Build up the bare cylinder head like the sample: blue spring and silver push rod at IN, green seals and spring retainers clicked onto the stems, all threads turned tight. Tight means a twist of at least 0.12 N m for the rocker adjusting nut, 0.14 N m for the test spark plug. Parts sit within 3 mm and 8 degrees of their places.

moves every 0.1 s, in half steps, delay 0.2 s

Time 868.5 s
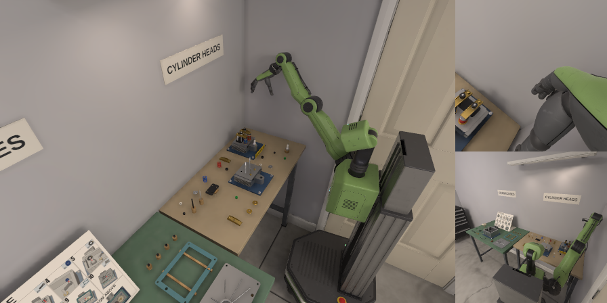C538 R545654594500600500408500540096t515488623i521606624m504606625r487607622e603653546

hold
R500498500
R500494500e500494500
R500486500e500486500
R499478498e500478500
R499474498e500474500
R500468500e500468500
R500462500e500462500
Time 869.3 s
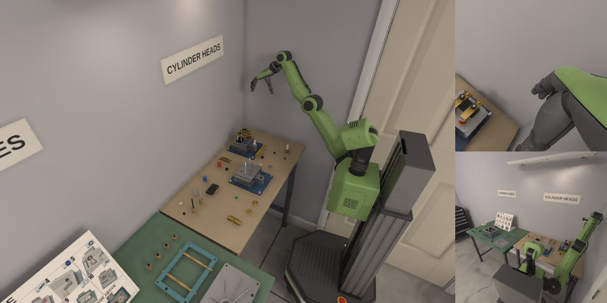C538 R545651594500600500408500540096t515488623i521606624m504606625r487607622e604651546

R500456500e502458499
R500450500e502454499
R498444501e504452498
R498448501e502454499
R498452501e500456500
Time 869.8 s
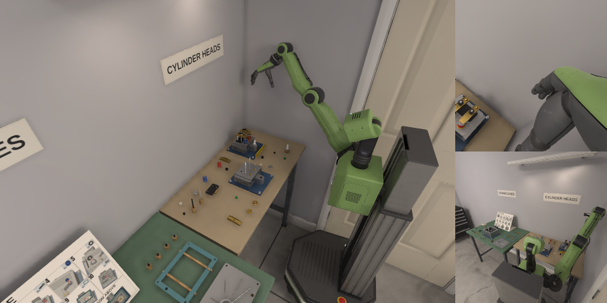C538 R545641593500600500408500540096t515488623i521606624m504606625r487607622e604640546

R498454501e500456500
R498452501e502454499
R498452501e502456499
R498454501e500456500
R498454501e500456500
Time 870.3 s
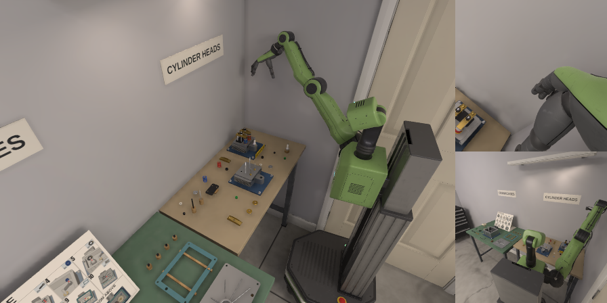C538 R545626593499600500408499540096t515488623i521606624m504606625r487607622e604625545

R499454503e500456500
R499452503e500456500
R498452501e502456499
R498452501e502456499
R498452501e502456499
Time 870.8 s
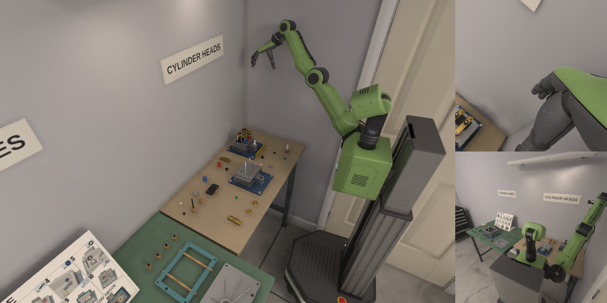C538 R545615593499600500408499540096t515488623i521606624m504606625r487607622e604615546

R498450501e502456499
R498454501e500456500
R498454501e500456500
R499454503e500456500
R499452503e502456499
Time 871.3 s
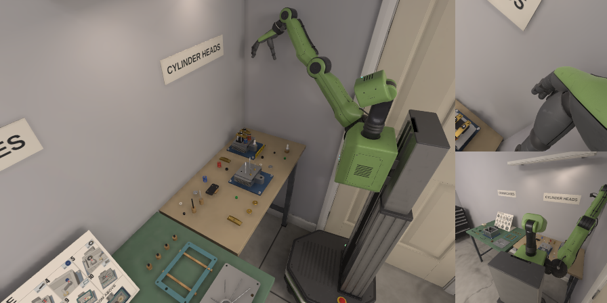C538 R545602593499600500408499540096t515488623i521606624m504606625r487607622e604602545

R498452501e502456499
R498452501e502456499
R498452501e500456500
R498454501e500456500
R498452501e502456499
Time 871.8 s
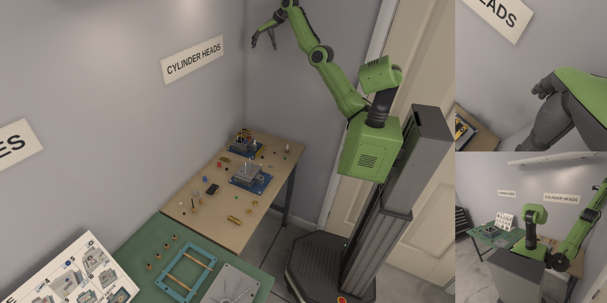C538 R545590593499600500408499540096t515488623i521606624m504606625r487607622e604590545

R498454501e500456500
R498452501e500456500
R498454501e500456500
R498454501e500456500
R499454503e500456500
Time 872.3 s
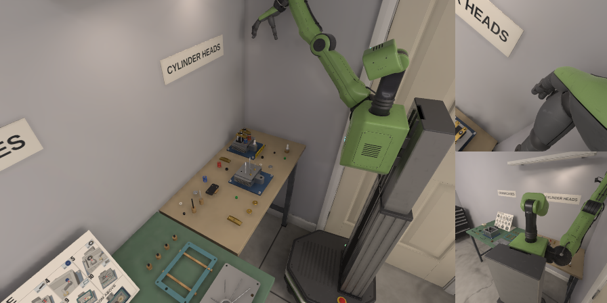C538 R545577593499600500408499540096t515488623i521606624m504606625r487607622e604577545

R499452503e502456499
R498452501e502456499
R500454500e500456500
R498456501e500458500
R498462501e498460501
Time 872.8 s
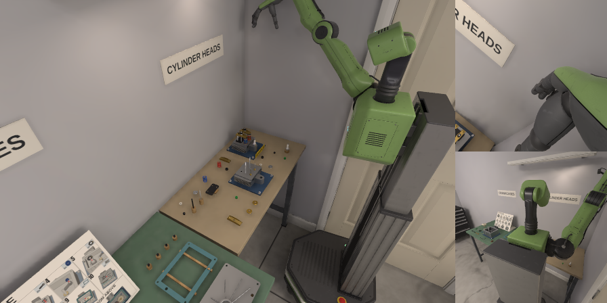C538 R545564593499600500408499540096t515488623i521606624m504606625r487607622e604562546

R498470501e498466501
R500478500e500476500
R500484500e500484500
R502488499
hold
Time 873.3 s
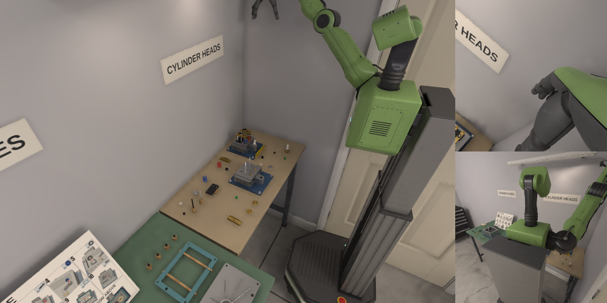C538 R544556594500600500408500540096t515488623i521606624m504606625r487607622e603555546

hold
hold
hold
R499488498e500488500
R499474498e500474500
R499462498e500462500
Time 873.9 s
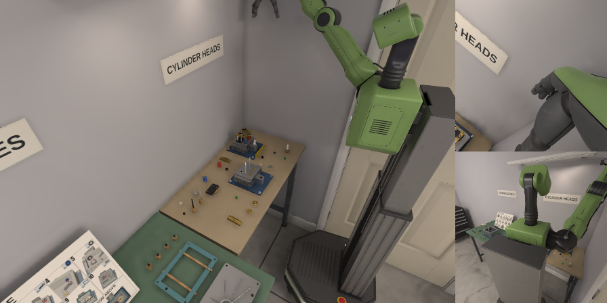C538 R545554594500600500408500540096t515488623i521606624m504606625r487607622e604554546

R500452500e502456499
R500446500e504452498
R498448501e502454499
R498450501e502456499
R498452501e500456500
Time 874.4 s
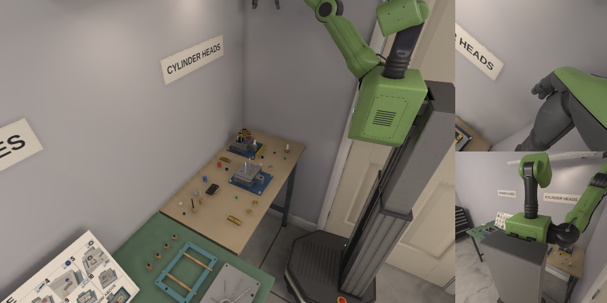C538 R545544593499600500408499540096t515488623i521606624m504606625r487607622e604543546

R498454501e500456500
R498454501e500456500
R498452501e502456499
R498454501e500456500
R498462501e498458501
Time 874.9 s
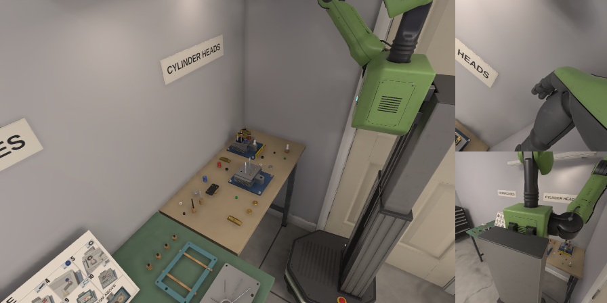C538 R545531593499600500408499540096t515488623i521606624m504606625r487607622e604531545

R498476501e499472503
hold
hold
hold
hold
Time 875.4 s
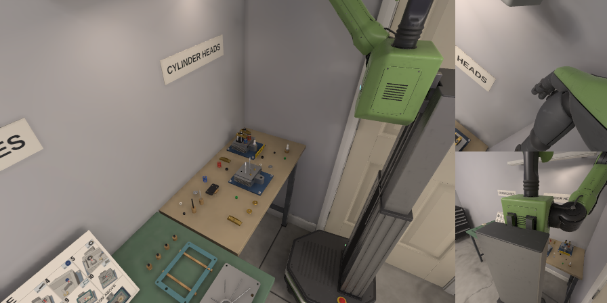C538 R544523593500600500408500540096t515488623i521606624m504606625r487607622e603522546

hold
hold
B500500503
R500500500 B500500507
B500500511
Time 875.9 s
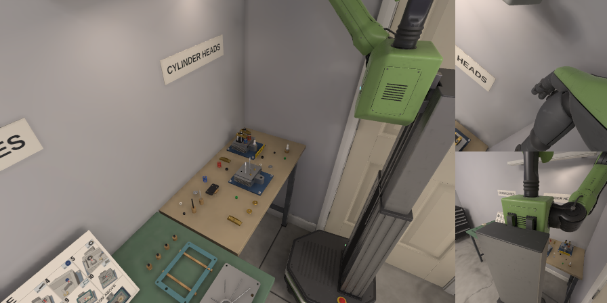C538 R544523593500600500408500540096t515488623i521606624m504606625r487607622e603522546

B500500514
B500500515
B500500515
B500500513
B500500510
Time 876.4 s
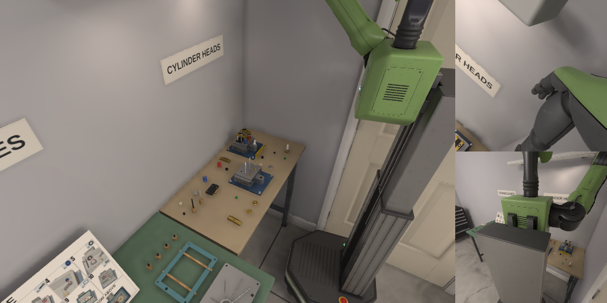C538 R537523588500600500406500535096t515488623i521606624m504606625r487607622e599522543

B500500507
hold
B500500501
B500500502
B500500504
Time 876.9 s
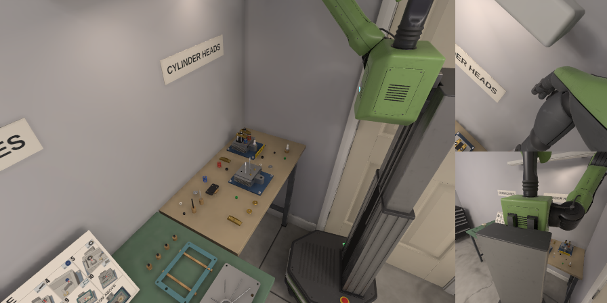C538 R534523586500600500406500533096t515488623i521606624m504606625r487607622e596522542

B500500505
B500500506
B500500508
B500500509
B500500508
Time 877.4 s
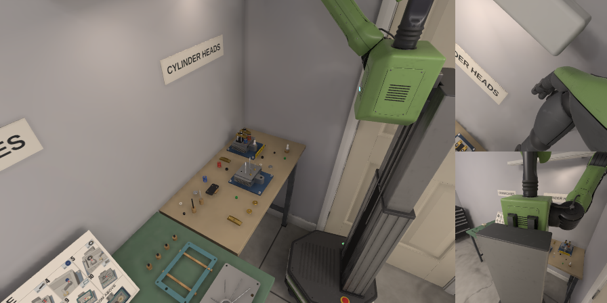C538 R531523583500600500405500531096t515488623i521606624m504606625r487607622e595522541

B500500507
B500500507
B500500507
B500500505
B500500503
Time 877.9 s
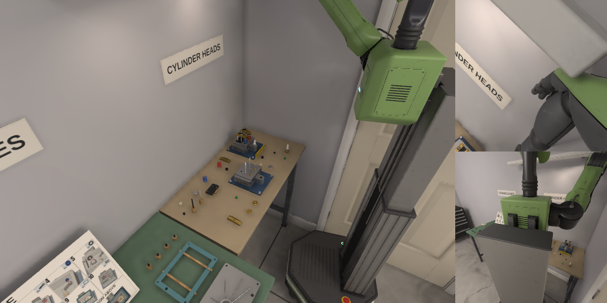C538 R527523580500600500404500528096t515488623i521606624m504606625r487607622e592522540

B500500502
hold
hold
hold
hold
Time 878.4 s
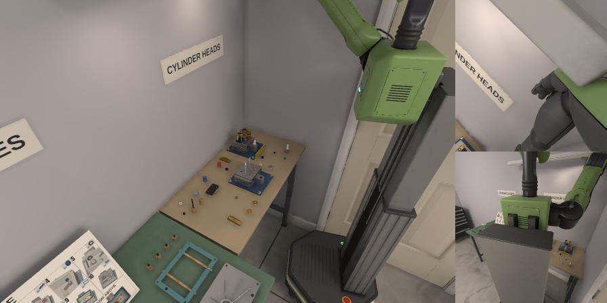C538 R526523579500600500404500527096t515488623i521606624m504606625r487607622e591522539

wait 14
B500500496
B500500483
B500500466
R506500504 B500500457
B500500462
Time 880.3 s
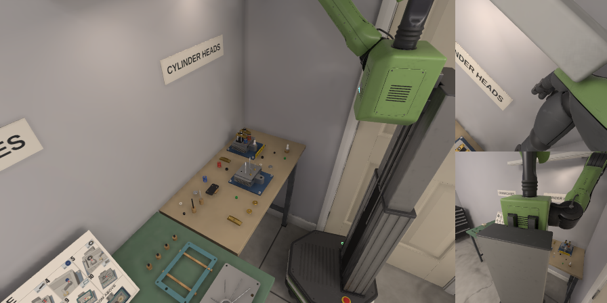C538 R530523582500600500405500531096t515488623i521606624m504606625r487607622e596522542

B500500479
hold
R487500491
hold
hold
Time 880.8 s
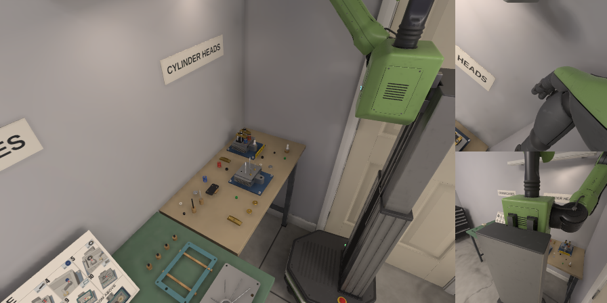C538 R545523594500600499408500539096t515488623i521606624m504606625r487607622e603522546

hold
hold
hold
hold
hold
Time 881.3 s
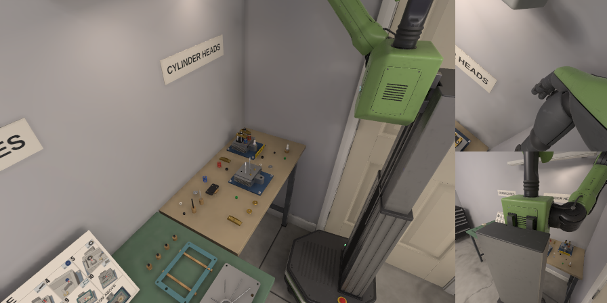C538 R543523593500600500408500539096t515488623i521606624m504606625r487607622e602522545

R499504498
R503512501e500512500
R503522501e500522500
R500532500e500532500
R497542499e498540501
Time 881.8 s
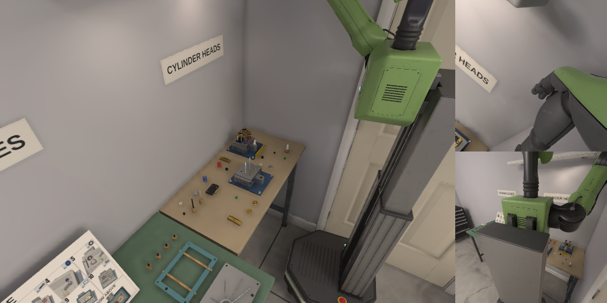C538 R543524592500600500408500539096t515488623i521606624m504606625r487607622e603523545

R499550498e498546501
R501554497e496548502
R502552499e496548502
R502550499e498546501
R501546497e500544500
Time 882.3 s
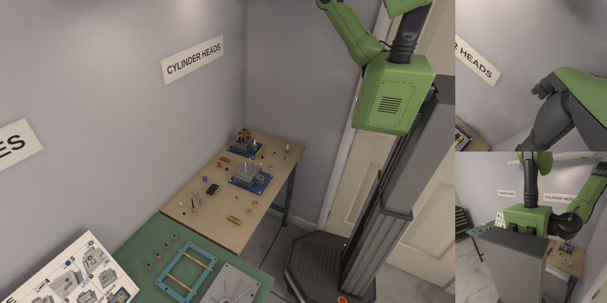C538 R543536593501600499408501539096t515488623i521606624m504606625r487607622e602535546

R501544497e500544500
R501544497e500544500
R501548497e498546501
R501548497e498546501
R501546497e500544500
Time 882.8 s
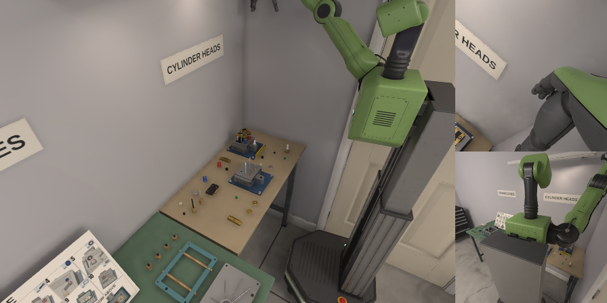C538 R543550593501600499408501539096t515488623i521606624m504606625r487607622e602550546

R501546497e500544500
R503546497e498544501
R503546497e498544501
R501546497e500544500
R501546497e500544500
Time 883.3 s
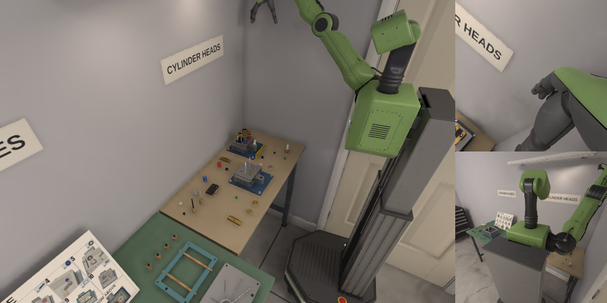C538 R543563593501600499408501539096t515488623i521606624m504606625r487607622e602562546

R501544497e500544500
R501538497e502542499
R501530497e502534499
R502518499e502522499
R500506500
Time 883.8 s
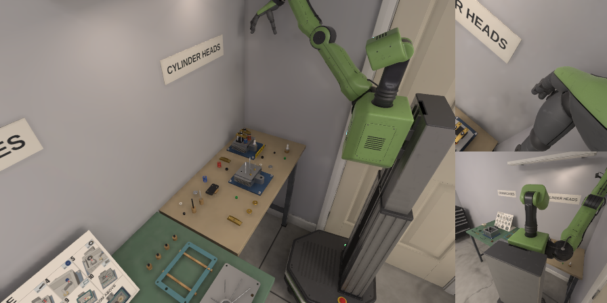C538 R543574593500600500408500539096t515488623i521606624m504606625r487607622e602574545

hold
hold
hold
hold
B500500503
B500500509
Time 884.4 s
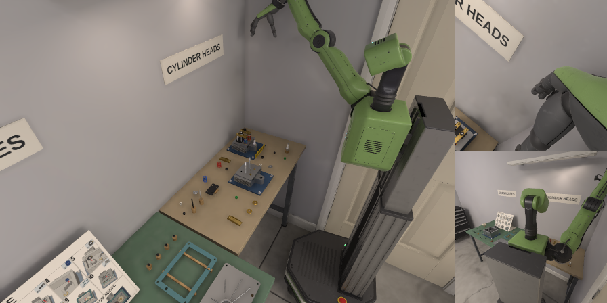C538 R543576593500600500408500539096t515488623i521606624m504606625r487607622e603574545

B500500516
B500500523
R497500497 B500500529
B500500535
B500500540
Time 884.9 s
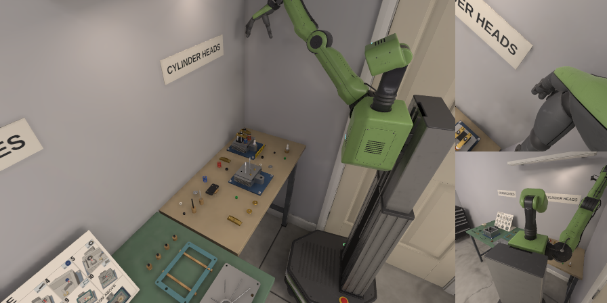C538 R535576587500600500406500534096t515488623i521606624m504606625r487607622e599574543

R499500498 B500500546
B500500551
R498500496 B500500556
B500500561
B500500565
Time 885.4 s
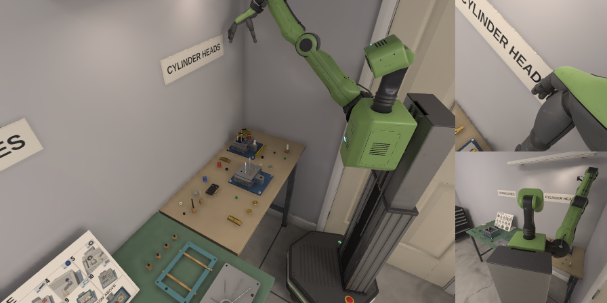C538 R511576563500600500401500515096t515488623i521606624m504606625r487607622e580574532

R499500498 B500500569
B500500573
B500500576
B500500578
R501500497 B500500580
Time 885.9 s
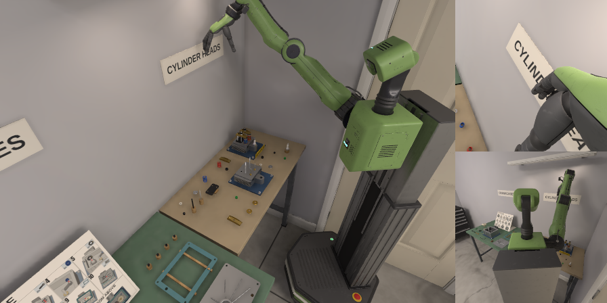C538 R488576527500600500400500491096t515488623i521606624m504606625r487607622e565574516

B500500582
B500500584
B500500584
B500500584
B500500584
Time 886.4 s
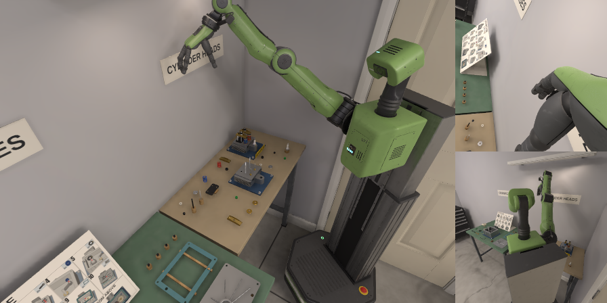C538 R471576469500600500409500458096t515488623i521606624m504606625r487607622e546575482

B500500584
B500500583
B500500580
B500500577
B500500575
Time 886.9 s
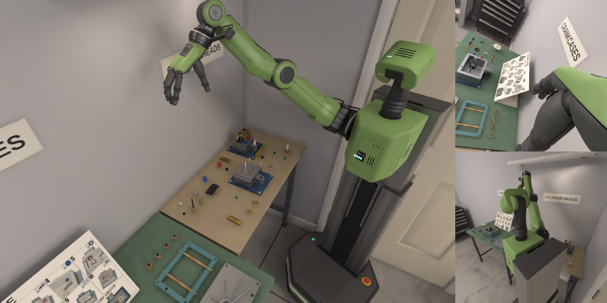C538 R473576419500600500425500434096t515488623i521606624m504606625r487607622e541575455

B500500572
B500500567
B500500563
R501498502 B500500559
B500500555
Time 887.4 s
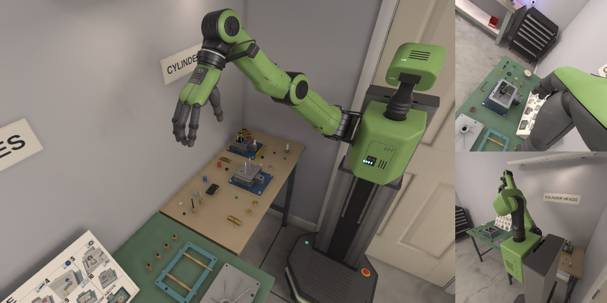C538 R489576369500600500448500415096t515488623i521606624m504606625r487607622e545575421

B500500549
B500500543
R499500503 B500500538
B500500533
B500500526
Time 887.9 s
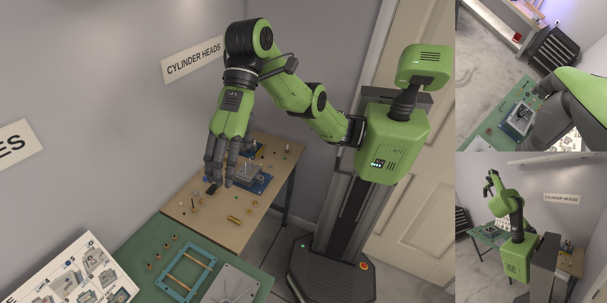C538 R507576342500600500464500407096t515488623i521606624m504606625r487607622e552575404

B500500520
R499500503 B500500513
R497500503 B500500507
B503500502
B511500500
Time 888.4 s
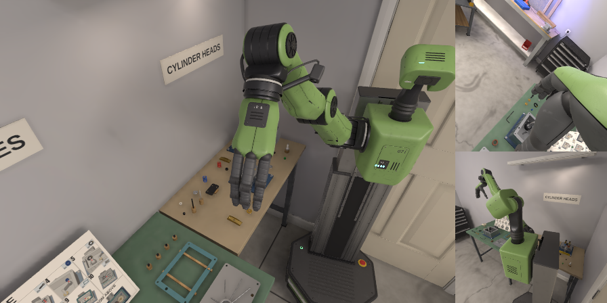C538 R514576333500600500470500404096t515488623i521606624m504606625r487607622e555575397

B523500499
B535500499
B546500500
B554500500
B560500500
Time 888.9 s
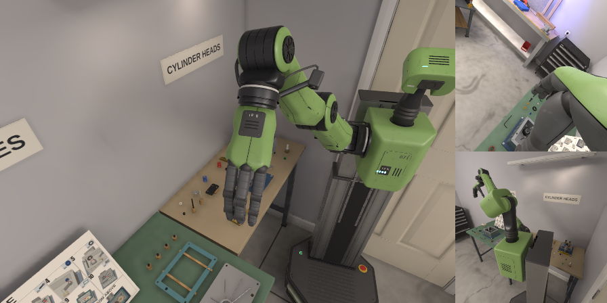C538 R511575323500600500470500405096t515488623i521606624m504606625r487607622e552574389

B563500500
B563500500
B562500499
B557500499
B551500500
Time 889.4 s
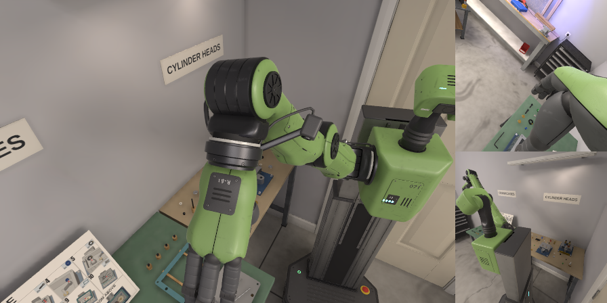C538 R500576290500600500470500405096t515488623i521606624m504606625r487607622e543575358

B543500500
B533500500
B521500500
B509500500
B501500496
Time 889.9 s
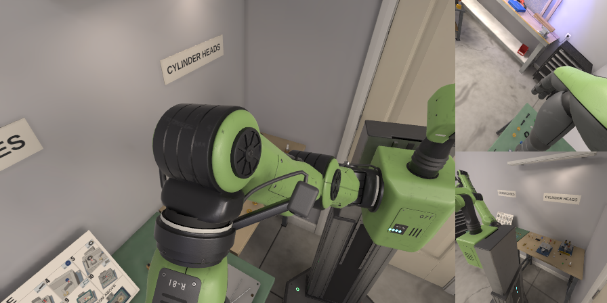C538 R493576266500600501470501405096t515488623i521606624m504606625r487607622e534575331

B499500489
B499500479
R497500499 B500500470
B500500462
B501500455
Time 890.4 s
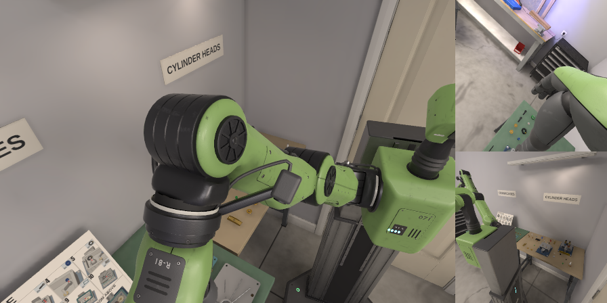C538 R488576273500600500466500406096t515488623i521606624m504606625r487607622e532575334

R500498504 B500500448
B500500441
R499500503 B500500436
B500500430
B500500426
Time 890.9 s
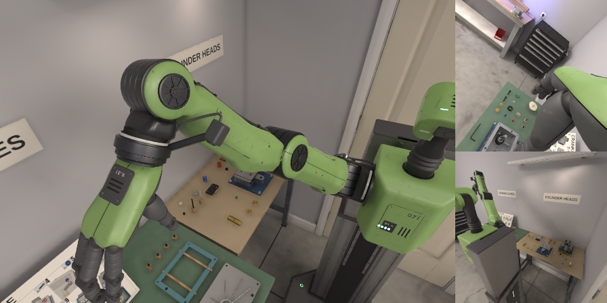C538 R467576305500600500446500416096t515488623i521606624m504606625r487607622e523575356

B500500423
B500500421
B500500418
B500500418
B500500419
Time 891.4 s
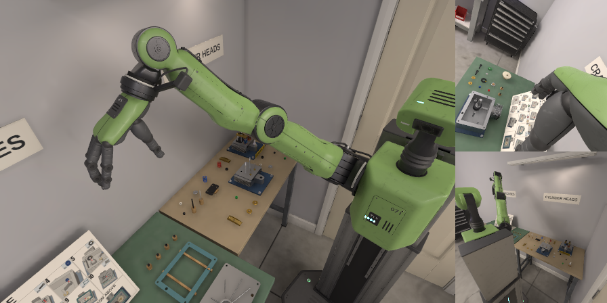C538 R452576350500600500426500433096t515488623i521606624m504606625r487607622e520575381

B500500421
B500500423
B500500425
B500500430
B500500436
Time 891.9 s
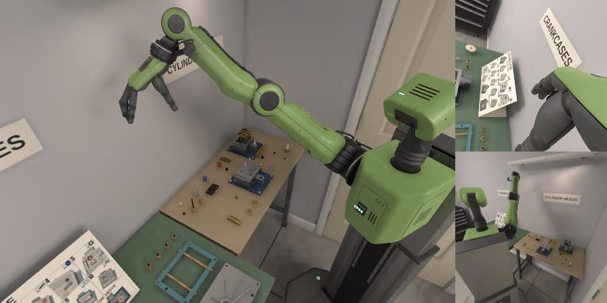C538 R450576403500600500409500458096t515488623i521606624m504606625r487607622e524574412

B500500442
B500500449
B500500456
R500500496 B500500463
B500500471
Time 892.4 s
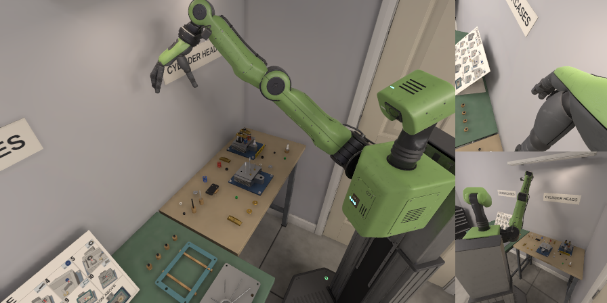C538 R459576442500600500402500479096t515488623i521606624m504606625r487607622e534574435

B500500480
B500500489
R498500496
hold
hold
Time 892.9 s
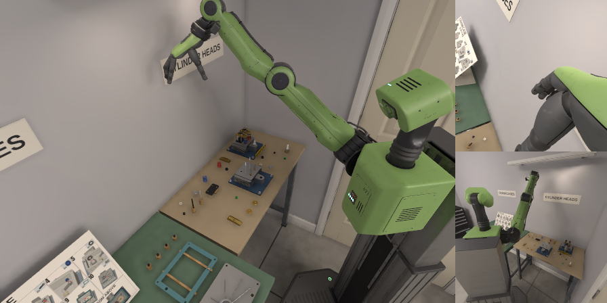C538 R465576455500600500401500488096t515488623i521606624m504606625r487607622e540574444

hold
hold
hold
Ri499500500m500496500
Ri497500500m500476497r500484501
Ri496500500m501449480r500456492
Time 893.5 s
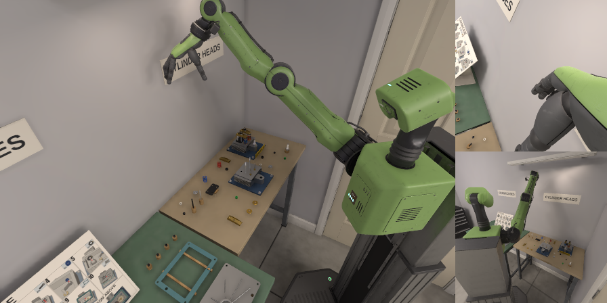C538 R464576455500600500401500487096t515488623i521606624m504606625r487607622e540575444

Ri495500500m502445456r502438465
Rm502466457r503453448
Rm501488474r502479458
Rm501497492
Rm500499495r500499493
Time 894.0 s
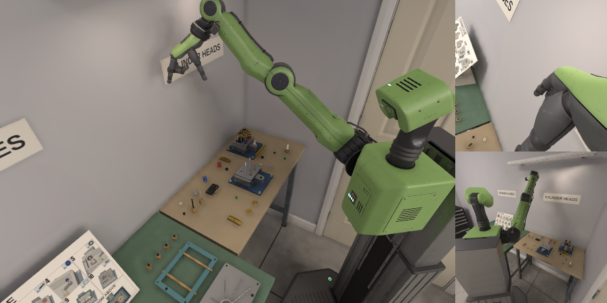C538 R464576455500600500401500487072t515488623i515605624m506545580r490540574e540575444

Rr500500496
hold
Rm500500499
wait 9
R497502497500502500500
R492506497498506501500
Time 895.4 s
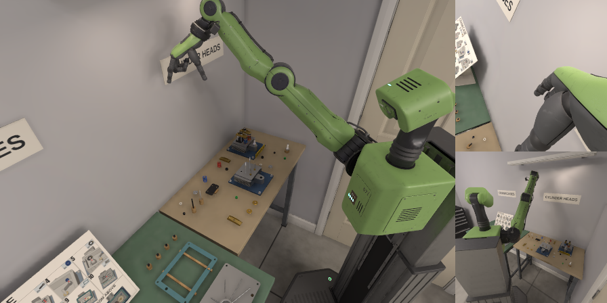C538 R464576455500600500401500487072t515488623i515605624m506544575r490540567e540575444

R487510495497508499500
R483514492496510500500
R480516489496514500500
R477520488495518502500
R472524486495520502500
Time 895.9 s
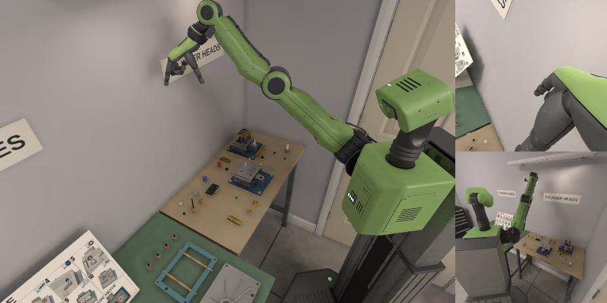C538 R461578453500600497400500495072t515488623i515605624m506544575r490540567e537577443

R470530483492520501500
R469536481490522502500
R470540478490524502500
R471544474489524505500
R472550471489526505500
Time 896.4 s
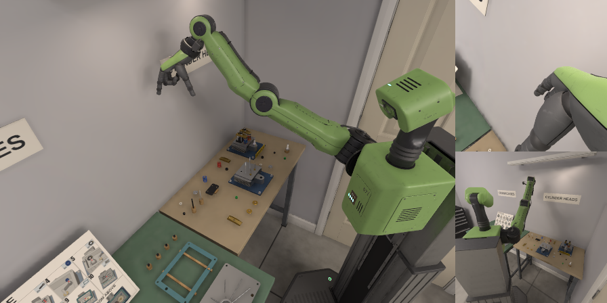C538 R453586449497599490401498515072t515488623i515605624m506543575r490540567e528590440

R474556468486526504500
R481560467485526505500
R484566465485528507500
R490576467484526507500
R494586472485524505500
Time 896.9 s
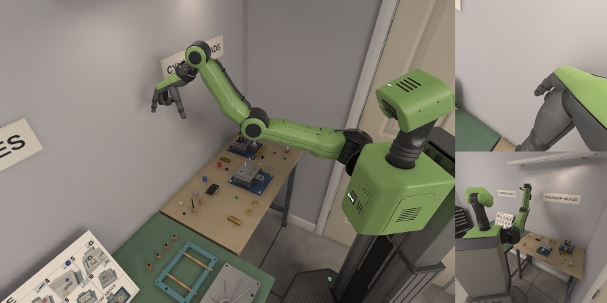C538 R446603439487597479409497542072t515488623i515605624m506544575r490540567e519616435

R500596480488522503500
R506604493492520501500
R512612508497516497500
R519618518501512493500
R525620526505510491500
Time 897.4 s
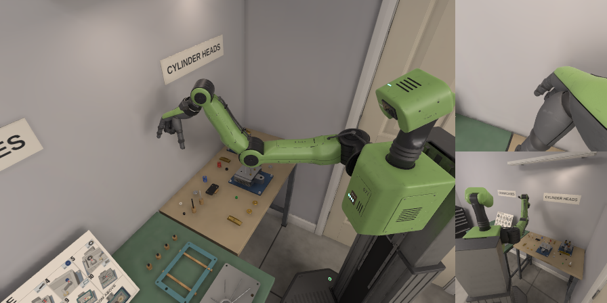C538 R446627435479594473419499558072t515488623i515605624m506543575r490540567e518639434

R529618531509508491500
R535614534511504491500
R542608534512502488500
R543598533512502488500
R544588530513500490500
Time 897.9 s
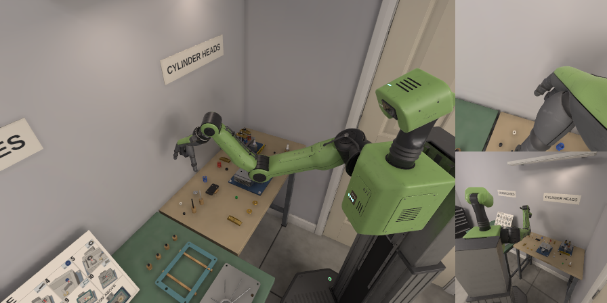C538 R454660443485597482423500564072t515488623i515605624m506544575r490540567e528666441

R545580526513500490500
R545572521511500491500
R544562520509498491500
R541554517509498491500
R535544515507498492500
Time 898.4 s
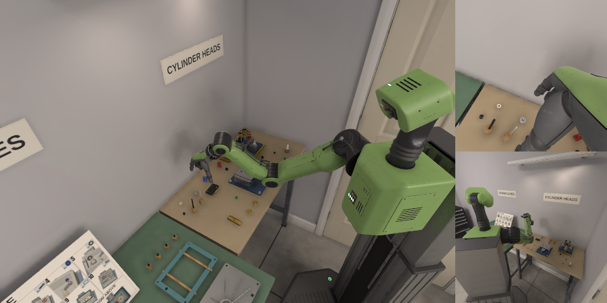C538 R467682451494600493424500564072t515488623i515605624m506543575r490540567e541683448

R530536513506498495500
R526528508505498496500
R520522506503500497500
R513514505503500497500
R505506502
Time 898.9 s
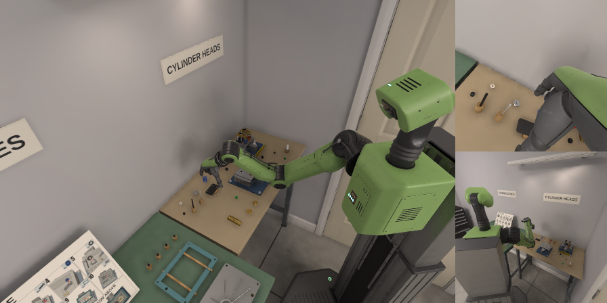C538 R476693455499600499422500563072t515488623i515605624m506543575r490540567e551690453

hold
hold
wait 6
R515522495t500504501i500491502
R531546490t500512501i500483499
R545566488500498500500i500484497
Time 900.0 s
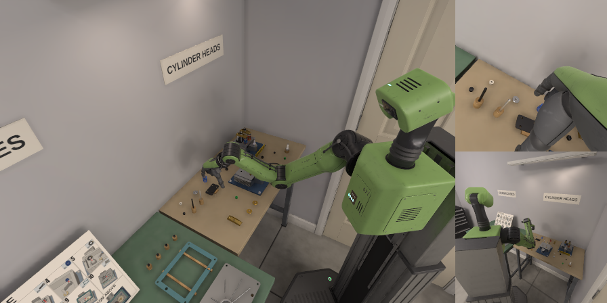C538 R477694455500600500422500563072t515488623i515605624m506543575r490540567e553691454

R553578487500494500500t500512499i500488490
R556584483500492500500t500510494i501488484
R556582483500490500500t500513487i501489487
R546570486500490500500t500511484i500497492
R536554488498492501500t501510488i501498498
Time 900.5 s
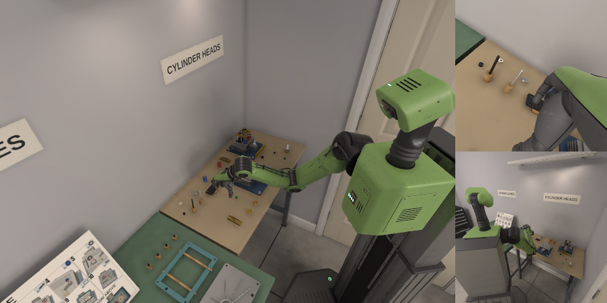C538 R489712452500600501420500560043t515505623i515581615m506544575r490540567e571700456

R521530493t500502501i501495499m500500499r500500499
R507510497500498500500t500510503i502485496m500500497r500500497
Rt500502498i500499501m501500500r500501500
R497500499t500500495m500500501r500500501
Ri499507502
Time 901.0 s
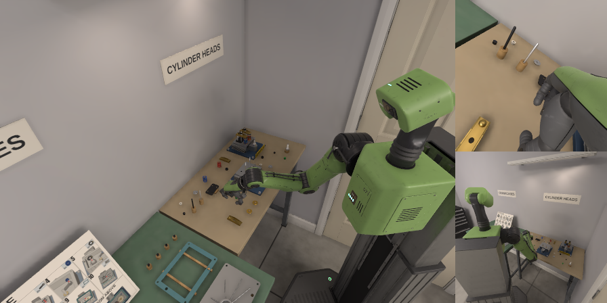C538 R497724450500600500417499555020t516520612i518567605m506544573r490540565e584704457

R500494500t500499498
R500484500e499484498
R500474500e500472500
R500464500e500464500
R502456499e497460499
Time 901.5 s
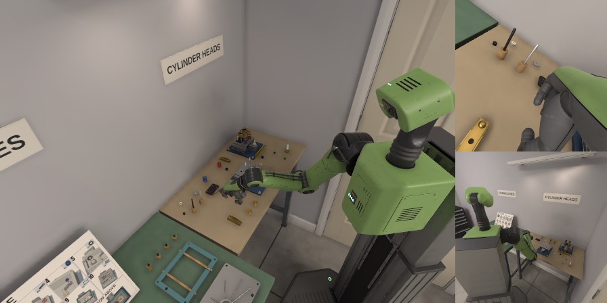C538 R497723450500600500417499555025t516519606i517574608m506544574r490540566e583703457

R500448500e496456500
R500450500e496456500
R500456500e500458500
R500458500e500458500
R500458500e500458500
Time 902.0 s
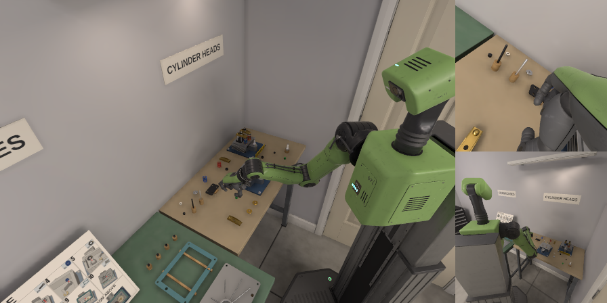C538 R497709450500600501417499555024t516519606i517574608m506544574r490540566e583689457

R500456500e500458500
R500456500e500458500
R500458500e500458500
R500458500e500458500
R500458500e500458500
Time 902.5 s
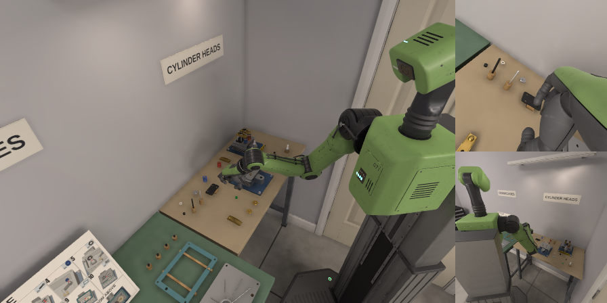C538 R497697450500600501417499555024t516519606i517574608m506544574r490540566e582678457

R500458500e500458500
R500460500e500458500
R503458501e500458500
R503458501e500458500
R500458500e500458500
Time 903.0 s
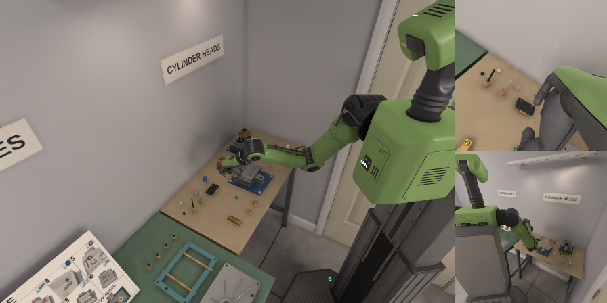C538 R497687450500600501417499555024t516519606i517574608m506544574r490540566e583668457

R500458500e499458498
R500460500e500458500
R500466500e502460499
R500476500e504466498
R500486500e502480499
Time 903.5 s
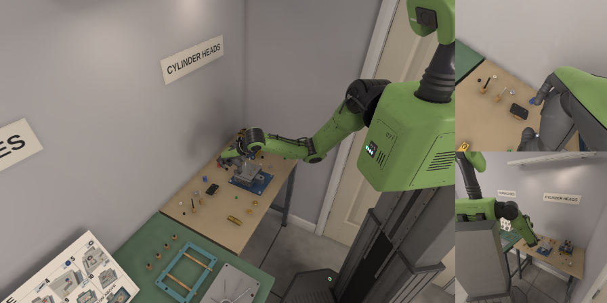C538 R497675450500600501417499555024t516519606i517574608m506544574r490540566e583656457

hold
hold
R509526496500494500500
R521556493500488500500
R532578492500484500500
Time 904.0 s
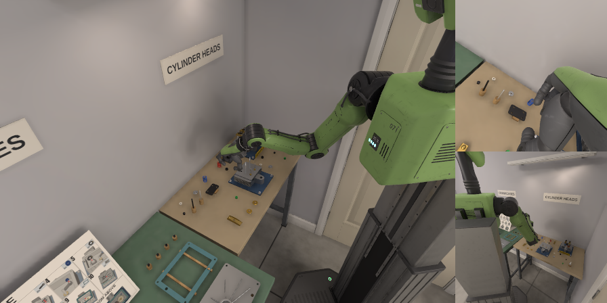C538 R497672450500600500416499555024t516519606i517574608m506544574r490540566e585652457

R535588491500482500500
R536594488500480500500
R534594489500480500500
R534594489500480500500
R534596489500480500500
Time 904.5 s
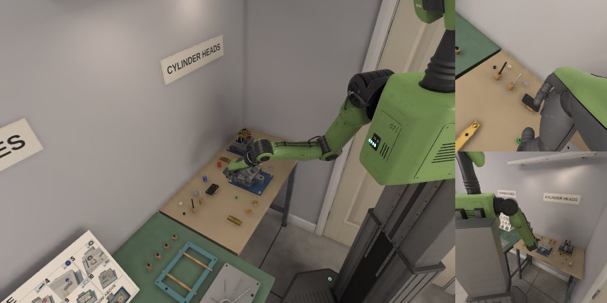C538 R506696447500600500408500540024t516519606i517574608m506544574r490540566e601655456

R536594488498482501500
R534588489498484501500
R527574492500488500500
R519554494500492500500
R509528496
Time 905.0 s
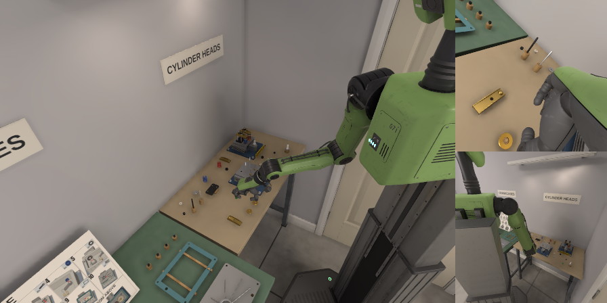C538 R514719445500600500403500525024t516519606i517574608m506544574r490540566e610656451

R504508498
hold
hold
hold
R500518500500498500500
R501536502501496502500
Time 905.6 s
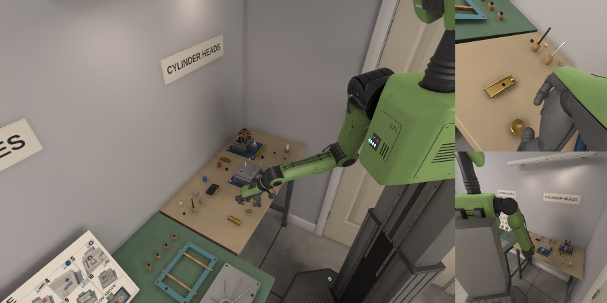C538 R517726444500600500402500522024t516519606i517574608m506544574r490540566e611657449

R501546502501496502500
R501548502500496500500
R502542499
R500530500
R498514501
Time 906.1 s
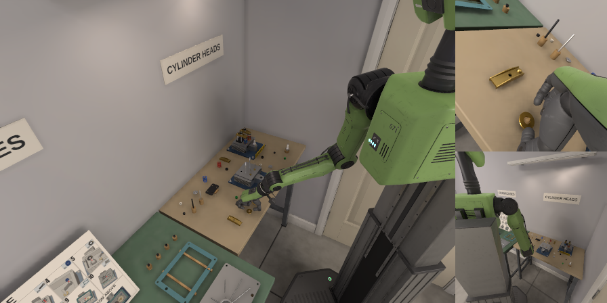C538 R517736445500600500402500519024t516519606i517574608m506544574r490540566e608658447

hold
R503504501t501500500
Ri499502501
Rt501500501
R504496500
R504490500t501500501i499502502
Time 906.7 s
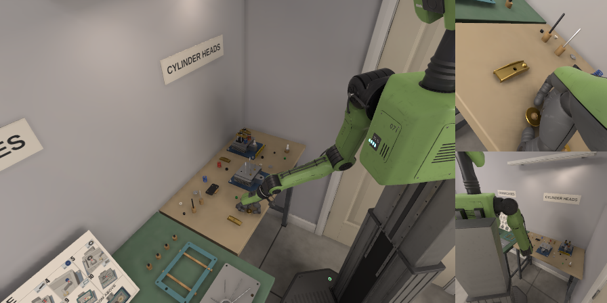C538 R517739444500600500402500518024t516519606i517573607m506544574r490540566e607658446

R503490501i500501501
Rt499500500i500499500
hold
hold
Rt500504500i500495500
Ri501495500
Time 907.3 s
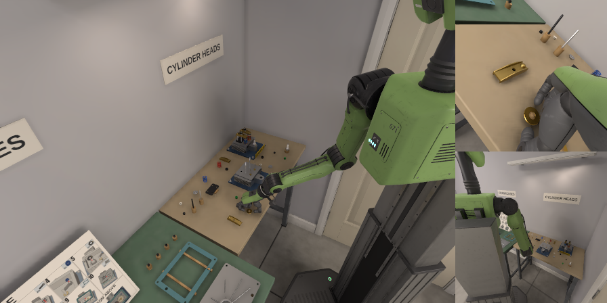C538 R518738444500600500402500518025t516519607i516574608m506544574r490540566e608658446

Ri501495500
R500500500i501495500
Rt501503500i501495500
Ri501495500
Rt500503500i500495500
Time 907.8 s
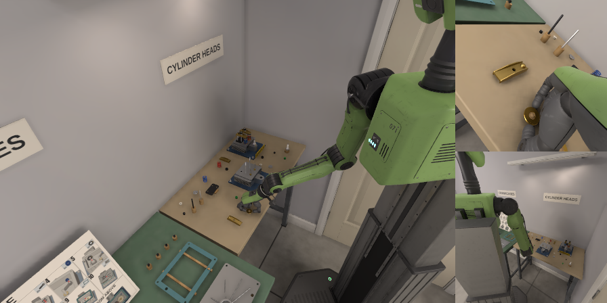C538 R518738444500600500402500518017t516523607i518567608m506544574r490540566e608658446

Rt500504500i500495500
Ri499500499
Rt500500499i500498499r500500499
Rt501502498i501495498m500500497r500500498
Rt500503498i501494498r500500497
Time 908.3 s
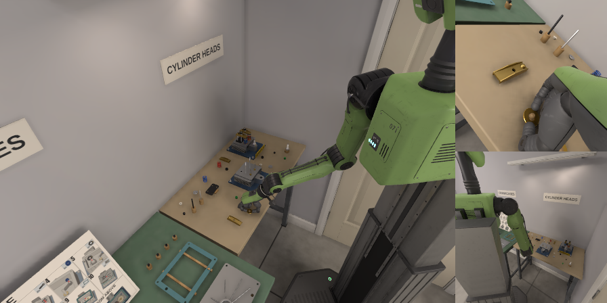C538 R518738444500600500402500518011t517527607i518564608m506544574r490540566e608658446

Rt500504499i501494498m500500497r500500497
Ri501495498m500500497r500500497
R501498502m500500497r500500497
R502478504498504501500m500500497r500500497
R500452511496510502500m500500497r500501497
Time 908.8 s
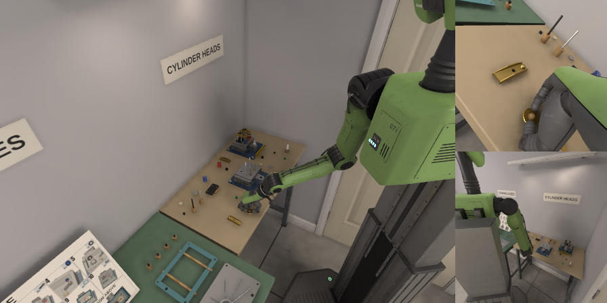C538 R518737444500600500402500518009t517529607i518562608m506544570r490540562e608658446

R503434531496518502500
R507428554495528502500
R509440568495534502500m500501498r500501499
R507454574494536501500
R506464572494540501500
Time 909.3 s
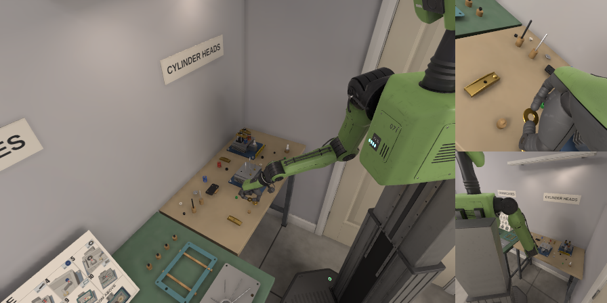C538 R519721455498600496407499538009t517529607i518562608m506544566r490541559e613652459

R507468569494544501500
R506472561493550499500
R504476553493554499500
R504480547495556498500
R503482540495558498500
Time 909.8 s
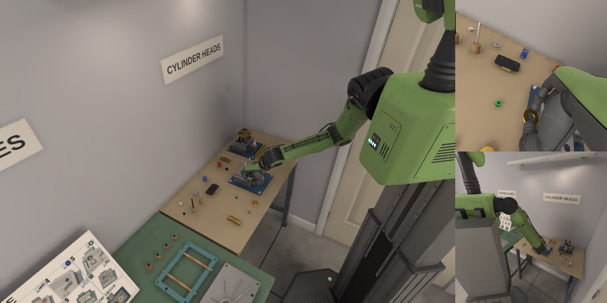C538 R521714471495600491429503570010t517529607i518562608m506545565r490542558e612646470

R504486533495558498500
R504486529497556499500
R503488527497556499500
R503490525499558498500
R502492523500558500500
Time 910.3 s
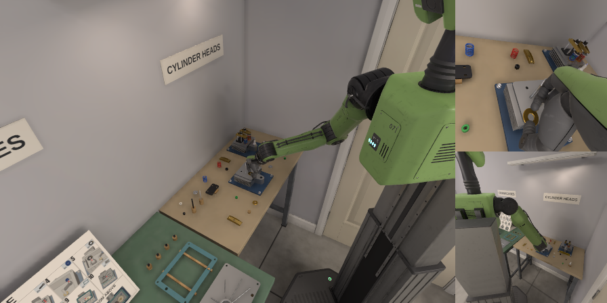C538 R522710481491599490475507597010t517529607i518562608m506545565r490542558e606646472

R504492523502558499500
R504494523502558499500
R503494521504556500500
R503496521506556499500
R503500521505558498500
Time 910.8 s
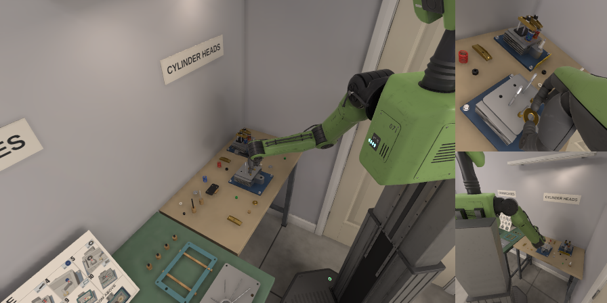C538 R522708488487599498535506593010t517529607i518562608m506545565r490542558e593648467

R502506519507558497500
R501510517507556497500
R499518512507556497500
R500522504506552495500
R500512500505532496500
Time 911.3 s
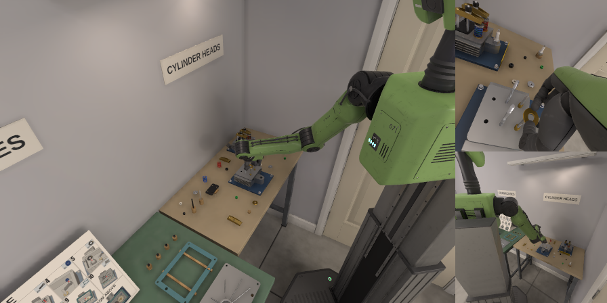C538 R523711493492599511579500561010t517529607i518562608m506545565r490542558e577648462

hold
R502500499
R503500501
hold
hold
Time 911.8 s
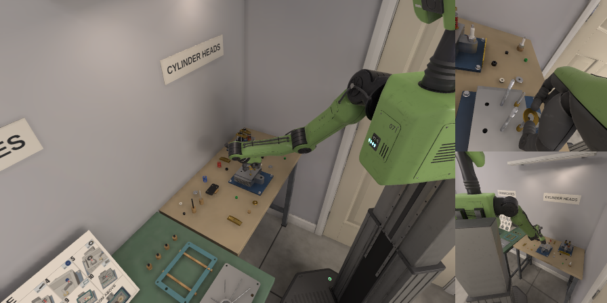C538 R523712493496599514587497549010t517529607i518562608m506545565r490542558e572647460

hold
R498500501
hold
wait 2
R500502500500502500500
R503504501
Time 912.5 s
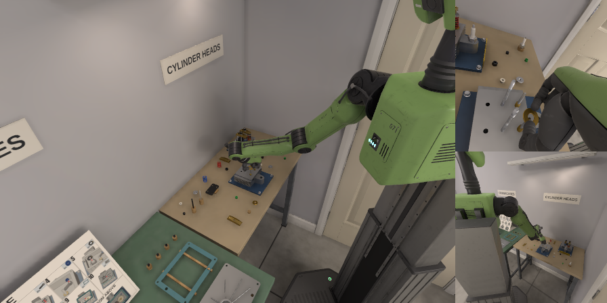C538 R523712493496599513587497549010t517529607i518562608m506545565r490542558e572647460

R503512501
R503524501498502501500
R500534500497502503500
R499540498497502503500
R498536501496502502500
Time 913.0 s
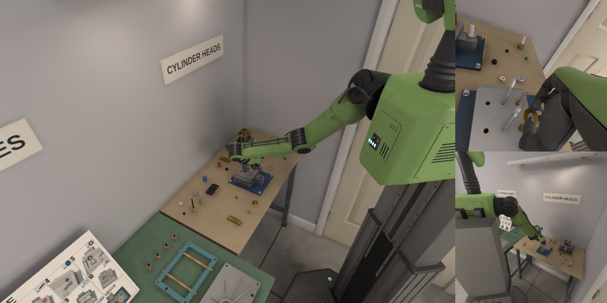C538 R523715493496599513588498548010t517529607i518562608m506545565r490542558e571646459

R498528501496502502500
R499516498
hold
hold
R502500499500498500500
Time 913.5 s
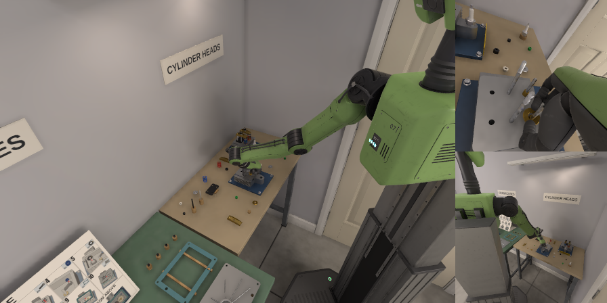C538 R522723493494599511588500547010t517529606i518563608m506545565r490542558e567646457

R504492498502496499500
R504492498
R502494499
hold
hold
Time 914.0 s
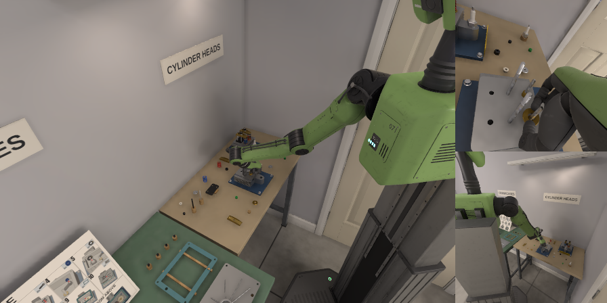C538 R523722493494599511588500548010t517529607i518563608m506545565r490542558e569647458

hold
hold
R500508500500502500500
R502516499498504501500
R502512499
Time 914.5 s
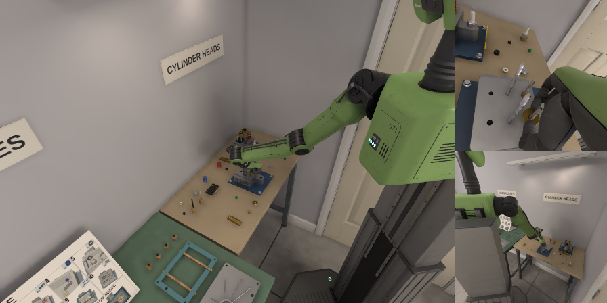C538 R523722493494599511588500548010t517529607i518563608m506545565r490542558e569646457

hold
hold
hold
R500502500
R500500500
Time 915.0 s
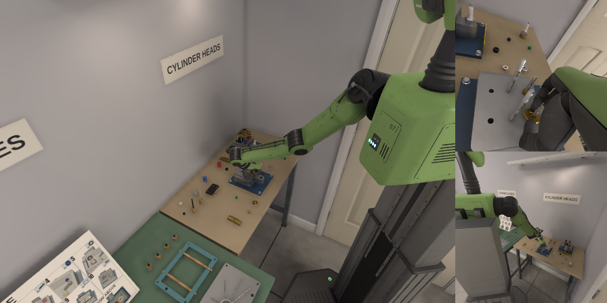C538 R523723493494599511588500547008t517530605i518561608m506545565r490542558e568646457

Rm500500499r500501499
R498500501
R498502501
hold
R502502499t501503499i501496499r500500499
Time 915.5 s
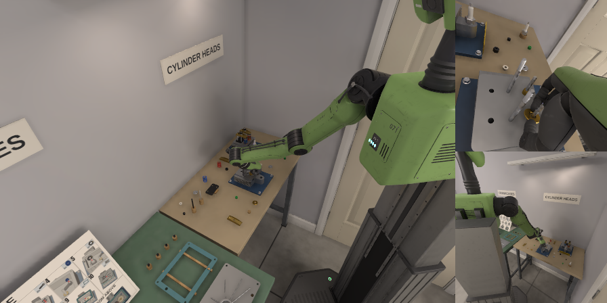C538 R523723493494599511588501547008t517530606i518561608m506545564r490543557e567646457

Ri500497500
hold
Rt499502499i500496499
Rt499502499i500497499
Rt500501500i500499500
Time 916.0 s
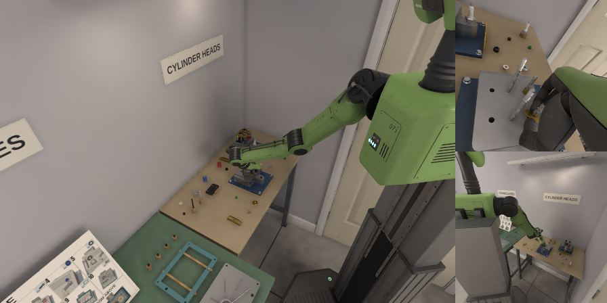C538 R522723493494599511588501547004t518532606i518558607m506545564r490543556e567646457

R500500500t500499500i500501500
Rt500497500i500502500
Rt500496501i500504500
Rt500495500i500505500
R500498500t499494500i499509500m500499505r500499504
Rt499497499m500499507r500499505
Rt499499500m500499507r500499505
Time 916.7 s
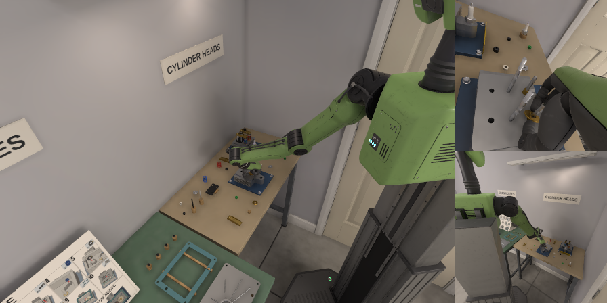C538 R523723493494599511588501547010t518528607i518561607m506545564r490543556e567646457

Rm500500505r500499505
Rm500500503r500499505
Rm500500502
hold
Rm500500501
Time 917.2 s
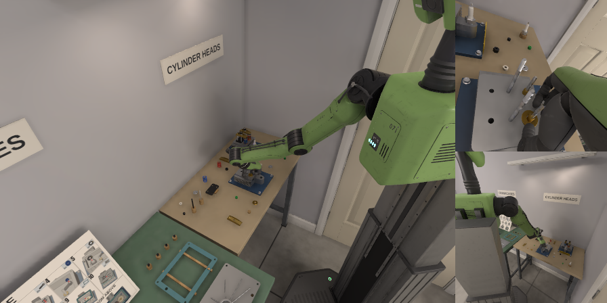C538 R523723493494599511588501547016t517525606i517569607m506543573r490541564e567646457

R501500497
hold
hold
hold
R501480502498478501500t500495500i499506500
R501462502496456500500
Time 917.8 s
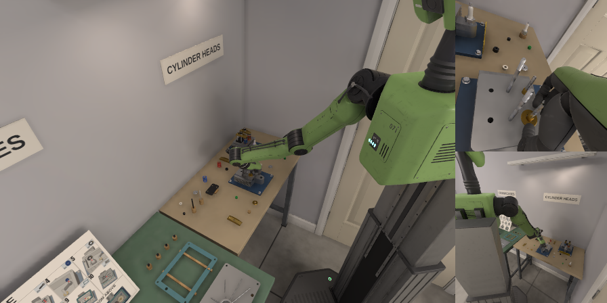C538 R523723493494599511588501547016t517525606i517569607m506543574r490540566e568646457

R505454502496446500500
R504454500496444500500
R504458498497444499500
R504462498499444498500
R511468495501442497500
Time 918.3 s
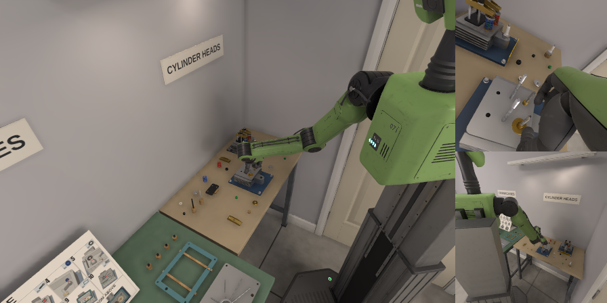C538 R523713493491599504561503579024t517520606i517575607m506543574r490540566e582648463

R518474492501442497500
R524488489502444499500
R527506488500444500500
R527518488499444498500
R526524488499444498500
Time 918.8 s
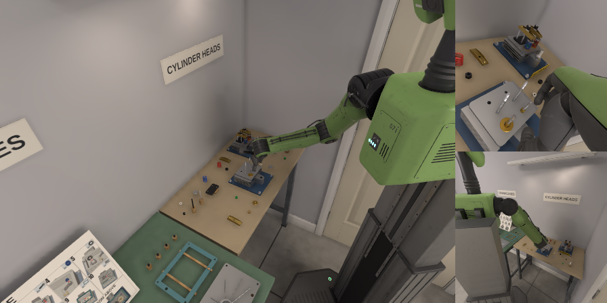C538 R529707491492600499505501600024t517520606i517575607m506543574r490540566e604644474

R524528489499444498500
R522530490499444498500
R521530488499444498500
R523530487499444498500
R524530489501444497500
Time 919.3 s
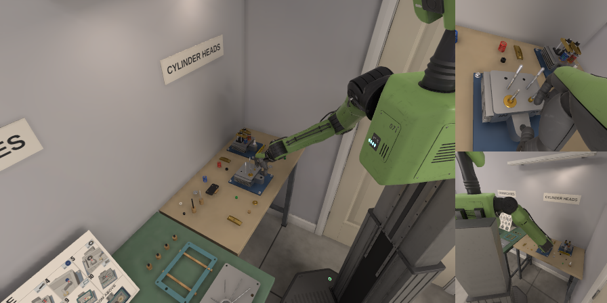C538 R534714488496600495458502591024t517520606i517575607m506543574r490540566e615638479

R524532489502444499500
R525534487503444501500
R525532487503448503500
R518520492503468501500
hold
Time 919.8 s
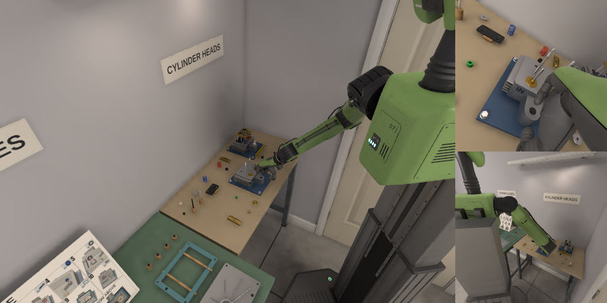C538 R541722485500600496418502557024t517520606i517575607m506543574r490540566e623634482

hold
hold
B500500504
B500500517
R499500498 B500500536
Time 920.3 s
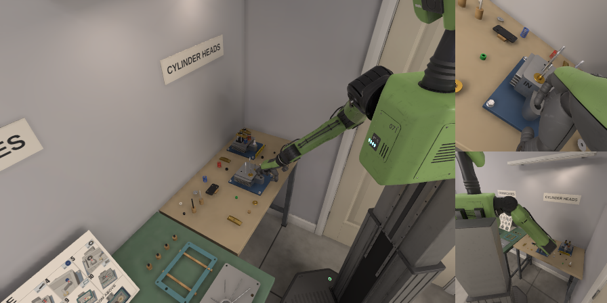C538 R543724484499600497413501549024t517520606i517575607m506543574r490540566e625633482

R497500497 B500500552
R496500495500498500500 B500500560
B500500561
R500500500500500500500 B500500556
B500500544
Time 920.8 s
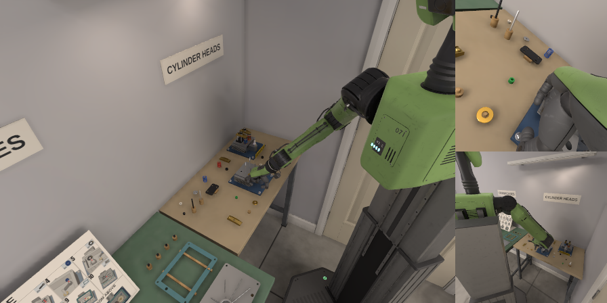C538 R525724467500600497405501531024t517520606i517575607m506543574r490540566e606633480

R503498501 B500500527
hold
R502500504
hold
hold
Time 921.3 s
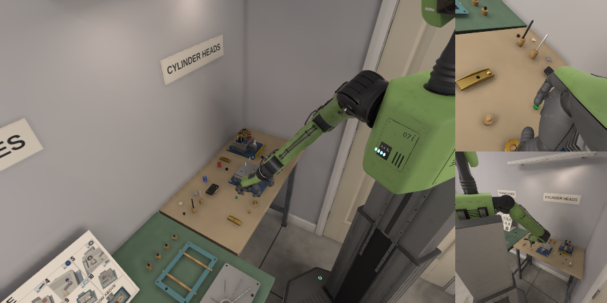C538 R517724457500600497402501522024t517520606i517575607m506543574r490540566e597633478

hold
hold
R516506497502486499500
R531510497504474500500
R534512498504472500500
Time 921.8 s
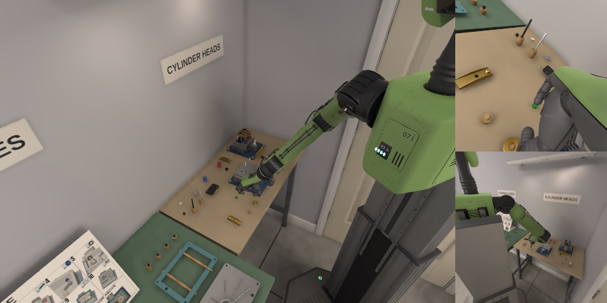C538 R518724458500600497402501521024t517520606i517575607m506543574r490540566e598633478

R530510498503476501500
R519506498503484501500
hold
R502500499500500500500
hold
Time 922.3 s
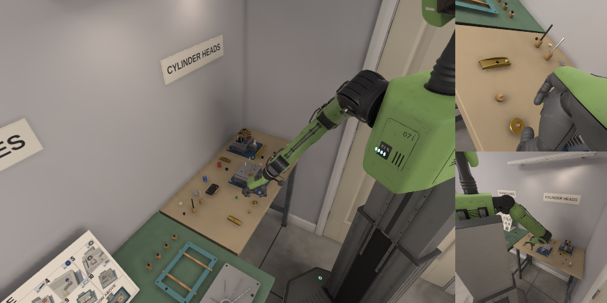C538 R525727457500600500400500500024t517520606i517575607m506543574r490540566e602631479

R500502500
R501514497500502500500
R501528497500504500500
R500538500498504501500
R500542500498504501500
R500536500
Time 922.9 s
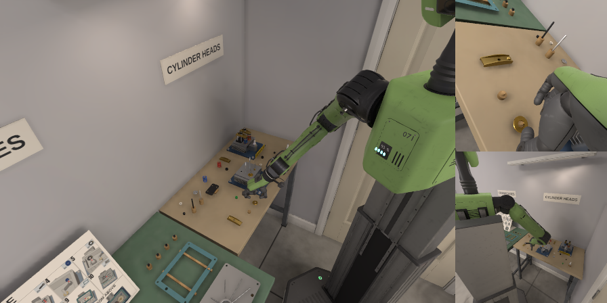C538 R525730457500600500400500502024t517520606i517575607m506543574r490540566e602634477

R499526498
R499514498
R500504500
hold
hold
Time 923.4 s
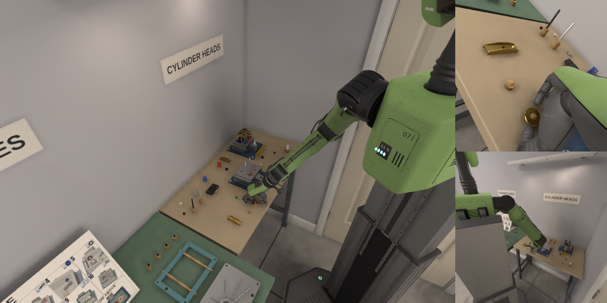C538 R525738457500600499400500504024t517520606i517575607m506543574r490540566e602640470

Rt500504500i500496500
Rt500505500
R501500502i500496501
Rt500503500i500496501
Ri500495500
Rt500502500i501495500
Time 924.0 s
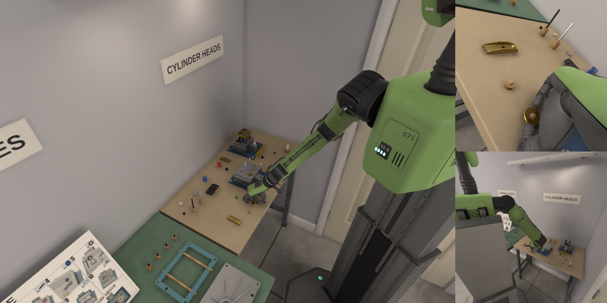C538 R525738457500600499400500504018t517524606i517570608m506543574r490540566e602640470

Rt501502500i501495500
Rt501503500i501495500
Rt500503500i500497500
Rt499500499i500498499
Rt500502498i501496497m500500497r500500497
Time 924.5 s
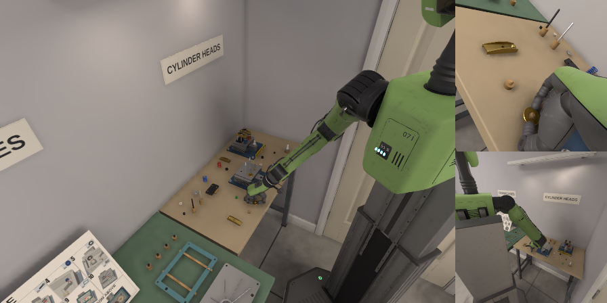C538 R525738457500600499400500504011t518527607i518564608m506543574r490540566e602640471

hold
Rt501504499i501495499m500500497r500500497
Rm500500497r500500497
R498498501500502500500i500497500m500500497
R498476501499504498500t500502499m500500497r500500497
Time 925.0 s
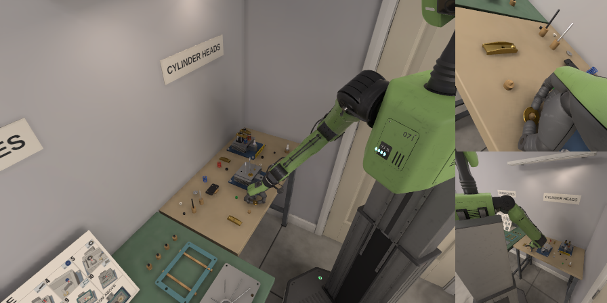C538 R525738457500600499400500504009t518529606i518563608m506543570r490541562e602640471

R500452504498508496500
R500438515496516495500t500504499i501495498m500500497r500501498
R503438525496524495500
R502446530495530494500
R501458532496536495500m500501498r500501498
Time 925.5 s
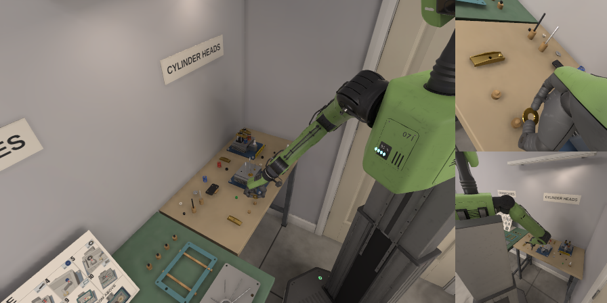C538 R525727460502600497401503514008t518529607i518562608m506543566r490541559e602633478

R501466537498540496500
R504472538499544498500
R506476541498546501500
R505476544500546504500
R504476549502544505500
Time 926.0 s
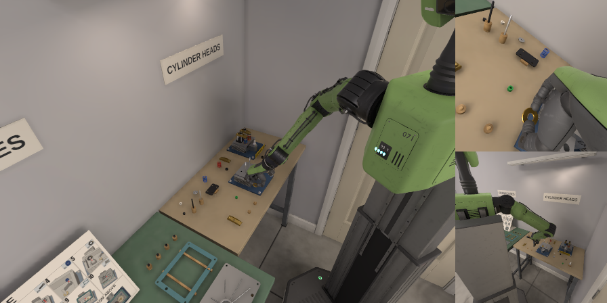C538 R526716471503600493415506552009t518529608i518561607m506544564r490542557e595618489

R506476552503540507500
R507476554501534508500
R507474558500528509500
R507474560501522506500
R506478561501518506500
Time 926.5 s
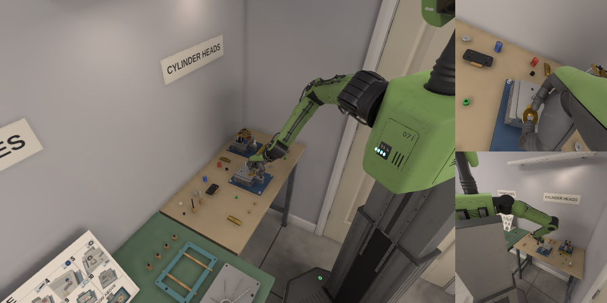C538 R527709485494600494438501578009t518529608i518561607m506544564r490542557e589607494

R505490570500518504500
R507504574500518504500t500503499i500497500
R506524552500512504500
R505530522499506503500t500503501i500497502m500499510r500498509
R502518504t499503501i500497502
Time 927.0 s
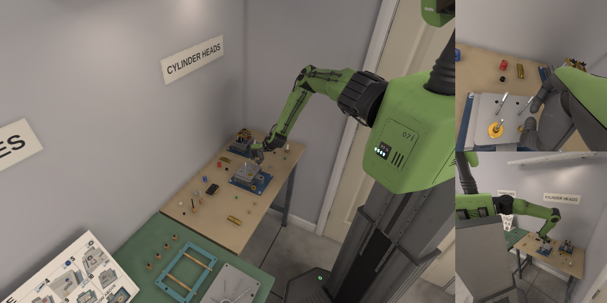C538 R529709503488599495451499587001t518535605i519556606m506544564r490542557e584600496

Rt499503501i500496501
Rt499503500i500496500
Rt500503500r500500501
Rt500504500
Rt501500500i499504500
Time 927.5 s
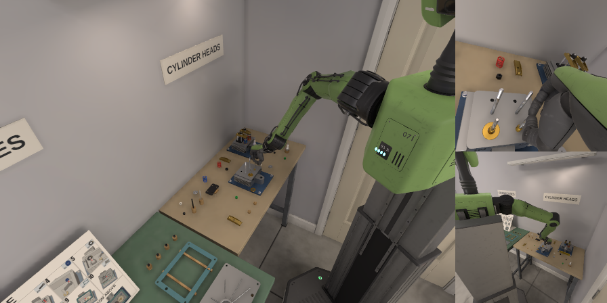C538 R529711503488599495452499587000t517538606i519552608m506543574r490540566e587604495

R502482499503504501500t500491500i498512500
R501458497509512505500t499482500i498519499
R496444486514516507500t499483501i498518499
R494442476519514509500t500489501
R484462459511498504500t500496500
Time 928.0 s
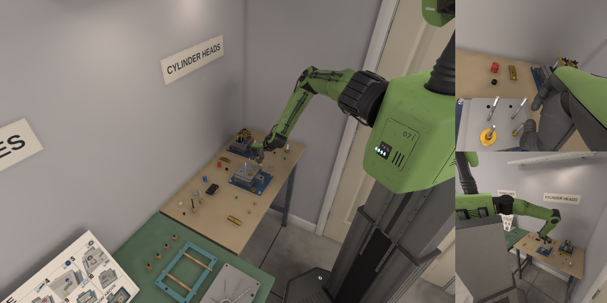C538 R529705503485599500457494590013t517527607i517567608m506543574r490540566e583599497

R472488438496476495500i500501500
R469508437490470492500
R474520448492476493500t500499499
R478526455
R478528455500500500500
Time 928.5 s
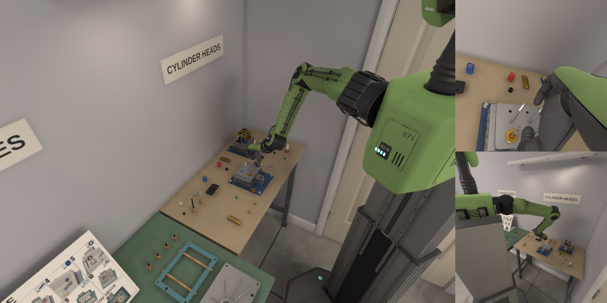C538 R523700490486599500446493584023t517521607i517574607m506543574r490540566e577595497

R476530452502518499500
R474532448502536499500
R474530448498550496500
R477528453498556495500
R478526457496558495500
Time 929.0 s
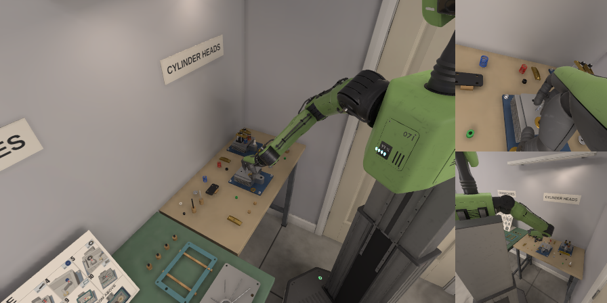C538 R517709477488599502460494592024t517520606i517574607m506543574r490540566e590624485

R480524461494558496500
R483524462495558498500
R483524462497558497500
R481524463497558497500
R480524461499556498500
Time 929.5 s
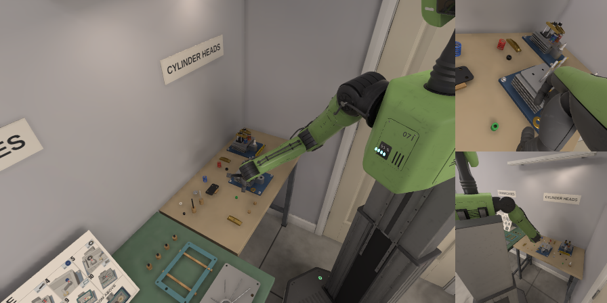C538 R511717464494600502520499598024t517520606i517574607m506543574r490540566e577648458

R487516471499540498500
R495506489
R502500499500502500500
hold
R501500502
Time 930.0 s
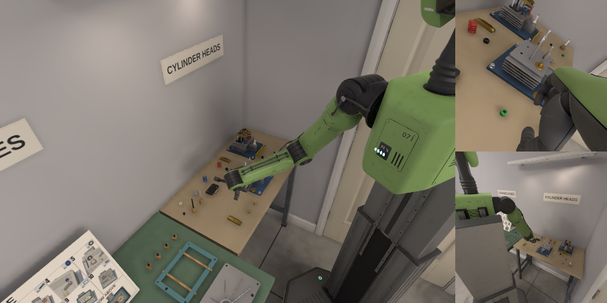C538 R508721458496600503547499588024t517520606i517574607m506543574r490540566e568651447

B500500494
B500500479
B500500461
R503500503 B500500447
R503500503 B500500439
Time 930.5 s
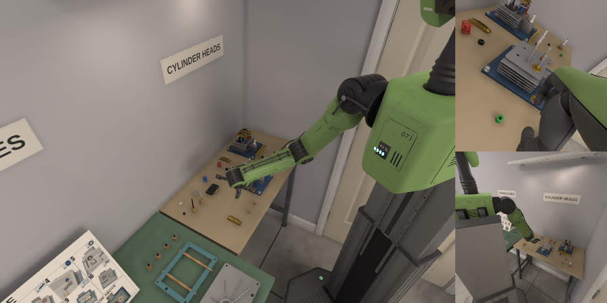C538 R511720463496600503551499586024t517520606i517574607m506543574r490540566e569651449

B500500437
B500500442
B500500454
B500500469
B500500486
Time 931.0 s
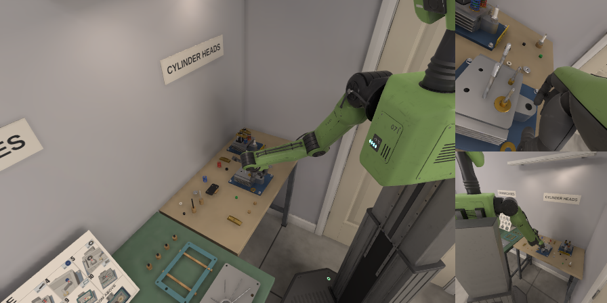C538 R534721488497600504569499572024t517520606i517574607m506543574r490540566e588651461

R497498499
hold
hold
R502500499
hold
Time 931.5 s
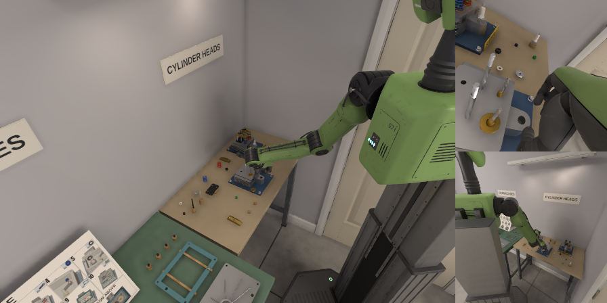C538 R536720490497600504571499570024t517520606i517574607m506543574r490540566e589651462

hold
hold
R486506484500514500500
R473514468497528499500
R461518458497534499500
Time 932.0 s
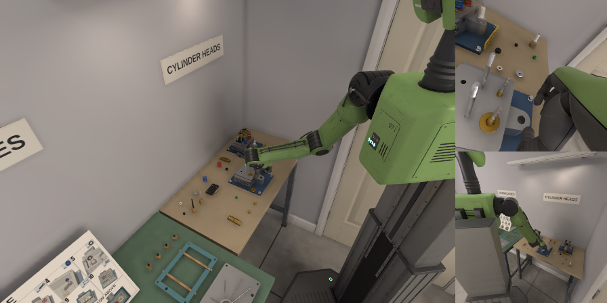C538 R535721488497600504574500567024t517520606i517574607m506543574r490540566e587651460

R460518455499536498500
R467514460499528498500
R475510469499520498500
R486506484500510500500
hold
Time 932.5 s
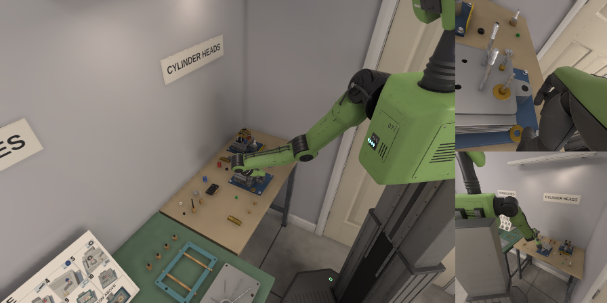C538 R526725479499600503589499546024t517520606i517574607m506543574r490540566e572650452

R500500500500500500500
R500500500
hold
R500502500
R500514500496494500500
R500530500491490500500
R500540500491494500500
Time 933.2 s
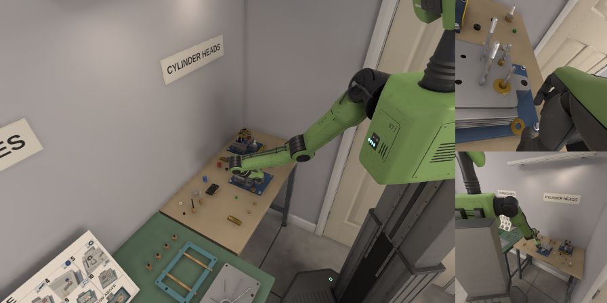C538 R525726477499600502590500544024t517520606i517574607m506543574r490540566e568649450

R498542501494500501500
R496534502496508502500
R497524499500512500500
R501512497500508500500
R502504499
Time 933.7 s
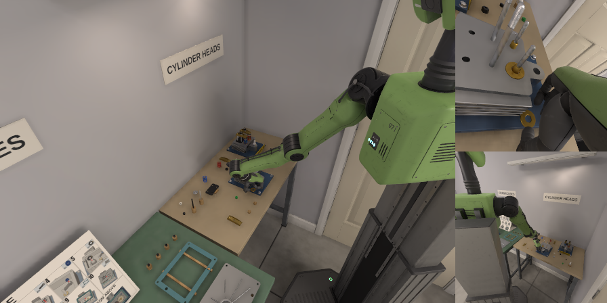C538 R525735478499600497589502545024t517520606i517574607m506543574r490540566e560646448

hold
hold
Rt500503500i500497501
Rt500504500i500496501
hold
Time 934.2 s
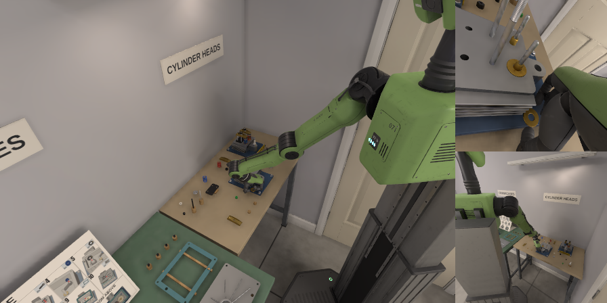C538 R525737478499600497591502542023t517520606i517573606m506543574r490540566e557643447

Rt500504500i500496501
Ri500496501
Ri500496501
Rt500502500i500496501
Rt500503500i500496501
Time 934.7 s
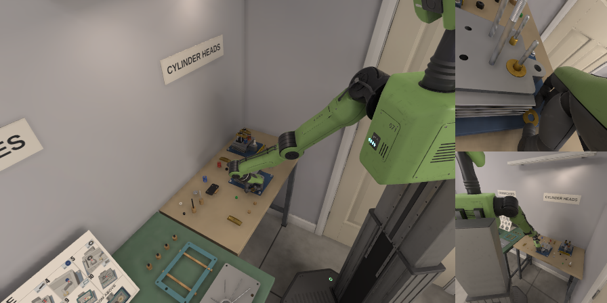C538 R525737478499600497591502541014t517526606i517567607m506543574r490540566e557643447

Ri500496501
Ri500498501
Ri500499499r500500499
Rt501503499i501497499m500500497r500500497
hold
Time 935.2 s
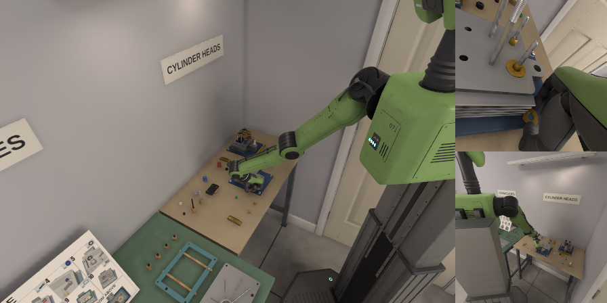C538 R525737478499600497591502541011t517528607i518564607m506543574r490540566e557643447

Rt501503498i501496499m500500497r500500497
Rm500500497r500500497
R499500498m500500497
R499494498503498501500m500500497r500500497
R500490500
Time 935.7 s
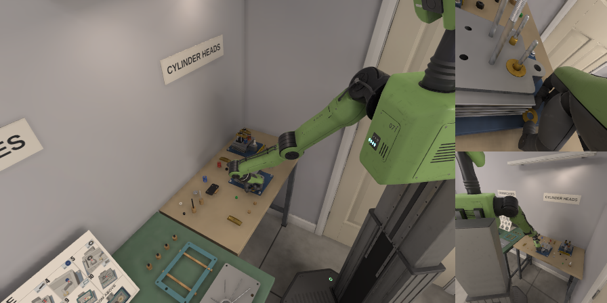C538 R525737477499600497591502542010t518529606i518564607m506544569r490540561e557644447

R502486499503500501500i500495499m500500497r500501498
R500484500505500502500
R500484500
R502490499t500501499i501496498m500501500r500501499
Rt499501500m500501501r500501500
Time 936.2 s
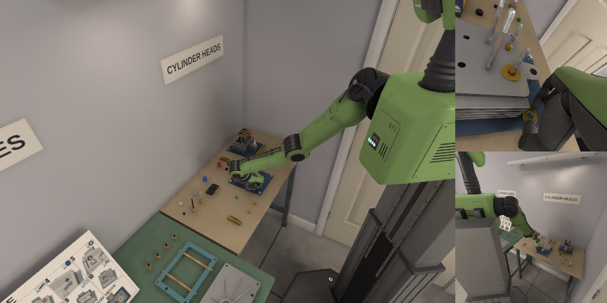C538 R525733477498600500591502542010t518529606i517564608m506544565r490541559e563647448

R500500500m500500502r500500501
hold
R499494498500498500500t500501499r500499502
R500474500500492500500
R502448504501482502500
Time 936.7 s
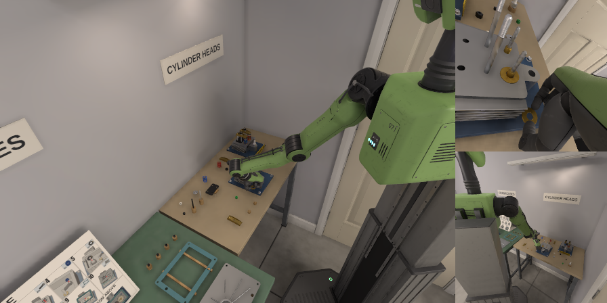C538 R525732477498600500590501543010t517528607i518564608m506544567r490542559e564647449

R504424514502472504500
R506414524502464504500
R509430540502454504500
R509454553502446505500t499502498
R508472556502442505500r500501499
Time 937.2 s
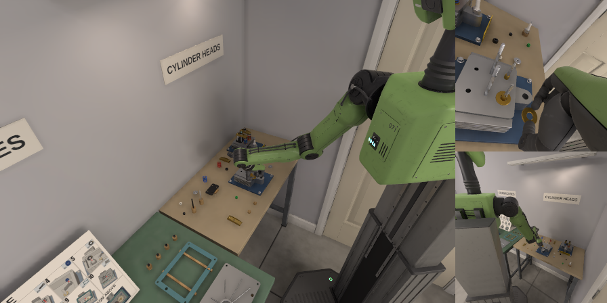C538 R526714483495600501574503567010t517528607i518564608m506544567r490541560e582651458

R509484549503442503500t500503498i501495498m500500499r500501498
R509490544506442504500
R506492543508442503500m500501498
R506494541508442503500r500500499
R507500539509444505500
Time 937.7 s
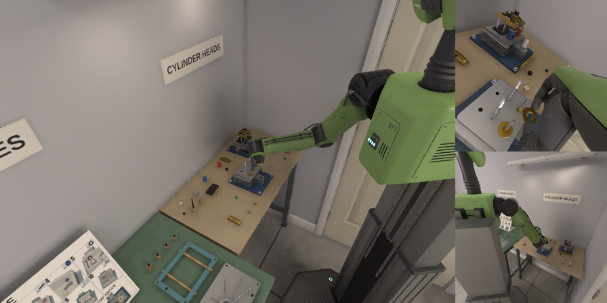C538 R528709495491600501533502595010t517529607i518564608m506544566r490542559e595647469

R505512531507444506500
R505520520502450505500
R502514510501470502500
R501504502
R499500498500498500500
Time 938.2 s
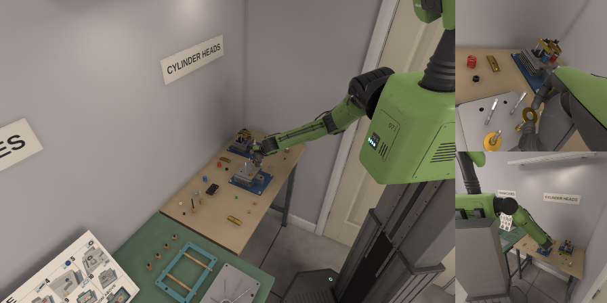C538 R529712503487599501483497599011t517529607i518564608m506545565r490542558e609639480

hold
R500500500
hold
R501502502500502496500
R498504501502502490500
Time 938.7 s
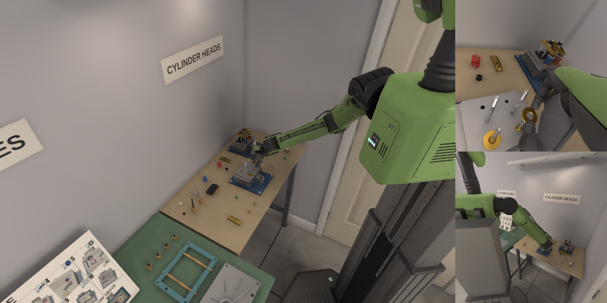C538 R529712503487599501481497598011t517529607i518564608m506545565r490542558e610638481

R497510499500500491500
R499518498
R501528502497500499500
R501534502496500500500
R500530500496498500500
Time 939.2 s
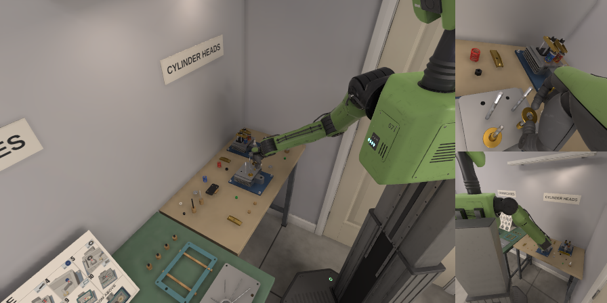C538 R529715503493600500481498598011t517529607i518564608m506545565r490542558e608641479

R499522498
R502512499
R502504499500500500500
hold
hold
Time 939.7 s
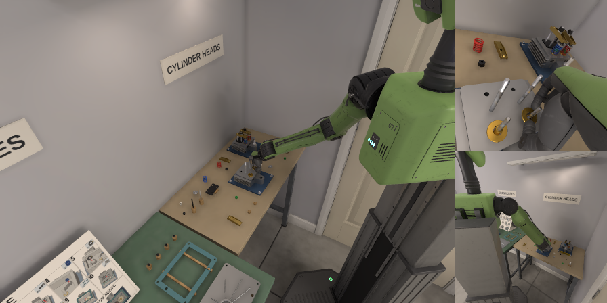C538 R529721503493600497480501598011t517529607i518564608m506545565r490542558e606643476

R500508500498500501500
R500514500
R499510498
hold
hold
R498500501
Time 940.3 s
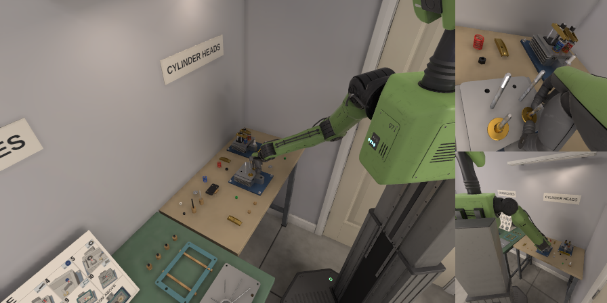C538 R529723503493600496480502598011t518529607i518564608m506545565r490542558e606644475

hold
Rt499502499i500496498
Rt500501500i500499500
Rt500499500i500501500
Rt500498500i500503500
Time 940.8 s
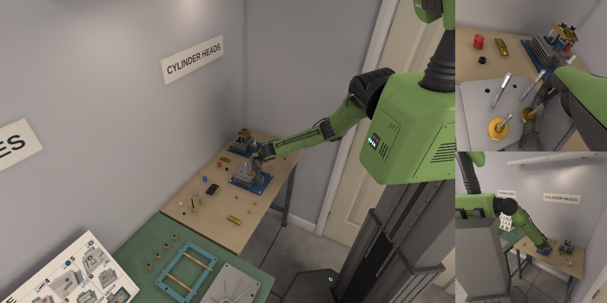C538 R529724503493600496480502598011t517529607i518564608m506545565r490542558e605644475

Rt500496500i500504500
Ri500505500m500500501r500500501
R502500499m500499505r500499504
Ri499501500m500499507r500499505
R500496500500502500500i499500500r500499505
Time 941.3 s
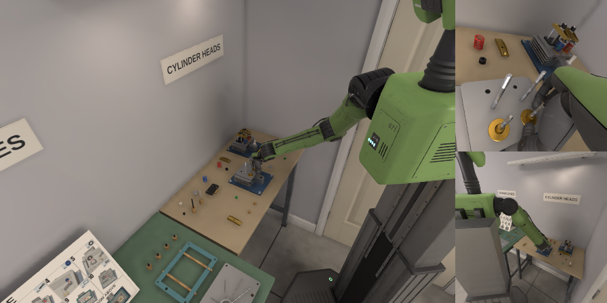C538 R529724503493600496480502598017t517525607i518569608m506545566r490542558e605644475

R500476500502514499500m500500504r500499504
R499452498505528498500
R497436499507536497500m500500502r500500502
R496428500510542498500t500500499
R491422504511544495500
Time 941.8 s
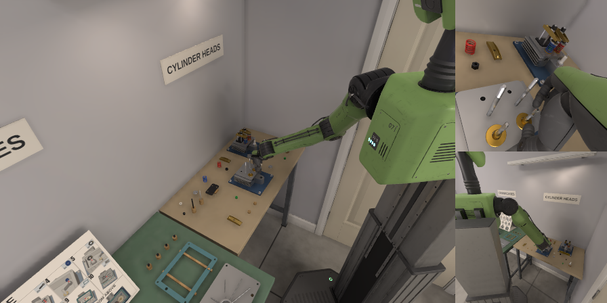C538 R529718504493600499491500600017t517524607i517569608m506544573r490540565e605643476

R484416514511544495500
R471410524510544493500
R465406534509542491500
R458408543505534491500
R454416549501522493500
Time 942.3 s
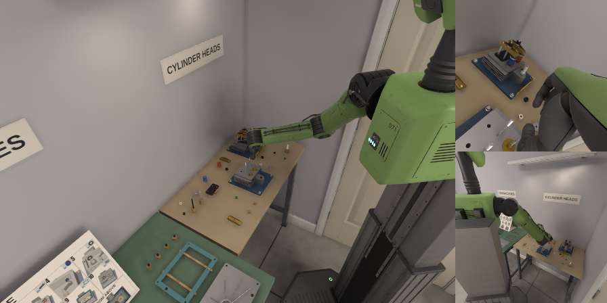C538 R526696507499599510531491595017t517524606i517569608m506544574r490540566e592641477

R461428544498514496500
R470442536497510499500
R484468518498506501500
R496490506
hold
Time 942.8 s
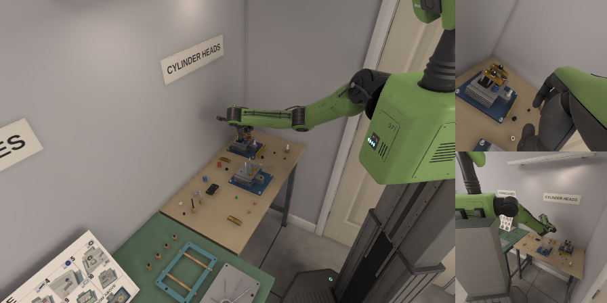C538 R515675518506599510550488586017t517524606i517569608m506544574r490540566e573633479

hold
hold
hold
Rt500500501i500501502m500500501
Rt501495509i500509511m499501512
Rt500482517i501522517m498513534
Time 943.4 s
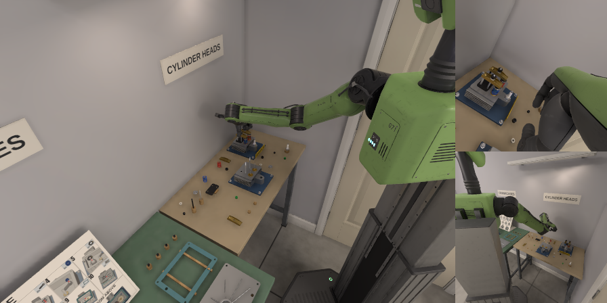C538 R514674519506599510551488585017t517524606i517569608m506544574r490540566e572632480

Rt500470516i504530513m499544547
Rt498470507i506522505m501558536
Rt498482500i506510500m502541516
Rt498492498i504506499m502525502
hold
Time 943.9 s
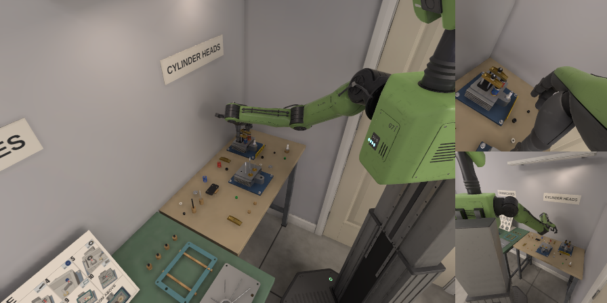C538 R514674519506599510551488586093t516491624i522602625m506596626r490540566e572632480

hold
hold
B500500501
B500500508
B500500524
R499498498 B500500542
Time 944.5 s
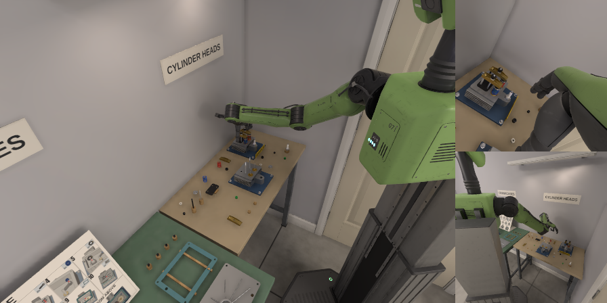C538 R514674519506599510550488586096t515488623i524606624m507606626r490540566e572632480

R498498495 B500500555
B500500562
B500500563
B500500558
B500500548
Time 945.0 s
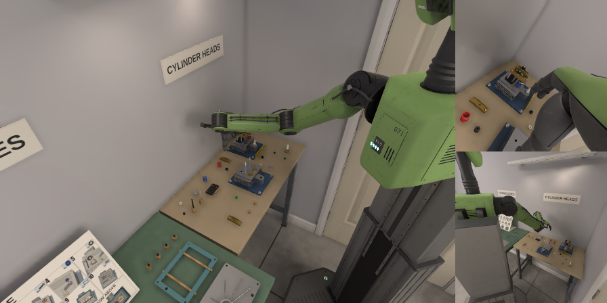C538 R493674499504599511536488593096t515488623i524606624m507606626r490540566e557632470

B500500533
B500500515
R502500504
hold
hold
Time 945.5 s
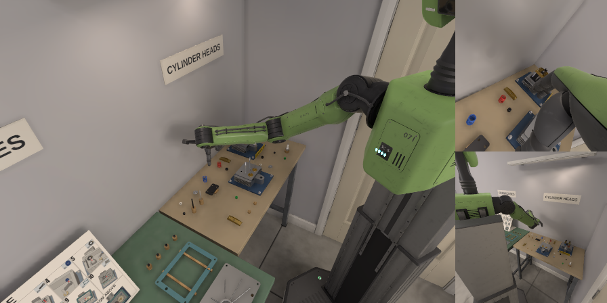C538 R477674477502599512521488597096t515488623i524606624m507606626r490540566e545632458

R499500498
hold
hold
hold
hold
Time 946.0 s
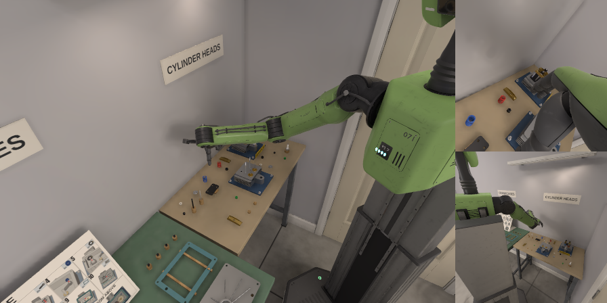C538 R478674478502599512522488597096t515488623i524606624m507606626r490540566e545632459

R500504500
R500514500e500514500
R500526500e500528500
R500536500e500538500
R500542500e500542500
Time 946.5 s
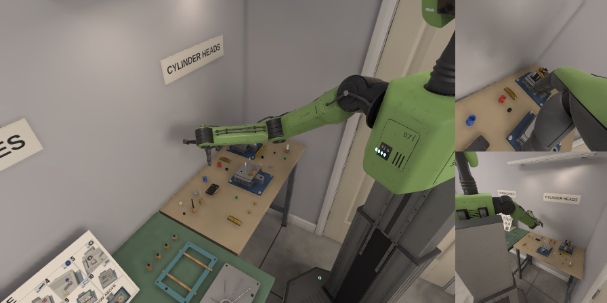C538 R478676478502599512522488597096t515488623i524606624m507606626r490540566e545633458

R500552500e501546497
R499550498e501546497
R501544497e500544500
R500540500e500542500
R500540500e500542500
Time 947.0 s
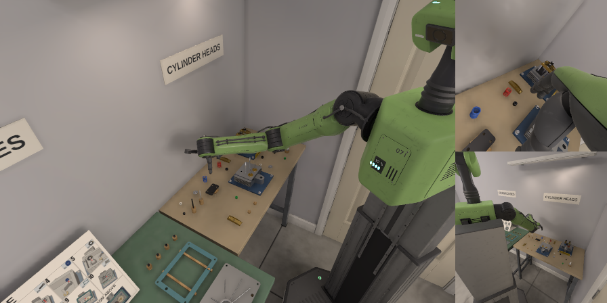C538 R478689478502599511522489597096t515488623i524606624m507606626r490540566e545647458

R500544500e500542500
R500542500e500542500
R499542498e500542500
R499542498e500542500
R500540500e500542500
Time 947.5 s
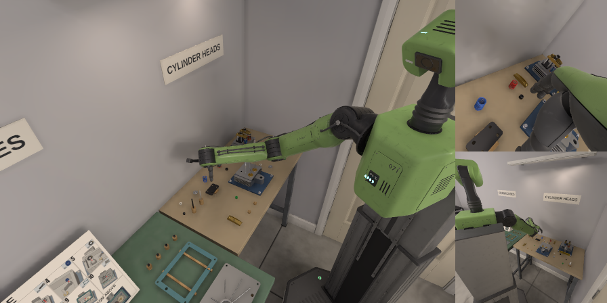C538 R478701478502599511522489597096t515488623i524606624m507606626r490540566e545659458

R500540500e500542500
R500544500e500544500
R500544500e500544500
R500542500e500542500
R499536498e500540500
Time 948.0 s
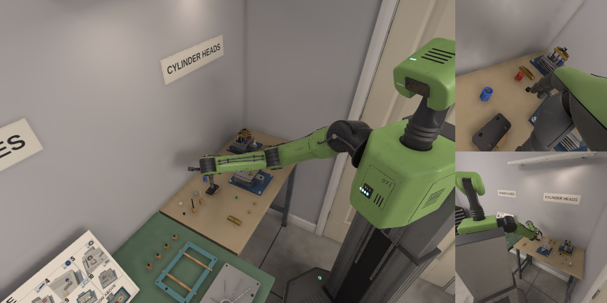C538 R478712478502599511522489597096t515488623i524606624m507606626r490540566e545669458

R501528497e499536503
R500516500e499522503
hold
hold
R502500499
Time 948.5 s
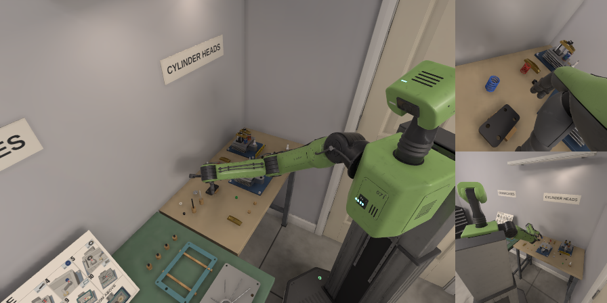C538 R478721478502599512522488597096t515488623i524606624m507606626r490540566e545678459

hold
hold
R488506508494518501500t500507501i500495501m500495499
R473510514490536502500
R470512516488546503500i500494501m500495500
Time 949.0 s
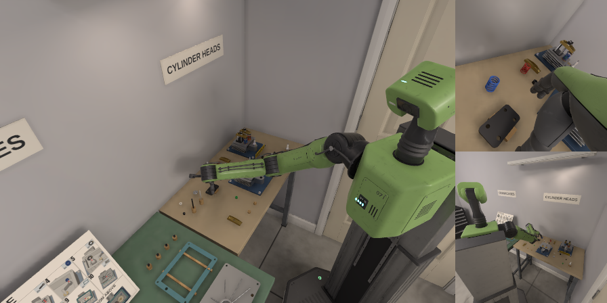C538 R477721478502599511523489597096t515488623i524606624m507606626r490540566e545678459

R475512513489544505500t500504501m500498501
R486506508493528503500t500500501m500497500
hold
Rt500499500
hold
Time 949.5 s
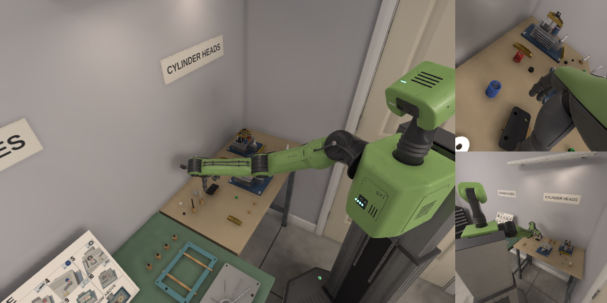C538 R471723481502600501554499584089t515495625i524599626m507598625r490540566e530670450

hold
hold
R500514500499504503500
R500530500499506503500
R499540498499502503500
R499542498499496503500
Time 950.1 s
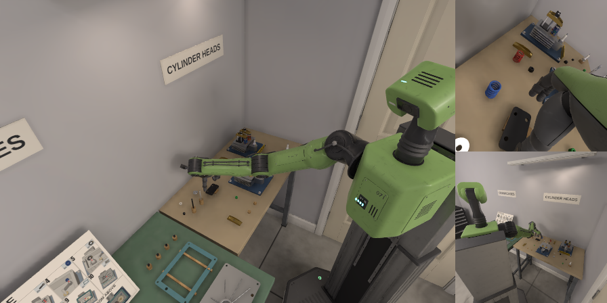C538 R471725481501600501555499583089t515495625i524599626m507598625r490540566e530670449

R499536498498490501500
R500526500500488500500
R500512500500490500500
hold
R500500500
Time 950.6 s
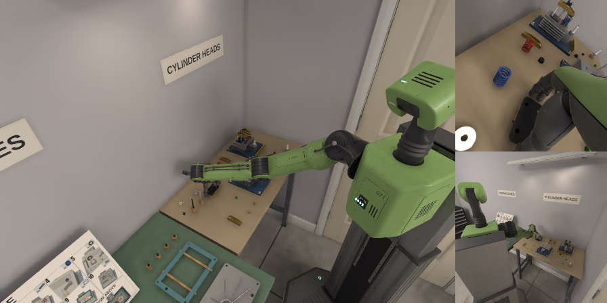C538 R471734481499600499550501587089t515495625i524599626m507598625r490540566e532673448

hold
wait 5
Rt500504500i500496500m500494501
hold
R502500499t500504500i500496500
Rt500503500i500496500m500495500
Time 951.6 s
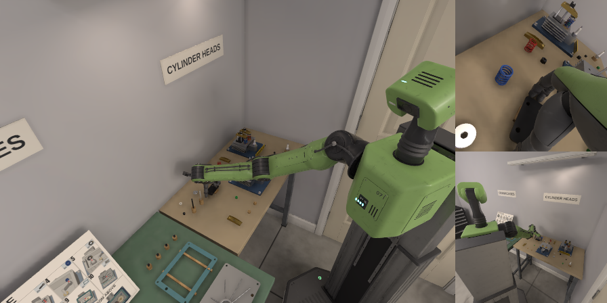C538 R471734481499600499549501587082t515498625i524595626m507595625r490540566e532673448

R500502500t500504500i500496500m500495500
Ri500496500
Rt500503500i500496500m500495500
Rt500498500i500496500m499500500
Rt500504500i500499500m500498500
Rt500513500i499496500m500495499r500500498
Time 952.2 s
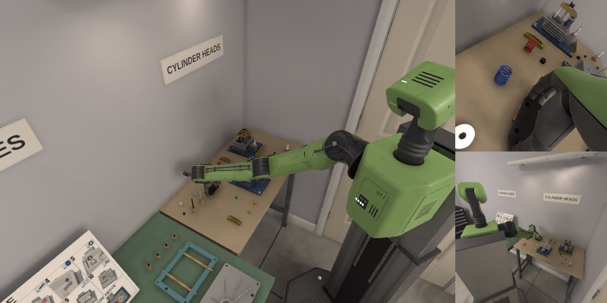C538 R472734481500600500549500587074t515501625i524590626m507590625r490540566e532673448

Rt501522500i499493500m500491499r500500497
Ri499491500m500490499
Rt501521499i499489500m500488499r500500497
Rr500500497
hold
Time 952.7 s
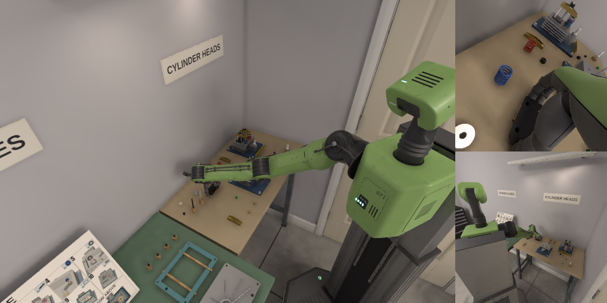C538 R472734481500600500549501587071t516504625i524590625m507590625r490541563e532673448

Rr500501497
hold
R498490501
R495468502502498499500t500520499i500489500r500501497
R490444507502494499500
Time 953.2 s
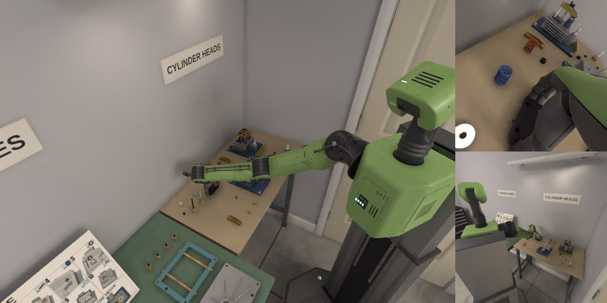C538 R472734481500600500549501587071t516504625i523590625m507590625r490541559e532673448

R483426512502488499500
R479418516500484500500
R478414519500480500500
R477414517500476500500
R475416518500472500500
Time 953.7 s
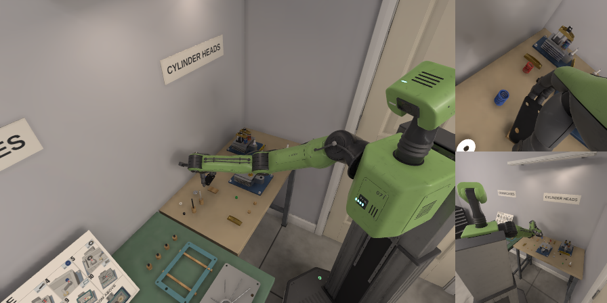C538 R467714485500600501538499592071t515503625i524589625m507589625r490542556e531668454

R479424516500474500500
R483438512500480500500
R488460508500486500500
R495484504
hold
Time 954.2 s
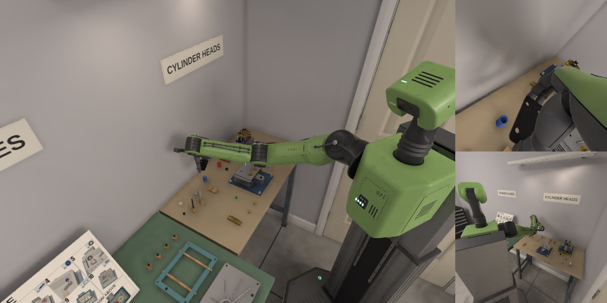C538 R462697488501600501519499598071t515503625i524589625m507589625r490542556e530662458

hold
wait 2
B500500504
B500500512
B500500522
R498498496 B500500531
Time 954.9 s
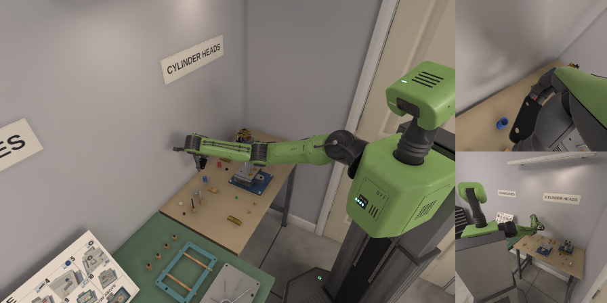C538 R460696487501600501517499599071t515503625i524589625m507589625r490542556e529662457

B500500539
R501498497 B500500546
R501498497 B500500552
B500500559
B500500565
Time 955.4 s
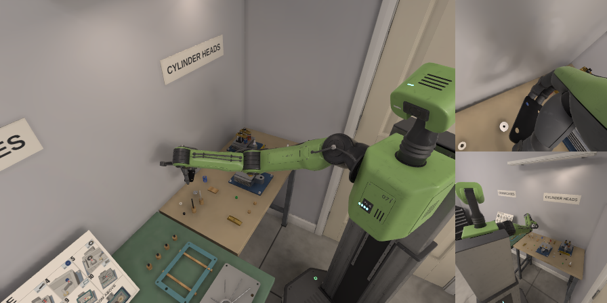C538 R447696463500600501503499600071t515503625i524589625m507589625r490542556e521662445

B500500569
R501500497500498500500 B500500574
Rt502521499i499490500m499489499r500501500 B500500578
R501498497 B500500580
B500500580
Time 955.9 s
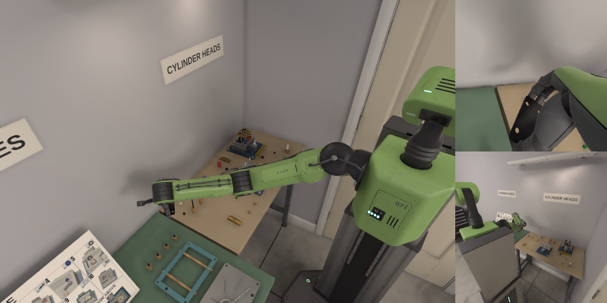C538 R432696408500600501473499596071t515503625i524589625m507589625r490543556e507662410

B500500581
B500500582
B500500581
B500500577
Rt499521499 B500500574
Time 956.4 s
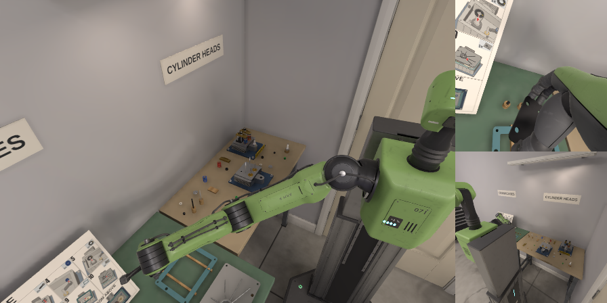C538 R433696348500600501445499584071t516504625i524589625m506589625r490543556e504662373

B500500570
B500500564
B500500558
R499498503 B500500552
B500500545
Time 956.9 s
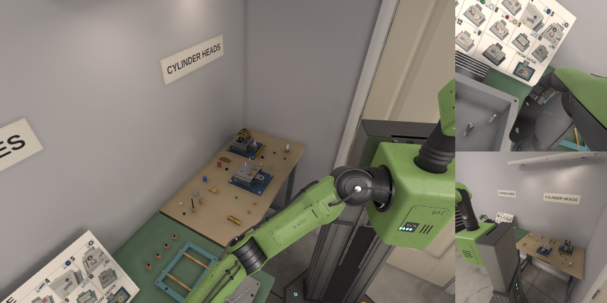C538 R447696304499600501427499568071t515504625i524589625m506589625r490543556e509662347

B500500537
B500500530
B500500521
R499500503 B500500512
R497500503500502500500 B502500504
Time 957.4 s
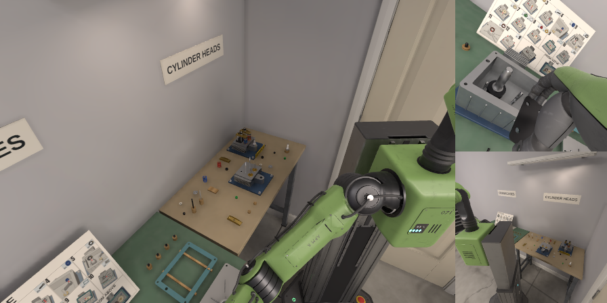C538 R461696278499600501418498557071t515504625i524589625m506589625r490543556e516662329

B511500500
B525500499
B540500500
B550500500
B556500500
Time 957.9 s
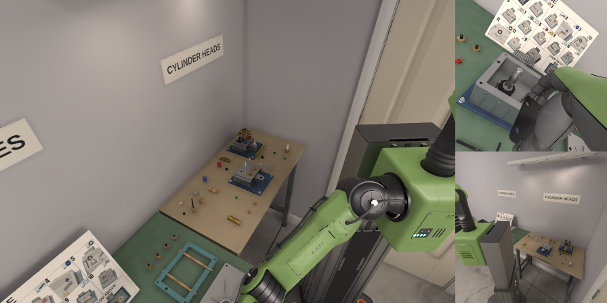C538 R462696267499600501417499556071t515504625i524589625m506589625r490543556e517662317

R502500499 B556500500
B550500501
B540500501
B527500500
B512500499
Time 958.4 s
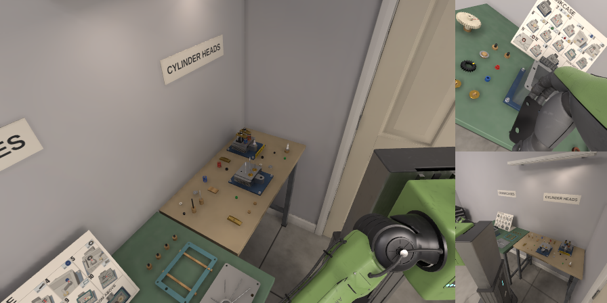C538 R462696240499600502417498556071t515504625i524589625m506589625r490543556e518662293

B502500497
B499500491
B499500484
B500500477
R499500498 B500500470
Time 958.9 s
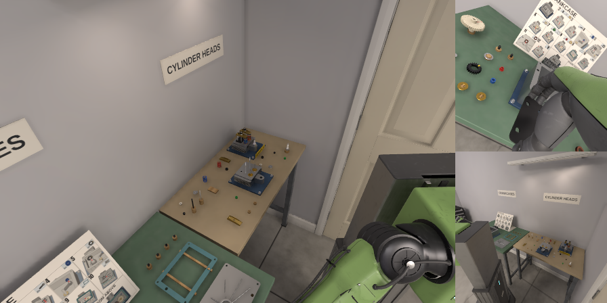C538 R460696240499600501419498558071t515504625i524589625m506589625r490543556e516662289

B500500464
B500500458
R499498503 B500500452
B500500446
B500500441
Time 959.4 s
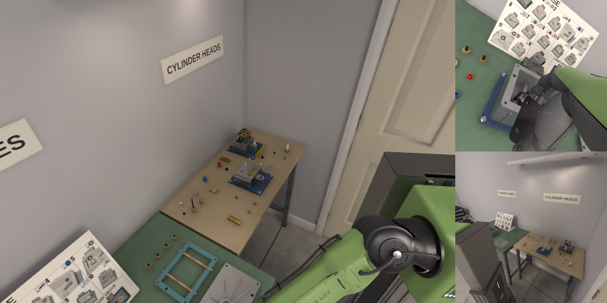C538 R448696261499600502427498568071t515504625i524589625m506589625r490543556e511662300

B500500437
R501498502 B500500432
B500500429
B500500425
R501500502 B500500422
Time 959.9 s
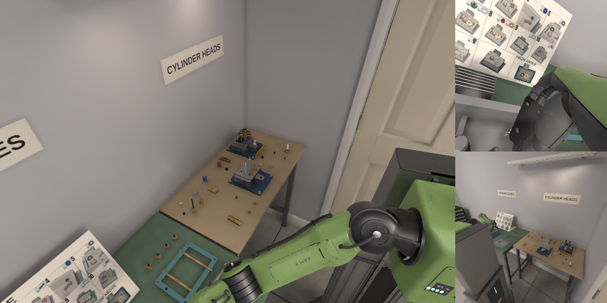C538 R433696311500600502447498585071t515504625i524589625m506589625r490543556e504661334

B500500420
B500500418
B500500417
B500500416
B500500415
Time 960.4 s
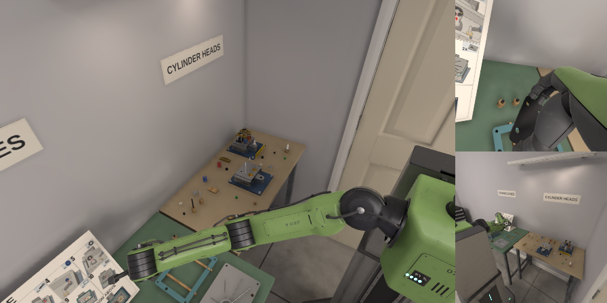C538 R432696371500600502476498597071t515504625i524589625m506589625r490543556e507661371

B500500417
B500500418
B500500419
B500500422
B500500425
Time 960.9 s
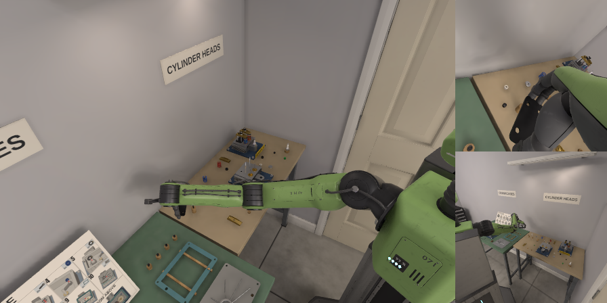C538 R448696425501600502504498600071t515504625i524589625m506589625r490543556e518661400

B500500428
B500500431
B500500435
R501498497 B500500440
B500500445
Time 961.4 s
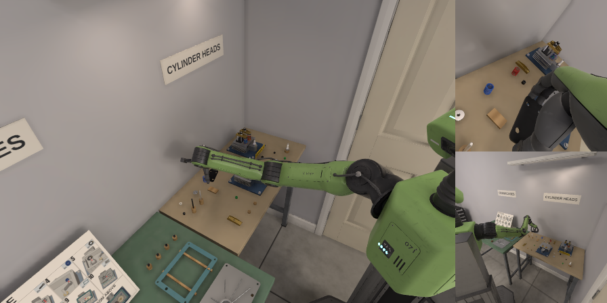C538 R478696470501600501532498595071t515504625i524589625m506589625r490543556e539661428

B500500451
B500500457
B500500463
B500500469
R499500498 B500500475
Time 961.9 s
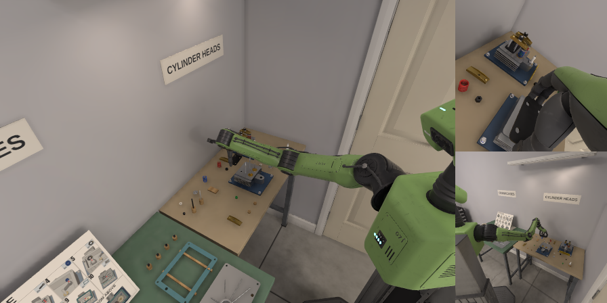C538 R507696497501600501550498586071t515504625i524589625m506589625r490543556e561661445

B500500482
R498498496 B500500489
hold
hold
hold
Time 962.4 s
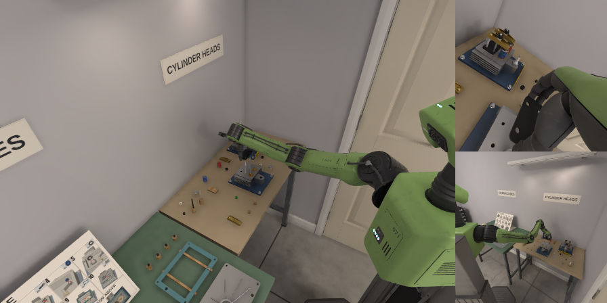C538 R516696504501600501555499583071t515504625i524589625m506589625r490543556e567662449

R497520499 B500500500
R497538499
R497530499500500500500
hold
hold
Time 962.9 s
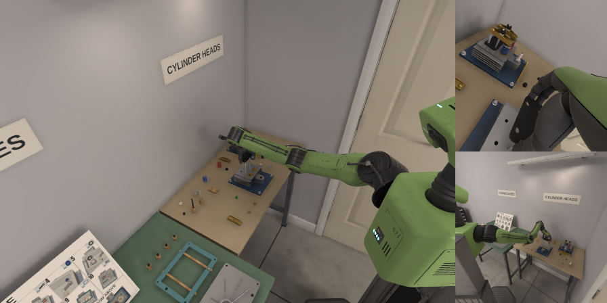C538 R516701504501600501555499583071t515504625i524589625m506589625r490543556e567663448

R500498500500500500500
hold
R500500500
R500502500497496497500
R501504502496492495500i498489500m501489499
R499510503
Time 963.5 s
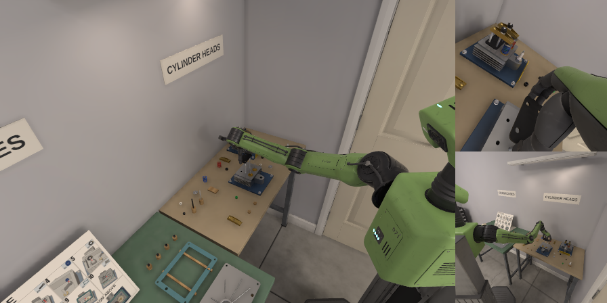C538 R516702504501600501555499583071t515504625i524589625m506589625r490543556e567663448

R500516500
hold
R500504500500500500500
R500500500
hold
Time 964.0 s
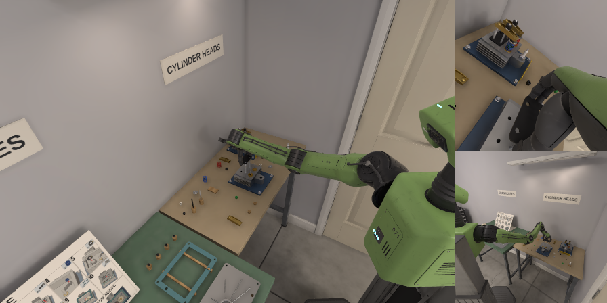C538 R516704504503600499552500585071t515504625i523589625m507589625r490543556e567664447

R501500502t500521498i500488500m499495500
R501514502
R503528501t501522498m499497500
R503536501500500500500t500522497i500489499m500492499
R503540501498500501500t499515497i500490498m500489498
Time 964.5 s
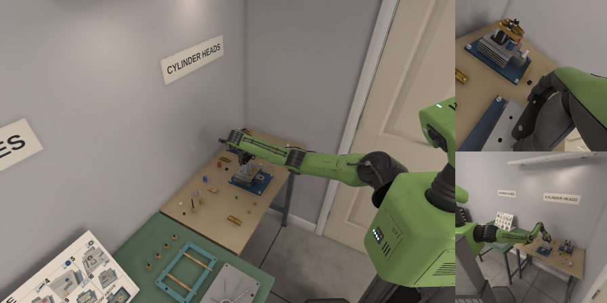C538 R515707504502600498552500585045t517518624i522578625m506577625r490543556e567664447

R500538500t500511497i500490498m500488498
R499524498t500508498i500492499m500490498
R500510496t500506499i500494500m499492499
Rt500505499i500494499m499494499
Rt500505499i500495499m499494499
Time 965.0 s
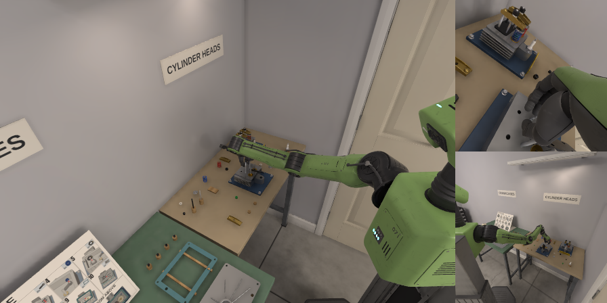C538 R516715505502600498552501585012t516538620i522565623m506565623r490543556e566666445

R502498499500500500500t500504499i500495499m500493499
Rt500504499i500496500
R501498497t500503499i500497500m500494499
Rt500504499i500497500m500495499
Rt500504499i500496499m499495499
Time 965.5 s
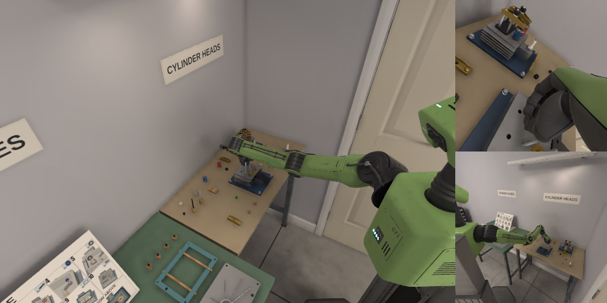C538 R516715505502600498552501586000t516544619i522557623m506558622r490543556e566666445

Rt501504499
Rt500499501i500498500m500498500r500501498
Rt499491504i500502502m500502502
Rt499491504r500499500
Rt500497502i500500501m500499501r500498503
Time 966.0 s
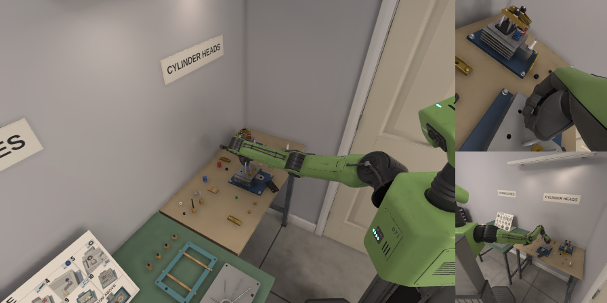C538 R516715505502600498552501586000t516546619i523555623m506555623r490544556e566666445

Rt501509497i499494498m500494498r500498504
Rt502516494i499492497m499491496r500500502
Ri499493497r500501499
Rt501505498i500496499m499496498r500501498
Rt500496502i500500501m500500501r500501498
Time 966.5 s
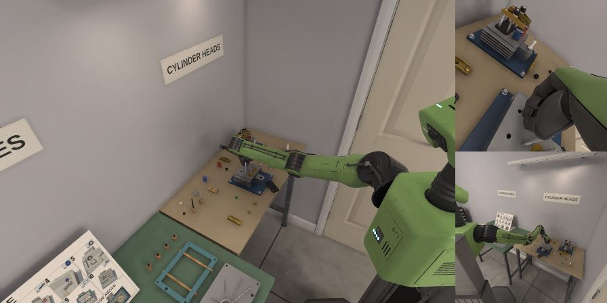C538 R516715505502600498552501586000t516545621i523554624m506554623r490542558e566666445

Rt500493503i500502501m500501502r500500499
Rt500495502i500501500m500500501r500499501
Rt500502500i500498499m500497499r500498503
R498498501500500500500t501511496i499494498m500493497r500499503
R495496502501496502500t502515494i499492498m499491496r500500501
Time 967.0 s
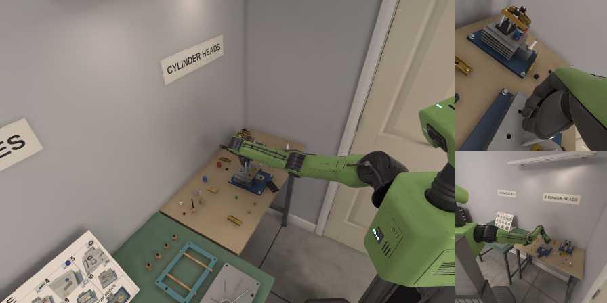C538 R516715505502600498552501586000t516540623i523555624m506555625r490542556e566666445

R493482503m499492496r500501499
R495462502500500500500t501505498i499497499m500497499r500501497
R496442495502502499500t500497501i500501500m501501501
R501432482505500498500r500500499
R506440464511490495500r500499502
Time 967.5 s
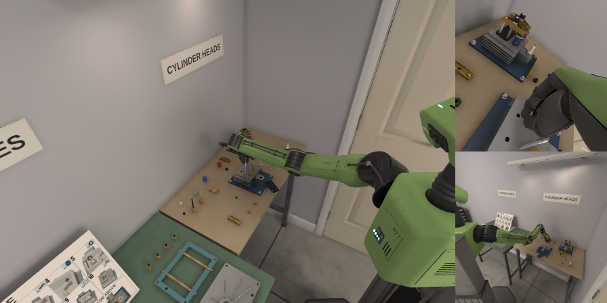C538 R515708505501600498551501586000t516543622i523553625m506551624r490543556e566664446

R509462443516478493500t499500502i500497501m500499501r500497510
R513484431520468495500t499500502r500498510
R513494431521460497500t499501501r500499507
R513506426518462501500t500504499i499496499m500497499
R516522418511470506500r500500498
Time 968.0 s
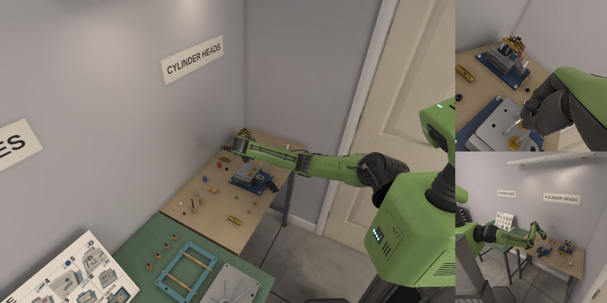C538 R517698492503599513534486593000t515541625i524552626m507551626r490540565e576670448

R515544425500488511500r500500497
R508568450491512513500
R501576473483532512500m499498499r500501498
R499566487484540509500
R498544496490534507500
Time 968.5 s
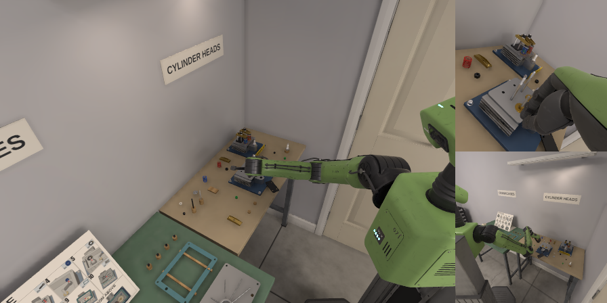C538 R520709476494598517526486595000t515542624i524551626m507551625r490540563e590678447

hold
hold
R500498500500500500500
hold
hold
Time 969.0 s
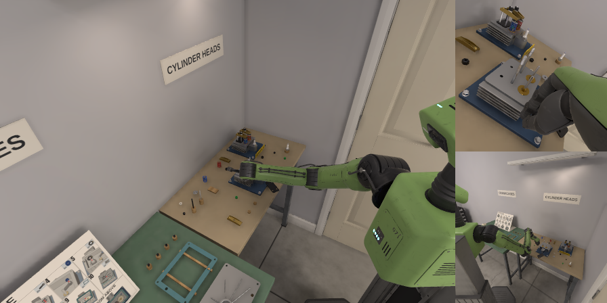C538 R520717475493599512544493589000t515542624i524551626m506551625r490541562e586682441

Ri500498499
Rt500497500i501506501m500497498
Rt499480503i501523504m499489484
Rt499469503i496540502m498487465r500499502
Rt499461500i493544497m500495456r500499503
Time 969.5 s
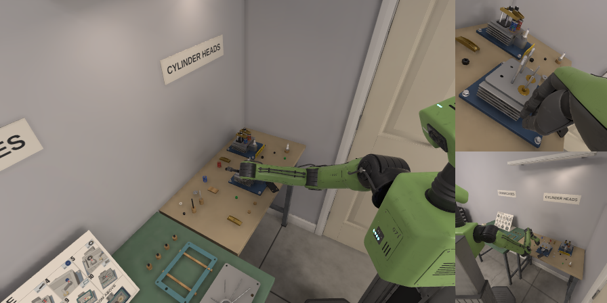C538 R520717475493599511544493589000t515540625i524554626m506549624r490541562e585682441

Rt501465497i492530495m501505467r500499503
Rt501475496i494519495r500500502
hold
hold
hold
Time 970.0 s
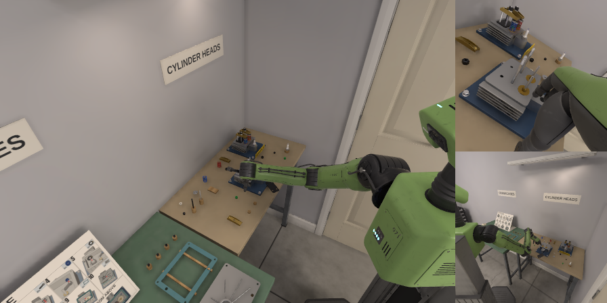C538 R520717475493599511544493589070t515490624i516605624m506544574r490540566e586682441

R500490500e500492500
R500476500e500476500
R499460498e500462500
R501450497e498456501
R502446499e499454503
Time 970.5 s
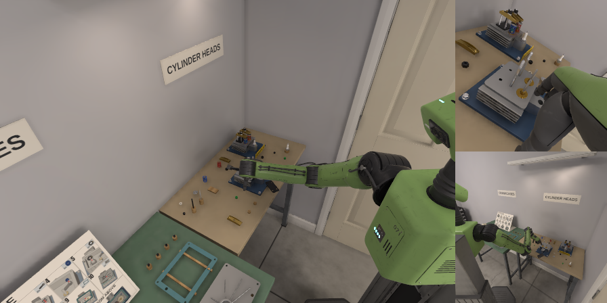C538 R520712475493599511544493589072t515488623i515606624m506544574r490540566e585677441

R500452500e501456502
R500458500e500458500
R502460499e500458500
R502462499e502458499
R502472499e503464497
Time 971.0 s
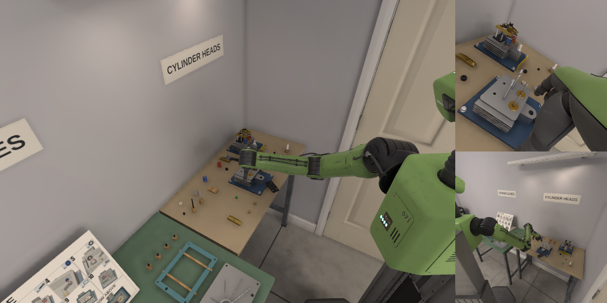C538 R520700474493599512544493589072t515488623i515606624m506544574r490540566e585667442

R500488500
hold
hold
hold
hold
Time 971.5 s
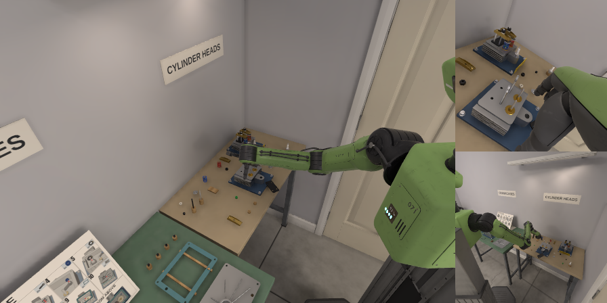C538 R520695474493599511544493589072t515488623i515606624m506544574r490540566e586660441

B500500499
B500500489
B500500471
R503500501 B500500454
R503500503 B500500445
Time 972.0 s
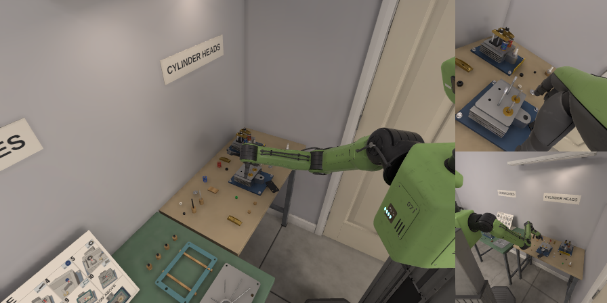C538 R523695477493599512546493588072t515488623i515606624m506544574r490540566e587660442

B500500444
B500500453
B500500469
B500500488
R497498497
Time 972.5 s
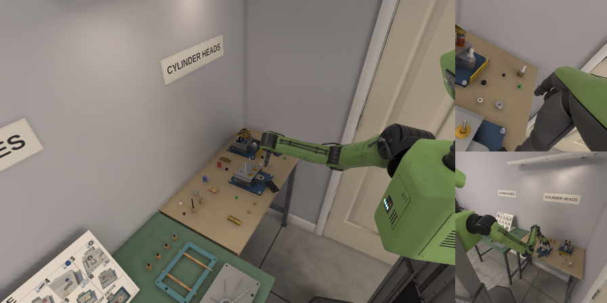C538 R551695494495599513563493578072t515488623i515606624m506544574r490540566e608660447

hold
hold
R503500501
hold
hold
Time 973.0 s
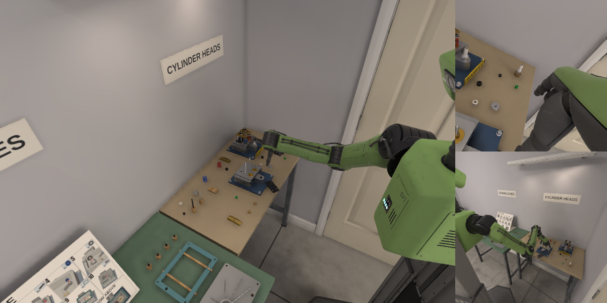C538 R551695494495599513563493577072t515488623i515606624m506544574r490540566e608660447

R499504498t500502500i500499500
R500526491497506503500t500513502i500491502
R501552482496512506500t500516500i500489502
R500574476493520510500t500514496i500485497
R498586472492530510500t500511490i500488493
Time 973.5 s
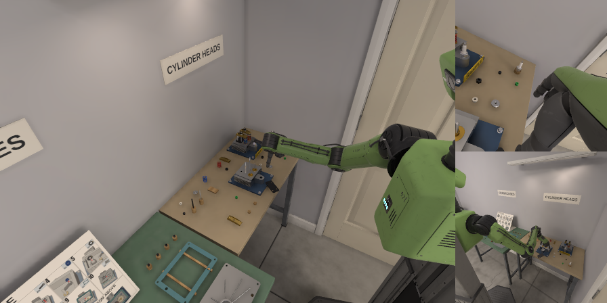C538 R551699493494599512565495576062t515495624i515600625m506544574r490540566e608661447

R497590469492534510500i500488486
R498584470494534511500i500496493
R498570477497530508500t500503496i500498497
R501552482498522505500t500507495i500497500m500500499r500500499
R500526489499512503500t500502496i500498497m501500500r500500501
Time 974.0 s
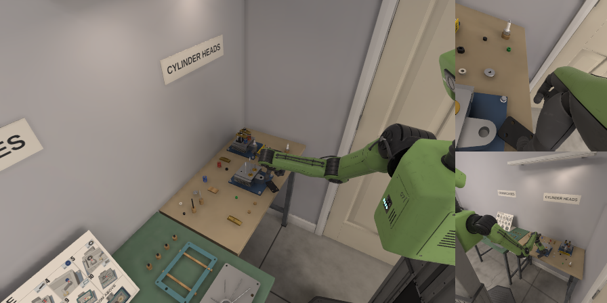C538 R551722485488599508584506554038t515510615i515582614m506544574r490540566e603668438

Rt500504500i501496499m500500499r500500499
Rt500498500i500502499m500500501r500500501
R499500498i500502499
hold
hold
hold
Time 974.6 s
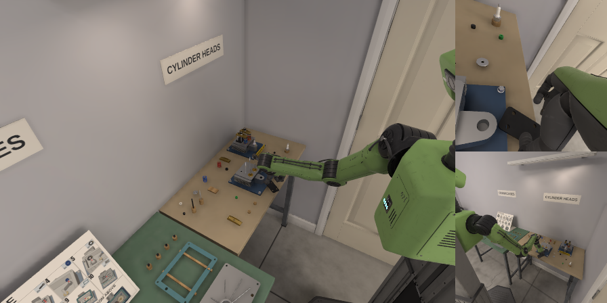C538 R551727484487599509588508547033t516514611i516581612m506544574r490540566e601669435

R498500501
hold
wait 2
R499514498498492501500
R501530497496486502500
R502538499496490502500
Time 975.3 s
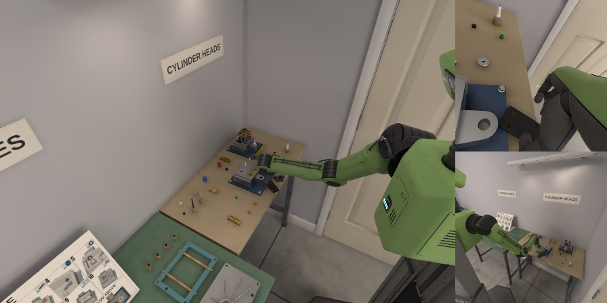C538 R550727484486599508587508548034t516513611i515581612m506544575r490540566e601670435

R500538500497498503500
R497534499499506503500
R497526499498512501500
R500514500
R499508498500504500500
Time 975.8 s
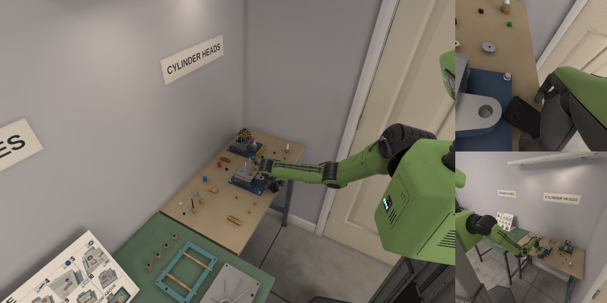C538 R550736483484599505585511551034t516513611i515581612m506544575r490540567e600671433

Ri499500501
R499506498
Rt500504496i500496498
Ri501496497
Ri501496497
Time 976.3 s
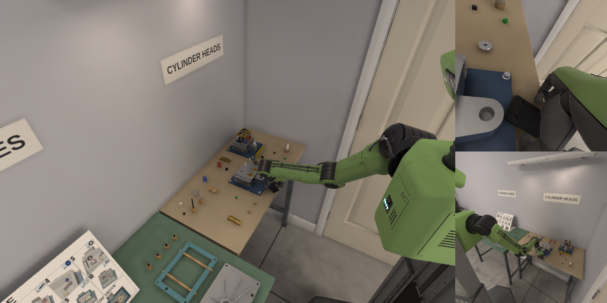C538 R551737484485599506587511548034t516513611i516580610m506544575r490540567e598670433

Rt501503498i501497499
Rt501506499i500495500
Ri500495500
Rt500502500i500495500
Rt500500499i500498499m500500499r500500499
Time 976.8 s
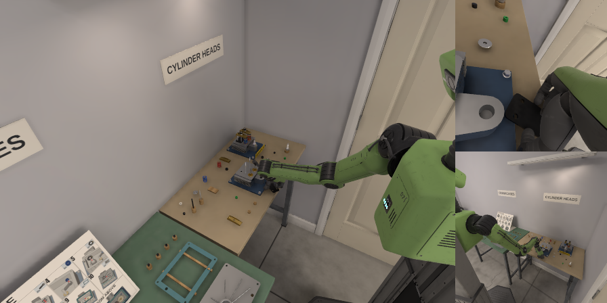C538 R550738483485599505587511548025t516519606i517574608m506544575r490540567e598670433

Rt500503499i501496498m500500497r500500497
Ri500497498
Rm500500497r500500497
Rm500500497r500500497
Rm500500497r500500497
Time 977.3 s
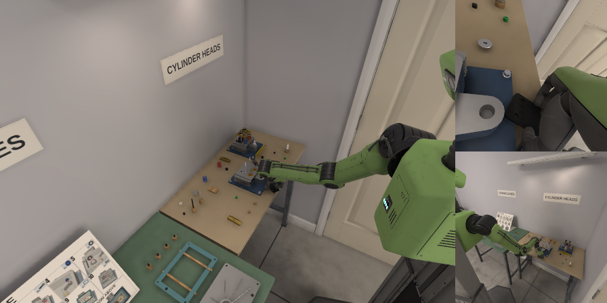C538 R550738483484599505587511548023t516520606i517572607m506544572r490540564e598670433

Rm500500497r500500497
hold
Rm500500497r500501498
hold
hold
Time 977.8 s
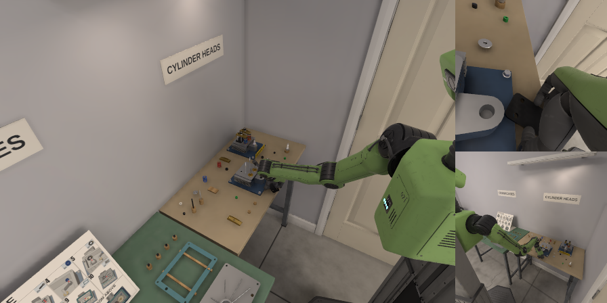C538 R550738483484599505587511548023t516521606i517573607m506544568r490540560e598670433

R500498500
R500492500
R499488498
R499486498t501504499i501495500r500501499
R498484496503500501500m500501498
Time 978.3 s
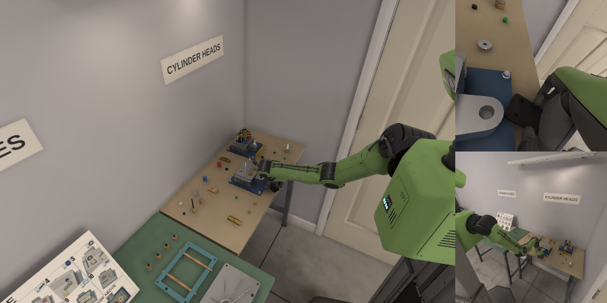C538 R550737483485599505587511548023t516521606i517573607m506544566r490541559e598670433

R497482493
R493482490500500500500t500505498i501494498m500501498r500501498
R491484489
R492492493
hold
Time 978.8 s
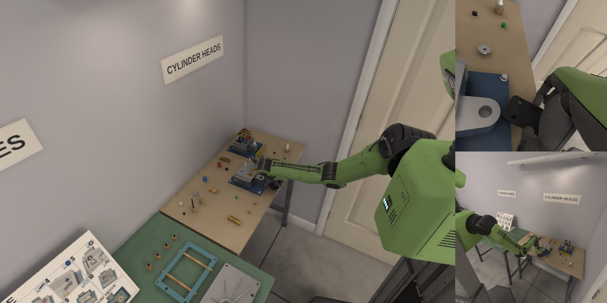C538 R549732481484599506587511548023t517521607i517572608m506545564r490543556e599671433

R499500498
hold
R500494500500496500500
R500472500499480498500
R497448499501464497500
R489430494501452497500
R477426488500444496500
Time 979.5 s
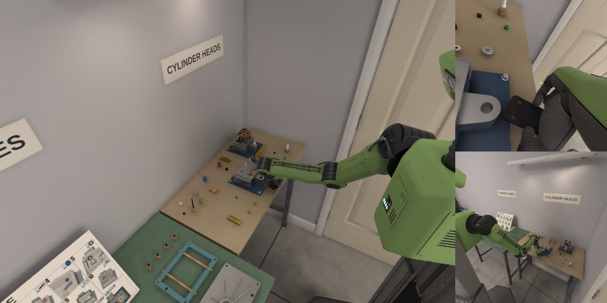C538 R548728481485599504582510556023t517521607i517572608m506545563r490543556e603671434

R465436481499440498500
R454448475499440498500
R448462473497442499500
R443474471497442499500
R439482468500440500500
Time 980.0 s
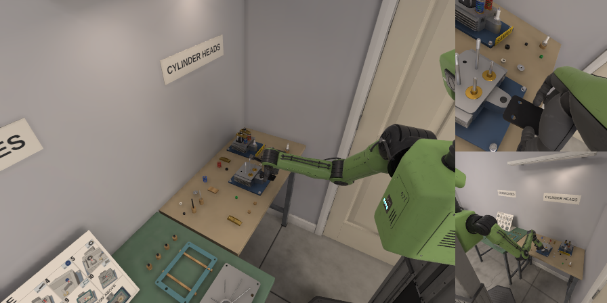C538 R540711476487599497542509590023t517521607i517572608m506545563r490543556e607670436

R436484465500440500500
R431484463502442499500
R427484460502444499500
R422484458502446499500
R416482455502448499500
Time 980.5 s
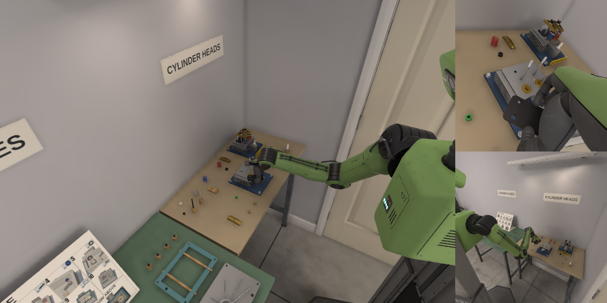C538 R525707468491599491492509599023t517521607i517572608m506545563r490543556e603672433

R412480450502448499500
R407478445504450500500
R405478446504452500500
R404478447504456500500
R403478445503458501500
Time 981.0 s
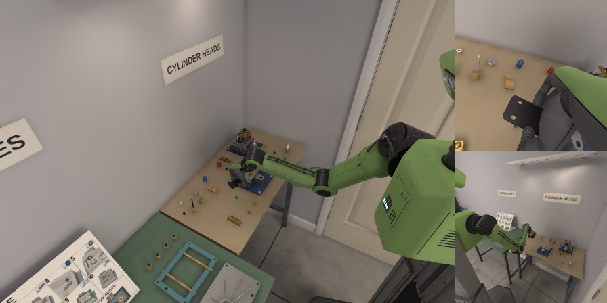C538 R502702456497599490446507584023t517521607i517572608m506545563r490543556e587672424

R405478444503460501500
R405476444503462501500
R405476446503466501500
R404478447503468501500
R406478448503470503500
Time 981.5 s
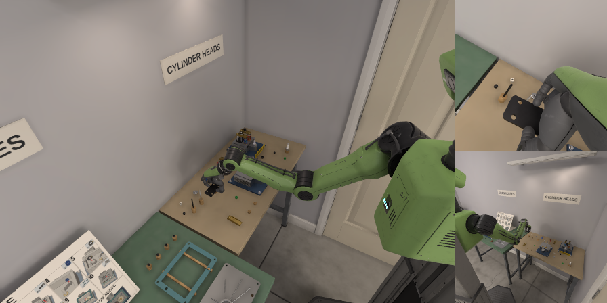C538 R476696441501600493418505557023t517521607i517572608m506545563r490543556e565663414

R420480455503476503500
R438484464503482501500
R467492480
R490496493501498502500
R500500500
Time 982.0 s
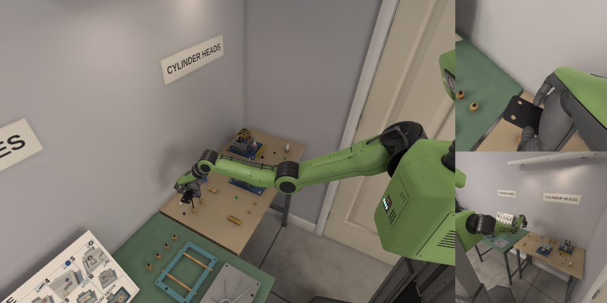C538 R452690428502600496406503533023t517521607i517572608m506545563r490543556e545644407

hold
hold
hold
B500500495
B500500487
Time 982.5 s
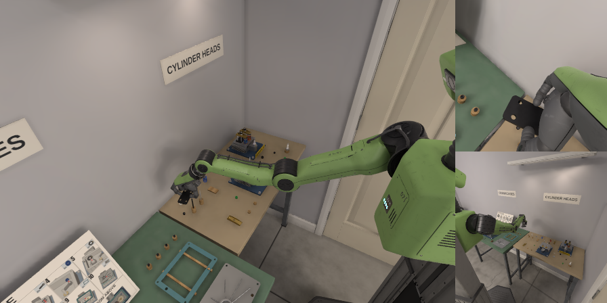C538 R451690428501600496406502533023t517521607i517572608m506545563r490543556e546644407

B500500476
R503500503 B500500467
B500500458
B500500451
R500498500 B500500443
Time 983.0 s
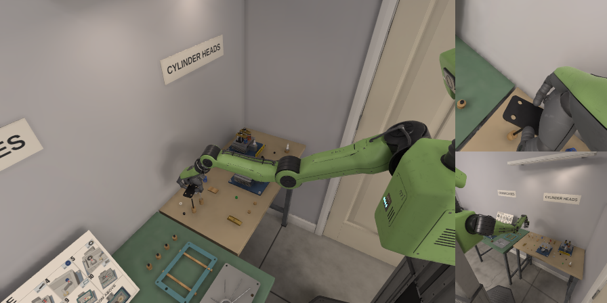C538 R459690442501600497409502541023t517521607i517572608m506545563r490543556e553644414

B500500437
B500500432
B500500427
R502498499 B500500423
B500500421
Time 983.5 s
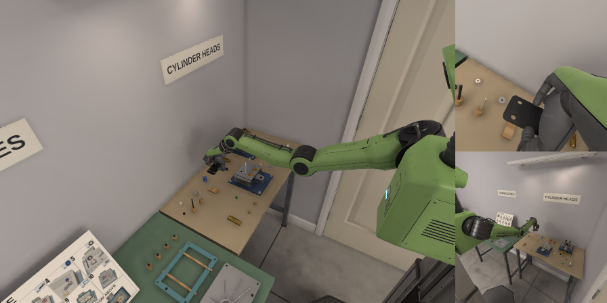C538 R487690478500600496421502561023t517521607i517572608m506545563r490543556e572644430

R502500499 B500500420
B500500420
B500500421
B500500423
B500500427
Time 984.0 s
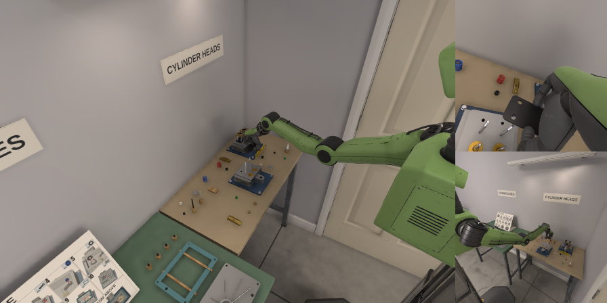C538 R534690513499600496442502582023t517521607i517572608m506545563r490543556e601644442

B500500431
B500500436
B500500443
B500500451
B500500459
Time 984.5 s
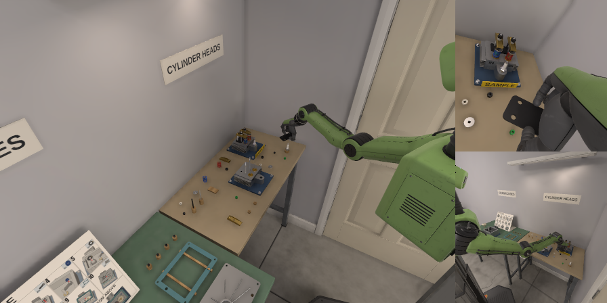C538 R582690531498600497466502594023t517521607i517572608m506545563r490543556e627644444

R498498501 B500500467
B500500476
R497500499 B500500485
R497500499 B502500495
B511500500
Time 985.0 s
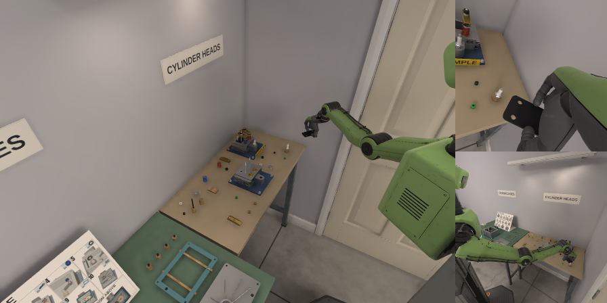C538 R606690535498600497478502598023t517521607i517572608m506545563r490543556e638644444

B524500501
B533500501
B531500501
B519500500
R501494493 B505500504
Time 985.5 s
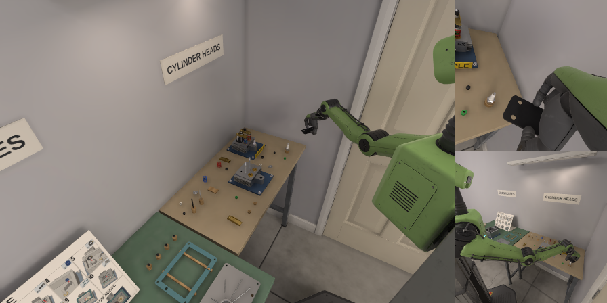C538 R604690545498600497479502598023t517521607i517572608m506545563r490543556e634644455

B499500512
B498500524
R496500502500500500500 B499500536
R493508508 B500500547
B501500556
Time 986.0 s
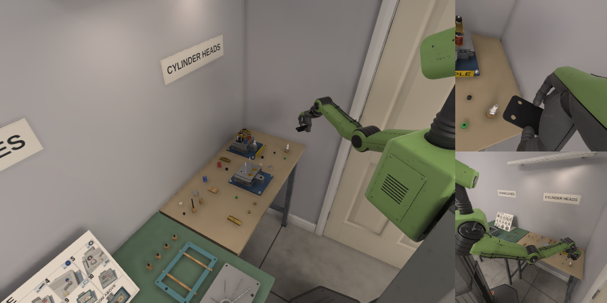C538 R596689546497600497475502597023t517521607i517572608m506545563r490543556e630644457

R498498496 B500500563
B500500569
R499496498 B500500573
B500500576
B500500577
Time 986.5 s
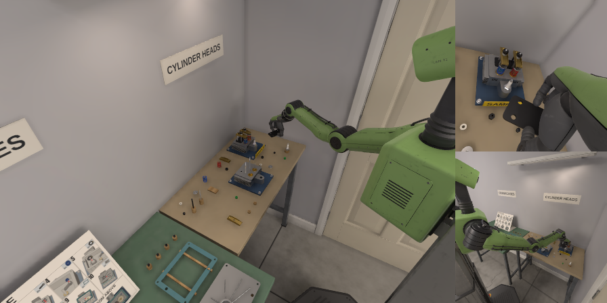C538 R549690534498600496452502588023t517521607i517572608m506545563r490543556e602644455

B500500578
B500500575
B500500570
B500500565
B500500558
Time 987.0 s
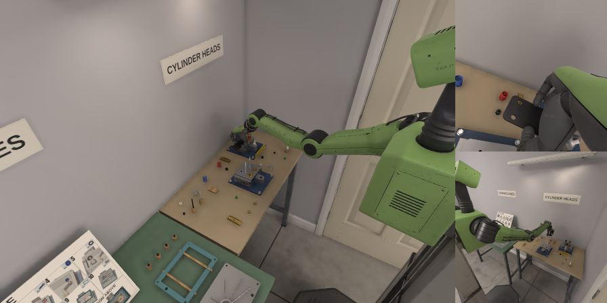C538 R504690510499600496431503572023t517521607i517572608m506545563r490543556e579644448

B500500549
R502500499 B500500539
B500500529
R503498501 B500500517
R503498503
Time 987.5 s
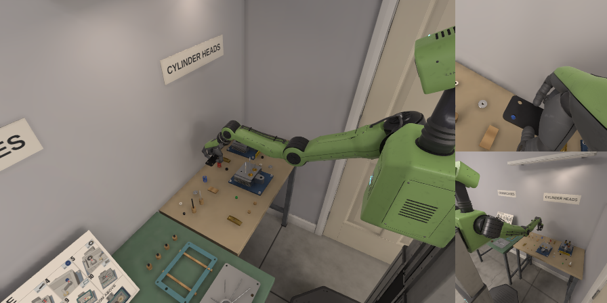C538 R475690483500600496418503556023t517521607i517572608m506545563r490543556e561644438

hold
hold
hold
hold
R500500500
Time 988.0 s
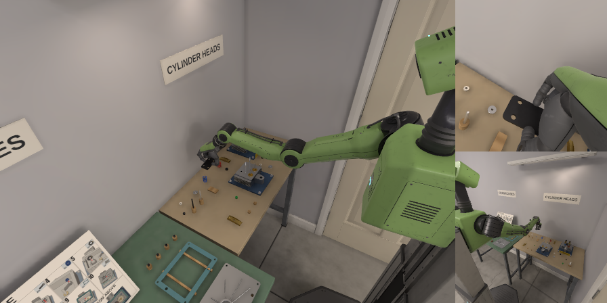C538 R472690479500600496416502554023t517521607i517572608m506545563r490543556e559644436

R500506500e500508500
R501518502e500520500
R500532500e500534500
R500544500e500542500
R500552500e500544500
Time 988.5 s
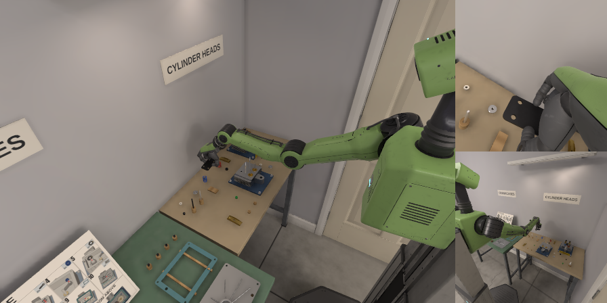C538 R472692479500600496416502554023t517521607i517572608m506545563r490543556e559646436

R500552500e500542500
R500544500e500542500
R499540498e500542500
R499538498e500542500
R500540500e500542500
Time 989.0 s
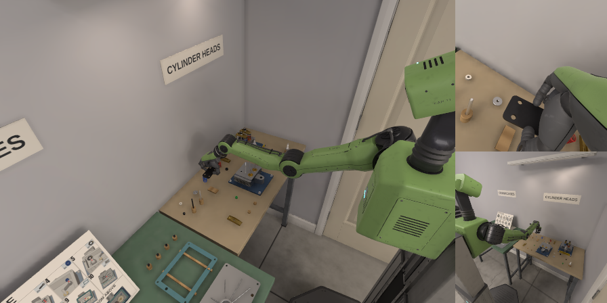C538 R472706479500600496416502554023t517521607i517572608m506545563r490543556e559658436

R500542500e500542500
R500540500e500542500
R500540500e500542500
R500540500e500542500
R500540500e500542500
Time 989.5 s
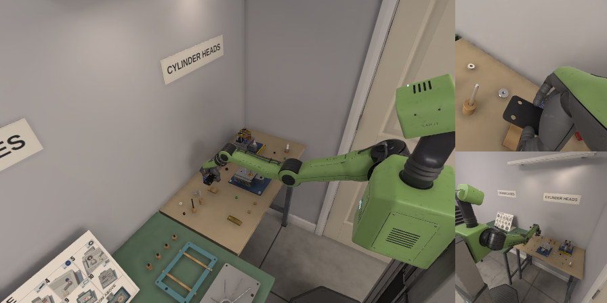C538 R472717479500600496416502554023t517521607i517572608m506545563r490543556e559669436

R500536500e500542500
R500526500e500540500
R502512499
hold
hold
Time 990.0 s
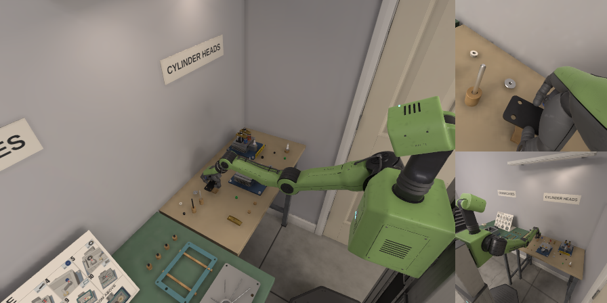C538 R472728479500600496416502554023t517521607i517572608m506545563r490543556e559682436

hold
hold
R501504508500502500500
R507508515500504500500
R505516511
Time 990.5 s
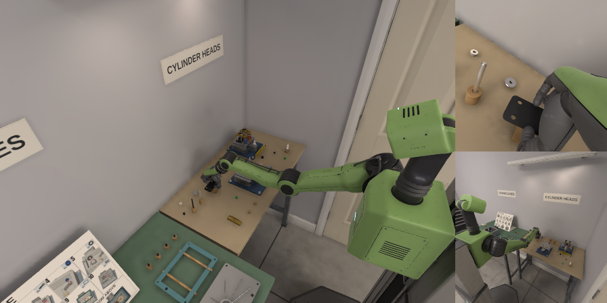C538 R472727479500600496416502554023t517521607i517572608m506545563r490543556e559682436

R502522504
R500514500
R500504500
hold
hold
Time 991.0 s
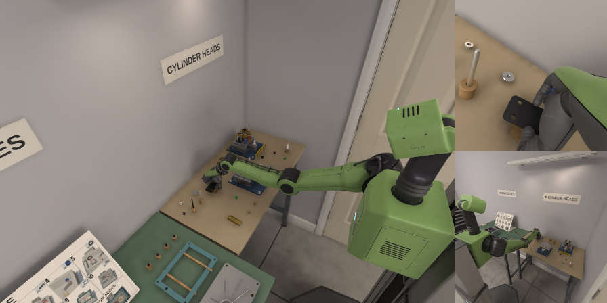C538 R473731481500600496417502556023t517521607i517572608m506545563r490543556e559681437

R502508499
R502516499
R502520499
R500516500
R500512500
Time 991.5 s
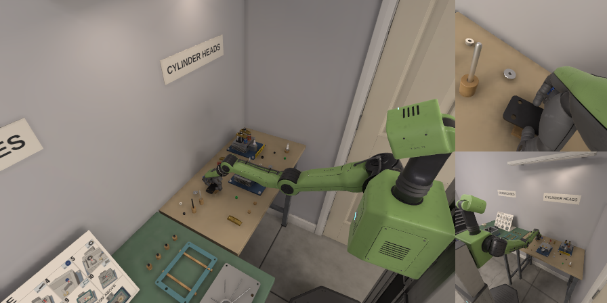C538 R473734481500600496417503556023t517521607i517572608m506545563r490543556e559682437

R499508498
R499506498
R500504500
hold
hold
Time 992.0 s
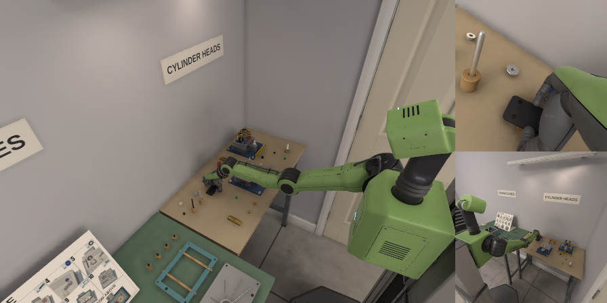C538 R473737481500600496417502556023t517521607i517572608m506545563r490543556e559681437

Rt500502500i500497499
Rt500500501i500499500
Rt500498500i500502500
R500502500t499497500i500503500
Rt499496500i499505500
Rt499494503i498508503m500499505r500498504
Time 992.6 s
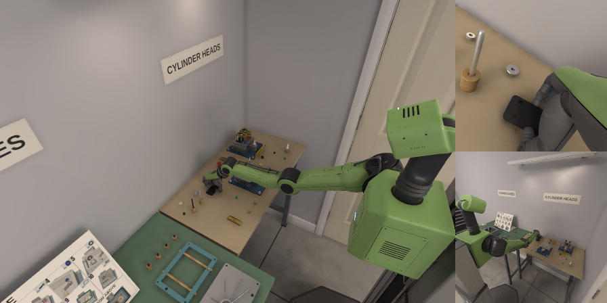C538 R473737481500600496417502556025t516519607i517573608m506545563r490543556e559681437

Ri498508504m500500506r500499505
Rm500500506r500499505
Ri500501500m500500505r500499506
Ri500499499m500499504
R503486501m500499503r500499504
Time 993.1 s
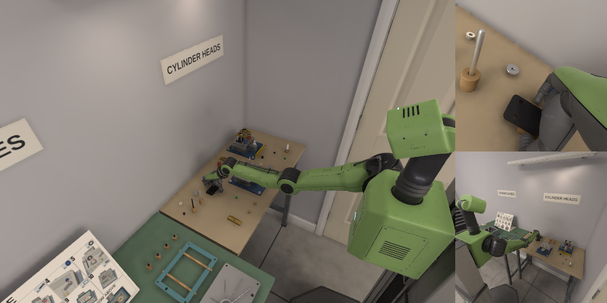C538 R473737481500600496417502556035t515513610i515582612m506545571r490541562e559681437

R505462502500502500500i500499500m500499502
R525444513500508500500
R554436526500516500500
R576436536500522500500
R582438540500524500500
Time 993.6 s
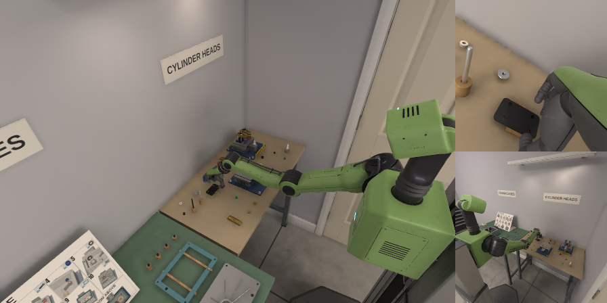C538 R477728483500600496419502559034t515513610i515581611m506543574r490540566e561684437

R585442543499526498500
R585444543499528498500
R580448541500528500500
R567456536500526500500
R546470523499518498500
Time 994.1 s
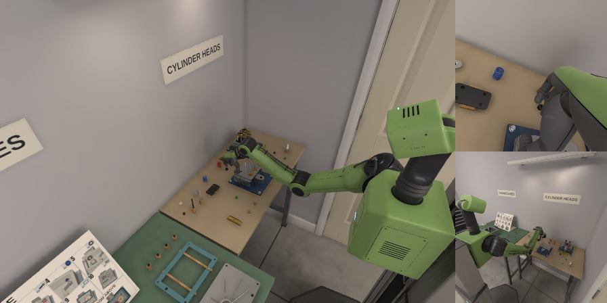C538 R499712494499600497436502577034t515513610i515580611m506543574r490540566e574693444

R520486511
hold
hold
hold
Rt500498503i500503504m500500504
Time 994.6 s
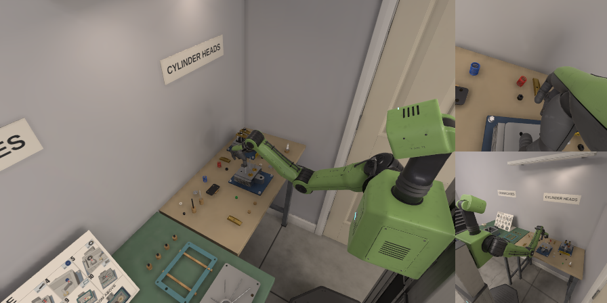C538 R507706498499600497445502583034t515513610i515580611m506543574r490540566e579693449

Rt503492510i502511512m499504522
Rt501484513i504519513m499525543
Rt500479509i506519508m500549543
Rt498484504i506512502m501550528
Rt500492500i505505499m501540508
Rt499497500m501521501
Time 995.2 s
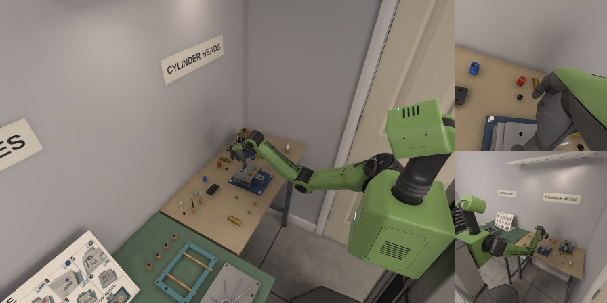C538 R507706498499600497445502583082t516494623i520603625m505577622r490540566e579693449

hold
hold
B500500501
B500500506
B500500516
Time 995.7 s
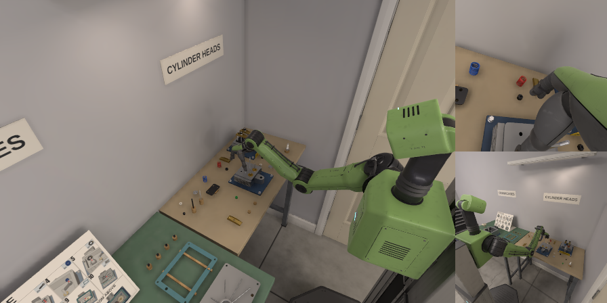C538 R507706498499600497445502583096t515488623i523602626m506607625r490540566e579693449

B500500528
R497500499 B500500538
B500500548
R499500498 B500500557
B500500564
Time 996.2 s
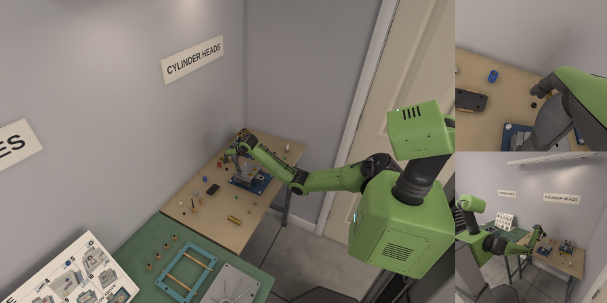C538 R496707489499600497439502579096t515488623i523602626m506607625r490540566e572693445

R499500498 B500500570
B500500574
R499498498 B500500576
B500500578
B500500577
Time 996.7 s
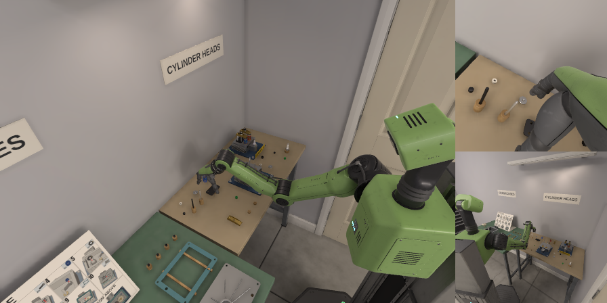C538 R467707454500600497421502561096t515488623i523602626m506607625r490540566e551693430

B500500575
B500500571
B500500565
B500500558
B500500550
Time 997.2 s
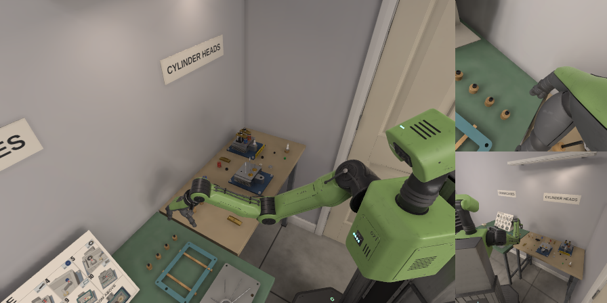C538 R445706406501600497407502536096t515488623i523602626m506607625r490540566e532693407

B500500541
R501500502 B500500530
B500500519
R501500502 B500500508
R501500502
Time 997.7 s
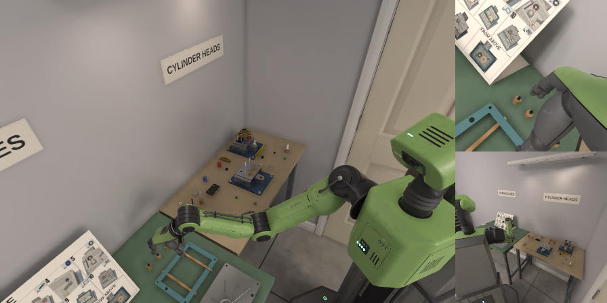C538 R439706374502600497402502519096t515488623i523602626m506607625r490540566e524693391

hold
hold
hold
R510500531500512500500t500507501i500499500m500496500
R521500565500526500500i500497500m500495500
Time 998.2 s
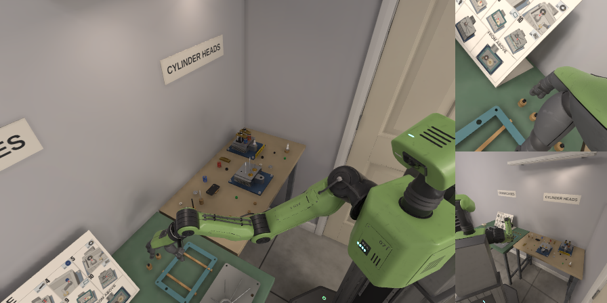C538 R439707372502600497402502518096t515488623i523602626m506607625r490540566e524693390

R527502589500534500500i500499500
R530502601500540500500i501502499m500495500
R534502603500546500500i501504498
R534502605502548499500i501504498
R533502606502550499500t500502501i500508498
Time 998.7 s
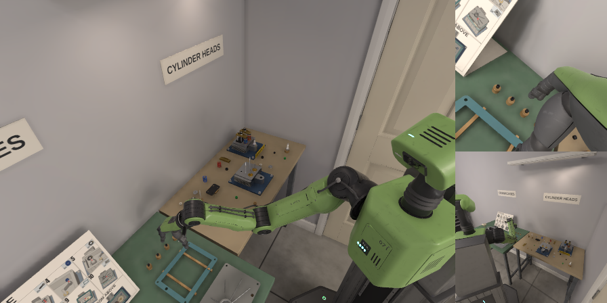C538 R445707392500600497411501545088t515495624i523595627m506600625r490540566e528695406

R533502606502554499500t500500501i500503498
R533500606502556499500i500499499
R533500606504556500500t500499500i500499499
R534502605507550501500
R534502605511544500500
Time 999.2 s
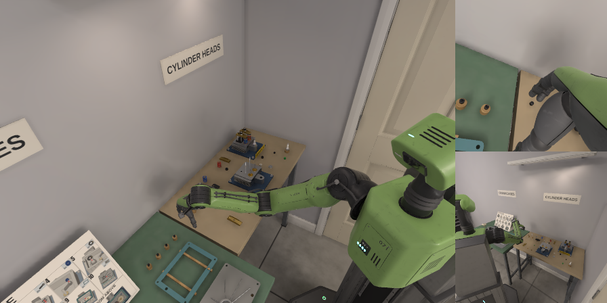C538 R454707421499600499444501583088t515495625i523597626m506599625r490540566e532691423

R534502603513538501500
R534502603515532500500
R533502602516530497500
R534502603514532496500
R531504602509538496500
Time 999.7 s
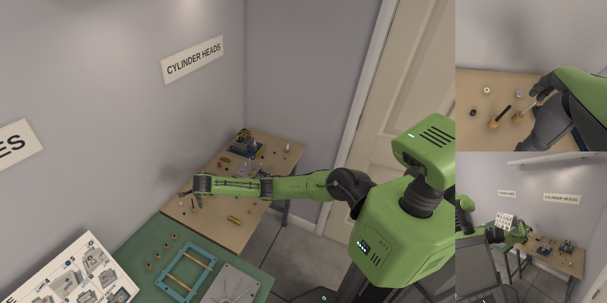C538 R462708450500599510479490597089t515495625i524598625m506599625r490540566e537685437

R529508599503546497500
R525516579496550500500
R519524557490554502500
R514532542488556508500
R511538530490554511500
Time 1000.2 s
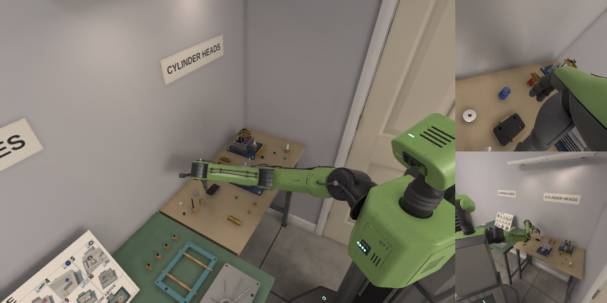C538 R470711475508599510519489597089t515495625i524598625m506599625r490540566e534678440

R508546518494544511500
R507550510495532509500
R504532505498518505500
hold
hold
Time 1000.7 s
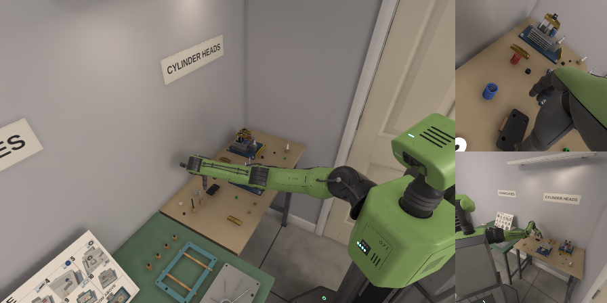C538 R472722481501600500556499583089t515495625i524598625m506599625r490540566e528674435

hold
R499516498
R499532498
R501540497498498501500
R501540497
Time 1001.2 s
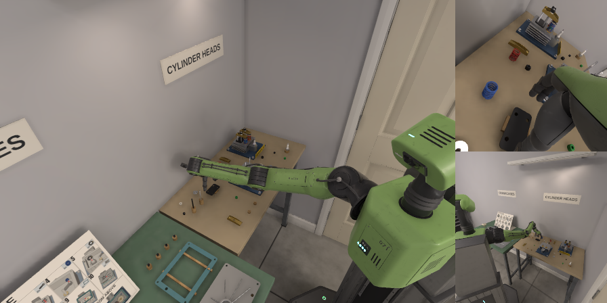C538 R472725481500600500558500581089t515495625i524598625m506599625r490540566e527675434

R500534500500496500500
R500526500500494500500
hold
R499504498
hold
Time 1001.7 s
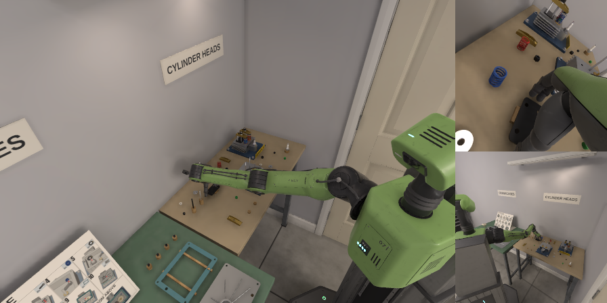C538 R472734480500600499555501583089t515495625i524598625m506599625r490540566e527677433

R500500500
Rt500503500i500495500m500496500
Rm500495500
Rt500503500i500495500m500495500
R500500500t500503500i500495500m500495500
Rt500503500i500495500m500495500
Ri500495500m500495500
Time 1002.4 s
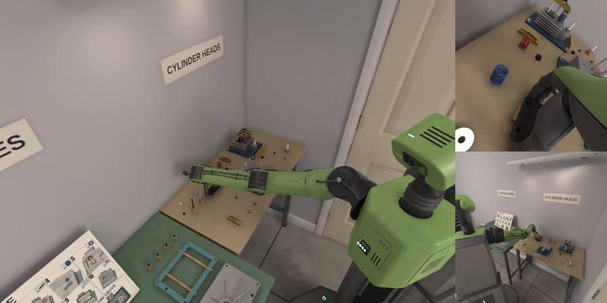C538 R472734480500600499555501583081t515498625i523593625m506595625r490540566e527677433

Rt500503499i500495500m500495500
Rt500498499i501500500m500495500
Rt500498500i500501500m500495500
Rt500508501i500496500m500497500r500500499
R500500500t500519501i499492500m500495499r500500497
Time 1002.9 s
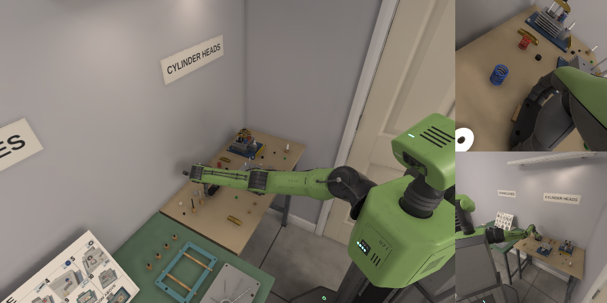C538 R472734480500600499555500583075t515499624i524588625m506588625r490540566e527677433

Rt501525500i499489500m500493499
Rt501522500m500491499r500500497
Rt501522500i499488500m500490499r500500497
hold
Rr500500497
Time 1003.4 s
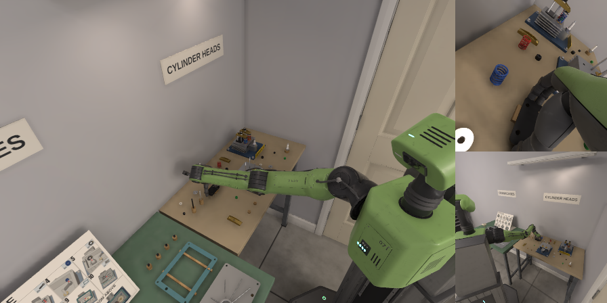C538 R472734480500600499555500583071t515502625i524587625m506588625r490540562e527677433

hold
R500498500r500501497
R500486500500502500500
R500474500500506500500
R500468500501508502500r500501498
R502468499500506500500
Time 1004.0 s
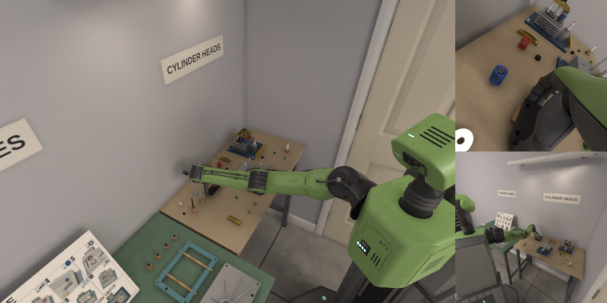C538 R472732481500600499556500583071t515501625i524587625m506587625r490541558e527676433

R502480499500504500500
hold
hold
R500498500
R500492500e500494500
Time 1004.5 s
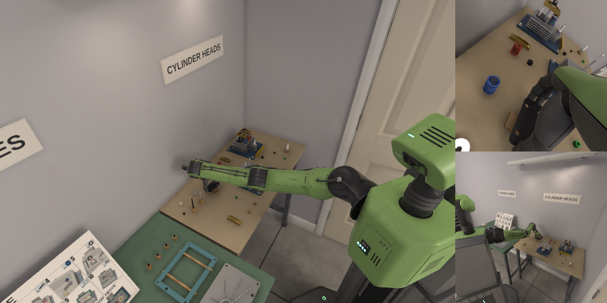C538 R472728481500600500560500580071t515501625i524587625m506587625r490542556e527675434

R500480500e500480500
R502466499e500466500
R501454497e501458502
R501446497e501456502
R500448500e501456502
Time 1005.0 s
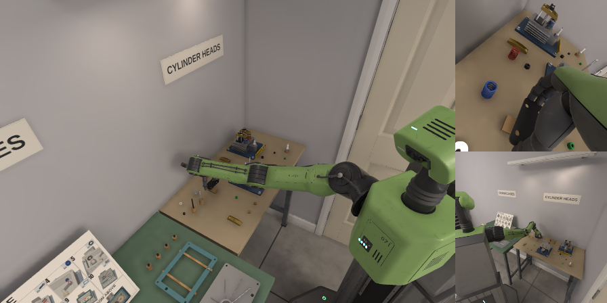C538 R472722481500600500560500580071t515501625i524587625m506587625r490542556e527670434

R500454500e501458502
R502460499e500460500
R502460499e500460500
R502460499e500460500
R500458500e500460500
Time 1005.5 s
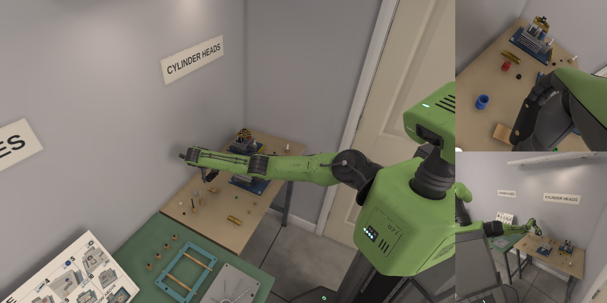C538 R472709481500600500560500580071t515501625i524587625m506587625r490542556e527659434

R500460500e500462500
R500462500e500462500
R501462497e500462500
R501466497e501462497
R502476499e501466497
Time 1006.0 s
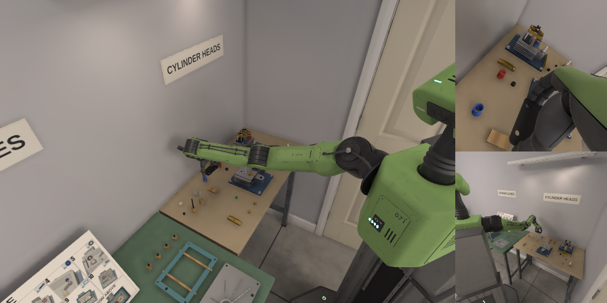C538 R472697481500600500560500580071t515501625i524587625m506587625r490542556e527645434

R500488500
hold
hold
R500496500
hold
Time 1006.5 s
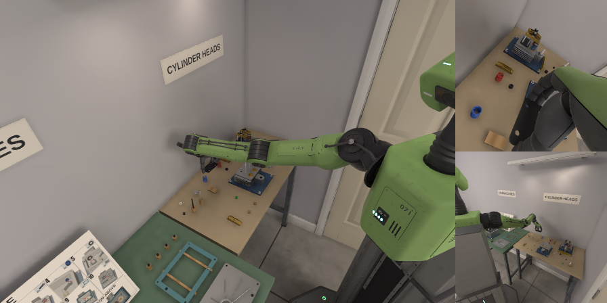C538 R472694481500600500560500580071t515501625i524587625m506587625r490542556e527641434

hold
B500500493
B500500478
R502500504 B500500460
B500500446
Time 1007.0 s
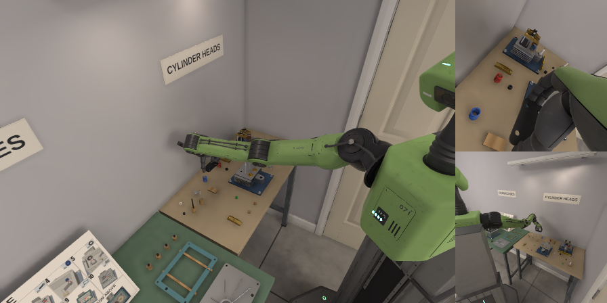C538 R474694482500600500561500579071t515501625i524587625m506587625r490542556e527641434

R504498505 B500500438
B500500434
B500500434
B500500439
B500500448
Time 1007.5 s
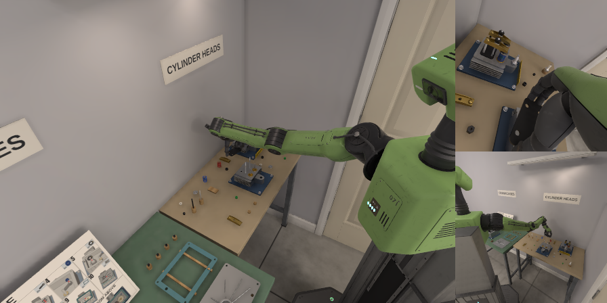C538 R510694515500600500578500562071t515501625i524587625m506587625r490542556e550641455

B500500461
R498498496 B500500477
hold
R496498495
hold
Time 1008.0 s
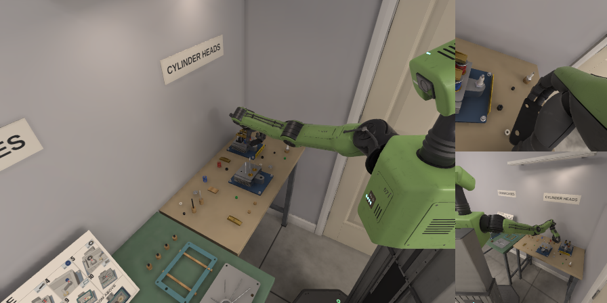C538 R531694528500600500586501552071t515501625i524587625m506587625r490542556e563641463

hold
hold
R486502480501494497500
R471504456501488497500
R460506437501480497500
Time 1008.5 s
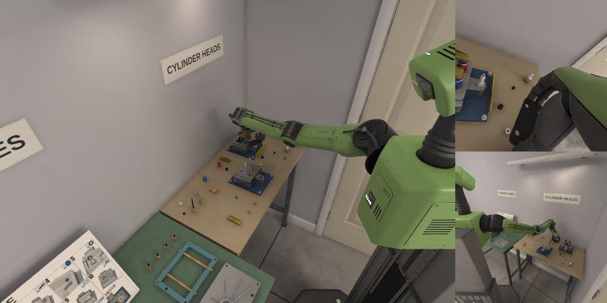C538 R529694525500600500584500554071t515501625i524587625m506587625r490542556e563642463

R456508428501470497500
R458514427502462499500
R462518431500458500500
R474524452498464501500
R484528474498474501500
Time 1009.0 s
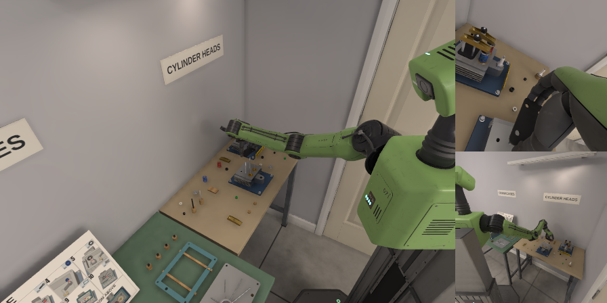C538 R519697509502600502568497573071t515501625i524587625m506587625r490542556e567652458

R491520491500486500500
hold
R498500501
R497498499500500500500
hold
R499500503
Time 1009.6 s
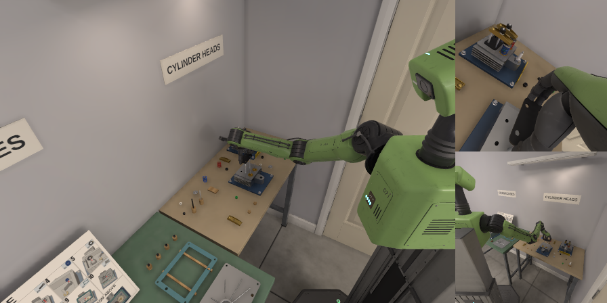C538 R516702504501600502555498583071t515501625i524587625m506587625r490542556e571658455

R498502505501498502500
R500502504
R501500502
hold
hold
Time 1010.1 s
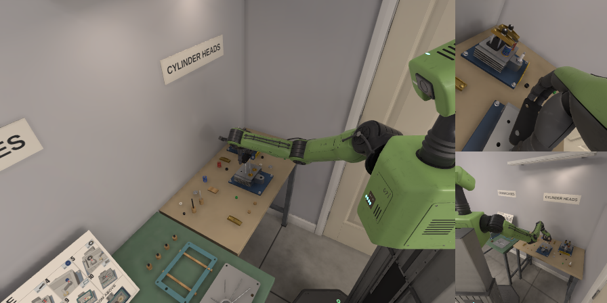C538 R516702505501600502554498584071t515501625i524587625m506587625r490542556e571658456

Rt502522500i500489500m499490499r500501500
hold
hold
R502498499
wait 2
R500500500500500500500
hold
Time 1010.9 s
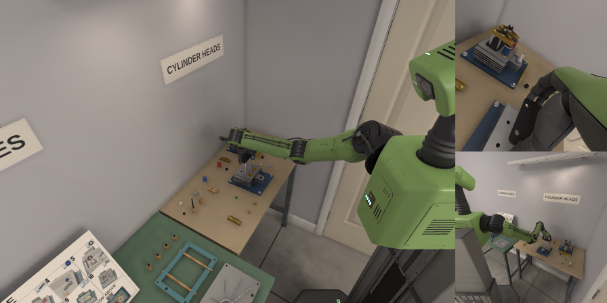C538 R516702505501600502554498584071t516501625i524587626m506587625r490543556e571658456

R502500499503500501500
R501502497503498503500
hold
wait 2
R502502499
R502504499501500502500t500522499
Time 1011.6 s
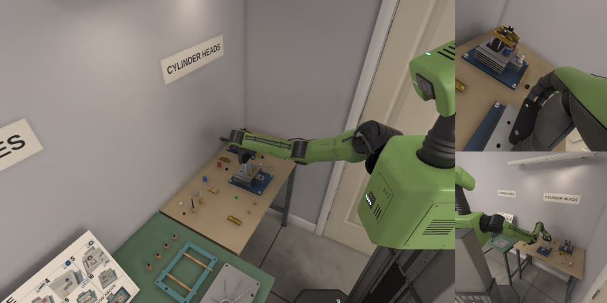C538 R516702505499600504554497584071t516501625i524587626m506587625r490543556e573659456

R502506499
R499504498
R499502498
R500502500
hold
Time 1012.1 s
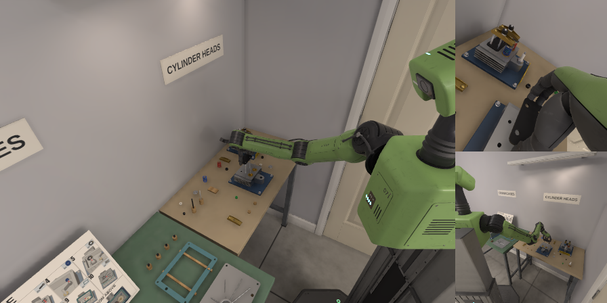C538 R516704504499600504554497584071t515502624i524587626m506587625r490543556e573659455

hold
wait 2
R499502498501500502500
R499504498
R499504498501500502500
R500504500
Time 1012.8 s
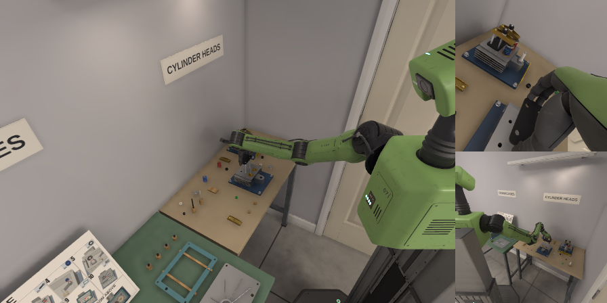C538 R516704505498600505554497584071t515502624i524587626m506587625r490543556e573659455

hold
hold
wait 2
R500500500
R500504500
R499514498498500501500
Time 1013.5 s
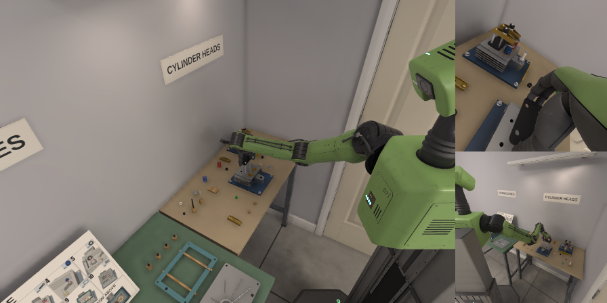C538 R516705505498600505554497584071t515502624i524587626m506587625r490543556e574660455

R499526498
R500532500498500501500
R500534500499500503500
R500534500499500503500
R500532500499500503500
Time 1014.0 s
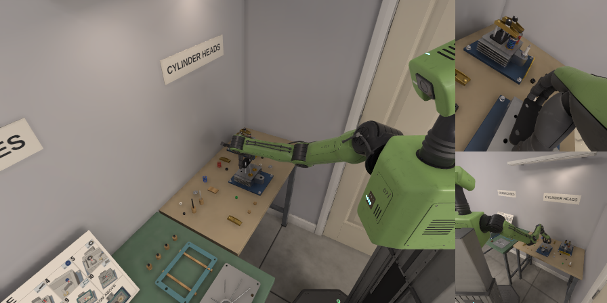C538 R516712505496600503554499584071t515502624i524587626m506588625r490543556e573661454

R500530500499500503500
R500526500498500501500
R499514498
R499504498
hold
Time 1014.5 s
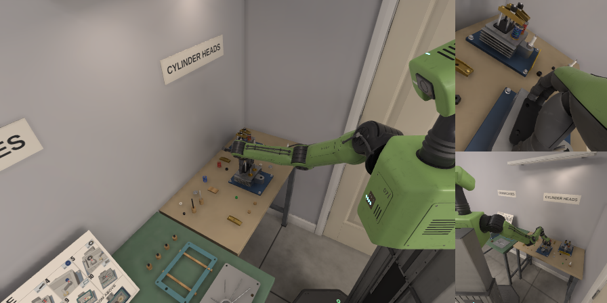C538 R516720505495600502554501584071t515502624i524587626m506588625r490543556e573662452

hold
Rt500511501i499494500m501495500
Rt499500500i500500501m500499500
Rt500499500i500502500m500501500
Rt500498500i500503500m499503500
Rt500497500i500504500m500504500
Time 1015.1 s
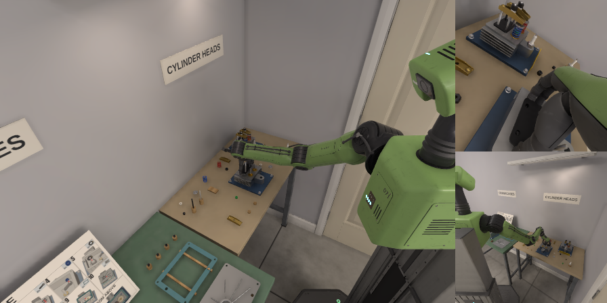C538 R516719504495600502554501584073t515500624i524588626m506588625r490543556e573663452

Rt500497500m500504500
Rt501500500i500502500
Rt500501500i500502500m500503500r500500501
R499490498r500499503
R497472499502498499500
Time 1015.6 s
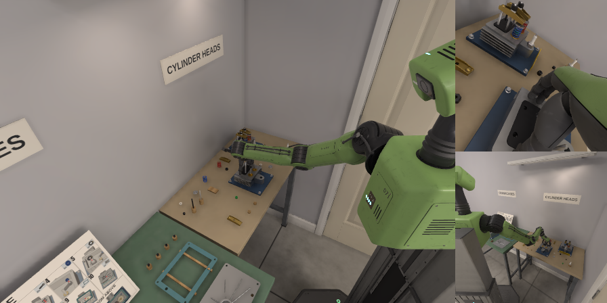C538 R516719505495600502554501584080t515497624i524592626m506593625r490543556e573663452

R490454493501490497500i500501499r500499505
R478442479501480497500r500499505
R464444470499470498500r500499505
R455460463498460501500r500499504
R451472461498458501500
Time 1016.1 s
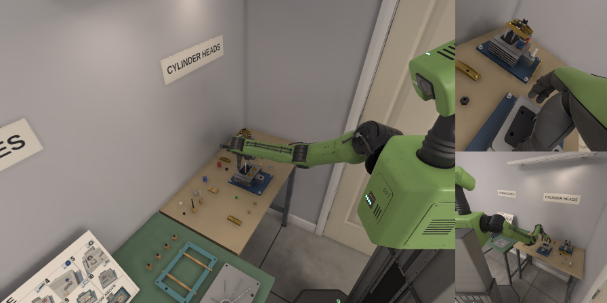C538 R512709502496600502544500590082t515498624i524594625m506595625r490541562e574662453

R458482464498462501500
R469488475498474501500r500500501
R483496488500488500500
hold
R500500500500500500500
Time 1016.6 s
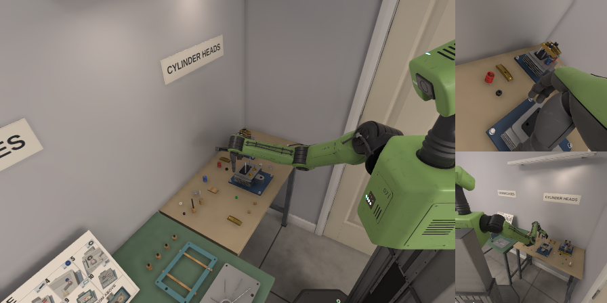C538 R502703493496600500514501599082t515498624i524595625m506595625r490540566e573663452

R500500500
Ri499501500m500499500
Rt500498500i497504500m500486497
Rt500494500i494507500m499463483
Rt500491499i493509499m500453460
Rt500492499i494506499m501467456
Ri497503499m501486472
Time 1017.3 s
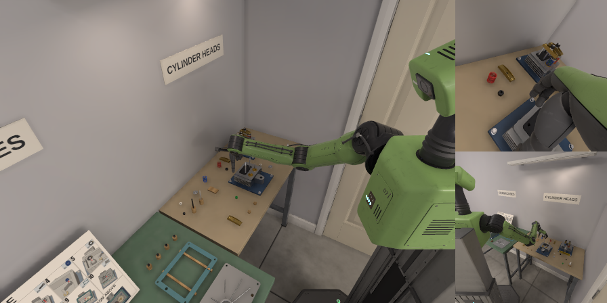C538 R502703493496600500514501599075t515494624i520601625m505567615r490541566e573663452

hold
Rm500499494
hold
R489500490500488500500t500512502i499492502
R469500475500470500500t500516502i499489502
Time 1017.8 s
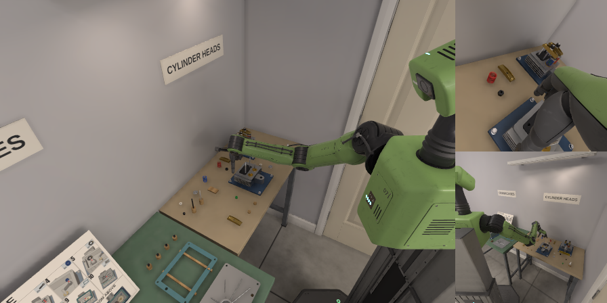C538 R502703493496600500514501599072t515488623i516606624m506543576r490541566e573663452

R451500461499456498500i500489501
R441500452501448497500i500489500
R434502446502446499500t500505500i500490500
R430502442502446499500t500500498i500489500
R426502439502448499500t500500498i500489500
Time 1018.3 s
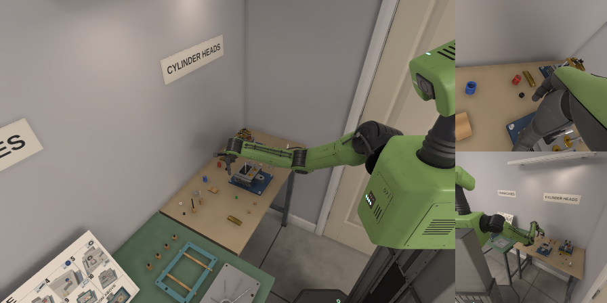C538 R491703484497600498478501598047t515505627i515590626m506543574r490541566e570666446

R421502437502450499500t500507499i500489499
R418502436502452499500t500511500i500488500
R420502435502456499500t500511500i500488500
R430502442503462501500t500510500i500493500
R446500454503472501500t500510500i500494500
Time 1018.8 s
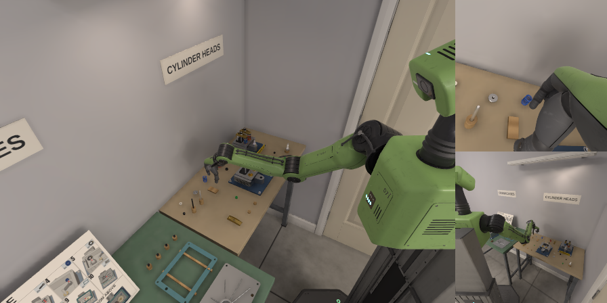C538 R472704469499600499439501579033t515511624i515574625m506543574r490541566e560666438

R467500471500482500500t500510500
R485500487t500500499
R497500497t500506499i501491498m500500499r500500499
Rt500502500i500499500m500500501r500499500
Rt501508499i501493498m500500499r500500499
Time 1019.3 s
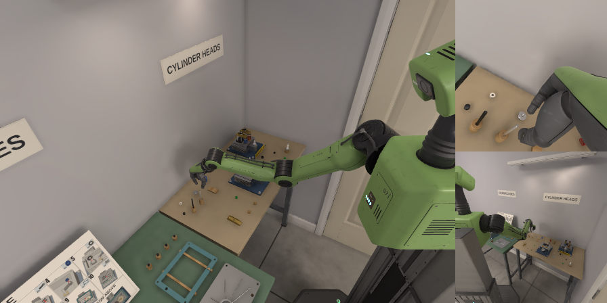C538 R460704459500600500423500563015t515524624i515565626m506543574r490541566e552664430

R500500500500500500500t500501501i499504501m500500501r500500501
R500502500t500502500
R498516501500498500500i499505501
R498530501
R498540501500496500500
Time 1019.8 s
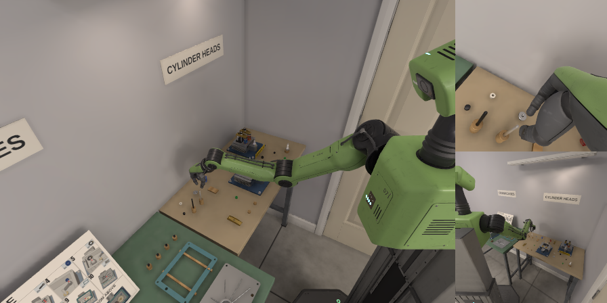C538 R460704459500600500423500563010t515529624i515563626m506543574r490540566e552664430

R498544501
R500538500500498500500
R500526500500498500500
R502514499
hold
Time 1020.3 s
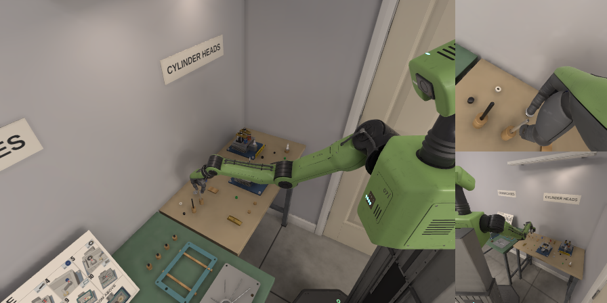C538 R459715459500600500421500561009t515529624i515564626m506543575r490540566e551664429

hold
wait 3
R499500503
hold
hold
hold
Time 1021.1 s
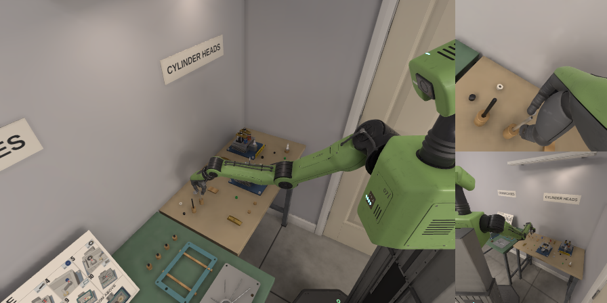C538 R459716460500600500421500561009t515529624i515564626m506543575r490540566e551664429

Rt500504500i501495500
hold
R502500499i500494500
Rt499503500i500494500
Rt499503500i500495500
Ri501494500
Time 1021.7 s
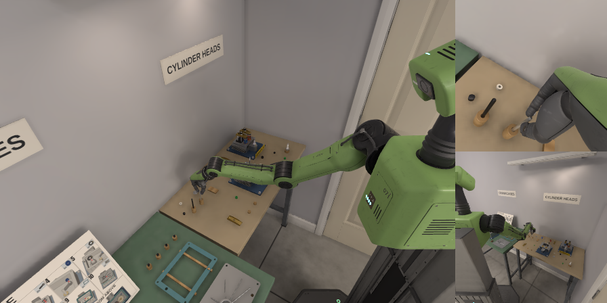C538 R460716460500600500421500561002t515534624i516558626m506543575r490540566e552664429

Rt500503500i501495499
Rt500502500i500497499
Rt501504499i501495498m500500499r500500499
Rt501505498i501495498m500500497r500500497
Rt501506498i501494498
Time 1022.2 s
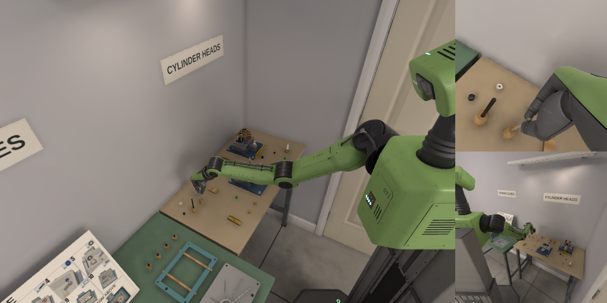C538 R460716460500600500421500561000t515535624i516553626m506543574r490540566e552664429

Rm500500497r500500497
R500484500t501505499m500500497r500500497
R500458500501504502500m500500497
R509432505501508502500
R524412513500514500500m500501498r500501498
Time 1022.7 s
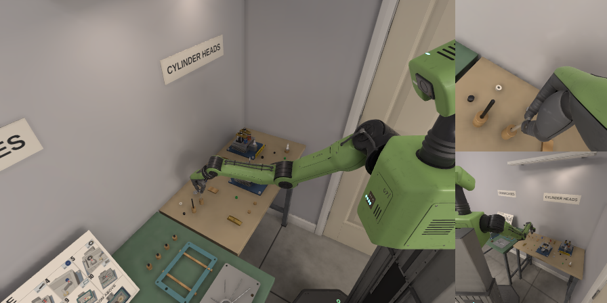C538 R460713460500600500421500561000t515536624i516553625m506543570r490540562e552664429

R535402524500520500500
R542402529501524502500
R546404530501526502500
R547404531502526499500
R544412529502524499500
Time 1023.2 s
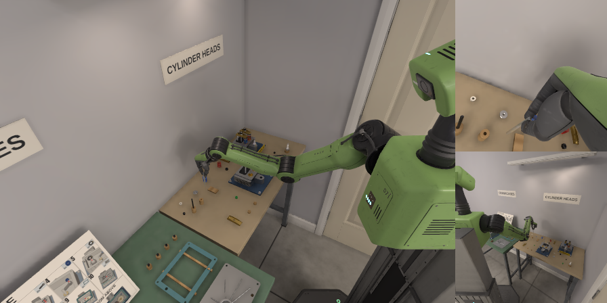C538 R468689465498600501433498574000t515536624i516553625m506544568r490541560e555663436

R537426523502520499500
R525450517502514499500
R510478508
hold
hold
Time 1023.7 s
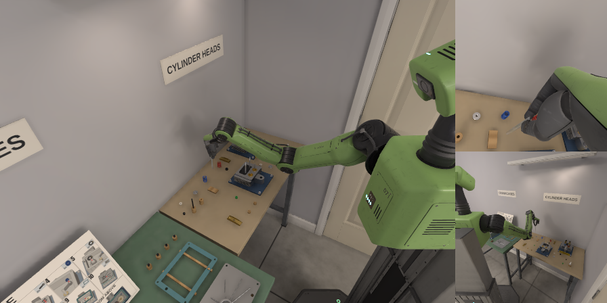C538 R477670471498600503447496585000t515536624i516553625m506544568r490541560e556658444

R500500500
hold
B500500495
B500500481
R501500502 B500500463
B500500449
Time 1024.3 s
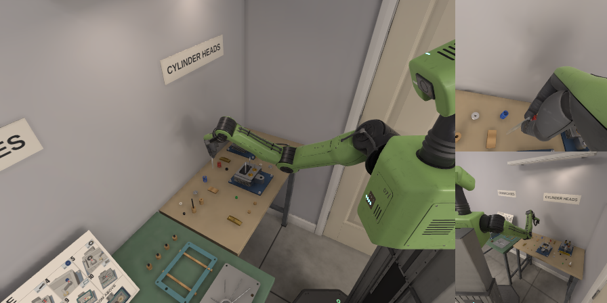C538 R477670472498600503447496585000t515536624i516553625m506544568r490541560e557658444

R503500503 B500500445
B500500449
B500500462
B500500481
R497500497i501496499
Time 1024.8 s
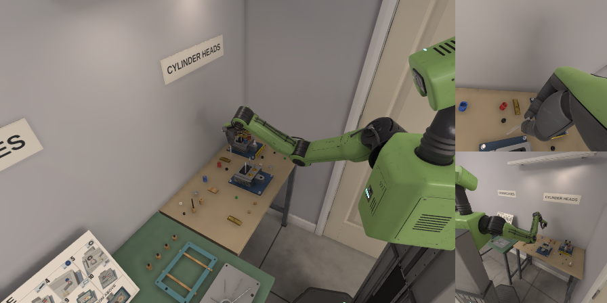C538 R500670496499600503463496593000t515536624i516553625m506544568r490541560e573658454

R497500497
hold
hold
hold
R500502500
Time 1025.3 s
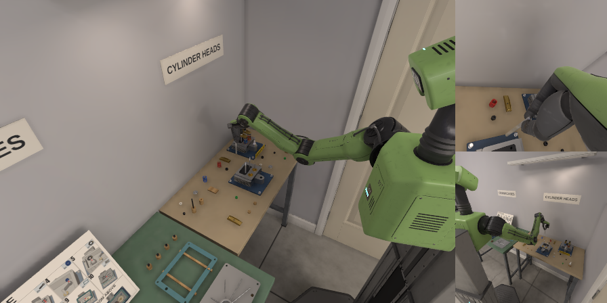C538 R504670499499600503466496594000t515536624i517554626m506544567r490541560e576658455

R499510498e500510500
R499524498e500526500
R500540500e500538500
R500550500e502544499
R500552500e504546498
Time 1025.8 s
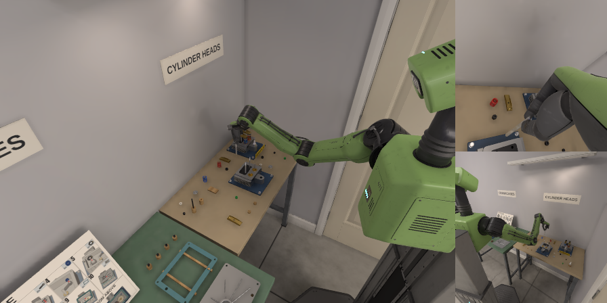C538 R505673499499600503466496594000t515536624i517554626m506544567r490541560e576661455

R499544498e500542500
R499538498e500540500
R500538500e500540500
R500540500e500540500
R500538500e498538501
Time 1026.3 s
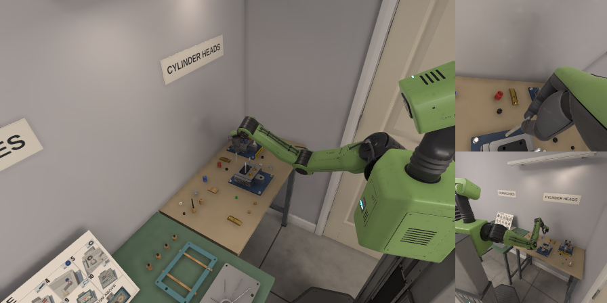C538 R505687499499600503466496594000t515536624i517554626m506544567r490541560e577675455

R499534498e498538501
R499526498e495536502
R500514500
hold
R500498500
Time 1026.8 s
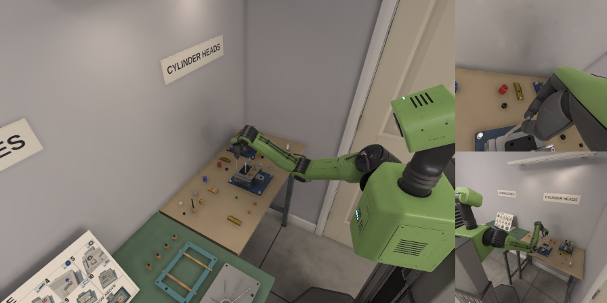C538 R505696499499600503466497594000t515536624i517554626m506544567r490541560e576684455

hold
hold
R520502504500508500500
R535502510502516499500
R531512510501514502500
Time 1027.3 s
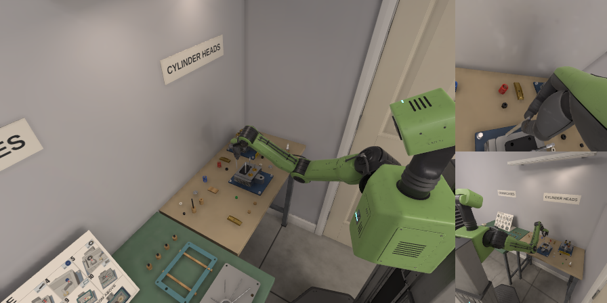C538 R505696499499600503466496594000t515536624i517554626m506544567r490541560e577684456

R517524503
R507520501500502500500
R501508502
hold
hold
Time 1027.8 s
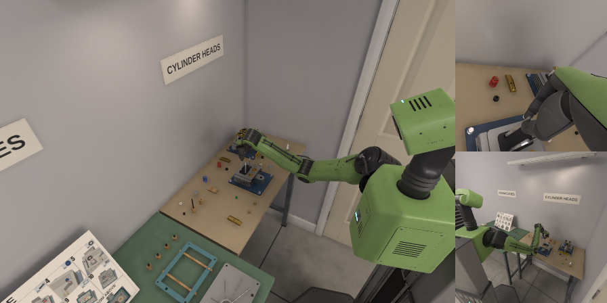C538 R511700501499600504474496597000t515536624i517554626m506544567r490541560e582686457

hold
hold
R499500498
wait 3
Rt502505498i500495498r500499500
hold
hold
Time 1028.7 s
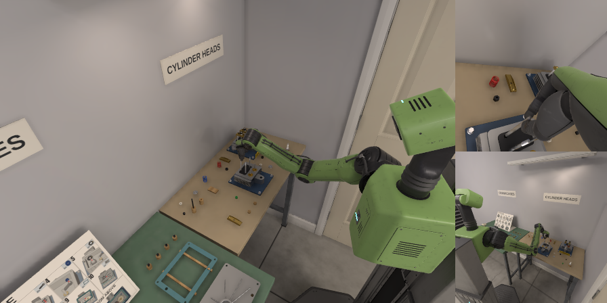C538 R510700501499600504474496597000t515536624i517553626m506544567r490541560e582686457

Rt501505499r500499500
hold
hold
hold
hold
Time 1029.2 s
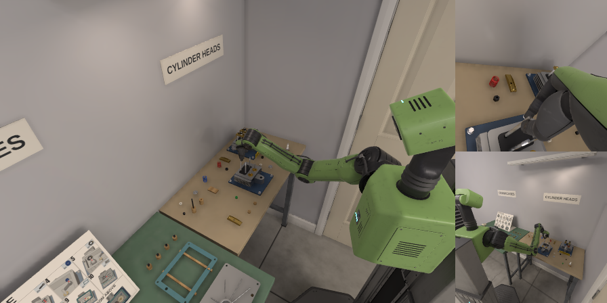C538 R510700501499600504474496597000t516536624i516553626m506544567r490540560e582686457

hold
R501504497502496499500
R501506497504492500500
hold
hold
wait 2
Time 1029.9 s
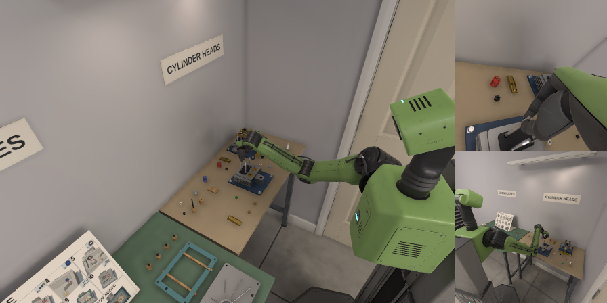C538 R511701501499600506471494595000t516536624i516554626m506544567r490540560e583687457

R500502500
R502504499
R502504499
R500504500
R500504500500498500500
R499504498
R500504500
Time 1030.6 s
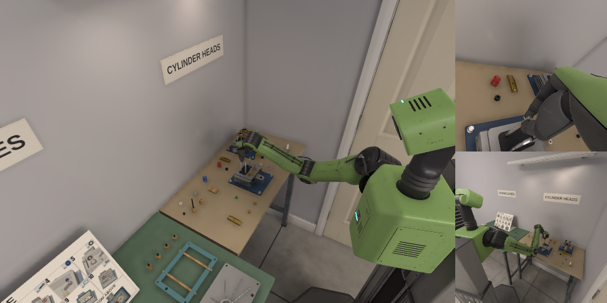C538 R511702501499600506471494595000t516536624i516554626m506544567r490540560e584687457

R500504500
R500504500
hold
hold
hold
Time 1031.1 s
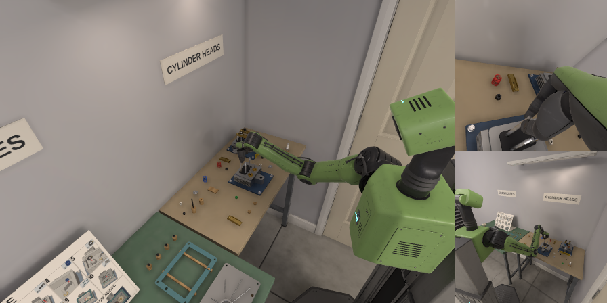C538 R511703501499600506470494595000t516536624i516554626m506544567r490540560e584688456

R500514500
R500528500500498500500
R499534498
R499534498500496500500
R500530500
R500522500
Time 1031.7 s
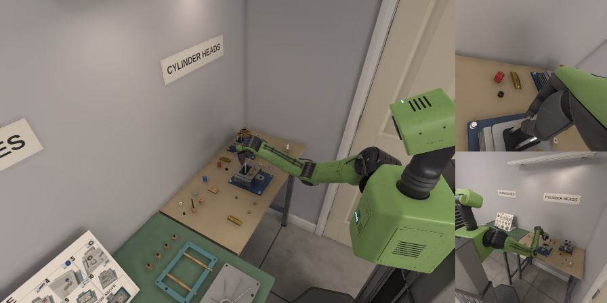C538 R511709501499600506469494595000t516536624i516554626m506544567r490540560e586690455

R500510500
hold
R500500500
hold
Rt501504499i501496499r500499500
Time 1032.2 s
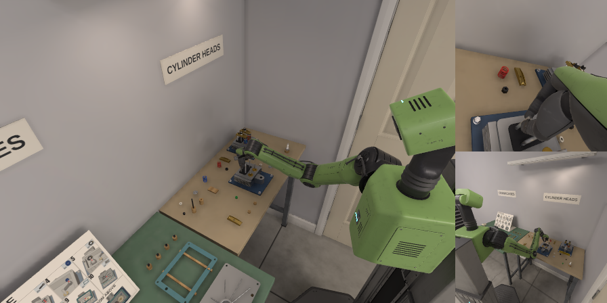C538 R511713501499600506468494594000t516536624i516554626m506544567r490540560e587691455

Rt500501500i500499500
Rt500499500i500501500r500501500
Rt500498500i500502500r500501500
Rt500496500i500503500
Rt500495500i499504500
R499500498t500494500i499509499m500500502r500500503
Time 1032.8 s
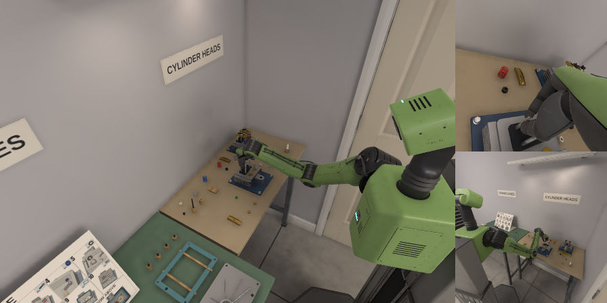C538 R511713501499600506468494595000t516535624i516555626m506544567r490540560e587691455

Rt500497500r500500505
Ri499506500m500500502r500500505
Rm500500502
R499498498500498500500m500500502r500500502
R489486490500494500500m500500502
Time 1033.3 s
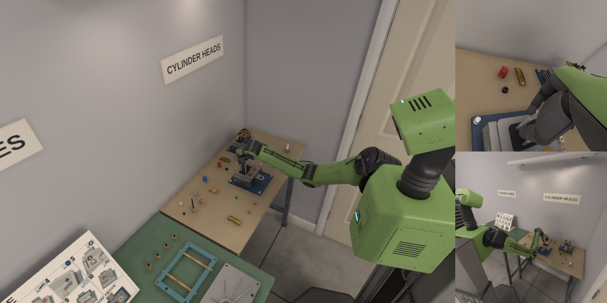C538 R510713501499600506468494595010t515529624i515564625m506544569r490540564e587691455

R474472477500488500500m500500502
R452474456498476501500m500500502
R433482438497466499500
R422490430497462499500m500500502
R421494428497462499500
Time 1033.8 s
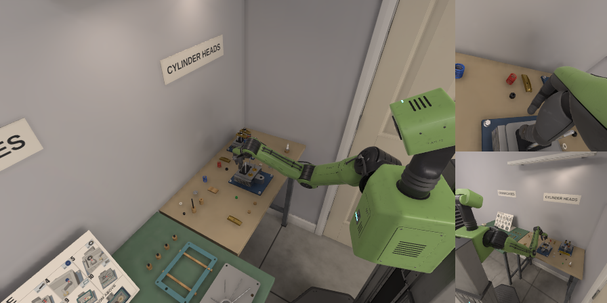C538 R503708494498600505455494589010t516529624i515565626m506544573r490540566e579691450

R421496428497462499500m500499501
R421494428497464499500
R421494426497464499500
R421496426499466498500
R421496426498466501500
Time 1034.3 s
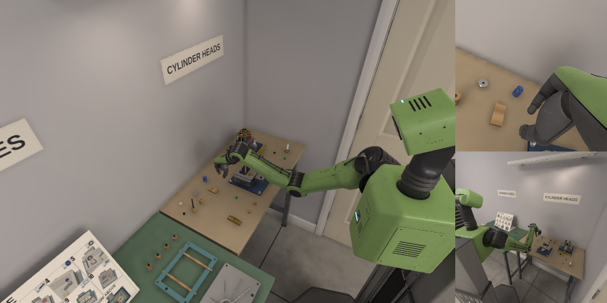C538 R484706476498600502429497571010t516529624i515565626m506543574r490540566e567690440

R421494428498468501500
R421494428497470499500
R425494431499472498500
R438496440499478498500
R454498457500484500500
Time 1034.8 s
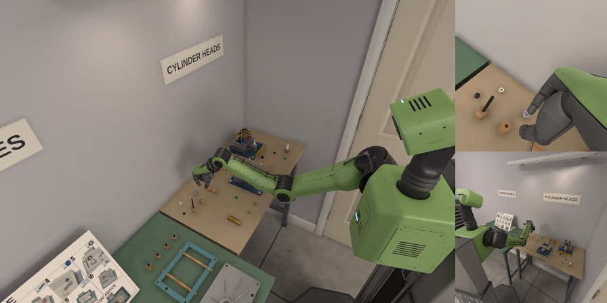C538 R462705456500600501411499545010t516529624i515565626m507543574r490540566e551682428

R476498476
hold
hold
R500500500500500500500
hold
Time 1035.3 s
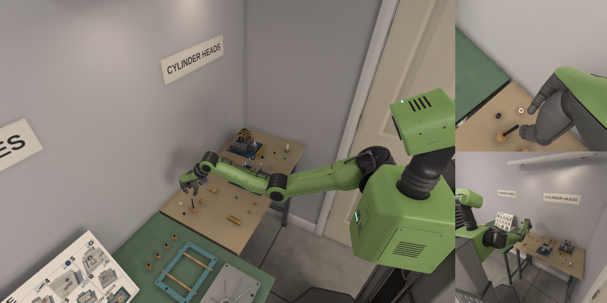C538 R452705447500600500406500534010t516529624i515565626m507543574r490540566e544675423

hold
R500514500
R500530500
R500540500
R499542498
R499536498
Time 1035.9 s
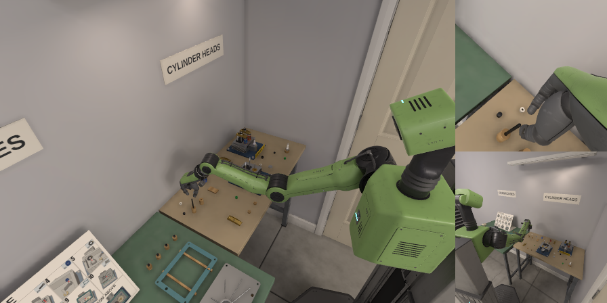C538 R452708447500600500406500534010t516529624i515565626m507543574r490540566e544676422

R500526500
R500512500
hold
R500500500
hold
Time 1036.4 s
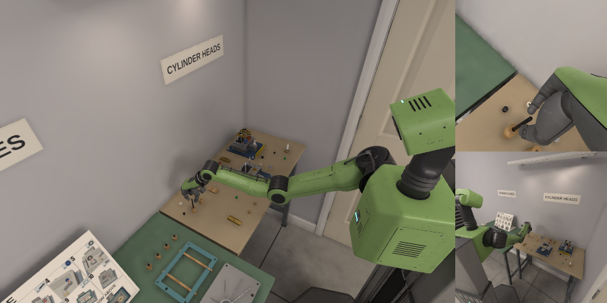C538 R452716447500600500406500533010t516529624i515565626m507543574r490540566e545677422

Rt500504500i501495500
Ri501494500
Rt500504500i501494500
Rt499504500i500494500
Rt499504500i500494500
Rt500504500i501494500
Rt500504500i501494499
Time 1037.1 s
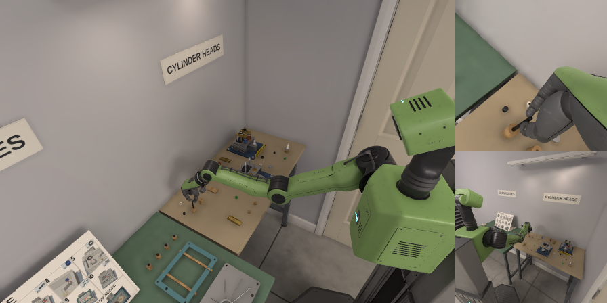C538 R452716447500600500406500533002t515534624i516558626m506543574r490540566e545677422

Rt500501500i500497499
Rt501505498i501494498m500500498r500501498
R500500500m500500497r500500497
Rt501507498i501493498m500500497r500500497
Rm500500497r500500497
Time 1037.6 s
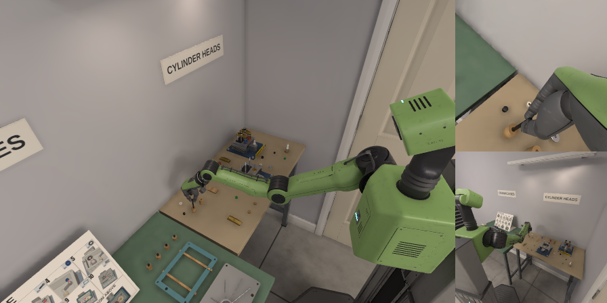C538 R452716447500600500406500533000t515536625i516554626m506543574r490540566e545677422

R500496500
R500474500m500500497r500501498
R504452505500502500500
R524444524500510500500
R549448546500518500500
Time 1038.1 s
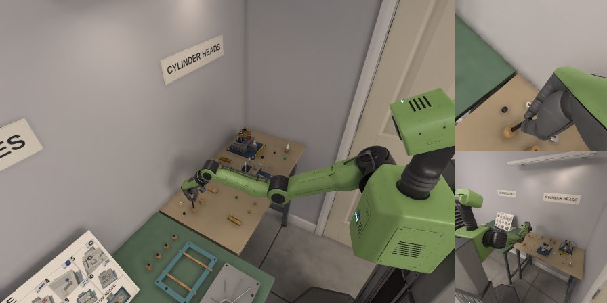C538 R452714447500600500406500534000t515536624i516553626m506543569r490541561e545677422

R566460563501524502500
R571470569501528502500
R574476572500532500500
R574478572500532500500
R574478572500534500500
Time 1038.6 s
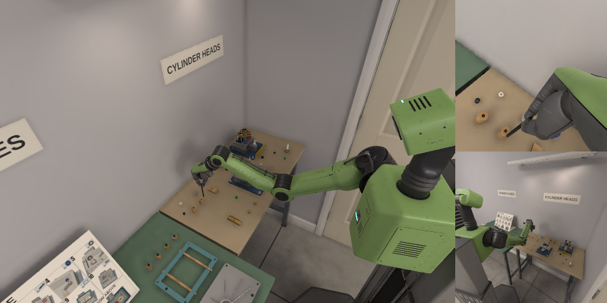C538 R465701460498600501413498550000t515537624i516553626m506543568r490541561e552682430

R574478572500534500500
R575476574502536499500
R572476573502536499500
R574478572502538499500
R574478572502540499500
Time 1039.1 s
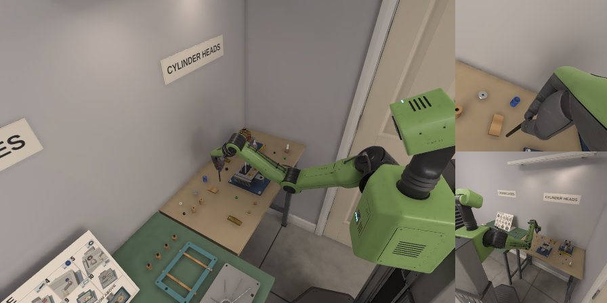C538 R485695479498600502434498575000t515537624i516553626m506543568r490541561e563685443

R574476572502542499500
R574478572502542499500
R574482572502542499500
R571488569502540499500
R554504550502530499500
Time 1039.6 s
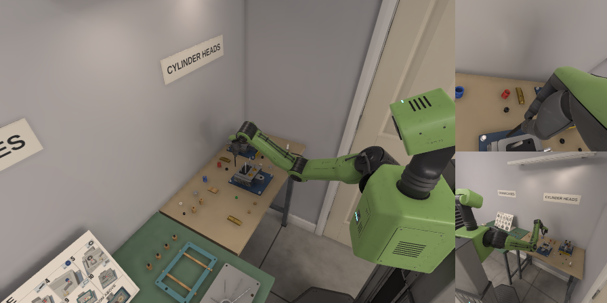C538 R505689499499600503466497594000t515537624i516553626m506543568r490541561e574681456

R534518531502520499500
R517516514500510500500
hold
hold
hold
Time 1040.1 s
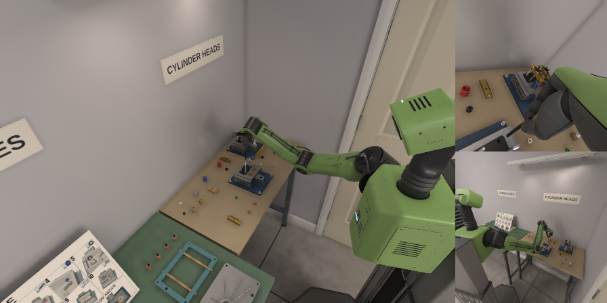C538 R517690511500600504491496599000t515537624i516553626m506543568r490541561e581679463

Ri501494498m500501499r500499500
R500500500500500500500
hold
Rt500505499r500499500
hold
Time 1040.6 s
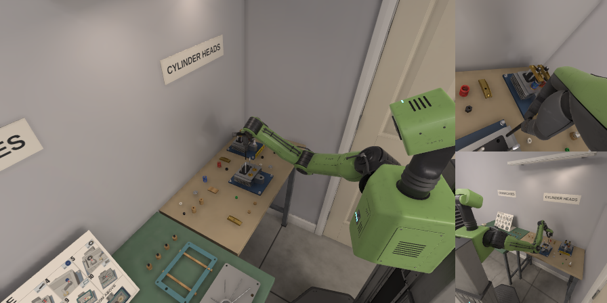C538 R517690511500600504491496599000t515537624i516553626m506544567r490540561e581679463

Ri501495498
hold
hold
hold
R499512498
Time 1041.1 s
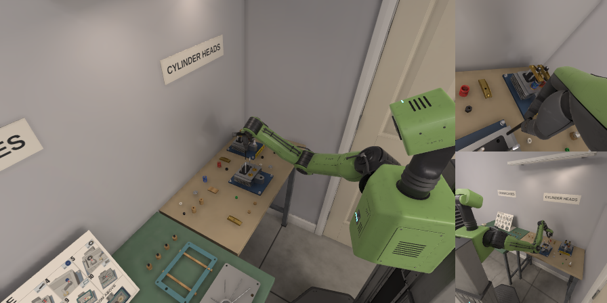C538 R517690511500600504491496599000t515536625i516553626m506544567r490540561e581679463

R499524498497502499500
R500534500
R498536501497502499500
R498532501497502499500
R500524500497502499500
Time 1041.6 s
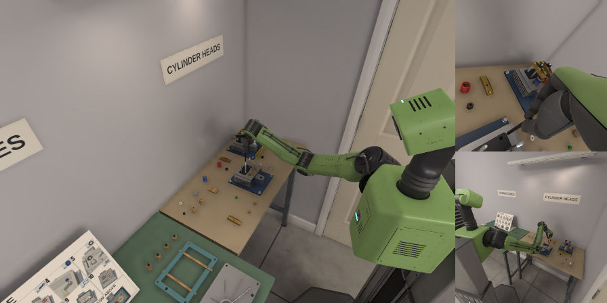C538 R517695511500600503492497600000t515537625i516554626m506544567r490540561e582680462

R499514498
hold
hold
hold
R500500500
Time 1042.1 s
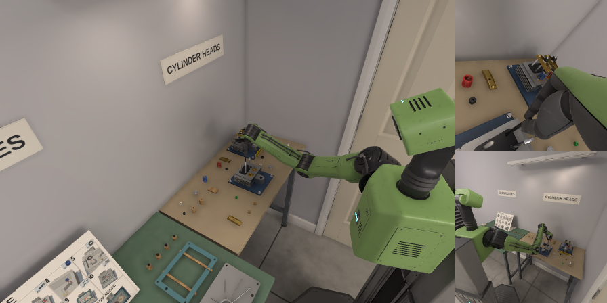C538 R516700511501600501493499600000t515537625i516554626m506544567r490540561e582682461

R500502500
R502504499
hold
R500502500
R500504500
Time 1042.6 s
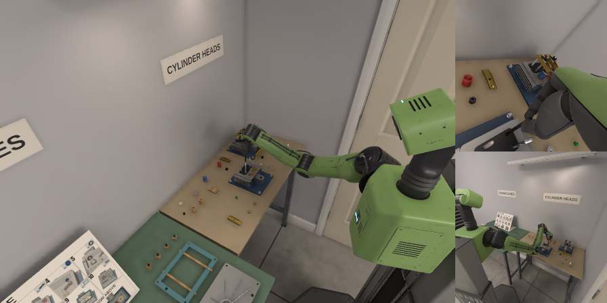C538 R517701510501600501493499600000t515537625i516554626m506544567r490540561e582682461

R499504498
R499504498
R500504500
R500504500
hold
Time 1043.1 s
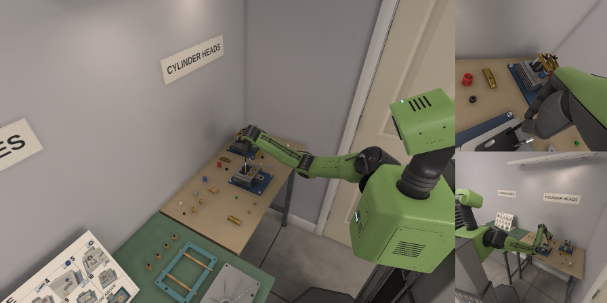C538 R517702510501600501493499600000t515537625i516554626m506544567r490540561e583682461

hold
hold
R499514498500498500500
R497528497500496500500
R499534498500496500500
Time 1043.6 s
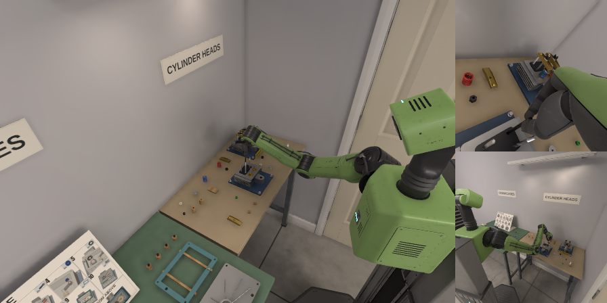C538 R517703511501600501493499600000t515537625i516554626m506544567r490540561e583683460

R500534500
R500528500500498500500
R500522500500498500500
hold
R499502498
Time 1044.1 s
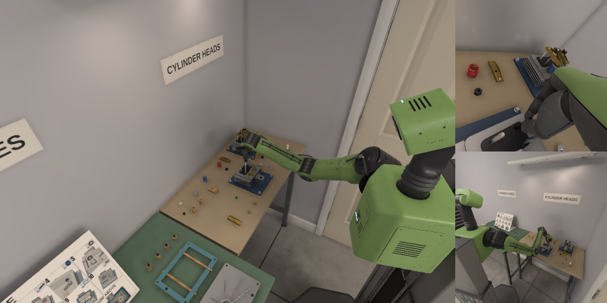C538 R516712510501600501490499599000t515537625i516554626m506544567r490540561e585686459

hold
hold
Rt500504499i500496499r500499500
R500500500t500501500i500499500
Rt500499500i500501500r500501500
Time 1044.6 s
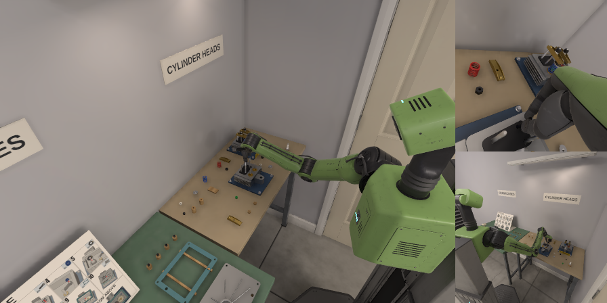C538 R516712510501600501490499599000t515537625i516554626m506544567r490540561e585686459

Rt500498500i500502500r500501500
Rt500496500i500503500
Rt500495500i499504500
Rt501492500i499510500m500500502r500500502
Rt501495499i499509499r500500504
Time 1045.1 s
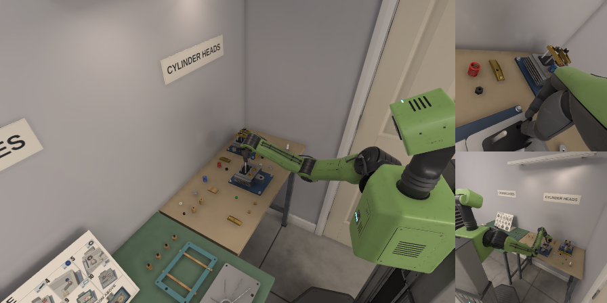C538 R516712510501600501490499599002t514533625i516557626m507544567r490540561e585686459

Rm500500502r500500504
Rt500499500m500500502r500500503
R500496500m500500502
R500480504500504500500m500500502
R500462509500506500500m500500502
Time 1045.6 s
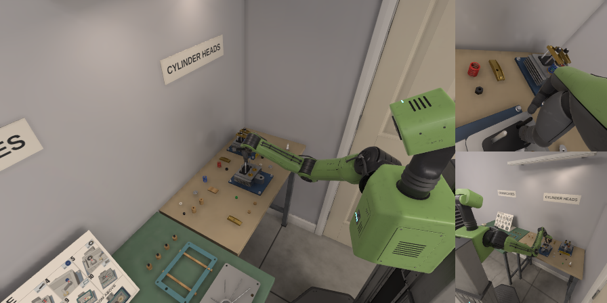C538 R516712510501600501490499599013t515527624i515566625m507544570r490540565e585686459

R497456519498508501500m500500502
R497462528498508501500
R498478521m500500502
hold
hold
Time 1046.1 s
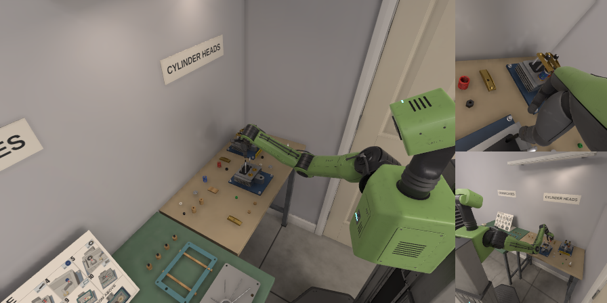C538 R516703515500600500495500600013t515527625i515566625m507544573r490540565e581681461

hold
B500500496
B500500483
B500500466
R503498503 B500500450
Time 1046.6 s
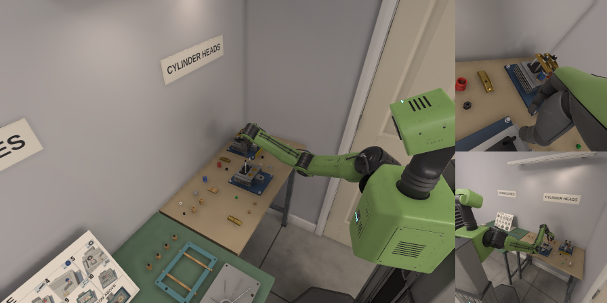C538 R519703517500600500497500600013t515527625i515566625m507544574r490540565e583680462

B500500440
R503500501 B500500434
R500500500500502500500 B500500435
B500500441
B500500452
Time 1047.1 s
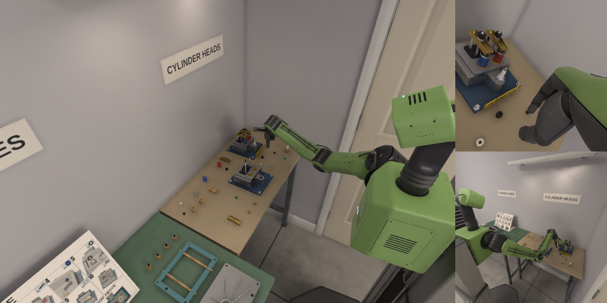C538 R558703536500600500520500598013t515527625i515566625m507544574r490540565e608680468

R498500496 B500500466
B500500483
R497500497500498500500
hold
hold
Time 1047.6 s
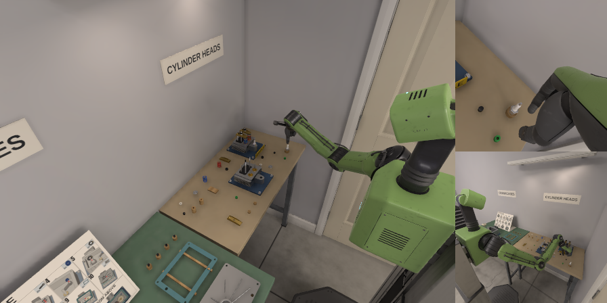C538 R578703541500600500531500595013t515527625i515566625m507544574r490540565e620680469

hold
hold
R500524500500498500500
R497550499500496500500
R497568499500494500500
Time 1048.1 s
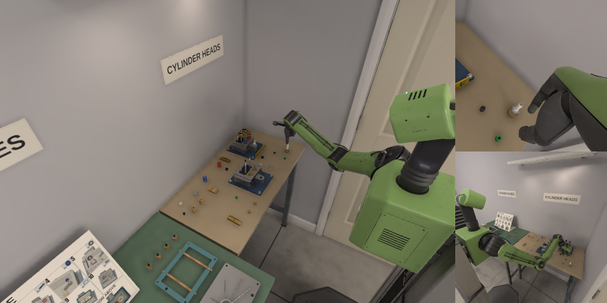C538 R577705541501600500530500596013t515527625i515566625m507544574r490540565e620681468

R500574500500494500500
R500566500501494502500
R497548499501494502500
R499524498
hold
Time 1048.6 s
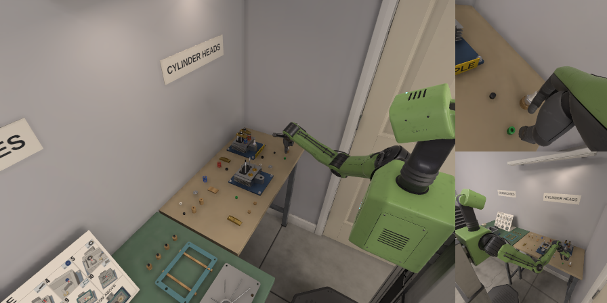C538 R577721541500600500525500597013t515527625i515566625m507544574r490540565e622686464

R500500500
hold
R500502500
R498514501500498500500
R497528499500496500500
R499540498500494500500
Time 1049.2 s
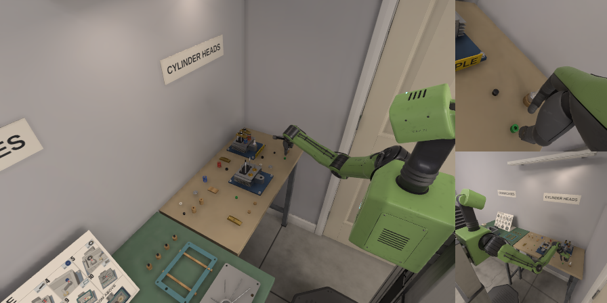C538 R577724541500600500523500597013t515527625i515566625m507544574r490540565e622687463

R500542500500494500500
R500536500500494500500
R500526500
R499514498500498500500
hold
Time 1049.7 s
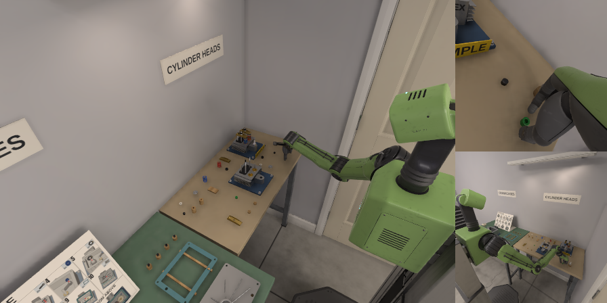C538 R577734541500600500519500598013t515527625i515566625m507544574r490540565e622689462

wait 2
Rt500505500i500496500
R502502499
Rt500505500
Rt500506500i500496501
Rt500506500
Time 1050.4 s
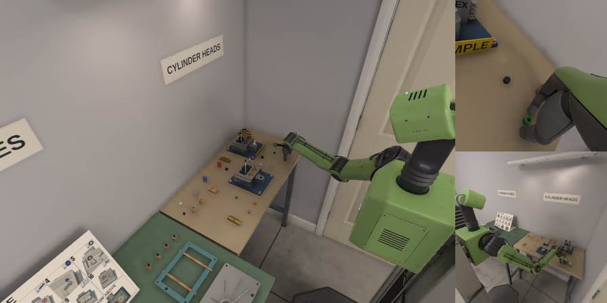C538 R577734541500600500518500598009t515530625i515564625m507544574r490540565e622689461

Rt501506499i501495500
R503504501t500506499i501492499
Rt501503499i501495499
Rt501507498i501491497m500499498r500501499
Rt501510497i501490496m500500497r500500497
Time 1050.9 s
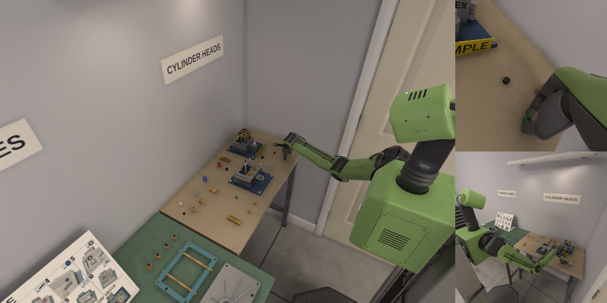C538 R577734541500600500518500598001t515536625i516560626m507544574r490540565e622689461

hold
Rt501511497i502490497m500500497r500500497
R499494494t501510497m500500497r500500497
R500476485500504500500m500500497
R499460468500506500500m500500497r500500497
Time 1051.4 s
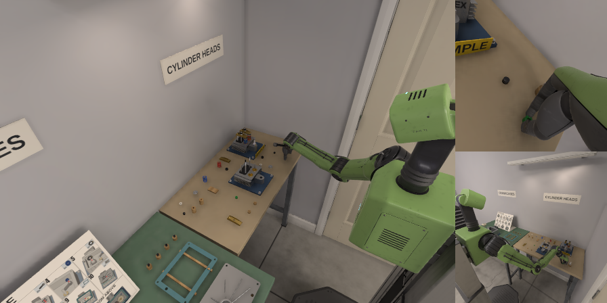C538 R577734541500600500518500598000t515536625i516558626m507544571r490540562e622689461

R498452448500506500500
R498450433500506500500m500500497r500501497
R498452428
R497460435m500500497
R498468446r500501499
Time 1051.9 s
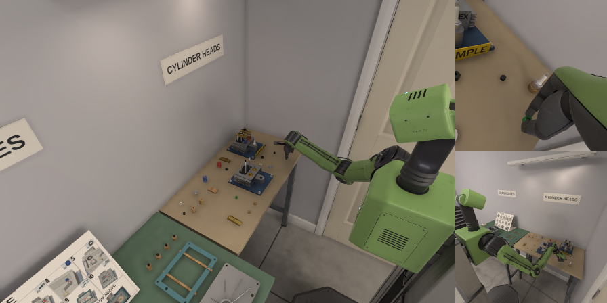C538 R576723529500600501523499597000t515536625i516559626m507544566r490541558e629693458

R497478464
R497490484i501490497m500501499r500501499
hold
hold
hold
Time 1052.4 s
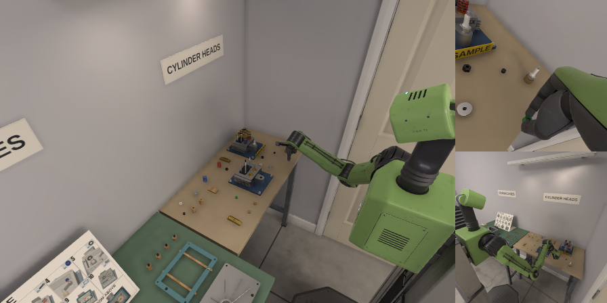C538 R576717518500600500523500597000t515536625i516559626m507545563r490542556e630694457

R500496500
R500484500e500484500
R500466500e500466500
R500454500e498456501
R499448498e499456503
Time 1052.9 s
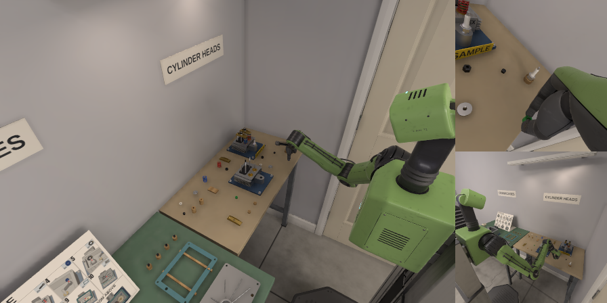C538 R576715519500600500523500597001t515536625i516559626m507545563r490542556e630693457

R500454500e498458501
R500458500e500458500
R500464500e502460499
R500476500e503468497
hold
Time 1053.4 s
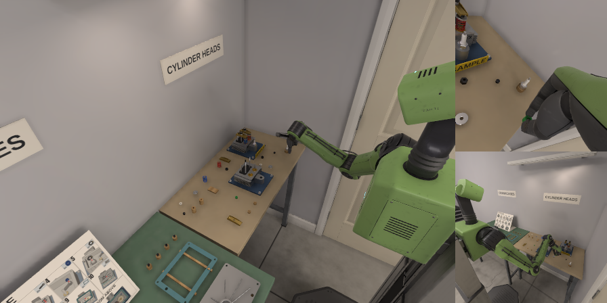C538 R576701519500600500523500597001t515536625i516559626m507545563r490542556e630678457

hold
hold
hold
hold
B500500503
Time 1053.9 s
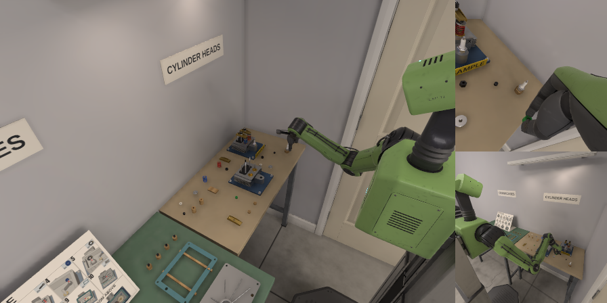C538 R576700519500600500523500597001t515536625i516559626m507545563r490542556e630677457

B500500515
R500500500 B500500532
R497500499500498500500 B500500548
R497500497 B500500559
R497500497 B500500565
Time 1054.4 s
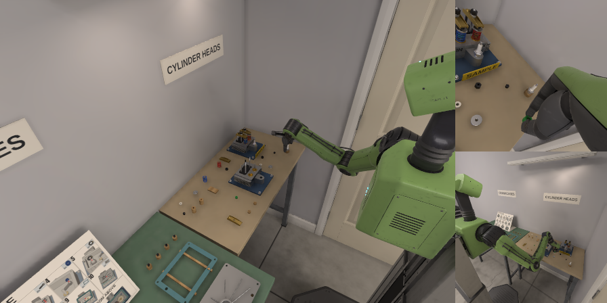C538 R562700514500600500514500599001t515536625i516559626m507545563r490542556e621677457

B500500565
B500500560
B500500550
B500500536
R503498501 B500500518
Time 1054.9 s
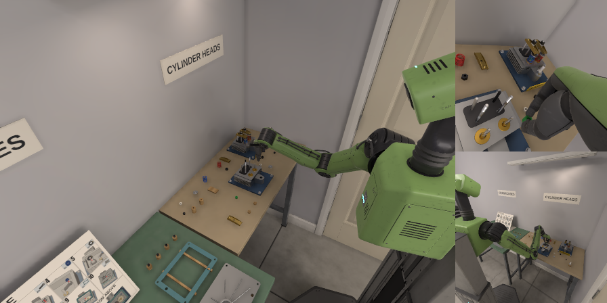C538 R529700498500600500492500600001t515536625i516559626m507545563r490542556e601677455

hold
R503500501
hold
hold
hold
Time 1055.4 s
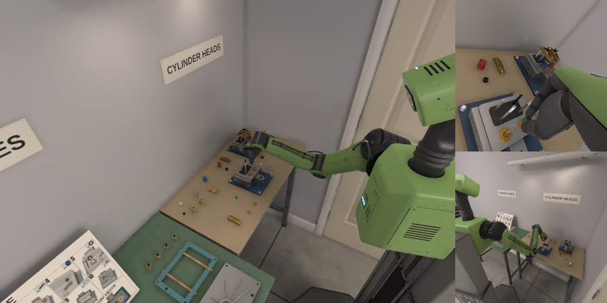C538 R523700494500600500488500599001t515536625i516559626m507545563r490542556e595677454

R499516498500496500500t502510497r500501500
R499532498500494500500
R499534498500494500500
R499528498500494500500
R499518498
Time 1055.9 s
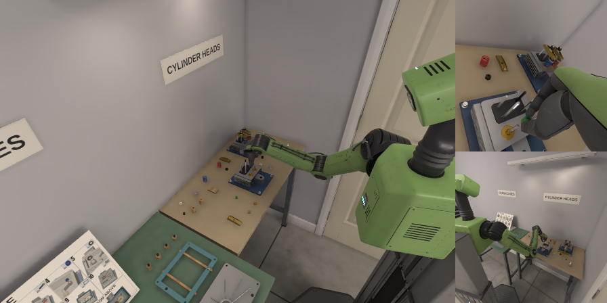C538 R523704493500600500485500599001t515536625i516559626m507545563r490543556e596678453

hold
hold
hold
R497500499500498500500
R497504499
R497510499500498500500
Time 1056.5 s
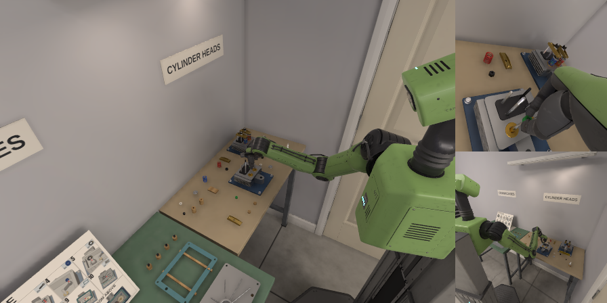C538 R523707493500600500483500598001t515536625i516559626m507545563r490543556e597679452

R500516500500496500500
R502512499
hold
hold
hold
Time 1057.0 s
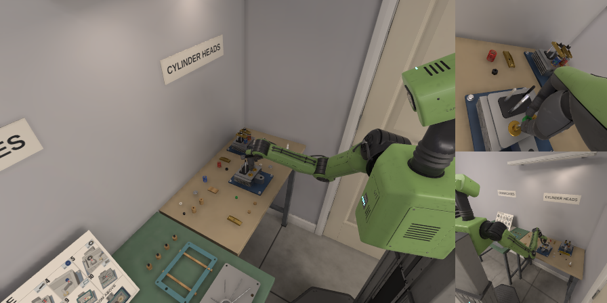C538 R522710493500600500480500598001t515536625i516559626m507545563r490543556e598680452

R500516500500496500500
R500532500500494500500
R500534500500494500500
R500526500500494500500
R500516500
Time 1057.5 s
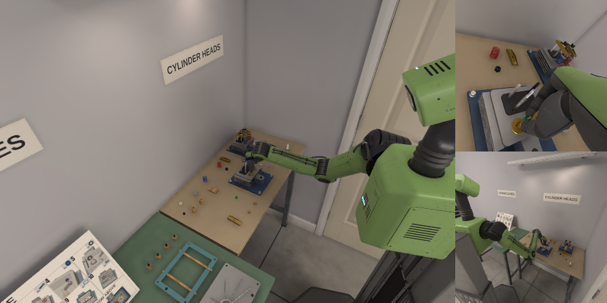C538 R522715493500600500477500597001t515536625i516558626m507545563r490543556e599681450

hold
hold
Rt501507498i501493498
Rt500502499i500497499
Rt500499500i500501500
Rt500498500i500502500
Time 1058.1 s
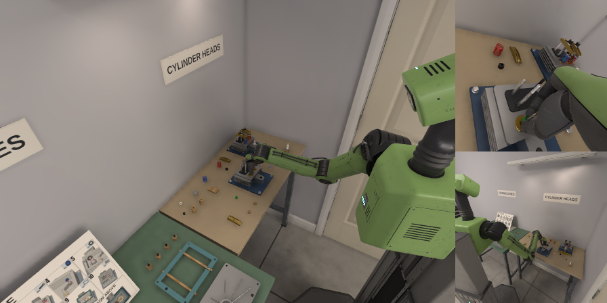C538 R522717493500600500475500597001t515536625i516559626m507545563r490543556e600681450

Rt500497500i500503500
Rt500496500i499504500
Rm500500501r500500501
Rm500498504r500498505
Ri500500499m500497505r500499505
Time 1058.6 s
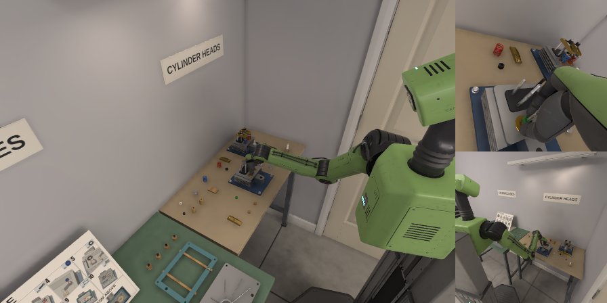C538 R522717493500600500475500597008t515531625i515563626m507545563r490543556e600681450

Rm499500505r500499505
R499498498t500501500m499500504r500499505
R500490500500502500500i500499500r500499504
R500482500500504500500m500500502r500499503
R500484500500504500500m500500502
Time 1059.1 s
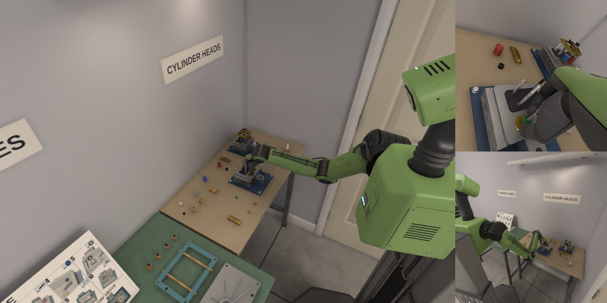C538 R522717493500600500476500597008t515531625i515564625m506543569r490541564e600681450

Rm500500502
Rm500500502r500500501
Rm500500502
Rt500505500i501496500m500501502
Rt500506500i501495500m500501502
hold
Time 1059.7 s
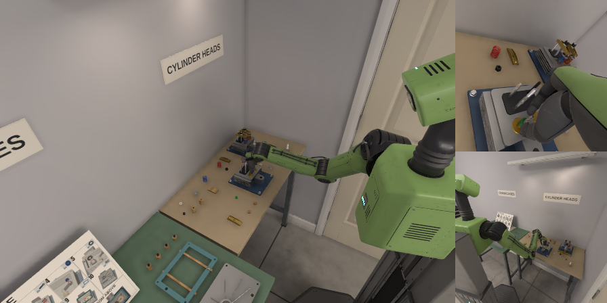C538 R522714493500600500478500597006t515531625i515563625m506543573r490540566e599681451

Rt500503499
Rt501508497i501493498m500500499r500500498
Rt500503499i500498499m500499500r500500499
Rt501508498i501494498m500500498r500500498
R500500500t501513496i502489496m500500497r500500497
Rt501515494i502487495m500500497
Rm500500497r500500497
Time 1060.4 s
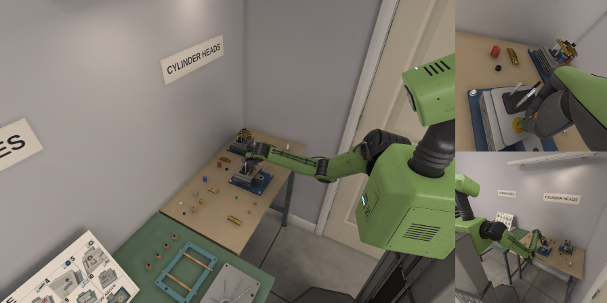C538 R522714493500600500478500597000t516539624i517555624m506544572r490540564e599681451

Rt501512496i501490497m500500497r500500497
Rt500506498i500497499m500500497
R500504500m500500497r500501497
R500510500500498500500t501505499m500500497
R500516500500496500500t501506498m500500497
R501522502500496500500t501508497i501494498r500501499
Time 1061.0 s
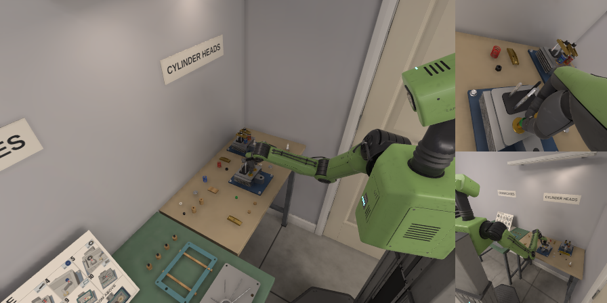C538 R522715493500600500477500597000t515539624i516555625m506544567r490541559e599681450

R503524501500496500500t501511496i501492497m500501498r500501499
R503530501499496498500t502513496m500501498r500501498
R503538501i502490496
R503544501497498497500t502515495i502489496
Rm500500499
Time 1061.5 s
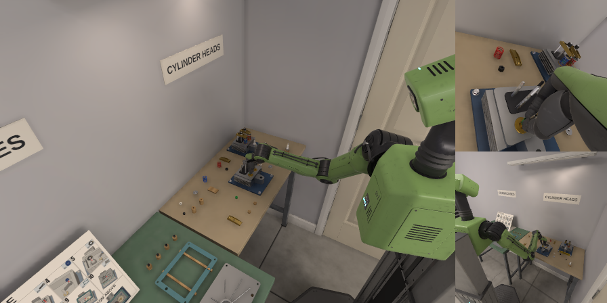C538 R522716493499600502473498596000t515539624i517553624m507545564r490542556e600681450

R505544502r500501500
R505544502496500495500
R503542503
R503532503496502495500
R503520501496506495500
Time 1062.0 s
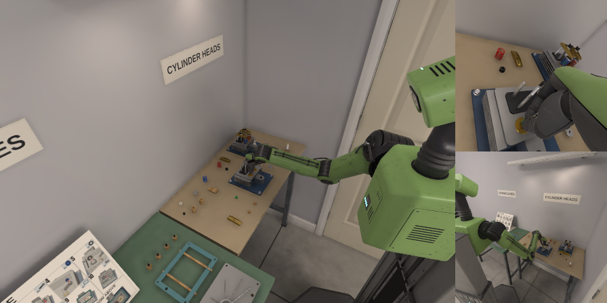C538 R522716493498600502472497596000t515539624i517553624m507545563r490543556e600681450

R503508503496508495500
R503498503497506497500
R503496501
hold
R503498501500500500500t501513495i501490496
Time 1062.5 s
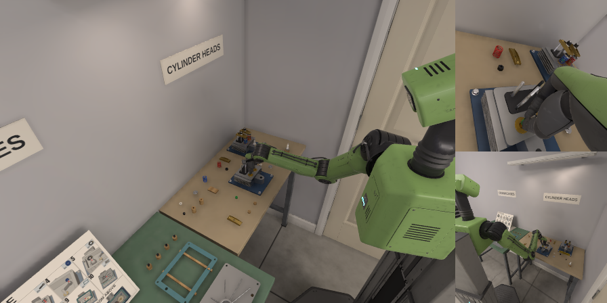C538 R522716493500600500477500597000t515539624i517554624m507545563r490543556e599681450

Rt501512496i501491497
R503494501500502500500t501509497i501493497
R503474501500504500500t500503499i500498499
R501452497502506499500t500499500i500501500
R489430481502498499500t499498500i500502500
R475426463500488500500t500497500i500503500
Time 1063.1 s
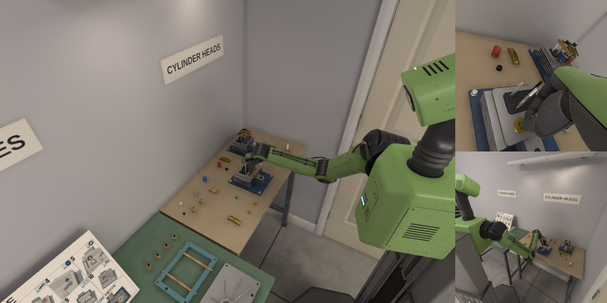C538 R522714493500600500478500598000t516539624i516554624m507545563r490543556e599681451

R457460443500470500500t500490500i499509500m500500502r500498504
R446500428498456501500t500491500i499509501m500499507r500499505
R444530424497452499500m500499505r500499505
R446548428500452500500t500497500m500499507r500499505
R455568439500458500500i499501500m500500505r500499504
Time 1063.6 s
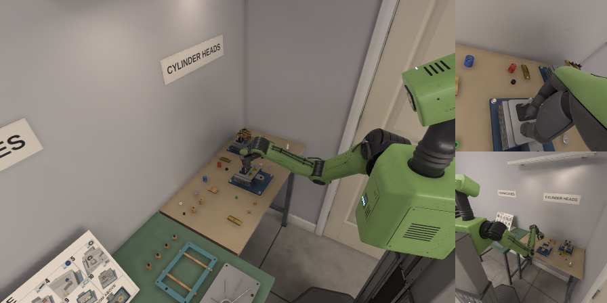C538 R514702482500600500460500592007t515531624i516562625m507544565r490542559e593681447

R468580453500466500500m500500505r500499504
R481572471501478502500
R492556486501488502500
R498532495
R498510496500498500500
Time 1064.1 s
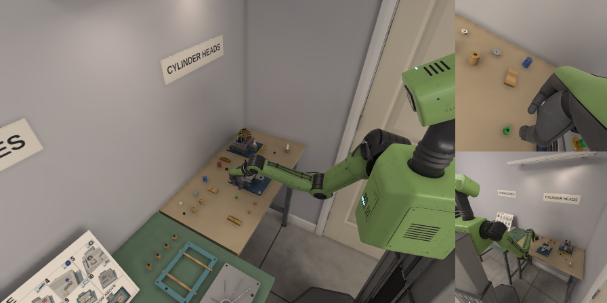C538 R504719468500600500431500572011t515528624i515566625m507543574r490541566e591688435

R499502498500500500500
hold
R500502500
R500514500500498500500
R500530500500496500500
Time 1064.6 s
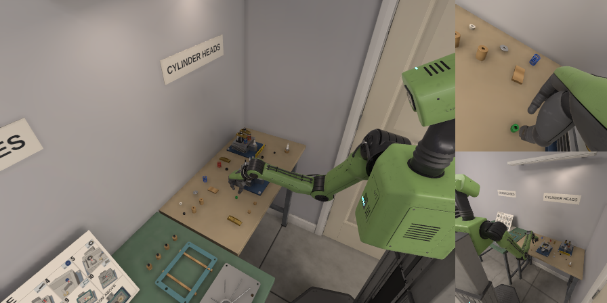C538 R503723467500600500429500570012t515528624i515566625m507543574r490541566e592689434

R500540500500496500500
R500542500500496500500
R500536500500496500500
R499528498
R499514498
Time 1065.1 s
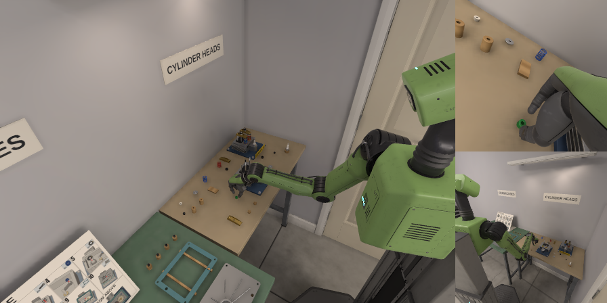C538 R503731467500600500427500568012t515528624i515566625m507543574r490541566e593690432

R500504500
Ri500501500
R500502500500500500500
Rt500504500i500497500
hold
Rt500504500i501496500
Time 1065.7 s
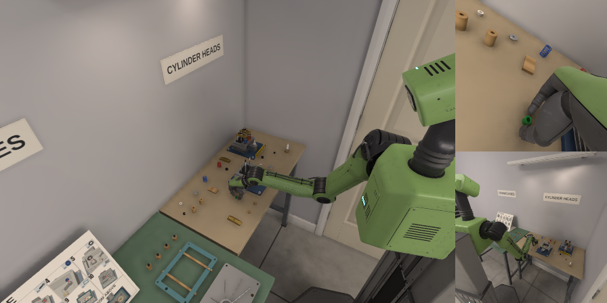C538 R503734467500600500426500567011t515528624i515566625m507544574r490541566e593690432

Rt500504500i501495500
hold
Rt500503500i500495500
Rt499503500i500495500
Rt500504500i501494500
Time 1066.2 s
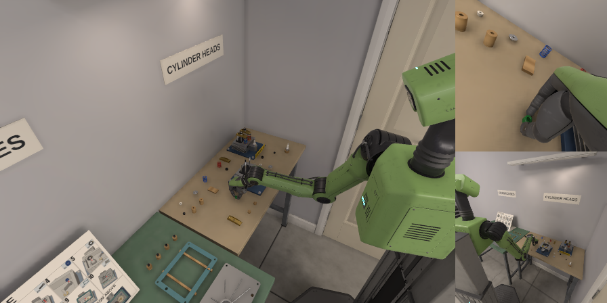C538 R503734467499600500426499567003t515534624i516561626m507544574r490541566e593690432

Rt500502500i500497499
Rt501506498i501493497m500500498r500500498
Rt501508497i501491496m500500497r500500497
Rm500500497
R500496500t501509498i501491498m500500497r500500497
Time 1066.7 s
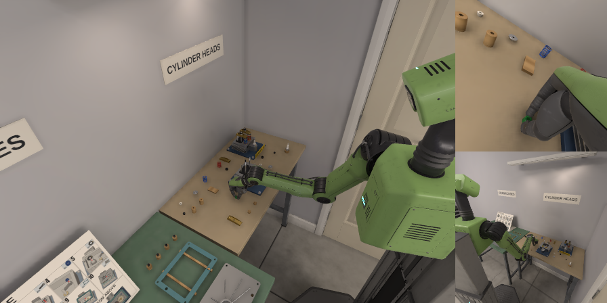C538 R503734467500600500426500567001t515535624i516558625m507544572r490541564e593690432

R500472500500504500500m500500497r500500497
R501440502500508500500t501509497m500500497
R506414508500514500500t501509497m500500497r500500497
R515400519500520500500
R528406538499530498500m500500497r500501497
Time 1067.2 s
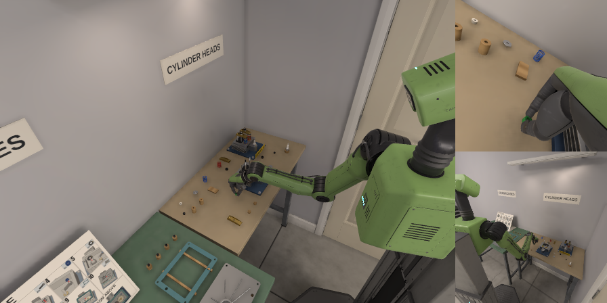C538 R504723468499600500430500571000t515536624i516558626m507544568r490541560e592689434

R538418555499540498500
R547434571500548500500m500500497r500501498
R556446580502552499500
R559456583501556497500
R559464583502558499500m500501499r500501499
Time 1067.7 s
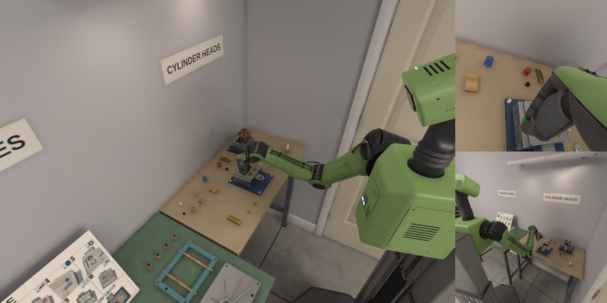C538 R515702483499600500462500593000t515536624i516558626m507544564r490542557e593681448

R557490582502554499500
R553520575501546497500
R535542548500526500500
R515548519500508500500
R506532504
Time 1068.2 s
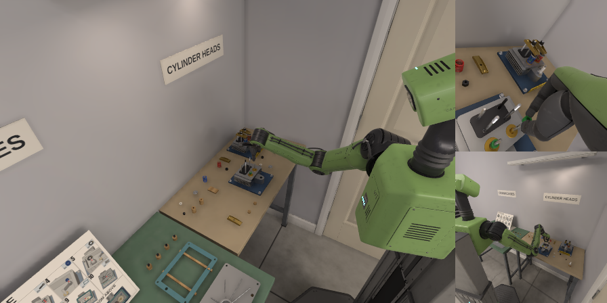C538 R527701502500600500505500600001t515536624i516558626m507545563r490543556e595674457

hold
R502500499
hold
R500502500
R500512500500498500500
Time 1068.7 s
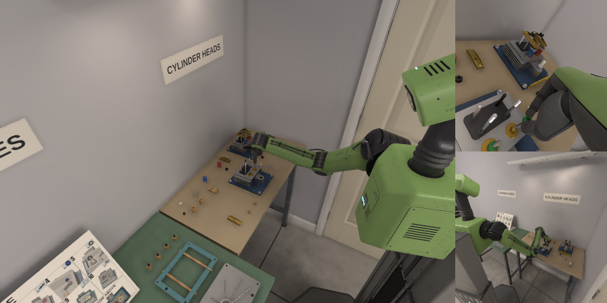C538 R529707503500600500506500600001t515536624i516558626m507545563r490543556e597675456

R499520498500496500500
R499514498500496500500
hold
R500500500
hold
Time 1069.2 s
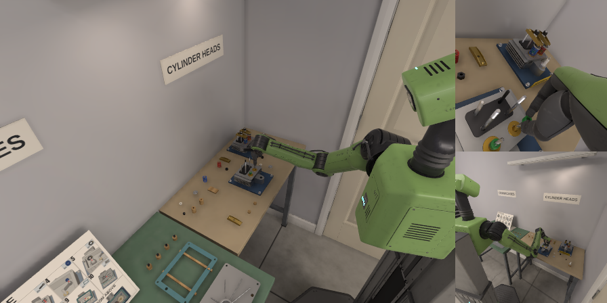C538 R529710503500600500503500600001t515536624i516558626m507545563r490543556e598676456

R500504500
R500516500500496500500
R500530500500492500500
R498532501500492500500
R500528500500494500500
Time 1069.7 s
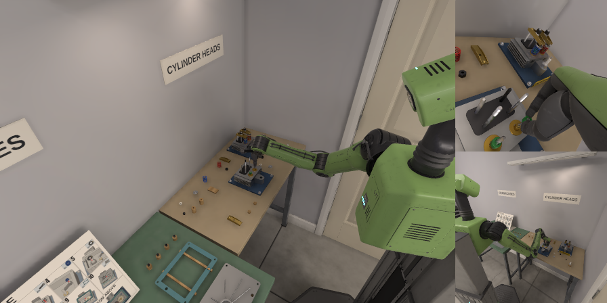C538 R529712503500600500501500600001t515535624i516558626m507545563r490543556e598676455

R500516500
hold
hold
Rt501507498i501493497
Rt500502499i500498499
Rt500499500i500501500
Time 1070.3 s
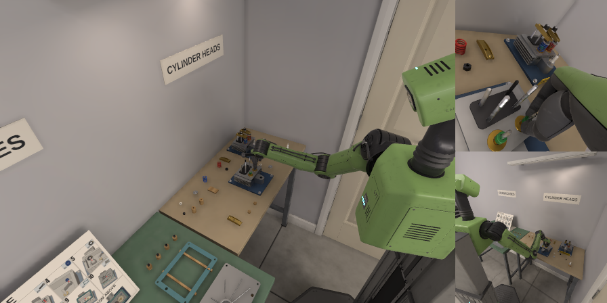C538 R529717503500600500498500600001t515535624i516558626m507545563r490543556e600678454

Rt500498500i500502500
Rt500497500i499503500
Rt500497500i499504500
Ri499504500m500500501r500500501
Rt500499500i500502500m500498504r500499505
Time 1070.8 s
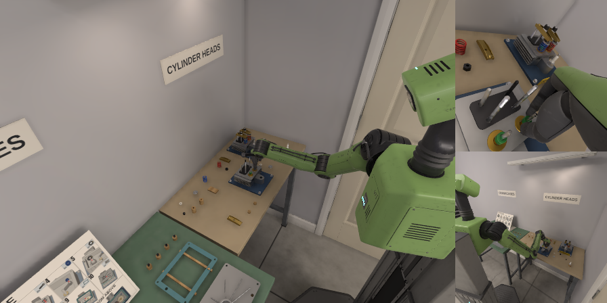C538 R529717503500600500498500600005t515533624i516560626m507545563r490543556e600678454

R499498498m500499504r500497506
R499490498500502500500m499499507r500497507
R502482499500504500500i500499500r500499505
R502486499500504500500m499501504r500500504
Rm500500502
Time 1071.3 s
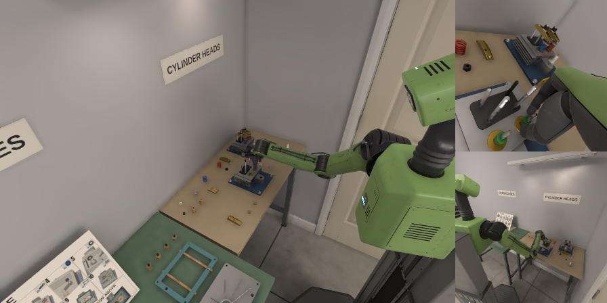C538 R528715503500600500499500600008t515531624i515563626m506543569r490540563e599677455

Rm500500502
R500500500m500500502
Rt500504500i500495500m500500502
Rt500505500i501494500
hold
hold
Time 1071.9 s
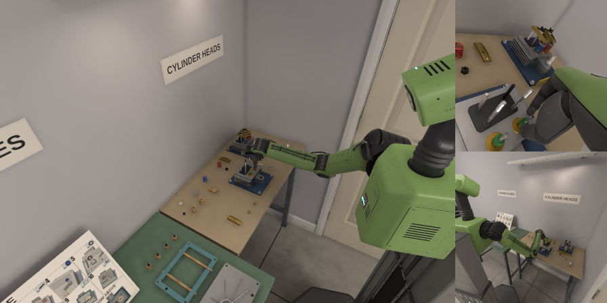C538 R529714503500600500500500600005t515532624i515560626m506543574r490540566e599677455

Rt500504499i500494498
Rt500502500i500499500
Rt500504499i500495499
Rt501509497i502490496m500500497r500500498
Rt501512495i502486494r500500497
Rt501508497i502490496m500500497
Rt501510497i502489496m500500497r500500497
Rt501513496i502487495m500500497r500500497
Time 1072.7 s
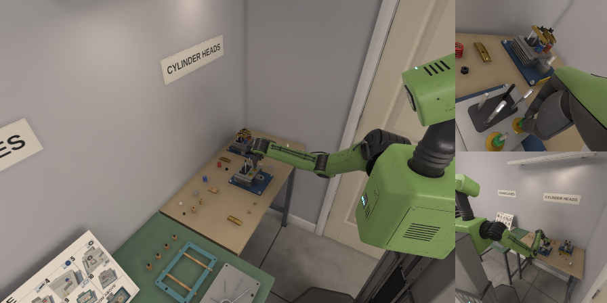C538 R529714503500600500500500600000t515538623i516554625m506543571r490540563e599677455

Ri502486495m500500497
Rt501512496i502487495m500500497r500500497
R500504500t501509497i502489496m500500497
R500510500500498500500t501506498i501492497m500500497r500501497
R501516497500496500500t501504498i501495498m500500497
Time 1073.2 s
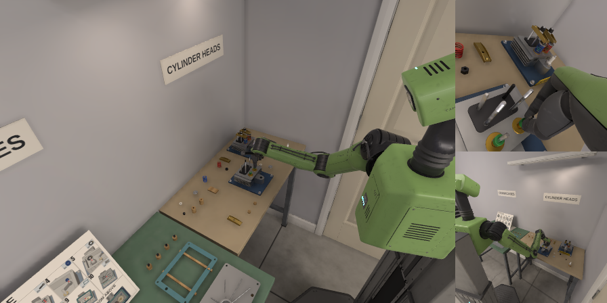C538 R529715503500600500500500600000t515538624i516553625m506544566r490540559e599677455

R501522497500496500500t501503499i501496499m500501499r500502499
R502526499500496500500t501502500i501497499m500500501r500501501
R502532499499494498500t501507498i501494498m500500502r500500502
R502538499t502512496i502489495m500500501r500500501
R504544498497496497500t501509498i501493498m500501499r500501499
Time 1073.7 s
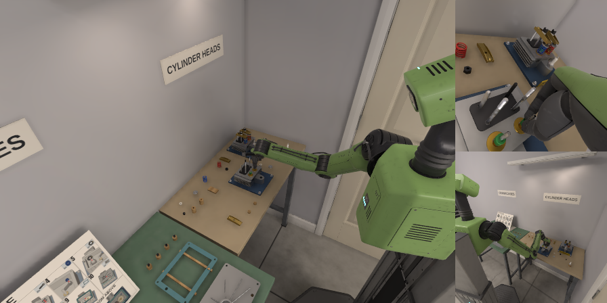C538 R528716503499600501496499600000t515537624i517553625m506544565r490542558e600678455

R504544498t501506499i501495499m500501500r500501500
Rt501507498i501495499m500500501r500500501
Rt501509497i501493498r500499501
R504542498i501493497m500500499r500500499
R504532498496502495500t501507498i501496498m500500498
R504520498496506495500t501505499i500497499
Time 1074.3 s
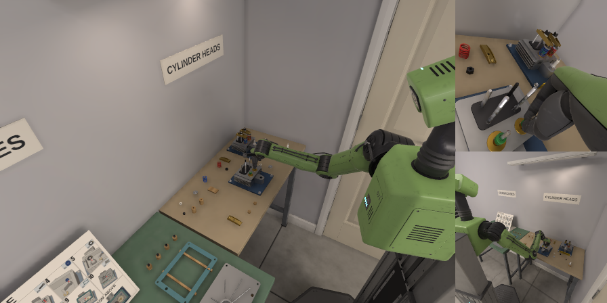C538 R528716503498600502494498600000t514537624i517551624m506544566r490542559e600678454

R504508500497508497500t501506499
R504498498497508499500t502510497i502492497
R504496498t502509497r500500499
R504498498t501506498i501494498m500500499
Rt500502499i499497499
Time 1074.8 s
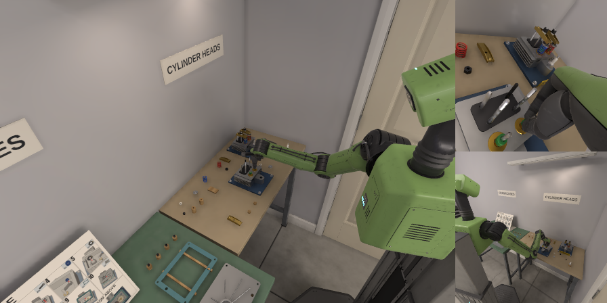C538 R528715503499600500499500600000t515538624i517552625m506544564r490542557e599678455

Ri499498499m500500501r500500501
R504494498499502498500t500501499i500498499
R503474501499506498500t500501500i501499500m500500501
R500450504500510500500t500500501i501499500m500500499r500500499
R490432518502512499500t500499500i500501500
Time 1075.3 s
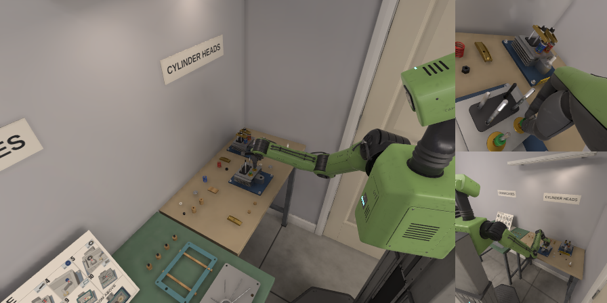C538 R529715503500600500500500600000t515537624i516555625m506544565r490542557e599677455

R482426539500510500500t500498500i500504500
R472446563500504500500t500492500i499511500m500501503r500499504
R466476579500496500500i498510500m500500505r500498506
R472510565500490500500m500499504r500498507
R484530542500490500500t500497500m500497505r500499505
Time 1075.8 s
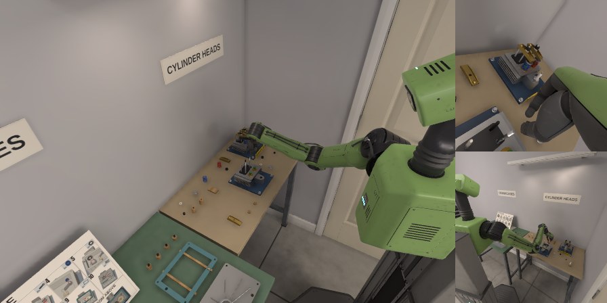C538 R524699514500600500507500600006t515532624i517560625m507545565r490542559e590670460

R493524519m500499504r500500503
R500508504503498501500t500499500i500501500m500500505r500500502
Rm500500502
Rm500501502
R500500500500500500500
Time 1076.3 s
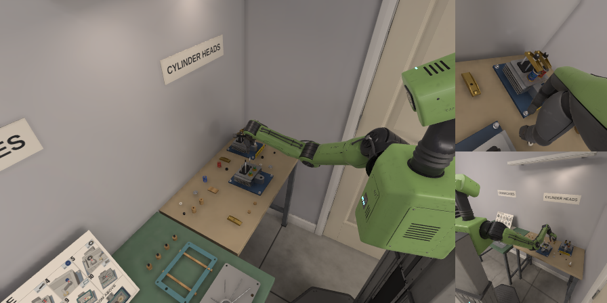C538 R521703522500600500502500600011t515528624i515565625m507543573r490540565e585666461

B500500503
B500500509
R499500498 B500500517
B500500523
R497500497 B500500529
B500500535
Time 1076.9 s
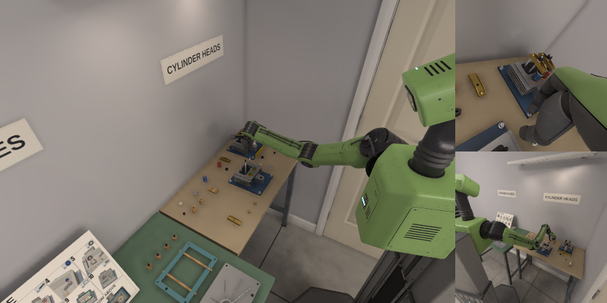C538 R515703518500600500498500600012t515528624i515566625m507544574r490540566e580666459

B500500541
B500500547
B500500552
R499500498 B500500557
B500500561
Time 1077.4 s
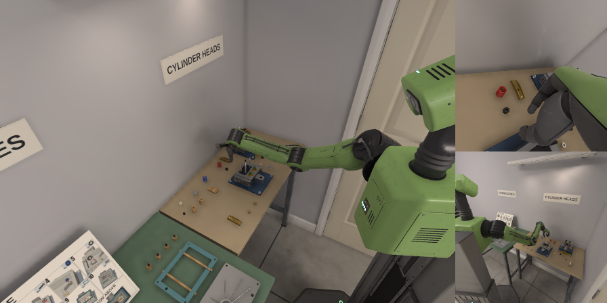C538 R491703500500600500483500599012t515528624i515566625m507544574r490540566e564666451

B500500565
B500500570
R499500498500498500500 B500500574
B500500576
B500500578
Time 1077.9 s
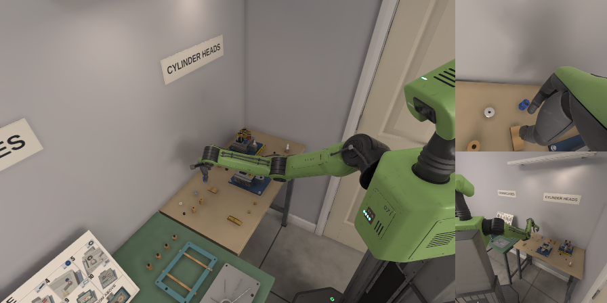C538 R459703464500600500459500591012t515528624i515566625m507544574r490540566e541666433

B500500581
R501498497 B500500583
B500500583
B500500584
B500500584
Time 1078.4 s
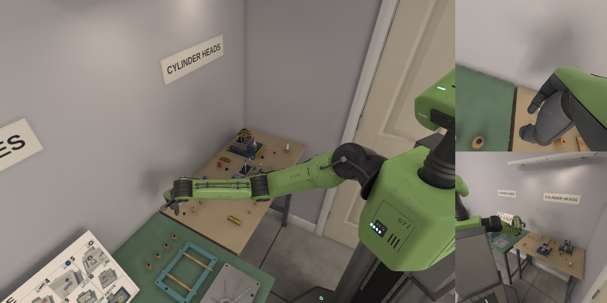C538 R436703416500600500435500576012t515528624i515566625m507544574r490540566e525666412

B500500584
B500500583
B500500581
R500500500 B500500579
B500500577
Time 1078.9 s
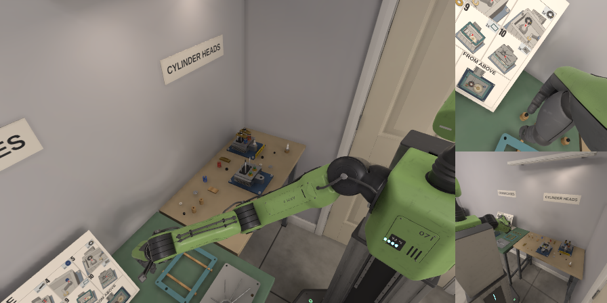C538 R426703348500600500413500549012t515528624i515566625m507544574r490540566e510666372

B500500573
B500500569
B500500566
B500500562
B500500557
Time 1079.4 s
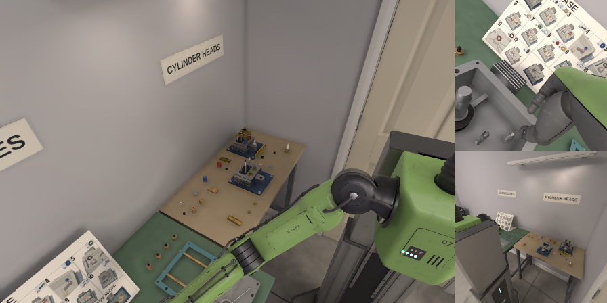C538 R436703294500600500403500523012t515528624i515566625m507544574r490540566e510666341

R501500502 B500500552
B500500547
B500500541
B500500534
B500500529
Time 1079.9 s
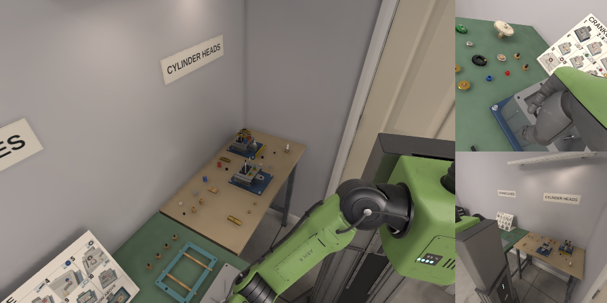C538 R451703261500600500400500504012t515528624i515566625m507544574r490540566e514667323

R498500501500502500500 B500500523
B500500516
R498498501 B500500509
B498500504
B489500501
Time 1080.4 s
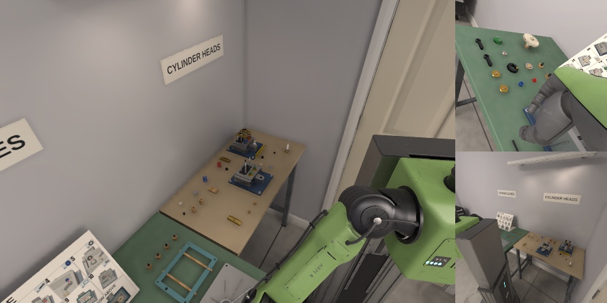C538 R461703244500600500400500495012t515528624i515566625m507544574r490540566e517666313

R501500502 B474500500
B460500499
B451500499
B451500500
B459500500
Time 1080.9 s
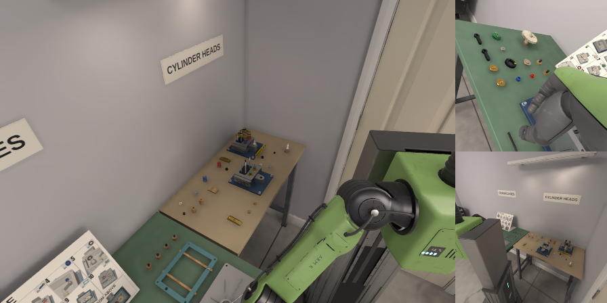C538 R463703256500600500400500494012t515528624i515566625m507544574r490540566e520666328

B473500500
hold
B499500496
B501500488
B501500478
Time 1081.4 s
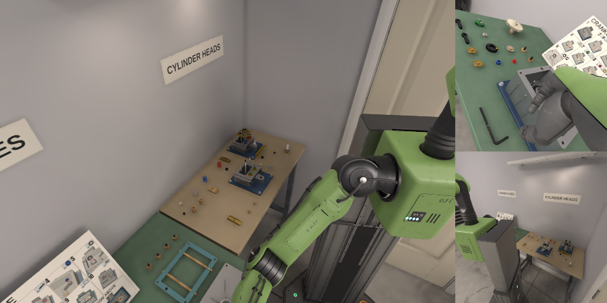C538 R466703272500600500400500494012t515528624i515566625m507544574r490540566e522666340

B500500470
R498498505 B500500462
B500500455
B500500449
B500500443
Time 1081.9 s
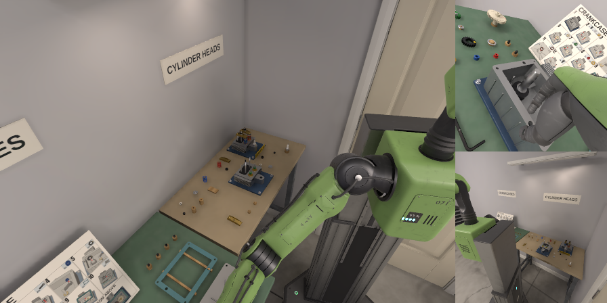C538 R455703289500600500400500505012t515528624i515566625m507544574r490540566e517666353

B500500437
B500500431
R501500502 B500500427
B500500424
B500500422
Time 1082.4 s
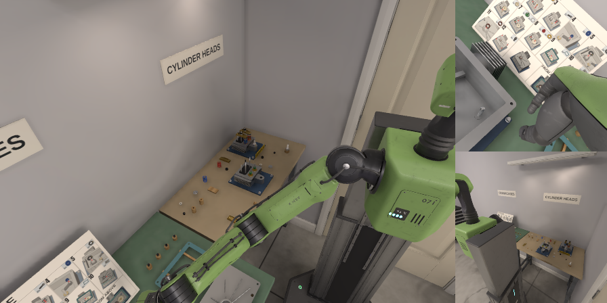C538 R437703331500600500404500528012t515528624i515566625m507544574r490540566e513666380

R501498502 B500500420
B500500418
B500500418
B500500419
B500500421
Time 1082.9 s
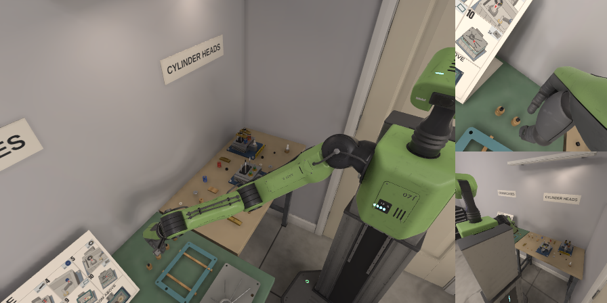C538 R430703384500600500415500553012t515528624i515566625m507544574r490540566e516666408

B500500422
B500500426
B500500430
B500500435
B500500440
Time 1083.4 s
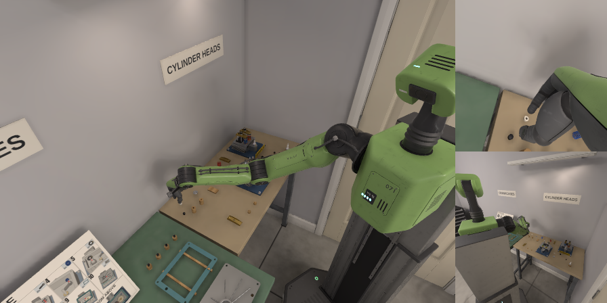C538 R441703447500600500437500578012t515528624i515566625m507544574r490540566e531666444

B500500447
R499500498 B500500454
B500500460
B500500468
R501498497 B500500476
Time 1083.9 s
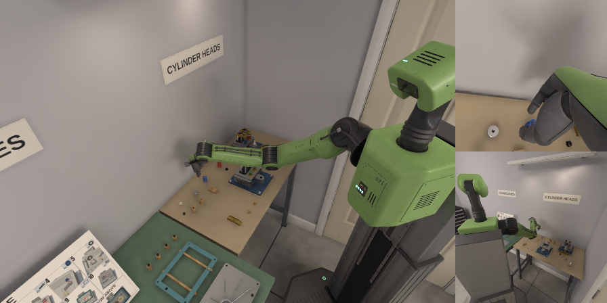C538 R457703481500600500453500588012t515528624i515566625m507544574r490540566e543666458

B500500485
B500500493
R499500498
hold
hold
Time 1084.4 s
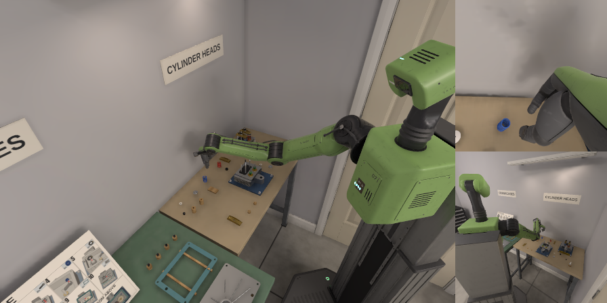C538 R465703494500600500460500592012t515528624i515566625m507544574r490540566e549666465

hold
R496520506500496500500t500494500i500506500
R489540514500492500500
R483554516500488500500
R484558518500488500500
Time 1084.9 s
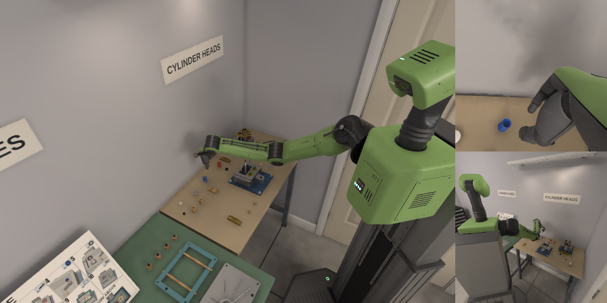C538 R465706495500600500459500591016t515525625i515569625m507544574r490540566e549666464

R488550517500490500500
R491536513501492502500
R496518506501494502500
hold
hold
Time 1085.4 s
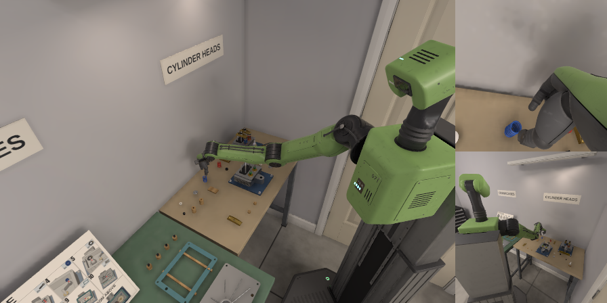C538 R461719499500600500450500587020t515522624i515572625m507544574r490540566e547666462

hold
R500500500
R500502500
R499514498500498500500
R497528499500494500500
R499538498500492500500
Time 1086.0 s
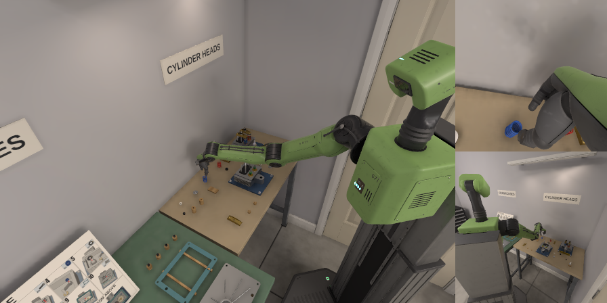C538 R461719499500600500449500586020t515522624i515572625m507544574r490540566e547666462

R499540498500492500500
R500536500500492500500
R500524500
R502512499500498500500
hold
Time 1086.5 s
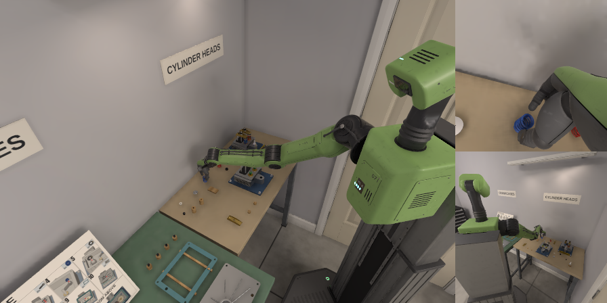C538 R461729499500600500443500582021t515522624i515572625m507544574r490540566e546667460

R500500500
hold
Rt500505500i499497500
Rt500506500i499496500
Ri500496500
Rt500505500i500495500
Rt500504500i500495500
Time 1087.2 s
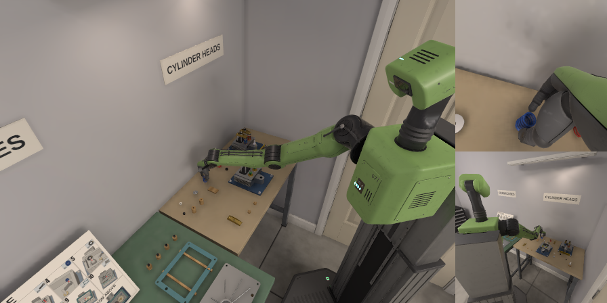C538 R461730499500600500443500582016t515526624i515570625m507544574r490540566e546667459

Rt500504500i500495500
Rt500500499i500499500
Rt501504499i501496499m500500499
Rt501508498i502492498m500500497r500500497
Ri501493498
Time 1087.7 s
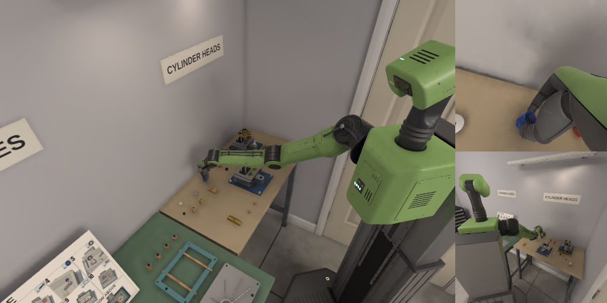C538 R461730499500600500443500582010t515530625i515565626m507544574r490540566e546667459

Rt500508498i501493498m500500497r500500497
Rm500500497r500500497
R502498499i501493498m500500497
R506482493501504502500m500500497r500500497
R511462486501510502500
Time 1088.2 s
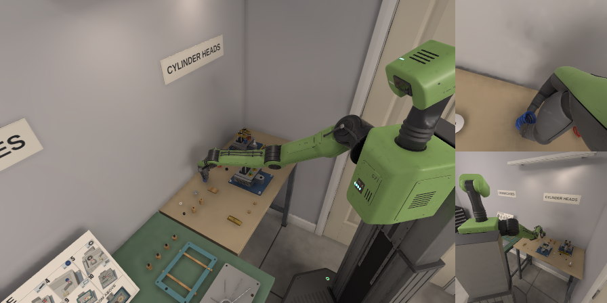C538 R461730499500600500443500582008t515531624i516564625m507544570r490540561e546667460

R522450477500514500500m500500497r500501497
R531448466499514498500
R536446459499514498500t501507498m500500497
R539444456500514500500m500501498r500501499
R542442452500514500500
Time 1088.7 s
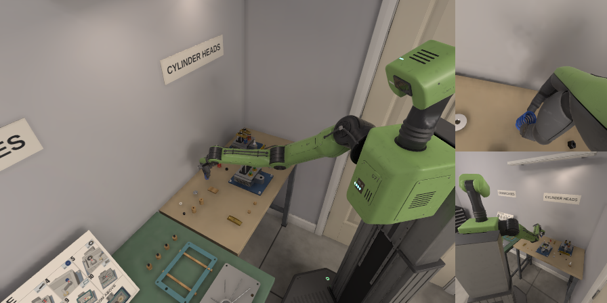C538 R465720494500600500451499587008t515531624i516564625m507544566r490541558e552671462

R542444452499512498500
R536452458499510498500
R527464468499506498500
R514480483
hold
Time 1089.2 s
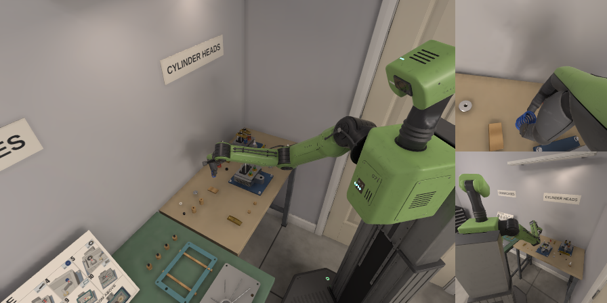C538 R477706482499600501461499592009t516531624i516564625m507545564r490542557e559674465

hold
hold
B500500498
B500500490
B500500473
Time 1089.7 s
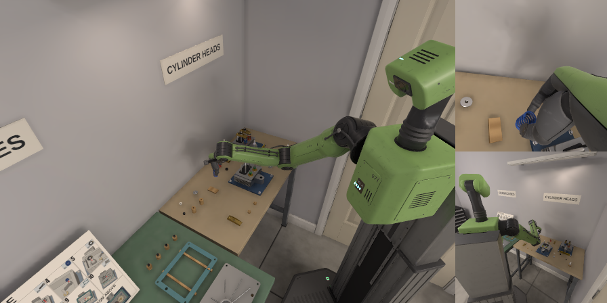C538 R478703480500600501462500593009t516531624i516564625m507545564r490542557e560674465

B500500456
R502500504 B500500444
R503500503500502500500 B500500439
B500500440
R499498498 B500500448
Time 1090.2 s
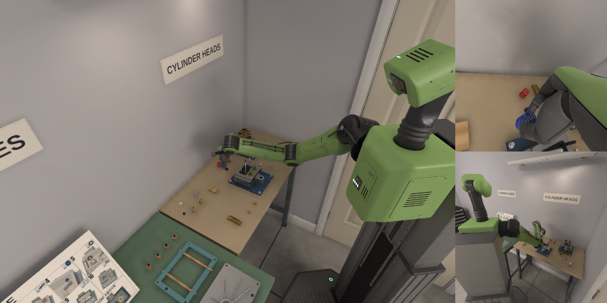C538 R494703500500600501476500597009t516531624i516564625m507545564r490542557e574674475

B500500462
B500500481
hold
R497500497
hold
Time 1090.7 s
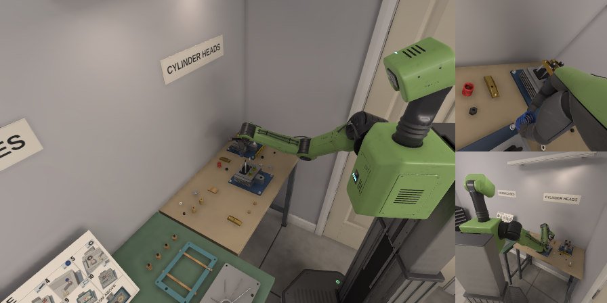C538 R512703518500600500491500600009t516531624i516564625m507545564r490542557e585674480

hold
hold
R508476483
R515456465502498499500
R527456439504492500500
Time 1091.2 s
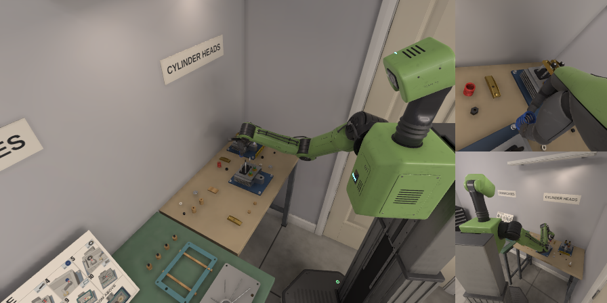C538 R511703517500600500491500600009t516531624i516564625m507545564r490542557e585674480

R539468421503484501500
R543494415502480499500
R537520422497478499500
R523540448497482499500
R507546477496490500500
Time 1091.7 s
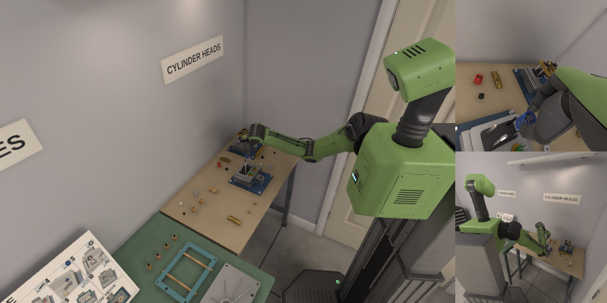C538 R521695498500600503478497598009t516531624i516564625m507545564r490542557e595679478

R500532491
R498512496497500499500
R499502498
hold
hold
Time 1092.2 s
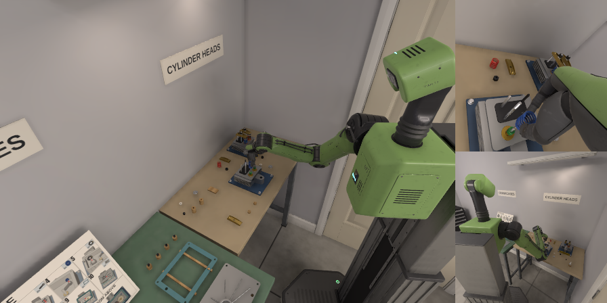C538 R523703493500600500472500596009t516531624i516564625m507545564r490542557e599682476

R499502498500498500500
R498504496500496500500
R499514498500494500500
R499526498500492500500
R502538499500490500500
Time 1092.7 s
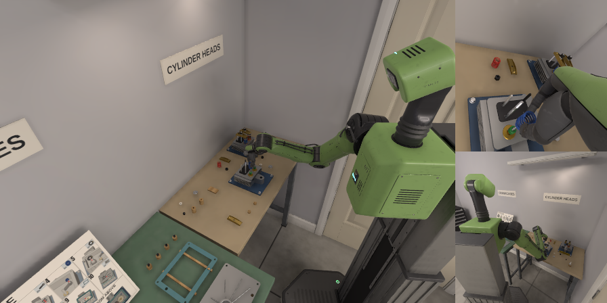C538 R522704493500600500470500595009t516531624i516564625m507545564r490542557e599682476

R500544500500488500500
R500540500500490500500
R499530498500492500500
R500518500
R500506500
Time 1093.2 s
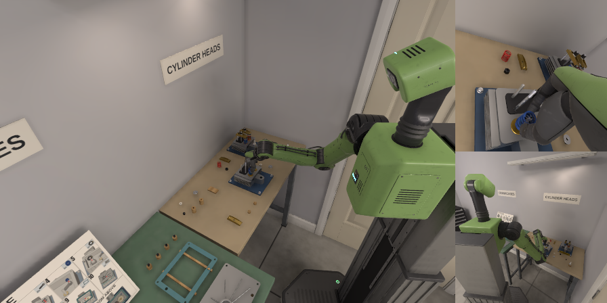C538 R522714493500600500461500592009t516531624i516564625m507545564r490542557e605684474

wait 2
Rt500504499i500496499
Rt500501500i500499500
Rt500498500i500502500
Rt500497500i500503500
Rt500496500i500504500
Rt500494500i500505500m500499503r500499502
Rm500499505r500499505
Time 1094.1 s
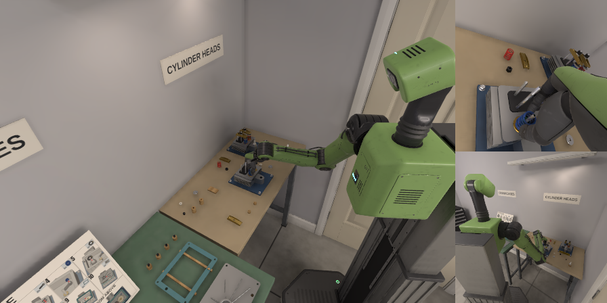C538 R522715493500600500460500592012t515529624i515566625m507545564r490542557e605684474

Rt500496500m499499507r500499505
Rm499500506r500499506
Rm500500505
R500486500500504500500m500500502r500500503
R499462498500510500500m500500502
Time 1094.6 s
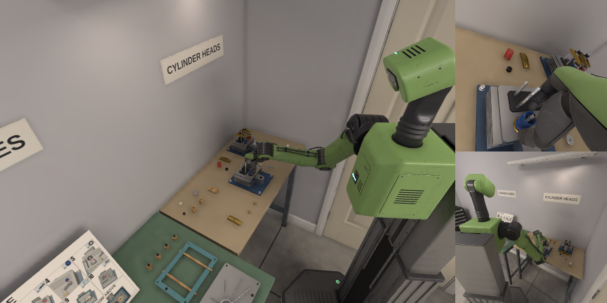C538 R522715493500600500460500592020t515523624i515571625m506544571r490540564e605684474

R495438502500516500500r500500501
R489416509502520499500
R469424525502516499500
R444456545500506500500
R430494558500496500500
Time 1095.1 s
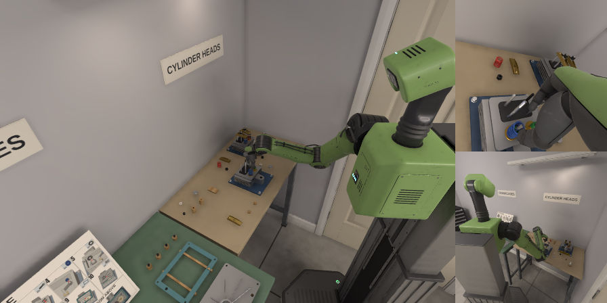C538 R521703494500600500471500596020t515522624i515571625m506544574r490540566e598682476

R425522562500490500500
R425536562500486500500
R425542562501482502500
R431538555501482502500
R444532545501484502500
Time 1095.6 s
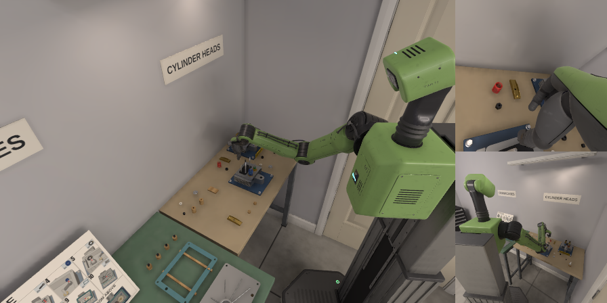C538 R503701509501600500468501595020t515522624i515571625m506544574r490540566e581676476

R464522532501490502500
R485512516
R499504503501498502500
R502500499
hold
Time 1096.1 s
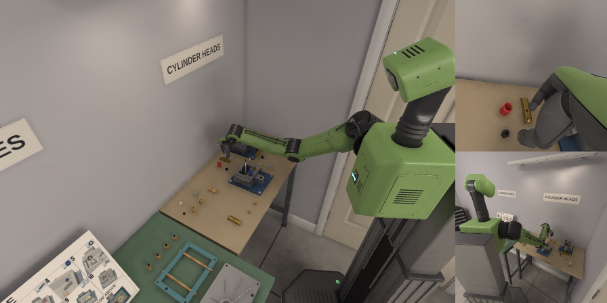C538 R490708519501600499458501591020t515522624i515571625m506544574r490540566e571671475

R500504500
R500518500e502518499
R500532500e500534500
R500538500e500542500
R500532500e500536500
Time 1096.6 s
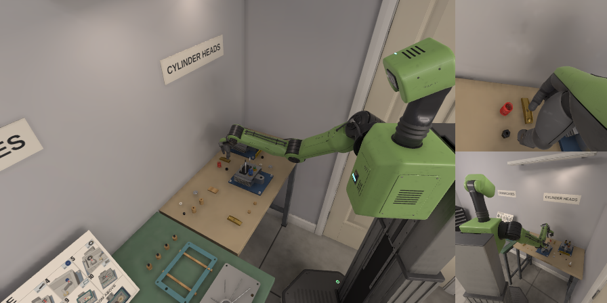C538 R490711519500600500457500590020t515522624i515571625m506544574r490540566e572675475

R499520498e500522500
hold
hold
R500498500
hold
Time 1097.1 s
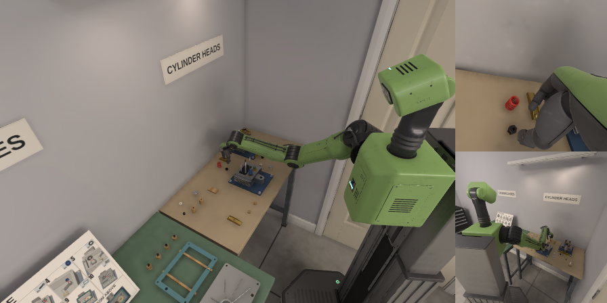C538 R490717519500600500457500590020t515522624i515571625m506544574r490540566e571680475

hold
R486504513500496500500
R464506532500490500500
R452508539500486500500
R454510538501486502500
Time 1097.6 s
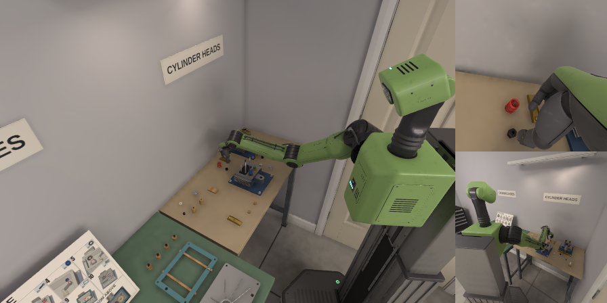C538 R487718522500600500454500589020t515522624i515571625m506544574r490540566e567677475

R468506527501490502500
hold
hold
R502500499
hold
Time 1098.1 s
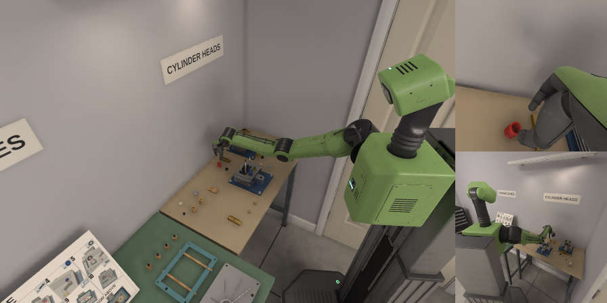C538 R480719528500600500448500585020t515522624i515571625m506544574r490540566e559669474

R500504500
R499516498500498500500
R499532498500496500500
R499540498500496500500
R499540498500496500500
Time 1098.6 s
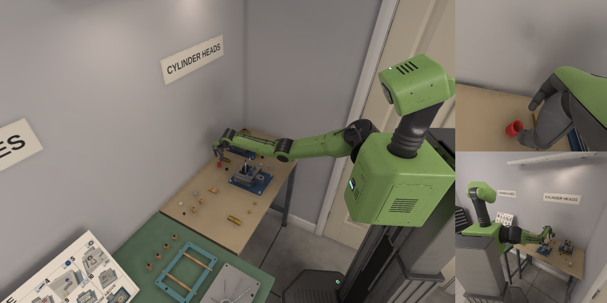C538 R480723528500600500447500585020t515522624i515571625m506544574r490540566e559670474

R500534500500496500500
R500524500500496500500
R499512498
hold
hold
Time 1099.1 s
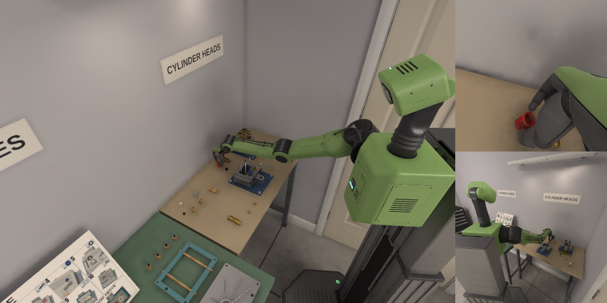C538 R479730528500600500444500583020t515522624i515571625m506544574r490540566e558669473

hold
Rt500505500i500496500
R501498502
Ri500496500
Rt500504500i500496500
Rt500504500i500496500
Ri500496500
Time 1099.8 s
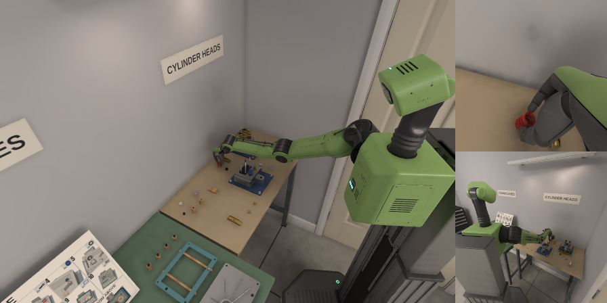C538 R480730528500600500444500583014t515527624i516568625m506544574r490540566e558669473

Rt500504500i500495500
Rt500501500i500498500
Rt500505498i500495498m500500498r500500499
Rt500507498i501493498m500500497r500500497
Rt500509498i501492498m500500497
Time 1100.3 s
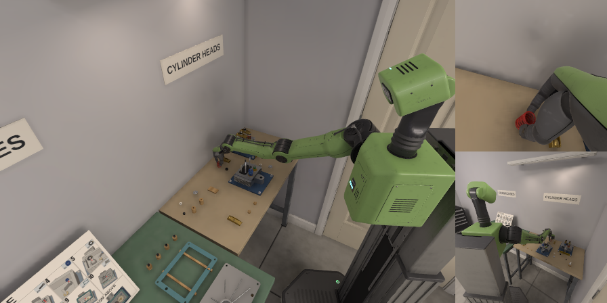C538 R480730528500600500444500583009t516530625i515564626m506544574r490540566e558669473

Rm500500497r500500497
R505488496500502500500m500500497r500500497
R510470489500506500500m500500497
R517456479500510500500i501492498m500500497r500500497
R526450471500512500500
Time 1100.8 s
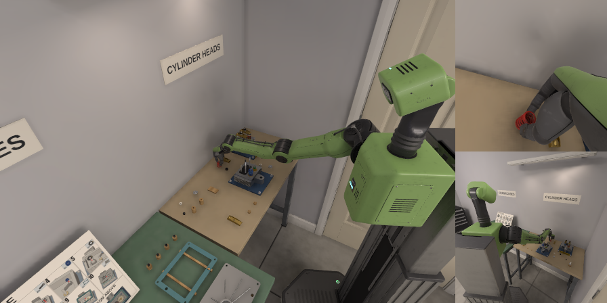C538 R480729528500600500445500583008t515531624i516564626m506544570r490540562e559670473

R533446461500512500500m500500497r500501497
R537444455500512500500
R539442451499512498500
R540442449499510498500m500501498r499501499
R535448456499508498500
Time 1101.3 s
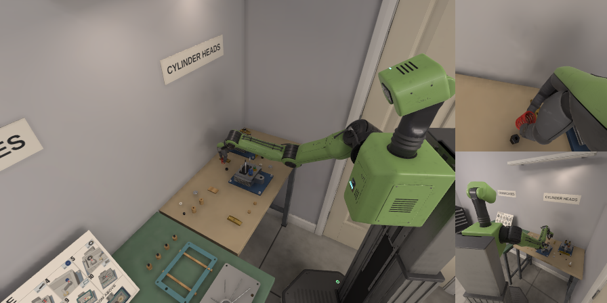C538 R487716519499600501454499589008t515531624i516564626m506544565r490541558e570679474

R528458465499506498500
R518474477
hold
R499498498
hold
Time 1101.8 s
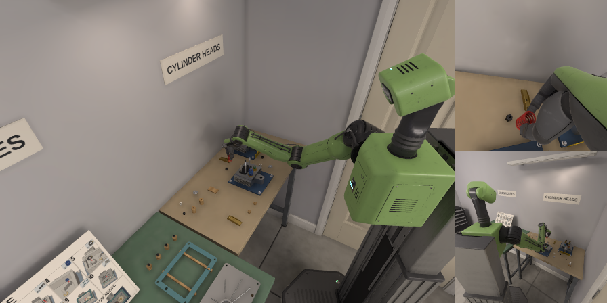C538 R496703508500600501460500591008t515531624i516564626m506545563r489542557e575682475

hold
B500500494
B500500479
B500500462
R503500503500502500500 B500500453
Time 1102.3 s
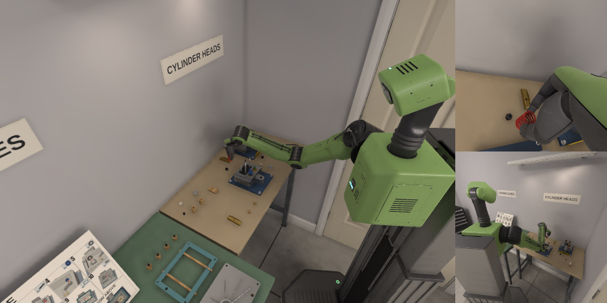C538 R497703509501600500460500592008t515531624i516564626m506545563r489542557e575682475

B500500459
B500500475
hold
R496500495
hold
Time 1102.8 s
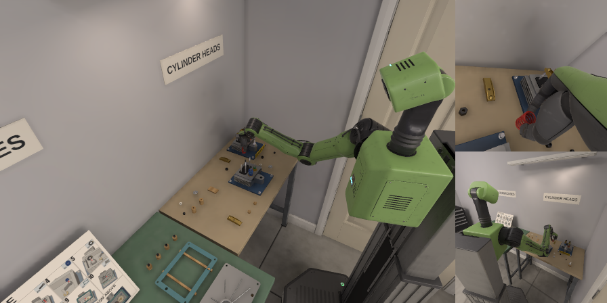C538 R516703526500600500474500596008t515531624i516564626m506545563r489542557e589682481

hold
hold
hold
hold
R509476485
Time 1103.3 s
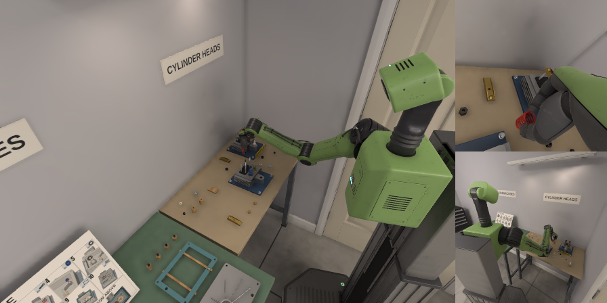C538 R515703525500600500473500596008t515531624i516564626m506545563r489542557e588682481

R518456468500502500500
R534454445
R545468425500498500500
R549494419500494500500
R546520427500490500500
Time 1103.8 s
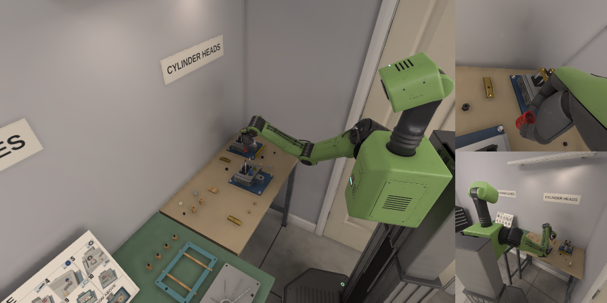C538 R520695516500600501474499597008t515531624i516564626m506545563r489542557e592684481

R527540453498490501500
R511546480497494499500
R502530495
R499512498
hold
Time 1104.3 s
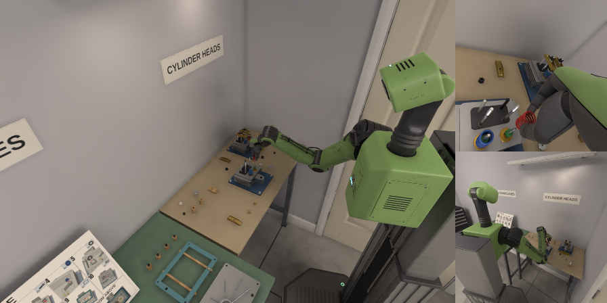C538 R529701503500600501468499595008t515531624i516564626m506545563r489542557e602690477

hold
R499500498
R498504496500498500500
R498514496
R499526498500496500500
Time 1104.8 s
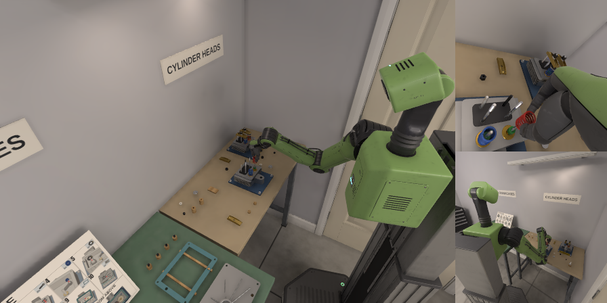C538 R528703503500600500467500595008t515531624i516564626m506545563r489542557e602690476

R500538500500494500500
R500544500500492500500
R500540500500494500500
R500532500500494500500
R500518500
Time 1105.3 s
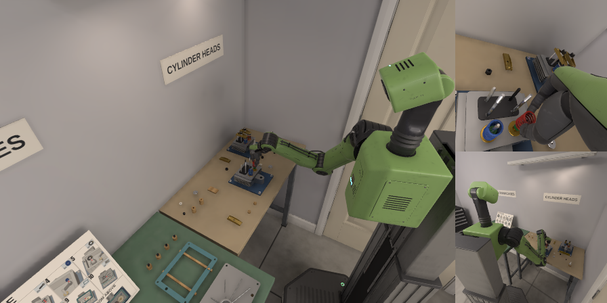C538 R528711503500600500463500593008t515531624i516564626m506545563r489542557e606692474

hold
hold
hold
R501498497
hold
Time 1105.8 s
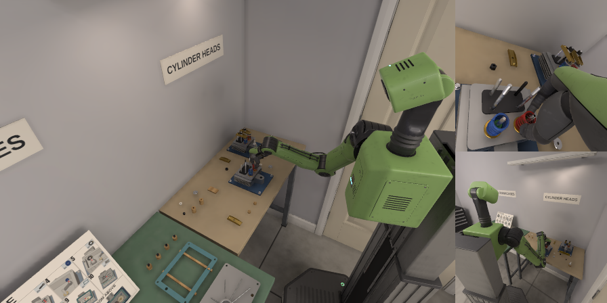C538 R528715503500600500461500592008t515531624i516564626m506545563r489542557e608693473

hold
R500502500
hold
hold
hold
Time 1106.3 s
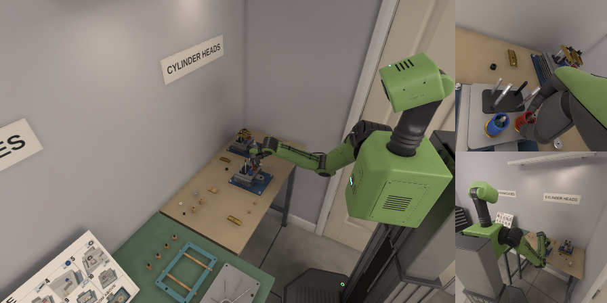C538 R528715503500600500461500592008t515531624i516564626m506545563r489542557e608693473

hold
R500498500
hold
R501500502
hold
R502502499
hold
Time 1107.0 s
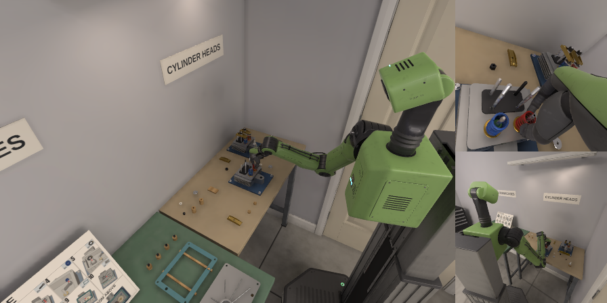C538 R529715503500600500461500592008t515531624i516564626m506545563r489542557e608693473

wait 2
Rt500504499i500496499
Rt500501500i500500501
Rt500498500i500502500
Rt500497500i500502500
Rt500496500i500503499
Ri500503500
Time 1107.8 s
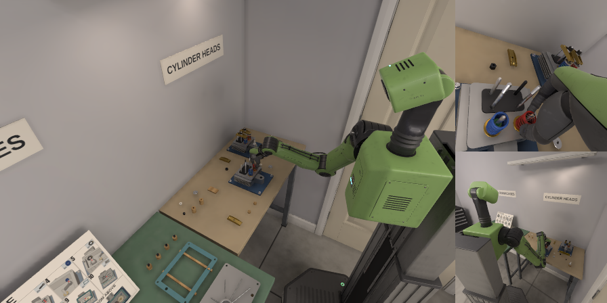C538 R529715503500600500461500592010t515530624i515565626m506545563r489542557e608693473

Rt500497500m500499505r500499504
Ri500501500m500498507r500499505
R498486501500502500500m500499507r501499505
R498462501500506500500m500500505r501499505
R490438507500510500500r500499504
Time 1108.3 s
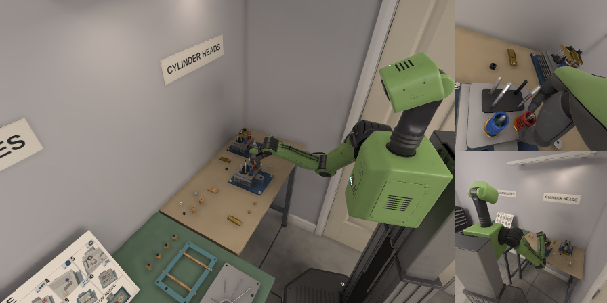C538 R529716503500600500461500592016t515525624i515569626m507544568r489541560e608693473

R476420520500510500500m500500502r500500503
R455432536m500500502
R434470554500496500500r500500501
R431504555500492500500
R446522546500490500500
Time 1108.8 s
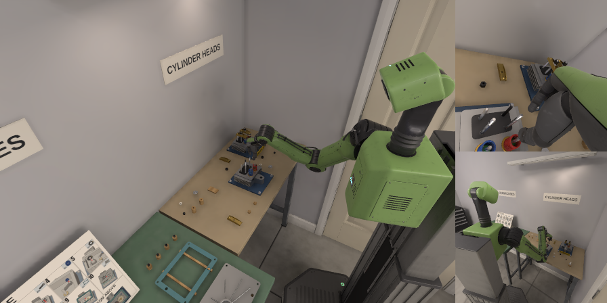C538 R523700507500600500467500594016t515525624i515569626m507543573r490540565e596688477

R467524528
R486512513501496502500
hold
R502500499
hold
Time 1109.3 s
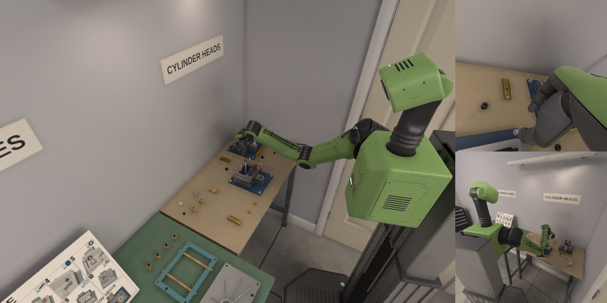C538 R511703517501600500461501592016t515525624i515569626m507543574r490540566e587684477

Rt500499500i499502500
Rt500491502i499511502
Rt500478502i499524501
Rt500469499i500530498
Rt500472496i501525496
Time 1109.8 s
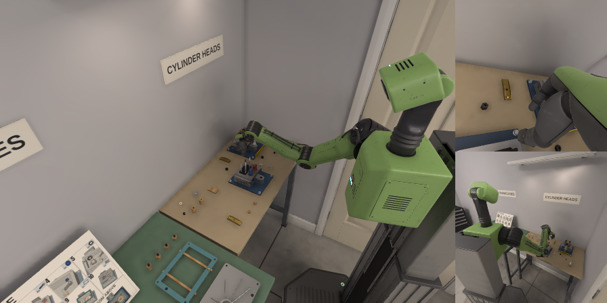C538 R511703517500600500461500592025t515520626i514576627m507543574r490540566e587684478

Rt500483497
hold
hold
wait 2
B500500502
B500500512
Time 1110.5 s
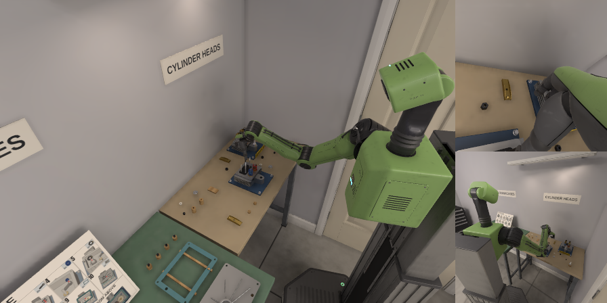C538 R511703517500600500461500592071t515488623i515606624m507543574r490540566e587684478

B500500528
B500500545
R497500497 B500500558
B500500565
R499500498 B500500565
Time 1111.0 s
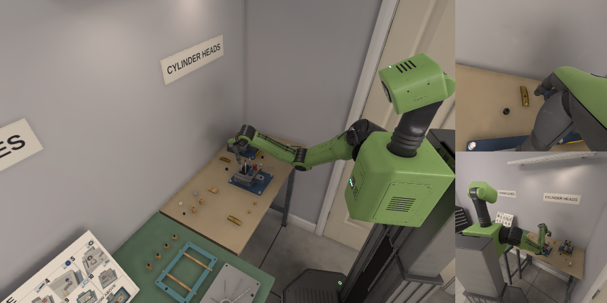C538 R498703505500600500452500588071t515488623i515606624m507543574r490540566e580684474

B500500561
B500500552
B500500538
B500500521
R503500501
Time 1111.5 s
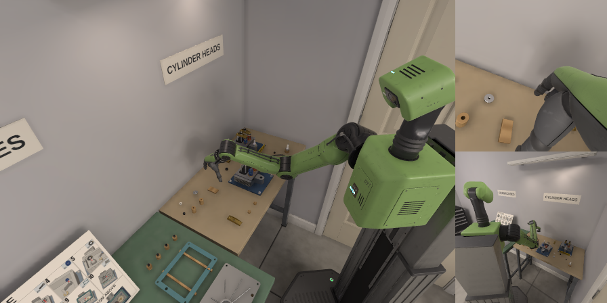C538 R473703472500600500433500574071t515488623i515606624m507543574r490540566e558684460

R503500503
hold
hold
hold
hold
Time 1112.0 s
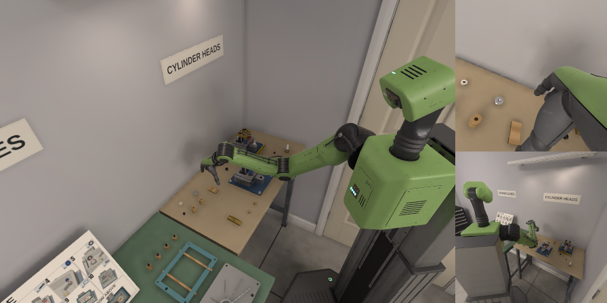C538 R472703471500600500432500573071t515488623i515606624m507543574r490540566e557684459

hold
hold
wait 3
R483518506500496500500t500506501i500494501
R462540513500492500500t500515501i500484500
R447556518500488500500t500515499i500483497
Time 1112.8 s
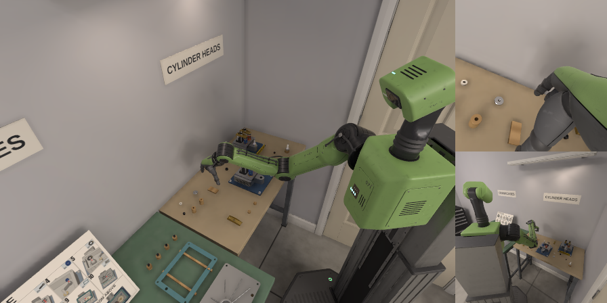C538 R472704471500600500432500573071t515488623i515606624m507543574r490540566e557684459

R440564518500486500500t500512495i500485490
R438566519501484502500t500511488i501487484
R441564520501486502500t501511484i501489487
R451552518501488502500t501510487i501492493
R465538514501490502500i500497498
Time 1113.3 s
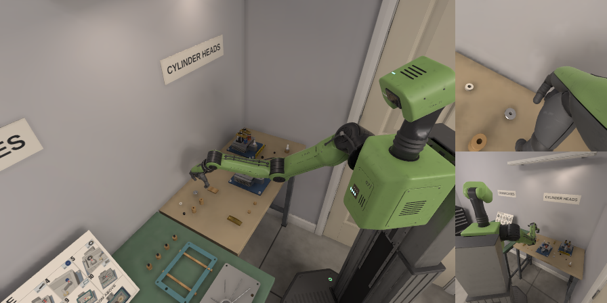C538 R455722476501600500422501563033t516512613i516577609m507543574r490540566e548679453

R481520506t500503498i500498500
Ri500499500
Rt500503499i500497499m500500499r500500499
Rt500501500i500499500m499500500r500501500
R501502502t500502500r500500501
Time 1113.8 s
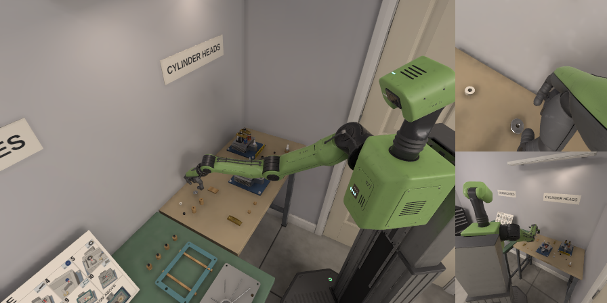C538 R450727478500600500420500560025t516518606i516573608m507543574r490540566e543676452

R500516500500498500500i500499500r501500500
R500530500i500501500m500500501r500499500
R502538499500496500500
R502540499500496500500i500501500
R500536500500496500500
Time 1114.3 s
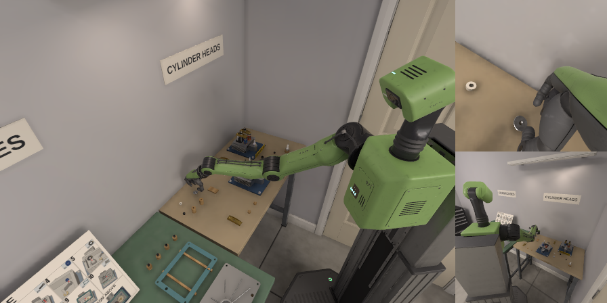C538 R450731478500600500419500559022t516521606i517572607m506543574r490540566e543676451

R500524500r500501500
R499512498500498500500
hold
hold
hold
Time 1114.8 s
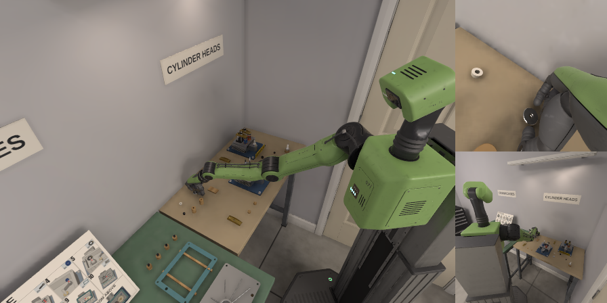C538 R450738478500600500417500556022t516521606i517573607m506543575r490541566e542675450

Rt501505500i500495500
hold
Ri501495500
Ri501495500
Rt500501500i500495500
Rt500502500i500495500
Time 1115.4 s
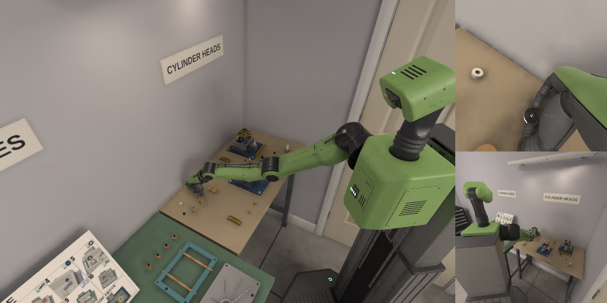C538 R450738478500600500417500556015t517526606i517568607m506543575r490541566e542675450

Rt500503500i500495500
Rt501504500i501495500
Rt500501500i500499500
Rt500501499i500498499m500500499r500500499
Rt500503498i500496497m500500497r500500497
hold
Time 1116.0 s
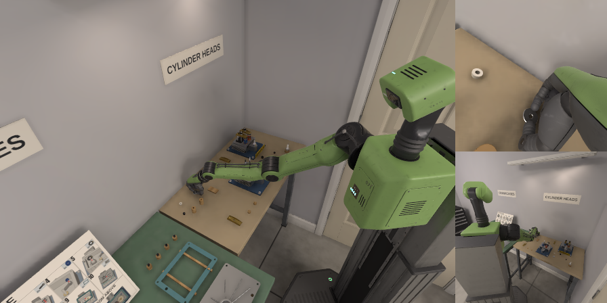C538 R450738478500600500417500556010t517528607i518562608m506543574r490541566e542675450

Rt500504499i501495498m500500497r500500497
Ri501494498m500500497r500500497
R506490499500502500500t500504498m500500497
R519470498500508500500m500500497r500500497
R538454496500512500500
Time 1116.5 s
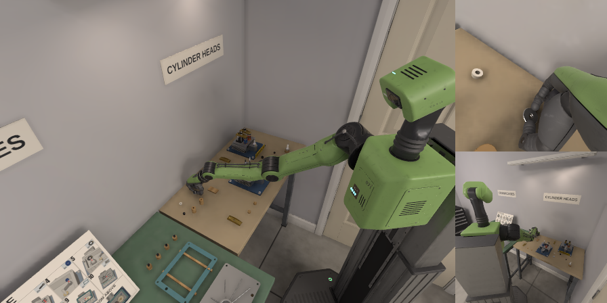C538 R450738477500600500417500556009t517529607i518563608m506543570r490541561e542675450

R558446492500516500500m500500497r500501497
R572444489500520500500
R580444488500522500500m500500497r500501498
R575450490500520500500
R562460492499518498500m500501498r500501499
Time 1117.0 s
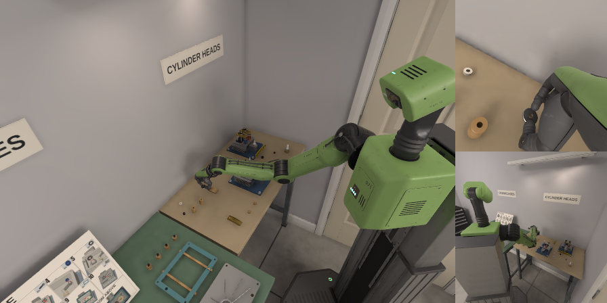C538 R467723475499600500428499569009t518529607i518563608m506543565r490542557e559686458

R542474492499512498500
R518488496
hold
hold
hold
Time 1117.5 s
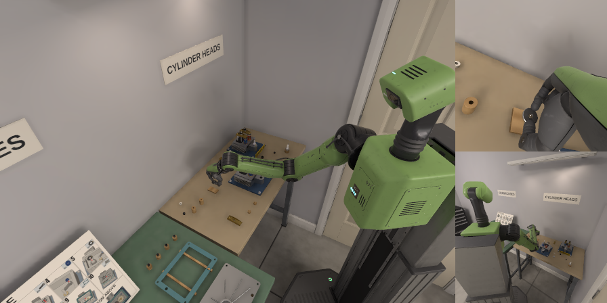C538 R477717474499600501434499575009t518529607i518563608m506544563r490543556e565688461

hold
R499498498
R499488498e500490500
R500474500e500474500
R500462500e500462500
R502462499e500462500
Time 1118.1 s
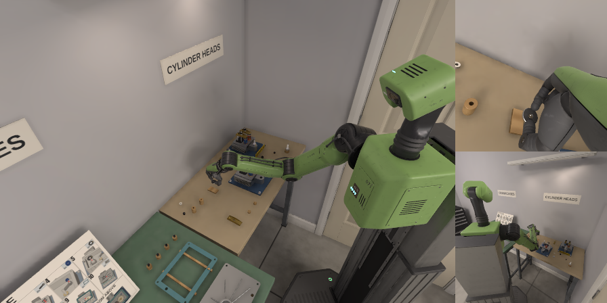C538 R476714474500600500434500575009t518529607i518563608m506544563r490543556e565685461

R502472499e500472500
hold
hold
hold
hold
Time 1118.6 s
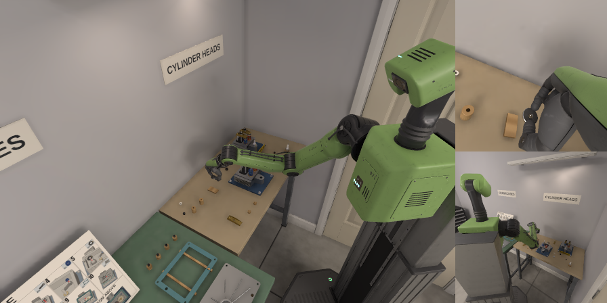C538 R477709474500600500434500575009t518529607i518563608m506544563r490543556e565679461

R500498500
B500500494
B500500479
B500500461
R502500504 B500500448
R503500503500502500500 B500500444
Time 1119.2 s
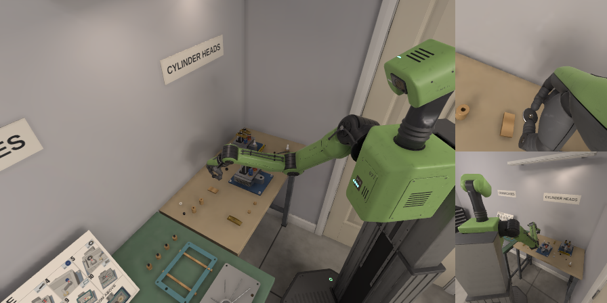C538 R480708480500600501437500578009t518529607i518563608m506544563r490543556e570679464

B500500451
R499498498500500500500 B500500467
R497498497 B500500486
R496498495
hold
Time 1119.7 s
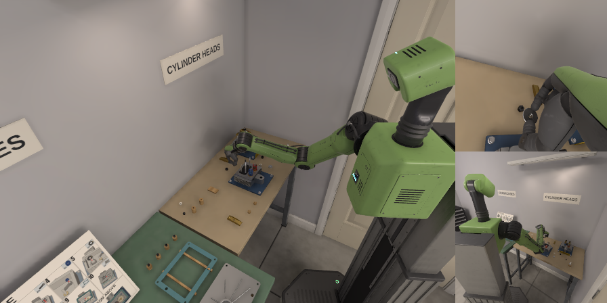C538 R498709503500600500451500587009t518529607i518563608m506544563r490543556e582679472

hold
hold
hold
R526488490500508500500
R553474481500516500500
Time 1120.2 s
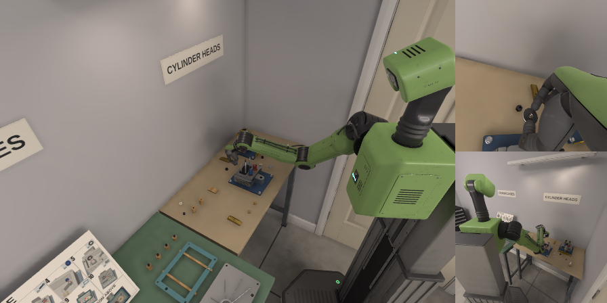C538 R498708503500600500451500587009t518529607i518563608m506544563r490543556e582679472

R574464473500522500500
R584466468500524500500
R583496469501518497500
R572528474501510497500
R544546485499502498500
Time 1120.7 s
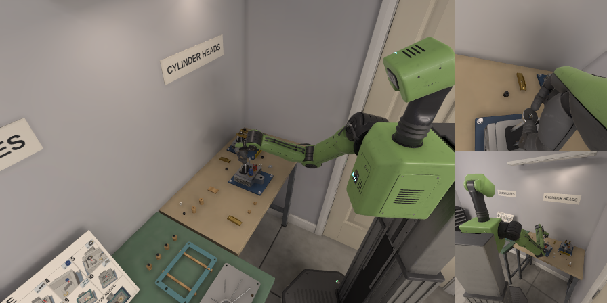C538 R513702497499600501465499594009t518529607i518563608m506544563r490543556e592681475

R516548493497496499500
R503532497
R499512498500498500500
Rt499503498m500501499r500501499
hold
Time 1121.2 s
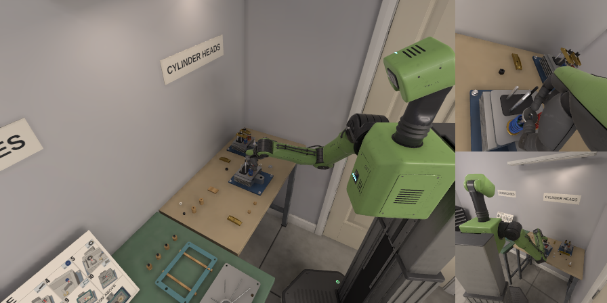C538 R523711494500600500467500594009t518529607i518563608m506544563r490543556e603683475

hold
hold
R500502500500498500500
R502510499
R503516501500496500500
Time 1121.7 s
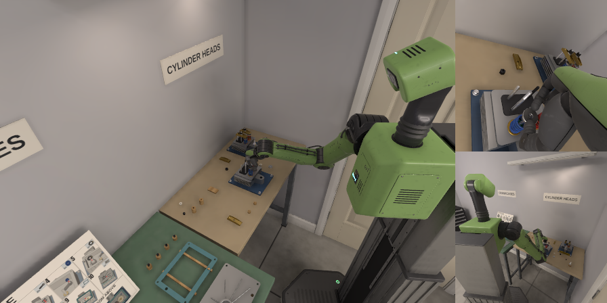C538 R523711494500600500466500594010t517529607i518563608m506545562r490544555e604683475

R501518502500496500500
R501518502500496500500
R500512500i501493497
Ri501494497
Rm500500501r500499501
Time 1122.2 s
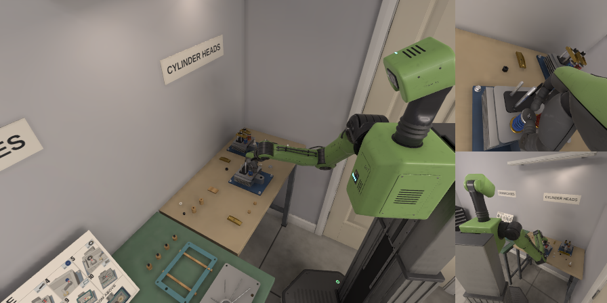C538 R523715494500600500463500593010t517529607i518563608m506545562r490544555e606684474

hold
Rt499505497i501492496
Rt500509495i502488494m500499501r500500501
R500506500500498500500t500513494i503485492
R500512500500496500500r500500499
R500518500499496498500m500501499
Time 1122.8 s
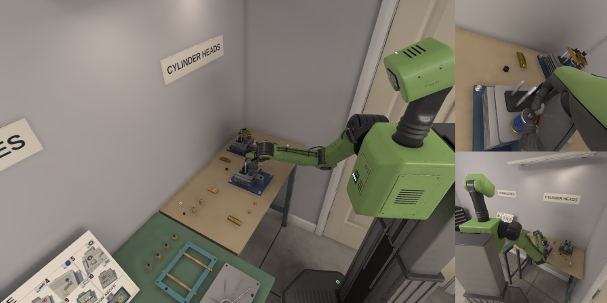C538 R523715494500600500463500593009t517529607i518563608m506545564r490543557e606684474

R501524502499496498500t501513494
R501530502499496498500
R502530504
hold
R500520504498502496500
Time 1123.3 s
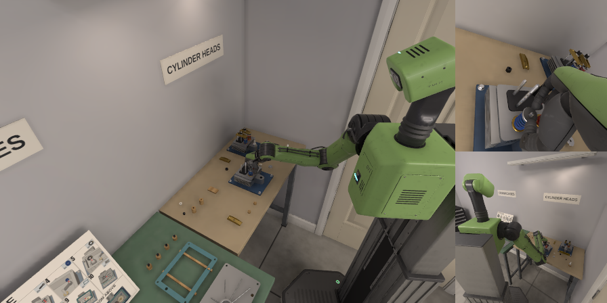C538 R523716494498600501459498591010t517530605i518564607m506545563r490543556e607684474

R500512504498504496500
R500506504498506496500
R499500503
R501500502
Rt503513494i503485493
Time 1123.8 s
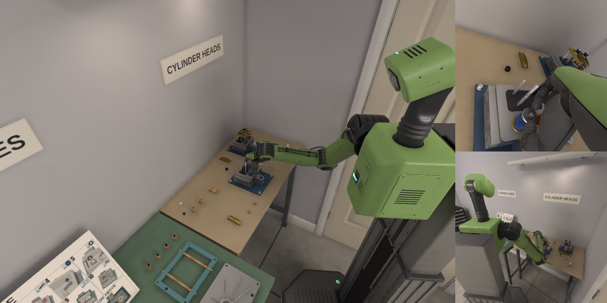C538 R523716494500600500461500592010t516530606i518563608m506545563r490543556e606684474

R500502500500502500500
hold
R500502500
R497500499500500500500
hold
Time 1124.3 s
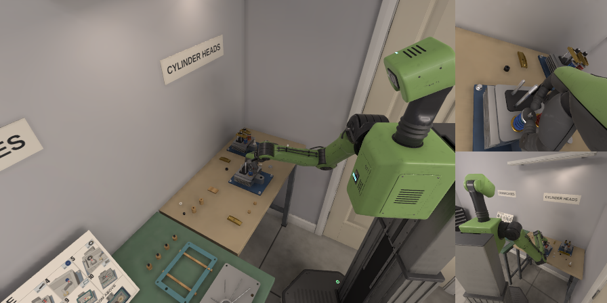C538 R523716494500600500462500593010t517530607i519563608m506545563r490543556e606684474

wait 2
Rt502512494i502487493
Rt501505498i501494498
Rt500499500i500501500
Rt500498500i500502500
Rt500496500i500504500
R500500500t499495500i499505500
Rt499493500i498508500m500499505r500498504
Rm500498507r500497506
Rm500498507r500498508
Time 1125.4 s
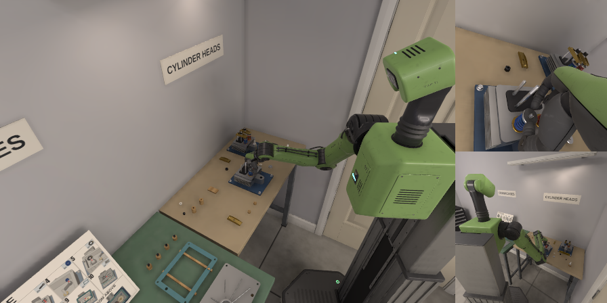C538 R523716494500600500462500592015t517526607i519567608m506545563r490543556e606684474

Rm500500506
R500498500i500500499m500500504r500500504
R502480504500508500500m500500503
R502458505500518500500
R503444512500524500500
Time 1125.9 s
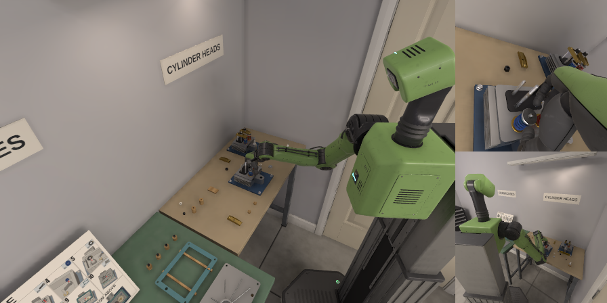C538 R523716494500600500462500593022t516521607i517573608m506544573r490540564e606684474

R503442516502526499500
R501460513499520498500r500500501
R501484506
hold
hold
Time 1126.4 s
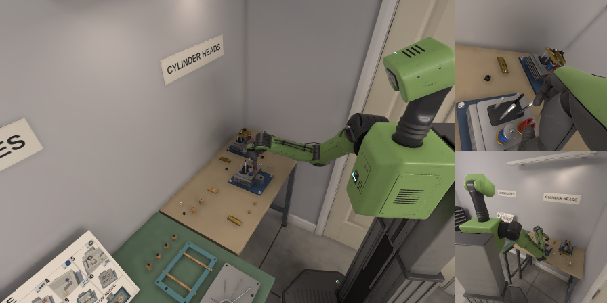C538 R524703497500600500481500598022t516521607i517572607m506543574r490540566e599681477

R502500499
B500500492
B500500476
R501500502 B500500457
R503500503501500502500 B500500447
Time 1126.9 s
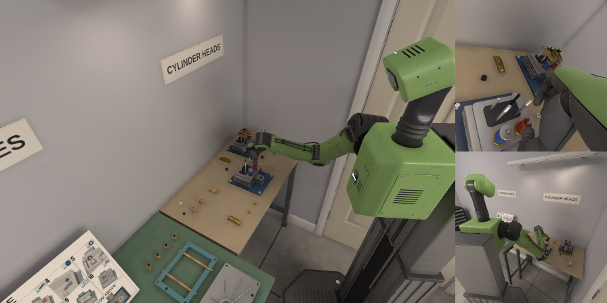C538 R526703498501600500483500599022t516521607i517572607m506543574r490540566e599680477

B500500445
R502500499500500500500 B500500453
R499500498 B500500469
R497500497 B500500488
hold
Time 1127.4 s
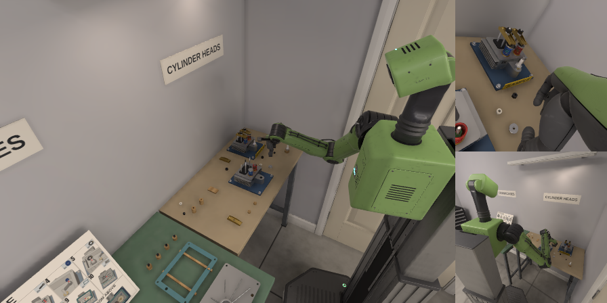C538 R549703515500600501501499600022t516521607i517572607m506543574r490540566e617680481

R497500499
hold
hold
R501504502
R504528509
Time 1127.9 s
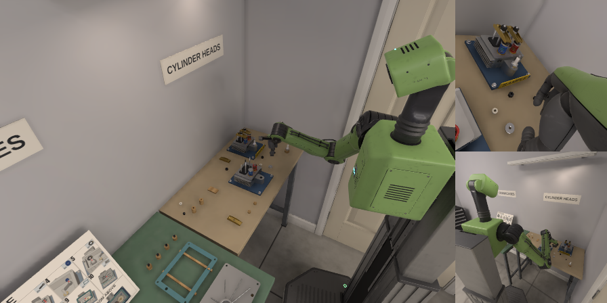C538 R550703515500600500502500600022t516521607i517572607m506543574r490540566e619680481

R510558517500498500500
R514580527500496500500
R516588530500494500500
R514576527500494500500
R510556517501494502500
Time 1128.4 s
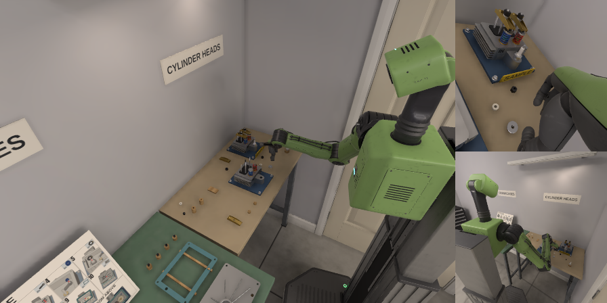C538 R553719521501600500499500600022t516521607i517572607m506543574r490540566e625682479

R504530509501496502500
R502510504
hold
hold
R500512500500494500500
R499528498500488500500
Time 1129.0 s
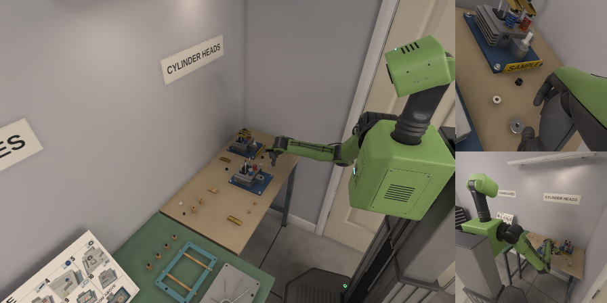C538 R554727523500600500497500600022t516521607i517572607m506543574r490540566e627682478

R499538498500484500500
R500540500500484500500
R500534500500486500500
R499526498500490500500
R499514498500494500500
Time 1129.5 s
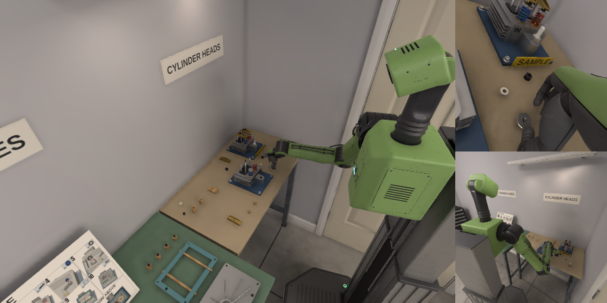C538 R554734523500600500486500599022t516521607i517572607m506543574r490540566e629683476

hold
hold
hold
Rt501506499i500495500
R500500500
Rt501505500
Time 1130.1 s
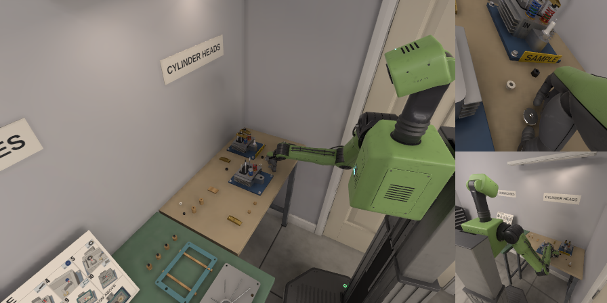C538 R554738523500600500481500598021t516522607i517571607m506543574r490540566e629684475

Ri500495500
hold
Rt500501500i500495500
Rt500503499i500495500
Rt500503500i500495500
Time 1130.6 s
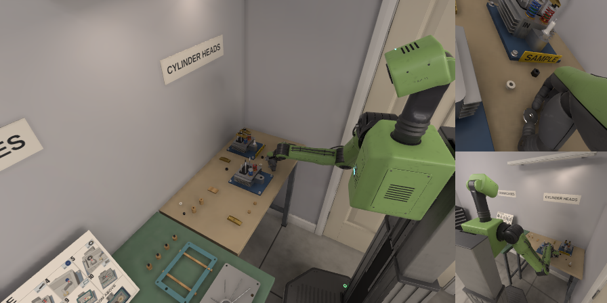C538 R554738523500600500481500598012t517527607i518564608m506543574r490540566e629684475

R500500500t500500499i500499500
Rt500502499i500498498m500500499r500501498
Ri501497498m500500497r500500497
Rt501504499i501496498r500500497
Ri501495498m500500497r500500497
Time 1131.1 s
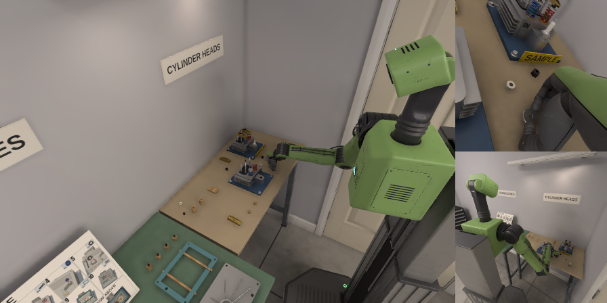C538 R554738523500600500481500598010t517528606i518563608m506543573r490540565e629684475

Rt501504498m500500497r500500497
R497488497m500500497r500500497
R490464492502502499500m500500497r500500497
R475442483502500499500
R458430466500492500500m500500497r500501497
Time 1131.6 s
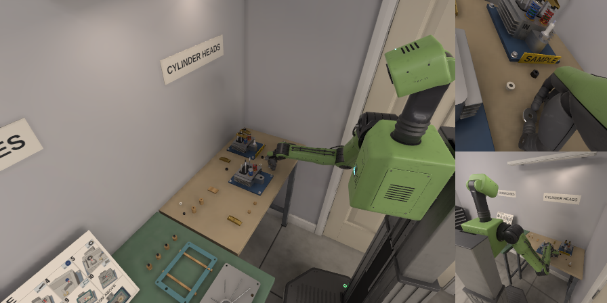C538 R553736523501600500481500598009t518529607i518563608m506543568r490540560e629684475

R444426455500484500500
R438430451500476500500m500500497
R436436450500472500500m500501498r500501499
R435440448500470500500
R444458453500472500500
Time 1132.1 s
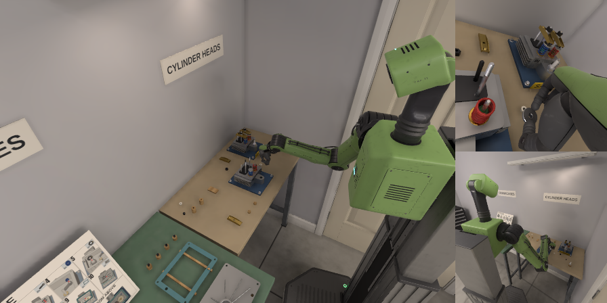C538 R539716511500600501465500594009t518529607i518563608m506544564r490541557e618685473

R458486464500476500500m500501499r500501499
R476504480500484500500
R490506492
hold
hold
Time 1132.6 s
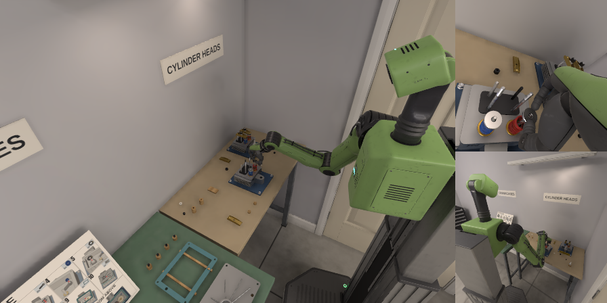C538 R529711504500600500449500586010t518529607i518563608m506545563r490543556e611688469

hold
R502502499
R504504498
R502510499500500500500
R502516499500498500500
R502520499
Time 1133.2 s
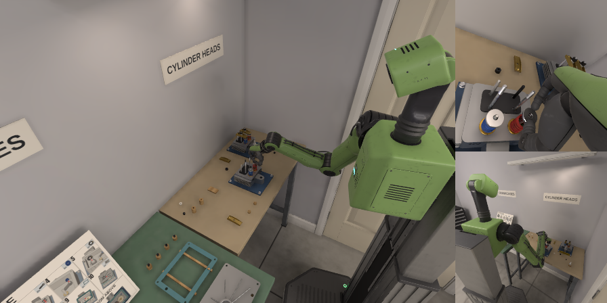C538 R529712504500600500449500586010t518529607i518563608m506545563r490543556e611688469

R502518499500498500500
R502512499
hold
hold
R500504500t500504498i501492497m500500501
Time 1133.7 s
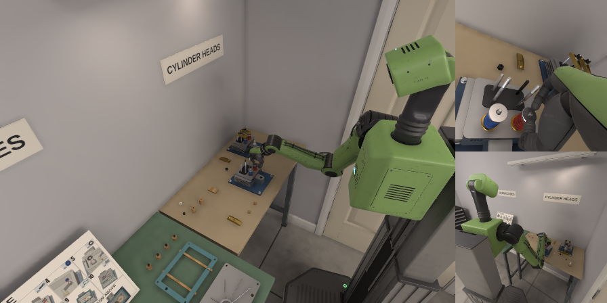C538 R530715504500600500447500585009t518530606i518563608m506545563r490543556e613688468

R500506500t500509496i502488495r500500501
R500512500499498498500t501512494i503486493
R500520500
R500526500499498498500
R500532500499498498500m500500499r500500499
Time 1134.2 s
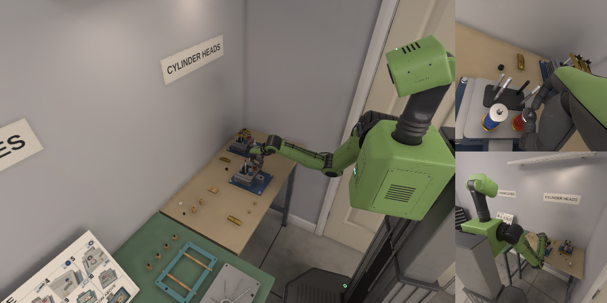C538 R529716504500600500447499584009t517530606i518563607m506545563r490543556e613688468

hold
hold
R501520502
R501514502498502496500
R501506502
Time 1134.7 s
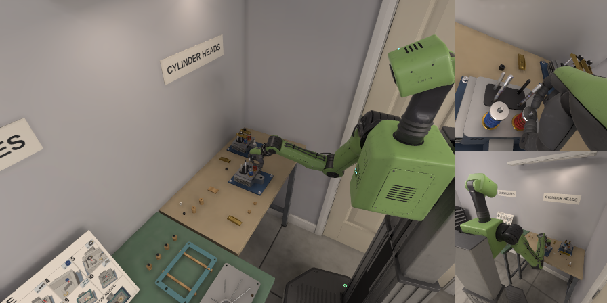C538 R530716503499600501446499584010t517530605i519564606m506545563r490543556e613689467

R500502500499502498500
R500502500
hold
hold
R499500498500500500500
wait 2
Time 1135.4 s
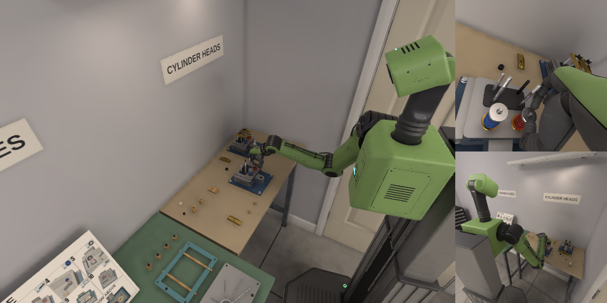C538 R530716504499600500447499585009t517530606i519563607m506545563r490543556e613688468

hold
Rt501508496i500491496
Rt500501499i500498499
Rt500499500i500501500
Rt501497500i501503500
Rt500495501i500504500
Rt500495500i500505500m500499502r500499502
Ri499504500m500499506r500499505
Ri498502500r500499505
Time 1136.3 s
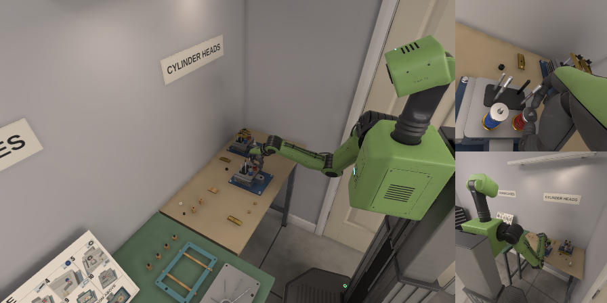C538 R529716503500600500447499585016t517526607i519568607m506545563r490543556e613688468

R502496505500504500500m500500506r500499506
R510488517499512498500m500500506r500499505
R525488535500522500500r500499504
R539500557500534500500m500500503r500499503
R551514574502542499500
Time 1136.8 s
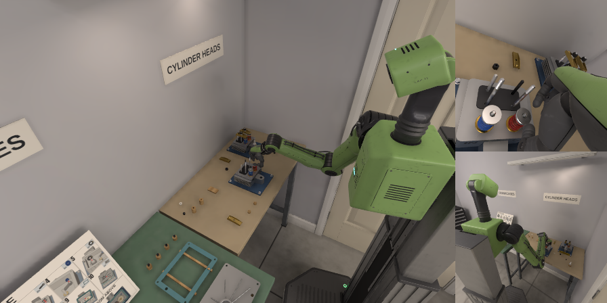C538 R531714506500600500452500588018t517524606i517570607m506544572r490541564e613688469

R554520581502544499500
R556524580502546499500m500500501
R556524580503548501500
R555524583503548501500
R555522583502546499500
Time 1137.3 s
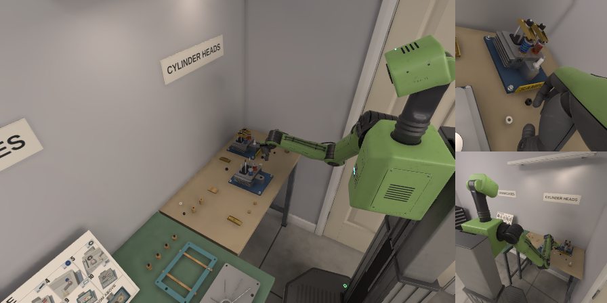C538 R545719526500600501491499600018t517524606i517570607m506544574r490540566e618682479

R554522581502546499500
R555522578502544499500
R553520573502540499500
R542514560502530499500
R529510540502520499500
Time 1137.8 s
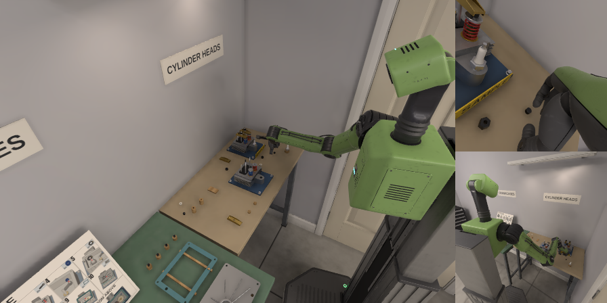C538 R559726548501600502534498594018t517524606i517570607m506544574r490540566e616676486

R516504517
hold
hold
R501500497500500500500
R500506500500498500500t500501500
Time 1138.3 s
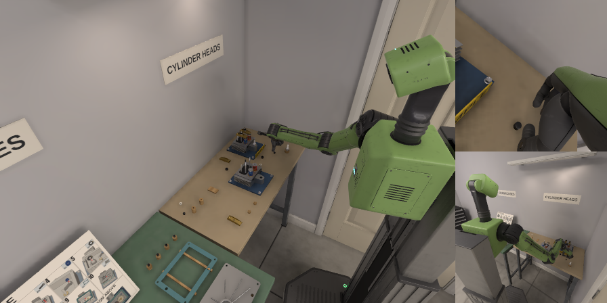C538 R564728555502600503545497589018t517524606i517570607m506544574r490540566e613673488

R498520501500492500500t501505499i501496499m500500499r500500499
R498532501500486500500t500502500i500499500m500499500r500501500
R499540498500480500500t501505499i501495499m500500499r500501499
R499540498500480500500t500499501i500499501m500500501r500500501
R499534498500484500500t500501499i500497499m500500499r500499500
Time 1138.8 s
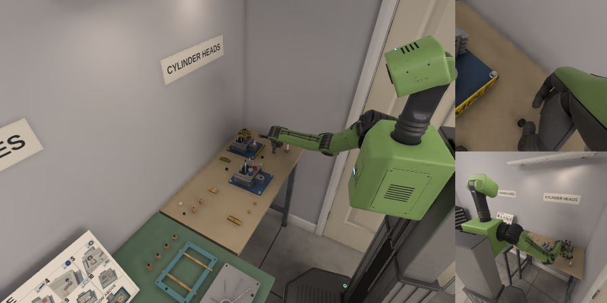C538 R564734556501600502536497593013t517527606i517567607m506543574r490541566e614675487

R497522499500488500500t500499501i500501501m500500501
R500510500
Ri500501501
hold
R500502500500500500500
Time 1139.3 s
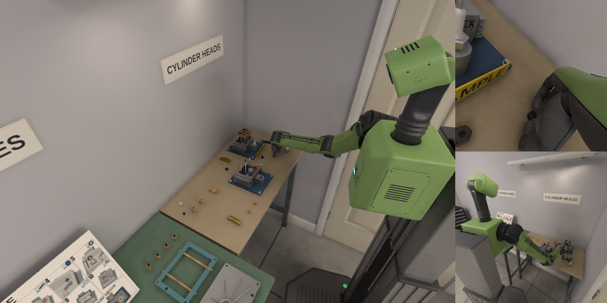C538 R564739555501600502528498596012t517528606i518566607m506543575r490540566e615676486

Rt500504500i500495500
hold
R502502499t500504500
Ri500495500
Rt500502501
Ri500496501
Rt500503500i500496500
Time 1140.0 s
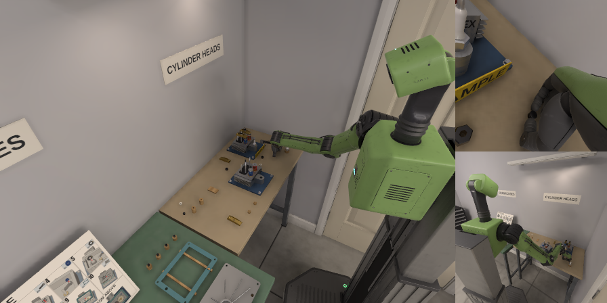C538 R564739555501600502527498596005t517532606i518561607m506543575r490540566e615676486

Rt500499500i500499500
Rt501501498i501498498m500500498r500501499
Rt501503498i501497498m500500497r500500497
Rm500500497
Ri500497499m500500497r500500497
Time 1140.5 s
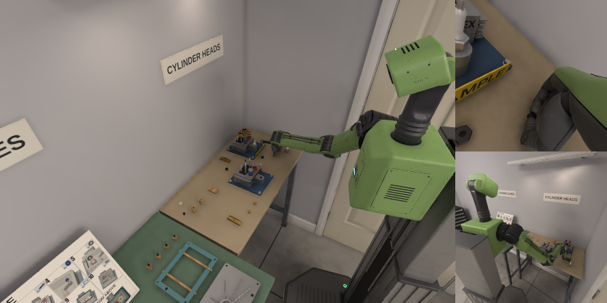C538 R564739555501600502527498596002t518533606i519557607m506543574r490540565e615676486

Rt500503499m500500497r500500497
Ri500496499m500500497
R499492498500504500500m500500497r500500497
R497468493500512500500
R493442484502520499500m500500497r500501498
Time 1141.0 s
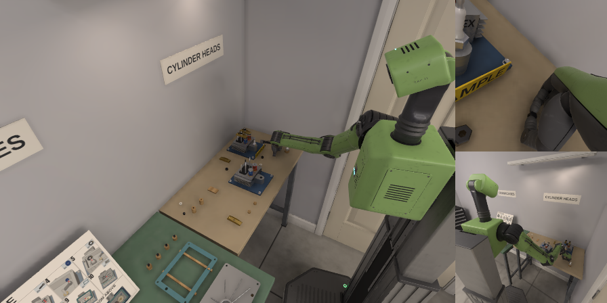C538 R564739555501600502528498596001t518534606i519557607m506544569r490540561e615676486

R488424468502524499500t500502499i500497499
R483420457500522500500m500501498r500502499
R483428457500518500500t500503499i501496498
R488446468498512501500t500504499i501495498m500501499r500501499
R495474485497506499500
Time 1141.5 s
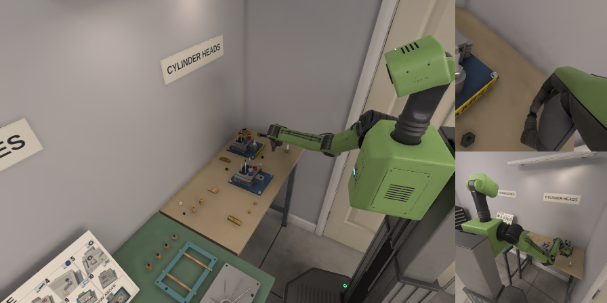C538 R562724549501600503543497590001t518534606i518557608m506544565r490541558e615675487

R498494496m500500499
Rt500502499i500497499m500500501
R500500500500500500500r500500502
Rm500499503 B500500503
Rr500499502 B500500516
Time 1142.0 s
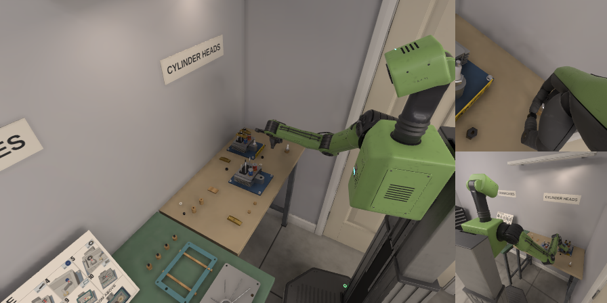C538 R560717545502600502549498587002t517534606i518557608m506545565r490542557e614674488

B500500534
R495500498 B500500549
B500500555
B500500552
B500500540
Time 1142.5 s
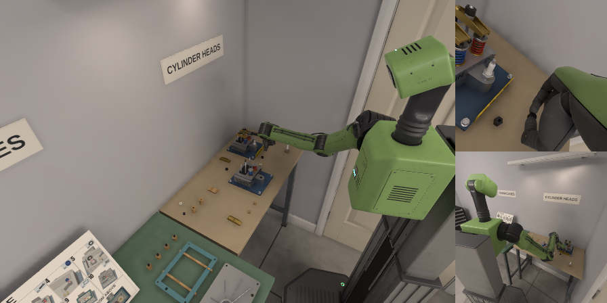C538 R546717538501600502541498591001t517534606i518557608m506544567r490541559e604674486

B500500521
R503500501
R503500501
hold
hold
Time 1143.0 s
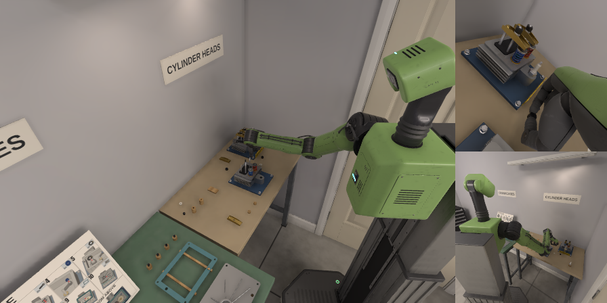C538 R527717527501600502529498596001t517534606i518557608m506544567r490541559e592674483

hold
R499468492502502499500
R497438479502500499500
R492430453502486499500
R490442425500470500500
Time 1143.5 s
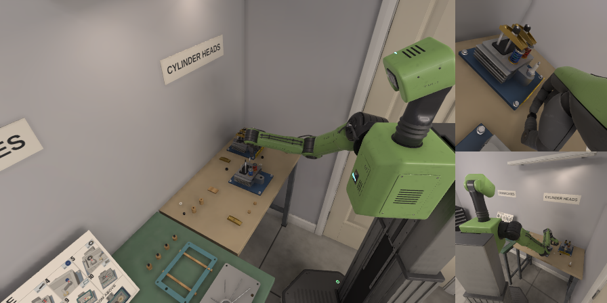C538 R528714527501600503530497595001t517534606i518557608m506544567r490541559e592674483

R488464405497456499500i501496497r500500501
R486486397496448500500t501503499
R484512402494444501500m500501499r500501499
R485534414494446501500t501504499i501495498r500501498
R490548443496456500500m500501498
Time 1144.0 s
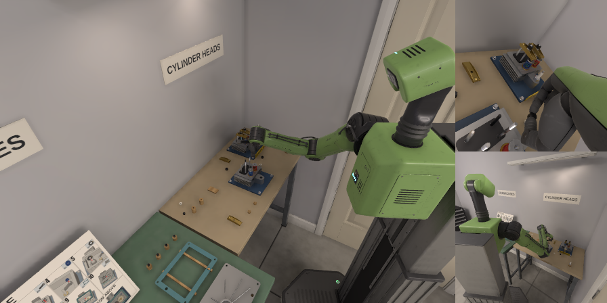C538 R525702507501600503500497600001t517534606i519557608m506544567r490541560e596677481

R494550472498470501500m500500498r500501498
R497534488498486501500i500496497
R498512495498496501500t500503499i500498498m500499500r500499500
Rm500500502r500499502
R499500498500500500500
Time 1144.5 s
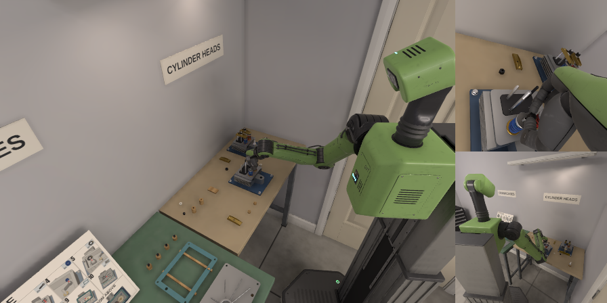C538 R523712494500600500466500594002t518534607i519556608m506544565r490543557e604683475

Rm500500502r500500502
hold
R499500503
R497502503
R497504503
R498508501500498500500
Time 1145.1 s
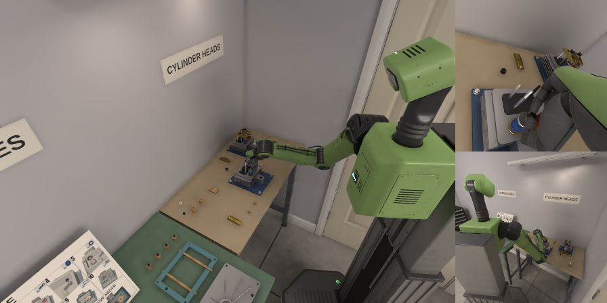C538 R523712494500600500466500594002t518534607i518557608m506544567r490542560e604683475

R500512500500496500500
R502514499500496500500
R502510499
R500506500500498500500
hold
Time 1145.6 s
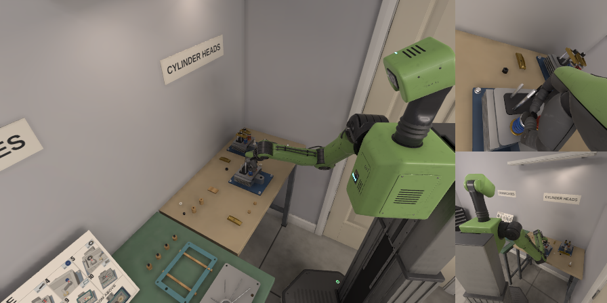C538 R523714494500600500463500593001t518534607i519557607m506544567r490542560e605684474

R500500500
hold
Rt500501500i500499500
Rt500500499i500499500
Rt500498500i500501500
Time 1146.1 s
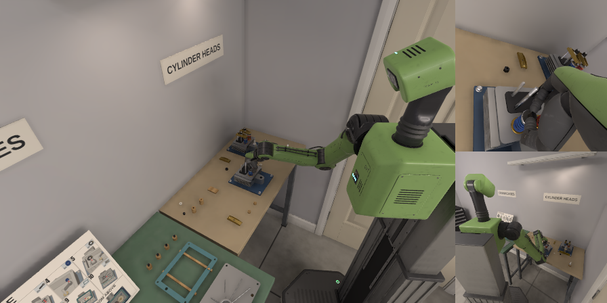C538 R523715494500600500463500593002t517534607i519557607m506544567r490542560e605684474

Rt500497500i500503499
Rt500496501i500504499
Rt500494501i499508500m500500502r500499502
Rt500494501m500500504r500499504
Rt500495500m500500505r500499504
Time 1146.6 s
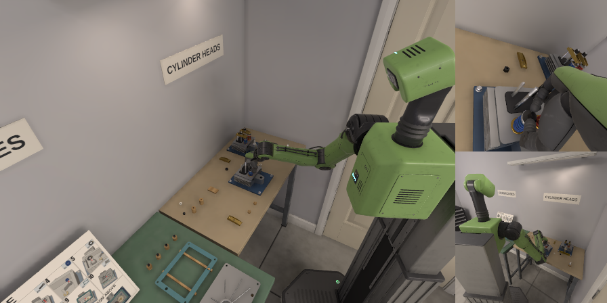C538 R523715494500600500463500593006t517531607i518560607m506544567r490542560e605684474

Rm500500504r500499503
Rt500501499m500500503r500500502
R498486501500504500500t500502499r500500502
R495462504500510500500
R480446518502512499500t500501500m500500501
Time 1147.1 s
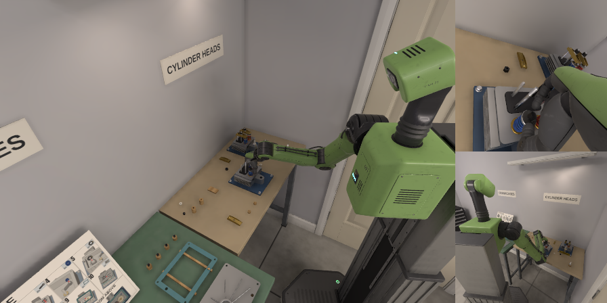C538 R523715494500600500463500593015t518525607i518566607m506544573r490540565e605684474

R456446539502512499500
R437464559
R427494571500498500500
R428526570501490502500
R436552562501484502500
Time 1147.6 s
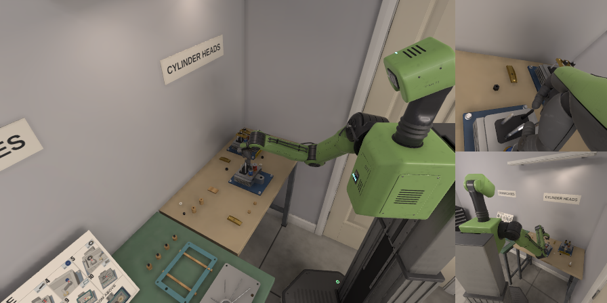C538 R512704504500600501471499596013t518527606i518566607m506544574r490540566e588678477

R453568546501482502500
R476572524501482502500
R492554510503488501500
R499526503501494502500
R502506499
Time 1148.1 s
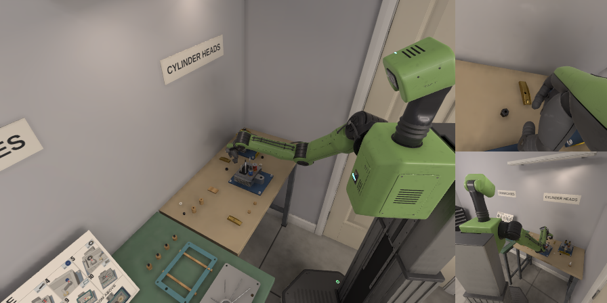C538 R499717516500600501459499591013t518527606i518566607m506544574r490540566e581677475

hold
hold
B500500504
B500500514
B500500529
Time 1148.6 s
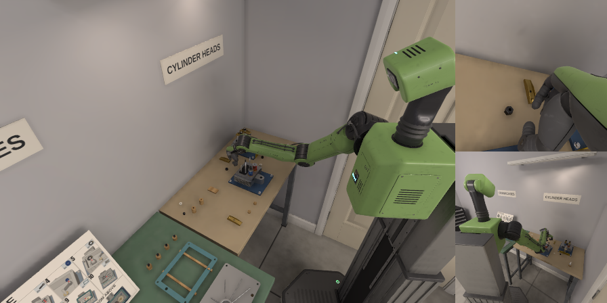C538 R499721516500600501457499590013t518527606i518566607m506544574r490540566e582678474

B500500544
R497500497 B500500556
B500500565
R499498498 B500500570
B500500571
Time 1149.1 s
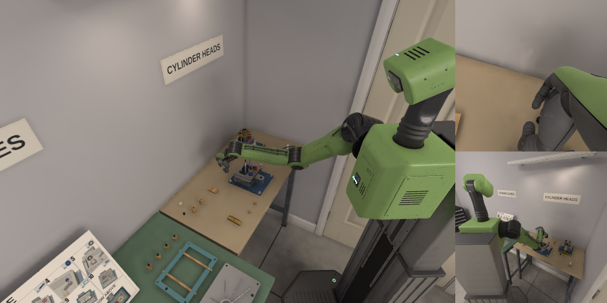C538 R480721496499600501444499583013t518527606i518566607m506544574r490540566e566678465

B500500569
B500500565
B500500556
B500500544
B500500530
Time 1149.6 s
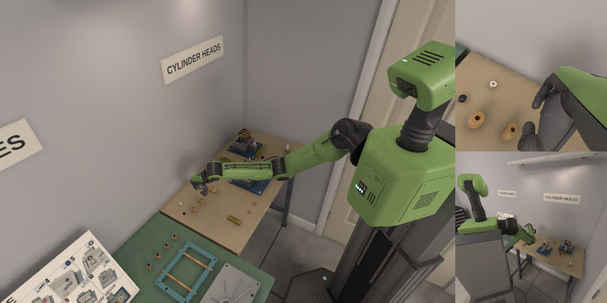C538 R457720458499600501426499567013t518527606i518566607m506544574r490540566e550677451

R501500502 B500500516
R502502504
hold
hold
hold
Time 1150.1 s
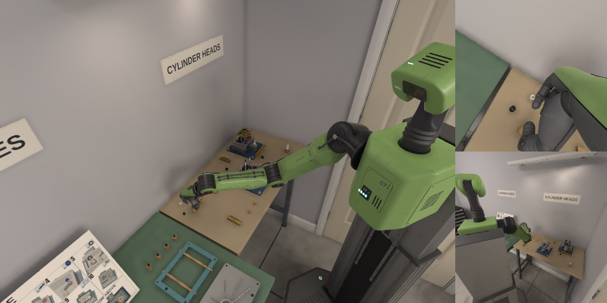C538 R451720441499600501419498559013t518527606i518566607m506544574r490540566e544677443

hold
R478516505500494500500
R455530512501490502500
R448534512501488502500
R458528510501490502500
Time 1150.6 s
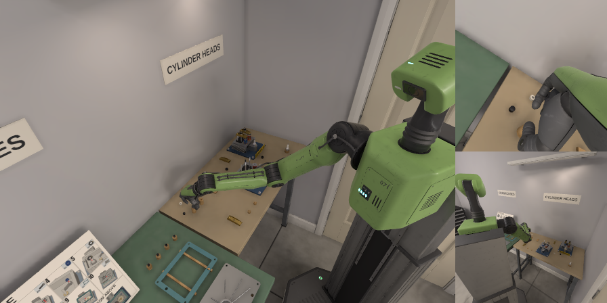C538 R449722442499600501419498558013t518527606i518566607m506544574r490540566e543677443

R476516506
hold
hold
R500498500500500500500
R500500500
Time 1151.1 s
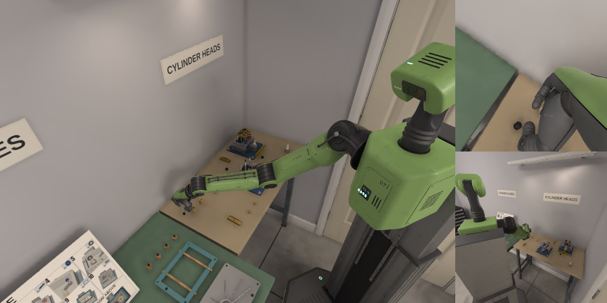C538 R440728444498600501415498552013t518527606i518566607m506544574r490540566e536673438

R500502500
R502514499500496500500
R501528497500494500500
R499540498500494500500
R497542499500492500500
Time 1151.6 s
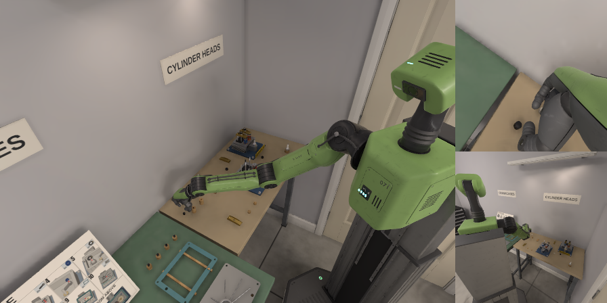C538 R440730444498600501414498551013t518527606i518566607m506544574r490540566e536673437

R500536500500494500500
R502526499500496500500
R502514499
hold
hold
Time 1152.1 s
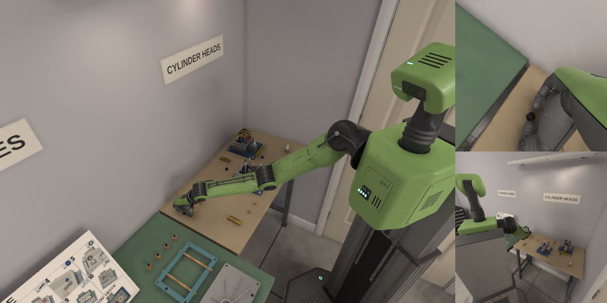C538 R440739444498600501411498546013t518527606i518566607m506544574r490540566e535673435

hold
Rt500504501i500496501
R501502502
Rt500504500i500495500
R499504503t500503500i500495500
Ri500495500
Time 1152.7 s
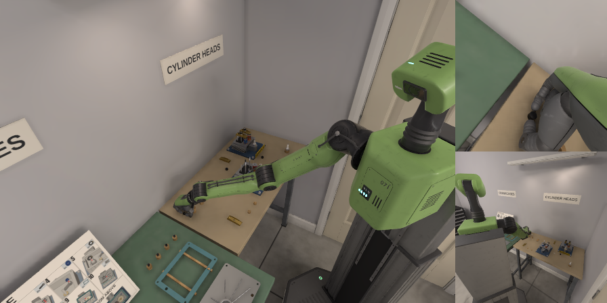C538 R440739444498600501411498546008t517530607i518563608m506544574r490540566e535673435

Rt500502500i500495500
Rt500502500i500495500
Rt500499500i500499500
Rt500501499i500499499m500500499r500500499
Rt501503498i501497498m500500497r500500497
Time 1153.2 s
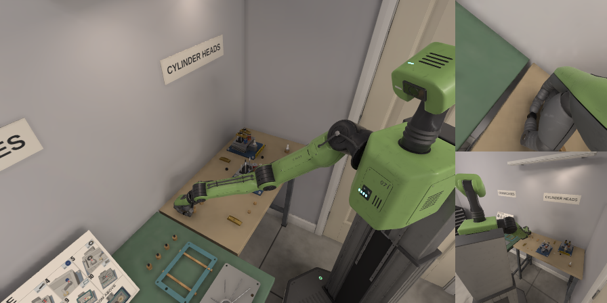C538 R440739444498600501411498546002t517533606i518557608m506544574r490540566e534673435

hold
R503502501t501503499m500500497r500500497
Rt500503499i500496499m500500497r500500497
Rm500500497
R504488500500502500500m500500497r500500497
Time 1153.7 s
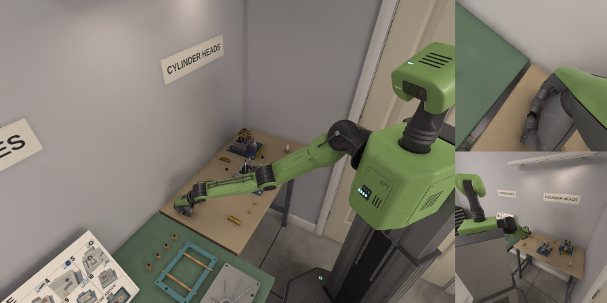C538 R440739444498600501411498546001t518534606i519557607m507544571r490541563e534673435

R512466501500508500500
R529450502500514500500m500500497r500501497
R562450501499520498500
R588462500499524498500
R603480500499524498500m500501498r500501499
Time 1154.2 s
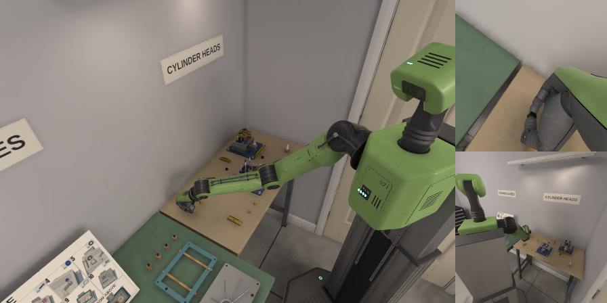C538 R447731444498600501416498555001t518534606i518557608m507544566r490541558e542677441

R607494500499522498500
R611500498499520498500
R602500498499518498500
R585500499499516498500
R556500499499510498500
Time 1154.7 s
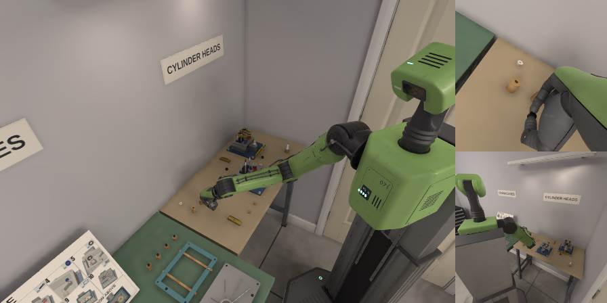C538 R473728445499600501428499569001t518534606i518557608m507545564r490542557e560682453

R523502498
R505502498
hold
hold
hold
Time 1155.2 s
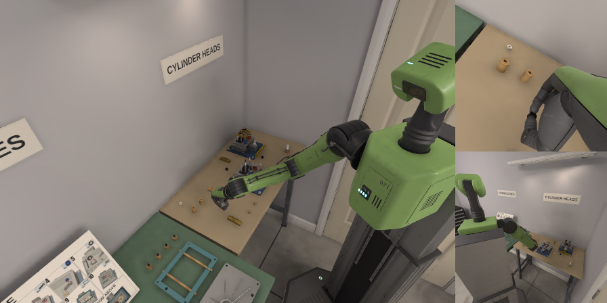C538 R483727444500600500432499573001t518534606i518557608m507545564r490542557e568682459

hold
R500492500e497492499
R500478500e499478498
R500462500e497464499
R500452500e497458499
R500444500e496454502
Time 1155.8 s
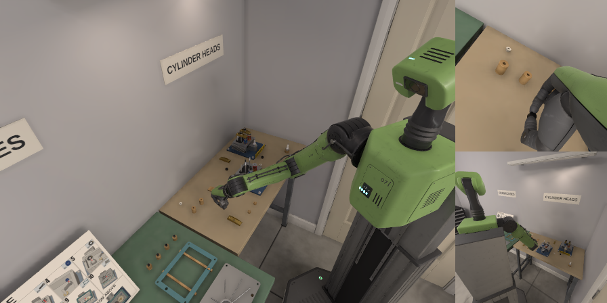C538 R483724444500600500432500573001t518534606i518557608m507545564r490542557e568680459

R500446500e496454502
R501454502e498456501
R501456502e500456500
R501456502e500456500
R500458500e499458498
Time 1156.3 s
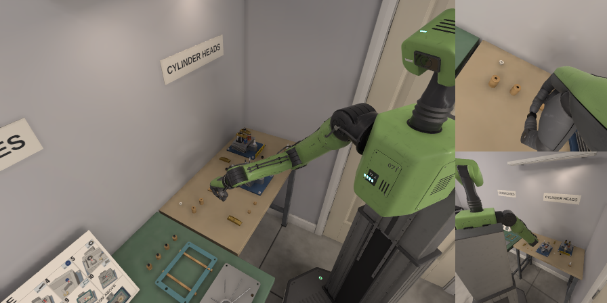C538 R483709444500600501432499573001t518534606i518557608m507545564r490542557e568665459

R500464500e501458497
R500476500e501468497
hold
hold
Rt500502499i501495497
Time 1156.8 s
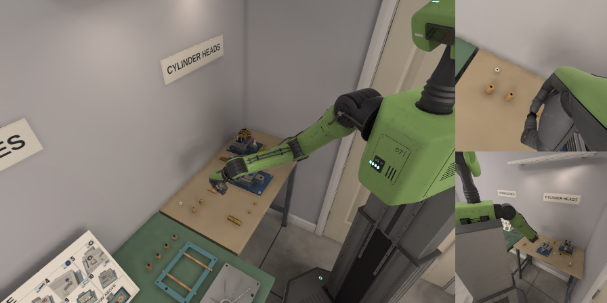C538 R483701444500600500432500573001t518534606i518557608m507545564r490542557e568656459

hold
hold
B500500499
B500500490
B500500476
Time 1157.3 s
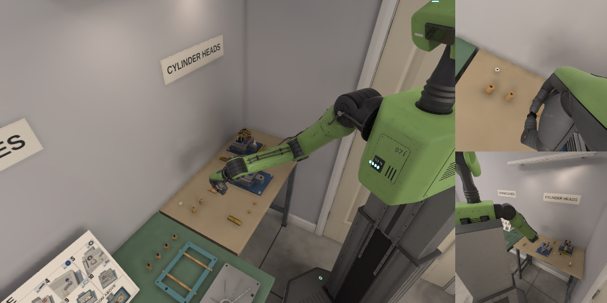C538 R483701444500600500432500573001t518534606i519557607m507545564r490542557e568656459

R501500502500502500500 B500500460
R503500503 B500500447
B500500437
R503500501 B500500432
B500500430
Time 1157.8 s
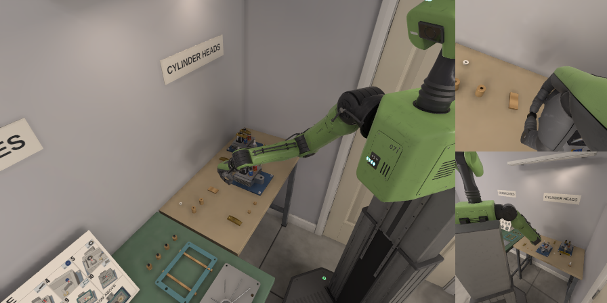C538 R493701463500600500443500582001t518534606i519557607m507545564r490542557e577656464

B500500430
B500500434
B500500441
B500500452
R499498498 B500500466
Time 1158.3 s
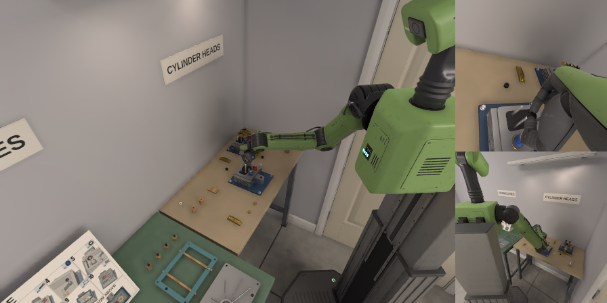C538 R518701494500600500466500594001t518534606i519557607m507545564r490542557e600656474

R497498499 B500500480
hold
R497500499
hold
hold
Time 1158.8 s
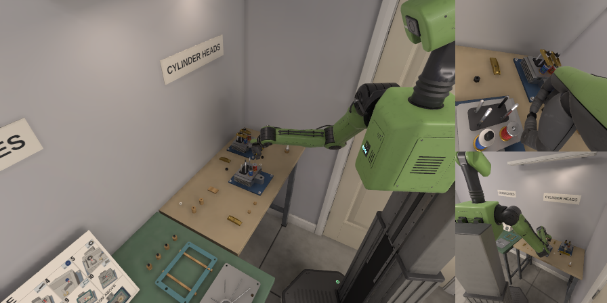C538 R529701504500600500475500597001t518534606i519557607m507545564r490542557e610656476

hold
R502522499500490500500
R503546501500482500500
R504550500500480500500
R503540501500482500500
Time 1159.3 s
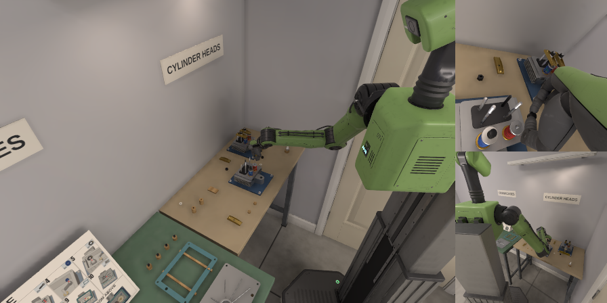C538 R529706503500600500468500595001t518534606i519557607m507545564r490542557e612657475

R502524499
R500508500
hold
hold
R497500499501498502500
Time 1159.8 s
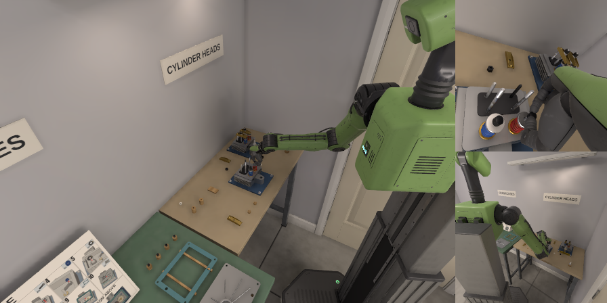C538 R529712504500600500461500592001t518534606i519557607m507545564r490542557e613657474

R496502500501496502500
R498512501500494500500
R500518500500492500500
R502514499
hold
hold
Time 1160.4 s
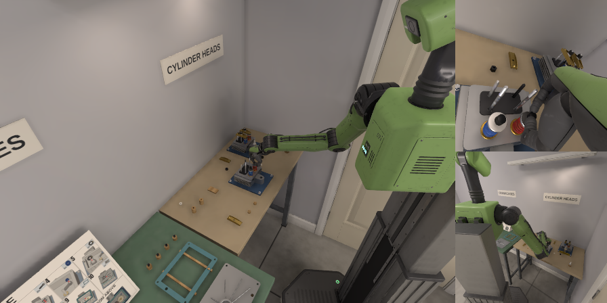C538 R529714504500600500457500590001t518534606i519557607m507545564r490542557e614658474

hold
Rt500501500i501498499
Rt501500500i500499500
Rt500498500i500501500
Rt500497500i499503500
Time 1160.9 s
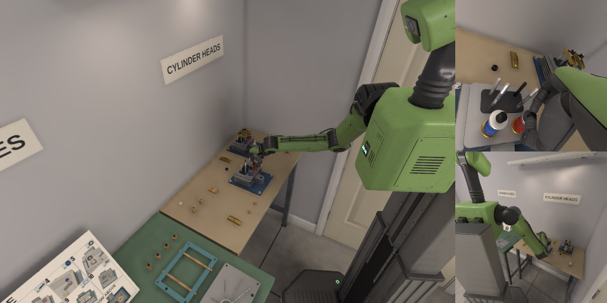C538 R529715504500600500456500590002t518534606i519557607m507545564r490542557e614658474

Rt500496501i500504500
Rt500496500
Rt500499500i500504500m500499504r500499503
Ri499503500m500499507r500499505
R499488503500508500500m500499507r500498506
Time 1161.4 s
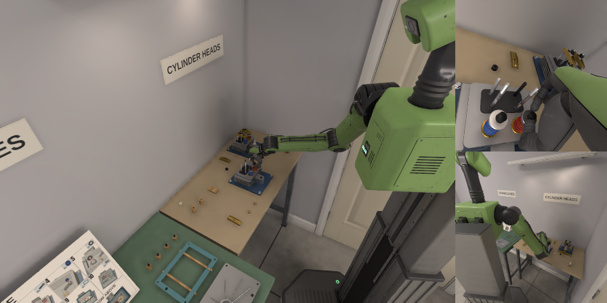C538 R529715504500600500456500590009t518529607i518561608m507545564r490542557e614658474

R500470511499522503500m500500506r500499505
R501456522500536504500r500499504
R504450533501546506500
R506448541502552505500m500500501
R506452543502552505500
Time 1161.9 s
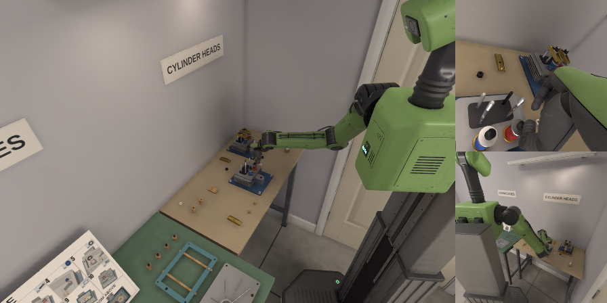C538 R529707508496600500480499598009t518530606i518564608m507544573r490540565e611655477

R507452545504552505500
R508452547504554505500
R507450550504554505500
R508450551506552504500
R508446556506552504500
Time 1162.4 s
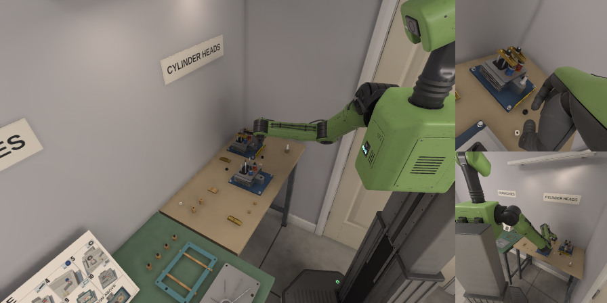C538 R530695519492600505525497597009t518530606i518564608m507543574r490540566e603652481

R507440560506550504500
R508440558506544504500
R510450551504536505500
R507466534503524503500
R505484515503510501500
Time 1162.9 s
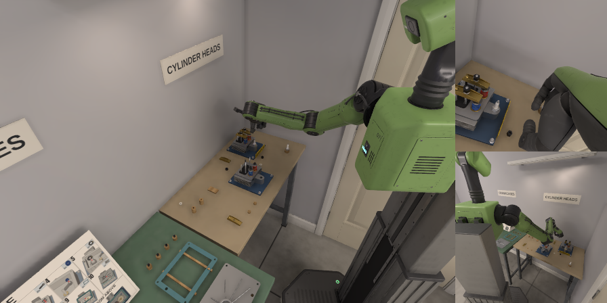C538 R532679536493599514568494573009t518530606i518564608m507543574r490540566e588642487

hold
R502500499500500500500
hold
R499500498
Rt500499501i500501502
Rt500493509i498509511
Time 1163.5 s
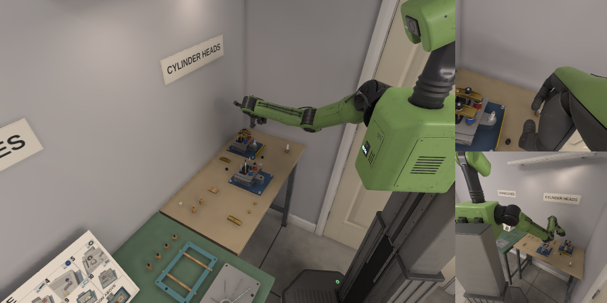C538 R533677538493599515571494570009t518530606i518564608m507543574r490540566e587641488

Rt500478517i497525517
Rt499467516i498534513
Rt498467507i500527505
Rt498480500i501517499
Rt498490498
hold
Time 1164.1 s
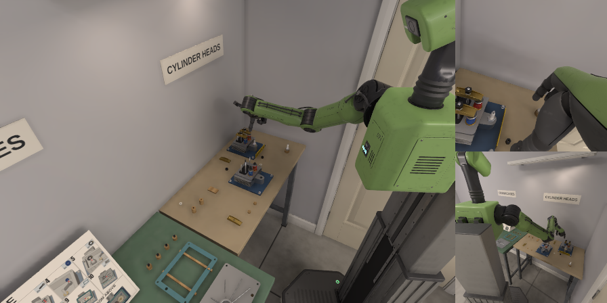C538 R533677538493599515571494570064t517494624i515601625m507543574r490540566e587641488

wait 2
B500500504
B500500518
B500500536
R497498497 B500500552
R496498495 B500500560
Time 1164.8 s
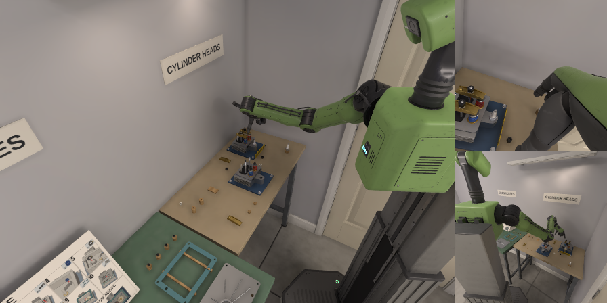C538 R528677535492599515569495572071t515488623i515604624m507543574r490540566e582641486

B500500562
B500500556
B500500544
R503500501 B500500527
hold
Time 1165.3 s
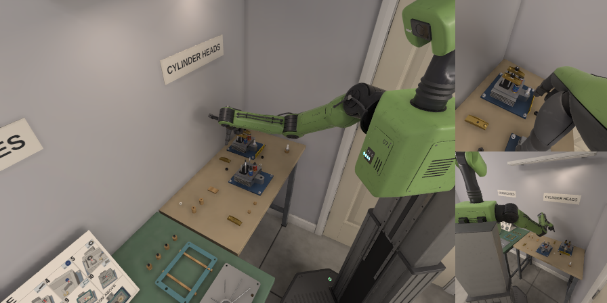C538 R499676512489599513553495585071t515488623i515604624m507543574r490540566e564641476

R502500504
hold
hold
hold
hold
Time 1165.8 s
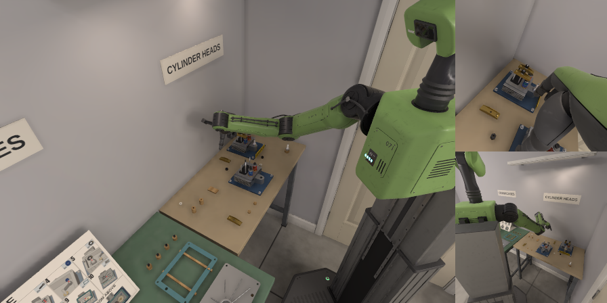C538 R493677507489599513549494587071t515488623i515604624m507543574r490540566e560641474

hold
R500508500e500508500
R500520500e500520500
R500530500e500532500
R500540500e500540500
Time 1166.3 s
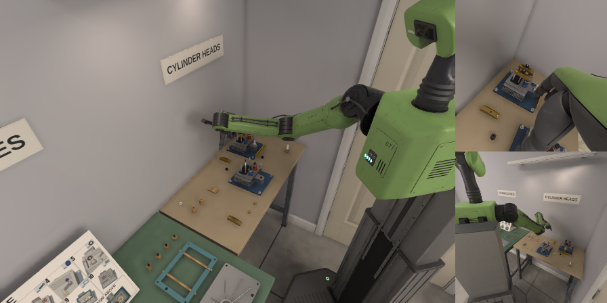C538 R493677507489599513549494587071t515488623i515604624m507543574r490540566e560641474

R500550500e502544499
R500552500e502544499
R500544500e502542499
R500540500e500540500
R500540500e500540500
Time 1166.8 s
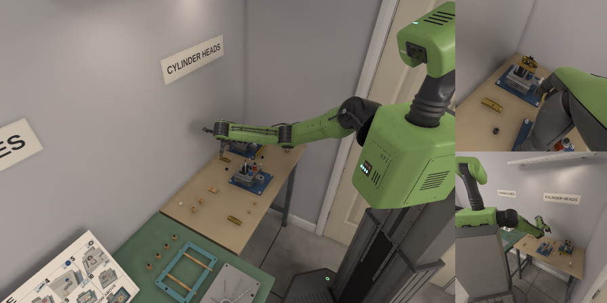C538 R493689507489599513549495587071t515488623i515604624m507543574r490540566e560652473

R499536498e500540500
R499538498e500540500
R500540500e500540500
R500540500e500540500
R500538500e500540500
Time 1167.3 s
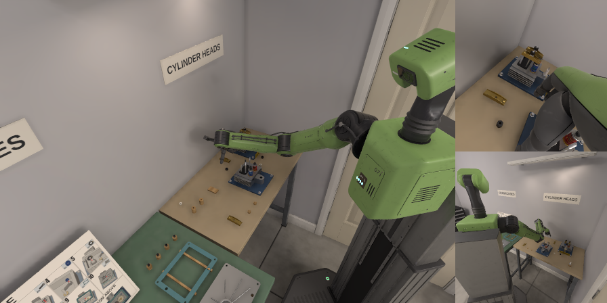C538 R493700507488599513549495587071t515488623i515604624m507543574r490540566e560663473

R500540500e500542500
R500540500e500542500
R499540498e500542500
R499542498e500542500
R500538500e500540500
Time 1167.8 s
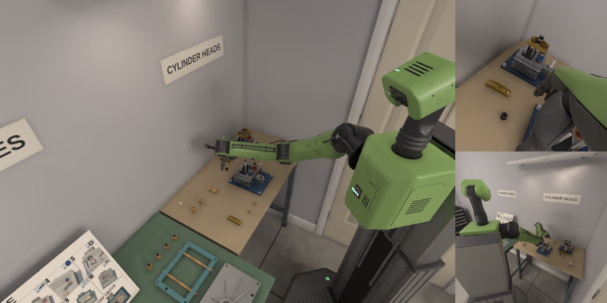C538 R493712507489599513549495587071t515488623i515604624m507543574r490540566e560675473

R500528500e499536503
R500514500e499524503
hold
hold
hold
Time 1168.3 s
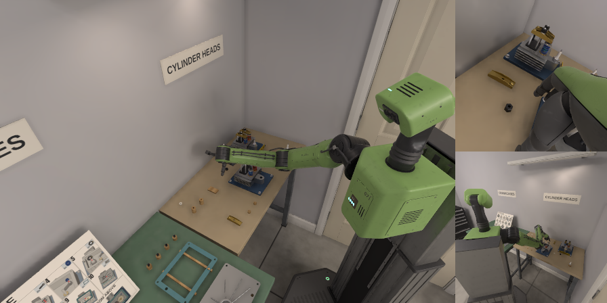C538 R493720507489599513549494587071t515488623i515604624m507543574r490540566e559684474

hold
hold
R497504519501504502500t500506501i499493501
R495504542502510505500t500512501i499488501
R492506561503512507500t500514501i500488500
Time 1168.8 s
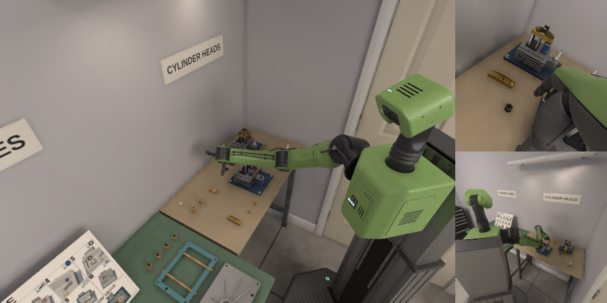C538 R493720507489599513549494587071t515488623i515604624m507543574r490540566e559684474

R491506572503510507500t500513500
R489506577504506509500t500513500i500492499
R491506577504502509500t500513500i500487500
R492506574504498509500t500513500i500487500
R492506570504496509500t500511500i500488500
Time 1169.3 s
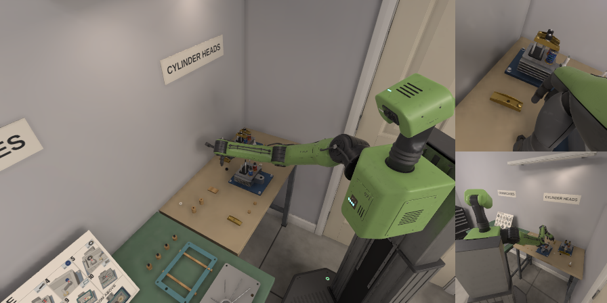C538 R490722528483597517557496582038t515510624i515584625m507543574r490540566e555678477

R492504556503494507500t500509500i500495500
R496502539502494505500t500506500i500496500
R498500521t500502500i500496500
Rt500499500i500499500
R500500500501500502500t501504499i501495499m500500499r500500499
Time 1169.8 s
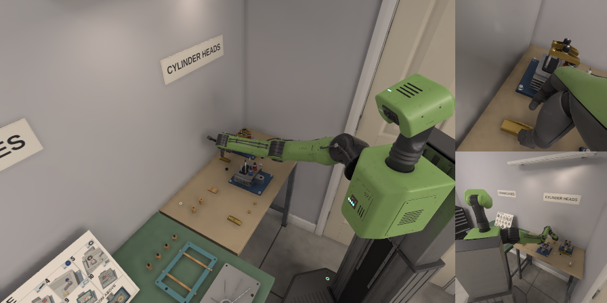C538 R488723541476596518554497584020t515523624i515572625m507543574r490540566e553673479

Rt500501500i500499500m499500501r500500501
R499504498501500502500t500503500i500497500m499500500r500501500
R501524497503504507500t500506499i500494499m500500497r500501498
R501546497505506515500t500499500i500501500m500500501r500500501
R502550499503500512500t500498500i500502500r500499501
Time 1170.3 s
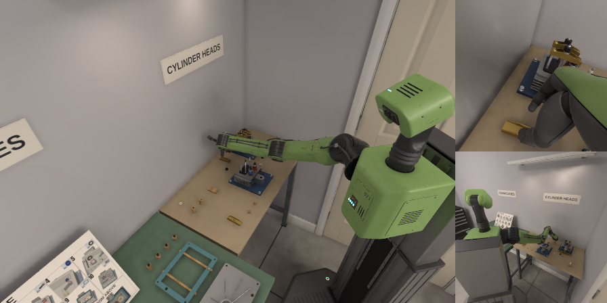C538 R488724541475595519554498584016t515525624i515569625m506543574r490540566e553673479

R503542501502492504500m500500502
R500524500
R499508498
hold
hold
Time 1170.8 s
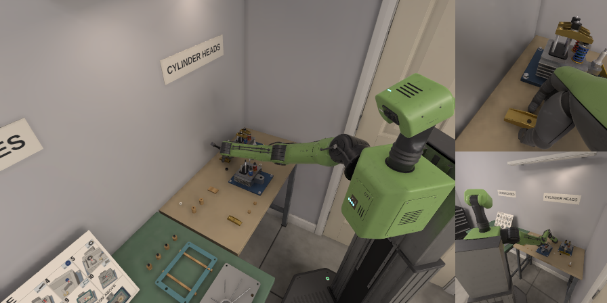C538 R488734541468593520553500585017t515524624i516570625m506543574r490540566e556678477

Rt500503500i499498500
Rt500504500i499497500
hold
R500498500t500503500i500496500
Rt500503500
Ri500496500
Rt500503500i501496500
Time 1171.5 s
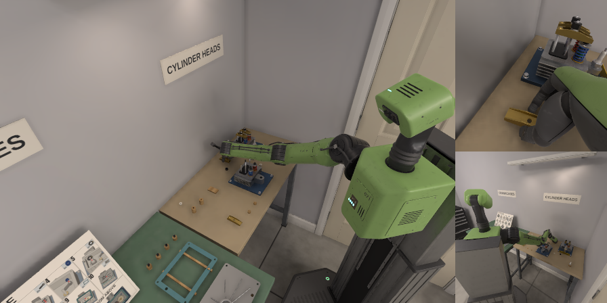C538 R488734541468593520553500585012t515528624i515567625m506543574r490540566e556678477

Rt500503500
Rt500499500i500499500
Rt500506498i500494498m500500499r500501499
Rt501512496i502488496m500500497r500500497
Rt501516495i502485495
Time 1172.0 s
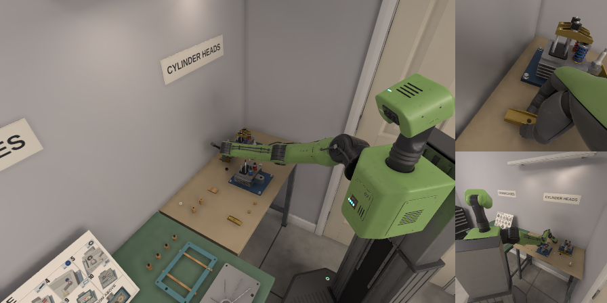C538 R488734541468593520553499585008t515530624i516564625m506543574r490540566e556678477

Rm500500497r500500497
Ri502485495m500500497r500500497
R500498500m500500497r500500497
R499488498500504500500t502515495m500500497r500500497
R501474497500508500500m500500497r500501497
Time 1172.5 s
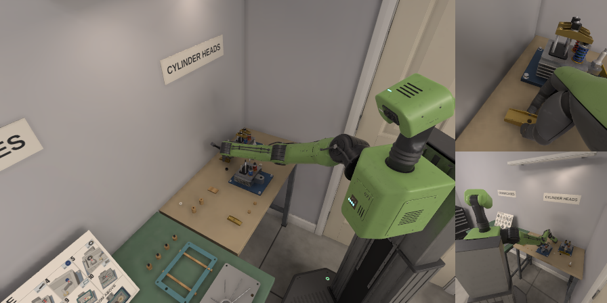C538 R488734541468593520553499585006t515532624i515562625m506543569r490540561e556678477

R499468498500508500500
R500472500500508500500m500500497r500501498
R500482500
hold
Rm500501498r500501499
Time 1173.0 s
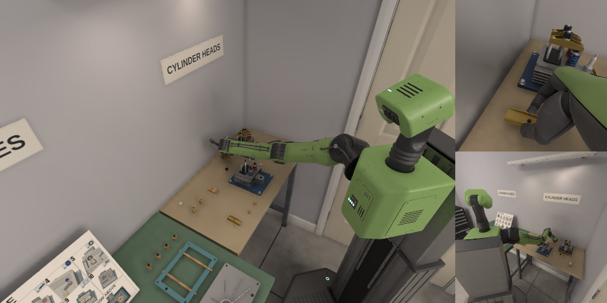C538 R488728541470593522558500581006t515532623i515562625m507543566r490541558e555676478

hold
hold
R502494499
R502484499e500486500
R500474500e500472500
R500464500e500464500
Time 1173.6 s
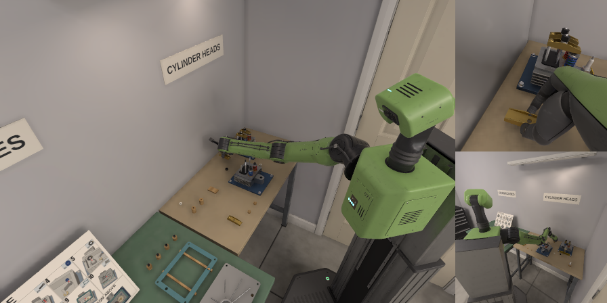C538 R488726541470593522558499581006t515532623i515562625m507544563r490542556e555675478

R501458497e500462500
R502448499e501456502
R502446499e501454502
R502450499e500454500
R502456499e500456500
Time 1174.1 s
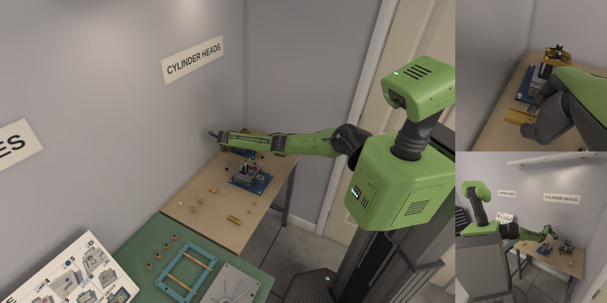C538 R488715541470593523559499581006t515532623i515562625m507544563r490542556e555666478

R500454500e500456500
R500454500e500456500
R502456499e500456500
R502456499e500458500
R501456497e500458500
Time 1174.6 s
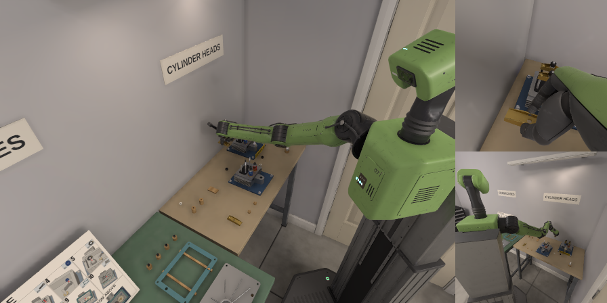C538 R488701541470593523559499581006t515532623i515562625m507544563r490542556e555651478

R502454499e500456500
R502454499e500456500
R500454500e500456500
R500454500e500456500
R502452499e500456500
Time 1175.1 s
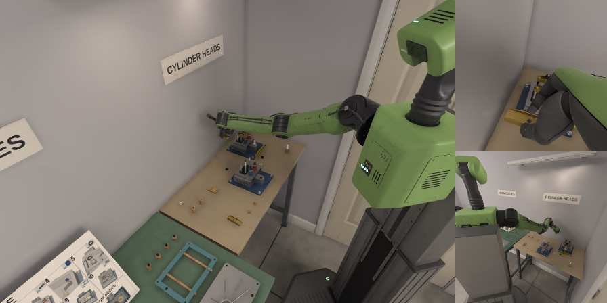C538 R488690541470593523559499581006t515532623i515562625m507544563r490542556e555641478

R502454499e500456500
R502456499e500456500
R501458497e500458500
R499464498e499458498
R500474500e499468498
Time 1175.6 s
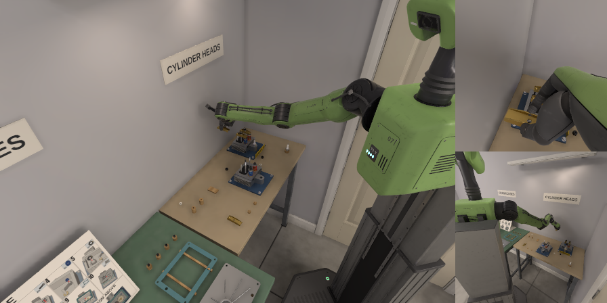C538 R488678541470593523559499581006t515532623i515562625m507544563r490542556e555628478

R500484500e500482500
hold
hold
R505516472500502500500
R511534442502502499500
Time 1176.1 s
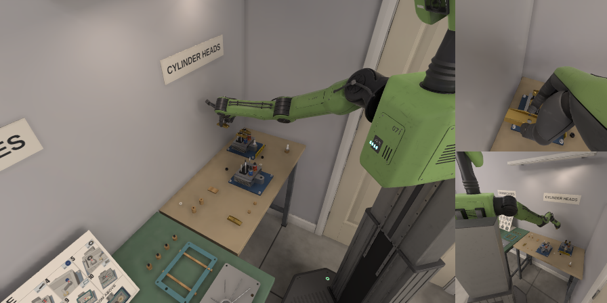C538 R488673541470593522558500581006t515532623i515562625m507544563r490542556e555621478

R517548422502496499500
R520552414502488499500
R522558409500476500500t503515495m500501500r500501499
R521558411500464500500
R521556416498452501500
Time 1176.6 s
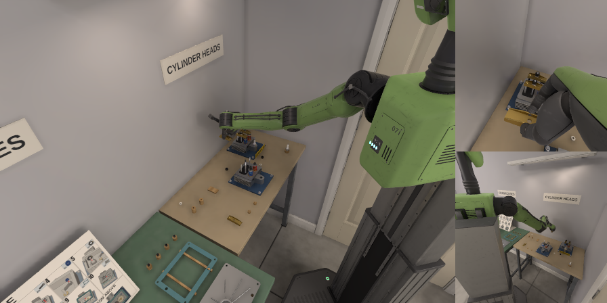C538 R492685523469593522553498584006t515532623i515562625m507544563r490542556e564631476

R519552421498444501500
R515548427497442499500
R513546432497440499500
R512544435497440499500
R512544435498442501500
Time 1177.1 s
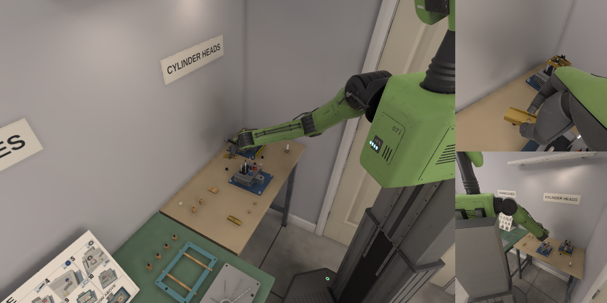C538 R498699501463593504508499600007t517532623i515562625m507545563r490543556e585639477

R513546431498442501500
R515550425498442501500
R518554417498444501500
R520558412500450500500t500515496
R520562412500456500500
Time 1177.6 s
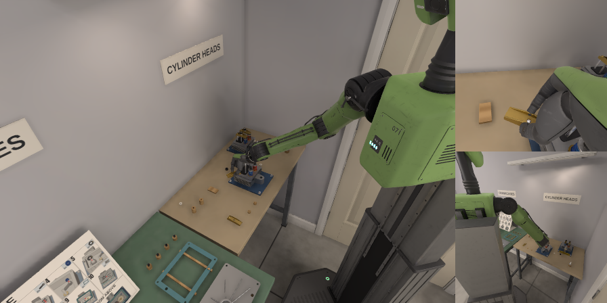C538 R502713479468593480449501586007t517532623i515562625m507545563r490543556e600643474

R518562417500464500500
R513558441501476502500
R509552465501484502500
R504530485
hold
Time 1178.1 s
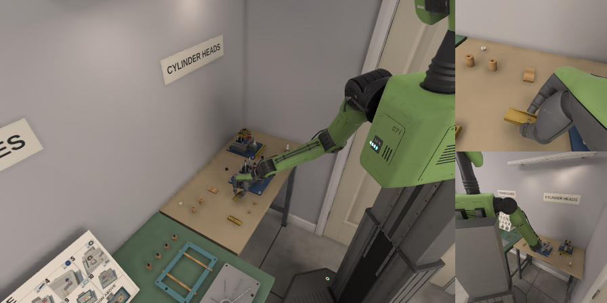C538 R506729461475593472426500567007t516532624i515562625m507545563r490543556e602651462

R500500500
R502500499
hold
R500498500500500500500
R500504500
R499510498
R501514497
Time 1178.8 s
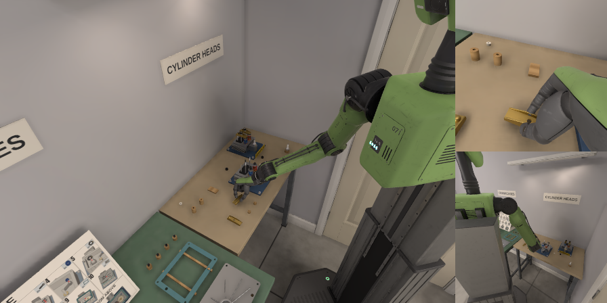C538 R506731461475593472425500567007t516532624i515562625m507545563r490543556e602652461

R500512500
R500508500500500500500
R500504500
R500502500
hold
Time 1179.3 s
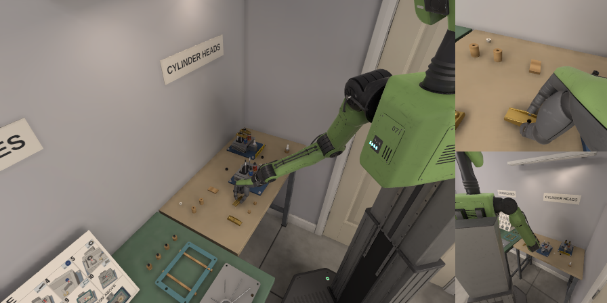C538 R506734461475593472425500567007t516532624i515562625m507545563r490543556e601652459

hold
R500500500t501511497i502489497
Rt500504499i500496499
Rt500499500i500501500
Rt500498500i500502500
Rt500497500i500503500
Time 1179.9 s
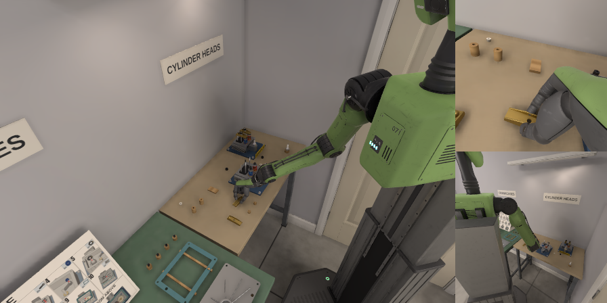C538 R506734461475593472425500566007t516532624i515563625m507545563r490543556e600652459

Rt500496500i500504500
Rt500492500i500506500m500498503r500498504
Ri500505500m500498507r500497506
Ri500504500m500499508r500497507
Rm500500506r500499506
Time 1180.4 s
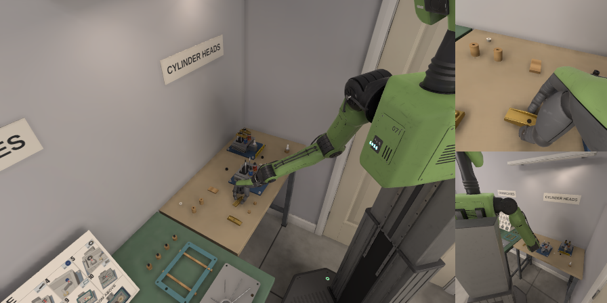C538 R506734461475593472425500566015t515526624i515568625m507545563r490543556e601652459

R502496499m500500505r500500504
R504476500504500498500r500500503
R511456506506500495500
R532446523513498490500r500500501
R554444537519496483500
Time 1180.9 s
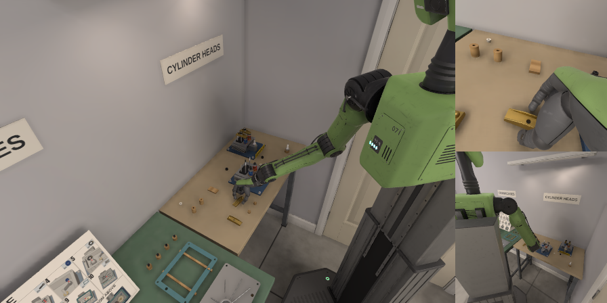C538 R507732461476593472425500566021t515522624i515572625m507543573r490540565e602652460

R568446544522496481500
R569452546520494482500
R559462539519494485500
R546472530514496487500
R526484514507498492500
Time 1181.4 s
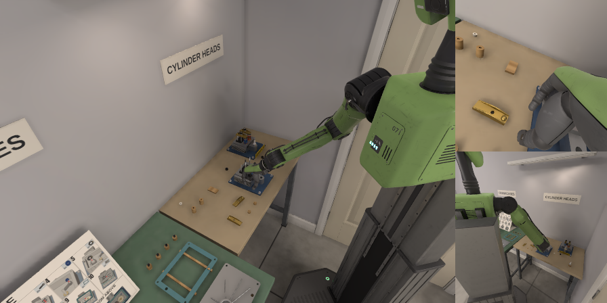C538 R521717471490599488423500564021t515522624i515572625m507543574r490540566e612640476

hold
hold
hold
hold
hold
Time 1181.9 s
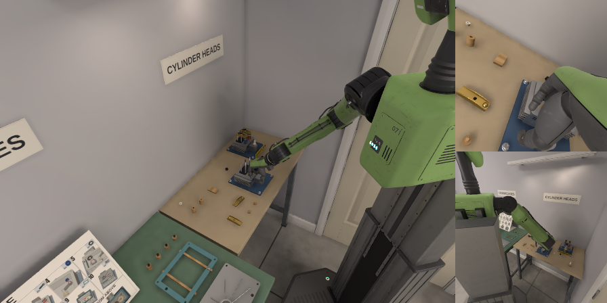C538 R528713476496600495422500562021t515522624i515572625m507543574r490540566e614634482

B500500506
B500500516
B500500529
B500500540
R497500497 B500500550
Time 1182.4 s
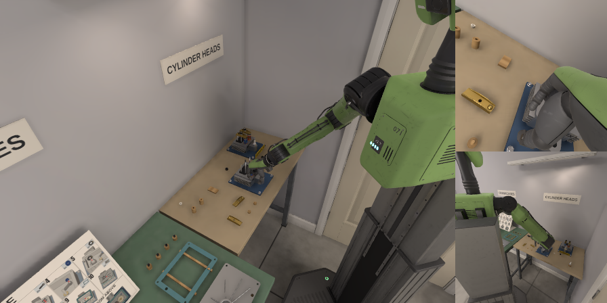C538 R524713471496600495419500559021t515522624i515572625m507543574r490540566e609634482

B500500558
B500500565
B500500570
B500500575
R501500497 B500500577
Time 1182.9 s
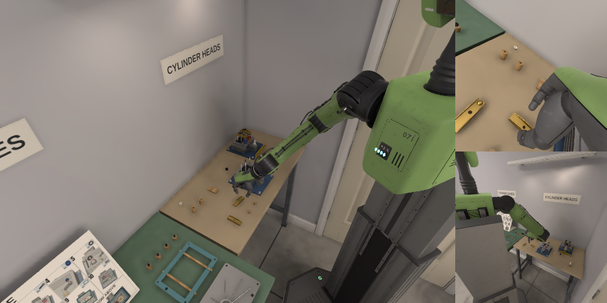C538 R508714449497600494409500542021t515522624i515572625m507543574r490540566e593634477

R501500497500498500500 B500500577
B500500575
R500498500 B500500572
B500500567
B500500560
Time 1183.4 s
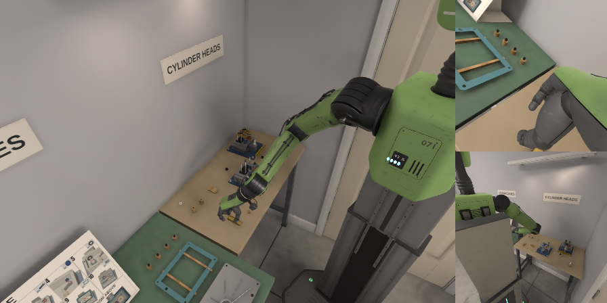C538 R494714412499600494401500513021t515522624i515572625m507543574r490540566e567634464

R501500502 B500500552
B500500543
B500500532
B500500521
R499500503500502500500 B500500510
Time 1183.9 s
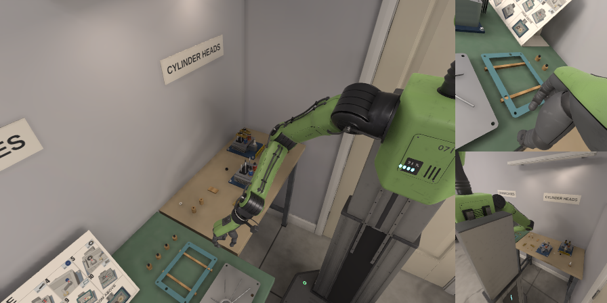C538 R491714385501600494400500493021t515522624i515572625m507543574r490540566e551634450

hold
R501498502
hold
hold
hold
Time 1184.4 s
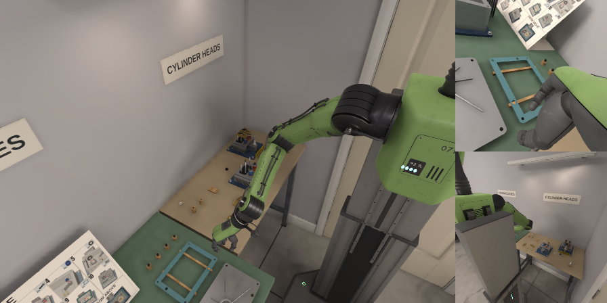C538 R490713382501600494400500491021t515522624i515572625m507543574r490540566e548634447

R504494524510514498500t500501500
R510490552520530495500t500506499i500495499m500500499r500500499
R513496569526540495500t500502500i500498500m499500500r500501500
R514506575528546494500t500504500i500496500r500500499
R515514581532546494500t500499501i500500501r500500501
R515516587534542493500t500505499i500495499r500500499
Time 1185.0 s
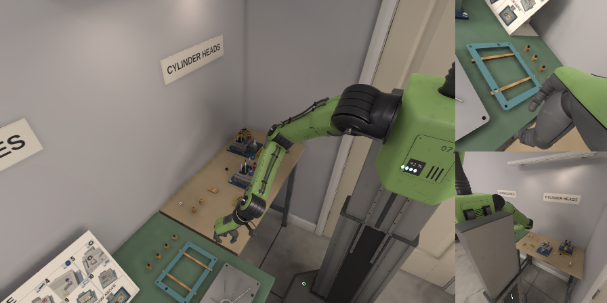C538 R492712392503600506401503510016t515525624i515569625m506543573r490540566e548633448

R515518592536536492500t500499500i500501500r500500501
R517518596537528490500
R516518598535520486500
R516520598535514484500
R516520598534512483500
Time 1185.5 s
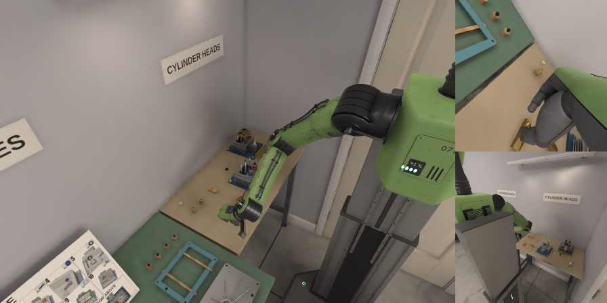C538 R498717420519591536412499547016t515525624i516569625m506543574r490540566e549637444

R515518601533514481500
R514518599533518481500
R514518595529520481500
R512514580523518483500
R507508560517514488500
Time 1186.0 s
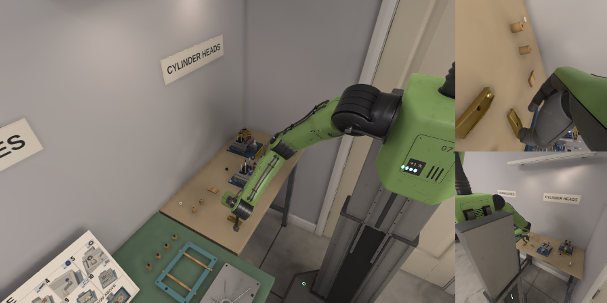C538 R502722446538574556419498558017t515525624i516570625m506543574r490540566e549639441

R504504533508508494500
hold
R502498499500500500500
hold
R500502500498498501500
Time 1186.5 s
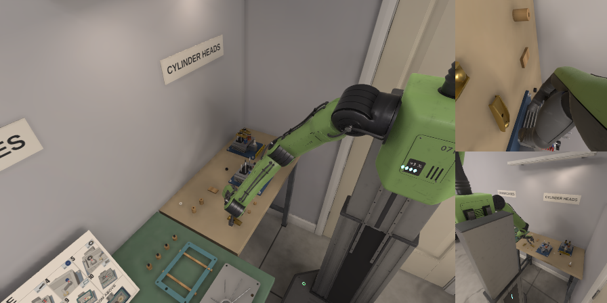C538 R505724459551562560425497566017t515525624i516570625m506543574r490540566e547641436

R502522504487490506500
R504542505479484512500
R506548504483496510500
R501542502493512503500
R497524497498512501500
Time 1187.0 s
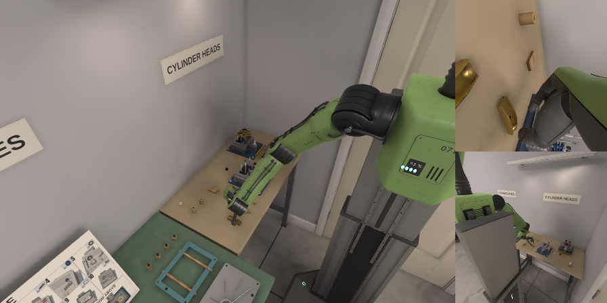C538 R505730460544570557421500561017t515525624i516570625m506543574r490540566e550641438

R498508496
hold
Rt500499500
Rt500503500i500497500
Rt500504500i500496500
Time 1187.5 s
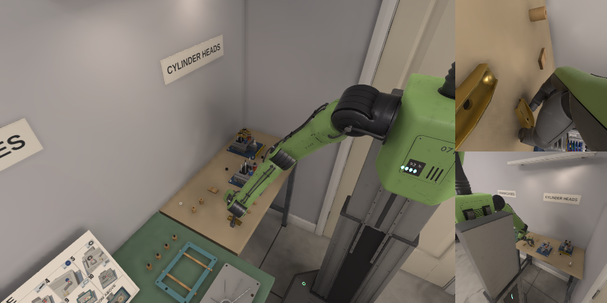C538 R505735460546571553425500566017t515525624i515570625m506543574r490540566e548644434

hold
Rt500504500i500495500
Ri500495500
Rt500503500i500495500
Rt500503500i500495500
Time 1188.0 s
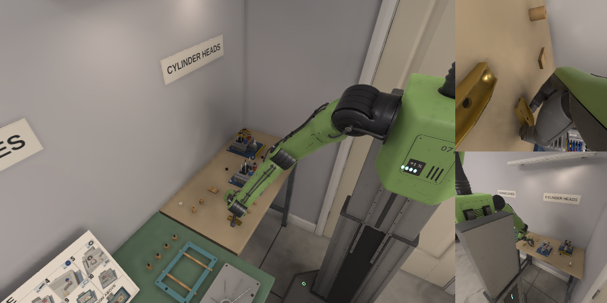C538 R505735460546571553425500566011t515529624i515567625m506543574r490540566e548644434

Rt500499500i500499500
Rt500505499i501493498r500500499
Rt501512497i502487496m501500497r500500497
Rt501509497i501491497
Rt501508498m500500497r500500497
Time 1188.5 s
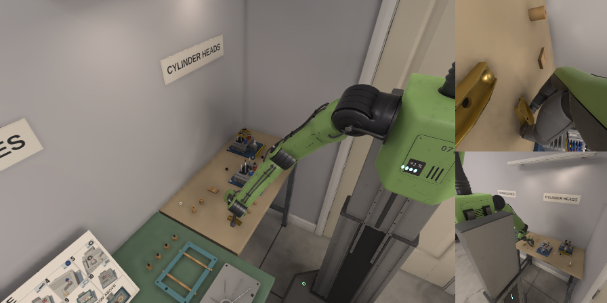C538 R505735460546571553425500566007t515530624i515562625m506543574r490540566e548644434

R502496499500498500500i501493498m500500497r500500497
R501474497500486500500m500500497r500500497
R497452499499474498500m500500497r500500497
R472466495491462495500t500509498i501492498m500500497r500500497
R443492491485454491500t500510497i501490497m500500497
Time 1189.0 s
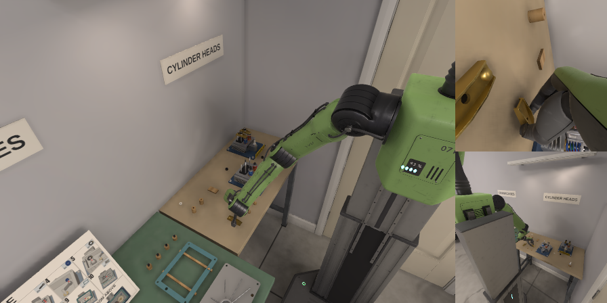C538 R505732459544571555422500563007t515531624i515562625m507543569r490540561e550642438

R432502485482450490500t501512496i502488496m500500497r500501498
R432502480484448490500t501513496i502486496r500501498
R436498476487446491500t501515496i502485495m500501498
R443492475488448492500t502516495i503483494r500501499
R448490473489448494500r500501499
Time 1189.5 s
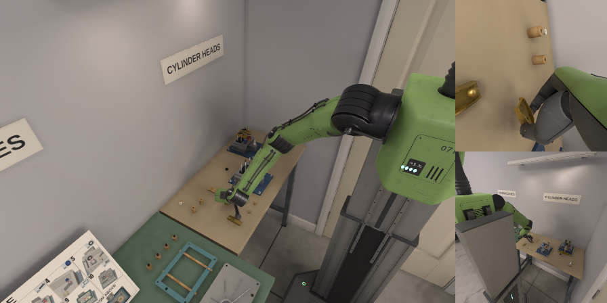C538 R490729457524576561403512523006t515532624i515562625m507544565r490541558e547634446

R448488468491448495500m500501499r500501499
R449484466491446495500r500501499
R455482463492446497500
R460480461493446499500
R464480459493446499500
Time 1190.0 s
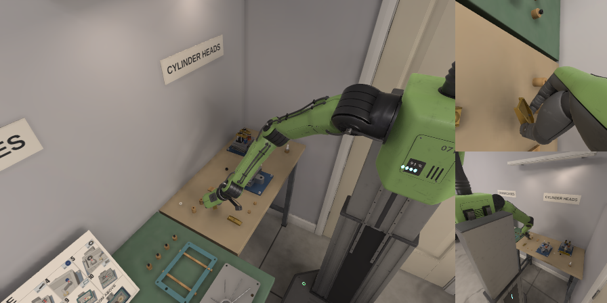C538 R473726448495581559407518467007t515532624i516562625m507545563r490543556e541626450

R469478455496446500500
R472474453496446502500
R476472452495444502500
R480472452495444504500
R487470451495446504500
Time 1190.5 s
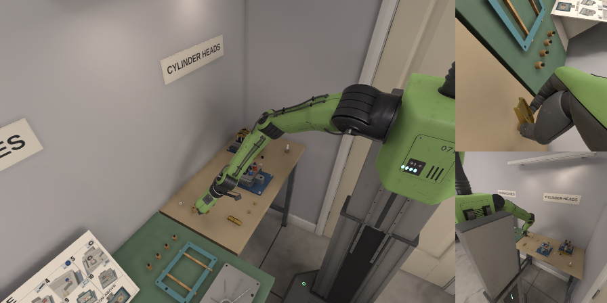C538 R464721436470583547432516428007t515532624i516562625m507545563r490543556e538620452

R493468450494446505500
R497466449494444507500
R501464449493444510500
R506462449493446510500
R511460451492446510500
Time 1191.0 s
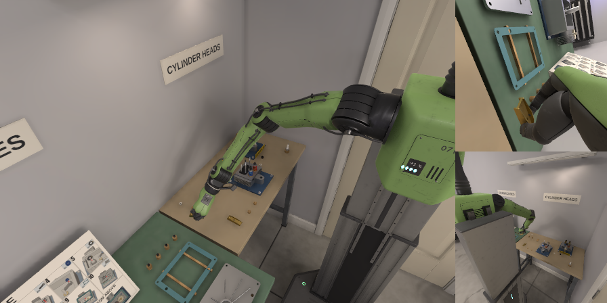C538 R460711420446582517483510402007t515532624i516562625m507545563r490543556e532613453

R516458453490446511500
R519456454490448511500
R523458459490452511500
R524462465489458509500
R515476480494474505500
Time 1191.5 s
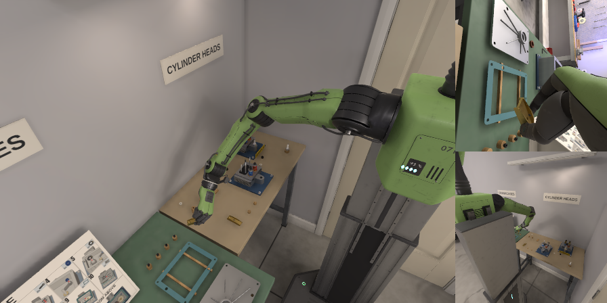C538 R463700405438576480533502406007t515532624i516562625m507545563r490543556e527606452

hold
hold
hold
B500500498
B500500490
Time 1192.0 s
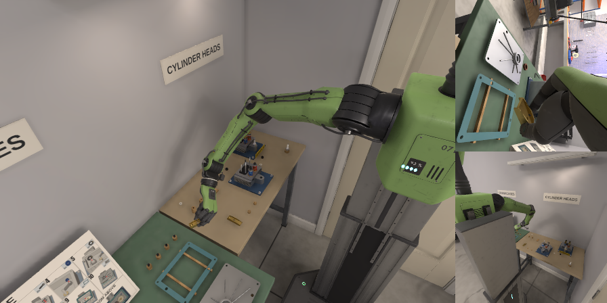C538 R466696402439573468547500412007t515532624i516562625m507545563r490543556e526604452

B500500477
B500500465
R500500504 B500500455
B500500446
B500500438
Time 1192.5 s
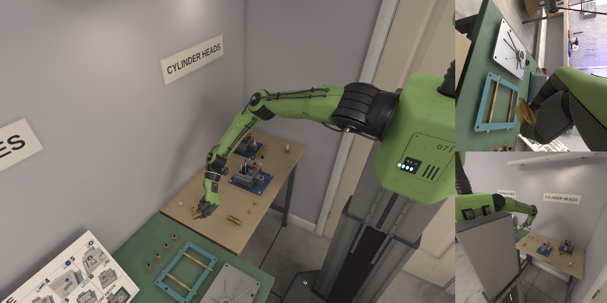C538 R468696417437573474538500408007t515532624i516562625m507545563r490543556e533604461

B500500431
B500500427
R501500502498500501500 B500500425
B500500423
B500500423
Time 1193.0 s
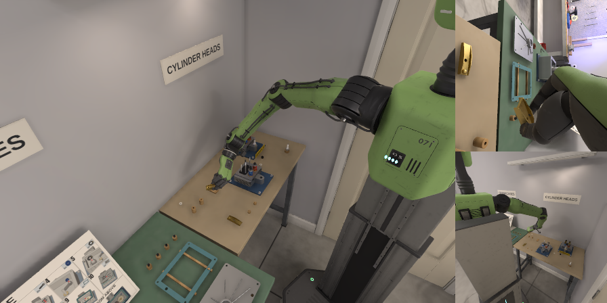C538 R480696453432573489516500401007t515532624i516562625m507545563r490543556e551604478

R501500497 B500500426
B500500431
B500500436
B500500444
B500500453
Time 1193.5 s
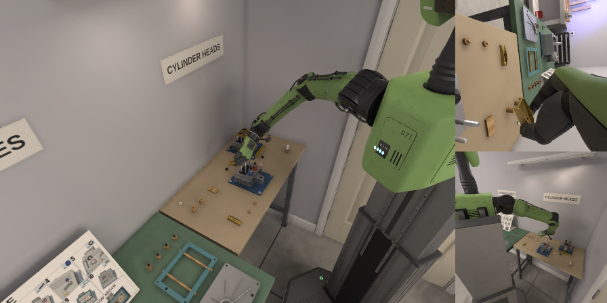C538 R506696490432572508487500401007t515532624i516561625m507545563r490543556e581605495

B500500463
R497500497 B500500474
B500500486
R497498497
hold
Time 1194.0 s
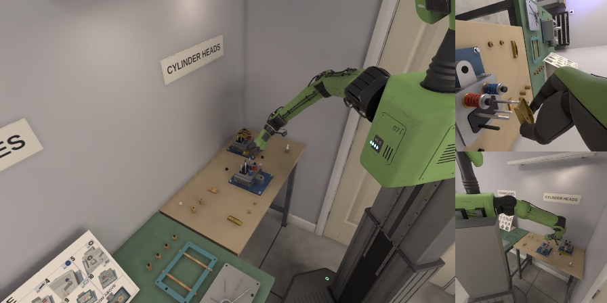C538 R523696507434572519473500404007t516532624i516561625m507545563r490543556e601605501

R499500498
hold
hold
R504518498500512500500
R503532497500522500500
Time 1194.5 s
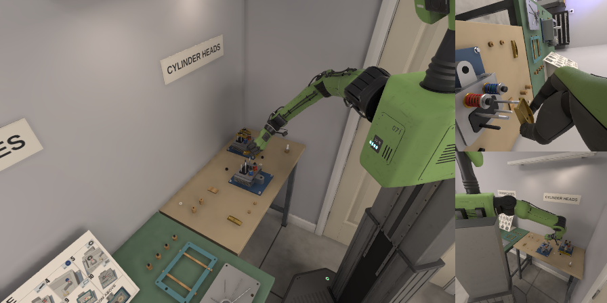C538 R523696506434573518473500404007t516532624i516561625m507545563r490543556e601605501

R501524497500516500500
R502508499
hold
hold
R498500501498502501500
R498502501496506502500
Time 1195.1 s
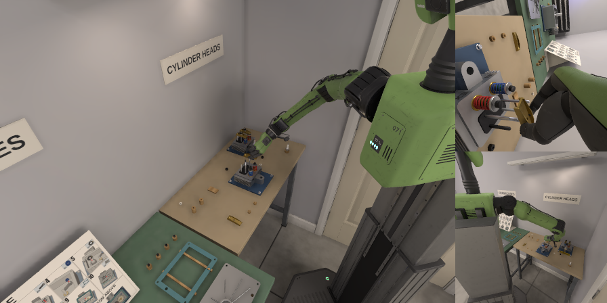C538 R523701506436573525463500407007t516532624i516561625m507545563r490543556e604609499

R498508501498508501500
R500512500500508500500
R499512498501508502500
R499512498501508502500
hold
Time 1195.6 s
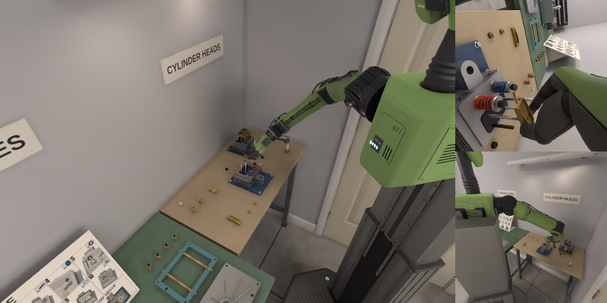C538 R523703506437572528457498410007t516532624i516561625m507545563r490543556e606613497

R502502499
hold
hold
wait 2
R499512498502508499500
R498524496502516499500
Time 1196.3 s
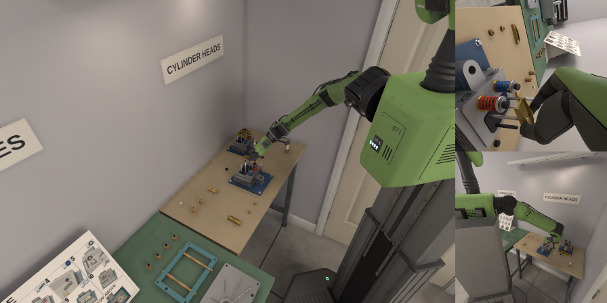C538 R523704506437572530455498411007t516532624i516561625m507545563r490543556e606614497

R498526496503512503500
R499520498505506506500
R502512499
hold
Rt501512497i502489497
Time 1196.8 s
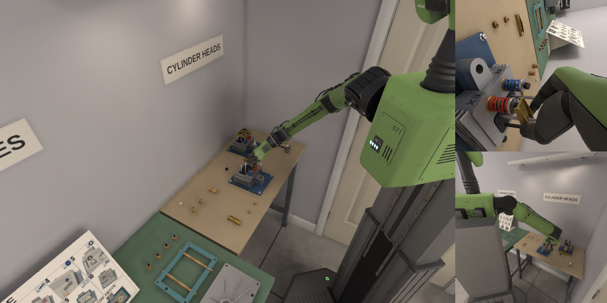C538 R523709506438570537448499415007t515532624i516561625m507545563r490543556e608620493

Rt501507498i501494498
Rt500506499i500495499
Rt500502499i500498499
R500500500t500499500i500500499
Rt500498500i500501500
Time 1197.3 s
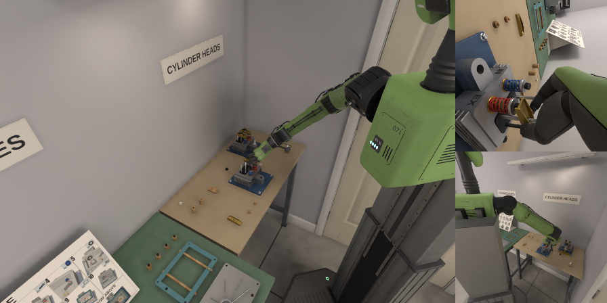C538 R523709506439570537448499415008t515531624i515563626m507545563r490543556e608620493

Rt501497500i500502500
Rt501496500i500504500
Rt501495500i500505500m500499505r500498504
Rt500496500m500499506r500499505
Rm500500506r500499505
Rm499500506r500499506
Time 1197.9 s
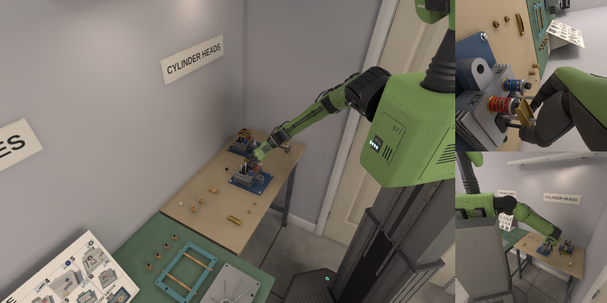C538 R523709506439570537448499415015t515526624i515567625m507545564r490542556e608620493

R500496500500498500500r500499505
R501476502501484502500m500499504r500499504
R501450502501470502500m500500502
R499430498501456502500m500500502
R497424488501450502500
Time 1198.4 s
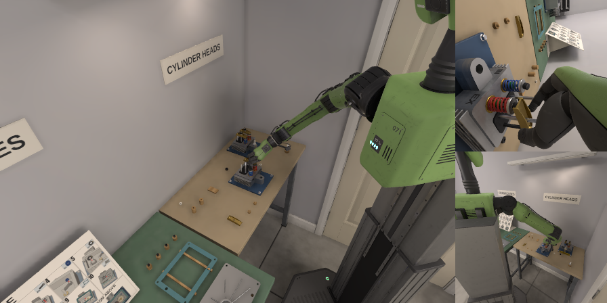C538 R523706506435569532455499411017t515524624i515570625m506544573r490540565e607615496

R487442457501458502500
R479468428501472502500
R477498420501496502500
R481520423501516502500
R482528431501528502500
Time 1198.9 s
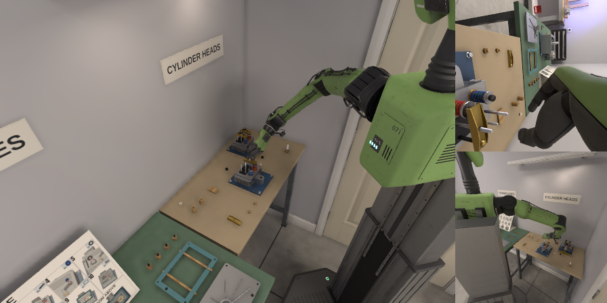C538 R520692497427568509487500401018t515524624i515570625m506544574r490540566e600603502

R483528438501532502500
R484528439499534503500
R483528438499534503500
R480532432501536502500
R476536423503534501500
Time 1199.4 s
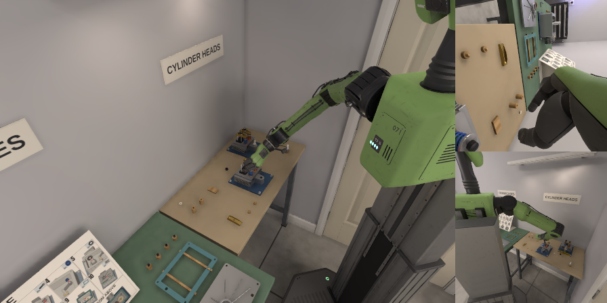C538 R514700478431567529461499408018t515524624i515570625m506544574r490540566e610620493

R474542413503528501500
R471546408501518502500
R473546407501510502500
R475546406
R476546408503500501500
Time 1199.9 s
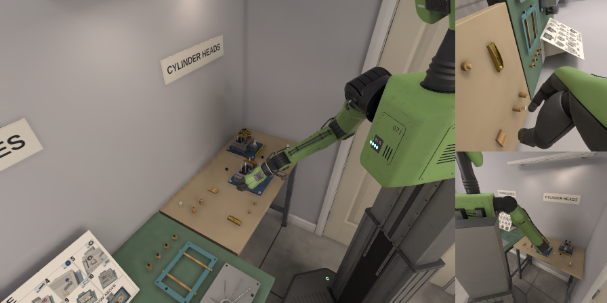C538 R508710458439565546439500420018t515524624i515570625m506544574r490540566e614644470

R478544413503498501500
R482536427501496502500
R488528444
R497514469500498500500
R502504490
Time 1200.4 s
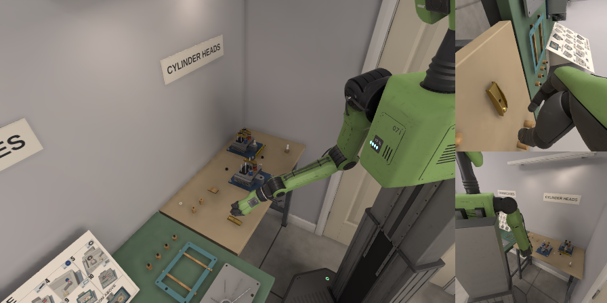C538 R501722435439563547439501420018t515524624i515570625m506544574r490540566e609657444

hold
R502500499
R500502500
R502514499
R503528501
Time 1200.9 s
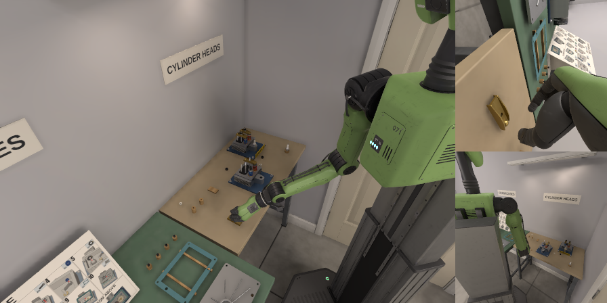C538 R501724431438563547440501420018t515524624i515570625m506544574r490540566e608659440

R503540501
R502544499
R499536498
R499524498
R502512499
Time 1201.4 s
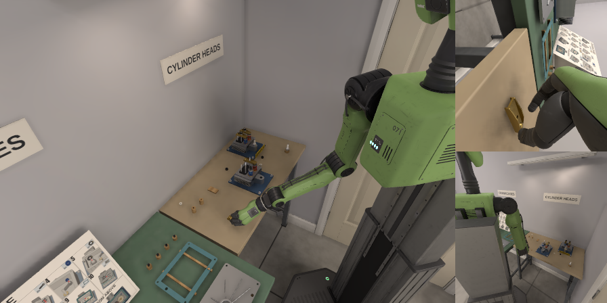C538 R501733431438563547440500420018t515524624i515570625m506544574r490540566e603659437

hold
R500500500
hold
Rt500503500i500496500
R500500500t500504500i500495500
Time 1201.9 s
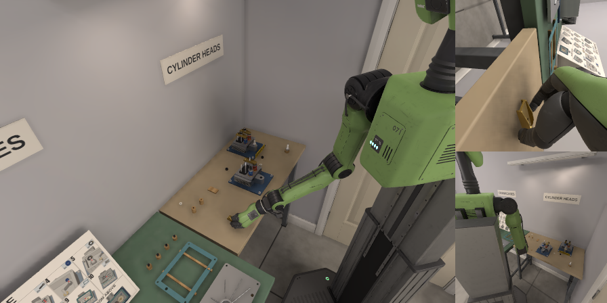C538 R501735431438563547440501420018t515524624i515570625m506544574r490540566e602660436

Rt500504500i500495500
Rt500504500i500495500
Rt500503500i500495500
Rt499503500i500494500
Rt500499500i500498499
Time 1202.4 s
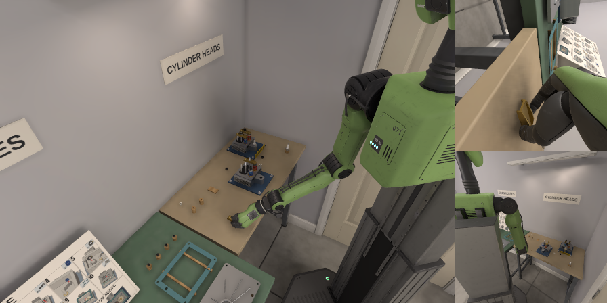C538 R501735431438563547440501420009t515529624i515563626m506544574r490540566e602660436

Rt500505499i501494498m500500499
R498500501t501511497i502489496m500500497r500500497
R498500501500500500500t502513496i502489496
Rm500500497r500500497
Rt501512497i502489497m500500497r500500497
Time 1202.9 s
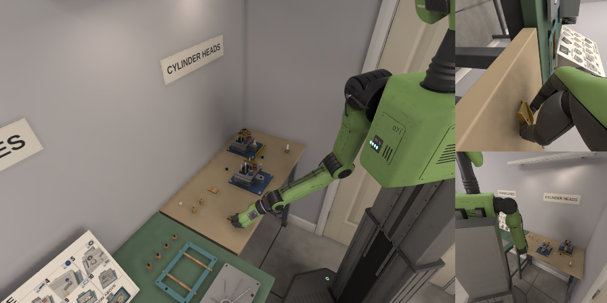C538 R501735431438563547440501420007t515530624i516561625m506544572r490540563e602660436

R501496502m500500497
R505478515m500500497r500500497
R509460533500502500500
R516448559499504498500t500507499i500493498m500500497r500501497
R521444580t501508498i501491497m500500497
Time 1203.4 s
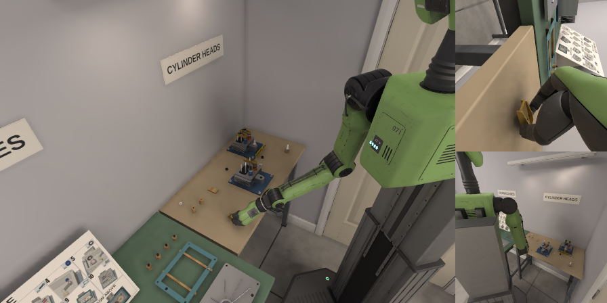C538 R501732433438563547440501420007t516531624i516561626m506544568r490540560e604659438

R523446590498502501500t501511497i501489496m500500497r500501498
R521448594t501513496i501487496m500500497r500501498
R521450594500498500500t501514495i502486495m500501498
R521450594500494500500t501516495i502485495m500501498r500501499
R521450596500488500500t501516495i503483494
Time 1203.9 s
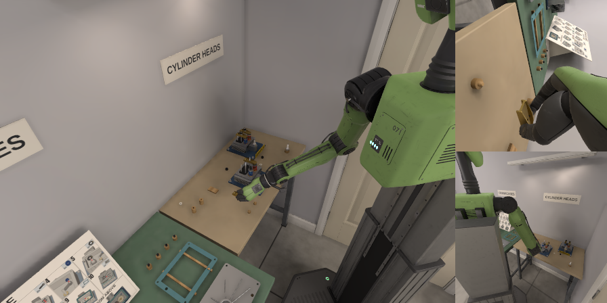C538 R508717456440564547438500421007t516531624i515561625m506544564r490542556e613650460

R521452594500480500500r500501500
R521454589499472498500
R520458583499468498500
R518464578499468498500
R517472571500474500500
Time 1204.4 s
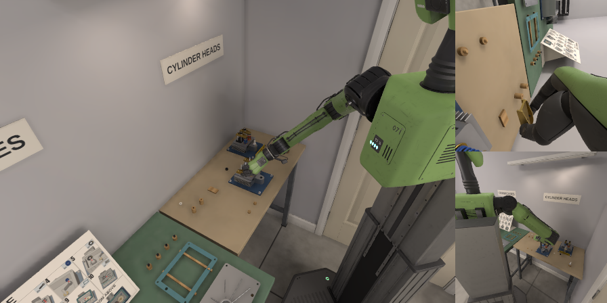C538 R514704481433565535454500411007t516531624i516561625m506545562r490543556e611626489

R515490557
R511506539500502500500
R505508520500506500500
hold
hold
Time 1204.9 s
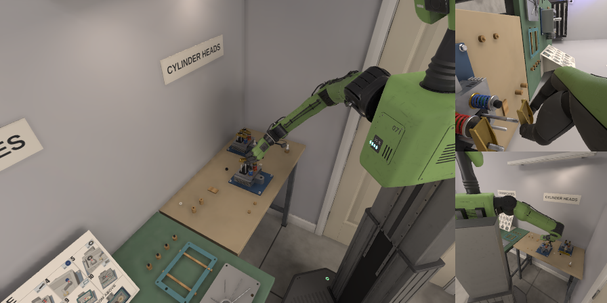C538 R517700496429566525466499406007t516531624i516561625m506545562r490543556e606613497

R499504498501500502500
R502506499500500504500
R502508499500502504500
R499510498499506503500
R499512498501508502500
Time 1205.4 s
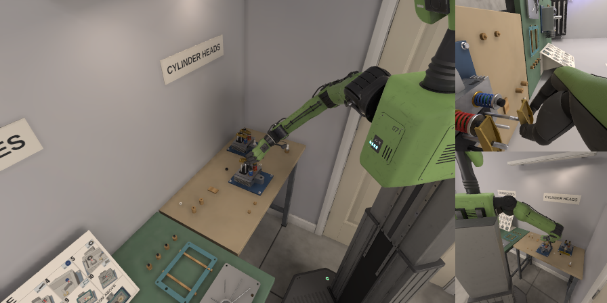C538 R518701496428565526465499406007t516531624i516561625m506545562r490543556e606615496

R499514498500508500500
hold
hold
hold
hold
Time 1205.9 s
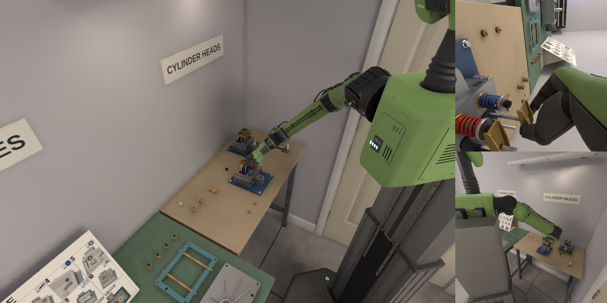C538 R517704496429564530460498408007t516531624i516561625m506545562r490543556e608619494

R497512497498518490500
R494522496494532483500
R496522495498524490500
R501520497501510502500
R502512499
R500502500501500502500
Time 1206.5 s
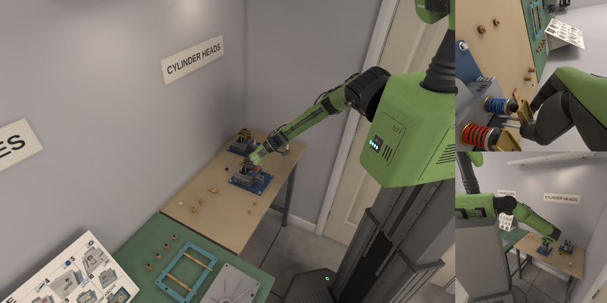C538 R517708496439569539446500416007t516531624i516561625m506545562r490543556e608621492

hold
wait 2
Rt501512497i502488496
Rt500504499i500496499
Rt500499500i500501500
R500500500t500498500i500502500
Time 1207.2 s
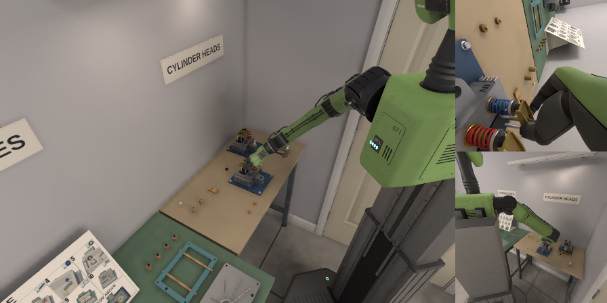C538 R517709496439568539446499416008t515530624i516561625m506545562r490543556e609623491

Rt500497500i500503500
hold
hold
Rt500501500i500502500m500499505r500498504
R500496500499500498500t500501500m500499504r500499505
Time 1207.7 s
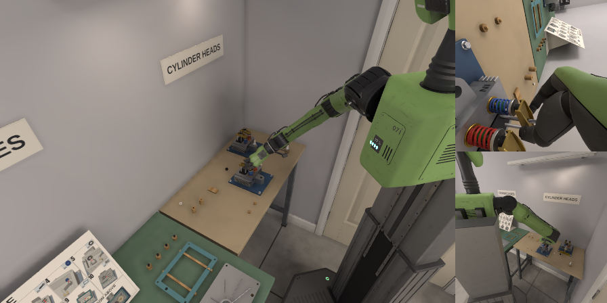C538 R517709496439568539446499416013t515527624i515565626m506545562r490543556e609624491

R493476499497500493500t500500501m500499508r500499505
R483456497494502487500t500499500m500500505r500499506
R471454493493516484500
R464460492493530484500m500500502r500499504
R464466492493538490500m500500502
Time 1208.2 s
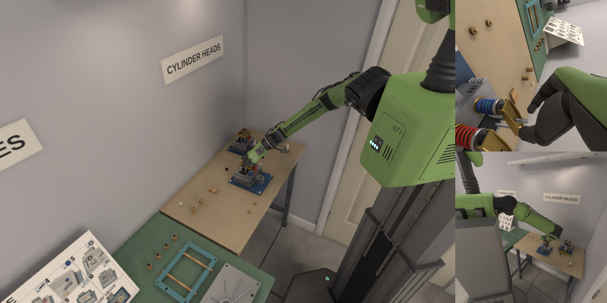C538 R515703496444573538444500417013t515527624i516566626m506544570r490541563e607617495

R470474492495544494500m500500502
R473478493495548498500m500500502
R473480493496548502500
R473484493497548503500m500500502
R471484493497550503500
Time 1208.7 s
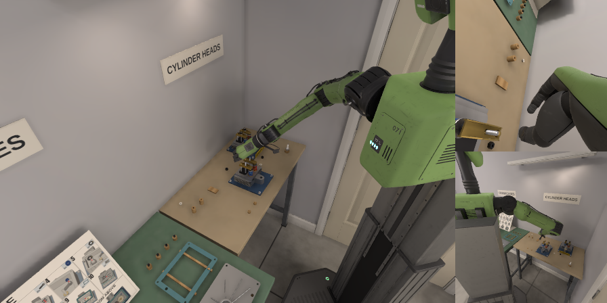C538 R507696494468580551416501446013t515527624i516566626m507544573r490540566e601614497

R469484494495550502500
R465482496494552501500
R461478496493554499500
R456474496491554500500
R448468497485554500500
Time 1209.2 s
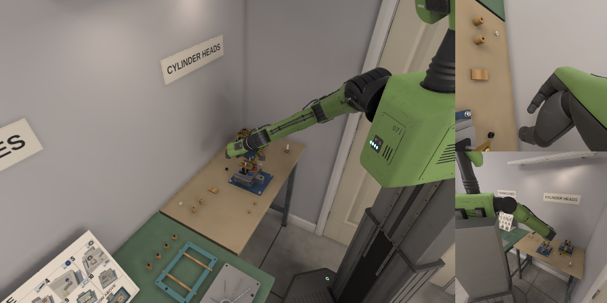C538 R500691493493582557400497492013t515527624i516566626m507544575r490540566e597629488

R441462496481554502500
R429456495478554505500
R420448492475550509500
R413442491474542512500
R413440491475536513500
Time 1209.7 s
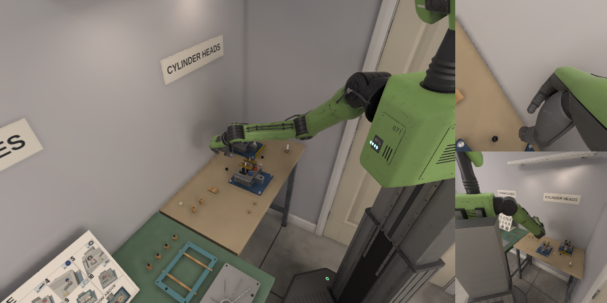C538 R482681490517592535411499546013t515527624i516566626m507544575r490540566e569639470

R426448492480526514500
R442458493486516513500
R471476498493508508500
R491492500
hold
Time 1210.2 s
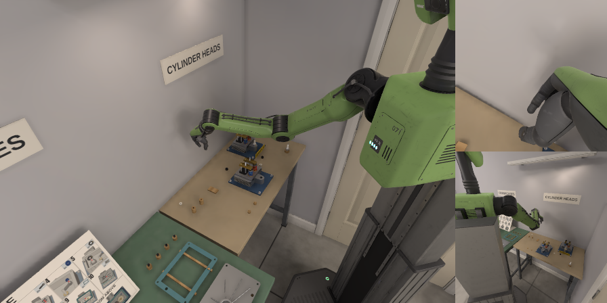C538 R464669487514598516424500565013t515527624i516566626m507544575r490540566e551633462

hold
B500500505
B500500519
B500500536
R498500496 B500500546
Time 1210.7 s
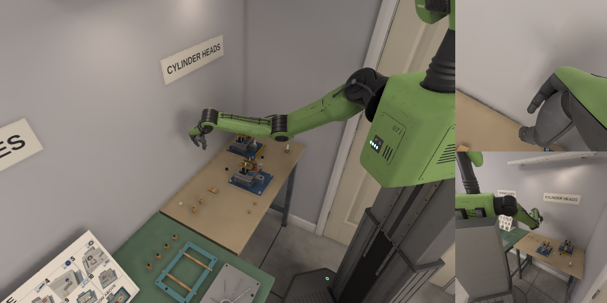C538 R462669484513598516423500563013t515527624i516566626m507544575r490540566e548632460

R498498495500500500500 B500500543
B500500527
hold
R505500506
hold
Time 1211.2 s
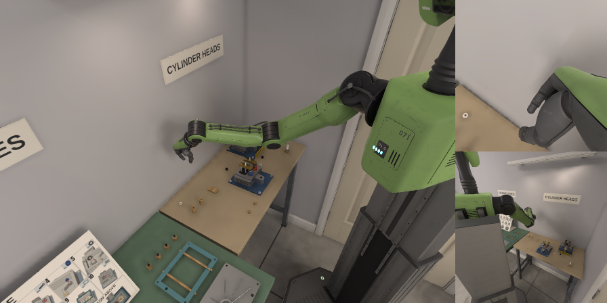C538 R450669462511598518415500553013t515527624i516566626m507544575r490540566e539632450

hold
hold
R498500496
hold
hold
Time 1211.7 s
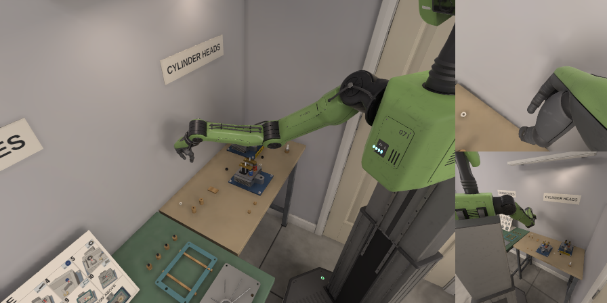C538 R451669464511598518416500554013t515527624i516566626m507544575r490540566e540632451

hold
R500504500
R499514498e500514500
R501524497e500526500
R500534500e500536500
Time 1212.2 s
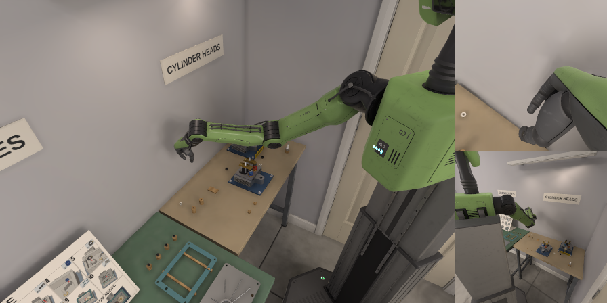C538 R451670464511598518416500554013t515527624i516566626m507544575r490540566e540633450

R500542500e500540500
R500550500e502542499
R500548500e502542499
R500542500e500542500
R500542500e500542500
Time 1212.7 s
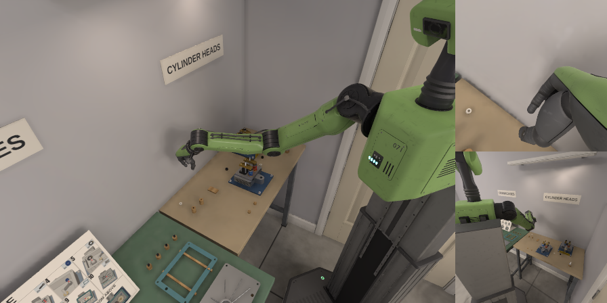C538 R451681464511598517416500554013t515527624i516566626m507544575r490540566e540642450

R500540500e500542500
R500542500e500542500
R499538498e500542500
R501542497e500542500
R502542499e500542500
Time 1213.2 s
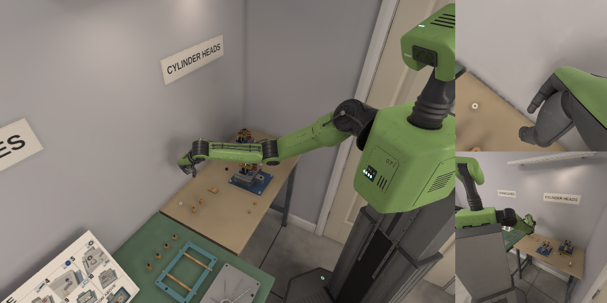C538 R451694464511598517416500554013t515527624i516566626m507544575r490540566e540656450

R500542500e500542500
R500540500e500542500
R500542500e500542500
R500542500e500542500
R500542500e500542500
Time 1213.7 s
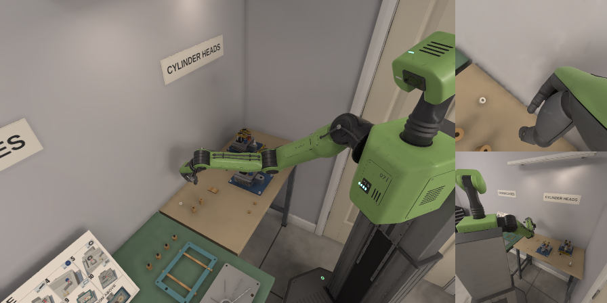C538 R451706464511598517416500554013t515527624i516566626m507544575r490540566e540668450

R499542498e500542500
R499542498e500542500
R499540498e500542500
R500540500e500542500
R500536500e500540500
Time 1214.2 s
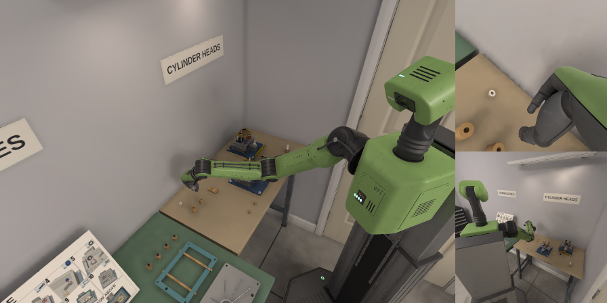C538 R451717464511598517416500554013t515527624i516566626m507544575r490540566e540679450

R500528500e498536501
R500516500e498524501
hold
hold
R502500499
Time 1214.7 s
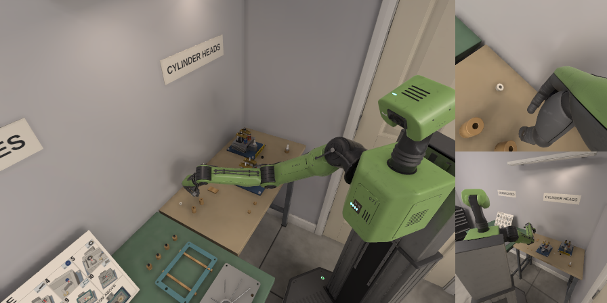C538 R451724464511598518416500554013t515527624i516566626m507544575r490540566e540687450

hold
hold
R480500494494504505500
R457498488488508508500
R442498483483510510500
R436498481482510513500
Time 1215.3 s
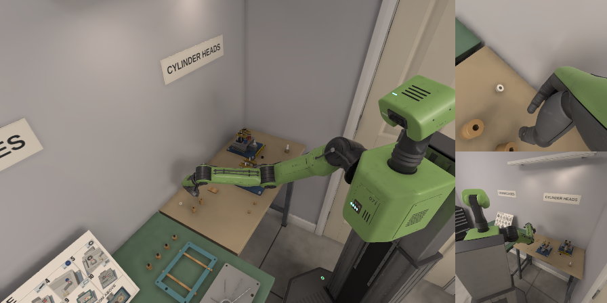C538 R448724463509599514417499556013t515527624i516566626m507544575r490540566e536685448

R447498485485508511500
R463498490489504509500
R480498494494502507500
hold
hold
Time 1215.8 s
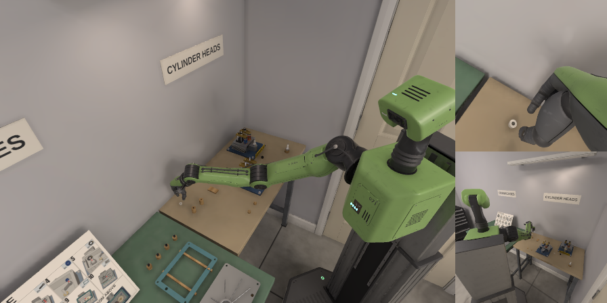C538 R435723459501600501421501561013t515527624i516566626m507544575r490540566e528678442

hold
R500516500500498500500
R502532499
R502542499500496500500
R500542500500494500500
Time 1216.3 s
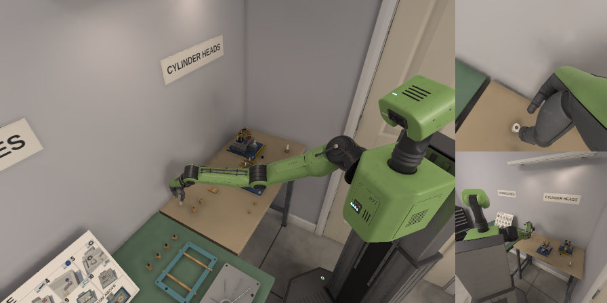C538 R434727458500600500420500561013t515527624i516566626m507544575r490540566e528678441

R500536500
R502524499500498500500
R502512499500498500500
hold
Ri499500500
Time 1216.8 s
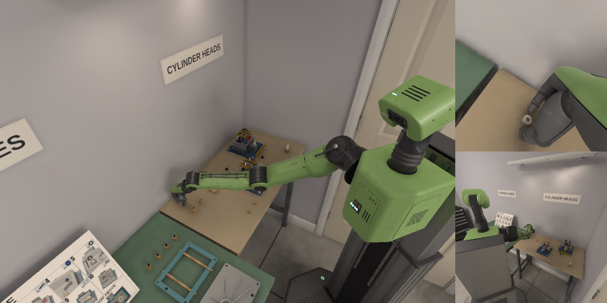C538 R434734458500600500418500558013t515527624i516566626m507544575r490540566e528679440

R500504500
R500504500500500500500
hold
R502504499t500504500i500496500
Ri501495500
Rt500504500i501494500
Rt500504500i501493500
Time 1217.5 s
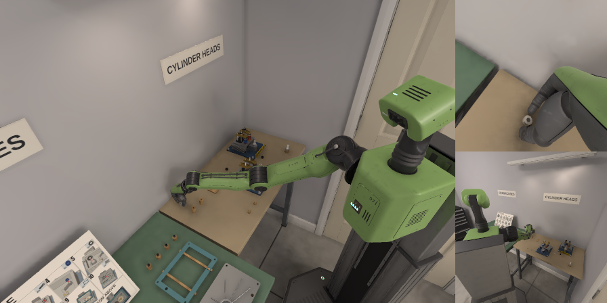C538 R434734458499600500418499558010t515529624i515564626m507544575r490540566e528679440

Ri501493499
Rt500504500i501493499
Rt500501500
Rt500503499i501495499m500500499r500500499
Rt500507498i501491497m500500497r500500497
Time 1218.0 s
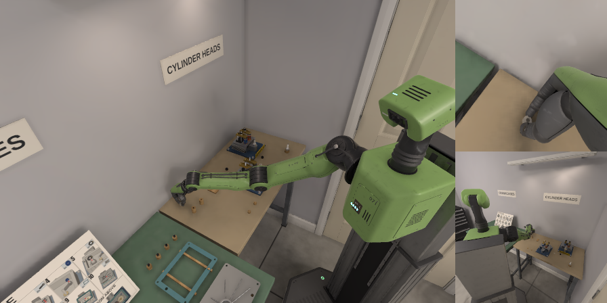C538 R434734458499600500418499558003t515533624i516559626m507544575r490540566e528679440

Ri501492497
Rt500508498i501491497m500500497r500500497
Rt501508498m500500497r500500497
R502502499i501492498m500500497
R502490499499502498500m500500497r500500497
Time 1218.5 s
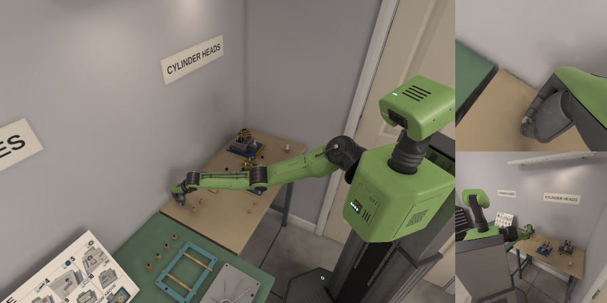C538 R434734458499600500418499558002t515533624i516557625m507544571r490540562e528679440

R502476499500504500500
R500466500500504500500m500500497r500501497
R500468500500504500500
R500478500m500500497
Rm500500497r500501499
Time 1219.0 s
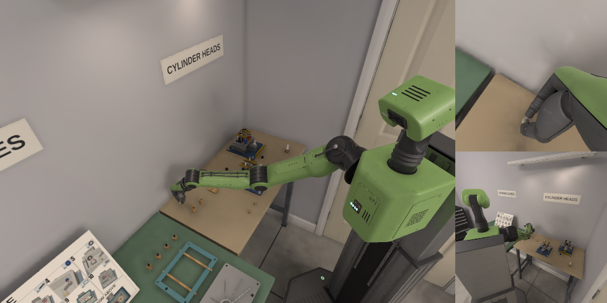C538 R434729458500600500420500560003t515533624i516557626m507544566r490541558e528679441

hold
hold
R500496500
R500488500e497488499
R500476500e499474498
R500466500e499464498
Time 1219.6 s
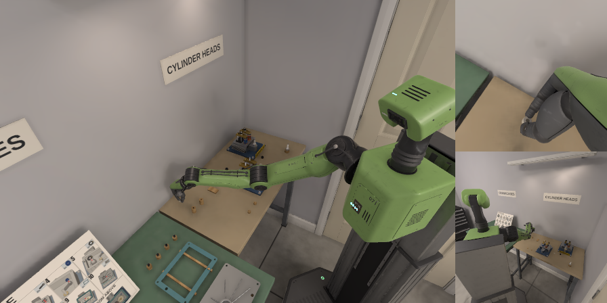C538 R434727458500600500420500560003t515533624i516557626m507544564r490542557e528679441

R501456497e500460500
R499448498e500456500
R500446500e498456501
R501454502e501458502
R503460501e500458500
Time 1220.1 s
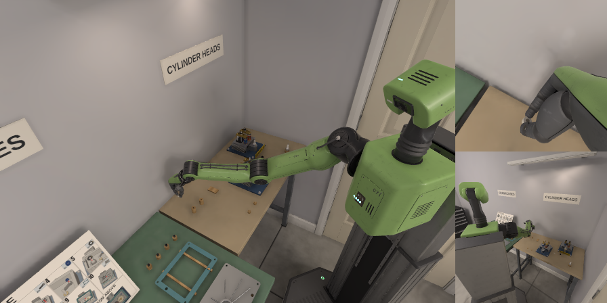C538 R434717458500600500420500560003t515533624i516557626m507544564r490542557e528669441

R502458499e500458500
R499454498e500456500
R500456500e500456500
R500456500e500456500
R500458500e500456500
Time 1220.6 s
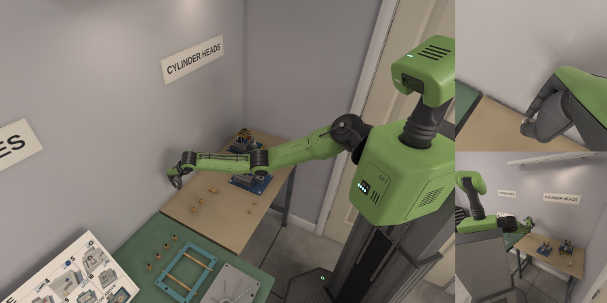C538 R434703458500600500420500560003t515533624i516557626m507544564r490542557e528655441

R500458500e500458500
R502458499e500460500
R502456499e500458500
R500458500e500456500
R500462500e499458498
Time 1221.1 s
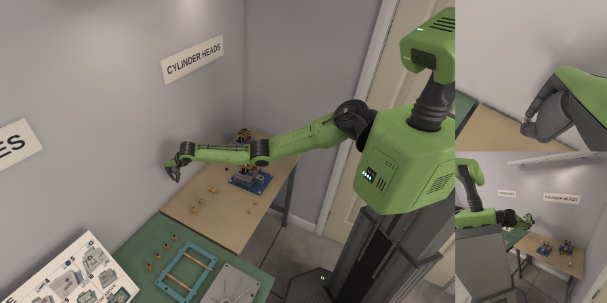C538 R434691458500600500420500560003t515533624i516557626m507544564r490542557e528643441

R500472500e499462498
R500486500e500478500
Rt501509497m500501500r500501499
hold
R500498500
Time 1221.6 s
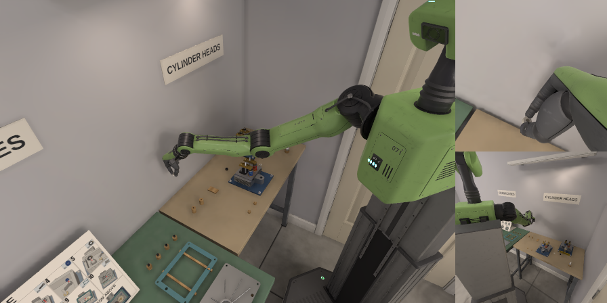C538 R434684458500600500420500560003t515533624i516557626m507544564r490542557e528635441

hold
hold
B500500497
B500500486
B500500470
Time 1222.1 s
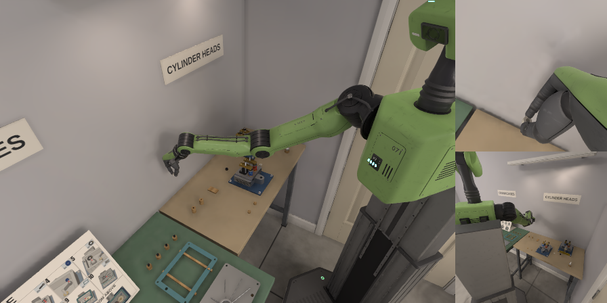C538 R434684458500600500420500560003t515533624i516557626m507545564r490543556e528635441

R502498504 B500500454
R502498505 B500500443
R502500504 B500500435
B500500432
B500500433
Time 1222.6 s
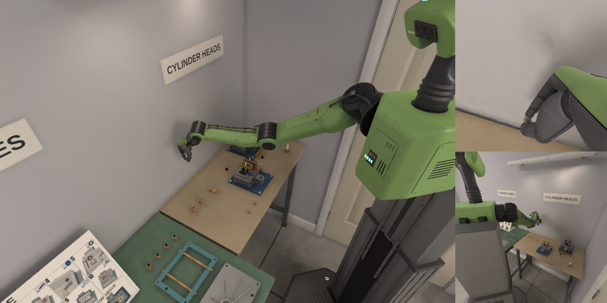C538 R448684487500600500430500572003t515533624i516557626m507545564r490543556e537635453

R499498498500500500500 B500500438
B500500447
B500500460
B500500475
R498498496
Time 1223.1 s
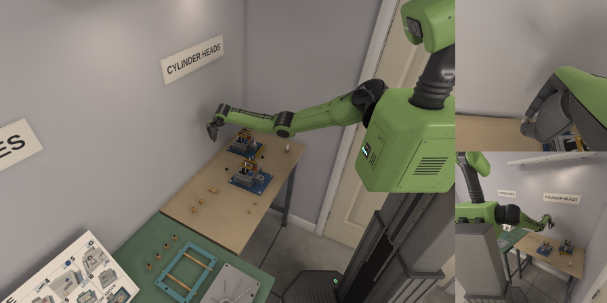C538 R477684525500600500449500586003t515533624i516557626m507545564r490543556e556635472

R497498493
Rt502508498
R502500499
hold
hold
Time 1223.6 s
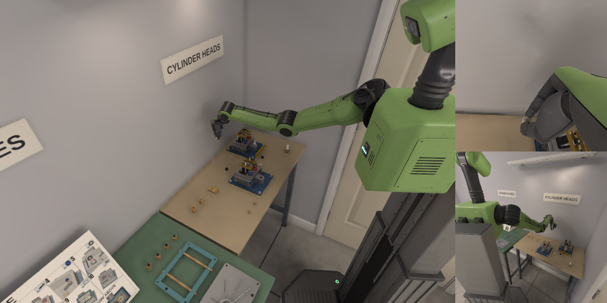C538 R480684528500600500451500587003t516533624i516557626m507545564r490543556e560635475

hold
hold
R523506479500506500500
R550514455500512500500
R571522439500512500500
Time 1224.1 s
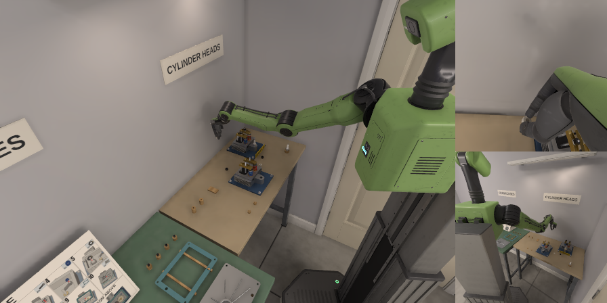C538 R482684527500600500453500588003t516533624i516557626m507545564r490543556e562638475

R581522431500512500500
R583526425500508500500
R581528426
R579530427499498498500t499508498
R576534430499494498500
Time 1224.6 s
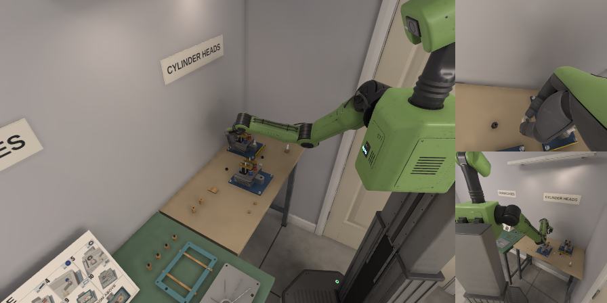C538 R501690511499600501460499592003t516533624i516557626m507545564r490543556e582651474

R556540448497492499500
R534540467497490499500
R512526483
R501512493
hold
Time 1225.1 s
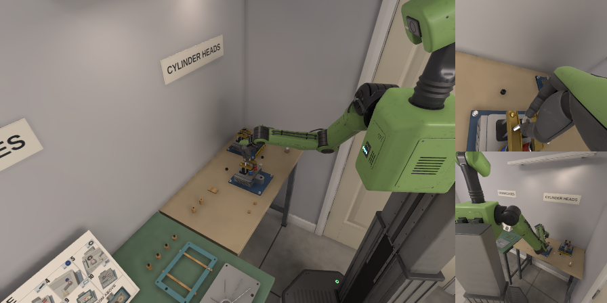C538 R516699498500600500454499589003t515533624i516557626m507545564r490543556e602658472

R499500498
hold
hold
R498502501500498500500
R498504501
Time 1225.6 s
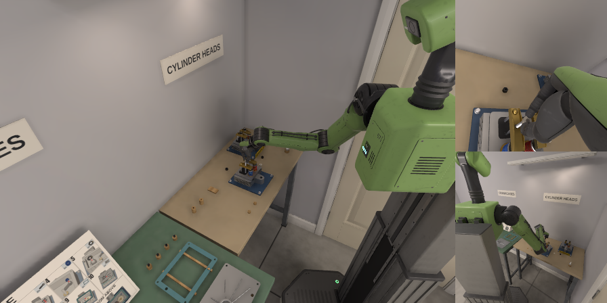C538 R516700497500600500454500589003t515533624i516557626m507545564r490543556e602658472

R498512501500496500500
R499520498500494500500
R499522498500492500500
R500520500500494500500t502508498
R500514500500496500500
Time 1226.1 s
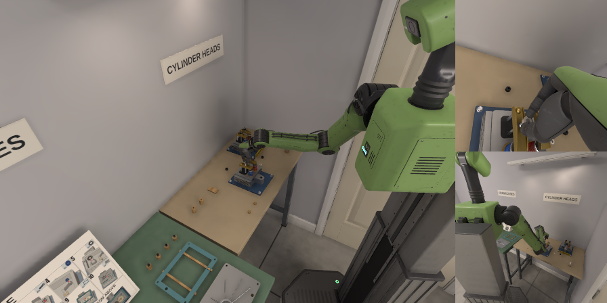C538 R516703497500600500450500587003t515533624i516557626m507545564r490543556e603659471

hold
hold
hold
hold
hold
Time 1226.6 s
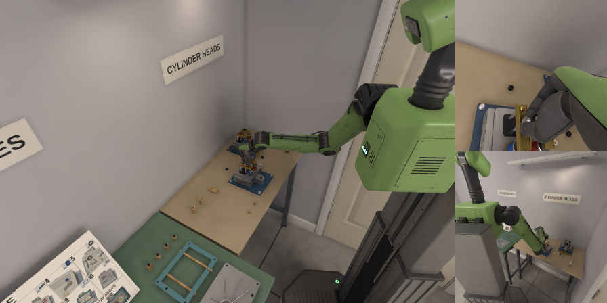C538 R516705497500600500448500586003t516533624i516557626m507545564r490543556e603659471

hold
hold
Rt500504499i500496499
Rt499500500i500499500
Rt500498500i500501500
Rt501497500i500502500
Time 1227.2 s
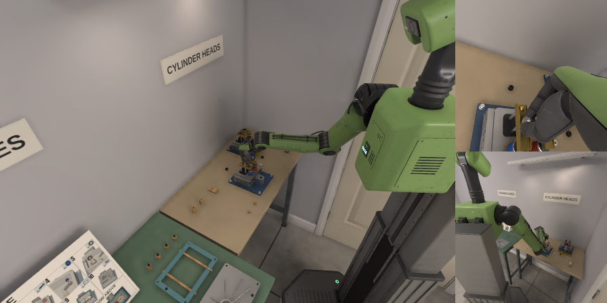C538 R516705497500600500448500586003t516533624i516558626m507545564r490543556e603659471

Rt501496500i500504500
Rt500494500i499509499m500500502r500499502
Rt499497500r500499505
Ri499505500m500498505r500499505
Ri500501500m499499504r500499506
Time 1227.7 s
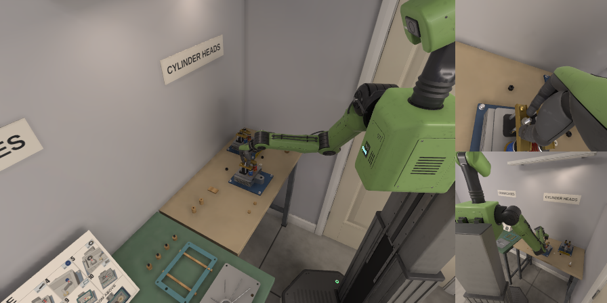C538 R516705497500600500448500586012t516527624i515564626m507545565r490542557e603659471

Rm500498505r500499505
R501488502500506500500m500499504r500499504
R504468505500514500500m500499504
R515460519500526500500
R532466541500542500500m500501502
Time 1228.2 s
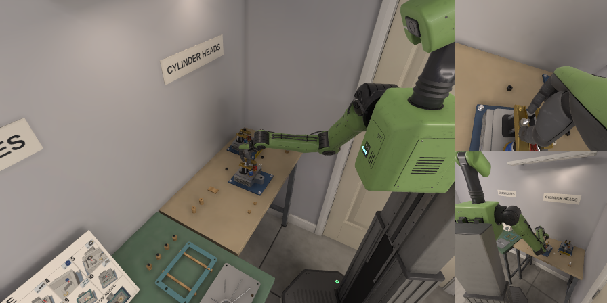C538 R516703498500600500451500587013t515527624i515567625m507542571r490541565e603659471

R543482555502550499500
R548498562502552499500
R550512563502552499500
R551518565504552498500
R551530565505546498500
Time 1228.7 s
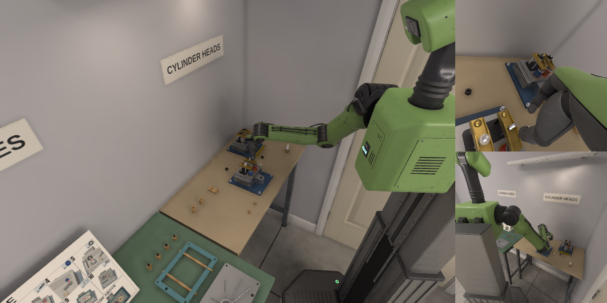C538 R527699512500600501496499600013t515527624i515567625m507543574r490541566e603654479

R550546563504534498500
R544564553
R530576537500494500500
R518574520496482502500
R508560507496478502500
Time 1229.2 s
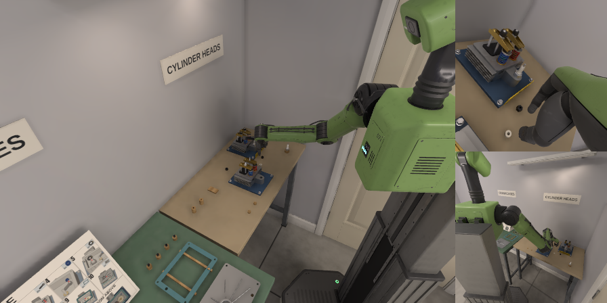C538 R538711526502600503520496598013t515527624i515567625m507543574r490541566e603652481

R503538501498482501500
R502518499
hold
hold
R499498498
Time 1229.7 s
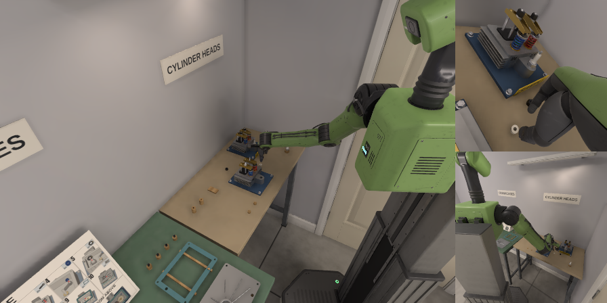C538 R540723528501600501507499600013t515527624i515567625m507543574r490541566e606654479

R499506498500496500500
R499522498498486501500
R499536498498478501500
R500540500498472501500
R500538500498472501500
R502530499500478500500
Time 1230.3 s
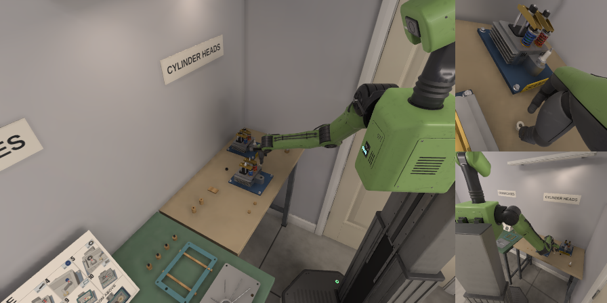C538 R539729528500600500495500600013t515527624i515567625m507543574r490541566e606655478

R502520499501486502500
R499508498501494502500
R499502498500498500500
hold
hold
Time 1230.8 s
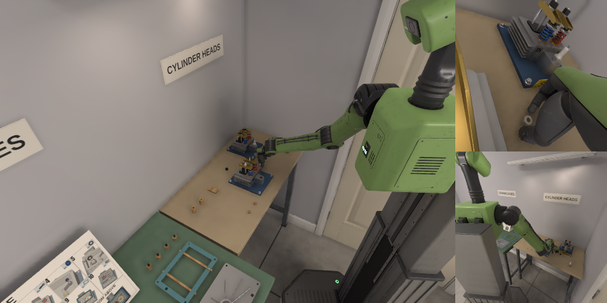C538 R539734528500600500480500598013t515527624i515567625m507543574r490541566e608656477

R500500500
hold
R500502500
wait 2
Rt500505500i500495500
hold
Rt500505500i500495500
Rt500505500i501494500
Rt500504500i501494500
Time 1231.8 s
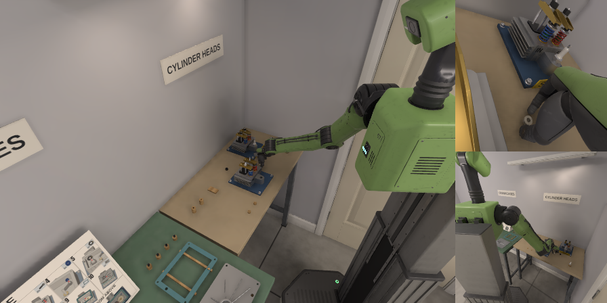C538 R539734528500600500480500598007t515531624i515563626m507543574r490541566e608656477

Rt500504500i501494500
Rt500501499i500497499
Rt500505498i501493497m499500499
Rt500508497i501491496m500500497r500500497
Rt501509498
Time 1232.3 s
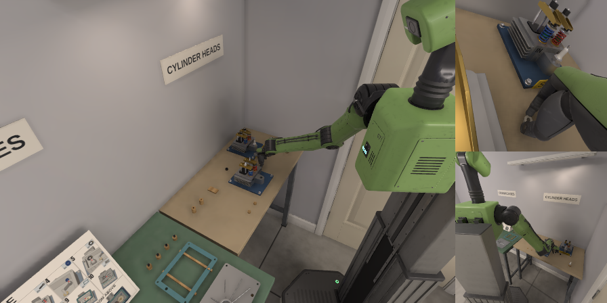C538 R539734528500600500480500598002t515534625i516560626m507543574r490541566e608656477

Ri501493498m500500497r500500497
Rt501508498m500500497r500500497
R500490500500506500500m500500497
R499468498502514499500m500500497r500500497
R493444494503522501500
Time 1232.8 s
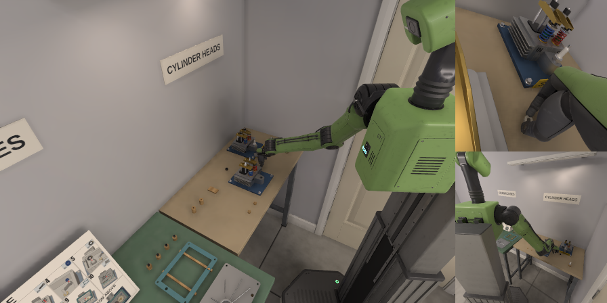C538 R540734527500600500481500598001t515535624i516559625m507544570r490541561e608656477

R489432485503526501500m500500497r500501497
R480426476502522499500
R471424465501514497500
R463424457499504498500m500501498r499501499
R459430453500494500500
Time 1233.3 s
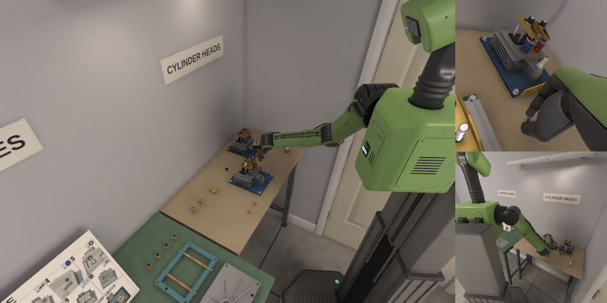C538 R536718524500600502500498600001t515535624i516559625m507544566r490542557e607654479

R457436449498484501500
R456440447497476499500
R462460454497476499500
R471488469498478501500
R484504483498484501500
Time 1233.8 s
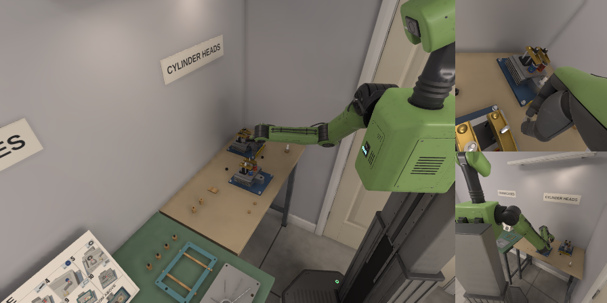C538 R526701512500600501490499599002t515535624i516559625m507545564r489542557e604654478

R494506492500492500500
hold
hold
R499500498500500500500
hold
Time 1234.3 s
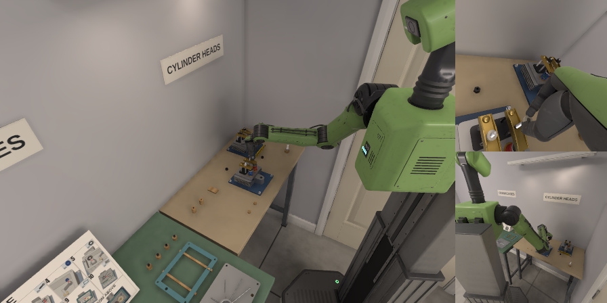C538 R522699507500600500478500598002t515535624i516559625m507545564r489542557e603655477

hold
R498502501
R497504499500498500500
R497512497500494500500
R499520498500490500500
R502524499500490500500
R502524499500492500500
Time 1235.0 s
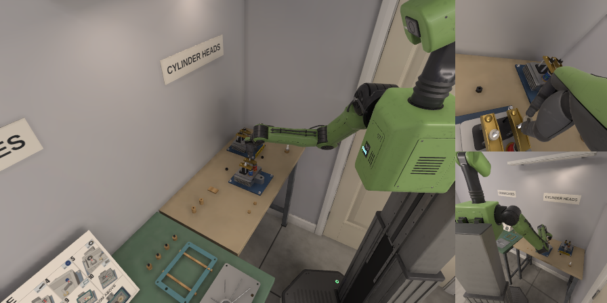C538 R522701507500600500475500597002t515535624i516559625m507545564r489542557e603656476

R500514500
R499504498500498500500
R499500498
hold
R500500500t502506498i501494498
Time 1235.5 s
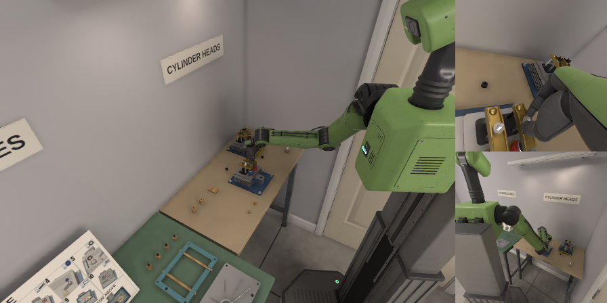C538 R522705507500600500470500595002t515535624i516559625m507545564r489542557e604657475

Rt500502500i500498500
Rt500499500i500501500
Rt500498500i500502500
Rt500497500i500503500
Rt500496500i499504500
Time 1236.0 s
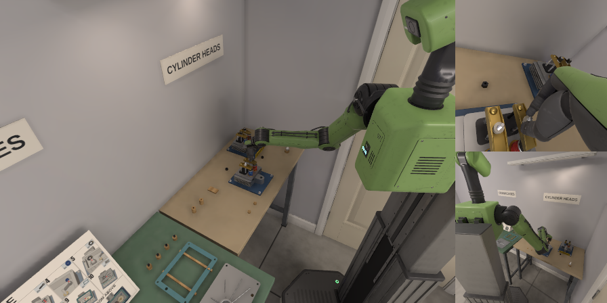C538 R522705507500600500470500595003t515534625i516560626m507545564r489542557e604657475

Rt500493500i499507500m500501503r500499504
Rm500499507r501498506
Rm500500505r501498507
Rr500499505
R500496500500502500500m499500502r500500503
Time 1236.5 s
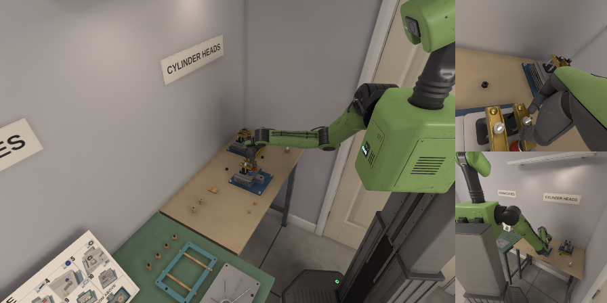C538 R522705507500600500470500595014t515527624i515568626m507544569r490541561e604657475

R502478505500514500500r500500502
R509464516500528500500m500500502
R523476540502542499500m500500502
R535502563502550499500m500500502
R543528575502554499500m500500502
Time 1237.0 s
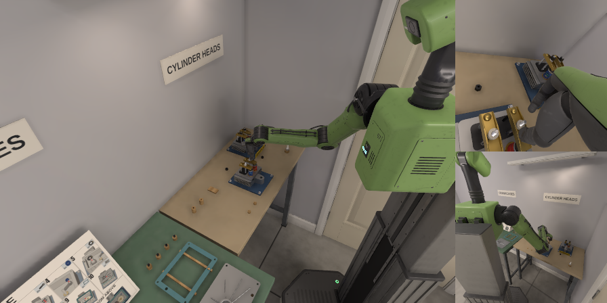C538 R523701509500600500484500599016t515526624i515569626m506544571r490540566e602655478

R547542580502552499500
R547550580502546499500m500500501
R547550580504540498500
R546550578502532499500
R544552572502522499500m500500501
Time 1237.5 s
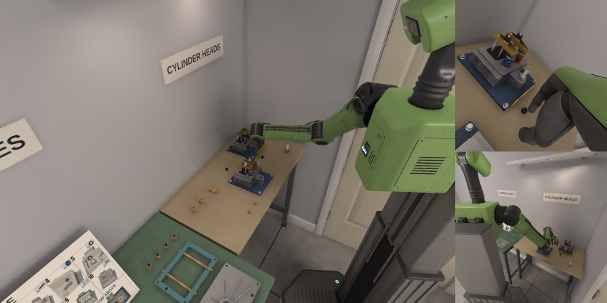C538 R535711530501600501531498595015t515526624i515569626m506544573r490540566e595651481

R534546555501512502500
R523538536499504503500
R512520517
R504504505
hold
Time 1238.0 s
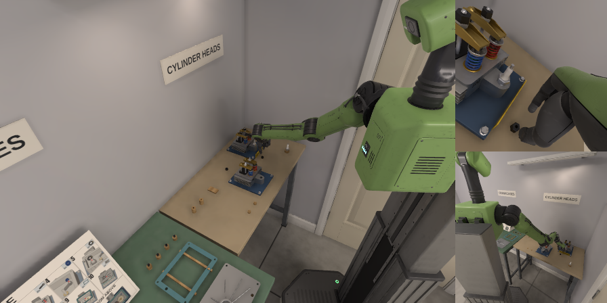C538 R543722545501600501545499589015t515526624i515569626m506544574r490540566e589648482

hold
hold
hold
R501516497500488500500
R501532497498476501500
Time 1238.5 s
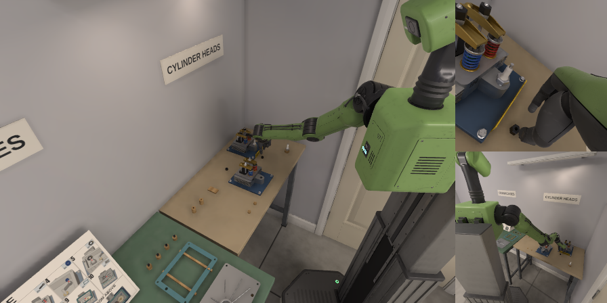C538 R544723545501600501545499589015t515526624i515569626m506544574r490540566e589648482

R499540498498468501500
R500540500498464501500
R502536499500466500500
R499526498501474502500
R499514498501486502500
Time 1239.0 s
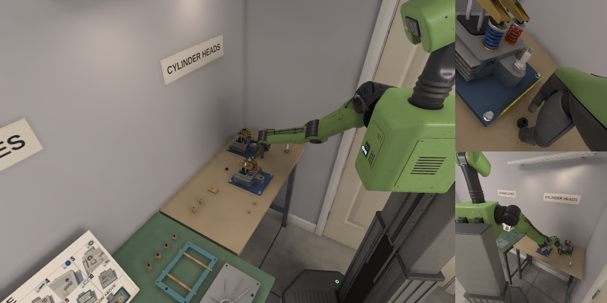C538 R544733545500600500517500598015t515526624i515569626m506544574r490540566e593651480

hold
hold
hold
Rt500505500i500494500
R497502499
Rt500505500i501493500
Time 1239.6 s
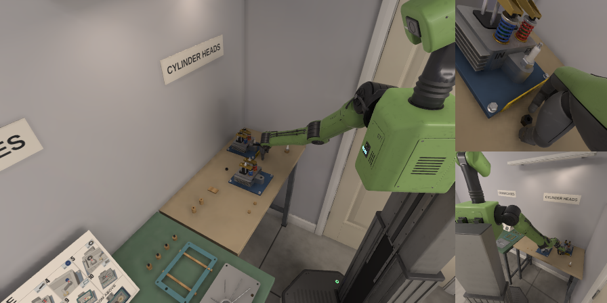C538 R544734545500600500511500599015t515526624i515569626m506544574r490540566e594651480

Rt500504500i501493500
Rt500504500i501493499
Rt500504500i501492499
Rt500502499i500495499
Rt501506498i501492498m500500498r500500499
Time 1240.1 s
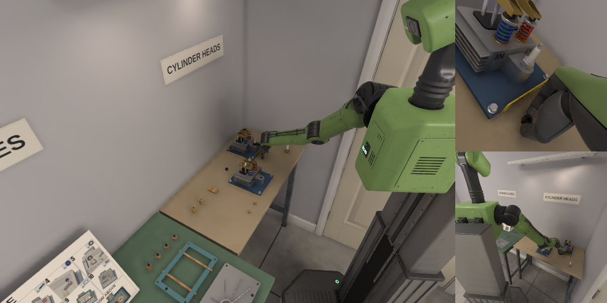C538 R544734545500600501511500599006t515532625i515561626m506544574r490540566e594651480

Rt502509497i502490497m500500497r500500497
Rm500500497
Rt501509498m500500497r500500497
Ri501490497m500500497r500500497
R498492495500506500500m500500497
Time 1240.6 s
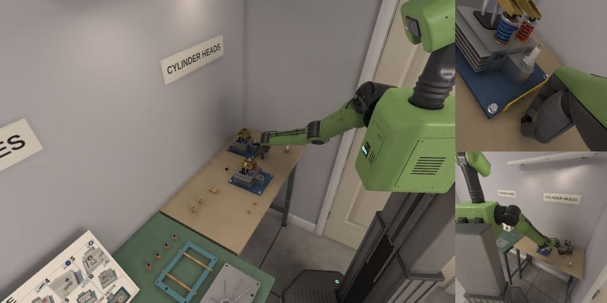C538 R544734545500600501511500599003t515533624i516559626m506544572r490540563e594651480

R495474489502516499500m500500497r500500497
R494456481502522499500
R491448471501526497500t502509497m500500497r500501497
R489442466501528497500
R486440460502526499500i501491497m500500497r500501498
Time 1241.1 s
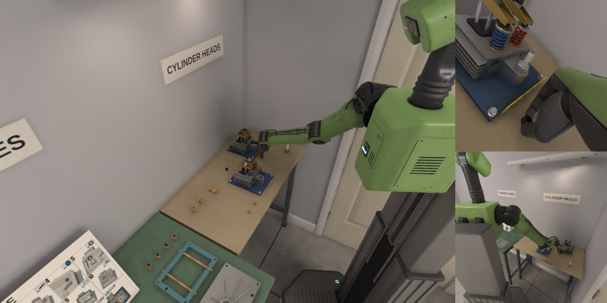C538 R543729543500600501521499598004t514533624i516558626m507544568r490540559e596651480

R487438456502524499500
R485434452502524499500m500501497r500501499
R483430448499520498500
R482428447499516498500
R484432450500514500500
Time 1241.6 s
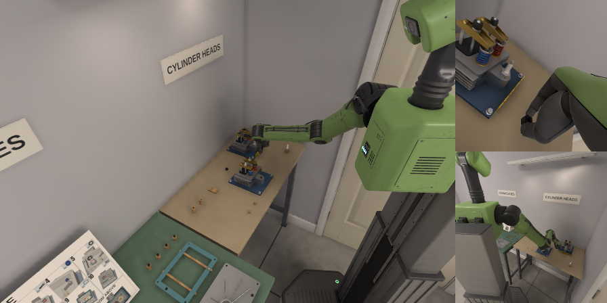C538 R540712532501600503544497590004t515533624i516558626m507545564r490542557e597651481

R487444457498510501500
R491464471497506499500
R495486489
hold
hold
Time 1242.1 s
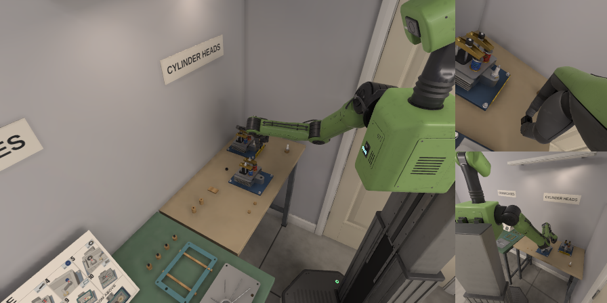C538 R536696520502600503554497584004t515533624i516558626m507545562r490542556e594651480

hold
B500500505
B500500520
R499498498 B500500537
R497498497 B500500546
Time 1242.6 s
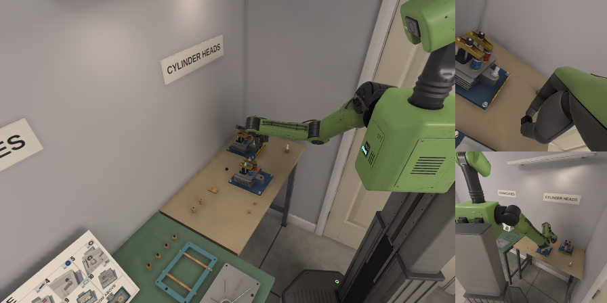C538 R535696519502600502554497584004t515533624i516558626m507545562r490542556e593651480

B500500542
B500500527
R504500500
Rt503509498i501492498r500501499
hold
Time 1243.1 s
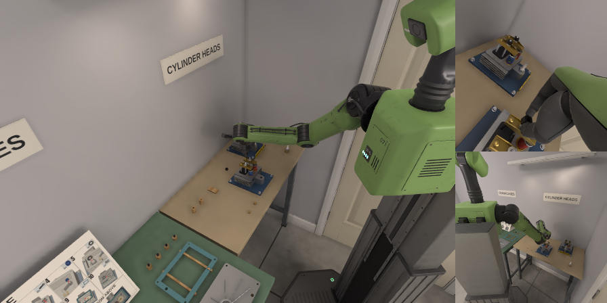C538 R517696505502600503541497591004t515533624i516558626m507545562r490542556e580651474

R498500501
hold
hold
hold
hold
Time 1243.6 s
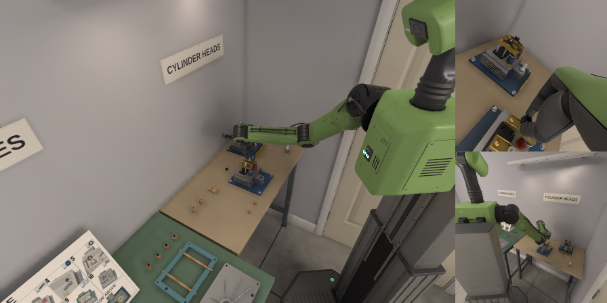C538 R518696506502600502542497591004t516533624i516559626m507545562r490543555e580651475

R497496475498476501500
R494496452496454502500
R495512456496450502500
R497526473498456501500
R498522486498474501500
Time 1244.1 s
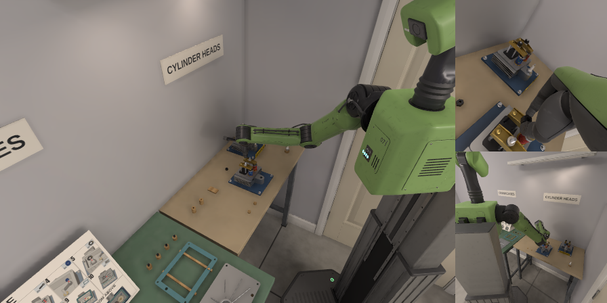C538 R517696500501600501521499598004t516533624i516559626m507545562r490543555e587653475

R498510495
hold
R497500499500500500500
Rt501509498i502491497
hold
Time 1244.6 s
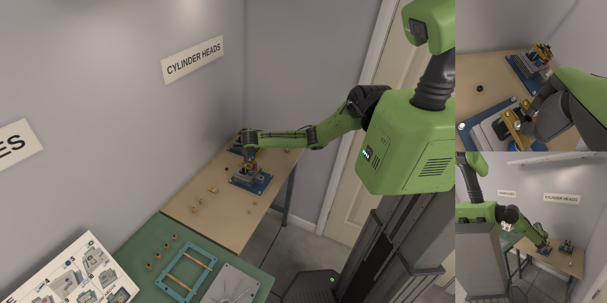C538 R516700497500600500505500600004t516533624i516559626m507545562r490543555e590654474

R500502500500496500500
R497504499501494502500
R497510499501492502500
R499516498500490500500
R500520500500488500500
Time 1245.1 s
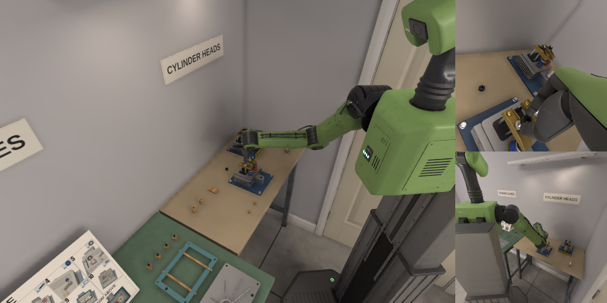C538 R516700497500600500502500600004t516533625i516559626m507545562r490543555e591654474

R500520500500490500500
R500514500
R499504498500498500500
hold
hold
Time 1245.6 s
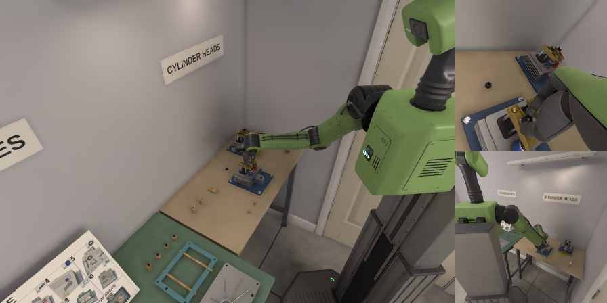C538 R516704497500600500494500600004t515533625i516559626m507545562r490543555e593655474

Rt501508498i501492498m500500501
Rt500499500i500501500m500500502r500499502
Rt500495500i501505500
Rt497496500i503504500m500500503r500499503
Rt492499500i507501500
Rt489504500i510496500r500500502
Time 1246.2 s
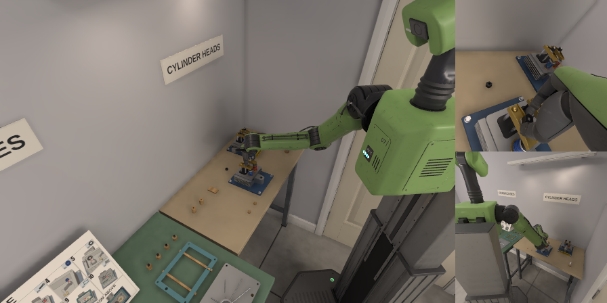C538 R516704497500600500493500600009t515530625i518563626m507545565r490542558e593655474

R500498500t490506500i510494500m500500502
Rt496507500i505493500r500500501
Rt502508499i498492498r500500501
Rt507510499i494490497
Rt509506500m500500501r500500501
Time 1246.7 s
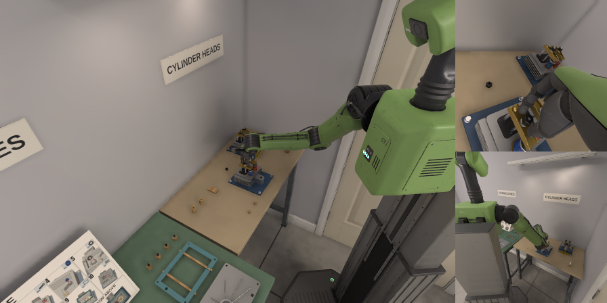C538 R516704497500600500493500600000t504537625i528555626m507545568r490542560e593655474

hold
Rt509505499i497495498
Rt509506498i496495498
Rt509507497i495494497
Rt510507497i495494497r500500501
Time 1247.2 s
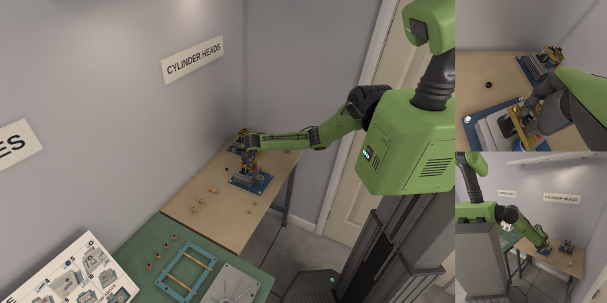C538 R516704497500600500493500600000t508536625i524555626m507545568r490542561e593655474

Ri496493497
Rt509510497i496492497
Rt508511497
Rt505500500i498501500
Rt503498499i499503500
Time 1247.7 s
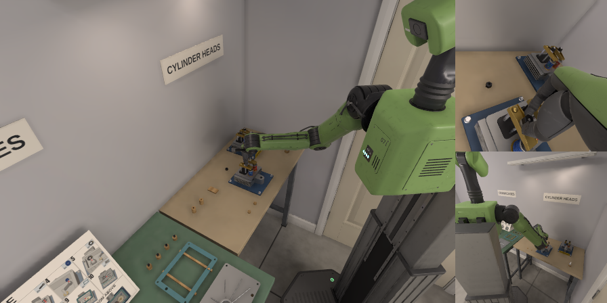C538 R516704497500600500493500600004t515533625i516559626m507545568r490542562e593655474

Rt502496499i499505500
Rt499497500i500503500
Rt493498500i505502500m500499501
Rt488502500i511498500
Rt487506500i513495500
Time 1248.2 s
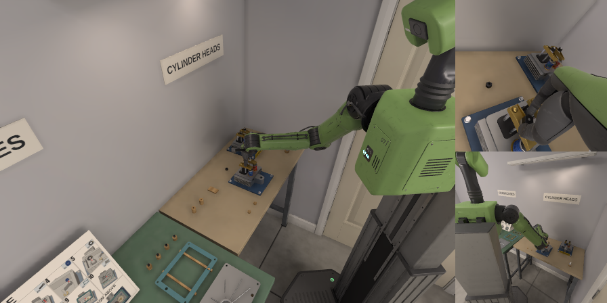C538 R516704497500600500493500600010t515529625i517563626m507545569r490542562e593655474

Rt492507500i508493500
Rt499508500i501492499
Rt506510499i495490498
Rt508510499i494490497
Rt509506499i496494498
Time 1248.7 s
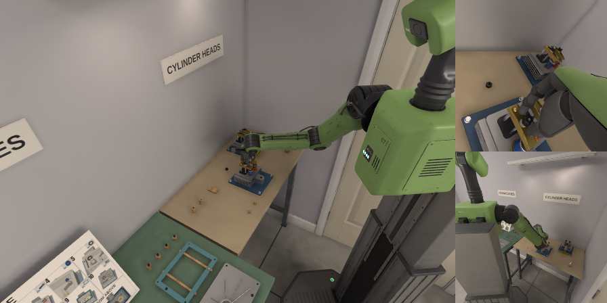C538 R516704497500600500493500600000t504537625i528555626m507544570r490542562e593655474

Ri497495498
Rt509505499i496495498
Rt510506498i496494497
Ri496494497
Rt510508497i496493497
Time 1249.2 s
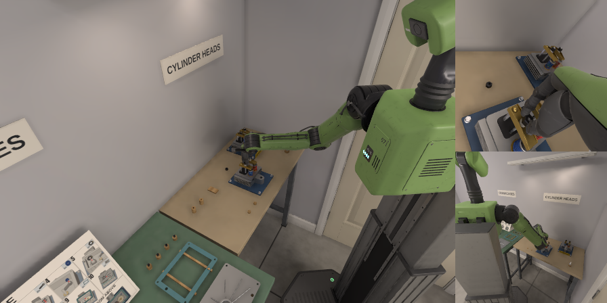C538 R516704497500600500493500600000t507536625i523556626m507544570r490542562e593655474

Rt510509497i496492497
Ri497491497
hold
Rt504499500i499501500
Rt503496500i499504500
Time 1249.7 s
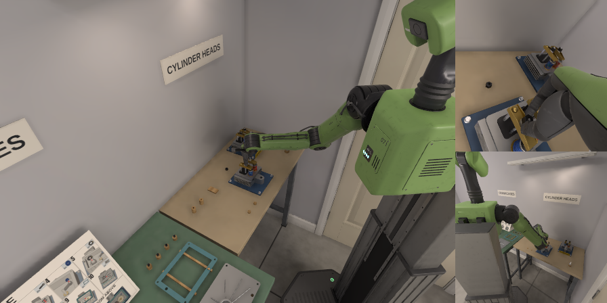C538 R516704497500600500493500600003t515533625i516559626m507544570r490542562e593655474

Rt501496500i499505500
Rt496497500i503503500
Rt490500500i509500500
Rt486505500i512496500
Rt488507500i510494500
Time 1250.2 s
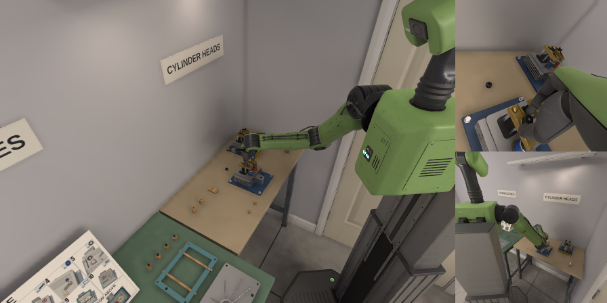C538 R516704497500600500493500600010t513529625i519563626m507544570r490542562e593655474

Rt496508499i504493499
Rt504509499i497491498
Rt508510498i494489497
Rt509506499i495493498
Rt509505499
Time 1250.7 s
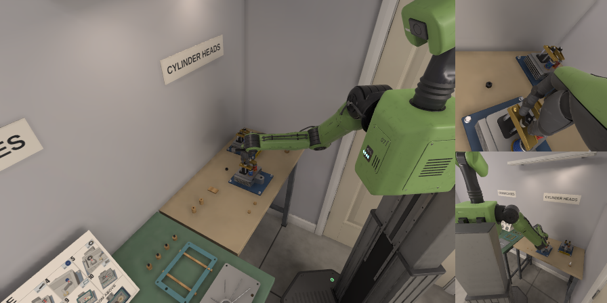C538 R516704497500600500493500600000t505538625i526554625m507544570r490542562e593655474

Ri497495498
Rt509506498i496495497
Rt510507498i496494497
Rt510507497i495493497
Rt510509497
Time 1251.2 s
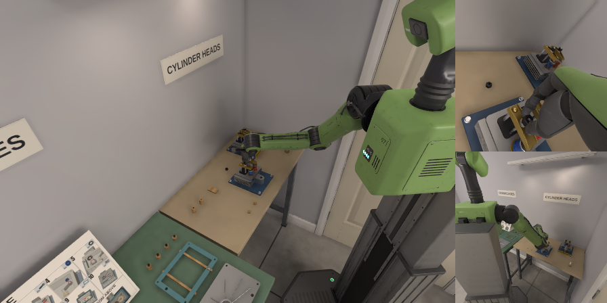C538 R516704497500600500493500600000t508535625i522557626m507544570r490542562e593655474

Ri497491497
Rt508511497
Rt505500500i498501500
Rt504497500i499503500
Rt502496500i499505500
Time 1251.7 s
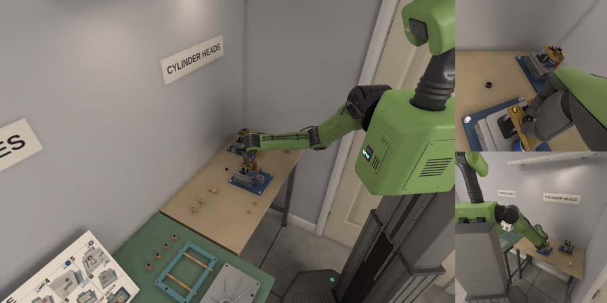C538 R516704497500600500493500600003t515533625i516559626m507544570r490542562e593655474

Rt498497500i501503500
Rt492499500i506501500
Rt487503500i511497500
Rt487506500i512495500
Rt493507499i507494499
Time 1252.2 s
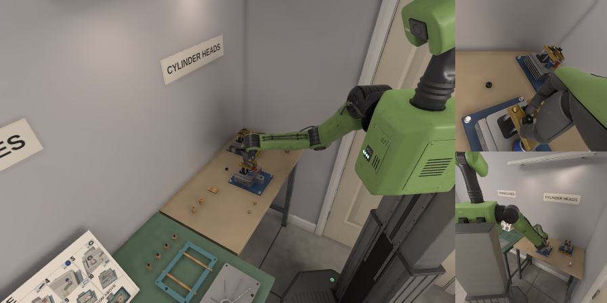C538 R516704497500600500493500600009t513530625i519563626m507544570r490542562e593655474

Rt501509499i500492499
Rt507510499i495490498
Rt508509499i494490498
Rt509505499i496494498
Rt509505499i497495498
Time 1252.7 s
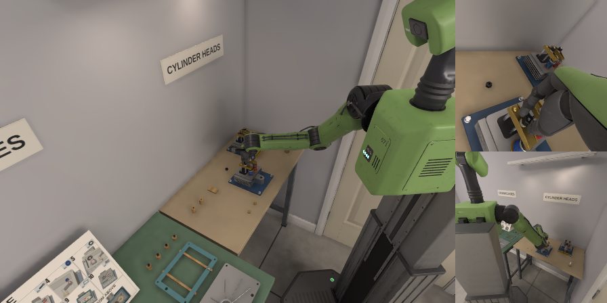C538 R516704497500600500493500600000t505538625i526554626m507544570r490542562e593655474

Ri496495497
Rt510507498
Ri496494497
Rt510508497i496493497
Rt510509497i496492497
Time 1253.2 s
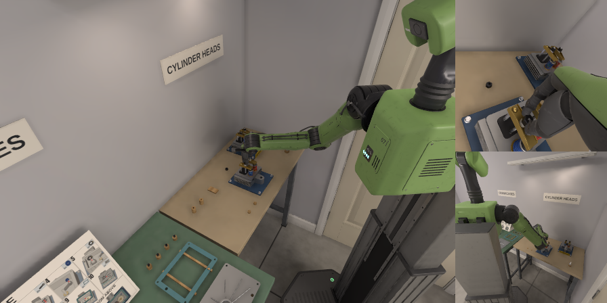C538 R516704497500600500493500600000t509535625i522557626m507544570r490542562e593655474

Ri497491497
hold
Rt503499500i498502500
Rt503496500i499505500
Rt501496500
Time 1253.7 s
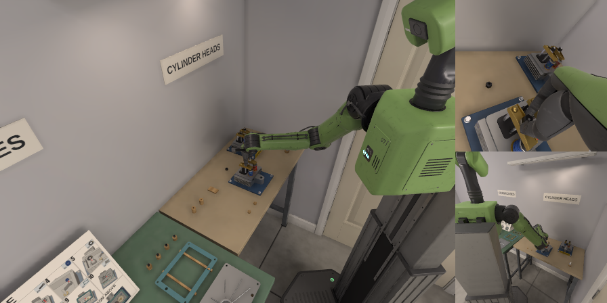C538 R516704497500600500493500600004t516533625i516560626m507544570r490542562e593655474

Rt495497500i504502500
Rt489501500i510499500
Rt486505500i512495500
Rt490507499i509494499
Rt498508499i503493499
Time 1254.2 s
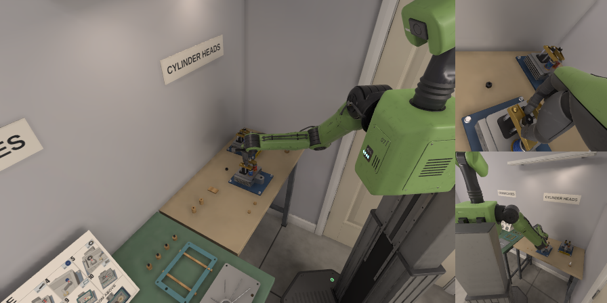C538 R516704497500600500493500600007t507531625i525562626m507544570r490542562e593655474

Rt505509499i497491498
Rt508510499i494490498
Rt509506500i496493499
Rt508505499i496495498
Rt509505499
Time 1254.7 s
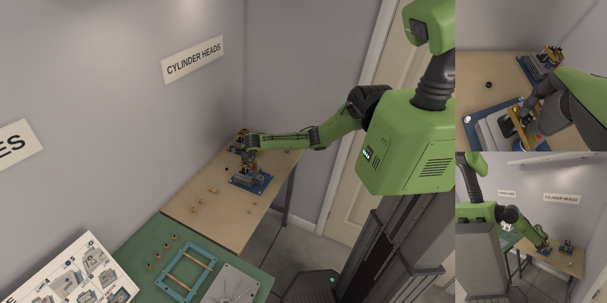C538 R516704497500600500493500600000t505538625i525554626m507544570r490542562e593655474

Rt509506498i496494497
Rt510507497i496494497
Rt510508497i495493497
Rt510509497
Rt509510497i497491497
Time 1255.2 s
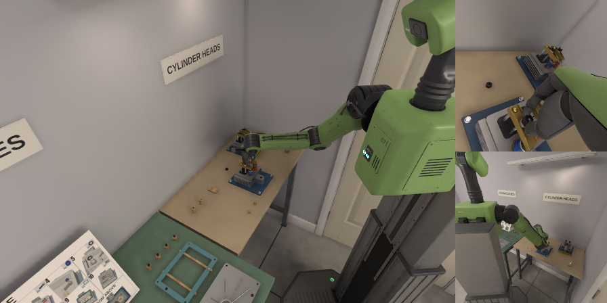C538 R516704497500600500493500600001t510535625i521557626m507544570r490542562e593655474

hold
Rt504500500i498501500
Rt503497500i499504500
Rt502496500i500505500
Rt497497500i502503500
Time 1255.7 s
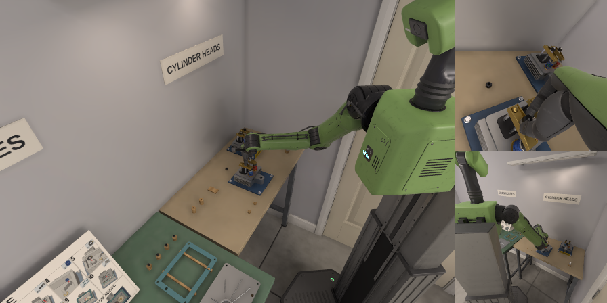C538 R516704497500600500493500600004t517533625i515560626m507544570r490542562e593655474

Rt491499500i508501500
Rt486504500i511496500
Rt487506500i511494500
Rt494507499i505493499
Rt503509499i499492498
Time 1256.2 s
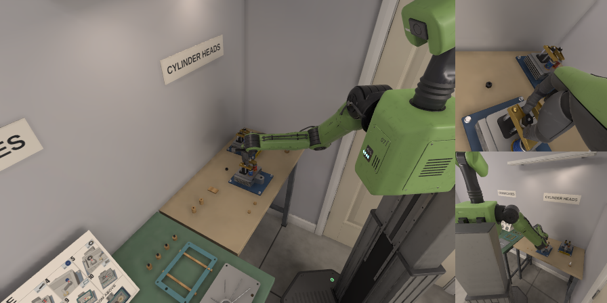C538 R516704497500600500493500600005t504532625i527560626m507544570r490542562e593655474

Rt508510498i495490497
Rt510506499i495492498
Ri496495499
hold
Rt508506499i496494498
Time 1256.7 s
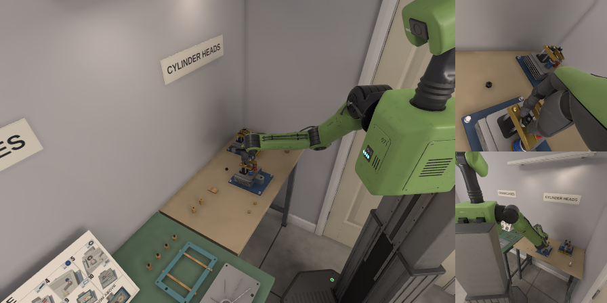C538 R516704497500600500493500600000t506538624i525554626m507544570r490542562e593655474

Rt509507498i496494497
Rt510507498i495493497
Rt510508497
Rt510509497i497492497
Ri498491497
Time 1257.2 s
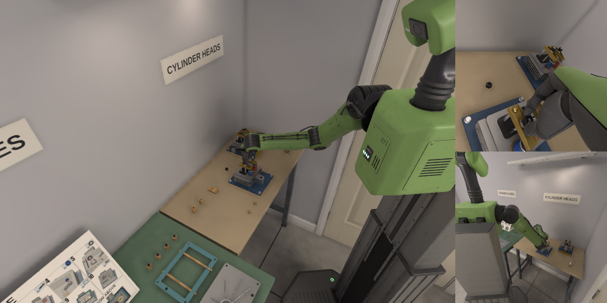C538 R516704497500600500493500600002t510534625i520557626m507544570r490542562e593655474

Rt505500500i497501500
Rt503498500i498503500
Rt502496500i499505500
Rt499497499i500504499
Rt494498500i505502500
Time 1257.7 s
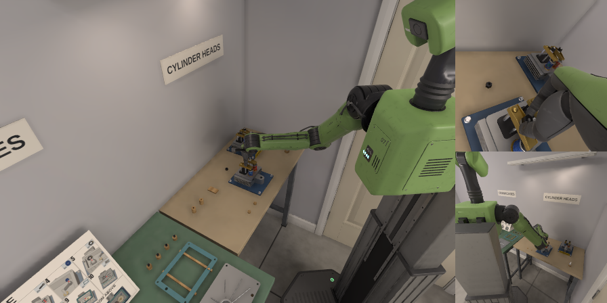C538 R516704497500600500493500600007t517531625i515561626m507544570r490542562e593655474

Rt488502500i510498500
Rt487506500i512494500
Rt491507500i508493500
Rt500508499i502492499
Rt506510499i496491498
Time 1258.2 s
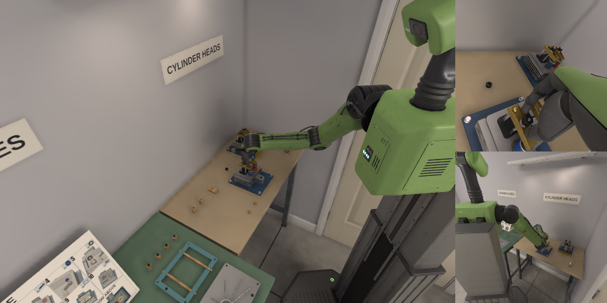C538 R516704497500600500493500600003t503534625i528559626m507544570r490542562e593655474

Rt509510498i495490497
Rt509506499i496494498
hold
Rt509505499i496495498
Rt509506498i495495497
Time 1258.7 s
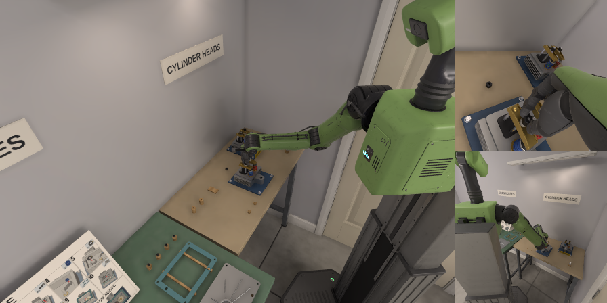C538 R516704497500600500493500600000t506537625i525554626m507544570r490542562e593655474

Rt510507498i495494497
Rt510508497i495493497
Rt509509497i496492497
Rt509510497
hold
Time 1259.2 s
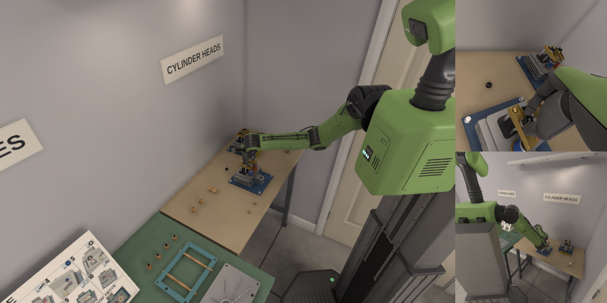C538 R516704497500600500493500600002t512534625i518558626m507544570r490542562e593655474

Rt503499500i499502500
Rt502496499i499504500
Ri499505500
Rt496497500i503503500
Rt490500500i509500500
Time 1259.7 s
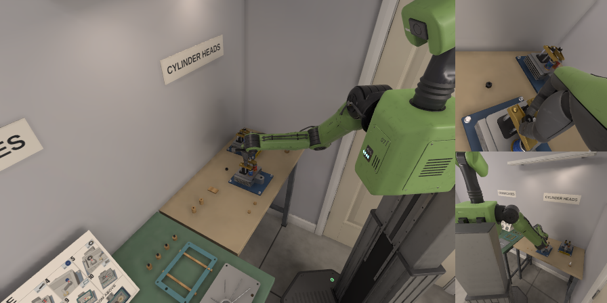C538 R516704497500600500493500600007t517531624i515561626m507544570r490542562e593655474

Rt486504500i512496500
Rt489507500i511494500
Rt496508500i504493499
Rt504509499i498491498
Rt508510499i494489498
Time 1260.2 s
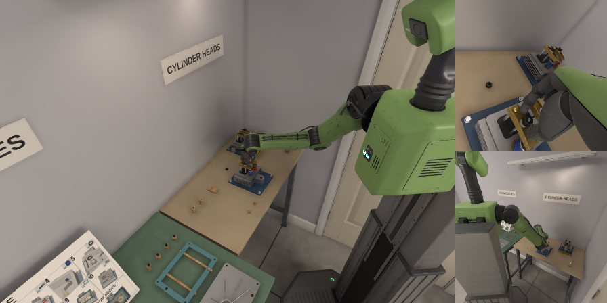C538 R516704497500600500493500600003t503534625i529559626m507544570r490542562e593655474

Rt509506500i495493499
Ri496495498
Rt509505499
Rt509506498i496494497
Rt510507497i496494497
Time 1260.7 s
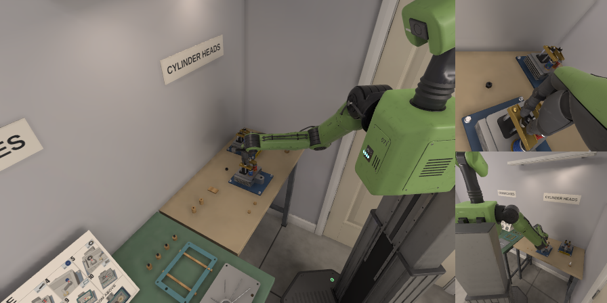C538 R516704497500600500493500600000t506537625i524555626m507544570r490542562e593655474

Rt510507497i495494497
Rt510509497i496492497
Rt509510497i496491497
Rt508510497
Rt504500500i498501500
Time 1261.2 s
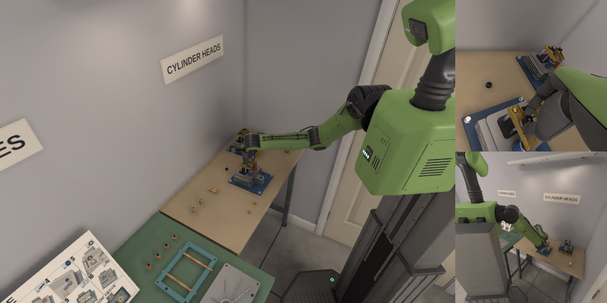C538 R516704497500600500493500600003t513534625i517559626m507544570r490542562e593655474

Rt503497500i500503500
Rt502496500i499504500
Rt499497500i501503500
Rt492499500i506501500
Rt487503500i511498500
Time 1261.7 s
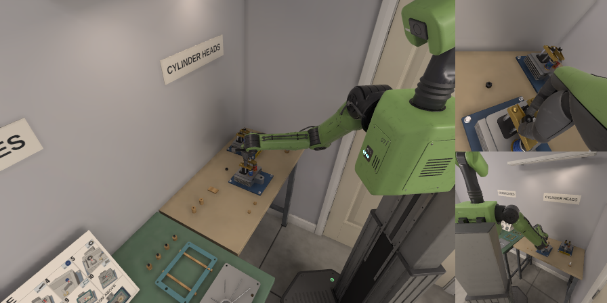C538 R516704497500600500493500600008t518530625i515562626m507544570r490542562e593655474

Rt487506500i512495500
Rt493507499i507494499
Rt501508499i500492499
Rt507510499i495490498
Rt508509499i494490498
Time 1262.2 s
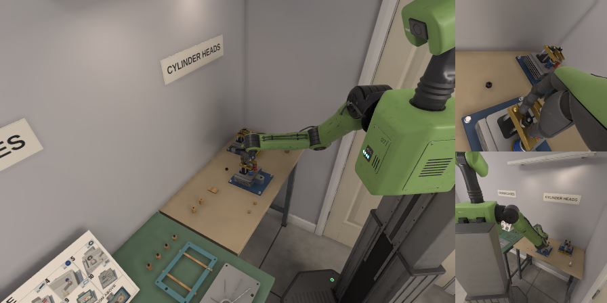C538 R516704497500600500493500600000t504537624i528556626m507544570r490542562e593655474

Rt508506499i496494498
Rt509505499
Ri497494497
Rt510506498i496494497
Rt510507498i495494497
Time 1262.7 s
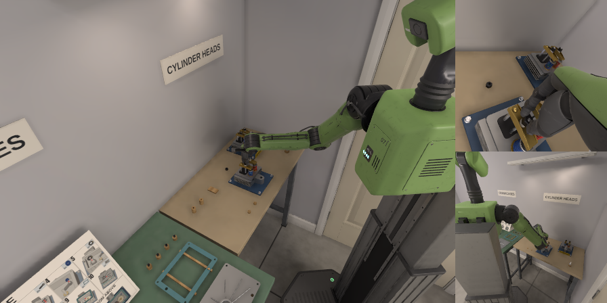C538 R516704497500600500493500600000t506537625i524555626m507544570r490542562e593655474

Rt510508497i495493497
Rt509509497
Rt508510497i498491497
Rt507511497
Rt504499500i499502500
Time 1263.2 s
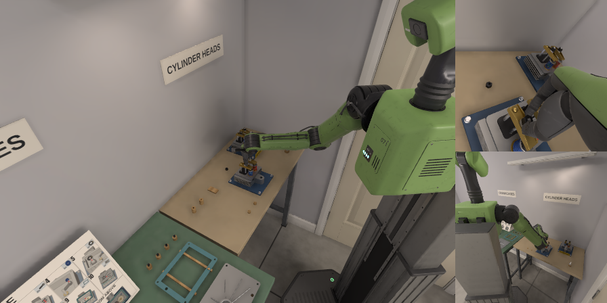C538 R516704497500600500493500600003t513534625i517559626m507544570r490542562e593655474

Rt503496500i499505500
Rt501496500
Rt495497500i504502500
Rt489501500i510499500
Rt486505500i512495500
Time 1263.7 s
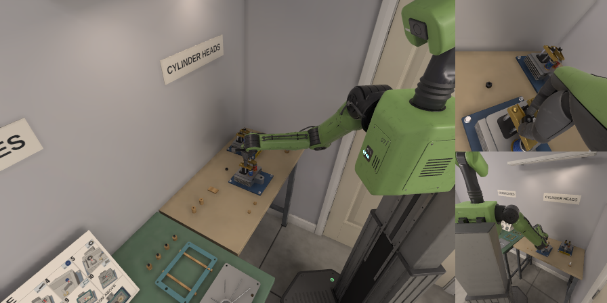C538 R516704497500600500493500600009t517530625i515563626m507544570r490542562e593655474

Rt490507499i509494499
Rt498508499i503493499
Rt505509499i497491498
Rt508510499i494490498
Rt509506500i496493499
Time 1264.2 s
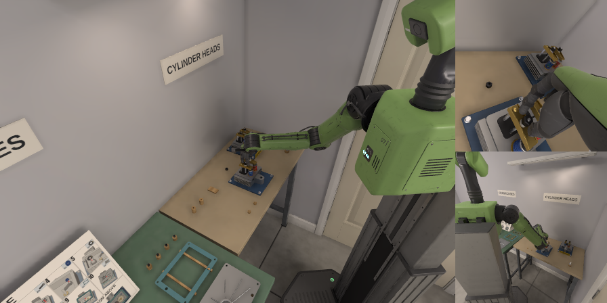C538 R516704497500600500493500600000t504537624i528556626m507544570r490542562e593655474

Rt508505499i496495498
Rt509505499
Rt509506498i496494497
Rt510507498i496494497
Rt510508497i495493497
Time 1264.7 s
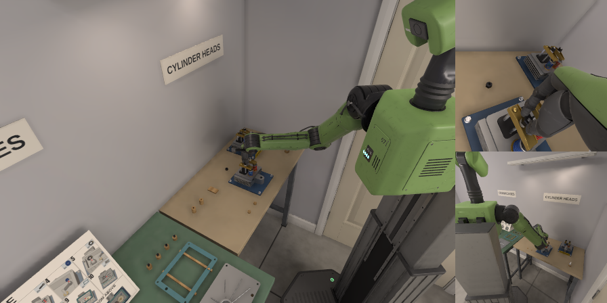C538 R516704497500600500493500600000t507536625i524555626m507544570r490542562e593655474

Rt510509497
Rt509510497i497491497
hold
Rt504500500i498501500
Rt503497500i499504500
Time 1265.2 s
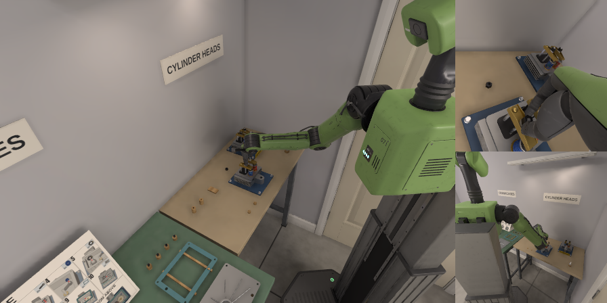C538 R516704497500600500493500600003t514533625i517559626m507544570r490542562e593655474

Rt502496500i499505500
Rt497497499i502503499
Rt491499500i507500500
Rt487503500i512496500
Rt488506500i511494500
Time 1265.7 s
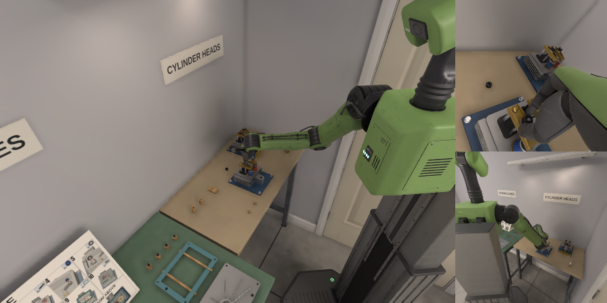C538 R516704497500600500493500600009t514530625i518563626m507544570r490542562e593655474

Rt494508499i505493499
Rt502509499i499492499
Rt508510499i495490498
Rt509506500
Rt508505499i496495498
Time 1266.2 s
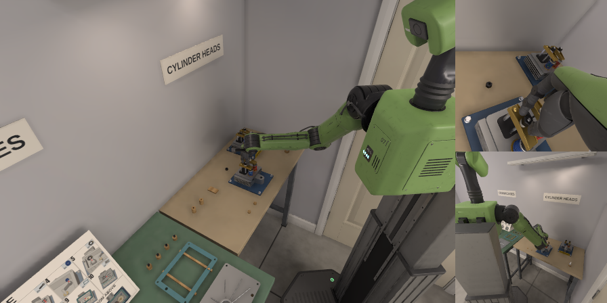C538 R516704497500600500493500600000t505538625i526553626m507544570r490542562e593655474

Rt508505499
Rt509506498i496495497
Rt510506498i496494497
Ri495494497
Rt510508497i495493497
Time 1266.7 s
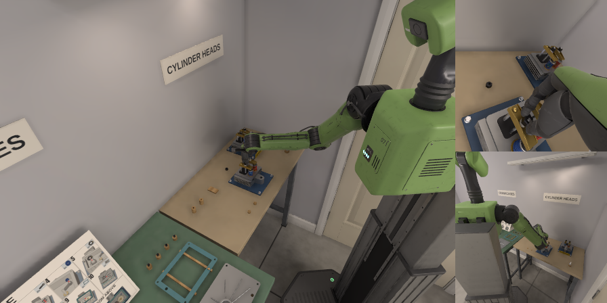C538 R516704497500600500493500600000t507536625i523556626m507544570r490542562e593655474

Rt509509497
Rt508510497
Rt504500500i498500500
Rt504498500i499503500
Rt503496500i499505500
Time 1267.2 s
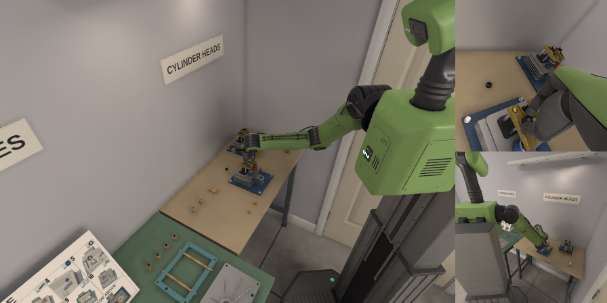C538 R516704497500600500493500600003t515533625i517559626m507544570r490542562e593655474

Rt500497500
Rt493498500i505502500
Rt488502500i510498500
Rt486506500i512494500
Rt492507500i508493500
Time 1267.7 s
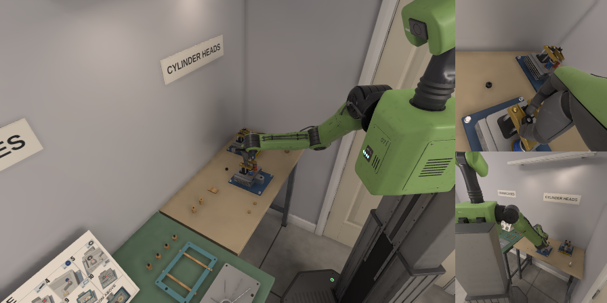C538 R516704497500600500493500600009t511530625i521563626m507544570r490542562e593655474

Rt499508499i501492499
Rt506510499i496490498
Rt508510498i494490497
Rt509506499i496494498
Ri497495498
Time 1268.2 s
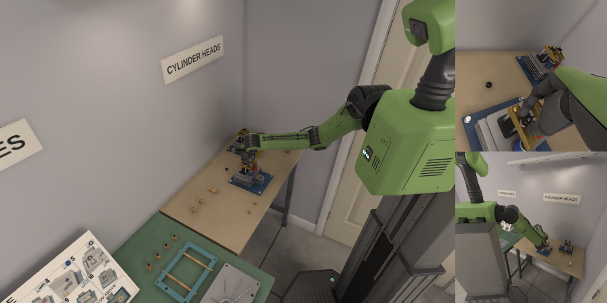C538 R516704497500600500493500600000t505538625i526553626m507544570r490542562e593655474

Rt509505499i496495498
Rt509506498
Rt510507498i496494497
Rt510508497i496493497
Rt510509497i496492497
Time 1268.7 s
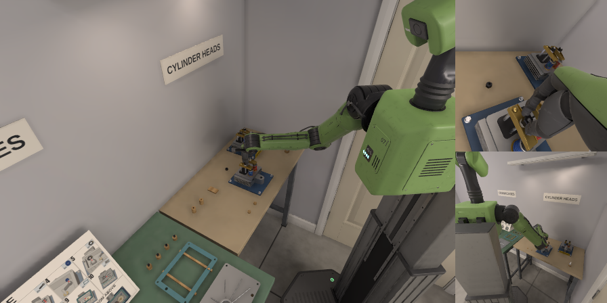C538 R516704497500600500493500600000t509535625i522557626m507544570r490542562e593655474

Ri497491497
Rt507511497
Rt503508497i500492497
Rt503502499i500499499
Rt502496500i499504500
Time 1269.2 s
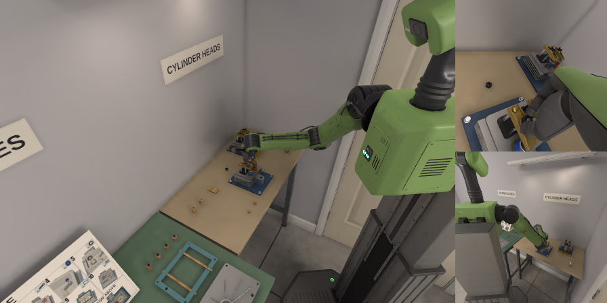C538 R516704497500600500493500600003t516533625i516559626m507544570r490542562e593655474

Rt502496500i499505500
hold
Rt499498500i500502500
Rt498499500i501501500
Rt501500500i499500500
Rt499500500i499500500m500500502r500500501
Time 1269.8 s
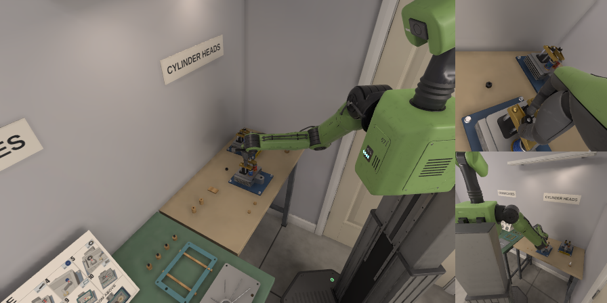C538 R516704497500600500493500600010t517529625i515564626m507544570r490542562e593655474

Rt498500500m500499504r500498504
Ri500500499
Rm499500502r500499503
R500504500m499500501
R500506500i500501500
R500506500500498500500
hold
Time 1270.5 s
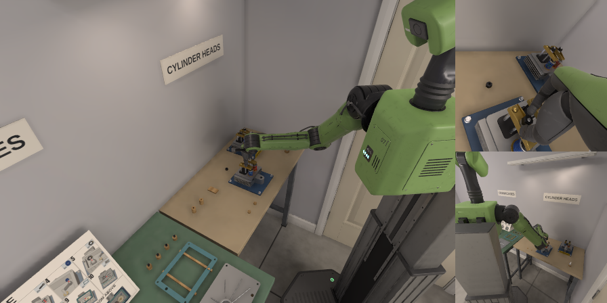C538 R516705497500600500493500600010t515529625i515563625m506544574r490540566e593655474

hold
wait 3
R502498499
hold
hold
Rt500503500i500499500
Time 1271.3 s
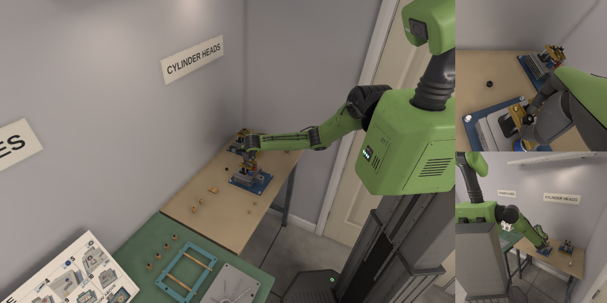C538 R516705497500600500493500600010t515529625i515564625m506544574r490540566e593655474

Rt500506499i500496500
hold
Rt500505500i500496500
Rt500499500i500495500
Rt500503499i500497499
Rt501507497i501493497m500500498r500500498
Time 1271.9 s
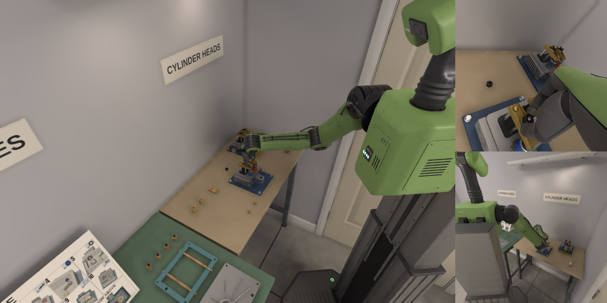C538 R516705497500600500492500600005t515532625i515560626m506543574r490540566e593655474

Rt501509497i501493497m500500497r500500497
Rt501509498i501493498
Rm500500497r500500497
Rm500500497r500500497
Ri501492498m500500497
Rm500500497r500500497
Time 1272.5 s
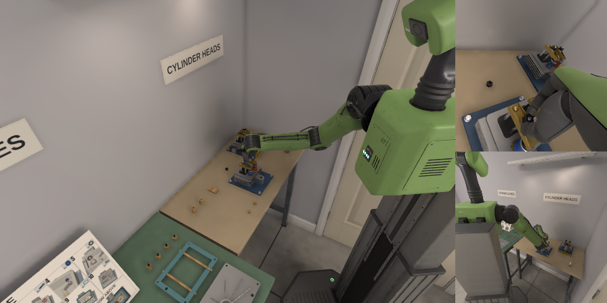C538 R516705497500600500493500600003t515533624i516559625m506544571r490541563e593655474

hold
Rm500500497r500501497
hold
Rm500500497r500501498
hold
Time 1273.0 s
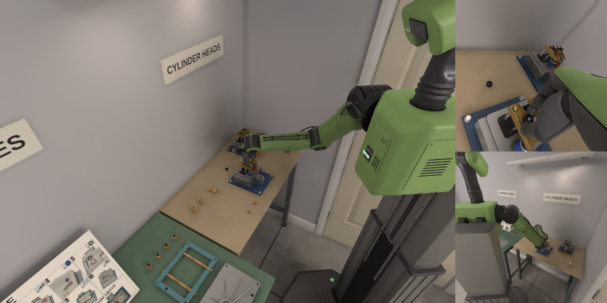C538 R516705497500600500493500600003t515533624i516559626m506544567r490541558e593655474

Rm500501498r500501499
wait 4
Rt501507498i501493498m500500501r500500501
Rt500497500i500503500m500500502r500499502
Rt499495500i500505500m500500503
Rt496496500i504504500r500499502
Rt491500500i508500500m500500502r500500502
Rt489505500i511496500m500500502r500500502
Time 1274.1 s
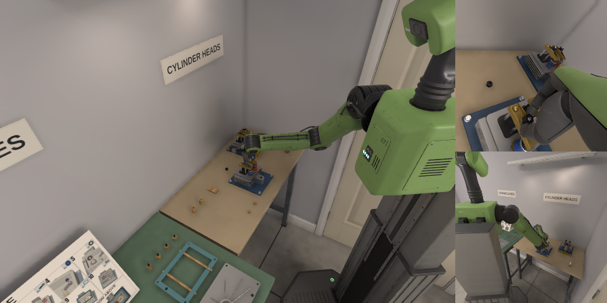C538 R516705497500600500492500600009t515530624i516562625m506545566r490542558e593655474

Rt490506500i509494500r500500502
Rt497507500i503493500m500500502
Rt504509499i498491498r500500501
Rt508510499i494490497r500500501
Rt509506500
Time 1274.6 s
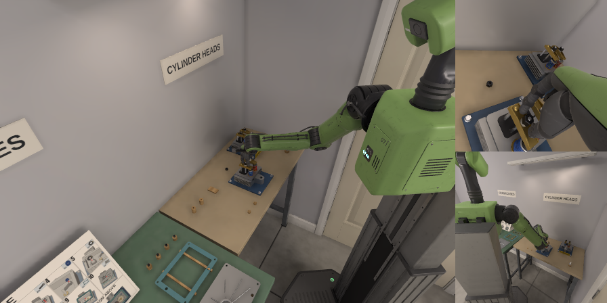C538 R516705497500600500492500600000t503536625i528556626m506545569r490541561e593655474

Rt508505499i496495498
Rt508505499m500500501
Rt509506498i497494497
Rt509506498i496494497
Rt509507497r500500501
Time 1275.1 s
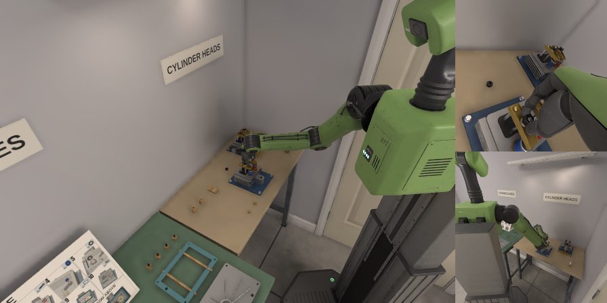C538 R516705497500600500492500600000t507537625i523556626m506545570r490541561e593655474

Rt509508497i496492497
Rt509509497i497492497
hold
Rt504500500i498501500
Rt503497500i499504500
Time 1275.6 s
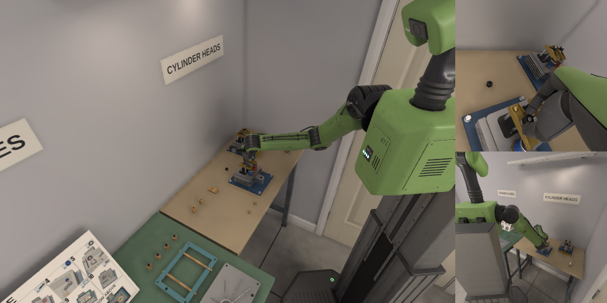C538 R516705497500600500492500600004t514533625i517559625m506545570r490541562e593655474

Rt502496500i499505500
Rt498497500i501503500
Rt492499500i506501500
Rt488503500i511497500
Rt488506500i511495500
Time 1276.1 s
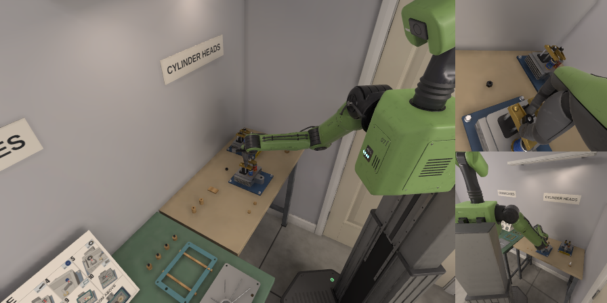C538 R516705497500600500492500600010t515529625i516563626m506545570r490541562e593655474

Rt494507500i506494500
Rt501508499i499492499
Rt507510499i495490498
Rt508509498i495490497
Rt508505499i496494498
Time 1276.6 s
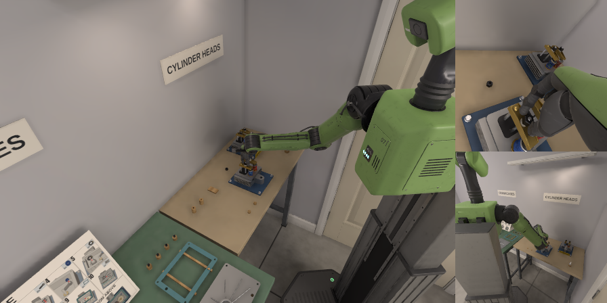C538 R516705497500600500492500600000t504538625i526555625m506545570r490541562e593655474

Rt508505499
Rt509505499
Rt509506498i496494497
Rt509507498
Rt509507497i495493496
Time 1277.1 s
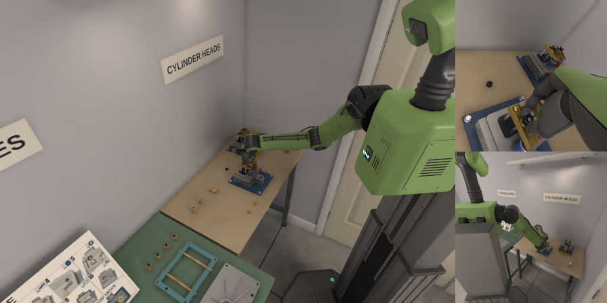C538 R516705497500600500492500600000t507536625i523556626m506545570r490541562e593655474

Rt509509497i496492497
hold
Rt507510497
Rt503498500i500502500
Rt502495500i500505500
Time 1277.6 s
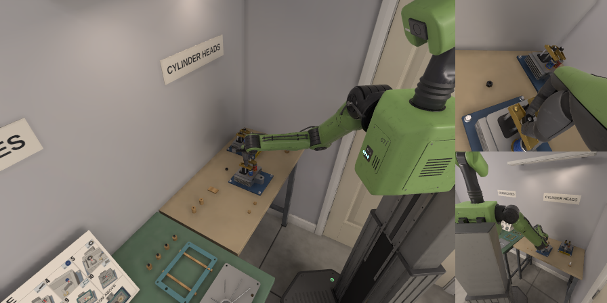C538 R516705497500600500492500600004t514533625i516559626m506545570r490541562e593655474

Rt500496500
Rt495498500i504503500
Rt490502500i509499500
Rt487505500i511495500
Rt491507500i508493500
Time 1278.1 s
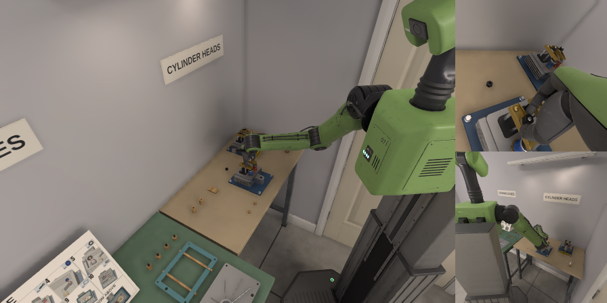C538 R516705497500600500492500600010t511530625i520563626m506545570r490541562e593655474

Rt498508499i502493499
Rt505509499i497491498
Rt508510498i495490497
Rt508505499i496494498
Rt508505499
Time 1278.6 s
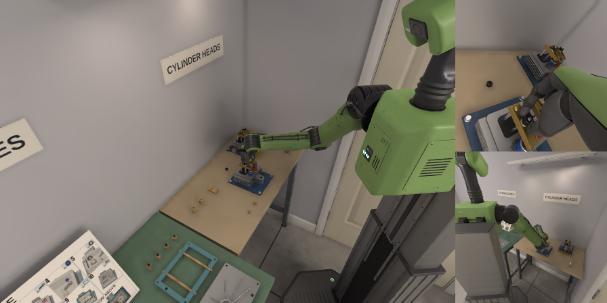C538 R516705497500600500492500600000t505538624i526554625m506545570r490541562e593655474

Rt508505499i496495498
Rt509506499
Rt509506498i496494497
Rt510507498i496493497
Rt509508497i495492497
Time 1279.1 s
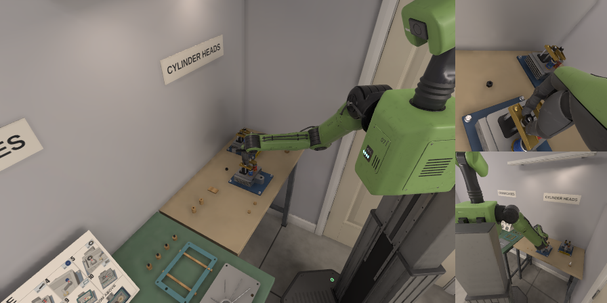C538 R516705497500600500492500600000t508536625i523556626m506545570r490541562e593655474

Rt509509497
hold
Rt503499500i499501500
Rt502496500i500504500
Rt501496500i499505500
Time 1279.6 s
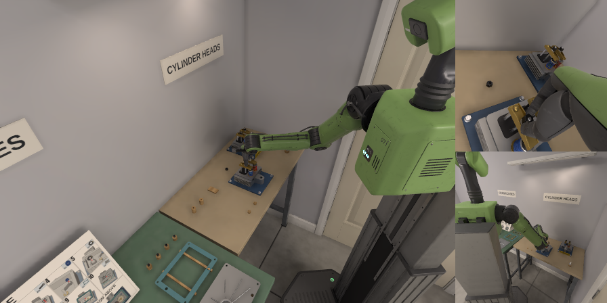C538 R516705497500600500492500600004t515533625i516559626m506545570r490541562e593655474

Rt497497500i502503500
Rt491500500i507501500
Rt487504500i511497500
Rt489506500i511494500
Rt495507499i505493499
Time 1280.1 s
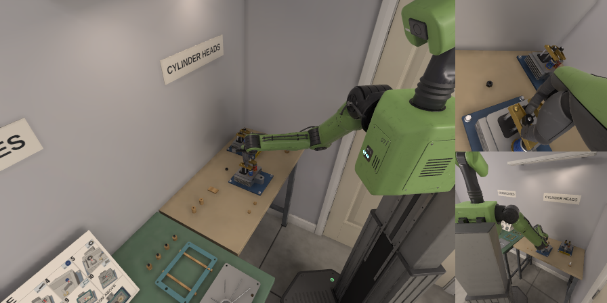C538 R516705497500600500492500600010t510529625i520563626m506545570r490541562e593655474

Rt503509499i499491498
Rt508510498i495490497
Rt509506499i495493498
hold
Rt508505499
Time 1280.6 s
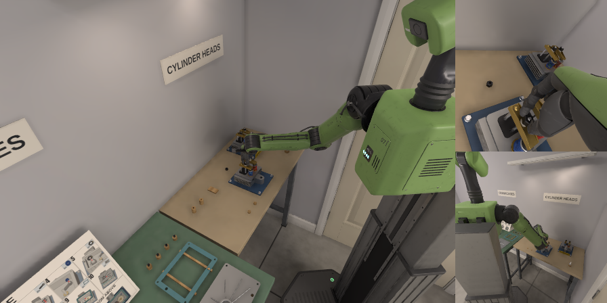C538 R516705497500600500492500600000t505538624i525554625m506545570r490541562e593655474

Rt508506499i496494498
Rt509506498i496494497
Rt509507498i495494497
Rt510508498i496493497
Rt509509497
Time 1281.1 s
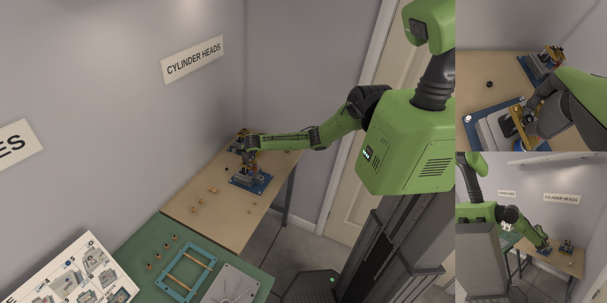C538 R516705497500600500492500600001t508536624i521557626m506545570r490541562e593655474

Rt508510497i498491497
Rt504500500i498501500
Rt503497500i498503500
Rt502496500i499505500
Rt500496499i501504499
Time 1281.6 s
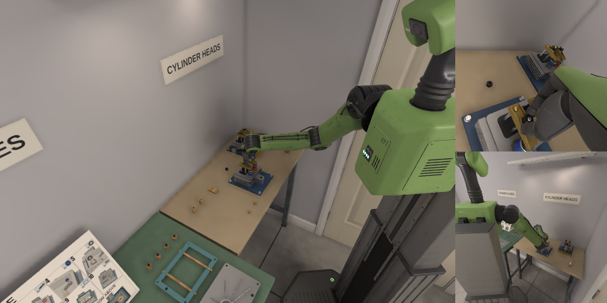C538 R516705497500600500492500600005t515533625i516560626m506545570r490541562e593655474

Rt494498500i505502500
Rt489502500i510498500
Rt487506500i511495500
Rt492507500i507493500
Rt499508499i501492499
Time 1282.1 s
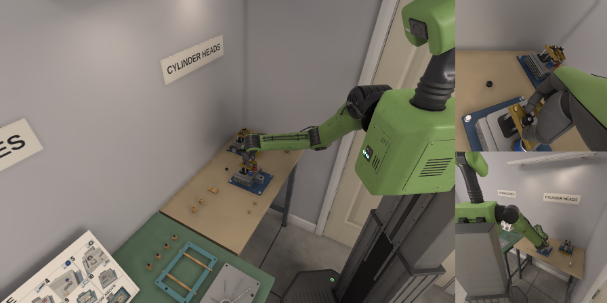C538 R516705497500600500492500600007t506531625i525561626m506545570r490541562e593655474

Rt506510499i496490498
Rt509510498i495490497
Rt508505499i496494498
Rt508505499
Rt508505499i496495498
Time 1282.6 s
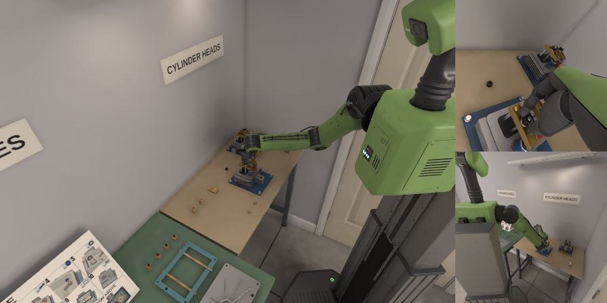C538 R516705497500600500492500600000t505539624i525554625m506545570r490541562e593655474

Rt509506498i496494497
Rt510506498i496494497
Ri496493497
Rt509508497i496492497
hold
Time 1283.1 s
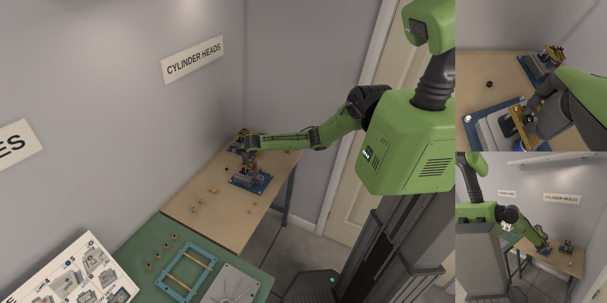C538 R516705497500600500492500600002t510534625i520558626m506545570r490541562e593655474

Rt507510497
Rt503499500i499502500
Rt502496500i499505500
Rt501496500
Rt496497500i503503500
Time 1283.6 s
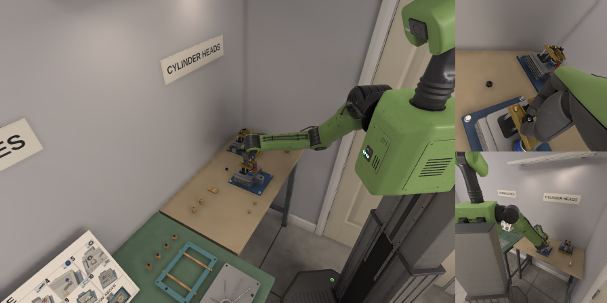C538 R516705497500600500492500600005t515532625i516560626m506545570r490541562e593655474

Rt490501500i508500500
Rt487505500i511496500
Rt489506500i510494500
Rt497507499i504493499
Rt504509499i498492498
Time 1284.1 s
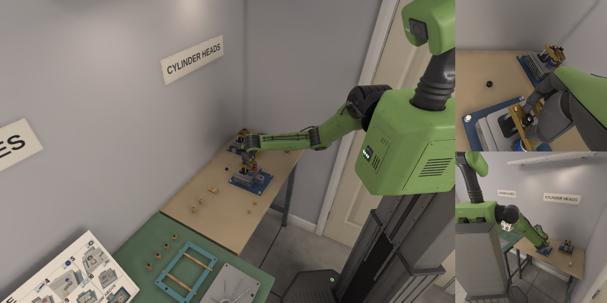C538 R516705497500600500492500600006t505532625i525561626m506545570r490541562e593655474

Rt509510499i495490498
Rt509506500i496493499
Ri496494498
Rt508505499
Rt508505498i496494497
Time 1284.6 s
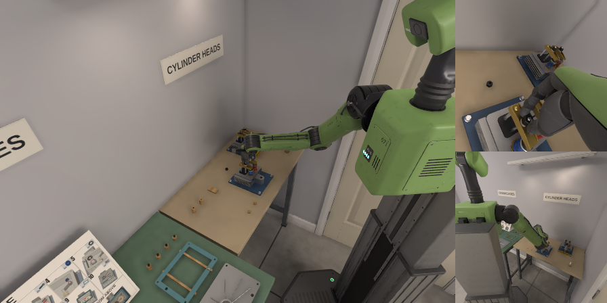C538 R516705497500600500492500600000t506538625i525555626m506545570r490541562e593655474

Rt509506498i496494497
Rt510507497i496493497
Ri496493497
Rt509509497i497492497
hold
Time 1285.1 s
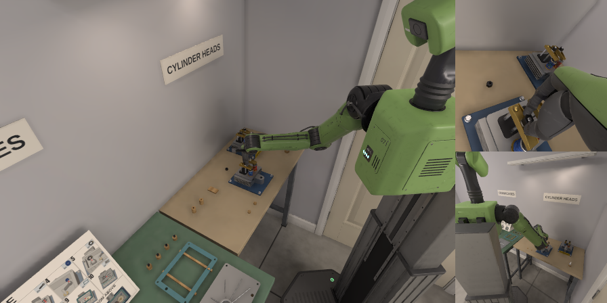C538 R516705497500600500492500600002t511534624i519558626m506545570r490541562e593655474

Rt504500500i498501500
Rt503497500i499504500
Rt502496500i499505500
Rt498497500i501504500
Rt492499500i506501500
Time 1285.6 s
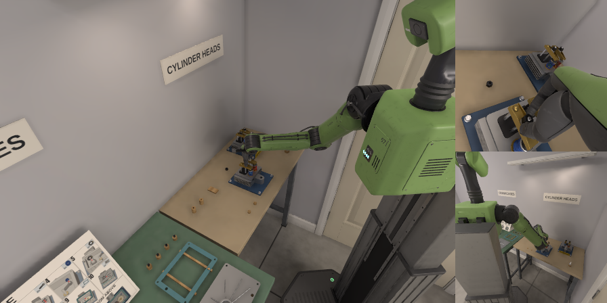C538 R516705497500600500492500600007t516531625i516561626m506545570r490541562e593655474

Rt488503500i510497500
Rt488506500i511494500
Rt494507499i506493499
Rt501508499i500492499
Rt507510499i495490498
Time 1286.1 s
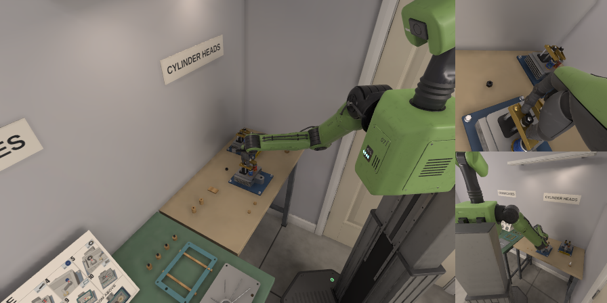C538 R516705497500600500492500600002t503534625i528558626m506545570r490541562e593655474

Rt508509499i495491498
Rt508505500i496494498
hold
Rt509505498i497494497
Rt509506498i496494497
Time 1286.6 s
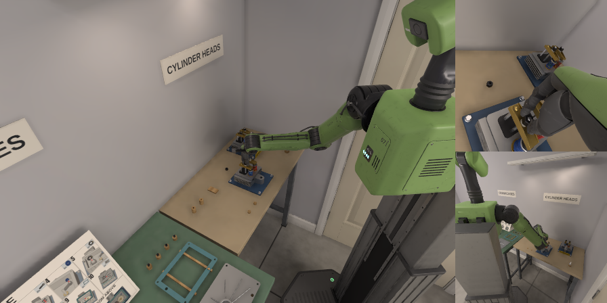C538 R516705497500600500492500600000t506538625i524555626m506545570r490541562e593655474

Rt509506498i495494497
Rt509507498i495493497
Rt509509497
Ri498491497
Rt507510497
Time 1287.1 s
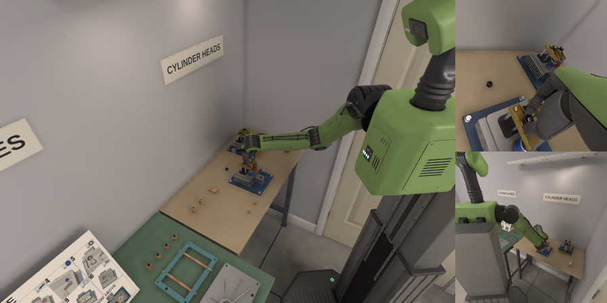C538 R516705497500600500492500600003t512534625i517559626m506545570r490541562e593655474

Rt503498500i499502500
Rt502495500i499505500
Rt500496499
Rt495498500i504503500
Rt490502500i510499500
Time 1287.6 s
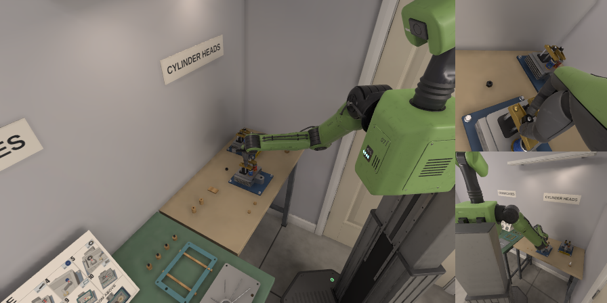C538 R516705497500600500492500600009t516530625i515562626m506545570r490541562e593655474

Rt487505500i512495500
Rt491507499i508494499
Rt498507499i502493499
Rt505509499i497491498
Rt508510499i495490498
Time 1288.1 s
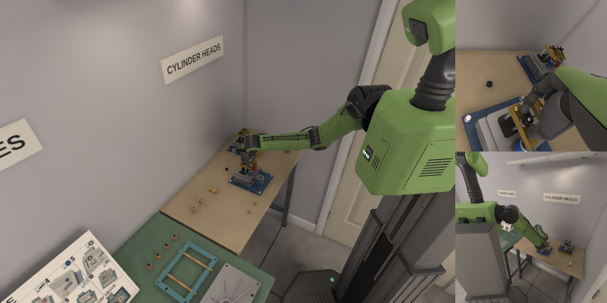C538 R516705497500600500492500600002t503535624i528558625m506545570r490541562e593655474

Rt509506500i496494498
hold
Rt508505499i496494497
Rt509505498i496494497
Rt509506498i495494497
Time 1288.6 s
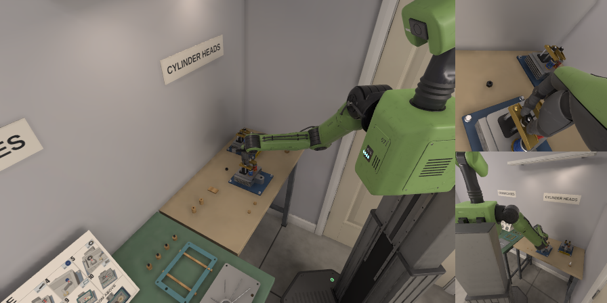C538 R516705497500600500492500600000t506538625i524555626m506545570r490541562e593655474

Rt509507497i496493497
Rt509508497i496492497
hold
Rt507510497
Rt503499500i499501500
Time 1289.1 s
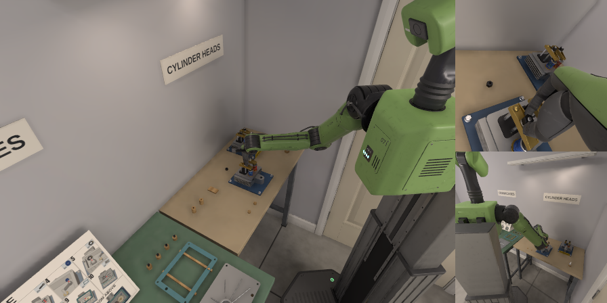C538 R516705497500600500492500600003t513533624i517559626m506545570r490541562e593655474

Rt503496500i499504500
Rt502496500i499505500
Rt497497500i502503500
Rt491500500i507501500
Rt487504500i511497500
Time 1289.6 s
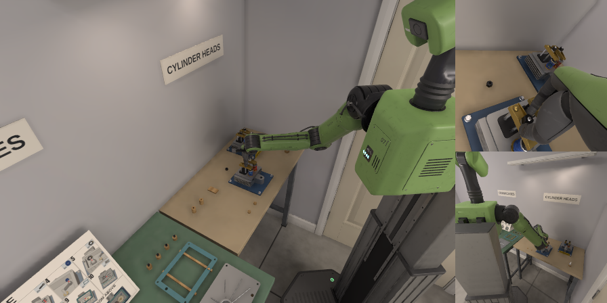C538 R516705497500600500492500600009t516530625i515562626m506545570r490541562e593655474

Rt489506500i511494500
Rt495507500i505493500
Rt503509499i499492498
Rt508510498i495490497
Rt509507499i495493498
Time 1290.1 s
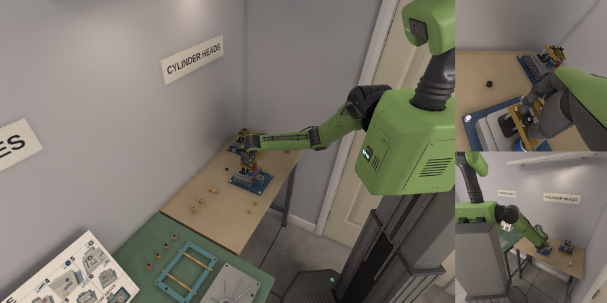C538 R516705497500600500492500600000t503537625i527555625m506545570r490541562e593655474

hold
Rt508505499
Rt508505499i496494498
Rt509506498i496494497
Rt509507498i495493497
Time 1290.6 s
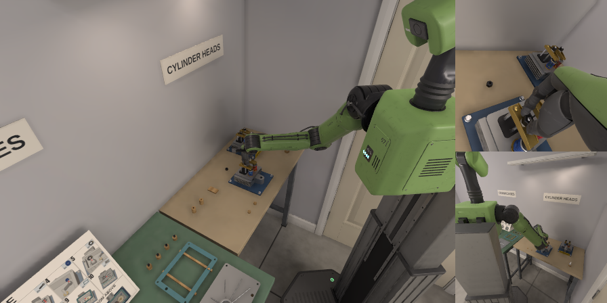C538 R516705497500600500492500600000t507537624i524556626m506545570r490541562e593655474

Rt509508497
Rt509509497i497492497
Rt508510497
Rt505500500i498501500
Rt503498500i498503500
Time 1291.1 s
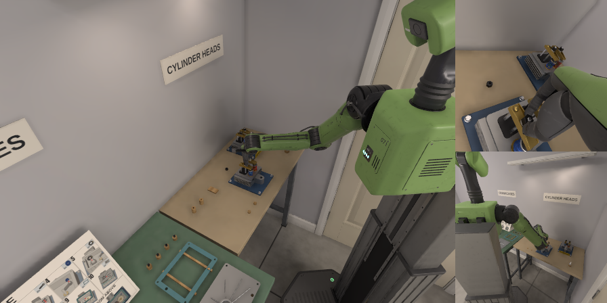C538 R516705497500600500492500600003t512534625i517558626m506545570r490541562e593655474

Rt502496500i498505500
Rt499496499i500504499
Rt494498500i505502500
Rt489502500i510498500
Rt488506500i512495500
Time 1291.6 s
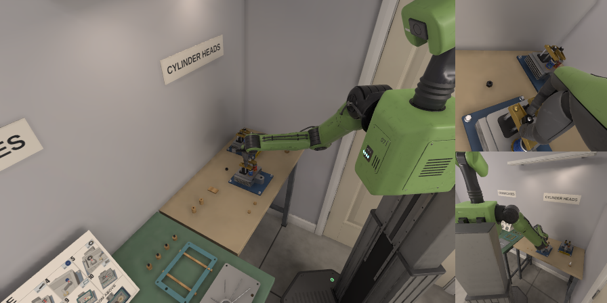C538 R516705497500600500492500600010t514529624i517563625m506545570r490541562e593655474

Rt492507500i507493500
Rt499508499i501493499
Rt506510499i496490498
Rt509510498i495490497
Rt508505499i496494498
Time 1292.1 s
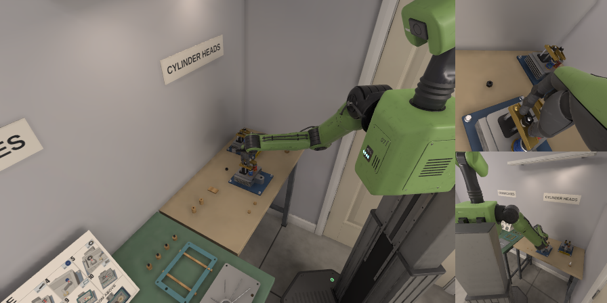C538 R516705497500600500492500600000t504538624i526555625m506545570r490541562e593655474

Rt508505499
Rt508505499i496494497
Rt509506498i496494497
Rt509506498i495494497
Rt509507497
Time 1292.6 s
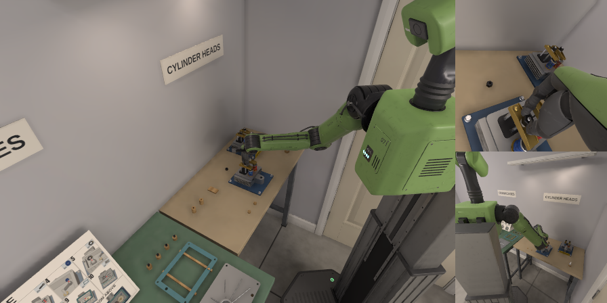C538 R516705497500600500492500600000t507537624i523556626m506545570r490541562e593655474

Rt509508497i497492497
Ri498491497
Rt507510497
Rt503499500i498502500
Rt502496500i499505500
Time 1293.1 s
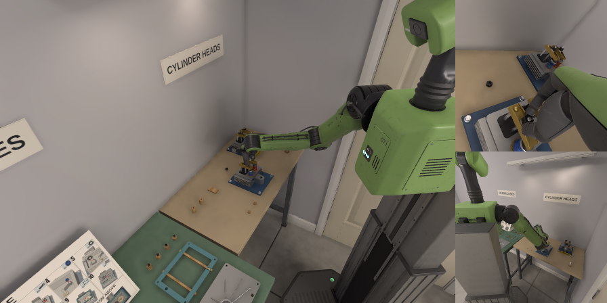C538 R516705497500600500492500600004t514533624i516559626m506545570r490541562e593655474

Rt501496500
Rt496497500i503503500
Rt491501500i508500500
Rt487504500i511496500
Rt489506500i510494500
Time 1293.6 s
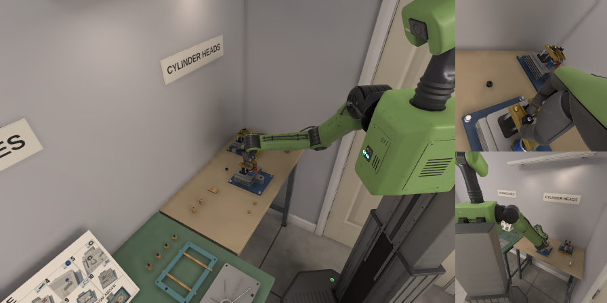C538 R516705497500600500492500600010t512529624i519563626m506545570r490541562e593655474

Rt497507499i504493499
Rt504509499i498491498
Rt508510499i494490498
Rt509506500
Ri497495498
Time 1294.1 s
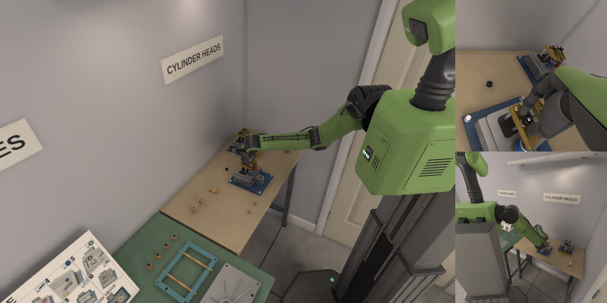C538 R516705497500600500492500600000t505538624i526554625m506545570r490541562e593655474

Rt508505499i497494497
Rt508506498i496494497
Rt509506498
Rt509507498i496493497
Rt509508497i496492497
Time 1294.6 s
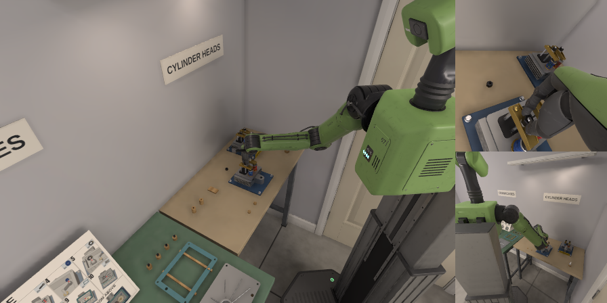C538 R516705497500600500492500600000t508536625i522557626m506545570r490541562e593655474

Rt509509497
hold
Rt504500500i499501500
Rt503497500i499504500
Rt502495500i498505500
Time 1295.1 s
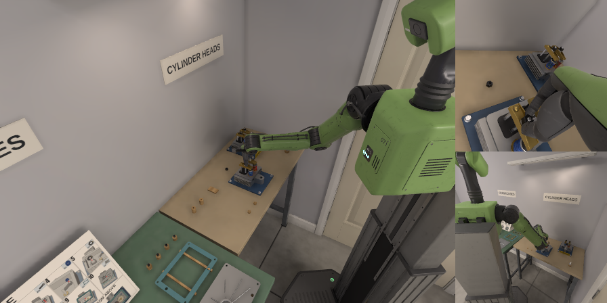C538 R516705497500600500492500600003t514533625i517559626m506545570r490541562e593655474

Rt499497499i501504499
Rt493499500i506501500
Rt488503500i511497500
Rt488506500i511494500
Rt493507500i506493500
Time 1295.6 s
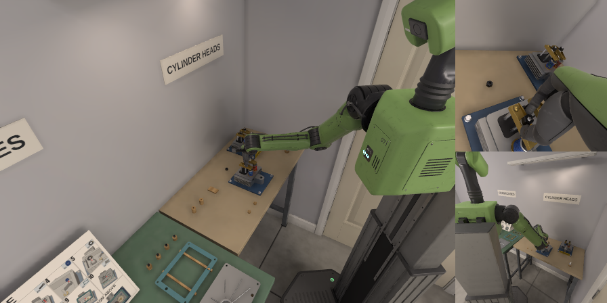C538 R516705497500600500492500600009t509530625i522563626m506545570r490541562e593655474

Rt501508500i500492499
Rt507510499i495490498
Rt508510498i494490497
Rt508505499i496494498
Ri497495497
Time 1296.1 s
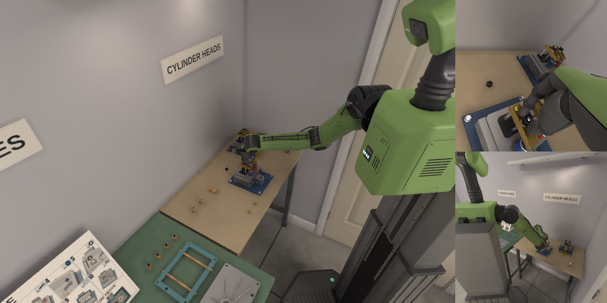C538 R516705497500600500492500600000t505538625i526554626m506545570r490541562e593655474

Rt509505499i497495497
Rt509506498i496494497
Rt510506497i496494497
Rt510507497i496493497
Rt510508497i496492497
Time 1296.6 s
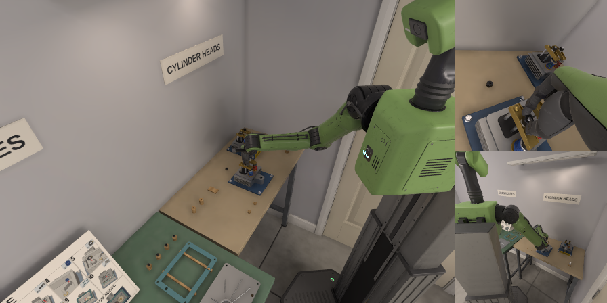C538 R516705497500600500492500600000t508536624i522557626m506545570r490541562e593655474

hold
R501498497
Rt504507498i500494498
Rt503500499i499501499
Rt504495500i499505500
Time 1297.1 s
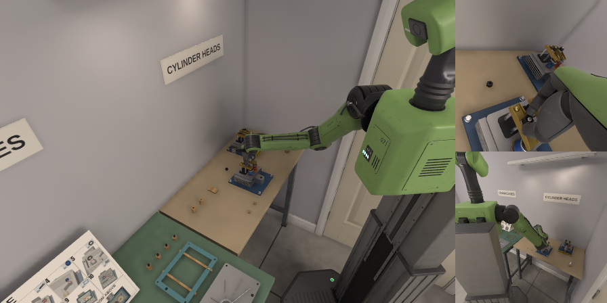C538 R516705497500600500492500600003t513533624i516558626m506545570r490541562e593655474

Rt503496500i499505500
hold
Rt499499500
Ri500501500
Rt501500500
Rt500500501m500500501r500500501
Rm500499504r500499504
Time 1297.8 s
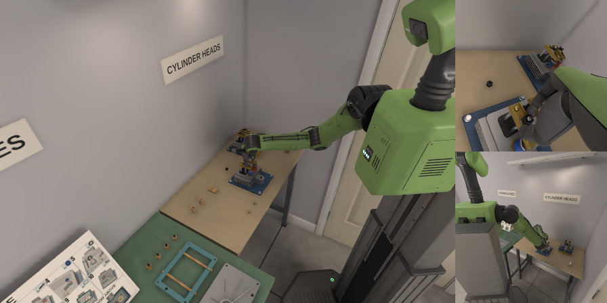C538 R516705497500600500492500600010t516529624i515564625m506545570r490541562e593655474

Rt499500500
Rt499506500i500495500m500499503
hold
Rt500506500i501494500
Rt500502499i500498499
Rt501506498i501494498m500500499r500500499
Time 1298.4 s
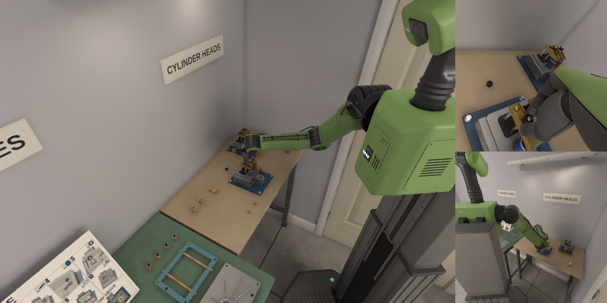C538 R516705497500600500492500600004t515533625i516561626m506544574r490540566e593655474

Rt501510497i502490497m500500497r500500497
Rt501509497
Rt501509497i501491497m500500497r500500497
Rm500500497r500500497
Rm500500497
Rm500500497r500500497
hold
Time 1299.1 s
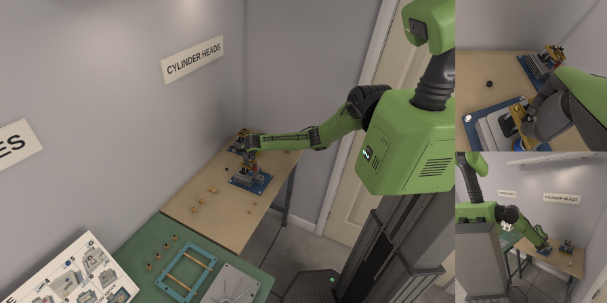C538 R516705497500600500492500600003t515534624i516559625m506544569r490541561e593655474

Rm500500497r500501497
hold
hold
Rm500500497r500501498
hold
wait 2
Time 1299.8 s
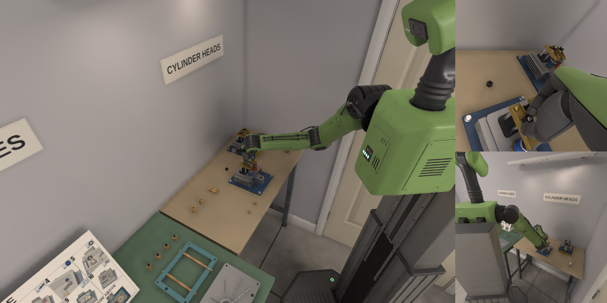C538 R516705497500600500492500600003t515534624i516559625m507544565r490542557e593655474

hold
Rt501505498i501495498m500500501r500500501
Rt500496500i500504500m500500502r500499502
Rt499495500i501505500m500500503r500499503
Rt495497500i505503500m500500503
Rt490501500i509499500r500500502
Rt488505500i510495500m500500502
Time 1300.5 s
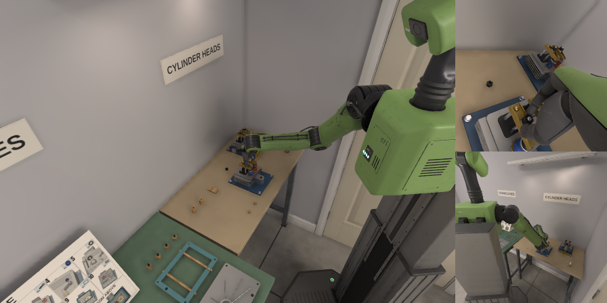C538 R516705497500600500492500600009t513530624i517564625m507544566r490541559e593655474

Rt492507500i507494500m500500502r500500502
Rt499508500i502493500
Rt505509499i497491498
Rt508510499i495490497m500500501
Rt509506500i496493498r500500501
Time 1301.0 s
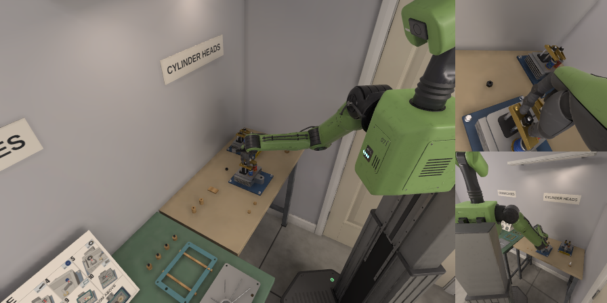C538 R516705497500600500492500600000t503537624i527556625m507544569r490541561e593655474

hold
Rt509505499i497494498
Ri496494497
Rt510505498m500500501
Ri496493497
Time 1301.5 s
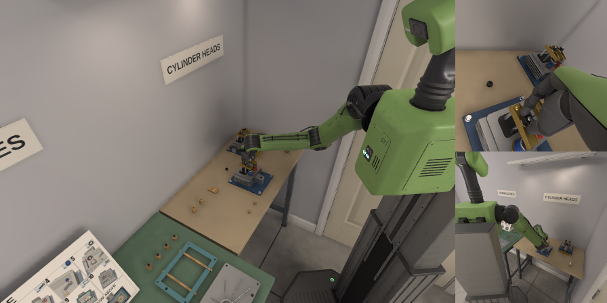C538 R516705497500600500492500600000t505538624i525556626m507544570r490541562e593655474

Rt511506498i496493497
Rt511507498
Ri498492497
Rt504497501i499501500
Rt503494501i500504500
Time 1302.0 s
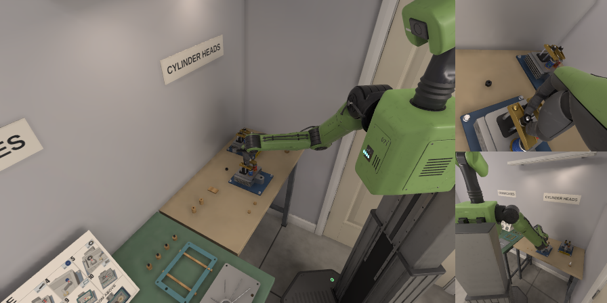C538 R517705497500600500493500600000t508537623i519558625m507544571r490541562e593655474

Rt503493501i501505500
Rt499497500i503503500
Rt495500500i506500500
Rt492504500i508496500
Rt493505500i507495500
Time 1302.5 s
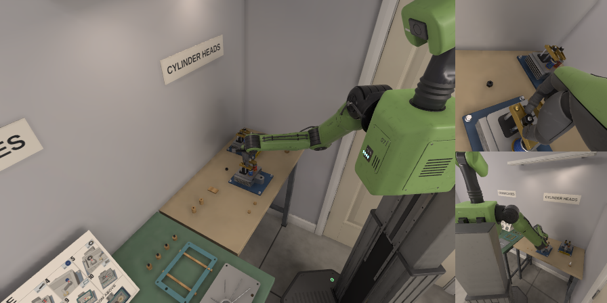C538 R516705497500600500492500600008t510530624i521563626m507544571r490541562e593655474

Rt497506499i502494499
Rt503508499i497492498
Rt508510499i495490498
Rt509507500i495493498
Rt508505500
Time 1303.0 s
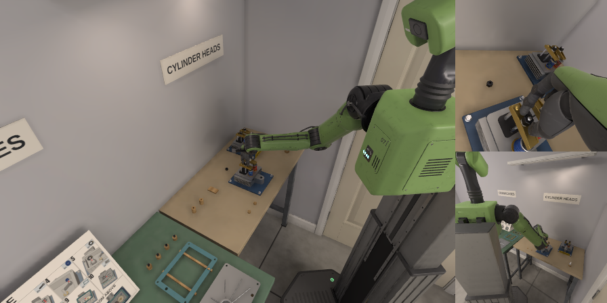C538 R516705497500600500492500600000t504538624i526555625m507544571r490541562e593655474

hold
Rt508505499i498494498
hold
Rt509506499i498494498
Ri497494497
Rt509506499
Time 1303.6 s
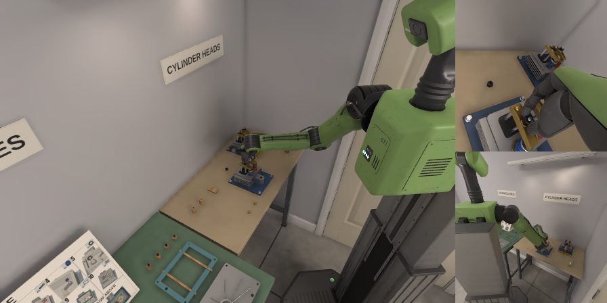C538 R516705497500600500492500600000t505538624i524556626m507544571r490541562e593655474

hold
Rt507508498i498492497
Rt505504499i499496498
Rt502498500i502502500
Rt500495500i503505500
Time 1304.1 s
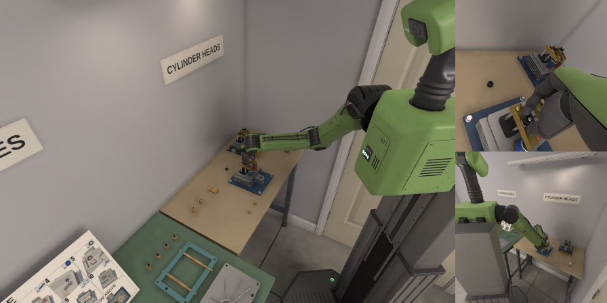C538 R516705497499600500492500600000t505537624i522556625m507544571r490541562e593655474

Rt501495500i501505500
Rt504495500i497504500
Rt507496500i493504500
Rt508497500i492503500
Rt499500500i501500500
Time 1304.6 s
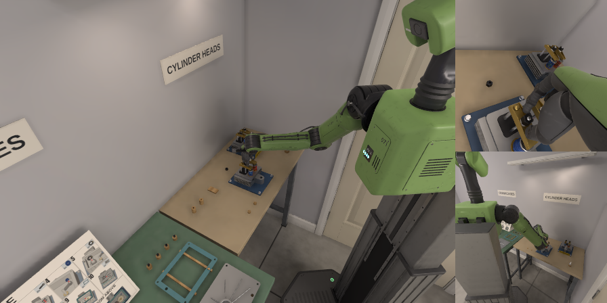C538 R516705497500600500493500600008t509530624i521563625m507544571r490541562e593655474

Rt501500500i498500500m500499502r500499502
Rt503500500i497500500m500499504r500499504
hold
R498500501501488497500
R497500499505470496500
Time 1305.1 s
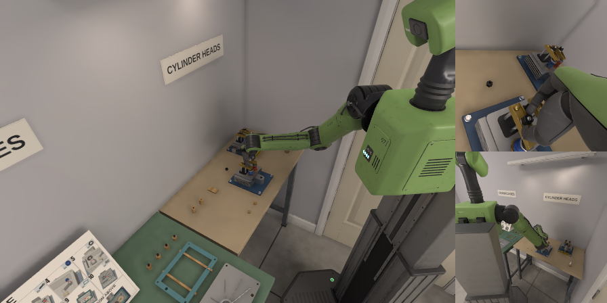C538 R516705497500600500493500600009t513530624i516564625m507543573r490540565e593655474

R499500498505470498500
hold
hold
R497500499500500500500
hold
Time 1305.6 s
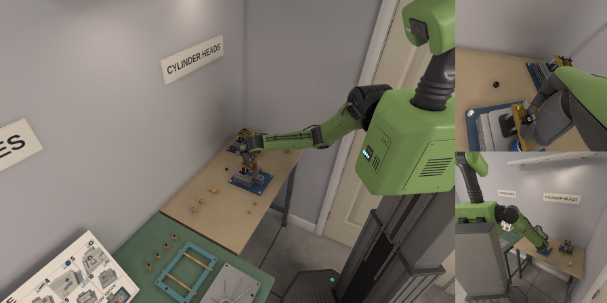C538 R516705497501600502476498597009t515529624i515564625m507543574r490540566e596654476

hold
Rt500504500i500496500
hold
Ri501496500
Rt500498500i501496500
Ri501496500
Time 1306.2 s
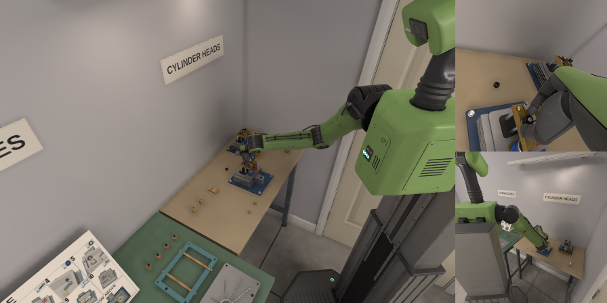C538 R516705497501600502476498597006t515532624i515562625m507543574r490540566e596654476

Rt500502499i500497499m500500499
Rt501508498i501494497m500500497r500500498
Rt501509498i501493497r500500497
Rt501506499i501495498m500500497
Rt500505499m500500497r500500497
Rt500505499i501494499m500500497r500500497
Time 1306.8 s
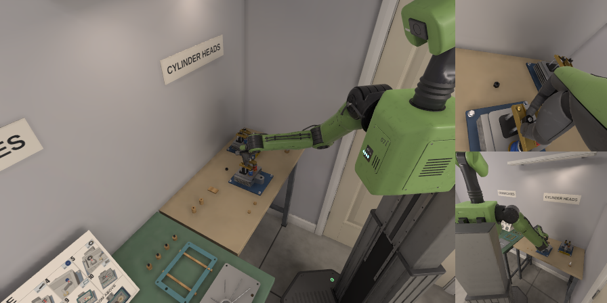C538 R516705497502600502476498597003t515533624i516559625m507543572r490540564e596654476

Rm500500497
Rt500506499m500500497r500500497
Rt501507498i501492497m500500497
Rm500500497r500501497
Rt500508498m500500497
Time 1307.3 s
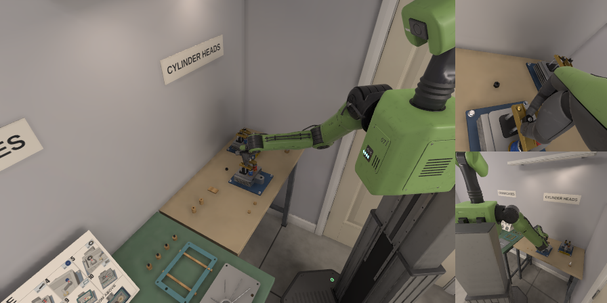C538 R516705497501600502476498597003t515533624i516559625m507544567r490540559e596654476

hold
Ri501492498m500501498r500501499
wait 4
Ri501493498m500500501r500500501
Rt500498500i500502500m500500502r500500502
Rt500495500i501505500m500500503r500499502
Rt496496500i503504500r500499502
Rt492500500i508500500m500500502r500499502
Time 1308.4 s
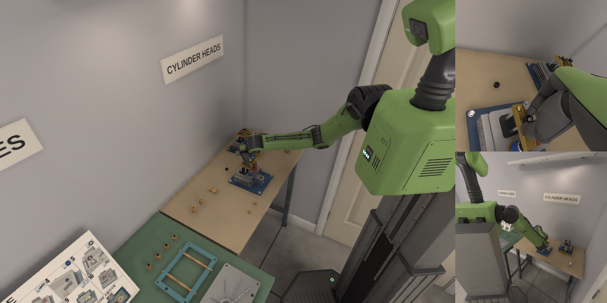C538 R516705497501600502476498597007t515531624i516561625m507545565r490542558e596654476

Rt488504500i510496500m500500502r500500502
Rt490506500i510494500r500500502
Rt496507500i504494500m500500502
Rt504509499i498492498r500500501
Rt508510499i494490497r500500501
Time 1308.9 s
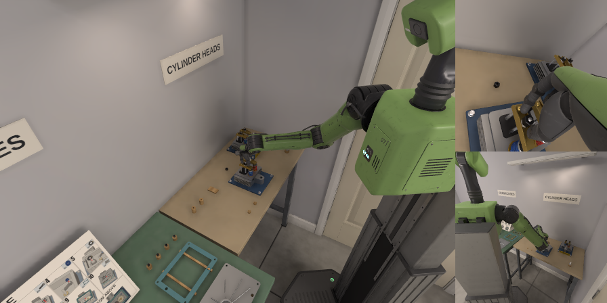C538 R516705497501600502476498597003t502534624i528559626m507545568r490541561e596654476

Rt509506499
Ri497495499m500500501
Rt508505499i497495498
Rt509506499i496495498
Rt510506498r500500501
Rt511506498i496495497
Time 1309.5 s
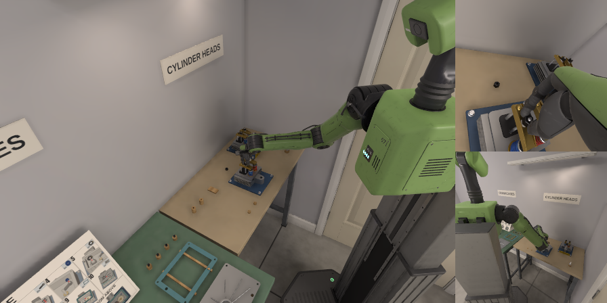C538 R516705497501600502476498597000t505537624i524554625m507544569r490541562e596654476

Rt512507497i496495497
Rt513507498
Rt513508498i498493498
Rt510498501i497502501
Rt509496501i497505501
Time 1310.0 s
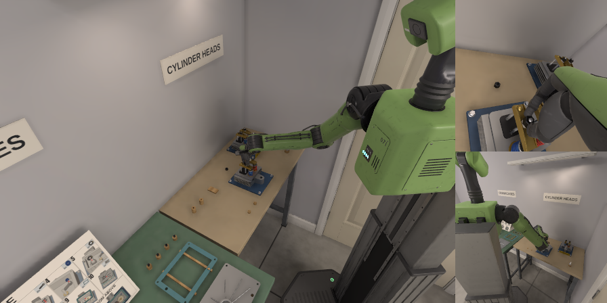C538 R515705497501600502476498597001t506535623i518557625m507545570r490541563e596654476

Rt508495501i498506500
Rt502497500i501503499
Rt494499500i506501500
Rt489503500i510497500
Rt488506500i511494500
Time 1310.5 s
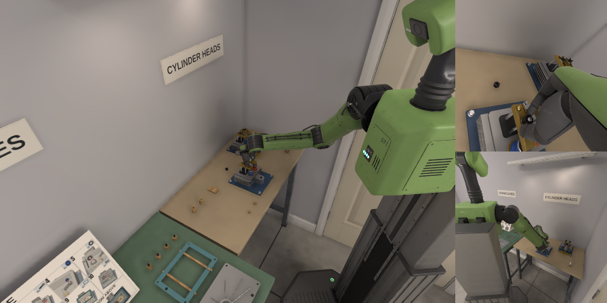C538 R516705497501600502476498597010t515529624i516563625m507545570r490541563e596654476

Rt493507499i507493499
Rt501508499i501493499
Rt507510499i496491498
Rt508510499i494490498
Rt508506499i496494498
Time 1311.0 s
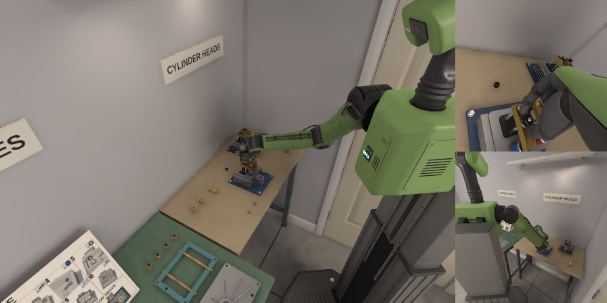C538 R516705497502600502476498597000t504537624i527555625m507545570r490541563e596654476

R500500500t508506499
Rt509506498i497495497
Rt509506498i496495497
Rt510506498i495495497
Rt511507498
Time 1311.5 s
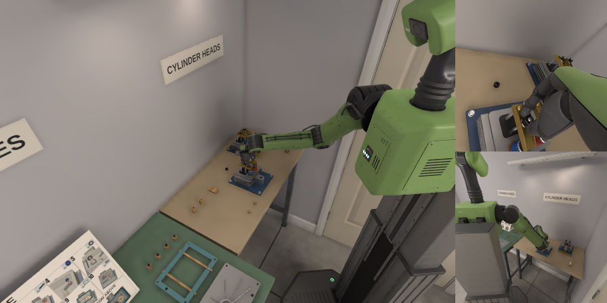C538 R516705497501600502476498597000t506537624i523555625m507545570r490541563e596654476

Rt511507498i496493498
Rt512508498
hold
Rt509506498i499494497
Rt509499500i499501499
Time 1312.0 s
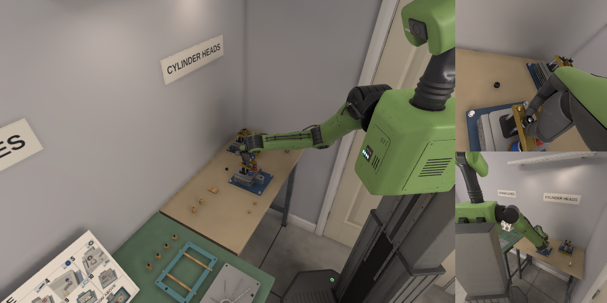C538 R516705497501600502476498597001t507535623i517558626m507545570r490541563e596654476

Rt509494501i498505500
Ri499505500
Rt503497500
Ri500502500
Rt499499500
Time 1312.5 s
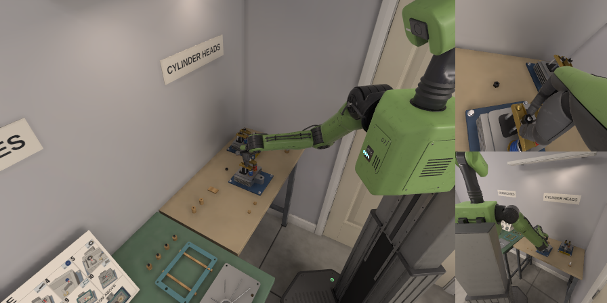C538 R516705497501600502476498597009t516529624i515563625m507545570r490541563e596654476

Rt500501500
Rt500501500m500500502r500500501
Rt500501500m499500502r500499503
Rm499500502
R500500500500504500500m499500502
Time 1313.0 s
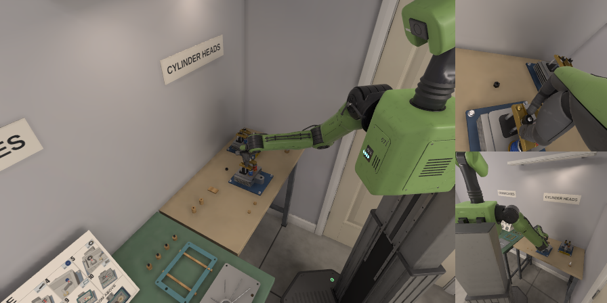C538 R516705497501600502476498597010t516529624i515564625m507544571r490541564e596654476

R502500499498514501500m500500502
R502500499496522502500
R500500500496526502500m500499501
R500498500496522502500m500499501
R500498500498512501500
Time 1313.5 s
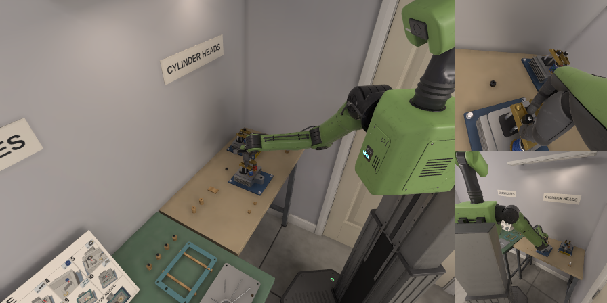C538 R516705497501600500487500599010t516529624i515564626m506544573r490540566e594655475

hold
hold
Rt499502500i500497500
Rt499504500i500495500
Ri500495500
Rt500504500i501494500
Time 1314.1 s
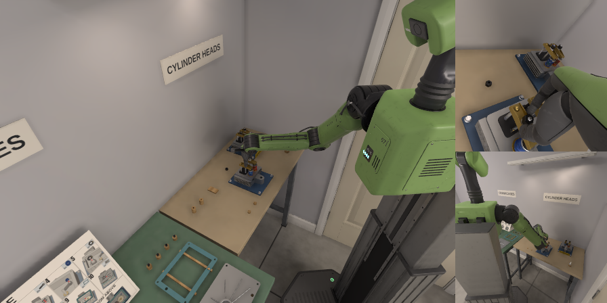C538 R516705497500600499495501600009t515530624i515564626m506543574r490540566e592655474

Rt500504500i500499499
Rt501503499i501495498
Rt501507498i501491497m500500497r500500497
Rt501507497i502490497
R500500500m500500497r500500497
Rt500507498m500500497r500500497
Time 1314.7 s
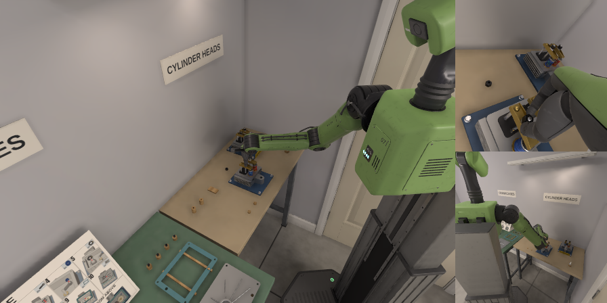C538 R516705497500600499495501600003t515534624i516560625m506544573r490540564e592655474

Rt500508498m500500497
Rm500500497r500500497
hold
Rm500500497r500501497
hold
hold
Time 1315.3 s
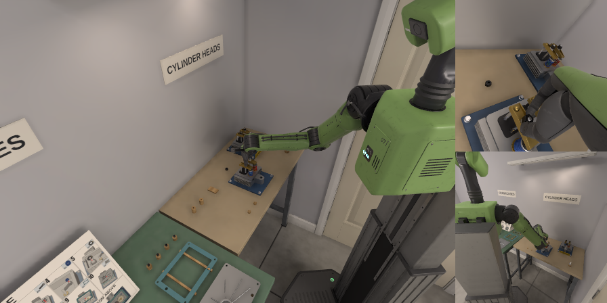C538 R516705497500600499495501600003t515533624i516560625m506544568r490540559e592655474

Rm500500497r500501498
hold
hold
Rm500501499r500501499
hold
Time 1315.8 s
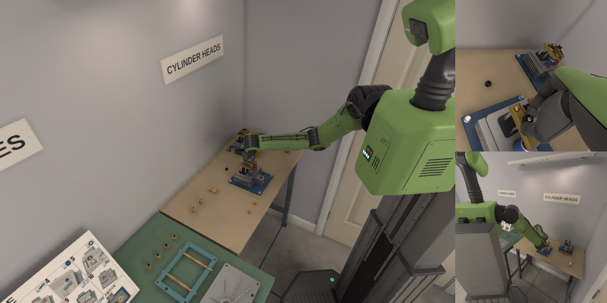C538 R516705497500600499495501600003t515533624i516560625m507544563r490542556e592655474

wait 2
Rt501506498i501494498m500500501r500500501
Rt500497500i500503500m500500502r500499502
Rt499495500i501505500m500500503
Rt495497500i504503500r500499502
Rt491500500i509499500m500499502r500500502
Rt488505500i511495500m500499502r500500502
Rt491507500i508494500r500500502
Rt497507500i502493500m500500502
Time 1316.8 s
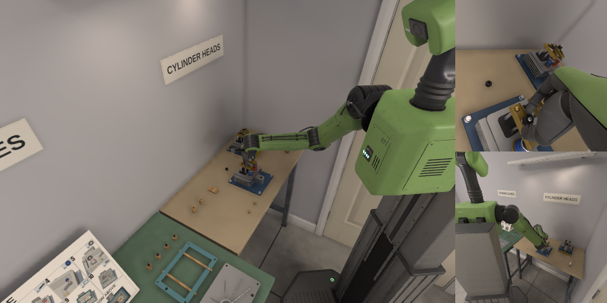C538 R516705497500600499495501600009t511530624i521563625m507545566r490542558e592655474

Rt505509499i497492498
Rt508510499i494490497r500500501
Rt509506499i496494498
Rm500500501
Rt509505499i497495498
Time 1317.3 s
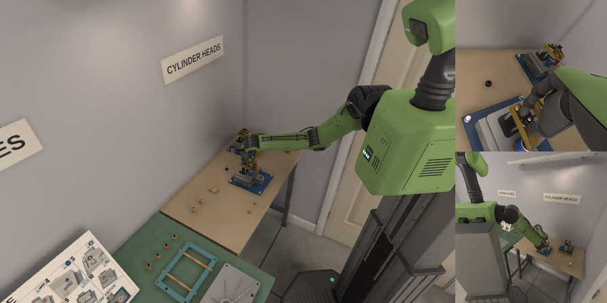C538 R516705497500600499495501600000t505538624i525554625m507544569r490542560e592655474

Ri496495498
Rt510505498i495495497
Rt511506498i495495497
Rt512506497i496494497
Rt513507498i497493498
hold
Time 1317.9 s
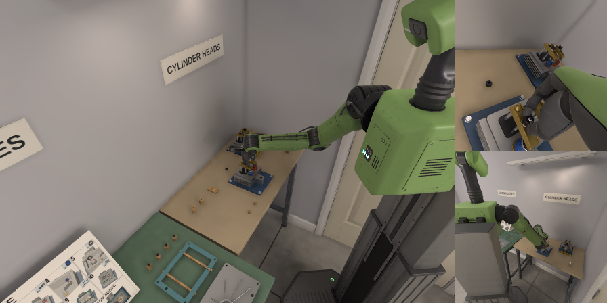C538 R516705497500600499495501600000t506537623i521557625m507544569r490542561e592655474

Rt510498501i497502500r500500501
Rt509495501i497505500
Rt509495501i498505500
Rt501497500i502503500
Rt493500500i508501500
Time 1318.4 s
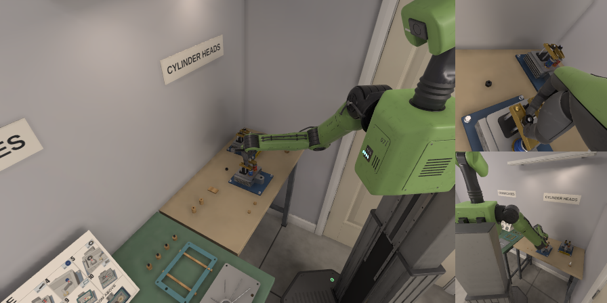C538 R516705497500600499495501600006t513531624i516561626m507544569r490542561e592655474

Rt488504500i511497500
Rt488506500i511494500
Rt494507499i505493499
Rt501508499i499492498
Rt507510499i495490498
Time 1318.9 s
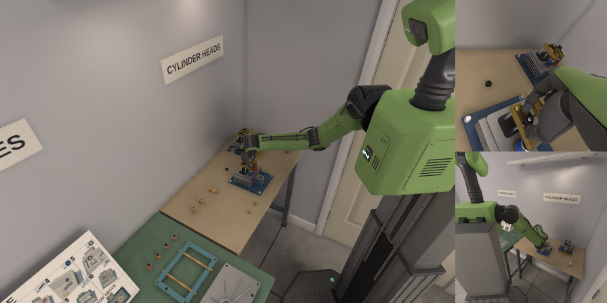C538 R516705497500600499495501600005t505532625i527561626m507544570r490542562e592655474

Rt508509499i495491498
Rt508505499i496495498
Rt508505499
Rt509505498i496495497
Rt510506498
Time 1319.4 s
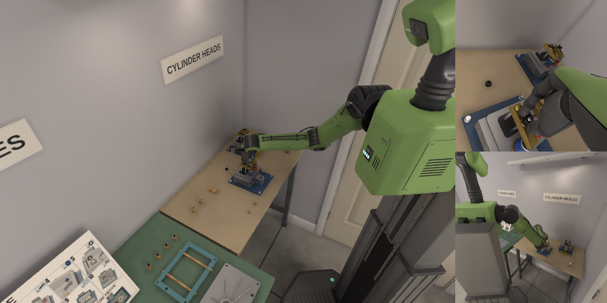C538 R516705497500600499495501600000t506538624i525555625m507544570r490542562e592655474

Rt511506498i496495498
Rt511506498i495494498
Rt512507498
hold
hold
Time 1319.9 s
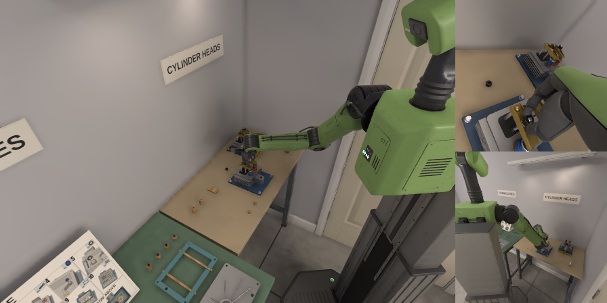C538 R516705497500600499495501600000t507536623i520557625m507544570r490542562e592655474

Rt510504499i499495498
Rt509498500i498502499
Rt508494501i498505500
Ri499505500
Rt502497500
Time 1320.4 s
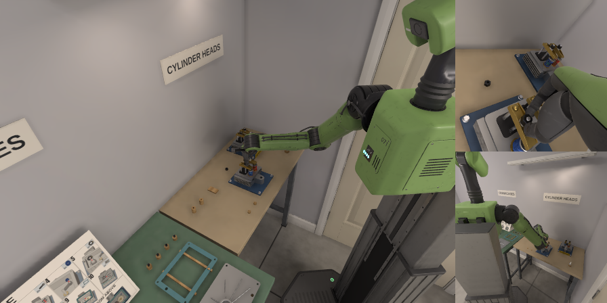C538 R517705497500600499495501600003t511534624i516559625m507544570r490542562e592655474

hold
Rt499499500i501501500
Rt500501500i499500500
Rt499500500i499500500m500500502r500499502
Rm500499504r500499504
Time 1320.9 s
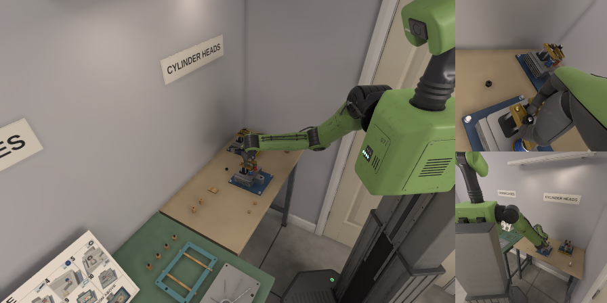C538 R516705497500600499495501600011t516528624i516564625m507544570r490542562e592655474

Rr500499504
R495494502t499497500i500504500m500500502
R485482507502496499500m500501501
R465478514502488499500
R438486524500480500500t500499500
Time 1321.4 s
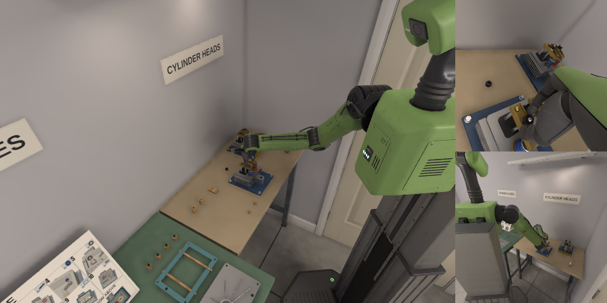C538 R515705497500600499495501600011t515528624i515565625m507543573r490541566e592655474

R422498531500474500500
R418504533501470502500
R426506531501472502500
R439504525501478502500
R459502516501484502500
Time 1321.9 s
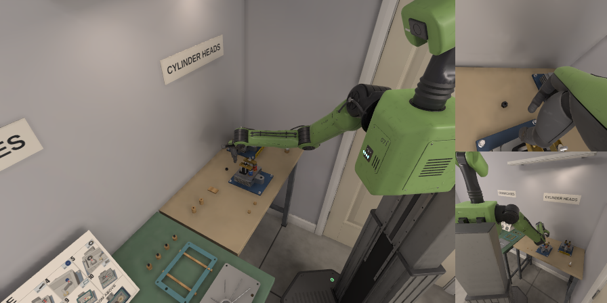C538 R499702504501600500476501597015t515526624i515568625m507544574r490541566e580653472

hold
R498500501
hold
hold
hold
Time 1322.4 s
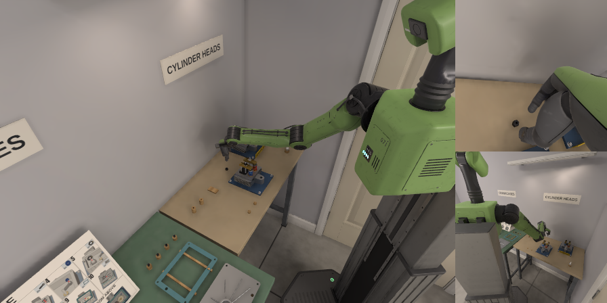C538 R490703508500600500465500593015t515526624i515568625m507544574r490541566e572650471

B500500499
B500500490
B500500477
R503500501 B500500470
B500500477
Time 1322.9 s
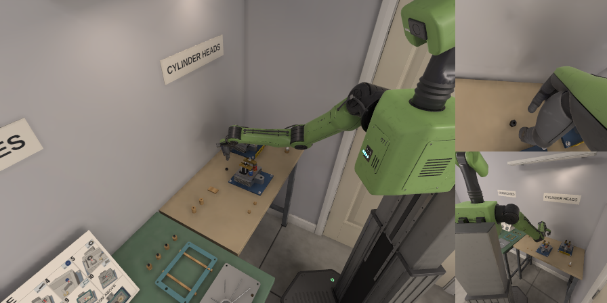C538 R492703510500600500466500594015t515526624i515568625m507544574r490541566e573650471

hold
R497500497
hold
hold
hold
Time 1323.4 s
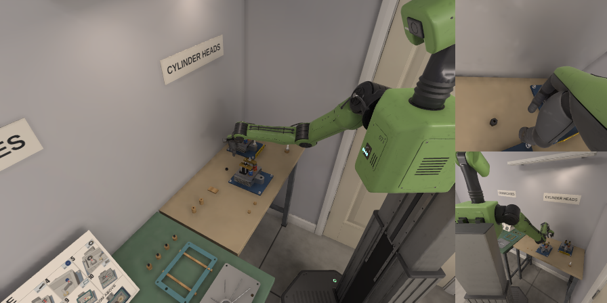C538 R499703517500600500471500596015t515526624i515568625m507544574r490541566e579651474

hold
R500504500
R499516498e500516500
R499530498e500534500
R500544500e500542500
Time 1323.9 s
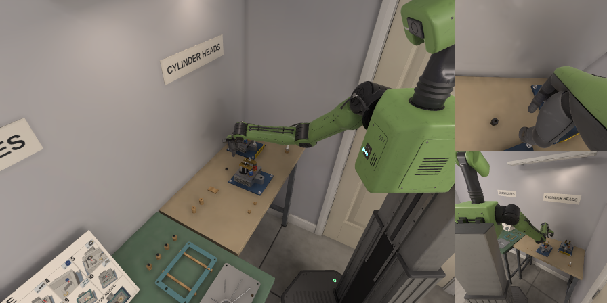C538 R499705517500600500471500596015t515526624i515568625m507544574r490541566e579652474

R498552501e499544498
R499552498e498544496
R499546498e500544500
R499534498e501542502
R500518500e501530502
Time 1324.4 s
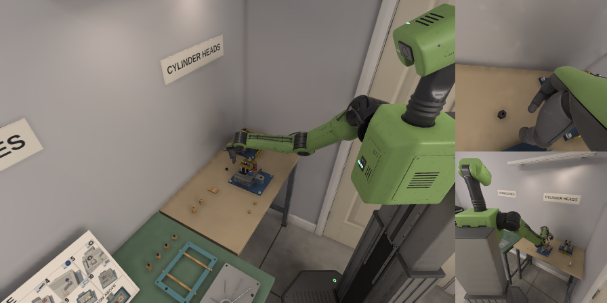C538 R499718517500600499471501596015t515526624i515568625m507544574r490541566e579664474

hold
hold
hold
hold
R496502500500498500500
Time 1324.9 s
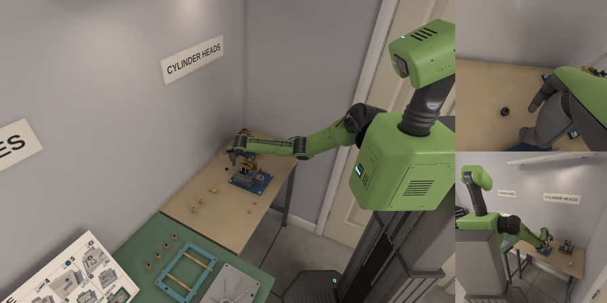C538 R499720517500600500471500596015t515526624i515568625m507544574r490541566e579668474

R482508508500492500500
R465512516500486500500
R461512515500484500500
R465510514500486500500
R480506509500492500500
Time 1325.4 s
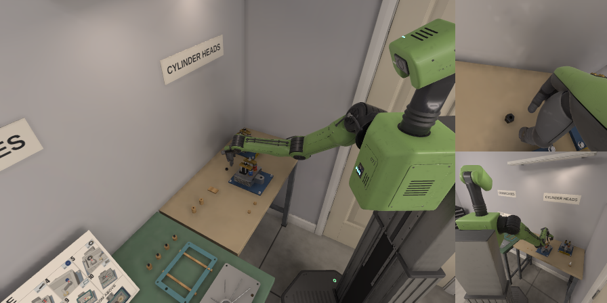C538 R493723520500600500463500593015t515526624i515568625m507544574r490541566e573666473

hold
hold
hold
hold
hold
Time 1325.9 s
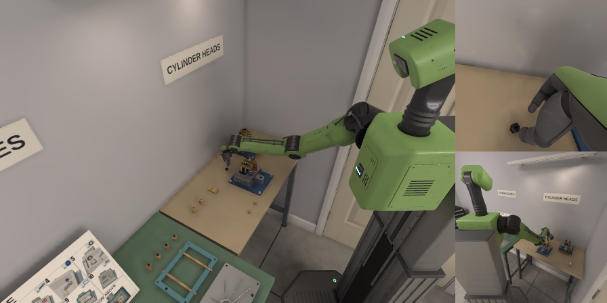C538 R490723521500600500460500592015t515526624i515568625m507544574r490541566e570664472

R500514500500496500500
R500528500501492502500
R501538497501490502500
R501542497500488500500
R499536498500490500500
R499524498500494500500
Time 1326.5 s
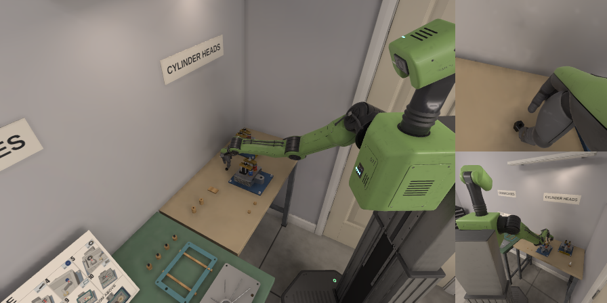C538 R490729521500600500455500590015t515526624i515568625m507544574r490541566e570665471

R500512500
hold
hold
Rt500504500i500496500
R503502501i500495500
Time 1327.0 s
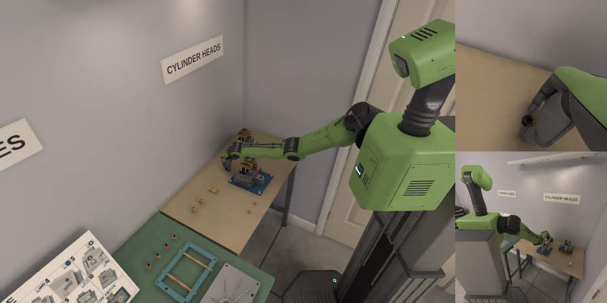C538 R490734521500600500451500587015t515526624i515568625m507544574r490541566e568665470

Rt500504500i500495500
Rt500504500i500495500
Ri501494500
Rt500503500i501494500
Rt500499500i500497499
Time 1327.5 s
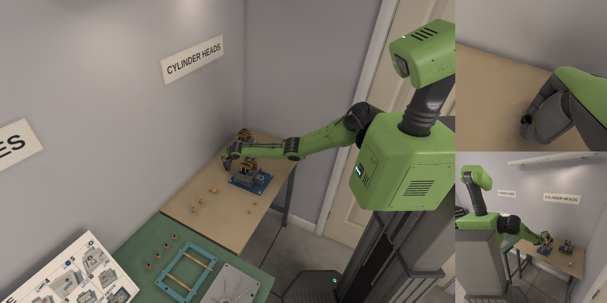C538 R491734521500600500451499587007t515531624i515563626m507544574r490541566e568665470

Rt501504499i501495498r500500499
Rt501509497i501491497m500500497r500500497
Ri501493498
Ri501493498m500500497r500500497
Rm500500497r500500497
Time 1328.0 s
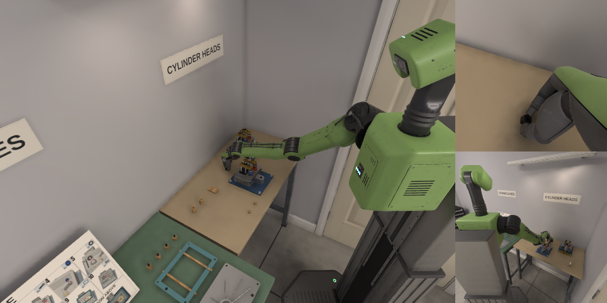C538 R491734521500600500451500587004t515532624i516559625m507544572r490541564e568665470

R502498499m500500497
R511478495500508500500m500500497r500500497
R520454491500518500500
R533448485500522500500m500500497r500501497
R540458482500522500500
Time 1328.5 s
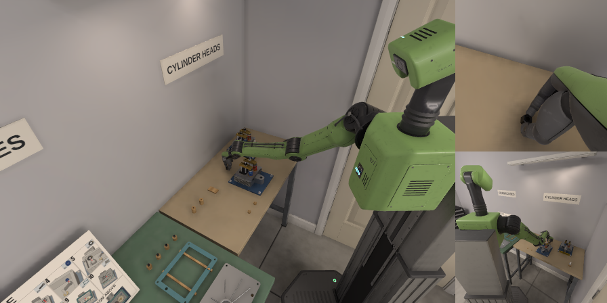C538 R493730520500600500457500590004t515533624i516559625m507544568r490541559e573667472

R527476488500514500500
Rm500500497r500501498
hold
hold
hold
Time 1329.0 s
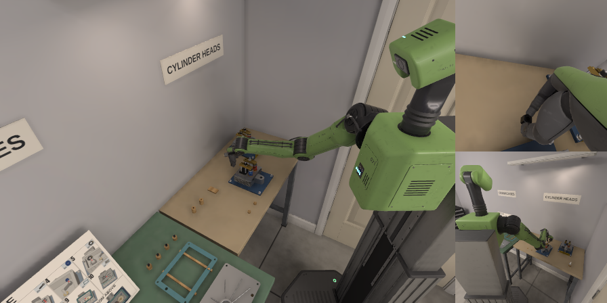C538 R499724517500600501467499594004t515533624i516559625m507544564r490542556e579668474

hold
R502496499
R500486500e500486500
R500470500e500468500
R500456500e500458500
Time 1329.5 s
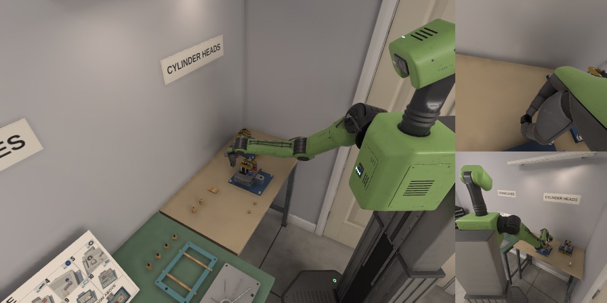C538 R499723517500600501466499594004t515533624i516559625m507544563r490542556e579668474

R502448499e501456502
R502446499e501456502
R500452500t502508498m500501500r500501500e501456502
R500454500e500456500
R500456500e500456500
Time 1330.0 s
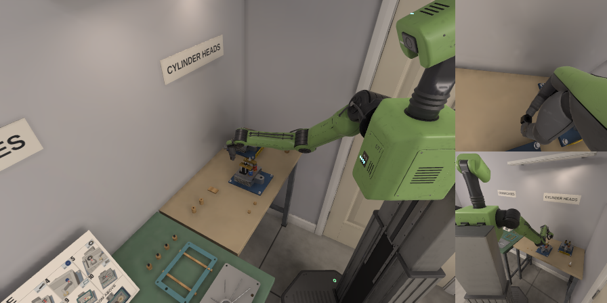C538 R499709517500600501467499594004t515533624i516559625m507545563r490543556e579655474

R502454499e500456500
R502454499e500456500
R500460500e500458500
R500472500e498462496
R500486500
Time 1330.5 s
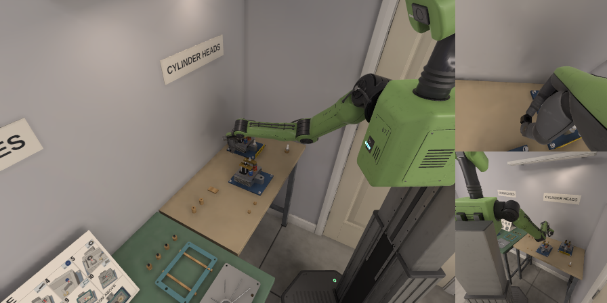C538 R499698517500600501467499594004t515533624i516559625m507545563r490543556e579645474

hold
hold
hold
hold
R522498490500506500500
R546496479500514500500
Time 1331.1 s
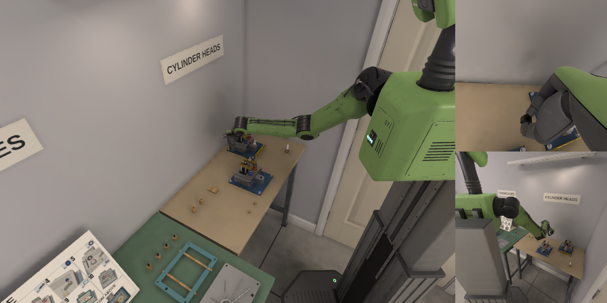C538 R499696517500600500466499594004t515533624i516559625m507545563r490543556e579640474

R564496471500518500500
R571496468500520500500
R575502466500518500500
R569508469500514500500
R547520479
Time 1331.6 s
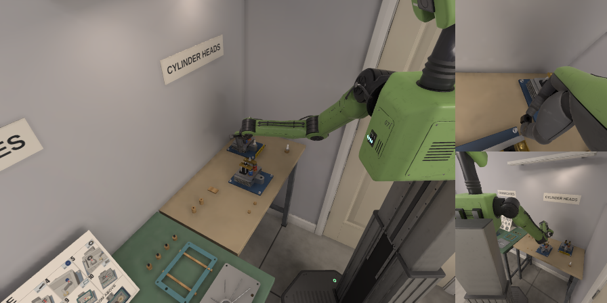C538 R511695512500600501478499598004t515533624i516559625m507545563r490543556e591643476

R523526487497502499500
R506520493
hold
hold
hold
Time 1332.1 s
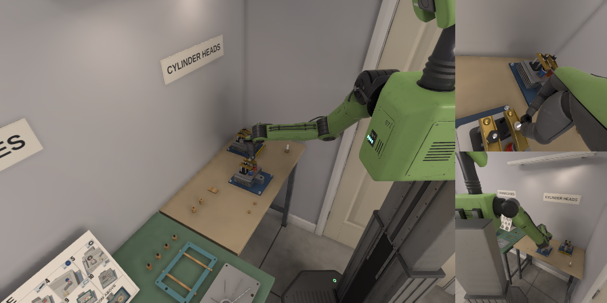C538 R522699507500600500485500599004t515533624i516559625m507545563r490543556e601644476

R502500499499498498500
R502504499
R502510499500494500500
R500516500500490500500
R501520502500490500500
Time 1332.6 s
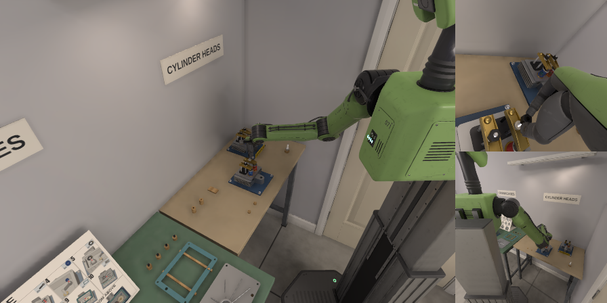C538 R522700507500600500483500599004t515533624i516559625m507545563r490543556e601644476

R500518500500490500500
R500512500
hold
R499500498
hold
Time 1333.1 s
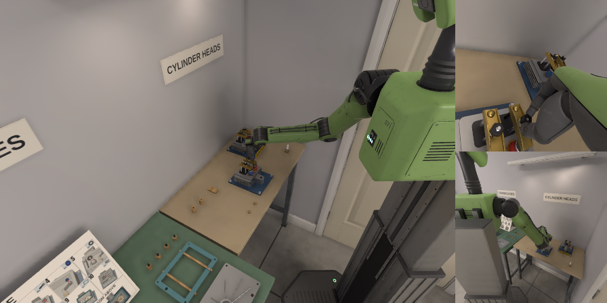C538 R523704507501600500476500597004t515533624i516559625m507545563r490543556e602645475

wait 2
Rt501504499i501496499m500500501r500500501
Rt500496500i500504500m500500502r500499502
Rt498495500i501504500m500500503
Rt494497500i505503500m500500503r500499502
R500500500t490501500i510499500r500500502
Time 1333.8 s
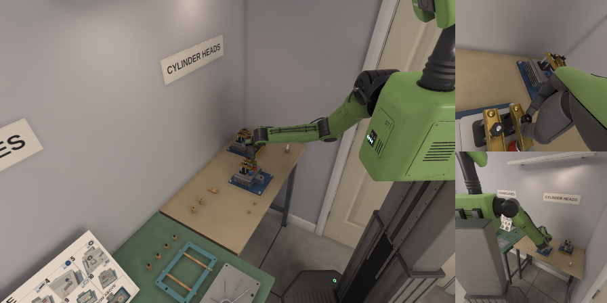C538 R522704507501600500476500597007t515531624i516561625m507545564r490543557e602645475

Rt489505500i511495500m500500502r500500502
Rt492507500i507494500r500500502
Rt499508500i501493499
Rt505509499i496491498m500500501
Rt509510498i495490497r500500501
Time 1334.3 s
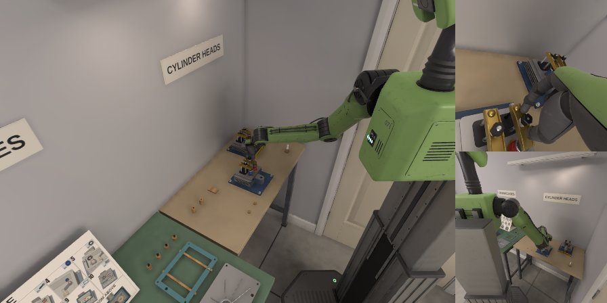C538 R522704507501600500476500597004t503533624i528559625m507545568r490542560e602645475

Rt508505499i496493498m500500501
Ri496494498
Rt508504499
Rt508505498i496494497m500500501
R502500499500500500500t509505498i496493497
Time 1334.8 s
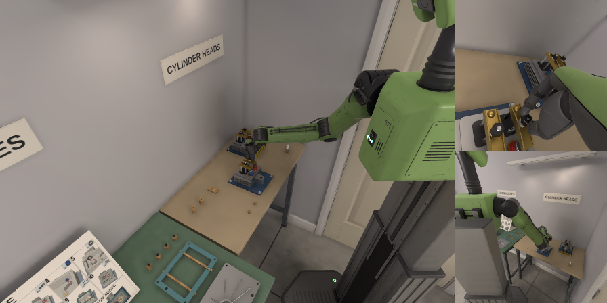C538 R522704507501600500476500597000t507538624i524556626m507545569r490542561e602645475

Rt509506498i495493497
Rt509507498
Rt509509497i497491497
hold
Rt503499500i498501500r500500501
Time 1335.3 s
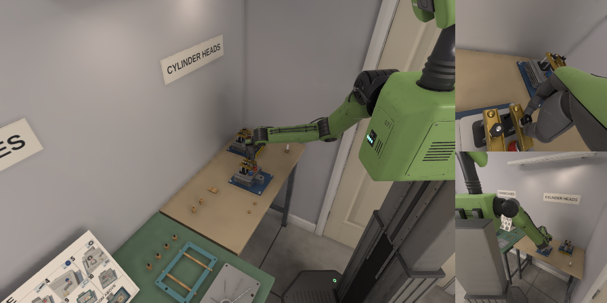C538 R522704507500600500476500597003t511534624i519558626m507545570r490542561e602645476

Rt502496500i499504500
Rt501495500i499505500
Rt497497499i503503499
Rt491500500i508500500
Rt487504500i511496500
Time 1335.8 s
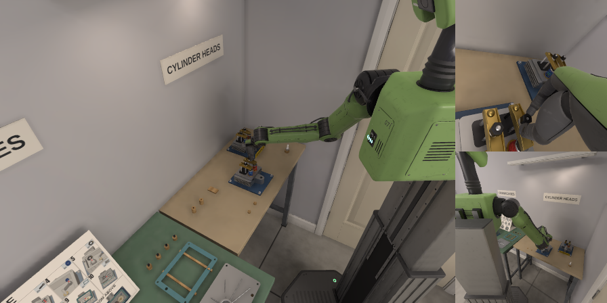C538 R523704507501600500476500597009t516530624i515562626m507545570r490542562e602645476

Rt488506500i510494500
Rt495507499i504493499
Rt503509499i498492498
Rt508510499i495490498
Rt509506500i495492498
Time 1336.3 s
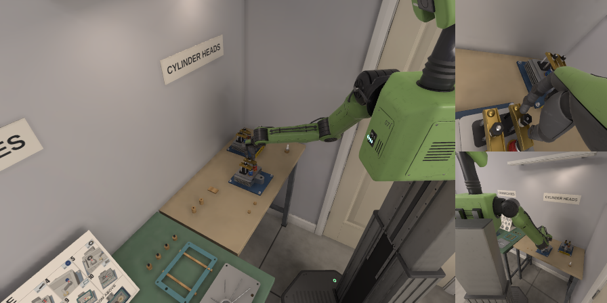C538 R523704507501600500476500597001t502535624i528556625m507545570r490542562e602645475

Ri496493498
Rt507504499i496494497
Rt508505499
Rt509505498i496493497
Ri496493497
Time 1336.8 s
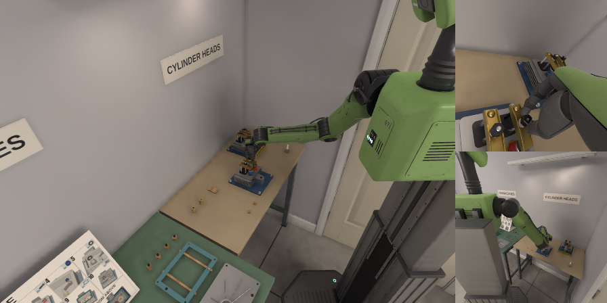C538 R522704507500600500476500597000t507537624i524556626m507545570r490542562e602645476

Rt509507497i495492496
Rt508508497
Rt508509497i498491497
Rt503499500i498500500
Rt503497500i499503500
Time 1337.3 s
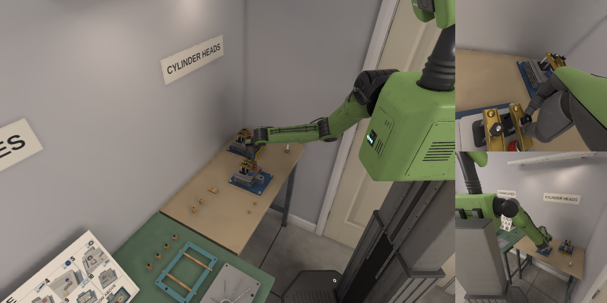C538 R523704507501600500476500597003t513534624i517559625m507545570r490542562e602645476

Rt502495500i499505500
Rt499496500i501504500
Rt493498500i506501500
Rt488503500i510497500
Rt487506500i511494500
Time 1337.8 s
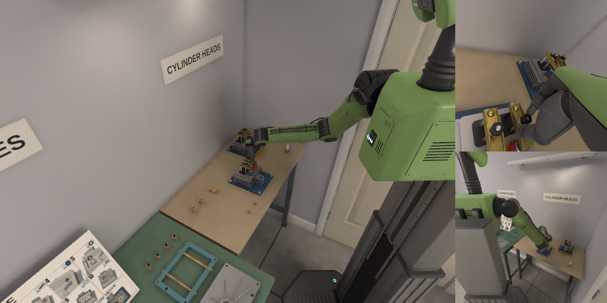C538 R523704507501600500476500597011t516529624i516564626m507545570r490542562e602645475

Rt493507499i507494499
Rt500508499i500492499
Rt507510499i496491498
Rt508510499i495490498
Rt508504500i496493498
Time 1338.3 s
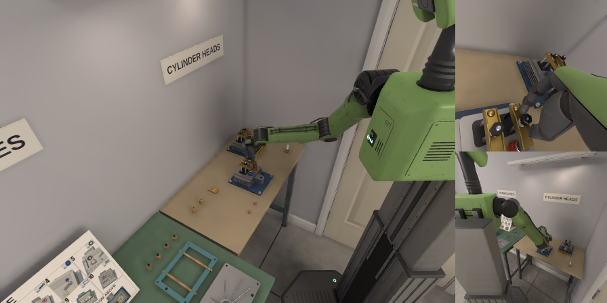C538 R523704507501600500476500597000t504537623i527556625m507545570r490542562e602645475

Rt507504499
Rt508504499i496494497
Rt508505498i495493496
Rt509505497i495493496
Rt509506497i496492496
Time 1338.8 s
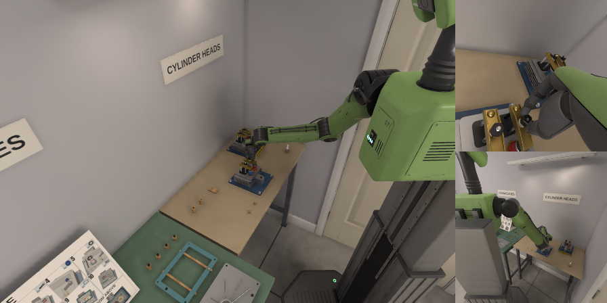C538 R522704507500600500476500597000t507537624i524556626m507545570r490542562e602645476

Rt508508497i496492497
Rt507509497
Rt506509497
Rt503498500i499502500
Rt502495500i499505500
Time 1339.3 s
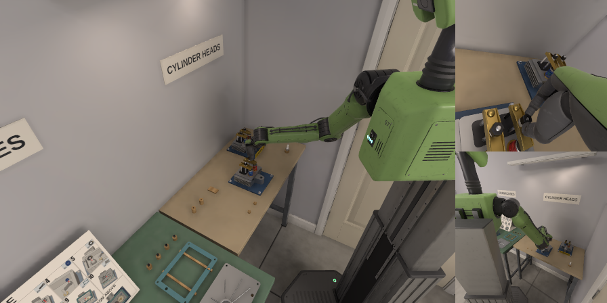C538 R523704507501600500476500597003t514534624i517559625m507545570r490542562e602645475

Rt500495500
Rt495497500i504503500
Rt490501500i509499500
Rt487505500i512495500
Rt490507500i509493500
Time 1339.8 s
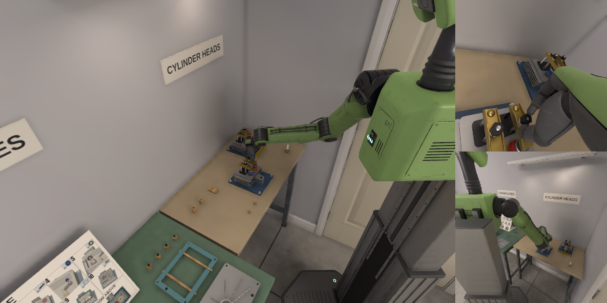C538 R523704507501600500476500597011t515529624i516563625m507545570r490542562e602645476

Rt497508500i503493499
Rt504509499i497491498
Rt508510498i494490497
Rt508505499i495493498
Rt507504500
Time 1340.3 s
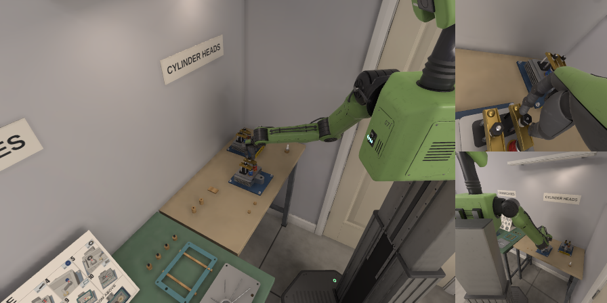C538 R522704507500600500476500597000t505539624i527555625m507545570r490542562e602645475

Rt508504499
Rt508505498i496493497
Rt509505498
Rt509506498i495493497
Rt509507498i496492497
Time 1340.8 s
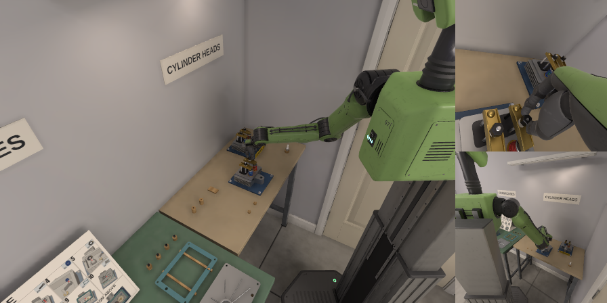C538 R522704507500600500476500597000t508537624i524556626m507545570r490542562e602645476

Rt508508497i496491497
Rt507509497
Rt503499500i498501500
Rt502496500i499504500
Rt502495500i500505500
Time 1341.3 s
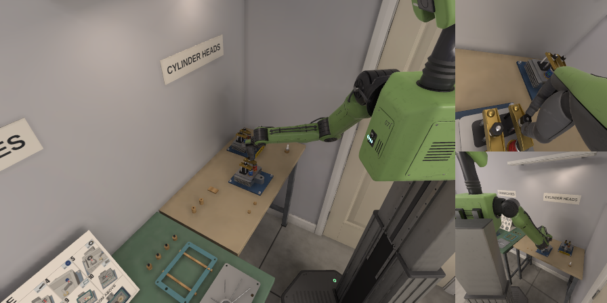C538 R523704507501600500476500597004t515533624i516559626m507545570r490542562e602645476

Rt498497499i502503499
Rt492500500i507501500
Rt488504500i511497500
Rt488506500i511494500
Rt494507499i506493499
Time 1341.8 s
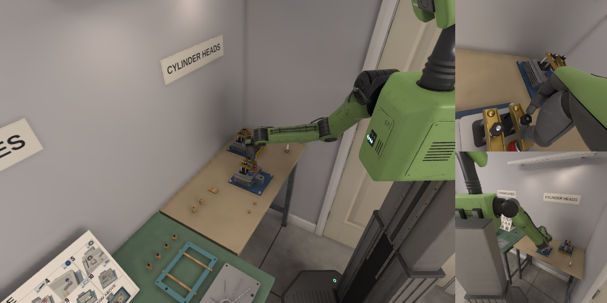C538 R523704507501600500476500597010t511529624i520563626m507545570r490542562e602645475

Rt501508499i499492498
Rt507510499i495490498
Rt508509499i495490498
Rt508504500i496493498
Ri496494497
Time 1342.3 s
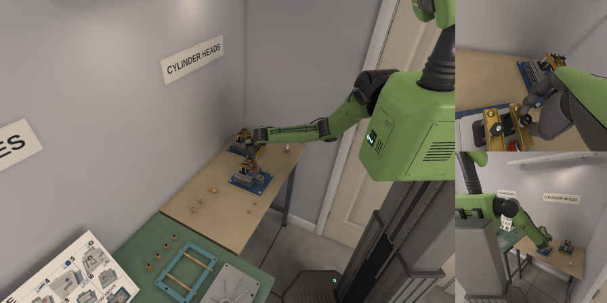C538 R522704507500600500476500597000t506539623i526555625m507545570r490542562e602645476

Rt508504499i495494497
Rt508505498
Rt509506498i495493497
Rt509507497
Rt509508497i496492496
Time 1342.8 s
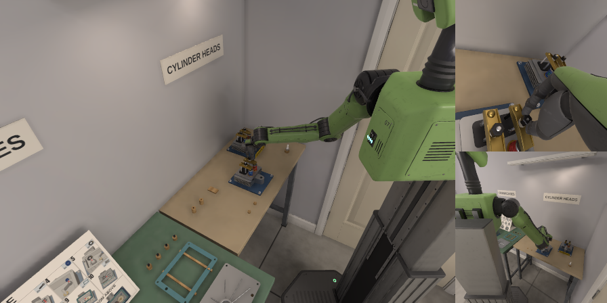C538 R522704507500600500476500597000t508536624i522557626m507545570r490542562e602645476

Rt508509497
Ri499491497
Rt503497500i499502500
Rt502495500i499505500
Rt500495500
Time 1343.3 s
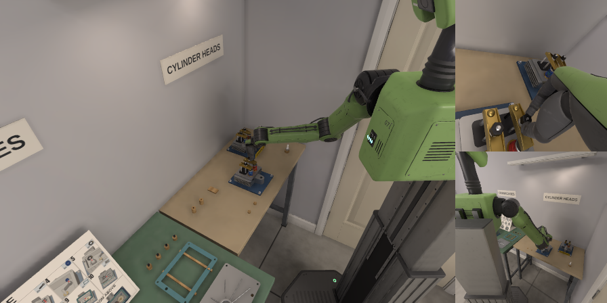C538 R523704507501600500476500597004t515533624i516559625m507545570r490542562e602645475

Rt494497500i504502500
Rt489502500i510498500
Rt487505500i512495500
Rt491507500i508494500
Rt499508499i502493499
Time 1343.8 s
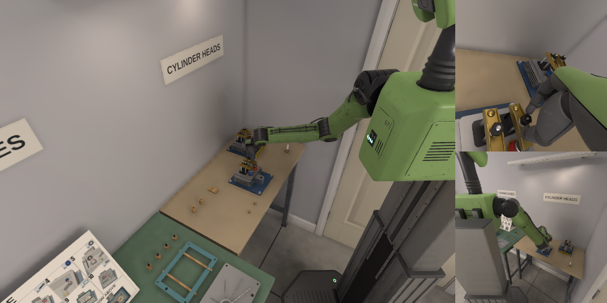C538 R523704507501600500476500597010t511529624i520563625m507545570r490542562e602645475

Rt505510499i496491498
Rt508510498i494490497
Rt508505499i496493498
Ri497493498
Rt508504499i497494497
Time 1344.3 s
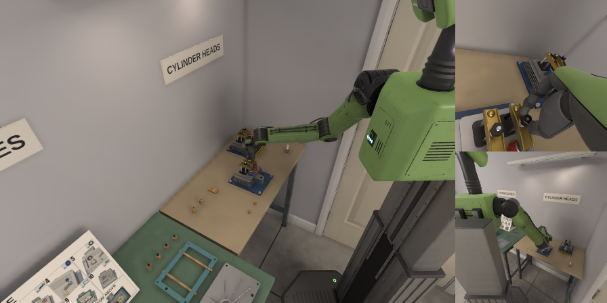C538 R522704507500600500476500597000t505539624i526555625m507545570r490542562e602645475

Rt508504499i496493497
Rt508505498i495493497
Rt509506498i495492497
Rt509507497i496492497
Ri497491497
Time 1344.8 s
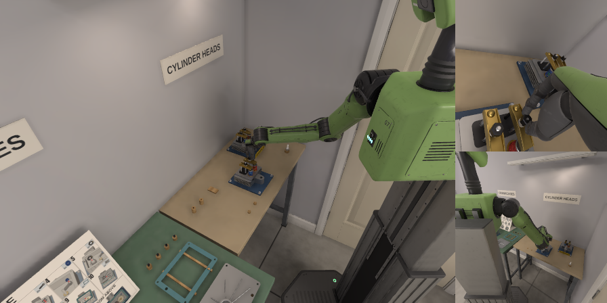C538 R522704507500600500476500597000t509536624i522557626m507545570r490542562e602645476

Rt507509497
R499500498t503499500i498501500
Rt502496500i499505500
Rt501495500
Rt497497500i503503500
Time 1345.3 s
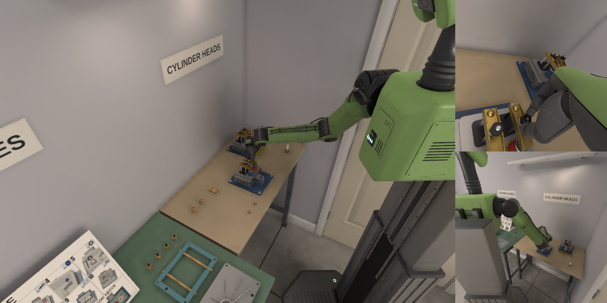C538 R523704507501600500476500597004t516533624i516559626m507545570r490542562e602645476

Rt491500500i508500500
Rt487504500i512496500
Rt488506500i510494500
Rt495507499i504493499
Rt503509499i498492498
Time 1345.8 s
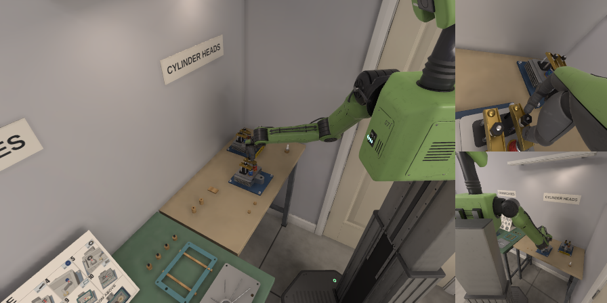C538 R523704507501600500476500597009t508530624i523562626m507545570r490542562e602645475

Rt508510499i495490497
Rt509506500i495492498
Ri496494498
Rt507504499
Rt508505498i496493497
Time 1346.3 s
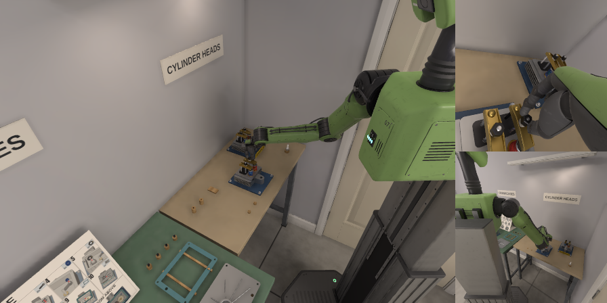C538 R522704507500600500476500597000t506539624i526555625m507545570r490542562e602645475

Rt508505498i495493497
Rt509506498
Rt509507497i496492496
Rt509508497i497491496
hold
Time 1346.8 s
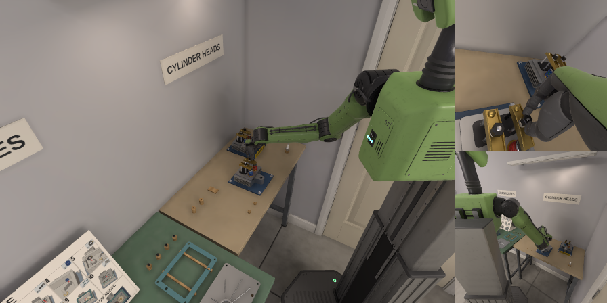C538 R522704507500600500476500597001t510535624i521558626m507545570r490542562e602645475

Rt503499500i498500500
Rt502497500i499503500
Rt502495500i499505500
Rt499496500i501504500
Rt493499500i506502500
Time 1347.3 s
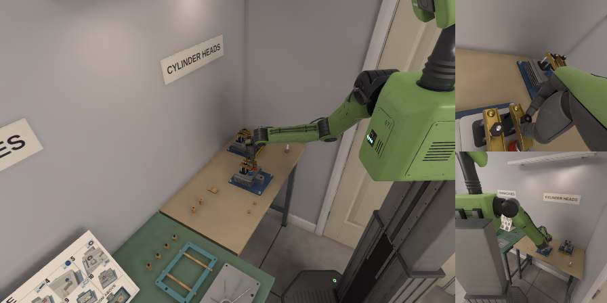C538 R523704507501600500476500597007t516531624i516561625m507545570r490542562e602645475

Rt488503500i510497500
Rt487506500i511494500
Rt493507500i507493500
Rt500508499i500492499
Rt507510499i496490498
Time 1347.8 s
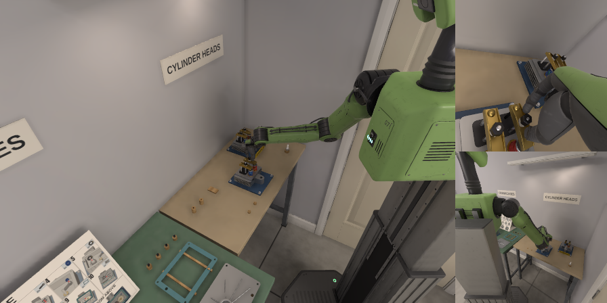C538 R523704507501600500476500597005t503532624i527560626m507545570r490542562e602645475

Rt508510498i494490497
Rt508504499i496493497
Ri496494497
Rt508504499
Rt508505498i496494497
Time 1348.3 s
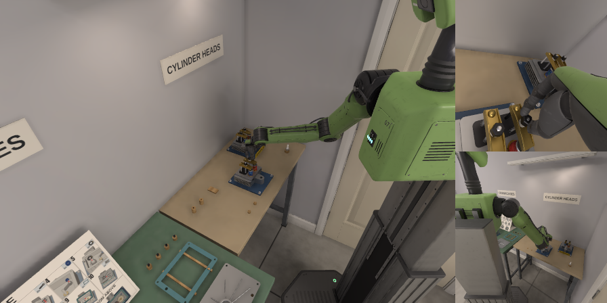C538 R522704507500600500476500597000t506539624i525555626m507545570r490542562e602645475

Rt508506498i495493497
Rt509506498
Rt509507497i496492496
Rt508509497i498491497
hold
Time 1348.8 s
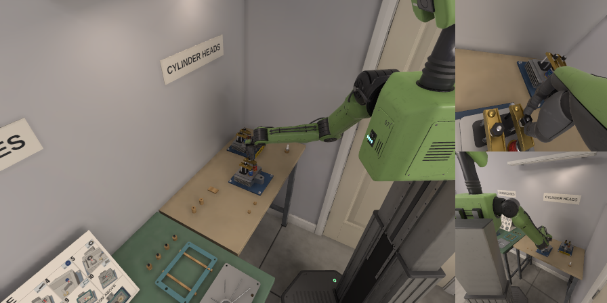C538 R522704507500600500476500597002t511535624i520558626m507545570r490542562e602645475

Rt502498500i498502500
Rt502495500i499505500
Rt500495500
Rt496497500i504503500
Rt490501500i509499500
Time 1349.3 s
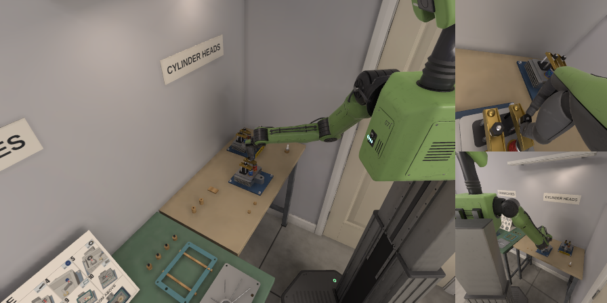C538 R523704507501600500476500597008t516530624i516562625m507545570r490542562e602645475

Rt487505500i511495500
Rt490507500i509493500
Rt497508499i503493499
Rt504509499i497491498
Rt508510499i495490497
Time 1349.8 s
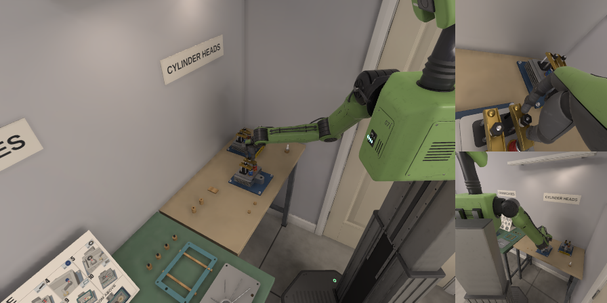C538 R523704507501600500476500597005t504533624i527559626m507545570r490542562e602645475

Rt508505500i495493498
hold
Rt508504499
Ri496493497
Rt509505498i496493497
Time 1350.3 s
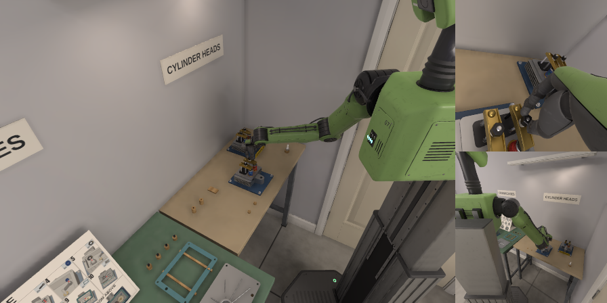C538 R522704507500600500476500597000t507538624i524556626m507545570r490542562e602645475

Rt509506497i495493496
Rt509507497
Rt508508497i496491497
Rt507509497i498491497
Rt504499500i498501500
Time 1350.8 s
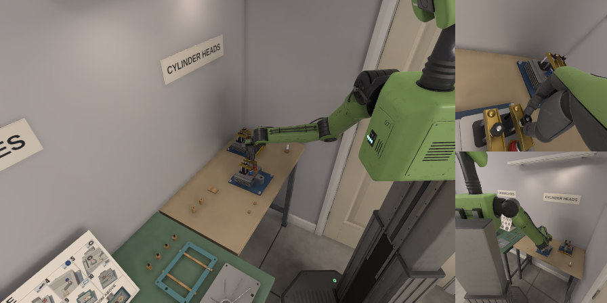C538 R522704507501600500476500597003t512534624i519559625m507545570r490542562e602645475

Rt502496500i499504500
Rt501495500i499505500
Rt498496500i502503500
Rt492499500i507500500
Rt487504500i511496500
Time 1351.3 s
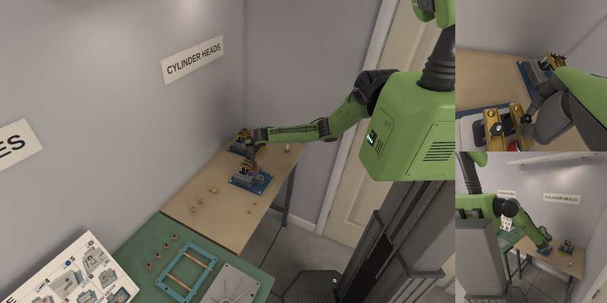C538 R523704507501600500476500597008t516530624i515562625m507545570r490542562e602645475

Rt488506500i511494500
Rt494507499i506494499
Rt502508499i499492498
Rt507510499i495490498
Rt508509499i495490498
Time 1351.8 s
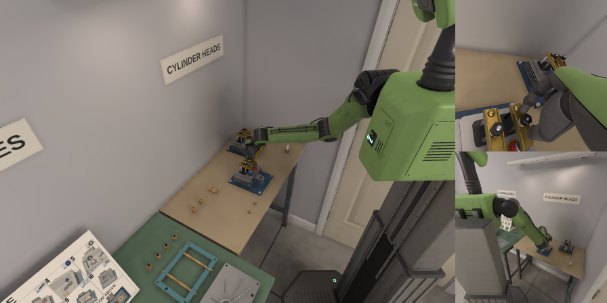C538 R523704507501600500476500597001t503535624i528557625m507545570r490542562e602645475

Rt507504500i496493498
Rt507504499i496494497
Rt508504499i496494497
Rt509505498i496494497
Rt509506498i495493497
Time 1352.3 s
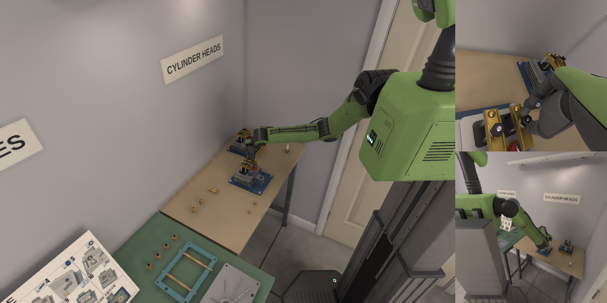C538 R522704507500600500476500597000t507537624i524556626m507545570r490542562e602645475

Rt509507497
Rt508508497i496491496
Rt507509497i498491497
Rt506509497
Rt503497500i499502500
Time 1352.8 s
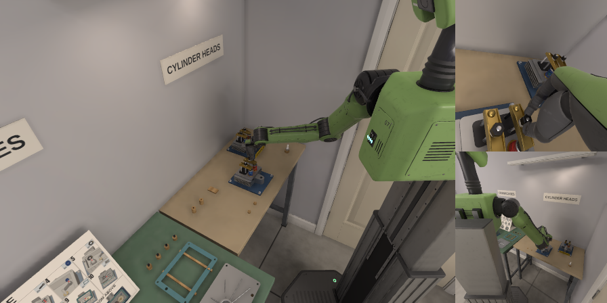C538 R522704507500600500476500597003t513534624i518559626m507545570r490542562e602645475

Rt502495500i499505500
Rt499495500i500504500
Rt494497500i505502500
Rt489502500i510498500
Rt488505500i512495500
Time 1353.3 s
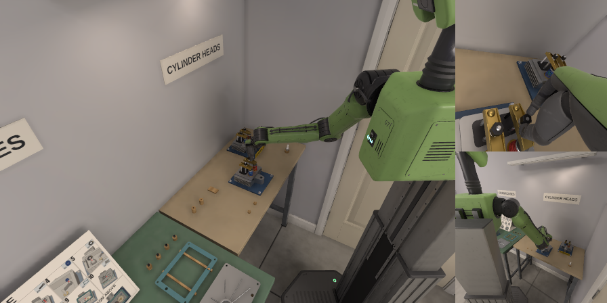C538 R523704507501600500476500597010t516529624i516563626m507545570r490542562e602645475

Rt492507500i508494500
Rt498508500i501493499
Rt505510499i496491498
Rt508510498i495490497
Rt508505499i496493498
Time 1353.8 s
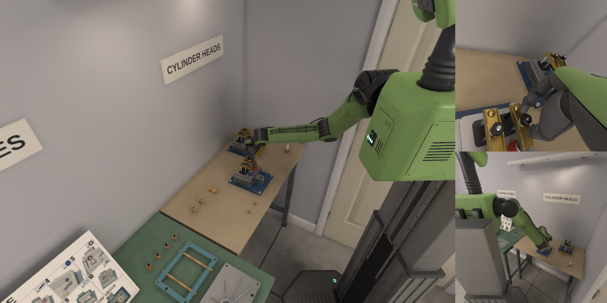C538 R523704507501600500476500597000t504536624i527556625m507545570r490542562e602645475

hold
Rt508504499i496494497
Ri495493496
Rt509505498
Ri495493497
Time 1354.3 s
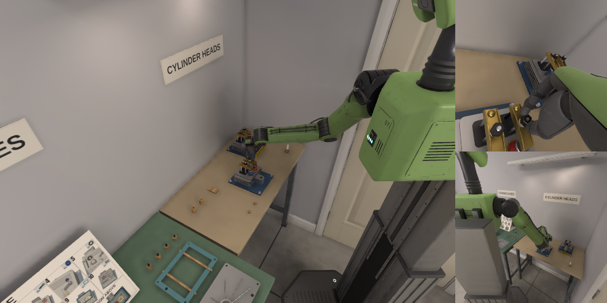C538 R522704507500600500476500597000t507538624i525556626m507545570r490542562e602645475

Rt509507497i496492497
hold
Rt507509497i499491497
Rt503499500i498501500
Rt502496500i498504500
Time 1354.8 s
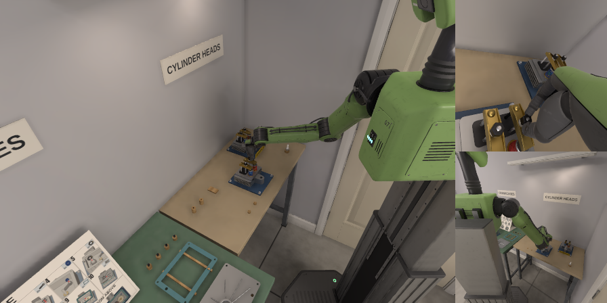C538 R522704507501600500476500597004t513533624i517559625m507545570r490542562e602645475

Rt501495500i499505500
Rt497497500i503503500
Rt491500500i508500500
Rt487504500i511496500
Rt488506500i510494500
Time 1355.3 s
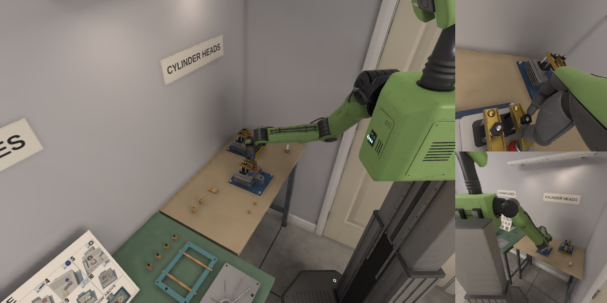C538 R523704507501600500476500597010t516529624i516563625m507545570r490542562e602645475

Rt496507499i505493499
Rt503509499i498492498
Rt508510498i495490497
Rt509506500i495492498
Ri496494498
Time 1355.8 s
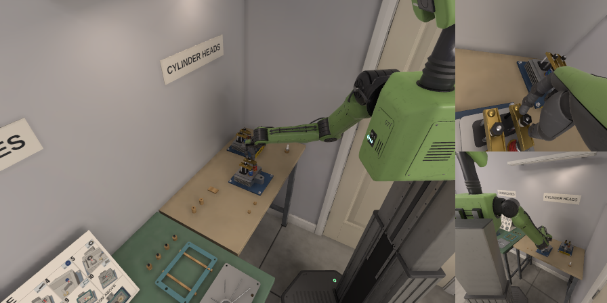C538 R522704507500600500476500597000t505538623i527555625m507545570r490542562e602645475

Rt507504499
Rt508505498i496494497
Rt509505498i496493497
Rt509506498i495493497
Rt509507498i496492497
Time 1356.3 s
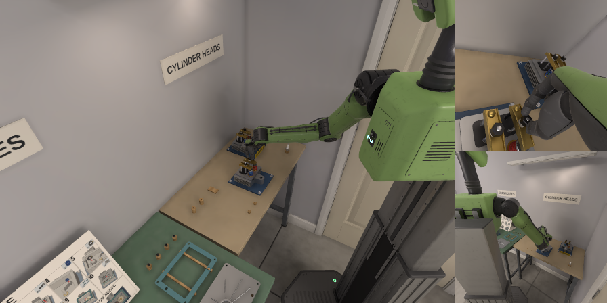C538 R522704507500600500476500597000t508537624i524556626m507545570r490542562e602645475

Rt508508497i496491497
Rt507509497i498491497
Rt504509497
Rt502504498i501495498
Rt502498499i500502499
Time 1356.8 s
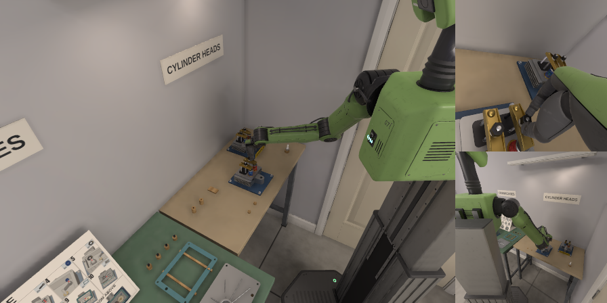C538 R523704507501600500476500597004t515533624i516559626m507545570r490542562e602645475

Rt502495500i500505500
Rt501496500i499504500
hold
Rt499499500i500501500
hold
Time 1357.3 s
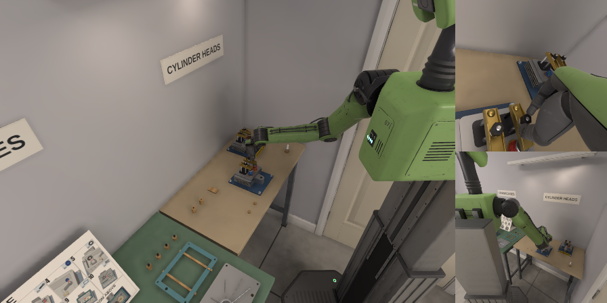C538 R523704507501600500476500597010t517529624i516563625m507545570r490542562e602645475

hold
Ri499501500m499499503r500499502
Rt499500501m499499504r500498504
Rm499499504
R497502499m500500502
R497504499499498503500m500500501
R497504499
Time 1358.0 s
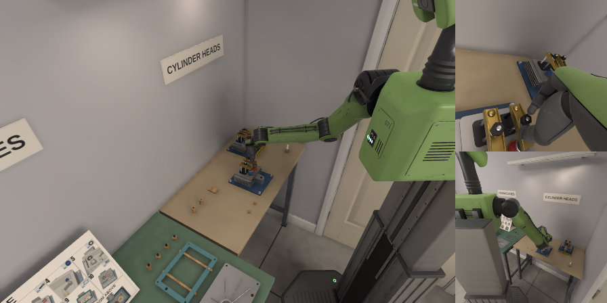C538 R522704507501600500476500597011t515528625i515565625m506544574r490540566e602645475

hold
hold
Rt500503500i500498500
Rt500506500i501495500
Rt500506500
Rt500506500i501495500
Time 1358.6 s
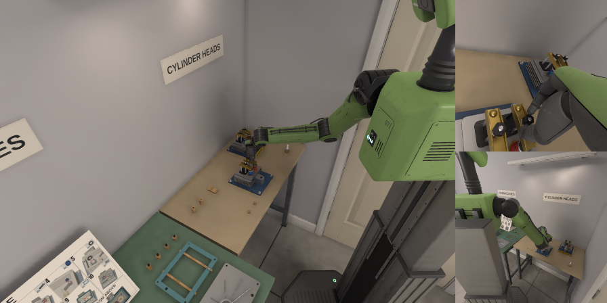C538 R522705507499600500475500597008t515531625i515563625m506544574r490540566e602645475

Rt500501499i500497500
Rt500505498i500496498m500500499
Rt501509497i501492497m500500497r500500497
Rt500510497i501492497
Rm500500497r500500497
Rm500500497r500500497
R500500500m500500497
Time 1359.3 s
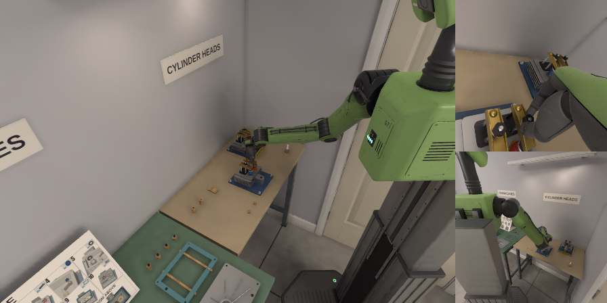C538 R522705507499600500475500597003t515533624i516559625m506544572r490540564e602645475

Rm500500497r500500497
hold
Rm500500497r500501497
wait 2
Rm500500497r500501498
hold
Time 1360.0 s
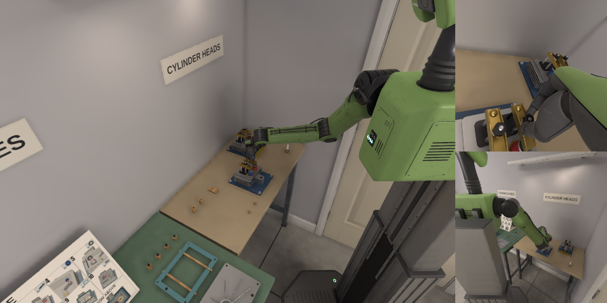C538 R522705507499600500475500597003t515534624i516560625m506545566r490541558e602645475

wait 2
Rt501507498i501494498m500500501r500500501
Rt500497500i500503500m500500502r500499502
Rt499495500i500505500m500500503r500499503
Rt496496500i504504500m500500503
Rt491500500i508500500m500500503r500500502
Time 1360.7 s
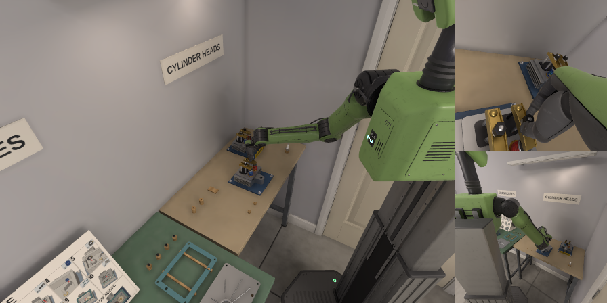C538 R522705507499600500475500597004t515533624i516560625m507545564r490542557e602645475

Rt489504500i511496500r500500502
Rt490506500i509494500m500500502
Rt497507500i503493500
Rt504509499i498491498r500500501
Rt508511498i494490497m500500501
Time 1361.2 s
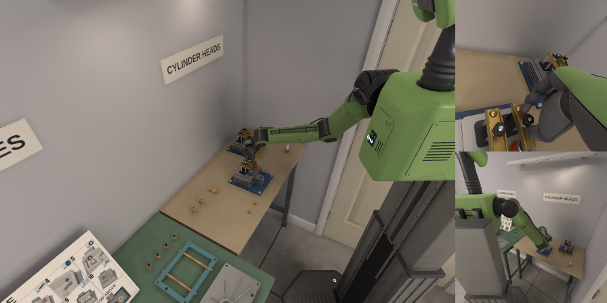C538 R522705507499600500475500597005t504533624i527560625m507545568r490541561e602645475

Rt509507499
Ri496495498r500500501
Rt508505499i497495498
Rt509506499i497495498
Rt510507498i497494498
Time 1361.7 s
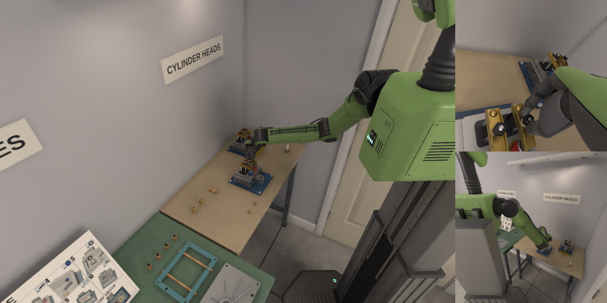C538 R522705507499600500475500597000t506538624i524555625m507544570r490541562e602645475

Ri496494497m500500501
Rt510508497i496493497
Rt509509497i497492497
hold
Rt504500500i498501500
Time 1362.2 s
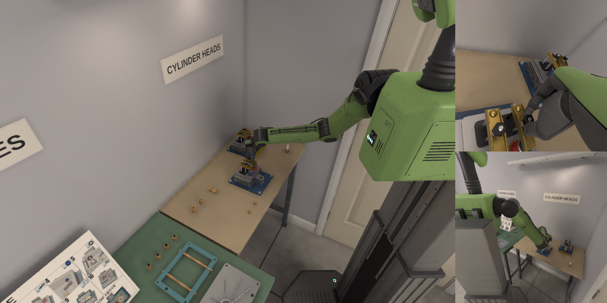C538 R522705507499600500475500597003t511534625i518558625m507544571r490541562e602645475

Rt503497500i499504500
Rt502496500i499505500
Rt499497499i501504499
Rt493499500i506501500
Rt488503500i510497500
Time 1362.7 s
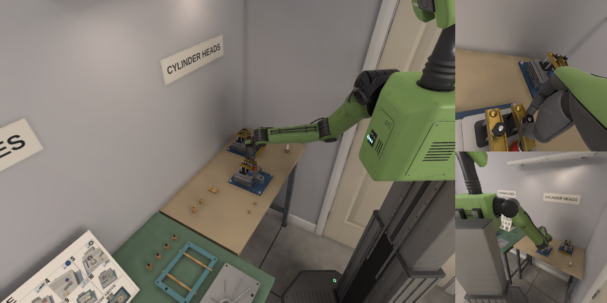C538 R522705507499600500475500597008t516530625i516563625m507545571r490541562e602645475

Rt488506500i511495500
Rt493507500i506494500
Rt501508499i500492499
Rt507510499i496490498
Rt509510498i495490497
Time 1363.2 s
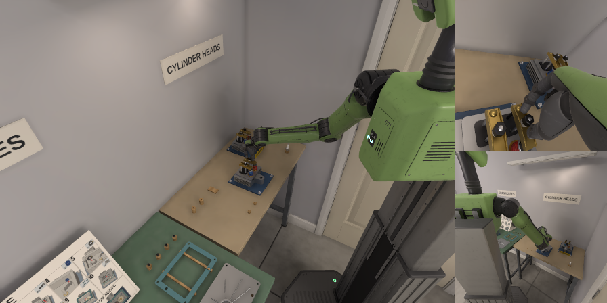C538 R522705507499600500475500597003t503534625i528559625m507545571r490541562e602645475

Rt509506499i497495498
Ri497495498
Rt509505499i496495498
Rt509506498i496495497
Rt510507497i496494497
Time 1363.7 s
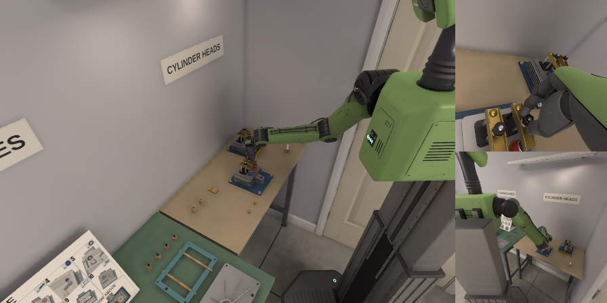C538 R522705507499600500475500597000t506537625i524555625m507545571r490541562e602645475

Ri496493497
Rt509509497i496493497
Rt508510497
Rt507511497
Rt503499499i499503500
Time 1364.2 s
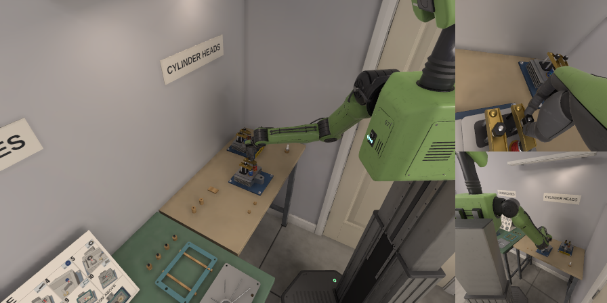C538 R522705507499600500475500597003t513533625i517558625m507545571r490541562e602645475

Rt502496499i499505500
Rt501496500
Rt495498500i504503500
Rt490501500i509499500
Rt487505500i512496500
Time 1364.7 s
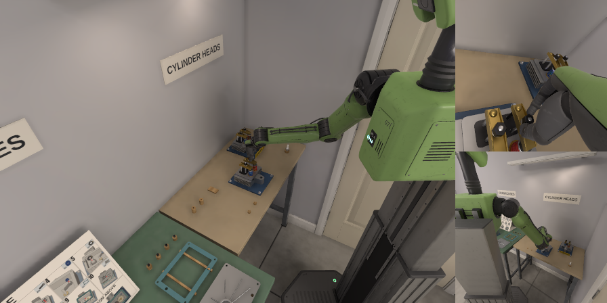C538 R522705507499600500475500597008t516530624i515563625m507545571r490541562e602645475

Rt491507500i509494500
Rt498508500i503493499
Rt505509499i497491498
Rt508510499i494490498
Rt509506500i496494499
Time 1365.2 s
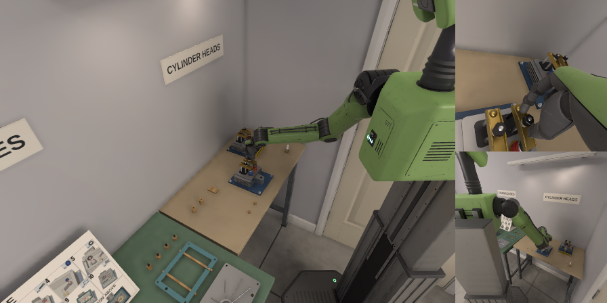C538 R522705507499600500475500597000t503536624i528558625m507545571r490541562e602645475

Rt508505499i496495498
Rt509506499
Rt509506498i496495497
Rt509507497i496494497
Rt510508497i496494497
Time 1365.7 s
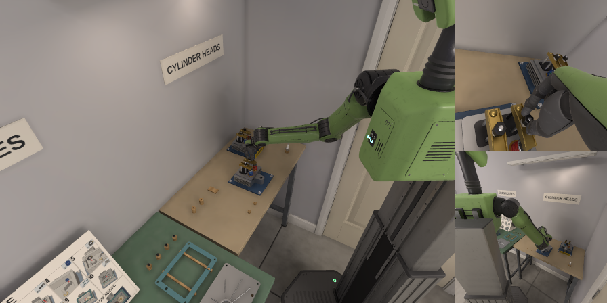C538 R522705507499600500475500597000t507537625i523555625m507545571r490541562e602645475

Rt509509497i496493497
Rt508510497
Rt507511497
Rt503500499i499501500
Rt502497499i499504500
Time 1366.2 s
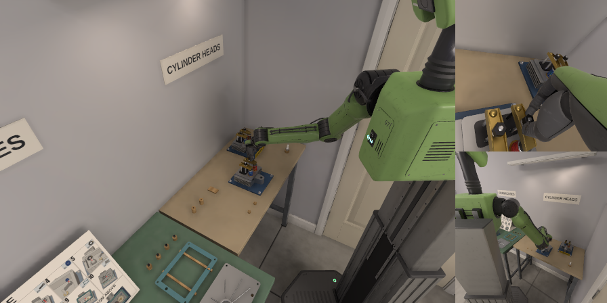C538 R522705507499600500475500597003t514534625i516559625m507545571r490541562e602645475

Rt502496499i500505500
Rt498497500i502504500
Rt492500500i507501500
Rt488504500i511497500
Rt488506500i510494500
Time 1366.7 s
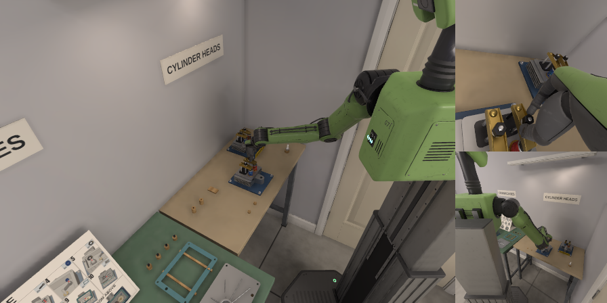C538 R522705507499600500475500597009t516530624i516563625m507545571r490541562e602645475

Rt495507500i505493500
Rt502508500i499492499
Rt507510499i495490497
Rt509507500i495492498
Ri497495498
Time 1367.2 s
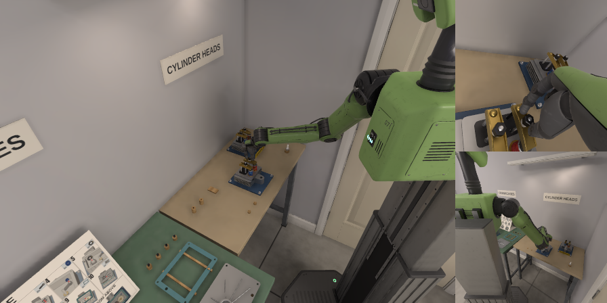C538 R522705507499600500475500597000t504538624i526555625m507545571r490541562e602645475

Rt509505499i497495498
Rt509506498i497495497
Rt509506497i496494497
Rt509507497i495494497
Rt510508497
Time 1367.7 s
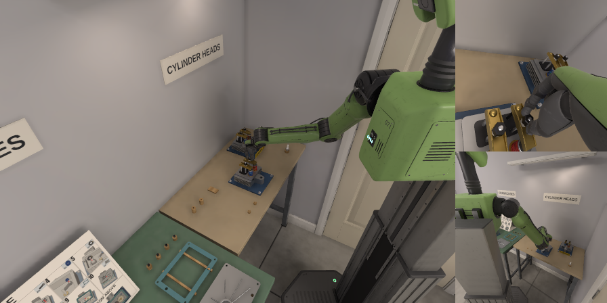C538 R522705507499600500475500597000t508536625i523556625m507545571r490541562e602645475

Ri497493497
Rt508510497
Rt504500500i498501500
Rt503498500i499503501
Rt502496500i499505500
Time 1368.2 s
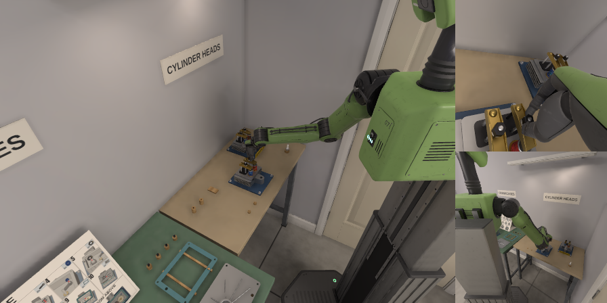C538 R522705507499600500475500597003t514533625i517559625m507545571r490541562e602645475

Rt499497500i500504500
Rt494498500i505502500
Rt489502500i510498500
Rt487506500i511495500
Rt492507499i507494499
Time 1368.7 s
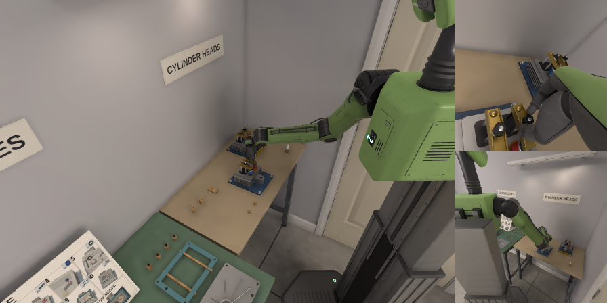C538 R522705507499600500475500597010t514530625i517564625m507545571r490541562e602645475

Rt499508499i501493499
Rt506509499i496491498
Rt508510499i495490498
Rt509506500i497494499
Ri497495498
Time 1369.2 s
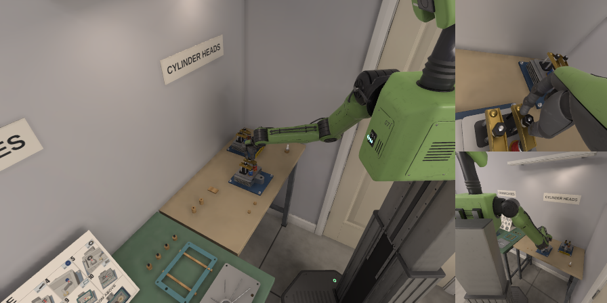C538 R522705507499600500475500597000t504538624i526555624m507545571r490541562e602645475

Rt509505499
Rt509506498i496495497
Rt510507497i496494497
Ri496494497
Rt509509497i496493497
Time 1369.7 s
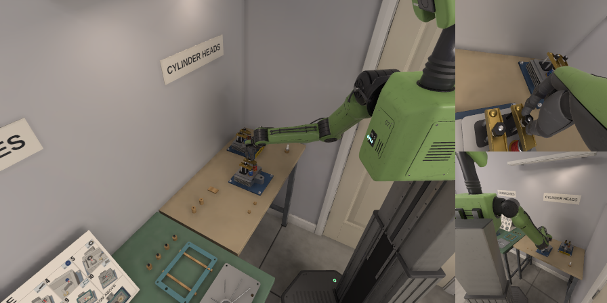C538 R522705507499600500475500597000t507536625i523556625m507545571r490541562e602645475

Rt508510497
Rt508510497
Rt504499499i499502500
Rt503496499i499505500
Rt501496500i499505500
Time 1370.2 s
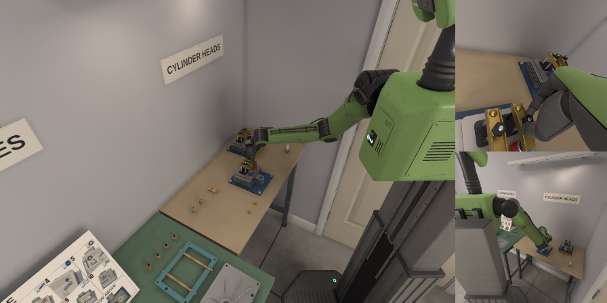C538 R522705507499600500475500597003t514534625i516559625m507545571r490541562e602645475

Rt496497500i502503500
Rt491501500i508500500
Rt487504500i511496500
Rt489506500i510494500
Rt496507500i504493500
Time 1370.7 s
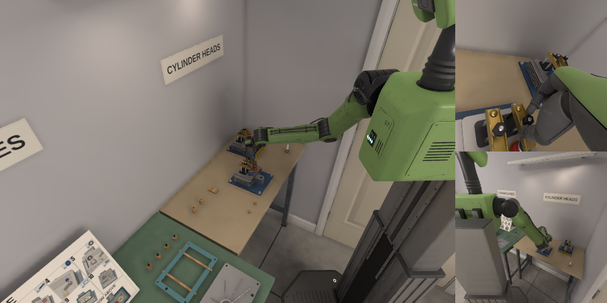C538 R522705507499600500475500597009t510530624i521563625m507545571r490541562e602645475

Rt504509499i498491498
Rt509511499i495490497
Rt509507500i495493498
hold
Rt509506499i497495498
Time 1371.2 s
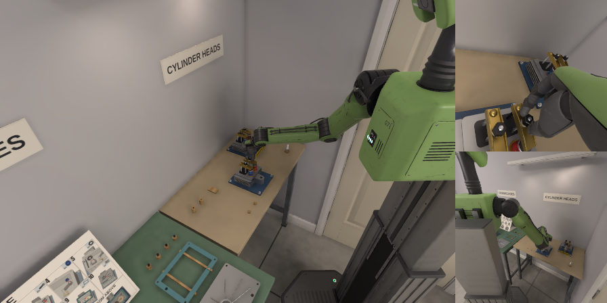C538 R522705507499600500475500597000t505538624i525554624m507545571r490541562e602645475

Rt509506498i497495497
Rt509507497i496494497
Rt509507497i495494497
Rt509508497i496493497
Rt509509497i497492497
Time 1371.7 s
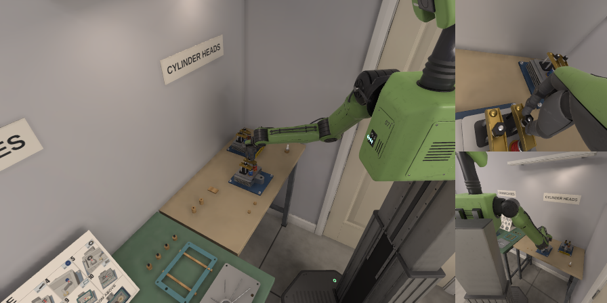C538 R522705507499600500475500597001t509535625i521557625m507545571r490541562e602645475

Rt508510497
Rt504500500i499501500
Rt502497499i499504500
Rt501496499i499505500
Rt498497500i501504500
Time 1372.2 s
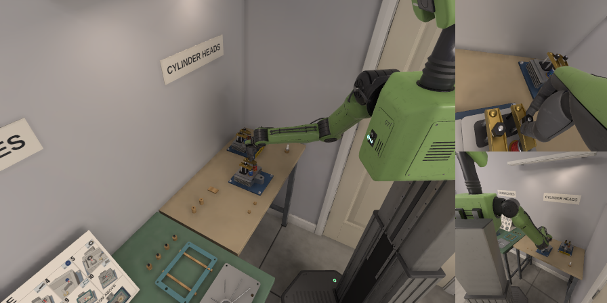C538 R522705507499600500475500597004t515533625i516559625m507545571r490541562e602645475

Rt493499500i506501500
Rt489503500i511497500
Rt488506500i511495500
Rt493507500i506494500
Rt501509500i500492499
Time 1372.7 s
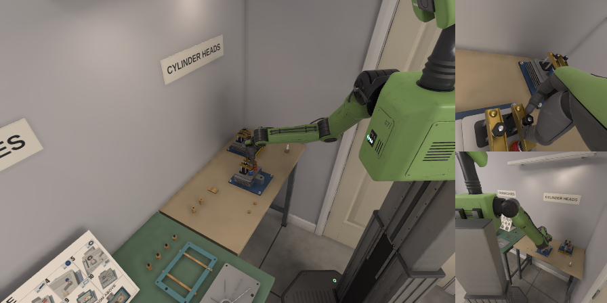C538 R522705507499600500475500597007t507531624i524562625m507545571r490541562e602645475

Rt507510499i495490498
Rt509510499i495490497
Rt509506499i497495498
Ri497495498
Rt509505499i496495498
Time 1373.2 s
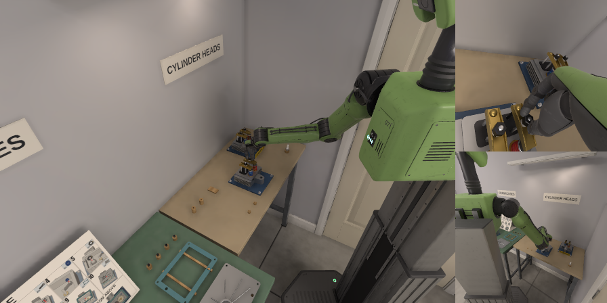C538 R522705507499600500475500597000t505538624i525554625m507545571r490541562e602645475

Rt509506498i496495497
Rt510507497i496494497
Rt510508497i496493497
Rt509509497i496493497
Rt509510497
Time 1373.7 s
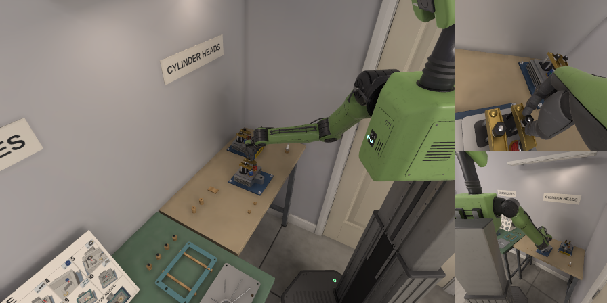C538 R522705507499600500475500597001t509535625i521557625m507545571r490541562e602645475

hold
Rt503499499i499503500
Rt501496499i499505500
Rt500496500i500505500
Rt495498500i504503500
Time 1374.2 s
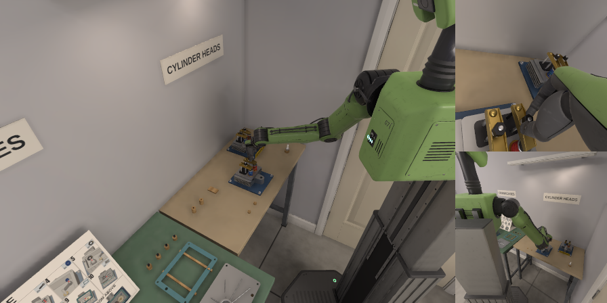C538 R522705507499600500475500597005t516532624i516560625m507545571r490541562e602645475

Rt490501500i509499500
Rt487505500i511495500
Rt491507500i509493500
Rt498508500i503493499
Rt505509499i497491498
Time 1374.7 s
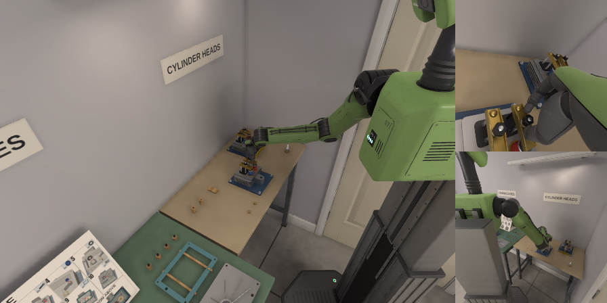C538 R522705507499600500475500597005t504532624i526561625m507545571r490541562e602645475

Rt508510499i494490498
Rt509506499i496494498
Ri497495498
Rt509505499i497495498
Rt509506498i496495497
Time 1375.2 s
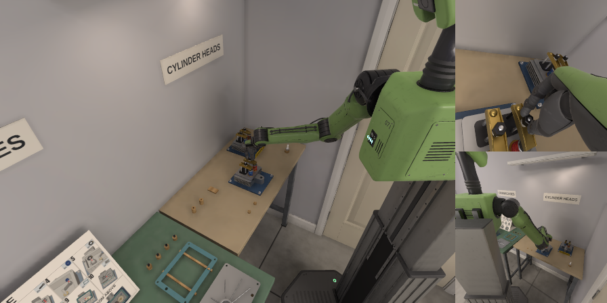C538 R522705507499600500475500597000t505538624i525554625m507545571r490541562e602645475

Rt510507498i496495497
Rt510508497i496494497
Rt509509497i496493497
Rt509510497
hold
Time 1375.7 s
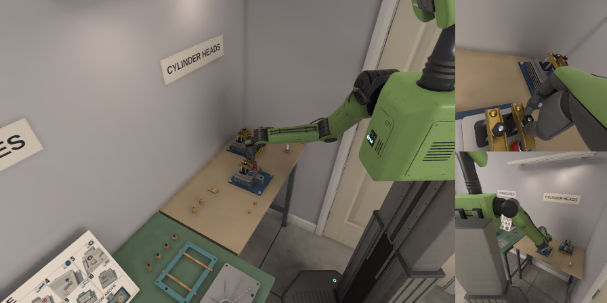C538 R522705507499600500475500597001t510535625i520558625m507545571r490541562e602645475

Rt504500499i499502500
Rt503497499i499504500
Rt502496499i499505500
Rt497497500i502503500
Rt491500500i507501500
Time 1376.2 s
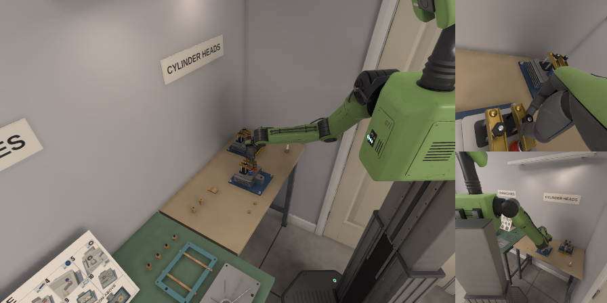C538 R522705507499600500475500597006t516532624i516561625m507545571r490541562e602645475

Rt487504500i511497500
Rt488506500i510494500
Rt495507500i505493500
Rt503508500i499492499
Rt508510499i495490498
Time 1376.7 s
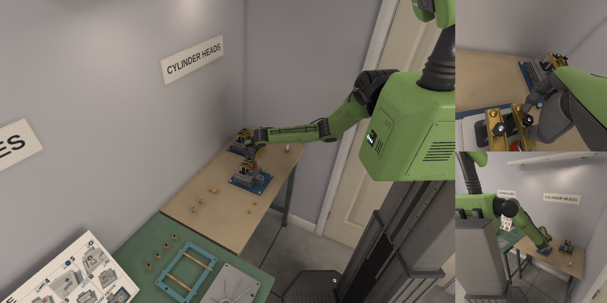C538 R522705507499600500475500597005t504533624i526561625m507545571r490541562e602645475

Rt509507500
Rt508506499i496495498
Rt509505499
Rt509506498i497495497
Rt509507498i496494497
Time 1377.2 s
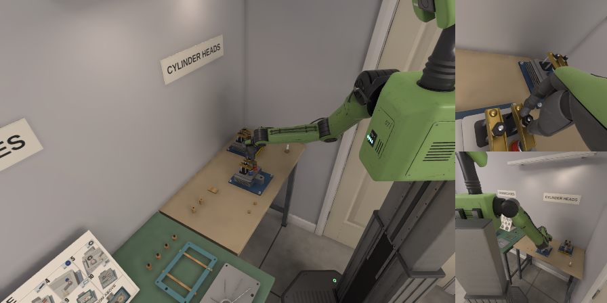C538 R522705507499600500475500597000t506538625i525555625m507545571r490541562e602645475

Rt510507497i496494497
Ri496493497
Rt509509497i497492497
Rt508510497
Rt504500500i498501500
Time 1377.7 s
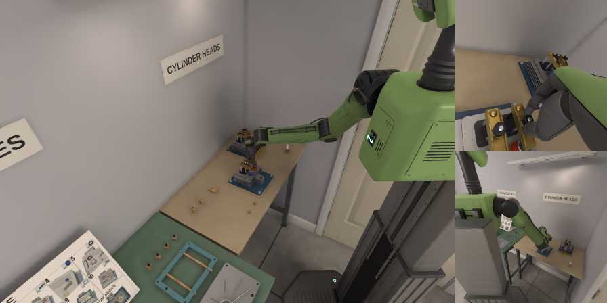C538 R522705507499600500475500597002t511534624i519558625m507545571r490541562e602645475

Rt503498500i498503500
Rt502496500i499505500
Rt499497500i500504500
Rt494499500i505502500
Rt489502500i510498500
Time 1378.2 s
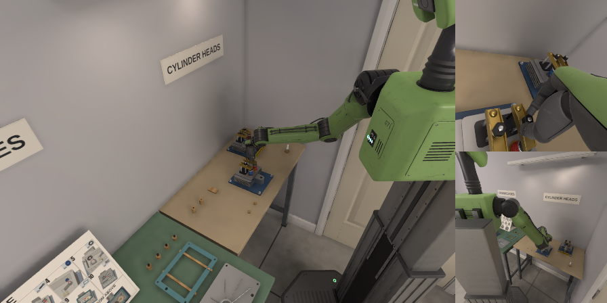C538 R522705507499600500475500597008t516531625i515562625m507545571r490541562e602645475

Rt488506500i512495500
Rt492507500i507494500
Rt500508499i501493499
Rt506510499i496491498
Rt509510498i495490497
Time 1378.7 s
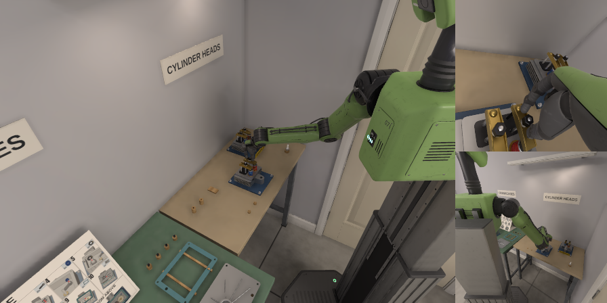C538 R522705507499600500475500597001t502535625i528558625m507545571r490541562e602645475

Rt509506499i496494498
hold
Rt509505499i497495498
Rt509506498i496495497
Rt510507497i496494497
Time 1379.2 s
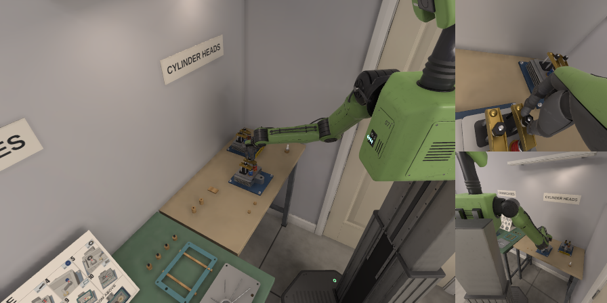C538 R522705507499600500475500597000t506537625i524555625m507545571r490541562e602645475

Ri496494497
Rt509509497i497493497
Rt508510497i497492497
hold
Rt503499499i498502500
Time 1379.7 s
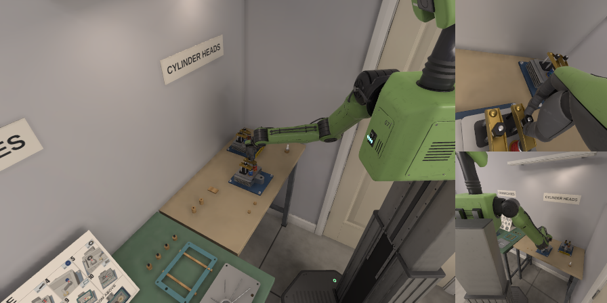C538 R522705507499600500475500597003t512534625i518558625m507545571r490541562e602645475

Rt502496499i499505500
Rt501496500i499505500
Rt497498500i503503500
Rt491501500i508500500
Rt488505500i512496500
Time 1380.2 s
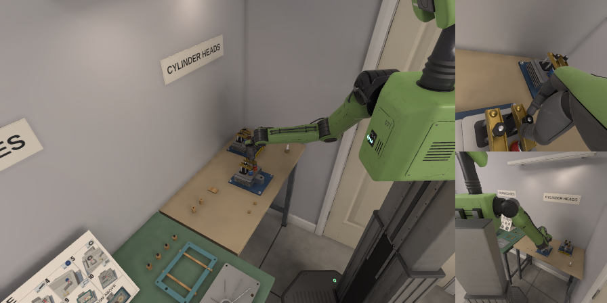C538 R522705507499600500475500597008t516530624i515562625m507545571r490541562e602645475

Rt489506500i510495500
Rt496507500i504493500
Rt504509499i498491498
Rt508510499i494489497
Rt509506500i495493498
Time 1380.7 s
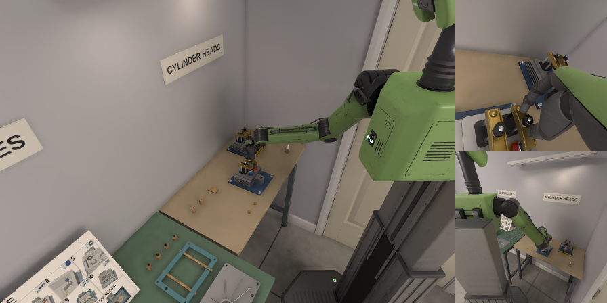C538 R522705507499600500475500597001t502535624i528558625m507545571r490541562e602645475

hold
Rt509506499i497495498
Rt509506498i497495497
Rt509507497i496495497
Rt510508497i496494497
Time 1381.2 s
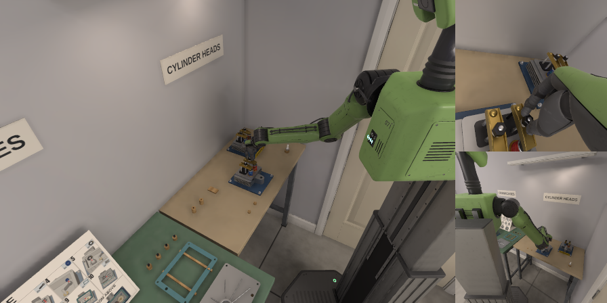C538 R522705507499600500475500597000t507537625i523556625m507545571r490541562e602645475

Ri496493497
Rt509509497i497492497
Rt508510497
Rt504500499i498501500
Rt503497499i499504500
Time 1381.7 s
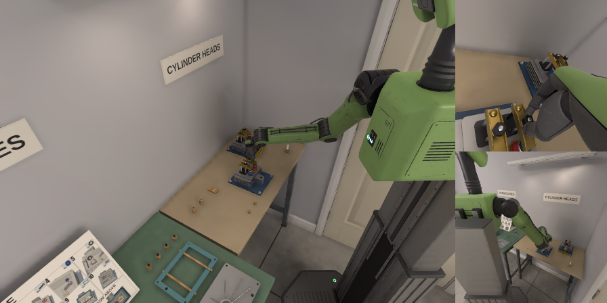C538 R522705507499600500475500597003t512534625i517558625m507545571r490541562e602645475

Rt502496500i499505500
Rt498497500i501504500
Rt493499500i506501500
Rt488503500i510497500
Rt488506500i511495500
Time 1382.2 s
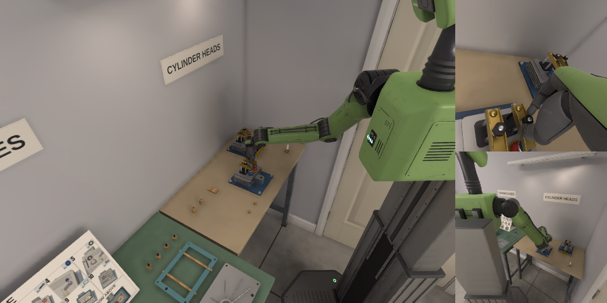C538 R522705507499600500475500597009t516530624i516563625m507545571r490541562e602645475

Rt493507500i506494500
Rt501508500i500492499
Rt507510499i496490498
Rt508510498i495490497
Rt509506499i497495498
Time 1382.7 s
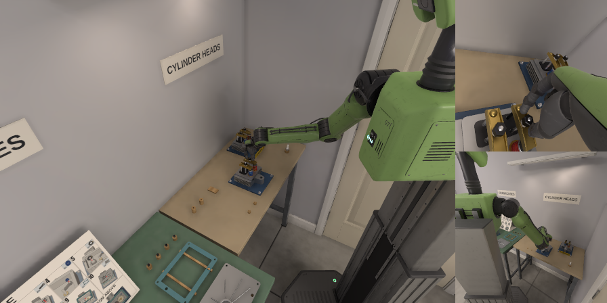C538 R522705507499600500475500597000t503537624i527557625m507545571r490541562e602645475

Ri497495498
Rt509505499i496495498
Rt510506498
Ri496494497
Rt510508497i496494497
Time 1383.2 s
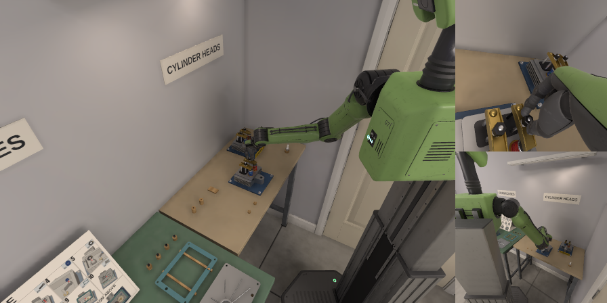C538 R522705507499600500475500597000t507537625i523556625m507545571r490541562e602645475

Rt510509497i496493497
Rt510510497
hold
Rt505507498i500495498
Rt504500499i499501499
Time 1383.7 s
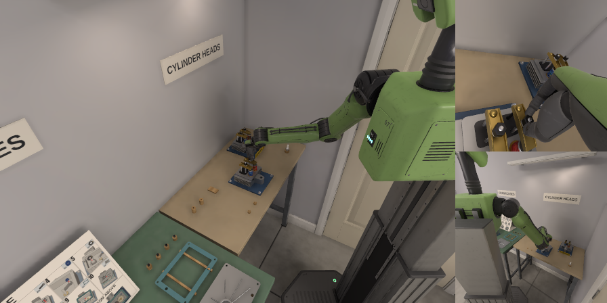C538 R522705507499600500475500597003t511534624i517558625m507545571r490541562e602645475

Rt505496500i499506500
Rt504496500
Rt501497500
hold
hold
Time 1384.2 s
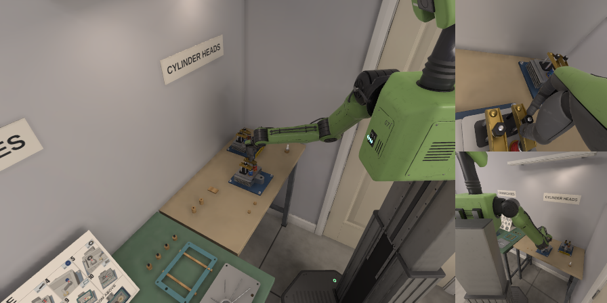C538 R522705507499600500475500597008t516530624i516563625m507545571r490541562e602645475

hold
Rm500500502r500500501
Rt499500500r500499504
hold
Rt499505500i500496500m500499502
hold
Ri500496500
Rt500499500i500496500
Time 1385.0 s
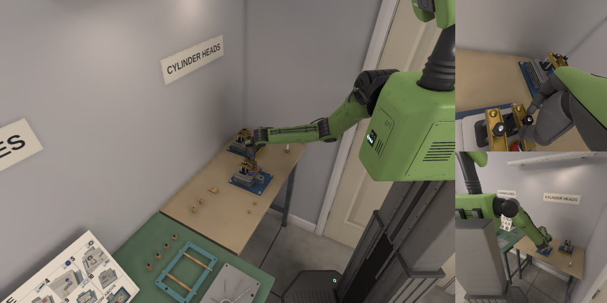C538 R522705507499600500475500597007t515531624i515563625m507544574r490540566e602645475

Ri500496500
Rt501504499i501497499
Rt501509498i501494498m500500497r500500497
Rt501507498i501495498
Rt500505499i500496499m500500497r500500497
Ri500497499m500500497r500500497
Rm500500497
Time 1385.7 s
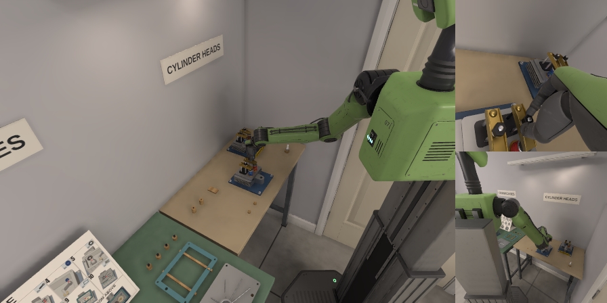C538 R522705507499600500475500597004t515533624i516560625m507544571r490540563e602645475

Rt501504499r500501498
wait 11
Rt501505498i501495498m500500501r500500501
Rt500496500i500504500m500500502r500500502
Rt499495500i501505500m500500503r500500503
Rt495497500i505504500m500500503r500500503
Rt490501500i509499500m500500503
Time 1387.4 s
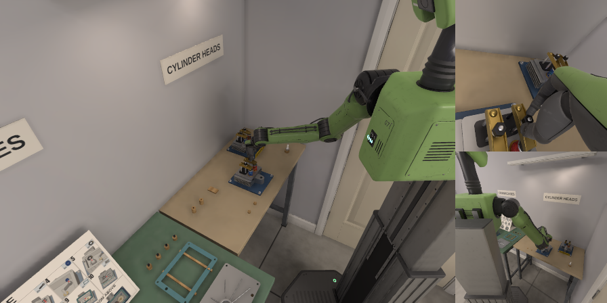C538 R522705507499600500475500597005t515532624i516560625m507544570r490541561e602645475

Rt488505500i511495500r500500502
Rt492507500i508493500m500501502
Rt498508500i502493500r500500502
Rt505509499i497491498
Rt508510499i494490497m500500501
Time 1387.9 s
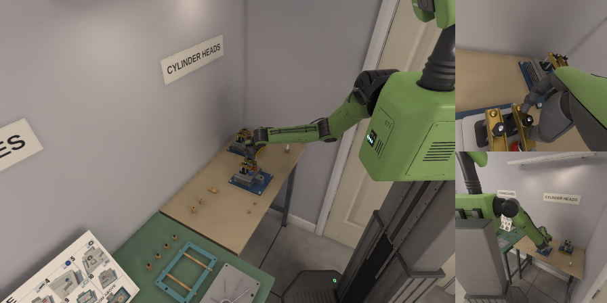C538 R522705507499600500475500597002t502534624i528558625m507544574r490541565e602645475

Rt509506500i496494498
hold
Rt509505499i497495498m500500501r500500501
Ri496495498
Rt510506498
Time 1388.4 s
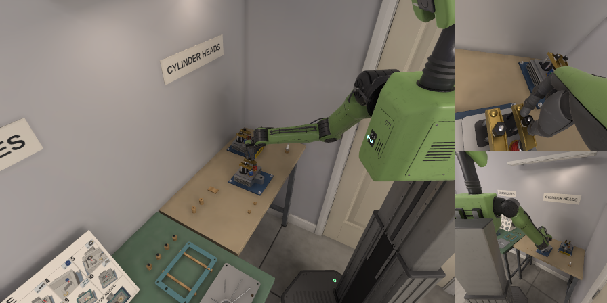C538 R522705507499600500475500597000t504537625i525554625m507544575r490541566e602645475

Ri496495497
Rt511507498
Ri497494497
Rt510508498
Rt504498500i498503500
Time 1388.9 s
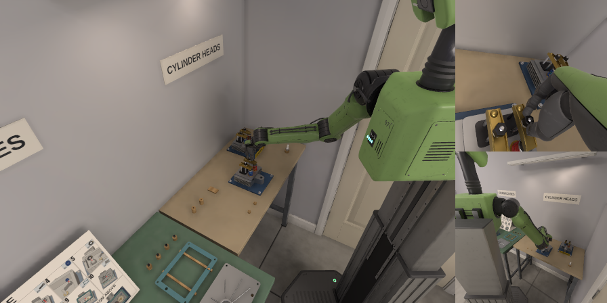C538 R522705507499600500475500597001t507535624i521557625m507544576r490541567e602645475

Rt503495500i499505500
Ri500506500
Rt499497500i503503500
Rt494501500i506499500
Rt491504500i508496500
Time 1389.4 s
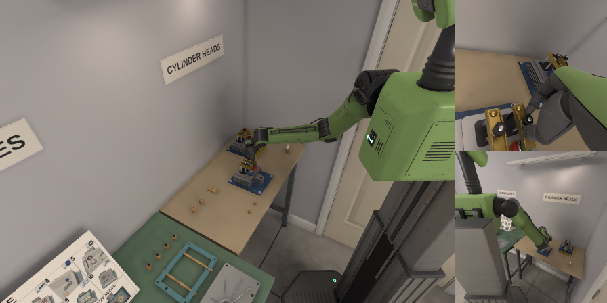C538 R522705507499600500475500597009t510530624i519563625m507544576r490541567e602645475

Rt492506500i507494500
Rt497506500i503494500
Rt504508500i498492499
Rt508510499i495490498
Rt509506500i495493498
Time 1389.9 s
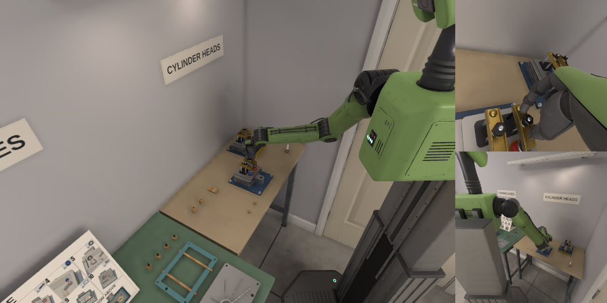C538 R522705507499600500475500597000t501535624i528557625m507544576r490541567e602645475

hold
Rt507505499
Rt508505499i498495498
hold
hold
Rt508505499i497495498
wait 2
Rt502498500i500502500
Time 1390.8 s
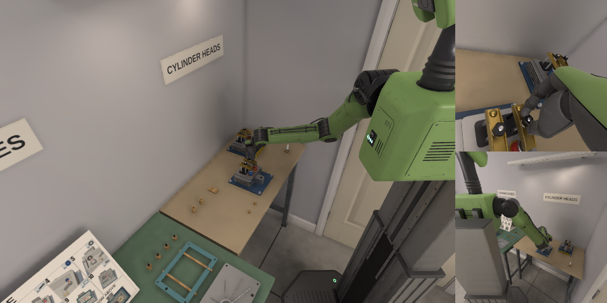C538 R522705507499600500475500597000t505538624i524555625m507544576r490541567e602645475

Rt501496500i502504500
Rt500495500i503506500
Rt499497500i503504500
Rt497499500i503501500
Rt496501500i503498500
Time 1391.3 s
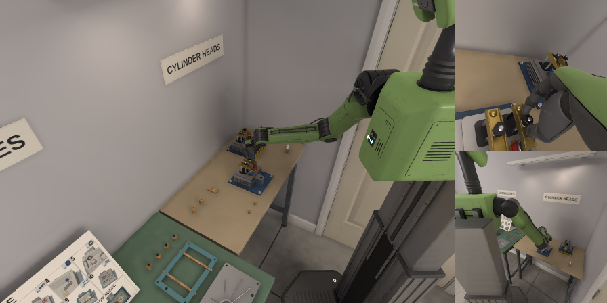C538 R522705507499600500475500597004t505533624i525560625m507544576r490541567e602645475

Rt496503500i503497500
Rt499504501i502496500
Rt503506500i498495499
Rt507509499i495492498
Rt509509498i494490497
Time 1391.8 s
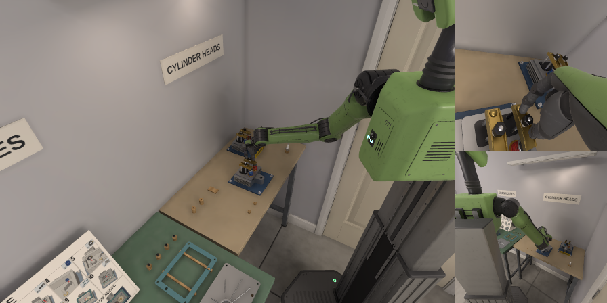C538 R522705507499600500475500597000t502536625i528556625m507544576r490541567e602645475

Rt508505500i496494499
hold
Ri498495498
hold
hold
Rt508505499i498495498
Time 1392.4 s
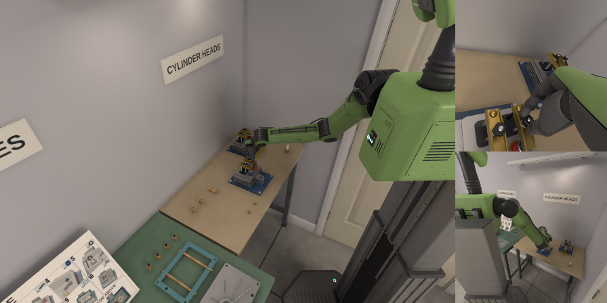C538 R522705507499600500475500597000t505538625i524554625m507544576r490541567e602645475

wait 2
Ri498495498
Rt500498500i501502500
Rt497496500i503505500
Ri504504500
hold
Rt498500500i502500500
Rt498501500i502499500
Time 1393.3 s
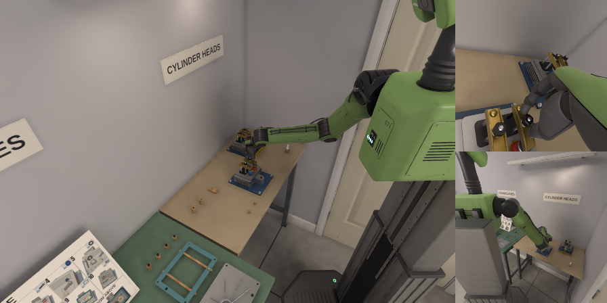C538 R522705507499600500475500597003t502534624i528559625m507544576r490541567e602645475

hold
Rt502503500i499496500
Rt506507500i496493499
Rt509509499i494490497
Rt509506500i495493498
Ri497495498
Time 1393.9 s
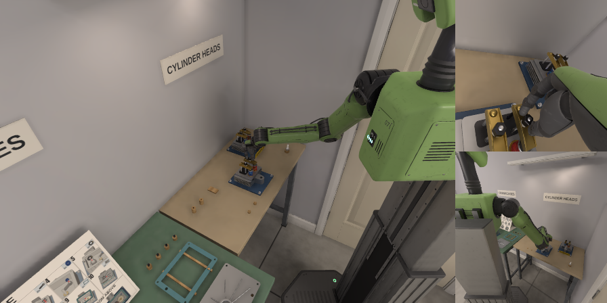C538 R522705507499600500475500597000t504538624i526554625m507544576r490541567e602645475

hold
Rt507505499i498495498
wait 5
Rt505507499i498494498
Rt502503500i500498499
Rt498498500i503503500
Rt497496500i504504500
Rt499495500i501506500
Rt505493500i496506500
Rt510494500i491506500
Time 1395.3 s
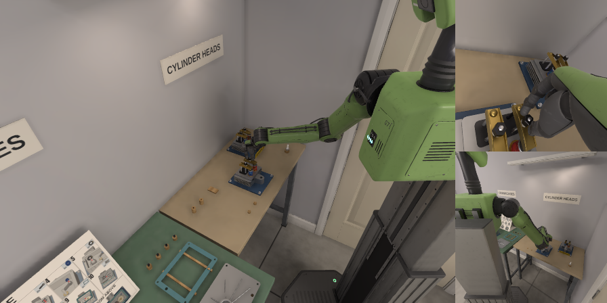C538 R522705507499600500475500597001t503535624i527557625m507544576r490541567e602645475

Rt511495500i490504500
Rt499501500i501500500
Rt502500500i497501500m500499499r500499499
Rt503500500i497501500
Rt505505500m499499499
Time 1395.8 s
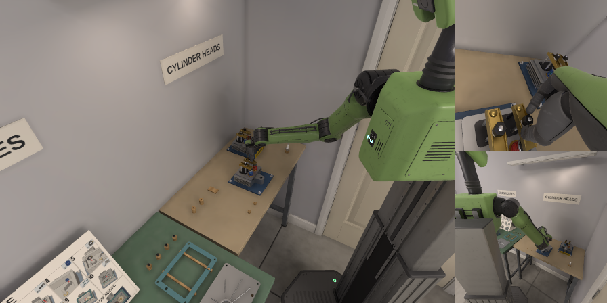C538 R522705507499600500475500597009t510530624i520564625m507544576r490541567e602645475

Rt502506500i498497500
hold
Rt501500499i500496500
Ri500495500
Ri500497500
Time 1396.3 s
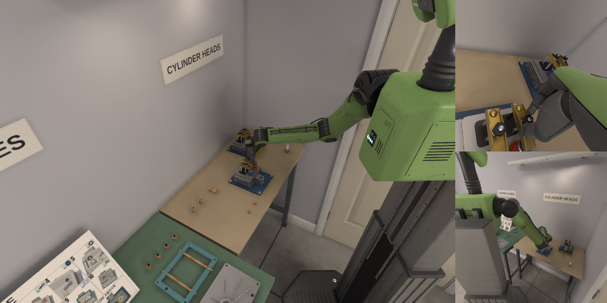C538 R522705507499600500475500597005t514533625i515563625m506543575r490540566e602645475

Rt500506499i500497499m500500499r500500499
Rt500512498i501494498m500500497r500500497
hold
Ri501493497m500500497r500500497
Rm500500497r500500497
Rm500500497
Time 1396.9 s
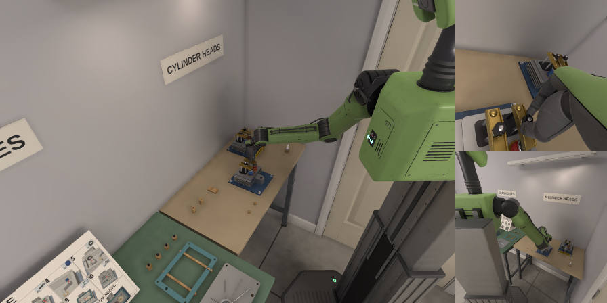C538 R522705507499600500475500597003t515534625i516560625m506543572r490540564e602645475

Ri501493498m500500497r500500497
hold
Rm500500497r500501497
hold
Rm500500497r500501498
hold
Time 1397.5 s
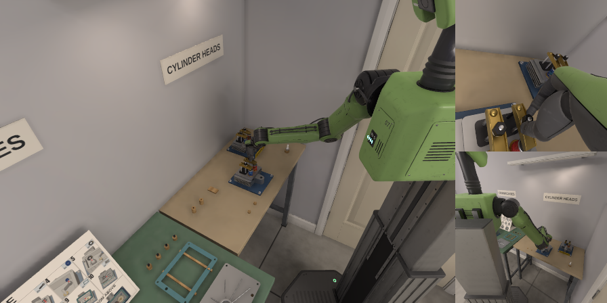C538 R522705507499600500475500597003t515534625i516561625m506544568r490541559e602645475

Rm500500497r500501499
hold
hold
Rm500501499r500501499
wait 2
Rt501506498i501494498m500499501r500499501
Rt500497500i500503500m500499502r500499502
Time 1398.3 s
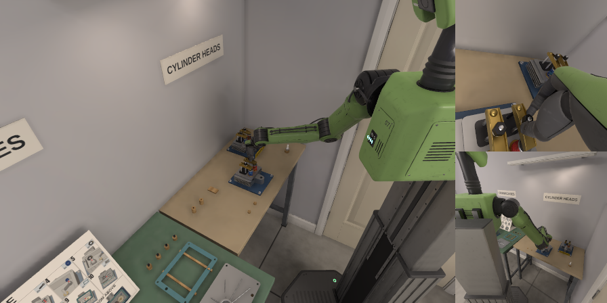C538 R522705507499600500475500597004t515534625i516561625m506545563r490543556e602645475

Rt499495500i501505500m500499503r500499503
Rt495497500i504504500m500500503
Rt491501500i509500500m500500503r500500502
Rt488505500i511496500r500500502
Rt491507500i508494500m500500502
Rt497507500i502493500r500500502
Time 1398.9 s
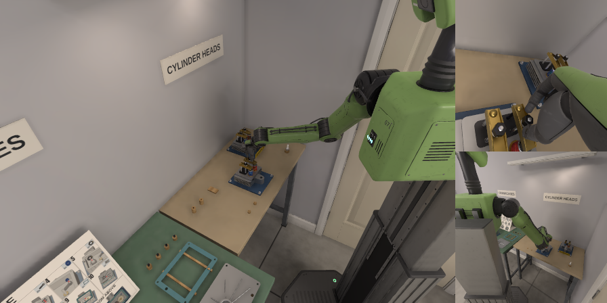C538 R522705507499600500475500597008t509531625i522564625m506544567r490542559e602645475

Rt504509499i497491498
Rt508510498i495490497m500500501
Rt509506499i496494498
hold
Rt509505499i497495498
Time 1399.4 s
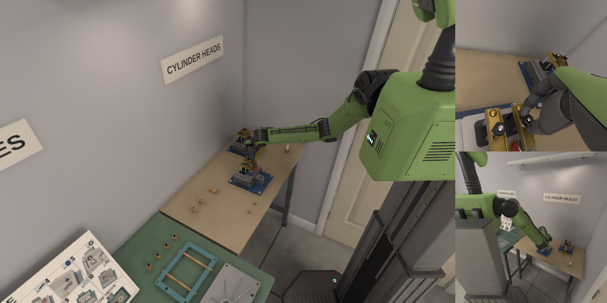C538 R522705507499600500475500597000t505539624i524555625m506544569r490542561e602645475

Ri497495498
Rt510506499i496495498
Rt512506498i496495498m500500501r500499501
Ri496495498
Rt513508498i497494498
hold
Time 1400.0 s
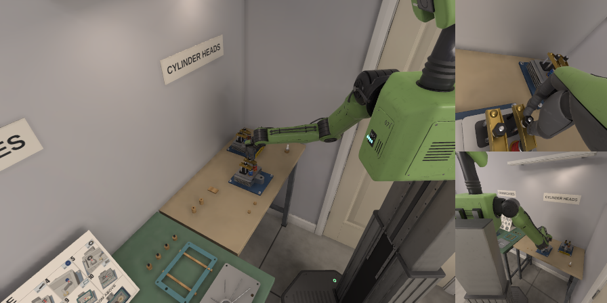C538 R522705507499600500475500597000t506536624i519557625m506544570r490541562e602645475

Rt509498500i497503500
Rt509495501i497506500
Rt509495501i498506500
Rt502497500i502504500
Rt493500500i507501500
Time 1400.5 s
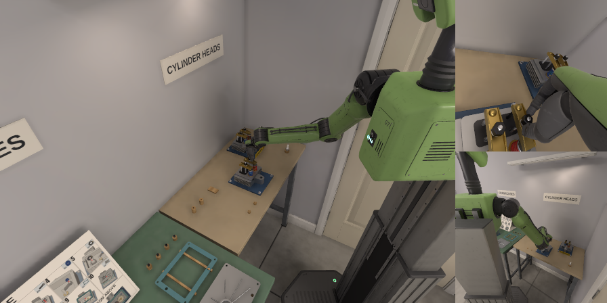C538 R522705507499600500475500597008t515531625i515563625m506544570r490541562e602645475

Rt488504500i511497500
Rt488506500i511494500
Rt494507499i505493499
Rt502509499i499492498
Rt507510499i495490498
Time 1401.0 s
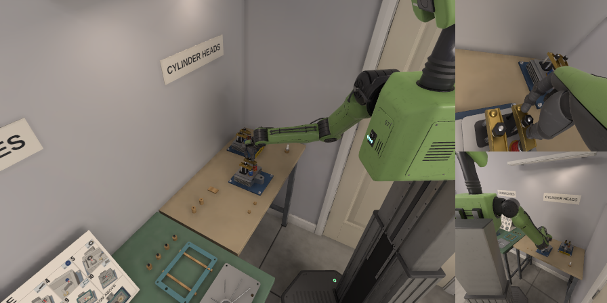C538 R522705507499600500475500597002t502535625i528559625m506544570r490541562e602645475

Rt508510499i495491498
Rt509506500i497495499
Rt509506499i497495498
Ri497495497
Rt510506498i496495497
Ri496495497
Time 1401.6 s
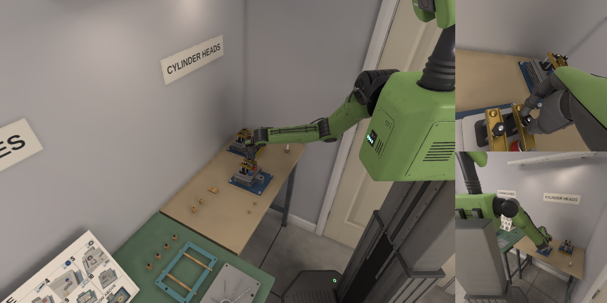C538 R522705507499600500475500597000t506538625i524555625m506544570r490541562e602645475

Rt512507498i496495498
Ri496494498
Rt512508497
hold
Rt509505498i499496498
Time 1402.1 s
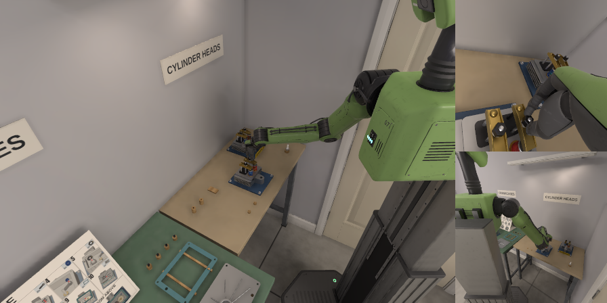C538 R522705507499600500475500597000t507536624i518558625m506544570r490541562e602645475

Rt509498500i498503499
R498498496500500500500t508494501i499506500
hold
R496498500t502497501
Rt499499500
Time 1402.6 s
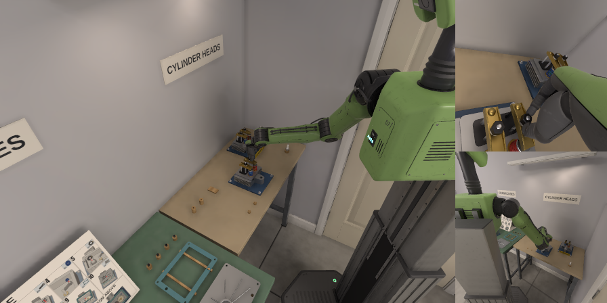C538 R522705507500600500475500597007t515531624i515563625m506544570r490541562e602645475

hold
Rt501500500
Rt500499500m500500502r500500502
Rt499499500m500499504r500499504
hold
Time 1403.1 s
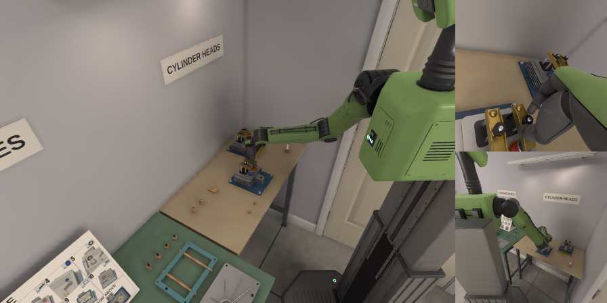C538 R522705507500600500475500597010t516529625i515565625m506544570r490541562e602645475

R500500500498508501500m500500502
R500500500496520502500
R502500499495530502500
R500500500495532502500
R500500500496526500500
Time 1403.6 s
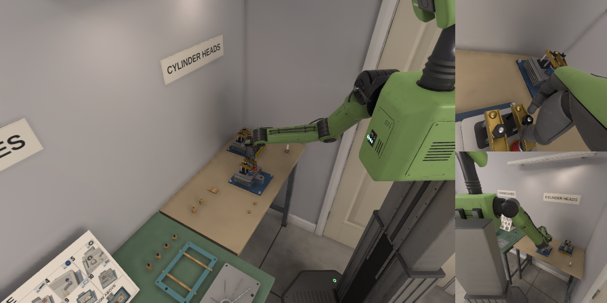C538 R522705507499600498482501598011t515528625i515565625m506543574r490540566e601645475

hold
hold
hold
Rt500506499i500496500
hold
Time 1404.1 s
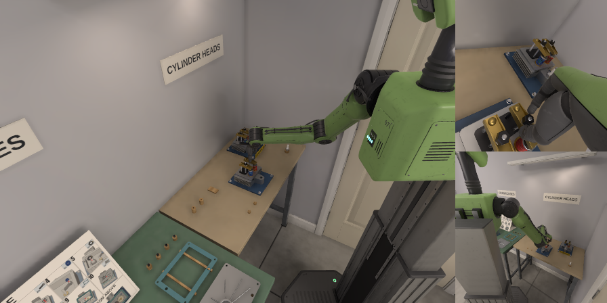C538 R522705507498600495500505600011t515528625i515565625m506543574r490540566e597646473

Rt500506500i500496500
Ri500496500
Rt500498500i500496500
Rt500502499i500498499
Rt501507498i501495498m500500498r500501498
Rt501510497i501493497m500500497r500500497
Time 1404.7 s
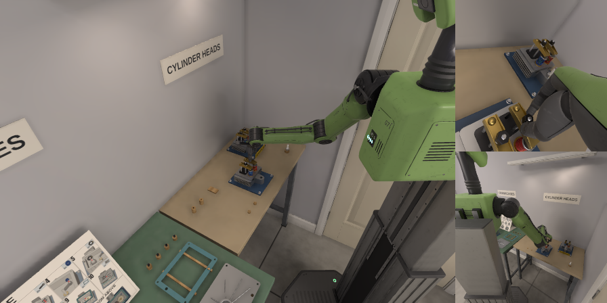C538 R522705507498600496499504600004t515533624i516560625m506543574r490540566e597646473

Rm500500497r500500497
Rm500500497r500500497
Ri501493498m500500497r500500497
Rm500500497r500500497
Rm500500497r500500497
hold
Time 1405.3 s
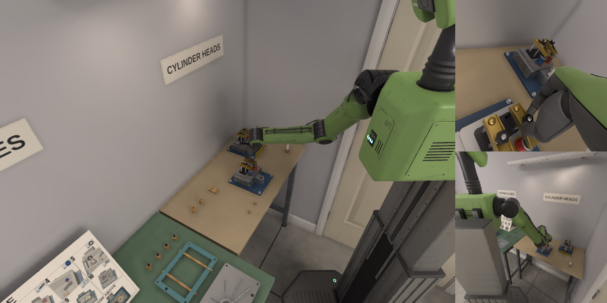C538 R522705507498600495499504600003t515534624i516560625m507544569r490540561e597646473

Rm500500497r500501497
hold
Rm500500497r500501498
hold
hold
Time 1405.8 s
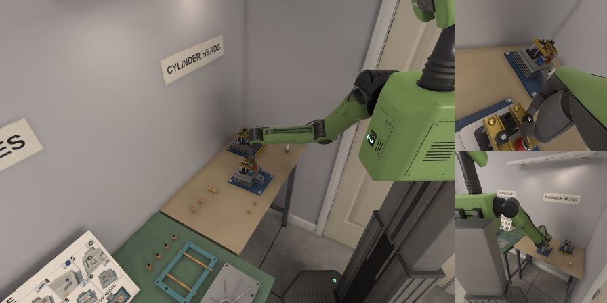C538 R522705507498600496499504600003t515534624i516560625m507544566r490541557e597646473

Rm500501499r500501499
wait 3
Rt501504499i501496499m500500501r500500501
Rt500496500i500504500m500500502r500499502
Rt498495500i501505500m500499503r500499503
Rt494497500i505503500m500500503
Rt490502500i509499500m500500503r500500502
Rt489505500i511495500r500500502
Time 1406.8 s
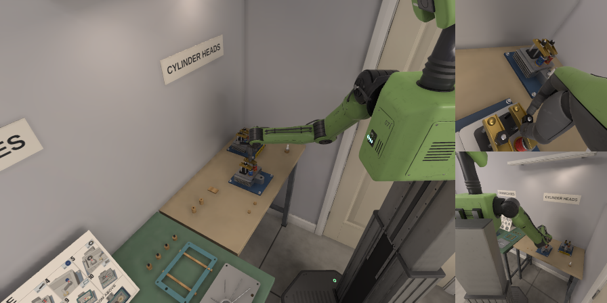C538 R522705507498600496499504600009t514530624i516564625m507544566r490542558e597646473

Rt492507500i507494500
Rt499508499i501493499m500500501
Rt505509499i496491498r500500501
Rt509510498i495490497m500500501
Rt509506500i497494499m500500501
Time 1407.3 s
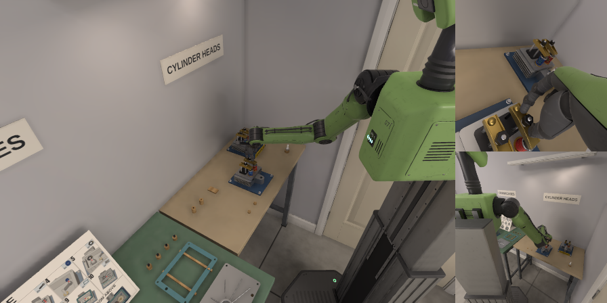C538 R522705507498600496499504600000t502537624i527558625m507544568r490542560e597646473

Ri497495498
Rt509505499i497495498
Rt509505498i496495497
Rt511505497i496495497m500500501r500500501
Rt511506498i495494497
Rt513507498
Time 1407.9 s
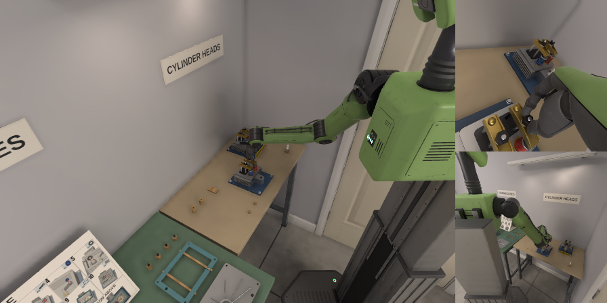C538 R522705507498600496499504600000t505538623i522556625m507544569r490542561e597646473

Ri497493498
hold
Rt510497501i497503500
Rt509494501i498505500
Rt506494500i499506500
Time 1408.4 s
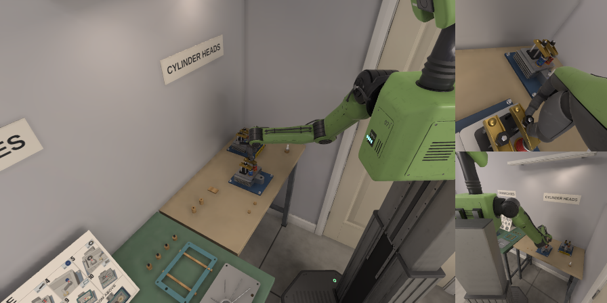C538 R522705507498600496499504600001t508536623i517559625m507544570r490542562e597646473

Rt500497500i503504500
Rt492500500i508500500
Rt487504500i511496500
Rt489506500i510494500
Rt495508500i504493500
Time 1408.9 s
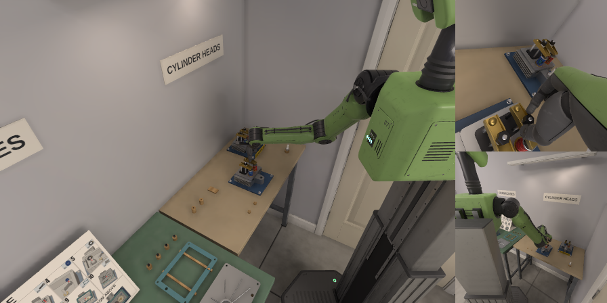C538 R522705507498600496499504600009t510530624i521564625m507544570r490542562e597646473

Rt503509499i498492498
Rt508510498i495490497
Rt509506499
Ri497495499
Rt508505499i496495498
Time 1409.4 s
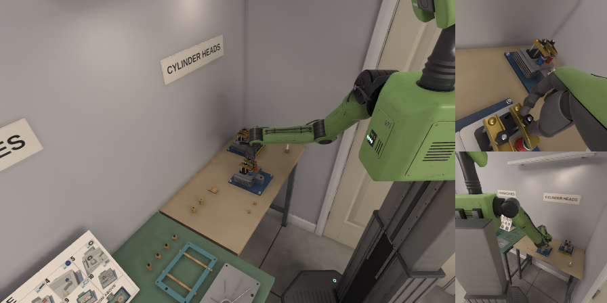C538 R522705507498600496499504600000t504539624i526555624m507544570r490542562e597646473

Rt509505499
Rt510506498i496495497
Rt511506498i496495497
Rt512507498i496494498
Ri496493498
Rt512508498
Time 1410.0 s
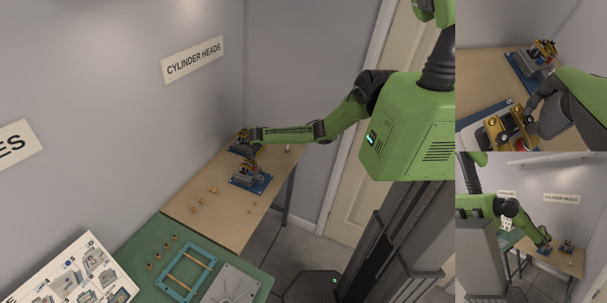C538 R522705507498600496499504600000t506537623i520557624m507544570r490542562e597646473

Rt510508498i499492497
Rt508503498i500497498
Rt506496500i499504500
Rt506493500i499507500
Rt505495501
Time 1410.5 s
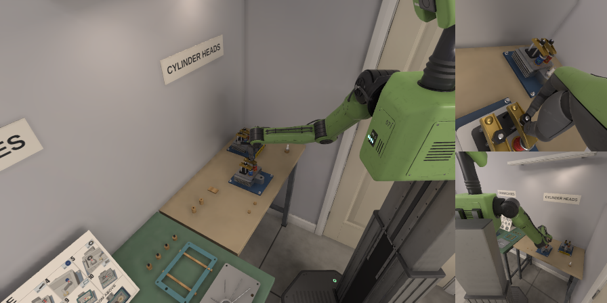C538 R523705507498600496500504600001t511536624i516558625m507544570r490542562e597646473

Rt502498500
Rt499499500i500501500
hold
Rt500500501
Rt500500501i500500501m500499503r500499502
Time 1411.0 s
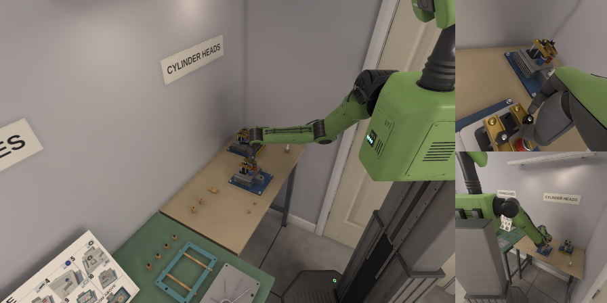C538 R522705507498600496499504600010t516529624i515565625m507544570r490542562e597646473

Rm499499504r500499504
Rt500497500i500502501
R501486502500506500500t500493500i500506500
R500468504503514501500
R502466523504518500500
R508478551507522497500
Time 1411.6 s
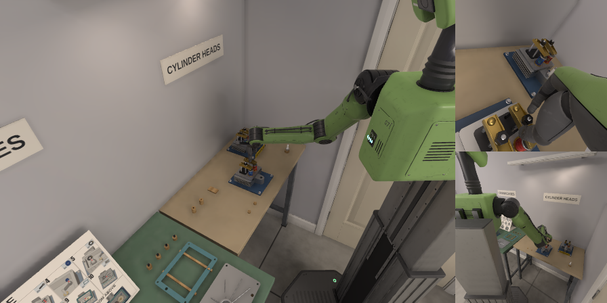C538 R522704507498600496501504600014t515526625i515567626m506543574r490541566e597646473

R509506568505516496500
R508534571503504497500
R508548556502494499500
R508546532500488500500
R505532511498490501500
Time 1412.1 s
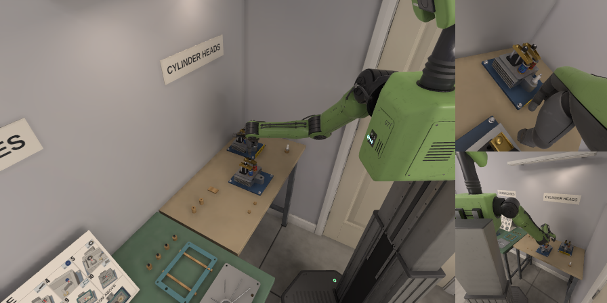C538 R524703521500600500515500599020t515522625i515571626m506543574r490541566e592642477

hold
R500500500
hold
hold
hold
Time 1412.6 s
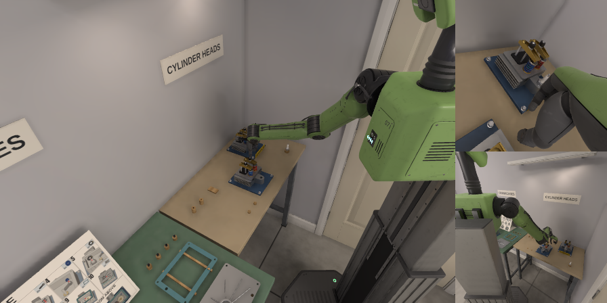C538 R524710525500600500509500600020t515522625i515571626m506543574r490541566e591642477

B500500498
B500500488
B500500471
R503500503 B500500454
B500500442
B500500435
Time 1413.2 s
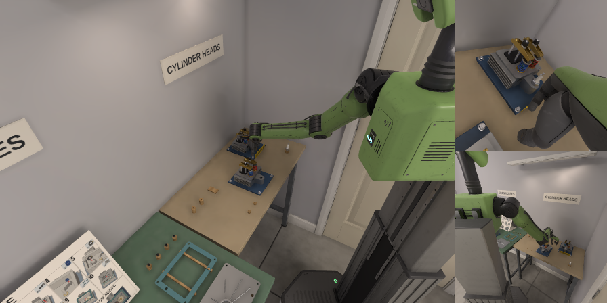C538 R532710530500600500515500599020t515522625i515571626m506543574r490541566e599642479

R502500499 B500500434
B500500439
R499500498500500500500 B500500449
B500500463
R497498499 B500500480
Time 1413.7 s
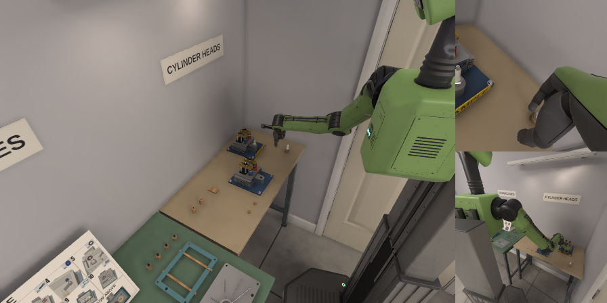C538 R567710547500600500536500593020t515522625i515571626m506543574r490541566e618642482

hold
R495498498
R497498499
hold
hold
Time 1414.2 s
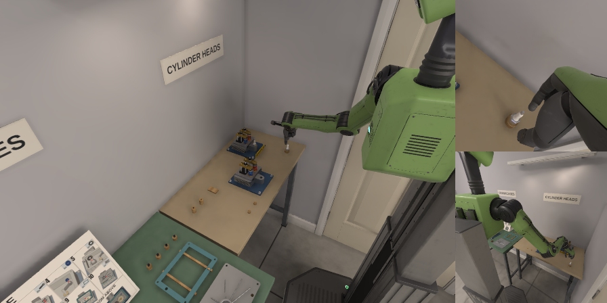C538 R579710551499600500542500591020t515522625i515571626m506543574r490541566e625642482

hold
R507518510500488500500
R514538522502478499500
R518542525502476499500
R514534522502478499500
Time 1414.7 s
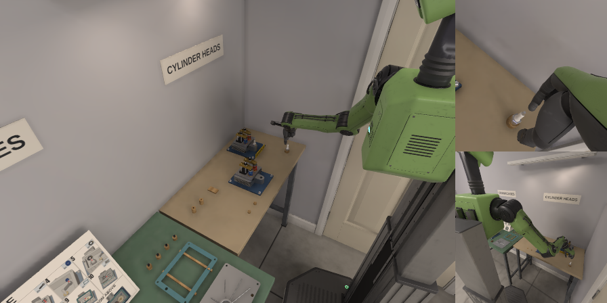C538 R579711551500600500539500592020t515522625i515571626m506543574r490541566e625642483

R508520512
R502506504500496500500
hold
hold
R505498506500506500500
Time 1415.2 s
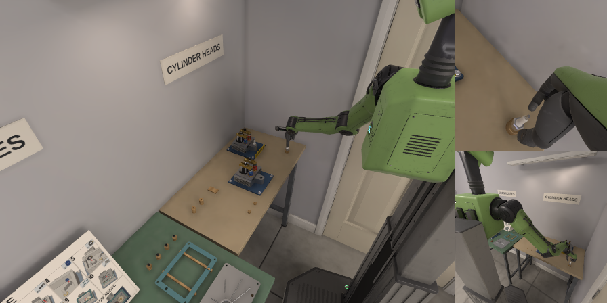C538 R582719556500600501525499597020t515522625i515571626m506543574r490541566e625642483

R510498513500508500500
R507498510500506500500
hold
hold
R500514500500490500500
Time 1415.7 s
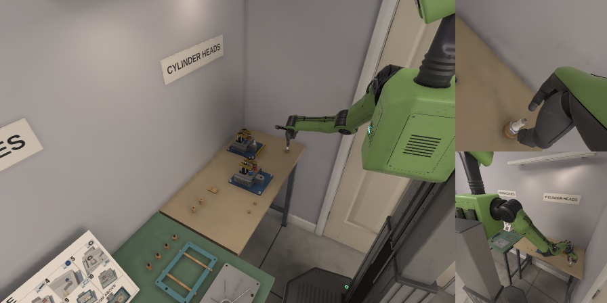C538 R583719558500600501529499596020t515522625i515571626m506543574r490541566e623641484

R500530500500482500500
R498540501498478501500
R498540501500476500500
R500534500500478500500
R499526498500484500500
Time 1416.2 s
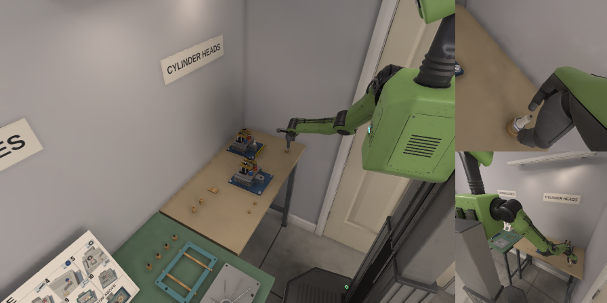C538 R583724558500600500518500598020t515522625i515571626m506543574r490541566e621642483

hold
R500502500
hold
hold
hold
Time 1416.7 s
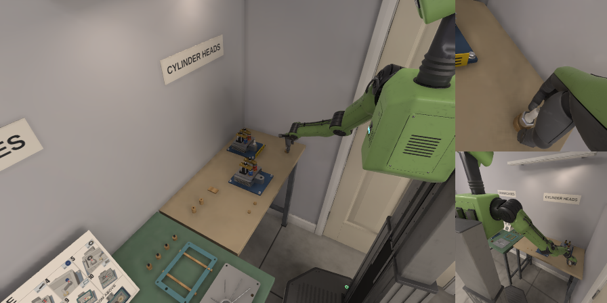C538 R583730558500600500506500600020t515522625i515571626m506543574r490541566e618642482

hold
hold
hold
Rt500506500i500495500
R500500500t500507500
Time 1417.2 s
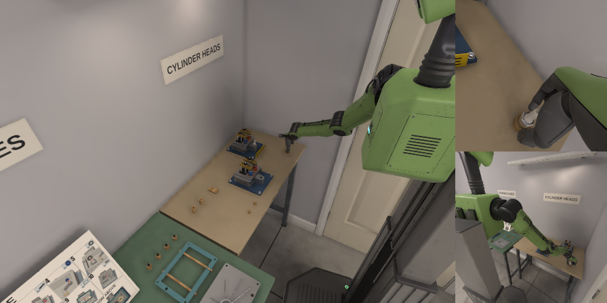C538 R583730558500600500506500600020t515522625i515571626m506543574r490541566e618642482

Rt500507500i500494500
Rt500506500i500494500
Rt500505500i500494500
Rt499503500i500494500
Rt500504499i500496499
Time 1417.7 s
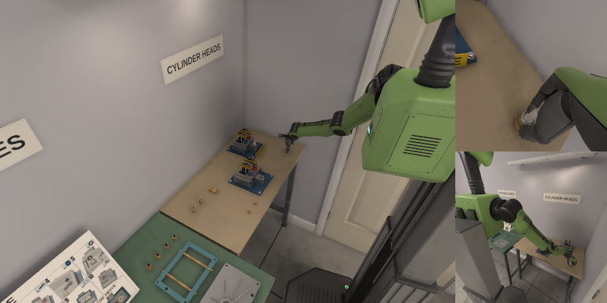C538 R583730558500600500506500600009t516530625i516565626m506543574r490541566e618642482

R500502500t500508497i501492497m500500498r500500498
Rt501513495i502487495m500500497r500500497
Rt501514496m500500497
Rt501514496m500500497r500500497
Ri502488496m500500497r500500497
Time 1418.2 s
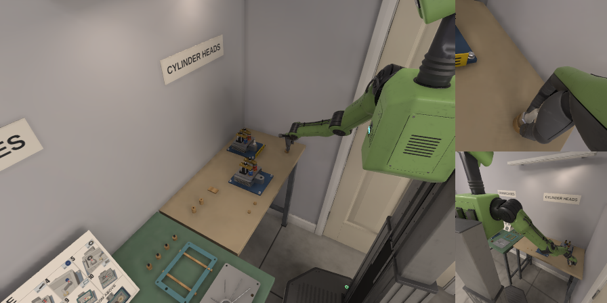C538 R583730558500600500506500600007t515531624i516562625m506544572r490541564e618642482

Rm500500497
Rm500500497r500500497
hold
Rm500500497r500501497
R500496500
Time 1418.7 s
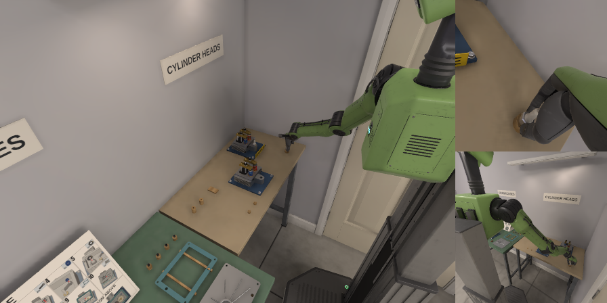C538 R583730558500600500506500600006t515532624i516562625m506544568r490541560e618642482

R499480498500510500500m500500497r500501498
R502462495500520500500
R511460475500526500500
R518466452501528502500m500501499r500501499
R525472438500532500500
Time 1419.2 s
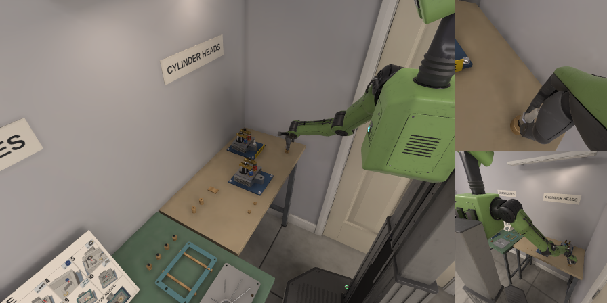C538 R583726558500600500514500599006t515532624i516562625m506544564r490542557e621642482

R528476430500536500500
R527480424500538500500
R527482420500542500500
R530482416499544498500
R531482418501544497500
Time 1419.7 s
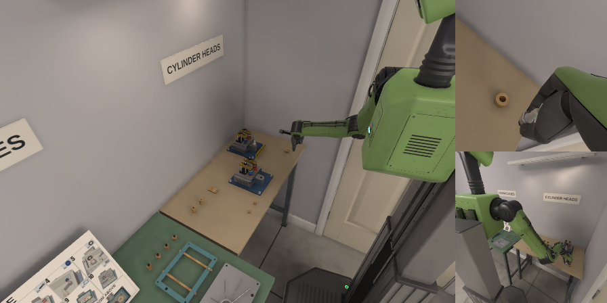C538 R591718539500600501547500588007t515532624i516562625m506545563r490543556e639645477

R526484427501540497500
R518488443501530497500
R508496468499516498500
R501502488
hold
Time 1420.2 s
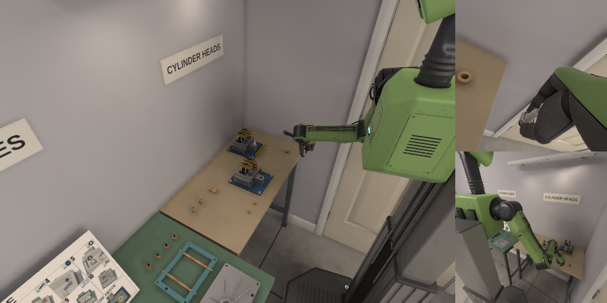C538 R598713521501600502574498567007t515532624i516562625m506545563r490543556e643647471

hold
hold
hold
B500500503
B500500514
B500500530
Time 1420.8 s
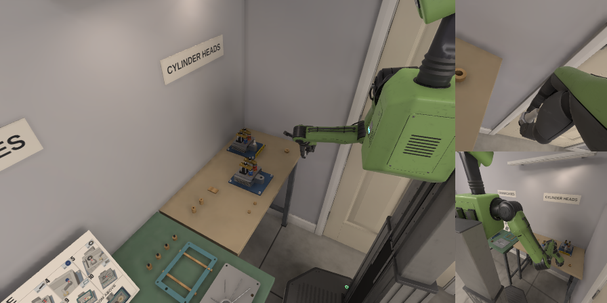C538 R598713520502600501575498566007t515532624i516562625m506545563r490543556e643647471

R497498499 B500500545
B500500556
R497498499 B500500564
B500500569
B500500571
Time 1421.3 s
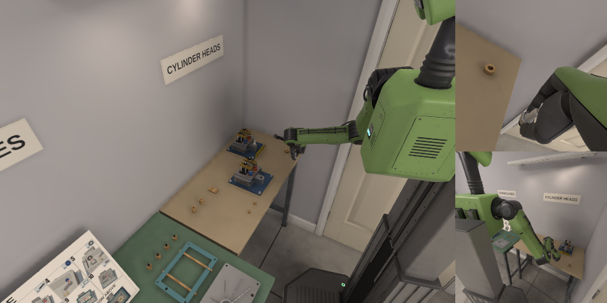C538 R581713516501600501566498575007t515532624i516562625m506545563r490543556e632647473

B500500570
B500500564
B500500554
B500500543
B500500529
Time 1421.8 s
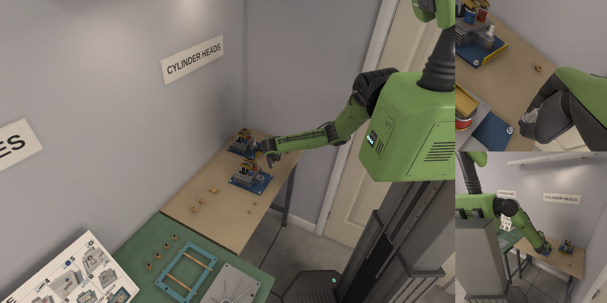C538 R545713498501600502542498591007t515532624i516562625m506545563r490543556e605647471

B500500514
R503500501t502514496
hold
hold
hold
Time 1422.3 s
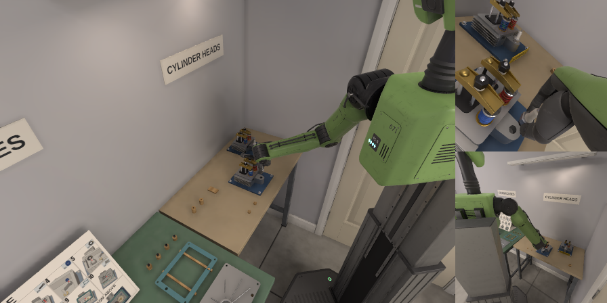C538 R537713492501600502535498594007t515532624i516562625m506545563r490543556e600647470

hold
R497508497500510500500
R495518494498520501500
R496514495500516500500
hold
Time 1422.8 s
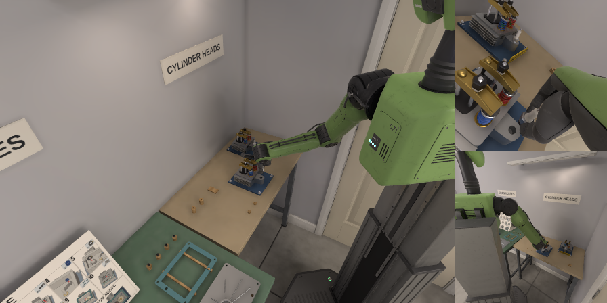C538 R537714492501600502538498592007t516532624i516562625m506545563r490543556e599648469

R499498498500500500500
hold
hold
R500500500
hold
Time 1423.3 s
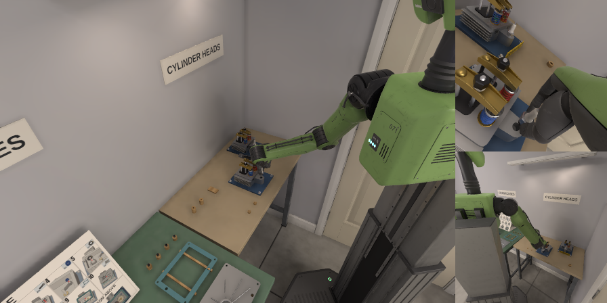C538 R536716491501600501544498590007t516532624i516562625m506545563r490543556e597649467

hold
R500500500
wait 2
R497502499498496501500
R498504496498492501500
R501510497498498501500
R502516499498508501500
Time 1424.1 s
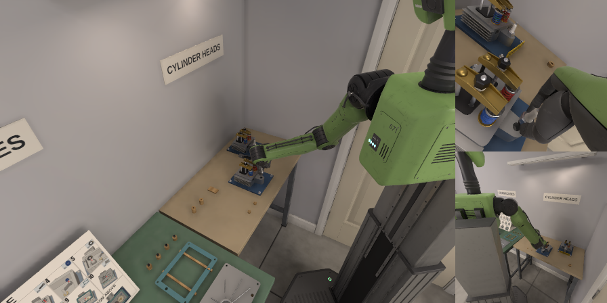C538 R536716491501600501543499590007t516532624i516562625m506545563r490543556e597649467

R499518498500512500500
R497518499500512500500
R500512500
hold
hold
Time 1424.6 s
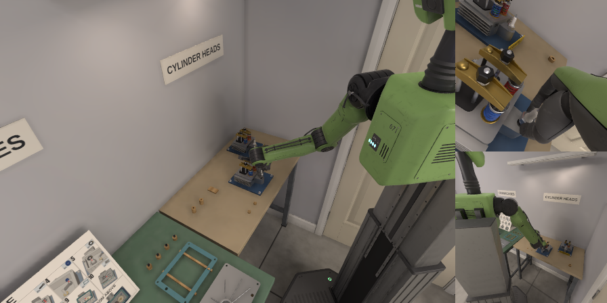C538 R536720491500600500549500587007t516532624i516563625m506545563r490543556e594650465

R500504500500500500500
R500500500
R500488500502498499500
R500476500502494499500
R500480500
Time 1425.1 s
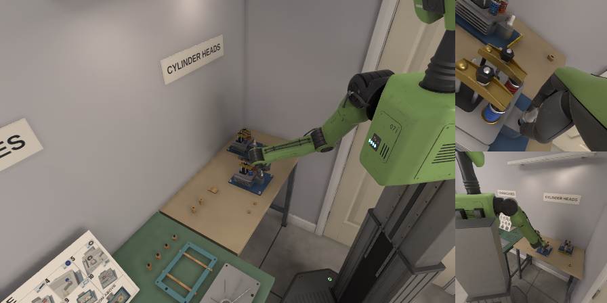C538 R536720491500600500549500587007t516532624i516563625m506545563r490543556e595650465

hold
hold
R500498500
hold
R503500501500496500500
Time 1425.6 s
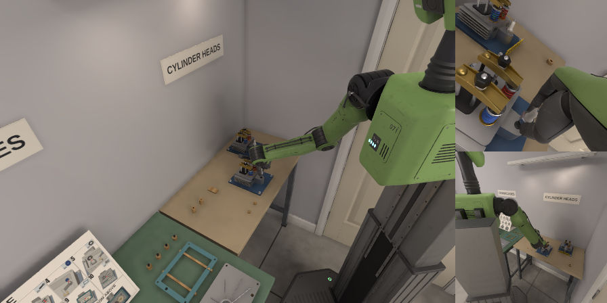C538 R536717491500600501547499589007t516532624i516563625m506545563r490543556e596649466

R503504501498492501500
R500508500498498501500
R499514498498506501500
R499518498500510500500
R500516500500510500500
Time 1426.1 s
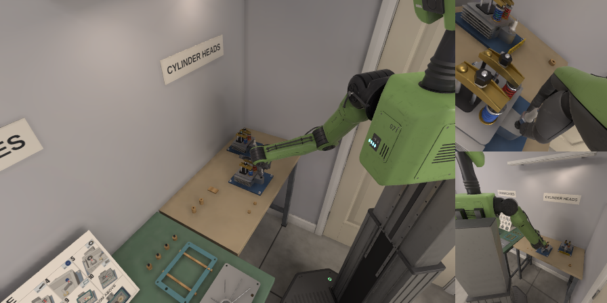C538 R536719491500600500546500589007t516532624i516563625m506545563r490543556e596649466

R500510500500506500500
hold
hold
R502506499501502502500
R500512500501506502500
R500510500
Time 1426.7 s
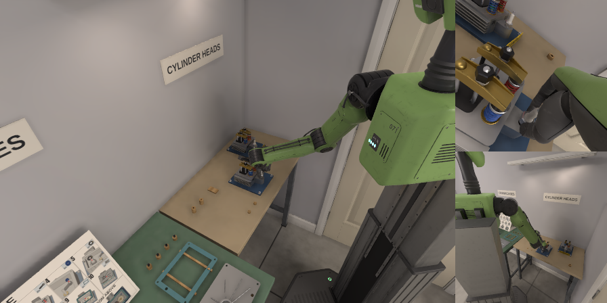C538 R536721491500600500550500587007t516532624i516563625m506545563r490543556e594650464

hold
hold
Rt501511497i502489497m500500501
Rt500500499i500500499m500500502r500500502
Rt500495500i500505500m500500503r500499502
Rt496496500i503504500r500499503
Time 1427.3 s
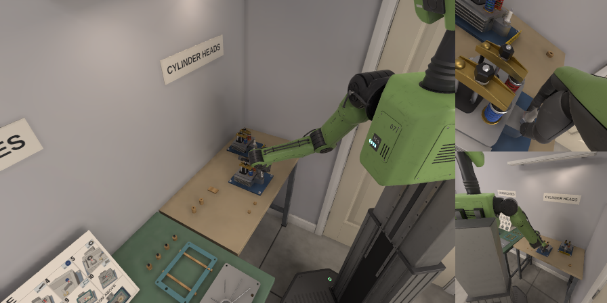C538 R536722491499600500552500585007t515532624i516563625m506545564r490543556e593650464

Rt491499500i508501500m500500502
R502500499500500500500t487504500i512496500m500500502r500500502
Rt488507500i511494500
Rt495508500i505493500m500500502r500500501
Rt503510499i498490498r500500501
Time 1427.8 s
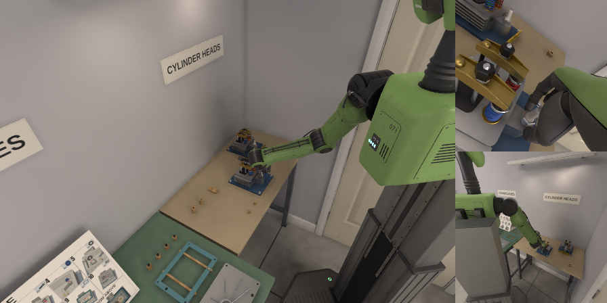C538 R536723491499600500552500585011t507530624i524566625m506545567r490542559e593650464

Rt510512499i494487497
Rt512508499i494489497m500500501
Rr500500501
Ri494490496m500500501
R497500499t510508498
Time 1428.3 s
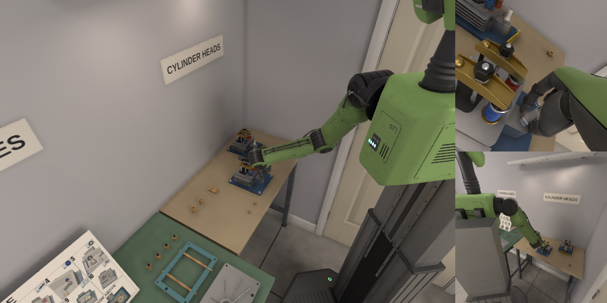C538 R537723491499600500552500585000t504538624i528559626m506545568r490542560e594650464

Rt510509497i494490496
Rt511510496i495489495
Rt511511496i495489496m500500501
Rt510512496i496488496
Rt509513496
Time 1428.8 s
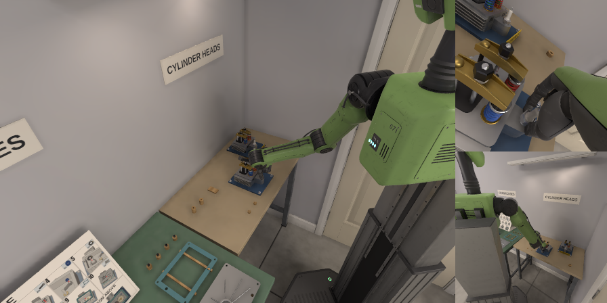C538 R537723491499600500552500585005t510534625i521562626m506545569r490542561e594650464

Rt504500500i497500500
Rt503498500i498502500
Rt503496499i499504499
Rt500497499i501503499
Rt493499500i506502500
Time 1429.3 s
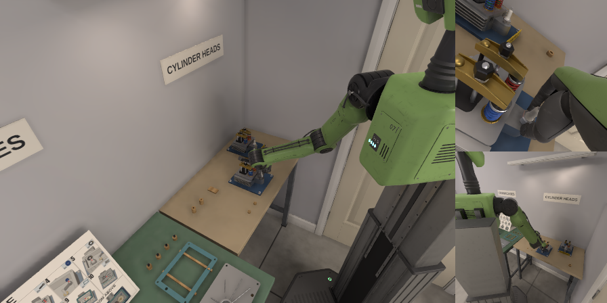C538 R536723491499600500552500585009t515531625i515564626m506545570r490542561e594650464

Rt487502500i511498500
Rt486506500i513494500
Rt492507500i509493500
Rt500509499i501491499
Rt507512499i495489498
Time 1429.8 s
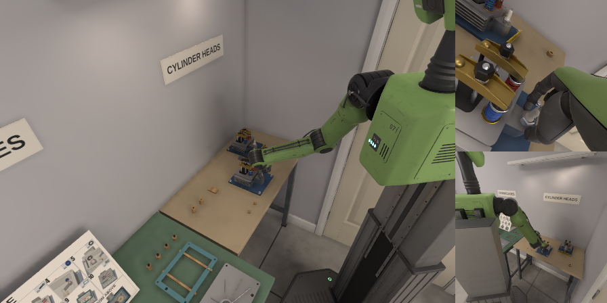C538 R536723491499600500552500585007t503532624i528563625m506545570r490542561e594650464

Rt510512498i493487496
Rt510507499i494490497
Rt510507499
Rt510508498i495490496
Rt510509497i495490495
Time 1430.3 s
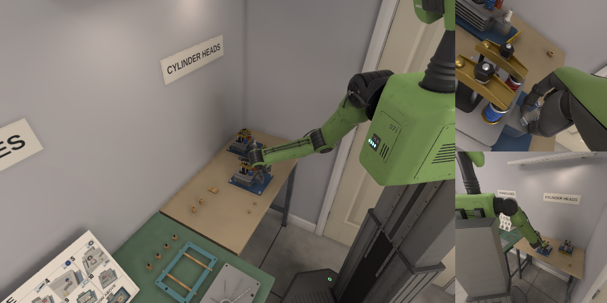C538 R536723491499600500552500585001t505536625i526560626m506545570r490542561e594650464

Rt510510496i494490495
Rt511511496i494489496
Rt510512496i495488496
Rt509513496
Ri499487496
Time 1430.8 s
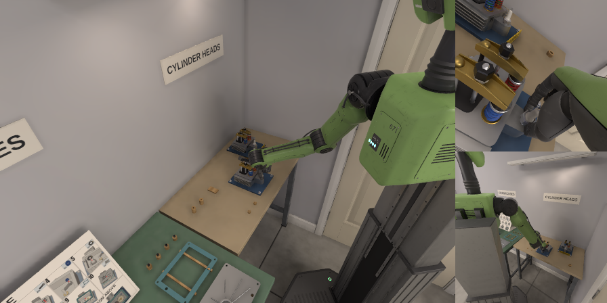C538 R536723491499600500552500585006t512533625i519563626m506544570r490542561e594650464

Rt503499500i499501500
Rt502496499i499504500
Rt501496499i499504499
Rt496498500i503503500
Rt490501500i510500500
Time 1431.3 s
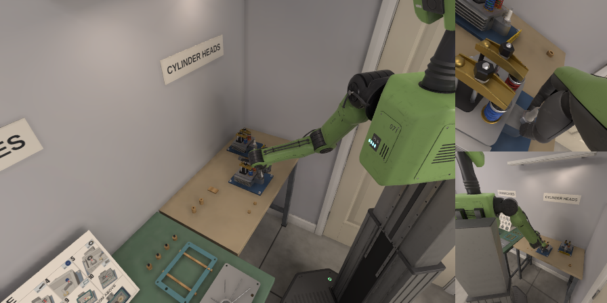C538 R536723491499600500552500585010t516530624i515565626m506545570r490542561e593650464

Rt486505500i514496500
Rt488507500i512493500
Rt496508499i504492499
Rt504511499i496489498
Rt510512498i493487496
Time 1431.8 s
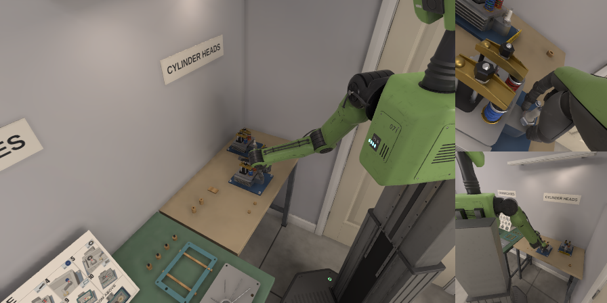C538 R536723491499600500552500585005t501533625i530562625m506545570r490542561e593650464

Rt511507499i494490497
Ri495491497
Rt510507499i495491497
Rt510508498i495490496
Rt510509497i494490496
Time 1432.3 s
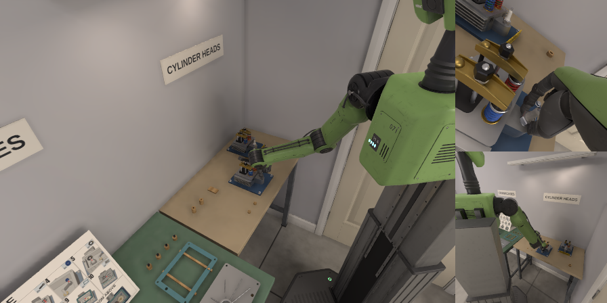C538 R537723491499600500552500585001t506536625i526560626m506545570r490542561e594650464

Rt511510496i494490495
Rt511511496i495489496
Ri496488496
Rt509513495
Rt503500500i497501500
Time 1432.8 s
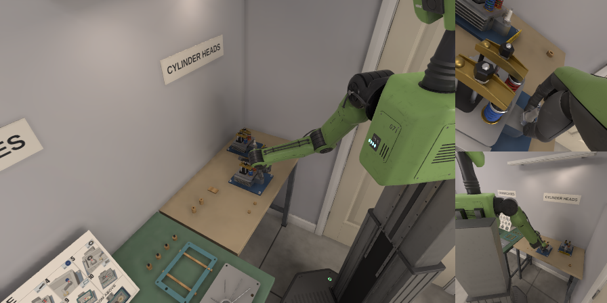C538 R537723491499600500552500585006t512533625i519562625m506544570r490542561e594650464

Rt502497500i498503500
Rt502496500i499505500
Rt499497500i502503500
Rt492500500i507501500
Rt486504500i512497500
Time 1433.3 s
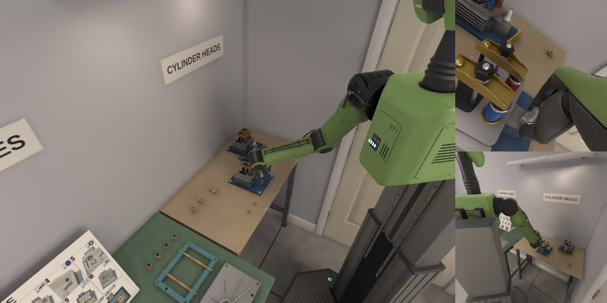C538 R536723491499600500552500585011t516529625i515565626m506545570r490542561e593650464

Rt486507500i513494500
Rt493508499i508493499
Rt502510499i500491498
Rt508512498i494488497
Rt510511498i493488497
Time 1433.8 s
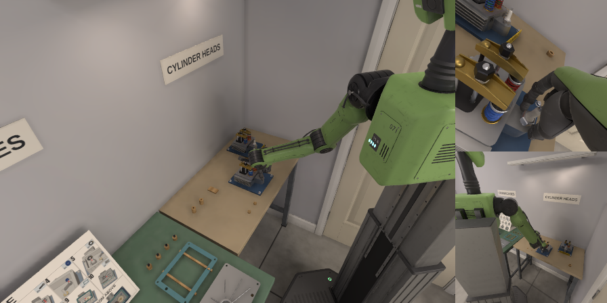C538 R536723491499600500552500585004t501534625i530561625m506545570r490542561e593650464

Rt510507499i494491497
Rt510506499
Rt510507498i495491496
Rt511509497i495490496
Ri495490496
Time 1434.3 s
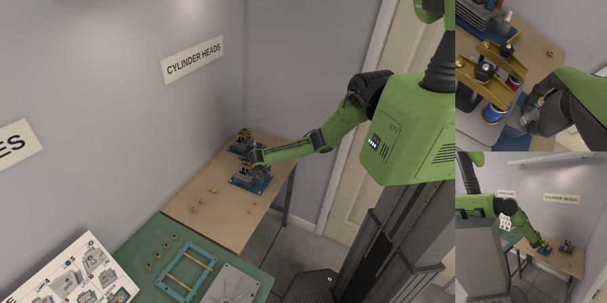C538 R536723491499600500552500585001t506536625i525560626m506544570r490542561e594650464

Rt511511496i495489496
Ri495489496
Rt510513495
hold
Rt503499499i499502500
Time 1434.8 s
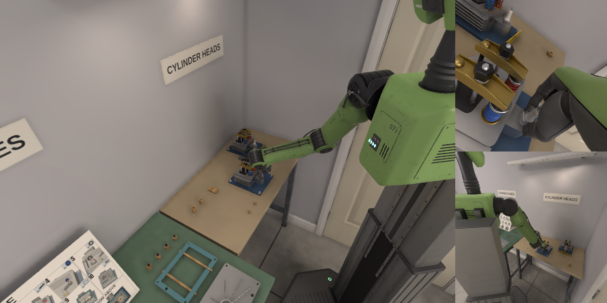C538 R537723491499600500552500585006t512532625i518562626m506545570r490542561e594650464

Rt502496500i499505500
Rt500497500i500505500
Rt495498500i505503500
Rt488502500i510499500
Rt486506500i513495500
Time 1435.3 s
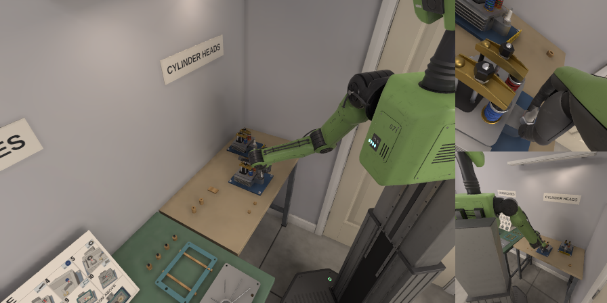C538 R536723491499600500552500585012t517529624i515566625m506545570r490542561e593650464

Rt489508500i509493500
Rt498509499i503492499
Rt506511499i496489498
Rt510512498i494487496
Rt510507499i494490497
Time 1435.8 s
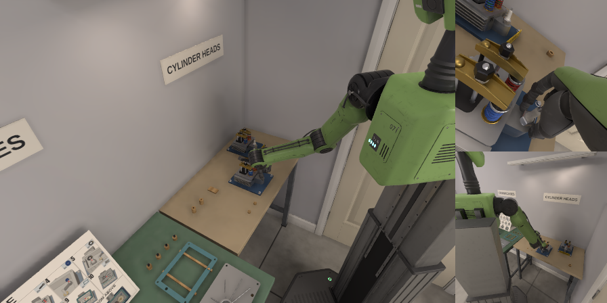C538 R536723491499600500552500585000t502537624i529559625m506545570r490542561e593650464

Rt510506499
Rt511507498i495491496
Ri495490496
Rt511509497i494490496
Rt511510496
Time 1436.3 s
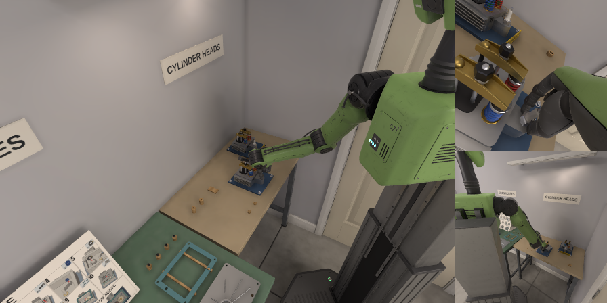C538 R537723491499600500552500585001t506536625i525560626m506545570r490542561e594650464

Rt511511496i495489496
Rt510512496i496488496
hold
Rt505500500i498501500
Rt503497500i499504500
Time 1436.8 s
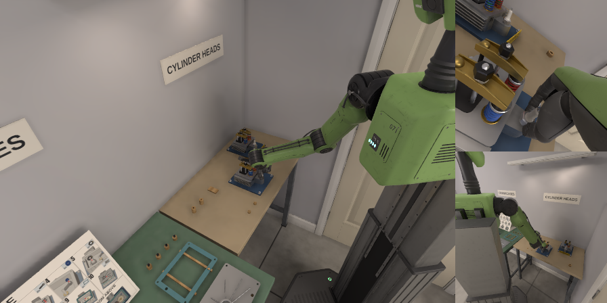C538 R537723491499600500552500585006t513532625i517562626m506545570r490542561e594650464

Rt502496499i499505499
Rt497497499i502503499
Rt491500500i509501500
Rt486504500i513496500
Rt487507500i512494500
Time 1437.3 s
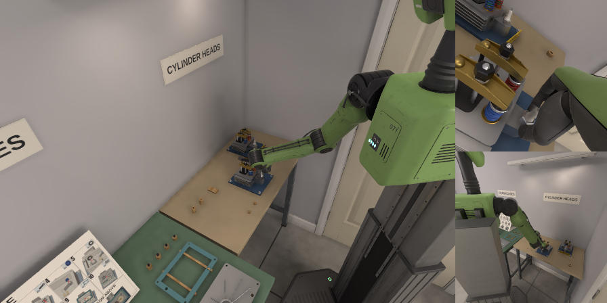C538 R536723491499600500552500585012t516528624i516566625m506545570r490542561e593650464

Rt494508500i505492500
Rt503511499i498490498
Rt509513498i494488497
Rt511508499i494490497
Rt510506499
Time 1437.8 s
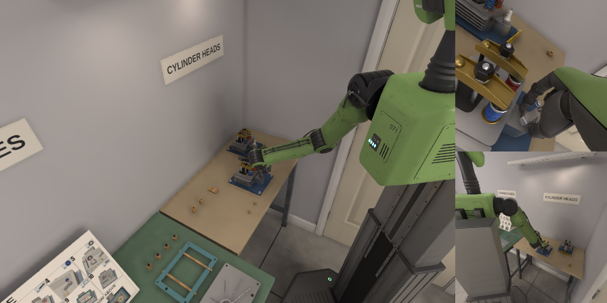C538 R536723491499600500552500585000t503538624i529559625m506545570r490542561e593650464

Rt510506499i495491497
Rt510508498i495490496
Rt510509497i494490496
Rt511510496
Rt511511496i495489496
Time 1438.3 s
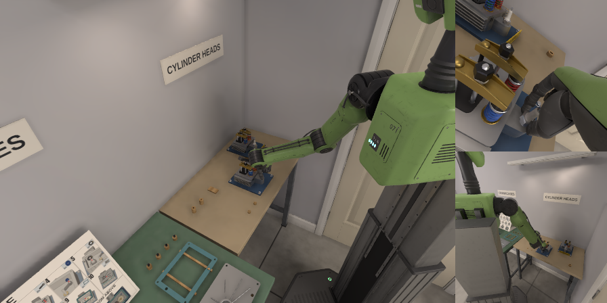C538 R536723491499600500552500585001t506536625i525560626m506545570r490542561e594650464

Rt511512496i496488496
hold
Rt505500499i497501499
Rt503498499i498503499
Rt503496499i499505499
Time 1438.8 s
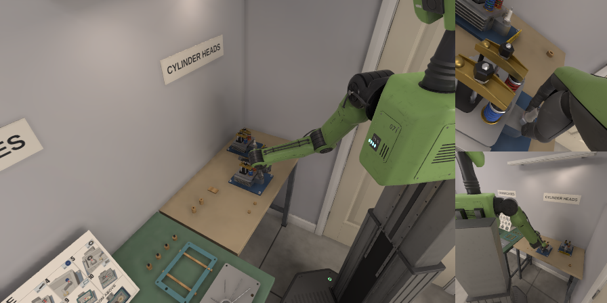C538 R537723491499600500552500585007t514532625i517562626m506545570r490542561e594650464

Rt500497500i501504500
Rt494499500i506502500
Rt487503500i511498500
Rt486507500i513494500
Rt491508500i509493500
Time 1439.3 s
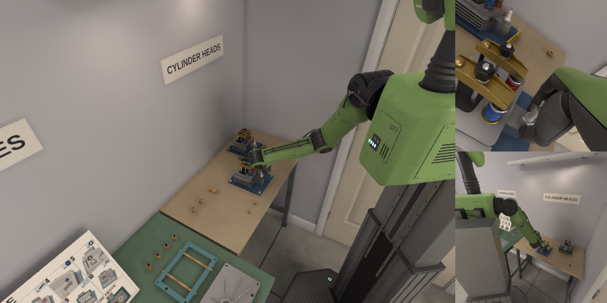C538 R536723491499600500552500585013t515528624i517567625m506545570r490542561e593650464

Rt499509499i501491499
Rt507511499i495488498
Rt510512498i493487496
Rt510507499i494491497
Rt510507499
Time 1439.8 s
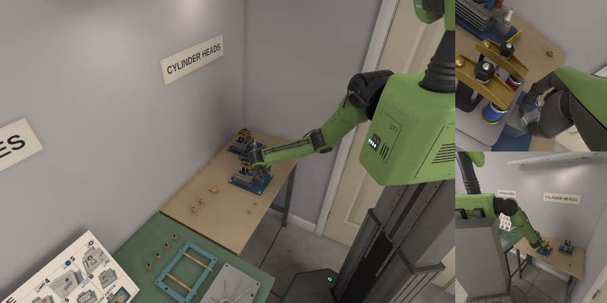C538 R536723491499600500552500585000t503538624i529558625m506545570r490542561e593650464

Rt511507498i495491496
Ri495490496
Rt511509497i494490496
Rt511510496i494489496
Rt511512496i495489496
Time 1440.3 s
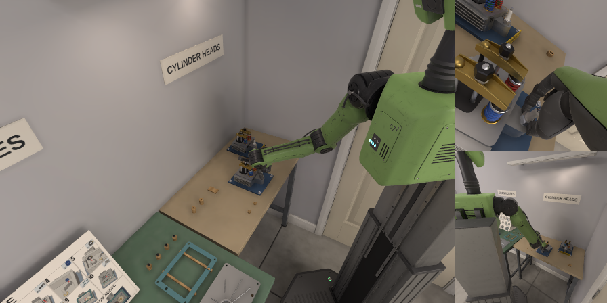C538 R536723491499600500552500585002t507535624i525560626m506545570r490542561e594650464

Ri497488496
hold
Rt503499500i498502500
Rt503496499i499505500
Rt501496499
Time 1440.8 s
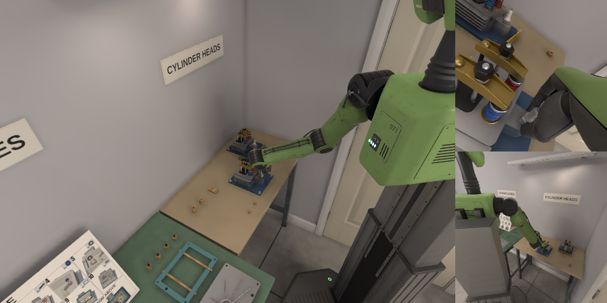C538 R536723491499600500552500585006t515532625i516562626m506545570r490542561e594650464

Rt496498499i504503499
Rt489501500i509499500
Rt486505500i513495500
Rt488507500i511494500
Rt496508500i504492499
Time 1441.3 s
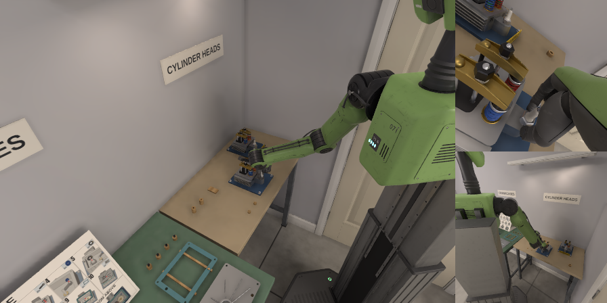C538 R536723491499600500552500585012t509529624i522566625m506545570r490542561e593650464

Rt504511499i497490498
Rt510512499i494487497
Rt511507499i494490497
hold
Rt510507498i495491496
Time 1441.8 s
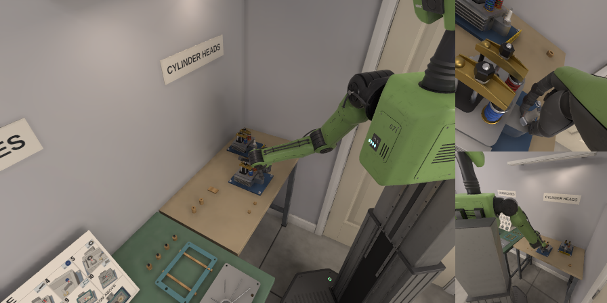C538 R536723491499600500552500585000t504538624i528558625m506545570r490542561e593650464

Rt510508498i495491496
Rt511509497i495490496
Rt511510497i494490496
Rt511511496i495489496
Rt510512496i495488496
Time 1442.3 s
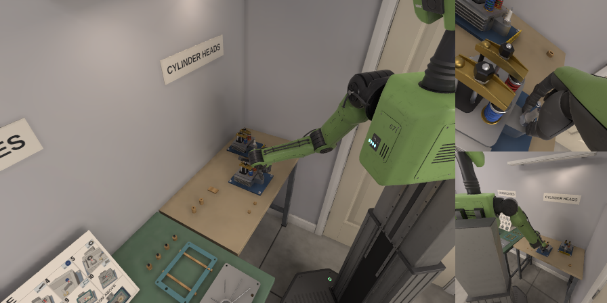C538 R536723491499600500552500585003t508534625i523561626m506545570r490542561e594650464

Rt509513495i498488496
Rt505500500i498501500
Rt503498500i499503500
Rt502496500i499505500
Rt498497499i501503499
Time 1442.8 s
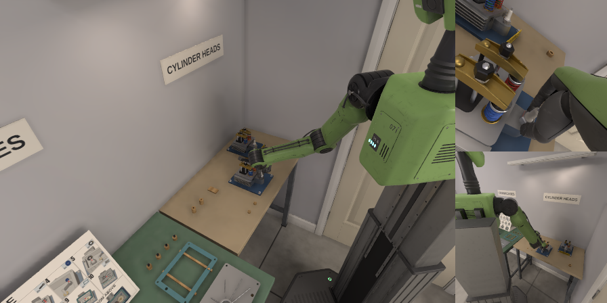C538 R537723491499600500552500585007t515531625i516563626m506545570r490542561e594650464

Rt492499500i508501500
Rt486503500i512497500
Rt487507500i513494500
Rt493508499i507493499
Rt502510499i500491499
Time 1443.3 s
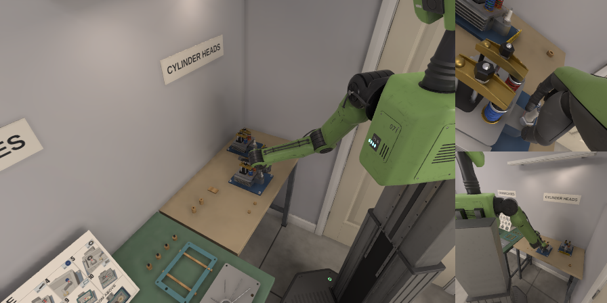C538 R536723491499600500552500585012t509529625i523566625m506545570r490542561e593650464

Rt508512498i494488497
Rt509512498i493488496
Rt510507499i495491497
Ri495491497
Rt510507498
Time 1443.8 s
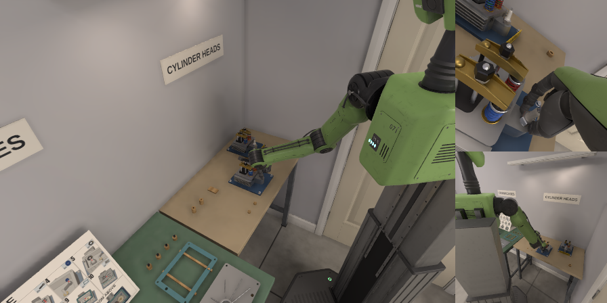C538 R536723491499600500552500585000t504538624i527559625m506545570r490542561e593650464

Rt510508497i494490496
Rt511509497i494490496
Rt511511496
Rt511512496i496489496
Ri497488496
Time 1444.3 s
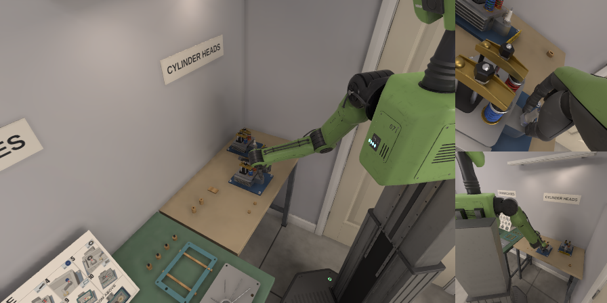C538 R536723491499600500552500585004t508534624i522561626m506545570r490542561e593650464

hold
Rt503499500i498502500
Rt502496500i499505500
Rt501496500i500505500
Rt495498499i505503499
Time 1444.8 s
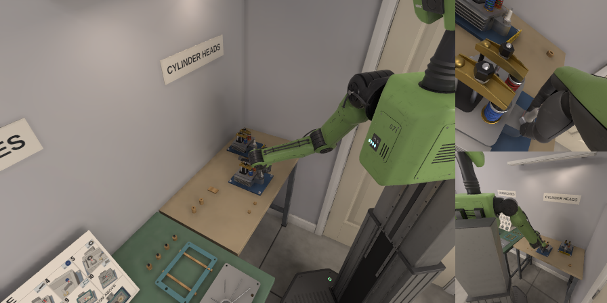C538 R536723491499600500552500585007t515531625i515563626m506545570r490542561e593650464

Rt489502500i511499500
Rt485506500i513495500
Rt490508500i510493500
Rt498509499i503492499
Rt506511499i496489498
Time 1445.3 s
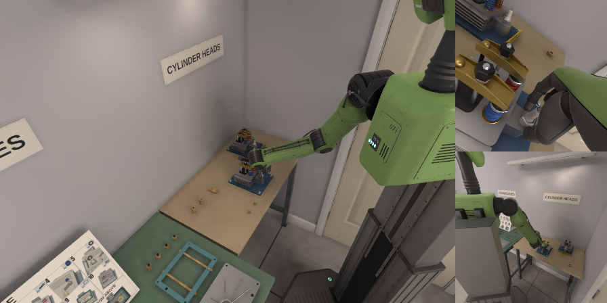C538 R536723491499600500552500585008t503531625i527564626m506545570r490542561e593650464

Rt509512498i493487497
Rt510507499i494491497
hold
Rt510507498i495491496
Rt510508497i495490496
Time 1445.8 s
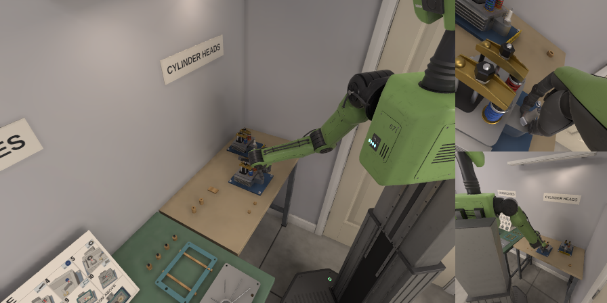C538 R536723491499600500552500585000t505537625i526559626m506545570r490542561e594650464

Rt511509497i495490496
Rt511510496i495490495
Rt511512496i495489496
Ri496489496
Rt509514496
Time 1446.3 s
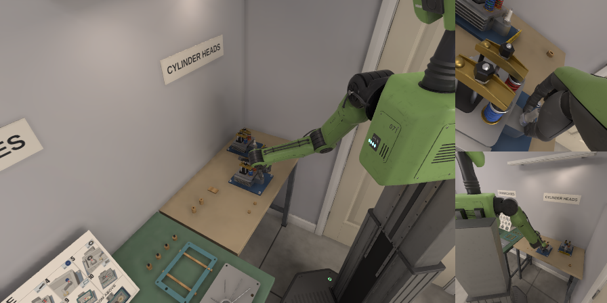C538 R537723491499600500552500585005t510533625i521562625m506545570r490542561e594650464

Rt504500500i498501500
Rt502497499i498504500
Rt502496499i499505500
Rt497497500i502503500
Rt491500500i509500500
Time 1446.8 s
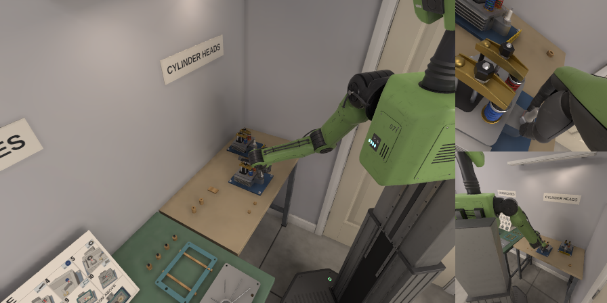C538 R536723491499600500552500585010t516530624i515565625m506545570r490542561e593650464

Rt486504500i513496500
Rt487507500i512494500
Rt494508499i505493499
Rt503510499i498490498
Rt509512499i494487497
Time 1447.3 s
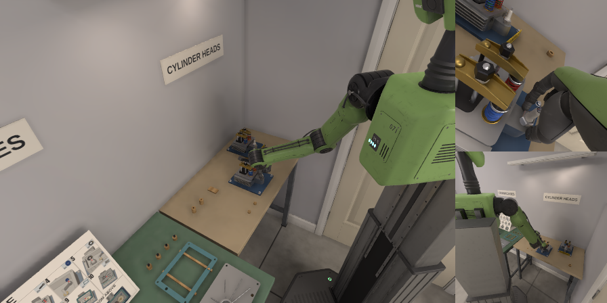C538 R536723491499600500552500585008t503531625i528564626m506545570r490542561e593650464

Rt511508499i494490497
hold
Rt510507499
Rt510508498i495491496
Rt511509497i494491496
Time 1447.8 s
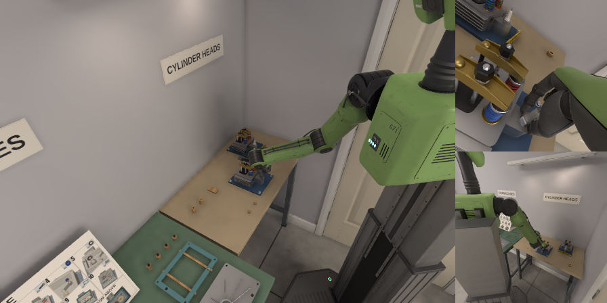C538 R536723491499600500552500585000t505537624i526559626m506545570r490542561e593650464

Rt512509497i494490496
Rt511511496i495489496
Rt510512496i496488496
Rt509513495
Rt504500500i497501500
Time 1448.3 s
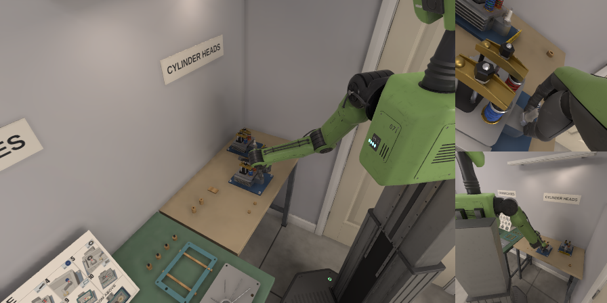C538 R536723491499600500552500585006t512533625i519562626m506545570r490542561e593650464

Rt503498500i499503500
Rt502496500i499505500
Rt500497499i501503499
Rt493499499i506502499
Rt487503500i511498500
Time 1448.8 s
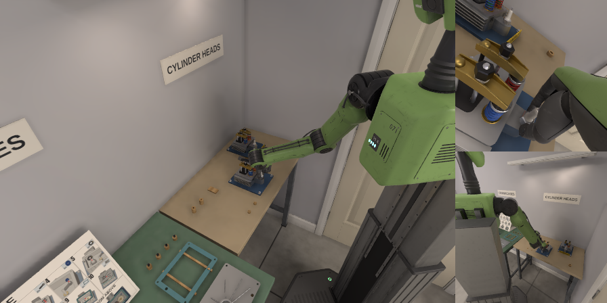C538 R536723491499600500552500585010t516530625i515565626m506545570r490542561e593650464

Rt486506500i513494500
Rt491508500i508493500
Rt500509499i501491499
Rt507512499i495489498
Rt510512498i494487497
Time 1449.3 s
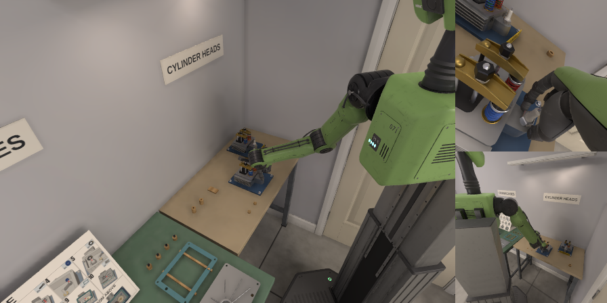C538 R536723491499600500552500585005t502533624i529562625m506545570r490542561e593650464

Rt510507499i495491497
Rt510506499
Rt511507498i495491496
Rt511508497i494491496
Rt511509497i494490496
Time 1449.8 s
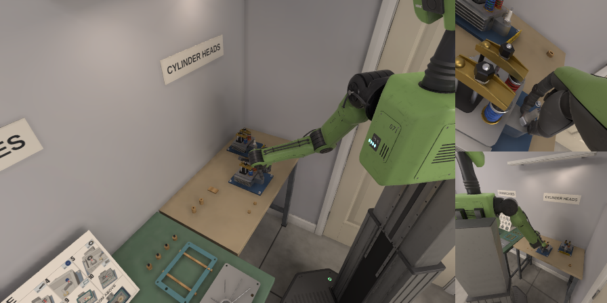C538 R536723491499600500552500585000t505537625i526559626m506545570r490542561e593650464

Rt511510497i494490496
Rt511512496
Ri497488496
hold
Rt504511496i500490497
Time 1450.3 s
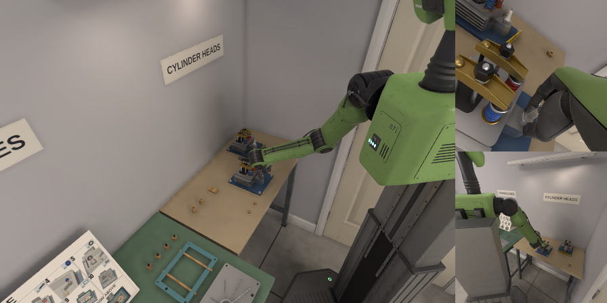C538 R536723491499600500552500585006t512533625i518562626m506545570r490542561e593650464

Rt503503498i500498499
Rt503496500i499504500
Ri499505500
Rt501497500
hold
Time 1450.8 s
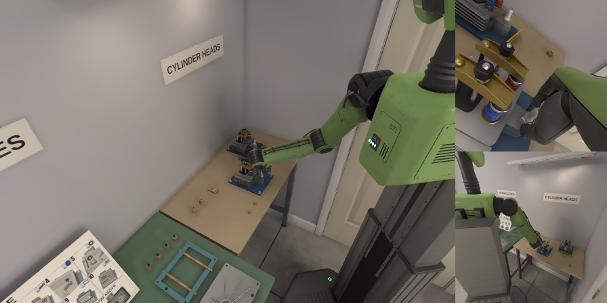C538 R536723491499600500552500585009t516530624i516564625m506545570r490542561e593650464

Rt498499500i500501500
Rt500501500
Rt499500500i500499500m500500501r500500501
Rt499499500m500500502r500499504
Rr500499504
Rm500500503r500499504
R499504503499500498500m500500503
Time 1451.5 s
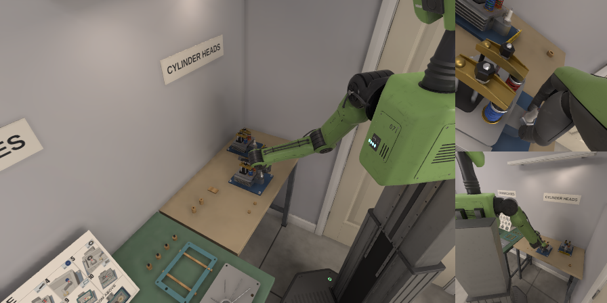C538 R536723491499600500552500585013t516528624i515567626m506545571r490542563e593650464

R497504503m500500503
R496502502m500499503
Rm500499503
hold
hold
Rt500505500i500495500m500500499
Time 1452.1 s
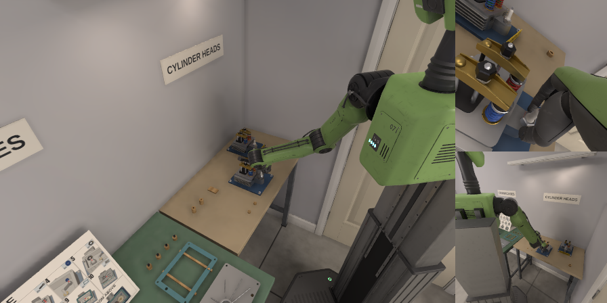C538 R536723491500600500552500585013t515527624i515567626m506543576r490541566e593650464

hold
Rt500505500i500494500
Rt500499500
Rt500505498i501495498m500500499r500500499
Rt501510497i502490497m500500497r500500497
Rt501514496i502487496
Ri502487496m500500497r500500497
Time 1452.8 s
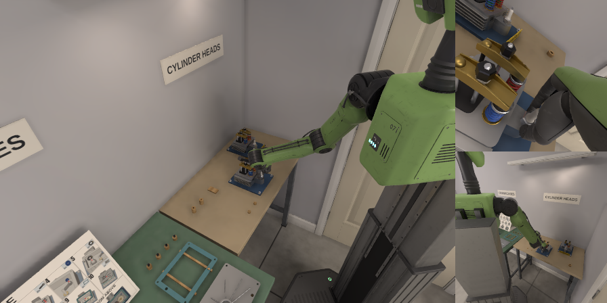C538 R536723491500600500552500585008t515530624i516562626m506544574r490541565e593650464

Rm500500497r500500497
Rm500500497
Rm500500497r500500497
hold
Rm500500497r500501497
hold
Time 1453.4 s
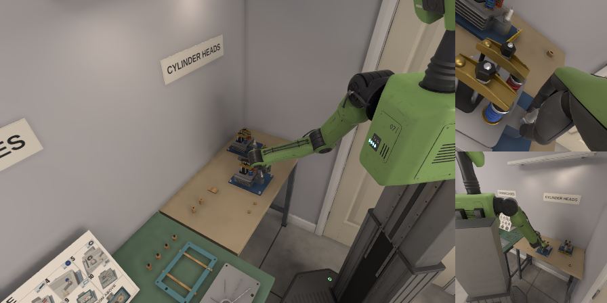C538 R536723491500600500552500585008t515531624i516562626m506545571r490541560e593650464

hold
Rm500500497r500501498
hold
hold
Rm500500497r500501499
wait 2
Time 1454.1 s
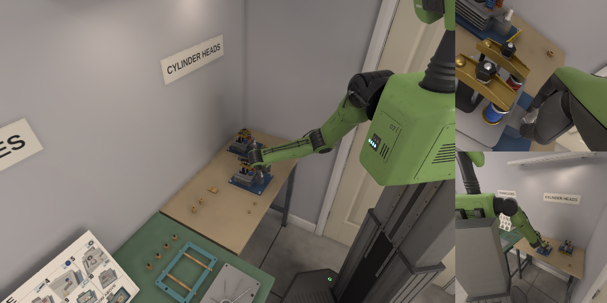C538 R536723491500600500552500585008t515531624i516562626m506545566r490543556e593650464

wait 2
Rt501510497i502490497m500500501r500500501
Rt500498500i500502500m500500502r500499502
Rt499495500i500505500m500500503
Rt495496500i504504500m500500503r500499502
Rt490500500i510500500m500500503r500500502
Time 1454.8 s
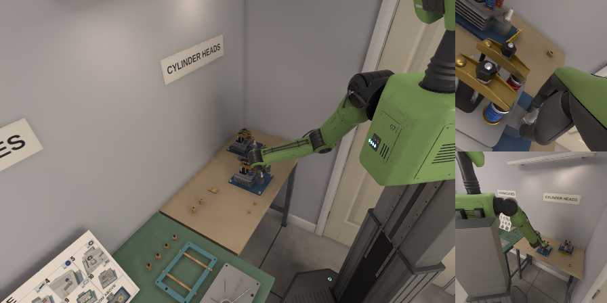C538 R536723491500600500552500585011t515529624i516564626m506545566r490542557e593650464

Rt487505500i513495500r500500502
Rt489507500i511493500m500500502
Rt496508500i503492499m500500503r500500501
Rt505511499i496489498r500500501
Rt511514498i493486496
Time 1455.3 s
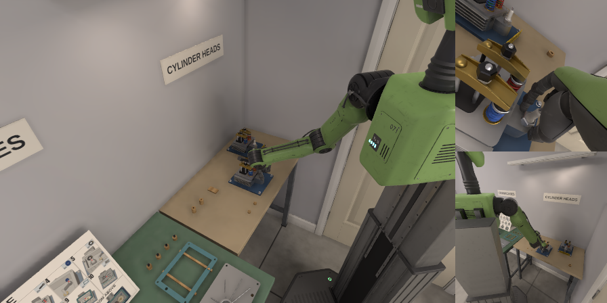C538 R536723491500600500552500585006t501532624i530561626m506545567r490542560e593650464

Rt512508499i494490497r500500501
hold
Rt511507498i494491496
Rt511509498
Rt512510497i494490495m500501502
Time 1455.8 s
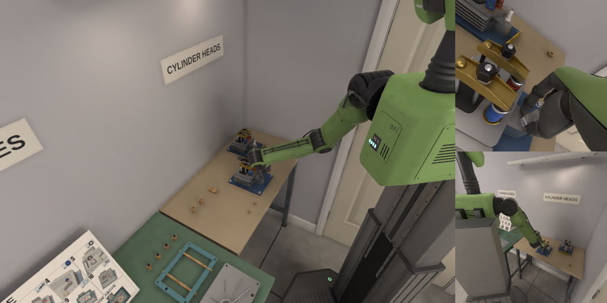C538 R536723491500600500552500585001t505535624i526557626m506545568r490542561e593650464

Rt512511496i494489495
Rt512512495
Ri496487495r500500501
Rt509514495m500500503
Rt504499500i498501500
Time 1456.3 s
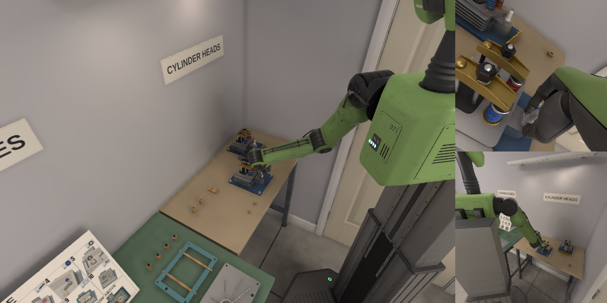C538 R536723491500600500552500585007t513531624i518561626m506545568r490542561e593650464

Rt502497500i499504500
Rt501496500i499505500
Rt498497500i502504500
Rt491499500i507501500
Rt486503500i512497500
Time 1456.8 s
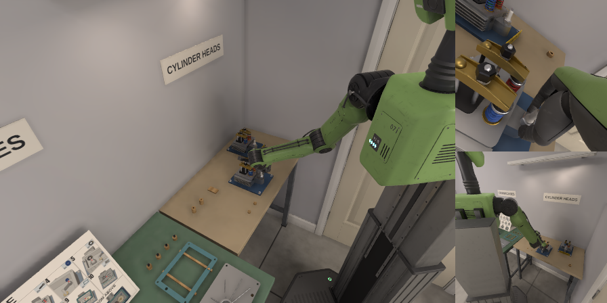C538 R536723491500600500552500585012t517528624i515565626m506545569r490542562e593650464

Rt486507500i513493500
Rt493508500i508492500
R498504501t502510499i500490498
Rt509513498i494487496
Rt511513498i493487496
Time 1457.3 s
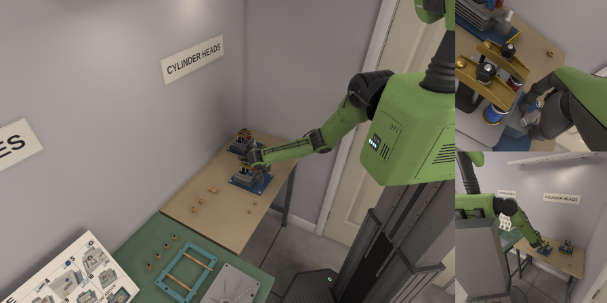C538 R536723491500600500552500585004t501533625i530559626m506545569r490542562e593650464

Rt511507499i494491497
Rt511507499
Rt512508498i494491496
Rt512509497i494490495
Rt512510496i494489495
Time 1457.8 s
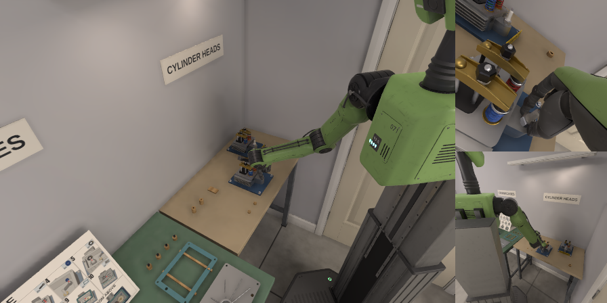C538 R536723491500600500552500585000t505536625i526557626m506545570r490542562e593650464

Rt512511496i495488495
Rt511513495i496487495
Rt510514495
Ri499487496
Rt503498500i498503500
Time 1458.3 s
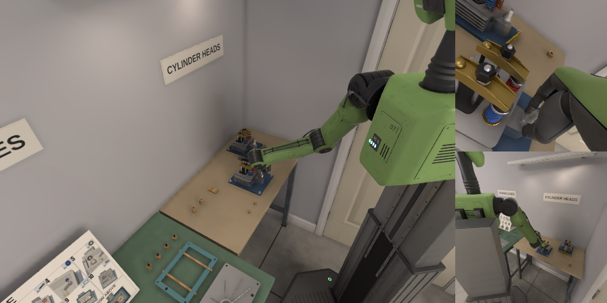C538 R536723492500600500552500585007t513531624i518561626m506544569r490542562e593650464

Rt502496500i498506500
Rt501496500i500505500
Rt495498500i505503500
Rt488502500i511498500
Rt485506500i513494500
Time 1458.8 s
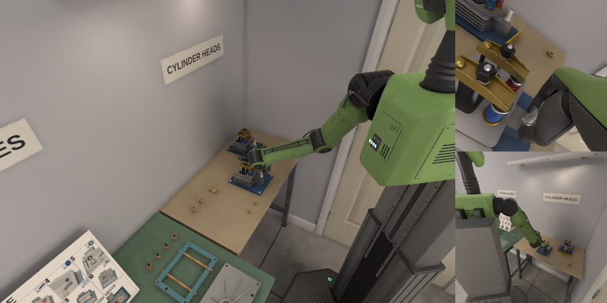C538 R536723491500600500552500585014t515527624i517566626m506545570r490542562e593650464

Rt489508500i510493500
Rt498509499i503492499
Rt507512498i496488497
Rt511513498i493486496
Rt511507499i494490497
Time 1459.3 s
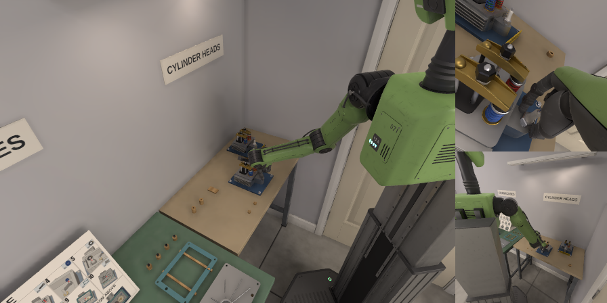C538 R536723491500600500552500585000t503537624i529556625m506545570r490542562e593650464

Rt511507499
Rt511507498i494491496
Rt512508497
Rt512509497i494490495
Rt512511496i494489495
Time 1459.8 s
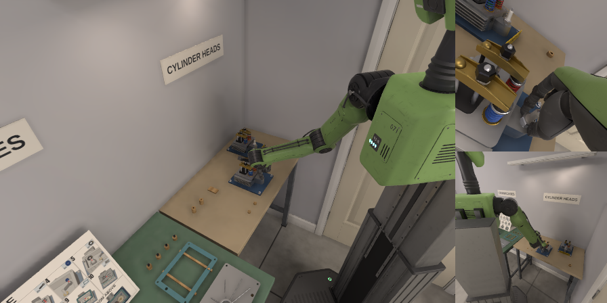C538 R536723491500600500552500585001t505535624i525558626m506545570r490542562e593650464

Rt512512496
Ri497487495
Rt509515496
Rt505499500i498502500
Rt504496500i498505500
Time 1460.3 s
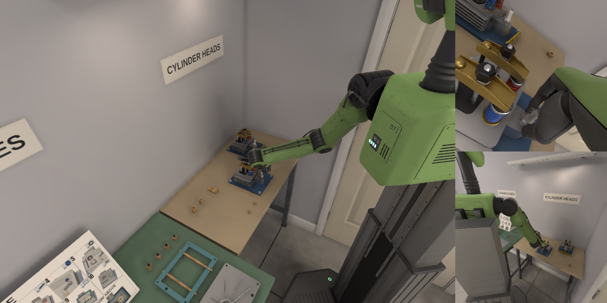C538 R536723492500600500552500585007t512531624i517561626m506545570r490542562e593650464

Rt503495500i498505500
Rt497497500i502503500
Rt490500500i508500500
Rt486505500i513496500
Rt487507500i513494500
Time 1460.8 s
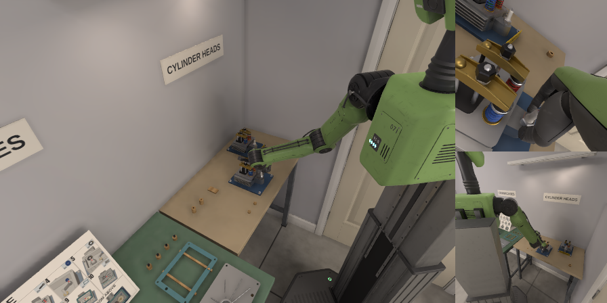C538 R536723491500600500552500585014t514526625i517566626m506545570r490542562e593650464

Rt494508499i506492499
Rt503511499i498489498
Rt510513498i493486496
Rt513509499i494490497
hold
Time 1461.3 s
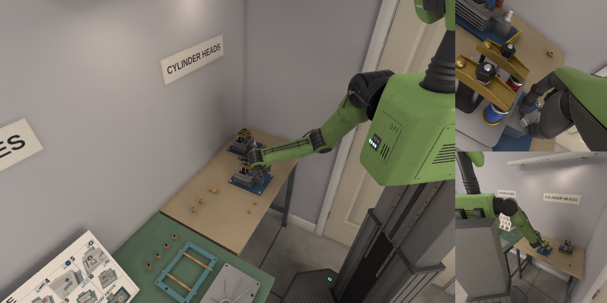C538 R536723491500600500552500585000t503537624i528556625m506545570r490542562e593650464

Ri495491496
Rt511508498i494490496
Rt512509497
Rt512510496i494489495
Rt512512496i495488495
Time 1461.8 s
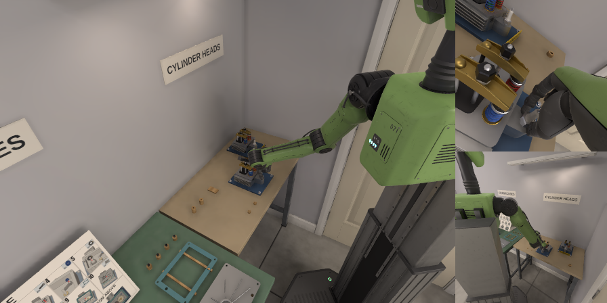C538 R536723491500600500552500585002t506534625i524559626m506545570r490542562e593650464

Rt511513495i495488495
Rt510514495
Rt504499500i497501500
Rt503498500i499503500
Rt502496500i499505500
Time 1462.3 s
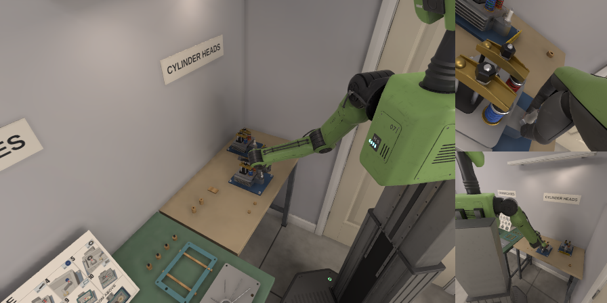C538 R536723492500600500552500585007t514531624i515561626m506545570r490542562e593650464

Rt500497500i501504500
Rt493498500i506502500
Rt487503500i512498500
Rt485506500i513494500
Rt491508500i509493500
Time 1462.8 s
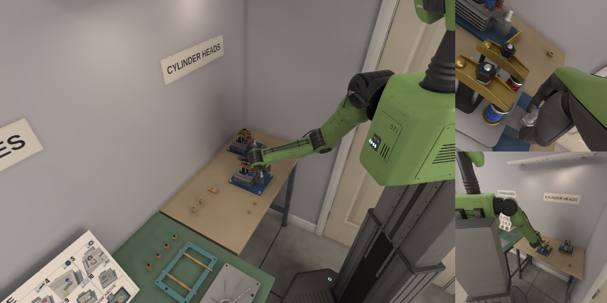C538 R536723491500600500552500585013t509527625i521566626m506545570r490542562e593650464

Rt500510499i501491499
Rt508513498i495488497
Rt511513498i493486496
Rt511507499i494490497
Rt512507499
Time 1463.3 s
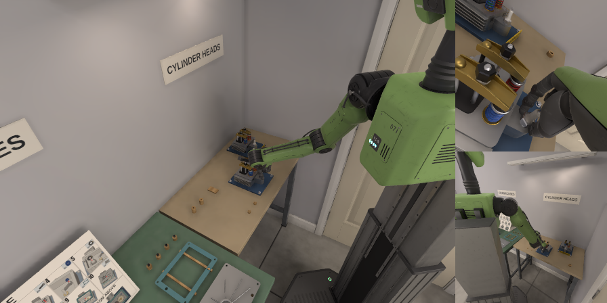C538 R536723491500600500552500585000t503537624i528556626m506545570r490542562e593650464

Rt512508498i495491496
Rt512509497i495490495
Rt512510496i494490495
Rt512511496i494489495
Rt512512496i495488495
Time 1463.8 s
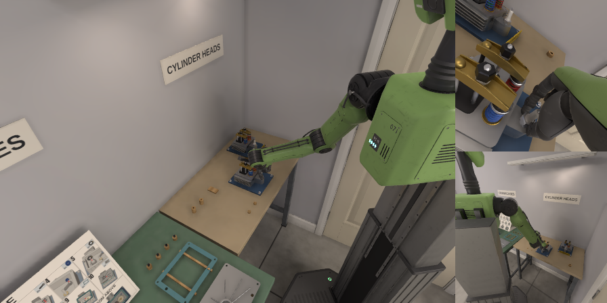C538 R536723491500600500552500585003t507534624i524559626m506545570r490542562e593650464

hold
Rt509515495
Rt504499499i498502500
Rt503496499i498505500
Rt502495500i498505500
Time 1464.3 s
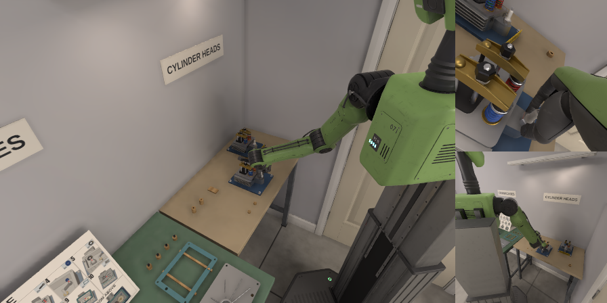C538 R536723491500600500552500585007t514531625i517561626m506545570r490542562e593650464

Rt496497500i503503500
Rt489501500i510500500
Rt486505500i514495500
Rt488507500i512493500
Rt496509500i504492499
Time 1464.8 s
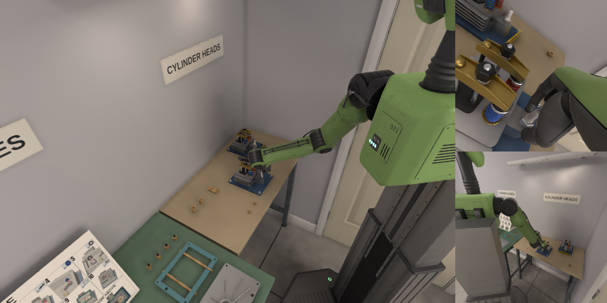C538 R536723491500600500552500585012t506528624i525565626m506545570r490542562e593650464

Rt505512499i496489497
Rt510514498i492486496
Rt512508499i494490497
hold
Rt511507498i495490496
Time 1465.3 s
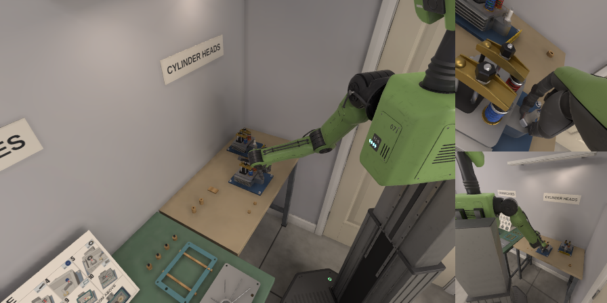C538 R536723491500600500552500585000t504537624i527557626m506545570r490542562e593650464

Rt511509498i494490496
Rt512510497
Rt512511496i495489495
Rt512512495i496488495
Rt511513495i496487495
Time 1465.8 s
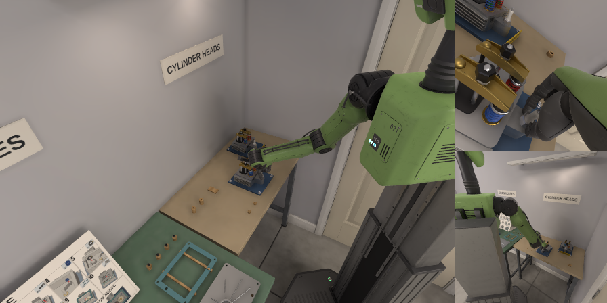C538 R536723492500600500552500585004t508533625i522560626m506545570r490542562e593650464

hold
Rt505500500i497502500
Rt503497500i498505500
Rt503496500i499506500
Rt499497500i502504500
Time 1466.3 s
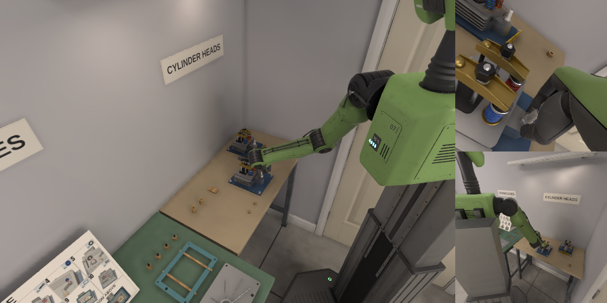C538 R536723491500600500552500585010t515529624i515563626m506545571r490542562e593650464

Rt492499500i508501500
Rt486504500i512496500
Rt486507500i513493500
Rt493508500i507493500
Rt502510499i499490498
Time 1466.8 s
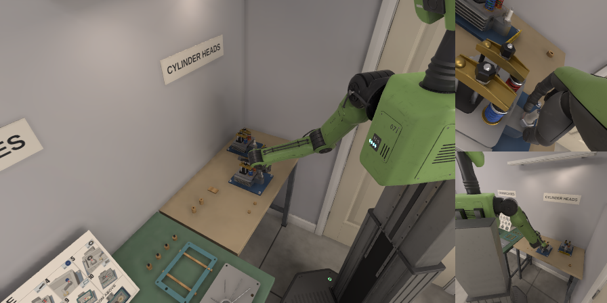C538 R536723491500600500552500585011t506528625i525564626m506545571r490542562e593650464

Rt509513498i494487496
Rt510513498i493487496
Rt511508499i494490497
Rt511508499
Rt511508498i494490496
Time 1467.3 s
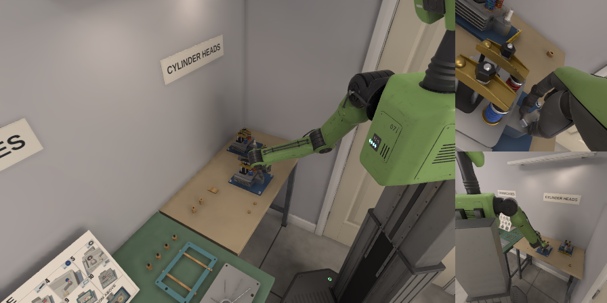C538 R536723491500600500552500585000t504537624i527556626m506545570r490542562e593650464

Rt512509497i494490495
Rt512510496i494489495
Rt512512496i495488495
Rt511513495i496488495
Rt510514495
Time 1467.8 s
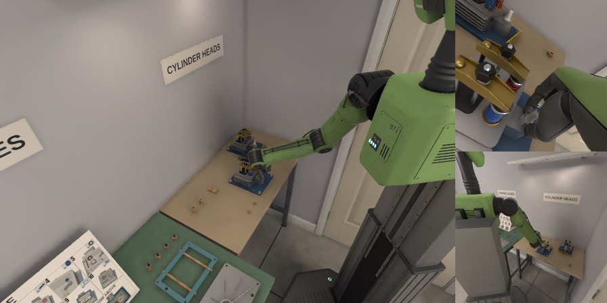C538 R536723492500600500552500585005t509532625i521560626m506545570r490542562e593650464

hold
Rt503498499i499503500
Rt502496499i499506500
Rt500496500
Rt494498500i504503500
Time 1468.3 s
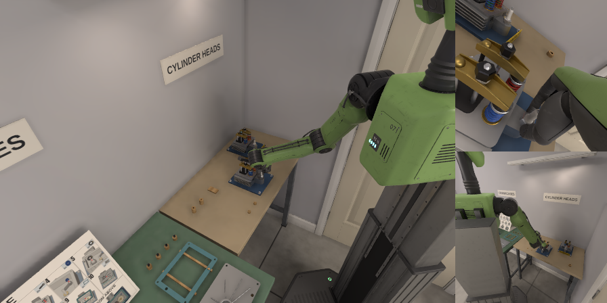C538 R536723491500600500552500585010t516529624i516563625m506545570r490542562e593650464

Rt488502500i510498500
Rt486506500i514494500
Rt490508500i510493500
Rt498509500i503492499
Rt506512499i495488497
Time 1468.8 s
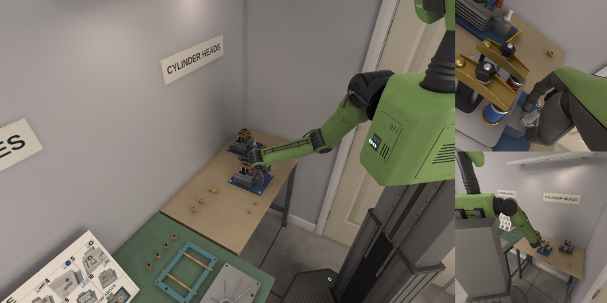C538 R536723491500600500552500585007t502531624i529561626m506545571r490542562e593650464

Rt511513498i493486496
Rt511508499i494490497
Rt511507499
Rt512507498i495490496
Rt512509497i495490495
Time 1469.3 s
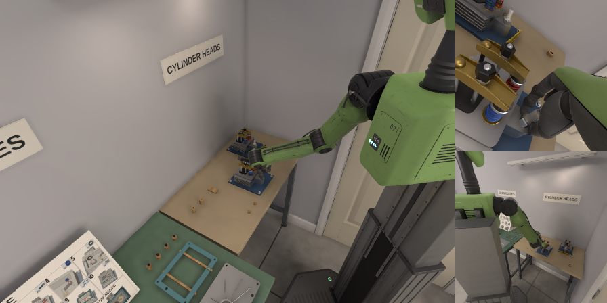C538 R536723491500600500552500585000t504536624i527557626m506545571r490542562e593650464

Ri494490495
Rt512511496i494489495
Rt512512496i495488496
Ri497487496
Rt510515495
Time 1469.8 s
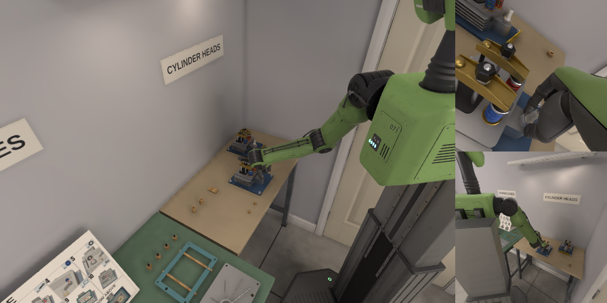C538 R536723492500600500552500585006t510532624i520560626m506545570r490542562e593650464

Rt504499500i498502500
Rt503496500i499505500
Rt502496500i499505500
Rt497497500i502504500
Rt490500500i508500500
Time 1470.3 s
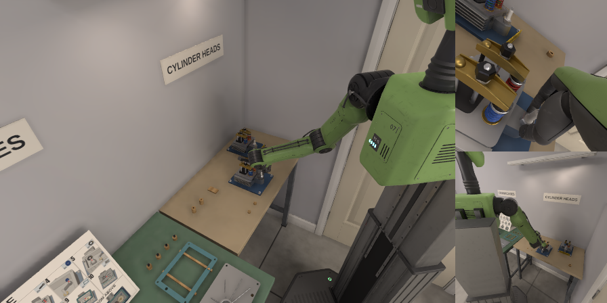C538 R536723491500600500552500585012t516528625i515565626m506545571r490542562e593650464

Rt486504500i513496500
Rt487507500i513493500
Rt494509499i506492499
Rt504511499i498490498
Rt510513498i493487496
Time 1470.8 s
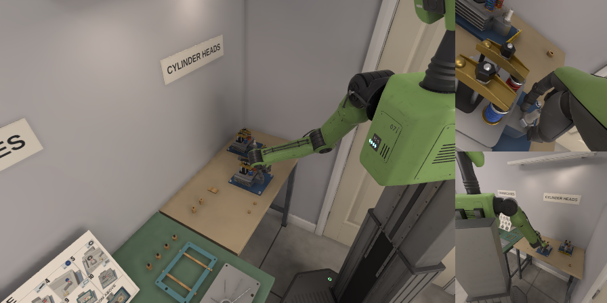C538 R536723491500600500552500585007t501531625i530561626m506545571r490542562e593650464

Rt512508499
Rt511507499
Rt511507498i494490496
Rt511508498
Rt512509497i494490496
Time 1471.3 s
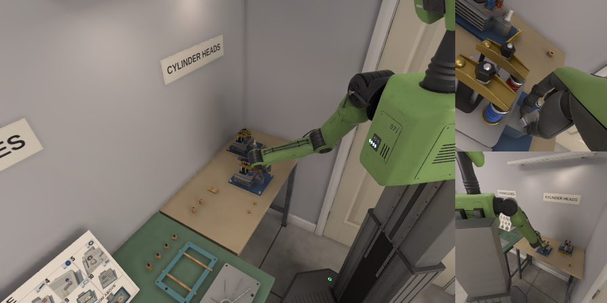C538 R536723491500600500552500585001t505535624i526557626m506545571r490542562e593650464

Rt512511496i495489495
Rt512512496i495489495
Rt511513495i495488495
hold
Rt505500500i497501500
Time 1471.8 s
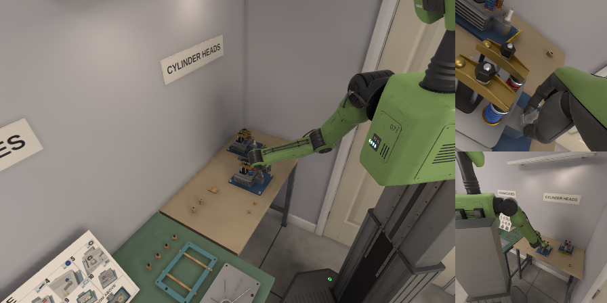C538 R536723492500600500552500585006t511532624i519560626m506545571r490542562e593650464

Rt503498500i499503500
Rt503496500i500505500
Rt500496500i501504500
Rt493498500i506502500
Rt487503500i511498500
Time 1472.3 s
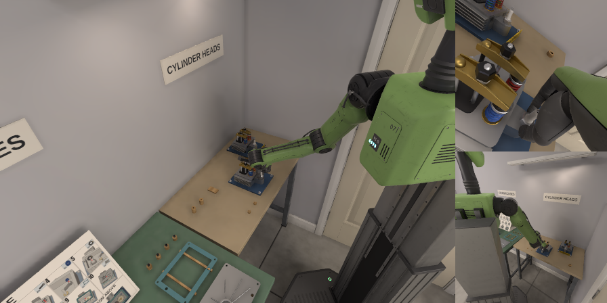C538 R536723491500600500552500585013t516527624i516565626m506545571r490542562e593650464

Rt485507500i513494500
Rt491508500i509493500
Rt500510499i501491499
Rt508512498i495488497
Rt511513498i493486496
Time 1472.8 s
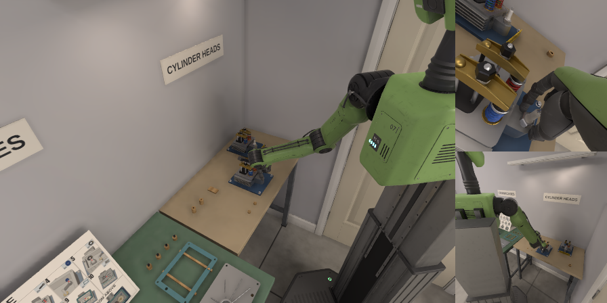C538 R536723491500600500552500585004t501533625i530560626m506545571r490542562e593650464

Rt511507499i494490497
Rt511507499
Rt512508498i495490496
Rt512509497i495490495
Rt512510496i494490495
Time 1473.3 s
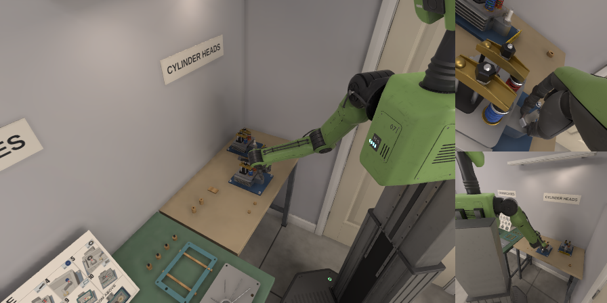C538 R536723492500600500552500585001t505535624i525558626m506545571r490542562e593650464

Rt512511496i494489495
Rt512513496
Ri497487496
hold
Rt504499500i498502500
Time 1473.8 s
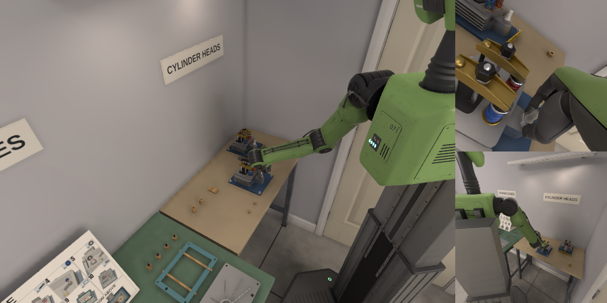C538 R536723492500600500552500585007t512531624i518561626m506545570r490542562e593650464

Rt503496500i499505500
Rt502495500i500505500
Rt496497500i504503500
Rt489501500i510500500
Rt485505500i513495500
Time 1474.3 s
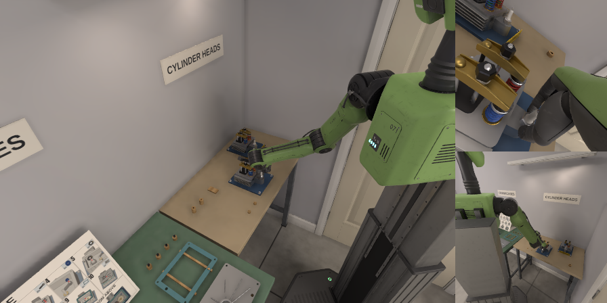C538 R536723491500600500552500585013t516527625i515565626m506545571r490542562e593650464

Rt488507499i512494499
Rt496509499i504492499
Rt506512499i497489498
Rt511514498i493486496
Rt512508499i494490497
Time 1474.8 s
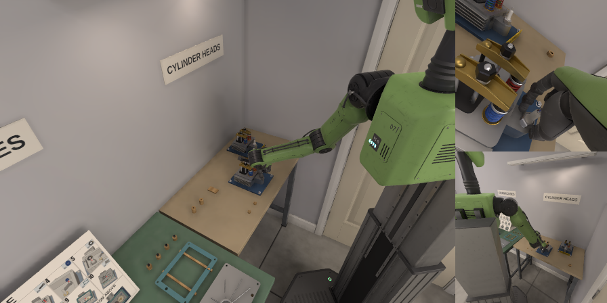C538 R536723491500600500552500585002t501534624i530558625m506545571r490542562e593650464

hold
Rt511507498i494491496
Rt511509498
Rt512510497i494490495
Rt512511496i494489495
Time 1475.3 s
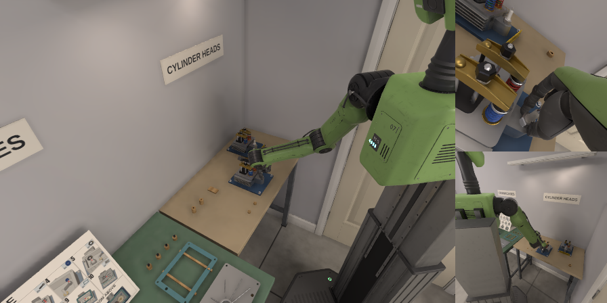C538 R536723492500600500552500585002t506534624i525558626m506545571r490542562e593650464

Rt512512495
Rt511513495i496487495
Ri499487496
Rt505500500i498501500
Rt503497500i499504500
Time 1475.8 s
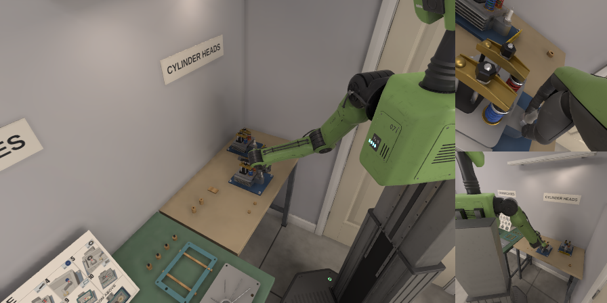C538 R536723492500600500552500585007t513531624i516561625m506545570r490542562e593650464

Rt502496500i499506500
Rt498497500i501504500
Rt491499500i507501500
Rt486503500i512496500
Rt486507500i513493500
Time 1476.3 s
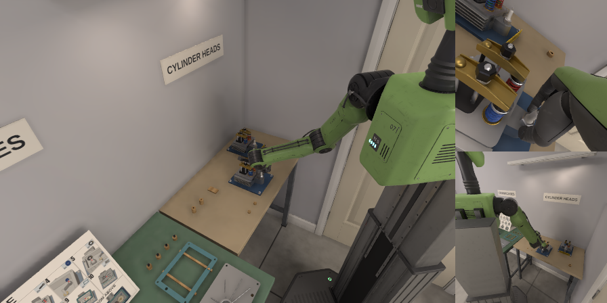C538 R536723491500600500552500585014t513527624i518566626m506545571r490542562e593650464

Rt493508500i508493500
Rt502511499i500491498
Rt509513498i494487496
Rt511513498i493487496
Rt511507499i494491497
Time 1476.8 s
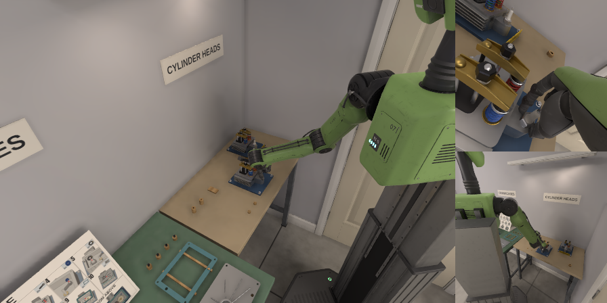C538 R536723491500600500552500585000t503537624i528556625m506545571r490542562e593650464

Rt512507499
Rt512508498i495491496
Rt512509497i495490496
Rt512511496i494490495
Rt512512495
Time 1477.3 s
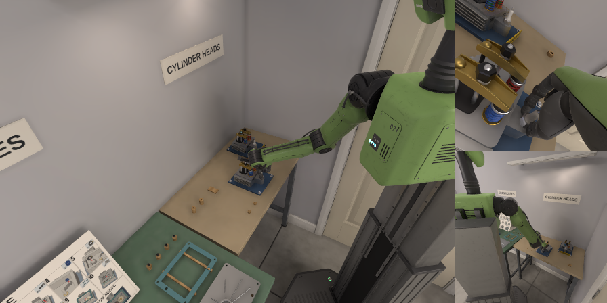C538 R536723492500600500552500585003t506534625i524558626m506545571r490542562e593650464

Rt512513495i496488495
Ri497487496
hold
Rt507510497i499491497
Rt507501499i499500499
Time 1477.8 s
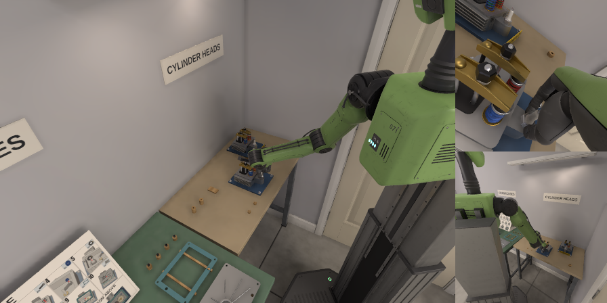C538 R536723492500600500552500585007t510531624i516560626m506545570r490542562e593650464

Rt507496500i499506500
Rt506496500i499506500
hold
Rt500499500
Ri500501500
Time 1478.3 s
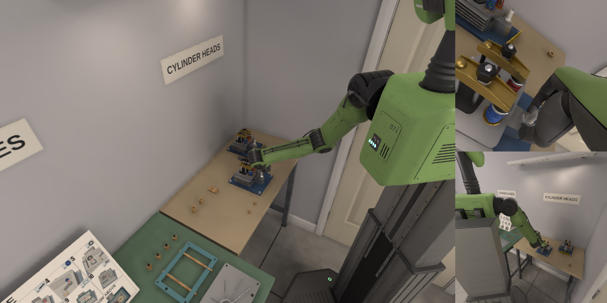C538 R536723492500600500552500585014t516527624i515566626m506545571r490542562e593650464

hold
Rr500499501
Rm500498504r500498504
hold
R498502501497492499500m500498504
R498504501495476498500
R498506501494462501500m499499503
R499506503494458501500m499499504
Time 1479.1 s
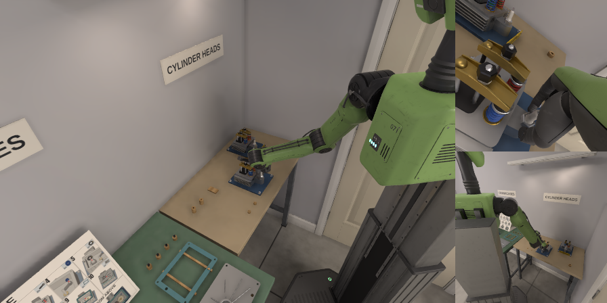C538 R536723491500600499548501588014t516526624i515567626m507544572r490540566e594650464

R497506503496458500500
R497506503496458500500m500500505
R497506503496464502500
R496506502498480501500
hold
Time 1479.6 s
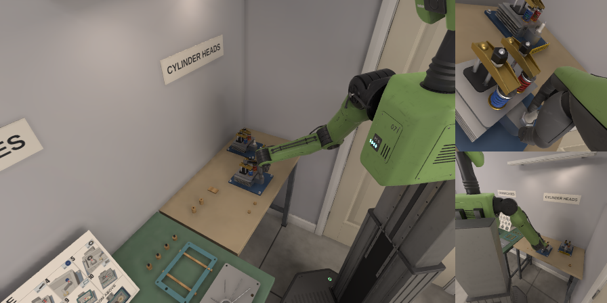C538 R536723491501600495516505599014t516526624i515567626m506542572r490540566e602648468

Rm500502505
hold
R495508504m500503505
Rm500503505
R494510505m500503506
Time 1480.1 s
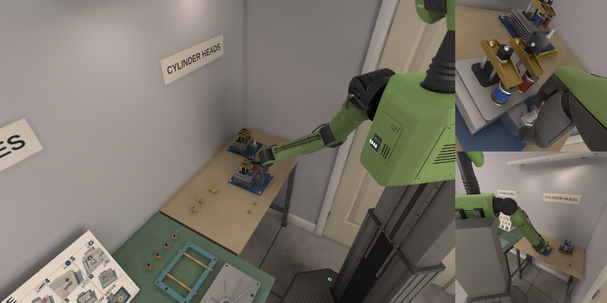C538 R536723491501600495507505600014t516526624i515567626m506542573r490540566e604647469

hold
hold
Rt499500500m500501502
Ri500501500m500501501
Rt499504500m500499498
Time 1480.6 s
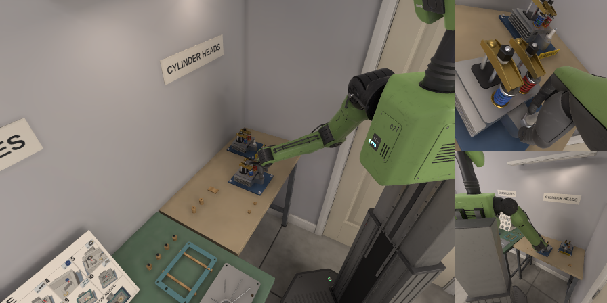C538 R536724492501600494507506600015t516526624i515567625m506545578r490540566e603647469

Rm500498497
Rm500498497
Rt500501500i500499500
Rt501505499i501495499m500499497r500500499
Rt501510498i501491498m500499497r500500497
Rt501512497i502488497m500499497
Rt501512497i502488497m500500497r500500497
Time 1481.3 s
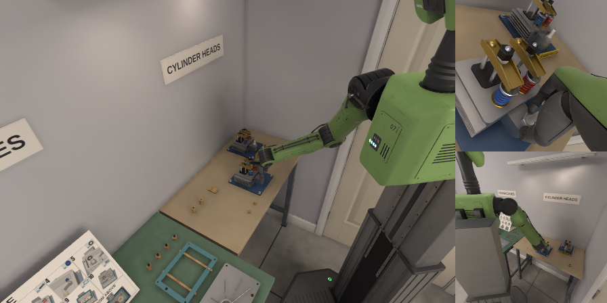C538 R536724492501600494507506600012t515528624i515566625m506545575r490540565e603647469

Ri502488497r500500497
Rm500500497
Rm500500497r500500497
Rm500500497r500501497
Rm500500497
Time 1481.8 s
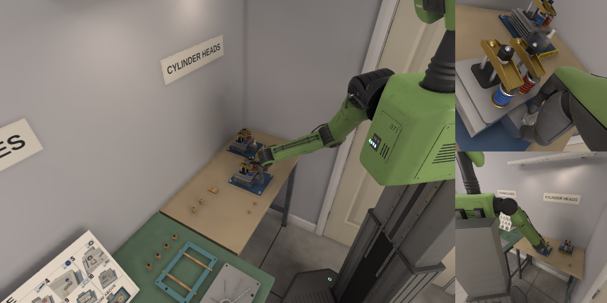C538 R536724492501600494507506600012t515529624i515566625m506545573r490540561e603647469

Rm500500497r500501498
Rm500500497r500501498
Rm500500497
Rm500500497r500501499
Rm500500497r500501499
hold
Rm500500498
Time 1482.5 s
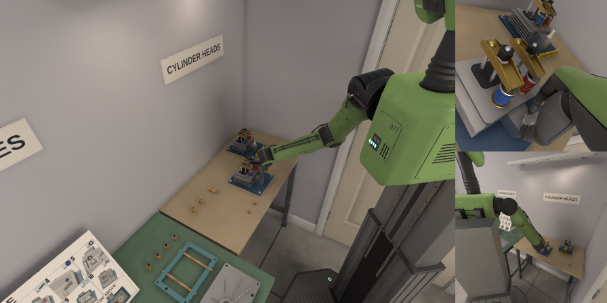C538 R536724492501600494507505600012t515529624i515566625m506547567r490543556e603647469

Rm500499498
hold
hold
Rm500499498
hold
hold
hold
hold
hold
hold
Rt500512497
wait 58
Rt499513496
hold
hold
hold
hold
hold
hold
hold
hold
hold
hold
hold
hold
hold
hold
hold
hold
hold
hold
hold
hold
hold
hold
hold
hold
hold
hold
hold
hold
hold
hold
hold
hold
hold
hold
hold
hold
hold
hold
hold
hold
hold
hold
hold
hold
hold
hold
hold
hold
hold
hold
hold
R497502497t500510497i502491498
R497500497500502500500t500504499i501496499
R498496495500510500500t500499500i500501500m500500501
R497494493502520499500t500498500i500502500m500500501
R498496495502526499500t500498500i500502500m500499500
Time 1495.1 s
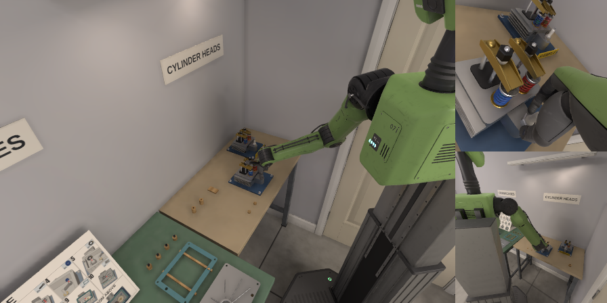C538 R536724492501600494509505599013t515528624i515566625m506546564r490543556e603647469

R498498495502526499500i500501500m500499499
R498498496501516497500
R497498499501506497500
hold
R496498502
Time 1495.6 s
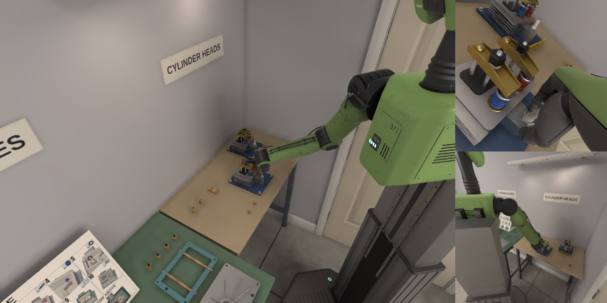C538 R536723491501600496527504596016t515527624i515568625m506546564r490543556e599649467

Rt500503500i500497500m500497510r500497511
Rt500504500
Rt500504500i500496500
Rt500504500i500501500
hold
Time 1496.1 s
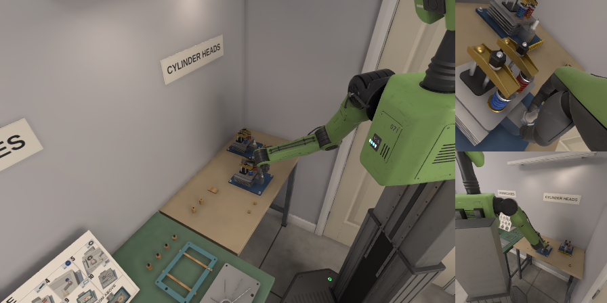C538 R536723491500600496527504596010t515529624i515567625m506543572r490540565e599649467

R499502503t500503500
Rt500503500
Rt500501500i500499500
Rt501505499i501494499m500501500r500500498
Rt501510497i501489498m500500498r500500497
Rt501511496i501489497m500500497
Rt501513496i501489497m500500497r500500497
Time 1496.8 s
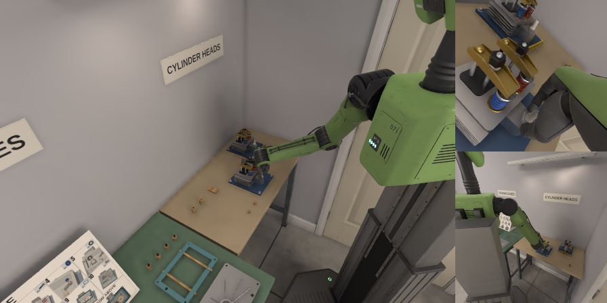C538 R536723491500600496527504596006t515533624i516566625m506543572r490540565e599649467

Rm500500497r500500497
Rm500500497
Rm500500497r500500497
Rm500500497
Rm500500497r500501497
hold
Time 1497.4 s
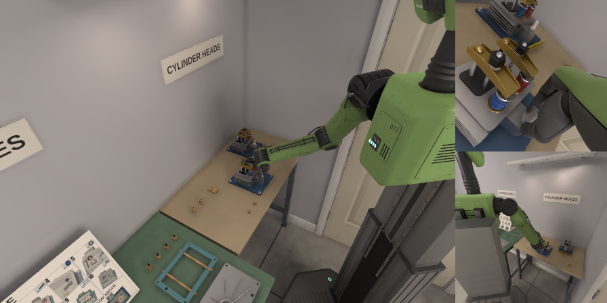C538 R536723491500600496527504596005t515533624i516564625m506543568r490540561e599649467

Rm500501498r500501498
hold
hold
Rm500501498r500501499
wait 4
Rt501507498i501494498m500500501r500500501
Rt500496500i500504500m500500502r500499502
Rt498495500i501505500m500500503r500499503
Rt494497500i506503500m500500503
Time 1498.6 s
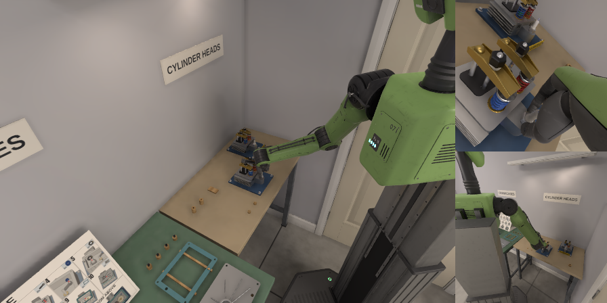C538 R536723491501600496527504596007t515533624i515564625m506545562r490542556e599649467

Rt489502500i511498500m500500504r500500502
Rt487506500i512494500
Rt491508500i508493500r500500502
Rt499509500i501492499m500500503
Rt508512499i496488498
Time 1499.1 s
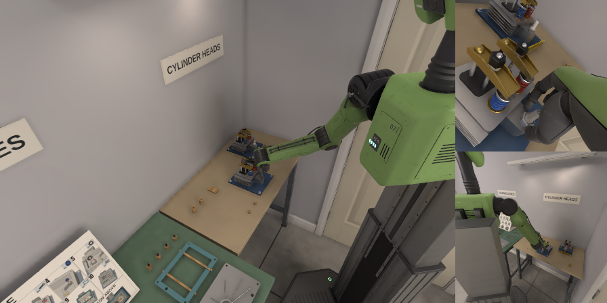C538 R536722491501600496527504596007t502533624i528564625m506545565r490541560e599649467

Rt512513498i494487496m500500503
Rt512508499i495491497r500500501
hold
Rt513508498i495492496
Rt513509497i494491496m500500503
Rt514509497i494491496
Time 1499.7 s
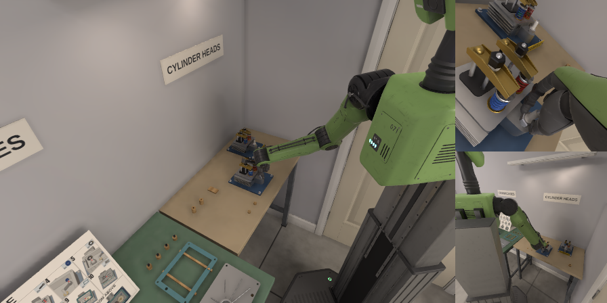C538 R536722491500600496527504596000t503538624i526559625m506545566r490541562e599649467

Rt515510496i494490495
Ri494489495
Rt515512496
Ri497488496
Rt509499500i497503501
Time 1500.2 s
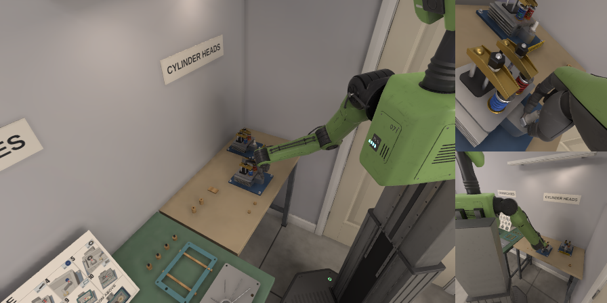C538 R536722492500600496527504596003t505535623i519562625m506544566r490541562e600649467

Rt508495500i498507501
Rt507495500i498507500
Rt502497500i503504500
Rt492501500i509500500
Rt487505500i513495500
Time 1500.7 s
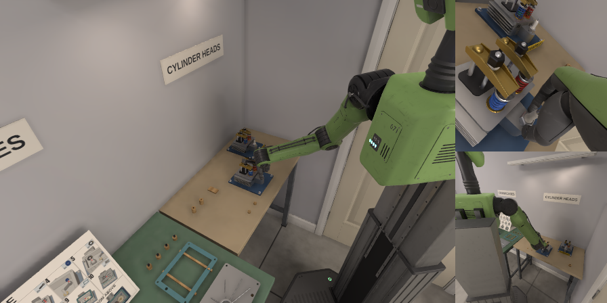C538 R536723491501600496527504596011t514529624i515567625m506545569r490541562e599649467

Rt488508500i512493500
Rt495509500i505492499
Rt504511499i497490498
Rt510513498i493487496
Rt512509499i494491497
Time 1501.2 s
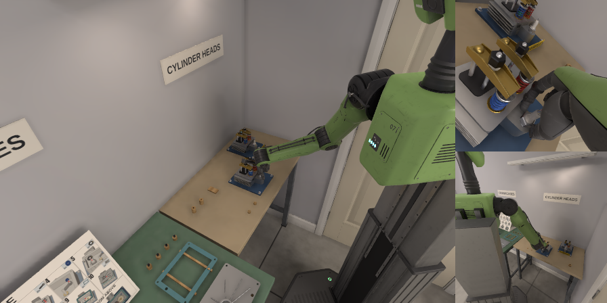C538 R536723491501600496527504596001t501537624i529560624m506545569r490541562e599649467

Rt512508499
Ri496492497
Rt513509498i496492497
Rt514509497i495491496
Rt515510496i495491496
Ri494491496
Rt516511496
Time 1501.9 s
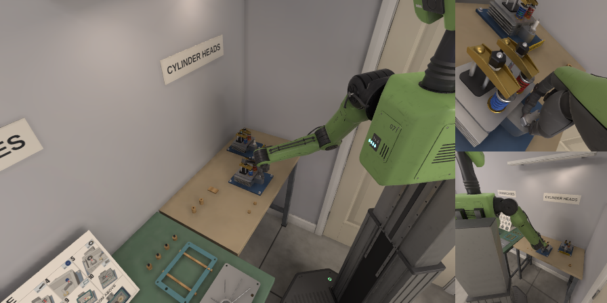C538 R536723491500600496527504596000t503538624i524559624m506545569r490541562e599649467

hold
Rt513512497
Rt510505499i500496499
Rt509496500i499504500
Rt509493501i498508501
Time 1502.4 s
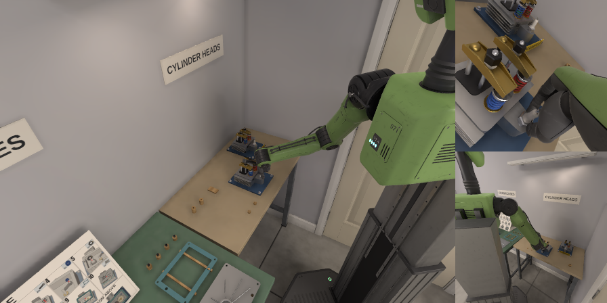C538 R537723492501600496527504596002t507536623i517561624m506545569r490541562e600649467

hold
Rt505498500
Rt500499500i500501500
hold
hold
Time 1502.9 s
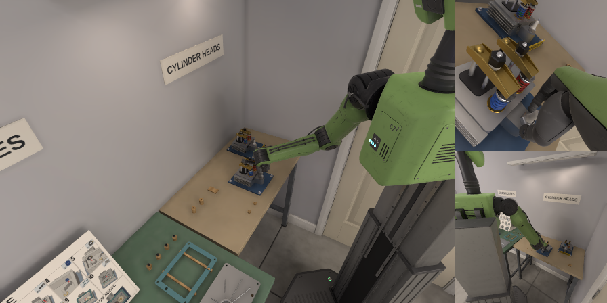C538 R536723491501600496527504596013t516529624i515568625m506545569r490541562e599649467

Rt500499500i500499500m500499504r500499502
Rt500498500r500499504
Rt500495500i500502500m500499505
R497486499502496499500t500494500i500504500
R497468499504490498500m500500504
R500444500506482499500
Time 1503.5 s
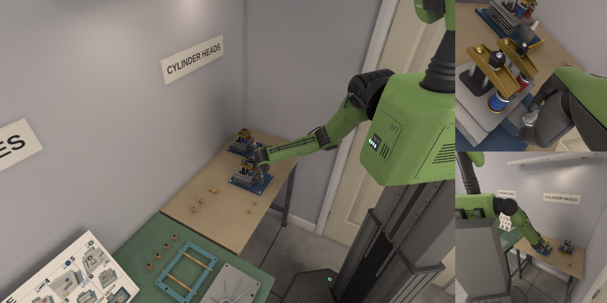C538 R536722491501600496526504596018t515524624i515570625m506543574r490540566e600649467

R505426496509478500500m500501500
R509416487509480500500m500500499
R518416477509484500500
R529432463
R540452449500500500500
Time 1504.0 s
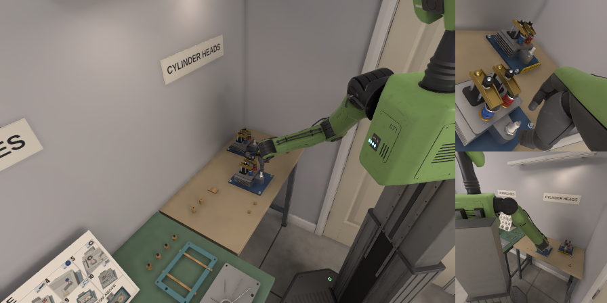C538 R537704490500600503511497599021t515522624i515572625m506544575r490540566e606644474

R541470451497506499500
R536482458496508500500
R521492473
hold
hold
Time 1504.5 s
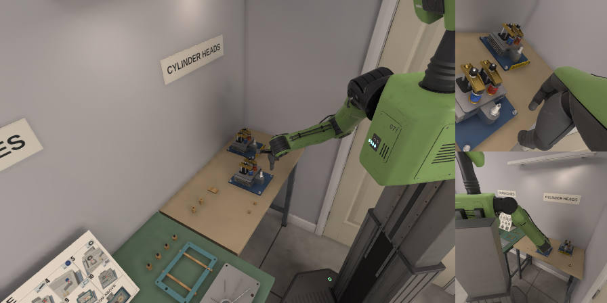C538 R546694478499600503512498599021t515522624i515572625m506543575r490540566e613641476

hold
R499500498
hold
hold
R501500497
hold
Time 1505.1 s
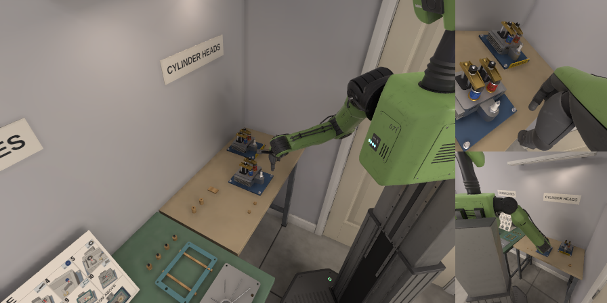C538 R547694478500600502512498599021t515522624i515572625m506543575r490540566e614642476

R501500497500500500500
hold
hold
hold
hold
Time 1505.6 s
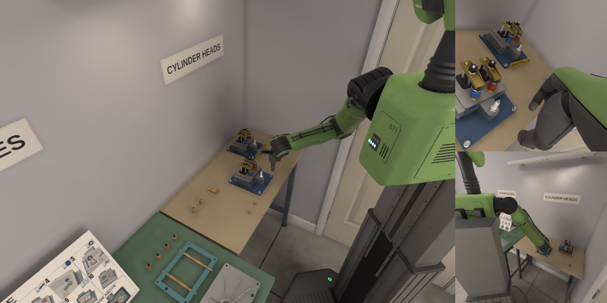C538 R547694477500600502512498599021t515522624i515572625m506543575r490540566e614642476

hold
hold
hold
hold
hold
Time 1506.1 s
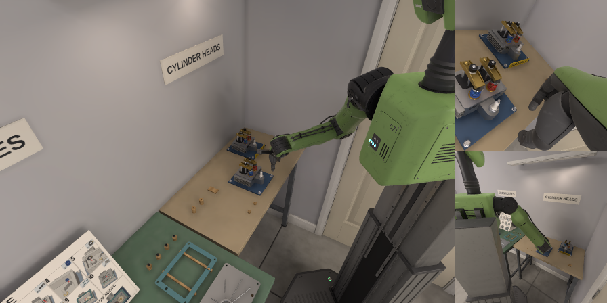C538 R547694477500600502512498599021t515522624i515572625m506543575r490540566e614642476

done
